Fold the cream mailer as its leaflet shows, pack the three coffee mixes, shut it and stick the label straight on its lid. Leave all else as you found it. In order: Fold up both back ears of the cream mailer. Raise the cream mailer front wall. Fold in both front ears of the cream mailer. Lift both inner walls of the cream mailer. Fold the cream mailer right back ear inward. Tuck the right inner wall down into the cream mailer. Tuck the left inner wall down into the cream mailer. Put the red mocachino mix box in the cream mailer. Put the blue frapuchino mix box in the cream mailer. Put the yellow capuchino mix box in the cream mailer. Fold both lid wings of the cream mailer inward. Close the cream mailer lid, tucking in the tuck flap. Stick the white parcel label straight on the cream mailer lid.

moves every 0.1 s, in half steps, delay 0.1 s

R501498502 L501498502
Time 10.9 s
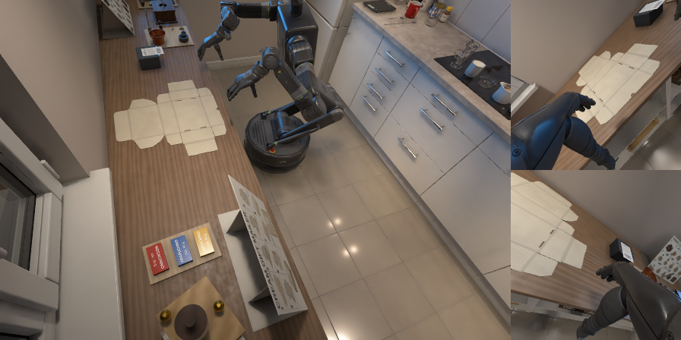C554 R459714590500600500401500488096t515488623i521606624m504606625r487607622l472604602e478685670 L505699498500600500599500512096t515512623i521394624m504394625r487393622l472396602e586701487

R502490503e501480502 L502490503
R504476502e506444506 L504476502e494492502
R504456502499500503500e514412510 L505458504499500503500e492478503
R504444502e518398509 L505446504e495464503
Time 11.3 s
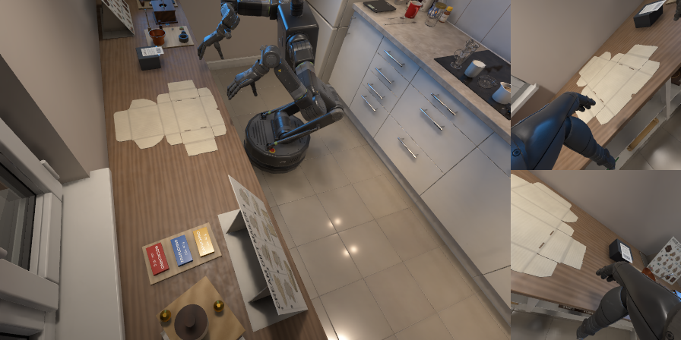C554 R460711590500600500401500488096t515488623i521606624m504606625r487607622l472604602e479681671 L505696498500600500599500512096t515512623i521394624m504394625r487393622l472396602e585700487

R504438502e521400506 L504440502e497450499
R502446503e519416504 L501444502e497450499
R499454503e518428502 L498450501e500454500
R499458503e517436501 L499458503e501458502
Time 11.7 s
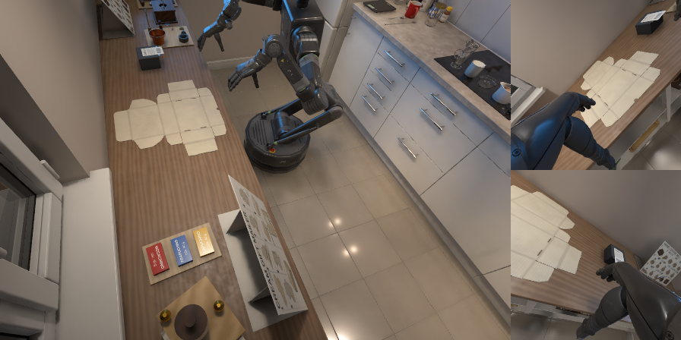C554 R460700590499600500401499488096t515488623i521606624m504606625r487607622l472604602e482661672 L505685498499600500599501512096t515512623i521394624m504394625r487393622l472396602e584691487

R501462502e516440499 L499462503e502462503
R501462502e516438499 L499462503e502462503
R499468503499500498500e513440498 L499466503500500500500e501468504
Re511456498 L499480503e496484505
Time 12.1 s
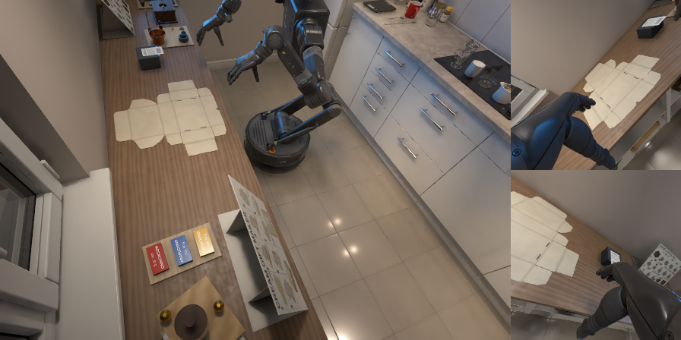C554 R460692590499600500401499488096t515488623i521606624m504606625r487607622l472604602e486648673 L505677498499600500599501512096t515512623i521394624m504394625r487393622l472396602e585682488

R498496501 L499494503499500498500e493500504
Le497504502
L500496500500500500500
hold
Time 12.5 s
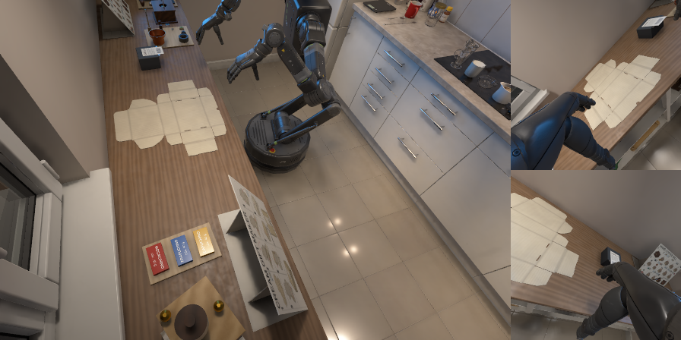C554 R459691590500600500401500488096t515488623i521606624m504606625r487607622l472604602e487642673 L505676498500600500599500512096t515512623i521394624m504394625r487393622l472396602e584680488

hold
R502496503 L502496503
B503506503
B508516509
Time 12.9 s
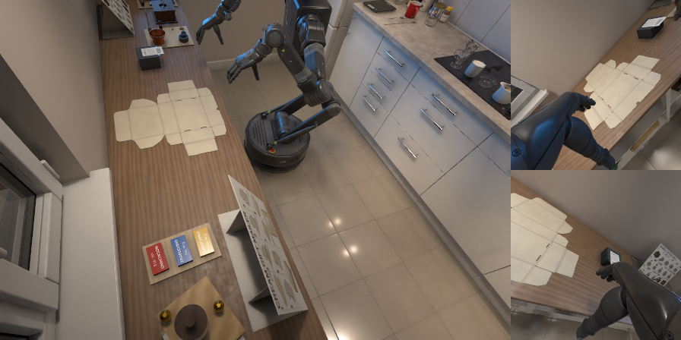C554 R459691590500600500401500488096t515488623i521606624m504606625r487607622l472604602e487642673 L505676498500600500599500512096t515512623i521394624m504394625r487393622l472396602e584680488

B515527515
B520537521
B524546525
B527552528
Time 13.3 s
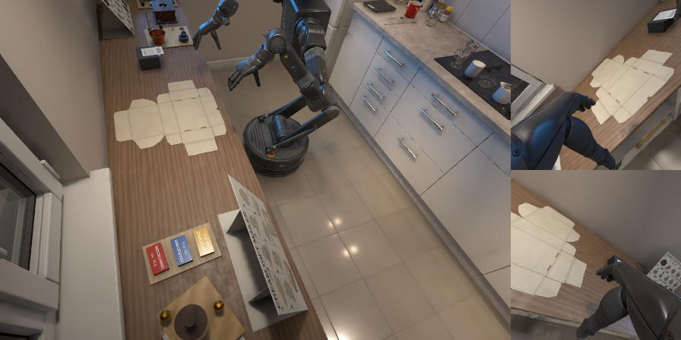C554 R457691572500600499401500483096t515488623i521606624m504606625r487607622l472604602e481642659 L506675483500600500599500517096t515512623i521394624m504394625r487393622l472396602e585680478

B529556530
B530559533
B529559533
B529557532
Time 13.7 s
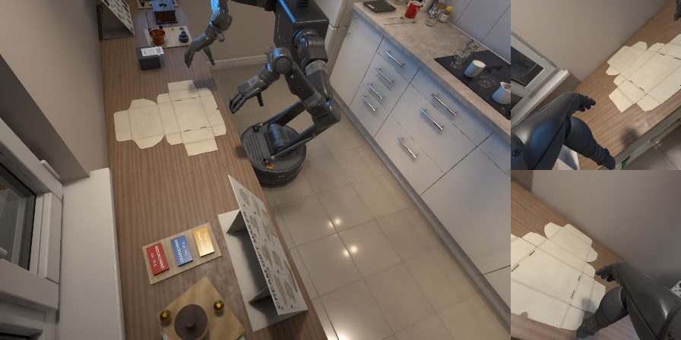C554 R453691535500600500403500475096t515488623i521606624m504606625r487607622l472604602e470642626 L510676451500600500597500525096t515512623i521394624m504394625r487393622l472396602e589680455

B527552528
B524546525
B519537520
B515528516
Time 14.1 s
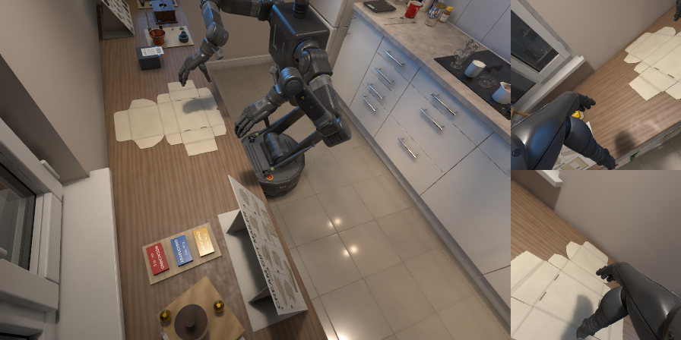C554 R452691503500600500406500467096t515488623i521606624m504606625r487607622l472604602e462642594 L516676423500600501594500533096t515512623i521394624m504394625r487393622l472396602e595680433

B509517510
hold
hold
hold
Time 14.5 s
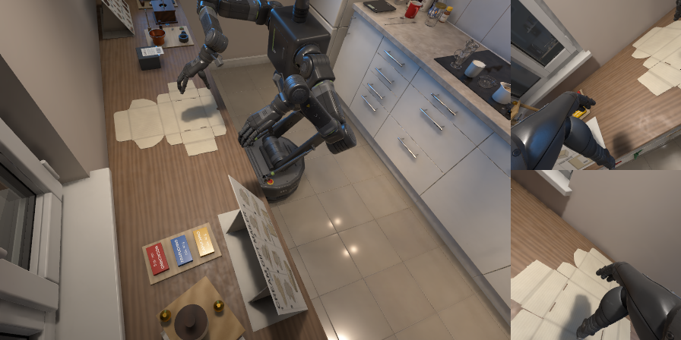C554 R453691494500600500406500465096t515488623i521606624m504606625r487607622l472604602e460642582 L518676416500600500594500535096t515512623i521394624m504394625r487393622l472396602e598680425

hold
hold
hold
hold
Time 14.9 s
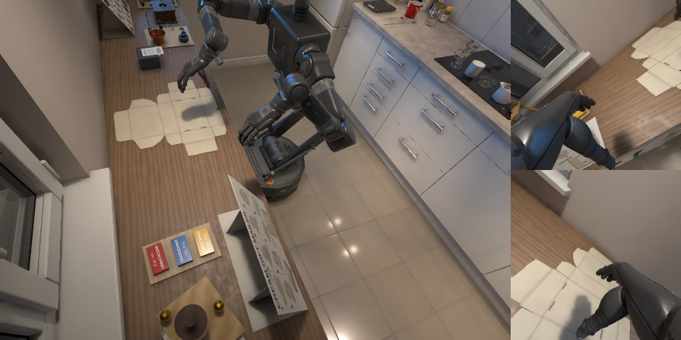C554 R453691494500600500406500465096t515488623i521606624m504606625r487607622l472604602e460642582 L518676416500600500594500535096t515512623i521394624m504394625r487393622l472396602e598680426

hold
hold
hold
hold
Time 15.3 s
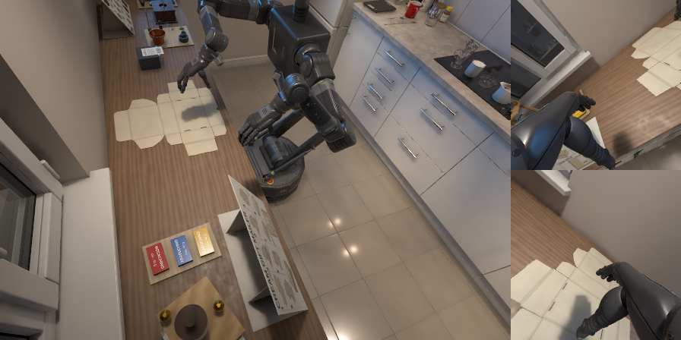C554 R453691494500600500406500465096t515488623i521606624m504606625r487607622l472604602e460642582 L518676416500600500594500535096t515512623i521394624m504394625r487393622l472396602e598680425

Lm500502500
Li498500500m500519499r500511501l500502501
Li496500500m500544485r500542494l502524507
Li495500500m502555462r502563467l506554496
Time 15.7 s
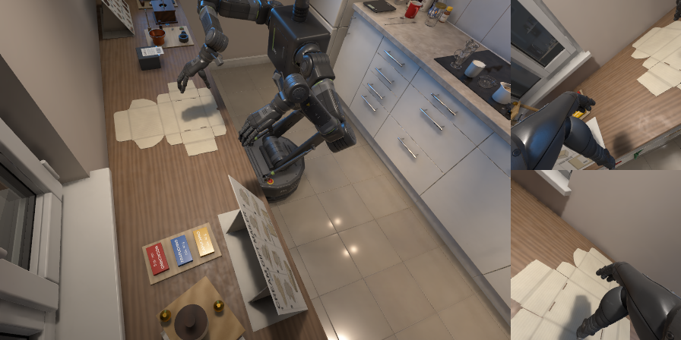C554 R453691494500600500406500465096t515488623i521606624m504606625r487607622l472604602e460642582 L518676416500600500594500535096t515512623i520394624m504407625r487401622l472398603e598680425

Lm502540457r503550448l507561468
Li498500500m502517470l505538455
Lm501504487l501511465
Lm500501494l500500486
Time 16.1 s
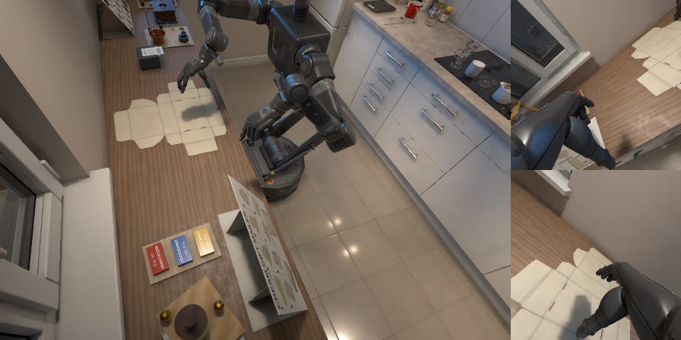C554 R453691494500600500406500465096t515488623i521606624m504606625r487607622l472604602e460642582 L518676416500600500594500535072t515512623i516395624m506456580r490460572l479463570e598680425

Lm500500495r500499495l501500495
Rm500498500 Ll501499497
Ri498500500m500481499r500489501l500498501 Lr500500498l501500498
Ri496500500m500456485r500458494l502476507 Lr500500499l500499499
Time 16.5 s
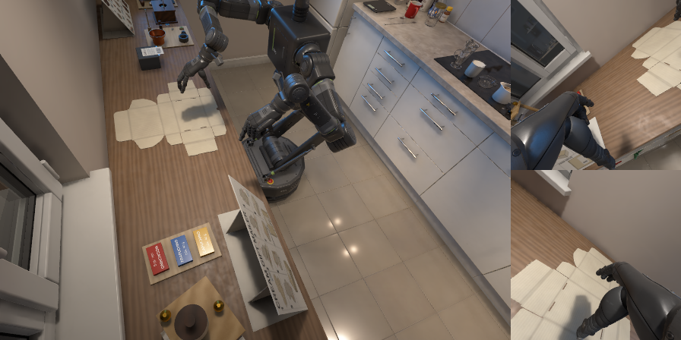C554 R453691494500600500406500465096t515488623i521606624m504605625r487606622l472604602e460642582 L518676416500600500594500535072t515512623i515394624m506456574r490460567l479462561e598680425

Ri495500500m502445462r502437467l506446496
Rm502460457r503450448l507439468
Ri498500500m502483469l505462455
Rl501489465
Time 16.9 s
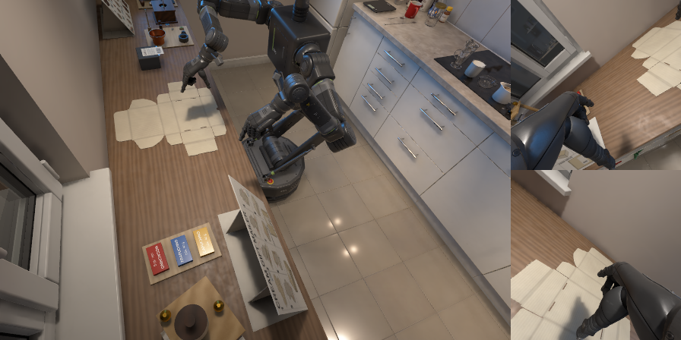C554 R453691494500600500406500465072t515488623i516604624m506545585r490540580l478541586e460642582 L518676416500600500594500535072t515512623i515394624m506456574r490460566l479461560e598680425

Rm500499494l500500486
Rm500500496r500501495l501500495
Rl501501497 L499498503
Rl500501497 L497502502503502501500
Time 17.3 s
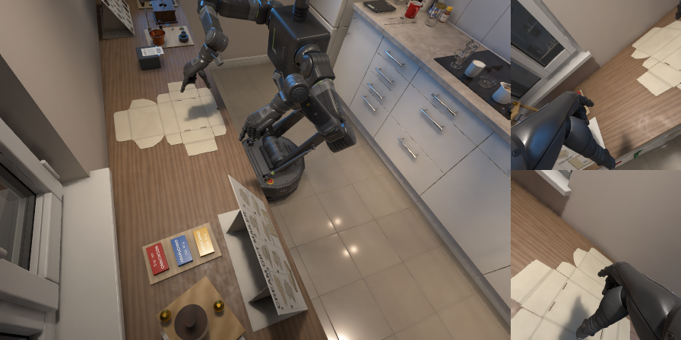C554 R453691494500600500406500465072t515488623i515605624m506544575r490540568l479538562e460642582 L518676416500600500594500535072t515512623i515394624m506456574r490460566l479461560e598680425

Rl500501499 L490510499504506499500e491514501
L482520498507512500500e482522502
L473530499510518501500e476530504
L464538500514522503500e468534507
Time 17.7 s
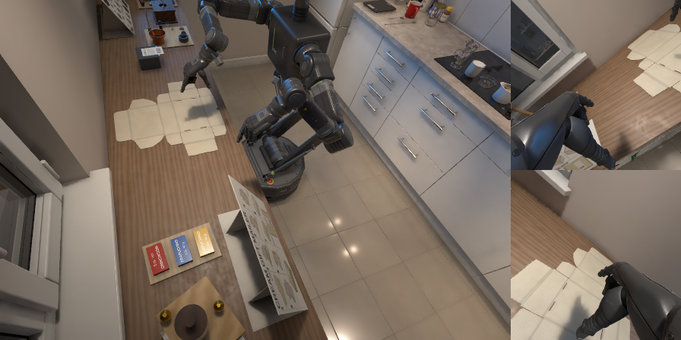C554 R453691494500600500406500465072t515488623i515606624m506544575r490540566l479539560e460642582 L516679416500600504595499530072t515512623i515394624m506456574r490460566l479461560e596682425

L452546503517528503500e458540506
L441552508515534504500e448540508
L426558518514538507500e436540509
L413556529514542510500e428536512
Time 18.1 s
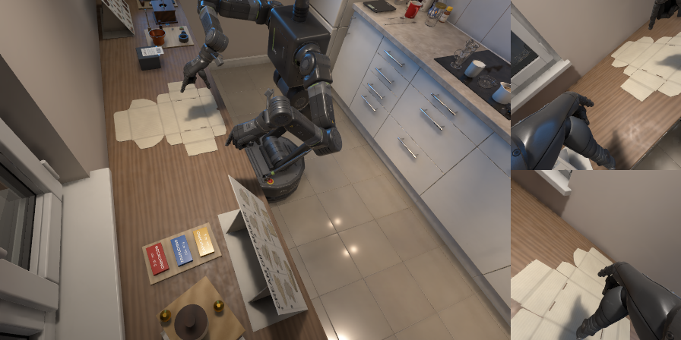C554 R453691494500600500406500465072t515488623i515606624m506544575r490540566l479539560e460642582 L505689417500599515600499509072t515512623i515394624m506456574r490460566l479461560e588689427

L402558541514546510500e417532512
L393552552511550512500e409524515
L383548566507552514500e401516518
L380538575502552518500e398504520
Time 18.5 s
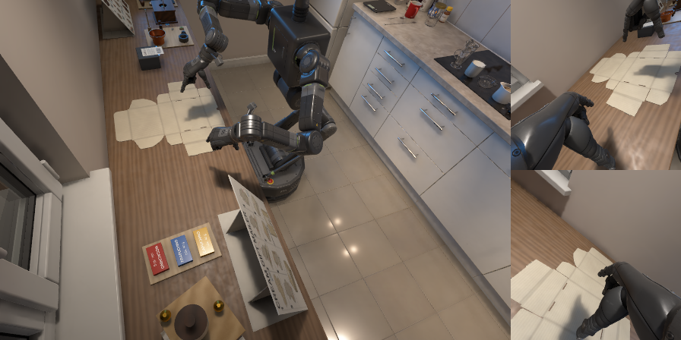C554 R453691494500600500406500465072t515488623i515606624m506544575r490540566l479539560e460642582 L484701425500597524597506475072t515512623i515394624m506456574r490460566l479461560e571695429

L381530584498552518500e397492523
L386522588493552519500e398482524
L391514589491550518500e400472526
L401508585486546519500e406466529
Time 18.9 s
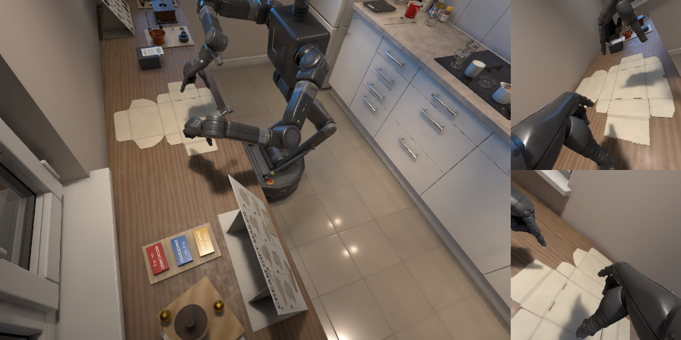C554 R453691494500600500406500465072t515488623i515606624m506544575r490540566l479539560e460642582 L460708442498597523579516441072t515512623i515394624m506456574r490460566l479461560e549694433

L411500579483542518500e413458532
L421496569482536517500e423454529
L433492559481532515500e432454528
L444490549480528513500e441456527
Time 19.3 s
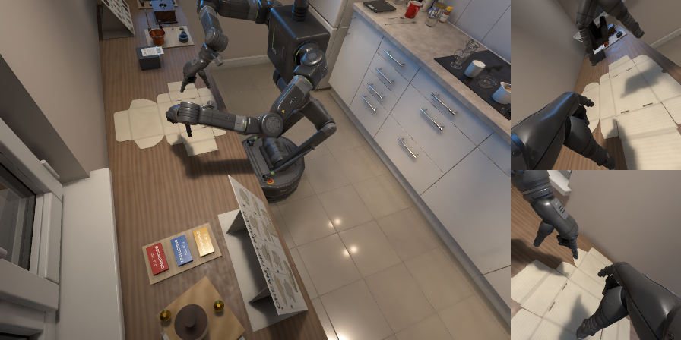C554 R453691494500600500406500465072t515488623i515606624m506544575r490540566l479539560e460642582 L441709457492599513557515419072t515512623i515394624m506456574r490460566l479461560e531685439

L455488537482524512500e453460524
L466488528485518510500e463466520
L474490519488512508500e475474517
L484492513492508506500
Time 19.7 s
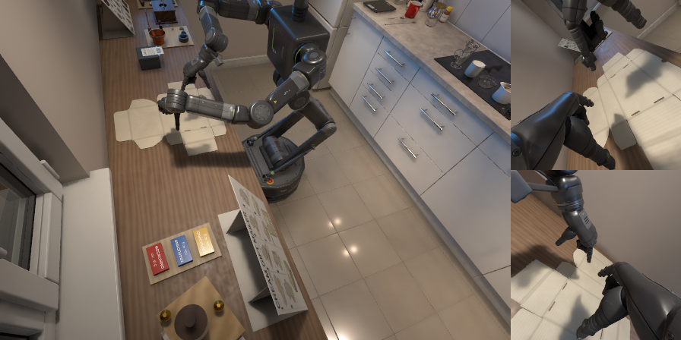C554 R453691494500600500406500465072t515488623i515606624m506544575r490540566l479539560e460642581 L432707463486599503542509410072t515512623i515394624m506456574r490460566l479461560e521677444

L494494506
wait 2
L502498503
hold
R502498503
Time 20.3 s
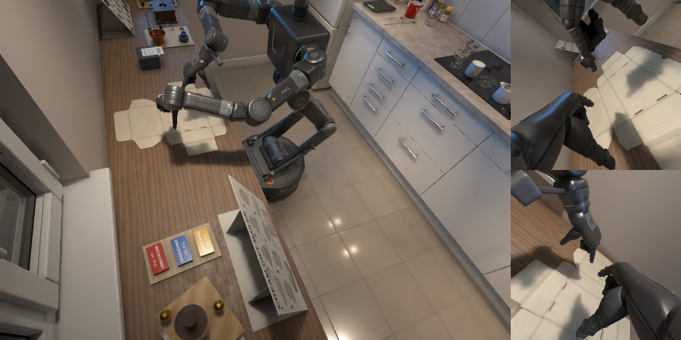C554 R453691494500600500406500465072t515488623i515606624m506544575r490540566l479539560e460642581 L430706464484599501540507409072t515512623i515394624m506456574r490460566l479461560e519675446

R507502503497502495500
R514506500494502487500
R524512496490504478500e496512508
R533516495484508469500e495512511
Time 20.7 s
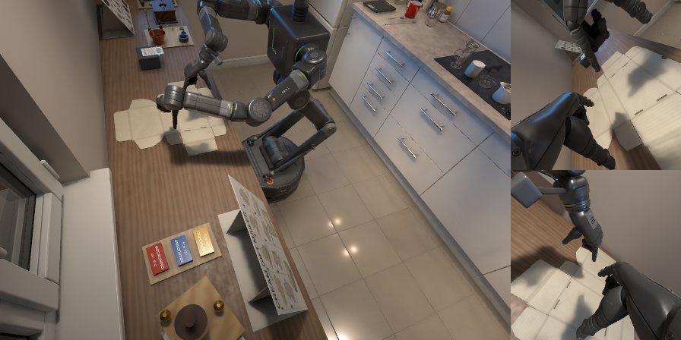C554 R455692494506600497406505466072t515488623i515606624m506544575r490540566l479539560e460643582 L430706464484599501540507409072t515512623i515394624m506456574r490460566l479461560e519675446

R542516494481512460500e492520517
R551514490477516451500e491524523
R560510489473520441500e491530526
R565498486472524432500e490536528
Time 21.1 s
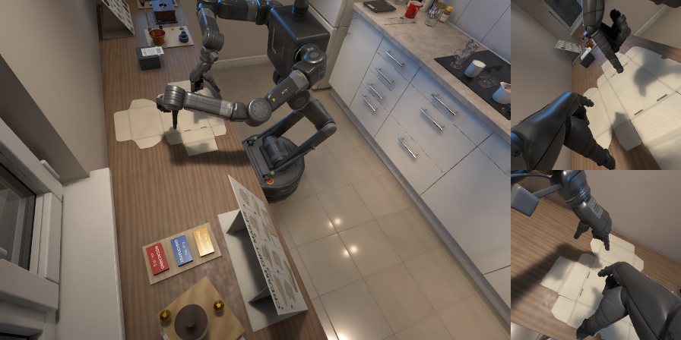C554 R465696491534592482408528472072t515488623i515606624m506544575r490540566l479539560e458646585 L430706464485599501540507409072t515512623i515394624m506456574r490460566l479461560e519675446

R568488486471528423500e491542533
R565476486471534416500e491544537
R558456486471540409500e493542540
R547442488474544400500e494548542
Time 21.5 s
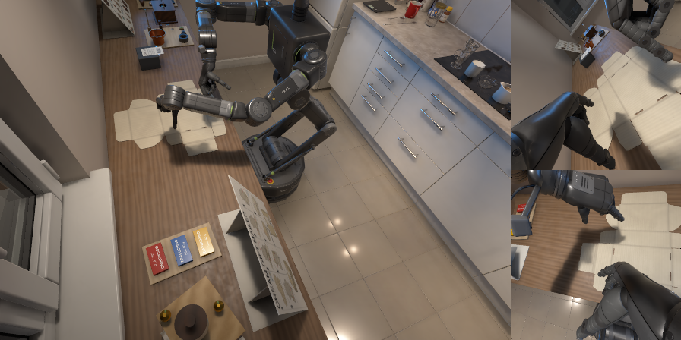C554 R479691486569556454430569480072t515488623i515606624m506544575r490540566l479539560e456654591 L430706464484599501540507409072t515512623i515394624m506456574r490460566l479461560e519675446

R529424490476548391500e497550545
R506416494479550386500e499552549
R481408501483552381500e503552551
R455410508487552376500e507552553
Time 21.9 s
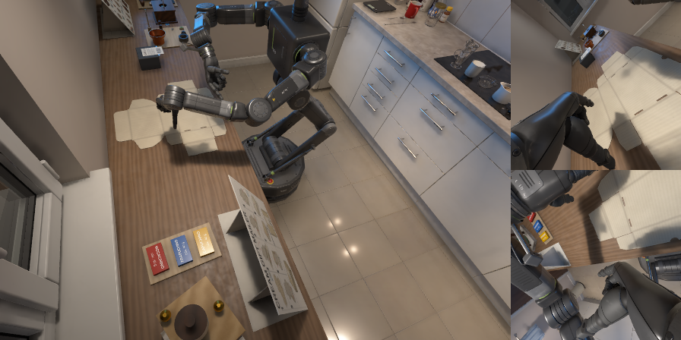C554 R484674483565491425491598481072t515488623i515606624m506544575r490540566l479539560e456663601 L430706464485599501540507409072t515512623i515394624m506456574r490460566l479461560e519675446

R428416519490550370500e509554554
R403430528491550367500e513554556
R386448538494548365500e516552557
R376470549495544366500e519546554
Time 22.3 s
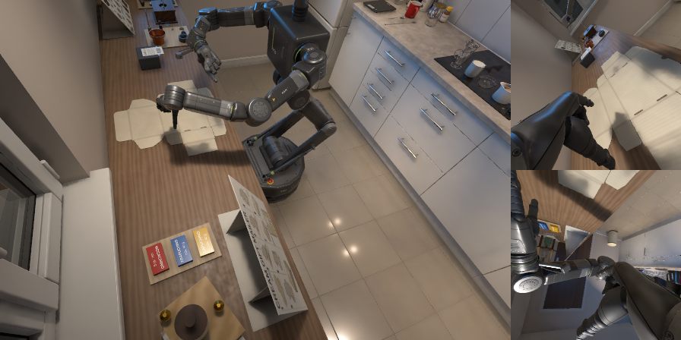C554 R465657486505452413563569465072t515488623i515606624m506544575r490540566l479539560e457673612 L430706464485599501540507409072t515512623i515394624m506456574r490460566l479461560e519675446

R371494559495540366500e522546555
R376516566493536370500e524540554
R384536570492534373500
R395552573492532380500
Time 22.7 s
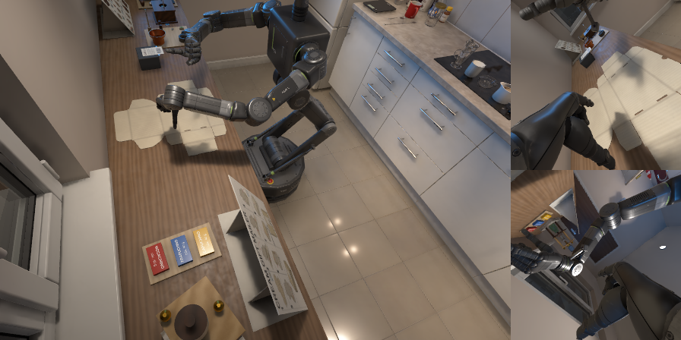C554 R437658498443476421582493443072t515488623i515606624m506544575r490540566l479539560e461681623 L430706464485599501540507409072t515512623i515394624m506456574r490460566l479461560e519675446

R410564574491530386500
R426572573490528391500
R446574570490526398500
R459574565491524407500
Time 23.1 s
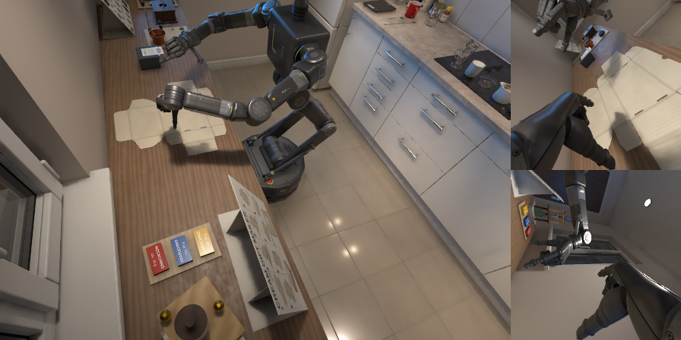C554 R418674513429527435539438432072t515488623i515606624m506544575r490540566l479539560e466686633 L430706464485599501540507409072t515512623i515394624m506456574r490460566l479461560e519675446

R473570561493522418500e521512534
R483564554494518427500e519510528
R492554546493516435500e517508525
R497544538495514446500e513504520
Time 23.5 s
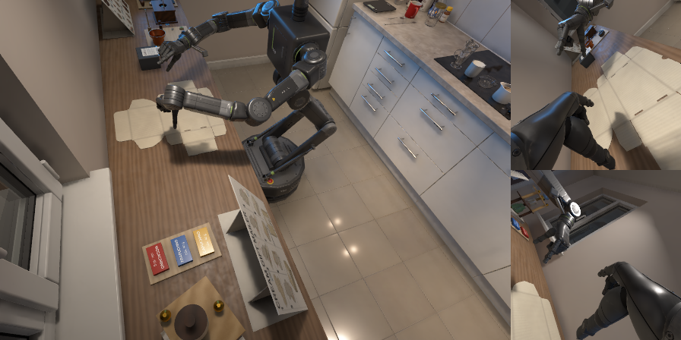C554 R414690526446561442488426433072t515488623i515606624m506544575r490540566l479539560e471689641 L430706464485599501540507409072t515512623i515394624m506456574r490460566l479461560e519675446

R502538532497512456500e511504517
R504526524498510468500e509502513
R504518517497508478500e506502508
R503508508499504488500e502500503
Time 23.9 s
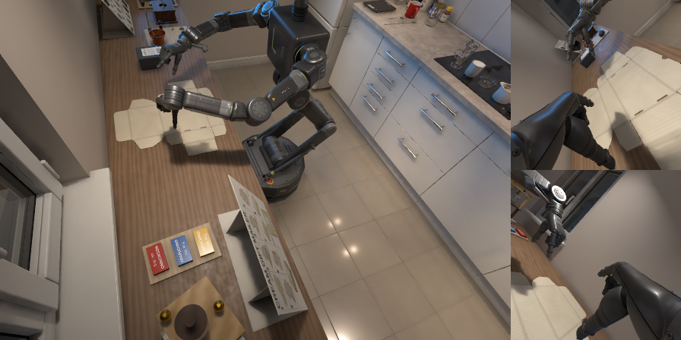C554 R414697532461573444462432438072t515488623i515606624m506544575r490540566l479539560e473690645 L430706464485599501540507409072t515512623i515394624m506456574r490460566l479461560e519675446

R502502503
hold
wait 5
R504494499
hold
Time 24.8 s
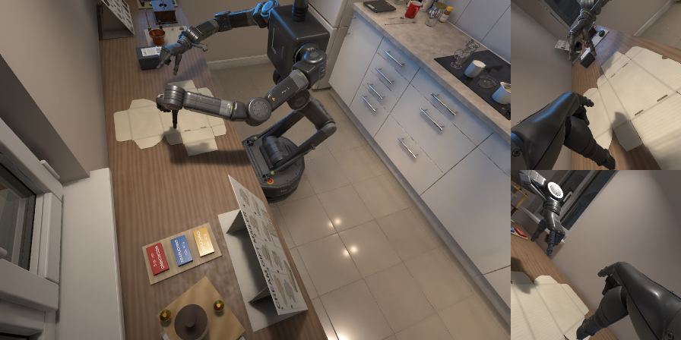C554 R414698533463574444459433438072t515488623i515606624m506544575r490540566l479539560e474690645 L430706464485599501540507409072t515512623i515394624m506456574r490460566l479461560e519675446

hold
hold
R497510502510486501500t500504501i500497501 L503506498t500496501i500503501
R490520507520476501500t500509502i500491502 L506514494t500491502i500509502
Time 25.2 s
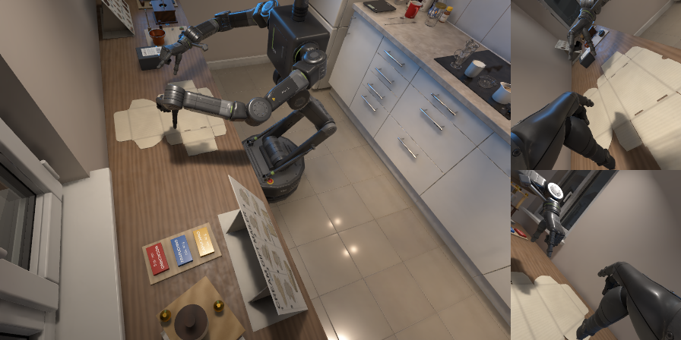C554 R414698533463574444459433438072t515488623i515606624m506544575r490540566l479539560e474690645 L430706464485599501540507409072t515512623i515394624m506456574r490460566l479461560e519675446

R481520515523476502500t500511501i500489501e466396506 L506520491t500489501i500511501
R484520516520480501500t500512500i500488499e476428497 L504518492t500488500i500512499
R484518513520480501500t500510496i500489493e484466487 L504520492t500490496i500511493
R485518510522474500500t500510490i500488485e487498477 L508524490t500490490i500512485
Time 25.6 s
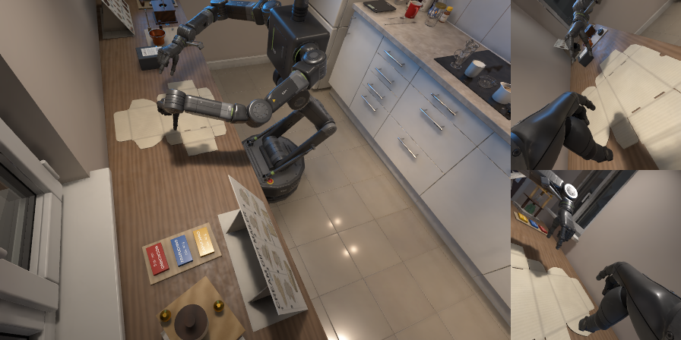C554 R412703535471582450470443424053t515500625i515593625m506544575r490540566l479539560e468672646 L431710463485599501540507409053t515500625i515407625m506456574r490460566l479461560e520677445

R487520509524470501500t501512483i501489484 L508532487t500488483i500511484
R488526511524468501500t501509486i501490490 L508538487t501491486i501510490
R485524510526470502500t500507492i500496496 L507538488t500493492i500504496
R483526511526470502500i500497499 L506540491t500497497i500503499
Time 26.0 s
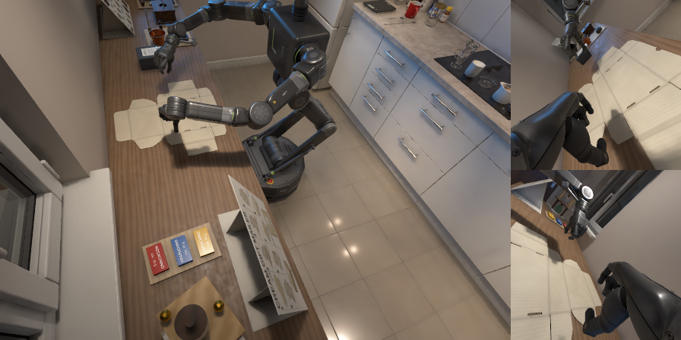C554 R408708537479589459487456411030t517515609i516577608m506544575r490540566l479539560e465673641 L432717461485599501540507409031t516485609i516423608m506456574r490460566l479461560e521680445

R483524511526470502500 L504540495t500498500
R483526511526470502500t500504499i501494499m500500498r500500498l500500499 L503540501t500496499i501506498m500500499r500500498l500500498
R485526510526472502500t500502499i500499500m500500499r500499500 L504536502t500498499i500501500m500500501r499500500l500500499
R485532510527472501500t500500499i500501500r500499500 L502530503t500500499i500499501m500500501r500500501
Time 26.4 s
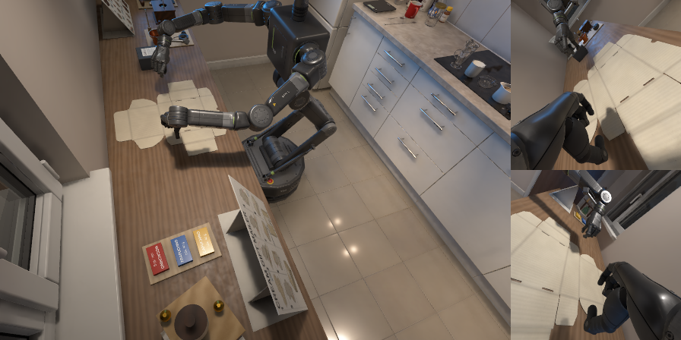C554 R405714540485595472507473404024t516519607i517573607m506544574r490540566l479539560e461674632 L432725460485599501540507409025t516481607i517427607m506456574r490460566l479461560e522684446

R487540509524472501500t500499500m500500501r500500501 L502528503t501500500r500500501l500500501
R489558505522476500500l500500501 L501524504i500499500
R494572502517482501500 L501520502m500500499
R499568498510490501500e500516457 L501516502
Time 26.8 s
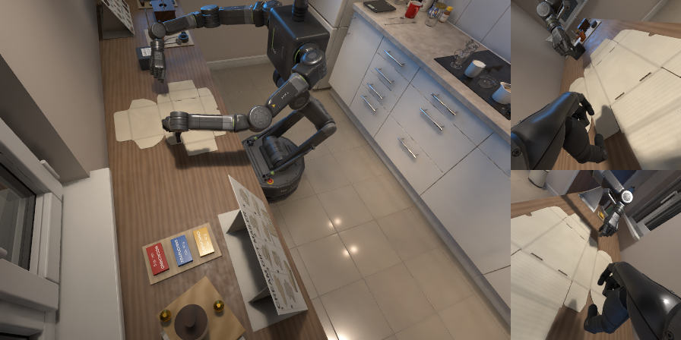C554 R402723542489598485526489404024t516519606i517574607m506544574r490540566l479539559e458674619 L432732460485599501540507409024t517480606i517426608m506456575r490460566l479461560e522686448

R503550498 L501512502
R503526501
hold
R503498501
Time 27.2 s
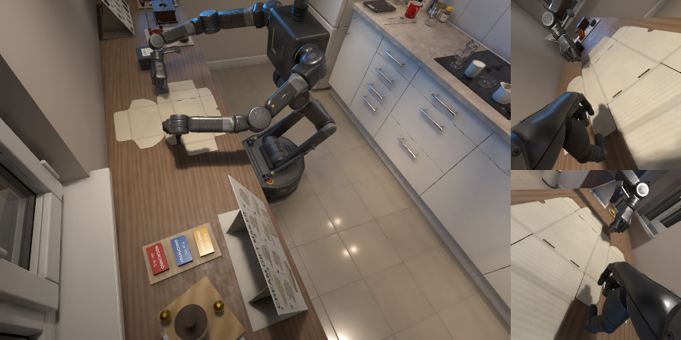C554 R401735542490599489530493405024t516519606i517574607m506544574r490540566l479539560e458677613 L432735460485599501540507409024t517480606i517426607m506456574r490460566l479461560e522687449

hold
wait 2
L504496502
L504494502
hold
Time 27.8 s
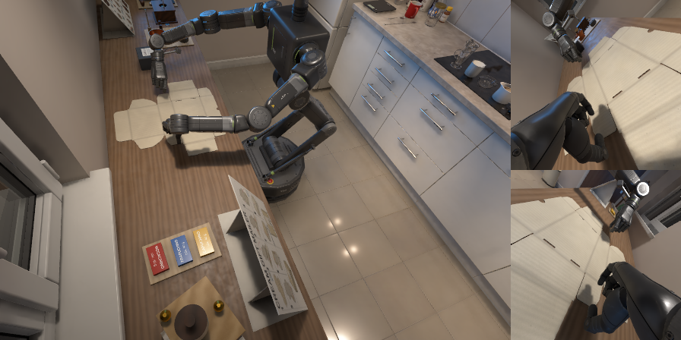C554 R401735542490599489530493405024t516519606i517574607m506544574r490540566l479539560e458677613 L432735461485599501540507409024t517480606i517426607m506456574r490460566l479461560e522687449

L503496501
hold
hold
R499518496 L499520503
R498538489 L495540503
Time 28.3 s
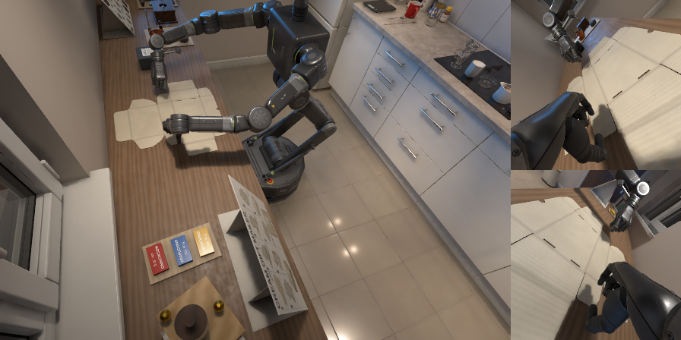C554 R401735542490599489530493405024t516519606i517574607m506544574r490540566l479539560e458677613 L432734460484599501540507409024t517480606i517426607m506456574r490460566l479461560e522687448

R499548488 L495548503
R498536494 L496536501
R502528499 L499528503
R503520501 L502520503
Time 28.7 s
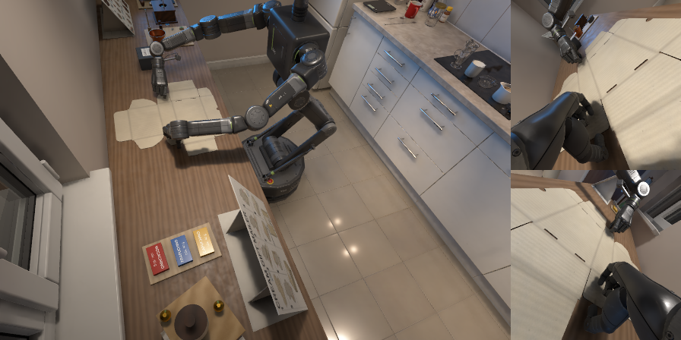C554 R401744540490599489530493405024t516519606i517574607m506544574r490540566l479539560e459681607 L431744461485599501540507409024t517480606i517426607m506456574r490460566l479461560e520689452

R503510501 L504510502
hold
Rt501501500i500500501 L503508501t500501500i500499501
hold
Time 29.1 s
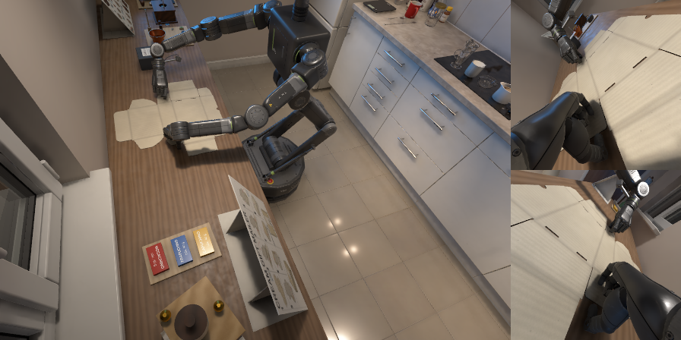C554 R401745540489599489530493405024t516519606i517574607m506544574r490540566l479539560e459682605 L431745461484599501540507409023t516480606i517427607m506456574r490460566l479461560e519690453

Ri500500502 Lt500501501
R504506495t501500501 L502506506
R507502486 L498500516i500498502
R509496482i499502502 L494494521
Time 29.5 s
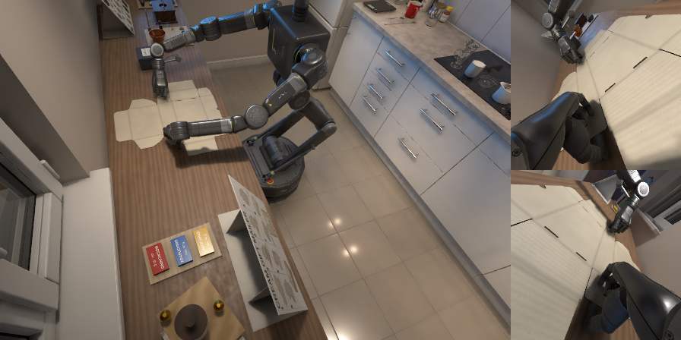C554 R401745539489599489530493405022t517520606i517572607m506544574r490540566l479539560e459682605 L431745461484599501540507409024t516480606i517427607m506456574r490460566l479461560e519690454

R511488483i499504502 L494488521i499498502e497492499
R510478486 L495478518
R509468484t500502499 L497468517t499497499
R511460481497498502500t499503498i500499499 L497460521t499496498i500501499
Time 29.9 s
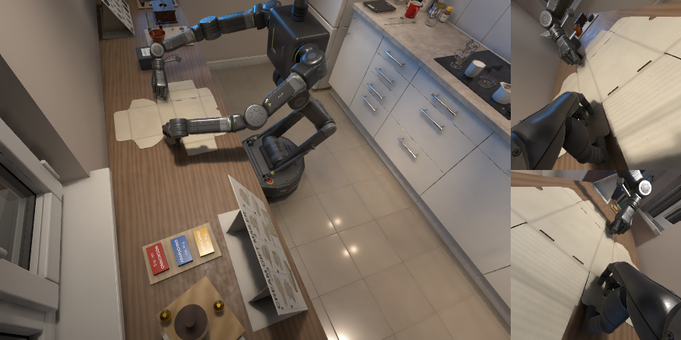C554 R401743538489599490530493405027t518517608i516575609m506544574r490540566l479539560e459681606 L429743463485599500541506409028t517484609i516425609m506456574r490460566l479461560e519689453

R513456477494498502500 L495456525505500504500t499494497
R516454470488500501500t498506497 L492454532507500507500t500493496
R518454462486500500500t499507497e497490507 L489454541511500509500t501492496
R522462454483500499500t499508497e496494505 L486462550512502511500t501492497
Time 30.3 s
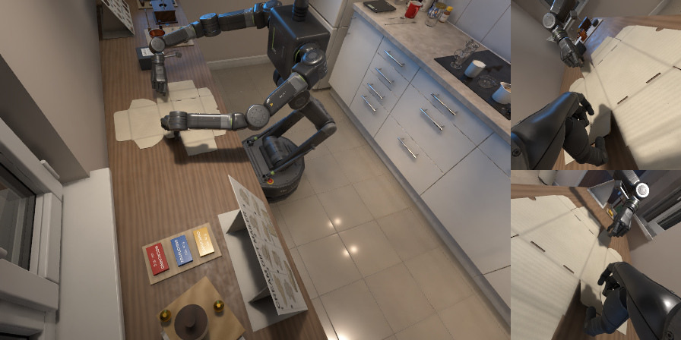C554 R403734535488598485529489405028t517516607i516574608m506544574r490540566l479539560e458679609 L429734466482598502541510409027t516483607i516426608m506456574r490460566l479461560e520687451

R522472447483500499500t500507497 L482474555515500512500t502494498
R523488444477500498500t500505498 L482490555518500512500
R524500443471500500500t501502500 L482500555522498519500t503499500
R522510450467502501500 L484510552526496524500
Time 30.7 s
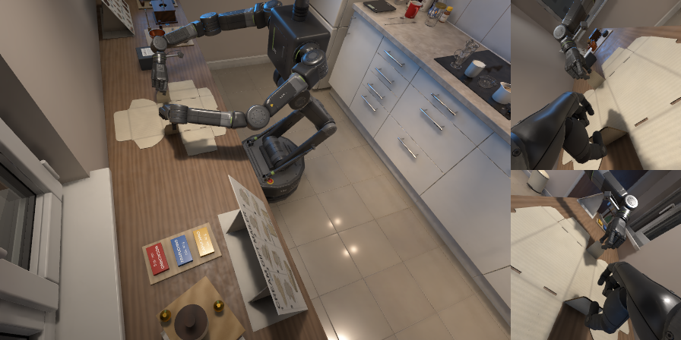C554 R406727524488595472529476407019t516525603i516574608m506544574r490540566l479539560e458678610 L424727477473595513539523411019t516475603i516426608m506456574r490460566l479461560e520689452

R520520458462504501500t501497502 L488518547528496524500t502504502
R519522461467504501500t500497502 L487522542523496521500t500504502
R517534467t500497502 L491532537513498513500
R514544474t500497502 L494544528t499503502
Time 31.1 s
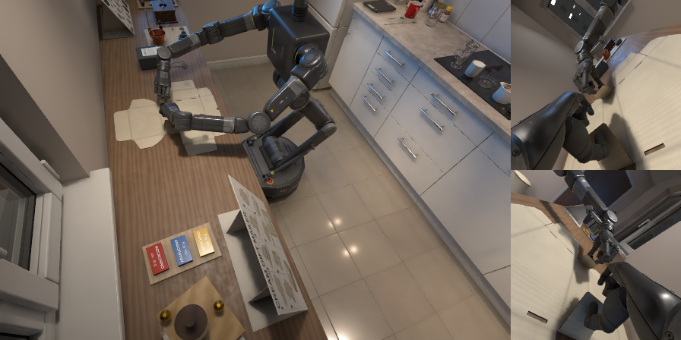C554 R410732514487587452527457414021t517523605i516574608m506544574r490540566l479539560e462689610 L420731486459587527536542417022t518478605i516426608m506456574r490460566l479461560e523698456

R508550483t500497501 L498550518t499502502
R504540492 L498542508
R503520498 L501520504t499501501
hold
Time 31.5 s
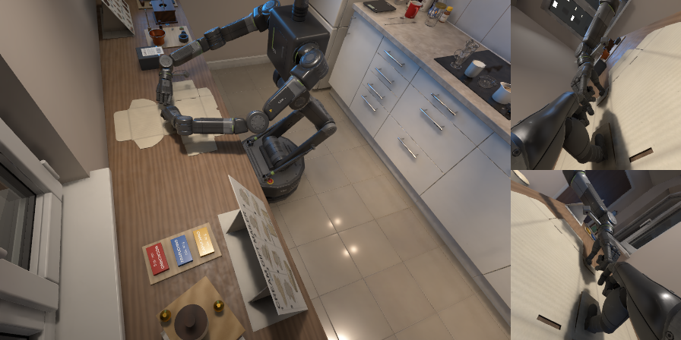C554 R411739511487587452527456414024t516520606i516574608m506544574r490540566l479539560e464694604 L420739490458586528536544418024t517480607i516426608m506456574r490460566l479461560e522702461

R501508502 L500508500
Rt501499501
Rt502499501 Lt501501500
Rt500495501i500503500
Rt500494502i500504500 Lt501502500
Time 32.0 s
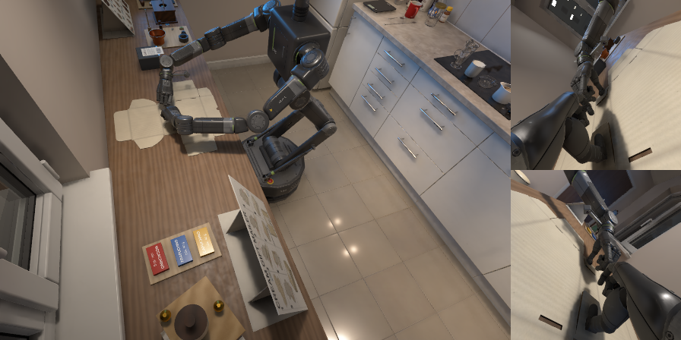C554 R411740511487587452528457414024t515520606i516574608m506544574r490540566l479539560e464693604 L420739490458587527536543417024t516480607i516426608m506456574r490460566l479461560e521702461

Rt500493502
Rt501493502 Lt502502501
Rt501493501
R499510503t501492501
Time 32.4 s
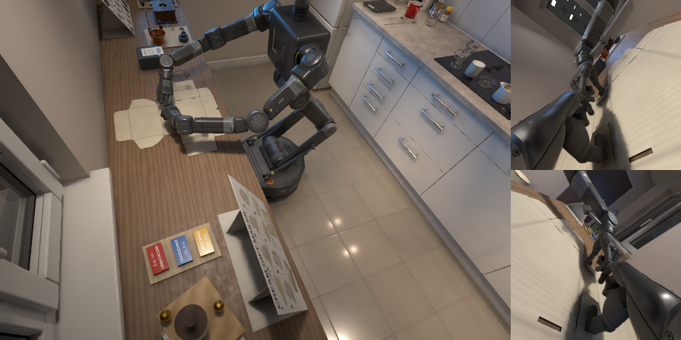C554 R411739511487587452528457414027t515518607i516578608m506544574r490540566l479539560e464693604 L420739490458587527536543417024t517480607i516426608m506456574r490460566l479461560e521702461

Rt501492500 Lt502501500
hold
Rt502492500
Lt502502500
Rt502491500
Lt503502501
Rt502491499 Lt503502501
Lt504502501
Lt503502500
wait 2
Rt502491498
R500510507 L503504501
R499496510 L506480494
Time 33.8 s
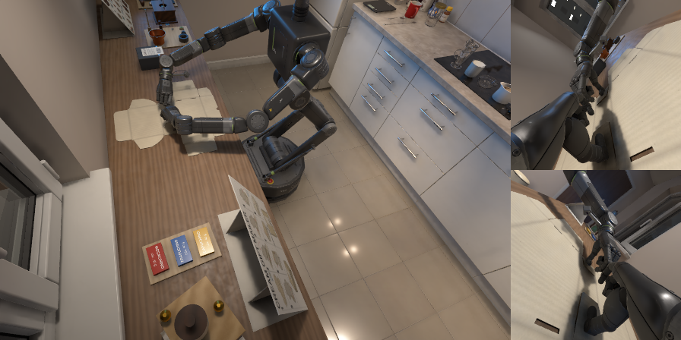C554 R411739510487587452528457414029t516516608i516578608m506544574r490540566l479539560e464693604 L419739489458587527536543417024t518480606i516426608m506456574r490460566l479461560e521701461

R497478514e493486522 L510448486500500500500e511484469
R496454519500500500500t502495497 L513416469495500496500
R496436522503500501500t500498497 L520406458489502491500t498499500
R494434531507500500500t499502498 L523420451484502484500t496499500
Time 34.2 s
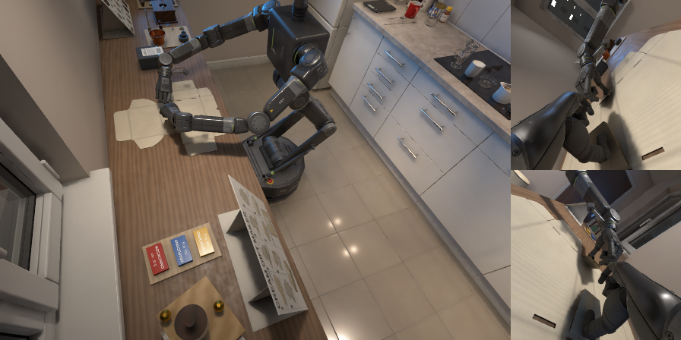C554 R410735513487587452527457414036t518510608i516578608m506544574r490540566l479539560e463691607 L420731486459588526536541416026t521482606i516426608m506456574r490460566l479461560e523698456

R490436535509498499500t499505499 L521442452478502478500t496499500
R487438538512498499500t499504499 L515470461473504474500t498499500
R490444535512500499500t499503499 L509494474473504474500
R513462530508514494500e497470550 L507504488482502483500
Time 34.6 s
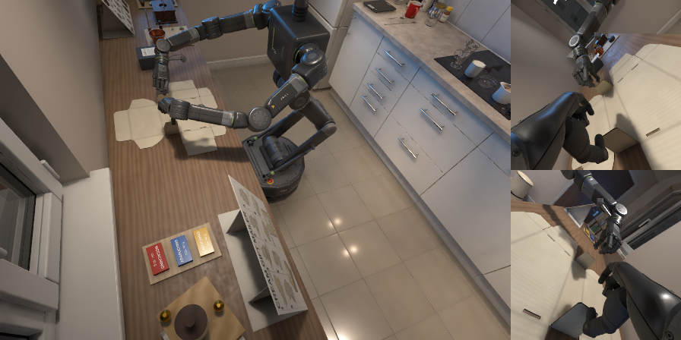C554 R408722519487590458528462412031t517515607i516578608m506544574r490540566l479539560e460683613 L425719476472595513539523411025t517481606i516426608m506456574r490460566l479461560e521687450

R540480521502528492500e508480577 L505502497
R560492518498534489500 L503502501496500498500
R560490515495536489500
R559492513497536488500 L501502502499500498500
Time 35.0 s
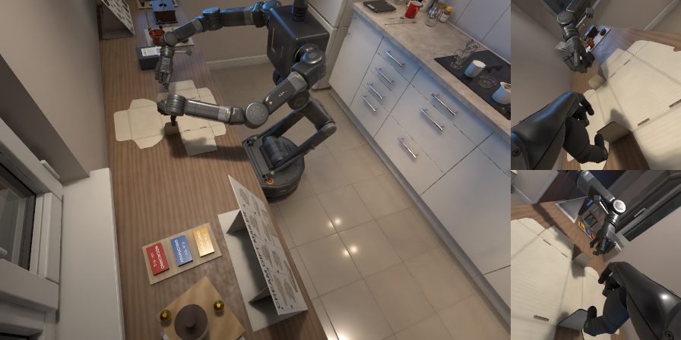C554 R414717525485592463512464407029t516516607i516578608m506544574r490540566l479539560e461678627 L426720474480598505540513409024t517480606i516426608m506456574r490460566l479461560e518684450

R558492512497536488500 L503504501499500498500
R558492512497534488500
R557492513497532488500e512486533 L503502501499500498500
R557494510498532489500
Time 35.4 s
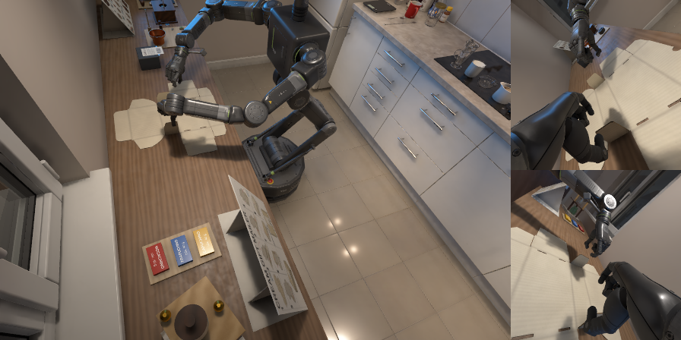C554 R425716528483592465486462409029t516516607i516578608m506544574r490540566l479539560e463670638 L426721474481598504540511409024t517480606i516426608m506456574r490460566l479461560e518683451

R557498510496536491500 L501502502497500499500
R557500510496538493500
R557504510495540496500 L500502500499500498500
R558508507493540500500 L502500499499500498500
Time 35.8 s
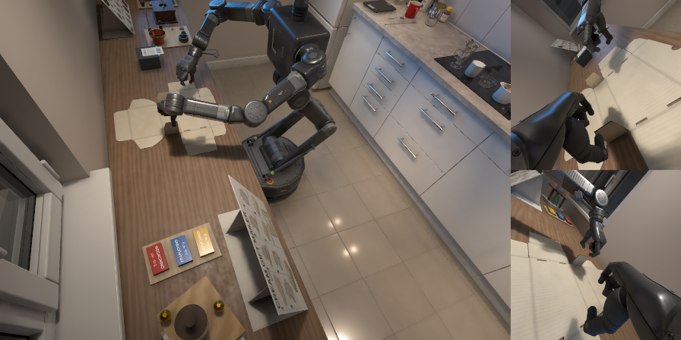C554 R437716530481592467462462416029t516516607i516578608m506544574r490540566l479539560e468677644 L426722475482598503540510409024t517480606i516426608m506456574r490460566l479461560e517683451

R558512504492538503500 L503502501
R559516502493538504500
R559518502494538506500e519568468 L503502501499500498500
R559520502494538509500e523570458
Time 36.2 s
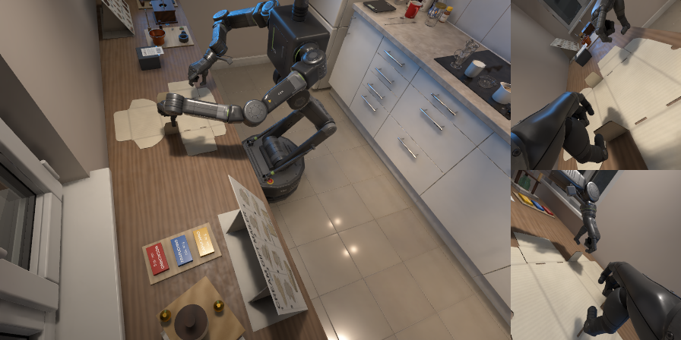C554 R448718531472591469441458431029t516516607i516578608m506544574r490540566l479539560e473691643 L426722475483599502540509409024t517480606i516426608m506456574r490460566l479461560e517683452

R558522500494536509500e527574451 L501500502
R559524499494536509500e532578443 L501500502
R559524499494538509500e537578437 L501502502499500498500
R558522500494536509500e541572435
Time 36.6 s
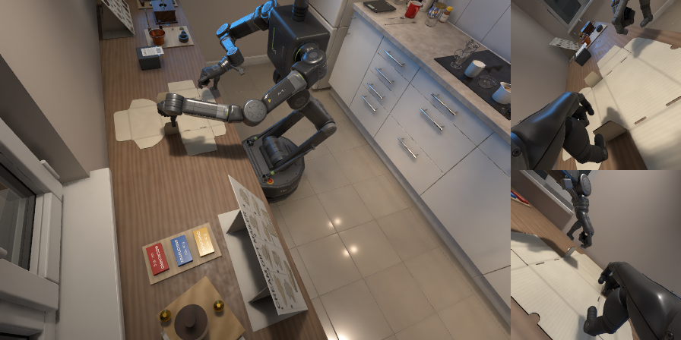C554 R459723532459587473428451451029t516516607i516578608m506544574r490540566l479539560e479706633 L426723475484599502540508409024t517480606i516426608m506456574r490460566l479461560e516683452

R553522501496534508500e543562438 L502500499497500499500
R537516502499524506500
R516504499499510503500
R503500501 L501498502
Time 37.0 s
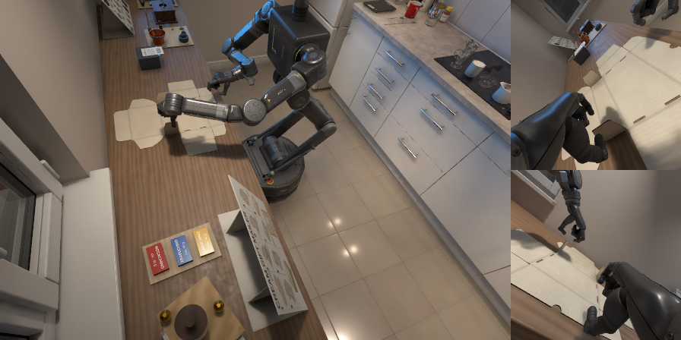C554 R469727532450584480422446470029t516516607i516578608m506544574r490540566l479539560e487718622 L426723474485599500540507409024t517480606i516426608m506456574r490460566l479461560e516683453

hold
hold
hold
R500516500 L501516504
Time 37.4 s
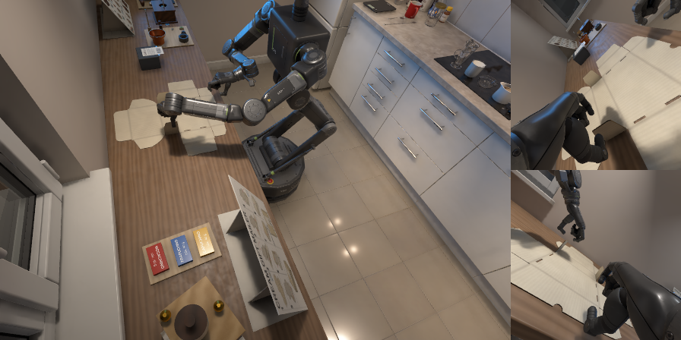C554 R469727532449584480421446471029t516516607i516578608m506544574r490540566l479539560e487719621 L425723475485599500540507409024t517480606i516426608m506456574r490460566l479461560e516683453

R497532499 L499534506
R497540499 L498542508500502500500
R497534499 L498534508
R500520500 L499520506
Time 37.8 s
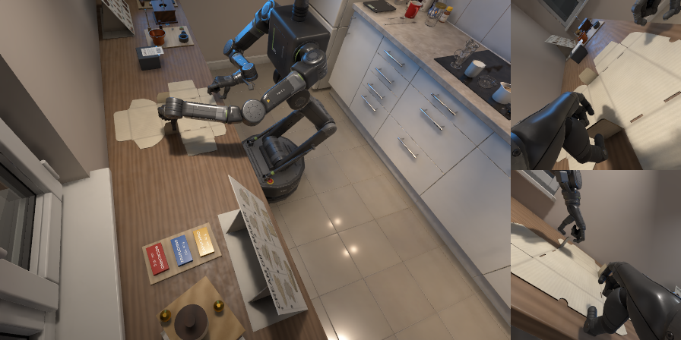C554 R469733532449584480421446470029t516516607i516578608m506544574r490540566l479539560e489720623 L425730475485599501540507408024t517480606i516426608m506456574r490460566l479461560e515685455

L501506502
R501498502
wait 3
Lt500498500i500503500
Lt501496500i501505500
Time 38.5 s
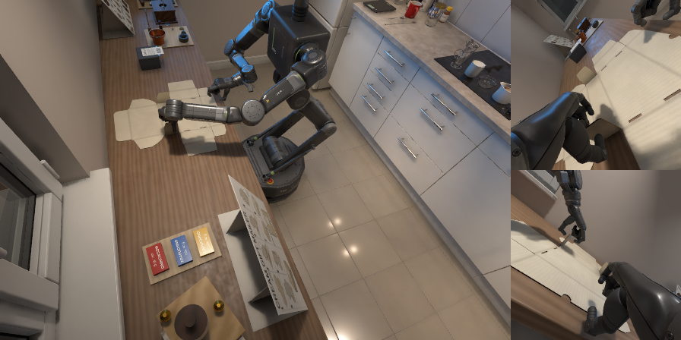C554 R468735532449584480421446470029t516516607i516578608m506544574r490540566l479539560e489720624 L425732476485599501539507408024t517480606i516426608m506456574r490460566l479461560e515686456

Li501505500
Lt501496500i501505500
Lt500497500i500505500
Li501505500
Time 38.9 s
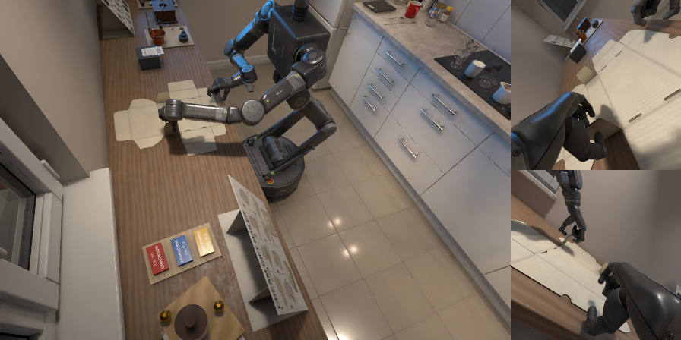C554 R468735532449584481421446470029t516516607i516578608m506544574r490540566l479539560e489720624 L425732476485599501539507408017t517476606i517432608m506456574r490460566l479461560e515686456

Lt500498500i501505500
Lt500497500i500505500
Lt500496500i500505500
Lt500496500i500505500
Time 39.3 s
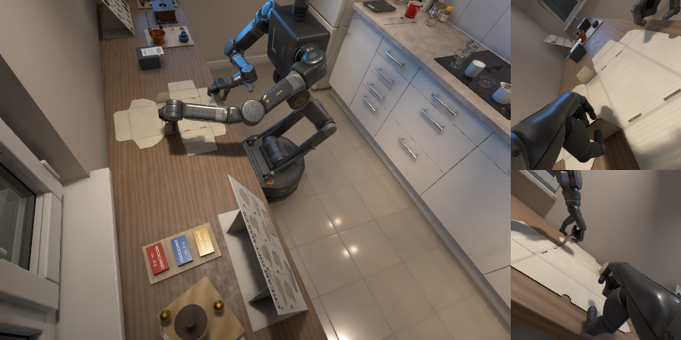C554 R468735532449584481421446470029t516516607i516578608m506544574r490540566l479539560e489720624 L425732476485599501539507408011t517473607i518438608m506456574r490460566l479461560e515686456

Lt500496500i501505500
Lt500496500i500505500
Lt500496500i500505500
Lt500496500i500505500
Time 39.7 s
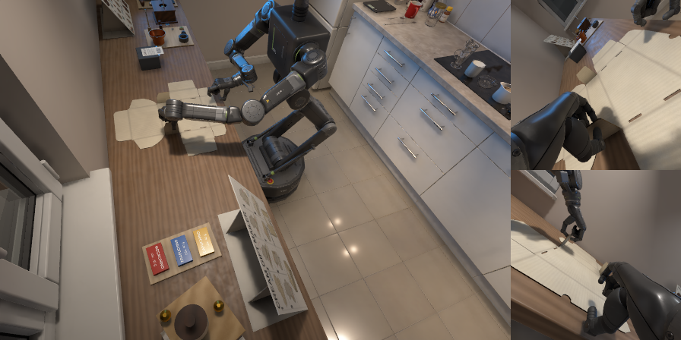C554 R468735532449584480421446470029t516516607i516578608m506544574r490540566l479539560e489720624 L425732476485599501539507408003t517468607i519444608m506457574r490460566l479461560e515686456

Lt500496499
Li500503499
L501494502t500496500
L501470502496500498500t501499499i501503498
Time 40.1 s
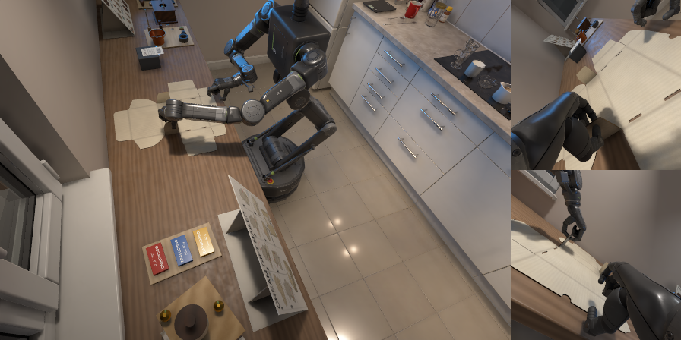C554 R468735532449584480421446470029t516516607i516578608m506544574r490540566l479539560e489720624 L425732476485599501539507408000t517464606i519448609m506457574r490460566l479461560e515686456

L501444502491500497500t501495496i502507495m500500498r500500497l500499498
L501428502487500494500t501491494i502511493m500500497l501500497e491456489
L502426503487500494500t501490494m500500497r500500497l501499497
L501430502487500494500t501489494i501511493m500500497r500500497l501499498
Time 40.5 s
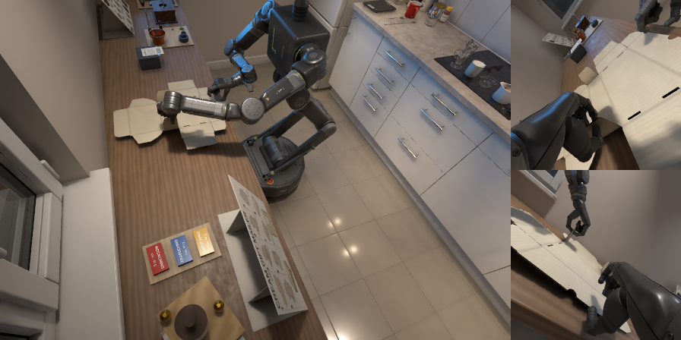C554 R468735532449584480421446470029t516516607i516578608m506544574r490540566l479539560e489720624 L425723476487599495540501408000t518463606i521449607m506456572r490460564l479461558e514681454

R499498498 L501442502489500495500m500500497r500500497l501500498
R483500492e489492495 L501466502m500500497r500500497l500500498
R465502487e483488492 Lm500500497r500500497l500500498
R457502486e481488493 L503498501
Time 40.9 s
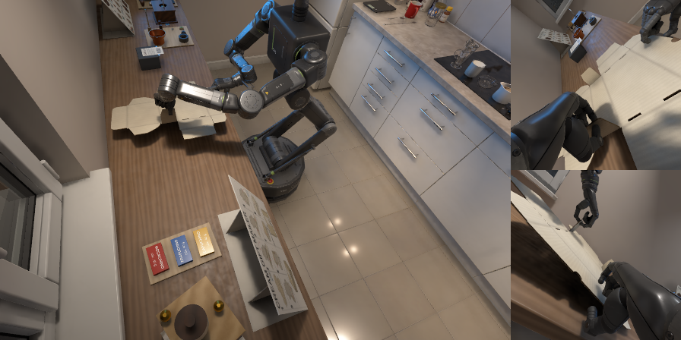C554 R467735531449584480421446470029t516516607i516578608m506544574r490540566l479539560e489720623 L425712476490599488540493408000t517463606i519449608m506456568r490460561l479460555e512674454

R462502487501500497500e486490493 L503502501m500500497r500499497l500499498
R474504491503502491500e486490490 L503522501504500502500
R487508494508500480500 L503546501509500503500
R491512497509500474500 L503564501513500506500m500499498r499499499l500499498
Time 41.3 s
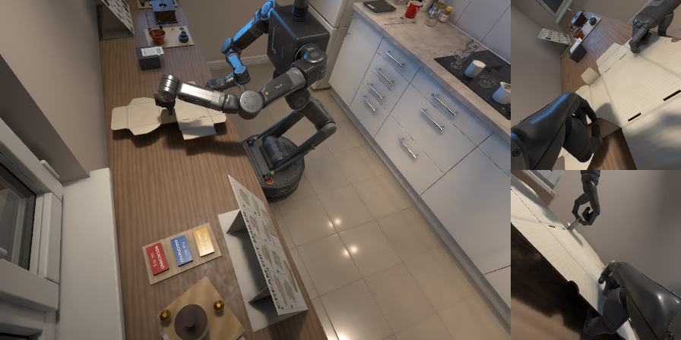C554 R459737528452586482420448470029t516516607i516578608m506544574r490540566l479539560e485717622 L425714476490599489540494408000t517463606i519449608m506456565r490459558l479459553e512675454

R492512496510500472500 L501566502514500507500
R493512497510500472500 L503562501512500507500
R493510497509500474500 L504550502511500505500r500499499
R496504498506500484500t501500500 L503530505
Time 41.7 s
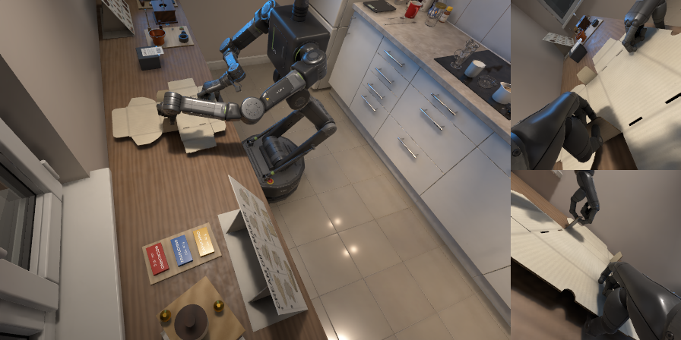C554 R458740528469594488412467467030t515516607i516578608m506544574r490540566l479539560e483716620 L425727475486599498540504408000t516463606i519449608m506455563r490458557l478458551e515683455

R499500498
hold
Ri499500500
hold
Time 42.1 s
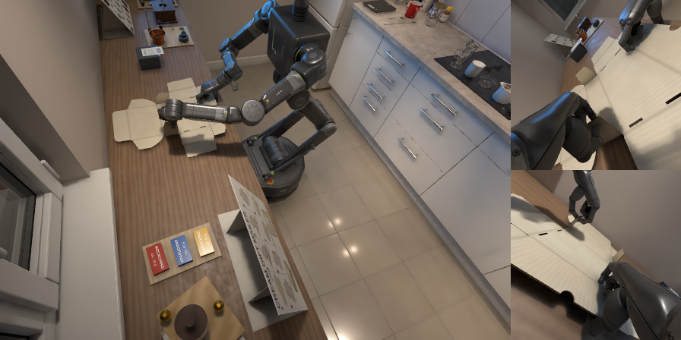C554 R458741528476596491410474466030t515516607i516578608m506544574r490540566l479539560e482715619 L425731475485599500540506409000t516463606i519449608m506455563r490458556l478458551e515685455

Ri500499500 Lt502494497i501506496
Rt501510498i501491497m500500498r500500498l500500498 Lt500501500i500501500
Rt502519496i503482494m500500497r500500497l501500497 Li500499500
Rt503525493i504479491m500500497r500500497 Lt500501500i500498500
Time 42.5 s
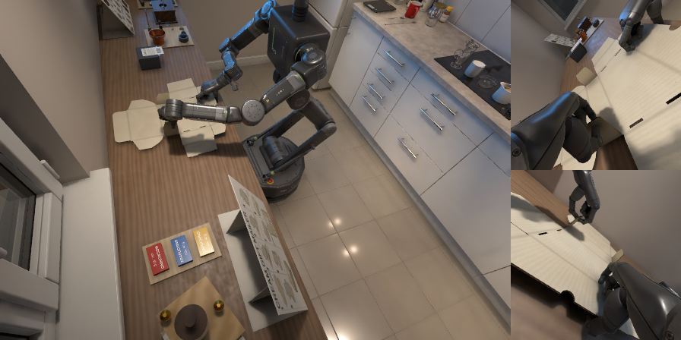C554 R458741528476596490410474466028t515517607i516575607m506544574r490540566l479539560e482716619 L425731476485599500540506409000t516464606i519449609m506455563r490458556l478458551e515685455

Rt502515496i502488496m500500497r500500497l501501497 Lt500502499i500498499
Ri500495501m500500497r500500497 Lt501503500i500498499
Rt501502500i499500505m500500497r500500497l500500498 Lt501508501i499489499m500501504r500500503l500501503
Rt501500500i499502505m500500497r500500497l500500498 Lt500512501i498485499m500502507r500501504
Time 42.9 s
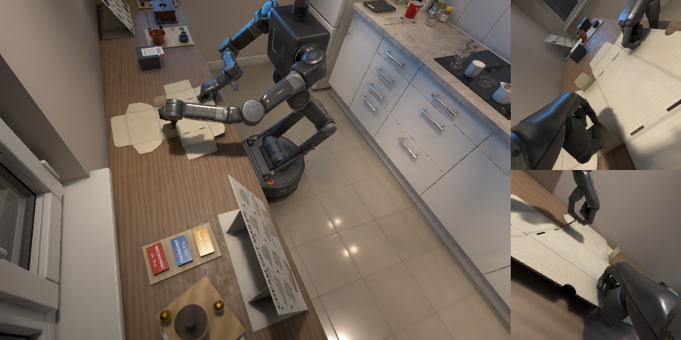C554 R458741528475596490410473466003t517534604i519559600m506544570r490540562l479540556e482716618 L425731476485599501540507409001t516467606i519446609m506455563r490458556l478458551e515685455

Rt501502499i499501504m500500497l500500498 Lt499514501i498483499m500502507r500503504l501502506
Rt501503499i499501504m500500497r500501497l500501498 Lt499511502m500500506r500501505l500501503
Ri499501504m500500497l500501498 Lt499505500m500499504
Rt500502499m500501499r499502499l500501499 Lt501500499m500499503r500500504l500500502
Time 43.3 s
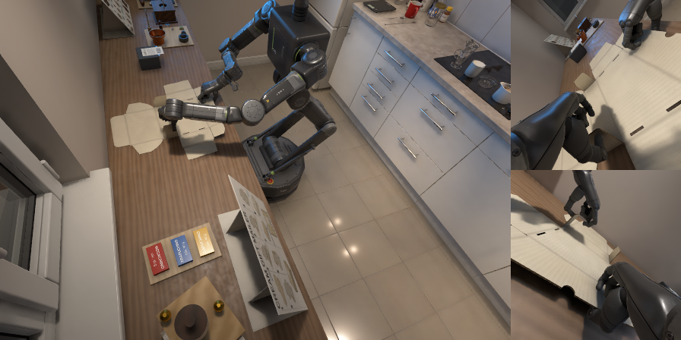C554 R458741528475596490410473466004t517532607i519559603m506544566r491540559l479540553e482716618 L425731476485599500540507409024t516482607i517428608m506457571r490460561l478460556e515685455

Rm500500502r499501501l500500501 L503496501t501497498r500500502
Rt500501498m500500504r500500503l500499502 Lt501497499m500500501r500500502
Rt501501498i499502503m500500504l500499503 L501496502l501500502
Rm500500503r500500503l501499503 L501496502
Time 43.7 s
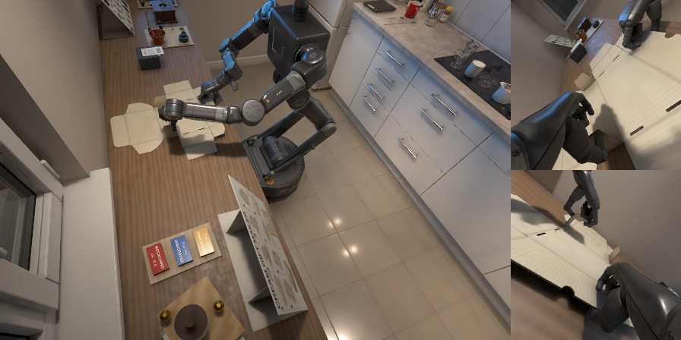C554 R458741528475596490410473466005t517531608i519559604m506544566r490541559l478540553e483716618 L425731476485599500540507409025t516481606i517426607m506457574r490459565l478460558e515685455

Rm500500503r500500503 L501480502
Rl501500502 L504454502l500501501
Rm500500502 L516444521499502496500
Ri499503504m500500502r500499501l500500501 L539458551498502487500e512492482
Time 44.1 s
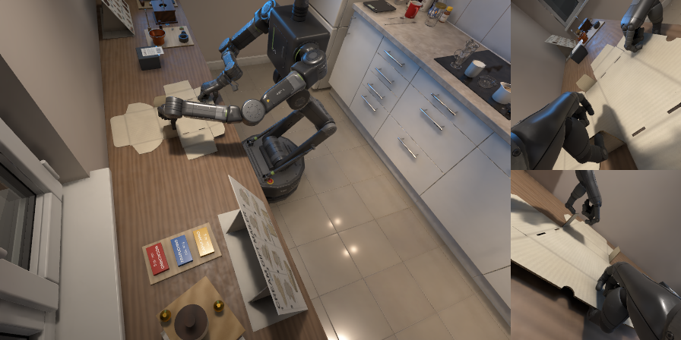C554 R458741528475596490410473466005t517531608i519559604m506544570r490541563l479539557e483716618 L425727476485599500540507409024t517480606i517426607m506457574r490459566l479461559e515684454

Rl500500501 L555484576498502482500e513504484
Rr500500501 L563504583497502481500
Rm500500501 L554534570498502482500
L534566544499502488500
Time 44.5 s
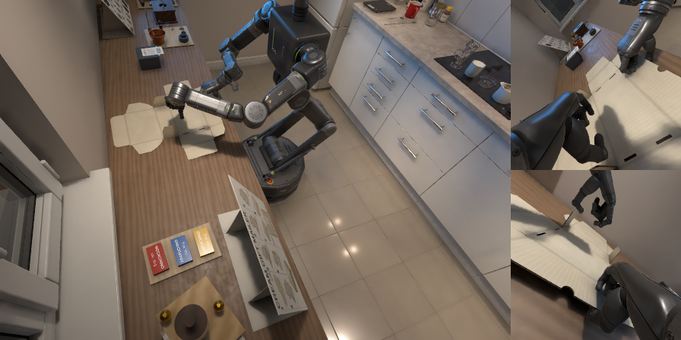C554 R458741528475596490410473466005t517531608i519559604m506543572r490540564l479539558e482716619 L435723489495600499539501408024t517480606i517426607m506457574r490459566l478461560e518685451

L517586522
L506582508
L502564503500500500500
L503546501
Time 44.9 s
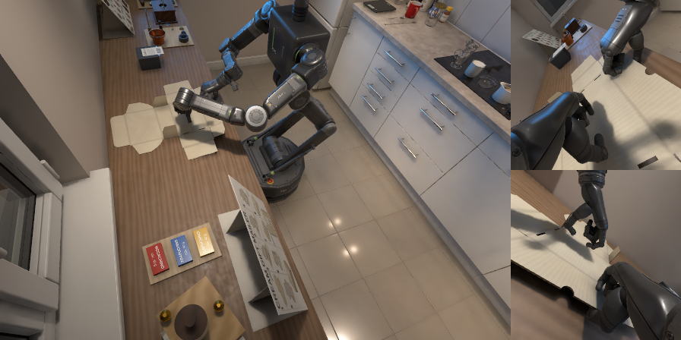C554 R458741528475596490410473466005t517531608i519559604m506543572r490541564l479540558e482716618 L439738495501600499538498408024t517480606i517426607m506457574r490459566l478461560e520692454

Rr500500501 L502532499
L502524499
L503524498
L503522498i499499503
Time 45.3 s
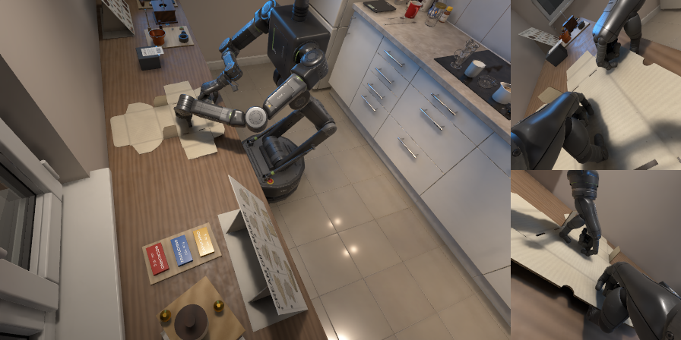C554 R458741528475596491410473466007t518531608i518561607m506543572r490541565l479540558e483716618 L439744495500600499538499408023t517480606i517427606m506457574r490459566l478461560e520695456

Li499498503
Rt499496500i499505500m500500502r500500501l500500501
Rt499490499i499510500 Lt499501501i498498503
Rt499487498i499511500 Li498498504
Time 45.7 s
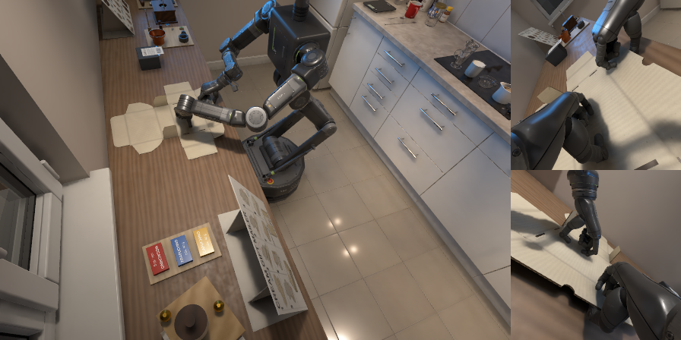C554 R458742528475596491410474466009t518529609i518563608m506543573r490541565l479539558e483716618 L439744495500600499538499408023t517480606i517427606m506457574r490459566l478461560e520695456

Rt499489497l500500501 Li498497504
Rt499494497 Lt499500501
Rt500497497 Li498496504
R501496490501498497500t500499498 Li498495505
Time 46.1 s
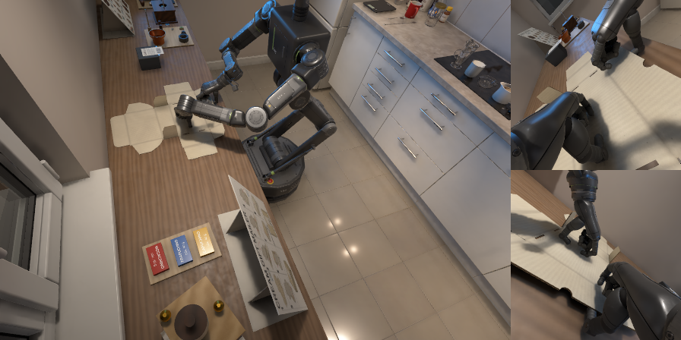C554 R458741528475596490410473466028t517515607i517574608m506543574r490541566l479539560e483716618 L439745496500600499538499408023t516480606i517428606m506457574r490459566l478461560e520695456

R504496466501494497500t500500498 Lt499500502
R501484454500494500500t501501497
R489464462500496500500t502502497e479486461 Lt500500501i498494504
R472448473t502502497 Li498493504
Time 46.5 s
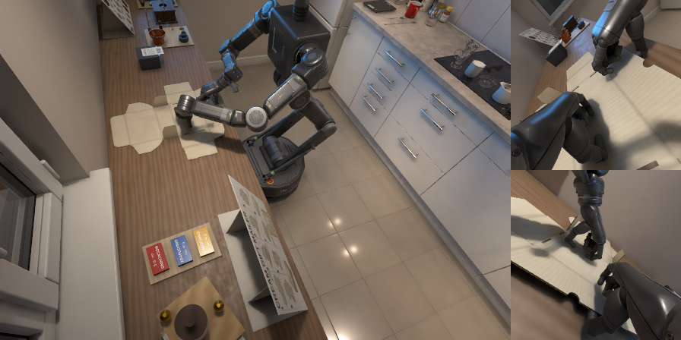C554 R458741523476597490411474463028t516516607i517574608m506543574r490541566l479539560e482716614 L439744496500600499538499408023t516480607i517428607m506457574r490459566l478461560e520695456

R457448478
R450458478t502501498 Li498493504
R443470476 Li498492504
R439482473503500493500
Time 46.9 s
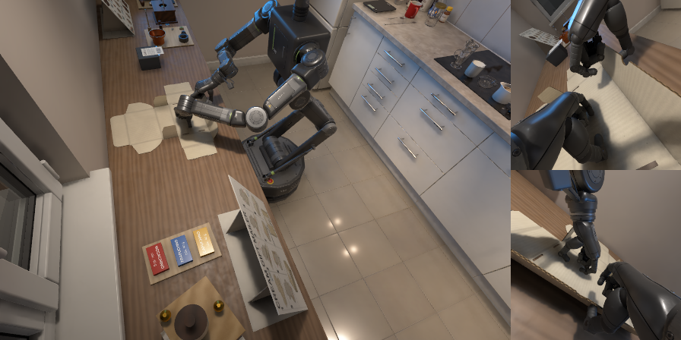C554 R452732518476597490411474463025t517519606i517574608m506543574r490541566l479539560e477712609 L439744495500600499538500408023t516480607i517428607m506457574r490459566l478461560e520695456

R436498473506500484500t501501498e476472468
R438510476508500480500e478472467 Lt501501500i498492504
R453524483508502483500t500501498e488484474 Lt501502500i498492504
R472532490505502489500t499501498
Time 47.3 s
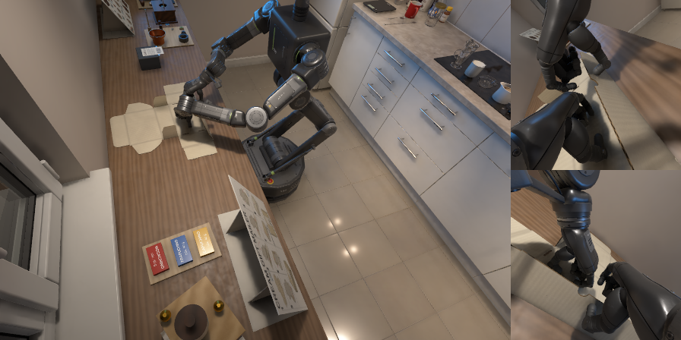C554 R440731513485599493409483462024t519519606i517574608m506543574r490541566l479539560e473707603 L439744495499600500538500408023t516479607i517427607m506457574r490459566l478461560e520695456

R486534497501500494500 Li498491505
R496528501
R498524504t501498500
hold
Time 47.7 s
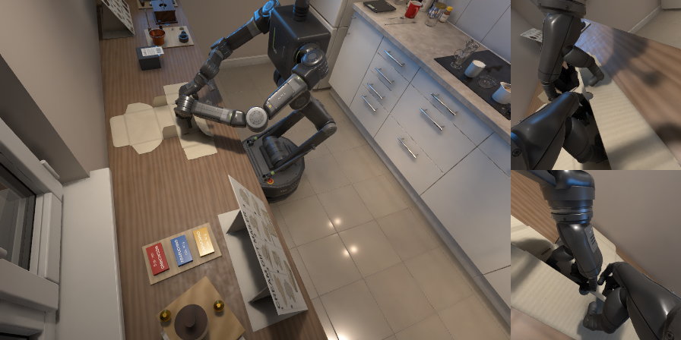C554 R437735511490599495409488461021t518523604i517574608m506543574r490541566l479539560e473707601 L439744495499600500539500408025t517481607i516426607m506457574r490459566l478461560e520695456

Rt502495502 Lt500499500
hold
Rt502494502
R498532504t502495502 Lt499499500
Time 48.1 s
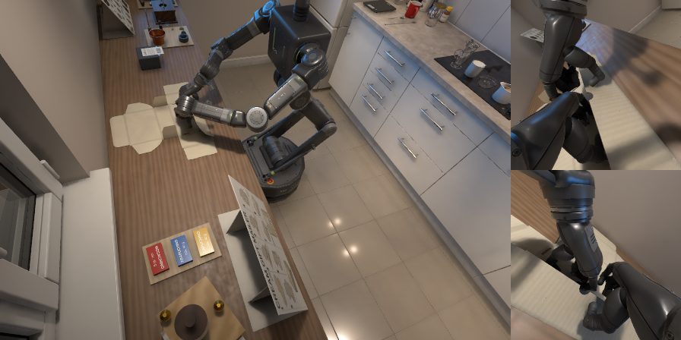C554 R437735511490599494409488461022t519522604i517574608m506543574r490541566l479539560e473707601 L439744495499600500539500408024t517481607i516426607m506457574r490459566l478461560e520695456

R498544504
R498544504
hold
Rt502496502
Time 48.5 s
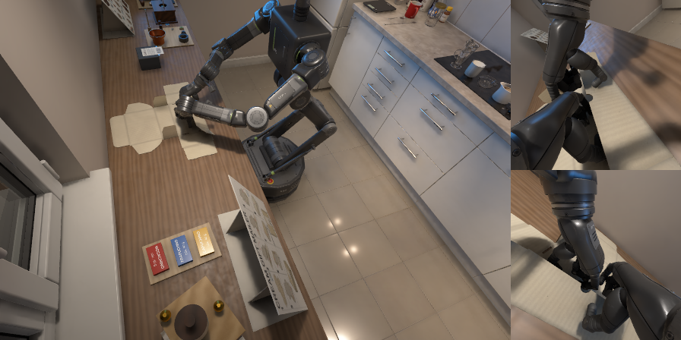C554 R437737511489599494409488461024t519520605i517575608m506543574r490541566l479539560e473707601 L439744495499600500539500408024t516480607i516426607m506457574r490459566l478461560e520695456

Ri500499500
hold
R496540505
R496546505
R496550505i500499500
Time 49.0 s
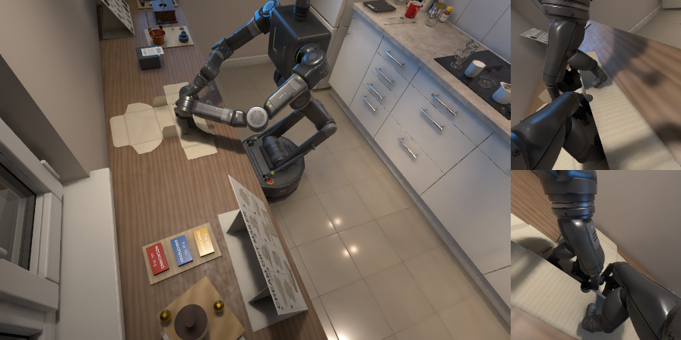C554 R437737511490599494409488461024t519520606i516575608m506543574r490541566l479539560e473707601 L439744495499600500539500408024t516480607i516426608m506457574r490459566l478461560e520695456

hold
R496550505t501496503i500499500
hold
Ri500498500 Li498493504
Rt501495503 Li498494504
R495536503
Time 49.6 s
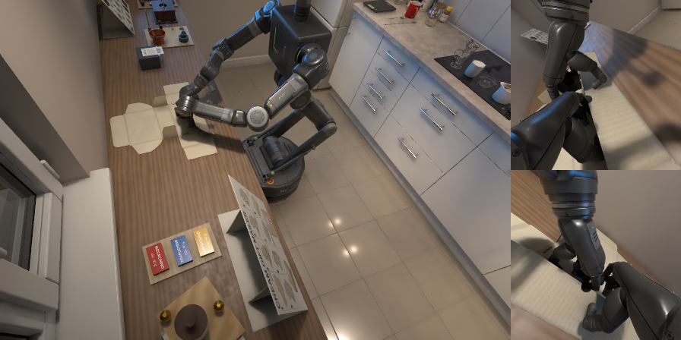C554 R438737511490599494409488461023t519520605i516574608m506543574r490541566l479539560e474708601 L440744495499600500539500408024t516480607i516425608m506457574r490459566l478461560e520695456

R494522502 L499520498497502495500t500501500
R496518501t500495503 L499520498501500487500
Rt500496503 L499520498504500478500
Ri500499499 L499518498507500474500t501500500
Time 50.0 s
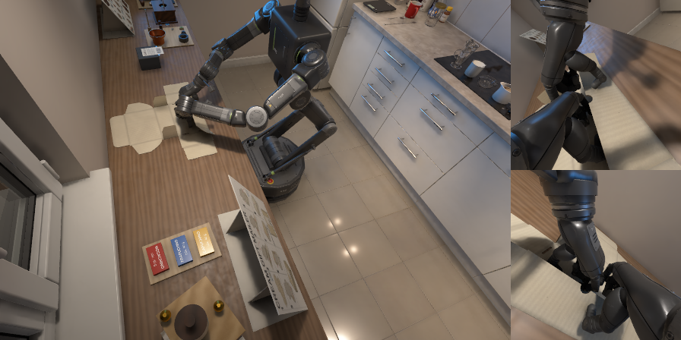C554 R437737511491599495408489461025t519518606i516573608m506543574r490541566l479539560e473707600 L440744495501600501538501407024t516480606i516425608m506457574r490459566l478461560e519695457

L499518498508500473500i499494504
Rt500499502 L499518498508498473500
Rt500500502 L499516498508498473500
Ri501495498 L500516500504498481500i498495504
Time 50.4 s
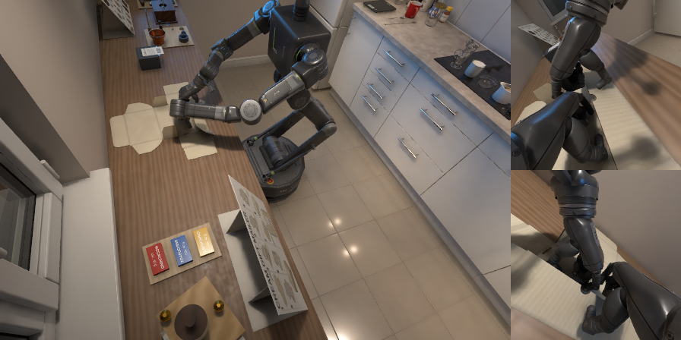C554 R437736511490599495408489462028t518517607i516577608m506543574r490541566l479539560e473707600 L440744495518598509538502407024t516480606i517425608m506457574r490459566l478461560e513691464

Rt501501502i501493498 Li498495503
Rt500502502i501492498 L502516499498498494500
R499522503i501491498 Li497495503
Rt500503501i501491497
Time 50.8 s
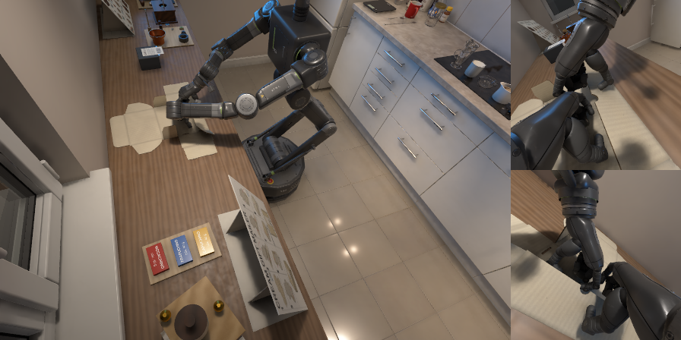C554 R437736511490599495408489462029t519517607i516578608m506543574r490541566l479539560e473707600 L440744496524596512538502407024t516480606i517425608m506457574r490459566l478461560e509689468

Ri501490497 L502518499
Rt500504501 Li497496502
Rt500505501i501489497
Ri502489497 Lt500501501
Ri502488496
Rt501506500
Rt501507500i502488496 Li498497502
R499518506i502488496
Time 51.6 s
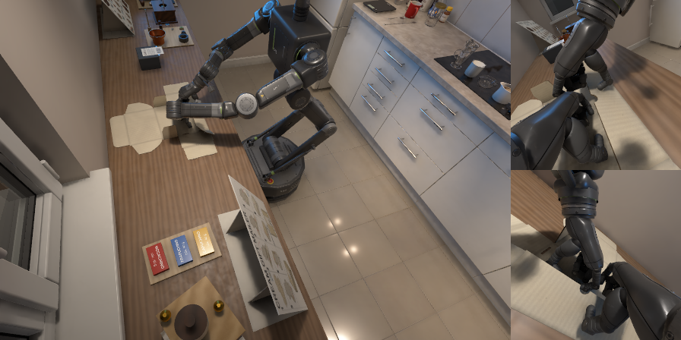C554 R437736511490599495408489462028t519517607i516576608m506543574r490541566l479539560e473707600 L440744496524596511537501407024t516480606i516425608m506457574r490459566l478461560e509689468

R496510512t500508500i502487496
R492504520i502487495 Lt501501502
R487504531501500502500t498508499
R485508532e497496531
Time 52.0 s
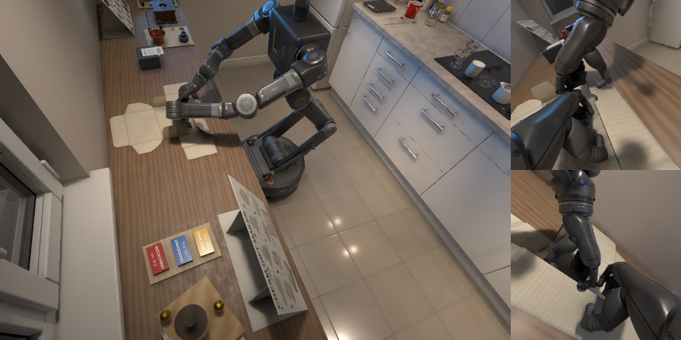C554 R437736513490599495408489462019t521520606i518566604m506543574r490541566l479539560e473707602 L440744496525596511537501407024t516480606i516425608m506457574r490459566l478461560e509689468

R485516524i499506502
R489518512i498509504 Li498497501
R492516506t497501501i498509504
R492514506t496499502
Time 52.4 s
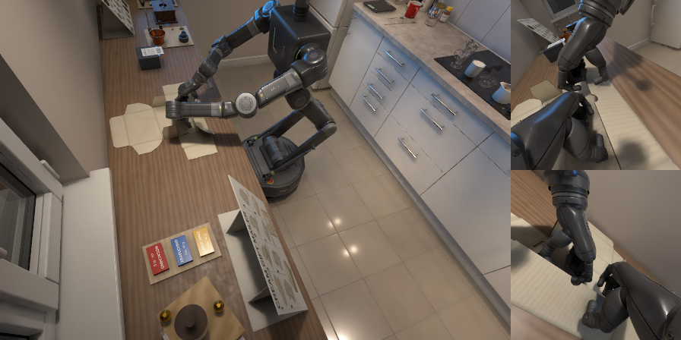C554 R435737517490599495408489462018t521525604i517571607m506543574r490541566l479539560e473707606 L440744496525596511538501408024t516480606i516425608m506457574r490459566l478461560e509688468

Rt496498502
Rt495498503 Li499499501
Rt495497503 Lt500498500i500503499m500500499l501500499
Rt494497503 Lt501495499i501507498m500500497r500500497l501500497
Rt495497503 L503514498t500493499i501509498
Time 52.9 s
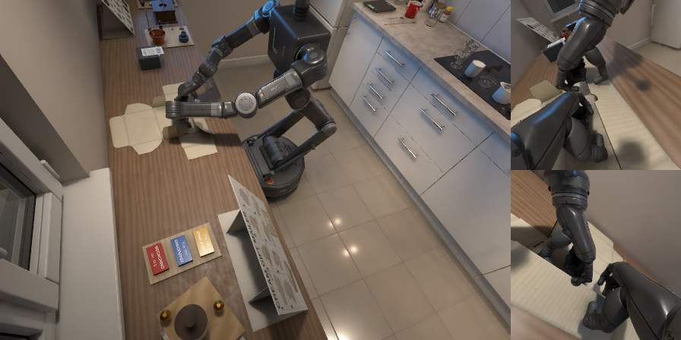C554 R435737516490599494408488462021t519523605i516574608m506543574r490541566l479539560e473707606 L440744496526596511538500408024t516480606i516425607m506457574r490459566l479461560e509688468

R494506506t495497503 L505494497i501506499m500500497r500500497l501500497
R496494508 L504470495t500504502i499495502m500500503r500500502l500500502
R504482507499500503500t498497503 L502438489501498502500t500507502r500500502l500500502
R511480505499498506500t500498501 L503442491t500506501r500500502l500500503
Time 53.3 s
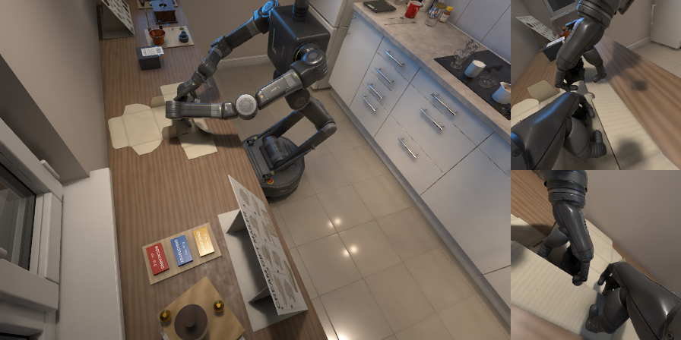C554 R434736517490599495408489462024t513520607i516574608m506543574r490541566l479539560e472706606 L440743495527596511538499408016t516475605i517432606m506457571r490460563l479461557e510688466

Rt501499500 Lr500500502
Rt502500500 L504496499
Rt503500499 L502500499r500500501
R500500500t503501499
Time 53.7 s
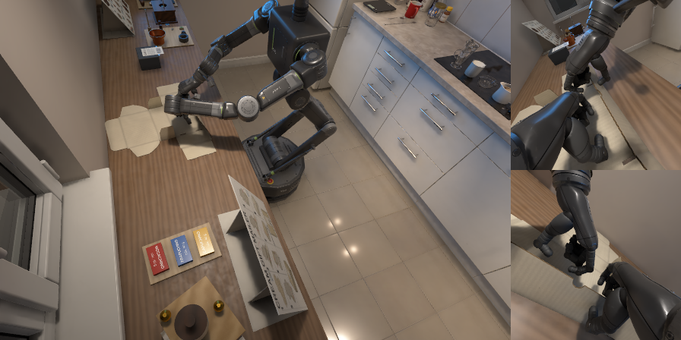C554 R435734517488599495409487461026t514518608i516574608m506543574r490541566l479539560e472706607 L440736493526596511539500408024t516481606i516426608m506457574r490460566l479461560e511687463

Rt503501499
R503498501t502502499r499499500 L503498501
Rt502502499 L503496501
R502494503498498504500t502502499 L499480496
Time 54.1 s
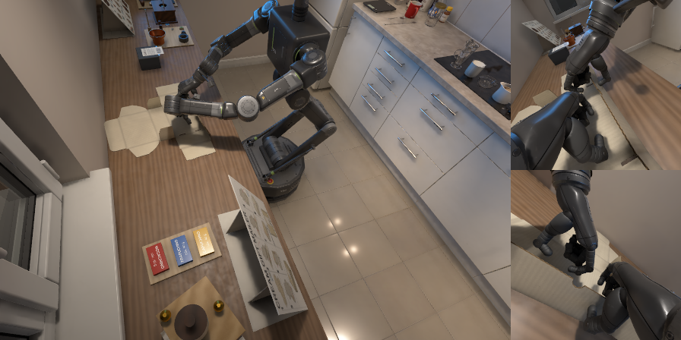C554 R435734517488599495409487461025t517518607i516574608m506543574r490541566l479539560e472706607 L440736493526596511539500408024t516481606i516426608m506457574r490460566l479461560e511687463

R505488504495494511500t502502499r500500501 L499456488
R512484507493492514500 L500436478498494504500
R518484509493492514500 L504428471494486509500
R525484512495494511500 L508438466490476514500
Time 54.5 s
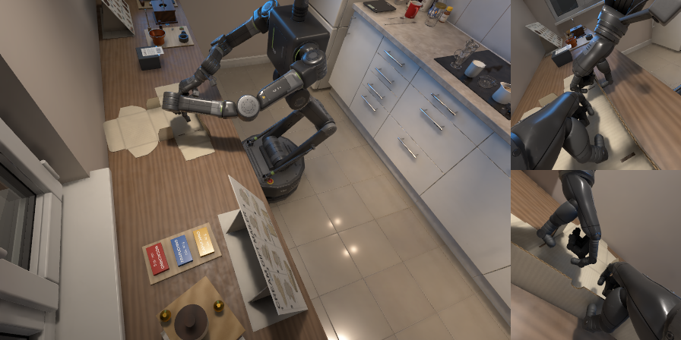C554 R436732518482598491411480458024t519520606i516574608m506543574r490540566l478539560e473707610 L440728491525596511541500409024t516481606i516426608m506457574r490460566l479461560e512684460

R532486512t498500500 L512452463489472517500
R529478507502496499500 L512460463488468518500
R520468501504496492500 L511462466488468518500
R507458503505494489500 L513466469489468517500
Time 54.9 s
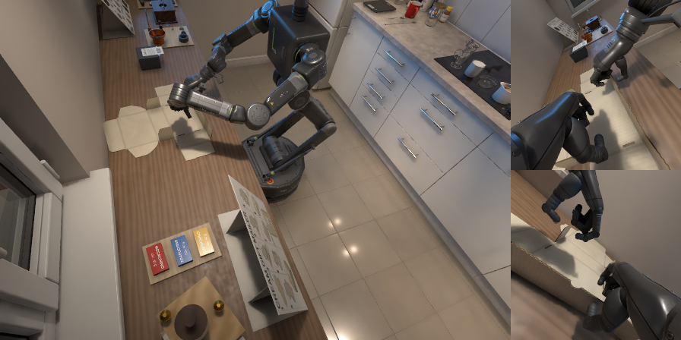C554 R441729520478597489414476456023t518520606i516574608m506543574r490540566l478539560e474707613 L441718483512599507557498418024t516481606i516426608m506457574r490460566l479461560e521685448

R499460513507492488500 L514472471490468514500e548494456
R493472526505492489500 L522482478492466510500
R488484537504492492500 L528496488494464506500
R487496542504490492500e494480542 L536508496497462502500
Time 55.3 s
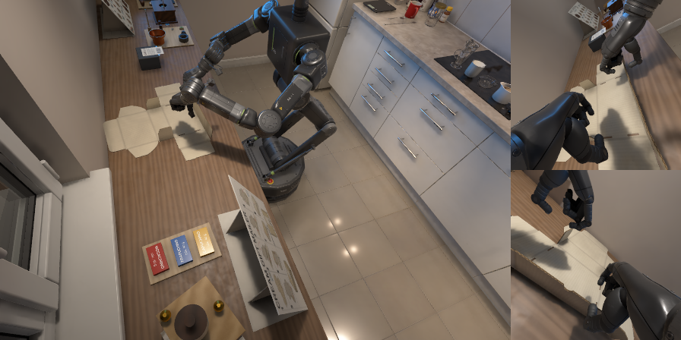C554 R441721522486599492414484451024t517520606i516574608m506543574r490540566l478539560e471703614 L444712477501600501575500434024t516481606i516426608m506457574r490460566l479461560e531684439

R484500544506490494500e497480545 L538512499500462500500
R484500544504492495500e498482544 L538512499500462500500
R486500543504492495500 L538514499500462500500
R486500543503492493500 L538514499500460500500
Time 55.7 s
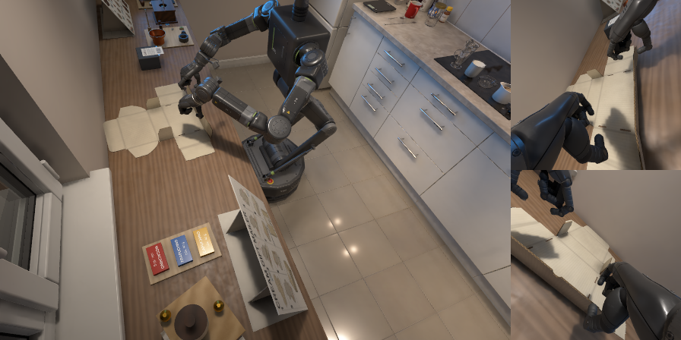C554 R438721531491599495417489445024t517520606i516574608m506543574r490540566l478539560e470700622 L451714476500600500590500456024t516481606i516426608m506457574r490460566l479461560e540686434

R486500543504492492500 L538514499500460500500
R486500543506492494500 L538514499500462500500
R484498542504490495500 L538514499500462500500
R487500538504492495500 L538512499500462500500
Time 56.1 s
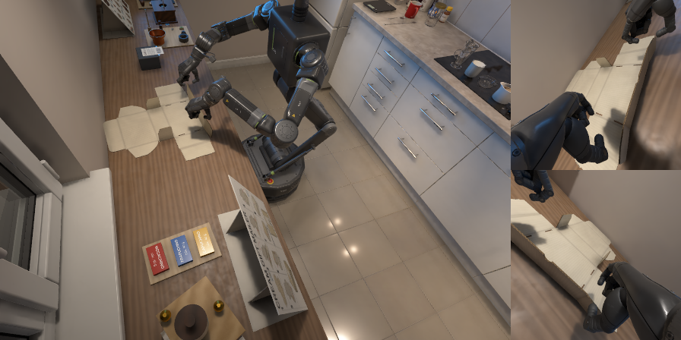C554 R435722539496600497420495440024t517520606i516574608m506543574r490540566l478539560e470697631 L458718475500600500598500482024t516481606i516426608m506457574r490460566l479461560e547689432

R489500534502494496500 L538512499500460500500
R493500529502494496500 L538514499502460499500
R494500523502494496500 L538514499500462500500
R496498515 L528510498499474498500
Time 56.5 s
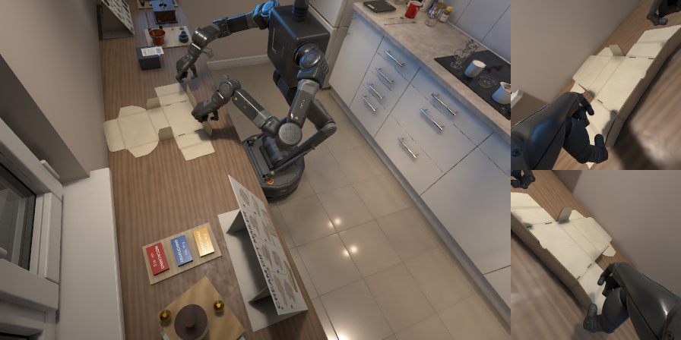C554 R433722546499600499423499436024t517520606i516574608m506543574r490540566l478539560e472694637 L466720475499600500599501510024t516481606i516426608m506457574r490460566l479461560e552692431

L514502500499488498500
R501498502 L503498501
hold
L501498502500500500500
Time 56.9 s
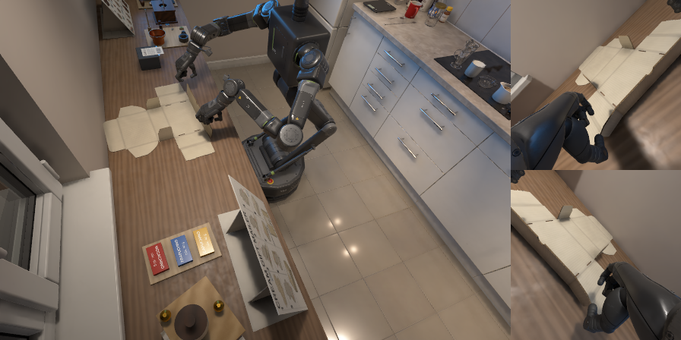C554 R432722548500600500424500435024t517520606i516574608m506543574r490540566l478539560e472693638 L469722475500600500598500522024t516481606i516426608m506457574r490460566l479461560e553693432

hold
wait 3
L501500502
hold
L503500501
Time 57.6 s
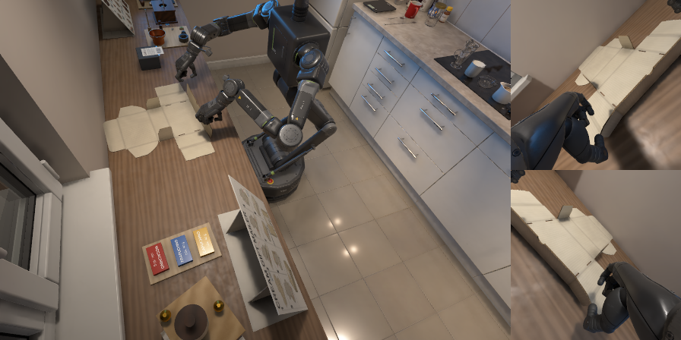C554 R432722548500600500424500435024t517520606i516574608m506543574r490540566l478539560e472693638 L469722475500600500598500522024t516481606i516426608m506457574r490460566l479461560e553693432

hold
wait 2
R498520501 L500520500
R496542498 L496540498
R499552498 L497550499
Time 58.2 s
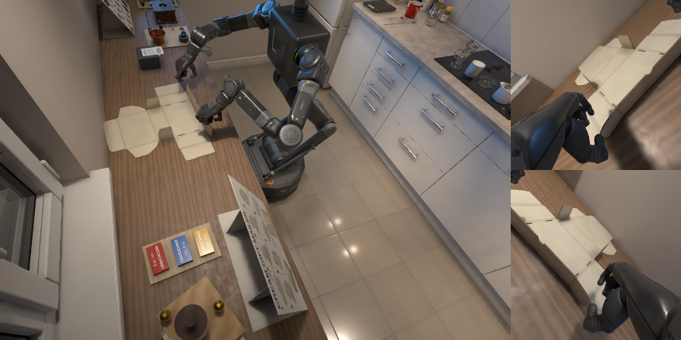C554 R432723548500600500424500435024t517520606i516574608m506543574r490540566l478539560e472694638 L469723475500600500598500522024t516481606i516426608m506457574r490460566l479461560e553694432

R499542498 L500542500
R501526502 L503526501
hold
hold
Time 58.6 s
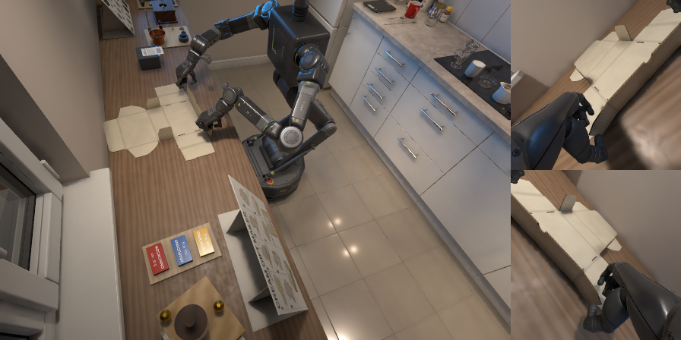C554 R431732548500600500424500435024t517520606i516574608m506543574r490540566l478539560e474697638 L468732475500600500598500522024t516481606i516426608m506457574r490460566l479461560e555697433

hold
Rt499502501i500497500 Lt500498500i500503500
Rt500504501i501495500 Lt501496500i501505500
Ri501495500 Li501505500
Rt501504500i501495500 Lt500497500i501505500
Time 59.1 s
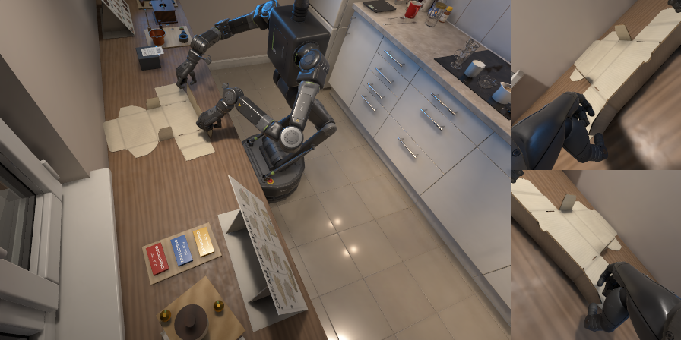C554 R431733548500600500424500435019t517522607i517570608m506543574r490540566l478539560e474697638 L468732475500600500598500522020t517478606i517430608m506457574r490460566l479461560e555697433

Ri500495500 Lt500497500i500505500
R502498499i500495500 Lt500497500i500505500
Rt500502500i501495500 Lt500497500i500505500
Rt500503500i501495500 Lt501497500i501505500
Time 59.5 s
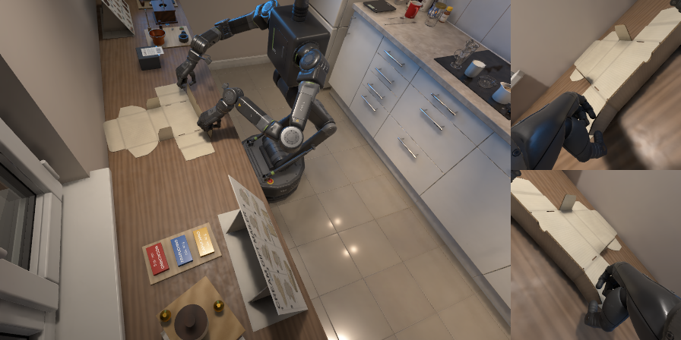C554 R431733548500600500424500435013t518526607i518564608m506543574r490540566l478539560e474697638 L468732475500600500598500522013t517474606i518436608m506457574r490460566l479461560e555697433

Rt500504500i501495500 Lt501497500i501505500
Rt500504500i500495500 Lt500496500i500505500
Rt500504500i500495500 Lt500496500i501505500
Rt500504500i500495500 Lt500496500i501505500
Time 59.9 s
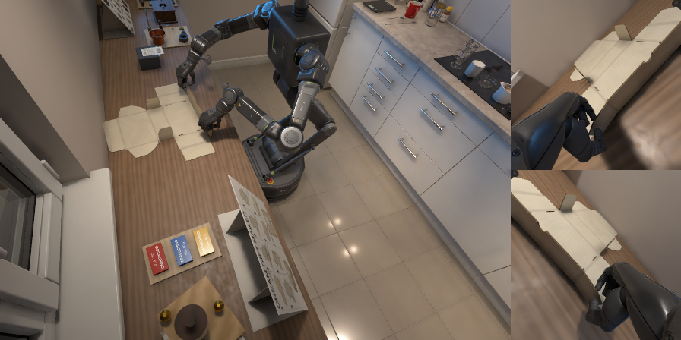C554 R431733548500600500424500435005t517530607i518558608m506543574r490540566l478539560e474697638 L468732475500600500598500522006t518470607i518442608m506457574r490460566l479461560e555697433

Rt500504500i501495500 Lt500496500i501505500
Rt500504499i501495499 Lt500496500i500505500
Rt500504499 Lt500496500
Rt500499499i500499499 Lt500501499i500501499
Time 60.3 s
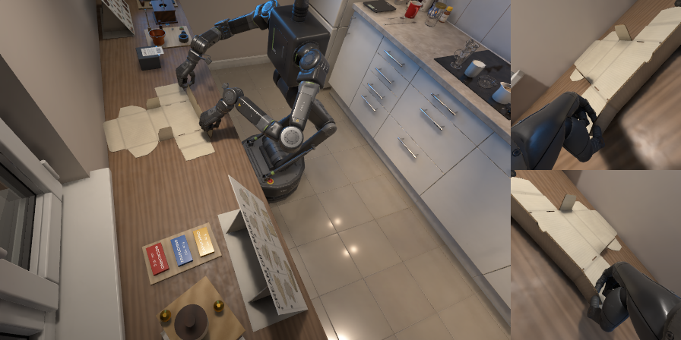C554 R431733548500600500424500435000t517535607i519553608m506543574r490540566l478539560e474697638 L468732475500600500598500522000t518466607i519447609m506457574r490460566l479461560e555697433

Rt501503497i501495497m500500499r500500499l501500499 Lt500497497i501505496m500500499r500500499l500499499
Rt501508495i502491494m500500497r500500497l501500497 Lt501492495i502509494m500500497r500500497l500500497
R500498500500496500500t501511494i502490493 L500498500500502500500t501489494i502511493l501500497
R489498495500484500500t501510495i502491494m500500497r500500497l501500497 L489498495500516500500t501490495m500500497r500500497l501500497
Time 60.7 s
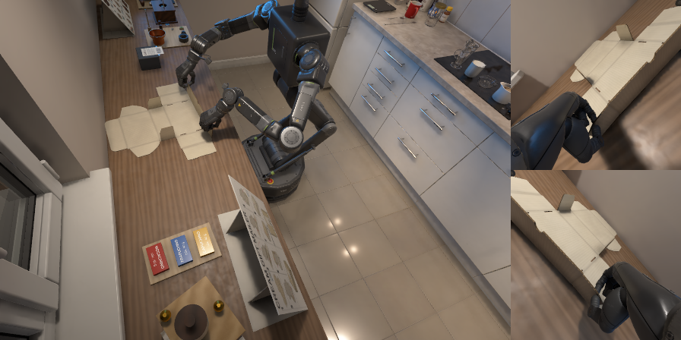C554 R431733548500600500424500435000t518536605i519551607m506543572r490540564l479540558e474697638 L468732474500600500598500522000t518464605i519449607m506457572r490460564l479461558e555697433

R478498488500470500500t501511495i502490494m500500497r500500497l501500498 L476498489500530500500t501489495i502510494m500500497r500500497l501499497
R472498483500462500500m500500497l500500498 L468498488500538500500m500500497r500500497
R473498477500460500500m500500497r500500497l500500498 L466498492500540500500m500500497r500500497l500500498e487478492
R478496474500460500500m500500497l500500498 L466498499500540500500i502511493m500500497r500500497l500500498
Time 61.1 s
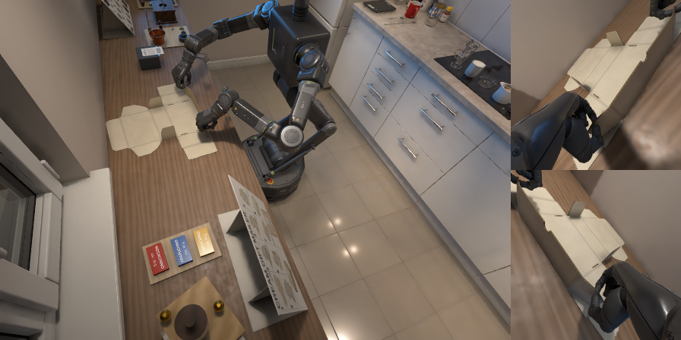C554 R427733545501600500439500421000t518536605i520551607m507544569r490540561l479540555e472696636 L463733473500600500600500502000t518464605i519449608m507457569r490460561l479460555e555695432

R482496469498460501500m500500497r500501497l500501498 L465496502500540500500
R489496466498460501500 L466496511501540502500m500500497r500499498l500499498
R494496466498464501500m500500497r500501498l500501498 L469496516501536502500
R498496479501476502500 L482496512501524502500
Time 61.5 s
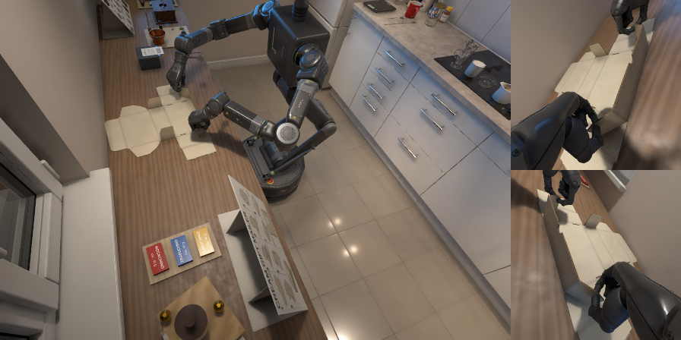C554 R423733539500600500464500407000t517537605i520550607m507544565r490540558l478541553e469694630 L456733473500600500597500474000t517464606i520450608m507456565r490459558l479460552e550692432

R502496492 Li502510493m500499498r499499499l500499499
Rt503510495i502490493m500501499r500501499l500501499
L502498503
Lt503489494r500499499
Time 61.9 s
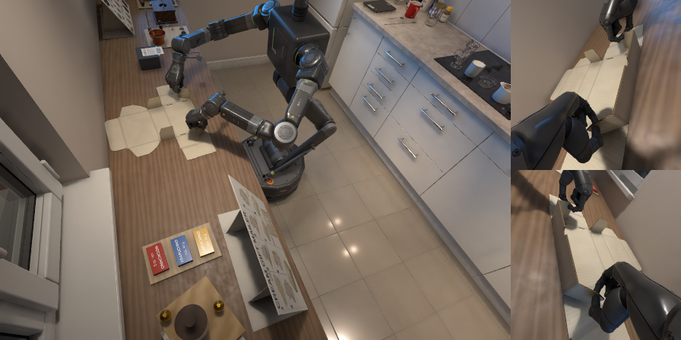C554 R423732537500600500471500404000t516536606i519550608m507544563r490541557l478542551e467693627 L455732474500600500594500467000t516464606i519450608m507455563r490458557l478459551e548691433

R501500497t502508496i501492495r500501499 L499500503t503491496i502508495
R496502486500498500500t501503499i501497499r499500500 L486500504499502498500t501497499i501503499
R491502475500496500500t500499500i500501500r500499500 L474502508499504498500t500501500i500499500r500501500
R488502467500494500500t500499500i499502500 L467502512500504500500t500501500
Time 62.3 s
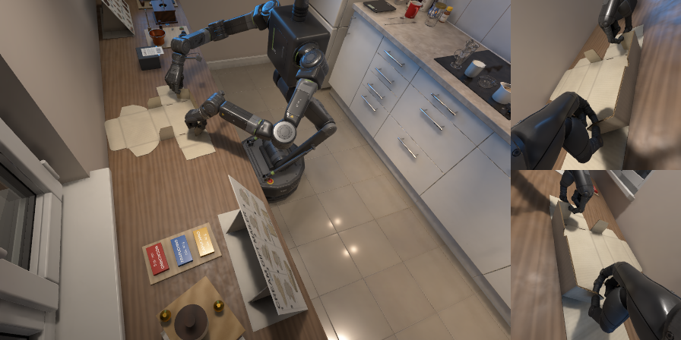C554 R422733535500600500472500404000t516536606i521550608m507545563r490542556l478542551e467693626 L453733475500600500594500466000t516465606i519450608m507455563r490458556l478459551e547691433

R491502465500494500500t500498499i499503500 L468504514498506501500t500502499i499497500
R498502465500494500500t500497500i499503500 L470502520498506501500t500503500
R504500463500494500500t500494500i498507500m500499502r500500502l500499501 L473500525500506500500t501506501i499493500m500500502r500500502l500501501
R508498466t500490499i498514500m500499506r500498503l501498503e494494473 L477498527t500511501i498486500r500501504
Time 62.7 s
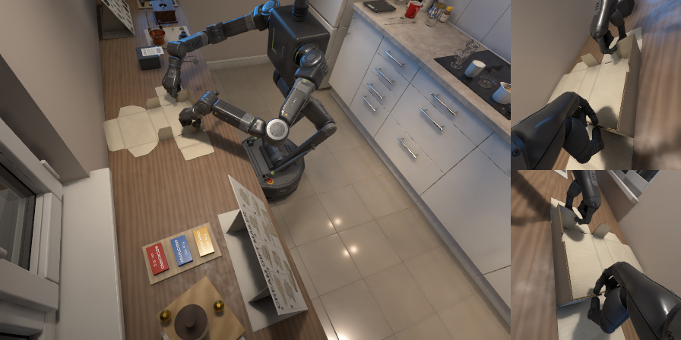C554 R421734528501600500476500403002t516532606i519554608m507545563r490541556l478542551e465693618 L446733478500600500592500462002t516468606i519447608m507455563r490459557l478459551e540692437

R509496474t500483500i498517500r500499506l501498506 L486496522t500516499i498482499m500501507l500502505
R501488509500512500500t499483500i498515500m500500506r500500504l500500504 L508490497498490501500t498517499i498485499m500500506r500501506
R492482546500522500500t499487499i499508500m500500506r500500503l500500502 L530482466498478501500t498513498m500500506
R490464564500530500500t500492498r500500502l500500502 L545464456500470500500t500508498m500500505r500500504l501500502
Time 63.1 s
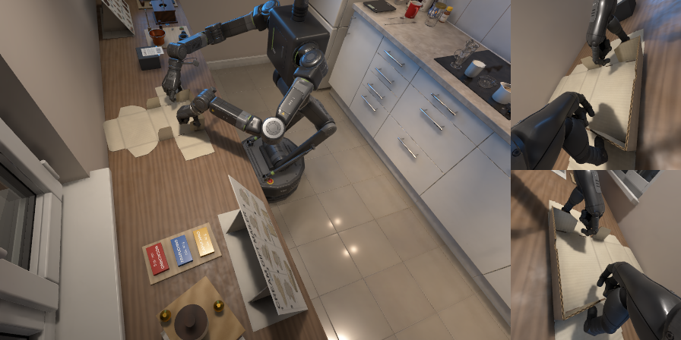C554 R421732526501600500473500404028t516515607i517572608m507543570r490540562l478540556e464692615 L445733479500600500594500465028t515485607i517428607m507456570r490460563l478461556e537692439

R501452562500534500500t501499498r500500502 L549450462503466501500t502502498l501500502
R512456554496536498500t501503499r500500502 L553456479504464499500t502498499r500500502
R526472550496538493500t501504499r500500502l500500501 L557472491507462500500t501496499l500500502
R537486548493538490500t501504499 L559486502512462499500t500495499
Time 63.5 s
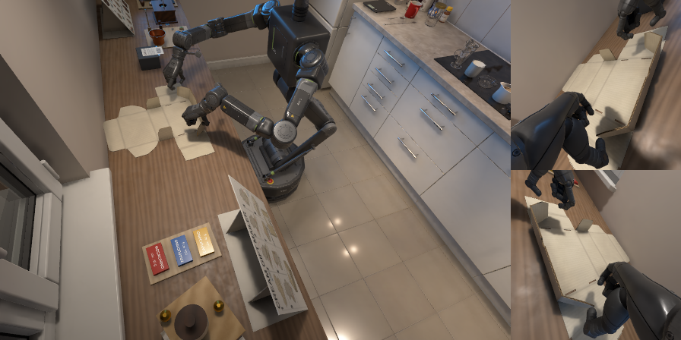C554 R422725538501600498451499413029t516515607i517574608m507543574r490540564l478540558e466691627 L455725473500600502599501489030t516486607i516426607m507456574r490460566l479461558e546690433

R540492545492536488500t501504499r500501501l501499502 L558492504513464498500t501495499e544500483
R540498543492536488500l501499501 L558496507513464498500e542500487
R536500536492536491500t500502500 L552502509513464501500e538506492
R528516524492536491500 L535518510513462501500t500499500
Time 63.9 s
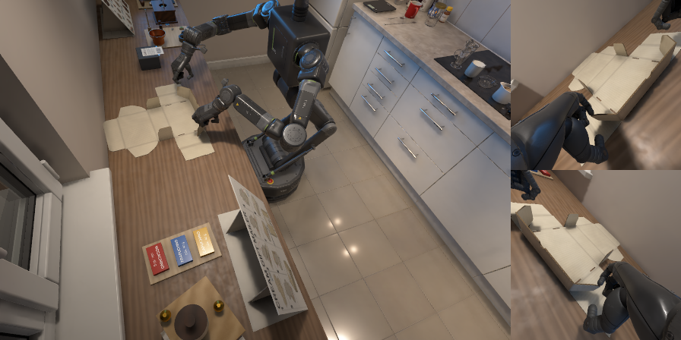C554 R430723546507599492430499429024t517519606i517574608m507543574r490540566l479539560e471692638 L466723474498599511599501515025t517481606i516426607m507456574r490460566l478461559e556690429

R518534509492536491500 L519534507511464502500
R509544499492536491500 L506544508511464502500
R506544491491536494500 L497544509509466503500
R499528477492534496500 L481528515509466503500
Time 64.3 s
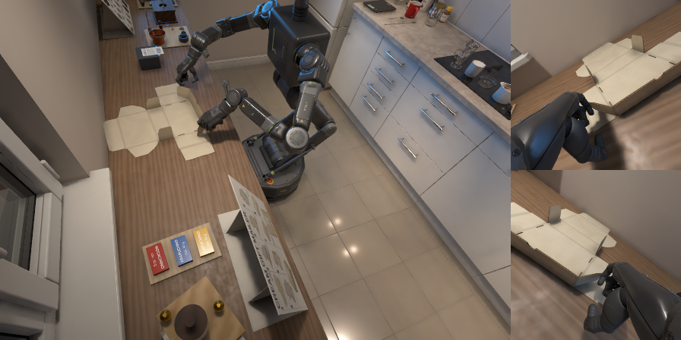C554 R433730548510598483414500449024t517520606i517574608m507543574r490540566l479539559e476696642 L470730476492598518592500540024t517480606i516426607m507456574r490460566l478461559e560695431

R496508462493532497500 L466508521508468504500
R496498457491534497500e492522452 L464498522508466504500
R501498461489536498500 L469498523506464506500
R504498463489534498500 L473498525507466507500
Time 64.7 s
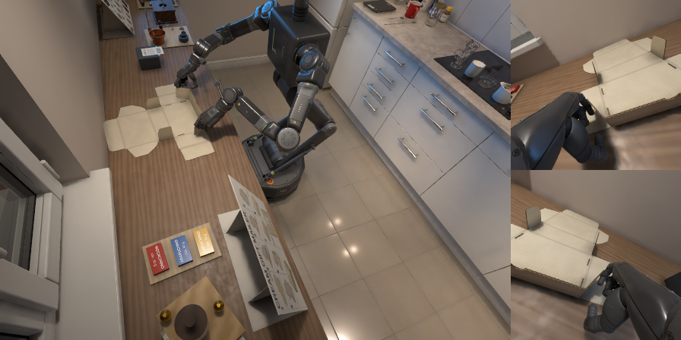C554 R432733540507596475404500472024t517520606i517574608m507543574r490540566l479539559e476702635 L463733480485597521580500560024t517480606i516426607m507456574r490460566l478461559e554703437

R508498461492528498500 L474498529506472506500
R512498456496518501500 L472498533503482505500i500500501
R513500455498510501500i500501500 L471500536501490502500
R509500470500504500500 L482500527e472502519
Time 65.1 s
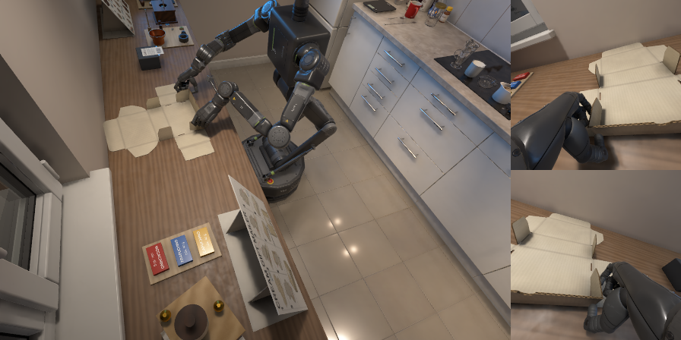C554 R434733532503595469401500489024t517520606i516574608m507543574r490540566l479539559e477707625 L457733486477595521568500574024t517480606i516426608m507456574r490460566l478461559e546708446

Rm500500501
Lm500501501
Ri500499500 Li500500499
hold
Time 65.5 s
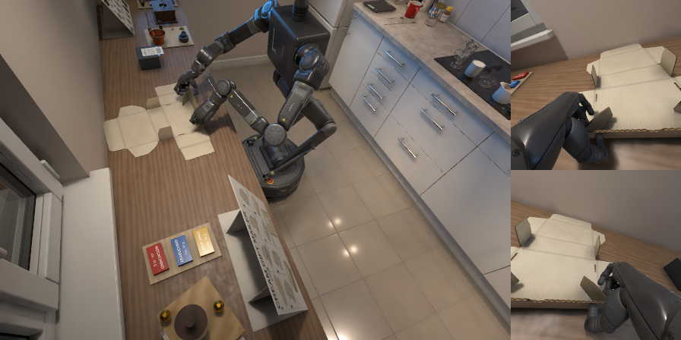C554 R434733530503595469400500490025t516519607i516574608m506544574r490540566l479539559e476708621 L455733488477595521567500574024t516480606i516426608m506456574r490460566l478461559e542708448

R503500498500498500500t501499500i500497500 Lt500501500i500503500
R505500497503490501500i501495500 L501500504497510499500i500505500
R507500496503478501500i501495500 L500500507496522498500
R508498494504470502500i501495500 L501500509496530498500i500505500
R510498493504464502500i500495500 L502498511496534498500i500505500
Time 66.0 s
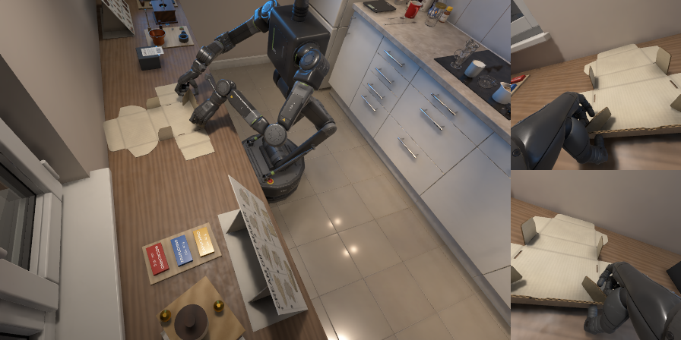C554 R435733529505595470401500483023t516518607i517569608m506544574r490540566l479539559e476708622 L455733489479595521572500569023t516481606i517430608m506456574r490460566l478461559e543708447

R510498493506462501500i500495500 L502498511496536498500i500505500
R509496496506464501500i500495500 L501496509496538498500i500505500
R508496497504464502500t500501500i500499500 L503496508496538498500i500505500
R508496497502464503500t500507499i501496498m500500498r500500499l500500499e488478515 L504496507496536498500t500496499i500503498m500500499r500500499
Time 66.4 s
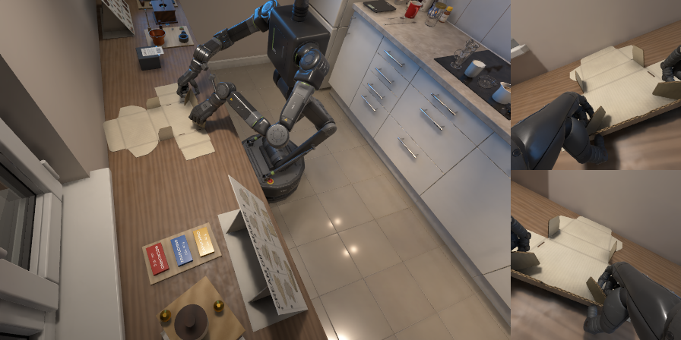C554 R436733528511596476409500459021t516518607i518564608m506544574r490540566l479539559e474705625 L455733491487596523587500549020t516481606i518436608m506457575r490460566l478461559e544705443

R509498499502464503500t500510498i501493496m500500497r500500497l500500497 L506498508497534499500t501491498i501506496m500500497r500500497l500500498
R508498502504464502500m500500497l501500497 L504498507497536499500i501506496l501500497
R507498500503464501500t501508498i501492498m500500497r500500497 L504498507497536499500t501492499i501507498m500500497r500500497
R504498499501468502500t501506499i501494499m500500497r500500497l501501497 L502496503497532499500t501494499i501506499m500500497r500500497l501499497
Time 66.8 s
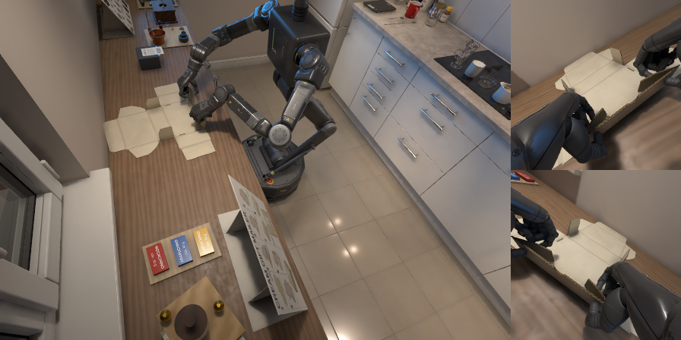C554 R438733528515597481422500437010t516526605i519559605m507544572r491540563l479539557e472701627 L456733492494597523597500526011t517475605i519441605m507457572r490460564l479461557e545701440

R501496497502488503500t501506499i501494499m500500497 L498496501497512499500t501494499i501506500m500500497r500500497e494486494
R495494496502510503500t501506499i501495499m500500497r499500497l500500498 L494496499496492501500t501494498i501506499m500500497r500500497l500500498
R498496497501514502500i501493499m500500497r499500497l500500498 L494496499497486499500t501494498i501506499m500500497r500500497l500500498
Rt501506497i501491496m500500497l500500498 Lt500493497i501508497m500500497l500500498
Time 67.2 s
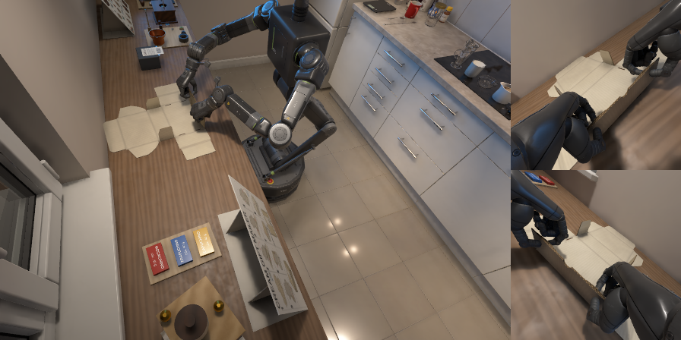C554 R438733527515598485429500430002t517532605i519555606m507544568r490540560l479540554e471699627 L456733492496598521599500516003t518469605i519445606m507457568r490460560l479460554e545699439

Rt501508495i502489494m500500497r500501498l500501498 L499496503500498500500t501492496i502510495m500500497r500499498l500499498
Rt501509494i503488492m500500497 Lt500491494i502512492m500500497
Rt501511493i503486491m500501498r500501499l500501499 Lt500489493i503514491m500499498r500499499l500499499
Rt501512492i504485490r500501499l500501499 Lt500488492i503515490r499499499l500499499
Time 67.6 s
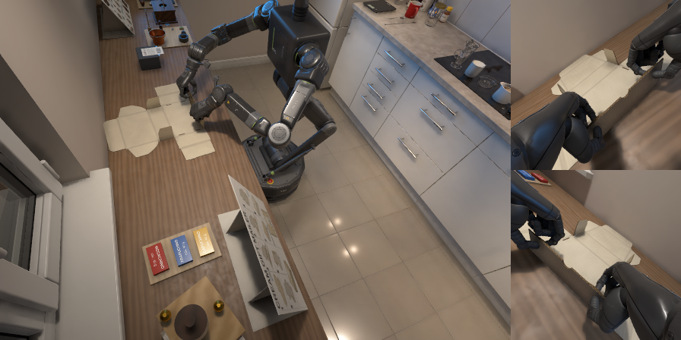C554 R437733527514598484427500432001t518533606i519555607m507544564r490541557l479540552e471699626 L455733492496598520598500519001t519467606i519445608m507456564r490460558l479459552e544699439

Rt500513491i503484489 Lt500487491i503516489m500499499
Ri504484489r500501499 Lr500499499
Rr500502499 Lr500499499
hold
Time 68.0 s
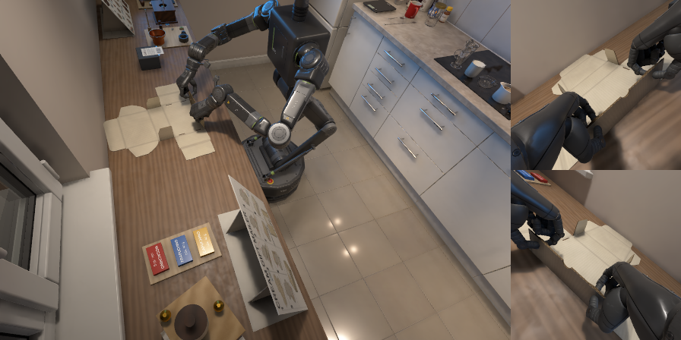C554 R437733527514598484427500432001t520534606i519554607m507545563r490542556l478541551e471699626 L455733492496598520598500519001t519466606i519446608m507455563r490459557l478458551e544699439

R505498497 L502498503
R519498489500502500500 L515498497500502500500
R540498481500504500500 L530498487500506500500
R559498473500506500500 L545498477500508500500
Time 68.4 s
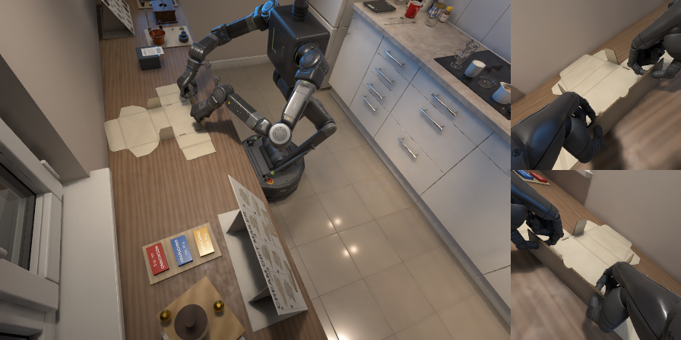C554 R439733527514598484426500433001t520534607i519554607m507545563r490543556l478541551e471700626 L457733491496598520598500519001t520466606i519446608m507455563r490458556l478458551e545699439

R567496470500506500500 L552498473500510500500
R568498469500508500500 L553498472500510500500
R567498470500508500500 L552498473502510499500
R562498471500508500500 L548498475502508499500
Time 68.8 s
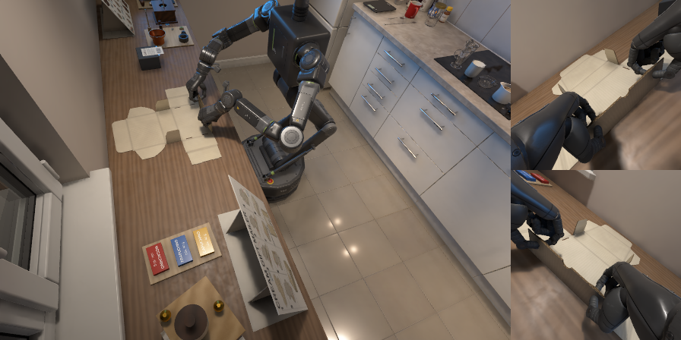C554 R451733521513598484422500437001t520534607i519554607m507545563r490543556l478541551e473703622 L467733484497598520599500513001t520466606i519446608m507455563r490458556l478458551e555696433

R558496471500506500500 L544498476500508500500
R544474473508504502500 L534496479509506503500
R529446471519502507500e467472426 L521492481520504508500t498487491r500499499
R519426463526500509500 L512490482527502508500
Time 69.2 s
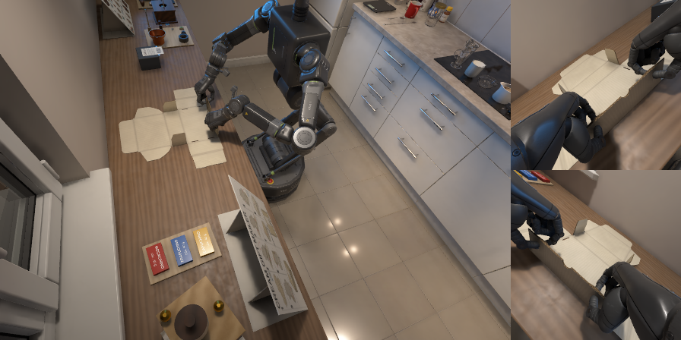C554 R460730516511599487419501441001t520534607i519554608m507545563r490543556l478541551e474707615 L475732479497597524600501509001t520466606i519446608m507455563r490458556l478458551e566692428

R518424459528498510500 L511490481528502510500
R519426453528498510500 L509492482528502510500
R522430450528498510500e472416393 L512496482528502510500
R524436446527498511500e474394397 L512498482528502510500
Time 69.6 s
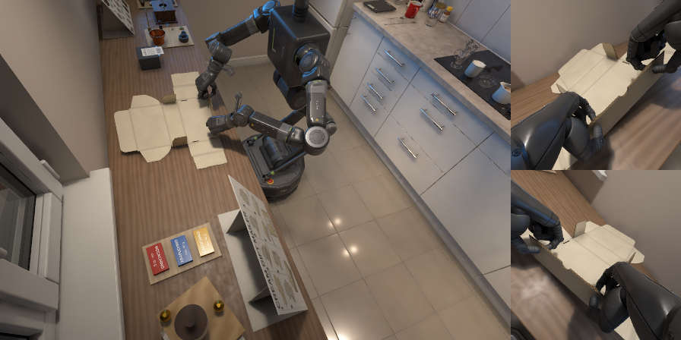C554 R463716509504600507419507441001t520534607i519554608m507545563r490543556l478541551e466697596 L476730474490590542599507509001t520466607i519446607m507455563r490457556l478458551e577687425

R524440443527500511500t498513491e484386400 L511498483528500510500i503515490
R520460458519500507500e496422428 L506500491519500507500
L503500501
L500500507503502501500
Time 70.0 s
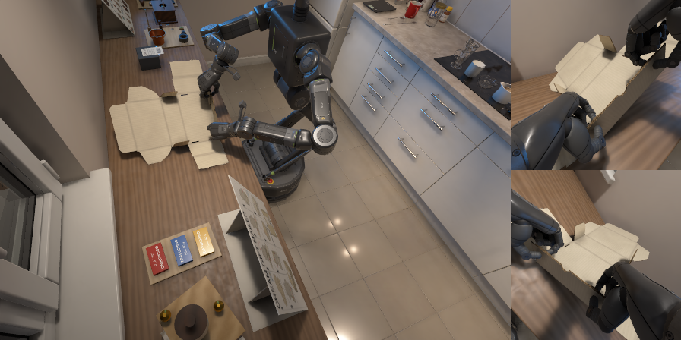C554 R466707501498597523419511443001t519534607i519554608m507545563r490543556l478541551e463677578 L478730470484581556599511511001t520466607i519446607m507455563r490457556l478458551e583683424

R503498501 L499500510500502500500
hold
R504498499
R498514516489500498500 L499500517491502497500
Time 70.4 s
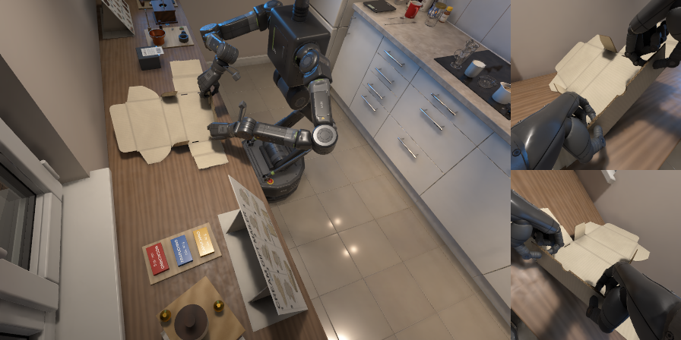C554 R466707501498597523419512443001t519534607i519554608m507545563r490543556l478541551e463676577 L478730470484581556599511511001t520466607i519446607m507455563r490457556l478458551e583683424

R487536538478500493500 L494500528480502492500t497487490
R482554553472498490500 L492502534473502489500
R482560553471498488500 L490502535472502490500
R485564546471500488500 L492504534472500490500e454518507
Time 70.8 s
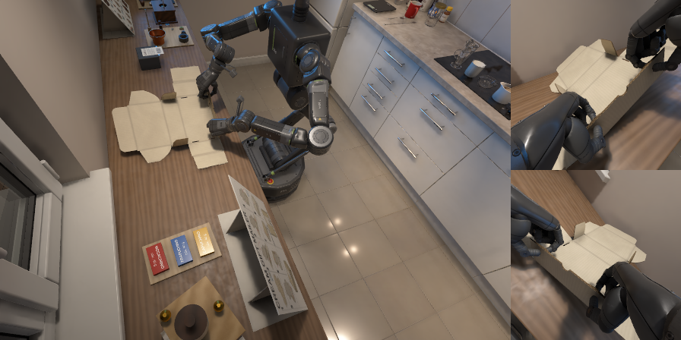C554 R464714508502600509419507441001t519533607i519554608m507545563r490543556l478541551e462683590 L477730474489589545599507509001t520466607i519446608m507455563r490457556l478458551e580685424

R489566541471500488500 L491506533472500490500
R490568535471500488500 L492506532472502490500
R491566530472498490500e531542590 L492504532472502490500
R492544527472498490500e530526581 L491480533472500490500
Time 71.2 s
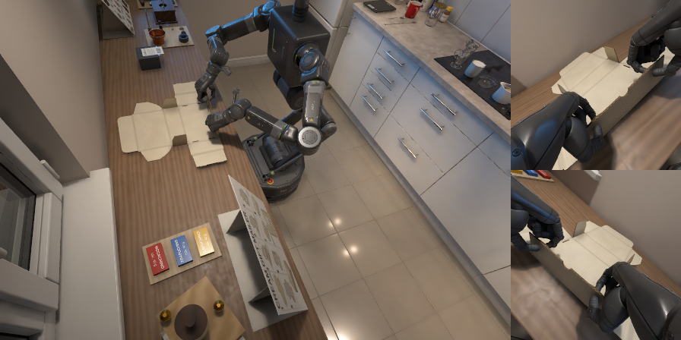C554 R461728515510599489419502441001t519533607i519554608m507545563r490543556l478541551e465695610 L475732478496596527600502508001t519466606i519445608m507455563r490457556l478458551e570689426

R495514525472500490500t497513490e524514573 L489448534472500490500
R495492525471500488500 L488426539472502490500
R495490525471498488500 L487424542471502488500i504516488
R493492526471498488500 L484424549471502488500
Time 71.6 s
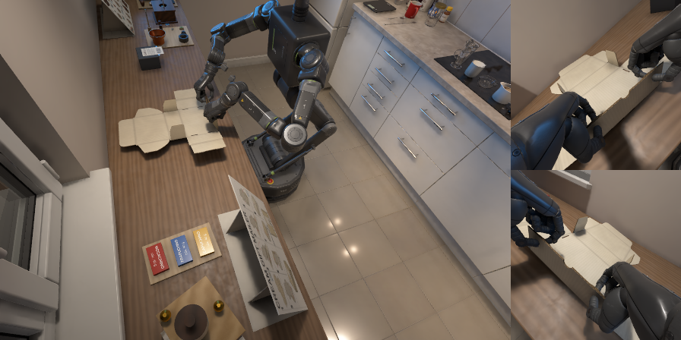C554 R459731520517594471419496441001t519533607i519554607m507545563r490543556l478541551e470699626 L473723483503600508600496509001t519466606i519445608m507455562r490457556l478458551e556690429

R493494526471498488500 L482428555472502490500
R493498526472500490500 L479432559472502490500
R495500525473500489500 L479438562473502489500e387452558
R499500517480498492500 L486456548481500493500e421454543
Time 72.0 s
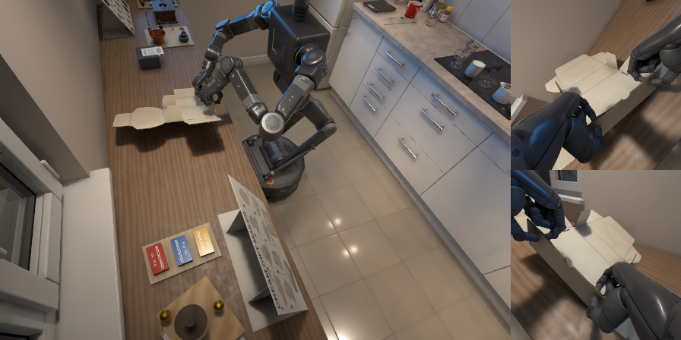C554 R457729525523585453419490443001t519533607i519554607m507545563r490543556l478541551e476699639 L470710492511599487599490510001t519466607i519445609m507455562r490457556l478458551e534685437

R502500506491498497500i503485490
L500494507
R508500494
hold
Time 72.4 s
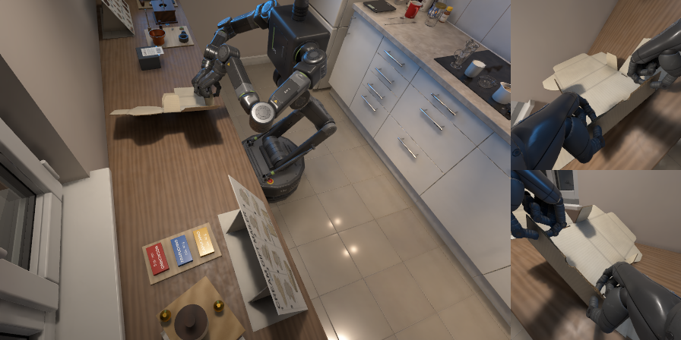C554 R456729526525581447418489443001t519533607i519554607m507545563r490543556l478541551e479699643 L468706496513597481599489511001t519466606i519445609m507455562r490457556l478458551e524679442

R507500496 L501498502
R511500488509498503500 L507514486509502503500t497488491i504517487
R513500477520498508500 L516536463522502507500
R517502467527498511500 L522554447528500510500
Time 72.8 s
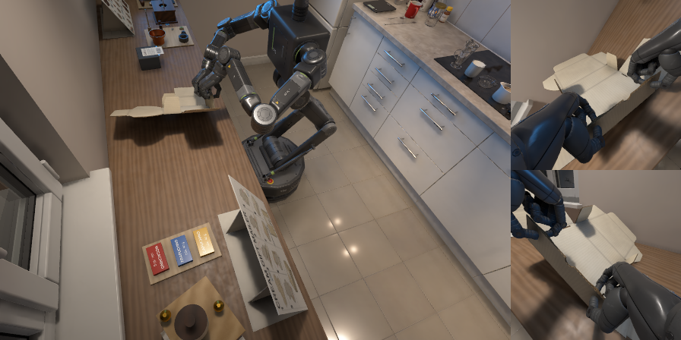C554 R457729526524583450419490443001t519533607i519554607m507545563r490543556l478541551e478699642 L469708494512598484599490510001t519466607i519445609m507455562r490457556l478458551e526680441

R517502465528498510500 L522560447529500512500
R517504467528498510500 L521564455529500512500
R514506471529498512500 L518568462529500512500
R514508474528498513500 L515570468529502512500
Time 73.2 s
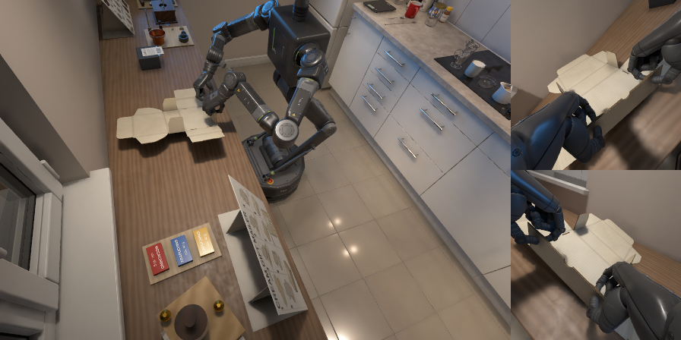C554 R459731520518593468419495441001t519534607i519555608m507545563r490543556l478541551e473700631 L473721484505600504599495509001t519466607i519445608m507455563r490457556l478458551e547687431

R512508475527500511500 L513572472528502510500
R508506483519500507500 L508550483520502508500
L503524493
R498500501 L498504501t497487490
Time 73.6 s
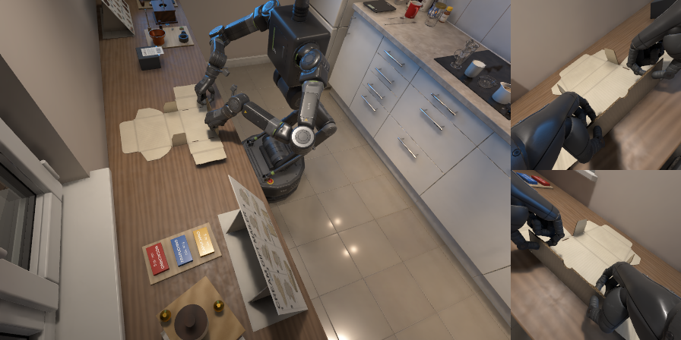C554 R460733517513598483419500441001t519534607i519555608m507545563r490543556l478541551e469700619 L474733479498598521600500508001t518466607i519445608m507455563r490457556l478458551e564690427

R496500505
Rt496513489i503484488 L498502501
hold
hold
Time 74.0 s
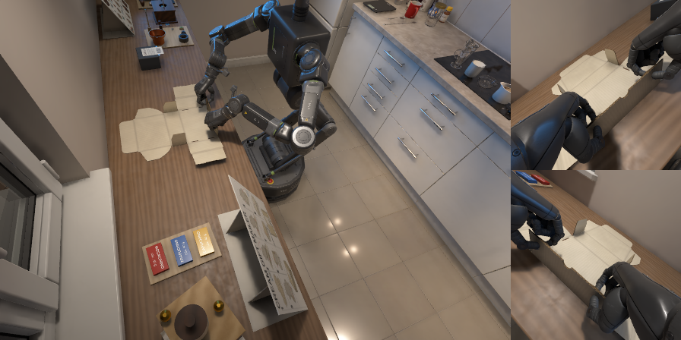C554 R460733517513598483419500441001t519534607i519555608m507545563r490543556l478541551e469699619 L474733480498598521600501508001t518466607i519445608m507455563r490457556l478458551e565690427

R502498499t498511492i503486491 L501500504t498489492i503515489
R504498495t498505497i501494496 L498498508t498495497i501507496
R503498493t500499500i501500500 Lt500501500i500499500
R502498492500498500500i500501500 L496498508
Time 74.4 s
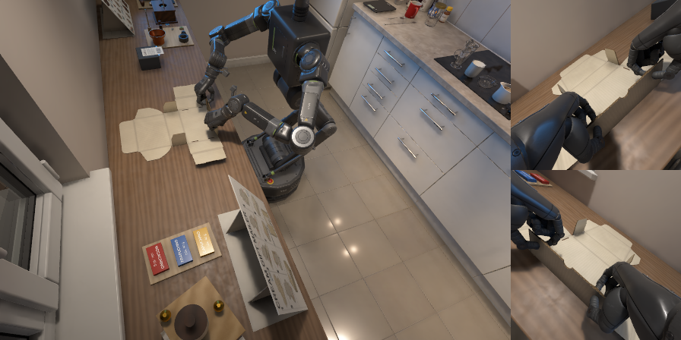C554 R460733517512598483419500441001t519534607i519555608m507545563r490543556l478541551e469699618 L474733480498598520600500509001t518466607i519445608m507455563r490457556l478458551e565691428

R500498493t501498500i500502500 L493498507t501502500i500498500
R497498495t501497500i500503500 L493498504t501503500i500498500
R495498496t500495500i499505500m500500501e493492497 L495498503t500505500i499495499m500500501r500500501
Rt498490500i498513499m500499505r500499502l501498503 L496498501t498510500i498487499m500501505r500501502l500501501e493494497
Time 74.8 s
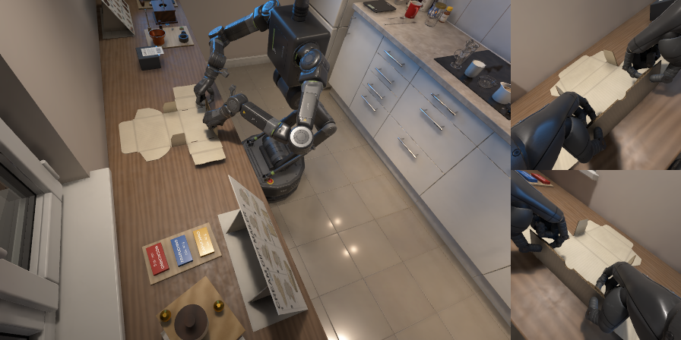C554 R459733515513598484420500440006t519531607i519558608m507545563r490543556l478541551e469699617 L472733481498598521600500508006t519469607i519442608m507455563r490457556l478458551e563691428

R496498498t497485499i497520498m500498507r500498506l500498505 L496498501t498513500i498480498m500502507r500502506l500502505
R496498498t497486500i498518498m500499508r500498504l500499504 L496498501t497510500i498482498m500502505r500501504l500501504
R498500497t499496500i499506500m499500507r500497504l500500502 L497500502t499504500i499494500m500502506r500501506l500501503
R499494498t500502500i500498501m499500506r500498503l500500502 L497496502t500499500i500502501m500501506r500501505l501502503
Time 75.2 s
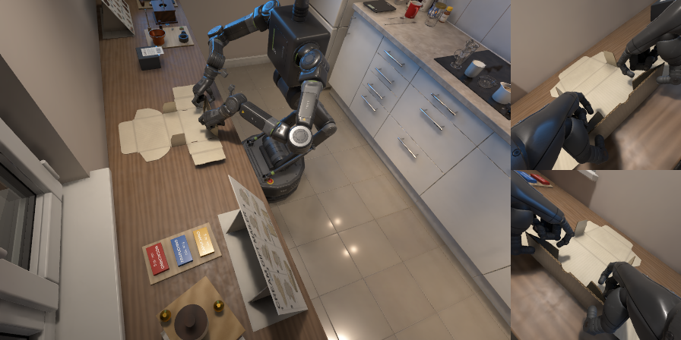C554 R458733515513598483420500441030t516516607i516578606m507543571r490541561l478540555e468698616 L471732480498598521600501508028t516482607i516422606m507457567r490459561l478460555e562690428

R498468501500498500500t500504499m500500504r500499503 L497470502m499500505l501501503
R497442502499494503500i500497500 L498444501497504499500m499499505
R496446508502482506500t500502500r500500502l501500502 L501446494494518502500t501498499m499498505r500500501l500500502
R494470513506470508500t502501500 L502470489492532503500t500498499m500498504
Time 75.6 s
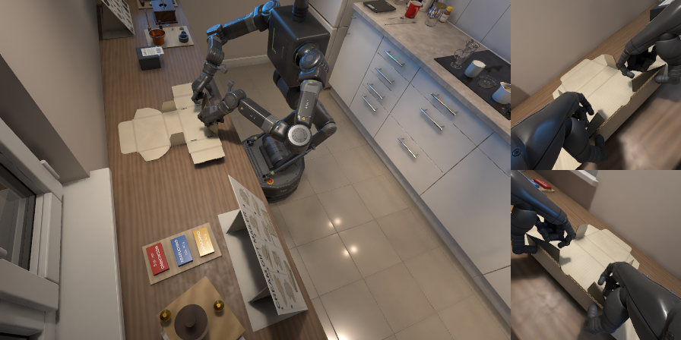C554 R458726514512598484422499438025t516519606i516574607m506544576r490539564l478539557e466696615 L470726480499598520600500506025t516481607i516426607m506458575r490460565l479461558e560689427

R492488517507464510500t500501500m500500499r500501501 L503488486489538502500m500499500l500500501
R491494516507462510500r500501501l500500501 L503494486488538503500m501500498
R492494517507462510500t499500500 L504494485488538503500t500501500
R492494517506462508500 L504494485488538503500
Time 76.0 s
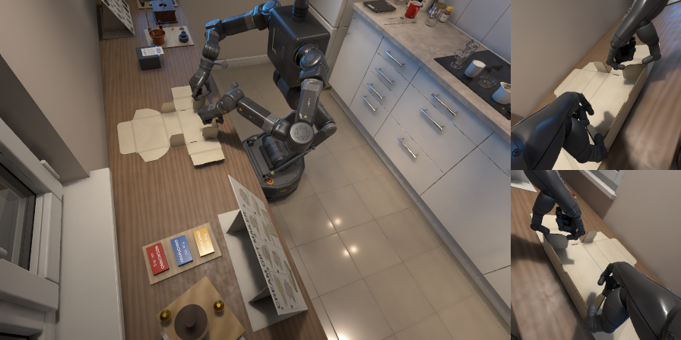C554 R456724517508599491440498420023t517520606i516574607m506544575r491540566l479539559e464691619 L471724477501599512598502479024t516479606i516426607m506456575r490460566l478461559e561684425

R492494517506462508500 L504494488491538504500m500500499
R492494517507462510500 L504496488491538504500
R492496517507462510500 L504496485488538503500
R494494516506464508500 L504496485488536503500
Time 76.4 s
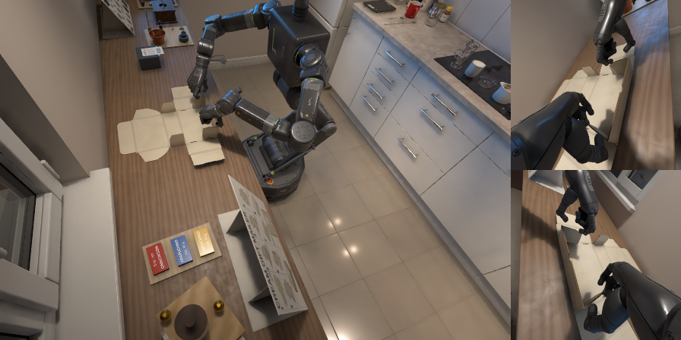C554 R454723521503600498463499407024t516520606i516574607m506544575r490540566l479539559e463687622 L471723473501600505589502454024t517480606i516426607m506456574r490460566l478461559e561682425

R496496512503476505500e496482508 L504494492492524503500
hold
hold
hold
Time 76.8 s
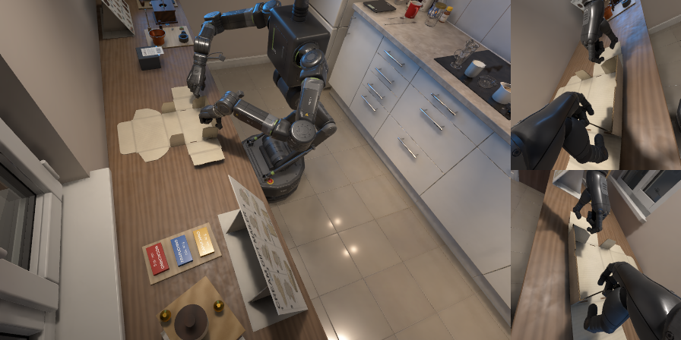C554 R453722523500600500477500403024t516520606i516574607m506544575r490540566l479539559e462683624 L472722471499600500581500442024t517480606i516426607m506456574r490460566l478461559e561681424

hold
R493522500500486500500 L494524494500514500500
R484544501500470500500 L487546487500530500500
R477550508500462500500 L487550480499538498500
R476532514498462501500 L492530474500536500500
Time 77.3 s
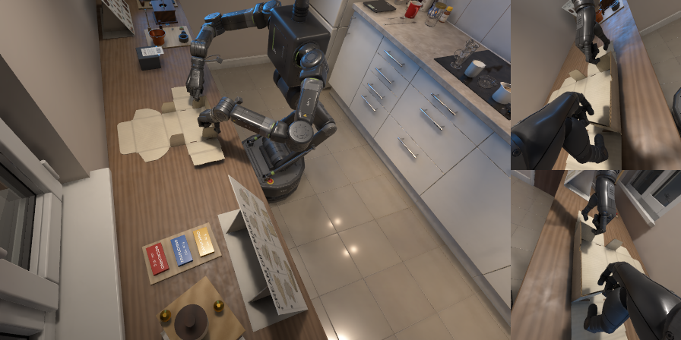C554 R451728523501600500490500400024t516520606i516574607m506544575r490540566l479539559e462685623 L470729470500600500573500432024t517480606i516426607m506456574r490460566l478461559e559683425

R479498519498464501500 L499494474500534500500
R481466522498466501500 L501462473501534502500
R463450532493468500500 L492448455505532504500
R440454543488470496500 L482456430512532507500
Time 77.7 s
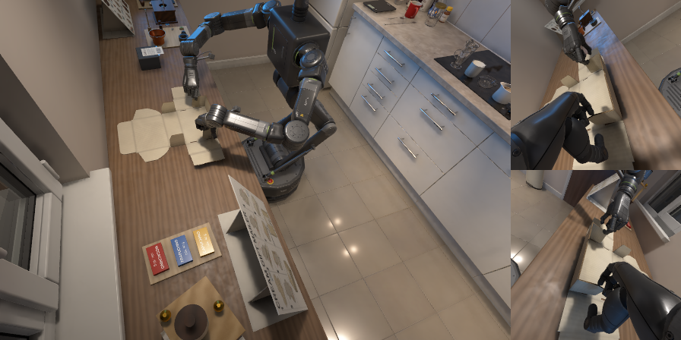C554 R446727526500600499515499401024t516520606i516574607m506544575r490540566l479539559e462684624 L469727464500600501554501416024t517480606i516426607m506456574r490460566l478461559e556683426

R420470556482470495500 L473474405517530508500
R413492565479474494500 L476494396518526509500
R430526575479482494500 L497526401518516509500
R451554581482492495500 L518556411517506508500e487510509
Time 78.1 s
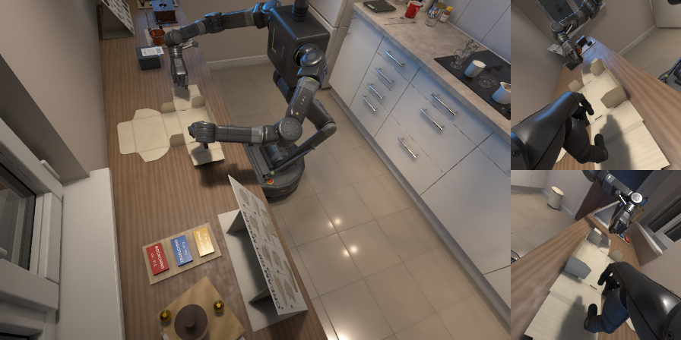C554 R430723537505599487533486407024t516520606i516574607m506544575r490540566l479539559e462683626 L464723445495599513537514408024t517480606i516426607m506456574r490460566l478461559e548682428

R471570572485498496500 L527572429513502506500e491516511
R482570555489500498500 L523570448508500504500e484518516
R491560530494500499500 L512560475504500502500
R498546511 L503548491
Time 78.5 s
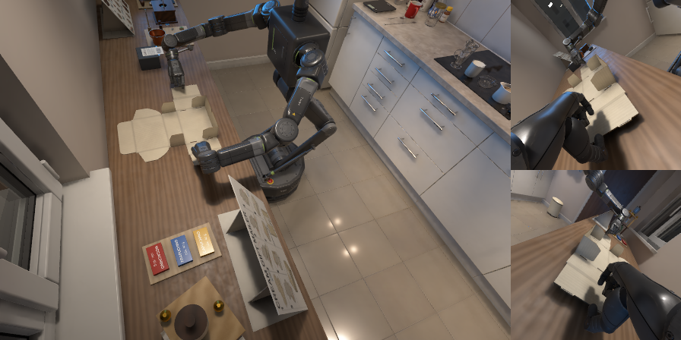C554 R424736550509597477534476409024t516520606i516574607m506544575r490540566l479539559e466690630 L469737432491597523535524409024t517480606i516426607m506456574r490460566l478461559e546685431

R502526499 L500526500
hold
hold
hold
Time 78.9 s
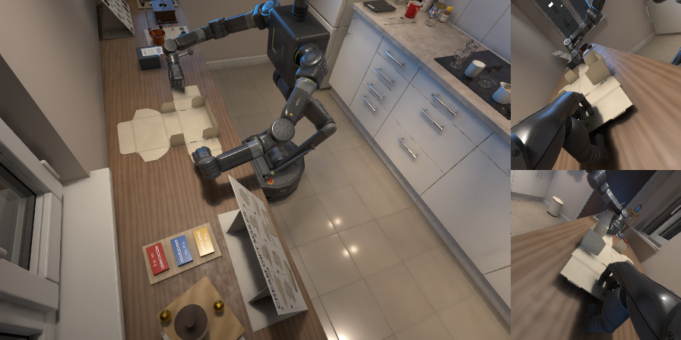C554 R424741550509597477534476409024t516520606i516574607m506544575r490540566l479539559e468692629 L469742431491597523535525409024t517480606i516426607m506456574r490460566l478461559e543687433

hold
hold
hold
L501496502
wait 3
R507502488 L497502514
R512506475 L492508527
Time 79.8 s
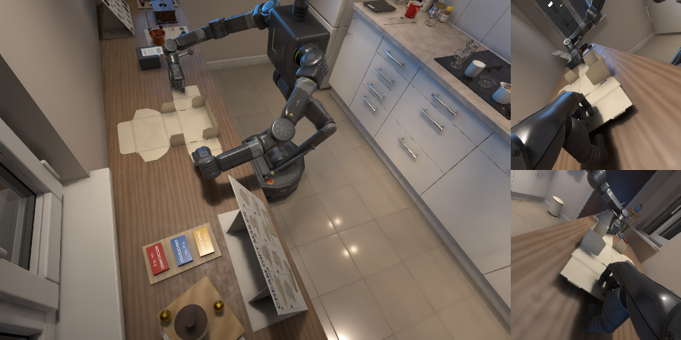C554 R424741550509597478534476409024t516520606i516574607m506544575r490540566l479539559e468692629 L469742432491597523535524409024t517480606i516426607m506456574r490460566l478461559e543687433

R513506469509500503500e490492485 L490506535491500497500
R511498473520500508500 L491498533481500493500
R508492483529498512500 L494490523472500490500
R508492490532500512500i500501501 L497490514468500488500t500499500
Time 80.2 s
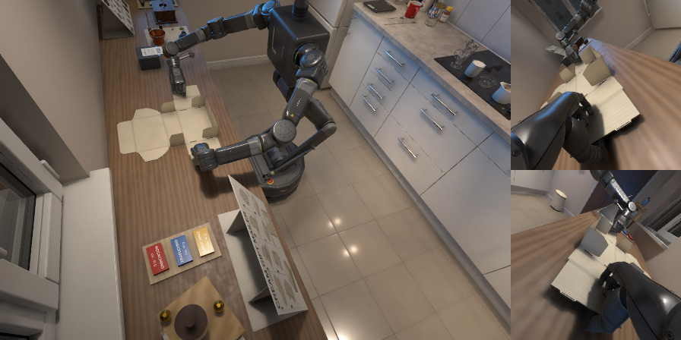C554 R426742544505599486535485408024t516520607i517573607m506544575r490540566l479539559e466691626 L466743437494599514535515408025t517481606i516426607m506456574r490460566l478461559e545688432

R506494494533500514500 L498490511465500487500
R506494494533500514500 L498490508465500487500i500500501
R504492492535500513500 L498490508465500487500e489474495
R504490492535500513500 L498488508465500487500
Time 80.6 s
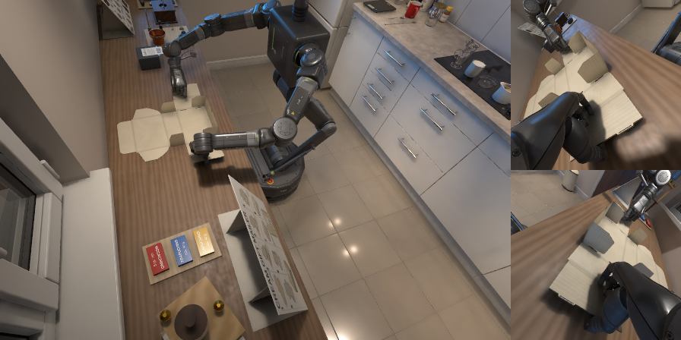C554 R426741544496599510535510407024t516519607i517574607m506544575r490540566l479539559e462685622 L466741438504599491535490407024t517481607i517427607m506456574r490460566l478461559e545685431

R504486492535500513500t500501499 L498486511465500487500
R505484489535500513500 L497486514465500487500t499499500
R507486486535500513500i499501502 L497486517465500487500i499498502
R509488484533500514500 L493488519465500487500t499498499
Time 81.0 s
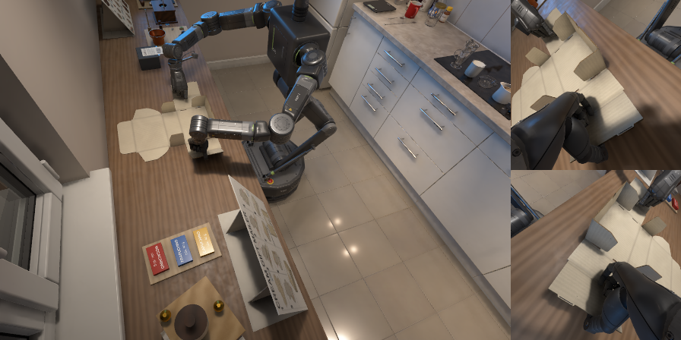C554 R426738543488593533533536413025t517519607i517574607m506544575r490540566l479539559e459680615 L466738439512594467534465413024t516481607i517427607m506456574r490460566l478461559e542680431

R511488481535498513500t500502499 L492488524464500486500
R513488472535498513500 L491488530465500487500i500499500
R516490463532500512500i500499499 L488488539468500488500i500500499
R518492459529500512500 L486492543471502488500i500501499
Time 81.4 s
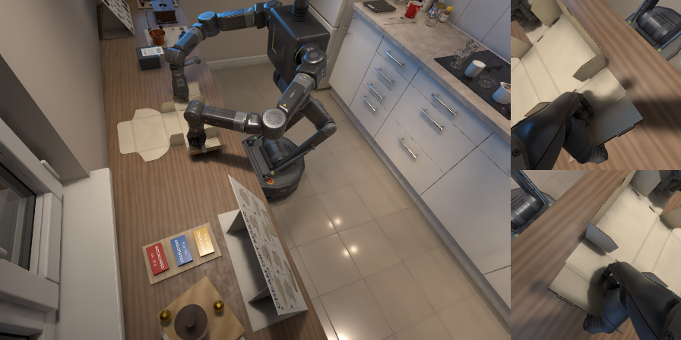C554 R427736540480581554529558424025t517519607i516575609m506544575r490540566l479539559e457675603 L465736442520581446530442424026t516481607i516425609m506456574r490460566l478461559e535677434

R514494471519500507500 L489494534480502492500t500497498
Rt499503499
L501498504t501498499
R504496499497498499500 L501496504503500501500
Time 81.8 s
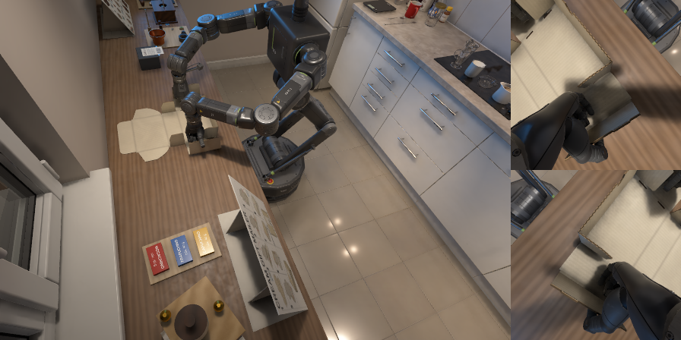C554 R429735535476574563526567431024t517519606i516574608m506544575r490540566l479539559e458673592 L463735446524574437526432431023t516479606i516426608m506456574r490460566l478461559e528677438

R505482497487500494500e497490517 L498482508515500504500
R504468492474500491500 L498466511526500509500
R504458492468500488500 L499458513532500512500
R506460491465500487500 L499460513535500513500
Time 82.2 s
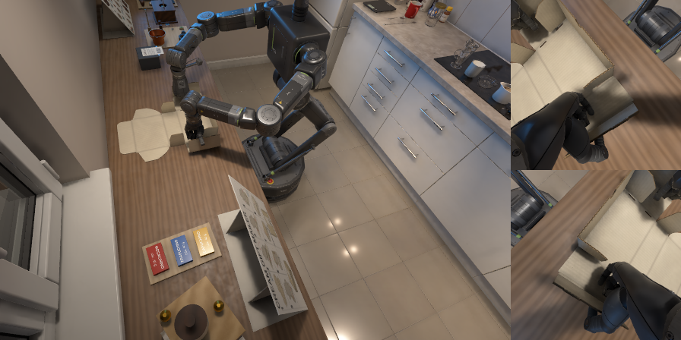C554 R430731534479582554529558424023t516520606i516574608m506544575r490540566l479539559e457672596 L462731448520582446529442424023t517479606i516426608m506456574r490460566l478461559e530676436

R507462488465500487500 L496460515535500513500
R507466486467500486500 L495464518532500512500
R510466479467500486500t501501500 L494466523532500512500
R511464473468500488500 L491464530535498513500t500500501
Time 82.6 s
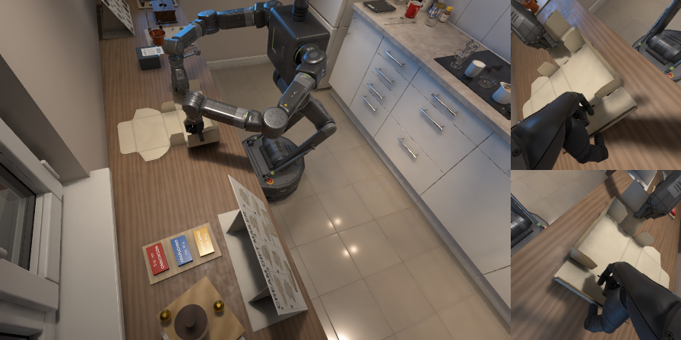C554 R431724530488594532534535412023t516521606i516574608m506544575r490540566l479539559e457673604 L461724452512594467533465412023t517479606i516426608m506456574r490460566l478461559e535676433

R516462463466500489500 L484462542535500513500e503502498
R519464453468500488500 L482464553532500512500
R524472443473500489500 L481472561526500509500
R526478437480500492500t501500500e502504470 L478478565519500507500
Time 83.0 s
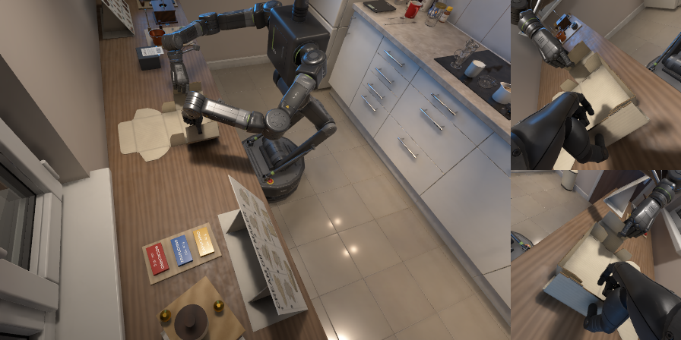C554 R435718521496599510536511407023t517521606i516574608m506544575r490540566l479539559e458676607 L457717461503599490535490407024t517480607i516426608m506456574r490460566l478461559e536677432

R524486443485500496500 L479486559515500504500t500500499
R519490456491500497500 L483490550511500505500
R512496475493500497500 L491494530
R506498491
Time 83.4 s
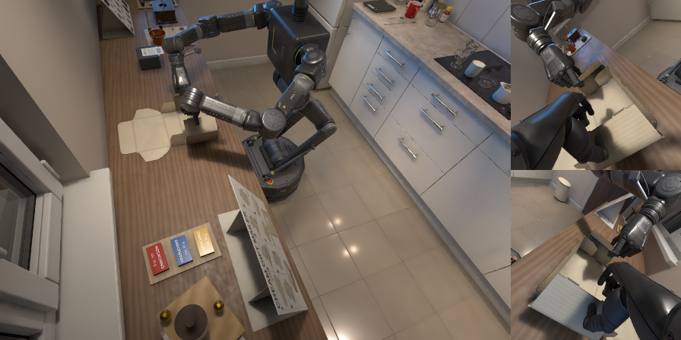C554 R439715509500600501536501407023t518520606i516574608m506544575r490540566l479539559e458677601 L453715473500600500535500406024t517480606i516426608m506456574r490460566l478461559e533679435

R503498501 L501498502t501500500
R501498504 L503498498
R492500524 L510500479
R484500549t499499500 L519502456
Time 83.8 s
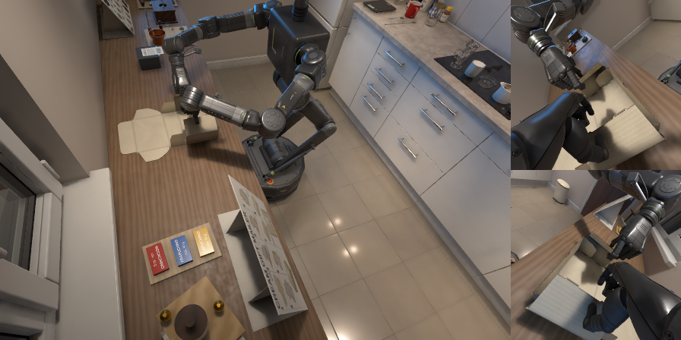C554 R439715509500600500536500407023t518520606i516574608m506544575r490540566l479539559e458677600 L453715472500600500535500406024t518480606i516426608m506456574r490460566l478461559e533679436

R478502568501500502500 L527502439
R474502573503500501500 L529502432499500498500
R473502575506500501500 L529500428496500498500
R474496570507500503500e501488545 L527496432493500497500
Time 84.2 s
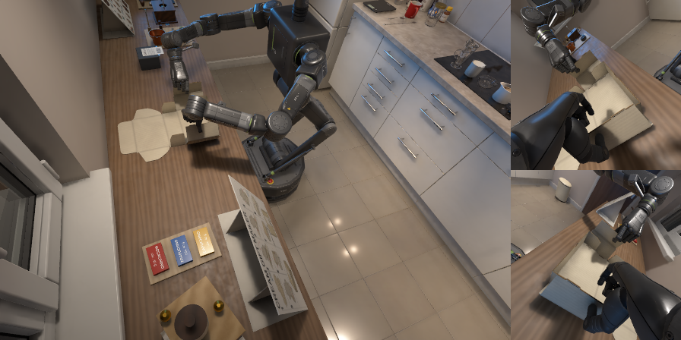C554 R434716522500600501536501407024t517519606i516574608m506544575r490540566l479539559e458678609 L458716459500600499536499407024t518480606i516426608m506456574r490460566l478461559e538679432

R480474557 L521474448493500497500t499500501
R487452538504500502500 L516452466494500499500e504466488
R496444519t499500500 L507444486e500468493
R500452507 L504450495t499500500
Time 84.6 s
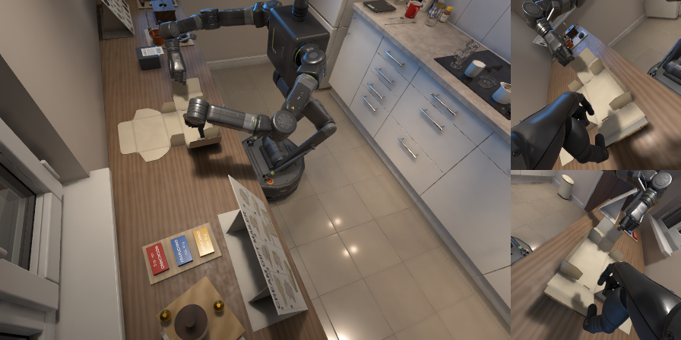C554 R430710532498600504536505407024t517519606i516574608m506544575r490540566l479539559e458675617 L462710449502600496536495407024t517480607i516426608m506456574r490460566l478461559e541675429

R501472502 L501470502
hold
R501496502
hold
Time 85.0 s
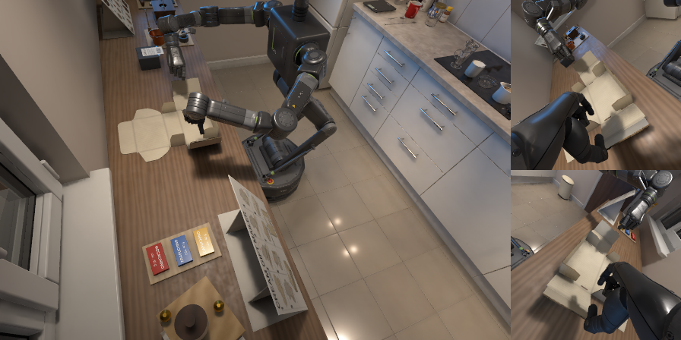C554 R430705533498600505536505407024t516519606i516574608m506544575r490540566l479539559e457672617 L462705449502600495536495407024t517480607i516426608m506456574r490460566l478461559e541672429

hold
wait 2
R501500504
hold
hold
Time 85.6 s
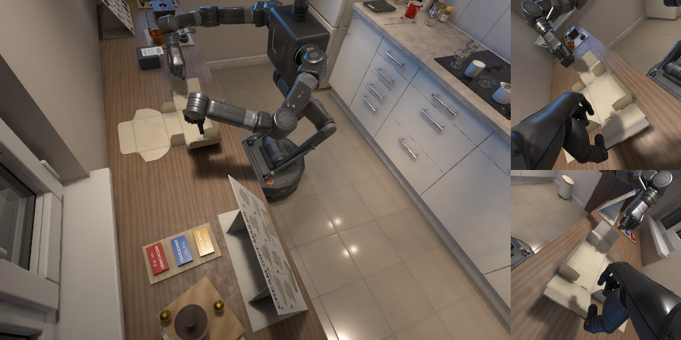C554 R430705533498600505536505407024t516519606i516574608m506544575r490540566l479539559e457671617 L462705449502600495536495407024t517480607i516426608m506456574r490460566l478461559e541672429

hold
Lt500500501i500499502m500500501
Lt501504508i500493510m499499511r500501505l501500501
Lt501515515i501481516m498491531r499498527l501502514
Lt499525515i503475513m498462546r497473550l499490538
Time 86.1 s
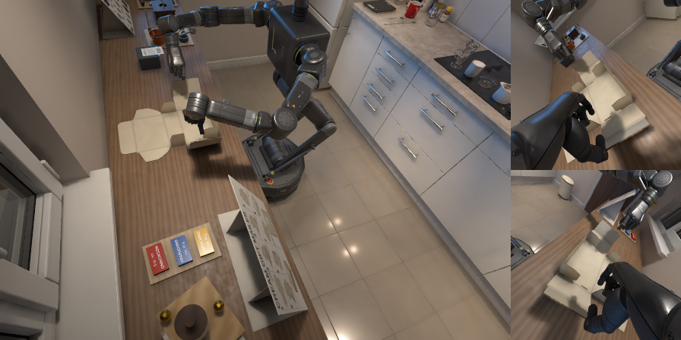C554 R430705533498600505536505407024t516519606i516574608m506544575r490540566l479539559e458672617 L462705449502600495536495407029t517483612i516421615m506457582r490461570l479462560e541672429

Lt499526508i504481506m498441537r496440548l493458546
Lt499517501i504492501m500449517r499442527l492438528
Lt499507499i502495499m500475502r501466506l495450505
Li501497499m500491499r501484498l499473493
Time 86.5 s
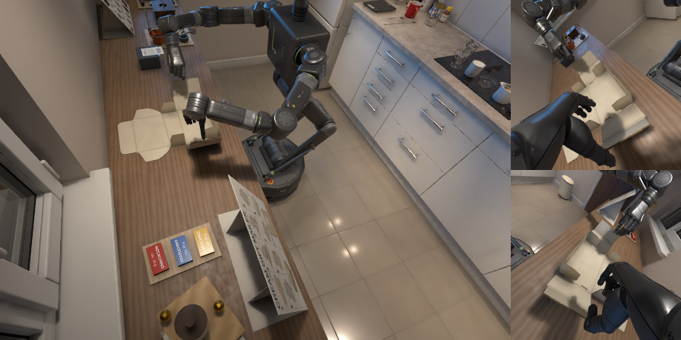C554 R430705533498600505536505407024t516519606i516574608m506544575r490540566l479539559e457672617 L462705449502600495536495407096t516511623i520397625m504399626r487404624l472412609e541672429

Lt499501500r500491498l500490495
hold
Rt501499504i500504506m500500504r500500501
Rt501491513i500513514m499501520r500498512l501498506
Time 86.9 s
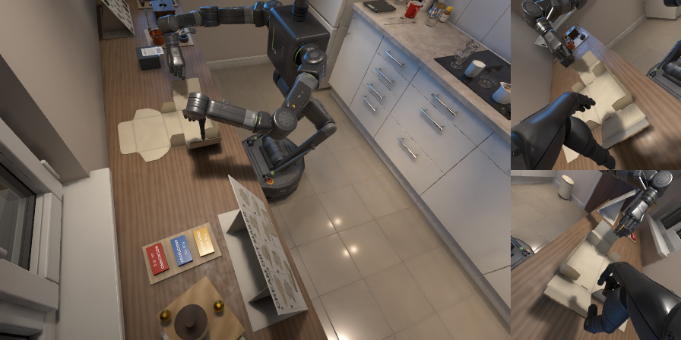C554 R430705533498600505536505407024t516519606i516574608m506543575r490540566l479539559e457672617 L462705449502600495536495407096t515512623i521394624m504394625r488393622l472396603e541672429

Rt502480517i501524515m498522541r498511540l501500526
Rt499473512i504526509m498555544r496540553l497523546
Rt499478504i505516502m499553528r497566539l491558538
Rt498488499m500536508r499548516l493559517
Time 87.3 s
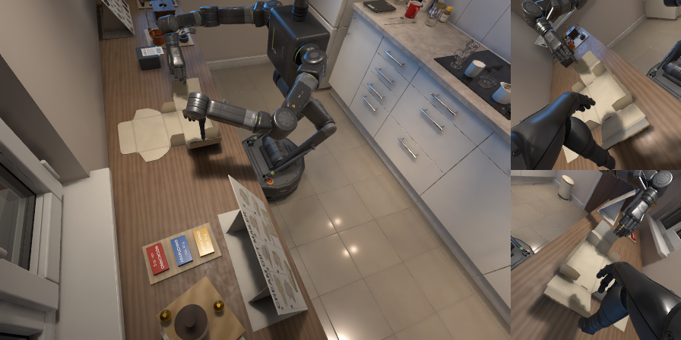C554 R430705533498600505536505407081t517495624i518603624m504579624r488563617l478549600e457672617 L462705449502600495536495407096t515512623i521394624m504394625r488393622l472396602e541672429

Ri502501500m500517500r501524501l496540496
Rm500509499r501511498l500514495
Rt499503501i500499501m500501500r500506498l500502499 Lt500497501i500502501m500501500r500501500
R497496495t499510501i500490501m500492499r500496499l501493503 L500496514t500489501i500510501m500507500r500506500l500504502
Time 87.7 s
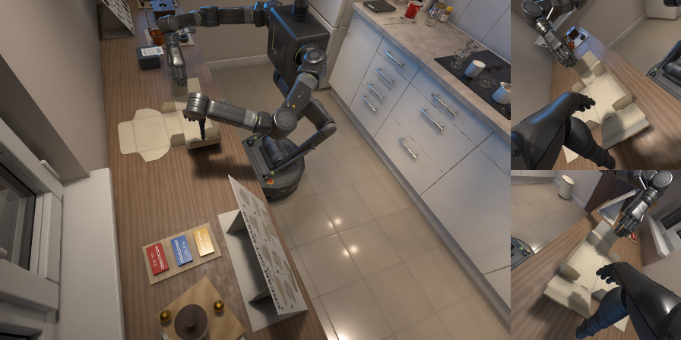C554 R430705533498600505536505407096t516488623i521605624m504605626r488604622l472601604e457672617 L462705449502600495536495407096t515512623i521394624m504394625r488393622l472396602e541672429

R490496485498500504500t499515501i500485501m500489500r500489500 L498494530500498500500t500484501i500515501m500512500r500511500l501509504
R485496474496502505500t500513500i500488500m500489500r500488500l500495503 L496492548500496500500t500487500i500512500m500513500r500512500
R482496469496502508500t500511500i500490500m500488500r500489500l500493503 L494490559500496500500t500489500i500510500m500513500r500512500l500504502
R476494463494502509500t500512500i500488500m500488500r500489500l500488502 L492490568501494502500t500494500i500511500m500512500r500512500l500506503
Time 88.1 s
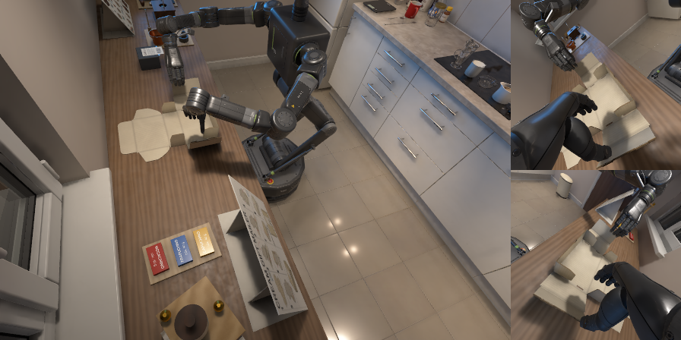C554 R428705529496600503535504406073t515504624i521590625m504593625r488592622l472594607e457671614 L461704456502600495537495407073t515496624i521410625m504407625r488406622l473404606e541673429

R473494460492502510500t500514500i500488500m500488500r500488500l500489501 L493490572501494502500t500493500i500505500m500510500r500512500l500510503
R471492457492502510500t500512500i500489500m500488500r500488500l500490500 L493492577501494502500t500495500i500504500m500505500r500505500l500511502
R471492457493502512500t500500499i500499500m500499500r500493500l500495500 L492494575502496499500t500499500i500501500m500499500r500504500
R470496455493502512500t501511498i500493499m500497499r500494500l500494500 L493506572502496499500t500489500i500507500m500502500l500503500e480504513
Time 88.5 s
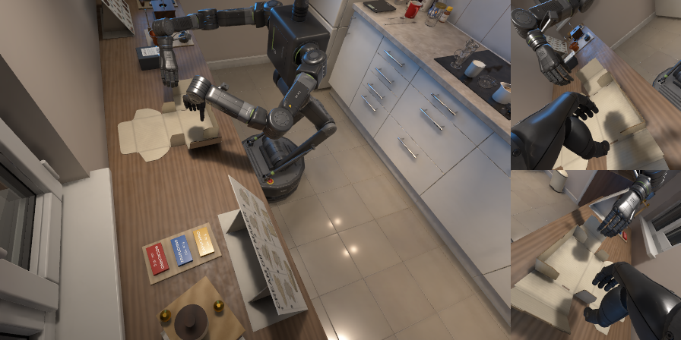C554 R421704520489599499534502406043t515518624i521576626m504577625r488578622l472579609e456671607 L459703470501600496541496409056t515488624i521418626m504418625r488417622l472415609e538674431

R470502455492502510500t500501500i500496500m500497500r500498500l500499500 L491522569501496502500t500499500i500502500m500502500
R473514460494500509500t500502501m500495500r500497500l500498500 L493538558501496502500t500491499i500505499m500504500
R477526465494500509500m500499500 L492554546t500503500i500498500m500501500
R484536477t501516497i500492498m500497499 L493562533t500503500
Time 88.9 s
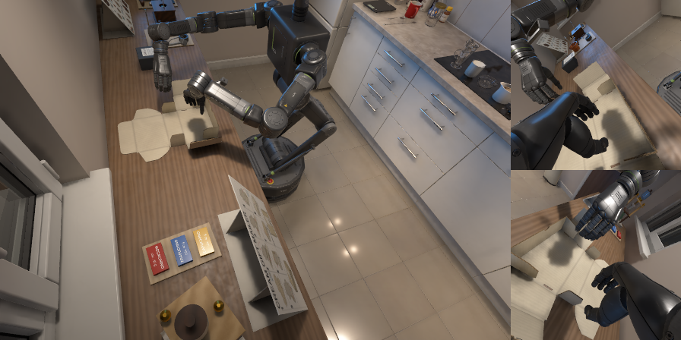C554 R415706511483598495533500406038t515520624i521572626m504575625r488574622l472576610e457670598 L457709483502600497543497410046t515482624i521423625m504420625r488419622l472417609e534676434

R492542488498502504500t500501500i500501500m500498500 L493566526m500499500
R498540497i500502500 L494562521
R501538502 L495554518
R502530503 L497544517
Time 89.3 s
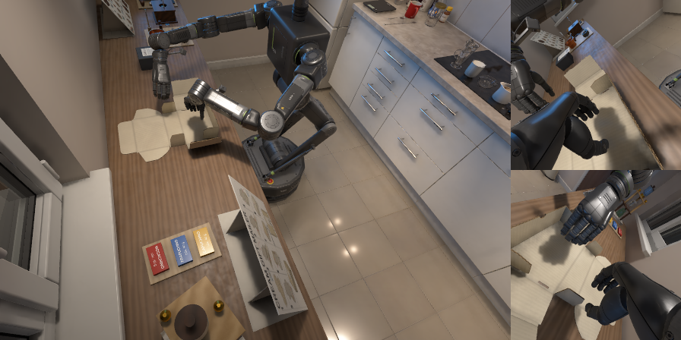C554 R413714508481598493532500405034t515523624i521572625m504573625r488573622l472575610e458674594 L456722488502600497543497410052t515486624i521420626m504420625r488419622l472417609e533683437

R502524503e501506502 L496534512
R502514503 L498522508
R501504502
hold
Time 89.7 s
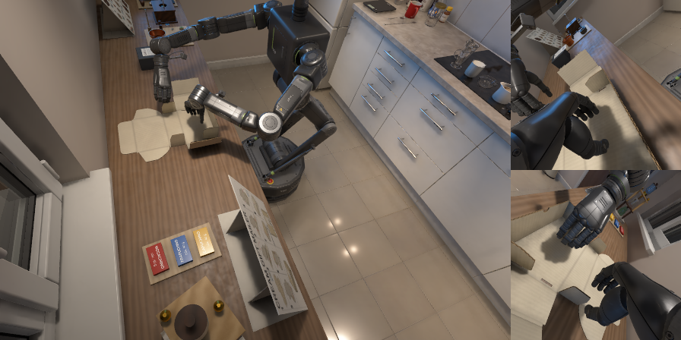C554 R413719508481598493532500405036t515521625i521572625m504573625r488573622l472575610e458676595 L455729490502600497543497410052t515486624i521420626m504420625r488419622l472417609e532687439

hold
hold
R503508501 L501516502
R503520501 L501534502
R503528501 L501542502
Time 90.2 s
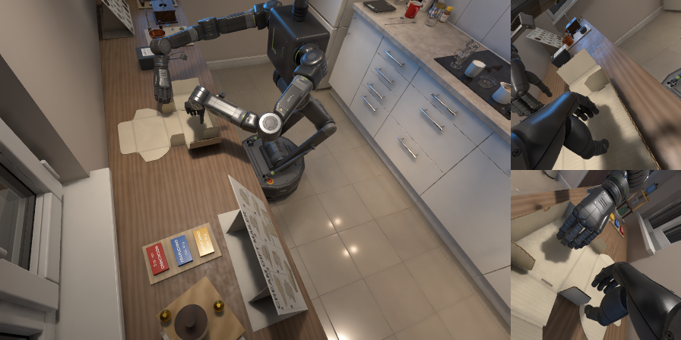C554 R413721508481598493532500405036t515521625i521572625m504573625r488573622l472575610e458676595 L455731490502600497543497410052t515486624i521420626m504420625r488419622l472417609e533687439

R500526500 L500538500
R503526501 L501532502e501508504
R503526501 L501528502
R503524501 L503522501
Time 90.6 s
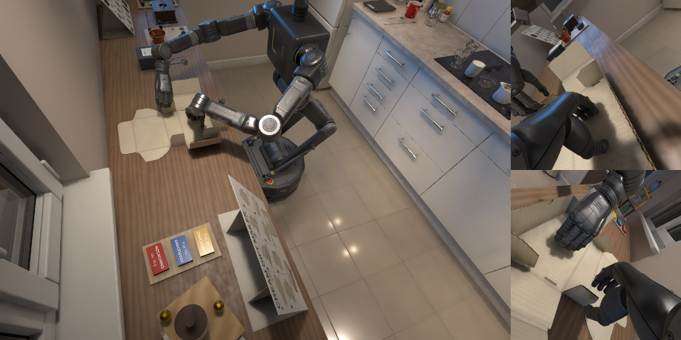C554 R413727508481598493532500405036t515521625i521572625m504573625r488573622l472575610e459679594 L455739490502600497543497410052t515486624i521420626m504420625r488419622l472417609e533690440

R500520500 L503520501
R500512500 L504520499
R500504500 Li500498500
Lm500499501
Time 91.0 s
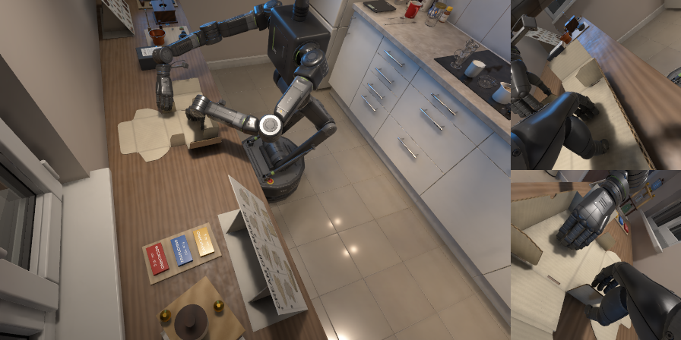C554 R414730508481598493532500405036t515521625i521572625m504573625r488573622l472575610e460681593 L454740490500600499543499410050t515486624i521422625m504420625r488419622l472417609e534691441

Li500497501
Li500496501
Lm500498501
Li500495501
R498496501
Li500494501
Lm500497501
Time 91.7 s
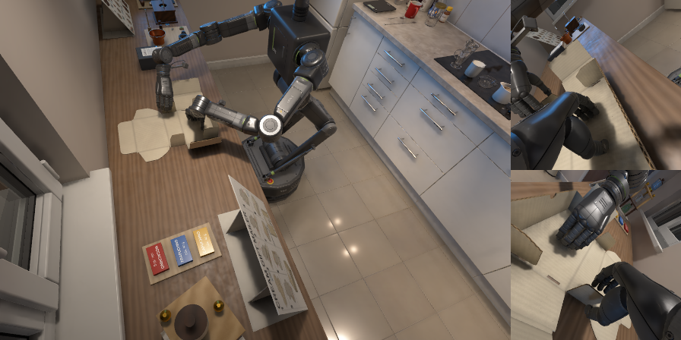C554 R413730508481598493532500405036t515521625i521572625m504573625r488573622l472575610e460681592 L454740490500600499543499410051t515487624i521422625m504420625r488419622l472417609e534691441

Li500494501
Li500494501
Li500493501
Rt501516500i501493501m499493502 Lm499497501
Rt502520499i501486497m500486495
Rt502521497i500485496m500486494 Li500493501
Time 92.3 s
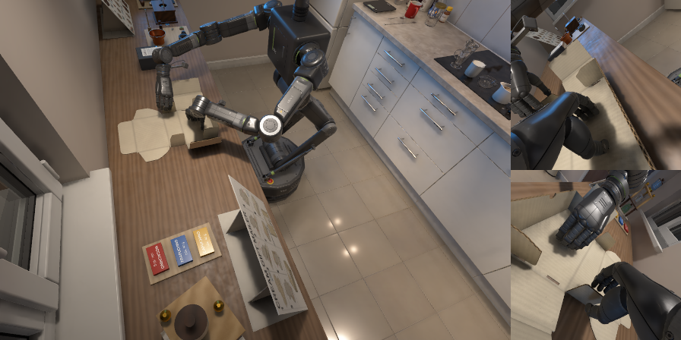C554 R413730508481598493532500405025t516529625i522569626m504569626r488573622l472575610e460681592 L454740490500600499543499410051t515487624i521421625m504420625r488419622l472417609e534691441

Rt502514497i499486495m501486494
Ri499488496m501489495 Li500492500m500498501
Rt501509497i499488495m501489494 Li500492500
Rt501515494i499487493m500488492
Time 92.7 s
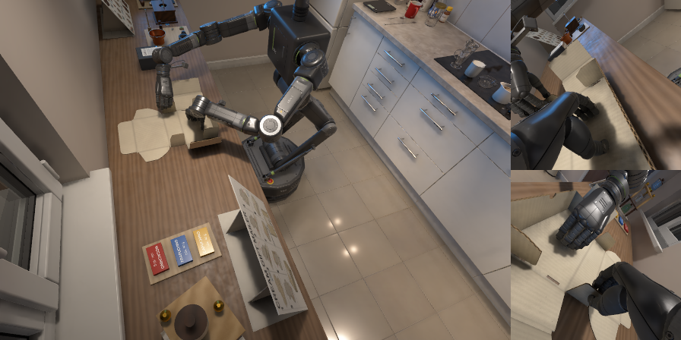C554 R413730508480598493532500405000t517540624i521554621m505555620r488573622l472575610e460681592 L454740490500600499543500410052t515487624i521421625m504419625r488419622l472417609e534691441

Rt502521491i499488493
Rt502525489 Li500491500
Rt502527488m503491494
hold
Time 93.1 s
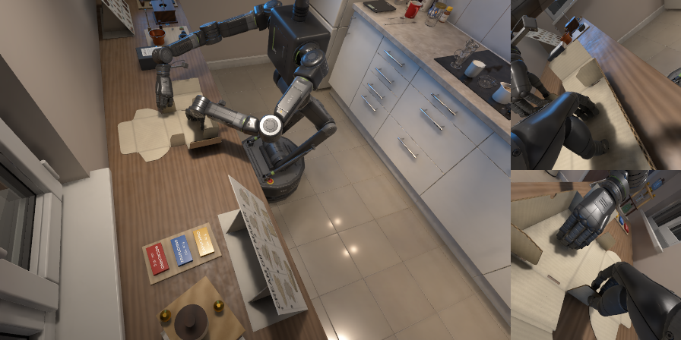C554 R413730508481598494532500405000t516539624i522552620m502553619r487573622l472575610e460681592 L454740490500600499543499410052t515487624i521421625m504419625r488419622l472417609e534691441

hold
R503498501
R516490506 Li499491501
R528482513498500501500 Lm500498502
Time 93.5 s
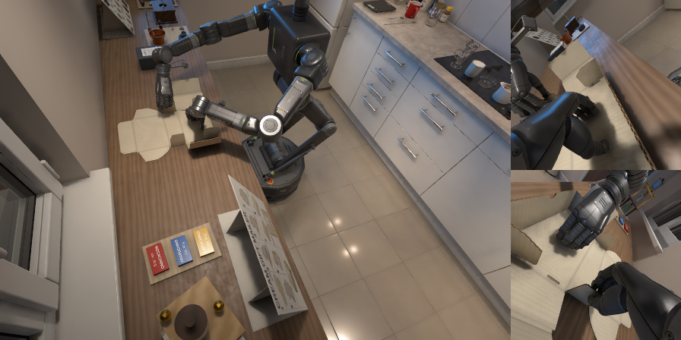C554 R413730508480598494532500405000t517540624i523552620m506553619r488573622l472575610e460681592 L454740490500600499543499410052t515487624i521420625m504419625r488419622l472417609e534691441

R538480518498500504500
R545482521496500508500
R548488521495500511500 Li499491500
R550494522495500511500 L504520499m499498501
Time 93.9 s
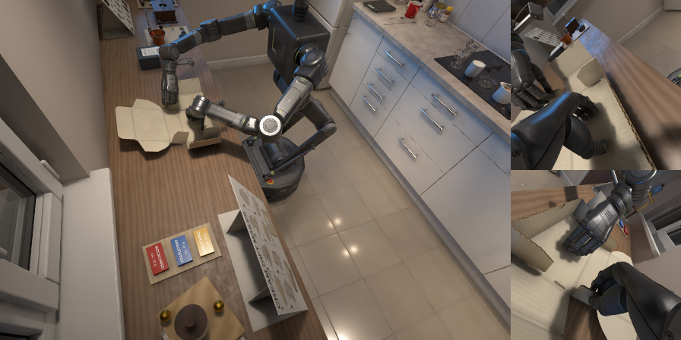C554 R420727511475597492532500405000t514540624i523552620m505553618r488573622l472575610e460682602 L454740490500600500543500410053t515487624i521417626m505420626r488419622l472417609e534691440

R549500520496500512500e503506555 Li499496500
R550508517494498513500e507508553 Li499499500
R549518516494498513500 Li499500500m498498501
R547526517495500511500 Li499502500
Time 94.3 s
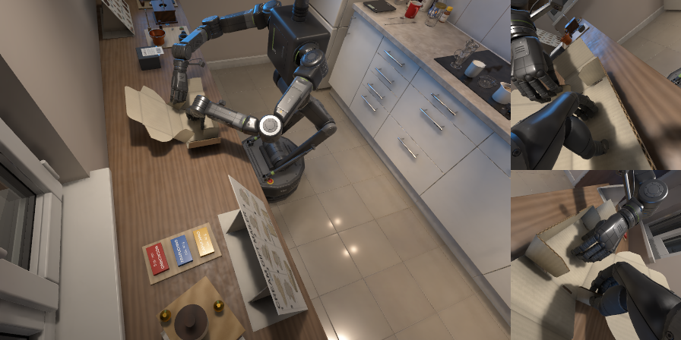C554 R428727515465593488532500405000t512540624i523552620m505552617r488573622l472575610e460684613 L454740491500600500543500410055t515487624i521413626m505420625r488419622l472417609e534692441

R543534514497500509500 Li500503500
R537538512497498507500 Li500504500m499497501
R524530508499498503500 Li500505500
R511520505 L504514495i500506500
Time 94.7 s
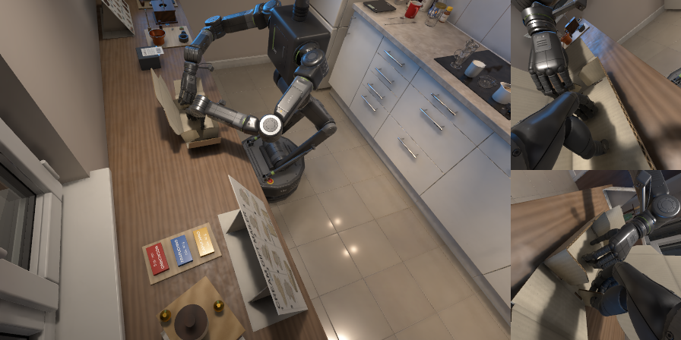C554 R435731517458590485532499405000t511540624i523552620m505552617r488573622l472575610e463688621 L454740491500600500543500410055t515487624i521414626m503420625r488419622l472417609e534692441

L503490493i500506500
L500458493i500507499m500498501
L498418497i500504500m501500501
L497394495i501500500m501502499
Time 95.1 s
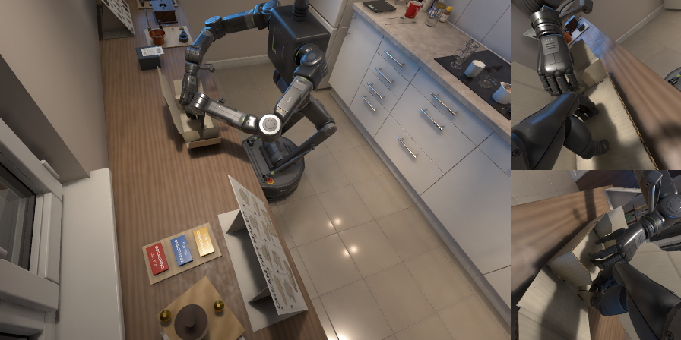C554 R436732517458589485532499405000t511540624i523552620m505552617r488573622l472575610e463688622 L454735490501600498543498410053t515487624i521421625m503417626r488419622l472417609e533690440

L501390483500502500500i500499500
R501512502 L506398465500504500500e498448479
L513418441503508501500i500499500
L519436417503510501500
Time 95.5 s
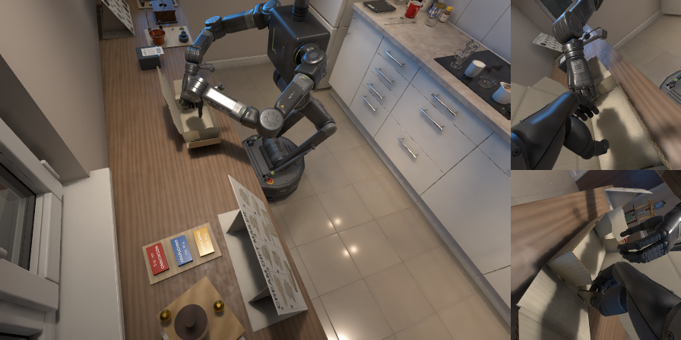C554 R435732517458589485532499405000t511540624i523552620m506552617r488573622l472575610e464688621 L455714485501600497542497409052t515487624i521420625m504419625r488419622l472417609e532681437

L527460403504510499500
L531472398503508501500
L535488397
L538496398500502500500
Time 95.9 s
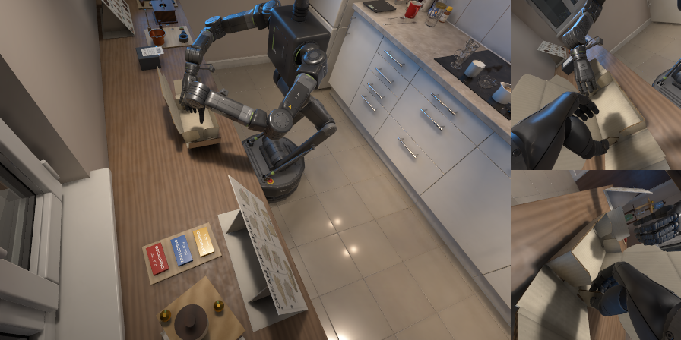C554 R435732517458589485532499405000t511540624i523552620m506552617r488573622l472575610e463688621 L460706465500600500536500407052t515487624i521420625m504419625r488419622l472417609e538676431

L539500397e544486476
L539502397
L537500401
L535502412
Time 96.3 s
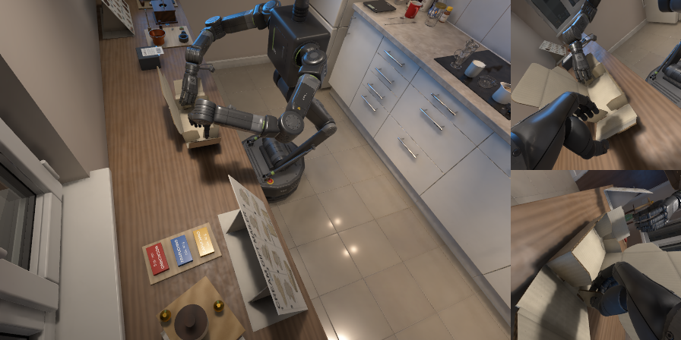C554 R436732517458589485532500405000t511540624i523552620m506552617r488573622l472575610e463688621 L468706444500600500535500406052t515487624i521420625m504419625r488419622l472417609e547673426

L528500426
L521500445
L512498471
hold
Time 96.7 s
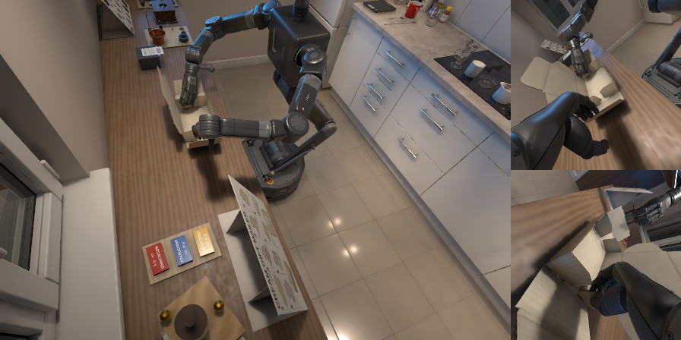C554 R436732517458589485532500405000t511540624i523553620m506552617r488573622l472575610e463688621 L474706430500600500535500406052t515487624i521420625m504419625r488419622l472417609e551672425

hold
hold
hold
hold
L497500502
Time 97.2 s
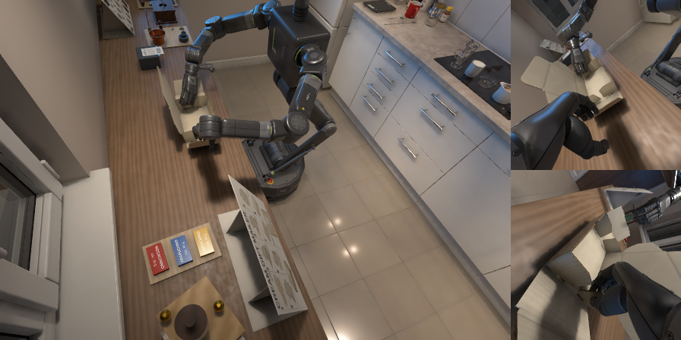C554 R436732517458589485532500405000t511540624i523553620m506552617r488573622l472575610e463688621 L474706429500600500535500406052t515487624i521420625m504419625r488419622l472417609e551672425

hold
hold
hold
R502514503499500503500 L508506519509500503500
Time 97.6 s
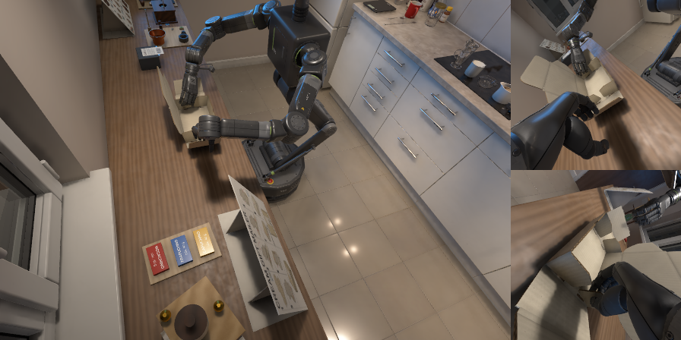C554 R436732517458589485532500405000t511540624i523553620m506552617r488573622l472575610e463688621 L473706429500600500535500406052t515487624i521420625m504419625r488419622l472417609e550672425

R503518505498500508500 L513514534519502507500
R506520506498500508500 L518520545526504509500
R506518506498500508500 L518520545526504509500
R503518505497500509500 L515518540524504508500
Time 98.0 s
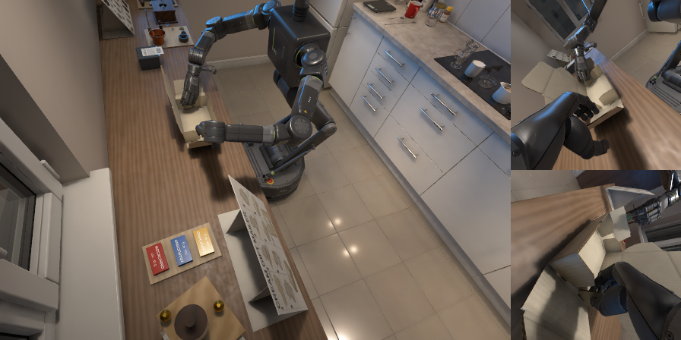C554 R436733517452586484532500405000t511540624i523553620m506552617r488573622l472575610e464690623 L476709437495599513533514407052t515487624i521420625m504419625r488419622l472417609e555676424

R503518505497498509500 L511514534519502507500e523514499
L507508522512500504500
R501514504
R499512503502500499500
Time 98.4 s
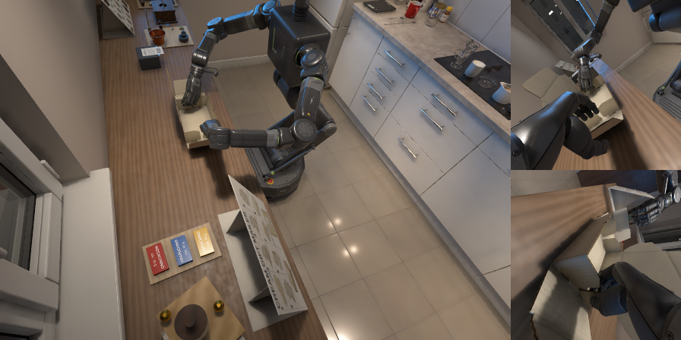C554 R437733517447583482532499405000t511540624i523552620m506552617r488573622l472575610e466691625 L478712443492597524532526409052t515487624i521420625m504419625r488419622l472417609e560679424

hold
hold
L498498501
Lt504498501i500496500
Lt530482499i501484499m500488502r499495500l500499500
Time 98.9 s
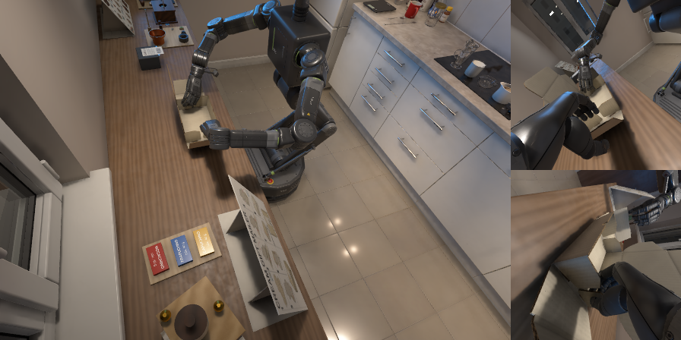C554 R437734517447583482532500405000t511540624i523553620m506552617r488573622l472575610e466692625 L478712443492597524532526409052t515487624i521420625m504419625r488419622l472417609e560679424

Lt550460486i503457488m500462499r498483500l497493498
Lt548440468i505448477m500442487r497461494l493480493
Lt518433456i504459476m501445476r496447480l491472486
Lt490446462r497457477l492473483
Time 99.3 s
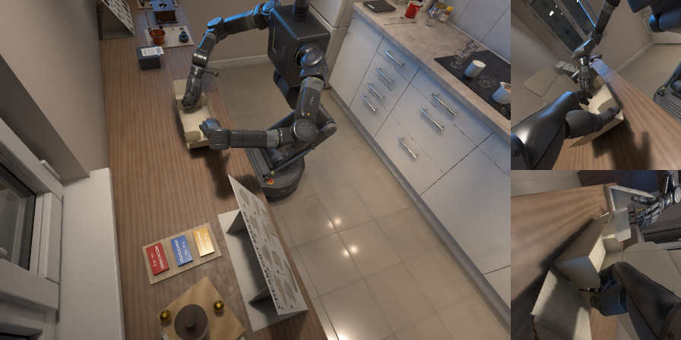C554 R437734517447583482532500405000t511540624i523553620m506552617r488573622l472575610e466692625 L478712443492597524532526409054t572439604i525371610m504370620r485389620l467403605e560679424

Lt488471478i501492492l494480483
Lt488487491i501496496m500495495r499492492l497489489
Lt494496499
L496506515503500501500t495498500
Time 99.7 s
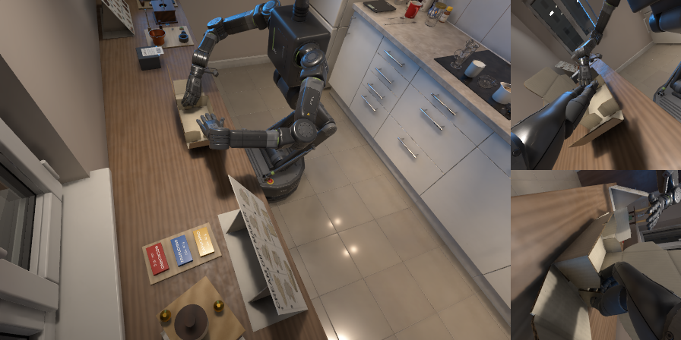C554 R437734517447583482532500405000t511540624i523553620m506552617r488573622l472575610e466692625 L478712443492597524532526409030t559397574i527356597m504347603r483356598l460378586e560679424

L487520535507500503500
L479536559511500505500
L475546574513500506500
L473550583516500506500
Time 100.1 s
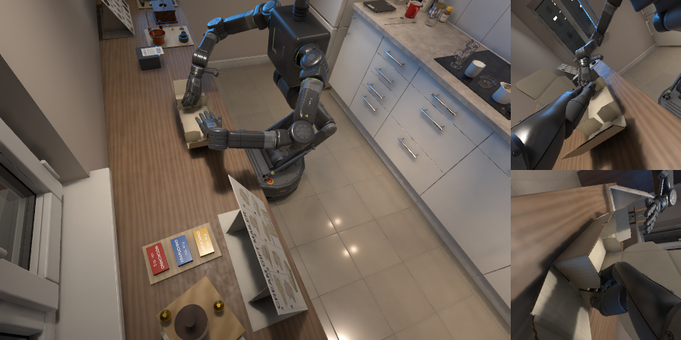C554 R437734517447583482532500405000t511540624i523553620m506552617r488573622l472575610e466692625 L475717451489595530531531410030t555396574i527356597m504347602r482355598l460377585e559683425

L472552584518500505500e486542522
L475548574515498504500e484536520
L480542557511498505500
L487538535
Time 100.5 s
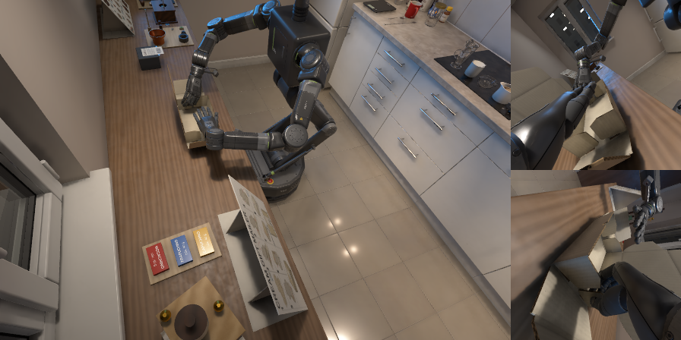C554 R437734517447583482532500405000t511540624i523552620m506552617r488573622l472575610e466692625 L470727467486591540530542414030t555396574i527356597m504347602r482355598l460377585e556691429

L493536519503500501500
L497534509
L497532507
L498530504
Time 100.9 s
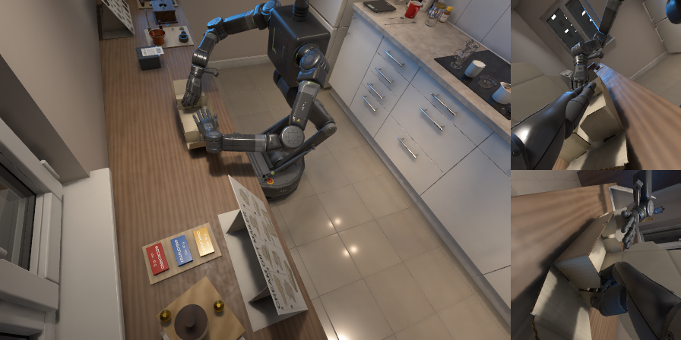C554 R437734517447583482532500405000t511540624i523552620m506552617r488573622l472575610e466692625 L468735471486590541530544415030t555396574i527356597m504347602r482355598l460377585e555696432

L495526503501500497500
L494522502502500496500
L491518501503500493500
L493518500503500491500
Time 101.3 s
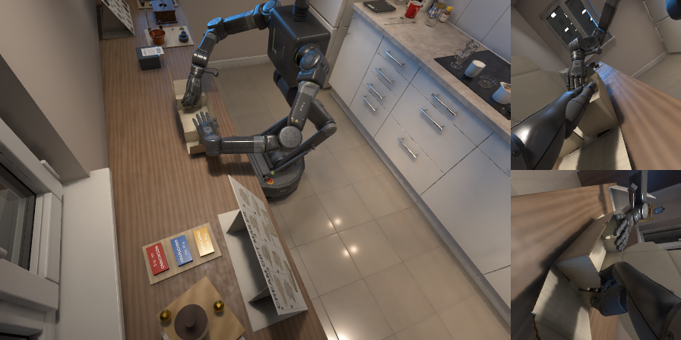C554 R437734517447583482532500405000t511540624i523553620m506552617r488573622l472575610e466692625 L467740471487590542531544416030t555396574i527356597m504347602r482355598l460377585e553698434

R499510503 L493516500505500489500
L494516502506502484500
L498520501508502476500
L499520503508502476500
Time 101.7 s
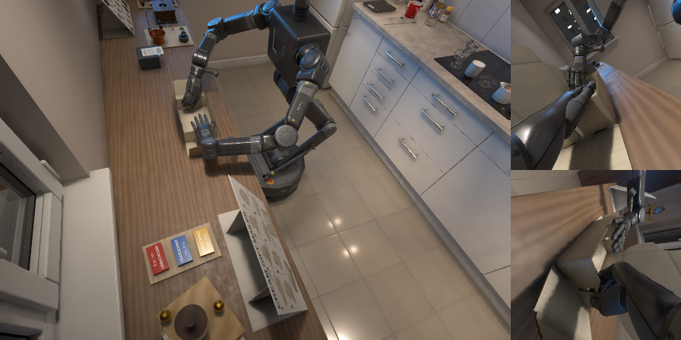C554 R437734518447583482532500405000t511540624i523553620m506553617r488573622l472575610e466692625 L466742471495589545535544417029t555395574i527356597m504347602r482355598l460377585e549698436

Lt501501501
L501516504
hold
Lt500501501
R498508501t506520492i498491496m500493497
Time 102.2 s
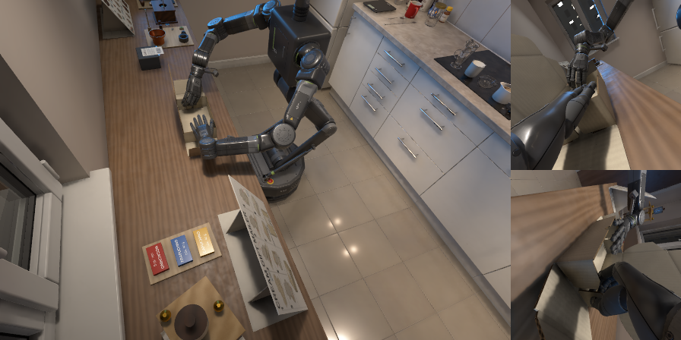C554 R437734518447583482532500405000t511540624i523553621m506553617r488573622l472575610e466692625 L467742471500589545539542418030t555396574i527356597m504347602r482355598l461377585e547698437

R498506501t502507498i499497499m500498499
R497502499t500499500i500501500m500501500r500501500l500501500 Lt502501501l499500500
R496500501t500499500r500502500l500502500
R496492501t500499500i501502500m500502501r500503500l500503500
R497466502502500496500t500498500i501502500m500502501r500503500l500503500 Lt500500501
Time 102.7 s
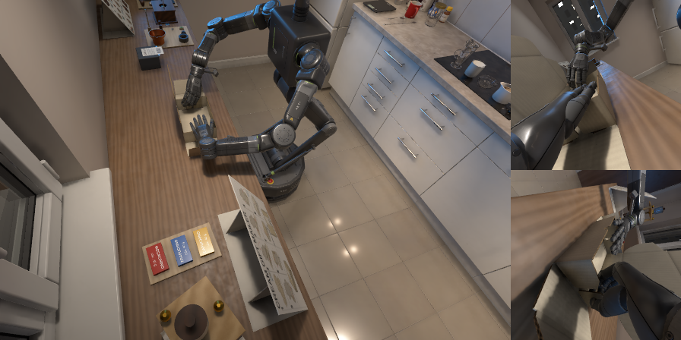C554 R437734518447583482532500405001t511538624i523554621m506554617r488574622l472577610e466692624 L467742471500589545539542418030t556396574i527356597m504347602r482355598l460377585e547698437

R498438501502500492500t501493499i501507501m500508502r500505500l500506500 Lt499500501
R499424503505500482500t503484500i500517503m500517505r500510500l500510500
R502428503511502469500t503480500i500523504m499523506r500514500l501511499 Lt501501501l500501501
R503438505513502462500t503483501i498520503m499520505r500512500l501508498 Lt501501500
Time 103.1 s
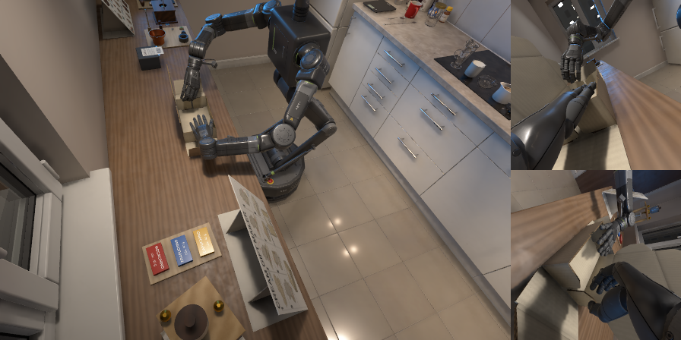C554 R437722518455588484532500405025t513527624i524567623m506567622r488583622l472587610e463686624 L466742470500589545539542418030t555396575i527356597m504347602r482355598l460377585e547698437

R506446506514500460500i498511501m499511502r500505500l500505498
R504454509512500461500i498503500r500499500l500502499 Lt500500501
R500454514512500461500i499499500m499499500r500497500l499501500 Lt499500500
R494458538512500463500r500496500l499500500
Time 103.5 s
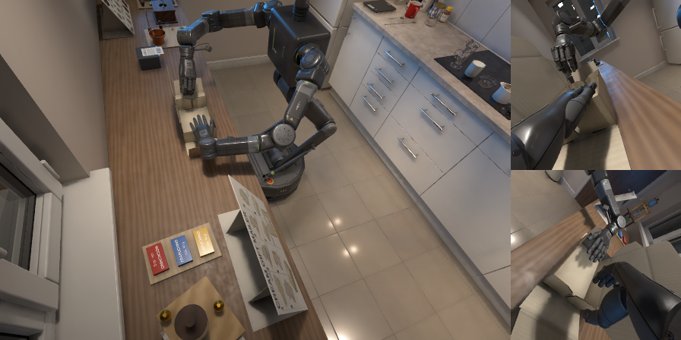C554 R439712520481598493531500405053t515514625i521581625m505582625r488590622l473590609e459678619 L466742470500589546539542418030t555396575i527356597m504347602r482355598l460377585e547698437

R484464563511500469500r500496500l499501500
R472478591507502478500r500496500l500498500e506480552 Lt502500501
R466494604r500496500l500497500 Lt503501501
R464500608r500495500l500495500 Lt500500501
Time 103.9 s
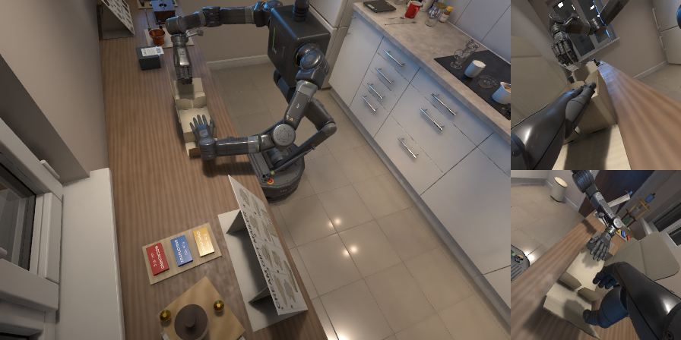C554 R437705535500600499531499405052t515513625i521580625m504580625r488585622l472588609e459674622 L466742470500589545539542418030t555396574i527356597m504347602r482355598l460377585e547698437

R465502603l500498500 Lt501501500
R470502585l500497500 Lt499500500
R479502562 Lt501501500
R489502534 Lt501500501
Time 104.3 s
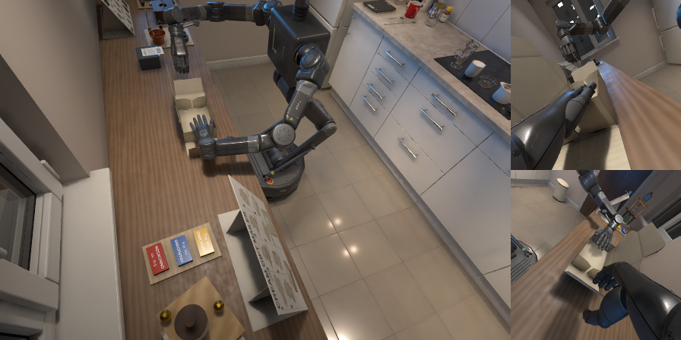C554 R430706554500600499531499405052t515513625i521580625m504580625r488581622l472584609e463674636 L466742471500589545539542418030t555396574i527356597m504347602r482355598l460377585e547698437

Lt500500501
Lt500500501
Lt501501501
Lt502501500
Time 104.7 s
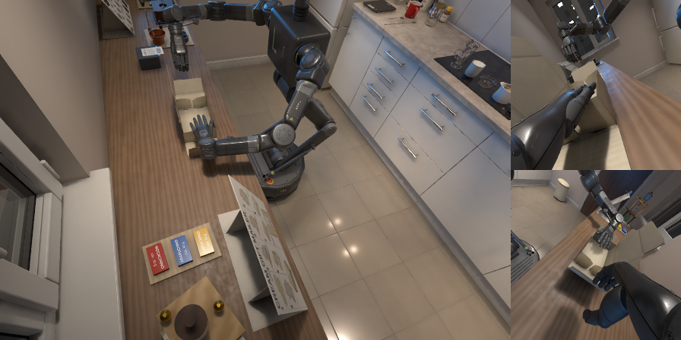C554 R430706557500600499531499405052t515513625i521580625m504580625r488581622l472583609e464674638 L466742471500589545539542418030t556396575i527356597m504347602r482355598l460377585e547698437

hold
Lt501500500
R498502497 Lt499500501
hold
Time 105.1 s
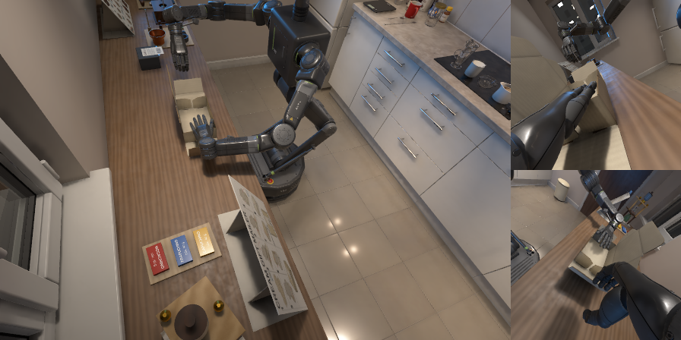C554 R430706557500600500531500405052t515513625i521580625m504580625r488581622l472583609e464674638 L466742471500589545539542418030t557396574i527356597m504347602r482355598l460377585e547698437

hold
Ll499501501
R497500499
L502516503t502501500
R494506499497500507500
R489518498494500521500 Lt501500500
R486534497491502530500
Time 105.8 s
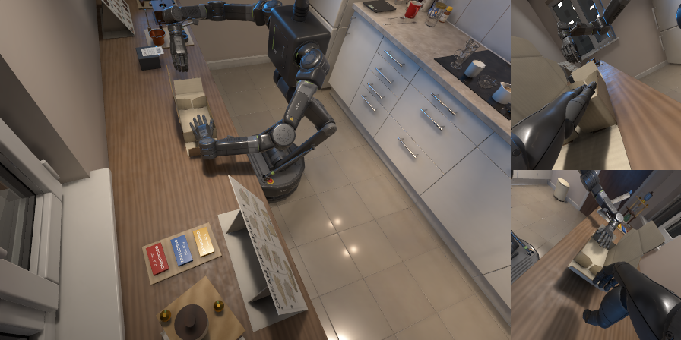C554 R429707556498600499531500405052t515513625i521580625m504580625r488581622l472583609e464674638 L466742471500589545539542418030t556396575i527356597m504347602r482355598l460378585e547698437

R486546497491502533500 Lt499500500
R489558498492500524500e519520526 Lt499500500l500500501
R492566498e514520514 Lt497499500
R500552486495500503500 Lt500500501
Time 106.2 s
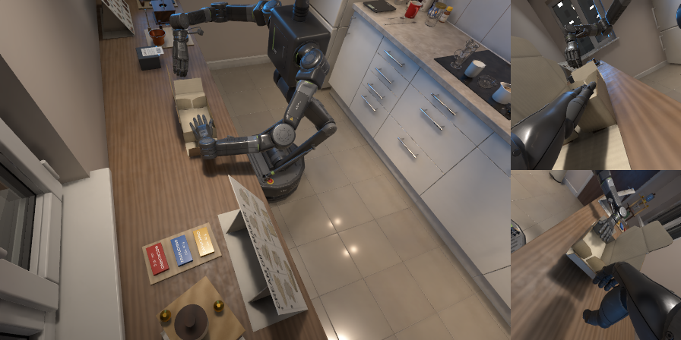C554 R426715556478597493530500405052t515513625i521580625m504580625r488581622l472583609e468678644 L466742471500589545539542418030t555396574i527356597m504347602r482355598l460377585e547698437

R511520462492500498500 Lt501501500l501502502
R516490441488500496500 Ll501503503
R521480433485500496500 Lt501501500l500502502
R520482436478500493500 Ll499499499
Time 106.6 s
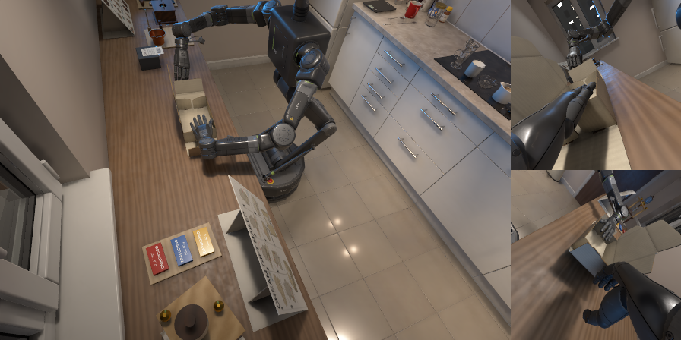C554 R427721549478597488531495405052t515513625i521580625m504580625r488581622l472583609e468681642 L466742471499589545538542418030t555396574i527356597m504347602r482355598l461379587e547698437

R519488442471500488500 Ll499498498
R516494444463500488500
R516502444461500488500m500501501 Ll499499498
R516510441461500488500
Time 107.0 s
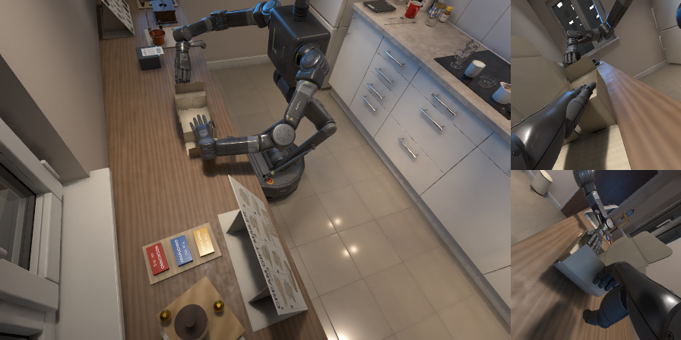C554 R432718536485594469530475408051t515513625i521580625m504580625r488581622l472583609e468687638 L466742471499589545538542418030t555396574i527356597m504347602r482355598l460377585e547698437

R517516438463500488500 Ll499499498
R520524436470500491500e516550466 Lt502501500l500501501
R519530435479500494500m500500499e509540460
R517528443499500498500i500501500 Lt504502500
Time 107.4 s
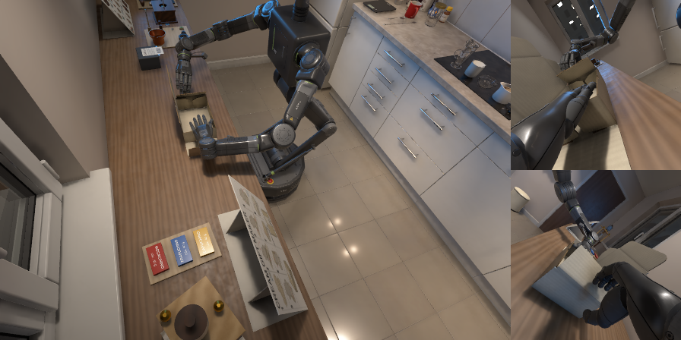C554 R436720523492584446527450418052t515514625i521580625m504581626r488581622l472583609e472698632 L466742471500589545539542418030t555396574i527356597m504347602r482355598l460376583e547698437

R512520461519500507500 Lt502502500l500501502
R506510477533502514500i500502500 Ll500501501
R503508486537502516500 Lt501501501l500502502
R502508489538502518500 Ll500501500
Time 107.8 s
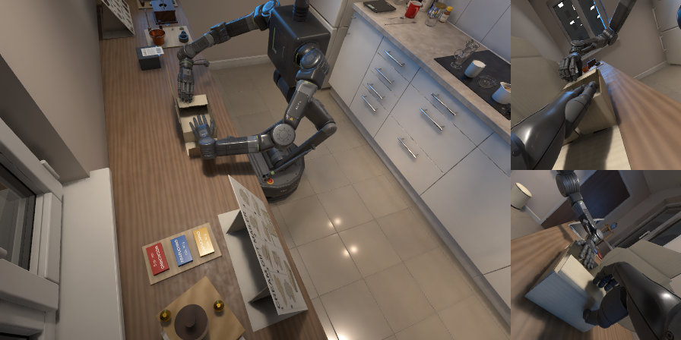C554 R438724515489588453528458414052t515514625i521581625m504581625r488581622l472583609e469696626 L466742471500589546539542418031t556397573i527356597m504347602r482355598l460377585e547698437

R502510492538502521500 Lt502501501l500501500
R503510493536502522500i500499500 Lt501501501l500501501
R503514493534502523500
R502512496527502518500 Lt501501502
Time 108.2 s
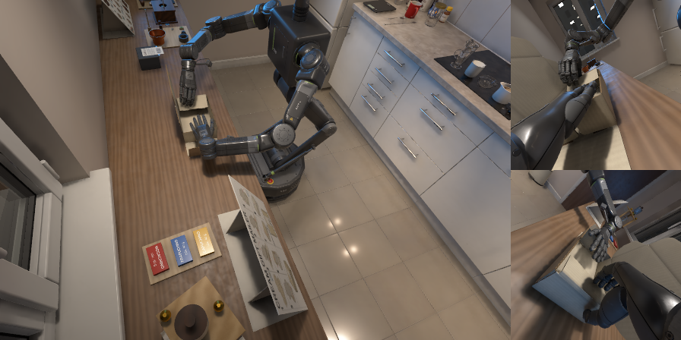C554 R439726514476594478530485406053t515514625i521582625m504581625r488581622l472583609e463687620 L466742471500589546539542418031t557397573i527356597m504347602r482355598l460378585e547698437

R501506497514500510500i501499501 Ll500501502
R498502501505500504500
Ri501498500 Ll500500501
Ri500498500 Ll499499499
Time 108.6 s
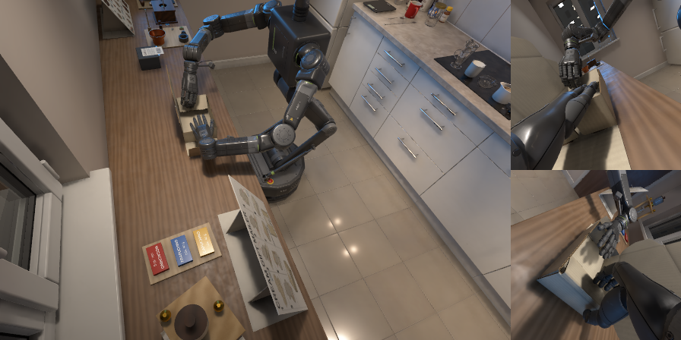C554 R439728514467594489530500405052t515514625i521581626m504581625r488581622l472583609e461685617 L466742470500589546539542418031t558397574i527356597m504347602r482355598l461378586e547698437

Ri500499500r500499500l500499500 Lt500500501
R497504499t500504499i500501500m500495500r500495500l500495500 Ll500501501
R499508498499500503500l500495500 Lt499500501l500501500
R498512501499500506500t500505500r500494500l500495500 Lt498499500l500500499
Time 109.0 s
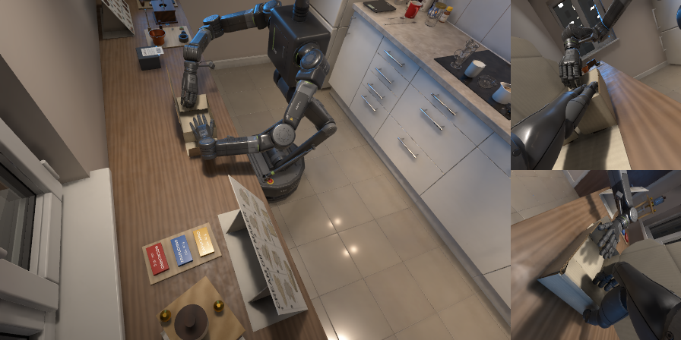C554 R439728514467594489530500405050t515514625i521580626m504580625r488579622l472581609e461685617 L466742470500589546539542418031t558397575i527356597m504347602r482355598l460377585e547698437

R499512506497500507500t500504500m500496500r500494500l500495500
R497514507498500508500t500504500m500496500r500494500l500495500 Lt498500500l499500500
R497514507498500508500t500504500m500501500r500494500l500495500 Lt500501500
R497514507496500508500t501506499i500496500m500499500r500501500l500501500 Lt500500501
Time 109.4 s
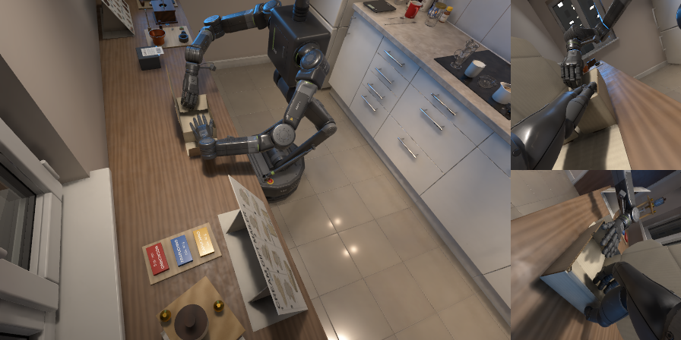C554 R439730515463592488531500405043t515519624i521581626m504574625r488571622l472574609e462686618 L466742470500589545539542418029t555396574i527356597m504347602r482355598l460377584e547698437

R498512508494500509500l500502500
R498510508491500508500t501505499i500495500m500497500r500502500l500501500 Lt502501501l500501501
R497510509490500507500t500505500i500495500m500497500l500498500 Lt501500501
R497512509489500505500t500506499i500495499r500498500 Ll500501502
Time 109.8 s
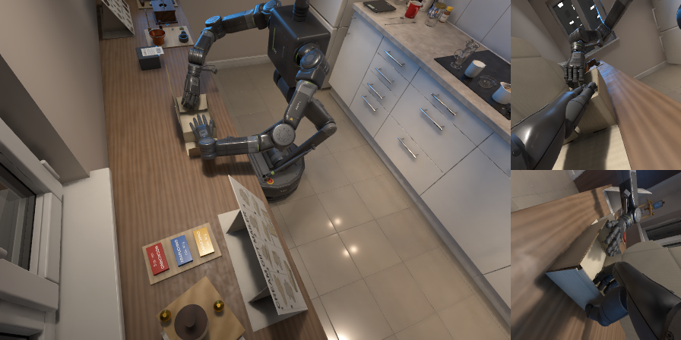C554 R438732516457589484531498405037t515524624i521578626m504573625r488572622l472574609e464688622 L466742470500589546539542418030t555396575i527356597m504347602r482355598l460377585e547698437

R496510508487500506500t500505499i500495499m500497499l500498500
R497510509489502505500t500505499i500495499m500496499r500497500l500497500 Lt500500501l500500501
R497508509492502506500t501504499i500495499
R496508508495500503500t501505499i500495499 Lt501500500l500500499
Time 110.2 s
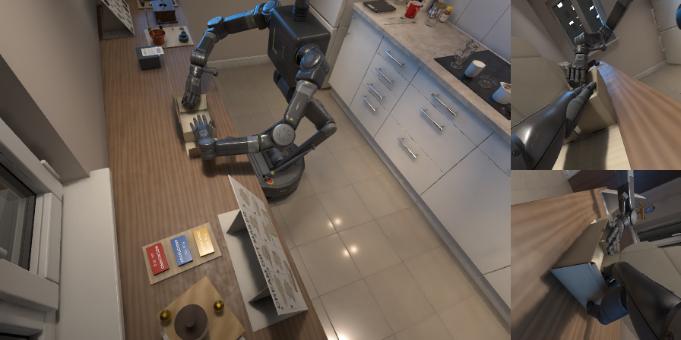C554 R438734517454586477530491405029t515530623i521575625m504571625r488569622l472572609e466691626 L466742470500589545538542418030t556396575i527356597m504347602r482355598l460377586e547698437

R493506507498496501500t501505499i500495500m500496500 Lt501500500
R493506507t500505499i499495500r500499500l500499500 Ll500501501
R493504504t500505499i499494499m500495499r500498500 Lt502501500l499499499
Rt500506499i500492499m500494499l500498500 Lt501501500
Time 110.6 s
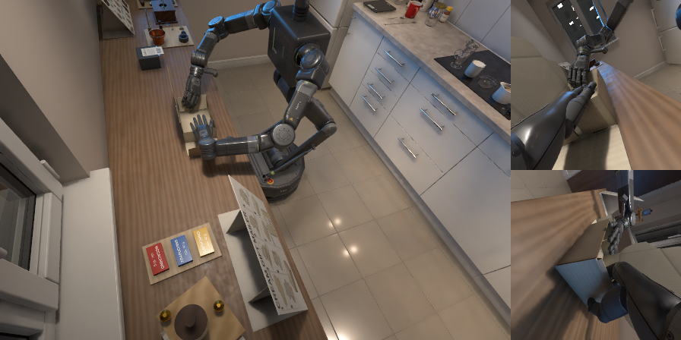C554 R438735518453584474532489406022t516535622i521573625m504570625r488568622l472570609e467692628 L466742470500589546538542418030t555396574i527356597m504347602r482355598l461379587e546698437

Rt501507498i500492498m501493498r500497499 Lt501500500
Rt501508498i500491499m501493499r500496499l501498500 Ll499499498
Rt501509497m500493498l501498500
Rt501510497i499491498m500492498
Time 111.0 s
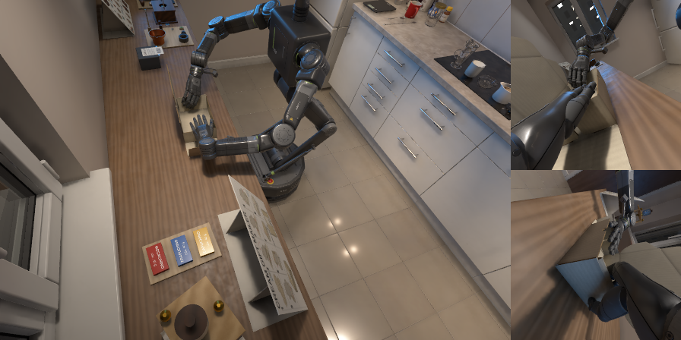C554 R437736518453584474532489406018t516536622i521570625m504568625r488566622l472568609e467692628 L466742470500589545538542418030t555396574i527356597m504347602r482355598l460377585e546698437

Rt501512496i499490498m500492498l500498500
Rt502513496m500492498r500497499 Ll499499497
Rt502514495i500489497m500491497 Ll499499497
Rt502516494i500488497l500499500 Ll499498496
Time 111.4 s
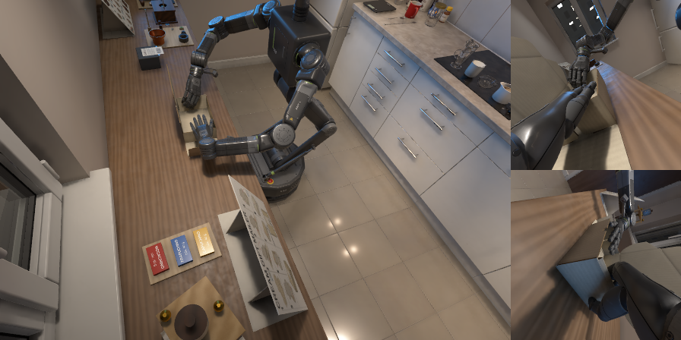C554 R437736518453584474532489406016t515537622i521569625m504567625r488565622l473565609e467692628 L466742470500589546538542418030t556396574i527356597m504347602r482355598l460378586e546698437

Rt502517494m501490497r500497499l500499500 Ll499498495
Ll499497494
Rt502515494i499489497m500491497 Ll499497494
R496492501t501506498i500496499m500496499r500499500 Lt500501501l499497494
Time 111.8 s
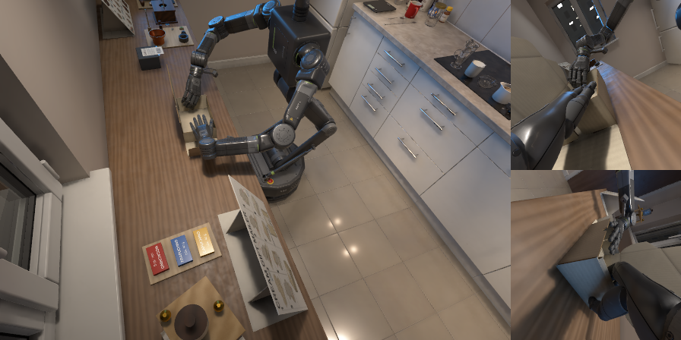C554 R437736519453584474532490406014t515538622i521568625m504566625r487565622l472564609e467692628 L466742470500589546538542418030t556396574i527356597m504347602r482355598l460377585e546698437

R496482501t500499500i500501500m500501500r500501500l500501500 Ll498497493
R496480501t500498500i500501500m500501500r500501500l500502500 Ll499497493
Rt500498500i500501500m500501499r500502500l500503500 Lt500500501l499497494
Rt500498500i500501500m500501499r500502500l500503500 Ll499497493
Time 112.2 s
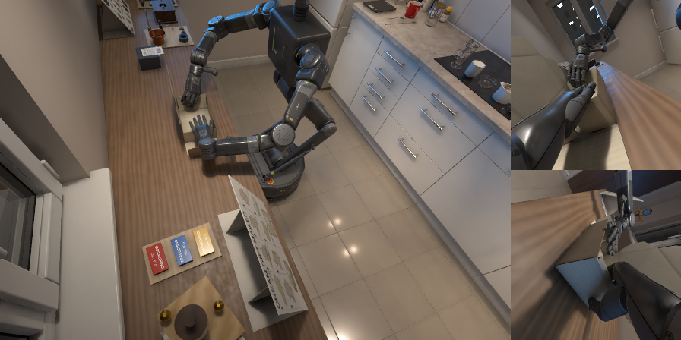C554 R437734518453584475532490406019t515536622i521571625m504569626r487567622l472565609e467691628 L466742470500589546538542418030t554396574i527356597m504347602r482355598l459374581e546698437

Rt500495500i500503499m500503499r500505500l500505500 Lt501500500l499497493
Rt500485502i500510500m500509500r500510500l500513500 Ll499498494
R498498501t500484502i499510500m500510500 Lt502501500l499499495
Rt500487502i499508500m500506500 Lt500501500l499499497
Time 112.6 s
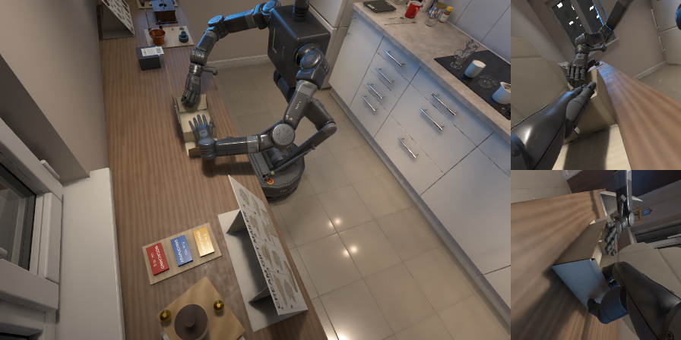C554 R437733519453584475532490406030t515530623i522577625m504574625r487573622l472573609e466691628 L466742470500589545538542418030t556396574i527356597m504347602r482355598l459371577e546698437

Rm500501500 Lt501501500l499500497
Rt500497500m500498500 Lt501501501l499500497
Ri500499500 Lt503501501l500500498
Rt500504500i500501500m500499500r500497500l500498500 Ll500500498
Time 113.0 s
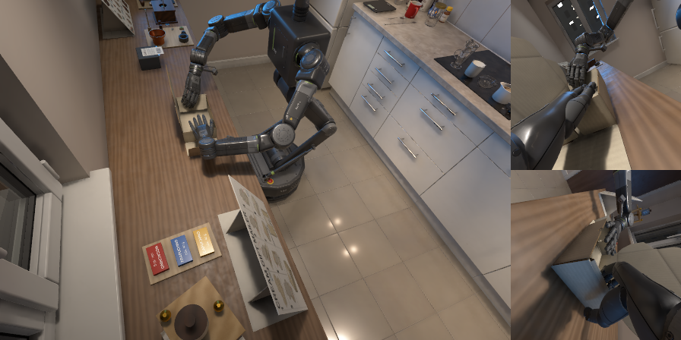C554 R437733519453584475532489406050t515517625i520585625m504580625r487578622l472580609e466691628 L466742471500589546538542418030t555396574i527356597m504347602r482355598l458371577e546698437

R500502500t500505500i501500500m501500500r500494500l500495500 Lt500500501l500500498
R501504502m501500500 Ll500500497
R501506502t500504500i500499500r500494500l500495500 Lt501501501
R499506503t500504500r500494500l500495500e498494501 Ll499500497
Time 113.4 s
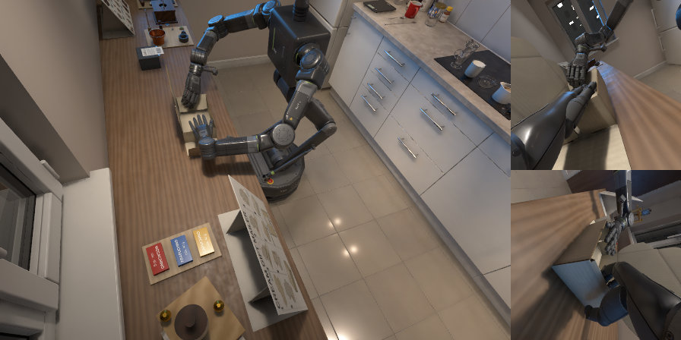C554 R437733519453584475532489406047t515521624i521585625m504580626r487573622l472576609e467691629 L466742470500589546538542418030t556396574i527356597m504347602r482355598l459372577e546698437

R498506501r500499499l500495500 Lt501501500l500502502
R497508502t500504500m499500500l500495500
R498510501l500495500 Lt499500500l501503505
R498508501t500504500r501500500l500495500 Ll501502504
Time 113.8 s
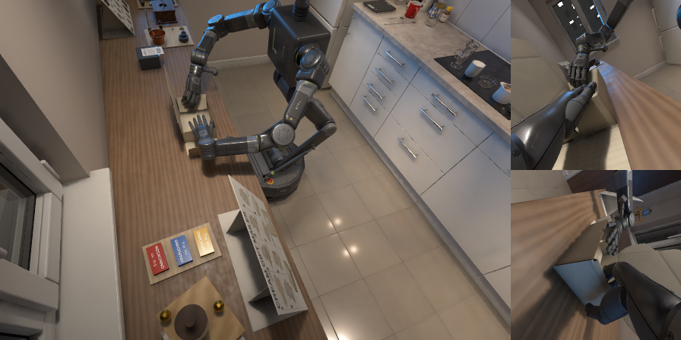C554 R437734519453584474532489406042t515525624i521585625m504580626r487572621l472570609e466690629 L466742470500589545539542418030t556396574i527356597m504347602r482355598l459373577e546698437

R498506501t500504500r501500500l500495500 Lt499500501l501502504
R498506501t500504500l500494500 Ll500502503
R498506501t500504500l500497500 Ll500502503
Rr500500501l501500500 Ll500502503
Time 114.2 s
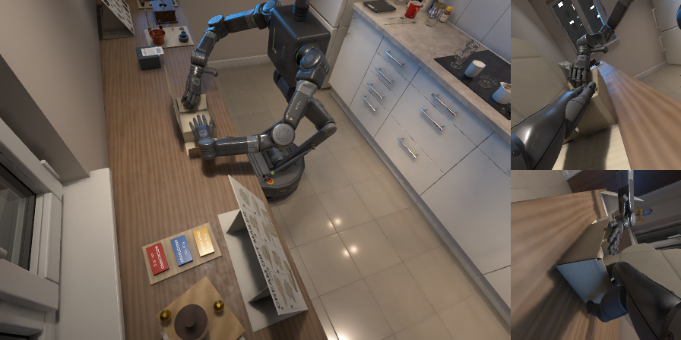C554 R437735519453584474532489406037t515530624i521585625m504580626r487573621l472564609e467691629 L466742470500589546539542418030t555396574i527356597m504347602r482355598l460375581e546698437

Rt500503500
Rt500503500 Ll500501502
Rt499503500r500499499 Ll500501502
Rt499503500 Ll500501502
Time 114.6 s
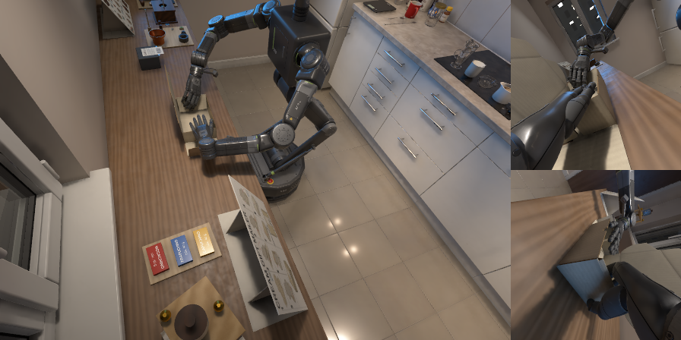C554 R437736519452584474532490406034t516533625i521585625m504580626r487574622l472565610e467691629 L466742470500589546538542418030t554396574i527356597m504347602r482355598l460376583e546698437

Rt500503500
Rt500504500r500499500 Ll500502502
Rt500503499i500498501m500498500r500502500l501509500
Rt502518493i500489500m501494499l501513500
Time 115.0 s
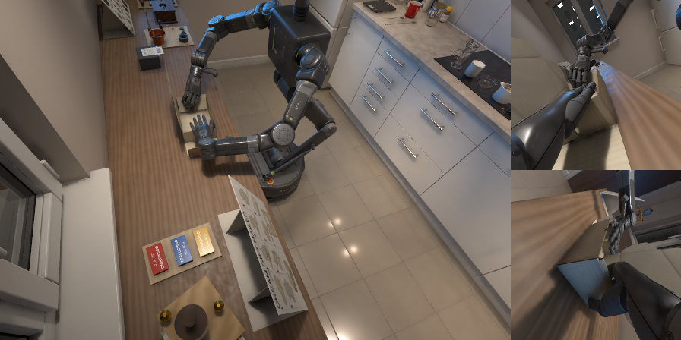C554 R437736519453584475532490406031t515536625i521585625m504580626r487574622l472565610e467691629 L466742470500589546538542418030t554396574i527356597m504347602r482355598l460378585e546698437

Rt504532483i500480497m501489497r500501500 Ll499500501
Rt506536479i500478496m501487497r500497500 Lt501500500
Rt506531481m500490497l500500499
Rt506530482i499483496m500488497r501494499 Lt501500500l499500500
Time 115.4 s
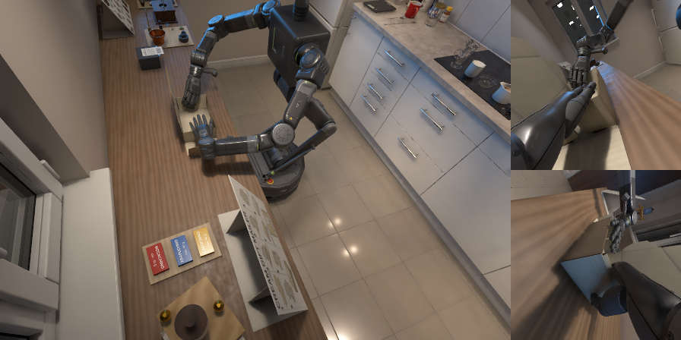C554 R437736520453585475531490406013t514546621i521575625m505574624r487574621l473578610e467691629 L466742471500589545538542418030t556396574i527356597m504347602r482355598l460377585e546698437

Rt507529483i499484496r501494499l500498500
Rl500497500 Lt501501501
Rr500498500 Ll500501501
Rr500499500l500498500
Rl500501500 Lt500500501l501500500
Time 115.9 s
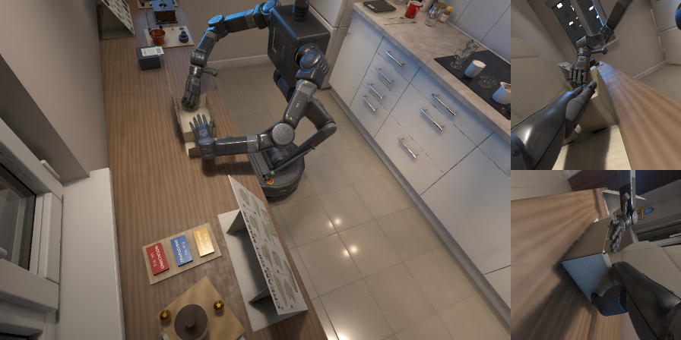C554 R437737520453585476532490406011t514547621i521573625m504572624r488572622l472574609e467691629 L466742471500589545538542418030t557397574i527356597m504347602r482355598l459377585e546698437

hold
R504500492488500508500t508529483
R503508498476502518500 Lt498500501
R506514501473504525500 Lt499500500
R506514498476504526500t508527484r500496499l500499500 Lt499500500l499500500
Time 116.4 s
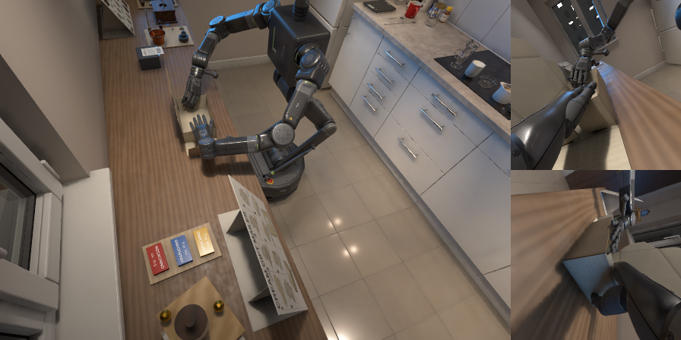C554 R436737520448580470531486406010t514547621i521573625m505573625r488573622l472575609e469694632 L466742471500589545538542418030t557397575i527356597m504347602r482355598l460377585e546698437

R507520500486502519500i499487497
R507522500t504532481i499487497m500493498r500498499 Lt499500501l499500499
Rt503532480 Lt499499501l500501500
Rl500501500
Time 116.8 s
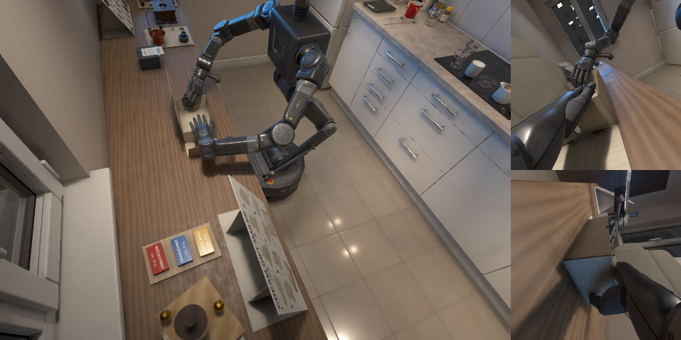C554 R436736520441573465529479407010t517545622i521569624m505571624r488572621l472574609e474699634 L466742471500589545538542418030t554396574i527356597m504347602r482355598l460376584e546698437

Rr500497499 Lt501500500l500502501
R506522498494496513500r500496499 Lt499500500l500501500
Rl500499500 Lt499500500
R507524500496496515500 Lt498499501l499498498
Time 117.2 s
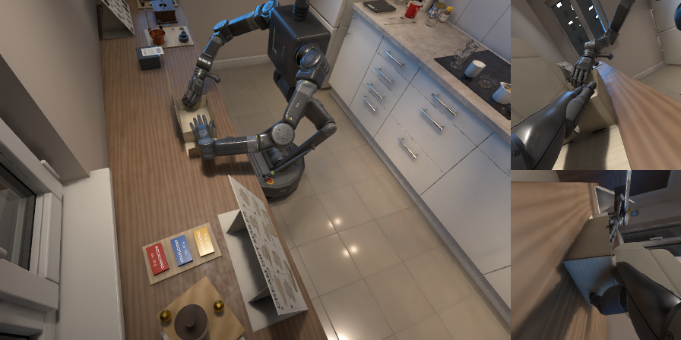C554 R436737520441574466529479406008t517546622i521568624m505570624r488572621l472575609e474699634 L466742470501589545538542417030t556396574i527356597m504347602r482355598l460378584e546698437

R507528500493496519500r500497500 Ll500501502
R507530500496496522500 Lt499500501
R507530500501496523500r500499500 Ll500502504
R509530499506494523500r500502500 Lt501501501l500500501
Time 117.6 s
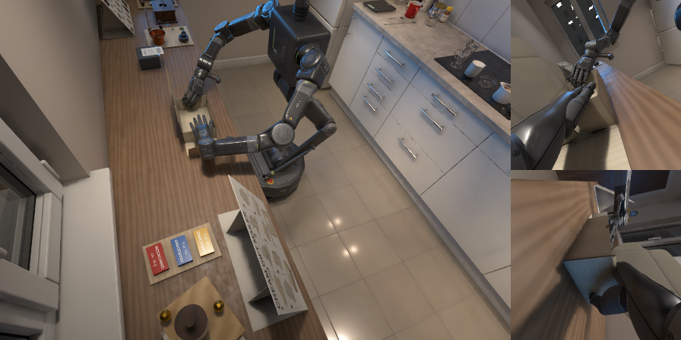C554 R436736520440572466528479406006t517546622i521566624m505568624r488571621l472574609e475700634 L466742471501589545538542417029t555396574i527356597m504347602r482355598l460378585e546698437

R508530497507494522500l500501500 Ll500501502
R509528496509494521500r500501500 Lt502501500l500501501
R509528496507494522500r500497499 Lt501501500
R509528496506494520500r500496499l500499500
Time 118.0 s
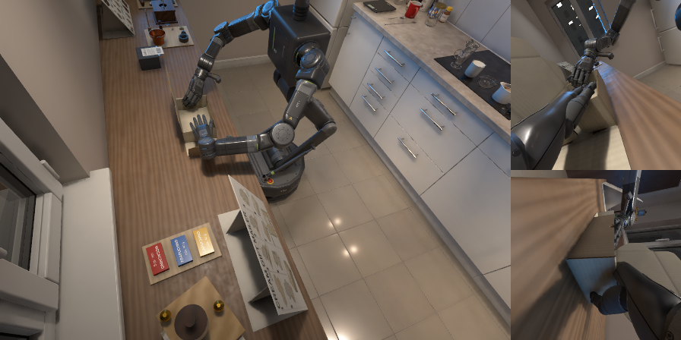C554 R436737521437573472529488405004t517548621i521566624m505568624r488573621l472575609e474700632 L466742471501589545538542417030t556396575i527356597m504347602r482355598l460378586e546698437

Lt501500500
Rr500500501
Rr500501500 Lt501500500l500500499
Rr500502500l500501500
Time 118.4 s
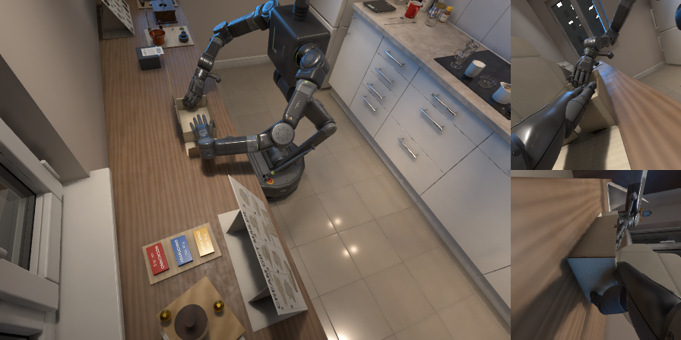C554 R436737521436572473530491405004t517548621i521567624m505569624r488571621l472574609e473700631 L466742471501589545538542417030t556396574i527356597m504347602r482355598l460378586e546698437

Rr500502500 Lt501501500l500499499
Rr500498500 Ll500501501
Rt503526484i499493498m500497498r500496500l500499500 Lt500501501l500501501
R509528496499496517500t502519489i500497499m500499499r500498500 Lt500500501l500500501
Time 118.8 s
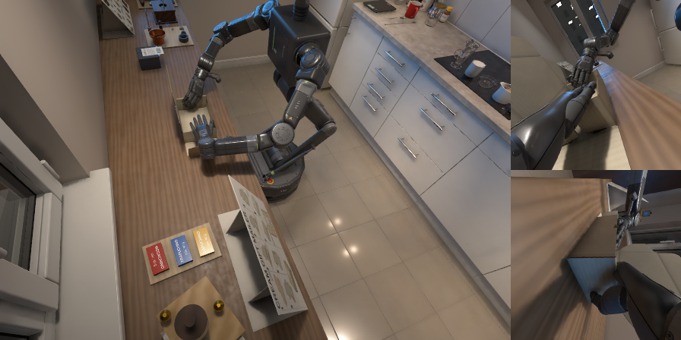C554 R436737521436572473530491405004t517548621i521567624m505569624r488572621l473575609e473700631 L466742471501589545538541417030t555396574i527356597m504347602r482355598l461378585e546698437

R508528494502496518500t501515493i500500499m499500500r500503500 Lt500500501l499501501
R508528494505494518500t501511495i500502500m499501500l500501500 Ll499500500
Rt501509496i500503500m500502500r500502500 Lt500501500l499499499
R508528494506496516500t500508497i500503501m500502500r500498500
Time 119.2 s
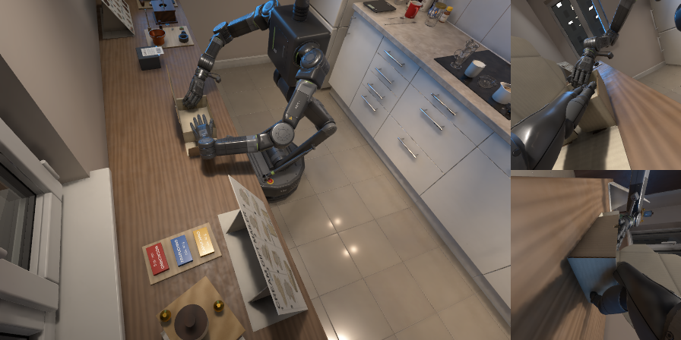C554 R436737521435572474530493405006t517548621i521568624m504570624r488573621l473574609e473700631 L466742471501589545538542417030t556396574i527356597m504347602r482355598l460378586e546698438

R509530496507498517500t500507497i500503501r500498500
R508530494508498516500t500508497i500501500m500499500l500499500 Lt500500501
R508530494508498516500t500507498r500499500 Lt502500501
R508530494508498516500
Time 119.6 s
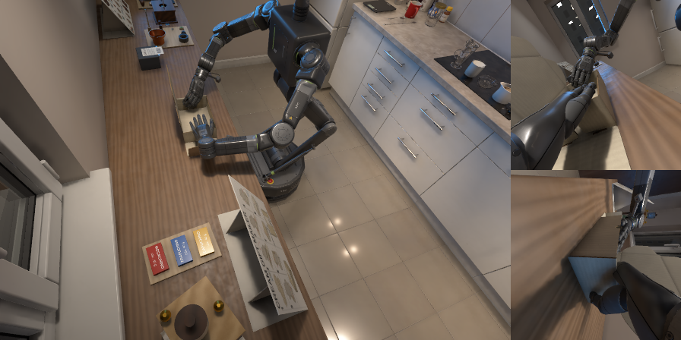C554 R436737521434571476531497405009t517547621i521572625m504571624r488571621l473575609e472700630 L466742471501589545538542417030t554396574i527356597m504347602r482355598l460376584e546698438

R510532493511498517500r500499500l500499500 Lt501500500
R510532493511498517500r500499500 Lt501501500
R510534493511498517500t499507497i500499500m500499500 Lt501500500l500501500
R507534496510500515500r500499500l500499500
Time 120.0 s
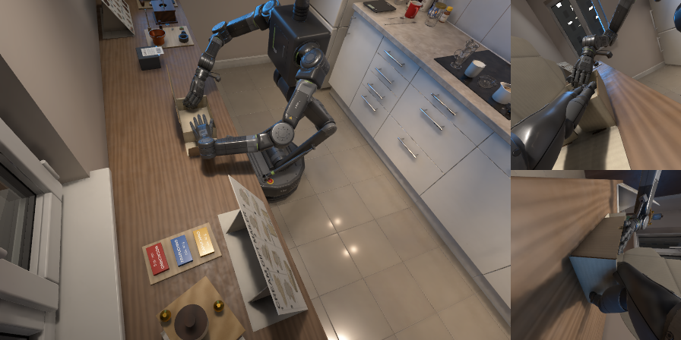C554 R436736520433571478533502405009t517546623i521571624m504570624r488570621l473574609e471699629 L466742471501589545538542417030t556396574i527356597m504347602r482355598l460376584e545698438

R502532499509500513500 Lt500500501l500500499
R501530497 Ll500501500
Rr500499500l500499500 Ll500500499
Lt502501500
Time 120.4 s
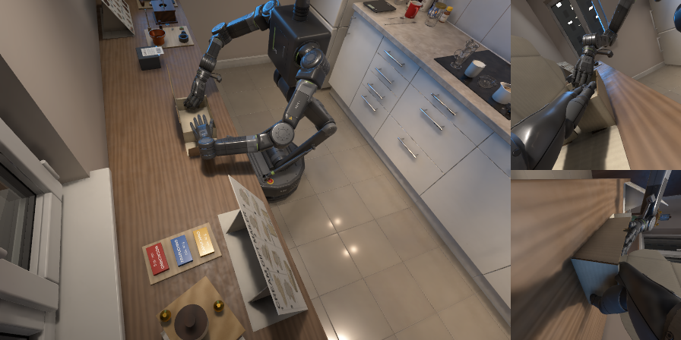C554 R437737520431570482532507406010t514544623i521570624m504569624r488569621l473573609e471700627 L467742471502589545538541417030t556396574i527356597m504347602r482355598l460377584e545698438

R496502498500500500500 L496502498500500500500t501501500l499498498
Ll499498498
Rr500499500 Ll500501502
Rt502509497 Lt500500501l500502503
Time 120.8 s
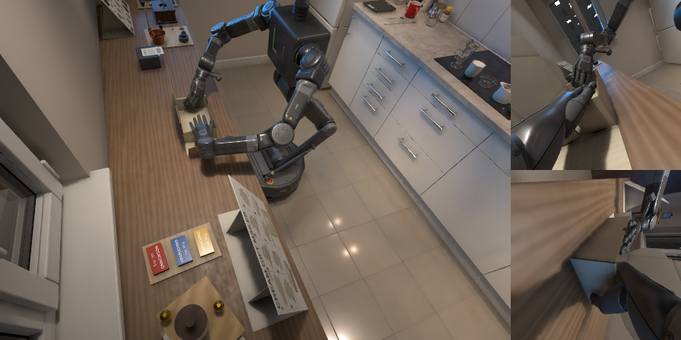C554 R437737520433573483532508405009t514546622i521570624m504569624r488569621l473572609e470699627 L466742470501590544538540417030t556396574i527356597m504347602r482355598l460376582e546697437

Ll500502504
Ll500501501
R506516498501498509500m500499501 L505510504505500497500l500501502
R511530498503496515500 L508518504508500494500t501500500l500501501
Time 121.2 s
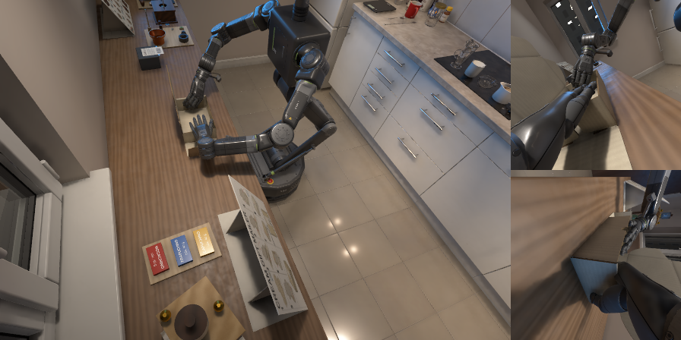C554 R436737520432571483531508405008t515546623i521570624m504569624r488568621l473572609e471699627 L466742470501589545537541417030t557397575i527356597m504347602r482355598l460377585e545698437

R511536498503496515500i500499500m500499500 L511522505507500493500
Ll500500499
R505536504503496508500t502512496 Lt501500500
R504534502 Ll500499498
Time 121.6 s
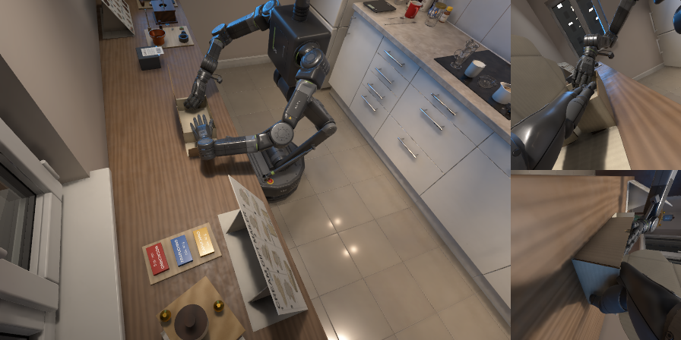C554 R437737519429568484531510406010t514543624i521570624m504568624r488568621l473572609e471700626 L467742470502589546537542417030t555396574i527356597m504347602r482355598l460379588e545698438

Ll500498497
Ll500498496
Lt501501500l499498496
Ll499497495
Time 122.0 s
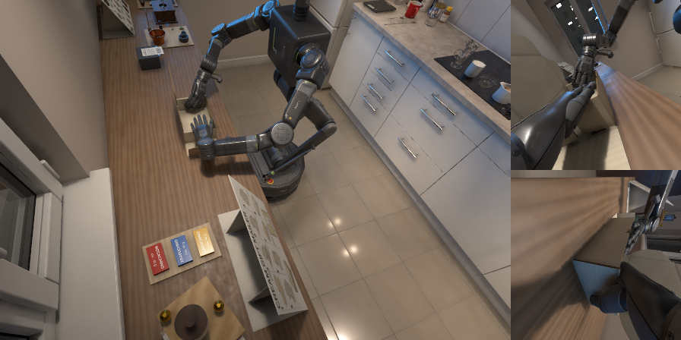C554 R437737519430569484532511406010t513543624i521569624m504568624r488568621l473572609e471700625 L467742470502589546537542417030t555396574i527356597m504347602r482355598l461380589e545698438

R502532503 Ll499497494
R502530503498496508500t504517493i500498500m500499500r500499500l500499500 Lt500500501l499496493
R501526502498498504500t505520491i500496499m500498499 Ll498496492
R500520500498498497500t505521491i500495499m500497499r500498500 Ll498496492
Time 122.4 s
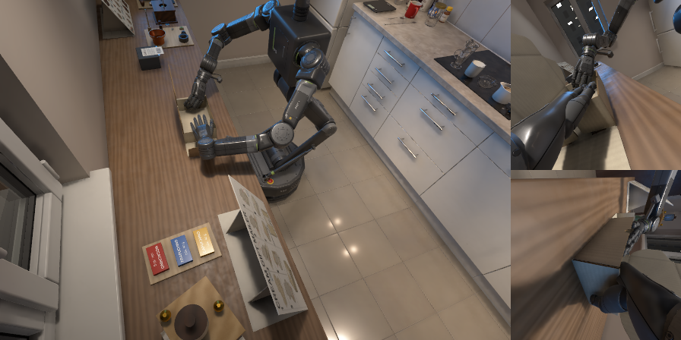C554 R437737519430570484532510406009t512544624i521568624m504567624r488567621l473572609e471700625 L467742470502589546537542417030t555396574i527356597m504347602r482355598l461377586e545698438

R501514497496498493500m500498500l500499500 Lt501500500l498496492
R499508496494496492500 Lt502501500l499496492
R501502494494496487500t507520492 Ll499497493
R500498493494496487500r500501500 L505510504t500501500l499497492
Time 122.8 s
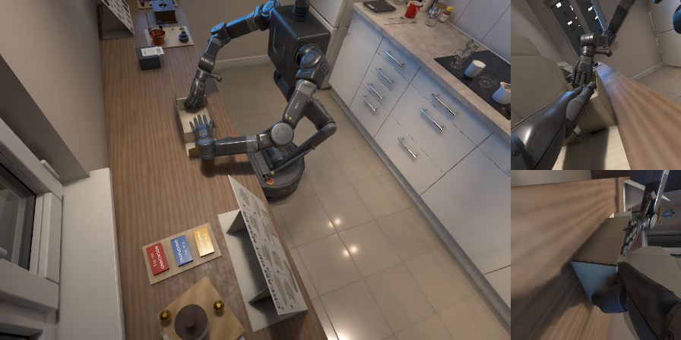C554 R437738520436575484531507405006t510545623i521566624m504566624r488566621l473571609e470699625 L467742471502589546537541417030t555396574i527356597m504347602r482355598l459373580e545698438

R502498492l500499500 L505484504t502501500l499497493
Rm500498499r500499500 L508454497506500498500t501501500l499498494
Rt506517493i499496499m500497499r500497499 L509422482501500502500l500500498
Rt506516493m500496498 L515410461493502504500t499499500l501503504
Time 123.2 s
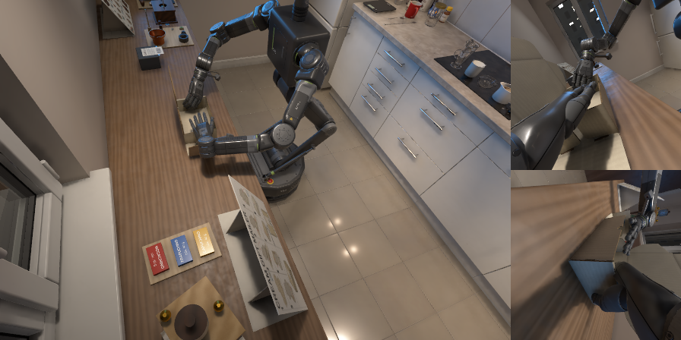C554 R437737519439578482532504405005t511547623i521568624m504567624r488567621l473570609e470698626 L468737470503588547538542418030t556397574i527356597m504347602r482355598l459371577e547697436

L525418440486504507500l501503505e526450463
Ri500495499 L531434427482504509500e529450464
Rm500495499 L532440418481504511500e529452468
L528442416478504510500t501500500
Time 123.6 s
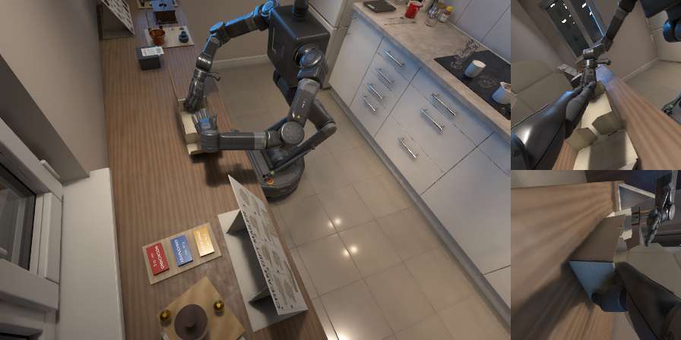C554 R437738518439578482533504406005t511548623i521568624m504567624r488567621l473570609e470698626 L472722457499593537534536413030t556396574i527356597m504347602r482355598l460375583e552688429

L519442417474504508500
L507442421471504503500
L492444431466502496500t499500500l500501501
Rt506516494 L482450440466500492500
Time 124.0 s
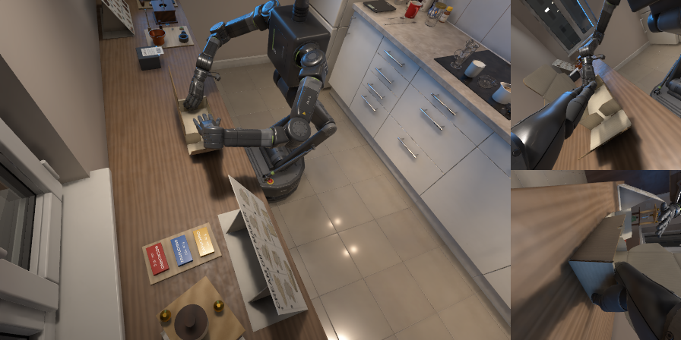C554 R438737518439578482533504406005t511547623i521568624m504567624r488567621l473570609e470698626 L475710439496598520530520407030t558397574i527356597m504347602r482355598l460375582e554679425

L479460454470500491500l500501501
Ri500494499m500495498 L484472469478500493500l500501502
L493484486t498499500
Lt500500501
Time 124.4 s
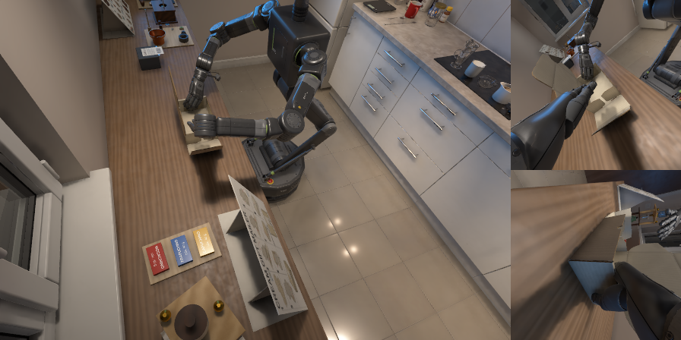C554 R438737518440578482533503406005t511548623i521568624m504567624r488567621l473570609e470698626 L472703429501600501531501405030t556396574i527356597m504347602r482355598l460376584e547671426

Lt501500500l501500500
Lt501500500
Ll500500499
Lt499500500l500501500
L502500503t501500500
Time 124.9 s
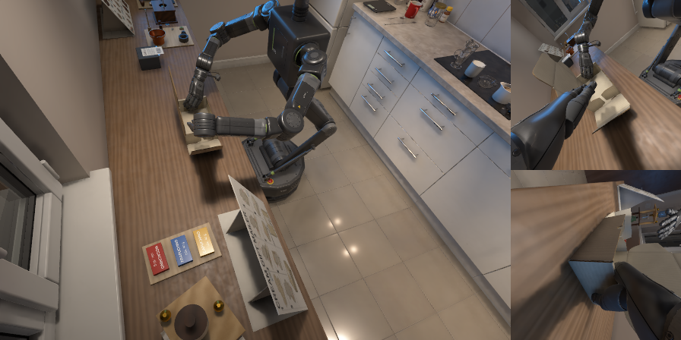C554 R438737518439578482533504406005t511548623i521567624m504567624r488567621l473570609e470698626 L471703429501600501531501405030t556396574i527356597m504347602r482355598l461377585e546670426

Lt499500500
hold
Lt499500500
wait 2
Lt502501501i499501501
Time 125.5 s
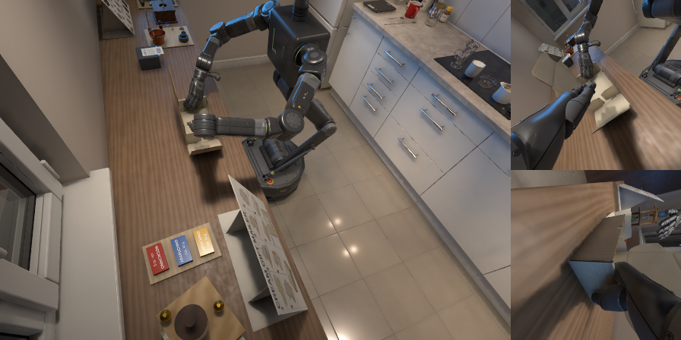C554 R438737518440578482533503406005t511548623i521567624m504567624r488567621l473570609e470698626 L472703429501600501531501405030t555396574i527356597m504347602r482355598l461378585e546670426

Lt516514508i498508508m500504504r500501501
Lt522541526i496520518m500517514r501508508l501502503
Lt506570541i496528521m500534520r503516514l504505507
Lt466588542i496527517m499534517r504529519l508514514
Lt445576525i498518510m500529509r504529516l509515513
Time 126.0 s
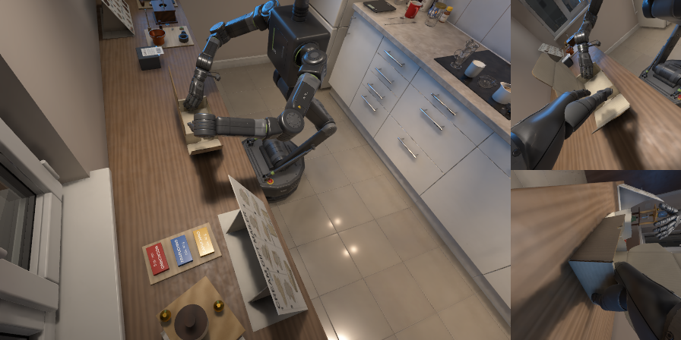C554 R438737518440578482533503406005t511548623i521567624m504567624r488567621l473570609e470698626 L472703429501600501531501405049t577434599i523375614m504365616r484364606l462379588e546670426

Lt454547507i499510504m500515503r502520509l506509508
Lt477523497
Lt488509497l502503502
Lt493497500i500506501m500503500r500503500l502504502
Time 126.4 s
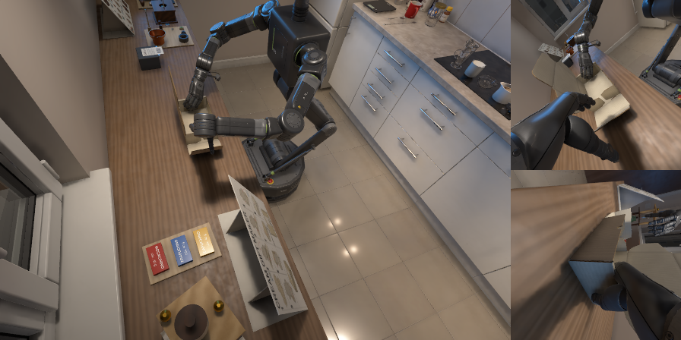C554 R438737518440578482533503406005t511548623i521567624m504567624r488567621l473570609e470698626 L472703429501600501531501405096t522509624i521394624m504393625r487392621l470393601e546670426

L501502502t495489501i500513502m500508500r500508500l501505503
L501508502t498484501i500517501m500513500r500512500l500507504
L502512503t499487500i500514500m500513500r500512500l500510504
L502510503t500488500i500512500m500512500r500512500l500510504
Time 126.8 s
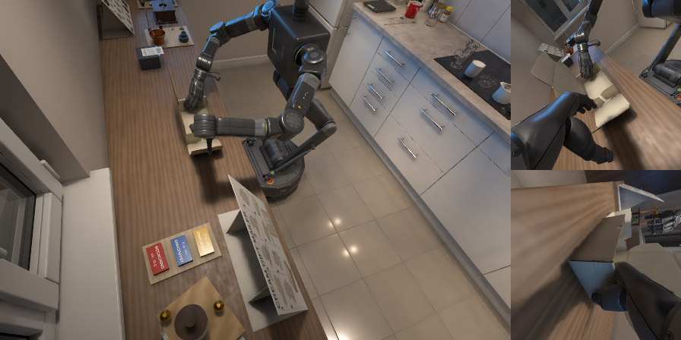C554 R438737518440578482533503406005t511548623i521567624m504567624r488567621l473570609e470698626 L472704429501600501531501405082t515501624i521407625m504401625r487401622l472402606e546671426

L501510502t500494500i500506500m500512500r500512500l500508502
L501508502t500498500i500501500m500506500r500510500l500507501
Lt500493500i500503500m499500500r500507500l500506500
Lt500499500i500502500m500501500r500501500l500500499
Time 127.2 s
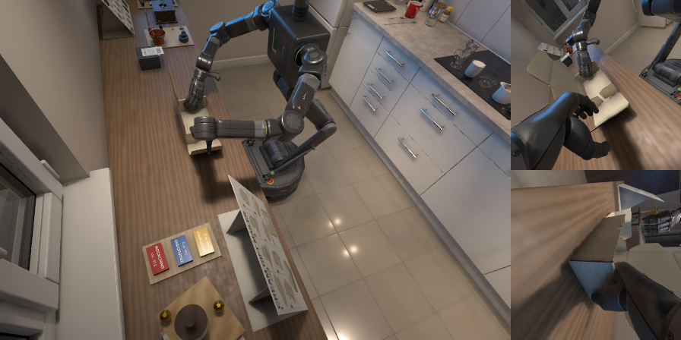C554 R438737518440578482533503406005t511548623i521567624m504567624r488567621l473570609e470698626 L472707429501600501531501405059t515490624i521418625m504416625r487416622l472414609e547672426

Lt500498500r500501500l500501500
Rt506515494m500494498r500498500 Lt501491499i500506500m500505500
Lt500499500i500501500
Li500499500
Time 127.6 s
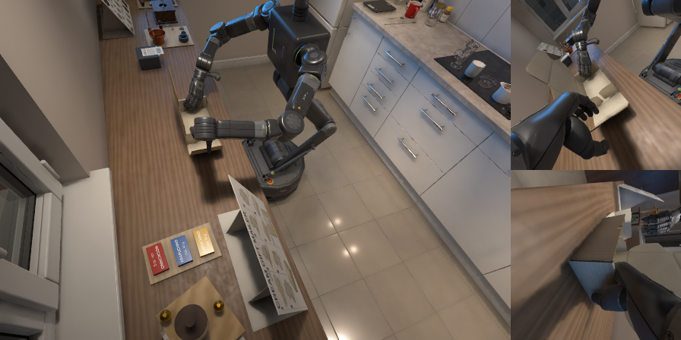C554 R438737518440578482533503406005t511548623i521567624m504567624r487567621l473570609e470698626 L472707429501600501531501405052t515486624i521421625m504417625r487419622l472417609e547672426

hold
hold
Ri499493498r501497499 L501496502
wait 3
L502518489494498513500
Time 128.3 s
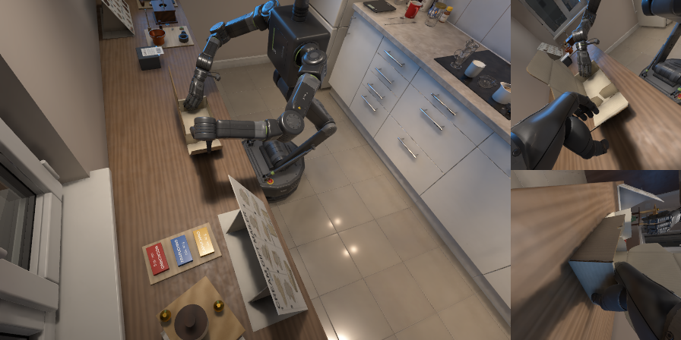C554 R438737518439578482533503406005t511547623i521567624m504567624r488567621l473570609e470698626 L472707429501600501531501405052t515487624i521420625m504420625r487419622l472417609e547672426

L504542473490496528500
L507562464487496535500e568524483
L507570467488496532500
L504576481492498520500
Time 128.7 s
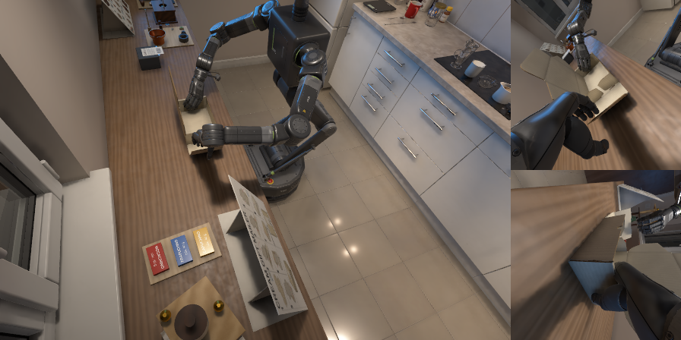C554 R438737518439577482533503406005t511547623i521567624m504567624r488567621l473570609e470698626 L472714424486599495533500405052t515487624i521420625m504420625r487419622l472417609e555675424

L499570498
L490536528499500503500
L484500552
L481472561
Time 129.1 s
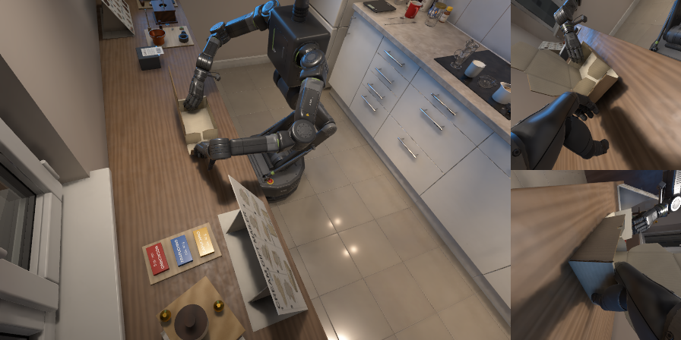C554 R438737518440578482533503406005t511547623i521567624m504567624r488567621l473570609e470698626 L471727423477597492534500406052t515487624i521420625m504420625r487419622l472417609e560680424

L481460558503500501500
L480458557513500506500
L482464555524500508500
L482476555534500511500
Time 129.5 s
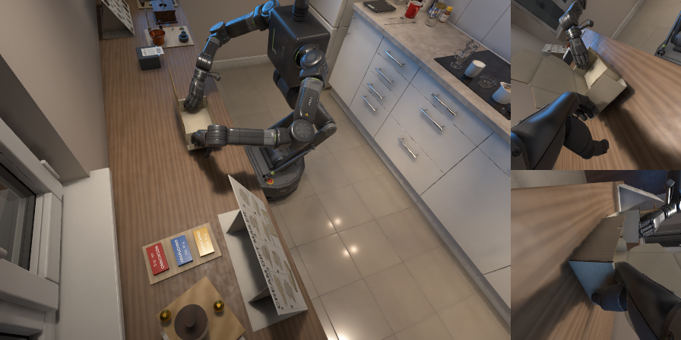C554 R438737518440578482533503406005t511547623i521567624m504567624r488567621l473570609e470698626 L467721435475597495534504406052t515487624i521420625m504420625r487419622l472417609e558681425

L482488555538500513500m500499501e498522508
L483498557538500513500
L483504557536500514500
L481510561536500514500
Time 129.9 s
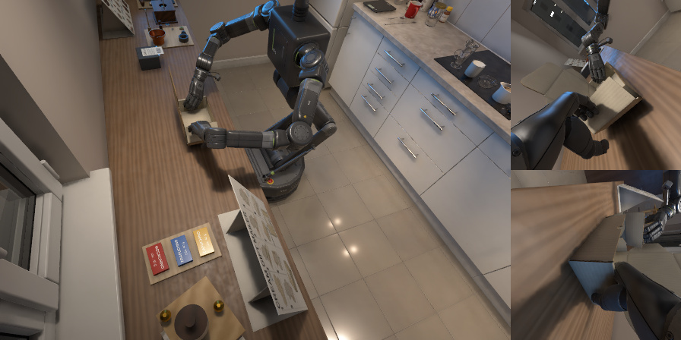C554 R438737518440578482533503406005t511547623i521567624m504567624r488567621l473570609e470698626 L462718446467593519532530410051t515487624i521421625m504419626r487419622l472417609e558685426

L479518562534500511500i500498500m500500499
L477524563524500508500i500497500
Rt505514494m500493497r499498500 L481526561509500503500
L485518546489500498500
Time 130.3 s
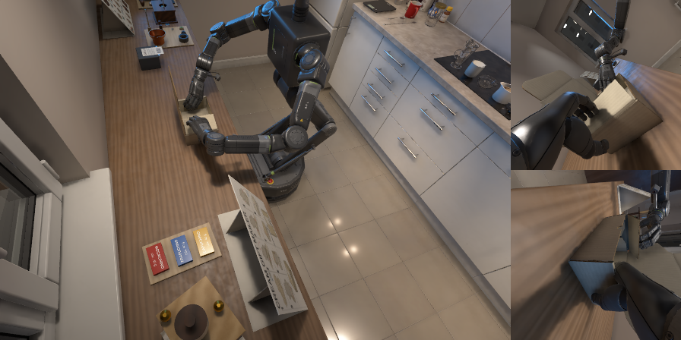C554 R438737518440578482533503406005t511547623i521567624m504567624r488567621l473570609e470698626 L458721459460583539529552420052t515487624i521420625m504419625r487419622l472417609e556694431

L491512530470500491500
L495504518460498491500e492464484
L500504514458498492500e492462484
L501506512460498493500i500501501e491466487
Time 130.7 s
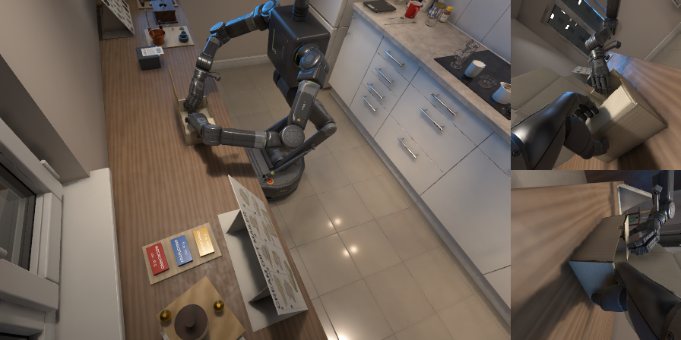C554 R438738518440578482533503406005t511547623i521567624m504567624r487567622l473570609e470698626 L455725466464590526531538413053t515487624i521418625m504419625r487419622l472417609e554692431

L501508512460498493500
Rr501497499 L501510509459498496500
L500510507461498499500
L501508504474500501500i501501500
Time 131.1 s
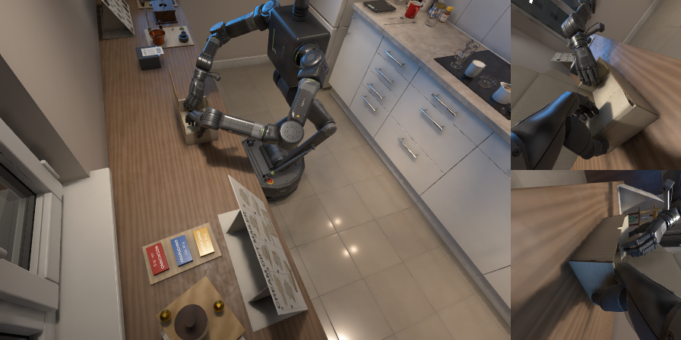C554 R438738518440578482533503406005t511547623i521567624m504567624r487567622l473570609e470698626 L455727466468595499534510406053t515487624i521419626m504419625r487419622l472417609e551686429

hold
hold
Li500501499
hold
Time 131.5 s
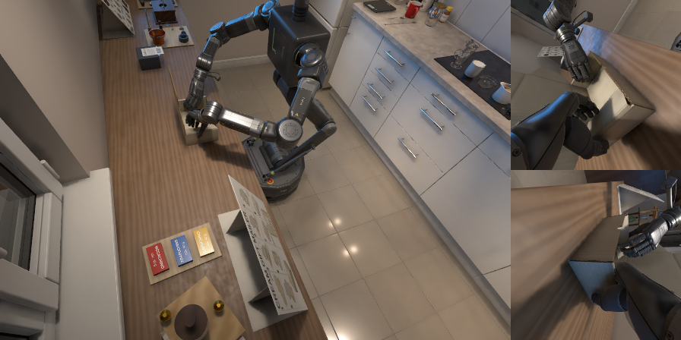C554 R438738518440578482533503406005t511547623i521567624m504567624r488567621l473570609e470698626 L455728466467594488534500406053t515487624i521419626m504419625r487419622l472417609e550685429

L502500503t500495500m500505500r500505500l500504500
L502504503499500503500
L501508502499500506500t501500500m500505500r500505500l500504500
L503510498497500507500t500501500m500505500r500505500l500504500
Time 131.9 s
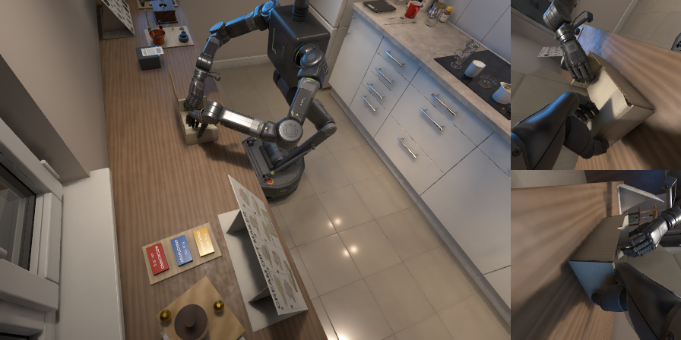C554 R438738518440578482533503406005t511547623i521567624m504567624r488567621l473570609e470698626 L455728467467594488534500406049t515486624i521419625m504423625r487422622l472420609e551685429

L505512497496500508500r500505500l500504500
L505512497495500511500t500499500m500499500r500503500
L505512497498500511500t501492499i500504500m501500500
L506510494499500510500
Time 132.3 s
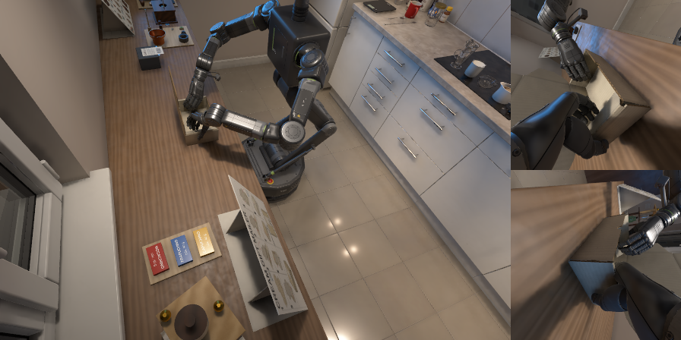C554 R438738518440578482533503406005t511547623i521567624m504567624r488567621l473570609e470698626 L456731466462591486534500406048t515486624i521420625m504427625r487428622l472425609e554686428

L506508494502500511500t500493499i500504500m500502500r500501500l500502500
L506508494503500512500t500495500i500505500m500504500r500502500l500503500
L506508494505500511500i500506500
L504508492506498513500t500497500i500507500m500505499r500502500l501502500
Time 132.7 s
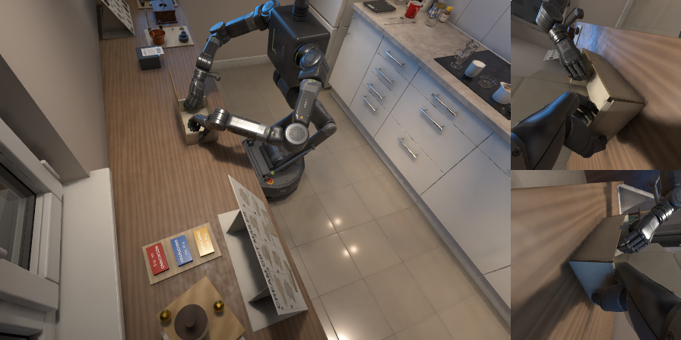C554 R438738518440578482533503406005t511547623i521567624m504567624r488567621l473570609e470698626 L456733465455588487533504406040t515479624i521422625m504427625r487429622l472427609e558688428

L504506492505498511500t500496499r500503500l501503500
L504506492504498509500t500496499
L503504493502500506500t500496500i500505500m500503500r500503500l500503500
Rt505514495i500493498r500498500 L502504492499502503500t500497500i500505499m500504500
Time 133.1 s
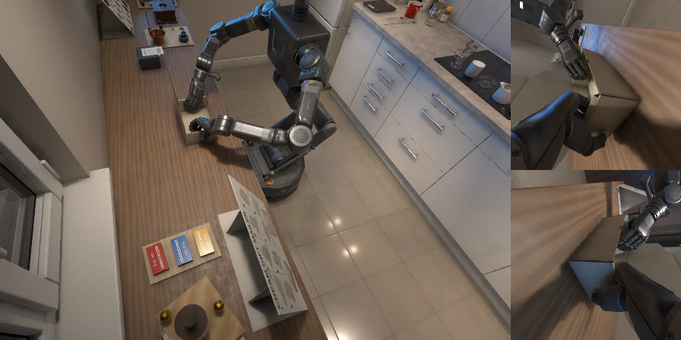C554 R438738518440578482533503406005t511547623i521567624m504567624r488567621l473570609e470698626 L457735463448585490534510406032t515475623i521426626m504430625r487432622l473430609e562690428

Lt500496500i499505499m500504500r500502500l500502500
L502500499500502500500t500495499i499506499m500505499r500502500l500503500
Lt500494499i499507499m500506499r500502500
Lt501494499i500508499m500506499r500503500l500502500
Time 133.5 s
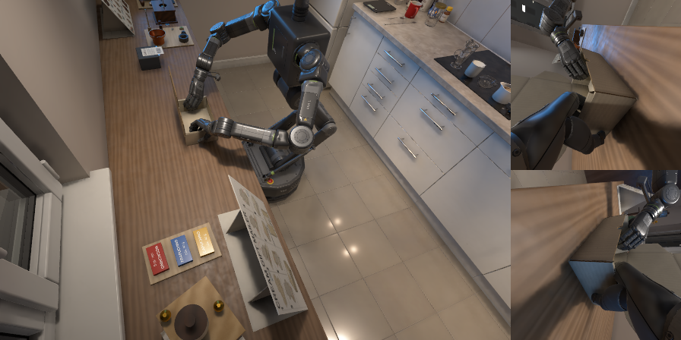C554 R438737518440578482533503406005t511547623i521567624m504567624r488567622l473570609e470698626 L457735462447584491532510406026t515470623i521428625m504431625r487434622l473433610e563690428

R501498502 L501498502t501493499i500508499m500506499l500502500
Lt501492498i500508498m500507498
Lt501490497i500509498m500507498r500503499l500502500
Lt501488496i500509498m500507498l500502500
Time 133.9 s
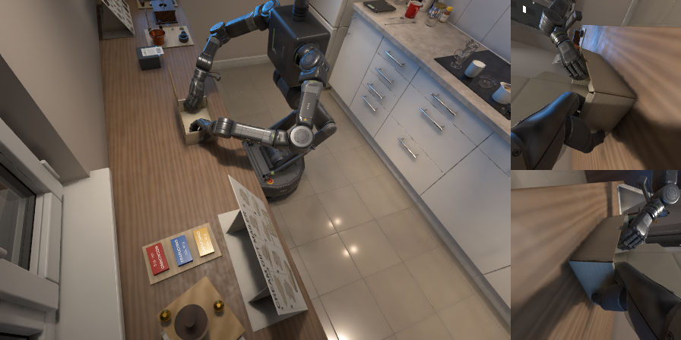C554 R438737518440578482533504406005t511547623i521567624m504567624r488567622l473570609e470698625 L457736463447584491532510406022t515469623i521431625m504433626r487436622l472435610e563690428

Lt501487496i500509498m500507498
Rt505512495i500494498r500497499 Lt502486496i499510498m501508498
Rt506517493i500492497m500492497 Lt502485496r501503499
R501496504501500497500t507523490i500489497m500491497r500496499l500499500 L501498497t502484495i499511498l500501500
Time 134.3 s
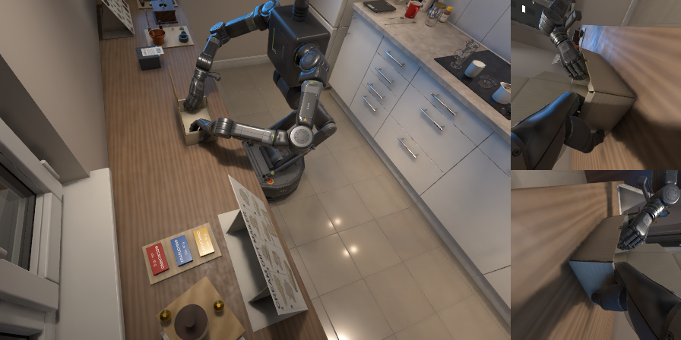C554 R438737518440578482533503406005t511547623i521567624m504567624r488567622l473570609e470698625 L457736462447584491532510406020t515468623i521432625m504434626r487437622l472437610e563690428

R499496506i499488497 L499498496t502482494i500512497m500509497
R499496506501502497500t507525488i499487496m501490496 Lt502481493i500513496m500510496l500502500
Rt507528486i499484495m501488495r500495499l500498500 L502498499501500502500
Rt508531482i500482493m501487494r500494498 Lt503481493i499513496m500511496r500504499
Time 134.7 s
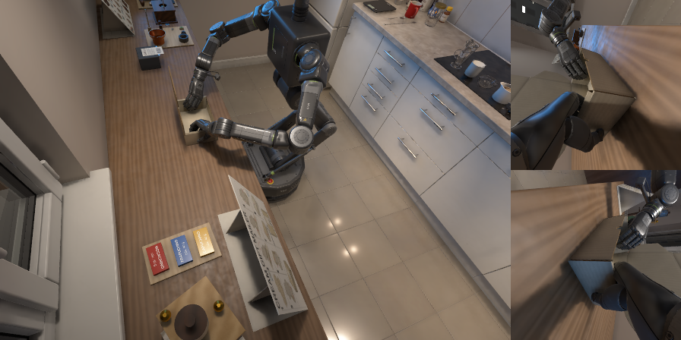C554 R438737519441579483533504406004t511548623i521567624m504567624r488567622l473569609e469697625 L457736462447584491532510406016t515465623i521434625m504435626r488437621l472438610e563691428

Rt508533481i499481493 Lt504480493i499514496m500511496
Ri499481493m500486494r500493498l500498500
Lt504478491i499515495m501512495r500505499l500501500
Lt504477490i499516495m501513495l500502500
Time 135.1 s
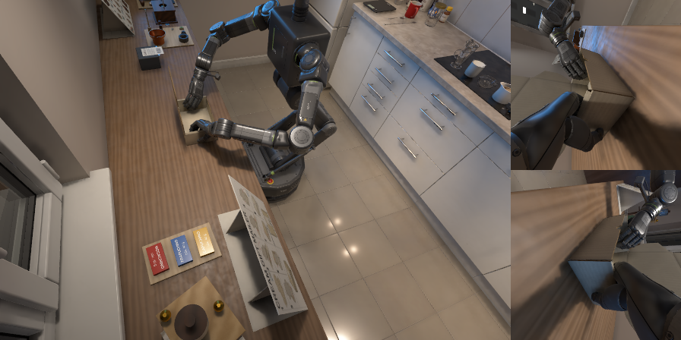C554 R438737519441579483532504405003t511549623i521567624m505567624r487567622l473568609e469697625 L457736462447584492532511406014t515464623i521435625m504436626r488437622l472439610e563691428

Lt505476490r500505498l501503499
Lt505475489m500513495r501506498
Lt505475489i500516495
Lt505474488i500516494m500513495
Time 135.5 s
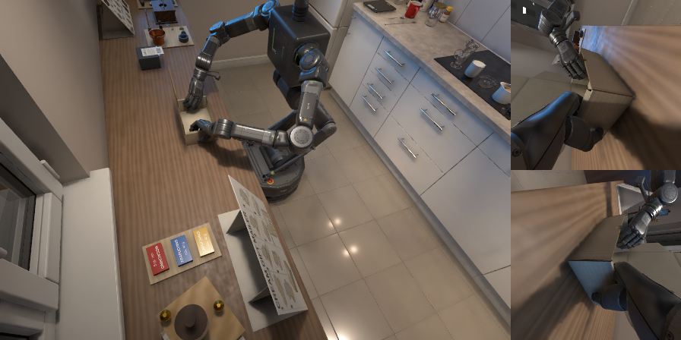C554 R438737519441579483532504405003t511549623i521567624m504567624r487567622l473567609e469697625 L457736462447584492532510406012t514464622i520436625m504437626r487438622l472440609e563691428

Lt506473488i500517494
Lt506472487
Lt506472486i499517493m501513494r500506498
Lt506471486m501514494
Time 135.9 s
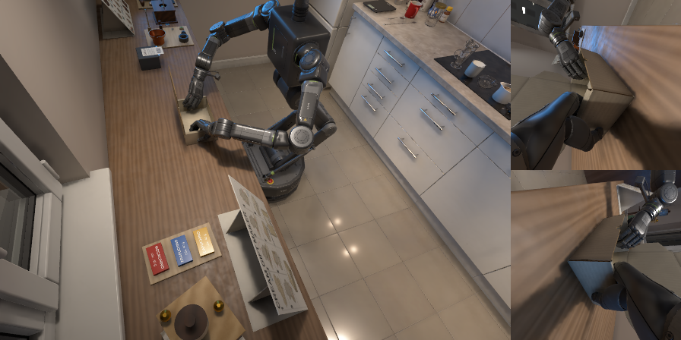C554 R438737519441579483532504405003t511548623i521567624m504567624r487567622l473567609e469697625 L457736462447584491531510406011t515463622i522437625m504438626r488438622l472440609e563691428

Lt506470485i498518493l500503499
hold
L501498502503498508500t507469484i499518493m500514493r501507498
L504506502504496521500t507468483i499519492m500515493
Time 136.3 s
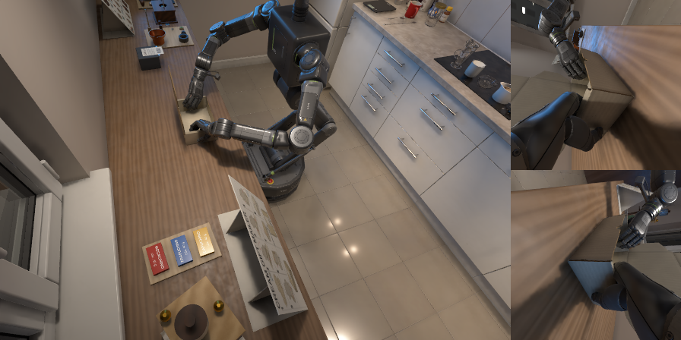C554 R438737519441579483532504405003t511548623i521567624m504567624r487567622l473567609e469697626 L457736462447584491531510406010t515463622i521438625m505438626r487438622l472440609e563691428

L506514501507494532500
L507516503506494534500
L506520501503494529500t509469484i500518493r500509496l502505499
L506522501498494523500
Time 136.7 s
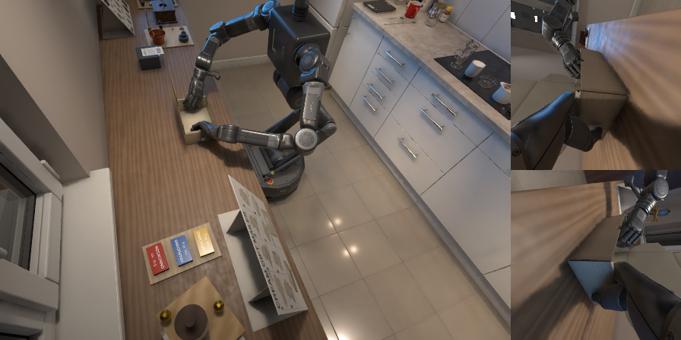C554 R438737519441579483532504405003t511548623i521567624m504567624r487567622l473567609e469697626 L457737462433574492531519407009t513462622i520439624m504438626r488437622l471437610e569694429

L504528499494498516500t506468483i500518493m500513494r500507497l502505499
L503530501491502511500
L502530503486504507500
L503530505487502506500i498513494r501506498l500505499
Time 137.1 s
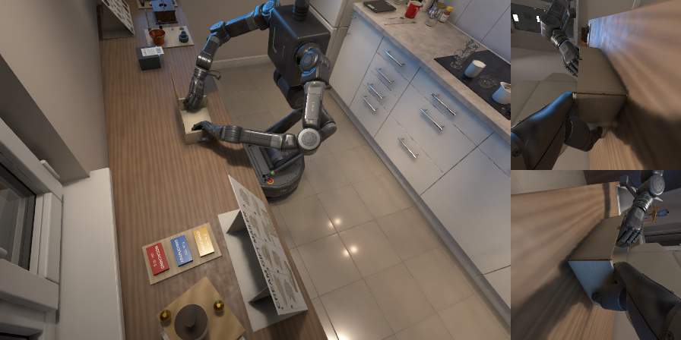C554 R438736519441578482532503405003t511548623i521567624m504567624r487567622l473567609e469697625 L457736462429570487533517407003t514461621i522444623m504441625r487439622l473437610e571694429

L502530506492500506500
L502526506489502509500e507508503
L503524505489504512500e508506502
L503524505492502513500
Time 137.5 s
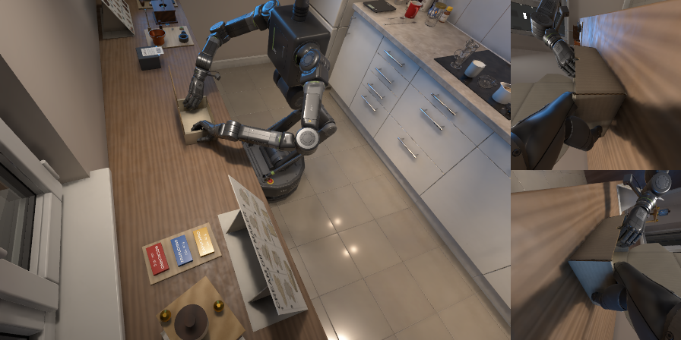C554 R438737519441579483532504405003t511548623i521567624m504567624r487566622l473567609e469697625 L457737461432572483534509406003t514460621i521443624m504441625r488439622l472438610e569692428

Rt507533481r501493498l499500500
hold
hold
L502526503492502510500t505473486i499513494m501510495l501504499
L503526505489502509500t504480491i499509496m501507496r500504499
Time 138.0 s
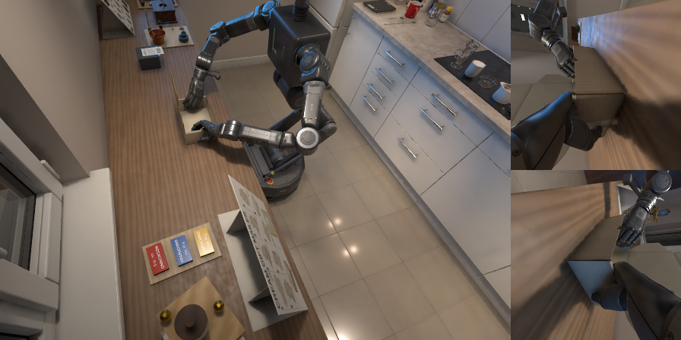C554 R438737519441579483532504405003t511548623i521567624m504567624r487566621l472567609e469697626 L457736461432571482533508406003t514460621i521443624m504441625r488440622l472438610e569692427

L503528505489502509500t503485494i499506497m501506497r500503499l501503499
L503526505489502509500t502488496i499504498m500505498
L503526505488502508500t502490497i499503499m500504498
L503526505488500508500t502492497i500503499l500501500
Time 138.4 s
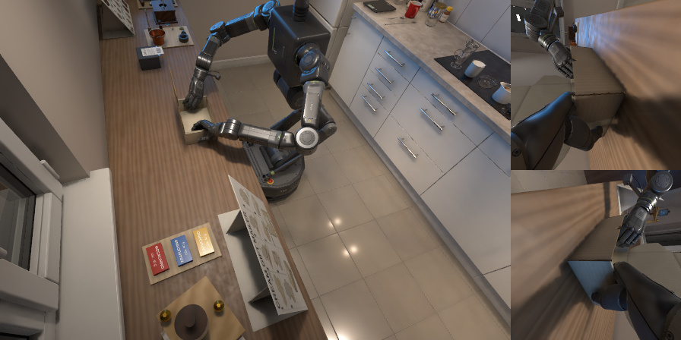C554 R438737519441579483532504405003t511548623i521567624m504567624r487566622l472567609e469697626 L457737461432571480533505406005t515461622i521442624m504441625r487440622l473440609e569692427

L503526505488500508500t502493497i500502499m500503498
L502526503489502505500t502494498
L502526503489502505500t502492498m500504499r500501500
L502526503489502505500t502493498
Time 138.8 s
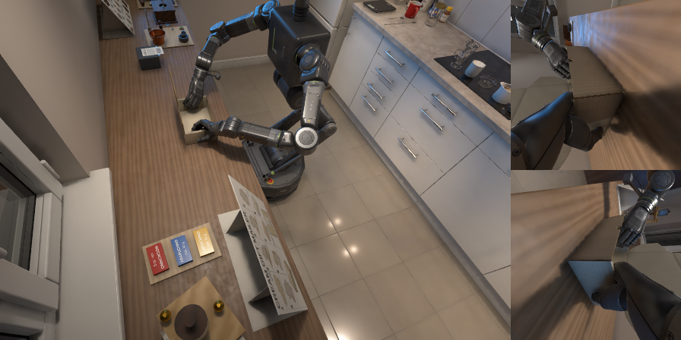C554 R438737519441579483532504405003t511548623i521567624m504567624r487566622l472567609e469697626 L457737462433570476533500406006t515462622i521442623m504441625r487441621l473441609e568692427

L502526503489502505500i500502500
L502524503489502502500r500501500
L502526503489502502500
L502526503488500503500t502493498r500501500
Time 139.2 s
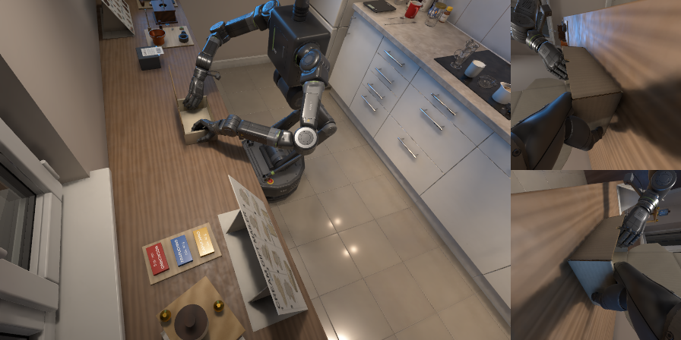C554 R438737519441579483532504405003t511548623i521567624m504567624r487566622l472567609e469697626 L457737462433569473532495406006t515462622i521441624m504442625r487441621l473441609e567692428

L504526502488500503500r500501500
L504526502489500502500r500501500
Lr500501500
Lr500501500
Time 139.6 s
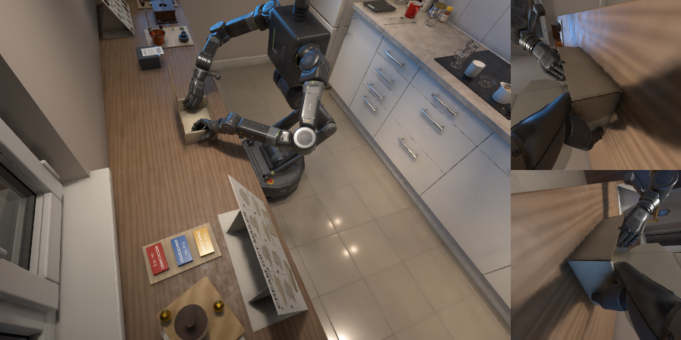C554 R438737519441579483532504405003t511548623i521567624m504567624r487566622l472567609e469697626 L457737462434568470532490406006t514463622i521441624m504442625r487443621l473441609e567692428

Lr500501500
hold
Lr500502499
R498498497497500499500t503517492i500490497m500493497r500497499 L503522501500502500500t501496499m500502499r500501500
R498498494494498494500t500499500i500499500m500499500r500499500 L502516499511500495500t500499500i500499500m500500501r500499500
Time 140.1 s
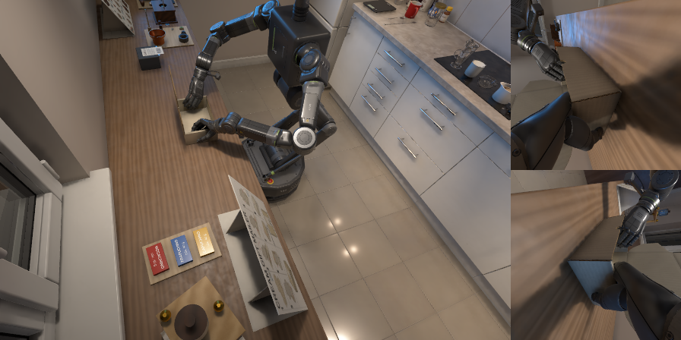C554 R438737519441579483532504405003t511548623i521567624m504567624r487566622l472567609e469697626 L457737462434568470532489406006t514463622i521442624m504443625r487444621l473441609e566692428

R497498492492496491500i500501500m500501500r500501500l500501500 L501508497519500492500t500501500m500499500r500498500l500499500
R496496491490496492500t500500499i500502500m500502500r500502500l500502500 L501500497522500490500t501501500i500498500m500498500r500497500l500498500
R499498491490496492500t500500499i500503500m500503500r500503500l500503500 L499492498524500489500t501501499i500497500m500497499r500497500l500497500
R500498493490498492500t500500499i500503500m500503500r500503500l500504500 L500486500525500491500t501501499i500497500m500496500r500497500l500496500
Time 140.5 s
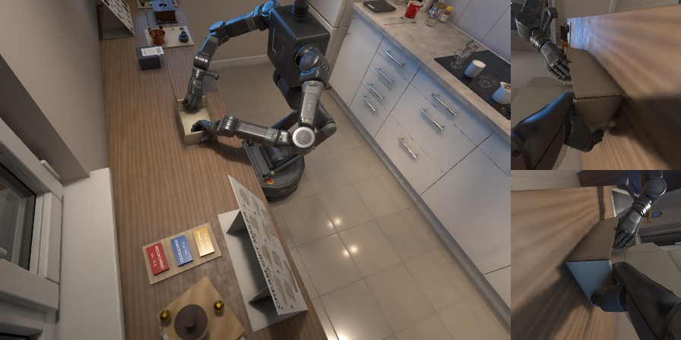C554 R437737517445580477534497406009t511544624i521568624m504568624r487568622l472568609e469697626 L457738462440577479532500405011t513467623i521440624m504441625r487441621l473439609e566691428

R502488496496498486500t502488500i500509501m500508501r500507500l500507500 L499476503521500484500t501507500i500493501m500490500r500490500l500491500
R503474498508500480500t504479500r500505500l500504500 L502468503512500475500t501508501i500494501r500490500l500491500
R504464499518500473500t504479500i500505501m500503501r500501500l500501500 L502460506503500469500t501509501i500495501
R506462501522500471500t502490500i500500501m500499500r500497500l500498500 L503462505501500466500t501503501i500497500
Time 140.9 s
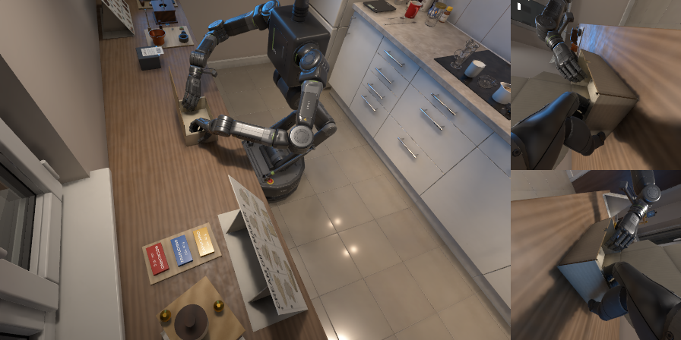C554 R438734516455586477535494406032t513529624i521576625m504576625r487574622l472574609e467695625 L457734462451586489533507406027t515474623i521433625m504432625r487432621l473430609e562690427

R506462501522500471500t501499500i500498500m500497500r500496500 L505462504501500466500
R506462501520500472500i500496500m500496500 L505462504503498464500i500499500
R507464503520502472500i500496500m500496500 L505464504503498464500t500499500
R505468504519502471500i500496500 L506468506503500464500
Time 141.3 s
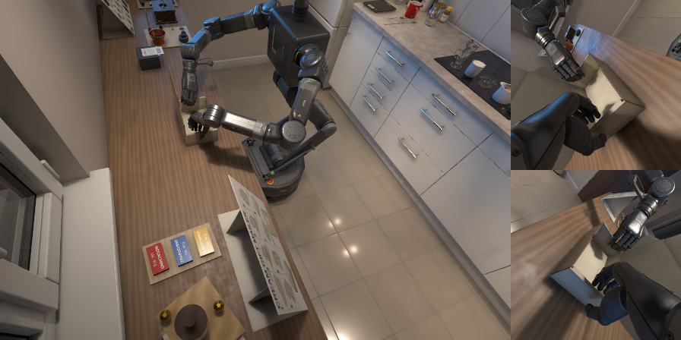C554 R439727516473596491534501406034t515524624i521574625m504572625r487570622l472572609e462687618 L459727463474596490534500406030t515476624i521431625m504431625r487430621l473429609e553685428

R507470503519502471500i500496500 L505470504503500464500
R506470506519500471500 L507470503504498466500e453472512
R503470512519502478500 L508470494498498472500
R497472524518502491500 L513470479489498481500
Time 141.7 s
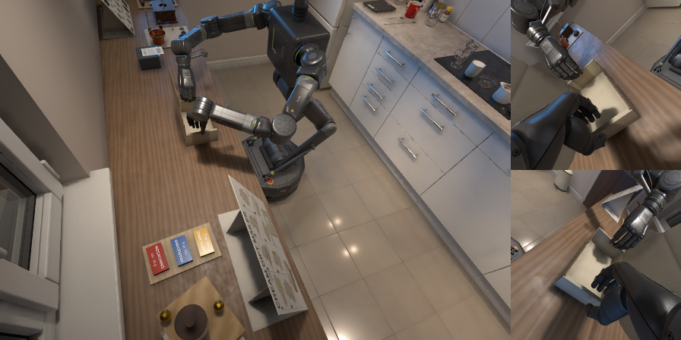C554 R441721518494600505534507406031t515524624i521570625m504570625r487570622l472572609e459682610 L461721463498600493534494406030t515476624i521431625m504431625r487430621l473429609e543680430

R494480528514500500500 L512480478488500489500
L508488487
hold
L501498502
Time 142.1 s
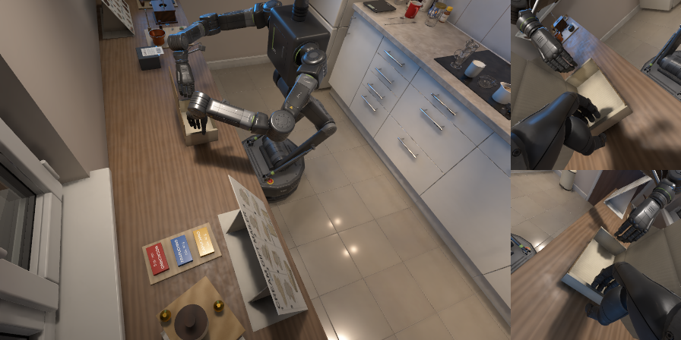C554 R440718522495599513534513407031t515524624i521569625m504570625r487570622l472572609e458677608 L463718459505599487533486407030t515476624i521431625m504431625r487430621l473429609e540676430

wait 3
R502498503
R503496505
hold
R502498503
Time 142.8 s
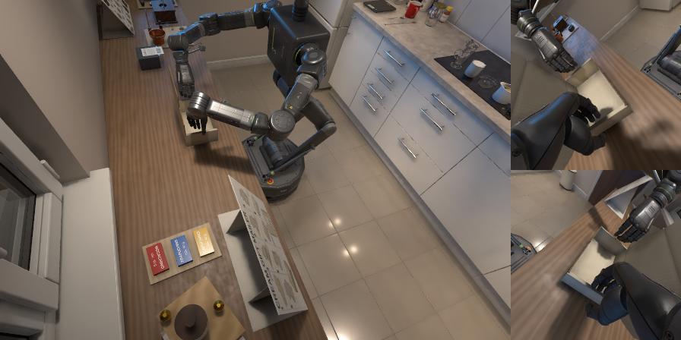C554 R440718522495599513534514407031t515524624i521569625m504570625r487570622l472572609e458678609 L463718459505599487533486407030t515476624i521431625m504431625r487430621l473429609e541676430

hold
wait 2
Re507526493
Re514548481
Re519558475
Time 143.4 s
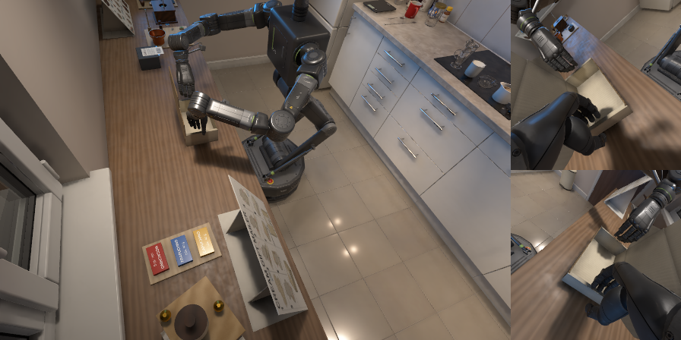C554 R440718522495599513534514407031t515524624i521569625m504570625r487570622l472572609e459679608 L463718459505599487533486407030t515476624i521431625m504431625r487430621l473429609e541676430

Re522554471
Re522552468
Re524550465
Re527548461
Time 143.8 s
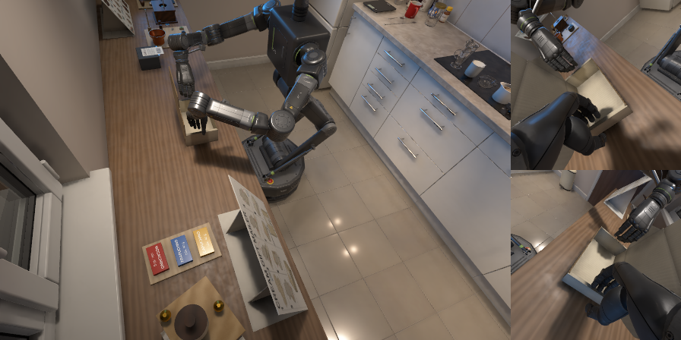C554 R441718522495599513534513407031t515524624i521569625m504570625r487570622l472572609e463690603 L463718459504599487533486407030t515476624i521431625m504431625r487430621l473429609e541676430

Re527542461
hold
Re507510486
hold
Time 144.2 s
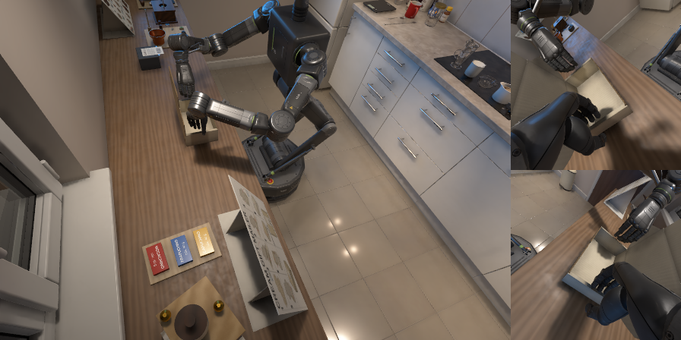C554 R441718522496599513534513407031t515524624i521569625m504570625r487570622l472572609e468699597 L463718459505599487533486407030t515476624i521431625m504431625r487430621l473429609e540676430

hold
hold
R501502502 L503512498500498500500
R502506499 L505526497
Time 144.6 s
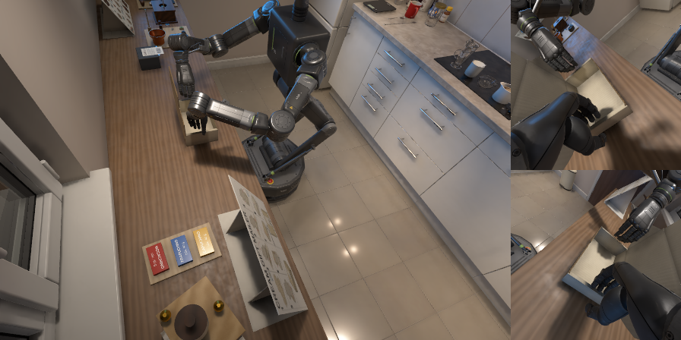C554 R441718522495599513534514407031t515524624i521569625m504570625r487570622l472572609e468699596 L463718459504599487533486407030t515476624i521431625m504431625r487430621l473429609e540676430

R501508497 L506530494500498500500
R501504497 L504524495
R500504500500498500500 L506526494m500498502
R502504499 L506530494i500498501m500496503
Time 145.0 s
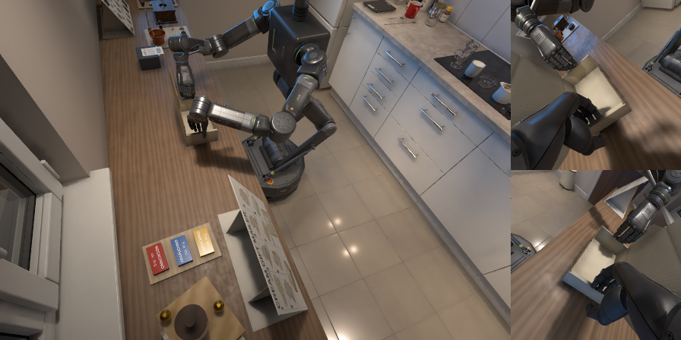C554 R441719521495599513534514407031t515524624i521569625m504570625r487570622l472572609e468700596 L463722458503599488535488407028t515476624i521432624m504434622r487430621l473429609e542678430

L504530492m500494504
L506530491m500493505
Ri500501500 Li500496501m499492505
R498500497 Li500495502m499491506
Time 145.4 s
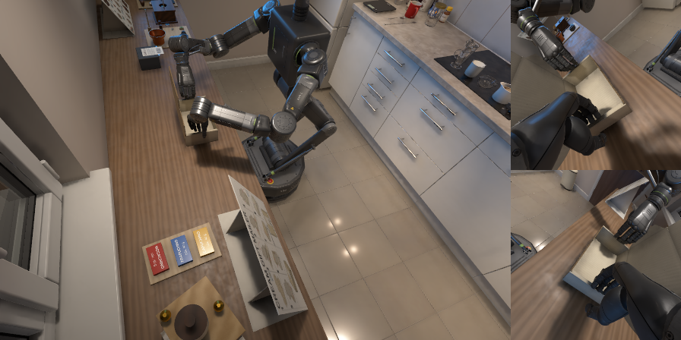C554 R441720522495599513535514407030t515524624i521569625m504570625r487570622l472572609e469700595 L463722459503599489535489407027t515476624i521433624m504435622r487430621l473429609e542679430

Lm499490506
L506528491i500495502m499489507
R499500498 L506516494m499488507
R499502498 L505504497i500501499m499486507
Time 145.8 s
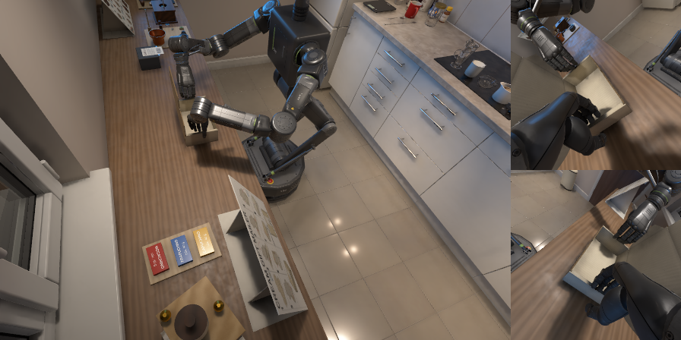C554 R441720521495599513535514407030t515524624i521569625m504570625r487570622l472572609e468700595 L463722459502599489535489407029t515476624i521428627m504435622r487430621l473429609e542679430

R499504498 L502494499i500502499m500486507
R500506500 L503488501i500502499m500487506
R501512504 L502490503m500488504
R501520509
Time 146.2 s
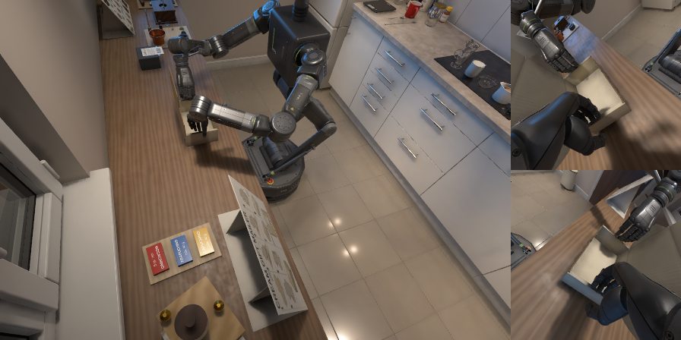C554 R441721520495599513535514407030t515524624i521569625m504570625r487570622l472572609e469700595 L463720458504599488535487407032t515476624i521430625m504427629r487430621l473429609e542678430

R499526513 Lm500502498
R497534514 Lm500509496
Ri500503502m499501501 Lm500509496
Ri500504502 Lm500506497
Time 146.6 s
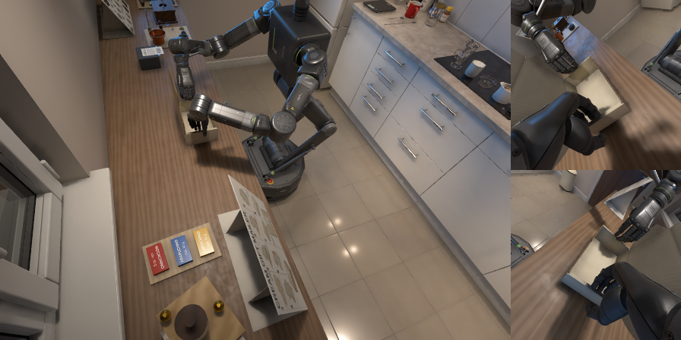C554 R441721520495599510535511407028t515524624i521566624m504568624r487570622l472572609e469701596 L464719458504599487535487407033t515476624i521430625m504426627r487430621l473429609e541677430

Ri500505503m499502502 Lm500505498
Ri501506503 Lm500505498
Ri501507503m500503502 Lm500506498
R496532512i501508503
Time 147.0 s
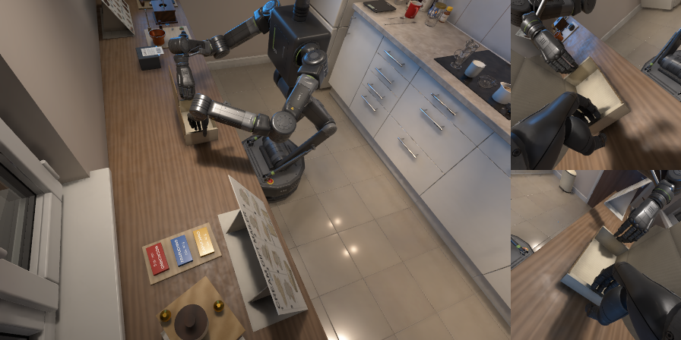C554 R441721521496599509535510407028t515524624i521566625m504568625r487570622l472572609e469701596 L464719459504599487534487407032t515476624i521430625m504428625r487430621l473429609e541677430

R498520508 Lm500506499
R500506507i501509502
R501492504m500502501 Lm500506499
R502480503 Lm500499500
R503478501i500504500 Lm500497500
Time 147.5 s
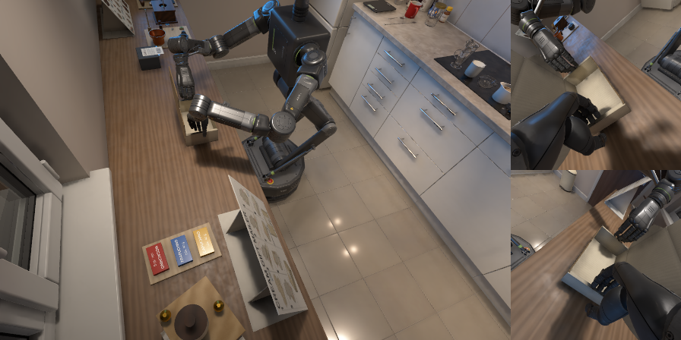C554 R440721521496599512535512407032t515524624i521571626m504571626r487570622l472572609e469700596 L463720458505599487535486407029t515476624i521430625m504434625r487430621l473429609e541678430

R504486502i500496499m500498499 Lm500497501
Ri499495499 Lm500498501
hold
Ri500498499
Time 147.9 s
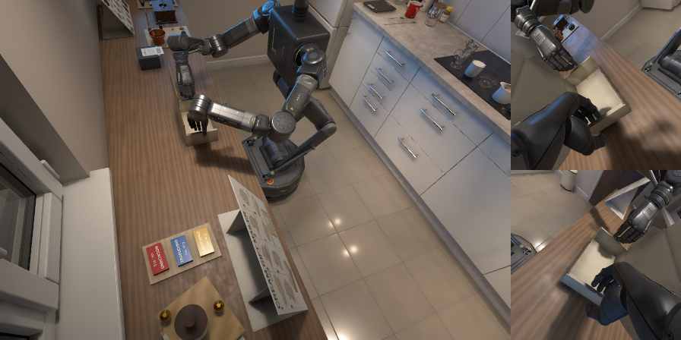C554 R441718521495599513535514407032t515524624i521572626m504570626r487570622l472572609e468699595 L463719458505599487535487407030t515476624i521430625m504431625r487430621l473429609e542677430

hold
R502494503 L501496502
R504476514500502500500 L501488502
R507458532498506501500 L502478503
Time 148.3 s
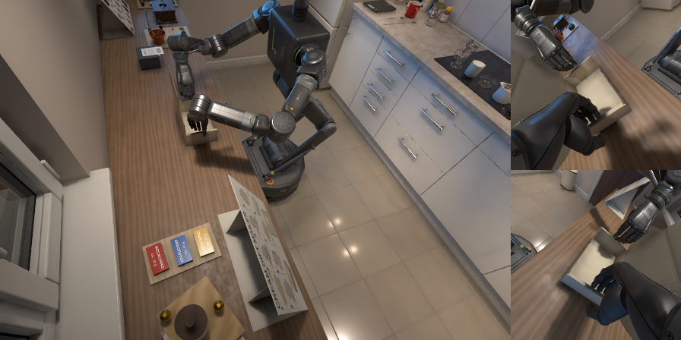C554 R441717521495599513535514407030t515524624i521570625m504570626r487570622l472572609e468699595 L463719458505599487535487407030t515476624i521430625m504431626r487430621l473429609e541677430

R513458566497514502500e494500564 L505470504500498500500
R519474598496520501500e503508602 L508468504501498502500
R522488613496524498500e516516614 L518468505504494502500
R525490613496524498500 L526470507505492504500
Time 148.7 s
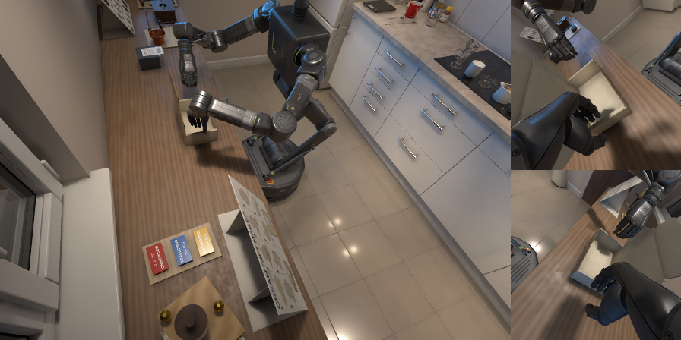C554 R443711535495599511524512404030t515524624i521570625m504570626r487570622l472572609e467699607 L464714458504599488536487407030t515476624i521430625m504431626r487430621l473429609e542676429

R525492613496526501500 L535476506508490504500
R524492611496524501500 L539480508509490506500
R523492610496524498500 L539482508511488505500e550494481
R524492611496524498500 L539484508511488505500
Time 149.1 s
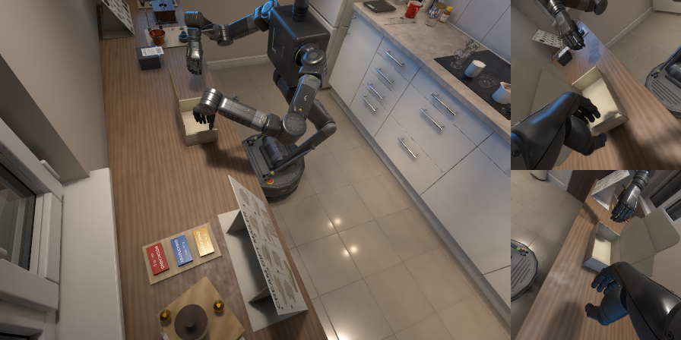C554 R448709558497600508507508401030t515524624i521570625m504570626r487570622l472572609e474702630 L471709460501600494543494410030t515476624i521430625m504431626r487430621l473429609e550675426

R525492613497524499500 L538486506509488503500
R525494613496524501500 L539486508508488504500
R524496611496524501500e584484600 L538486506509488506500
R524498611497526499500e593486589 L538486506509490506500
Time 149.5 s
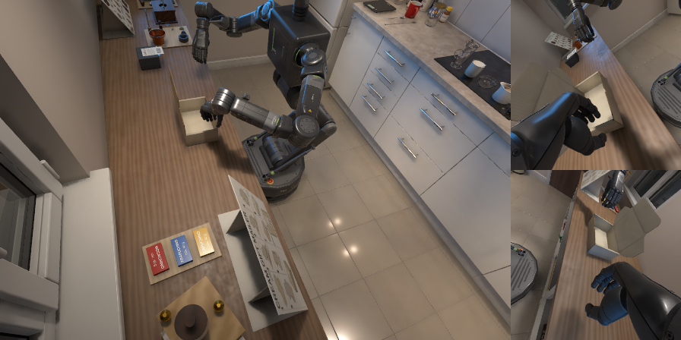C554 R453708581498600505490505401030t515524624i521570625m504570626r487570622l472572609e488701653 L478706461498600500550501414030t515476624i521430625m504431626r487430621l473429609e561674422

R525498610497524499500e598494572 L538486506511490505500
R524500611497524499500e601508550 L538486506511488505500
R524502611496524498500e599528526 L539488508509488503500
R523502610496524498500e590538505 L538488506508490504500
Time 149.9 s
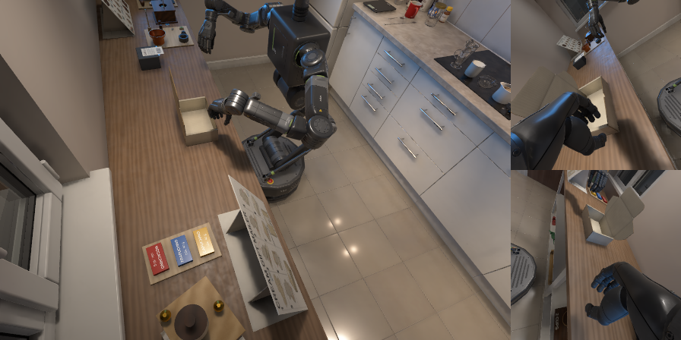C554 R458708603499600502472502404030t515524624i521570625m504570626r487570622l472572609e508700668 L486704463494600506557509418030t515476624i521431625m504431626r487430621l473429609e572672420

R522502613497526499500e585534498 L534488504508490504500
R522504608497524499500e582514508 L531490503508490504500
R519504598497522499500e574498513 L527490504508492504500
R514504579499518498500e562488517 L522492504507492503500
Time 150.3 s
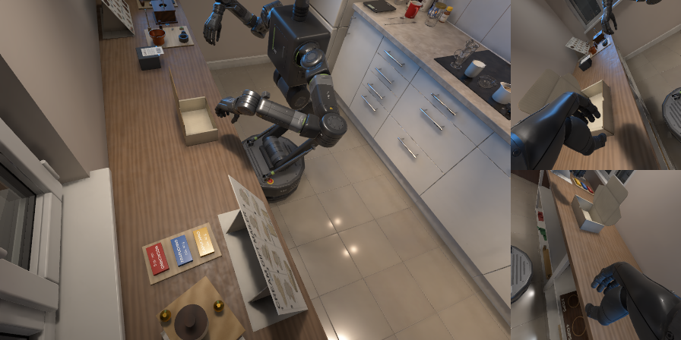C554 R463708625498600499456498410030t515524624i521570625m504570626r487570622l472572609e526706669 L493702464490599511562515423030t515476624i521430625m504431626r487430621l473429609e583667420

R508502548499510498500e537488512 L511496502
L503498501
hold
hold
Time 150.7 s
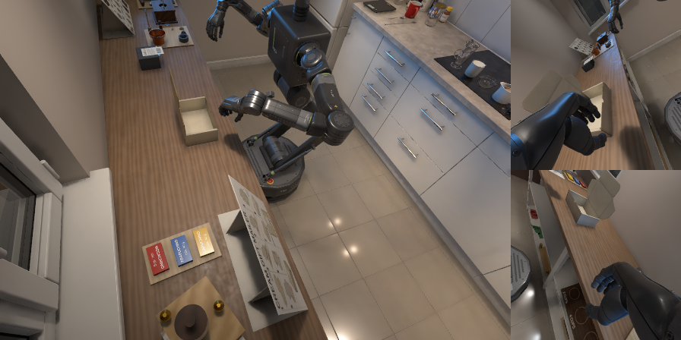C554 R464708634499600498451498413030t515524624i521570625m504570626r487570622l472572609e535704672 L495701465488598513564517425030t515476624i521430625m504431626r487430621l473429609e588665420

hold
hold
hold
R496500498 L498502497
R495500496 L497502495
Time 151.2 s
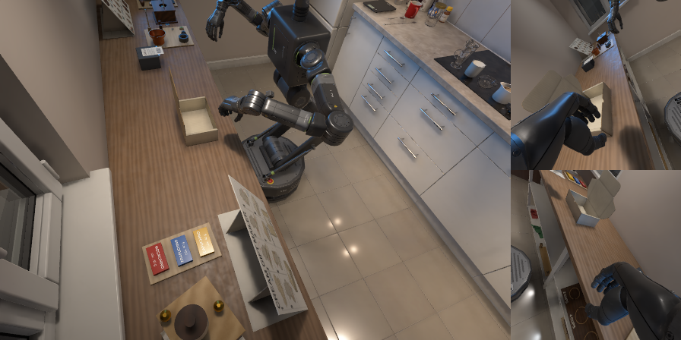C554 R464708634499600498451498413030t515524624i521570625m504570626r487570622l472572609e534704672 L495701465489598513564517425030t515476624i521430625m504431626r487430621l473429609e588665420

hold
R499500498
hold
hold
B500502502
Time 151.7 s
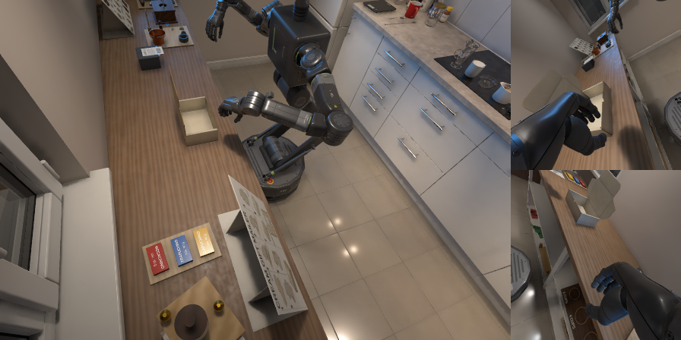C554 R464708633499600498451498413030t515524624i521570625m504570626r487570622l472572609e534704672 L495701465489598513564517425030t515476624i521430625m504431626r487430621l473429609e588665420

B501510509
B503522520
L500502493 B504535531
B505546540
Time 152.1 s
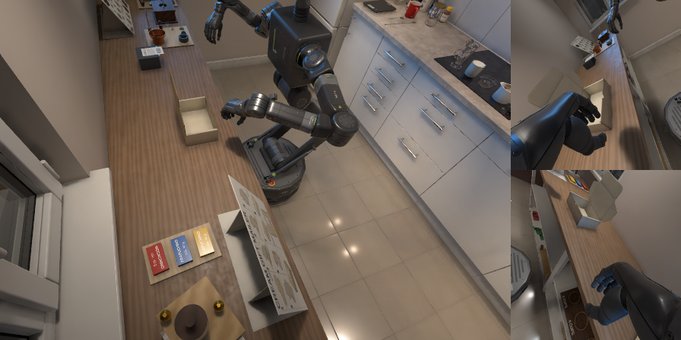C554 R462709625499600497454497411030t515524624i521570625m504570626r487570622l472572609e532704667 L500700458488599512567517428030t515476624i521430625m504431626r487430621l473429609e592665417

B506555548
B506561554
B506564558
B506566559
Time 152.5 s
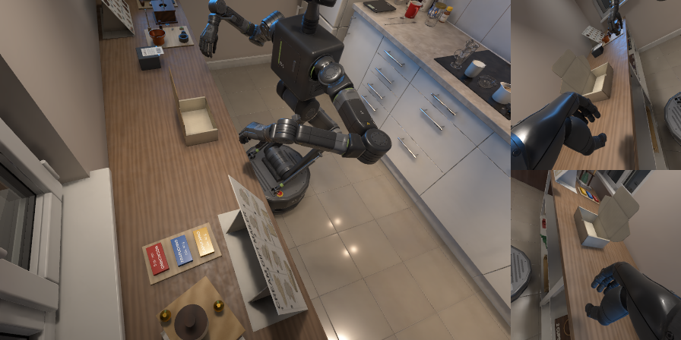C554 R460708587499600498467498406030t515524624i521570625m504570626r487570622l472572609e524704642 L521701426487599511576517438030t515476624i521430625m504431626r487430621l473429609e616665402

B506564557
B505560553
B505554548
B505545540
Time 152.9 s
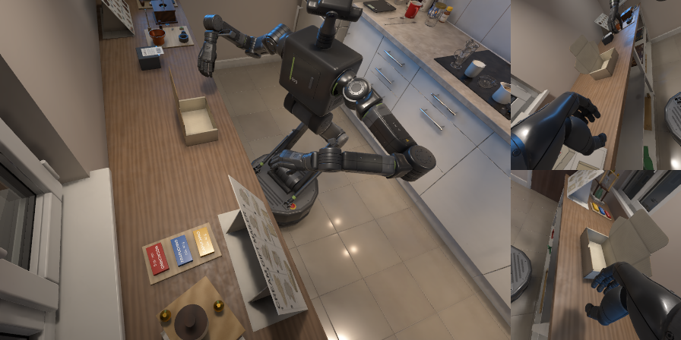C554 R464708545500600498483498402030t515524624i521570625m504570626r487570622l472572609e518704608 L550701396485598509585518451030t515476624i521431625m504431626r487430621l473429609e648665387

B504534531
B502521520
B501509509
B504506507
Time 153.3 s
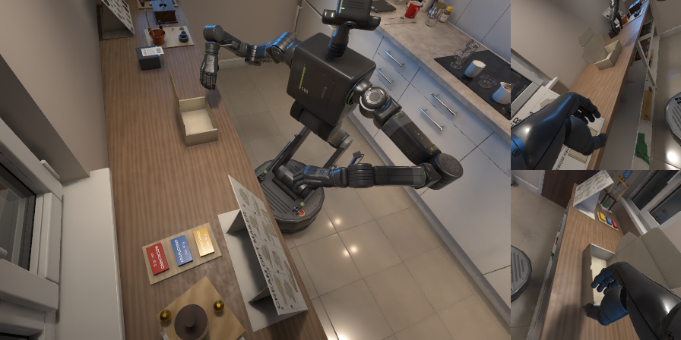C554 R469708524500600498491498400030t515524624i521570625m504570626r487570622l472572609e517704589 L566701383484598508589518458030t515476624i521431625m504431626r487430621l473429609e668665381

B511513514
B519524526
B526535537
B531543545
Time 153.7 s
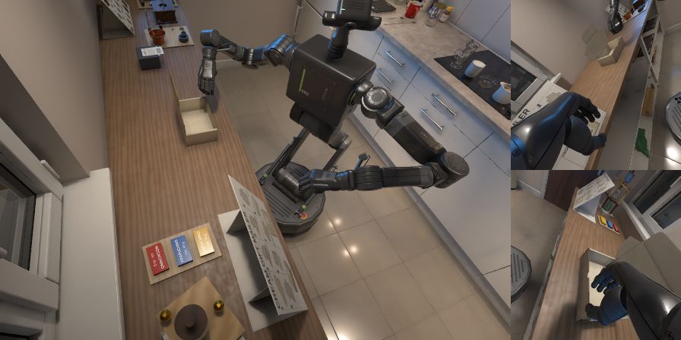C554 R467709512500600497496497400030t515524624i521570625m504570626r487570622l472572609e514704580 L572700376484599506591517462030t515476624i521430625m504431626r487430621l473429609e673665378

B535550552
B538553556
B539555558
B538554557
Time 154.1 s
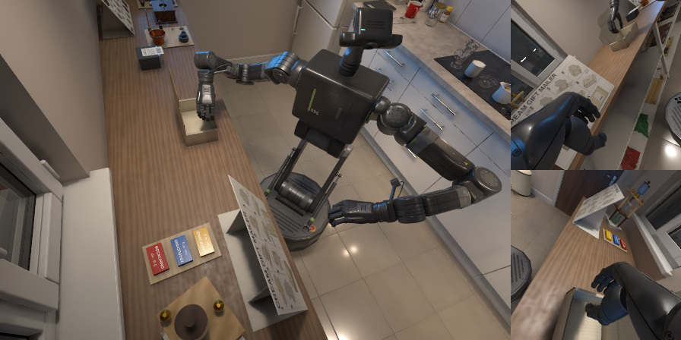C554 R472708467500600498511498401030t515524624i521570625m504570626r487570622l472572609e507704544 L595701348483599504596517477030t515476624i521430625m504431626r487430621l473429609e694665367

B536551554
B533547550
B528540543
B522531533
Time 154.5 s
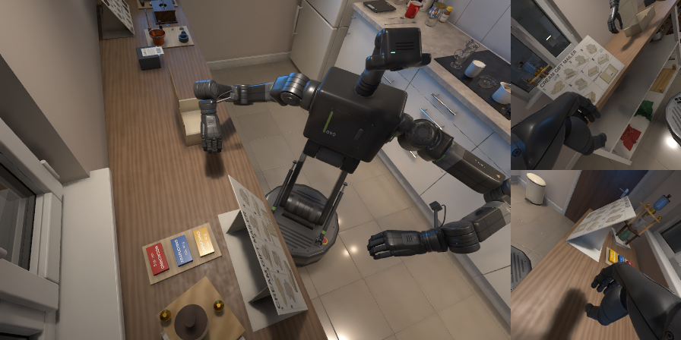C554 R482708424501600498526498403030t515524624i521570625m504570626r487570622l472572609e505704505 L622701325483598502598517491030t515476624i521431625m504431626r487430621l473429609e717665359

B516521523
B508510511
hold
hold
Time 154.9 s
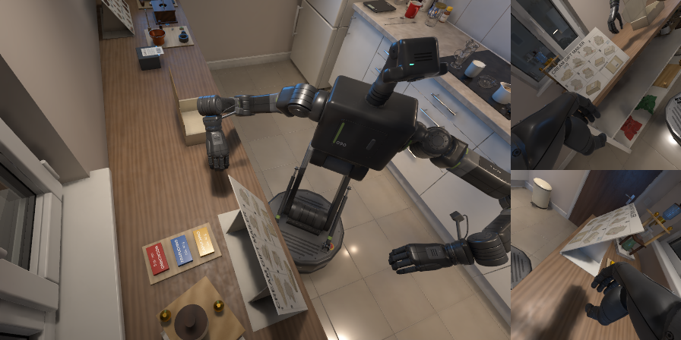C554 R488708408500600499531499405030t515524624i521570625m504570626r487570622l472572609e507704487 L634702318482598501598518497030t515476624i521431625m504431626r487430621l473429609e729665357

hold
hold
hold
hold
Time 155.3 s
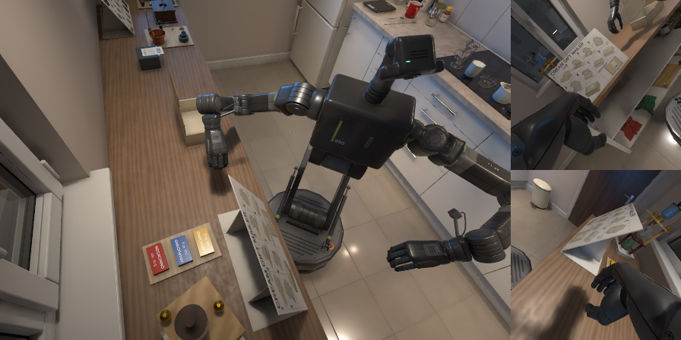C554 R487708410501600498531498405030t515524624i521570625m504570626r487570622l472572609e507704487 L633701319483598500598517497030t515476624i521430625m504431626r487430621l473429609e728665357

hold
hold
hold
Rt500497501i500505501m500502500
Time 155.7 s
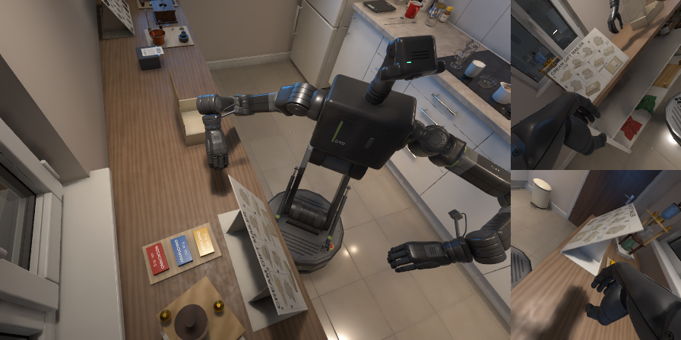C554 R488708410501600498531498405030t515524624i521570625m504570626r487570622l472572609e507704487 L633701319483598500598517497030t515476624i521431625m504431626r487430621l473429609e729665357

Rt500480502i500523499m500514500r500507501l500502500
Rt499461496i500538494m500531497r500526499l499513499
Rt500450485i500550483m500546490r500546491l497530493
Rt498461483i499535485m500546483r500549483l497539485
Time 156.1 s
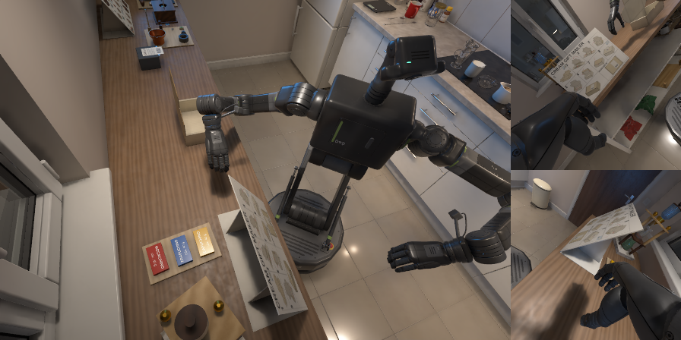C554 R488708410501600498531498405085t515496624i521600622m504592625r487587622l472581609e507704487 L633701319483598500598517497030t515476624i521430625m504431626r487430621l473429609e729665357

Rt498477485i500521487r500533485l499533481
Rt501492493l501519486
Rt502497496r500506496l501508492
Rt502502501i500500501m500498502r500500501l501499500
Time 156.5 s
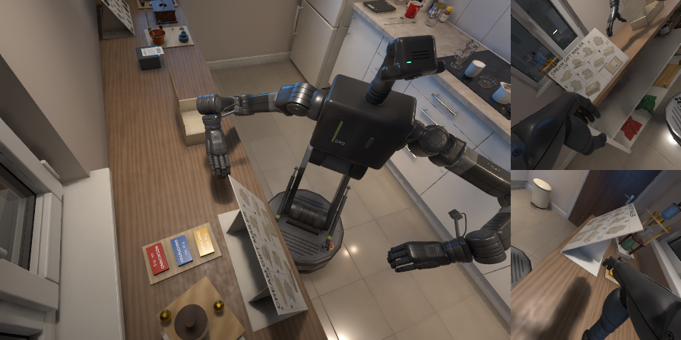C554 R488708410501600498531498405096t514464607i521629607m504630609r487629606l470619590e507704487 L633701319483598500598517497030t515476624i521431625m504431626r487430621l473429609e729665357

R487506484499498503500t500508506i500494506m500492506r500493506l501496504
R468514463499498506500t500511509i500488510m500487510r500488510l501493507
R450522442497496509500t500510508i500487510m500487509r500487509l501497503
R439526430495494511500t500508505i500494504m500495504r500494504l500496504
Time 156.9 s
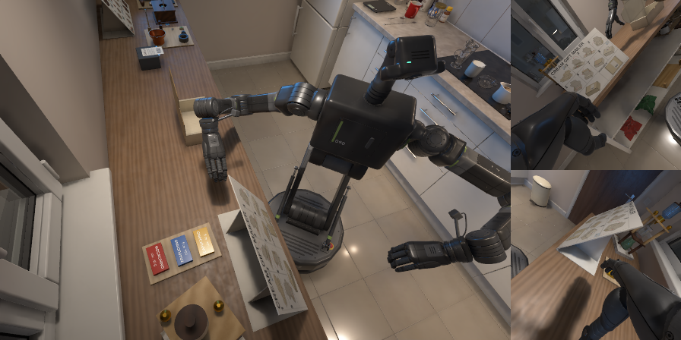C554 R484710405498600498532498405096t515473614i521621614m504620617r487621613l472615594e505703486 L633701319483598500598517497030t515476624i521431625m504431626r487430621l473429609e729665357

R433530425494494513500t500505503i500495504m500496503r500496502
R431530421493494514500t500502502i500497502m500498501
R431530421493494514500t500491495i500499501m500499501r501500500
R431530421493494514500t500497498i500499500m500499500r500499501
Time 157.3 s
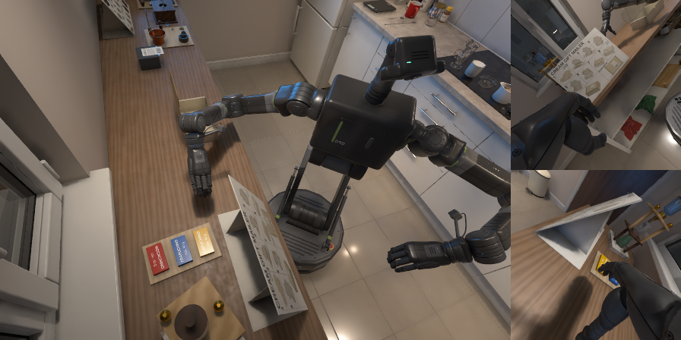C554 R470717390490599494537498407096t515479619i521615619m504615621r487615616l472612597e496698478 L633701319483598500598517497030t515476624i521430625m504431626r487430621l473429609e729665357

R431530421493494514500t500504501i500499500
R431530421493492514500t500517506i500490503m500495501
R431530418494494513500t500500499i500499500m500500501
R436528415494494513500t500501500m500501500
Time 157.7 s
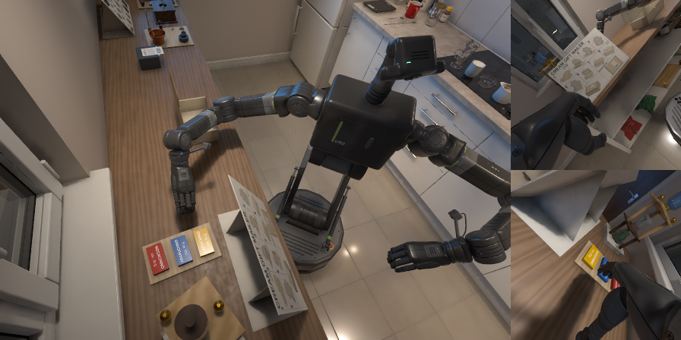C554 R455723374481598490542498409096t515484620i521609621m504612621r487615617l472612597e488693467 L633701319483599500598517497030t515476624i521430625m504431626r487430621l473429609e729665357

R446524408493496512500t500510503i500497501m500497500
R455518400494496509500t500499500i500502500m500501500
R468512394t500503501i500499500m500499500
R478506392498498504500t500491497i500504499m500503500
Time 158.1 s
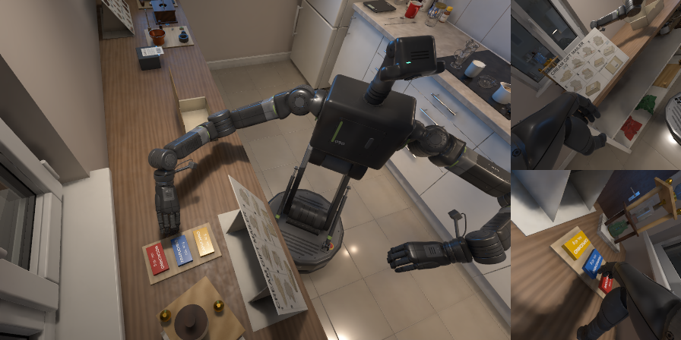C554 R444728355476596486544498410096t515485620i521611621m504613621r487614617l471612597e486695447 L633701318483599500598517497030t515476624i521430625m504431626r487430621l473429609e729665357

R487502391t500495498
R488500392
R492500405
R493500421
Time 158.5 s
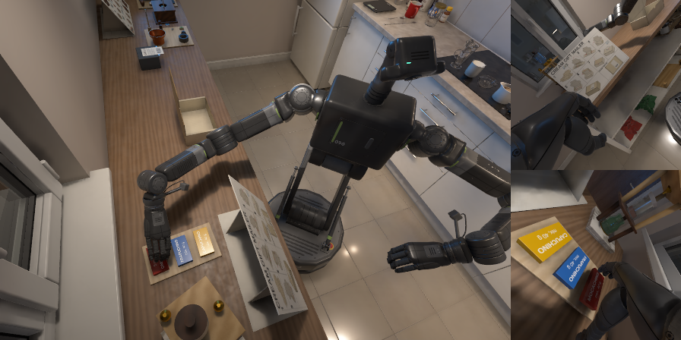C554 R440730334475596486544499410096t515480618i521614620m504614621r487614617l471612597e487692422 L633701318483599500598517497030t515476624i521430625m504431626r487430621l473429609e729665357

R498498451
R500496478
hold
hold
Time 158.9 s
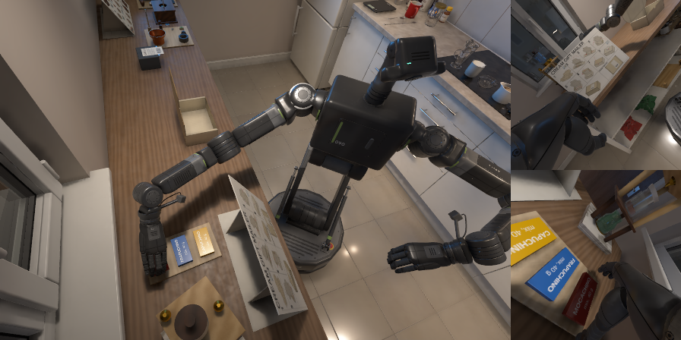C554 R439730325474596486544499410096t515480618i521614620m504614621r487614617l471612597e490685408 L633701318483598501598517497030t515476624i521430625m504431626r487430621l473429609e729665357

hold
hold
hold
R504496502
hold
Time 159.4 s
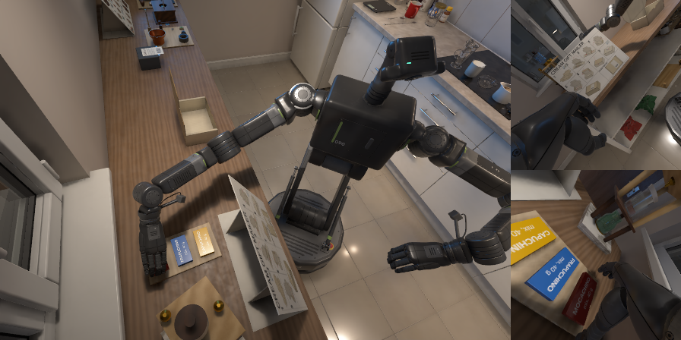C554 R439730325474596486545498410096t515480618i521614620m504614621r487614617l471612597e490685408 L633701318483599501598517497030t515476624i521430625m504431626r487430621l473429609e729665357

R502496503
hold
hold
R502518499500498500500
R503538498500496500500
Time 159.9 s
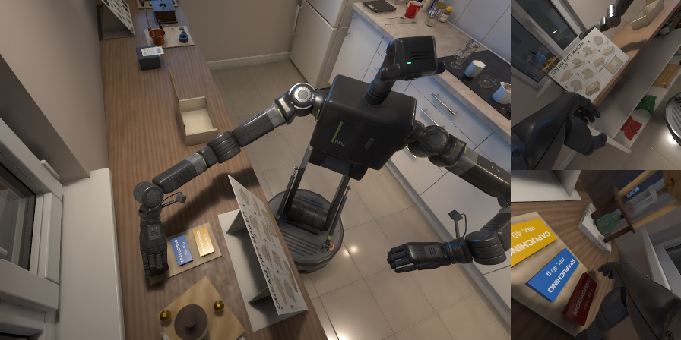C554 R440730325474596486545498410096t515480618i521614620m504614621r487614617l471612597e490686409 L633701318483598501598517497030t515476624i521430625m504431626r487430621l473429609e729665357

R505542497
R502532499
R501516502
R501504502
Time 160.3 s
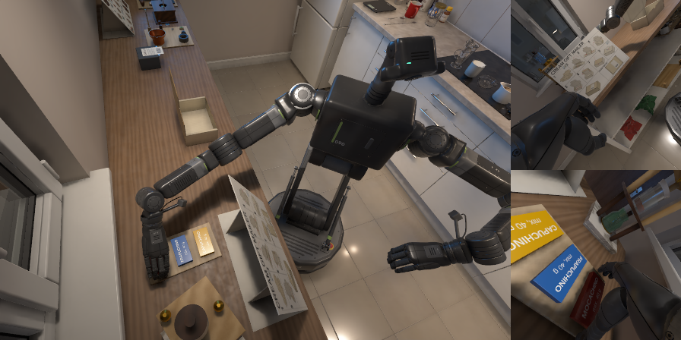C554 R440737325475596485546498411096t515480618i521614620m504614621r487614617l471612597e492686406 L633701318483598501598517497030t515476624i521430625m504431626r487430621l473429609e729665357

hold
R499498503
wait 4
R499498503
hold
hold
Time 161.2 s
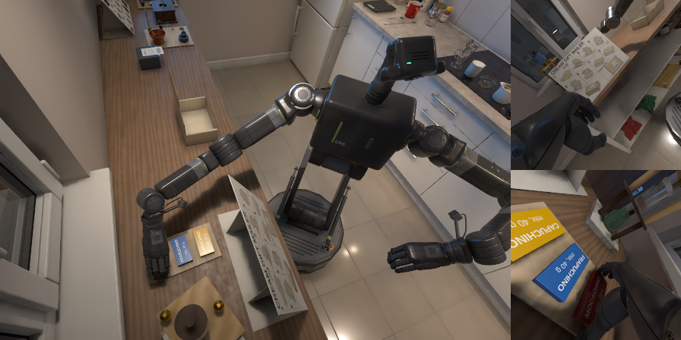C554 R440738325475596485546498411096t515480618i521614620m504614621r487614617l471612597e492686406 L633701318483598501598517497030t515476624i521430625m504431626r487430621l473429609e729665357

R501496502
hold
Rt500505503i500494504m500493504r500494503l500495503
Rt500510505i500488505m500488504r500489504l501491506
Rt500511505i500485504m500486503r500488504l501490506
Rt500510504i500491503m500488501r500490502l500491506
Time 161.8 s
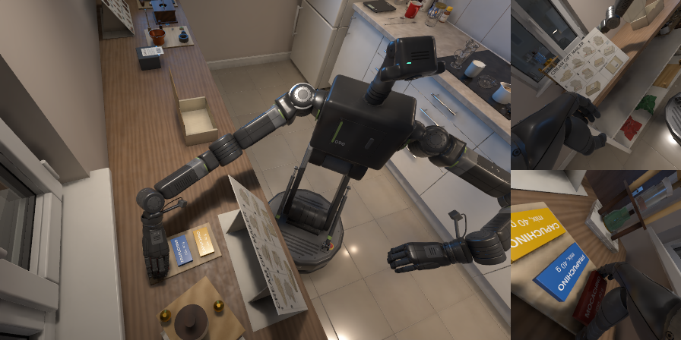C554 R440738325475596485546498411096t515484621i521609623m504608624r487609620l472607600e492686406 L633701318483598501598517497030t515476624i521430625m504431626r487430621l473429609e729665357

Rt500496498i500503499m500494500r500493501
Rt500499499i500498500m500500501r500494500l500495503
Rt500504500i500494501m500499500
Rt500510502i500492501m500498500
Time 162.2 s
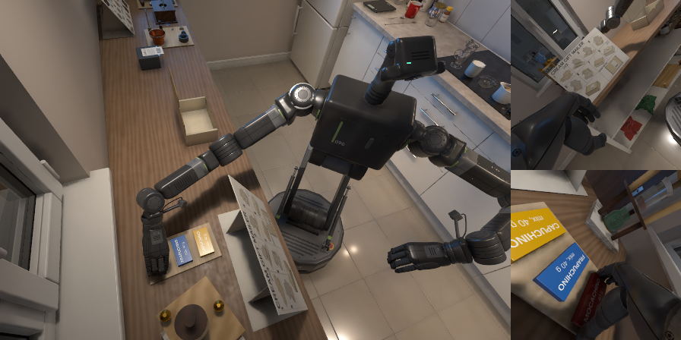C554 R440738325475596485546499411096t515485621i521603625m504599625r487598622l472598606e492686406 L633701318483598501598517497030t515476624i521430625m504431626r487430621l473429609e729665357

R502484506t500510503i500494502
R503460512i500493501m500497500r500498500
R502448532m500496500l500499500
R506456563t500509502
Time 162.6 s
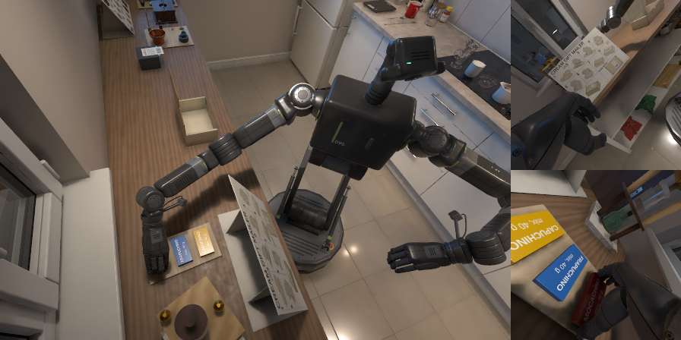C554 R440735326475596485546498411096t515488622i521599626m504599625r487596622l472596607e491687408 L633701318483599501598517497030t515476624i521430625m504431626r487430621l473429609e729665357

R508474567t500515504i500489500m500491500r500498500l500496502
R508486540
hold
R502498499
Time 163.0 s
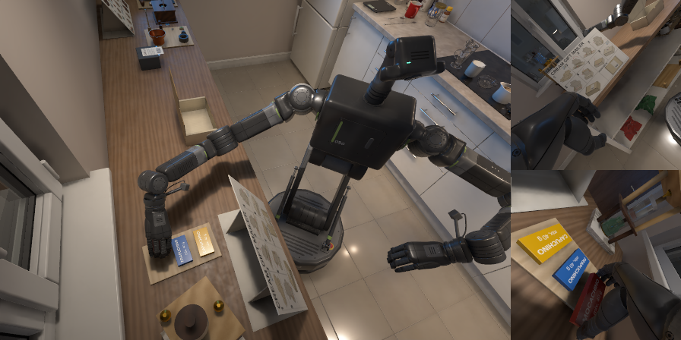C554 R441729336474596485546498411095t515487623i521596625m504597625r487593622l472593608e488692422 L633701319483598500598517497030t515476624i521431625m504431626r487430621l473429609e729665357

Rt500515504m500494500r500498500l500498501
hold
hold
R506496542
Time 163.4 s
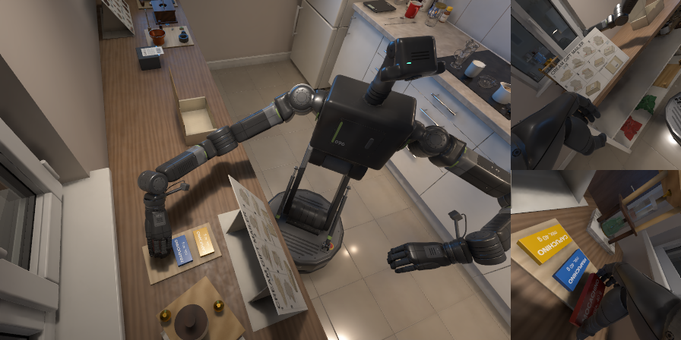C554 R442729336475596485546498411095t515487623i521596625m504597625r487592622l473590609e488692421 L633701318483599501598517497030t515476624i521430625m504431626r487430621l473429609e729665357

R511494582t500515504r500498500
R511494610
R513492614
R519490615499504498500
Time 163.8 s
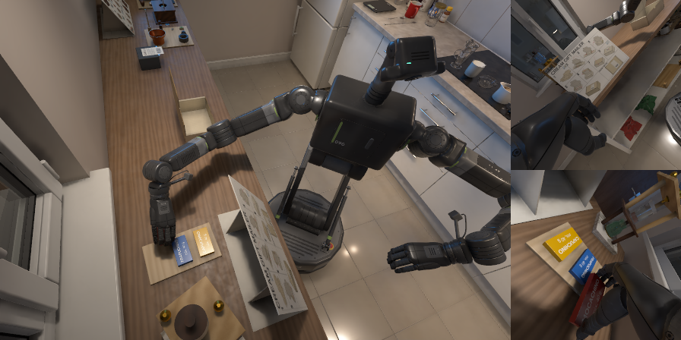C554 R443728349474596485546498411095t515487623i521596625m504597625r488591622l473590609e486695436 L633701318483598501598517497030t515476624i521431625m504431626r487430621l473429609e729665357

R524484611499508498500
R526480608502510499500
R528478604502510499500t499514503
R530478603502512499500
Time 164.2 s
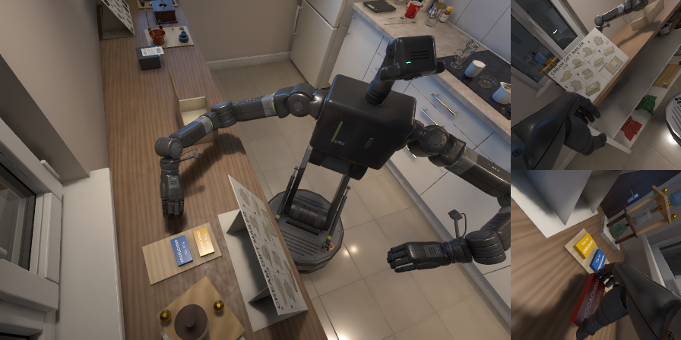C554 R447726372474595486542498409095t515487623i521596625m504597625r488590622l473590609e487693462 L633701318483598500598517497030t515476624i521430625m504431626r487430621l473429609e729665357

R529478605502512499500
R529476608502514499500
R527476609502514499500
R527478609502514499500
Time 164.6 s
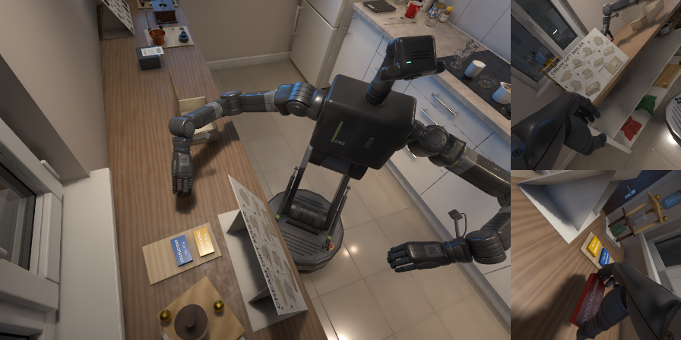C554 R453721393473596488535498406095t515487622i521596625m504597625r488590622l473590609e496696481 L633701319483598500598517497030t515476624i521430625m504431626r487430621l473429609e729665357

R529478608502514499500
R529480608502514499500
R526480608503514501500
R520482609503512501500
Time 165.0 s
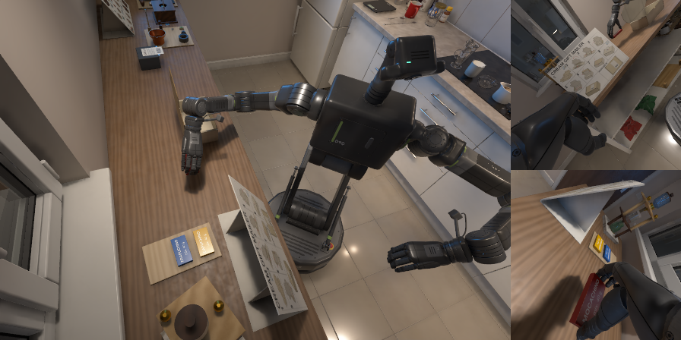C554 R459717415472596490525497403095t515487622i521596625m504597625r488590622l473590609e510703492 L633701319483598500598517497030t515476624i521431625m504431626r487430621l473429609e729665357

R512486612502508499500t500513504
R501492613
R492498611502502499500
R486500613
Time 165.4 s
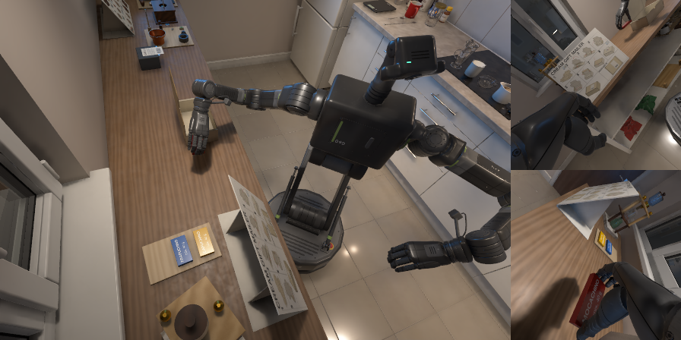C554 R462714438471595492520498402095t515486622i521596625m504596625r488590622l473590609e523705500 L633701319483598500598517497030t515476624i521431625m504431626r487430621l473429609e729665357

R484500614
R485500611
R485500611
R485500611
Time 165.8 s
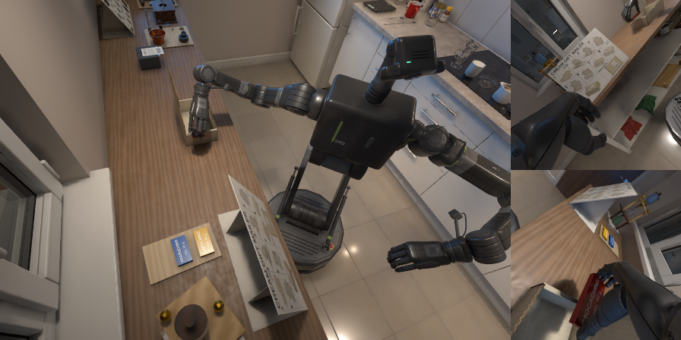C554 R459714461472596492520498402095t515486622i521596625m504596625r488590622l473590609e529703505 L633701319483598500598517497030t515476624i521430625m504431626r487430621l473429609e728665357

R486502608
R487526595
R486554577
R491578544
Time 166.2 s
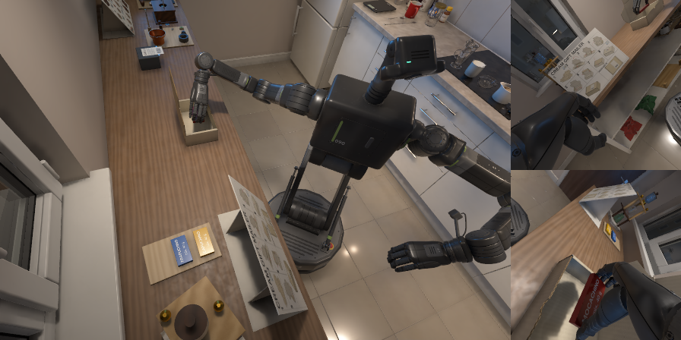C554 R456716483472596492520498402095t515486622i521596625m504596625r488590622l473590609e530700508 L633701319483598500598517497030t515476624i521430625m504431626r487430621l473429609e728665357

R493586514
R497576499
R498560497
R501540497
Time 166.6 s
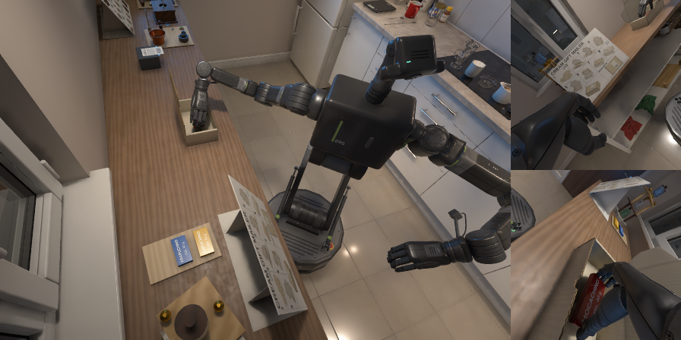C554 R454733489472596493519498402095t515486622i521596625m504596625r488590622l473590609e532703507 L633701319483598500598517497030t515476624i521430625m504431626r487430621l473429609e728665357

R501530497
R501514497
R501504497
hold
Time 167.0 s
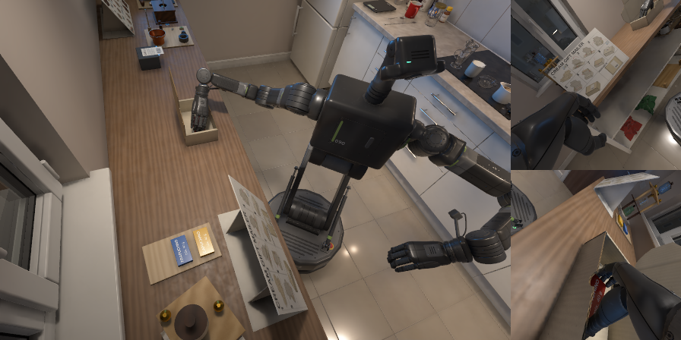C554 R454739489471596493519499402095t514486622i521596625m504596625r488590622l473590609e533705505 L633701319483598500598517497030t515476624i521430625m504431626r487430621l473429609e728665357

Rt502514504i499492501m500495501r500498500
hold
Rt501508503i499496501m500497501r500499500
Rt500501500i501500500m500500499r500501500
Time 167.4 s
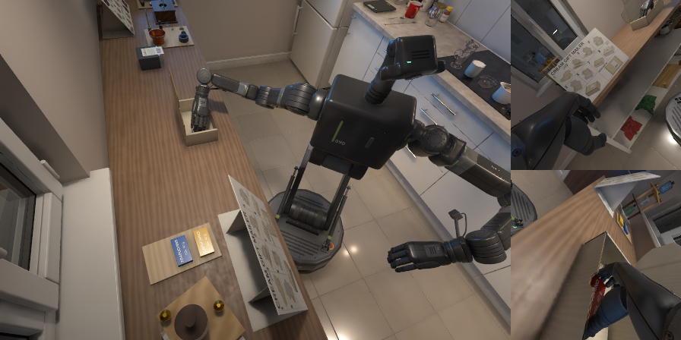C554 R455739488471596493519499402095t514486622i521595625m504596625r487590621l473590609e533705505 L633701319483598500598517497030t515476624i521430625m504431626r487430621l473429609e728665357

Rt500499500i501501500m500501500l500501500
Rt500499500i500502500m500502500r500502500l500502499
Rt500499499i500502500m500502500r500503500l500503499
Rt500498499i500502500m500502500r500504500l500503499
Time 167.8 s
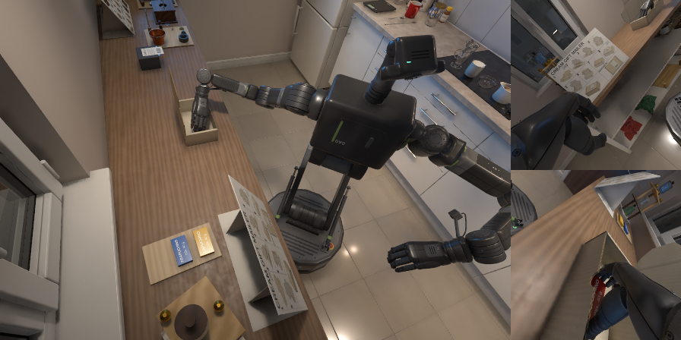C554 R455739489471596493519499402096t514483621i521598625m504598625r487591622l473590609e533705505 L633701319483598500598517497030t515476624i521430625m504431626r487430621l473429609e728665357

Rt501493495i500509499m500511498r500513500l499509496
Rt501491494i500516494m500515495r500519496l499517491
Rt500494496i500512495r500518495l500515491
Rt500499500i500507496
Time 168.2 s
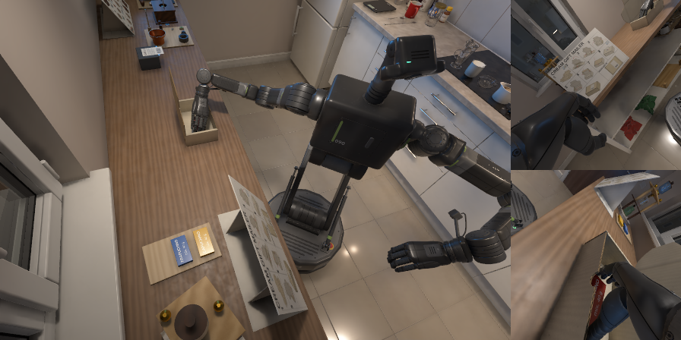C554 R455739488472596493519498402096t515477617i521609623m504608623r487604621l472600605e533705505 L633701319483598500598517497030t515476624i521431625m504431626r487430621l473429609e728665357

R500484500t501503502l500506496
R502454499t502504502m500501500l499506496
R503422498t503503501i500505497l499504497
R504400495
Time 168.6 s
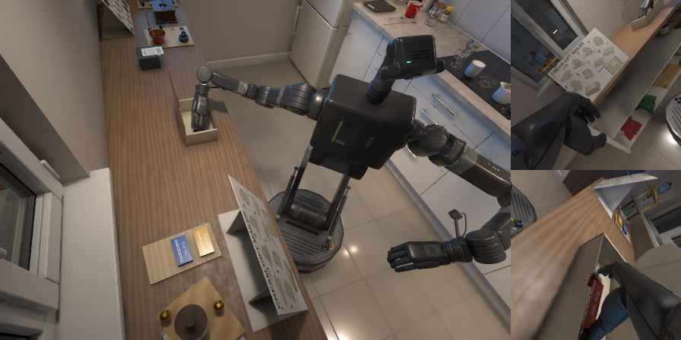C554 R455736489472596493519498402096t516478618i521612622m504614620r487615617l473610598e533704506 L633701319483598500598517497030t515476624i521430625m504431626r487430621l473429609e728665357

R507400478499500498500t499501500
R516418444501500494500
R523448412502500492500t498500500
R526476394501500490500
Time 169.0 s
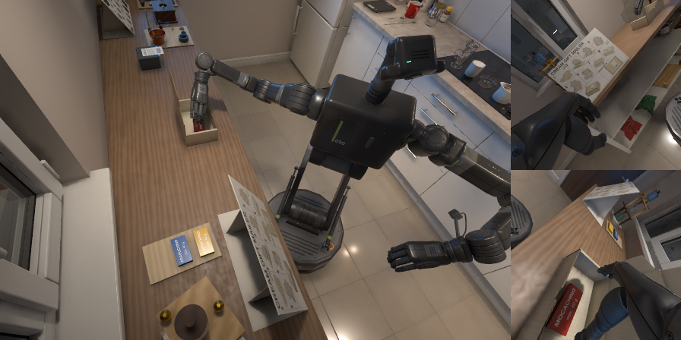C554 R456717484473596493519498402096t516480618i521612621m504615620r487615617l472612597e531699509 L633701319483598500598517497030t515476624i521430625m504431626r487430621l473429609e728665357

R527492386501500490500
R528498383501500490500
R527498386502500489500
R527498386501500490500
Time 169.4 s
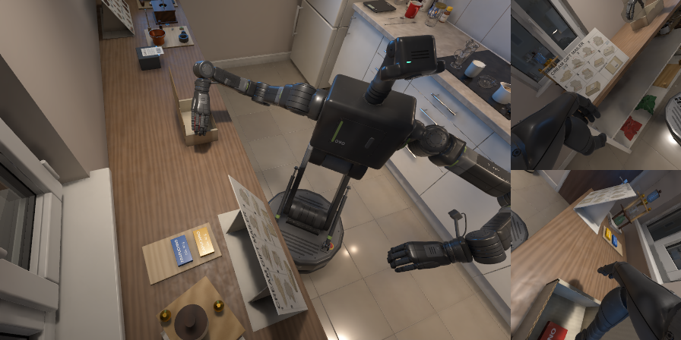C554 R462714462479598495519499402096t515480618i521612621m504615620r487615617l472612597e528702506 L633701319483599500598517497030t515476624i521431625m504431626r487430621l473429609e728665357

R524500385501500490500
R522502385501498490500
R512506384500496493500
R496512385499492496500
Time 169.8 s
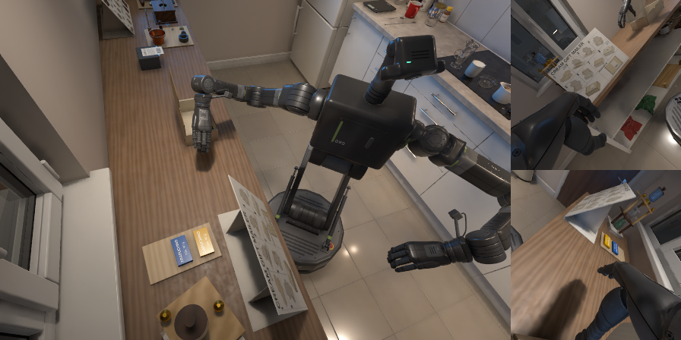C554 R468714439487599496519499402096t515480618i521612621m504615620r487615617l472612597e521703501 L633701319483598500598517497030t515476624i521430625m504431626r487430621l473429609e728665357

R483516384499490498500e434480462
R477520386498488501500
R472522386498488501500
R472522386498488501500
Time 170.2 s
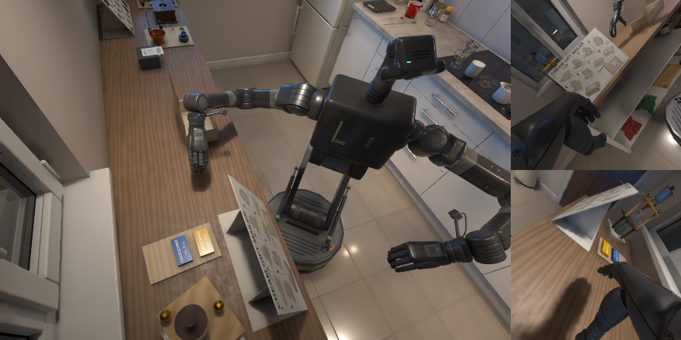C554 R466717415489599496526499403096t515480618i521612621m504615620r487615617l472612597e508699493 L633701319483598500598517497030t515476624i521430625m504431626r487430621l473429609e729665357

R472522386498488501500
R472522386498488501500
R472520393498488501500
R474518404498490501500
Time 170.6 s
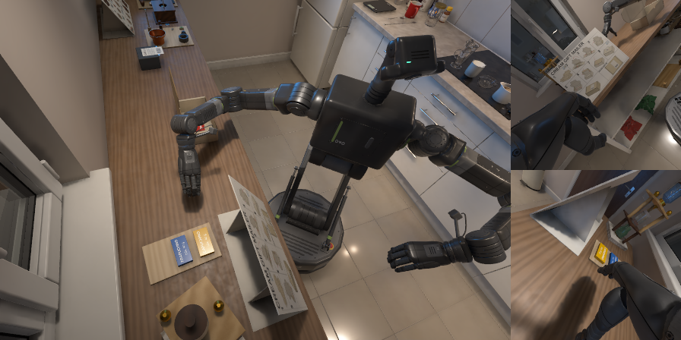C554 R461722392490599495534499406096t515480618i521612621m504615620r487615617l472612597e493691480 L633701319483599500598517497030t515476624i521430625m504431626r487430621l473429609e729665357

R476516413498492501500
R479516415498492501500
R484514412496492501500
R491512403496494501500
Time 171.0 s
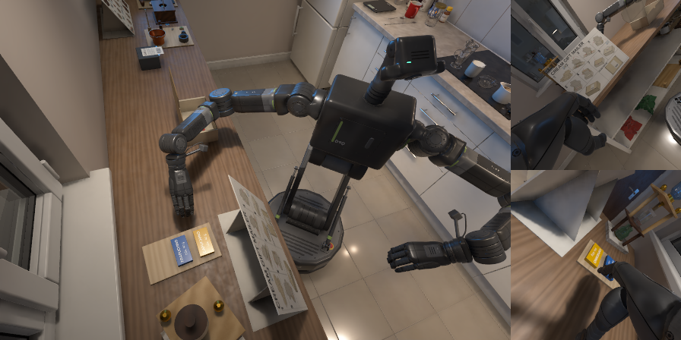C554 R456726374490599495540499408096t515480618i521612621m504615620r487615617l472612597e484686465 L633701318483599500598517497030t515476624i521430625m504431626r487430621l473429609e729665357

R501508393498496501500
R509506388
R516504384
R516502391
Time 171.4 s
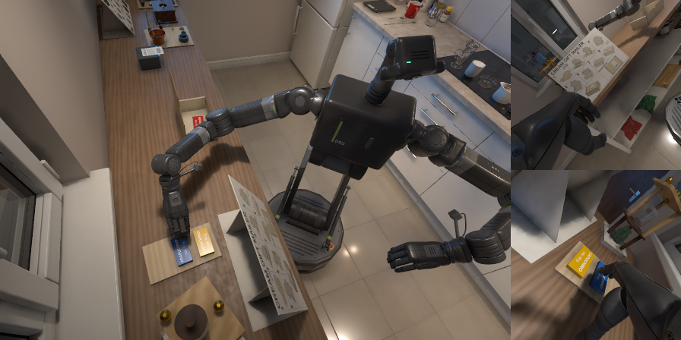C554 R456729353490599493543498410096t515480618i521612621m504615620r487615617l472612597e484692442 L633701318483599500598517497030t515476624i521430625m504431626r487430621l473429609e729665357

R514500409
R511500433
R507500467
hold
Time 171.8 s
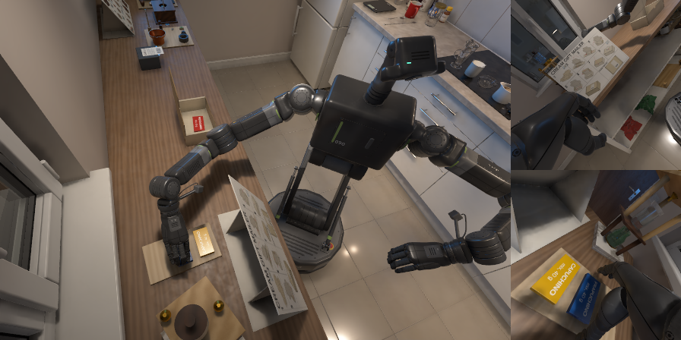C554 R459729333490599494543498410096t515480618i521612621m504615620r487615617l472612597e488692423 L633701318483599501598517497030t515476624i521430625m504431626r487430621l473429609e729665357

hold
hold
R499518503
R498538501
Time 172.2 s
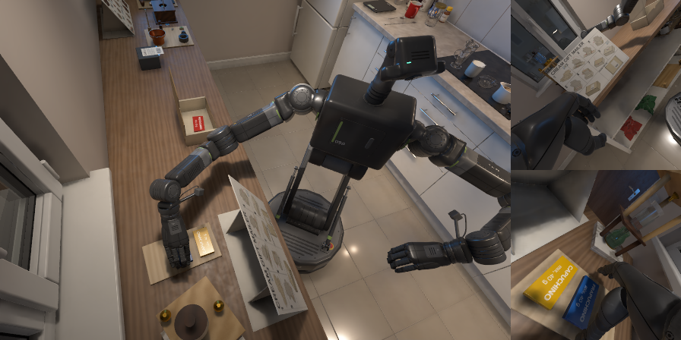C554 R459729332490599493543498410096t515480618i521612621m504615620r487615617l472612597e488693422 L633701318483598501598517497030t515476624i521430625m504431626r487430621l473429609e729665357

R501544502
R500532500
R501518502
hold
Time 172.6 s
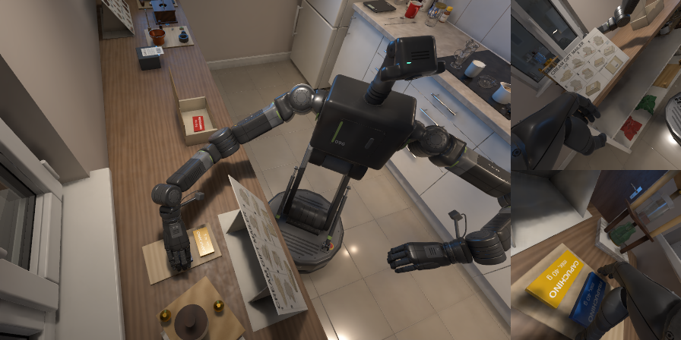C554 R459737332490599493543498410096t515480618i521612621m504615620r487615617l472612597e489695422 L633701318483598501598517497030t515476624i521431625m504431626r487430621l473429609e729665357

hold
hold
Rt500505503i500488504m500495503r500495503l500495504
Rt500511506i500484504m500489505r500489505l500490507
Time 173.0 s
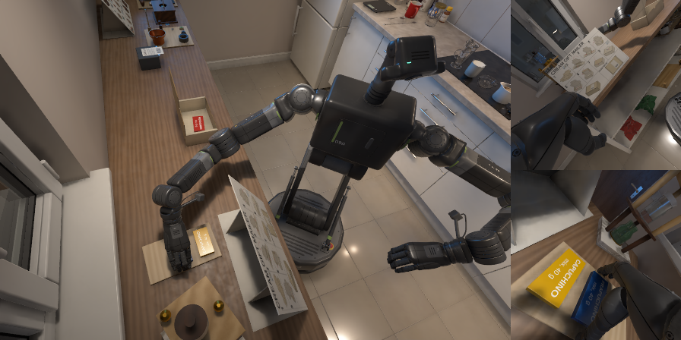C554 R459738332490599493543498410096t515480618i521612622m504615620r487615617l472611597e490695422 L633701318483598501598517497030t515476624i521430625m504431626r487430621l473429609e729665357

Rt500511505m500488504r500488504
Ri500504498m500489502r500489502l500491505
Rt500499499i500507499l500497502
Rm500494500r500495500l500497501
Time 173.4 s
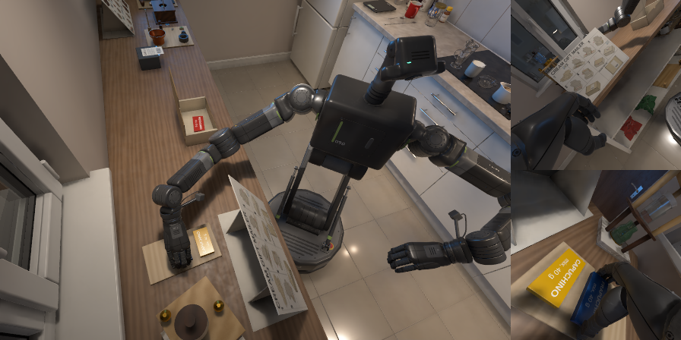C554 R459738332490599493543498410096t515487623i521603624m504601625r487601621l472600605e490695422 L633701318483598501598517497030t515476624i521430625m504431626r487430621l473429609e729665357

Rt500504501i500492501m500499500r500499500l500496502
Rt500510503i500488502m500499500r500499500
Rt500514505i500489502m500499501r500498500
Ri500494501m500497500
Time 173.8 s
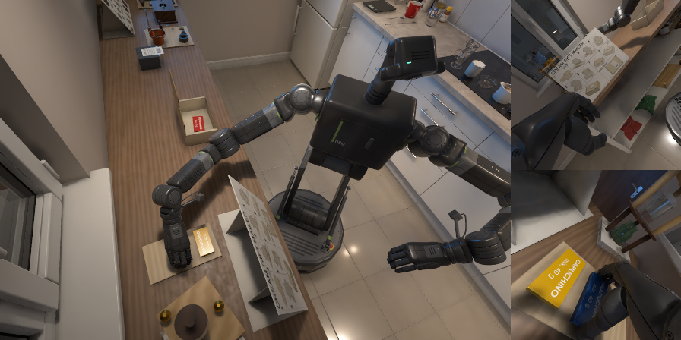C554 R459738332490599493543498410096t515487622i521599625m504600625r487599621l472596607e490695422 L633701318483598501598517497030t515476624i521430625m504431626r487430621l473429609e729665357

R501484504i500494501r500497501
R498462508m500497500r500496501
R494450528
R490456557t499511503r500498500
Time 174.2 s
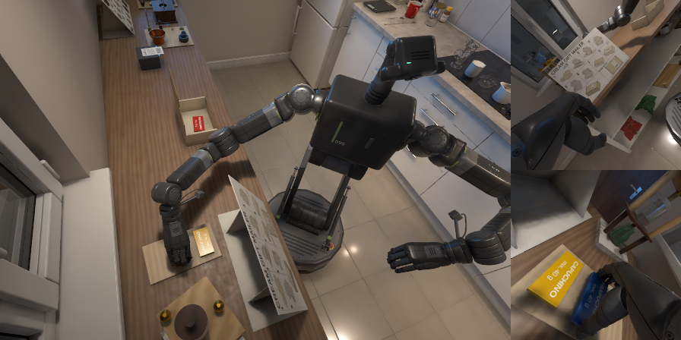C554 R459733333490599493543498410096t516487623i521599625m504599625r487599622l472595607e489695422 L633701318483599501598517497030t515476624i521430625m504431626r487430621l473429609e729665357

R493474562
R496486537
R501494509
R502498499
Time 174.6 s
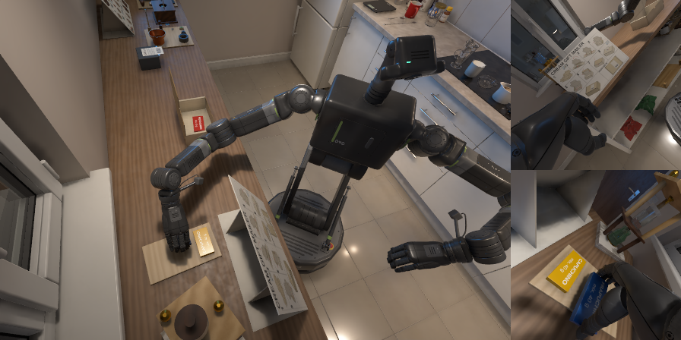C554 R457729342490599493543498410096t516487623i521599625m504599625r487599621l472595607e486693432 L633701319483598500598517497030t515476624i521430625m504431626r487430621l473429609e729665357

Rr501497501
hold
hold
R494496542
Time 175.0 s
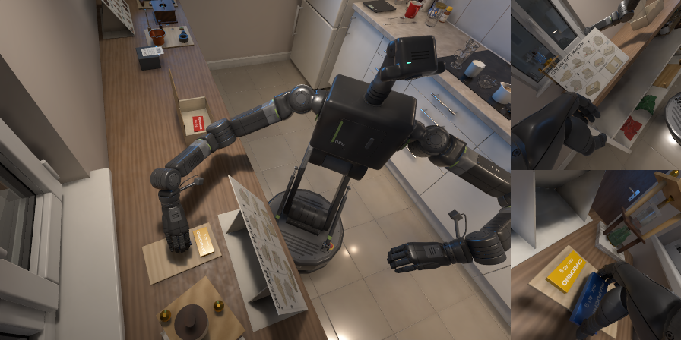C554 R458729342490599493543498410096t516487623i521599625m504599625r488599622l472595607e486693432 L633701318483598501598517497030t515476624i521431625m504431626r487430621l473429609e729665357

R488494583r500498500
R485492611
R490490615
R499488607500504500500e493460613
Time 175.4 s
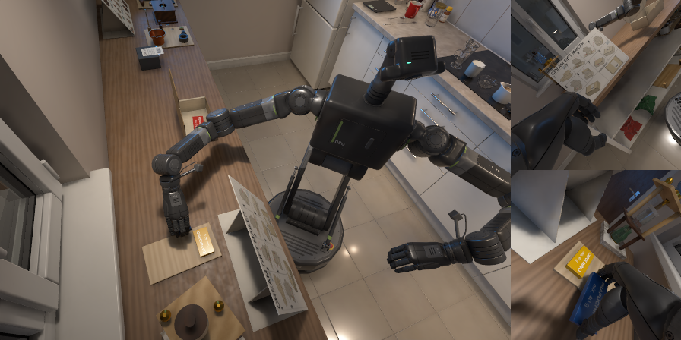C554 R455728358490599493543498410096t516487623i521599625m504599625r488599622l472595607e484692445 L633701318483598501598517497030t515476624i521430625m504431626r487430621l473429609e729665357

R507484594502506499500e499454607
R517482587502508499500e513478592
R522482587502508499500t499510502i500493501e531512583
R523482593502510499500e544532577
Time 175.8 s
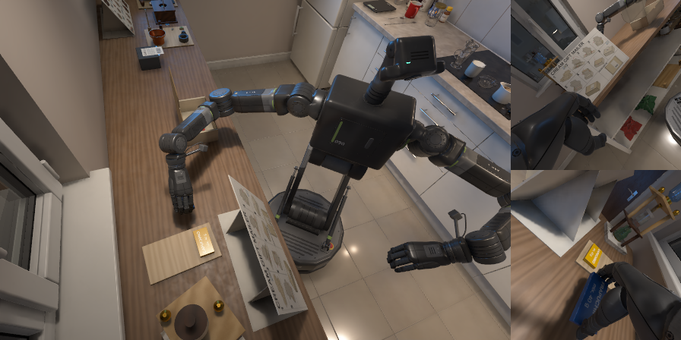C554 R457725378489599493539498408096t516487623i521599625m504599625r488599622l472595607e484685467 L633701319483598501598517497030t515476624i521430625m504431626r487430621l473429609e729665357

R523482600502510499500e554540574
R523480607502512499500e562542572
R525480613502512499500
R525478613502512499500
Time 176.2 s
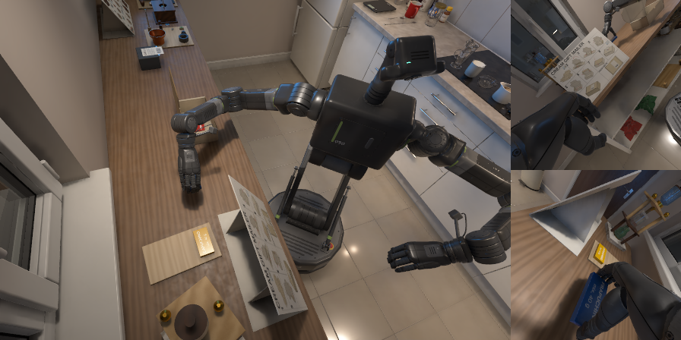C554 R462721398489599493532497405096t515487622i521598625m504599625r488599622l472595607e495693483 L633701319483598500598517497030t515476624i521430625m504431626r487430621l473429609e729665357

R525478610502512499500
R525480610503512498500
R523482610503512498500
R516484610502510499500t501510503i499494501r500497500
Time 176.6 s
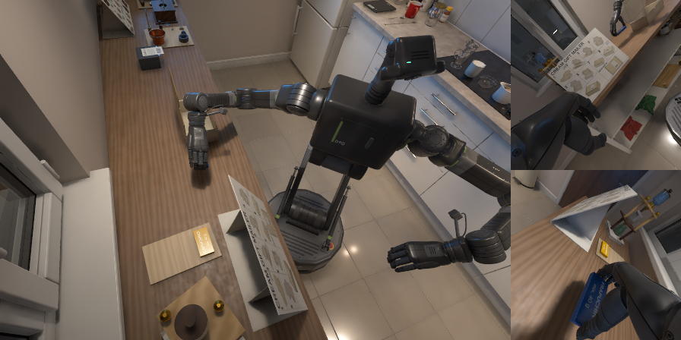C554 R467716421488599494524497403096t515487622i521598625m504599625r488599622l472595607e510700494 L633701319483598500598517497030t515476624i521430625m504431626r487430621l473429609e729665357

R502490611502508499500
R491496612
R478500611
R473502611
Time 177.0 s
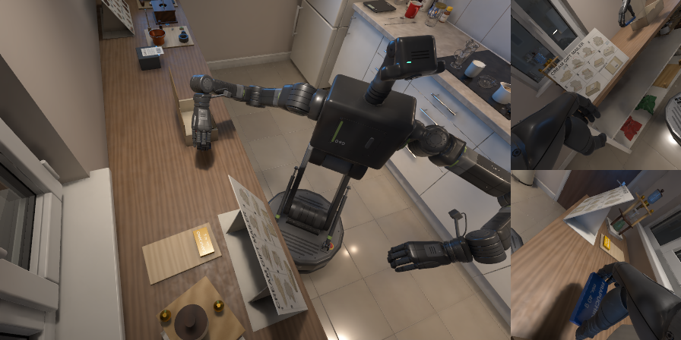C554 R467713444488599495520497402096t516487623i521598625m504599625r487598621l472595607e521703501 L633701319483598500598517497030t515476624i521430625m504431626r487430621l473429609e729665357

R471504611e522466536
R471504611e518454541
R471502611502502499500t499510502r500497501e509458532
R473504607
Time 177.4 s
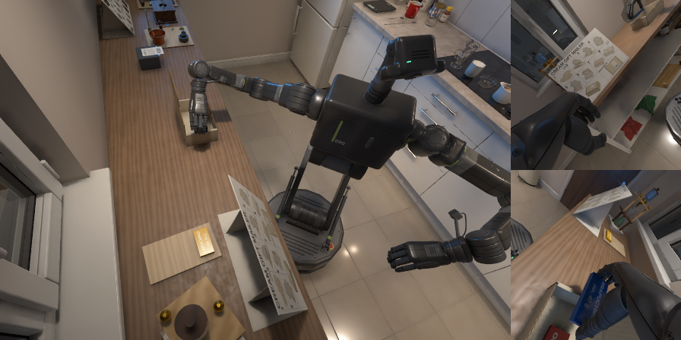C554 R461714467488599495520497402096t516487623i521598625m504599625r487598621l472595607e525697508 L633701319483598500598517497030t515476624i521430625m504431626r487430621l473429609e728665357

R471514604
R473532593
R481560558t498510503r500498500
R491580526
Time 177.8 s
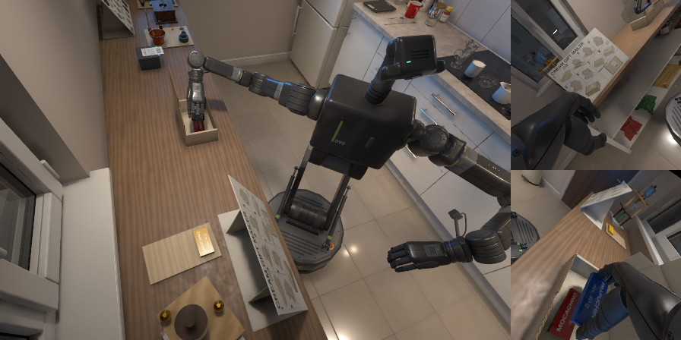C554 R455718487488599495519497402096t516487622i521598625m504599625r487598622l472595607e525692511 L633701319483598500598517497030t515476624i521430625m504431626r487430621l473429609e728665357

R496576505
R499560498
R501540497
R502528496
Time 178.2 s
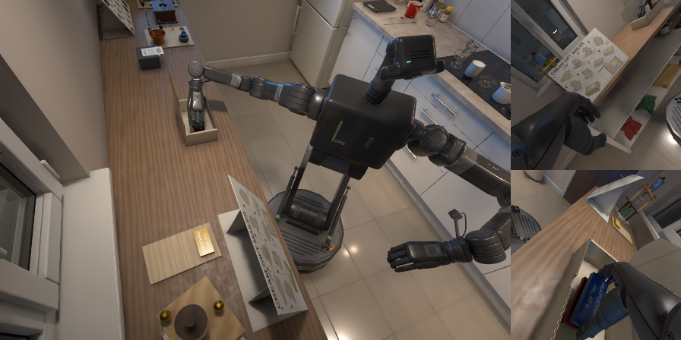C554 R454733489489599495519498402096t515486622i521598625m504599625r487598622l472595607e525696509 L633701319483598500598517497030t515476624i521430625m504431626r487430621l473429609e728665357

R501514497
hold
hold
hold
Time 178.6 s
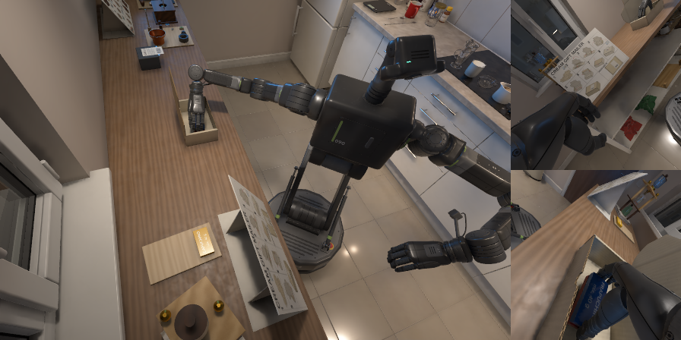C554 R454736489489599496519498402096t515486622i521598625m504599625r487598622l472595607e526697508 L633701319483598500598517497030t515476624i521431625m504431626r487430621l473429609e728665357

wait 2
R499498496
hold
R499498496
Rt500510503i501494502
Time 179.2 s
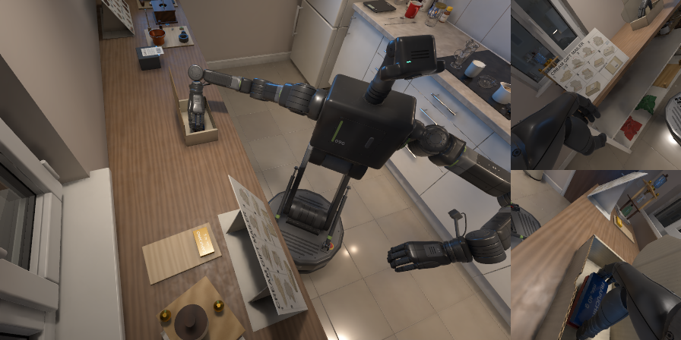C554 R454736488488599496519498402096t515486622i521598625m504599625r487598622l472595607e526697508 L633701319483598500598517497030t515476624i521430625m504431626r487430621l473429609e728665357

hold
Ri500494501
R501498497t500505501i500497500m500499500r500499500
Rt500501500i499500500m500501500r500501500
Rt500499500i500501500l500501500
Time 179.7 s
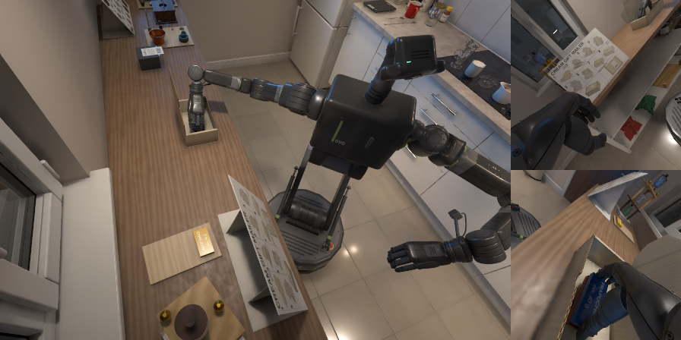C554 R454736488488599496519498402096t515486622i521598625m504599625r487598622l472595607e526697508 L633701319483598500598517497030t515476624i521431625m504431626r487430621l473429609e728665357

Rt500498499i500502500m500502500r500502500l500502499
Rt500498499i500502500m500503500r500502500l500503499
Rt500497498i500503500m500504500r500504500l500504498
Rt500493496i500512495m500513496r500513496l499511494
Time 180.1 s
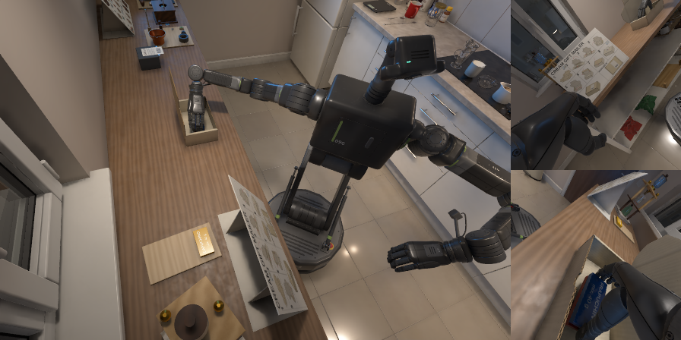C554 R454736488488599496519498402096t515484621i521601625m504601625r487600622l473596607e526697508 L633701319483598500598517497030t515476624i521431625m504431626r487430621l473429609e728665357

Rt500493495i500512494m500512495r500513495l500510494
Rt500497498i500508495
Ri500506496l500504497
R502478499t498503502i500504497l500504497
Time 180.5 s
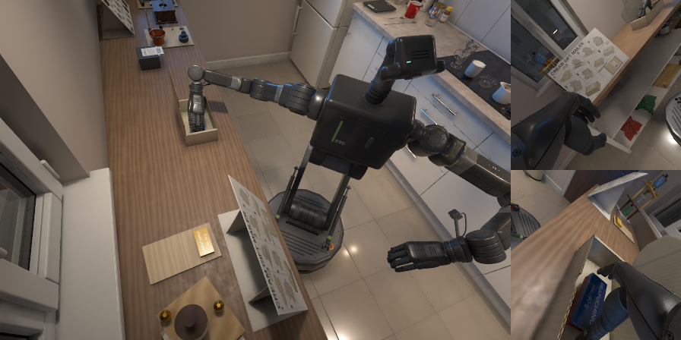C554 R454736488489599496519498402096t515476617i521610623m504613621r487614617l473606601e526697508 L633701319483598500598517497030t515476624i521430625m504431626r487430621l473429609e728665357

R502446499i500504497
R504416492t501501500i500504497l499504497
R508400480i501504497
R516414451i501504497
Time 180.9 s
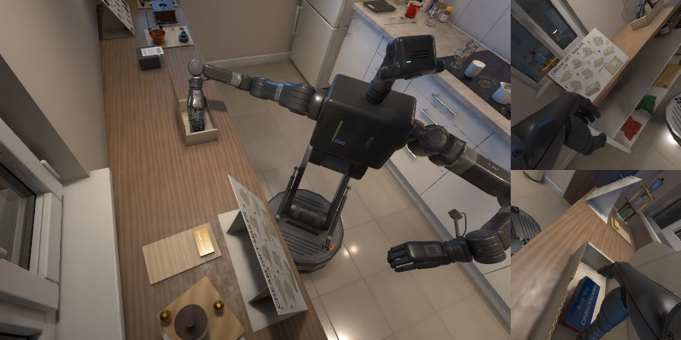C554 R454726488488599496519498402096t514480619i520610622m504614620r487614617l473607601e525694509 L633701319483599500598517497030t515476624i521430625m504431626r487430621l473429609e728665357

R522444418i501504497
R526476394500500500500t499500500i500504497l499504497e506516494
R529492385i500504497
R531498384498500501500i500504497
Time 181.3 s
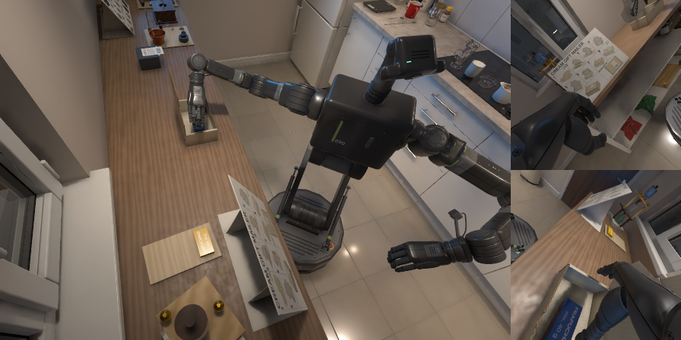C554 R458714474488599496519498402096t516479618i521610622m504614620r487614617l473607600e525694509 L633701319483599500598517497030t515476624i521430625m504431626r487430621l473429609e728665357

R531500384i500504497l499504497
R528500383i500504497
R528500383i500504497
R523504384498498501500i500504497
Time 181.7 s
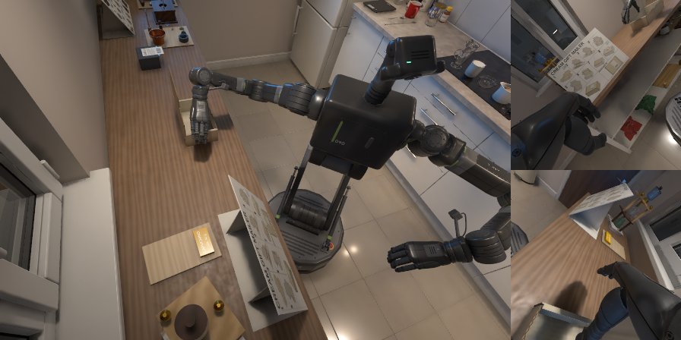C554 R465714450487599496519498402096t515480618i521610622m504614620r487614617l472610599e524698506 L633701319483598500598517497030t515476624i521430625m504431626r487430621l473429609e728665357

R516508384500496500500i500504497
R507514380499494498500i500504497
R496520382501490497500i501504497e434482462
R488526385499488496500i501504497e427472455
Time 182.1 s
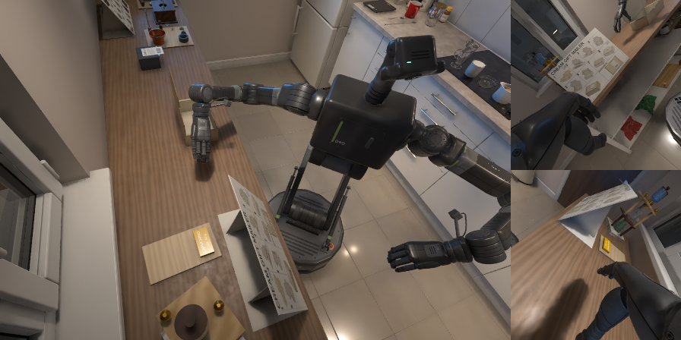C554 R468716426488599496521499402096t515480618i520610622m504614620r487614617l472610598e515698500 L633701319483598500598517497030t515476624i521430625m504431626r487430621l473429609e728665357

R487526384499488496500i501504497
R486526382499490496500i500504497
R487526384501488497500i500503497
R487526391501490497500
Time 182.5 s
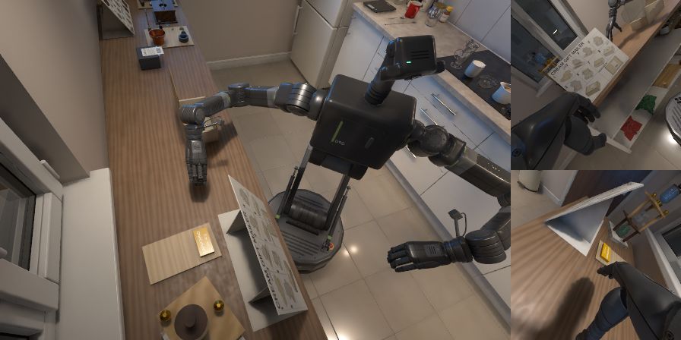C554 R467721403492600496529499404096t515480618i521610622m504614620r487615617l472611598e500692490 L633701319483598500598517497030t515476624i521430625m504431626r487430621l473429609e729665357

R487522405501490497500i500502498
R488520417499492498500
R492516426499494498500
R496514433499496498500
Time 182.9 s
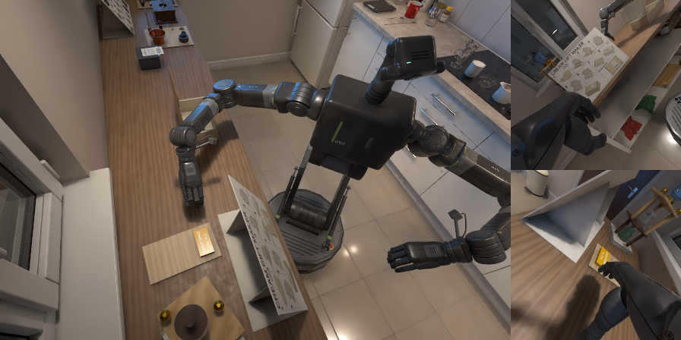C554 R465726383494600497536499407096t515480618i521614620m504614620r487615617l472611598e486681476 L633701318483599500598517497030t515476624i521430625m504431626r487430621l473429609e729665357

R497512435498496497500e488530436
R504512427499496496500e501564422
R521512412501496494500e506568405
R535510397503498493500
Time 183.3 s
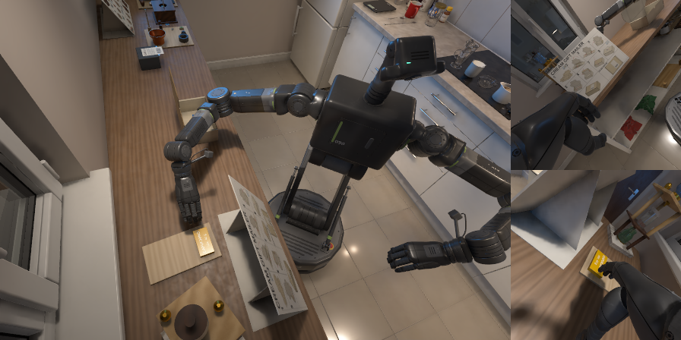C554 R465729369497600497539498408096t515480618i521614620m504614620r487615617l472611598e483685463 L633701319483599500598517497030t515476624i521430625m504431626r487430621l473429609e729665357

R544508394504498492500
R546506400503500491500
R540504416502500492500
R530502437501500494500
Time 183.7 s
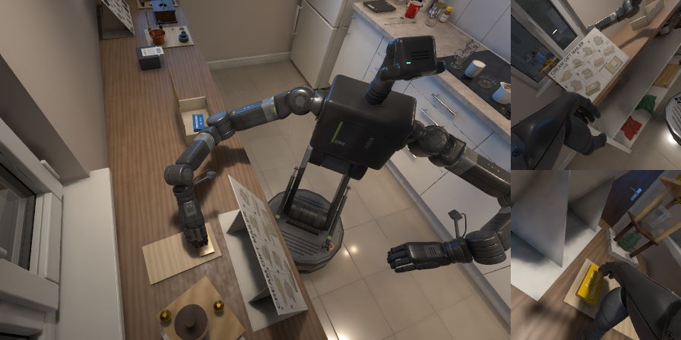C554 R473731348503600500540499408096t515480618i521614620m504614620r487615617l472611598e485695440 L633701318483599500598517497030t515476624i521431625m504431626r487430621l473429609e729665357

R515500468
hold
R499498503
hold
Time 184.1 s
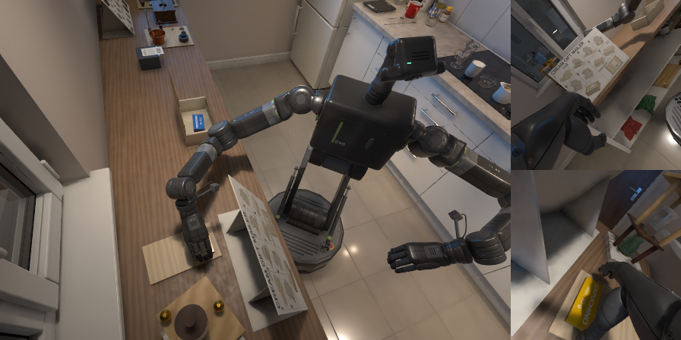C554 R477732340506600501540498408096t515480618i521614620m504614620r487615617l472611598e487696432 L633701318483598501598517497030t515476624i521430625m504431626r487430621l473429609e729665357

hold
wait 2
R501500504
hold
hold
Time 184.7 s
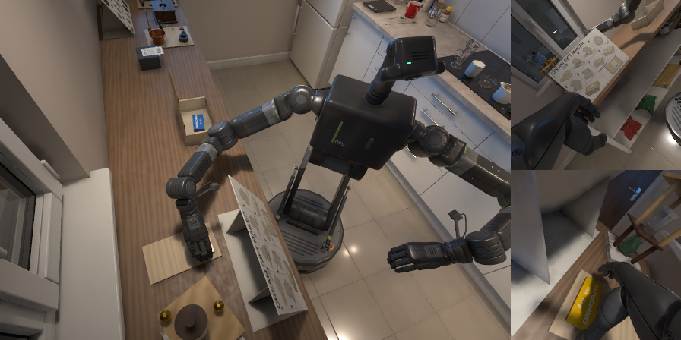C554 R477732340506600500540498408096t515480618i521614620m504614620r487615617l472611598e487696432 L633701318483598501598517497030t515476624i521431625m504431626r487430621l473429609e729665357

hold
hold
Re510514493
Re520528487
Re526536481
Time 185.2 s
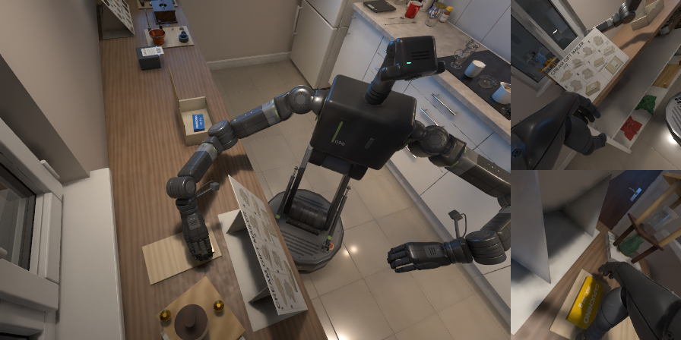C554 R477732340506600500540498408096t515480618i521614620m504614620r487615617l472611598e488697432 L633701318483598501598517497030t515476624i521430625m504431626r487430621l473429609e729665357

Re527534479
hold
hold
R499498503
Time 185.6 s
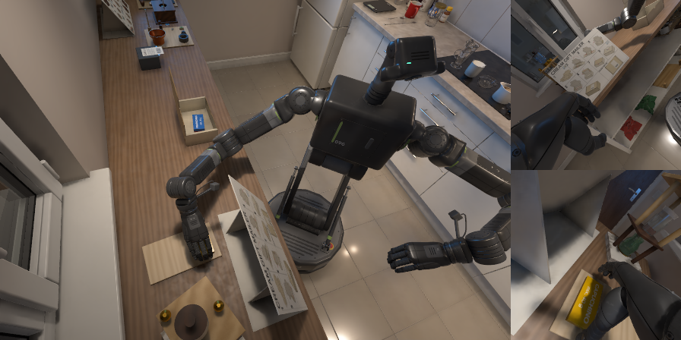C554 R477732340506600500540498408096t515480618i521614620m504614620r487615617l472611598e493703428 L633701318483598501598517497030t515476624i521430625m504431626r487430621l473429609e729665357

hold
hold
R501500502
R501512502
R500526500
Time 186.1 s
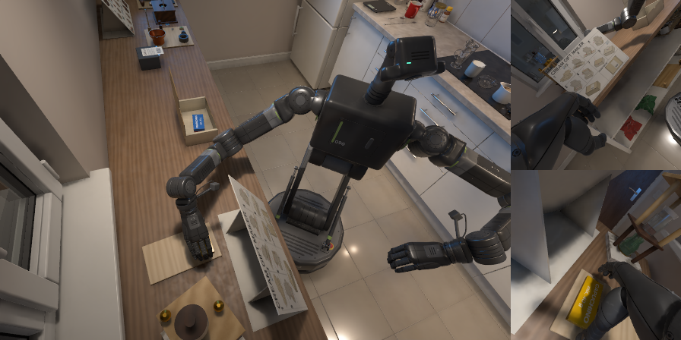C554 R477732340506600500540498408096t515480618i521614620m504614620r487615617l472611598e493703429 L633701318483598501598517497030t515476624i521430625m504431626r487430621l473429609e729665357

R500532500
R500526500
R501514502
hold
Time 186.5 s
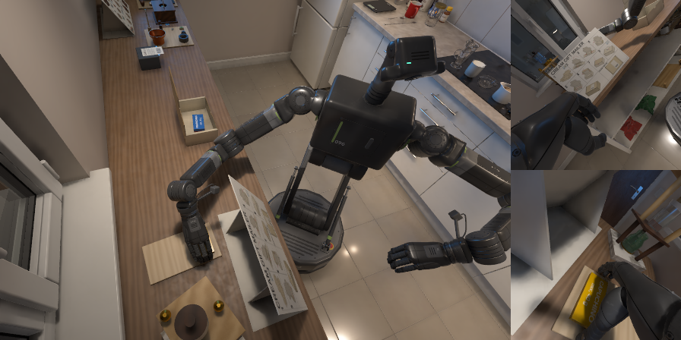C554 R477737340506600500540498408096t515480618i521614620m504614620r487615617l472611598e494705429 L633701318483598501598517497030t515476624i521430625m504431626r487430621l473429609e729665357

hold
hold
Rt500505503i500494504m500495503r501496503l500490506
Rt500511506i500488506m500490505r501490505l500486508
Rt500512505i500485505m500489504r500489504
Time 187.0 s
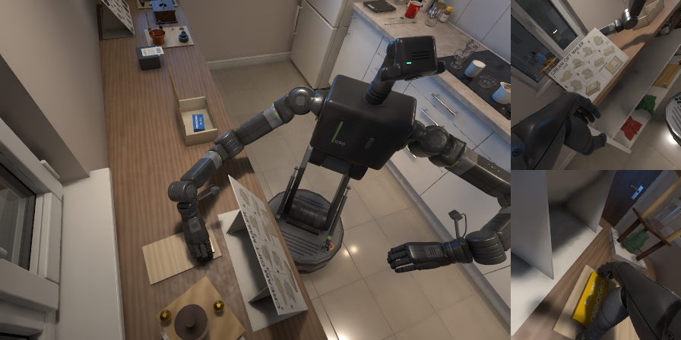C554 R477738340506600500540498408096t515480619i521613621m504613621r487614617l472608600e494705429 L633701318483598501598517497030t515476624i521430625m504431626r487430621l473429609e729665357

Rt500511503i500487502m500489502r500489502l500497501
Rt501499500i500501500
Rt501497499i500504499m500494500r500494500
Rt500501500i500494501m500499500r500499500l499502500
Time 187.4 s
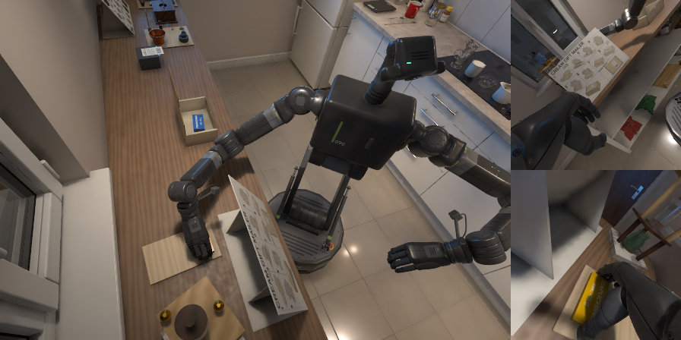C554 R477738340506600500540498408096t515488623i521602625m504601625r488601621l473594607e494705429 L633701318483598501598517497030t515476624i521431625m504431626r487430621l473429609e729665357

Rt499508502i500489502r500499500
Rt499514504i500492501m500500501r500498501
Rt500516504i500495500m500498501
R498488504t501515504i500496500
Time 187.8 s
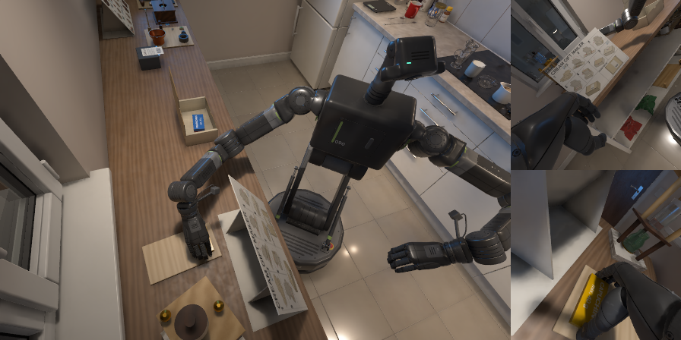C554 R477738340506600500540498408096t514485622i521599626m504600625r487599622l472595607e494705429 L633701318483598501598517497030t515476624i521431625m504431626r487430621l473429609e729665357

R495468511t501513503i500496500
R487456528i500496500e491492516
R476464550e487492535
R477480552
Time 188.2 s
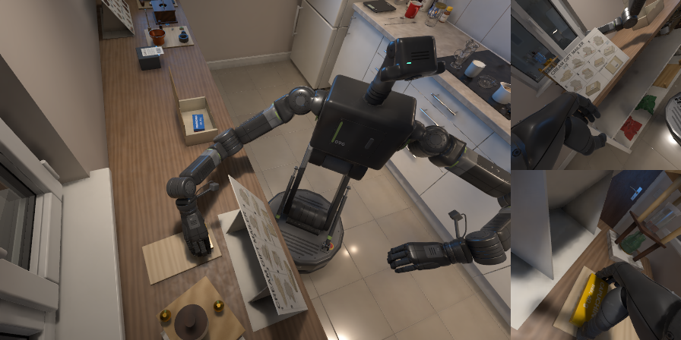C554 R476733343506600500540498408096t515486622i521599626m504598626r488598622l472595607e493704430 L633701318483598501598517497030t515476624i521430625m504431626r487430621l473429609e729665357

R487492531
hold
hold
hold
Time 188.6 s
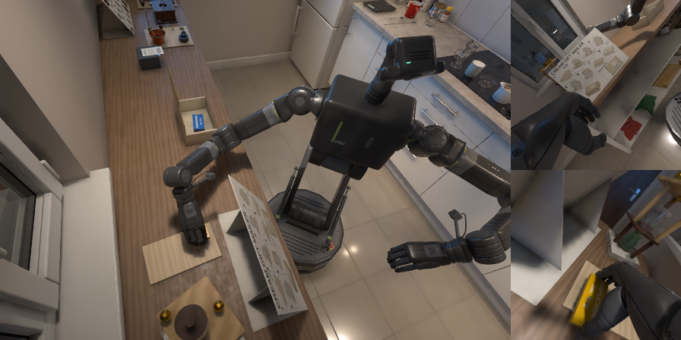C554 R473731349506600500540498408096t515486622i521599626m504598626r488598622l472595607e491703436 L633701318483598500598517497030t515476624i521430625m504431626r487430621l473429609e729665357

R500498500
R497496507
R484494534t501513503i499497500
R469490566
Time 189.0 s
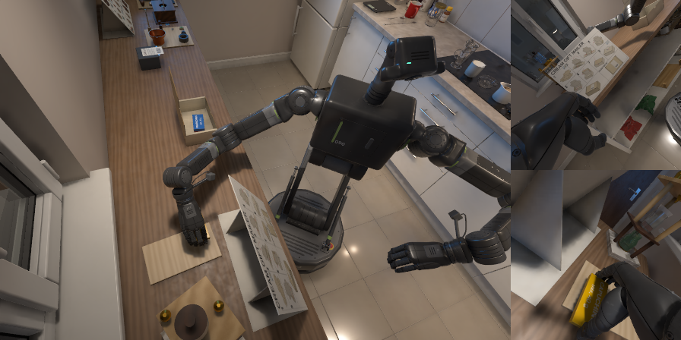C554 R473731349506600500540498408096t515486622i521599626m504598626r488598622l472595607e491703436 L633701318483598501598517497030t515476624i521430625m504431626r487430621l473429609e729665357

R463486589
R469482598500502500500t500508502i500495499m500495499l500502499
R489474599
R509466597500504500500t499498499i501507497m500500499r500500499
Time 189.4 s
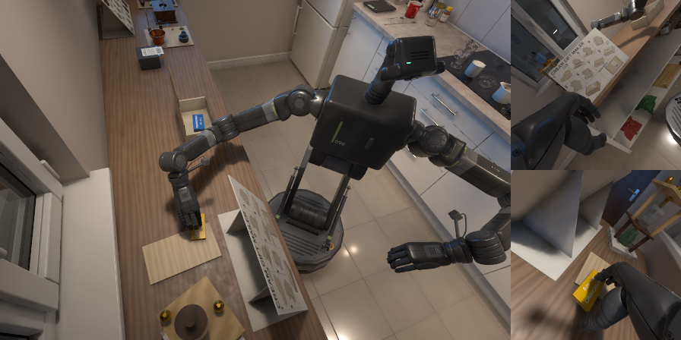C554 R466729365505600500539498408080t516499625i520592628m504597626r488597622l472596606e489701450 L633701318483598501598517497030t515476624i521431625m504431626r487430621l473429609e729665357

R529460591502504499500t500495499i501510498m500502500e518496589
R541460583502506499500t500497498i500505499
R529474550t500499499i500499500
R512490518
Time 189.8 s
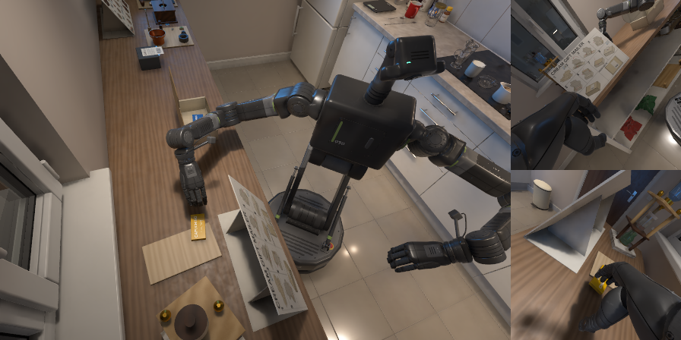C554 R470721384505600500537498407084t515497625i521598625m504596625r487597621l472597606e492700468 L633701319483598500598517497030t515476624i521431625m504431626r487430621l473429609e729665357

hold
hold
R496508479500504500500t500496500i500503500m500504500r500503500l500503499
R494514458500510500500t500491499i500505500m500509500r500507500l500506497
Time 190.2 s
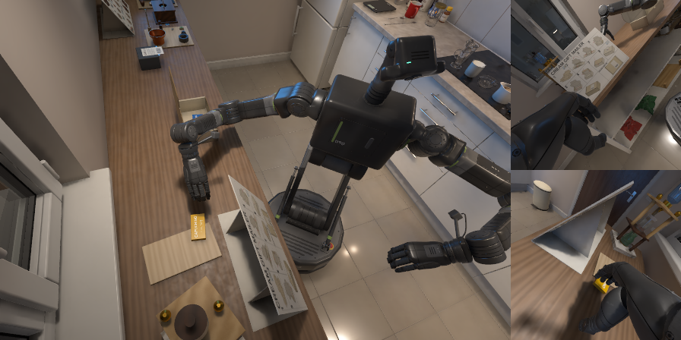C554 R472720387506600500536498407083t515498624i521596625m504596625r487597621l472597606e493700470 L633701318483598500598517497030t515476624i521430625m504431626r487430621l473429609e729665357

R491522439501514497500t500487496i500513496m500514497r500513498l500508496
R488526428501516497500t500486494i500515494m500515495r500515495l500511492
R488530421501516497500
R491530417501516497500i500506497l499506495
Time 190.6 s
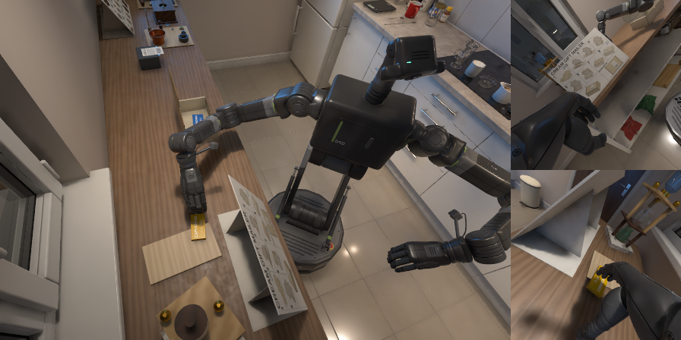C554 R470724376507600500528498404096t515485621i521609622m504610623r487610619l472606601e491700463 L633701319483599500598517497030t515476624i521430625m504431626r487430621l473429609e729665357

R496528421501514497500r500502499
R502524431499510498500l500501500
R509518446500506500500l500500501
R511510459l500500501
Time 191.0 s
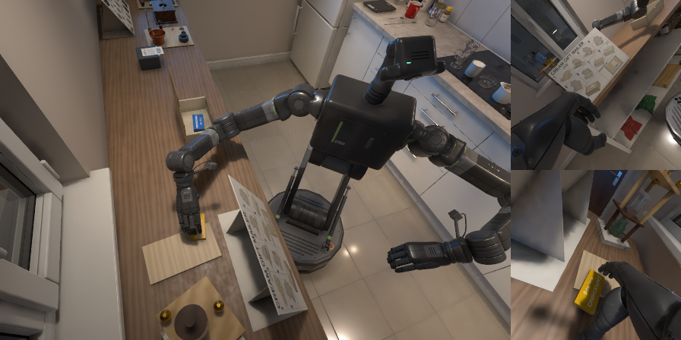C554 R469730360509600500519499402096t515479618i521615619m504615620r487615616l472613596e490703450 L633701318483599500598517497030t515476624i521430625m504431626r487430621l473429609e729665357

R509504477
hold
hold
hold
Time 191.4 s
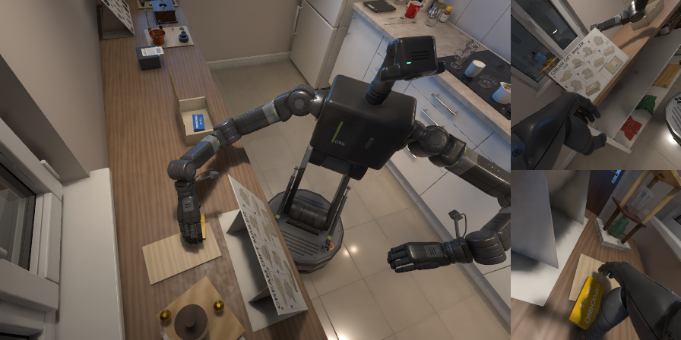C554 R471732354509600501518499402096t515479618i521615619m504615620r487616616l472611598e491704445 L633701318483598500598517497030t515476624i521430625m504431626r487430621l473429609e729665357

hold
R498512501496500501500
R498526501494500499500
R498532501493500497500
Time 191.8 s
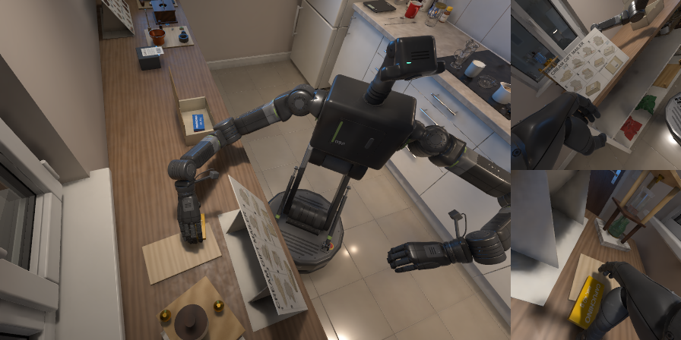C554 R471733355509600499518498402096t515479618i521615619m504615620r487616616l472611598e491704445 L633701318483598500598517497030t515476624i521430625m504431626r487430621l473429609e729665357

R497526499494500499500
R500514500
hold
hold
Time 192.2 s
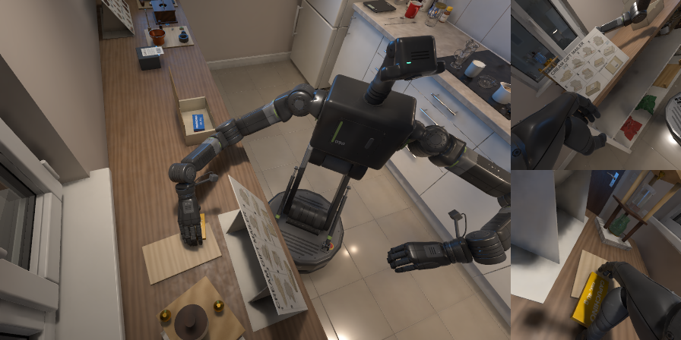C554 R470738355510599496518494402096t515479618i521615619m504615620r487616616l472611598e493707446 L633701318483598500598517497030t515476624i521430625m504431626r487430621l473429609e729665357

R500498500
hold
hold
hold
R502498499
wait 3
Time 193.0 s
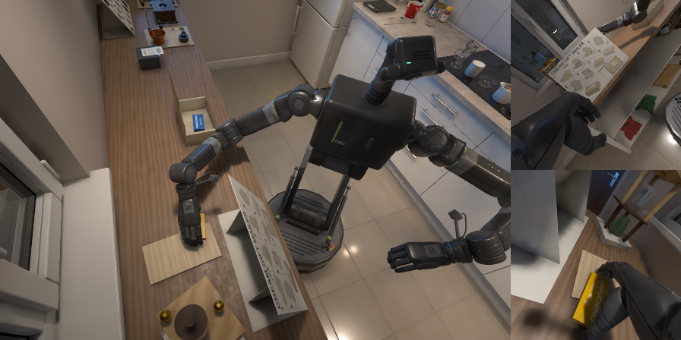C554 R470738354509599496518494402096t515479618i521615619m504615620r487616616l472611598e493707446 L633701318483598500598517497030t515476624i521430625m504431626r487430621l473429609e729665357

Rt500505503i500494504m500494503r500495503l500490506
Rt500510506i500488506m500489505r500489505l500486508
Rt500510505i500485505m500488504r500488505l500488507
Rt500511504i500486503m500489503r500489502l500497501
Rt500507502i500495501m500493501l499501500
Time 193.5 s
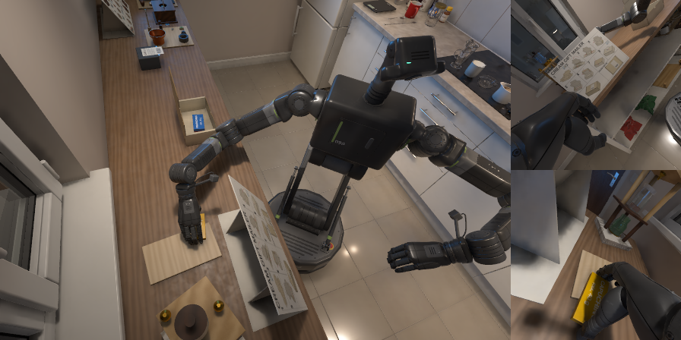C554 R470738354509599496518494402096t515487623i521604625m504605625r487606621l473596607e493707446 L633701318483598500598517497030t515476624i521430625m504431626r487430621l473429609e729665357

Rt500499500i500500501m500495500r500495500
Rt500503501i500496501m501500500r500499500l499501500
Rt500509502i500492501r500499500
Rt499515503i500491501m500499500r500499500
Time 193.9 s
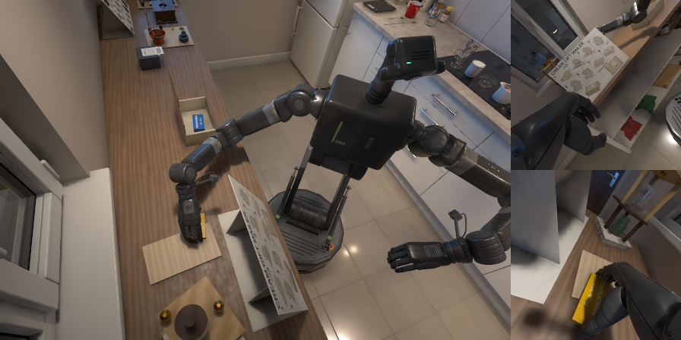C554 R470738354509599496518494402096t515486622i521602625m504600625r487600621l472596606e493707446 L633701318483598500598517497030t515476624i521430625m504431626r487430621l473429609e729665357

Rm500497500
R498486504t500515504i500489501m500494500r500497501l500498501
R495464511t500513503m500494500
R488452529
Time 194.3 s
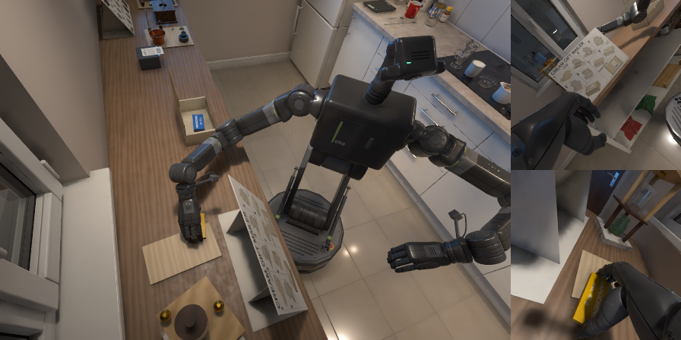C554 R470738355510599496518494402096t515489623i521600625m504600625r487600621l472595607e493707446 L633701318483598500598517497030t515476624i521430625m504431626r487430621l473429609e729665357

R481458551
R482476553
R491488530
hold
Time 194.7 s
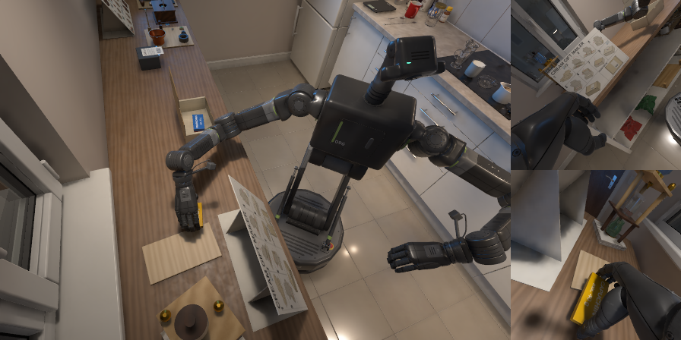C554 R467730363509599496517494402096t515488623i521599625m504599625r487599622l472593608e491703453 L633701318483598500598517497030t515476624i521430625m504431626r487430621l473429609e729665357

hold
hold
R482494534
R466488571
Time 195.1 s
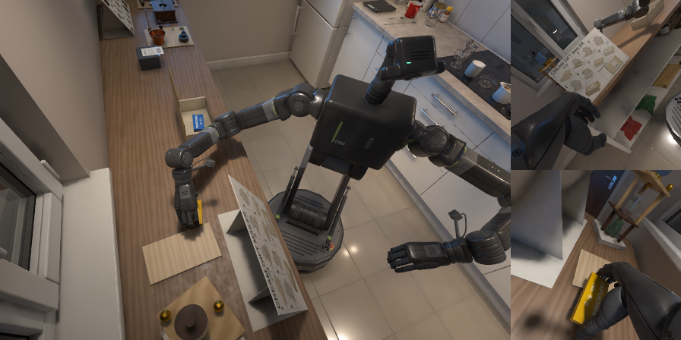C554 R467730364509599496518494402096t515488623i521599625m504599625r487599622l472593608e491703454 L633701318483598500598517497030t515476624i521431625m504431626r487430621l473429609e729665357

R459480597r500499500
R468478603e514490568
R487476610499500503500e526502572
R510476609
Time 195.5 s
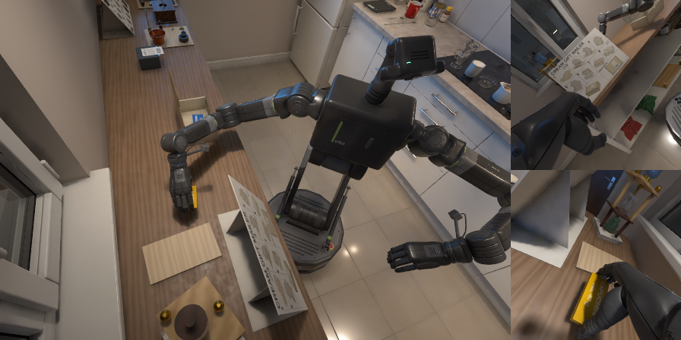C554 R460727381509599495517494402096t515488623i521599625m504599625r487600622l472593608e492700466 L633701319483598500598517497030t515476624i521431625m504431626r487430621l473429609e729665357

R528474607501500504500
R538472607501498504500
R539474606501498504500
R539474606501498504500
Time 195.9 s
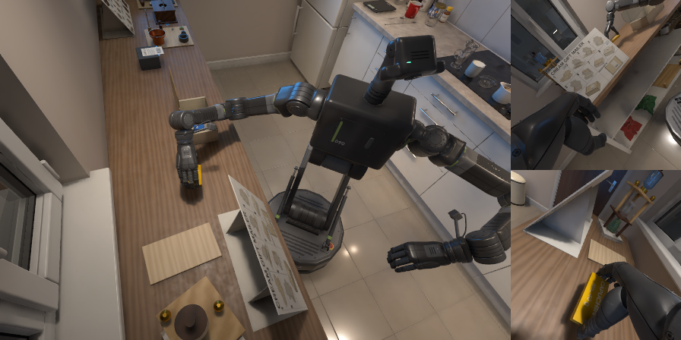C554 R463722403506600494518493402096t515488623i521599625m504599625r487600622l472593608e501703481 L633701319483598500598517497030t515476624i521430625m504431626r487430621l473429609e729665357

R539474606501500504500
R538476607502500503500e563502562
R526480608502500503500e557482568
R508484610501498502500e550464572
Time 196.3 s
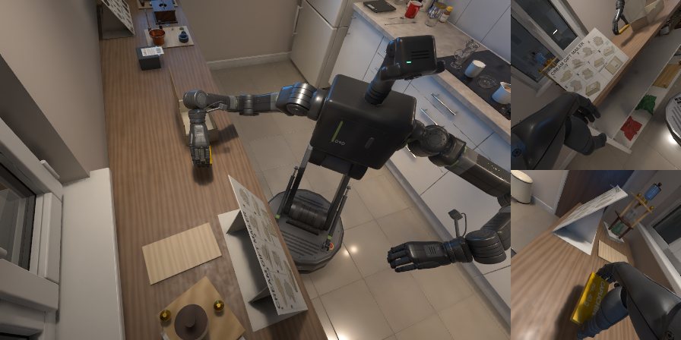C554 R471716425502600494518493402096t515488623i521599625m504599625r487600622l472593608e514706492 L633701319483598500598517497030t515476624i521431625m504431626r487430621l473429609e729665357

R488490611e538466557
R472496610e526462545
R463500606e516460538
R459500609e508460531
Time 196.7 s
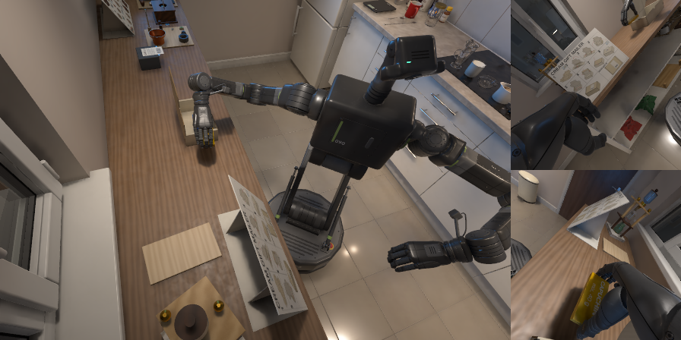C554 R470714448501600493519493402096t515488623i521599625m504599625r487600622l472593608e522700504 L633701319483598500598517497030t515476624i521431625m504431626r487430621l473429609e729665357

R460500606e499468520
R460498606
R460502606
R461510600
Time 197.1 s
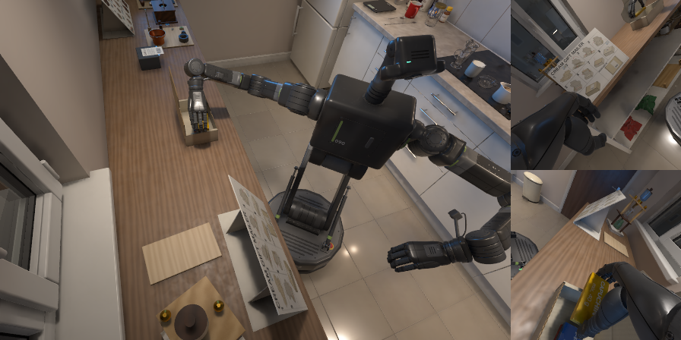C554 R462714470502600493519493402096t515488623i521599625m504599625r487600622l472593608e523692509 L633701319483598500598517497030t515476624i521430625m504431626r487430621l473429609e728665357

R467538577502500496500
R477564549504500492500
R486570522504500492500
R493560504503500493500
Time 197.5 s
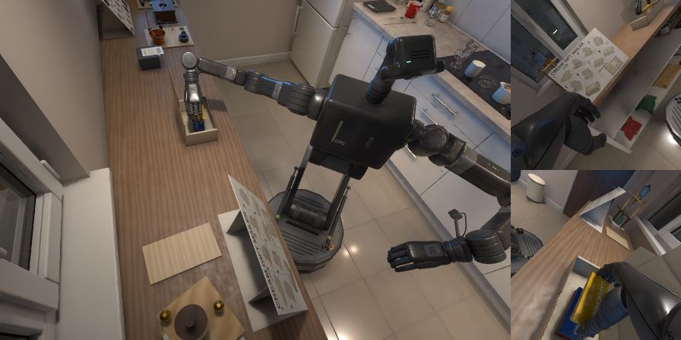C554 R455721487504600494519493402096t515488623i521599625m504599625r487600622l472593608e519689509 L633701319483598500598517497030t515476624i521430625m504431626r487430621l473429609e728665357

R498544497502500496500
R501530497
R502514499502500499500
hold
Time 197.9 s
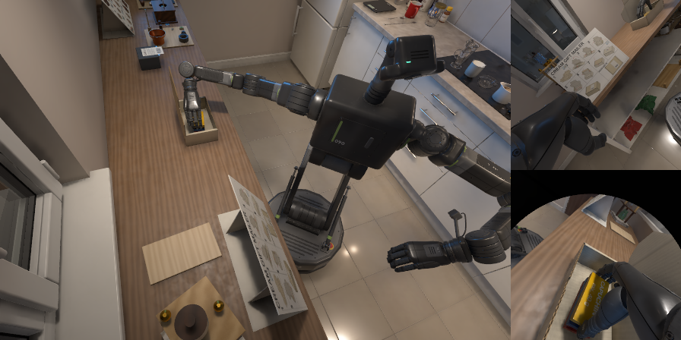C554 R454732488508600495519494402096t515488623i521599625m504599625r487600622l472593608e517691507 L633701319483599500598517497030t515476624i521430625m504431626r487430621l473429609e728665357

R501498497
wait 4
R499498496
hold
Ri499491502r501499500
hold
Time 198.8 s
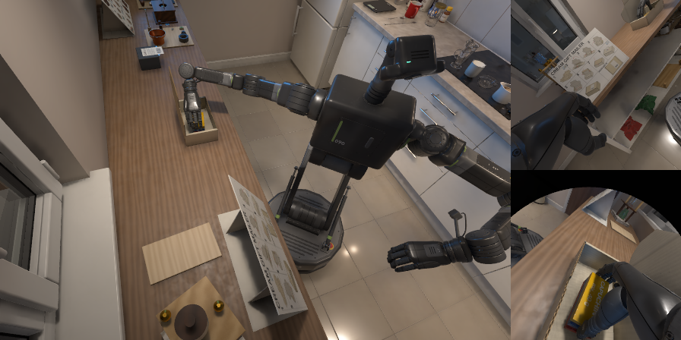C554 R454732488508600495519494402096t515488623i521599625m504599625r487600621l472593608e517691506 L633701319483598500598517497030t515476624i521431625m504431626r487430621l473429609e728665357

hold
Rt500507502i500495501m500498501r500499500
Rt500499500i501500500m501500500r499500500
Ri500501500m500501500r500501500l500501500
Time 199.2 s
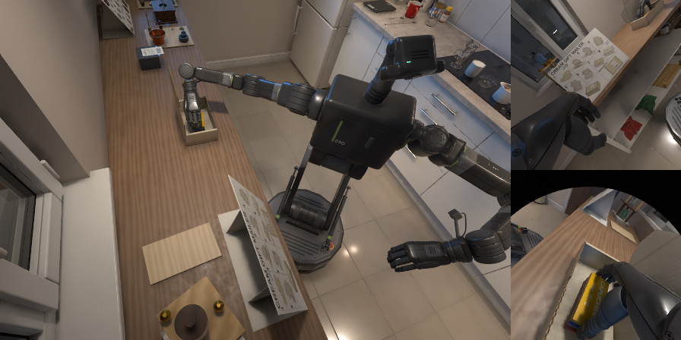C554 R454732488508600495519494402096t515487623i521599625m504600625r488600621l472593608e517691506 L633701319483598500598517497030t515476624i521431625m504431626r487430621l473429609e728665357

Rt500499500i500502500m500502500r500502500l500502499
Ri500502500m500502500r500503500l500503499
Rt500499500i500502500m500503500r500503500l500504498
Rt500495497i500508497m500508498r500508499l499510495
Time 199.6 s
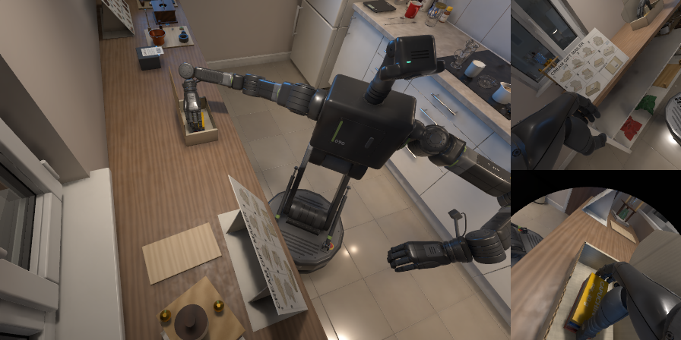C554 R454732488508600495519494402096t515485622i521602625m504602625r488602621l473594607e517691506 L633701319483598500598517497030t515476624i521431625m504431626r487430621l473429609e728665357

Rt500491494i500511495m500511496r500511496l499515491
Rt500496497l499515491
Rt500501500i500504498
hold
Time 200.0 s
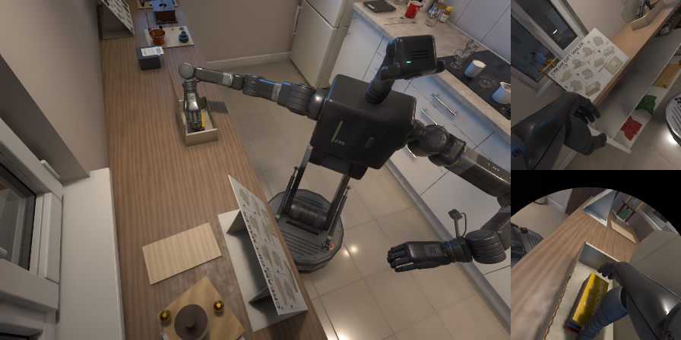C554 R454732488508600495519494402096t515478618i521613620m504613622r488613618l472607601e517691506 L633701319483598500598517497030t515476624i521431625m504431626r487430621l473429609e728665357

hold
Rl499503497
hold
R502482499499500503500
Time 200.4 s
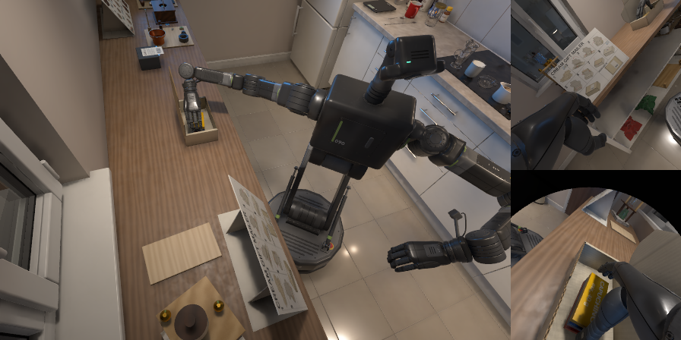C554 R454732488508600495519494402096t515481619i521613620m504613621r488614617l472609599e517691506 L633701319483598500598517497030t515476624i521431625m504431626r487430621l473429609e728665357

R503456498499500506500
R508430494500500507500
R512412485498500508500
R522416464499500510500e521492517
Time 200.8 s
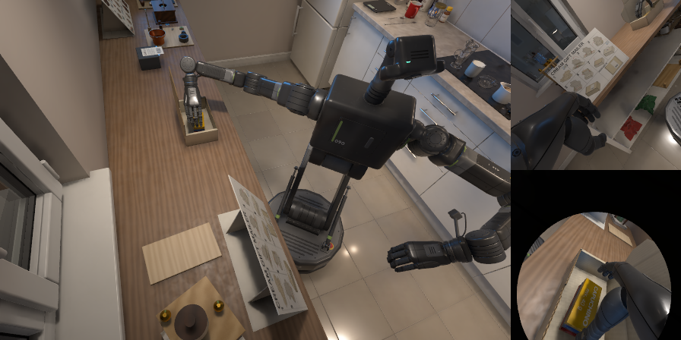C554 R455723487504600495519494402096t515480619i521613620m504613621r488614617l472609599e518690508 L633701319483599500598517497030t515476624i521430625m504431626r487430621l473429609e728665357

R534440436501500509500
R544468415500498507500
R547482404500498507500
R548488403499498506500
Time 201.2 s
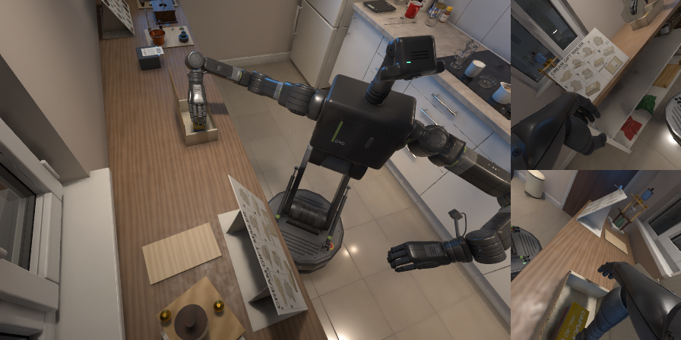C554 R462712474498600495520496402096t515480619i521613620m504613621r488614617l472609599e523691510 L633701319483599500598517497030t515476624i521430625m504431626r487430621l473429609e728665357

R548490403501498504500
R547492404499498506500
R546492402500500507500
R544492411499500506500
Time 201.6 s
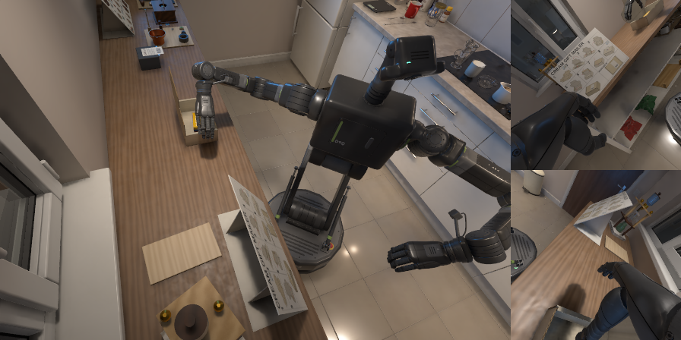C554 R471710455493600496521497402096t515480619i521613620m504613621r488614617l472609599e526696509 L633701319483598500598517497030t515476624i521430625m504431626r487430621l473429609e728665357

R537492422501498504500
R525494447
R511496473
hold
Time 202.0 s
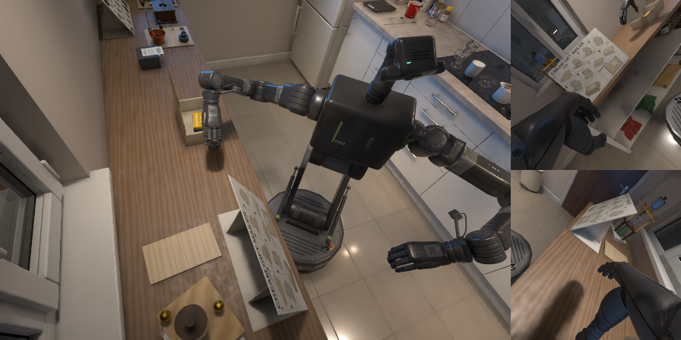C554 R478709441490599497522499402096t515480619i521613620m504613621r488614617l472609599e525698507 L633701319483598500598517497030t515476624i521430625m504431626r487430621l473429609e728665357

R499500498
hold
hold
hold
R499500498
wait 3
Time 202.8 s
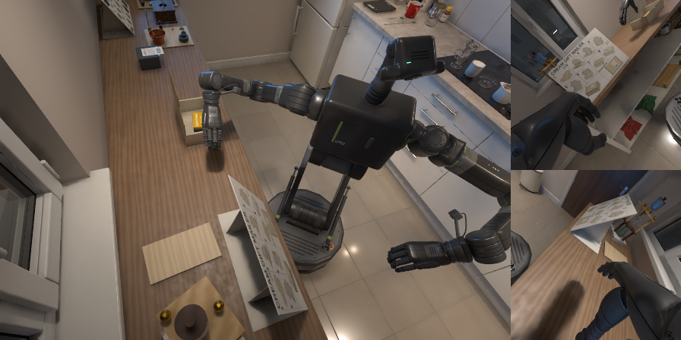C554 R478709441490599496522498402096t515480619i521613620m504613621r488614617l472609599e525699507 L633701319483598500598517497030t515476624i521431625m504431626r487430621l473429609e728665357

B498498497
B492490486
R497500499 B483479471
B473469456
B466461445
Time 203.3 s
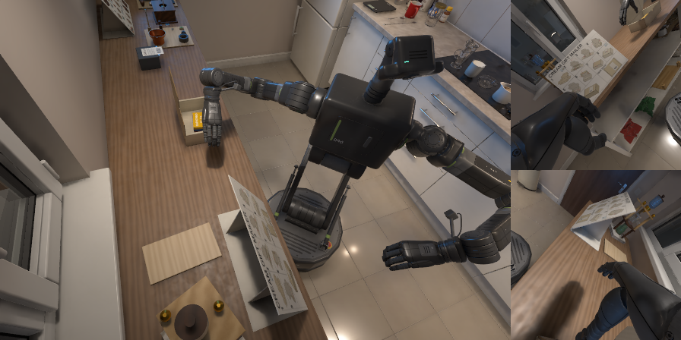C554 R477708449490599497518499402096t515480619i521613620m504613621r488614617l472609599e526699514 L627702321482598502598518493030t515476624i521431625m504431626r487430621l473429609e723665357

B460455437
B457452432
B457453431
B459455434
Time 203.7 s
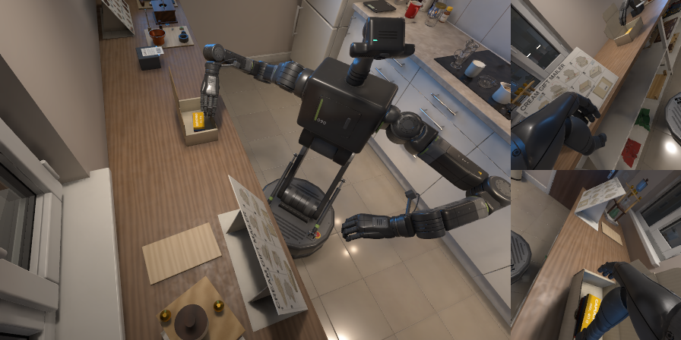C554 R471709495490599498501498400096t515480619i521613620m504613621r488614617l472609599e532699550 L597701343483599504596517476030t515476624i521430625m504431626r487430621l473429609e699665360

B463460441
B470466451
B478475464
B488485479
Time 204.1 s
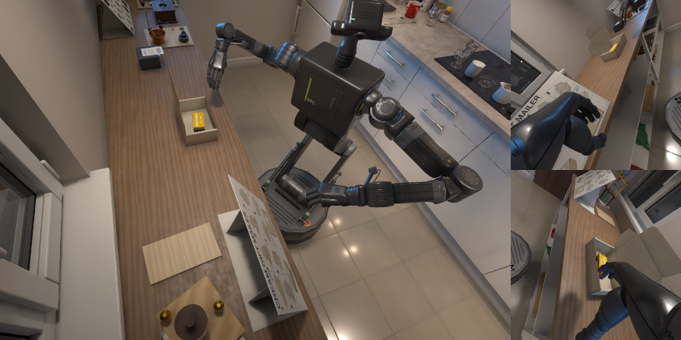C554 R476709540490599499484498401096t515480619i521613620m504613621r488614617l472609599e544699582 L573701368484599506590517460030t515476624i521430625m504431626r487430621l473429609e676665367

B496493491
B499490488
B498478476
B496464461
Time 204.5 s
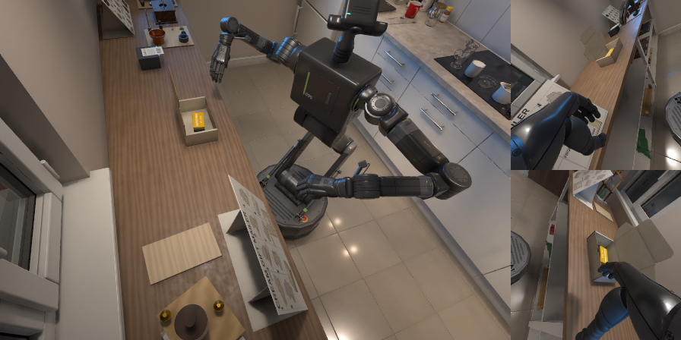C554 R477709550489599501479498402096t515480619i521613620m504613621r488614617l472609599e547698591 L567701374484598508588517456030t515476624i521431625m504431626r487430621l473429609e669666369

B494451450
B492443442
B490438436
B490438434
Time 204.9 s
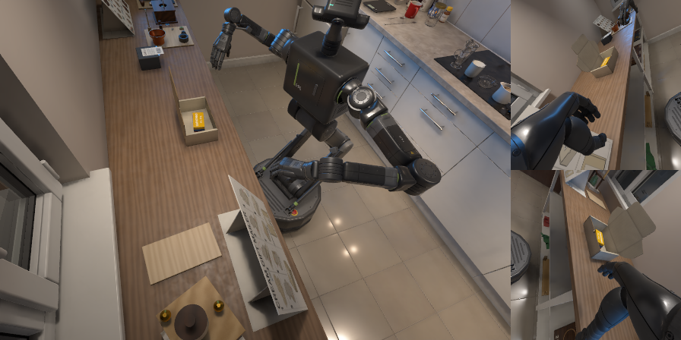C554 R476709581490599502466498406096t515480619i521613620m504613621r488614617l472609599e552699611 L541701395486598510581517444030t515476624i521430625m504431626r487430621l473429609e642666375

B490440435
B491445440
B493452448
B495462459
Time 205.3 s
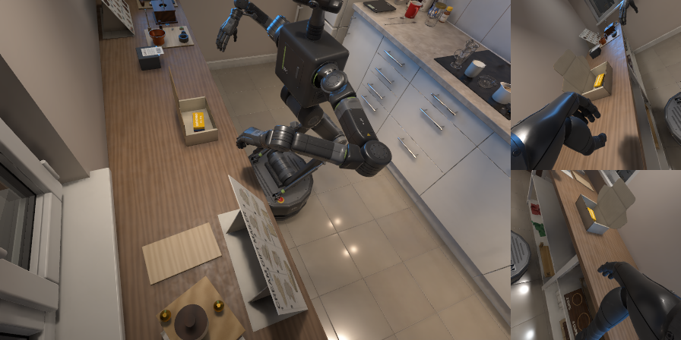C554 R483709622490599503449498414096t515480619i521613620m504613621r488614617l472609599e563699638 L512701427488599512570517430030t515476624i521430625m504431626r487430621l473429609e609665389

B497475473
B498488487
hold
hold
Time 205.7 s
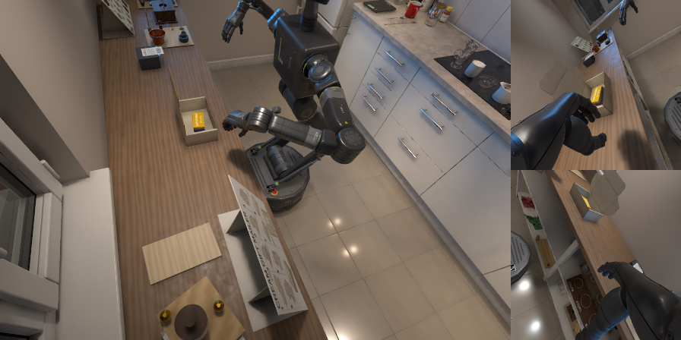C554 R488709642491599504442498419096t515480619i521613620m504613621r488614617l472609599e569699650 L501701445489599513563517425030t515476624i521430625m504431626r487430621l473429609e593665398

hold
hold
hold
hold
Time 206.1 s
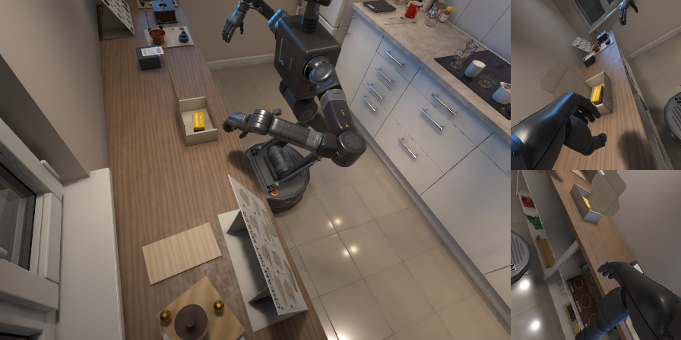C554 R489709640491599505442498419096t515480619i521613620m504613621r488614617l472609599e569699649 L501701443489598513563517425030t515476624i521431625m504431626r487430621l473429609e593665398

hold
hold
hold
Rt500501500i500499500
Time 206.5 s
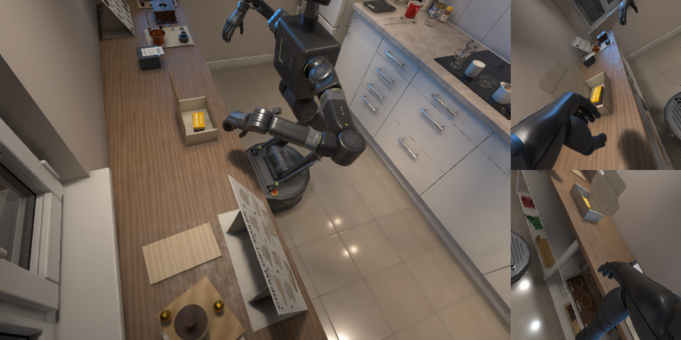C554 R489709641491599504442498419096t515480619i521613620m504613621r488614617l472609599e569699649 L501701444489598513563517425030t515476624i521430625m504431626r487430621l473429609e593665398

Rt500503502i500497502m500498501r500499501
Rt500505503i500495503m500496502r500497502l499501499
Rt500506503i500494503m500494503r500495503l500498501
Rt500505502i500495502m500495503r500494503l500497502
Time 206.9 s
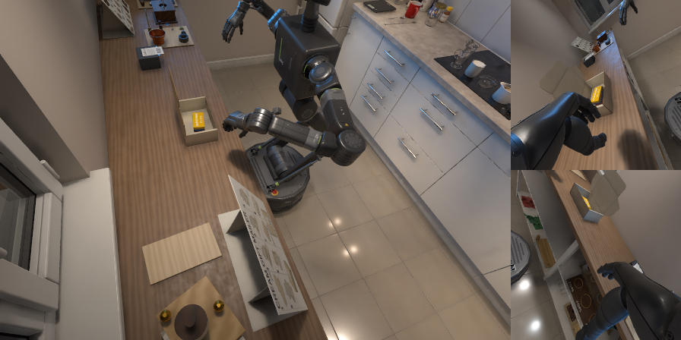C554 R489709641491599504442498419096t515484621i521609622m504610623r488612619l472607600e569699649 L501701444489598513563517425030t515476624i521431625m504431626r487430621l473429609e593665398

Rl499498501
Rl499500500
hold
hold
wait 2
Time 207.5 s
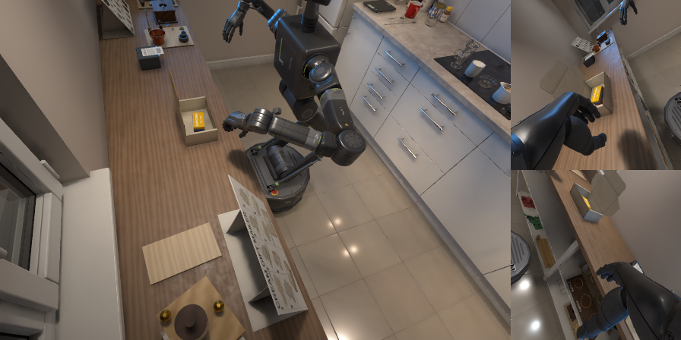C554 R489709641491599504442498419096t515488623i521606624m504606625r488607621l472603603e569699649 L501701444489598513563517425030t515476624i521431625m504431626r487430621l473429609e593665398

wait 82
R478502478489504498500t500504501i500497501m500499500r500498500l500499501 L485500496511488498500t500502500i500499500m500498500r500498500l500498500
R458504456479510494500t500513502i500488502m500493500r500493500l500494503 L472500490520476494500t500506500i500494500m500494500r500494500l500494500
R442506438470512491500t500518501i500483501m500488500r500487500l500491505 L464500486526470492500
R436508430466514492500m500488500r500487500 L464500486526468492500i500496500
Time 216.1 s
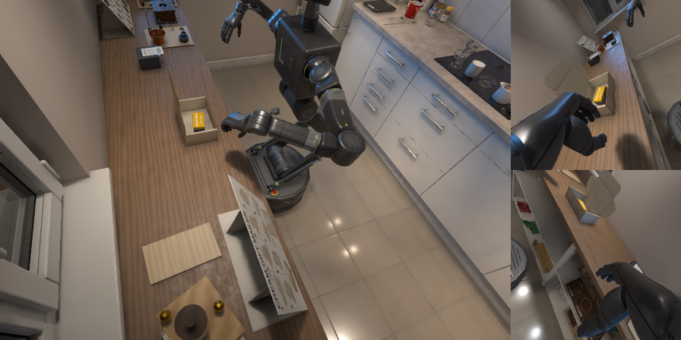C554 R485709637492600498440494421095t515493624i521601625m504604625r488604621l472601604e566699650 L499701443489598519569521431035t515478624i521429625m504428626r487428621l473426609e593666398

R435508428464514493500t500512500i500489500m500488500r500487500l500492503 L467500486527468494500
R438508428466514492500t500512500i500488500m500488500r500487500l500490502 L469500487527470494500
R437508427466514492500t500508500i500488500m500488500r500488500l500488501 L469500487527470494500
R436508425465516490500t500505500i500495500m500488500r500489500 L468500488526470492500
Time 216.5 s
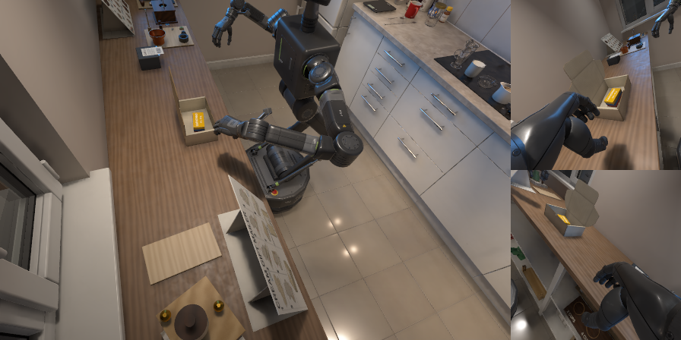C554 R473711621498597475432480430059t515511624i521583625m504588625r488586621l473587610e557702651 L492701441488593535584528453042t515481624i521425625m504425626r487424621l473423609e592667398

R436506425465518490500t500503500i500497500m500495500r500495500l499496498 L465500487526470492500
R435504421466518489500t500503500i500498500m500495500r500497500l499501499e458514494 L465500487526468492500
R435500416469518487500t500499500i500499500m500499500l500499500 L468502488524468493500
R437494412470520484500t500504500i500497500m500498500l500499500 L471502488524468493500
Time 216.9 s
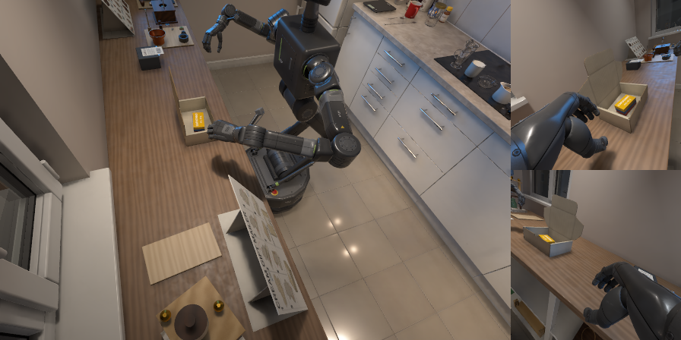C554 R460712605501588452422470445045t515517624i521576625m504578625r488577621l473579609e548705649 L485701439484586549593530478042t515482624i521425625m504425626r487424621l473423609e591669398

R437488410473520482500t500501500i500499500 L471500488527470494500
R440484406475520481500t500503500i500498500 L469500489527470494500
R441480405477520479500t499500500i500501500 L469500489527470494500
R444478405478522478500t499500500 L469500489524470493500
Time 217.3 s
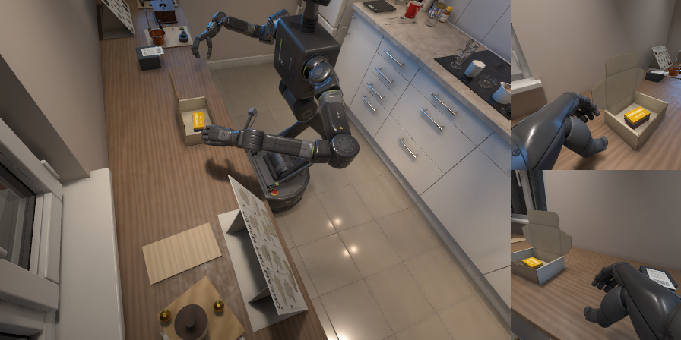C554 R447710586504577436412473461041t515519624i521574625m504576625r488576621l473578609e536705649 L479700437476577560596527504042t515482624i521425625m504425626r487424621l473423609e591670398

R444476405480522477500t500499500 L471502488526468492500
R444476405480520477500 L471500488526468492500
R442478406480520477500t501500500e419510458 L469500489526468492500
R443478403480520477500 L467500491526470495500
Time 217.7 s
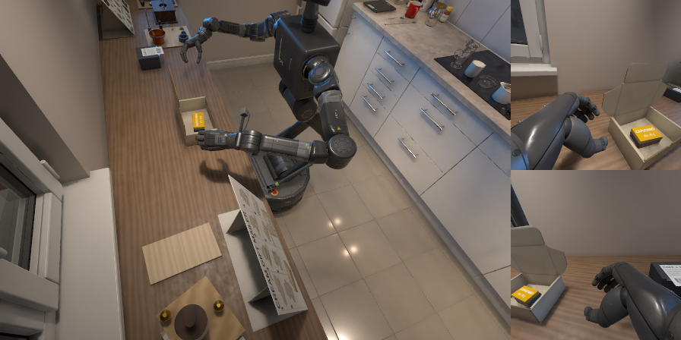C554 R436706566507566425404483477042t515518624i521575625m504576625r488576621l473578609e520702647 L473701435466566566594519529042t515482624i521425625m504425626r487424621l473423609e589671398

R445480402481520479500 L466500492527470494500
R446480404482518481500 L462502494526470492500
R448484405486512486500 L448500498524472493500
R452488410491506489500 L434500506523476494500e442526507
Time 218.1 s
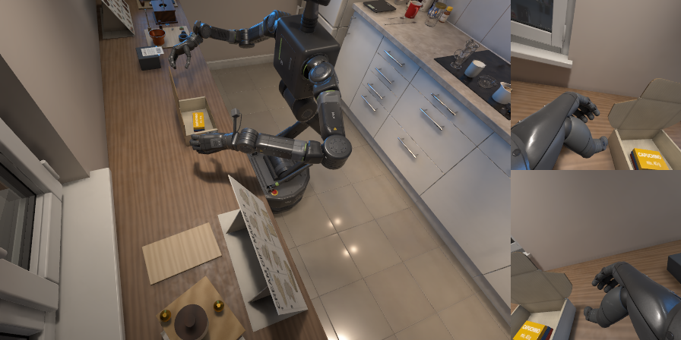C554 R425702547506554416400497491042t515518624i521575625m504576625r488576621l473578609e504707633 L465700434454556569586507551042t515482624i521425625m504425626r487424621l473423609e585672398

R462494425 L433498511514488496500
R472496444499498498500 L442498514
R487498470 L467496512
L490496507
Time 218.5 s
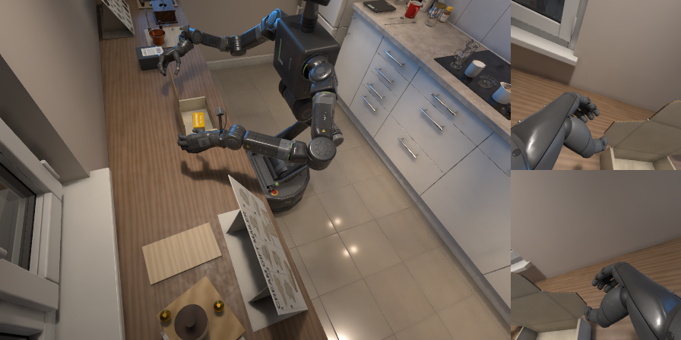C554 R416700530507551414400502493042t515518624i521575625m504576625r488576621l473578609e494710619 L452701435449550570581499559042t515482624i521425625m504425626r487424621l473423609e573677400

hold
hold
hold
hold
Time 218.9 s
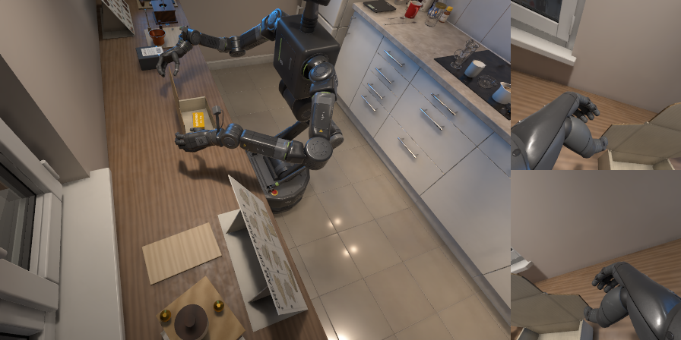C554 R416700529507551414400501492042t515518624i521575625m504576625r488576621l473578609e493710617 L450700436449550570580499559042t515482624i521425625m504425626r487424621l473423609e571677401

hold
R504498502
L504496502
hold
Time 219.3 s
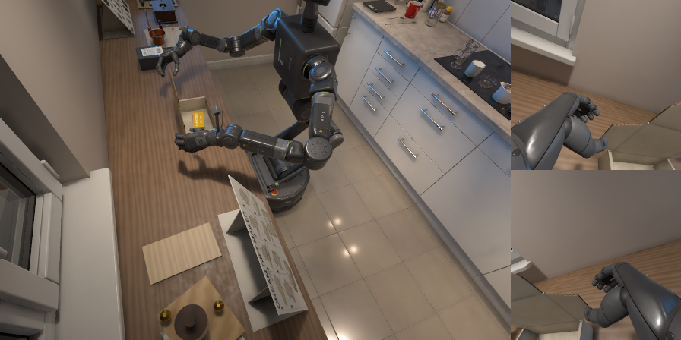C554 R416700529507551414400501492042t515518624i521575625m504576625r488576621l473578609e493710617 L450701436449550570580499559042t515482624i521425625m504425626r487424621l473423609e571677401

hold
hold
R511496481498504501500 L494498523
R519494461498506501500 L487496545500496500500
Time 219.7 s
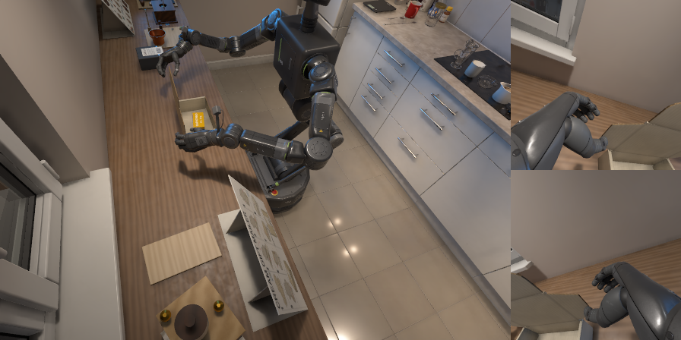C554 R416700529507551414400501493042t515518624i521575625m504576625r488576621l473578609e493710618 L450700436449550570580499559042t515482624i521425625m504425626r487424621l473423609e572677401

R522496450499506503500 L483496554501494502500
R517496457 L487496545499494503500
R514498474 L492496527
R506496491500502500500
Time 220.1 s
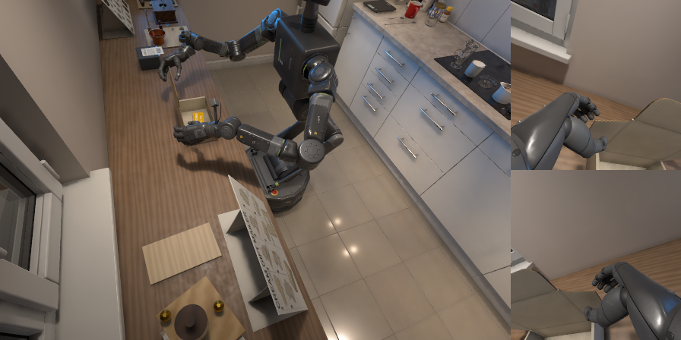C554 R420700520503550414400500496042t515518624i521575625m504576625r488576621l473578609e493713612 L447700445446550568579500562042t515482624i521425625m504425626r487424621l473423609e567683403

hold
hold
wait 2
Rt500503500i500497500m500497500r500497500l500497500 Lt500497500i500503500m500503500r500503500l500502500
Rt500505500i500495500m500495500r500495500l500495500 Lt500495500i500505500m500506500r500505500l500505500
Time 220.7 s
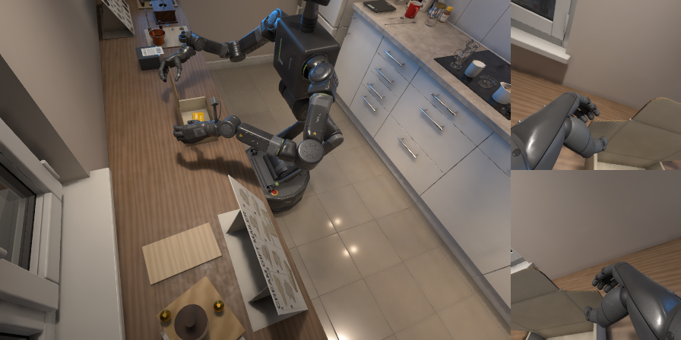C554 R420700519503550414400500497042t515518624i521575625m504576625r488576621l473578609e493714611 L446700446446550568578500562042t515482624i521425625m504425626r487424621l473423609e566683403

Ri500495500l500495500 Lt500495500i500505500
Rt500504500i500495500m499495500r500495500l500495500 Lt500496500i500505500m500506500r500505500l499505500
Rt500504500i500495500m499495500r500495500l500495500 Lt500497500i500505500m500506500r500505500l499505500
Rt500504500i500495500m500495500r500495500l500495500 Lt500497500i500505500m500506500r500505500l500505500
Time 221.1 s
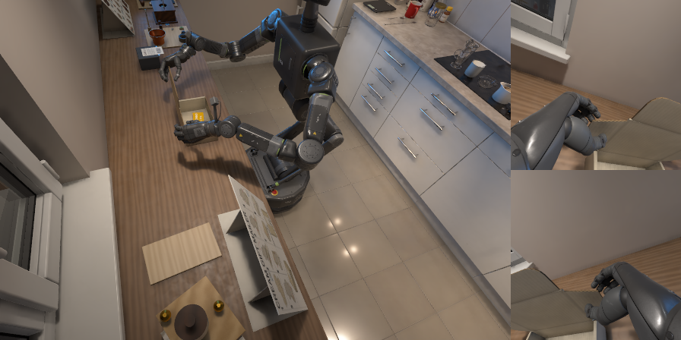C554 R420700520503550414400500497030t515524624i521569625m504569625r488570621l473571609e493714611 L447700446446550568578500562030t515476624i521431625m504432626r487430621l472429609e566683403

Rt500504500i500495500m500495500r500495500l500495500 Lt500497500i500505500m500506500r500505500l500505500
Rt499504500i500495500m500495500r500495500l500495500 Lt500497500i500505500m500506500r500505500l500505500
Rt499504500i500495500m500495500r500495500l500495500 Lt500496500i500505500m500506499r500505500l500505500
Rt500504500i500495500m500495500r500495500l500495500 Lt500496500i500505500m500506499r500505500l500505500
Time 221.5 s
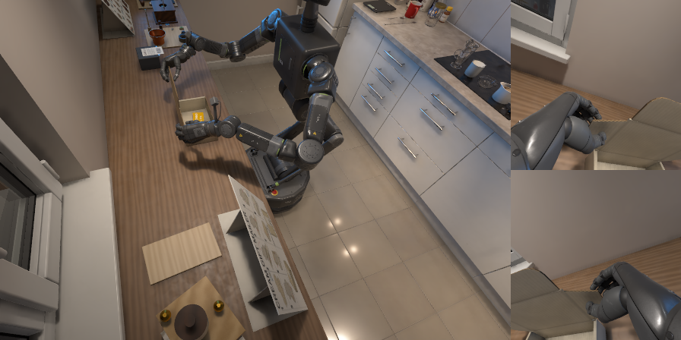C554 R420700520503550414400500497019t515528624i521562625m504563625r488563621l473565609e493714611 L446700446446550568578500562019t516473624i521438625m504440626r487437621l472435609e566683403

Rt500504500i500495500m500495500r500495500l500495500 Lt499496500i500505500m500505500r500505500l500505500
Rt500505500i500495500m500495500r500495500l500495500 Lt499496500i500505500m500504500r500505500l500505500
Rt500505500i500494500m500495500r500495500l500495500 Lt500496500i500505500m500505500r500505500l500505500
Rt500505500i500494500m500495500r500495500l500495500 Lt500496500i500506500m500504500r500505500l500505500
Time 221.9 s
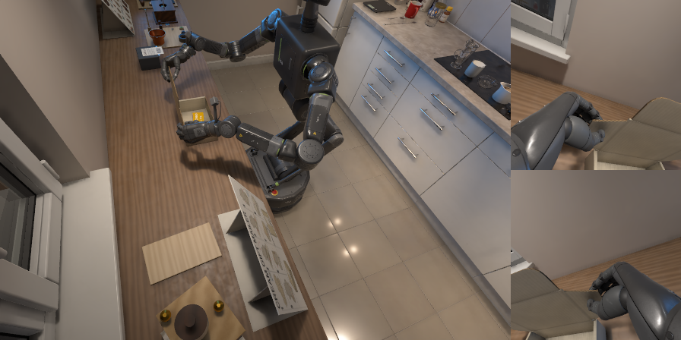C554 R420700520503550414400500497008t515534624i521556626m504557625r488557622l473559609e493714611 L446700446446550568578500562008t515468624i521444626m504446625r487443622l472442609e566683403

Rt500505500i500495500m500495500r499500500l500495500 Lt500495500i500505500r500505500l500505500
Rt501511496i499494497m500498498r500498499l500495500 Lt501495498i500503498m500501499r501501500l500506500
Rt503523490i499489494m501495496r501496498 L502498503t502482493i499508495m501504497r501503499l500505500
Rt504531484i499485492m501492495r501494498 Lt503472487i499513493m501508495r501505498
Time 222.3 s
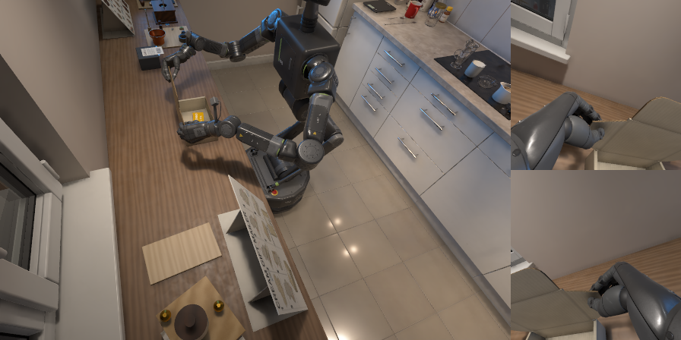C554 R420700520503550414400500497000t515537624i521551625m504554625r487556622l473552609e493714611 L447700446446550568578500562001t515465624i521450625m504448625r487446622l472448609e566683403

R504498502500502500500 L504498502500498500500t504470486i499514493m501509495r501506497
R515498504500514500500i500483492m500491496l500498500 L514498507500486500500m500509495
R528500506500526500500t505528486i503482492 L524498515500474500500i498515493m500510495l500501500
R537500504500532500500 L531500521500466500500r500504498e509540513
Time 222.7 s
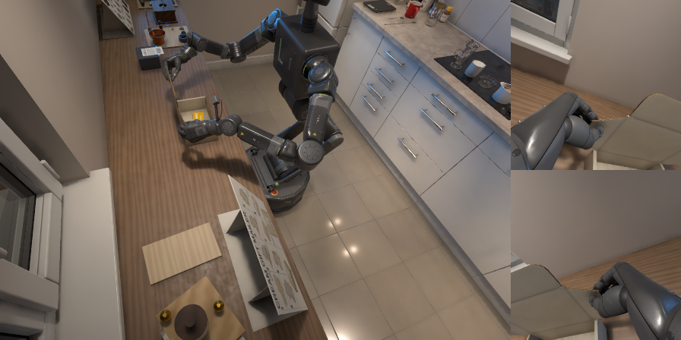C554 R421700519498550414400500503000t515540623i519551625m504553625r487555622l473550609e494715611 L448700447442550565575501566000t515462623i517450624m504449624r488447621l472450609e567685404

R537500502500534500500r501495498 L528500524502464499500
R537500494499534498500 L524498529502464499500
R536500488499534498500 L521498534502466499500
R536500481499534498500 L514498539500466500500
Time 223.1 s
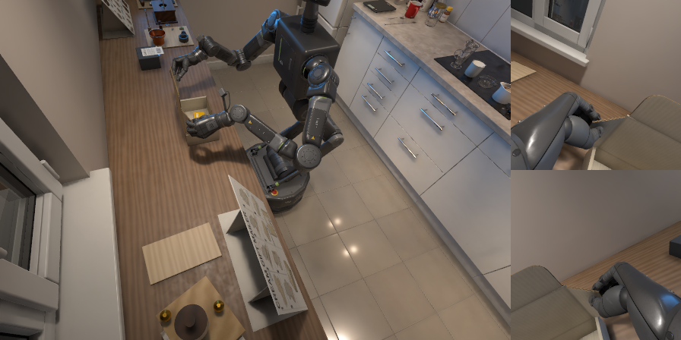C554 R427700520477550417404499526000t515540623i519551625m503553625r488554621l473550609e501722605 L453700450428550548556500583000t515462623i521450624m503449624r487448621l472451609e567693407

R532500479499532498500 L509498539500468500500
R522500483499520498500 L506498530501480502500t503472486m502508496r500501500
Rt503528486i500481490r499500500 L502498518
R504500492m501494497r500499500
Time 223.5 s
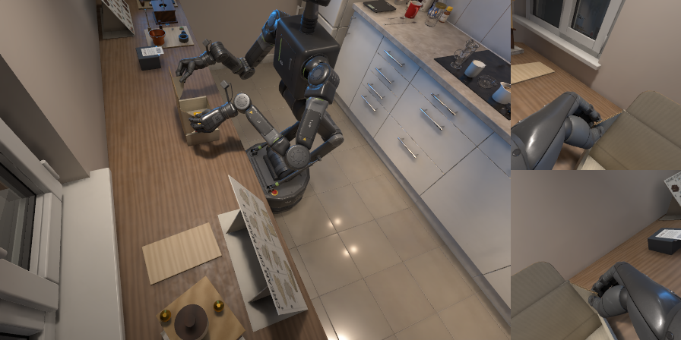C554 R431700518462550422410500544000t515540623i519552625m504551624r488551620l473550609e506728594 L454700454420550534540501592000t516462623i521449625m503451624r488451620l472451609e561701414

Li498516492m501507497r500501500
Rt502528486i498482491
Rt501520491i498487494m500496498 L499498510t501480492i499512495m501505498
R508498494t500506498i499496499m500499500 L503498512t500494498i500504499m500501499r500499500
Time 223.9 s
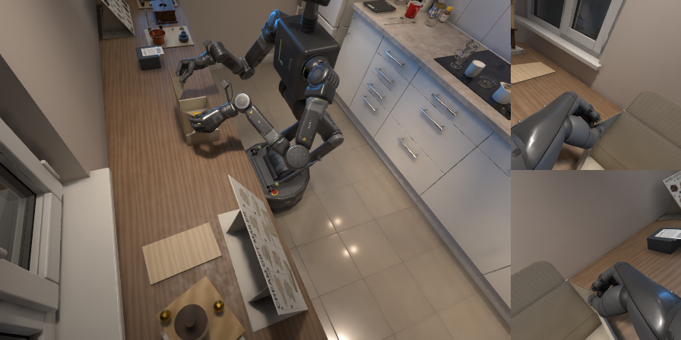C554 R431700518462550422410500544000t516539623i521552625m504551624r488550620l473550609e506728593 L454700454420550534539501592000t516462623i521449625m504451624r488451620l472451609e560701414

R514498493t500499500i501500500m500501500r500501500l500501500 L507498517t500501500i500499500m500499500l500499500
R522498486t500499500i501501500m500501500r500502500l500502500 L507498529t500501500r500497500l500498500
R526498478t500499500i501501500m500502500r500503500l500503500 L506498537t500501500i500498500m500498500r500497500l500497500
R526498473t500498500i500501500m500503500r500504500l500503500 L503498541t500502499i500499499m500498499r500496500l500497500
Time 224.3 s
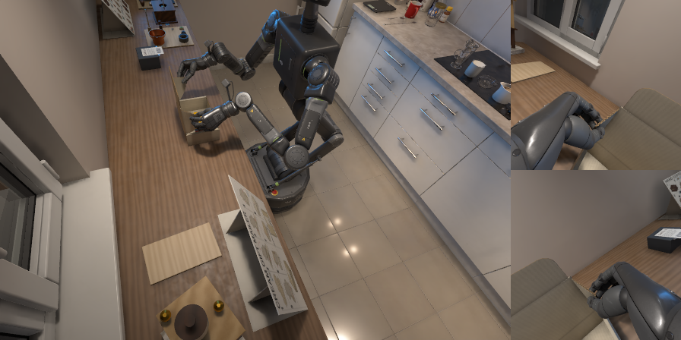C554 R434700517462550422410500544002t516537624i522555626m504553624r488552620l473551609e507729593 L456700457420549534540501592002t517465624i522446625m504449625r488449620l473450609e560702415

R524498472t499494500i500506499m500508500r499509501l500506500 L501498540t499506500i500494499m500491500r500491501l500494500e475506517
R521498474t498488500i500512498m500513501r499513501l499515500 L498498537t498512500i500487499m500487501r500490500l499482500
R518498476t498481499i499517497m500515501r500516501l499518500 L498498530t498518500i499483498m500482501r500487501l500477500
R512498485t499481500i499521497m500518501r500518501l500521500 L500498522t499518500i499479497m500481500r500485501l500482501
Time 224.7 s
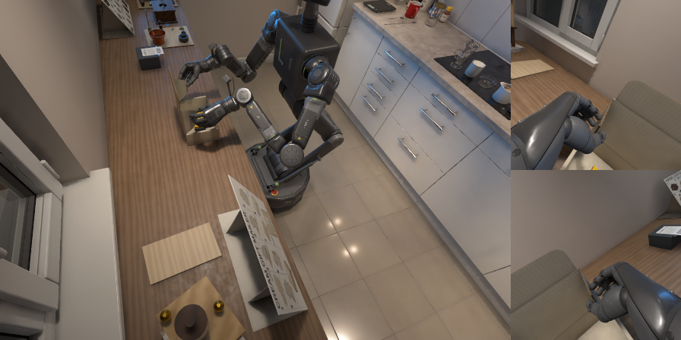C554 R438700512462550422410500544023t516528624i522568625m504563625r487563621l472562609e508730589 L456700463420549534540500592024t516474624i522432625m504438625r488439620l472437610e556704418

R511498491t500488500i498518497m500514500r500515500l500516500 L501500516t500511500i498482497m500485500r500482501l500487500
R508500494t500496501i499511499m500510500l500510500 L502500511t500503500i499487498m500489500l500491499
R506500498i500499502m501505500r500504500l500505500 L504500507i500500501m500494500
R503500508i501493503m501503500 L508498497i501507503
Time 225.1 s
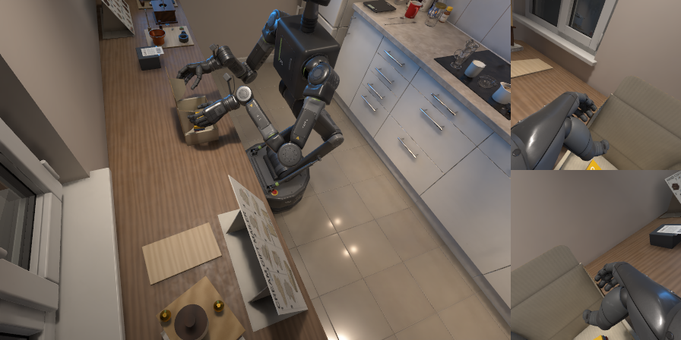C554 R440700510463550422410500543057t515513624i520588623m504581625r487580621l472581610e509730587 L456700466420549535540500592058t515487624i520411622m504418625r488420622l472419609e554705419

R498498518e499496520 L508498487m501500501
R491498523i500493501m500499500e495496525 L507498478i501507502m501502501
R487498523i500495500m500498500e494494523 L503498476i500506501
R483498521i500496500 L499498474m500502500
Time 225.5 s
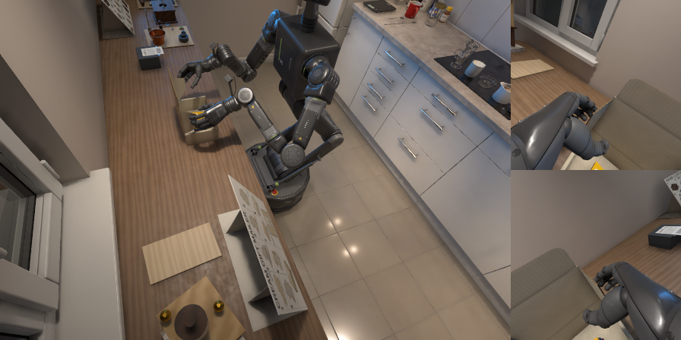C554 R439700513463550422410500543054t515513625i521581626m504582625r488581622l472583610e509730590 L457700463420550535540500591054t515487624i521418626m504418626r488419622l472417609e557704418

R477498520500498500500i500497500 L496498472500502500500
R471500524501484502500 L494502463499516498500
R468500531500472500500i501500500 L496502457499528498500i500500499
R473498532500464500500i500502500 L498498458500534500500i500498500
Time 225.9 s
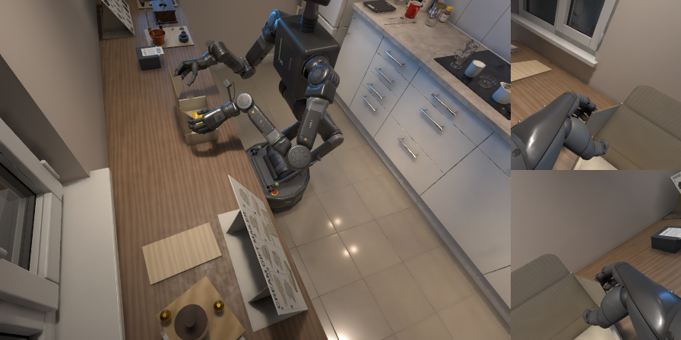C554 R434700518468551420407500537051t515513625i521578626m504581625r488581622l472583610e507728595 L456700456424550540547500588051t515487624i521422626m504419626r488419622l472417609e562701414

R478498529500464500500i500502500 L501496466500536500500i500498500
R480498528500464500500 L503496469500538500500
R482498527500464500500e477454573 L502498470500538500500
R482498524498464501500e476450564 L500498471500536500500
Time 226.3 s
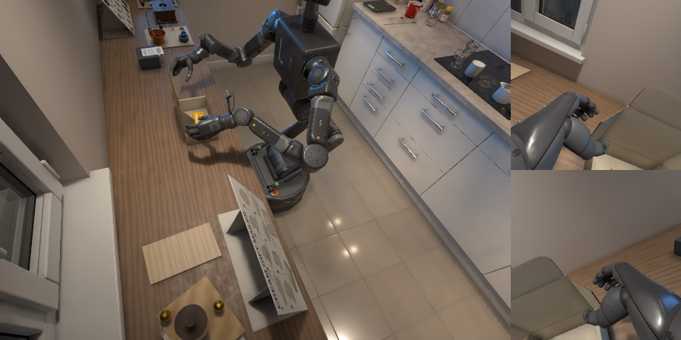C554 R430700523490551414401500512052t515513625i521580626m504581625r488581622l472583610e502721611 L457700450437550559568500573052t515487624i521420626m504419626r488419622l472417609e572690405

R481498522498464501500 L498498472500536500500e512434475
R479498516499468498500 L494496477501532502500e498434479
R481498511499472498500 L491496479500528500500e488446486
R479498504500474500500 L487498480500524500500e482470495
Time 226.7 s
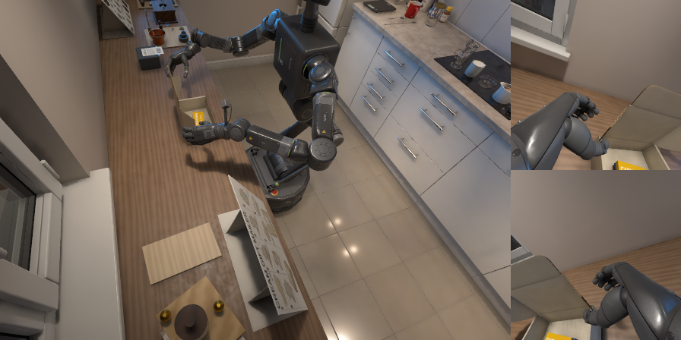C554 R426700527510550414401500488052t515513625i521580626m504581625r488581622l472583610e497711621 L456700445452550572583500555052t515487624i521420626m504419626r488419622l472417609e575678400

R475498502500474500500 L481498479500524500500e475494502
R471498500500472500500 L478498481500528500500e468518509
R465498494500478500500 L471496486500524500500
R461498488500486500500 L462496487501518502500
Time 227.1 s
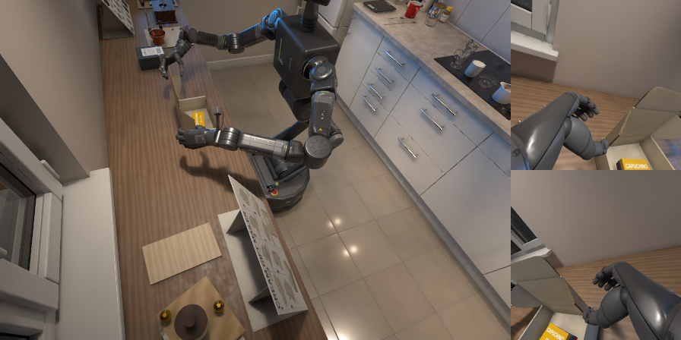C554 R421700527526550418405500470052t515513625i521580626m504581625r488581622l472583610e491707620 L453700441466550579592500540052t515487624i521420626m504419626r488419622l472417609e570675400

R471496488500492500500 L468496492
hold
R500496500
R504498502
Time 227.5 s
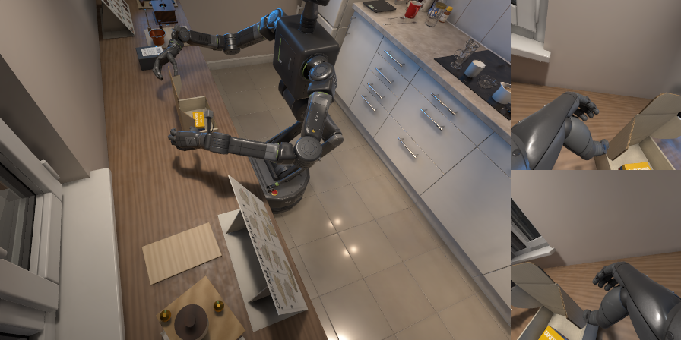C554 R416700525531550419406501465052t515513625i521580626m504581625r488581622l472583610e486705614 L447700439470550581594500535052t515487624i521420626m504419626r488419622l472417609e563679403

hold
hold
R512500482 L498498523501500497500
R524498465501500497500 L497498545502500496500
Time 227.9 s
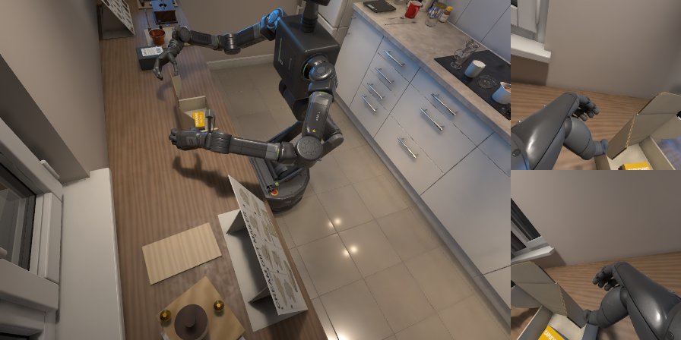C554 R416700525530550419406500465052t515513625i521580626m504581625r488581622l472583610e486705614 L448700439470550581594500535052t515487624i521420626m504419626r488419622l472417609e564679403

R532498455 L495498561
R531496456 L492498560
R533496452 L492496563
R533498452t501500499 L493496562
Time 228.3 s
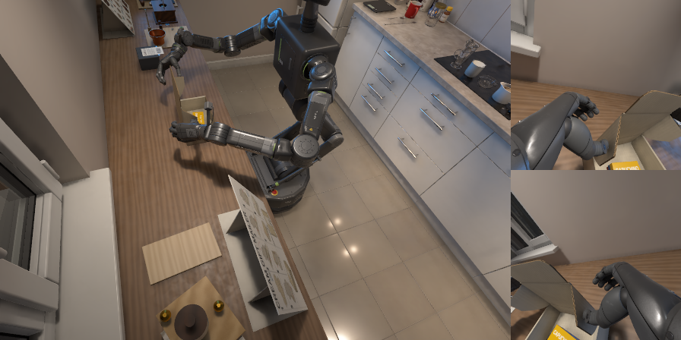C554 R422700516531550419406502465052t514513625i521580626m504581625r488581622l472583610e486706611 L446700451470549582594498535052t514486624i521420626m504419626r488419622l472417609e561678403

R532498457 L497498557t501500501e478484503
R530498466 L497498550t502501501e481486503
R520496479 L501496533e487492502
Rt502499500 Le494500502
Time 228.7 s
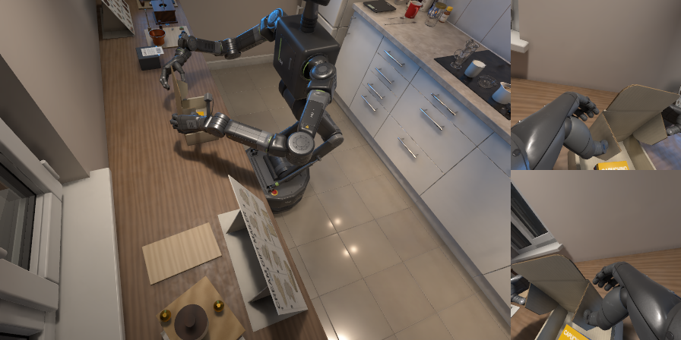C554 R428700508531550419406502465052t514514624i521580626m504581625r488581622l472583610e486708608 L445700461471549582594498535052t513487624i521420626m504419626r488419622l472417609e557676404

Rt503499501 L501498502t503500501
hold
Lt503500500
R503498498t501504500i500496500m500497500r500497500l500498500 L499498503t501501500i500504500m500504500r500503500l500505500
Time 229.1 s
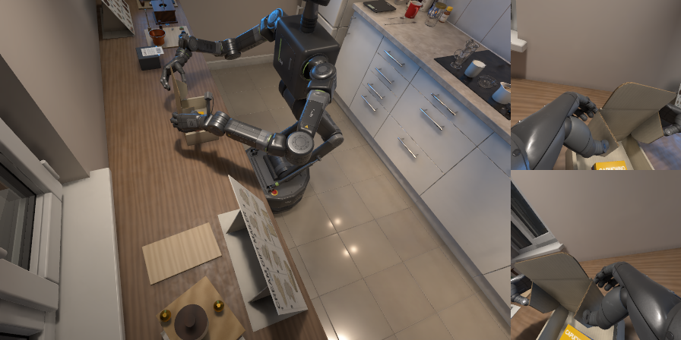C554 R428700507531550419406502465053t515513624i521580626m504581625r488581622l472583610e486709607 L445700462471549582594498535052t515487625i521420626m504419626r488419622l472417609e556676404

R504500492t500509500i500491500m500491500r500491500l500493500 L497500509i500509500m500509500r500509500l500510500
R504500485t500512500i500490500m500488500r500489500l500490500 L494500516t500499500i500501500m500500499r500506500l500506500
R502500482t501507499i500497499m500499500r500495500l500494500 L491500516t501492499i500501499m500499499
R499500484r500499500 L489500512i500499499l500499500
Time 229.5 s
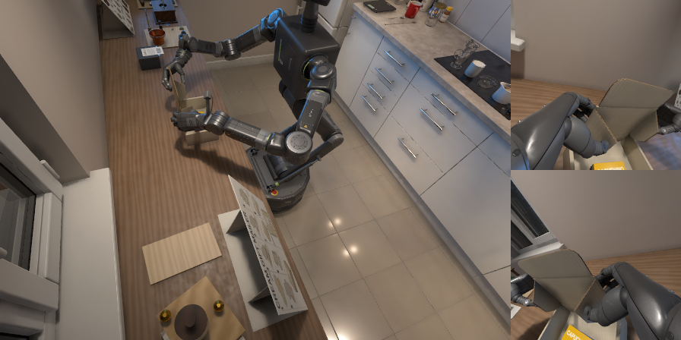C554 R429700505531550419406502465035t515521625i521571626m504571625r488572622l472575610e486709606 L444700464471549582594498535048t514487625i521425626m504423625r488426622l472425609e555676404

R497500485t500507499i500496500m500499500r500498500l500497500 L488500511t501492499i500503499m500502500r500502500l500502500
R498500487500500500500i500495500r500495500l500494500 L491500508t500494499i500503500m500503500r500503500l500503500
Rt500505500 L494498506t500495499i500503500m500503500r500503500l500503500
Rt500504499i500496499m500497499r500496500l500496499 Lt500495500i500503500m500503500r500503500l500503500
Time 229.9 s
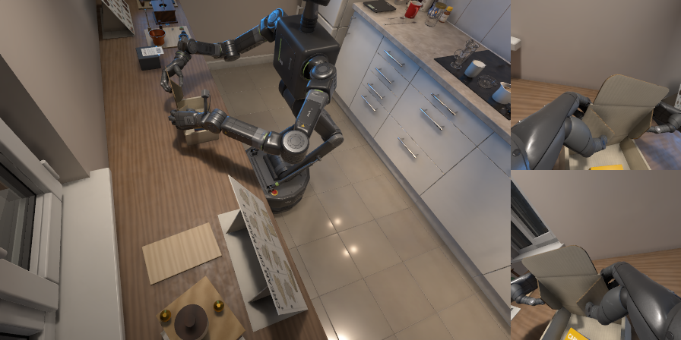C554 R428700503531550419406502465028t515527624i521569625m504571625r488568622l472570610e485709604 L442700466471549582594498535038t515479624i521427625m504424625r488428622l473427609e552676406

Rt500505499i500495499m500497499r500497500 Lm500503500r500503500
Rt500507498l500498500 Lt500496500i500502500l500502500
Rt500507499i500495499 Lt500496499i500503500m500503500r500503500l500503500
Rt500508498i500494499m500498500r500497499 Lt500496499i500503500
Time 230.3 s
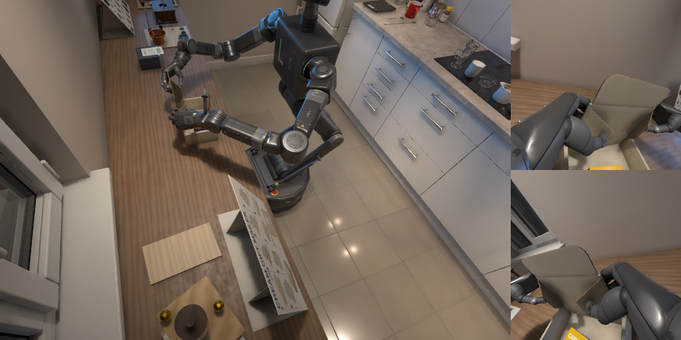C554 R428700502531550419406502465024t515529623i521567625m505568624r487566622l473567609e485709603 L442700466471549582594498535032t515476624i521430625m504428625r488431622l473429609e552677406

R501498494t501508498i500493499r500497499l500499500 L498498504t500496499m500502500r500503500l500502500
R499498491t501509498i500492499m500497500r500497499l500499500 L493498507t500494499i500503500m500502500r500501500l500502500
R498498489t501509498l500498500 L490498507t501493499m500502500r500501500
R496496493t501510497i499493498m500497499l500498500 L492498503t501493499i500503499m500502500r500502500l500502500
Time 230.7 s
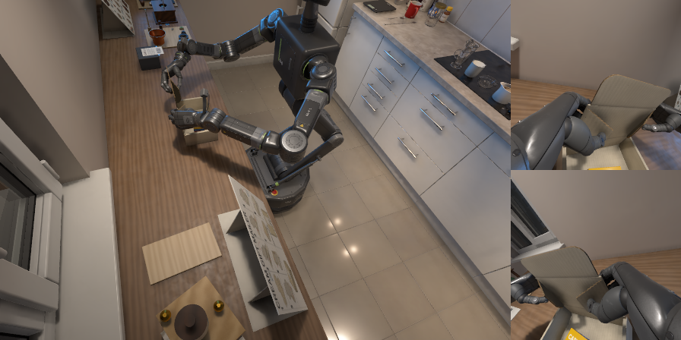C554 R428700501531550419406502465016t516534622i521563625m505566624r487564621l473565609e484709602 L441700467471549582594498535026t515473623i521433625m504430625r488434622l473432609e551677406

Rt500508498i499493498l500497500 Lt501494499i500503499m500502499l500502500
Rm500498500 Lt501495499i500503499m500503499l500502500
Rm500498500 Lt501494499i500504500m500503500r500502499l500502500
Ri500494499l500499500 Lt501493498
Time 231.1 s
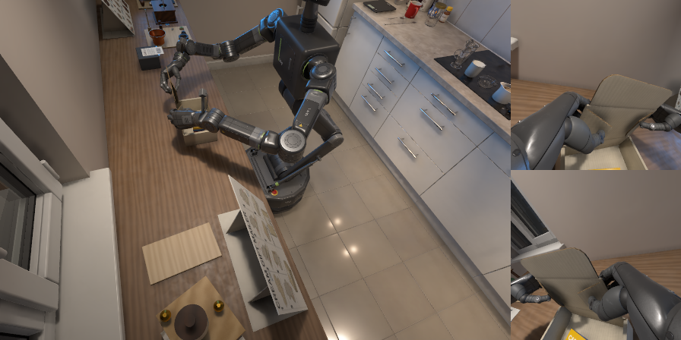C554 R427700500531550419406502465009t516538622i520560624m505563624r487563621l473562609e484709601 L440700467470549582594498535020t515469623i521435624m504433624r488435622l473434609e550677407

Rt500505499m500498500l500499500 Lt501492498i500505499m500502500l500501500
Rl500498500 Lt501491498i500506499m500503500l500502500
Rt500506498i500495498m500498500 Li500506498
Rt500507498i500494499l500498500 Li500506499m500503500l500502500
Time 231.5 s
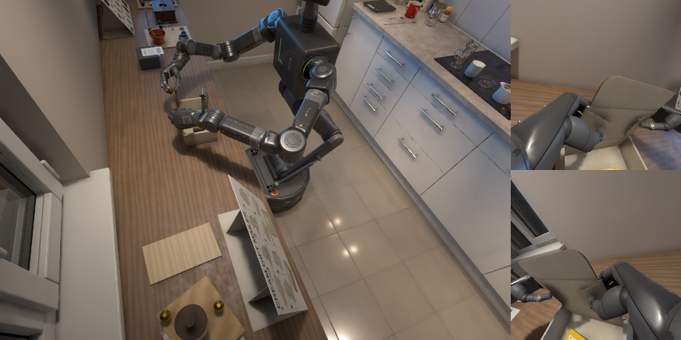C554 R427700500531550419406502465006t516539622i520558624m505561624r487563621l473561609e484709601 L440700467470549582594498535012t516464622i521438624m505437624r488437621l473436609e550677407

Ri500495499 L501498502t500494498i500507498m500503499l500503500
Rm500499500
Rt500508498i500494498m500498500l500498500 L501498502499500498500t500494499
hold
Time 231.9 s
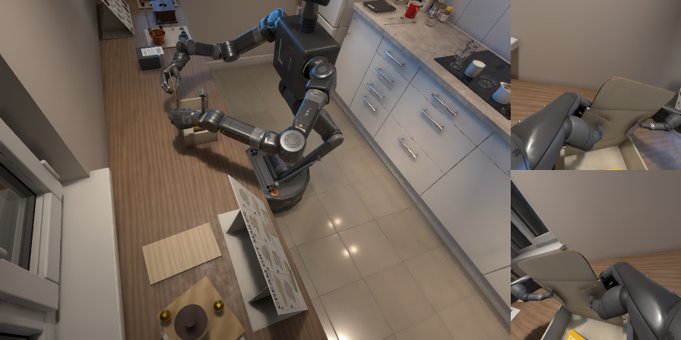C554 R427700500531550419406502465005t516539622i520558624m505560624r487563621l473559609e484709601 L440701466470549582594498535006t516462622i521441624m505439624r488437621l473439609e550677407

Lm500501500l500501500
Rt500512495i500491497m500497499r500499500 Lt500494498i500506499m500502500
Rt501515494i500490497 Lt500493498l500502500
Rt501516493i500489496m500496499r500498500 Lt500490497i499508498m500503500
Rt501517494i499488496l500499500 Lt500487495i499509497m500504499r500501500
R503498501t501517493l500498500 Lt501485493i499510496
Rm500495498r500498500 Lt501483493i500512496m500505498
Rt501518493i499487495l500498499 Lt501484494r500501500
hold
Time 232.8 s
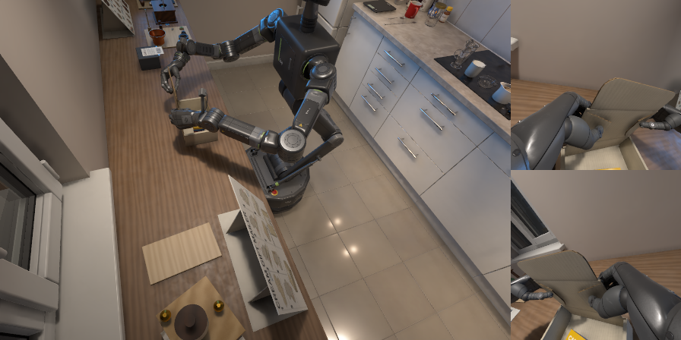C554 R427700501531550419406502465003t515540623i521557625m504558624r487560621l473557610e484709601 L440700466471550582594498535004t515461622i521442625m504441624r488438621l473441609e550677407

Rt502519492i500486495m500494498r500498500 Lm500505498r500501500
Rt502523490i500485494 L502498503
Rt503526488i499483493m500493497r500497499
Rt503527486i499483492 Lt501480491i498514495m500506498r500502500l501501500
R504498502t502516493i500490496m500496498r500499500l500499500 Lt502475488i498516493m500508497l501502500
R504498507t500501500i501499500m500499500r500501500l501500500 Lt502474488i499517493r500502499
R507498510t500499500i499501500m500501500l500501500 Lm501509497r500502499
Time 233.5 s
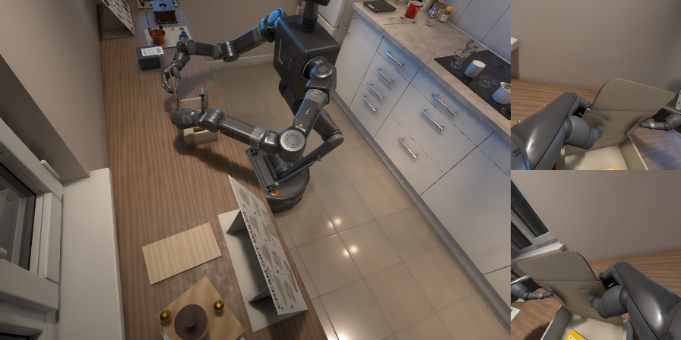C554 R427700501531550419406502465003t515539623i522557625m504557624r487558621l472557609e484709602 L440700466471550582594498535004t515461623i520443625m504442624r488440621l473441609e550677407

R509498513t500498500i500501500m500502500r500502500l500502500 Lt503474487m501508496l501502499
R509498513t500498500i500502500m500502500r500503500l499503500 Lr500501500
R506498513t500498500i500501500m500502500r500503500l500503500
R498498523t499492500i500507499m500507500r500507500l500508500
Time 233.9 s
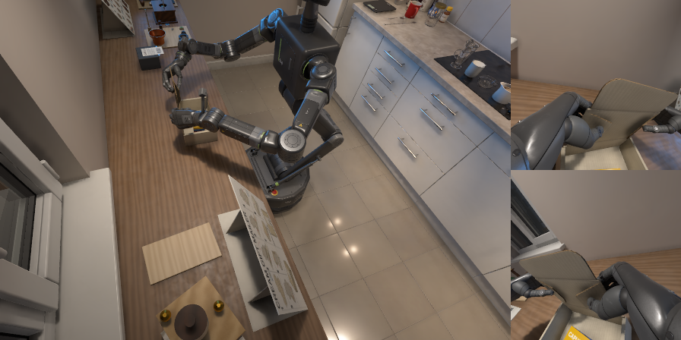C554 R429700503531550419406502465012t516535624i521562626m504561625r487561621l472560609e485709603 L440700467471550582594498535003t515461623i522443625m505442624r488440620l473441609e550677407

R489498548t499485500i500513499m500513499r501511500l500511500
R477490570504500502500t500482499i499516498m500516499r500514500l500511500
R473478578513502508500t500488500i500509500m500508500r500509500l500511500
R478464558522502514500t500497500i500502500r500503500
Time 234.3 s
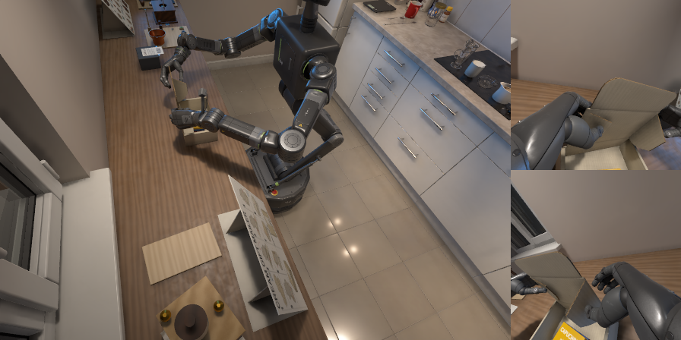C554 R425699513531552420406502465043t515518624i521576625m504576625r488575621l473572609e486708609 L440700467471550582594498535003t516461623i522443625m505442624r488440621l473441609e550677407

R491452526528502517500i500498501m500498501
R502446496532504519500
R508444480536504522500m500499500
R511446476536504522500
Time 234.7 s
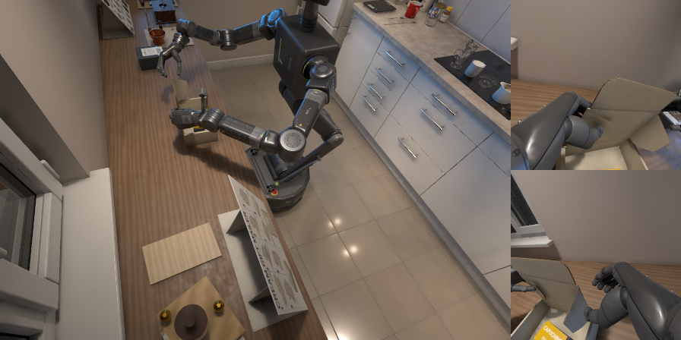C554 R423691518521570432406497467043t515518624i521576626m504575626r488576621l473577609e481699612 L440700467471550582594498535003t516461623i522443625m505442624r488440621l473441609e550677407

R511444473536504522500
R511446473533504521500
R511446473534504523500
R511448473534502523500 Li498517493m500509496r500502500l499501500
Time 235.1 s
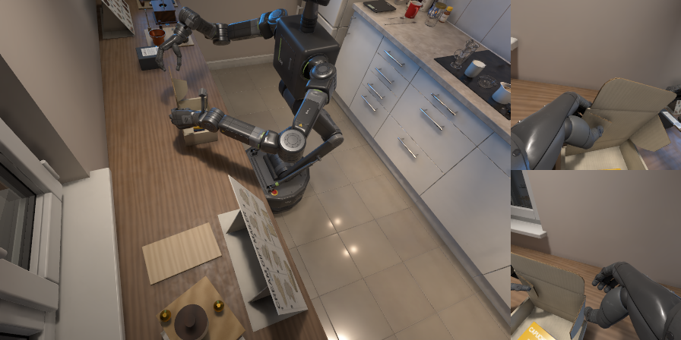C554 R424681513507587451406490468042t515518624i521575626m504575625r488575621l473577609e472688605 L440700467471550582594498535003t516461623i522443625m505442624r488440621l473441609e550677407

R511446473535502520500
R512448471535504520500
R514450467534502523500 Li498518492r501502499l500502499
R519454453531498525500
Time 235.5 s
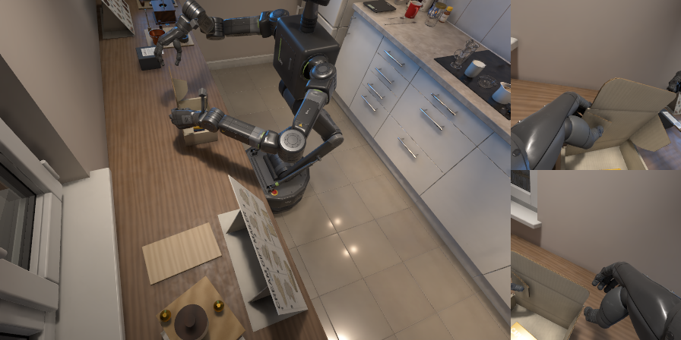C554 R426671508493596474407484467042t515518624i521575626m504575625r488575621l473577609e466676594 L440700467471550582594498535003t516461623i521443625m504442625r487441621l473441609e550677407

R523462434528494527500e488444428
R530472415521488527500e495454424
R534488403511480524500e501476430
R534498407505478518500
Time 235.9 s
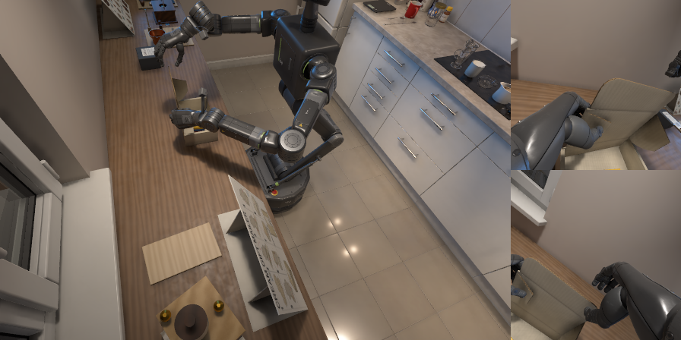C554 R430664494475596491413474458042t515518624i521575626m504575625r488575621l473577609e463665580 L440700467471550582594498535003t515461623i518443625m504442625r488441621l472441609e550677407

R527504425502482513500
R517500450499488510500
R509500477
Lt503475488m500510495r500501500l501501500
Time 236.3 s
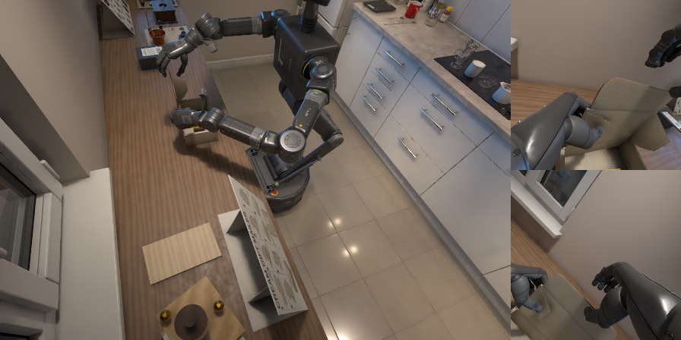C554 R434665480468594489421467448042t515518624i521575626m504575625r488575621l473577609e464663569 L440700467471550582594498535003t515461623i518443625m504442624r488441621l472441609e550677407

R502498503
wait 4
R502496503
hold
hold
hold
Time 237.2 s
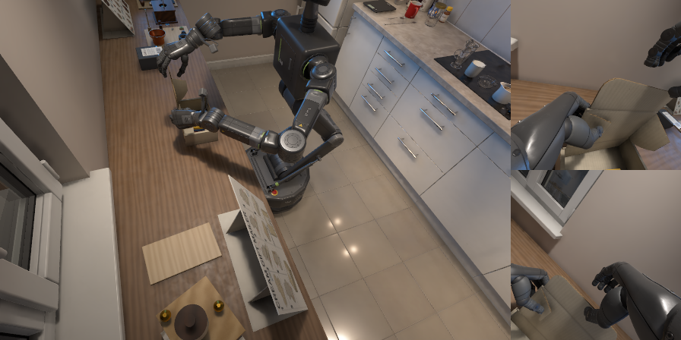C554 R435665480468594489421467448042t515518624i521575626m504575625r488575621l473577609e464664569 L440700467471550582594498535003t515461623i518443625m503442624r488441621l473441609e550677407

R499522503500502500500
R498546501500504500500
R497556499500504500500
R496546498498504501500 Lt502475488r499501500l499501500
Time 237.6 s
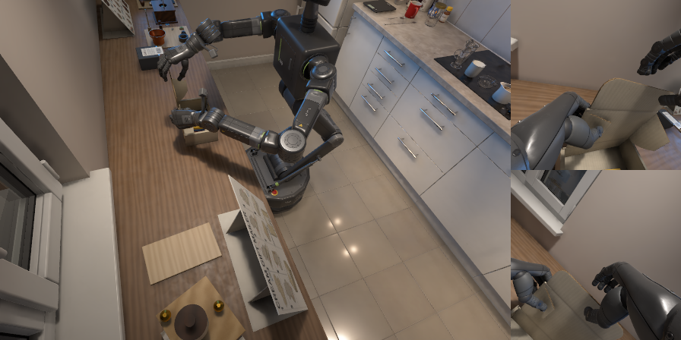C554 R434671480468594489420467450042t515518624i521575626m504575625r488575621l473577609e464666569 L440700467471550582594498535003t515461623i518443625m503442624r488441621l473441609e550677407

R498528501
R501510502
hold
Lm501511494r500502500l501502500
hold
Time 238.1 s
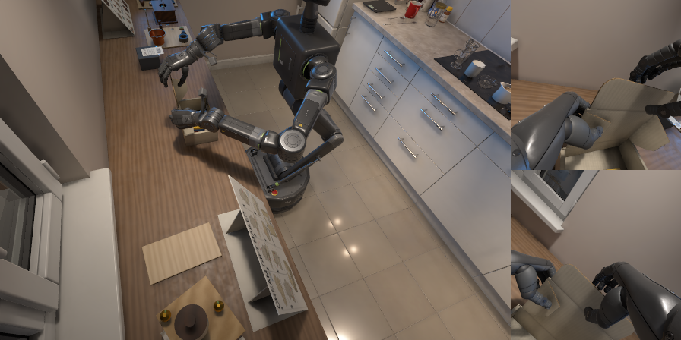C554 R434676479468594489420467451042t515518624i521575626m504575625r488575621l473577609e465671569 L440700467471550582594498535003t514461623i518443625m503442624r487441621l472442609e550677407

Rt500504501i500494500m500495500r500496500l500496500
hold
Rt500504500i500494500m500495500r500496500l500496500 Lr501503499l500503499
Rt500505500i500494500m500495500r500496500l500495500
Rt500505500i500494500m500495500r500496500l500495500
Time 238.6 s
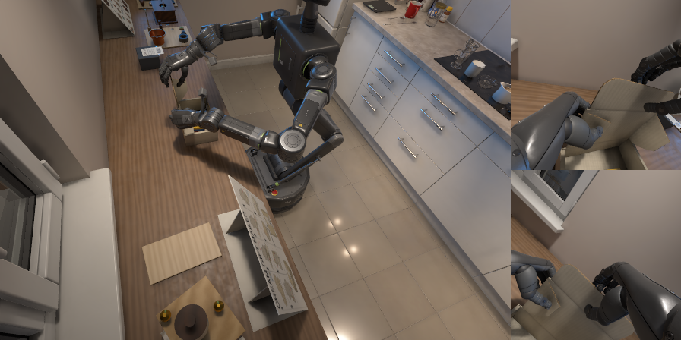C554 R434676479468594489420467451032t515522625i521569626m504570625r488571621l473573609e465671569 L440700467471550582594498535003t514461623i518443625m503442624r487442621l472442609e550677407

Rt500505500i500494500m500495500r500496500l500495500
Rt500505500i500494500m500495500r500496500l500495500
Rt500505500i500494500m500495500r500496500l500495500
Rt500505500i500494500m500495500r500496500l500495500
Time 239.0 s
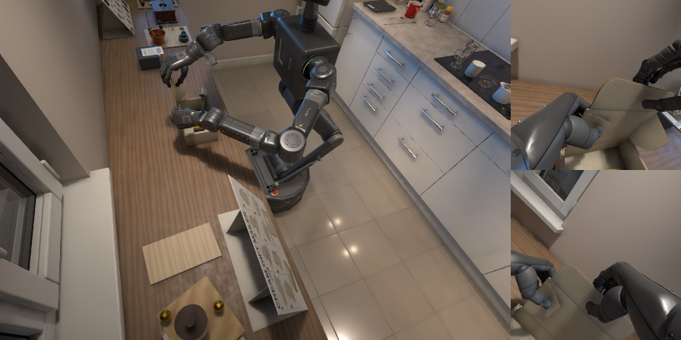C554 R434676479468594489420467451019t515528625i521561626m504563625r488566621l473566609e465670569 L440700467471550582594498535003t514461623i518443625m503443624r488442621l471443609e550677407

Rt500505500i500494500m500495500r500496500l500495500
Rt500505500i500493500m500495500r500496500l500495500
Rt500505500i500494500m500495500r500496500l500495500
Rt500505500i500498499m500495500r500496500l500495500
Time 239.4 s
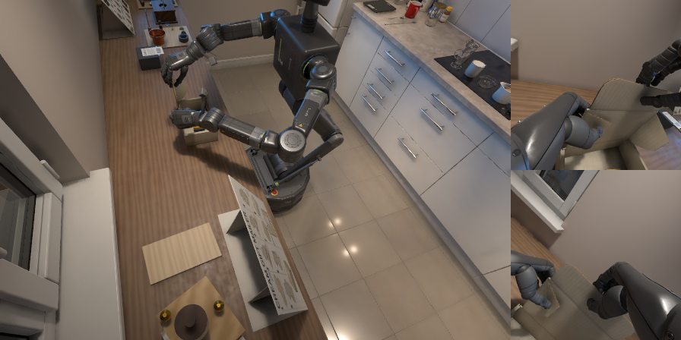C554 R434676479468594489420467451006t515534625i521554626m504557625r488561621l473560609e465670569 L440700467471550582594498535003t514461623i518443625m503443624r488442621l471443609e550677407

Rt500501500i500499499m500495500r500496500l500495500
Rt500508497i499492497m500499499r500493500l500492500
Rt502522492i499486495m500497498r500489500l500493500
Rt504534484i498482492m501495496
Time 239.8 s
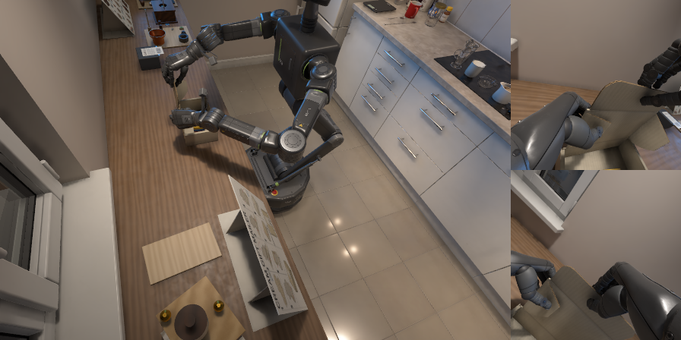C554 R434676479468594489419467451003t515534625i521551626m504552625r488554621l472552610e465670569 L440700467471550582594498535003t514461623i518443625m503443624r488442621l471443609e550677407

Rt504537482i498482492m501494497
R506500506498500508500i497481491
R518500509493500522500t503534483m500496498r501496498
R528504513488500532500t503533484m500495498e500520529 Lt501475489i502518492r499501500
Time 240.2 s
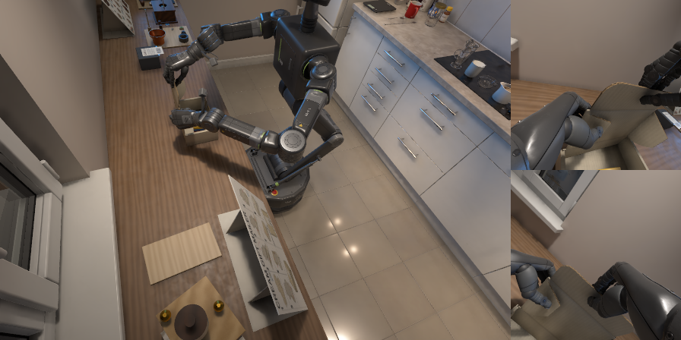C554 R434676479465593489420464451000t516538624i522551626m505550623r488548622l473549609e465671570 L440700466471550582594498535003t514461623i518443625m503443624r488443621l472444609e550677407

R532510515488498537500i497480491
R533516514488498537500 Lt502473488i501516493m501509495
R532522512488500537500 Lt502472487i500514494
R528526510487500535500
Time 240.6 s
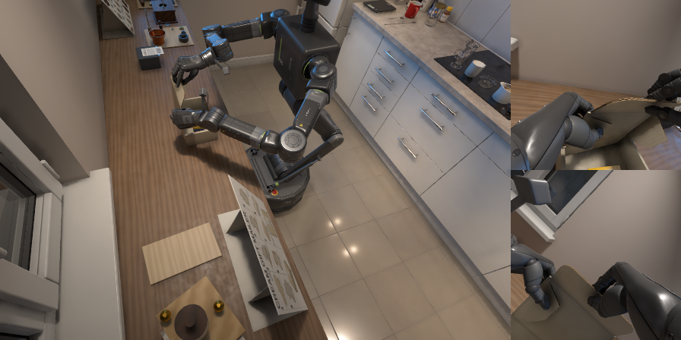C554 R440677482443580481432441455000t516538624i522551626m505549623r488547621l473549609e465676575 L440700467471550582594498535004t514463623i520445624m504444624r487443621l472444609e550677407

R524532508489500534500
R523538506490500535500e510536515 Li498512495l500501500
R521542506490500535500
R514538503493498526500i496478490m500495497
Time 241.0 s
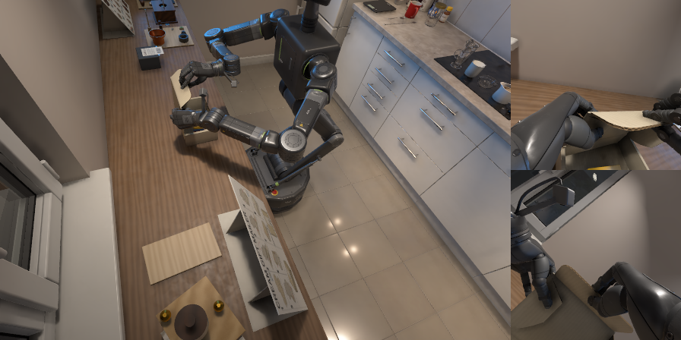C554 R444681483424561475450422462000t516539624i523551626m505550623r488547621l473549609e467683579 L440700467471550582594498535004t514463623i521445625m504444624r487442621l472443609e550677407

R507526500498498511500 Li500514494r501502499
hold
R499510498502500499500
Li498512495
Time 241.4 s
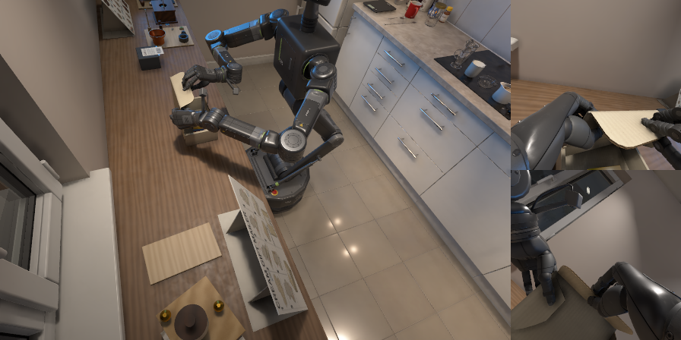C554 R445684484419552473458417464000t516538624i522551626m505549623r488546621l473549609e468687581 L440700466471550582594498535003t515462623i523445625m504444624r487442621l472443609e550677407

hold
hold
R507520500494506494500t501517494i498489496m500498499r500499499
R513530501484512491500t500501500i500501500m500499500r500500501
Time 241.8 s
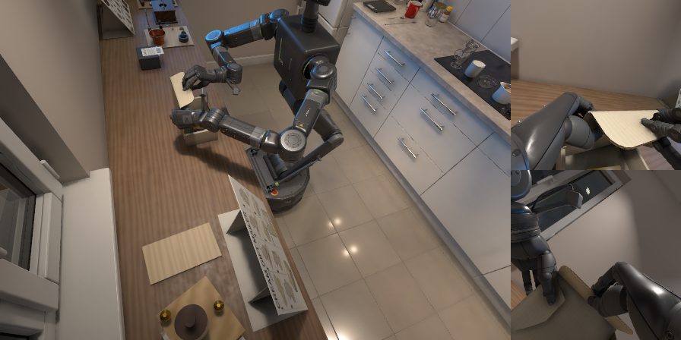C554 R445684484419552473458416465000t516538624i522551626m505549623r488546621l473549609e469687581 L440700466471550582594498535003t515462623i522445625m504444624r487442621l472443609e550677407

R517538503482514491500t500499500m500501500r500501500l500501500
R515538504483512489500t501499499i501501500m500501499r500501499l500502500
R514540503487510492500t500500499i500503501m500500499r501500498l500503500e516528484
R511538502493506493500t500501499i500502500m500499498r501501499l500504500
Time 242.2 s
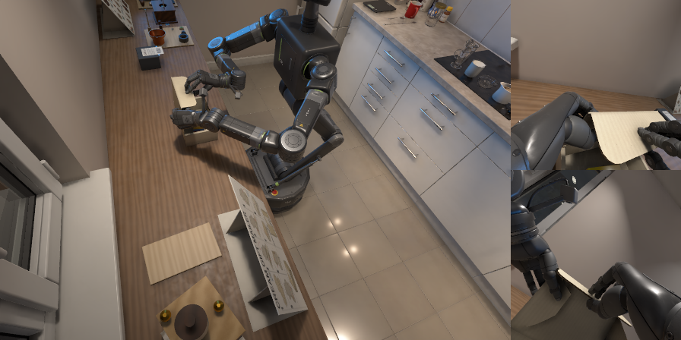C554 R448690484419552473452415480008t516532625i522554627m504555625r487551622l473551609e472694578 L440700467471550582594498535004t514463623i522445625m504444624r487442621l472443609e550677407

R507538500t500497499i500509499m500505499r500510499l500511500 Lt502472487m501508496l501502499
R503538501t500491499i500515497m500511499r499521500l499515500
R501528502t500485499i499520495m500514498r500522499l499517500
Rt500483500i499524494m501518498r501517499l499516501
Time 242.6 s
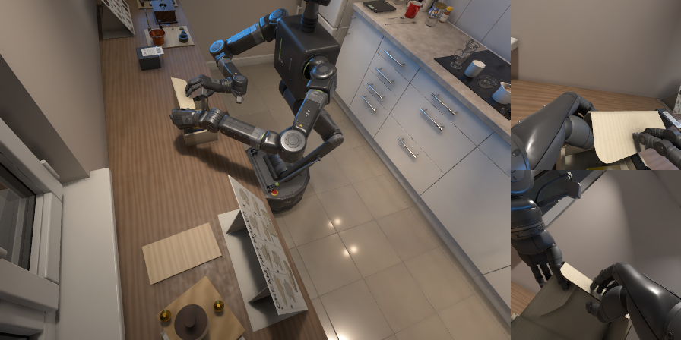C554 R450695485419552473451415483028t516526624i522569626m504569625r487567622l472564610e474697577 L440700466471550582594498534003t515462623i522445625m505443624r487442621l473443609e550677407

Rt500490500i499515498m501518498r500510500l500513500 Li498513494l500501500
Ri500502502m501515500l501511499
Ri500495503m500505501
Ri500494502m499494502 Li499516493
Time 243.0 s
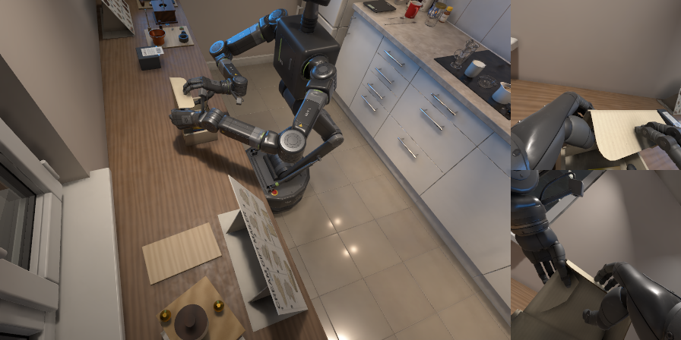C554 R450697484420553473450415482059t515513624i521585624m505589623r487581622l472581609e474698577 L440700466471550582594498535003t515461623i520443625m505443624r487442621l473442609e550677407

R503506505501498497500i500495501m499491502 L507500503497500507500
R513516508501494494500i500495501 L514500503493500519500
R523524513503492493500i500495501 L524502503487502528500
R533526517m500495500 L529504504485504532500
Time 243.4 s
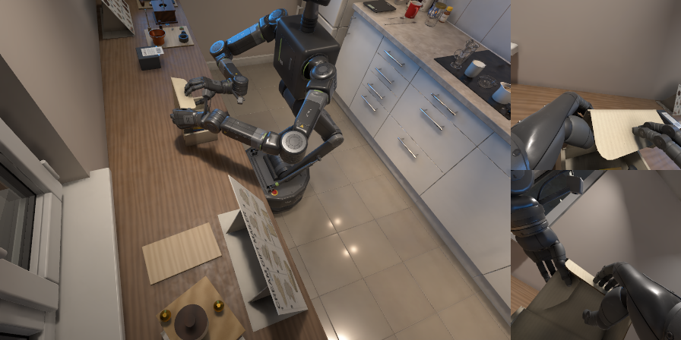C554 R451698485421554471449416481055t515513624i521582625m504584625r487581622l473583609e475698578 L441700467467549580594507534003t515461623i519443625m505443624r487442621l473443609e551678406

R534528516502498496500i500495500e507514507 L531506506486506533500
R533532514m500493500e509514503 L529508507486506533500
R531534513e512518504 L529510507485506532500
R531536513i500495499m500492499e515520504 L530512509485506532500
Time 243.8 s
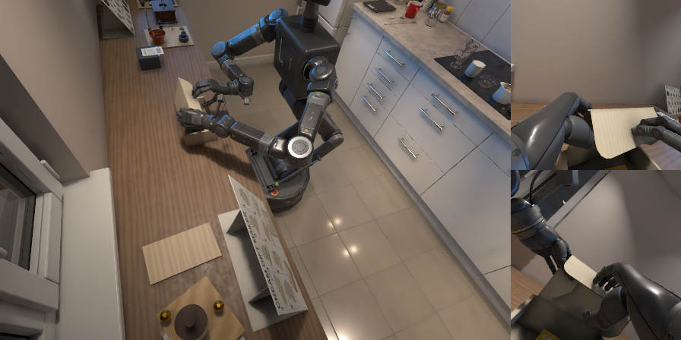C554 R459703488422555470449416480054t515513624i521581626m504583626r487581622l473583609e476701580 L447702469459549577591531528003t515461623i519443625m505443624r487443621l473444609e558682405

R529538514e515522504 L530516509485504532500
R527538511m500494499e514520503 L527516508483504533500
R522536512i500499500m500497500 L526518509482506531500
R517532508m500502500 L524520508482506531500
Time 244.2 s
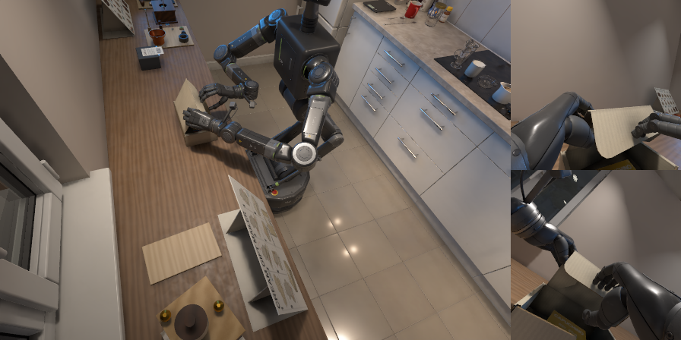C554 R465710491422555470449417480049t515513624i521578625m504576625r487581622l473583609e479705581 L452704471451547574582554520003t515461623i519443625m505443624r487443621l473444609e564691407

R512524507m500504500 L521518506486504526500
R505514504i500500501 L512512504t501475488i501518492m500509495l500501500
Ri500502500
Li500517493r500502499
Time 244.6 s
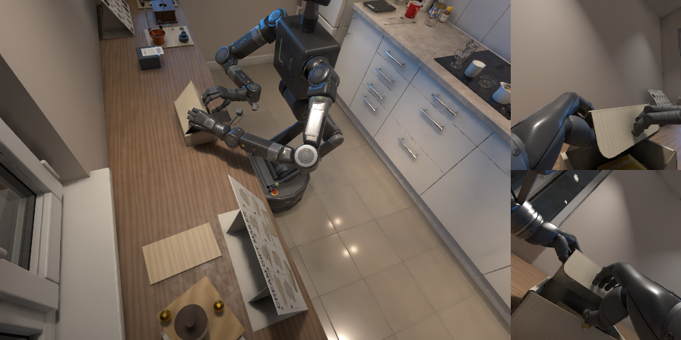C554 R468713492423556470448417480050t515513624i521576625m504579625r487581622l473583609e481708582 L455707472446545571574566514003t516461623i522442625m504443624r488444621l473444609e568694408

Ri500505500
R497502502m500501501 L501500502497500502500
R499512503i500506501 L507508503492502510500
R503526505i500506501 L511516505487502521500
R507536507 L513524506484502527500
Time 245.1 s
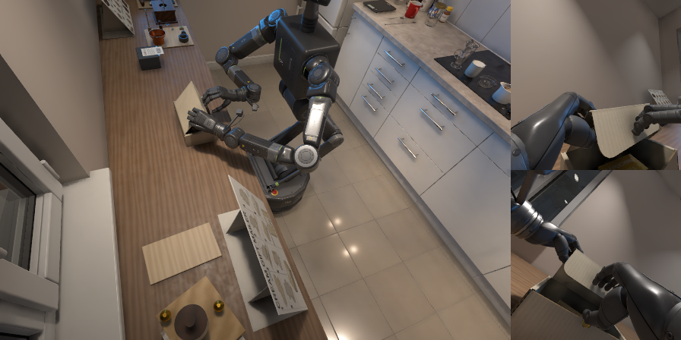C554 R468714492423556470448417479051t515513624i521578625m504580625r487581622l473583609e481708582 L455708472445544571572569513003t516461623i523442625m504443623r487444620l473445609e568695408

R507540507i500505500e509512506 L517528508481504529500
R506540506500500500500e508510504 L516528506481504529500
R505540504e509510503 L514528507481504529500
R505534504 L514530507483504528500t498474487m500508496l500501500
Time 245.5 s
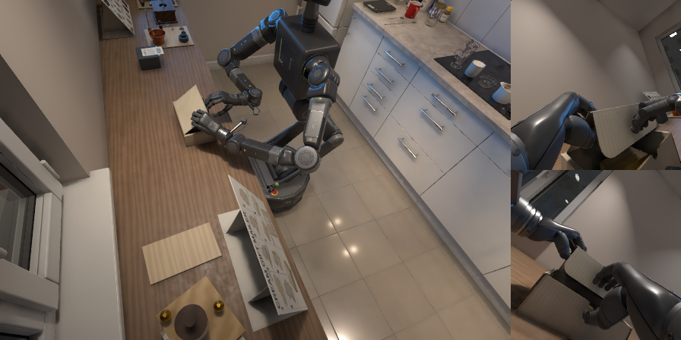C554 R470722493423556470448417479052t515513624i521580625m504581626r487581622l473583609e484711583 L458712473438540567557582503003t517461623i523442625m504444623r487445620l473445609e569698410

R505524504501500497500 L514528507483502528500
R512496507502500496500 L509520506488502518500
R518466509503500493500e513514508
R514442507503500493500e514514507 L501502502
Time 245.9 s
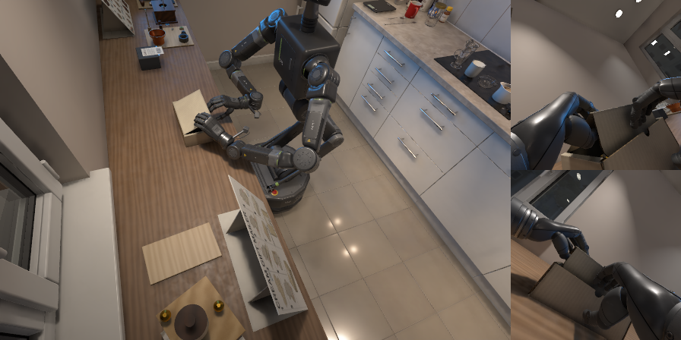C554 R472727494424557470447418479052t515513624i521580625m504581626r487581622l473583609e485713584 L460717474432535564541591493003t516461623i523442625m504444623r487445620l473446609e570702412

R503436505503500493500i500502500e515516504 L501502502498500501500
R482446495503500493500i500498500e502502496
R462468487502500492500i500497500e491492494
R457494486503502493500e488488496
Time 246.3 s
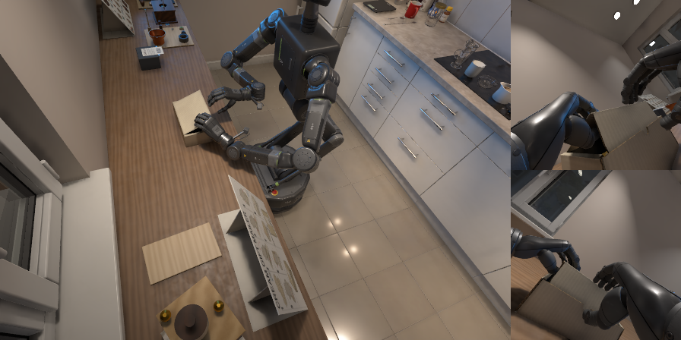C554 R473716494427561471443421477054t515513624i521583625m504581626r487581622l473583609e488715585 L460717474432535564540591493003t516461623i523442625m504444623r487445620l473446609e569702412

R466516489502500496500e494494502
R482516495501500497500i500499500e499498503
hold
hold
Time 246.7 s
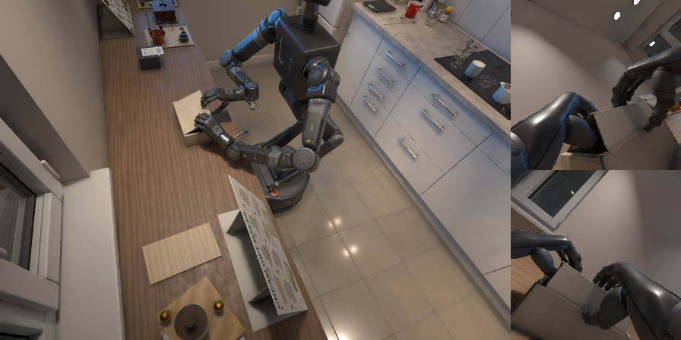C554 R466717491429565472440424476053t515513624i521581625m504581626r487581622l473583609e486714584 L460717474432535564540591493003t516461623i523443625m504444623r487445620l473446609e569702412

hold
L499496498t498485494i498510496m501504498
L499492496499498498500t500499500i500501500m500501500
L499490496t500501500i500499500m500499500r500499500l500499500
L501488497498498501500t500501500i501498500m499498500r500498500l500498500
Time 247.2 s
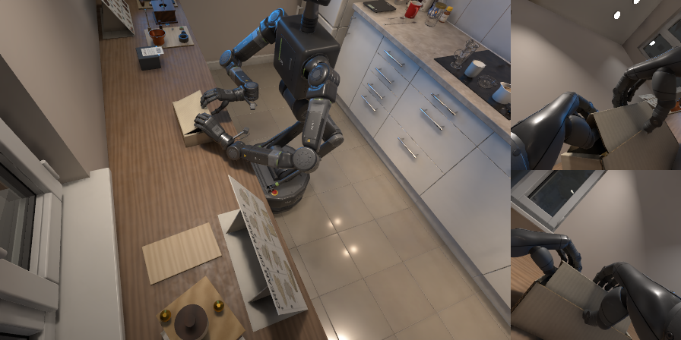C554 R466717491429565472440424476053t515513624i521580625m504581626r487581622l473583609e486714584 L460717473432536564541591493005t516463624i522443625m504444623r487445620l473446609e570702412

L499488498t500500499i501497500m500497500r500497500l500497500
L501490494t500501499i500497500m500497500r500496500l500497500
R499500503 L508492480t499507499i500492500m500491501r500491501l499490500
Rm500498499 L518494462t498509499i499492500m500491501r500490501l498487500
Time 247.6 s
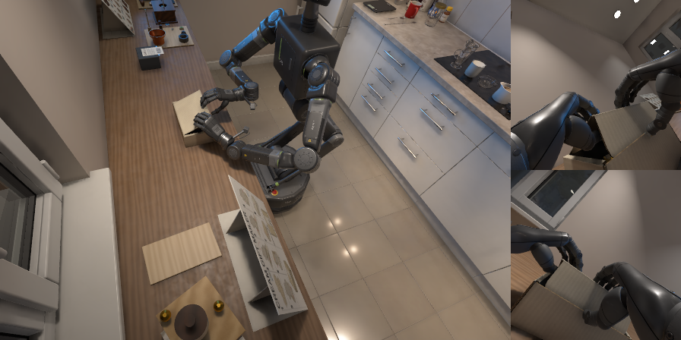C554 R466717491429565472440424476053t515513624i521581625m504581626r487581622l473583609e486714584 L460715472431536563541591493012t517467624i523439625m504441623r487442620l473443609e570701412

L523496448t498509500i499494500m500493501r500492501l499489500
L524498446l500494500
Ri500498500 L523500448t499501501i499499500m501499501l501498500
R501502502 L524498450500498500500t500498501r500499500
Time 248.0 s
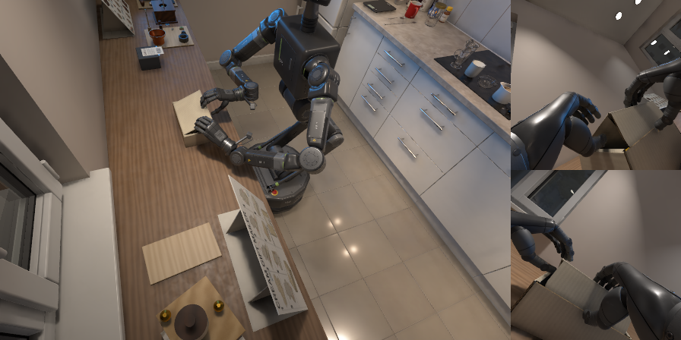C554 R466717491429565472440424476053t515513624i521581625m504581625r487581622l473583609e486714584 L464715462431536563540591493031t515477624i522432625m503432624r487432621l472430609e575696408

R503510505500498500500m500498500 L531490456496488501500t500497500
R507520507500496500500 L539484462491478504500
R510530508 L547480469487472506500
R510534508m500498500 L548478468487470506500
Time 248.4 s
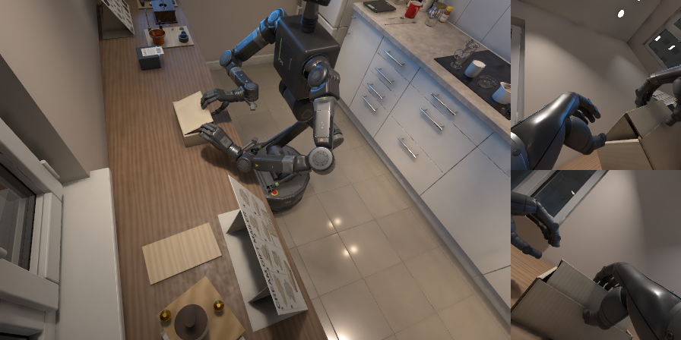C554 R467719491429565471441424475053t515513624i521581625m504581625r487581622l473583609e487714586 L470714452426537556540591493029t515475624i521431625m504432625r487431621l473429609e583692405

R509534506 L547478466486470504500
R505530504i500498499e507506503 L547480466486470504500
R504526502e503504501 L544480468487472506500
R502520503i500498500 L539482472489476505500
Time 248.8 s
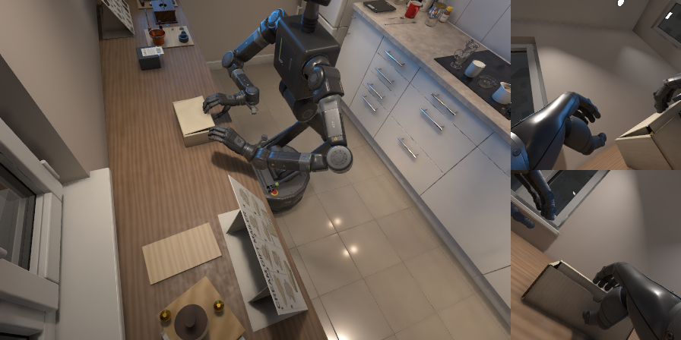C554 R468726492429564471441424475052t515513624i521581625m504580625r487581622l473583609e489716587 L480710444415538536538592493029t515475624i521431625m504432625r487431621l473429609e598688405

R502516503 L529486478491482504500
R501510502 L517492486494488502500
L508496494497492502500
R499498503 L502498499
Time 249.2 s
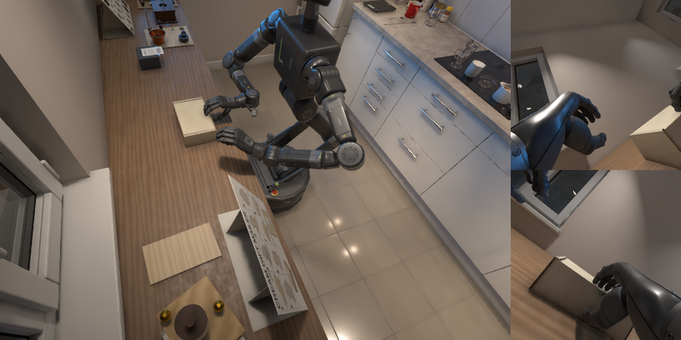C554 R469730493429565471441424475052t515513624i521580625m504580625r487581622l473583609e490717588 L486707439410538521537593492029t515475624i521431625m504432625r487431621l473429609e605682404

R502480503
R505460504
R507442503i500501500m500501500
R508440504e486486490
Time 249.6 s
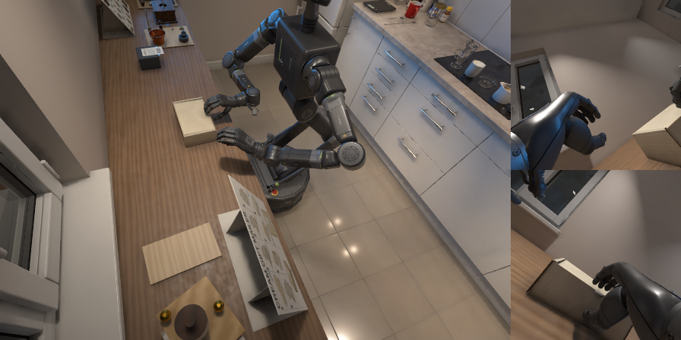C554 R469726493429565471440424475051t515513624i521579625m504579625r487581622l473583609e489717587 L486707438409537520537593492029t515475624i521431625m504432625r487431621l473429609e606682404

R506448506e485486488
R505460504
R502478503
hold
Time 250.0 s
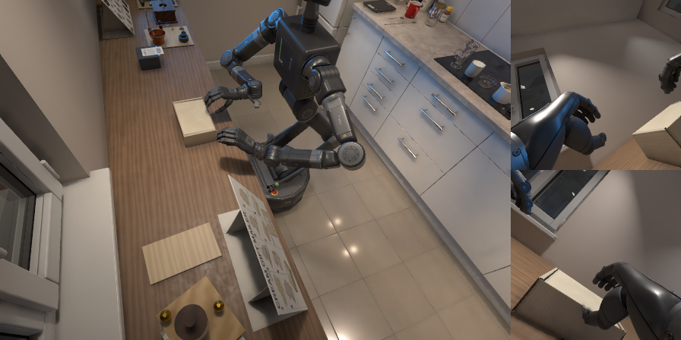C554 R471716493430565471440424475052t515513624i521580625m504580625r487581622l473583609e487715586 L486707438409537520537593492029t515475624i521431625m504432625r487431621l473429609e606682404

R499498503
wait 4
R498500501
hold
R498500501
hold
hold
Re514512503
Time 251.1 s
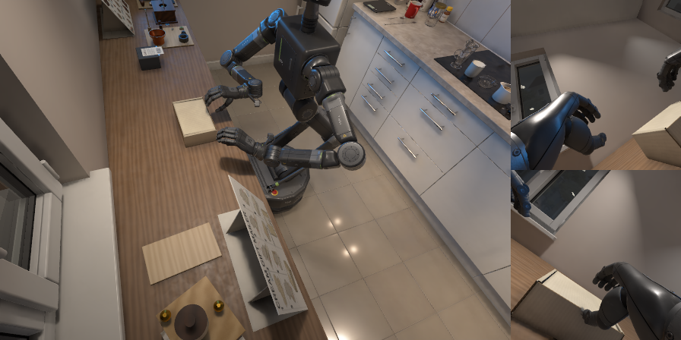C554 R471715493429565471441424475052t515513624i521580625m504580625r487581622l473583609e487714585 L486707438409537520537593492029t515475624i521431625m504432625r487431621l473429609e606682404

R498498501e540534509
Re562552514
Re574558511 L499498503
Re579556507
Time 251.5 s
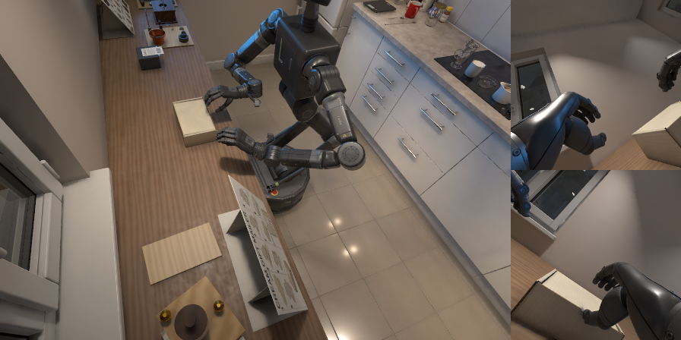C554 R471715493430565471440424475052t515513624i521580625m504580625r487581622l473583609e494720587 L486707438409537520537593492029t515475624i521431625m504432625r487431621l473429609e606682404

Re583550502
Re588544499
Re590540495
Re594536490
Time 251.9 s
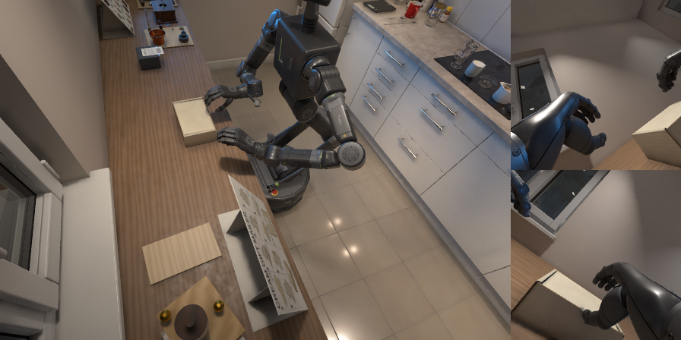C554 R471715493430565471440424475052t515513624i521580625m504580625r487581622l473583609e510731588 L486707438409537520537593492029t515475624i521431625m504432625r487431621l473429609e606682404

Re595530484
Re599524479
Re600516474
R498500504t500503500i500498500m500498500r500498500l500497500e596510474 Lt500499500i500501500m500502500r500501500l500502500
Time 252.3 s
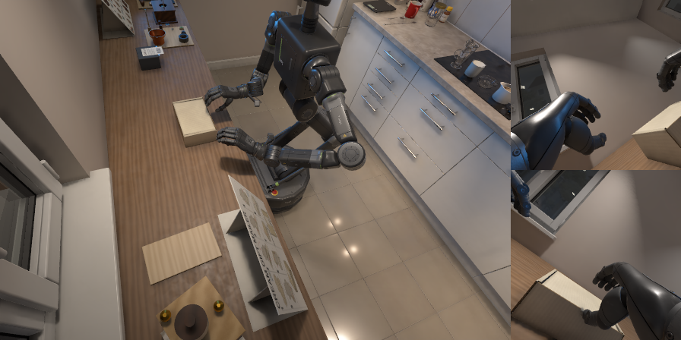C554 R471715493430565471440424475052t515513624i521580625m504580625r487581622l473583609e530737585 L486707438409537520536593492029t515475624i521431625m504432625r487431621l473429609e606682404

R488498529498500501500t500508500i500492500m500492500r500492500l500491500e560504503 L492498506498504494500t500496500i500504500m500505500r500504500l500505500
R477494559498500504500t500504500i500495500m500495500r500494500l500494500e516502542 L486498512495508489500
R464492587498500504500t500509499i500496499m500498499r500494500l500495500e487496578 L483496514493508486500t500496500i500504500m500505500r500504500l500505500
R457492601498500504500t499500500i500498500m500499500r500498500e479490595 L484496516492508484500t500496500i500504500m500505500r500504500l500505500
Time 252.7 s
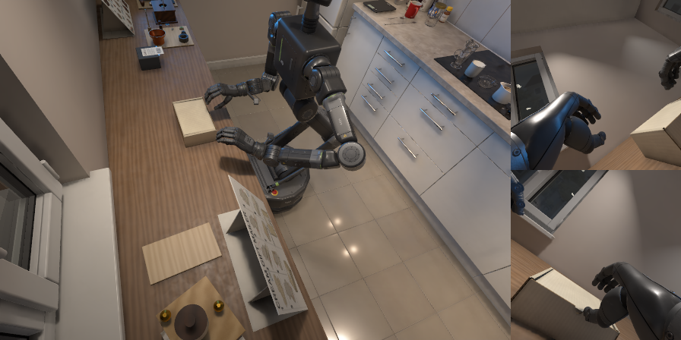C554 R469714499429564471441423475041t516518624i521574625m504574625r487575622l473576609e543738586 L485707439411541522539591490022t515472624i521434625m504436625r487434621l473433609e605681404

R456490606498500504500t499503500i500496500m500496500r500495500l500496500e481482604 L483494514492508484500i500504500m500505500r500504500l500505500
R457492608498502504500t500502501e483474608 L483498514492510484500t500497500i500504500m500505500r500504500l500505500
R456490611499502506500t500504500i500496500m500496500e488464611 L484498513493510486500t500496500i500505500m500505500r500504500l500505500
R456492611499502506500t500501500i500499500m500500501e492456611 L483496511493508486500i500505500m500505500r500504500l500505500
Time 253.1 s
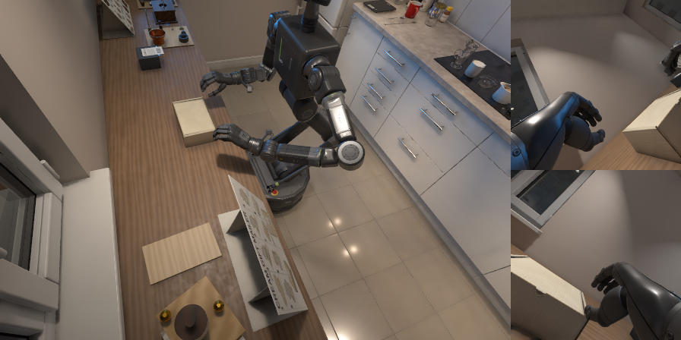C554 R461713520427561470443421476034t515522624i521571625m504571625r487570622l473572609e538735607 L482707442418551524548586482013t515468624i521439625m504442625r487439621l473439609e603680403

R455492609498502504500t501514497i500493499m500496500e500448608 L483496514493508483500t500496500i500505500m500505500r500504500l500505500
R457492608498502504500t500501500i500499500m500499500e507442601 L483496514493508483500t500496500i500505500m500505500r500504500l500505500
R458490610499500506500t500506499i500497499m500497499e516438593 L483496514493510486500t500496500i500505500r500504500
R461490610499500506500t499495501i500503501m500501500e527438583 L483498514493508486500t500496500i500505500r500504500
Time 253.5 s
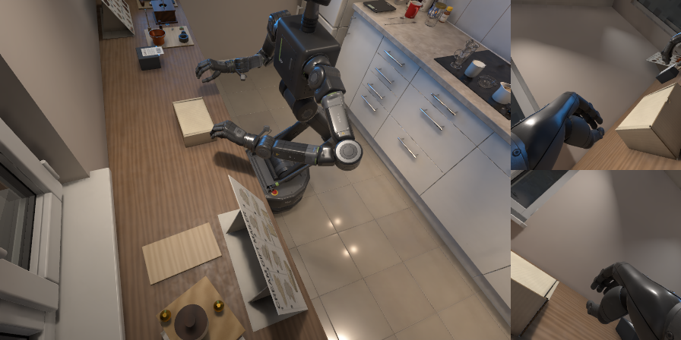C554 R452711542425558469446419478022t516530623i521566625m504568625r487569622l473572609e538724629 L480706445426561526556579475002t515463624i521445626m504448626r487444621l472446609e599678402

R461490610498502504500e534440569 L481496515492508484500t500496500r500504500
R459492609498502504500e540450550 L483496514492508484500t500496500
R460494606499502506500e544464533 L483496511493508486500t500493498i499505498m500502499
R464492601499502506500 L486496512494508487500t502484494i499510496m500504498
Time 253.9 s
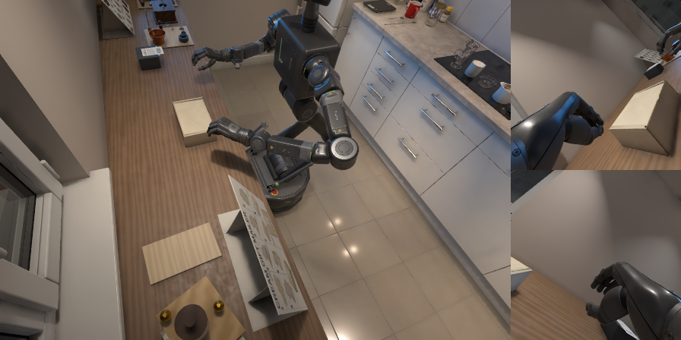C554 R444709564423556469449417479028t515526624i521568626m504569625r487569622l473572609e544712644 L477707448434571527563571467000t515460625i521448626m504450626r487449621l473447609e593672399

R464492598498502504500 L484496513496508486500t502484494
R463492599498502504500 L483496514494508484500t501491497i500506498m500502499
R455498602498502504500 L483498514493508486500t500499499i500502499m500500499
R445504602499502506500 L483498514492510484500m500500499
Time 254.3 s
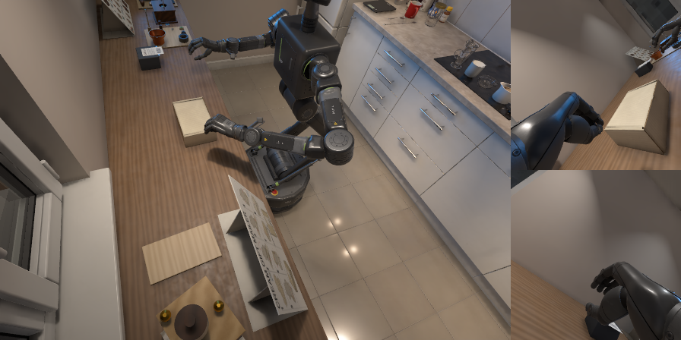C554 R436707585421553468451415480028t515526624i521568626m504569625r487569622l473572609e551708647 L474706450443577527567563461000t515457624i521449626m504451625r487449621l473447609e584662397

R436512595499502506500 L483500511492510484500
R426520588498500504500 L482496509492508484500m500501500
R421528579498500504500 L483500511492508484500
R418530576e431530469 L482498512492508484500
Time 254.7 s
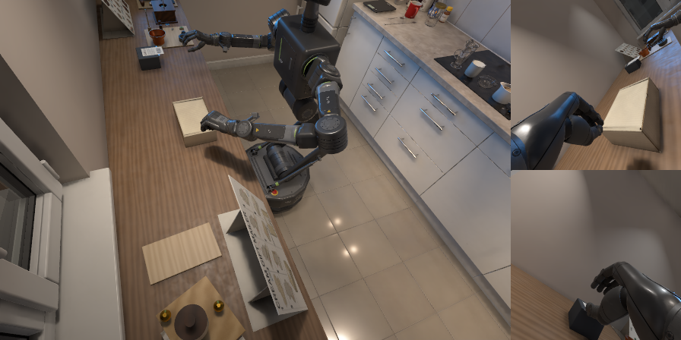C554 R424710605420550468454413481028t515526624i521569626m504569625r487569622l473572609e548713643 L471706453454585526571553454000t514459624i522449626m504450624r487449621l473447609e574648398

R418534572499502503500 L482498512492508484500e448436523
R421538565499502503500 L483498511493508486500e447438528
R433542547 L484498513493508486500e448446530
R452544522 L483494511493508486500t501496499i499503499e452454529
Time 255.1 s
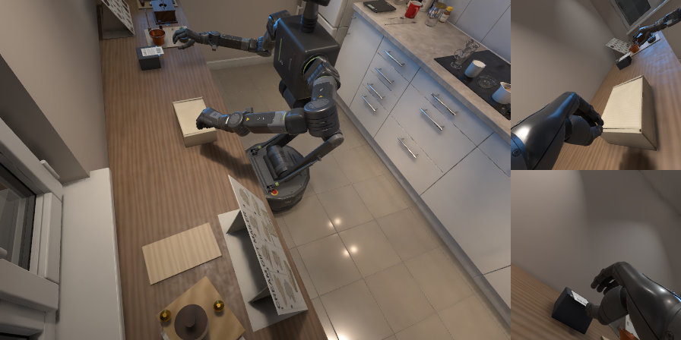C554 R407717620418547467456412482028t515526624i521569626m504569625r487569622l473572609e532718636 L468707455465590524573543447000t514459624i522449626m504451625r487449621l473447609e563635402

R473536503 L489498509494506487500e467470522
R491518497 Le483488511
R499502498
L502496499500500500500
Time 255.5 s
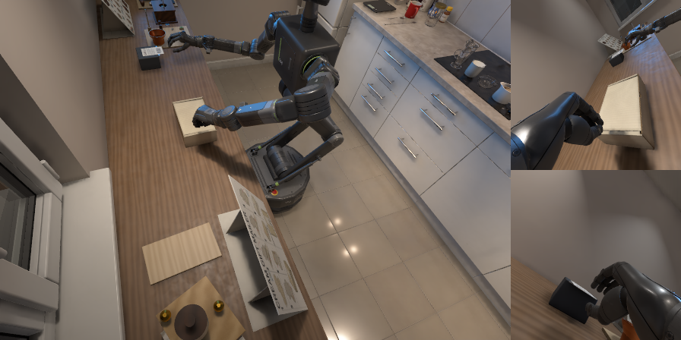C554 R400724622418547467456412483028t515526624i521569626m504569625r487569622l473572609e524720631 L466707457473594521574534442000t515459624i521449626m504451625r487449621l473447609e556628407

hold
hold
hold
hold
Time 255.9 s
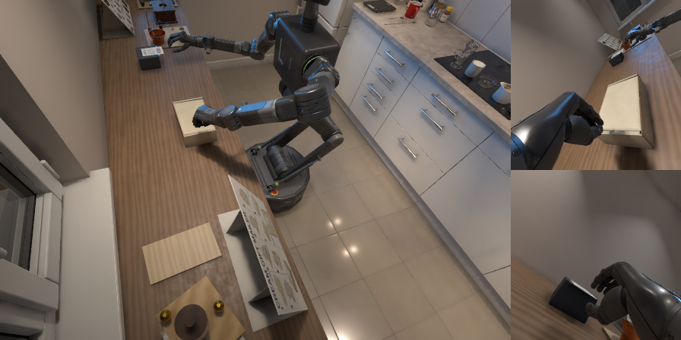C554 R400724622418547468456412483028t515526624i521569626m504569625r487569622l473572609e524720631 L466706457473594521574534442000t515459624i521449626m504451625r487449621l473447609e556628407

R503496498 Lt501497499i500503499
R502494496
hold
R502498499
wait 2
R476500489
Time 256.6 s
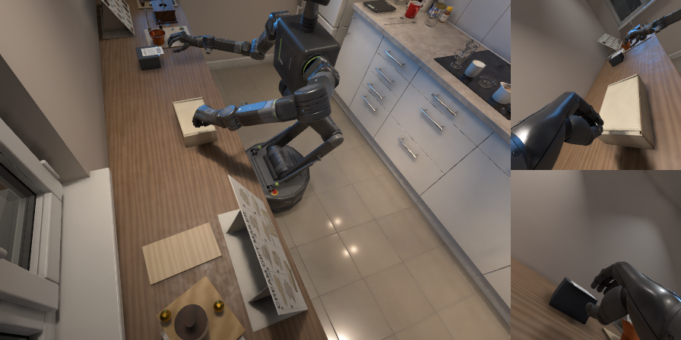C554 R400723622418547468456412483028t515526624i521569626m504569625r487569622l473572609e525720632 L466706457473594521574534442000t515459624i521449626m504451625r487449621l473447609e556628407

R451504480
R440504475
R451502480
R463498484
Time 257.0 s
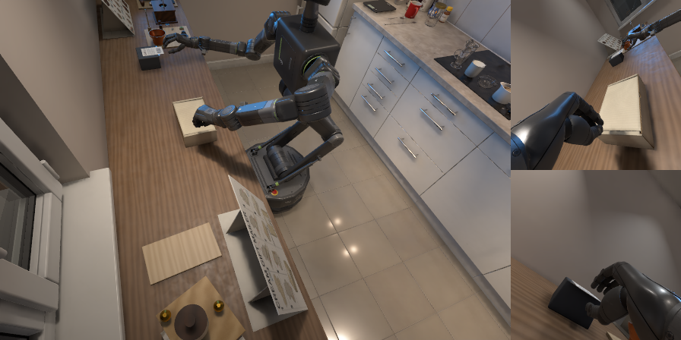C554 R392724619418547468456412483028t515526624i521569626m504569625r487569622l473572609e517719628 L466706457473594521574534442000t515459624i521449626m504451625r487449621l473447609e556628407

R476496489
hold
R499498498
hold
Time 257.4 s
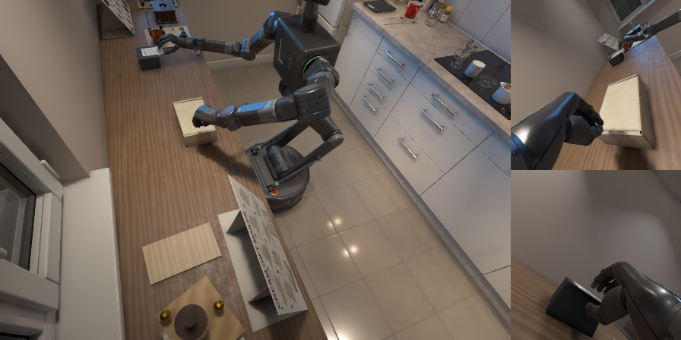C554 R386724617418547468456412483028t515526624i521569626m504569625r487569622l473572609e511718626 L466706457473594521574534442000t515459624i521449626m504451625r487449621l473447609e556628407

R502498499
hold
Rt500504500i500494500m500495500r500494500l500495500
hold
Rt500504500i500493499m500495500r500494500l500495500
Rt500503500i500494499m500495500r500494500l500495500
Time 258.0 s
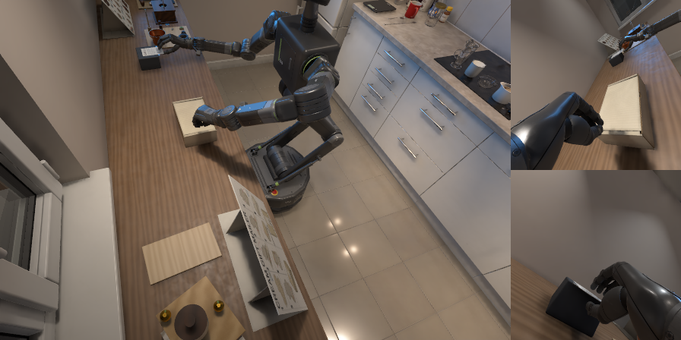C554 R386725617418547468456412483022t515528624i521564626m504566625r487565622l473568609e511718626 L466706457473594521574534442000t515459624i521449626m504451625r487449621l473447609e556628407

Rt500503500i500495500m500495500r500494500l500495500
Rt500503500i500496500m500495500r500494500l500495500
Rt500503500i500496500m500495500r500494500l500495500
Rt500504500i500495500m500495500r500494500l500495500
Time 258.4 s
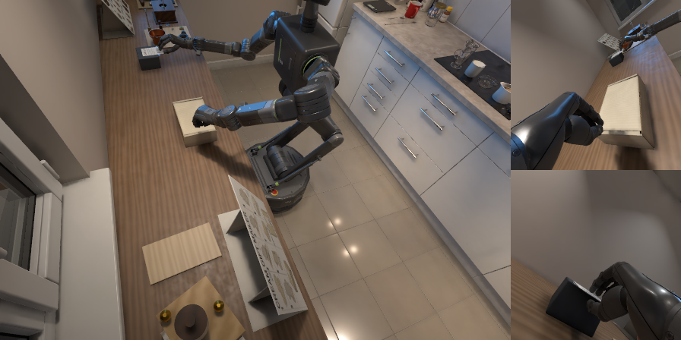C554 R386725617418547468456412483012t515532624i521558625m504560625r487558622l473562609e511718626 L466706457473594521574534442000t515459624i521449626m504451625r487449621l473447609e556628407

Rt500504500i500496500m500495500r500495499l500495500
Rt500504500i500495500m500495500l500495500
Rt500504500i500500499m500495500l500496500
Rt500504500i500501499m500499499l500497500 L502500499
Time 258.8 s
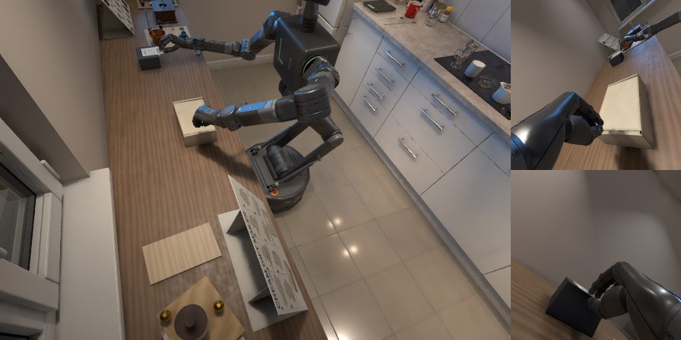C554 R386724617418547468456412483003t515536624i521554626m504554626r487552622l473556609e511718626 L466706457473594521574534442000t515459624i521449626m504451625r487449621l473447609e556628407

R506490501t500505500m500500499
R512474504t500503499i500497500m500497499r500496500l500495500
R519452507t501507497i499494499m500494498r501499500l500496500
R526434509t501512495i499492498r501498499
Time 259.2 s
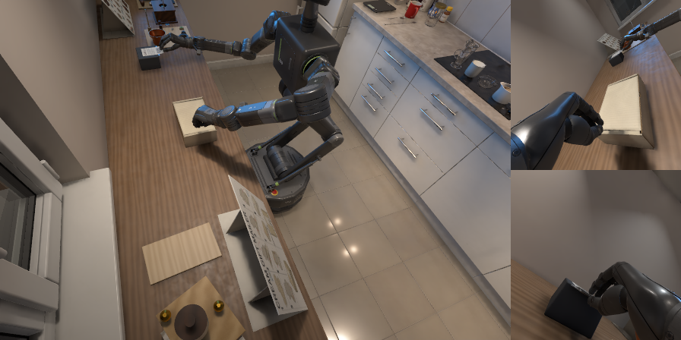C554 R387723617418548468456412483000t515539625i521554625m504553626r487551622l472552609e512717627 L466707457473594521574534442000t515459624i521449626m504451625r487449621l473447609e556628407

R524422508t501512495i499493497m500495498l500501500
R521422506l500504500
R515422504 L502498499
R512422504m501498499
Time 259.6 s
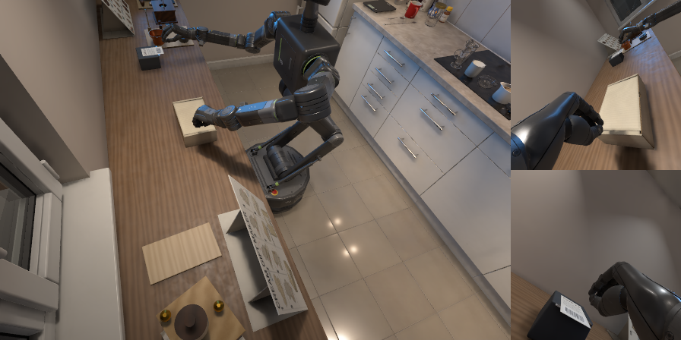C554 R392709619418548468456412483000t515543623i521551625m504549624r488549621l473551609e517712637 L466706457473594521574534442000t515459624i521449626m504451625r487449621l473447609e556628407

R510436501t502509497
R506466498
hold
Rt501502499i500497499m499500500r500501500
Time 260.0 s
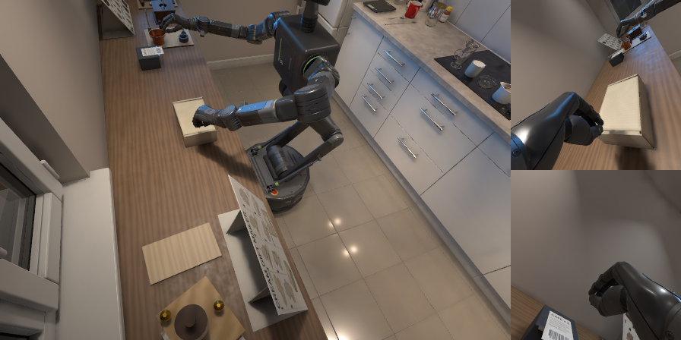C554 R394697619418548468456412483000t515542623i521551625m504549624r488549621l473553609e519704645 L466706457473594521574534442000t515459624i521449626m504451625r487449621l473447609e556628407

Rt500499500i500499500m500501500r500501501
R503502501t500499500r500501501
R506522501t500496501i501504501m500505501r499505501l499504501
R509546503t500489501i501512501m500509501r499511500l499511501e508540468
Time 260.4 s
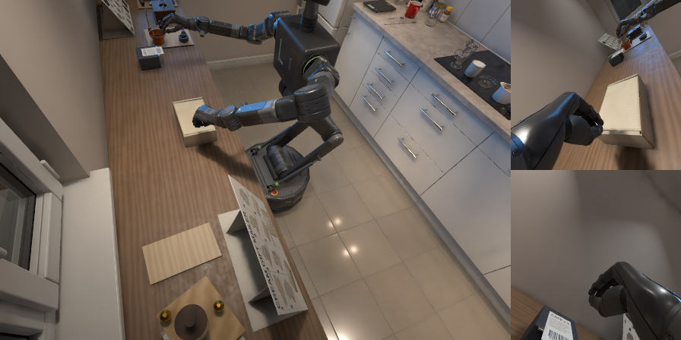C554 R393697620418547468456412483000t515541623i521552625m504549624r488550622l473553609e519705645 L466706457473594521574534442000t515459624i521449626m504451625r487449621l473447609e556628407

R512562504t500485501i500516501m500513500r500516501l500514500e509548460
R511566502i500512500m500514500r501511500
R506568501m500511500r500509500l501507499
R499568498i500502499l500505500
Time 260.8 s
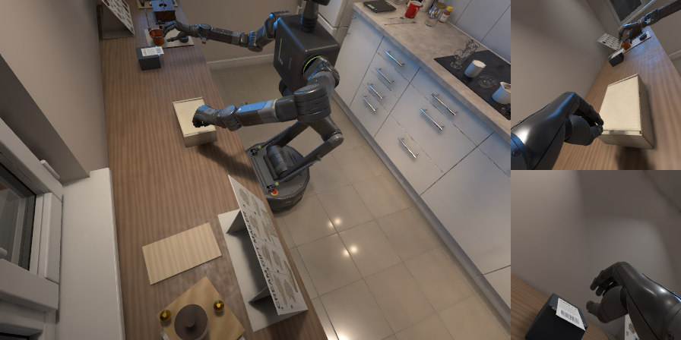C554 R395709621418547468456412483022t515527624i521566626m504563625r488565622l472566610e521713638 L466706457473594521574534442000t515459624i521449626m504451625r487449621l473447609e556628407

R488564493l500503500
R478554488
R466534484
R463514484
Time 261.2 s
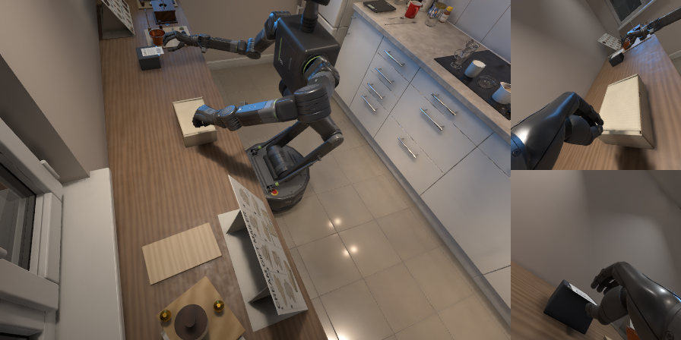C554 R393722620418547468456412483029t515525624i521568625m504569625r487569622l472571609e518719629 L466706457473594521574534442000t515459624i521449626m504451625r487449621l473447609e556628407

R467500486
R476498489
R487496494
hold
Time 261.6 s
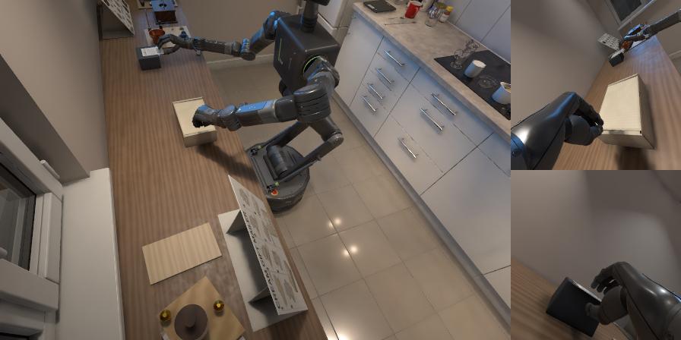C554 R386725617418547468456412483029t515525624i521568625m504569625r487570622l472571609e510718625 L466706457473594521574534442000t515459624i521449626m504451625r487449621l473447609e556628407

hold
hold
Rt500505500i500496500m500495500r500494500l500495500
hold
Rt500505500i500496500m500495500r500494500l500495500
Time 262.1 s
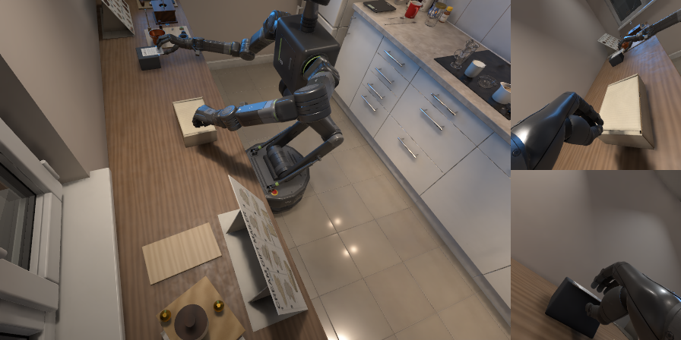C554 R385725617418547468456412483027t515526624i521568625m504568625r487568622l472570609e509718625 L466706457473594521574534442000t515459624i521449626m504451625r487449621l473447609e556628407

Rt500504500i500496500m500495500r500494500l500494500
Rt500504500i500496500m500495500r500494500l500494500
Rt500504500i500496500m500495500r500494500l500494500
Rt500504500i500495500m500495500r500494499l500494500
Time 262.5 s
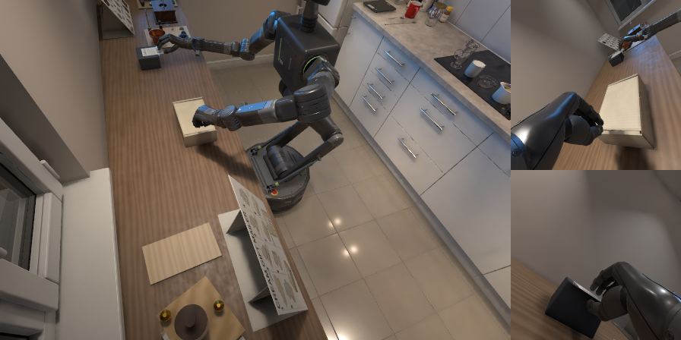C554 R385725617418547468456412483014t515532624i521562625m504561625r487560622l472562609e509718625 L466706457473594521574534442000t515459624i521449626m504451625r487449621l473447609e556628407

Rt500504500i500495500m500495500r500494499l500494500
Rt500504500i500495500m500495500r500495500l500494500
Rt500504500i500495500m500495500
Rt500505500i500495500m500498500
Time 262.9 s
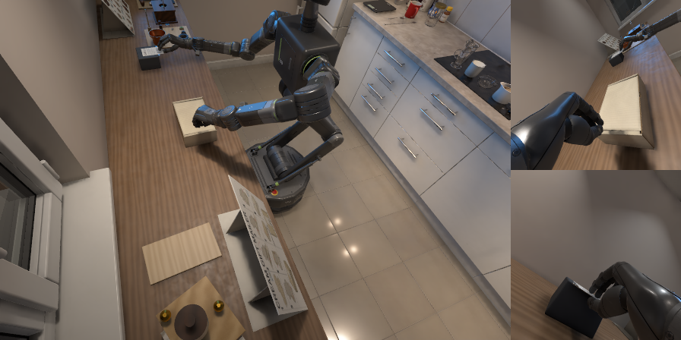C554 R385725617418547468456412483004t515537624i521556625m504555625r487553621l472555610e509718625 L466706457473594521574534442000t515459624i521449626m504451625r487449621l473447609e556628407

Rt500506500i500495500m500500499
Rt500505499i500498499m500498499r501498499l500498500
Rt501512495i499494497m500495498r501497499l500497500
Rt502520491i499490495m500493497r501496498
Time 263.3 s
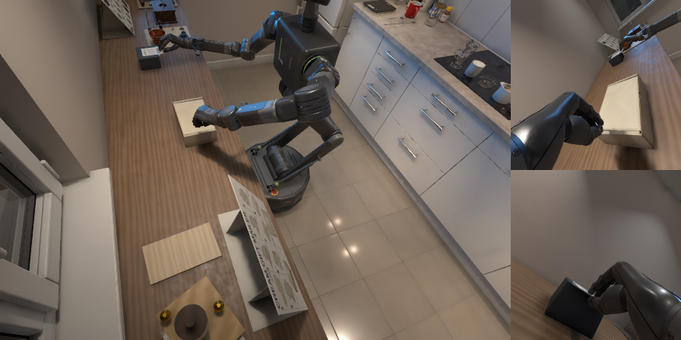C554 R386724617418547468456412483001t515538626i522554626m504554625r487552622l472552610e510718625 L466706457473594521574534442000t515459624i521449626m504451625r487449621l473447609e556628407

Rt502521491i499488495m500493497
Rm501492497
hold
Ri498489495m501493497
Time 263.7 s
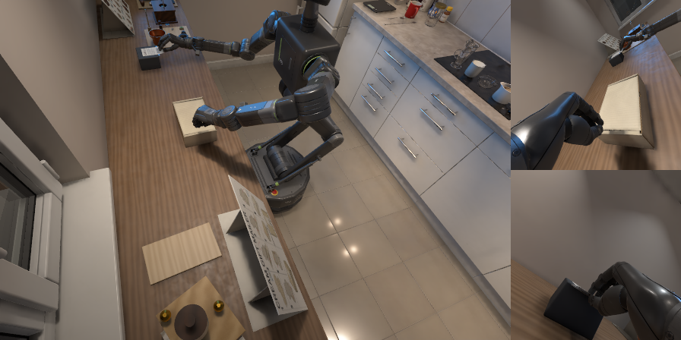C554 R385724617418547468456412482000t515541624i522552625m504553625r488551621l472550610e509717625 L466706457473594521574534442000t515459624i521449626m504451625r487449621l473447609e556628407

hold
hold
R501490497
R498478497
R495466496
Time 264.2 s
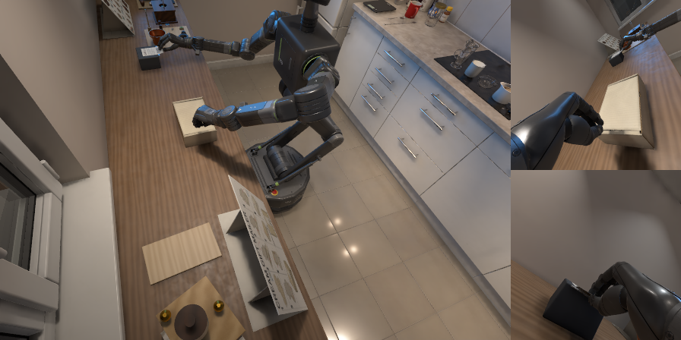C554 R385723616418547468456412482000t515541624i521552625m504552625r488551621l472550610e509717625 L466706457473594521574534442000t515459624i521449626m504451625r487449621l473447609e556628407

R495460496
R495458496
R495458496
R496454498
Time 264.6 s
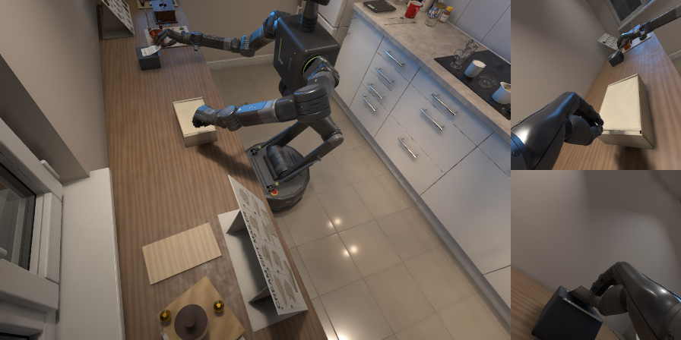C554 R384716616418548468456412482000t515542623i521552625m504552625r488548620l472550610e509715629 L466706457473594521574534442000t515459624i521449626m504451625r487449621l473447609e556628407

R499456498
R503456501
R507458500
R511460502
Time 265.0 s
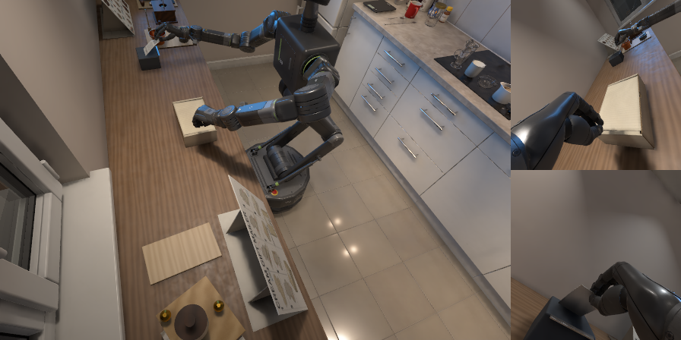C554 R383707616418547468456412483000t515542623i521552625m504552625r488548620l472550610e509711633 L466706457473594521574534442000t515459624i521449626m504451625r487449621l473447609e556628407

R516462506
R522462507
R527466508t503517493
R529470507e524490522
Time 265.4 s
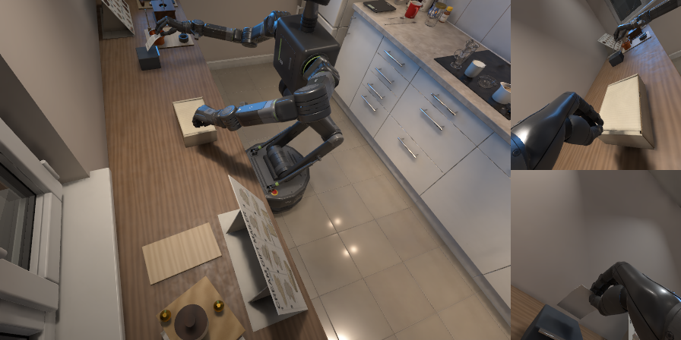C554 R386700617418547468456412483000t515542623i521552625m504552625r488548620l472550610e512707639 L466706457473594521574534442000t515459624i521449626m504451625r487449621l473447609e556628407

R527472508
R518480505
R508490502500498500500
R502498499
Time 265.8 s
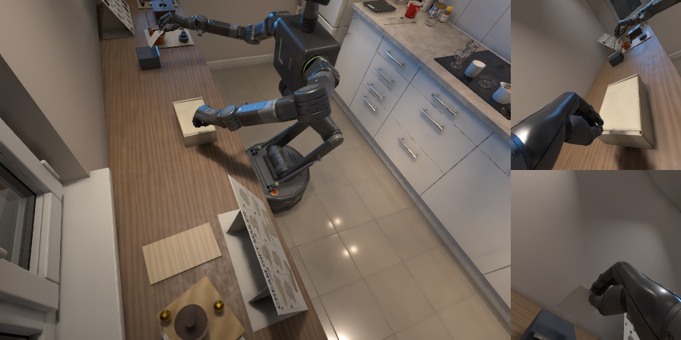C554 R391696619418547468456412483000t515542623i521552625m504552625r488548620l472550610e516704643 L466706457473594521574534442000t515459624i521449626m504451625r487449621l473447609e556628407

hold
hold
R531498474499500503500
R563498451497500507500
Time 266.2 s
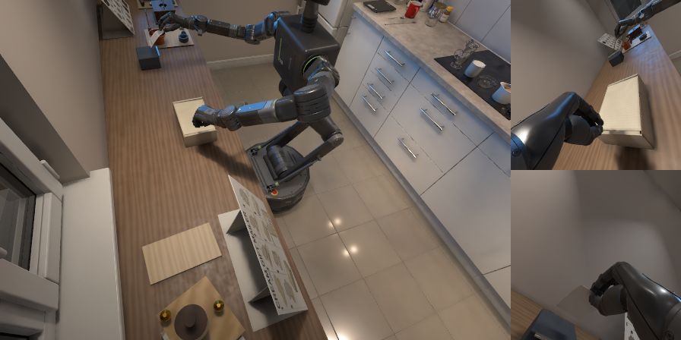C554 R391696618418547467456412482000t515542623i521552625m504552625r488548620l472550610e516704644 L466706457473594521574534442000t515459624i521449626m504451625r487449621l473447609e556628407

R585500433497498507500
R589498428498498508500
R593500426498498508500
R592502425496498508500t502516493m500493496
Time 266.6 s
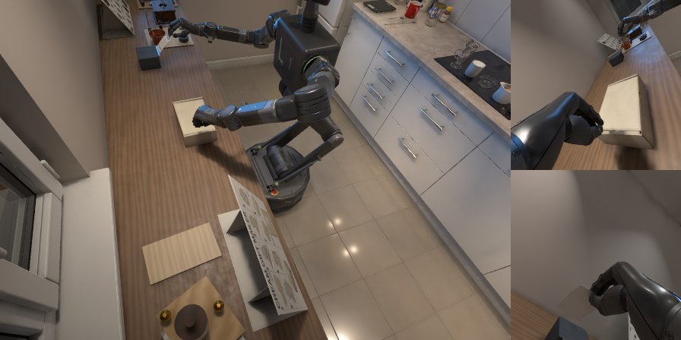C554 R408696605416543466461410483000t515542623i521552625m504552625r488548620l472550610e529710644 L466706457473594521574534442000t515459624i521449626m504451625r487449621l473447609e556628407

R589500424496498508500
R586498423497498507500
R580498418497498507500
R572498409497498507500
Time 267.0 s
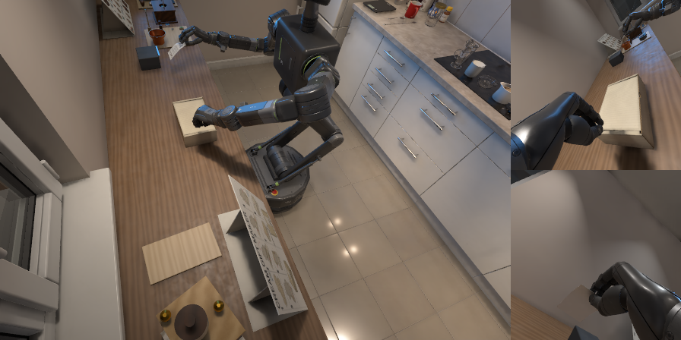C554 R426696590414538465465407485000t515542623i521552625m504552625r488548620l472550610e544717639 L466706457473594521574534442000t515459624i521449626m504451625r487449621l473447609e556628407

R560498402
R549496397499498503500e502514482
R539494390
R531492391
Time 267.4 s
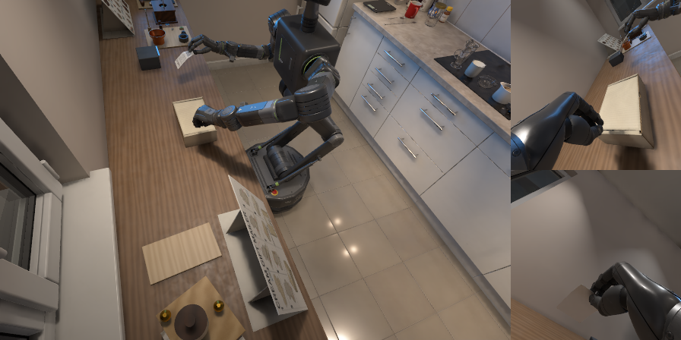C554 R438695569414535464468406486000t515542623i521552625m504552625r488548620l472550610e550722632 L466706457473594521574534442000t515459624i521449626m504451625r487449621l473447609e556628407

R525492390
R522494389
R523494386e451536434
R523494386e458536422
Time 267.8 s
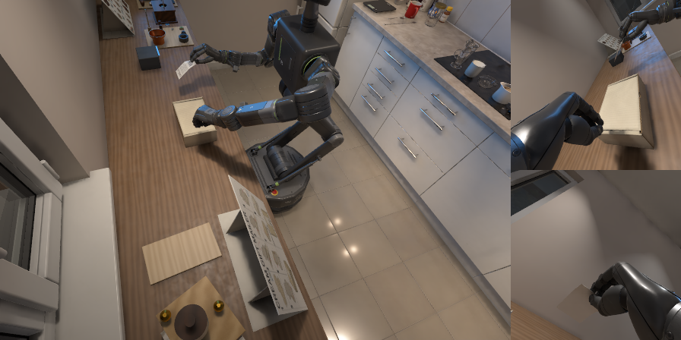C554 R443694546414534463468406486000t515542623i521552625m504552625r488548620l472550610e541727626 L466706457473594521574534442000t515459624i521449626m504451625r487449621l473447609e556628407

R524492388e466536410
R524492388e477532400
R524498388e486528396
R524502388e482518404
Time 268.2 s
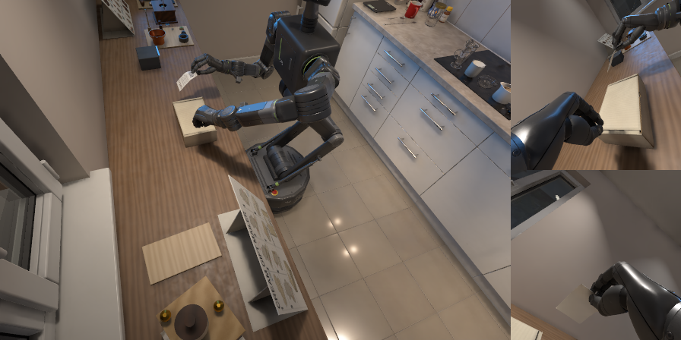C554 R448693523414535463468406486000t515542623i521552625m504552625r488548620l472550610e534734607 L466706457473594521574534442000t515459624i521449626m504451625r487449621l473447609e556628407

R524514392e467506428
R522522399e451498448
R518530418t501515494i499488495e447492468
R512530439e452490479
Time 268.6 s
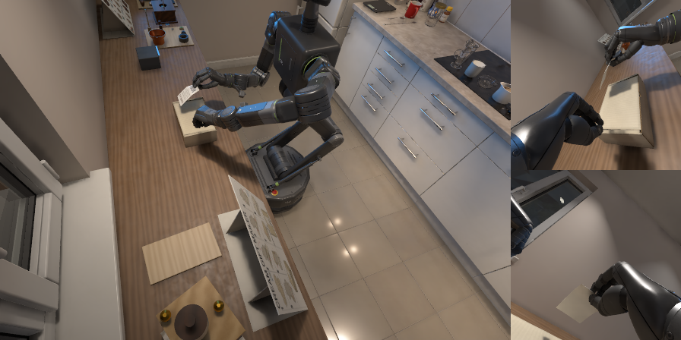C554 R453696501414534463469406486000t515542623i521552625m504552625r488548620l472550610e528736591 L466706457473594521574534442000t515459624i521449626m504451625r487449621l473447609e556628407

R508520468e470492491
R503508491
hold
hold
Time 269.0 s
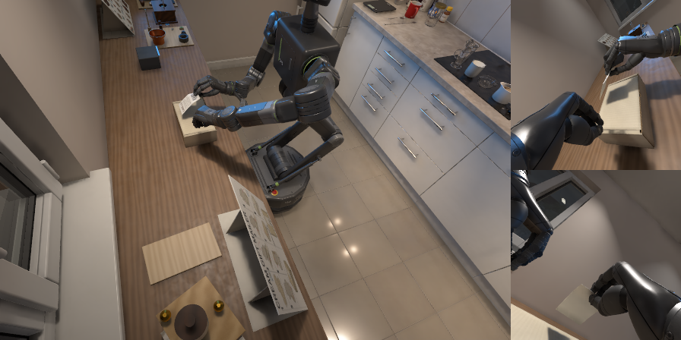C554 R454700495414534463469406486000t515542623i520552625m504552625r488548620l472550610e522735588 L466706457473594521574534442000t515459624i521449626m504451625r487449621l473447609e556628407

hold
hold
R499498503
R499500506
hold
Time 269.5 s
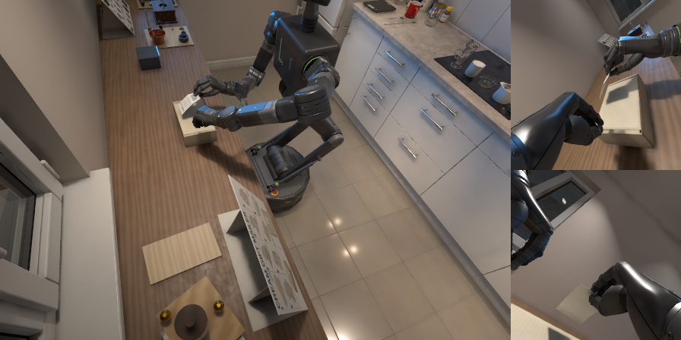C554 R454700495414535463468406486000t515542623i520552625m504552625r488548620l472550610e522735588 L466706457473594521574534442000t515459624i521449626m504451625r487449621l473447609e556628407

hold
R499498503
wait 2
R497510502503498501500 L486502512
R493522500507494503500 L473504521
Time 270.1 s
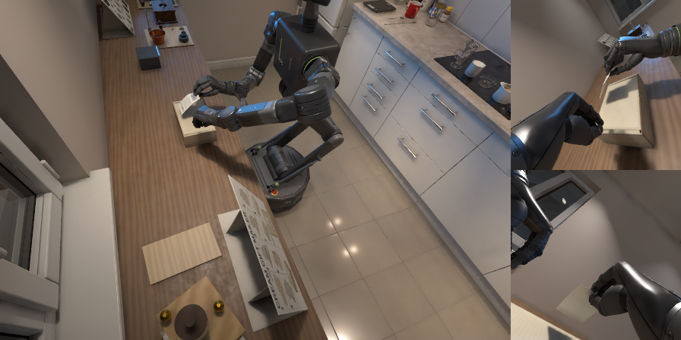C554 R454700495414535463468406486000t515542623i520552625m504552625r488548620l472550610e522735589 L466706457473594521574534442000t515459624i521449626m504451625r487449621l473447609e556628407

R492530498507494503500 L463508524
R494530499505494504500t500515494 L463506524
R500530500 L465506523
R505530504 L465506523
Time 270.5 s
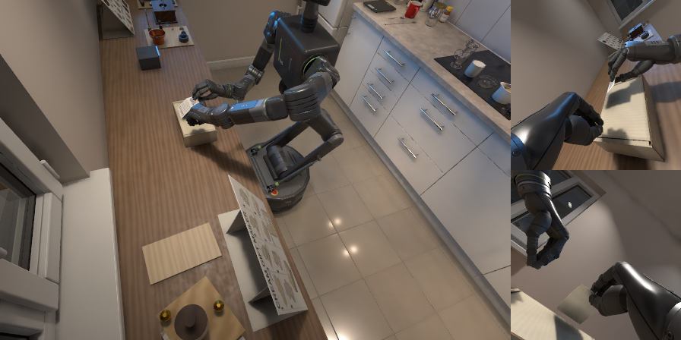C554 R452706494415534461471406481000t515542623i520552625m504552625r488548620l472550610e521734591 L459708461473594521574534442000t515459624i521449626m504451625r487449621l473447609e549629409

R509528506 L466506525500498500500
R512528507 L466506525
R512528507 L465506523
R512528507 L465506523
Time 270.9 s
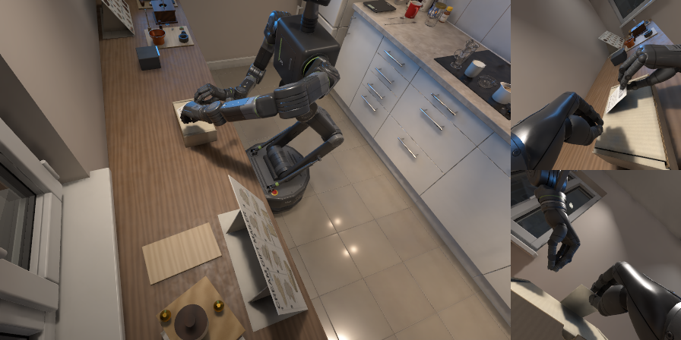C554 R454713495415534461471406480000t515542623i520552625m504552625r488548620l472550610e523735594 L451710466474594521575534443000t515459624i521449626m504451625r487449621l473447609e541631413

R509522506 L471504522
R509516506 L478502517
R505510504 L488500511
R504504502
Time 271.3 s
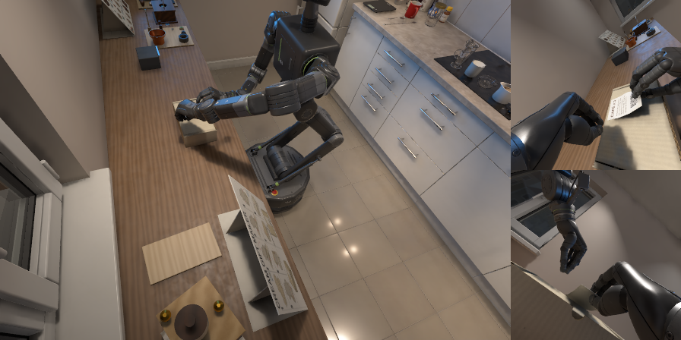C554 R456717496415534461471406481000t515542623i520552625m504552625r488548620l472550610e525735595 L445711469473594521575534443000t515459624i521449626m504451625r487449621l473447609e535633417

hold
hold
hold
R504496502 L493506526
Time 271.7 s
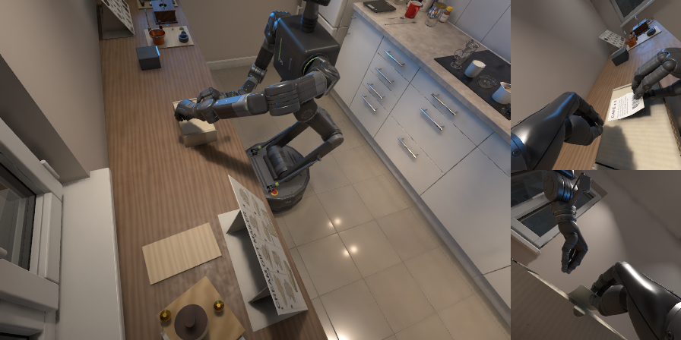C554 R456718496415534461471406480000t515542623i520552625m504552625r488548620l472550610e525735596 L445711469473594521575534443000t515459624i521449626m504451625r487449621l473447609e534633417

R506498501500502500500e497500499 L485514553
R507498503 L481520573
R504498502500502500500 L480520571
R507498503500502500500 L483518564
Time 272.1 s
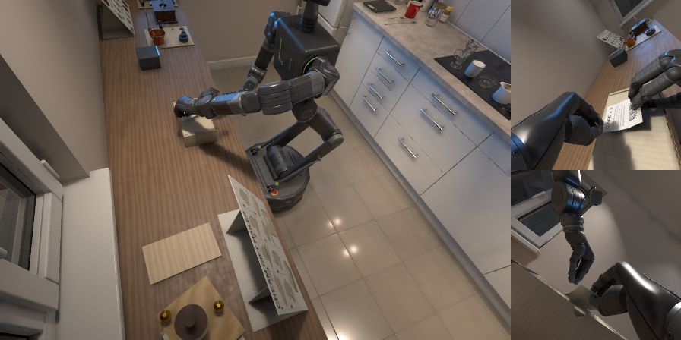C554 R457718496414534462471406481000t515542623i520552625m504552625r488548620l472550610e525735596 L442715480474594521575534443000t515459624i521449626m504451625r487449621l473447609e529636420

L486516555
R506498501500502500500t499515494i500487494m501494497 L493522533
L499530513
L502532499
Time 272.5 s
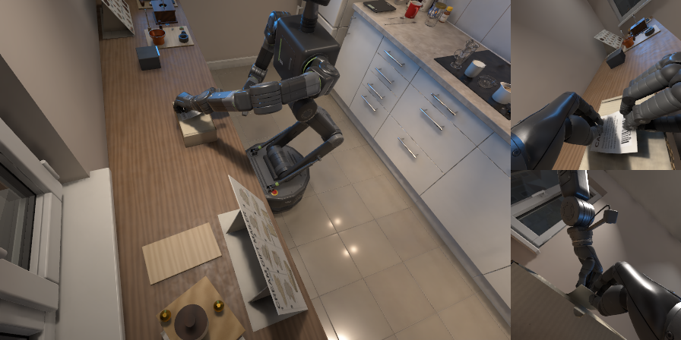C554 R457718496414535463471406481000t515541623i522551625m504552625r488548620l472550610e526735595 L440719489474594521575534443000t515459624i521449626m504451625r487449621l473447609e523641425

Ri498490495 L502526499501498502500
L502522499t501492498i499506498m500502499
Lt502482492i498513494m500505497
Lt504472485i498521490m501508495
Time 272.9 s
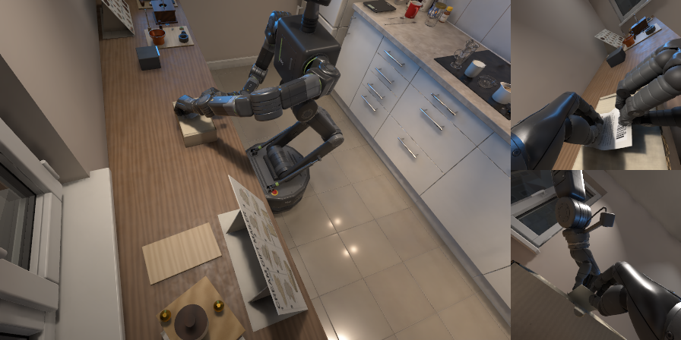C554 R458718496414534463471406481000t515541624i522552625m504551625r488548620l472550610e526735595 L440722488472594522575535444000t515455622i521447626m504450625r487449621l473447609e523646424

hold
hold
hold
Rt500512496i498491497m500496498
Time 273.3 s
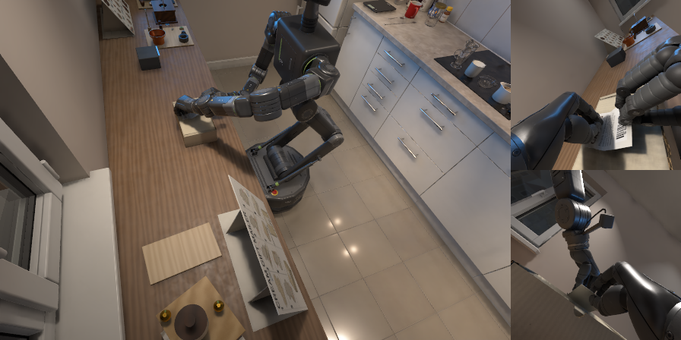C554 R458718496414534463471406481000t515541624i522552625m504551625r488548620l472550610e526735595 L439722489472594521575535444000t515452622i521447626m505452623r487449621l473447609e523646424

Rt500504499i499497499m500498499
Rt500499500i501500500m500501500r500501500l500501500
Rt500499500i501501500m500501500r500502500l500502500
Rt500498500i501502500m500502500r500503500l500503500
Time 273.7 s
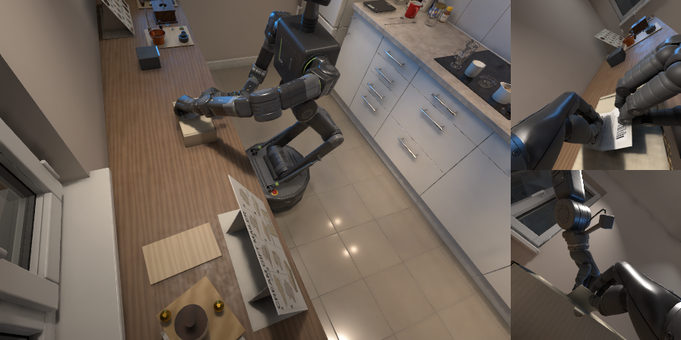C554 R458717496414534463471406481000t515540624i522553625m504552625r488549620l472550609e526735595 L439722489472594521575535444000t515452622i521447626m505452623r487449621l473447609e523647423

Rt500498500i500503500m500503500r500503500l500503500
Rt500494500i500506500m500508500r500508501l499507500
Rt500492500i499507500m500508500r500510501l500511500
Rt501491500r500509501
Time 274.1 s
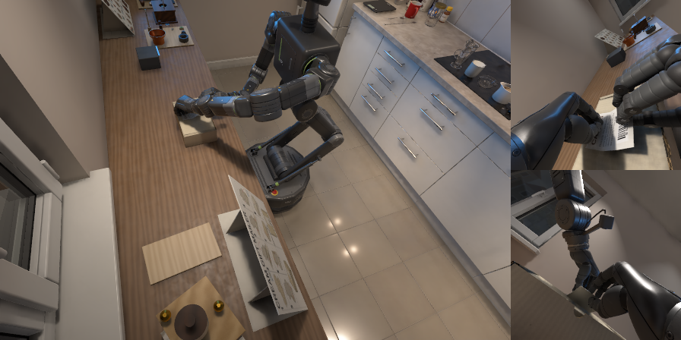C554 R458717496414534463471406481007t515536624i522557625m504558625r488555621l472556609e526735595 L439722489472594521575535444000t515452622i521447626m505451623r487449621l473447609e523647423

Rt501493500i499503500l500507500
R498500501501500497500l500503500
R497498499506500487500t500498500i500501500r499501500
R496496501511500473500
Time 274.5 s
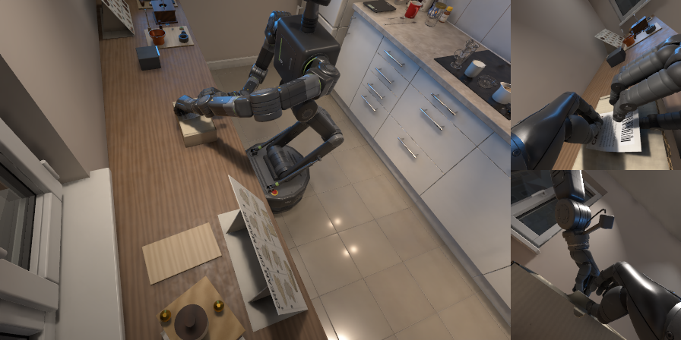C554 R458718496414536463469407480019t515528624i521561625m504562625r488562621l472565609e526735595 L439722489472594521575535444000t515452622i521447626m505452623r487449621l473447609e523647423

R496494501514500467500t500501500r500501500
R497494499516500466500
R497494499516500466500t499502500
R497496499516500466500t499502500e469494475
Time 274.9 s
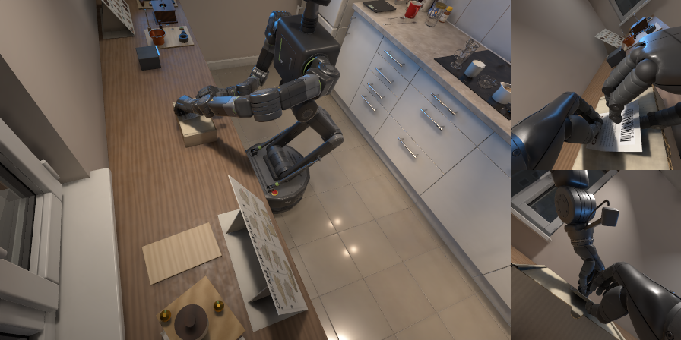C554 R457718496425558468449418472019t515528624i521562625m504562625r488563621l472565609e527736591 L439722489472594521575535444000t515452622i521447626m505452623r487449621l473447609e523647423

R497498499516500466500e453488476
R497498499516500466500e440482478
R497500499516500466500t499500500e434480477
R497500499514500467500
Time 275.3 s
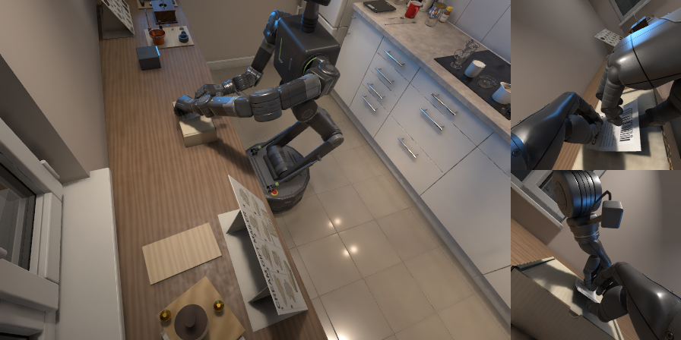C554 R457719496441577475432436464016t515531624i521562625m504562625r488563621l472565609e519734587 L439722489472594521575535444000t515452622i521447626m505451623r487449621l473447609e523647423

R504498502509500477500
R511496505t500501500
R516498509
R519496511
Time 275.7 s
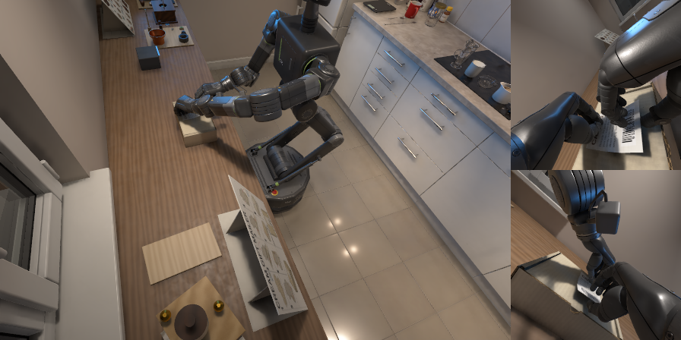C554 R459719497452585480424448461016t515531624i521562625m504562625r488563621l472565609e513732582 L439722489472594521575535444000t515452621i521447626m505451623r487449621l473447609e523647423

R532490515499500503500
R540486524497500507500e518506524
R526480545491502516500e518504555
R498476566487502523500e518498584
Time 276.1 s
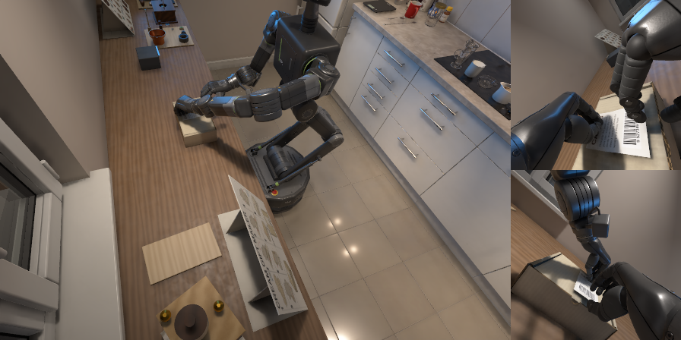C554 R466716500449583478426445461015t515532624i521562625m504562625r488563621l472565609e516733585 L439722489472594521575535444000t515452621i521447626m505451623r487449621l473447609e523647423

R476474579484504527500e517490604
R464476584484504530500e517480609
R461478582484506530500e521476607
R462482576486506529500e524474594
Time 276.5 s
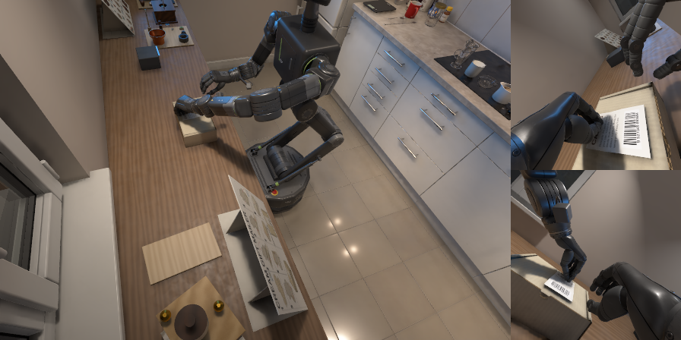C554 R460711516433569472438427470015t515532624i521562625m504562625r488563621l472565609e519731604 L439722489472594521575535444000t515452621i521447626m505451623r487449621l473447609e523647423

R468484560487504523500
R477488544489502517500
R487492523
R494498509498500504500
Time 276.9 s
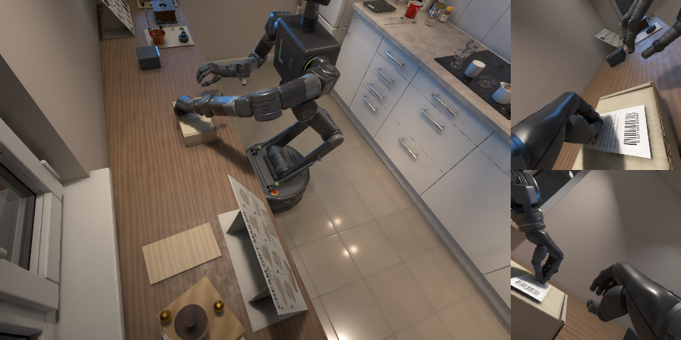C554 R454707528423555468449417479015t515532624i521562625m504562625r488563621l472565609e524727620 L439722489472594521575535444000t515452621i521447626m505451623r487449621l473447609e523647423

hold
hold
hold
hold
hold
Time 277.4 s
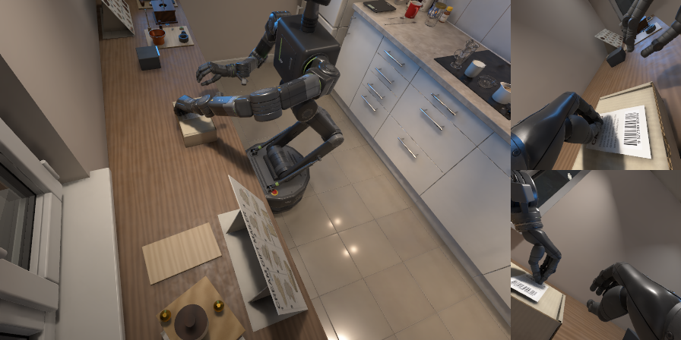C554 R454707528423555467450416479015t515532624i521562625m504562625r488563621l472565609e525726621 L439722489472594521575535444000t515452621i521447626m505451623r487449621l473447609e523647423

R496500498
hold
hold
hold
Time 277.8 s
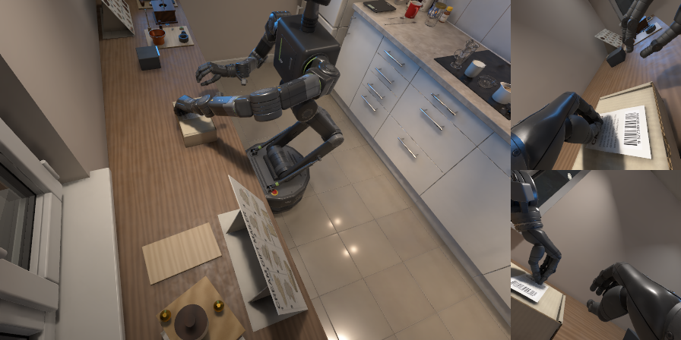C554 R454707528423555467450416479015t515532624i521562625m504562625r488563621l472565609e524726621 L439722489472594521575535444000t515452621i521447626m505451623r487449621l473447609e523647423

L516496509
L529482514
L538486518
L538502513
L528520510
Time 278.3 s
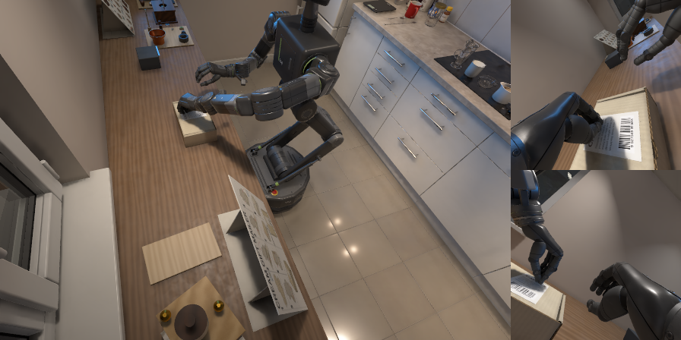C554 R453708528423555467449416479015t515532624i521562625m504562625r488563621l472565609e524726621 L444720491473594521575535444000t515452622i521447626m505451624r487449621l473447609e525645422

L513522506
L503516501
L506512501
L512496504
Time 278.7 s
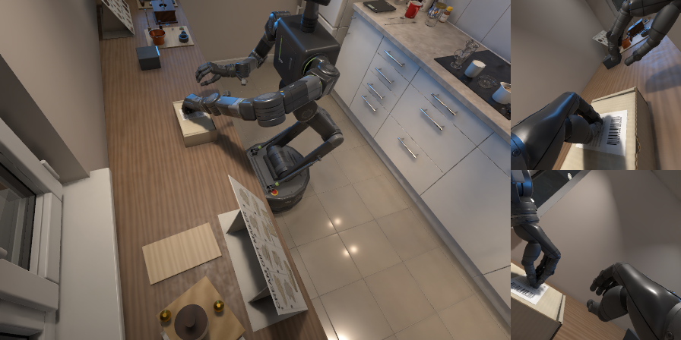C554 R454707528423555467450416479015t515532624i521562625m504562625r488563621l472565609e524726621 L447722492472594521575535444000t515452621i521447626m505451623r487449621l473447609e527648420

L523480509
L534478516
L543490517e512494489
L536510514
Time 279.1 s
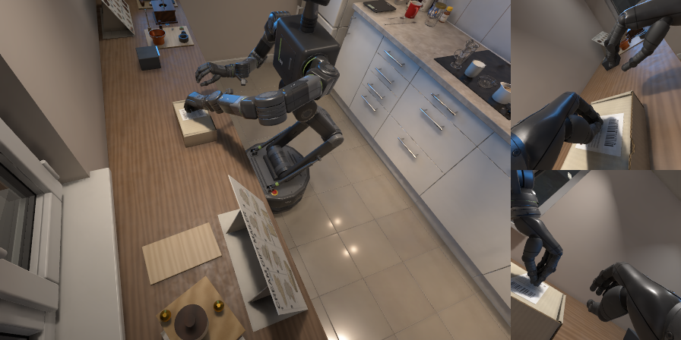C554 R453708528423555467449416479015t515532624i521562625m504562625r488563621l472565609e524726621 L451720494473594521575535444000t515452622i521447626m505451624r487449621l473447609e528646419

L520520508
L508522504
L504520502
Lt503479489i499519492m499506498
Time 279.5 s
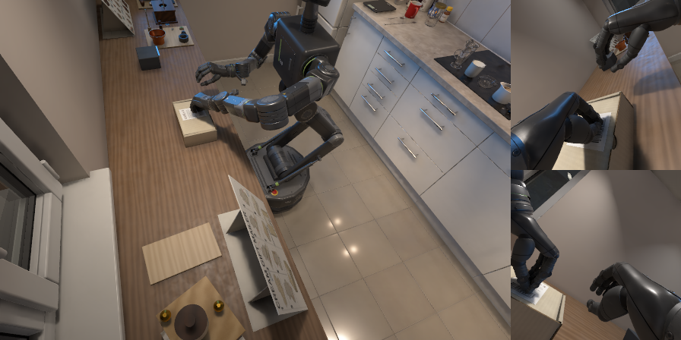C554 R453707528423555467450416479015t515532624i521562625m504562625r488563621l472565609e524727621 L456723496472594521575535443000t515452622i521447626m505451623r487449621l473447609e529649417

Lt504476486i498521490m500507497
L502514499
hold
Lt504476487i497520491
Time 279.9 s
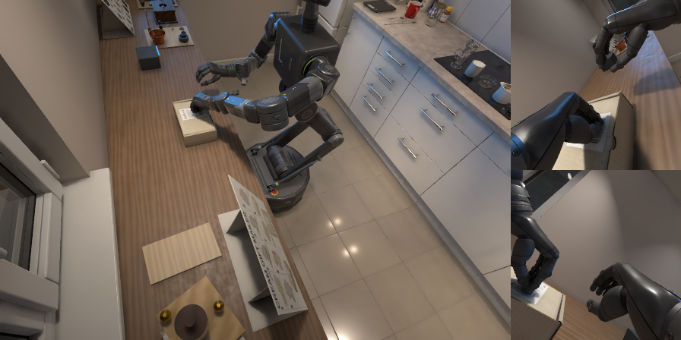C554 R454708528423555467450416479015t515532624i521562625m504562625r488563621l472565609e524727621 L456723496472594521574535443000t515452621i522448626m505451623r487449621l473447609e529650417

hold
hold
R493494504t500493500i500507500m500507500r500506500l500506500 L505486497t503481489i498518492m500504498r500498501l500498500
R487490509t500489500i500511500m500511500r500510500l500510500 L509460489501498497500t501498497i500503497m499493501r500490501l499490501
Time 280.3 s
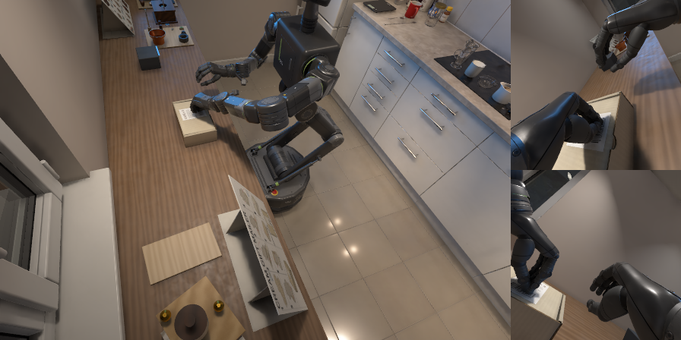C554 R454708528423555467450416479015t515532624i521562625m504562625r488563621l472565609e524727621 L456723496471594521574535443000t515451621i521446627m505451623r487449621l473447609e529650417

R483486514t500491500 L523440466500492500500t500520503i499487500m499481502r500483501l499482501
R482486517 L543442442500488500500t499529504i497480501m499478502r500481500l500483500
R482482519 L557450423500484500500i500484500m500485501r500488499
R481482518 L561458418501482497500t500513501i499491500m500493500r500494499l501494499
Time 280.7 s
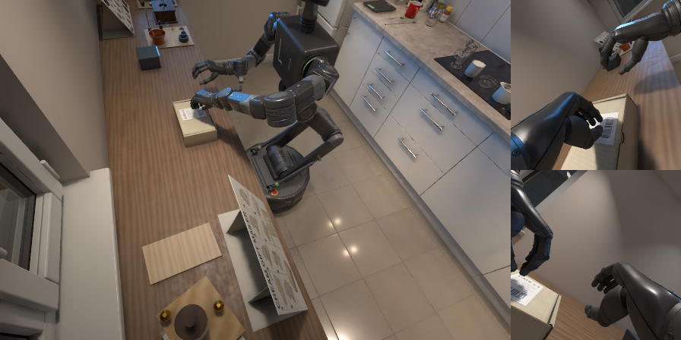C554 R450706530423555467449416479036t515522624i521572625m504572625r488572621l472574610e522725623 L460714490471594520577535447015t515466623i522437626m504435625r487433622l472431610e537641413

R479482519e482478519 L559462415499482498500
R477484520e482476519 L559462415500482500500
R477484520500502500500e485478517 L560464417500482500500
R481484518e487484513 L559466420499482498500e613490475
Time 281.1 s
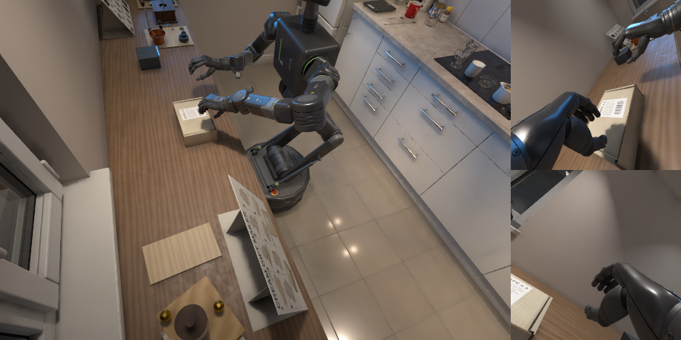C554 R446702534423555467450416479036t515521624i521573625m504573625r488573621l472575609e518720627 L472705472469594516583535457036t515479624i521428626m504428625r487427621l473425609e557635404

R484486516 L555466420499482498500e616502480
R487490513 L553470424499484498500e611520486
R488490511 L542474441499488498500e593524491
R489492509 L531478456499490498500e569530495
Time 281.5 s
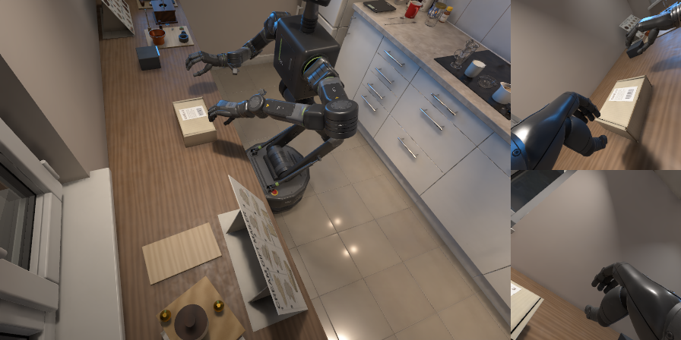C554 R442700537423555468449416479036t515521624i521573625m504573625r488573621l472575609e516718630 L484699456467594512588535468036t515479624i521428626m504428625r487427621l473425609e581635400

R493498507 L516490477
L504496492
hold
L497500499500500500500
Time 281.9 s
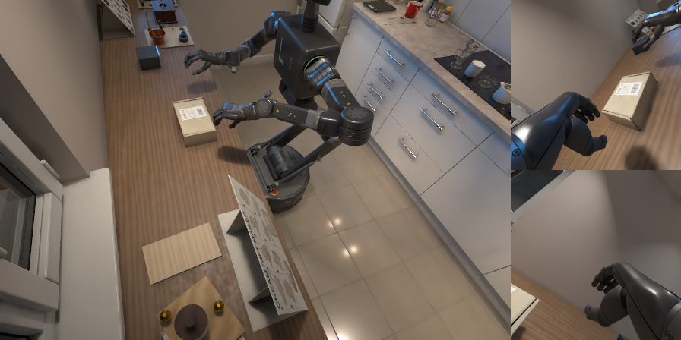C554 R441699538423555468449416479036t515521624i521573625m504573625r488573621l472575609e515716631 L489696450467594511590534472036t515479624i521428626m504428625r487427621l473425609e591640399

hold
hold
hold
hold
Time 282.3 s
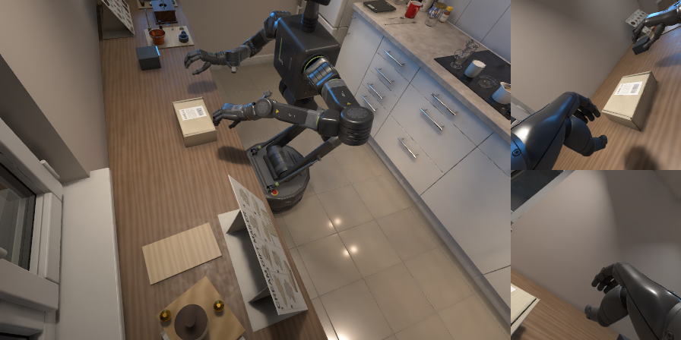C554 R441699539423555468449416479036t515521624i521573625m504573625r488573621l472575609e515716631 L488696450467594511590534472036t515479624i521428626m504428625r487427621l473425609e591640399

hold
hold
hold
hold
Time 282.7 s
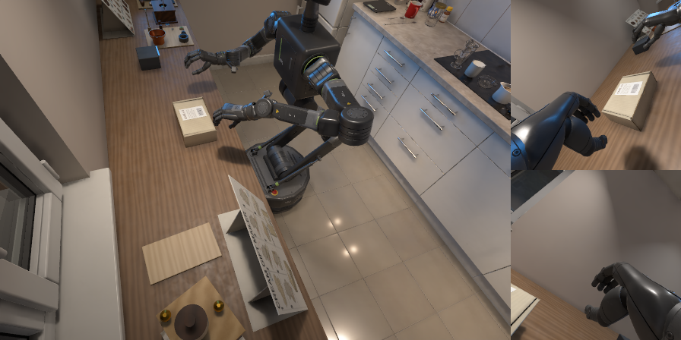C554 R441699539423555468449416479036t515521624i521573625m504573625r488573621l472575609e515716631 L488696450467594511590534472036t515479624i521428626m504428625r487427621l473425609e591640399

hold
hold
hold
hold
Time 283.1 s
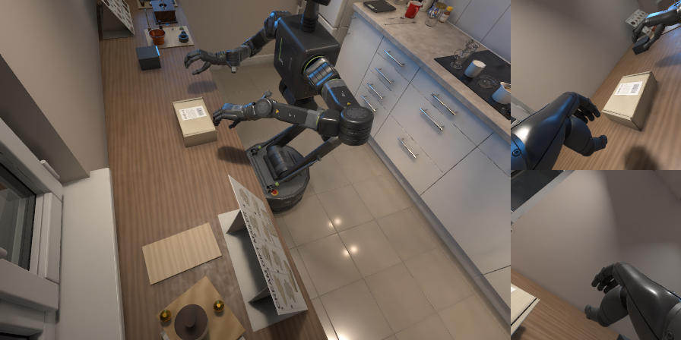C554 R441699538423555468449416479036t515521624i521573625m504573625r488573621l472575609e515716631 L488696450467594511590534472036t515479624i521428626m504428625r487427621l473425609e591640399

done
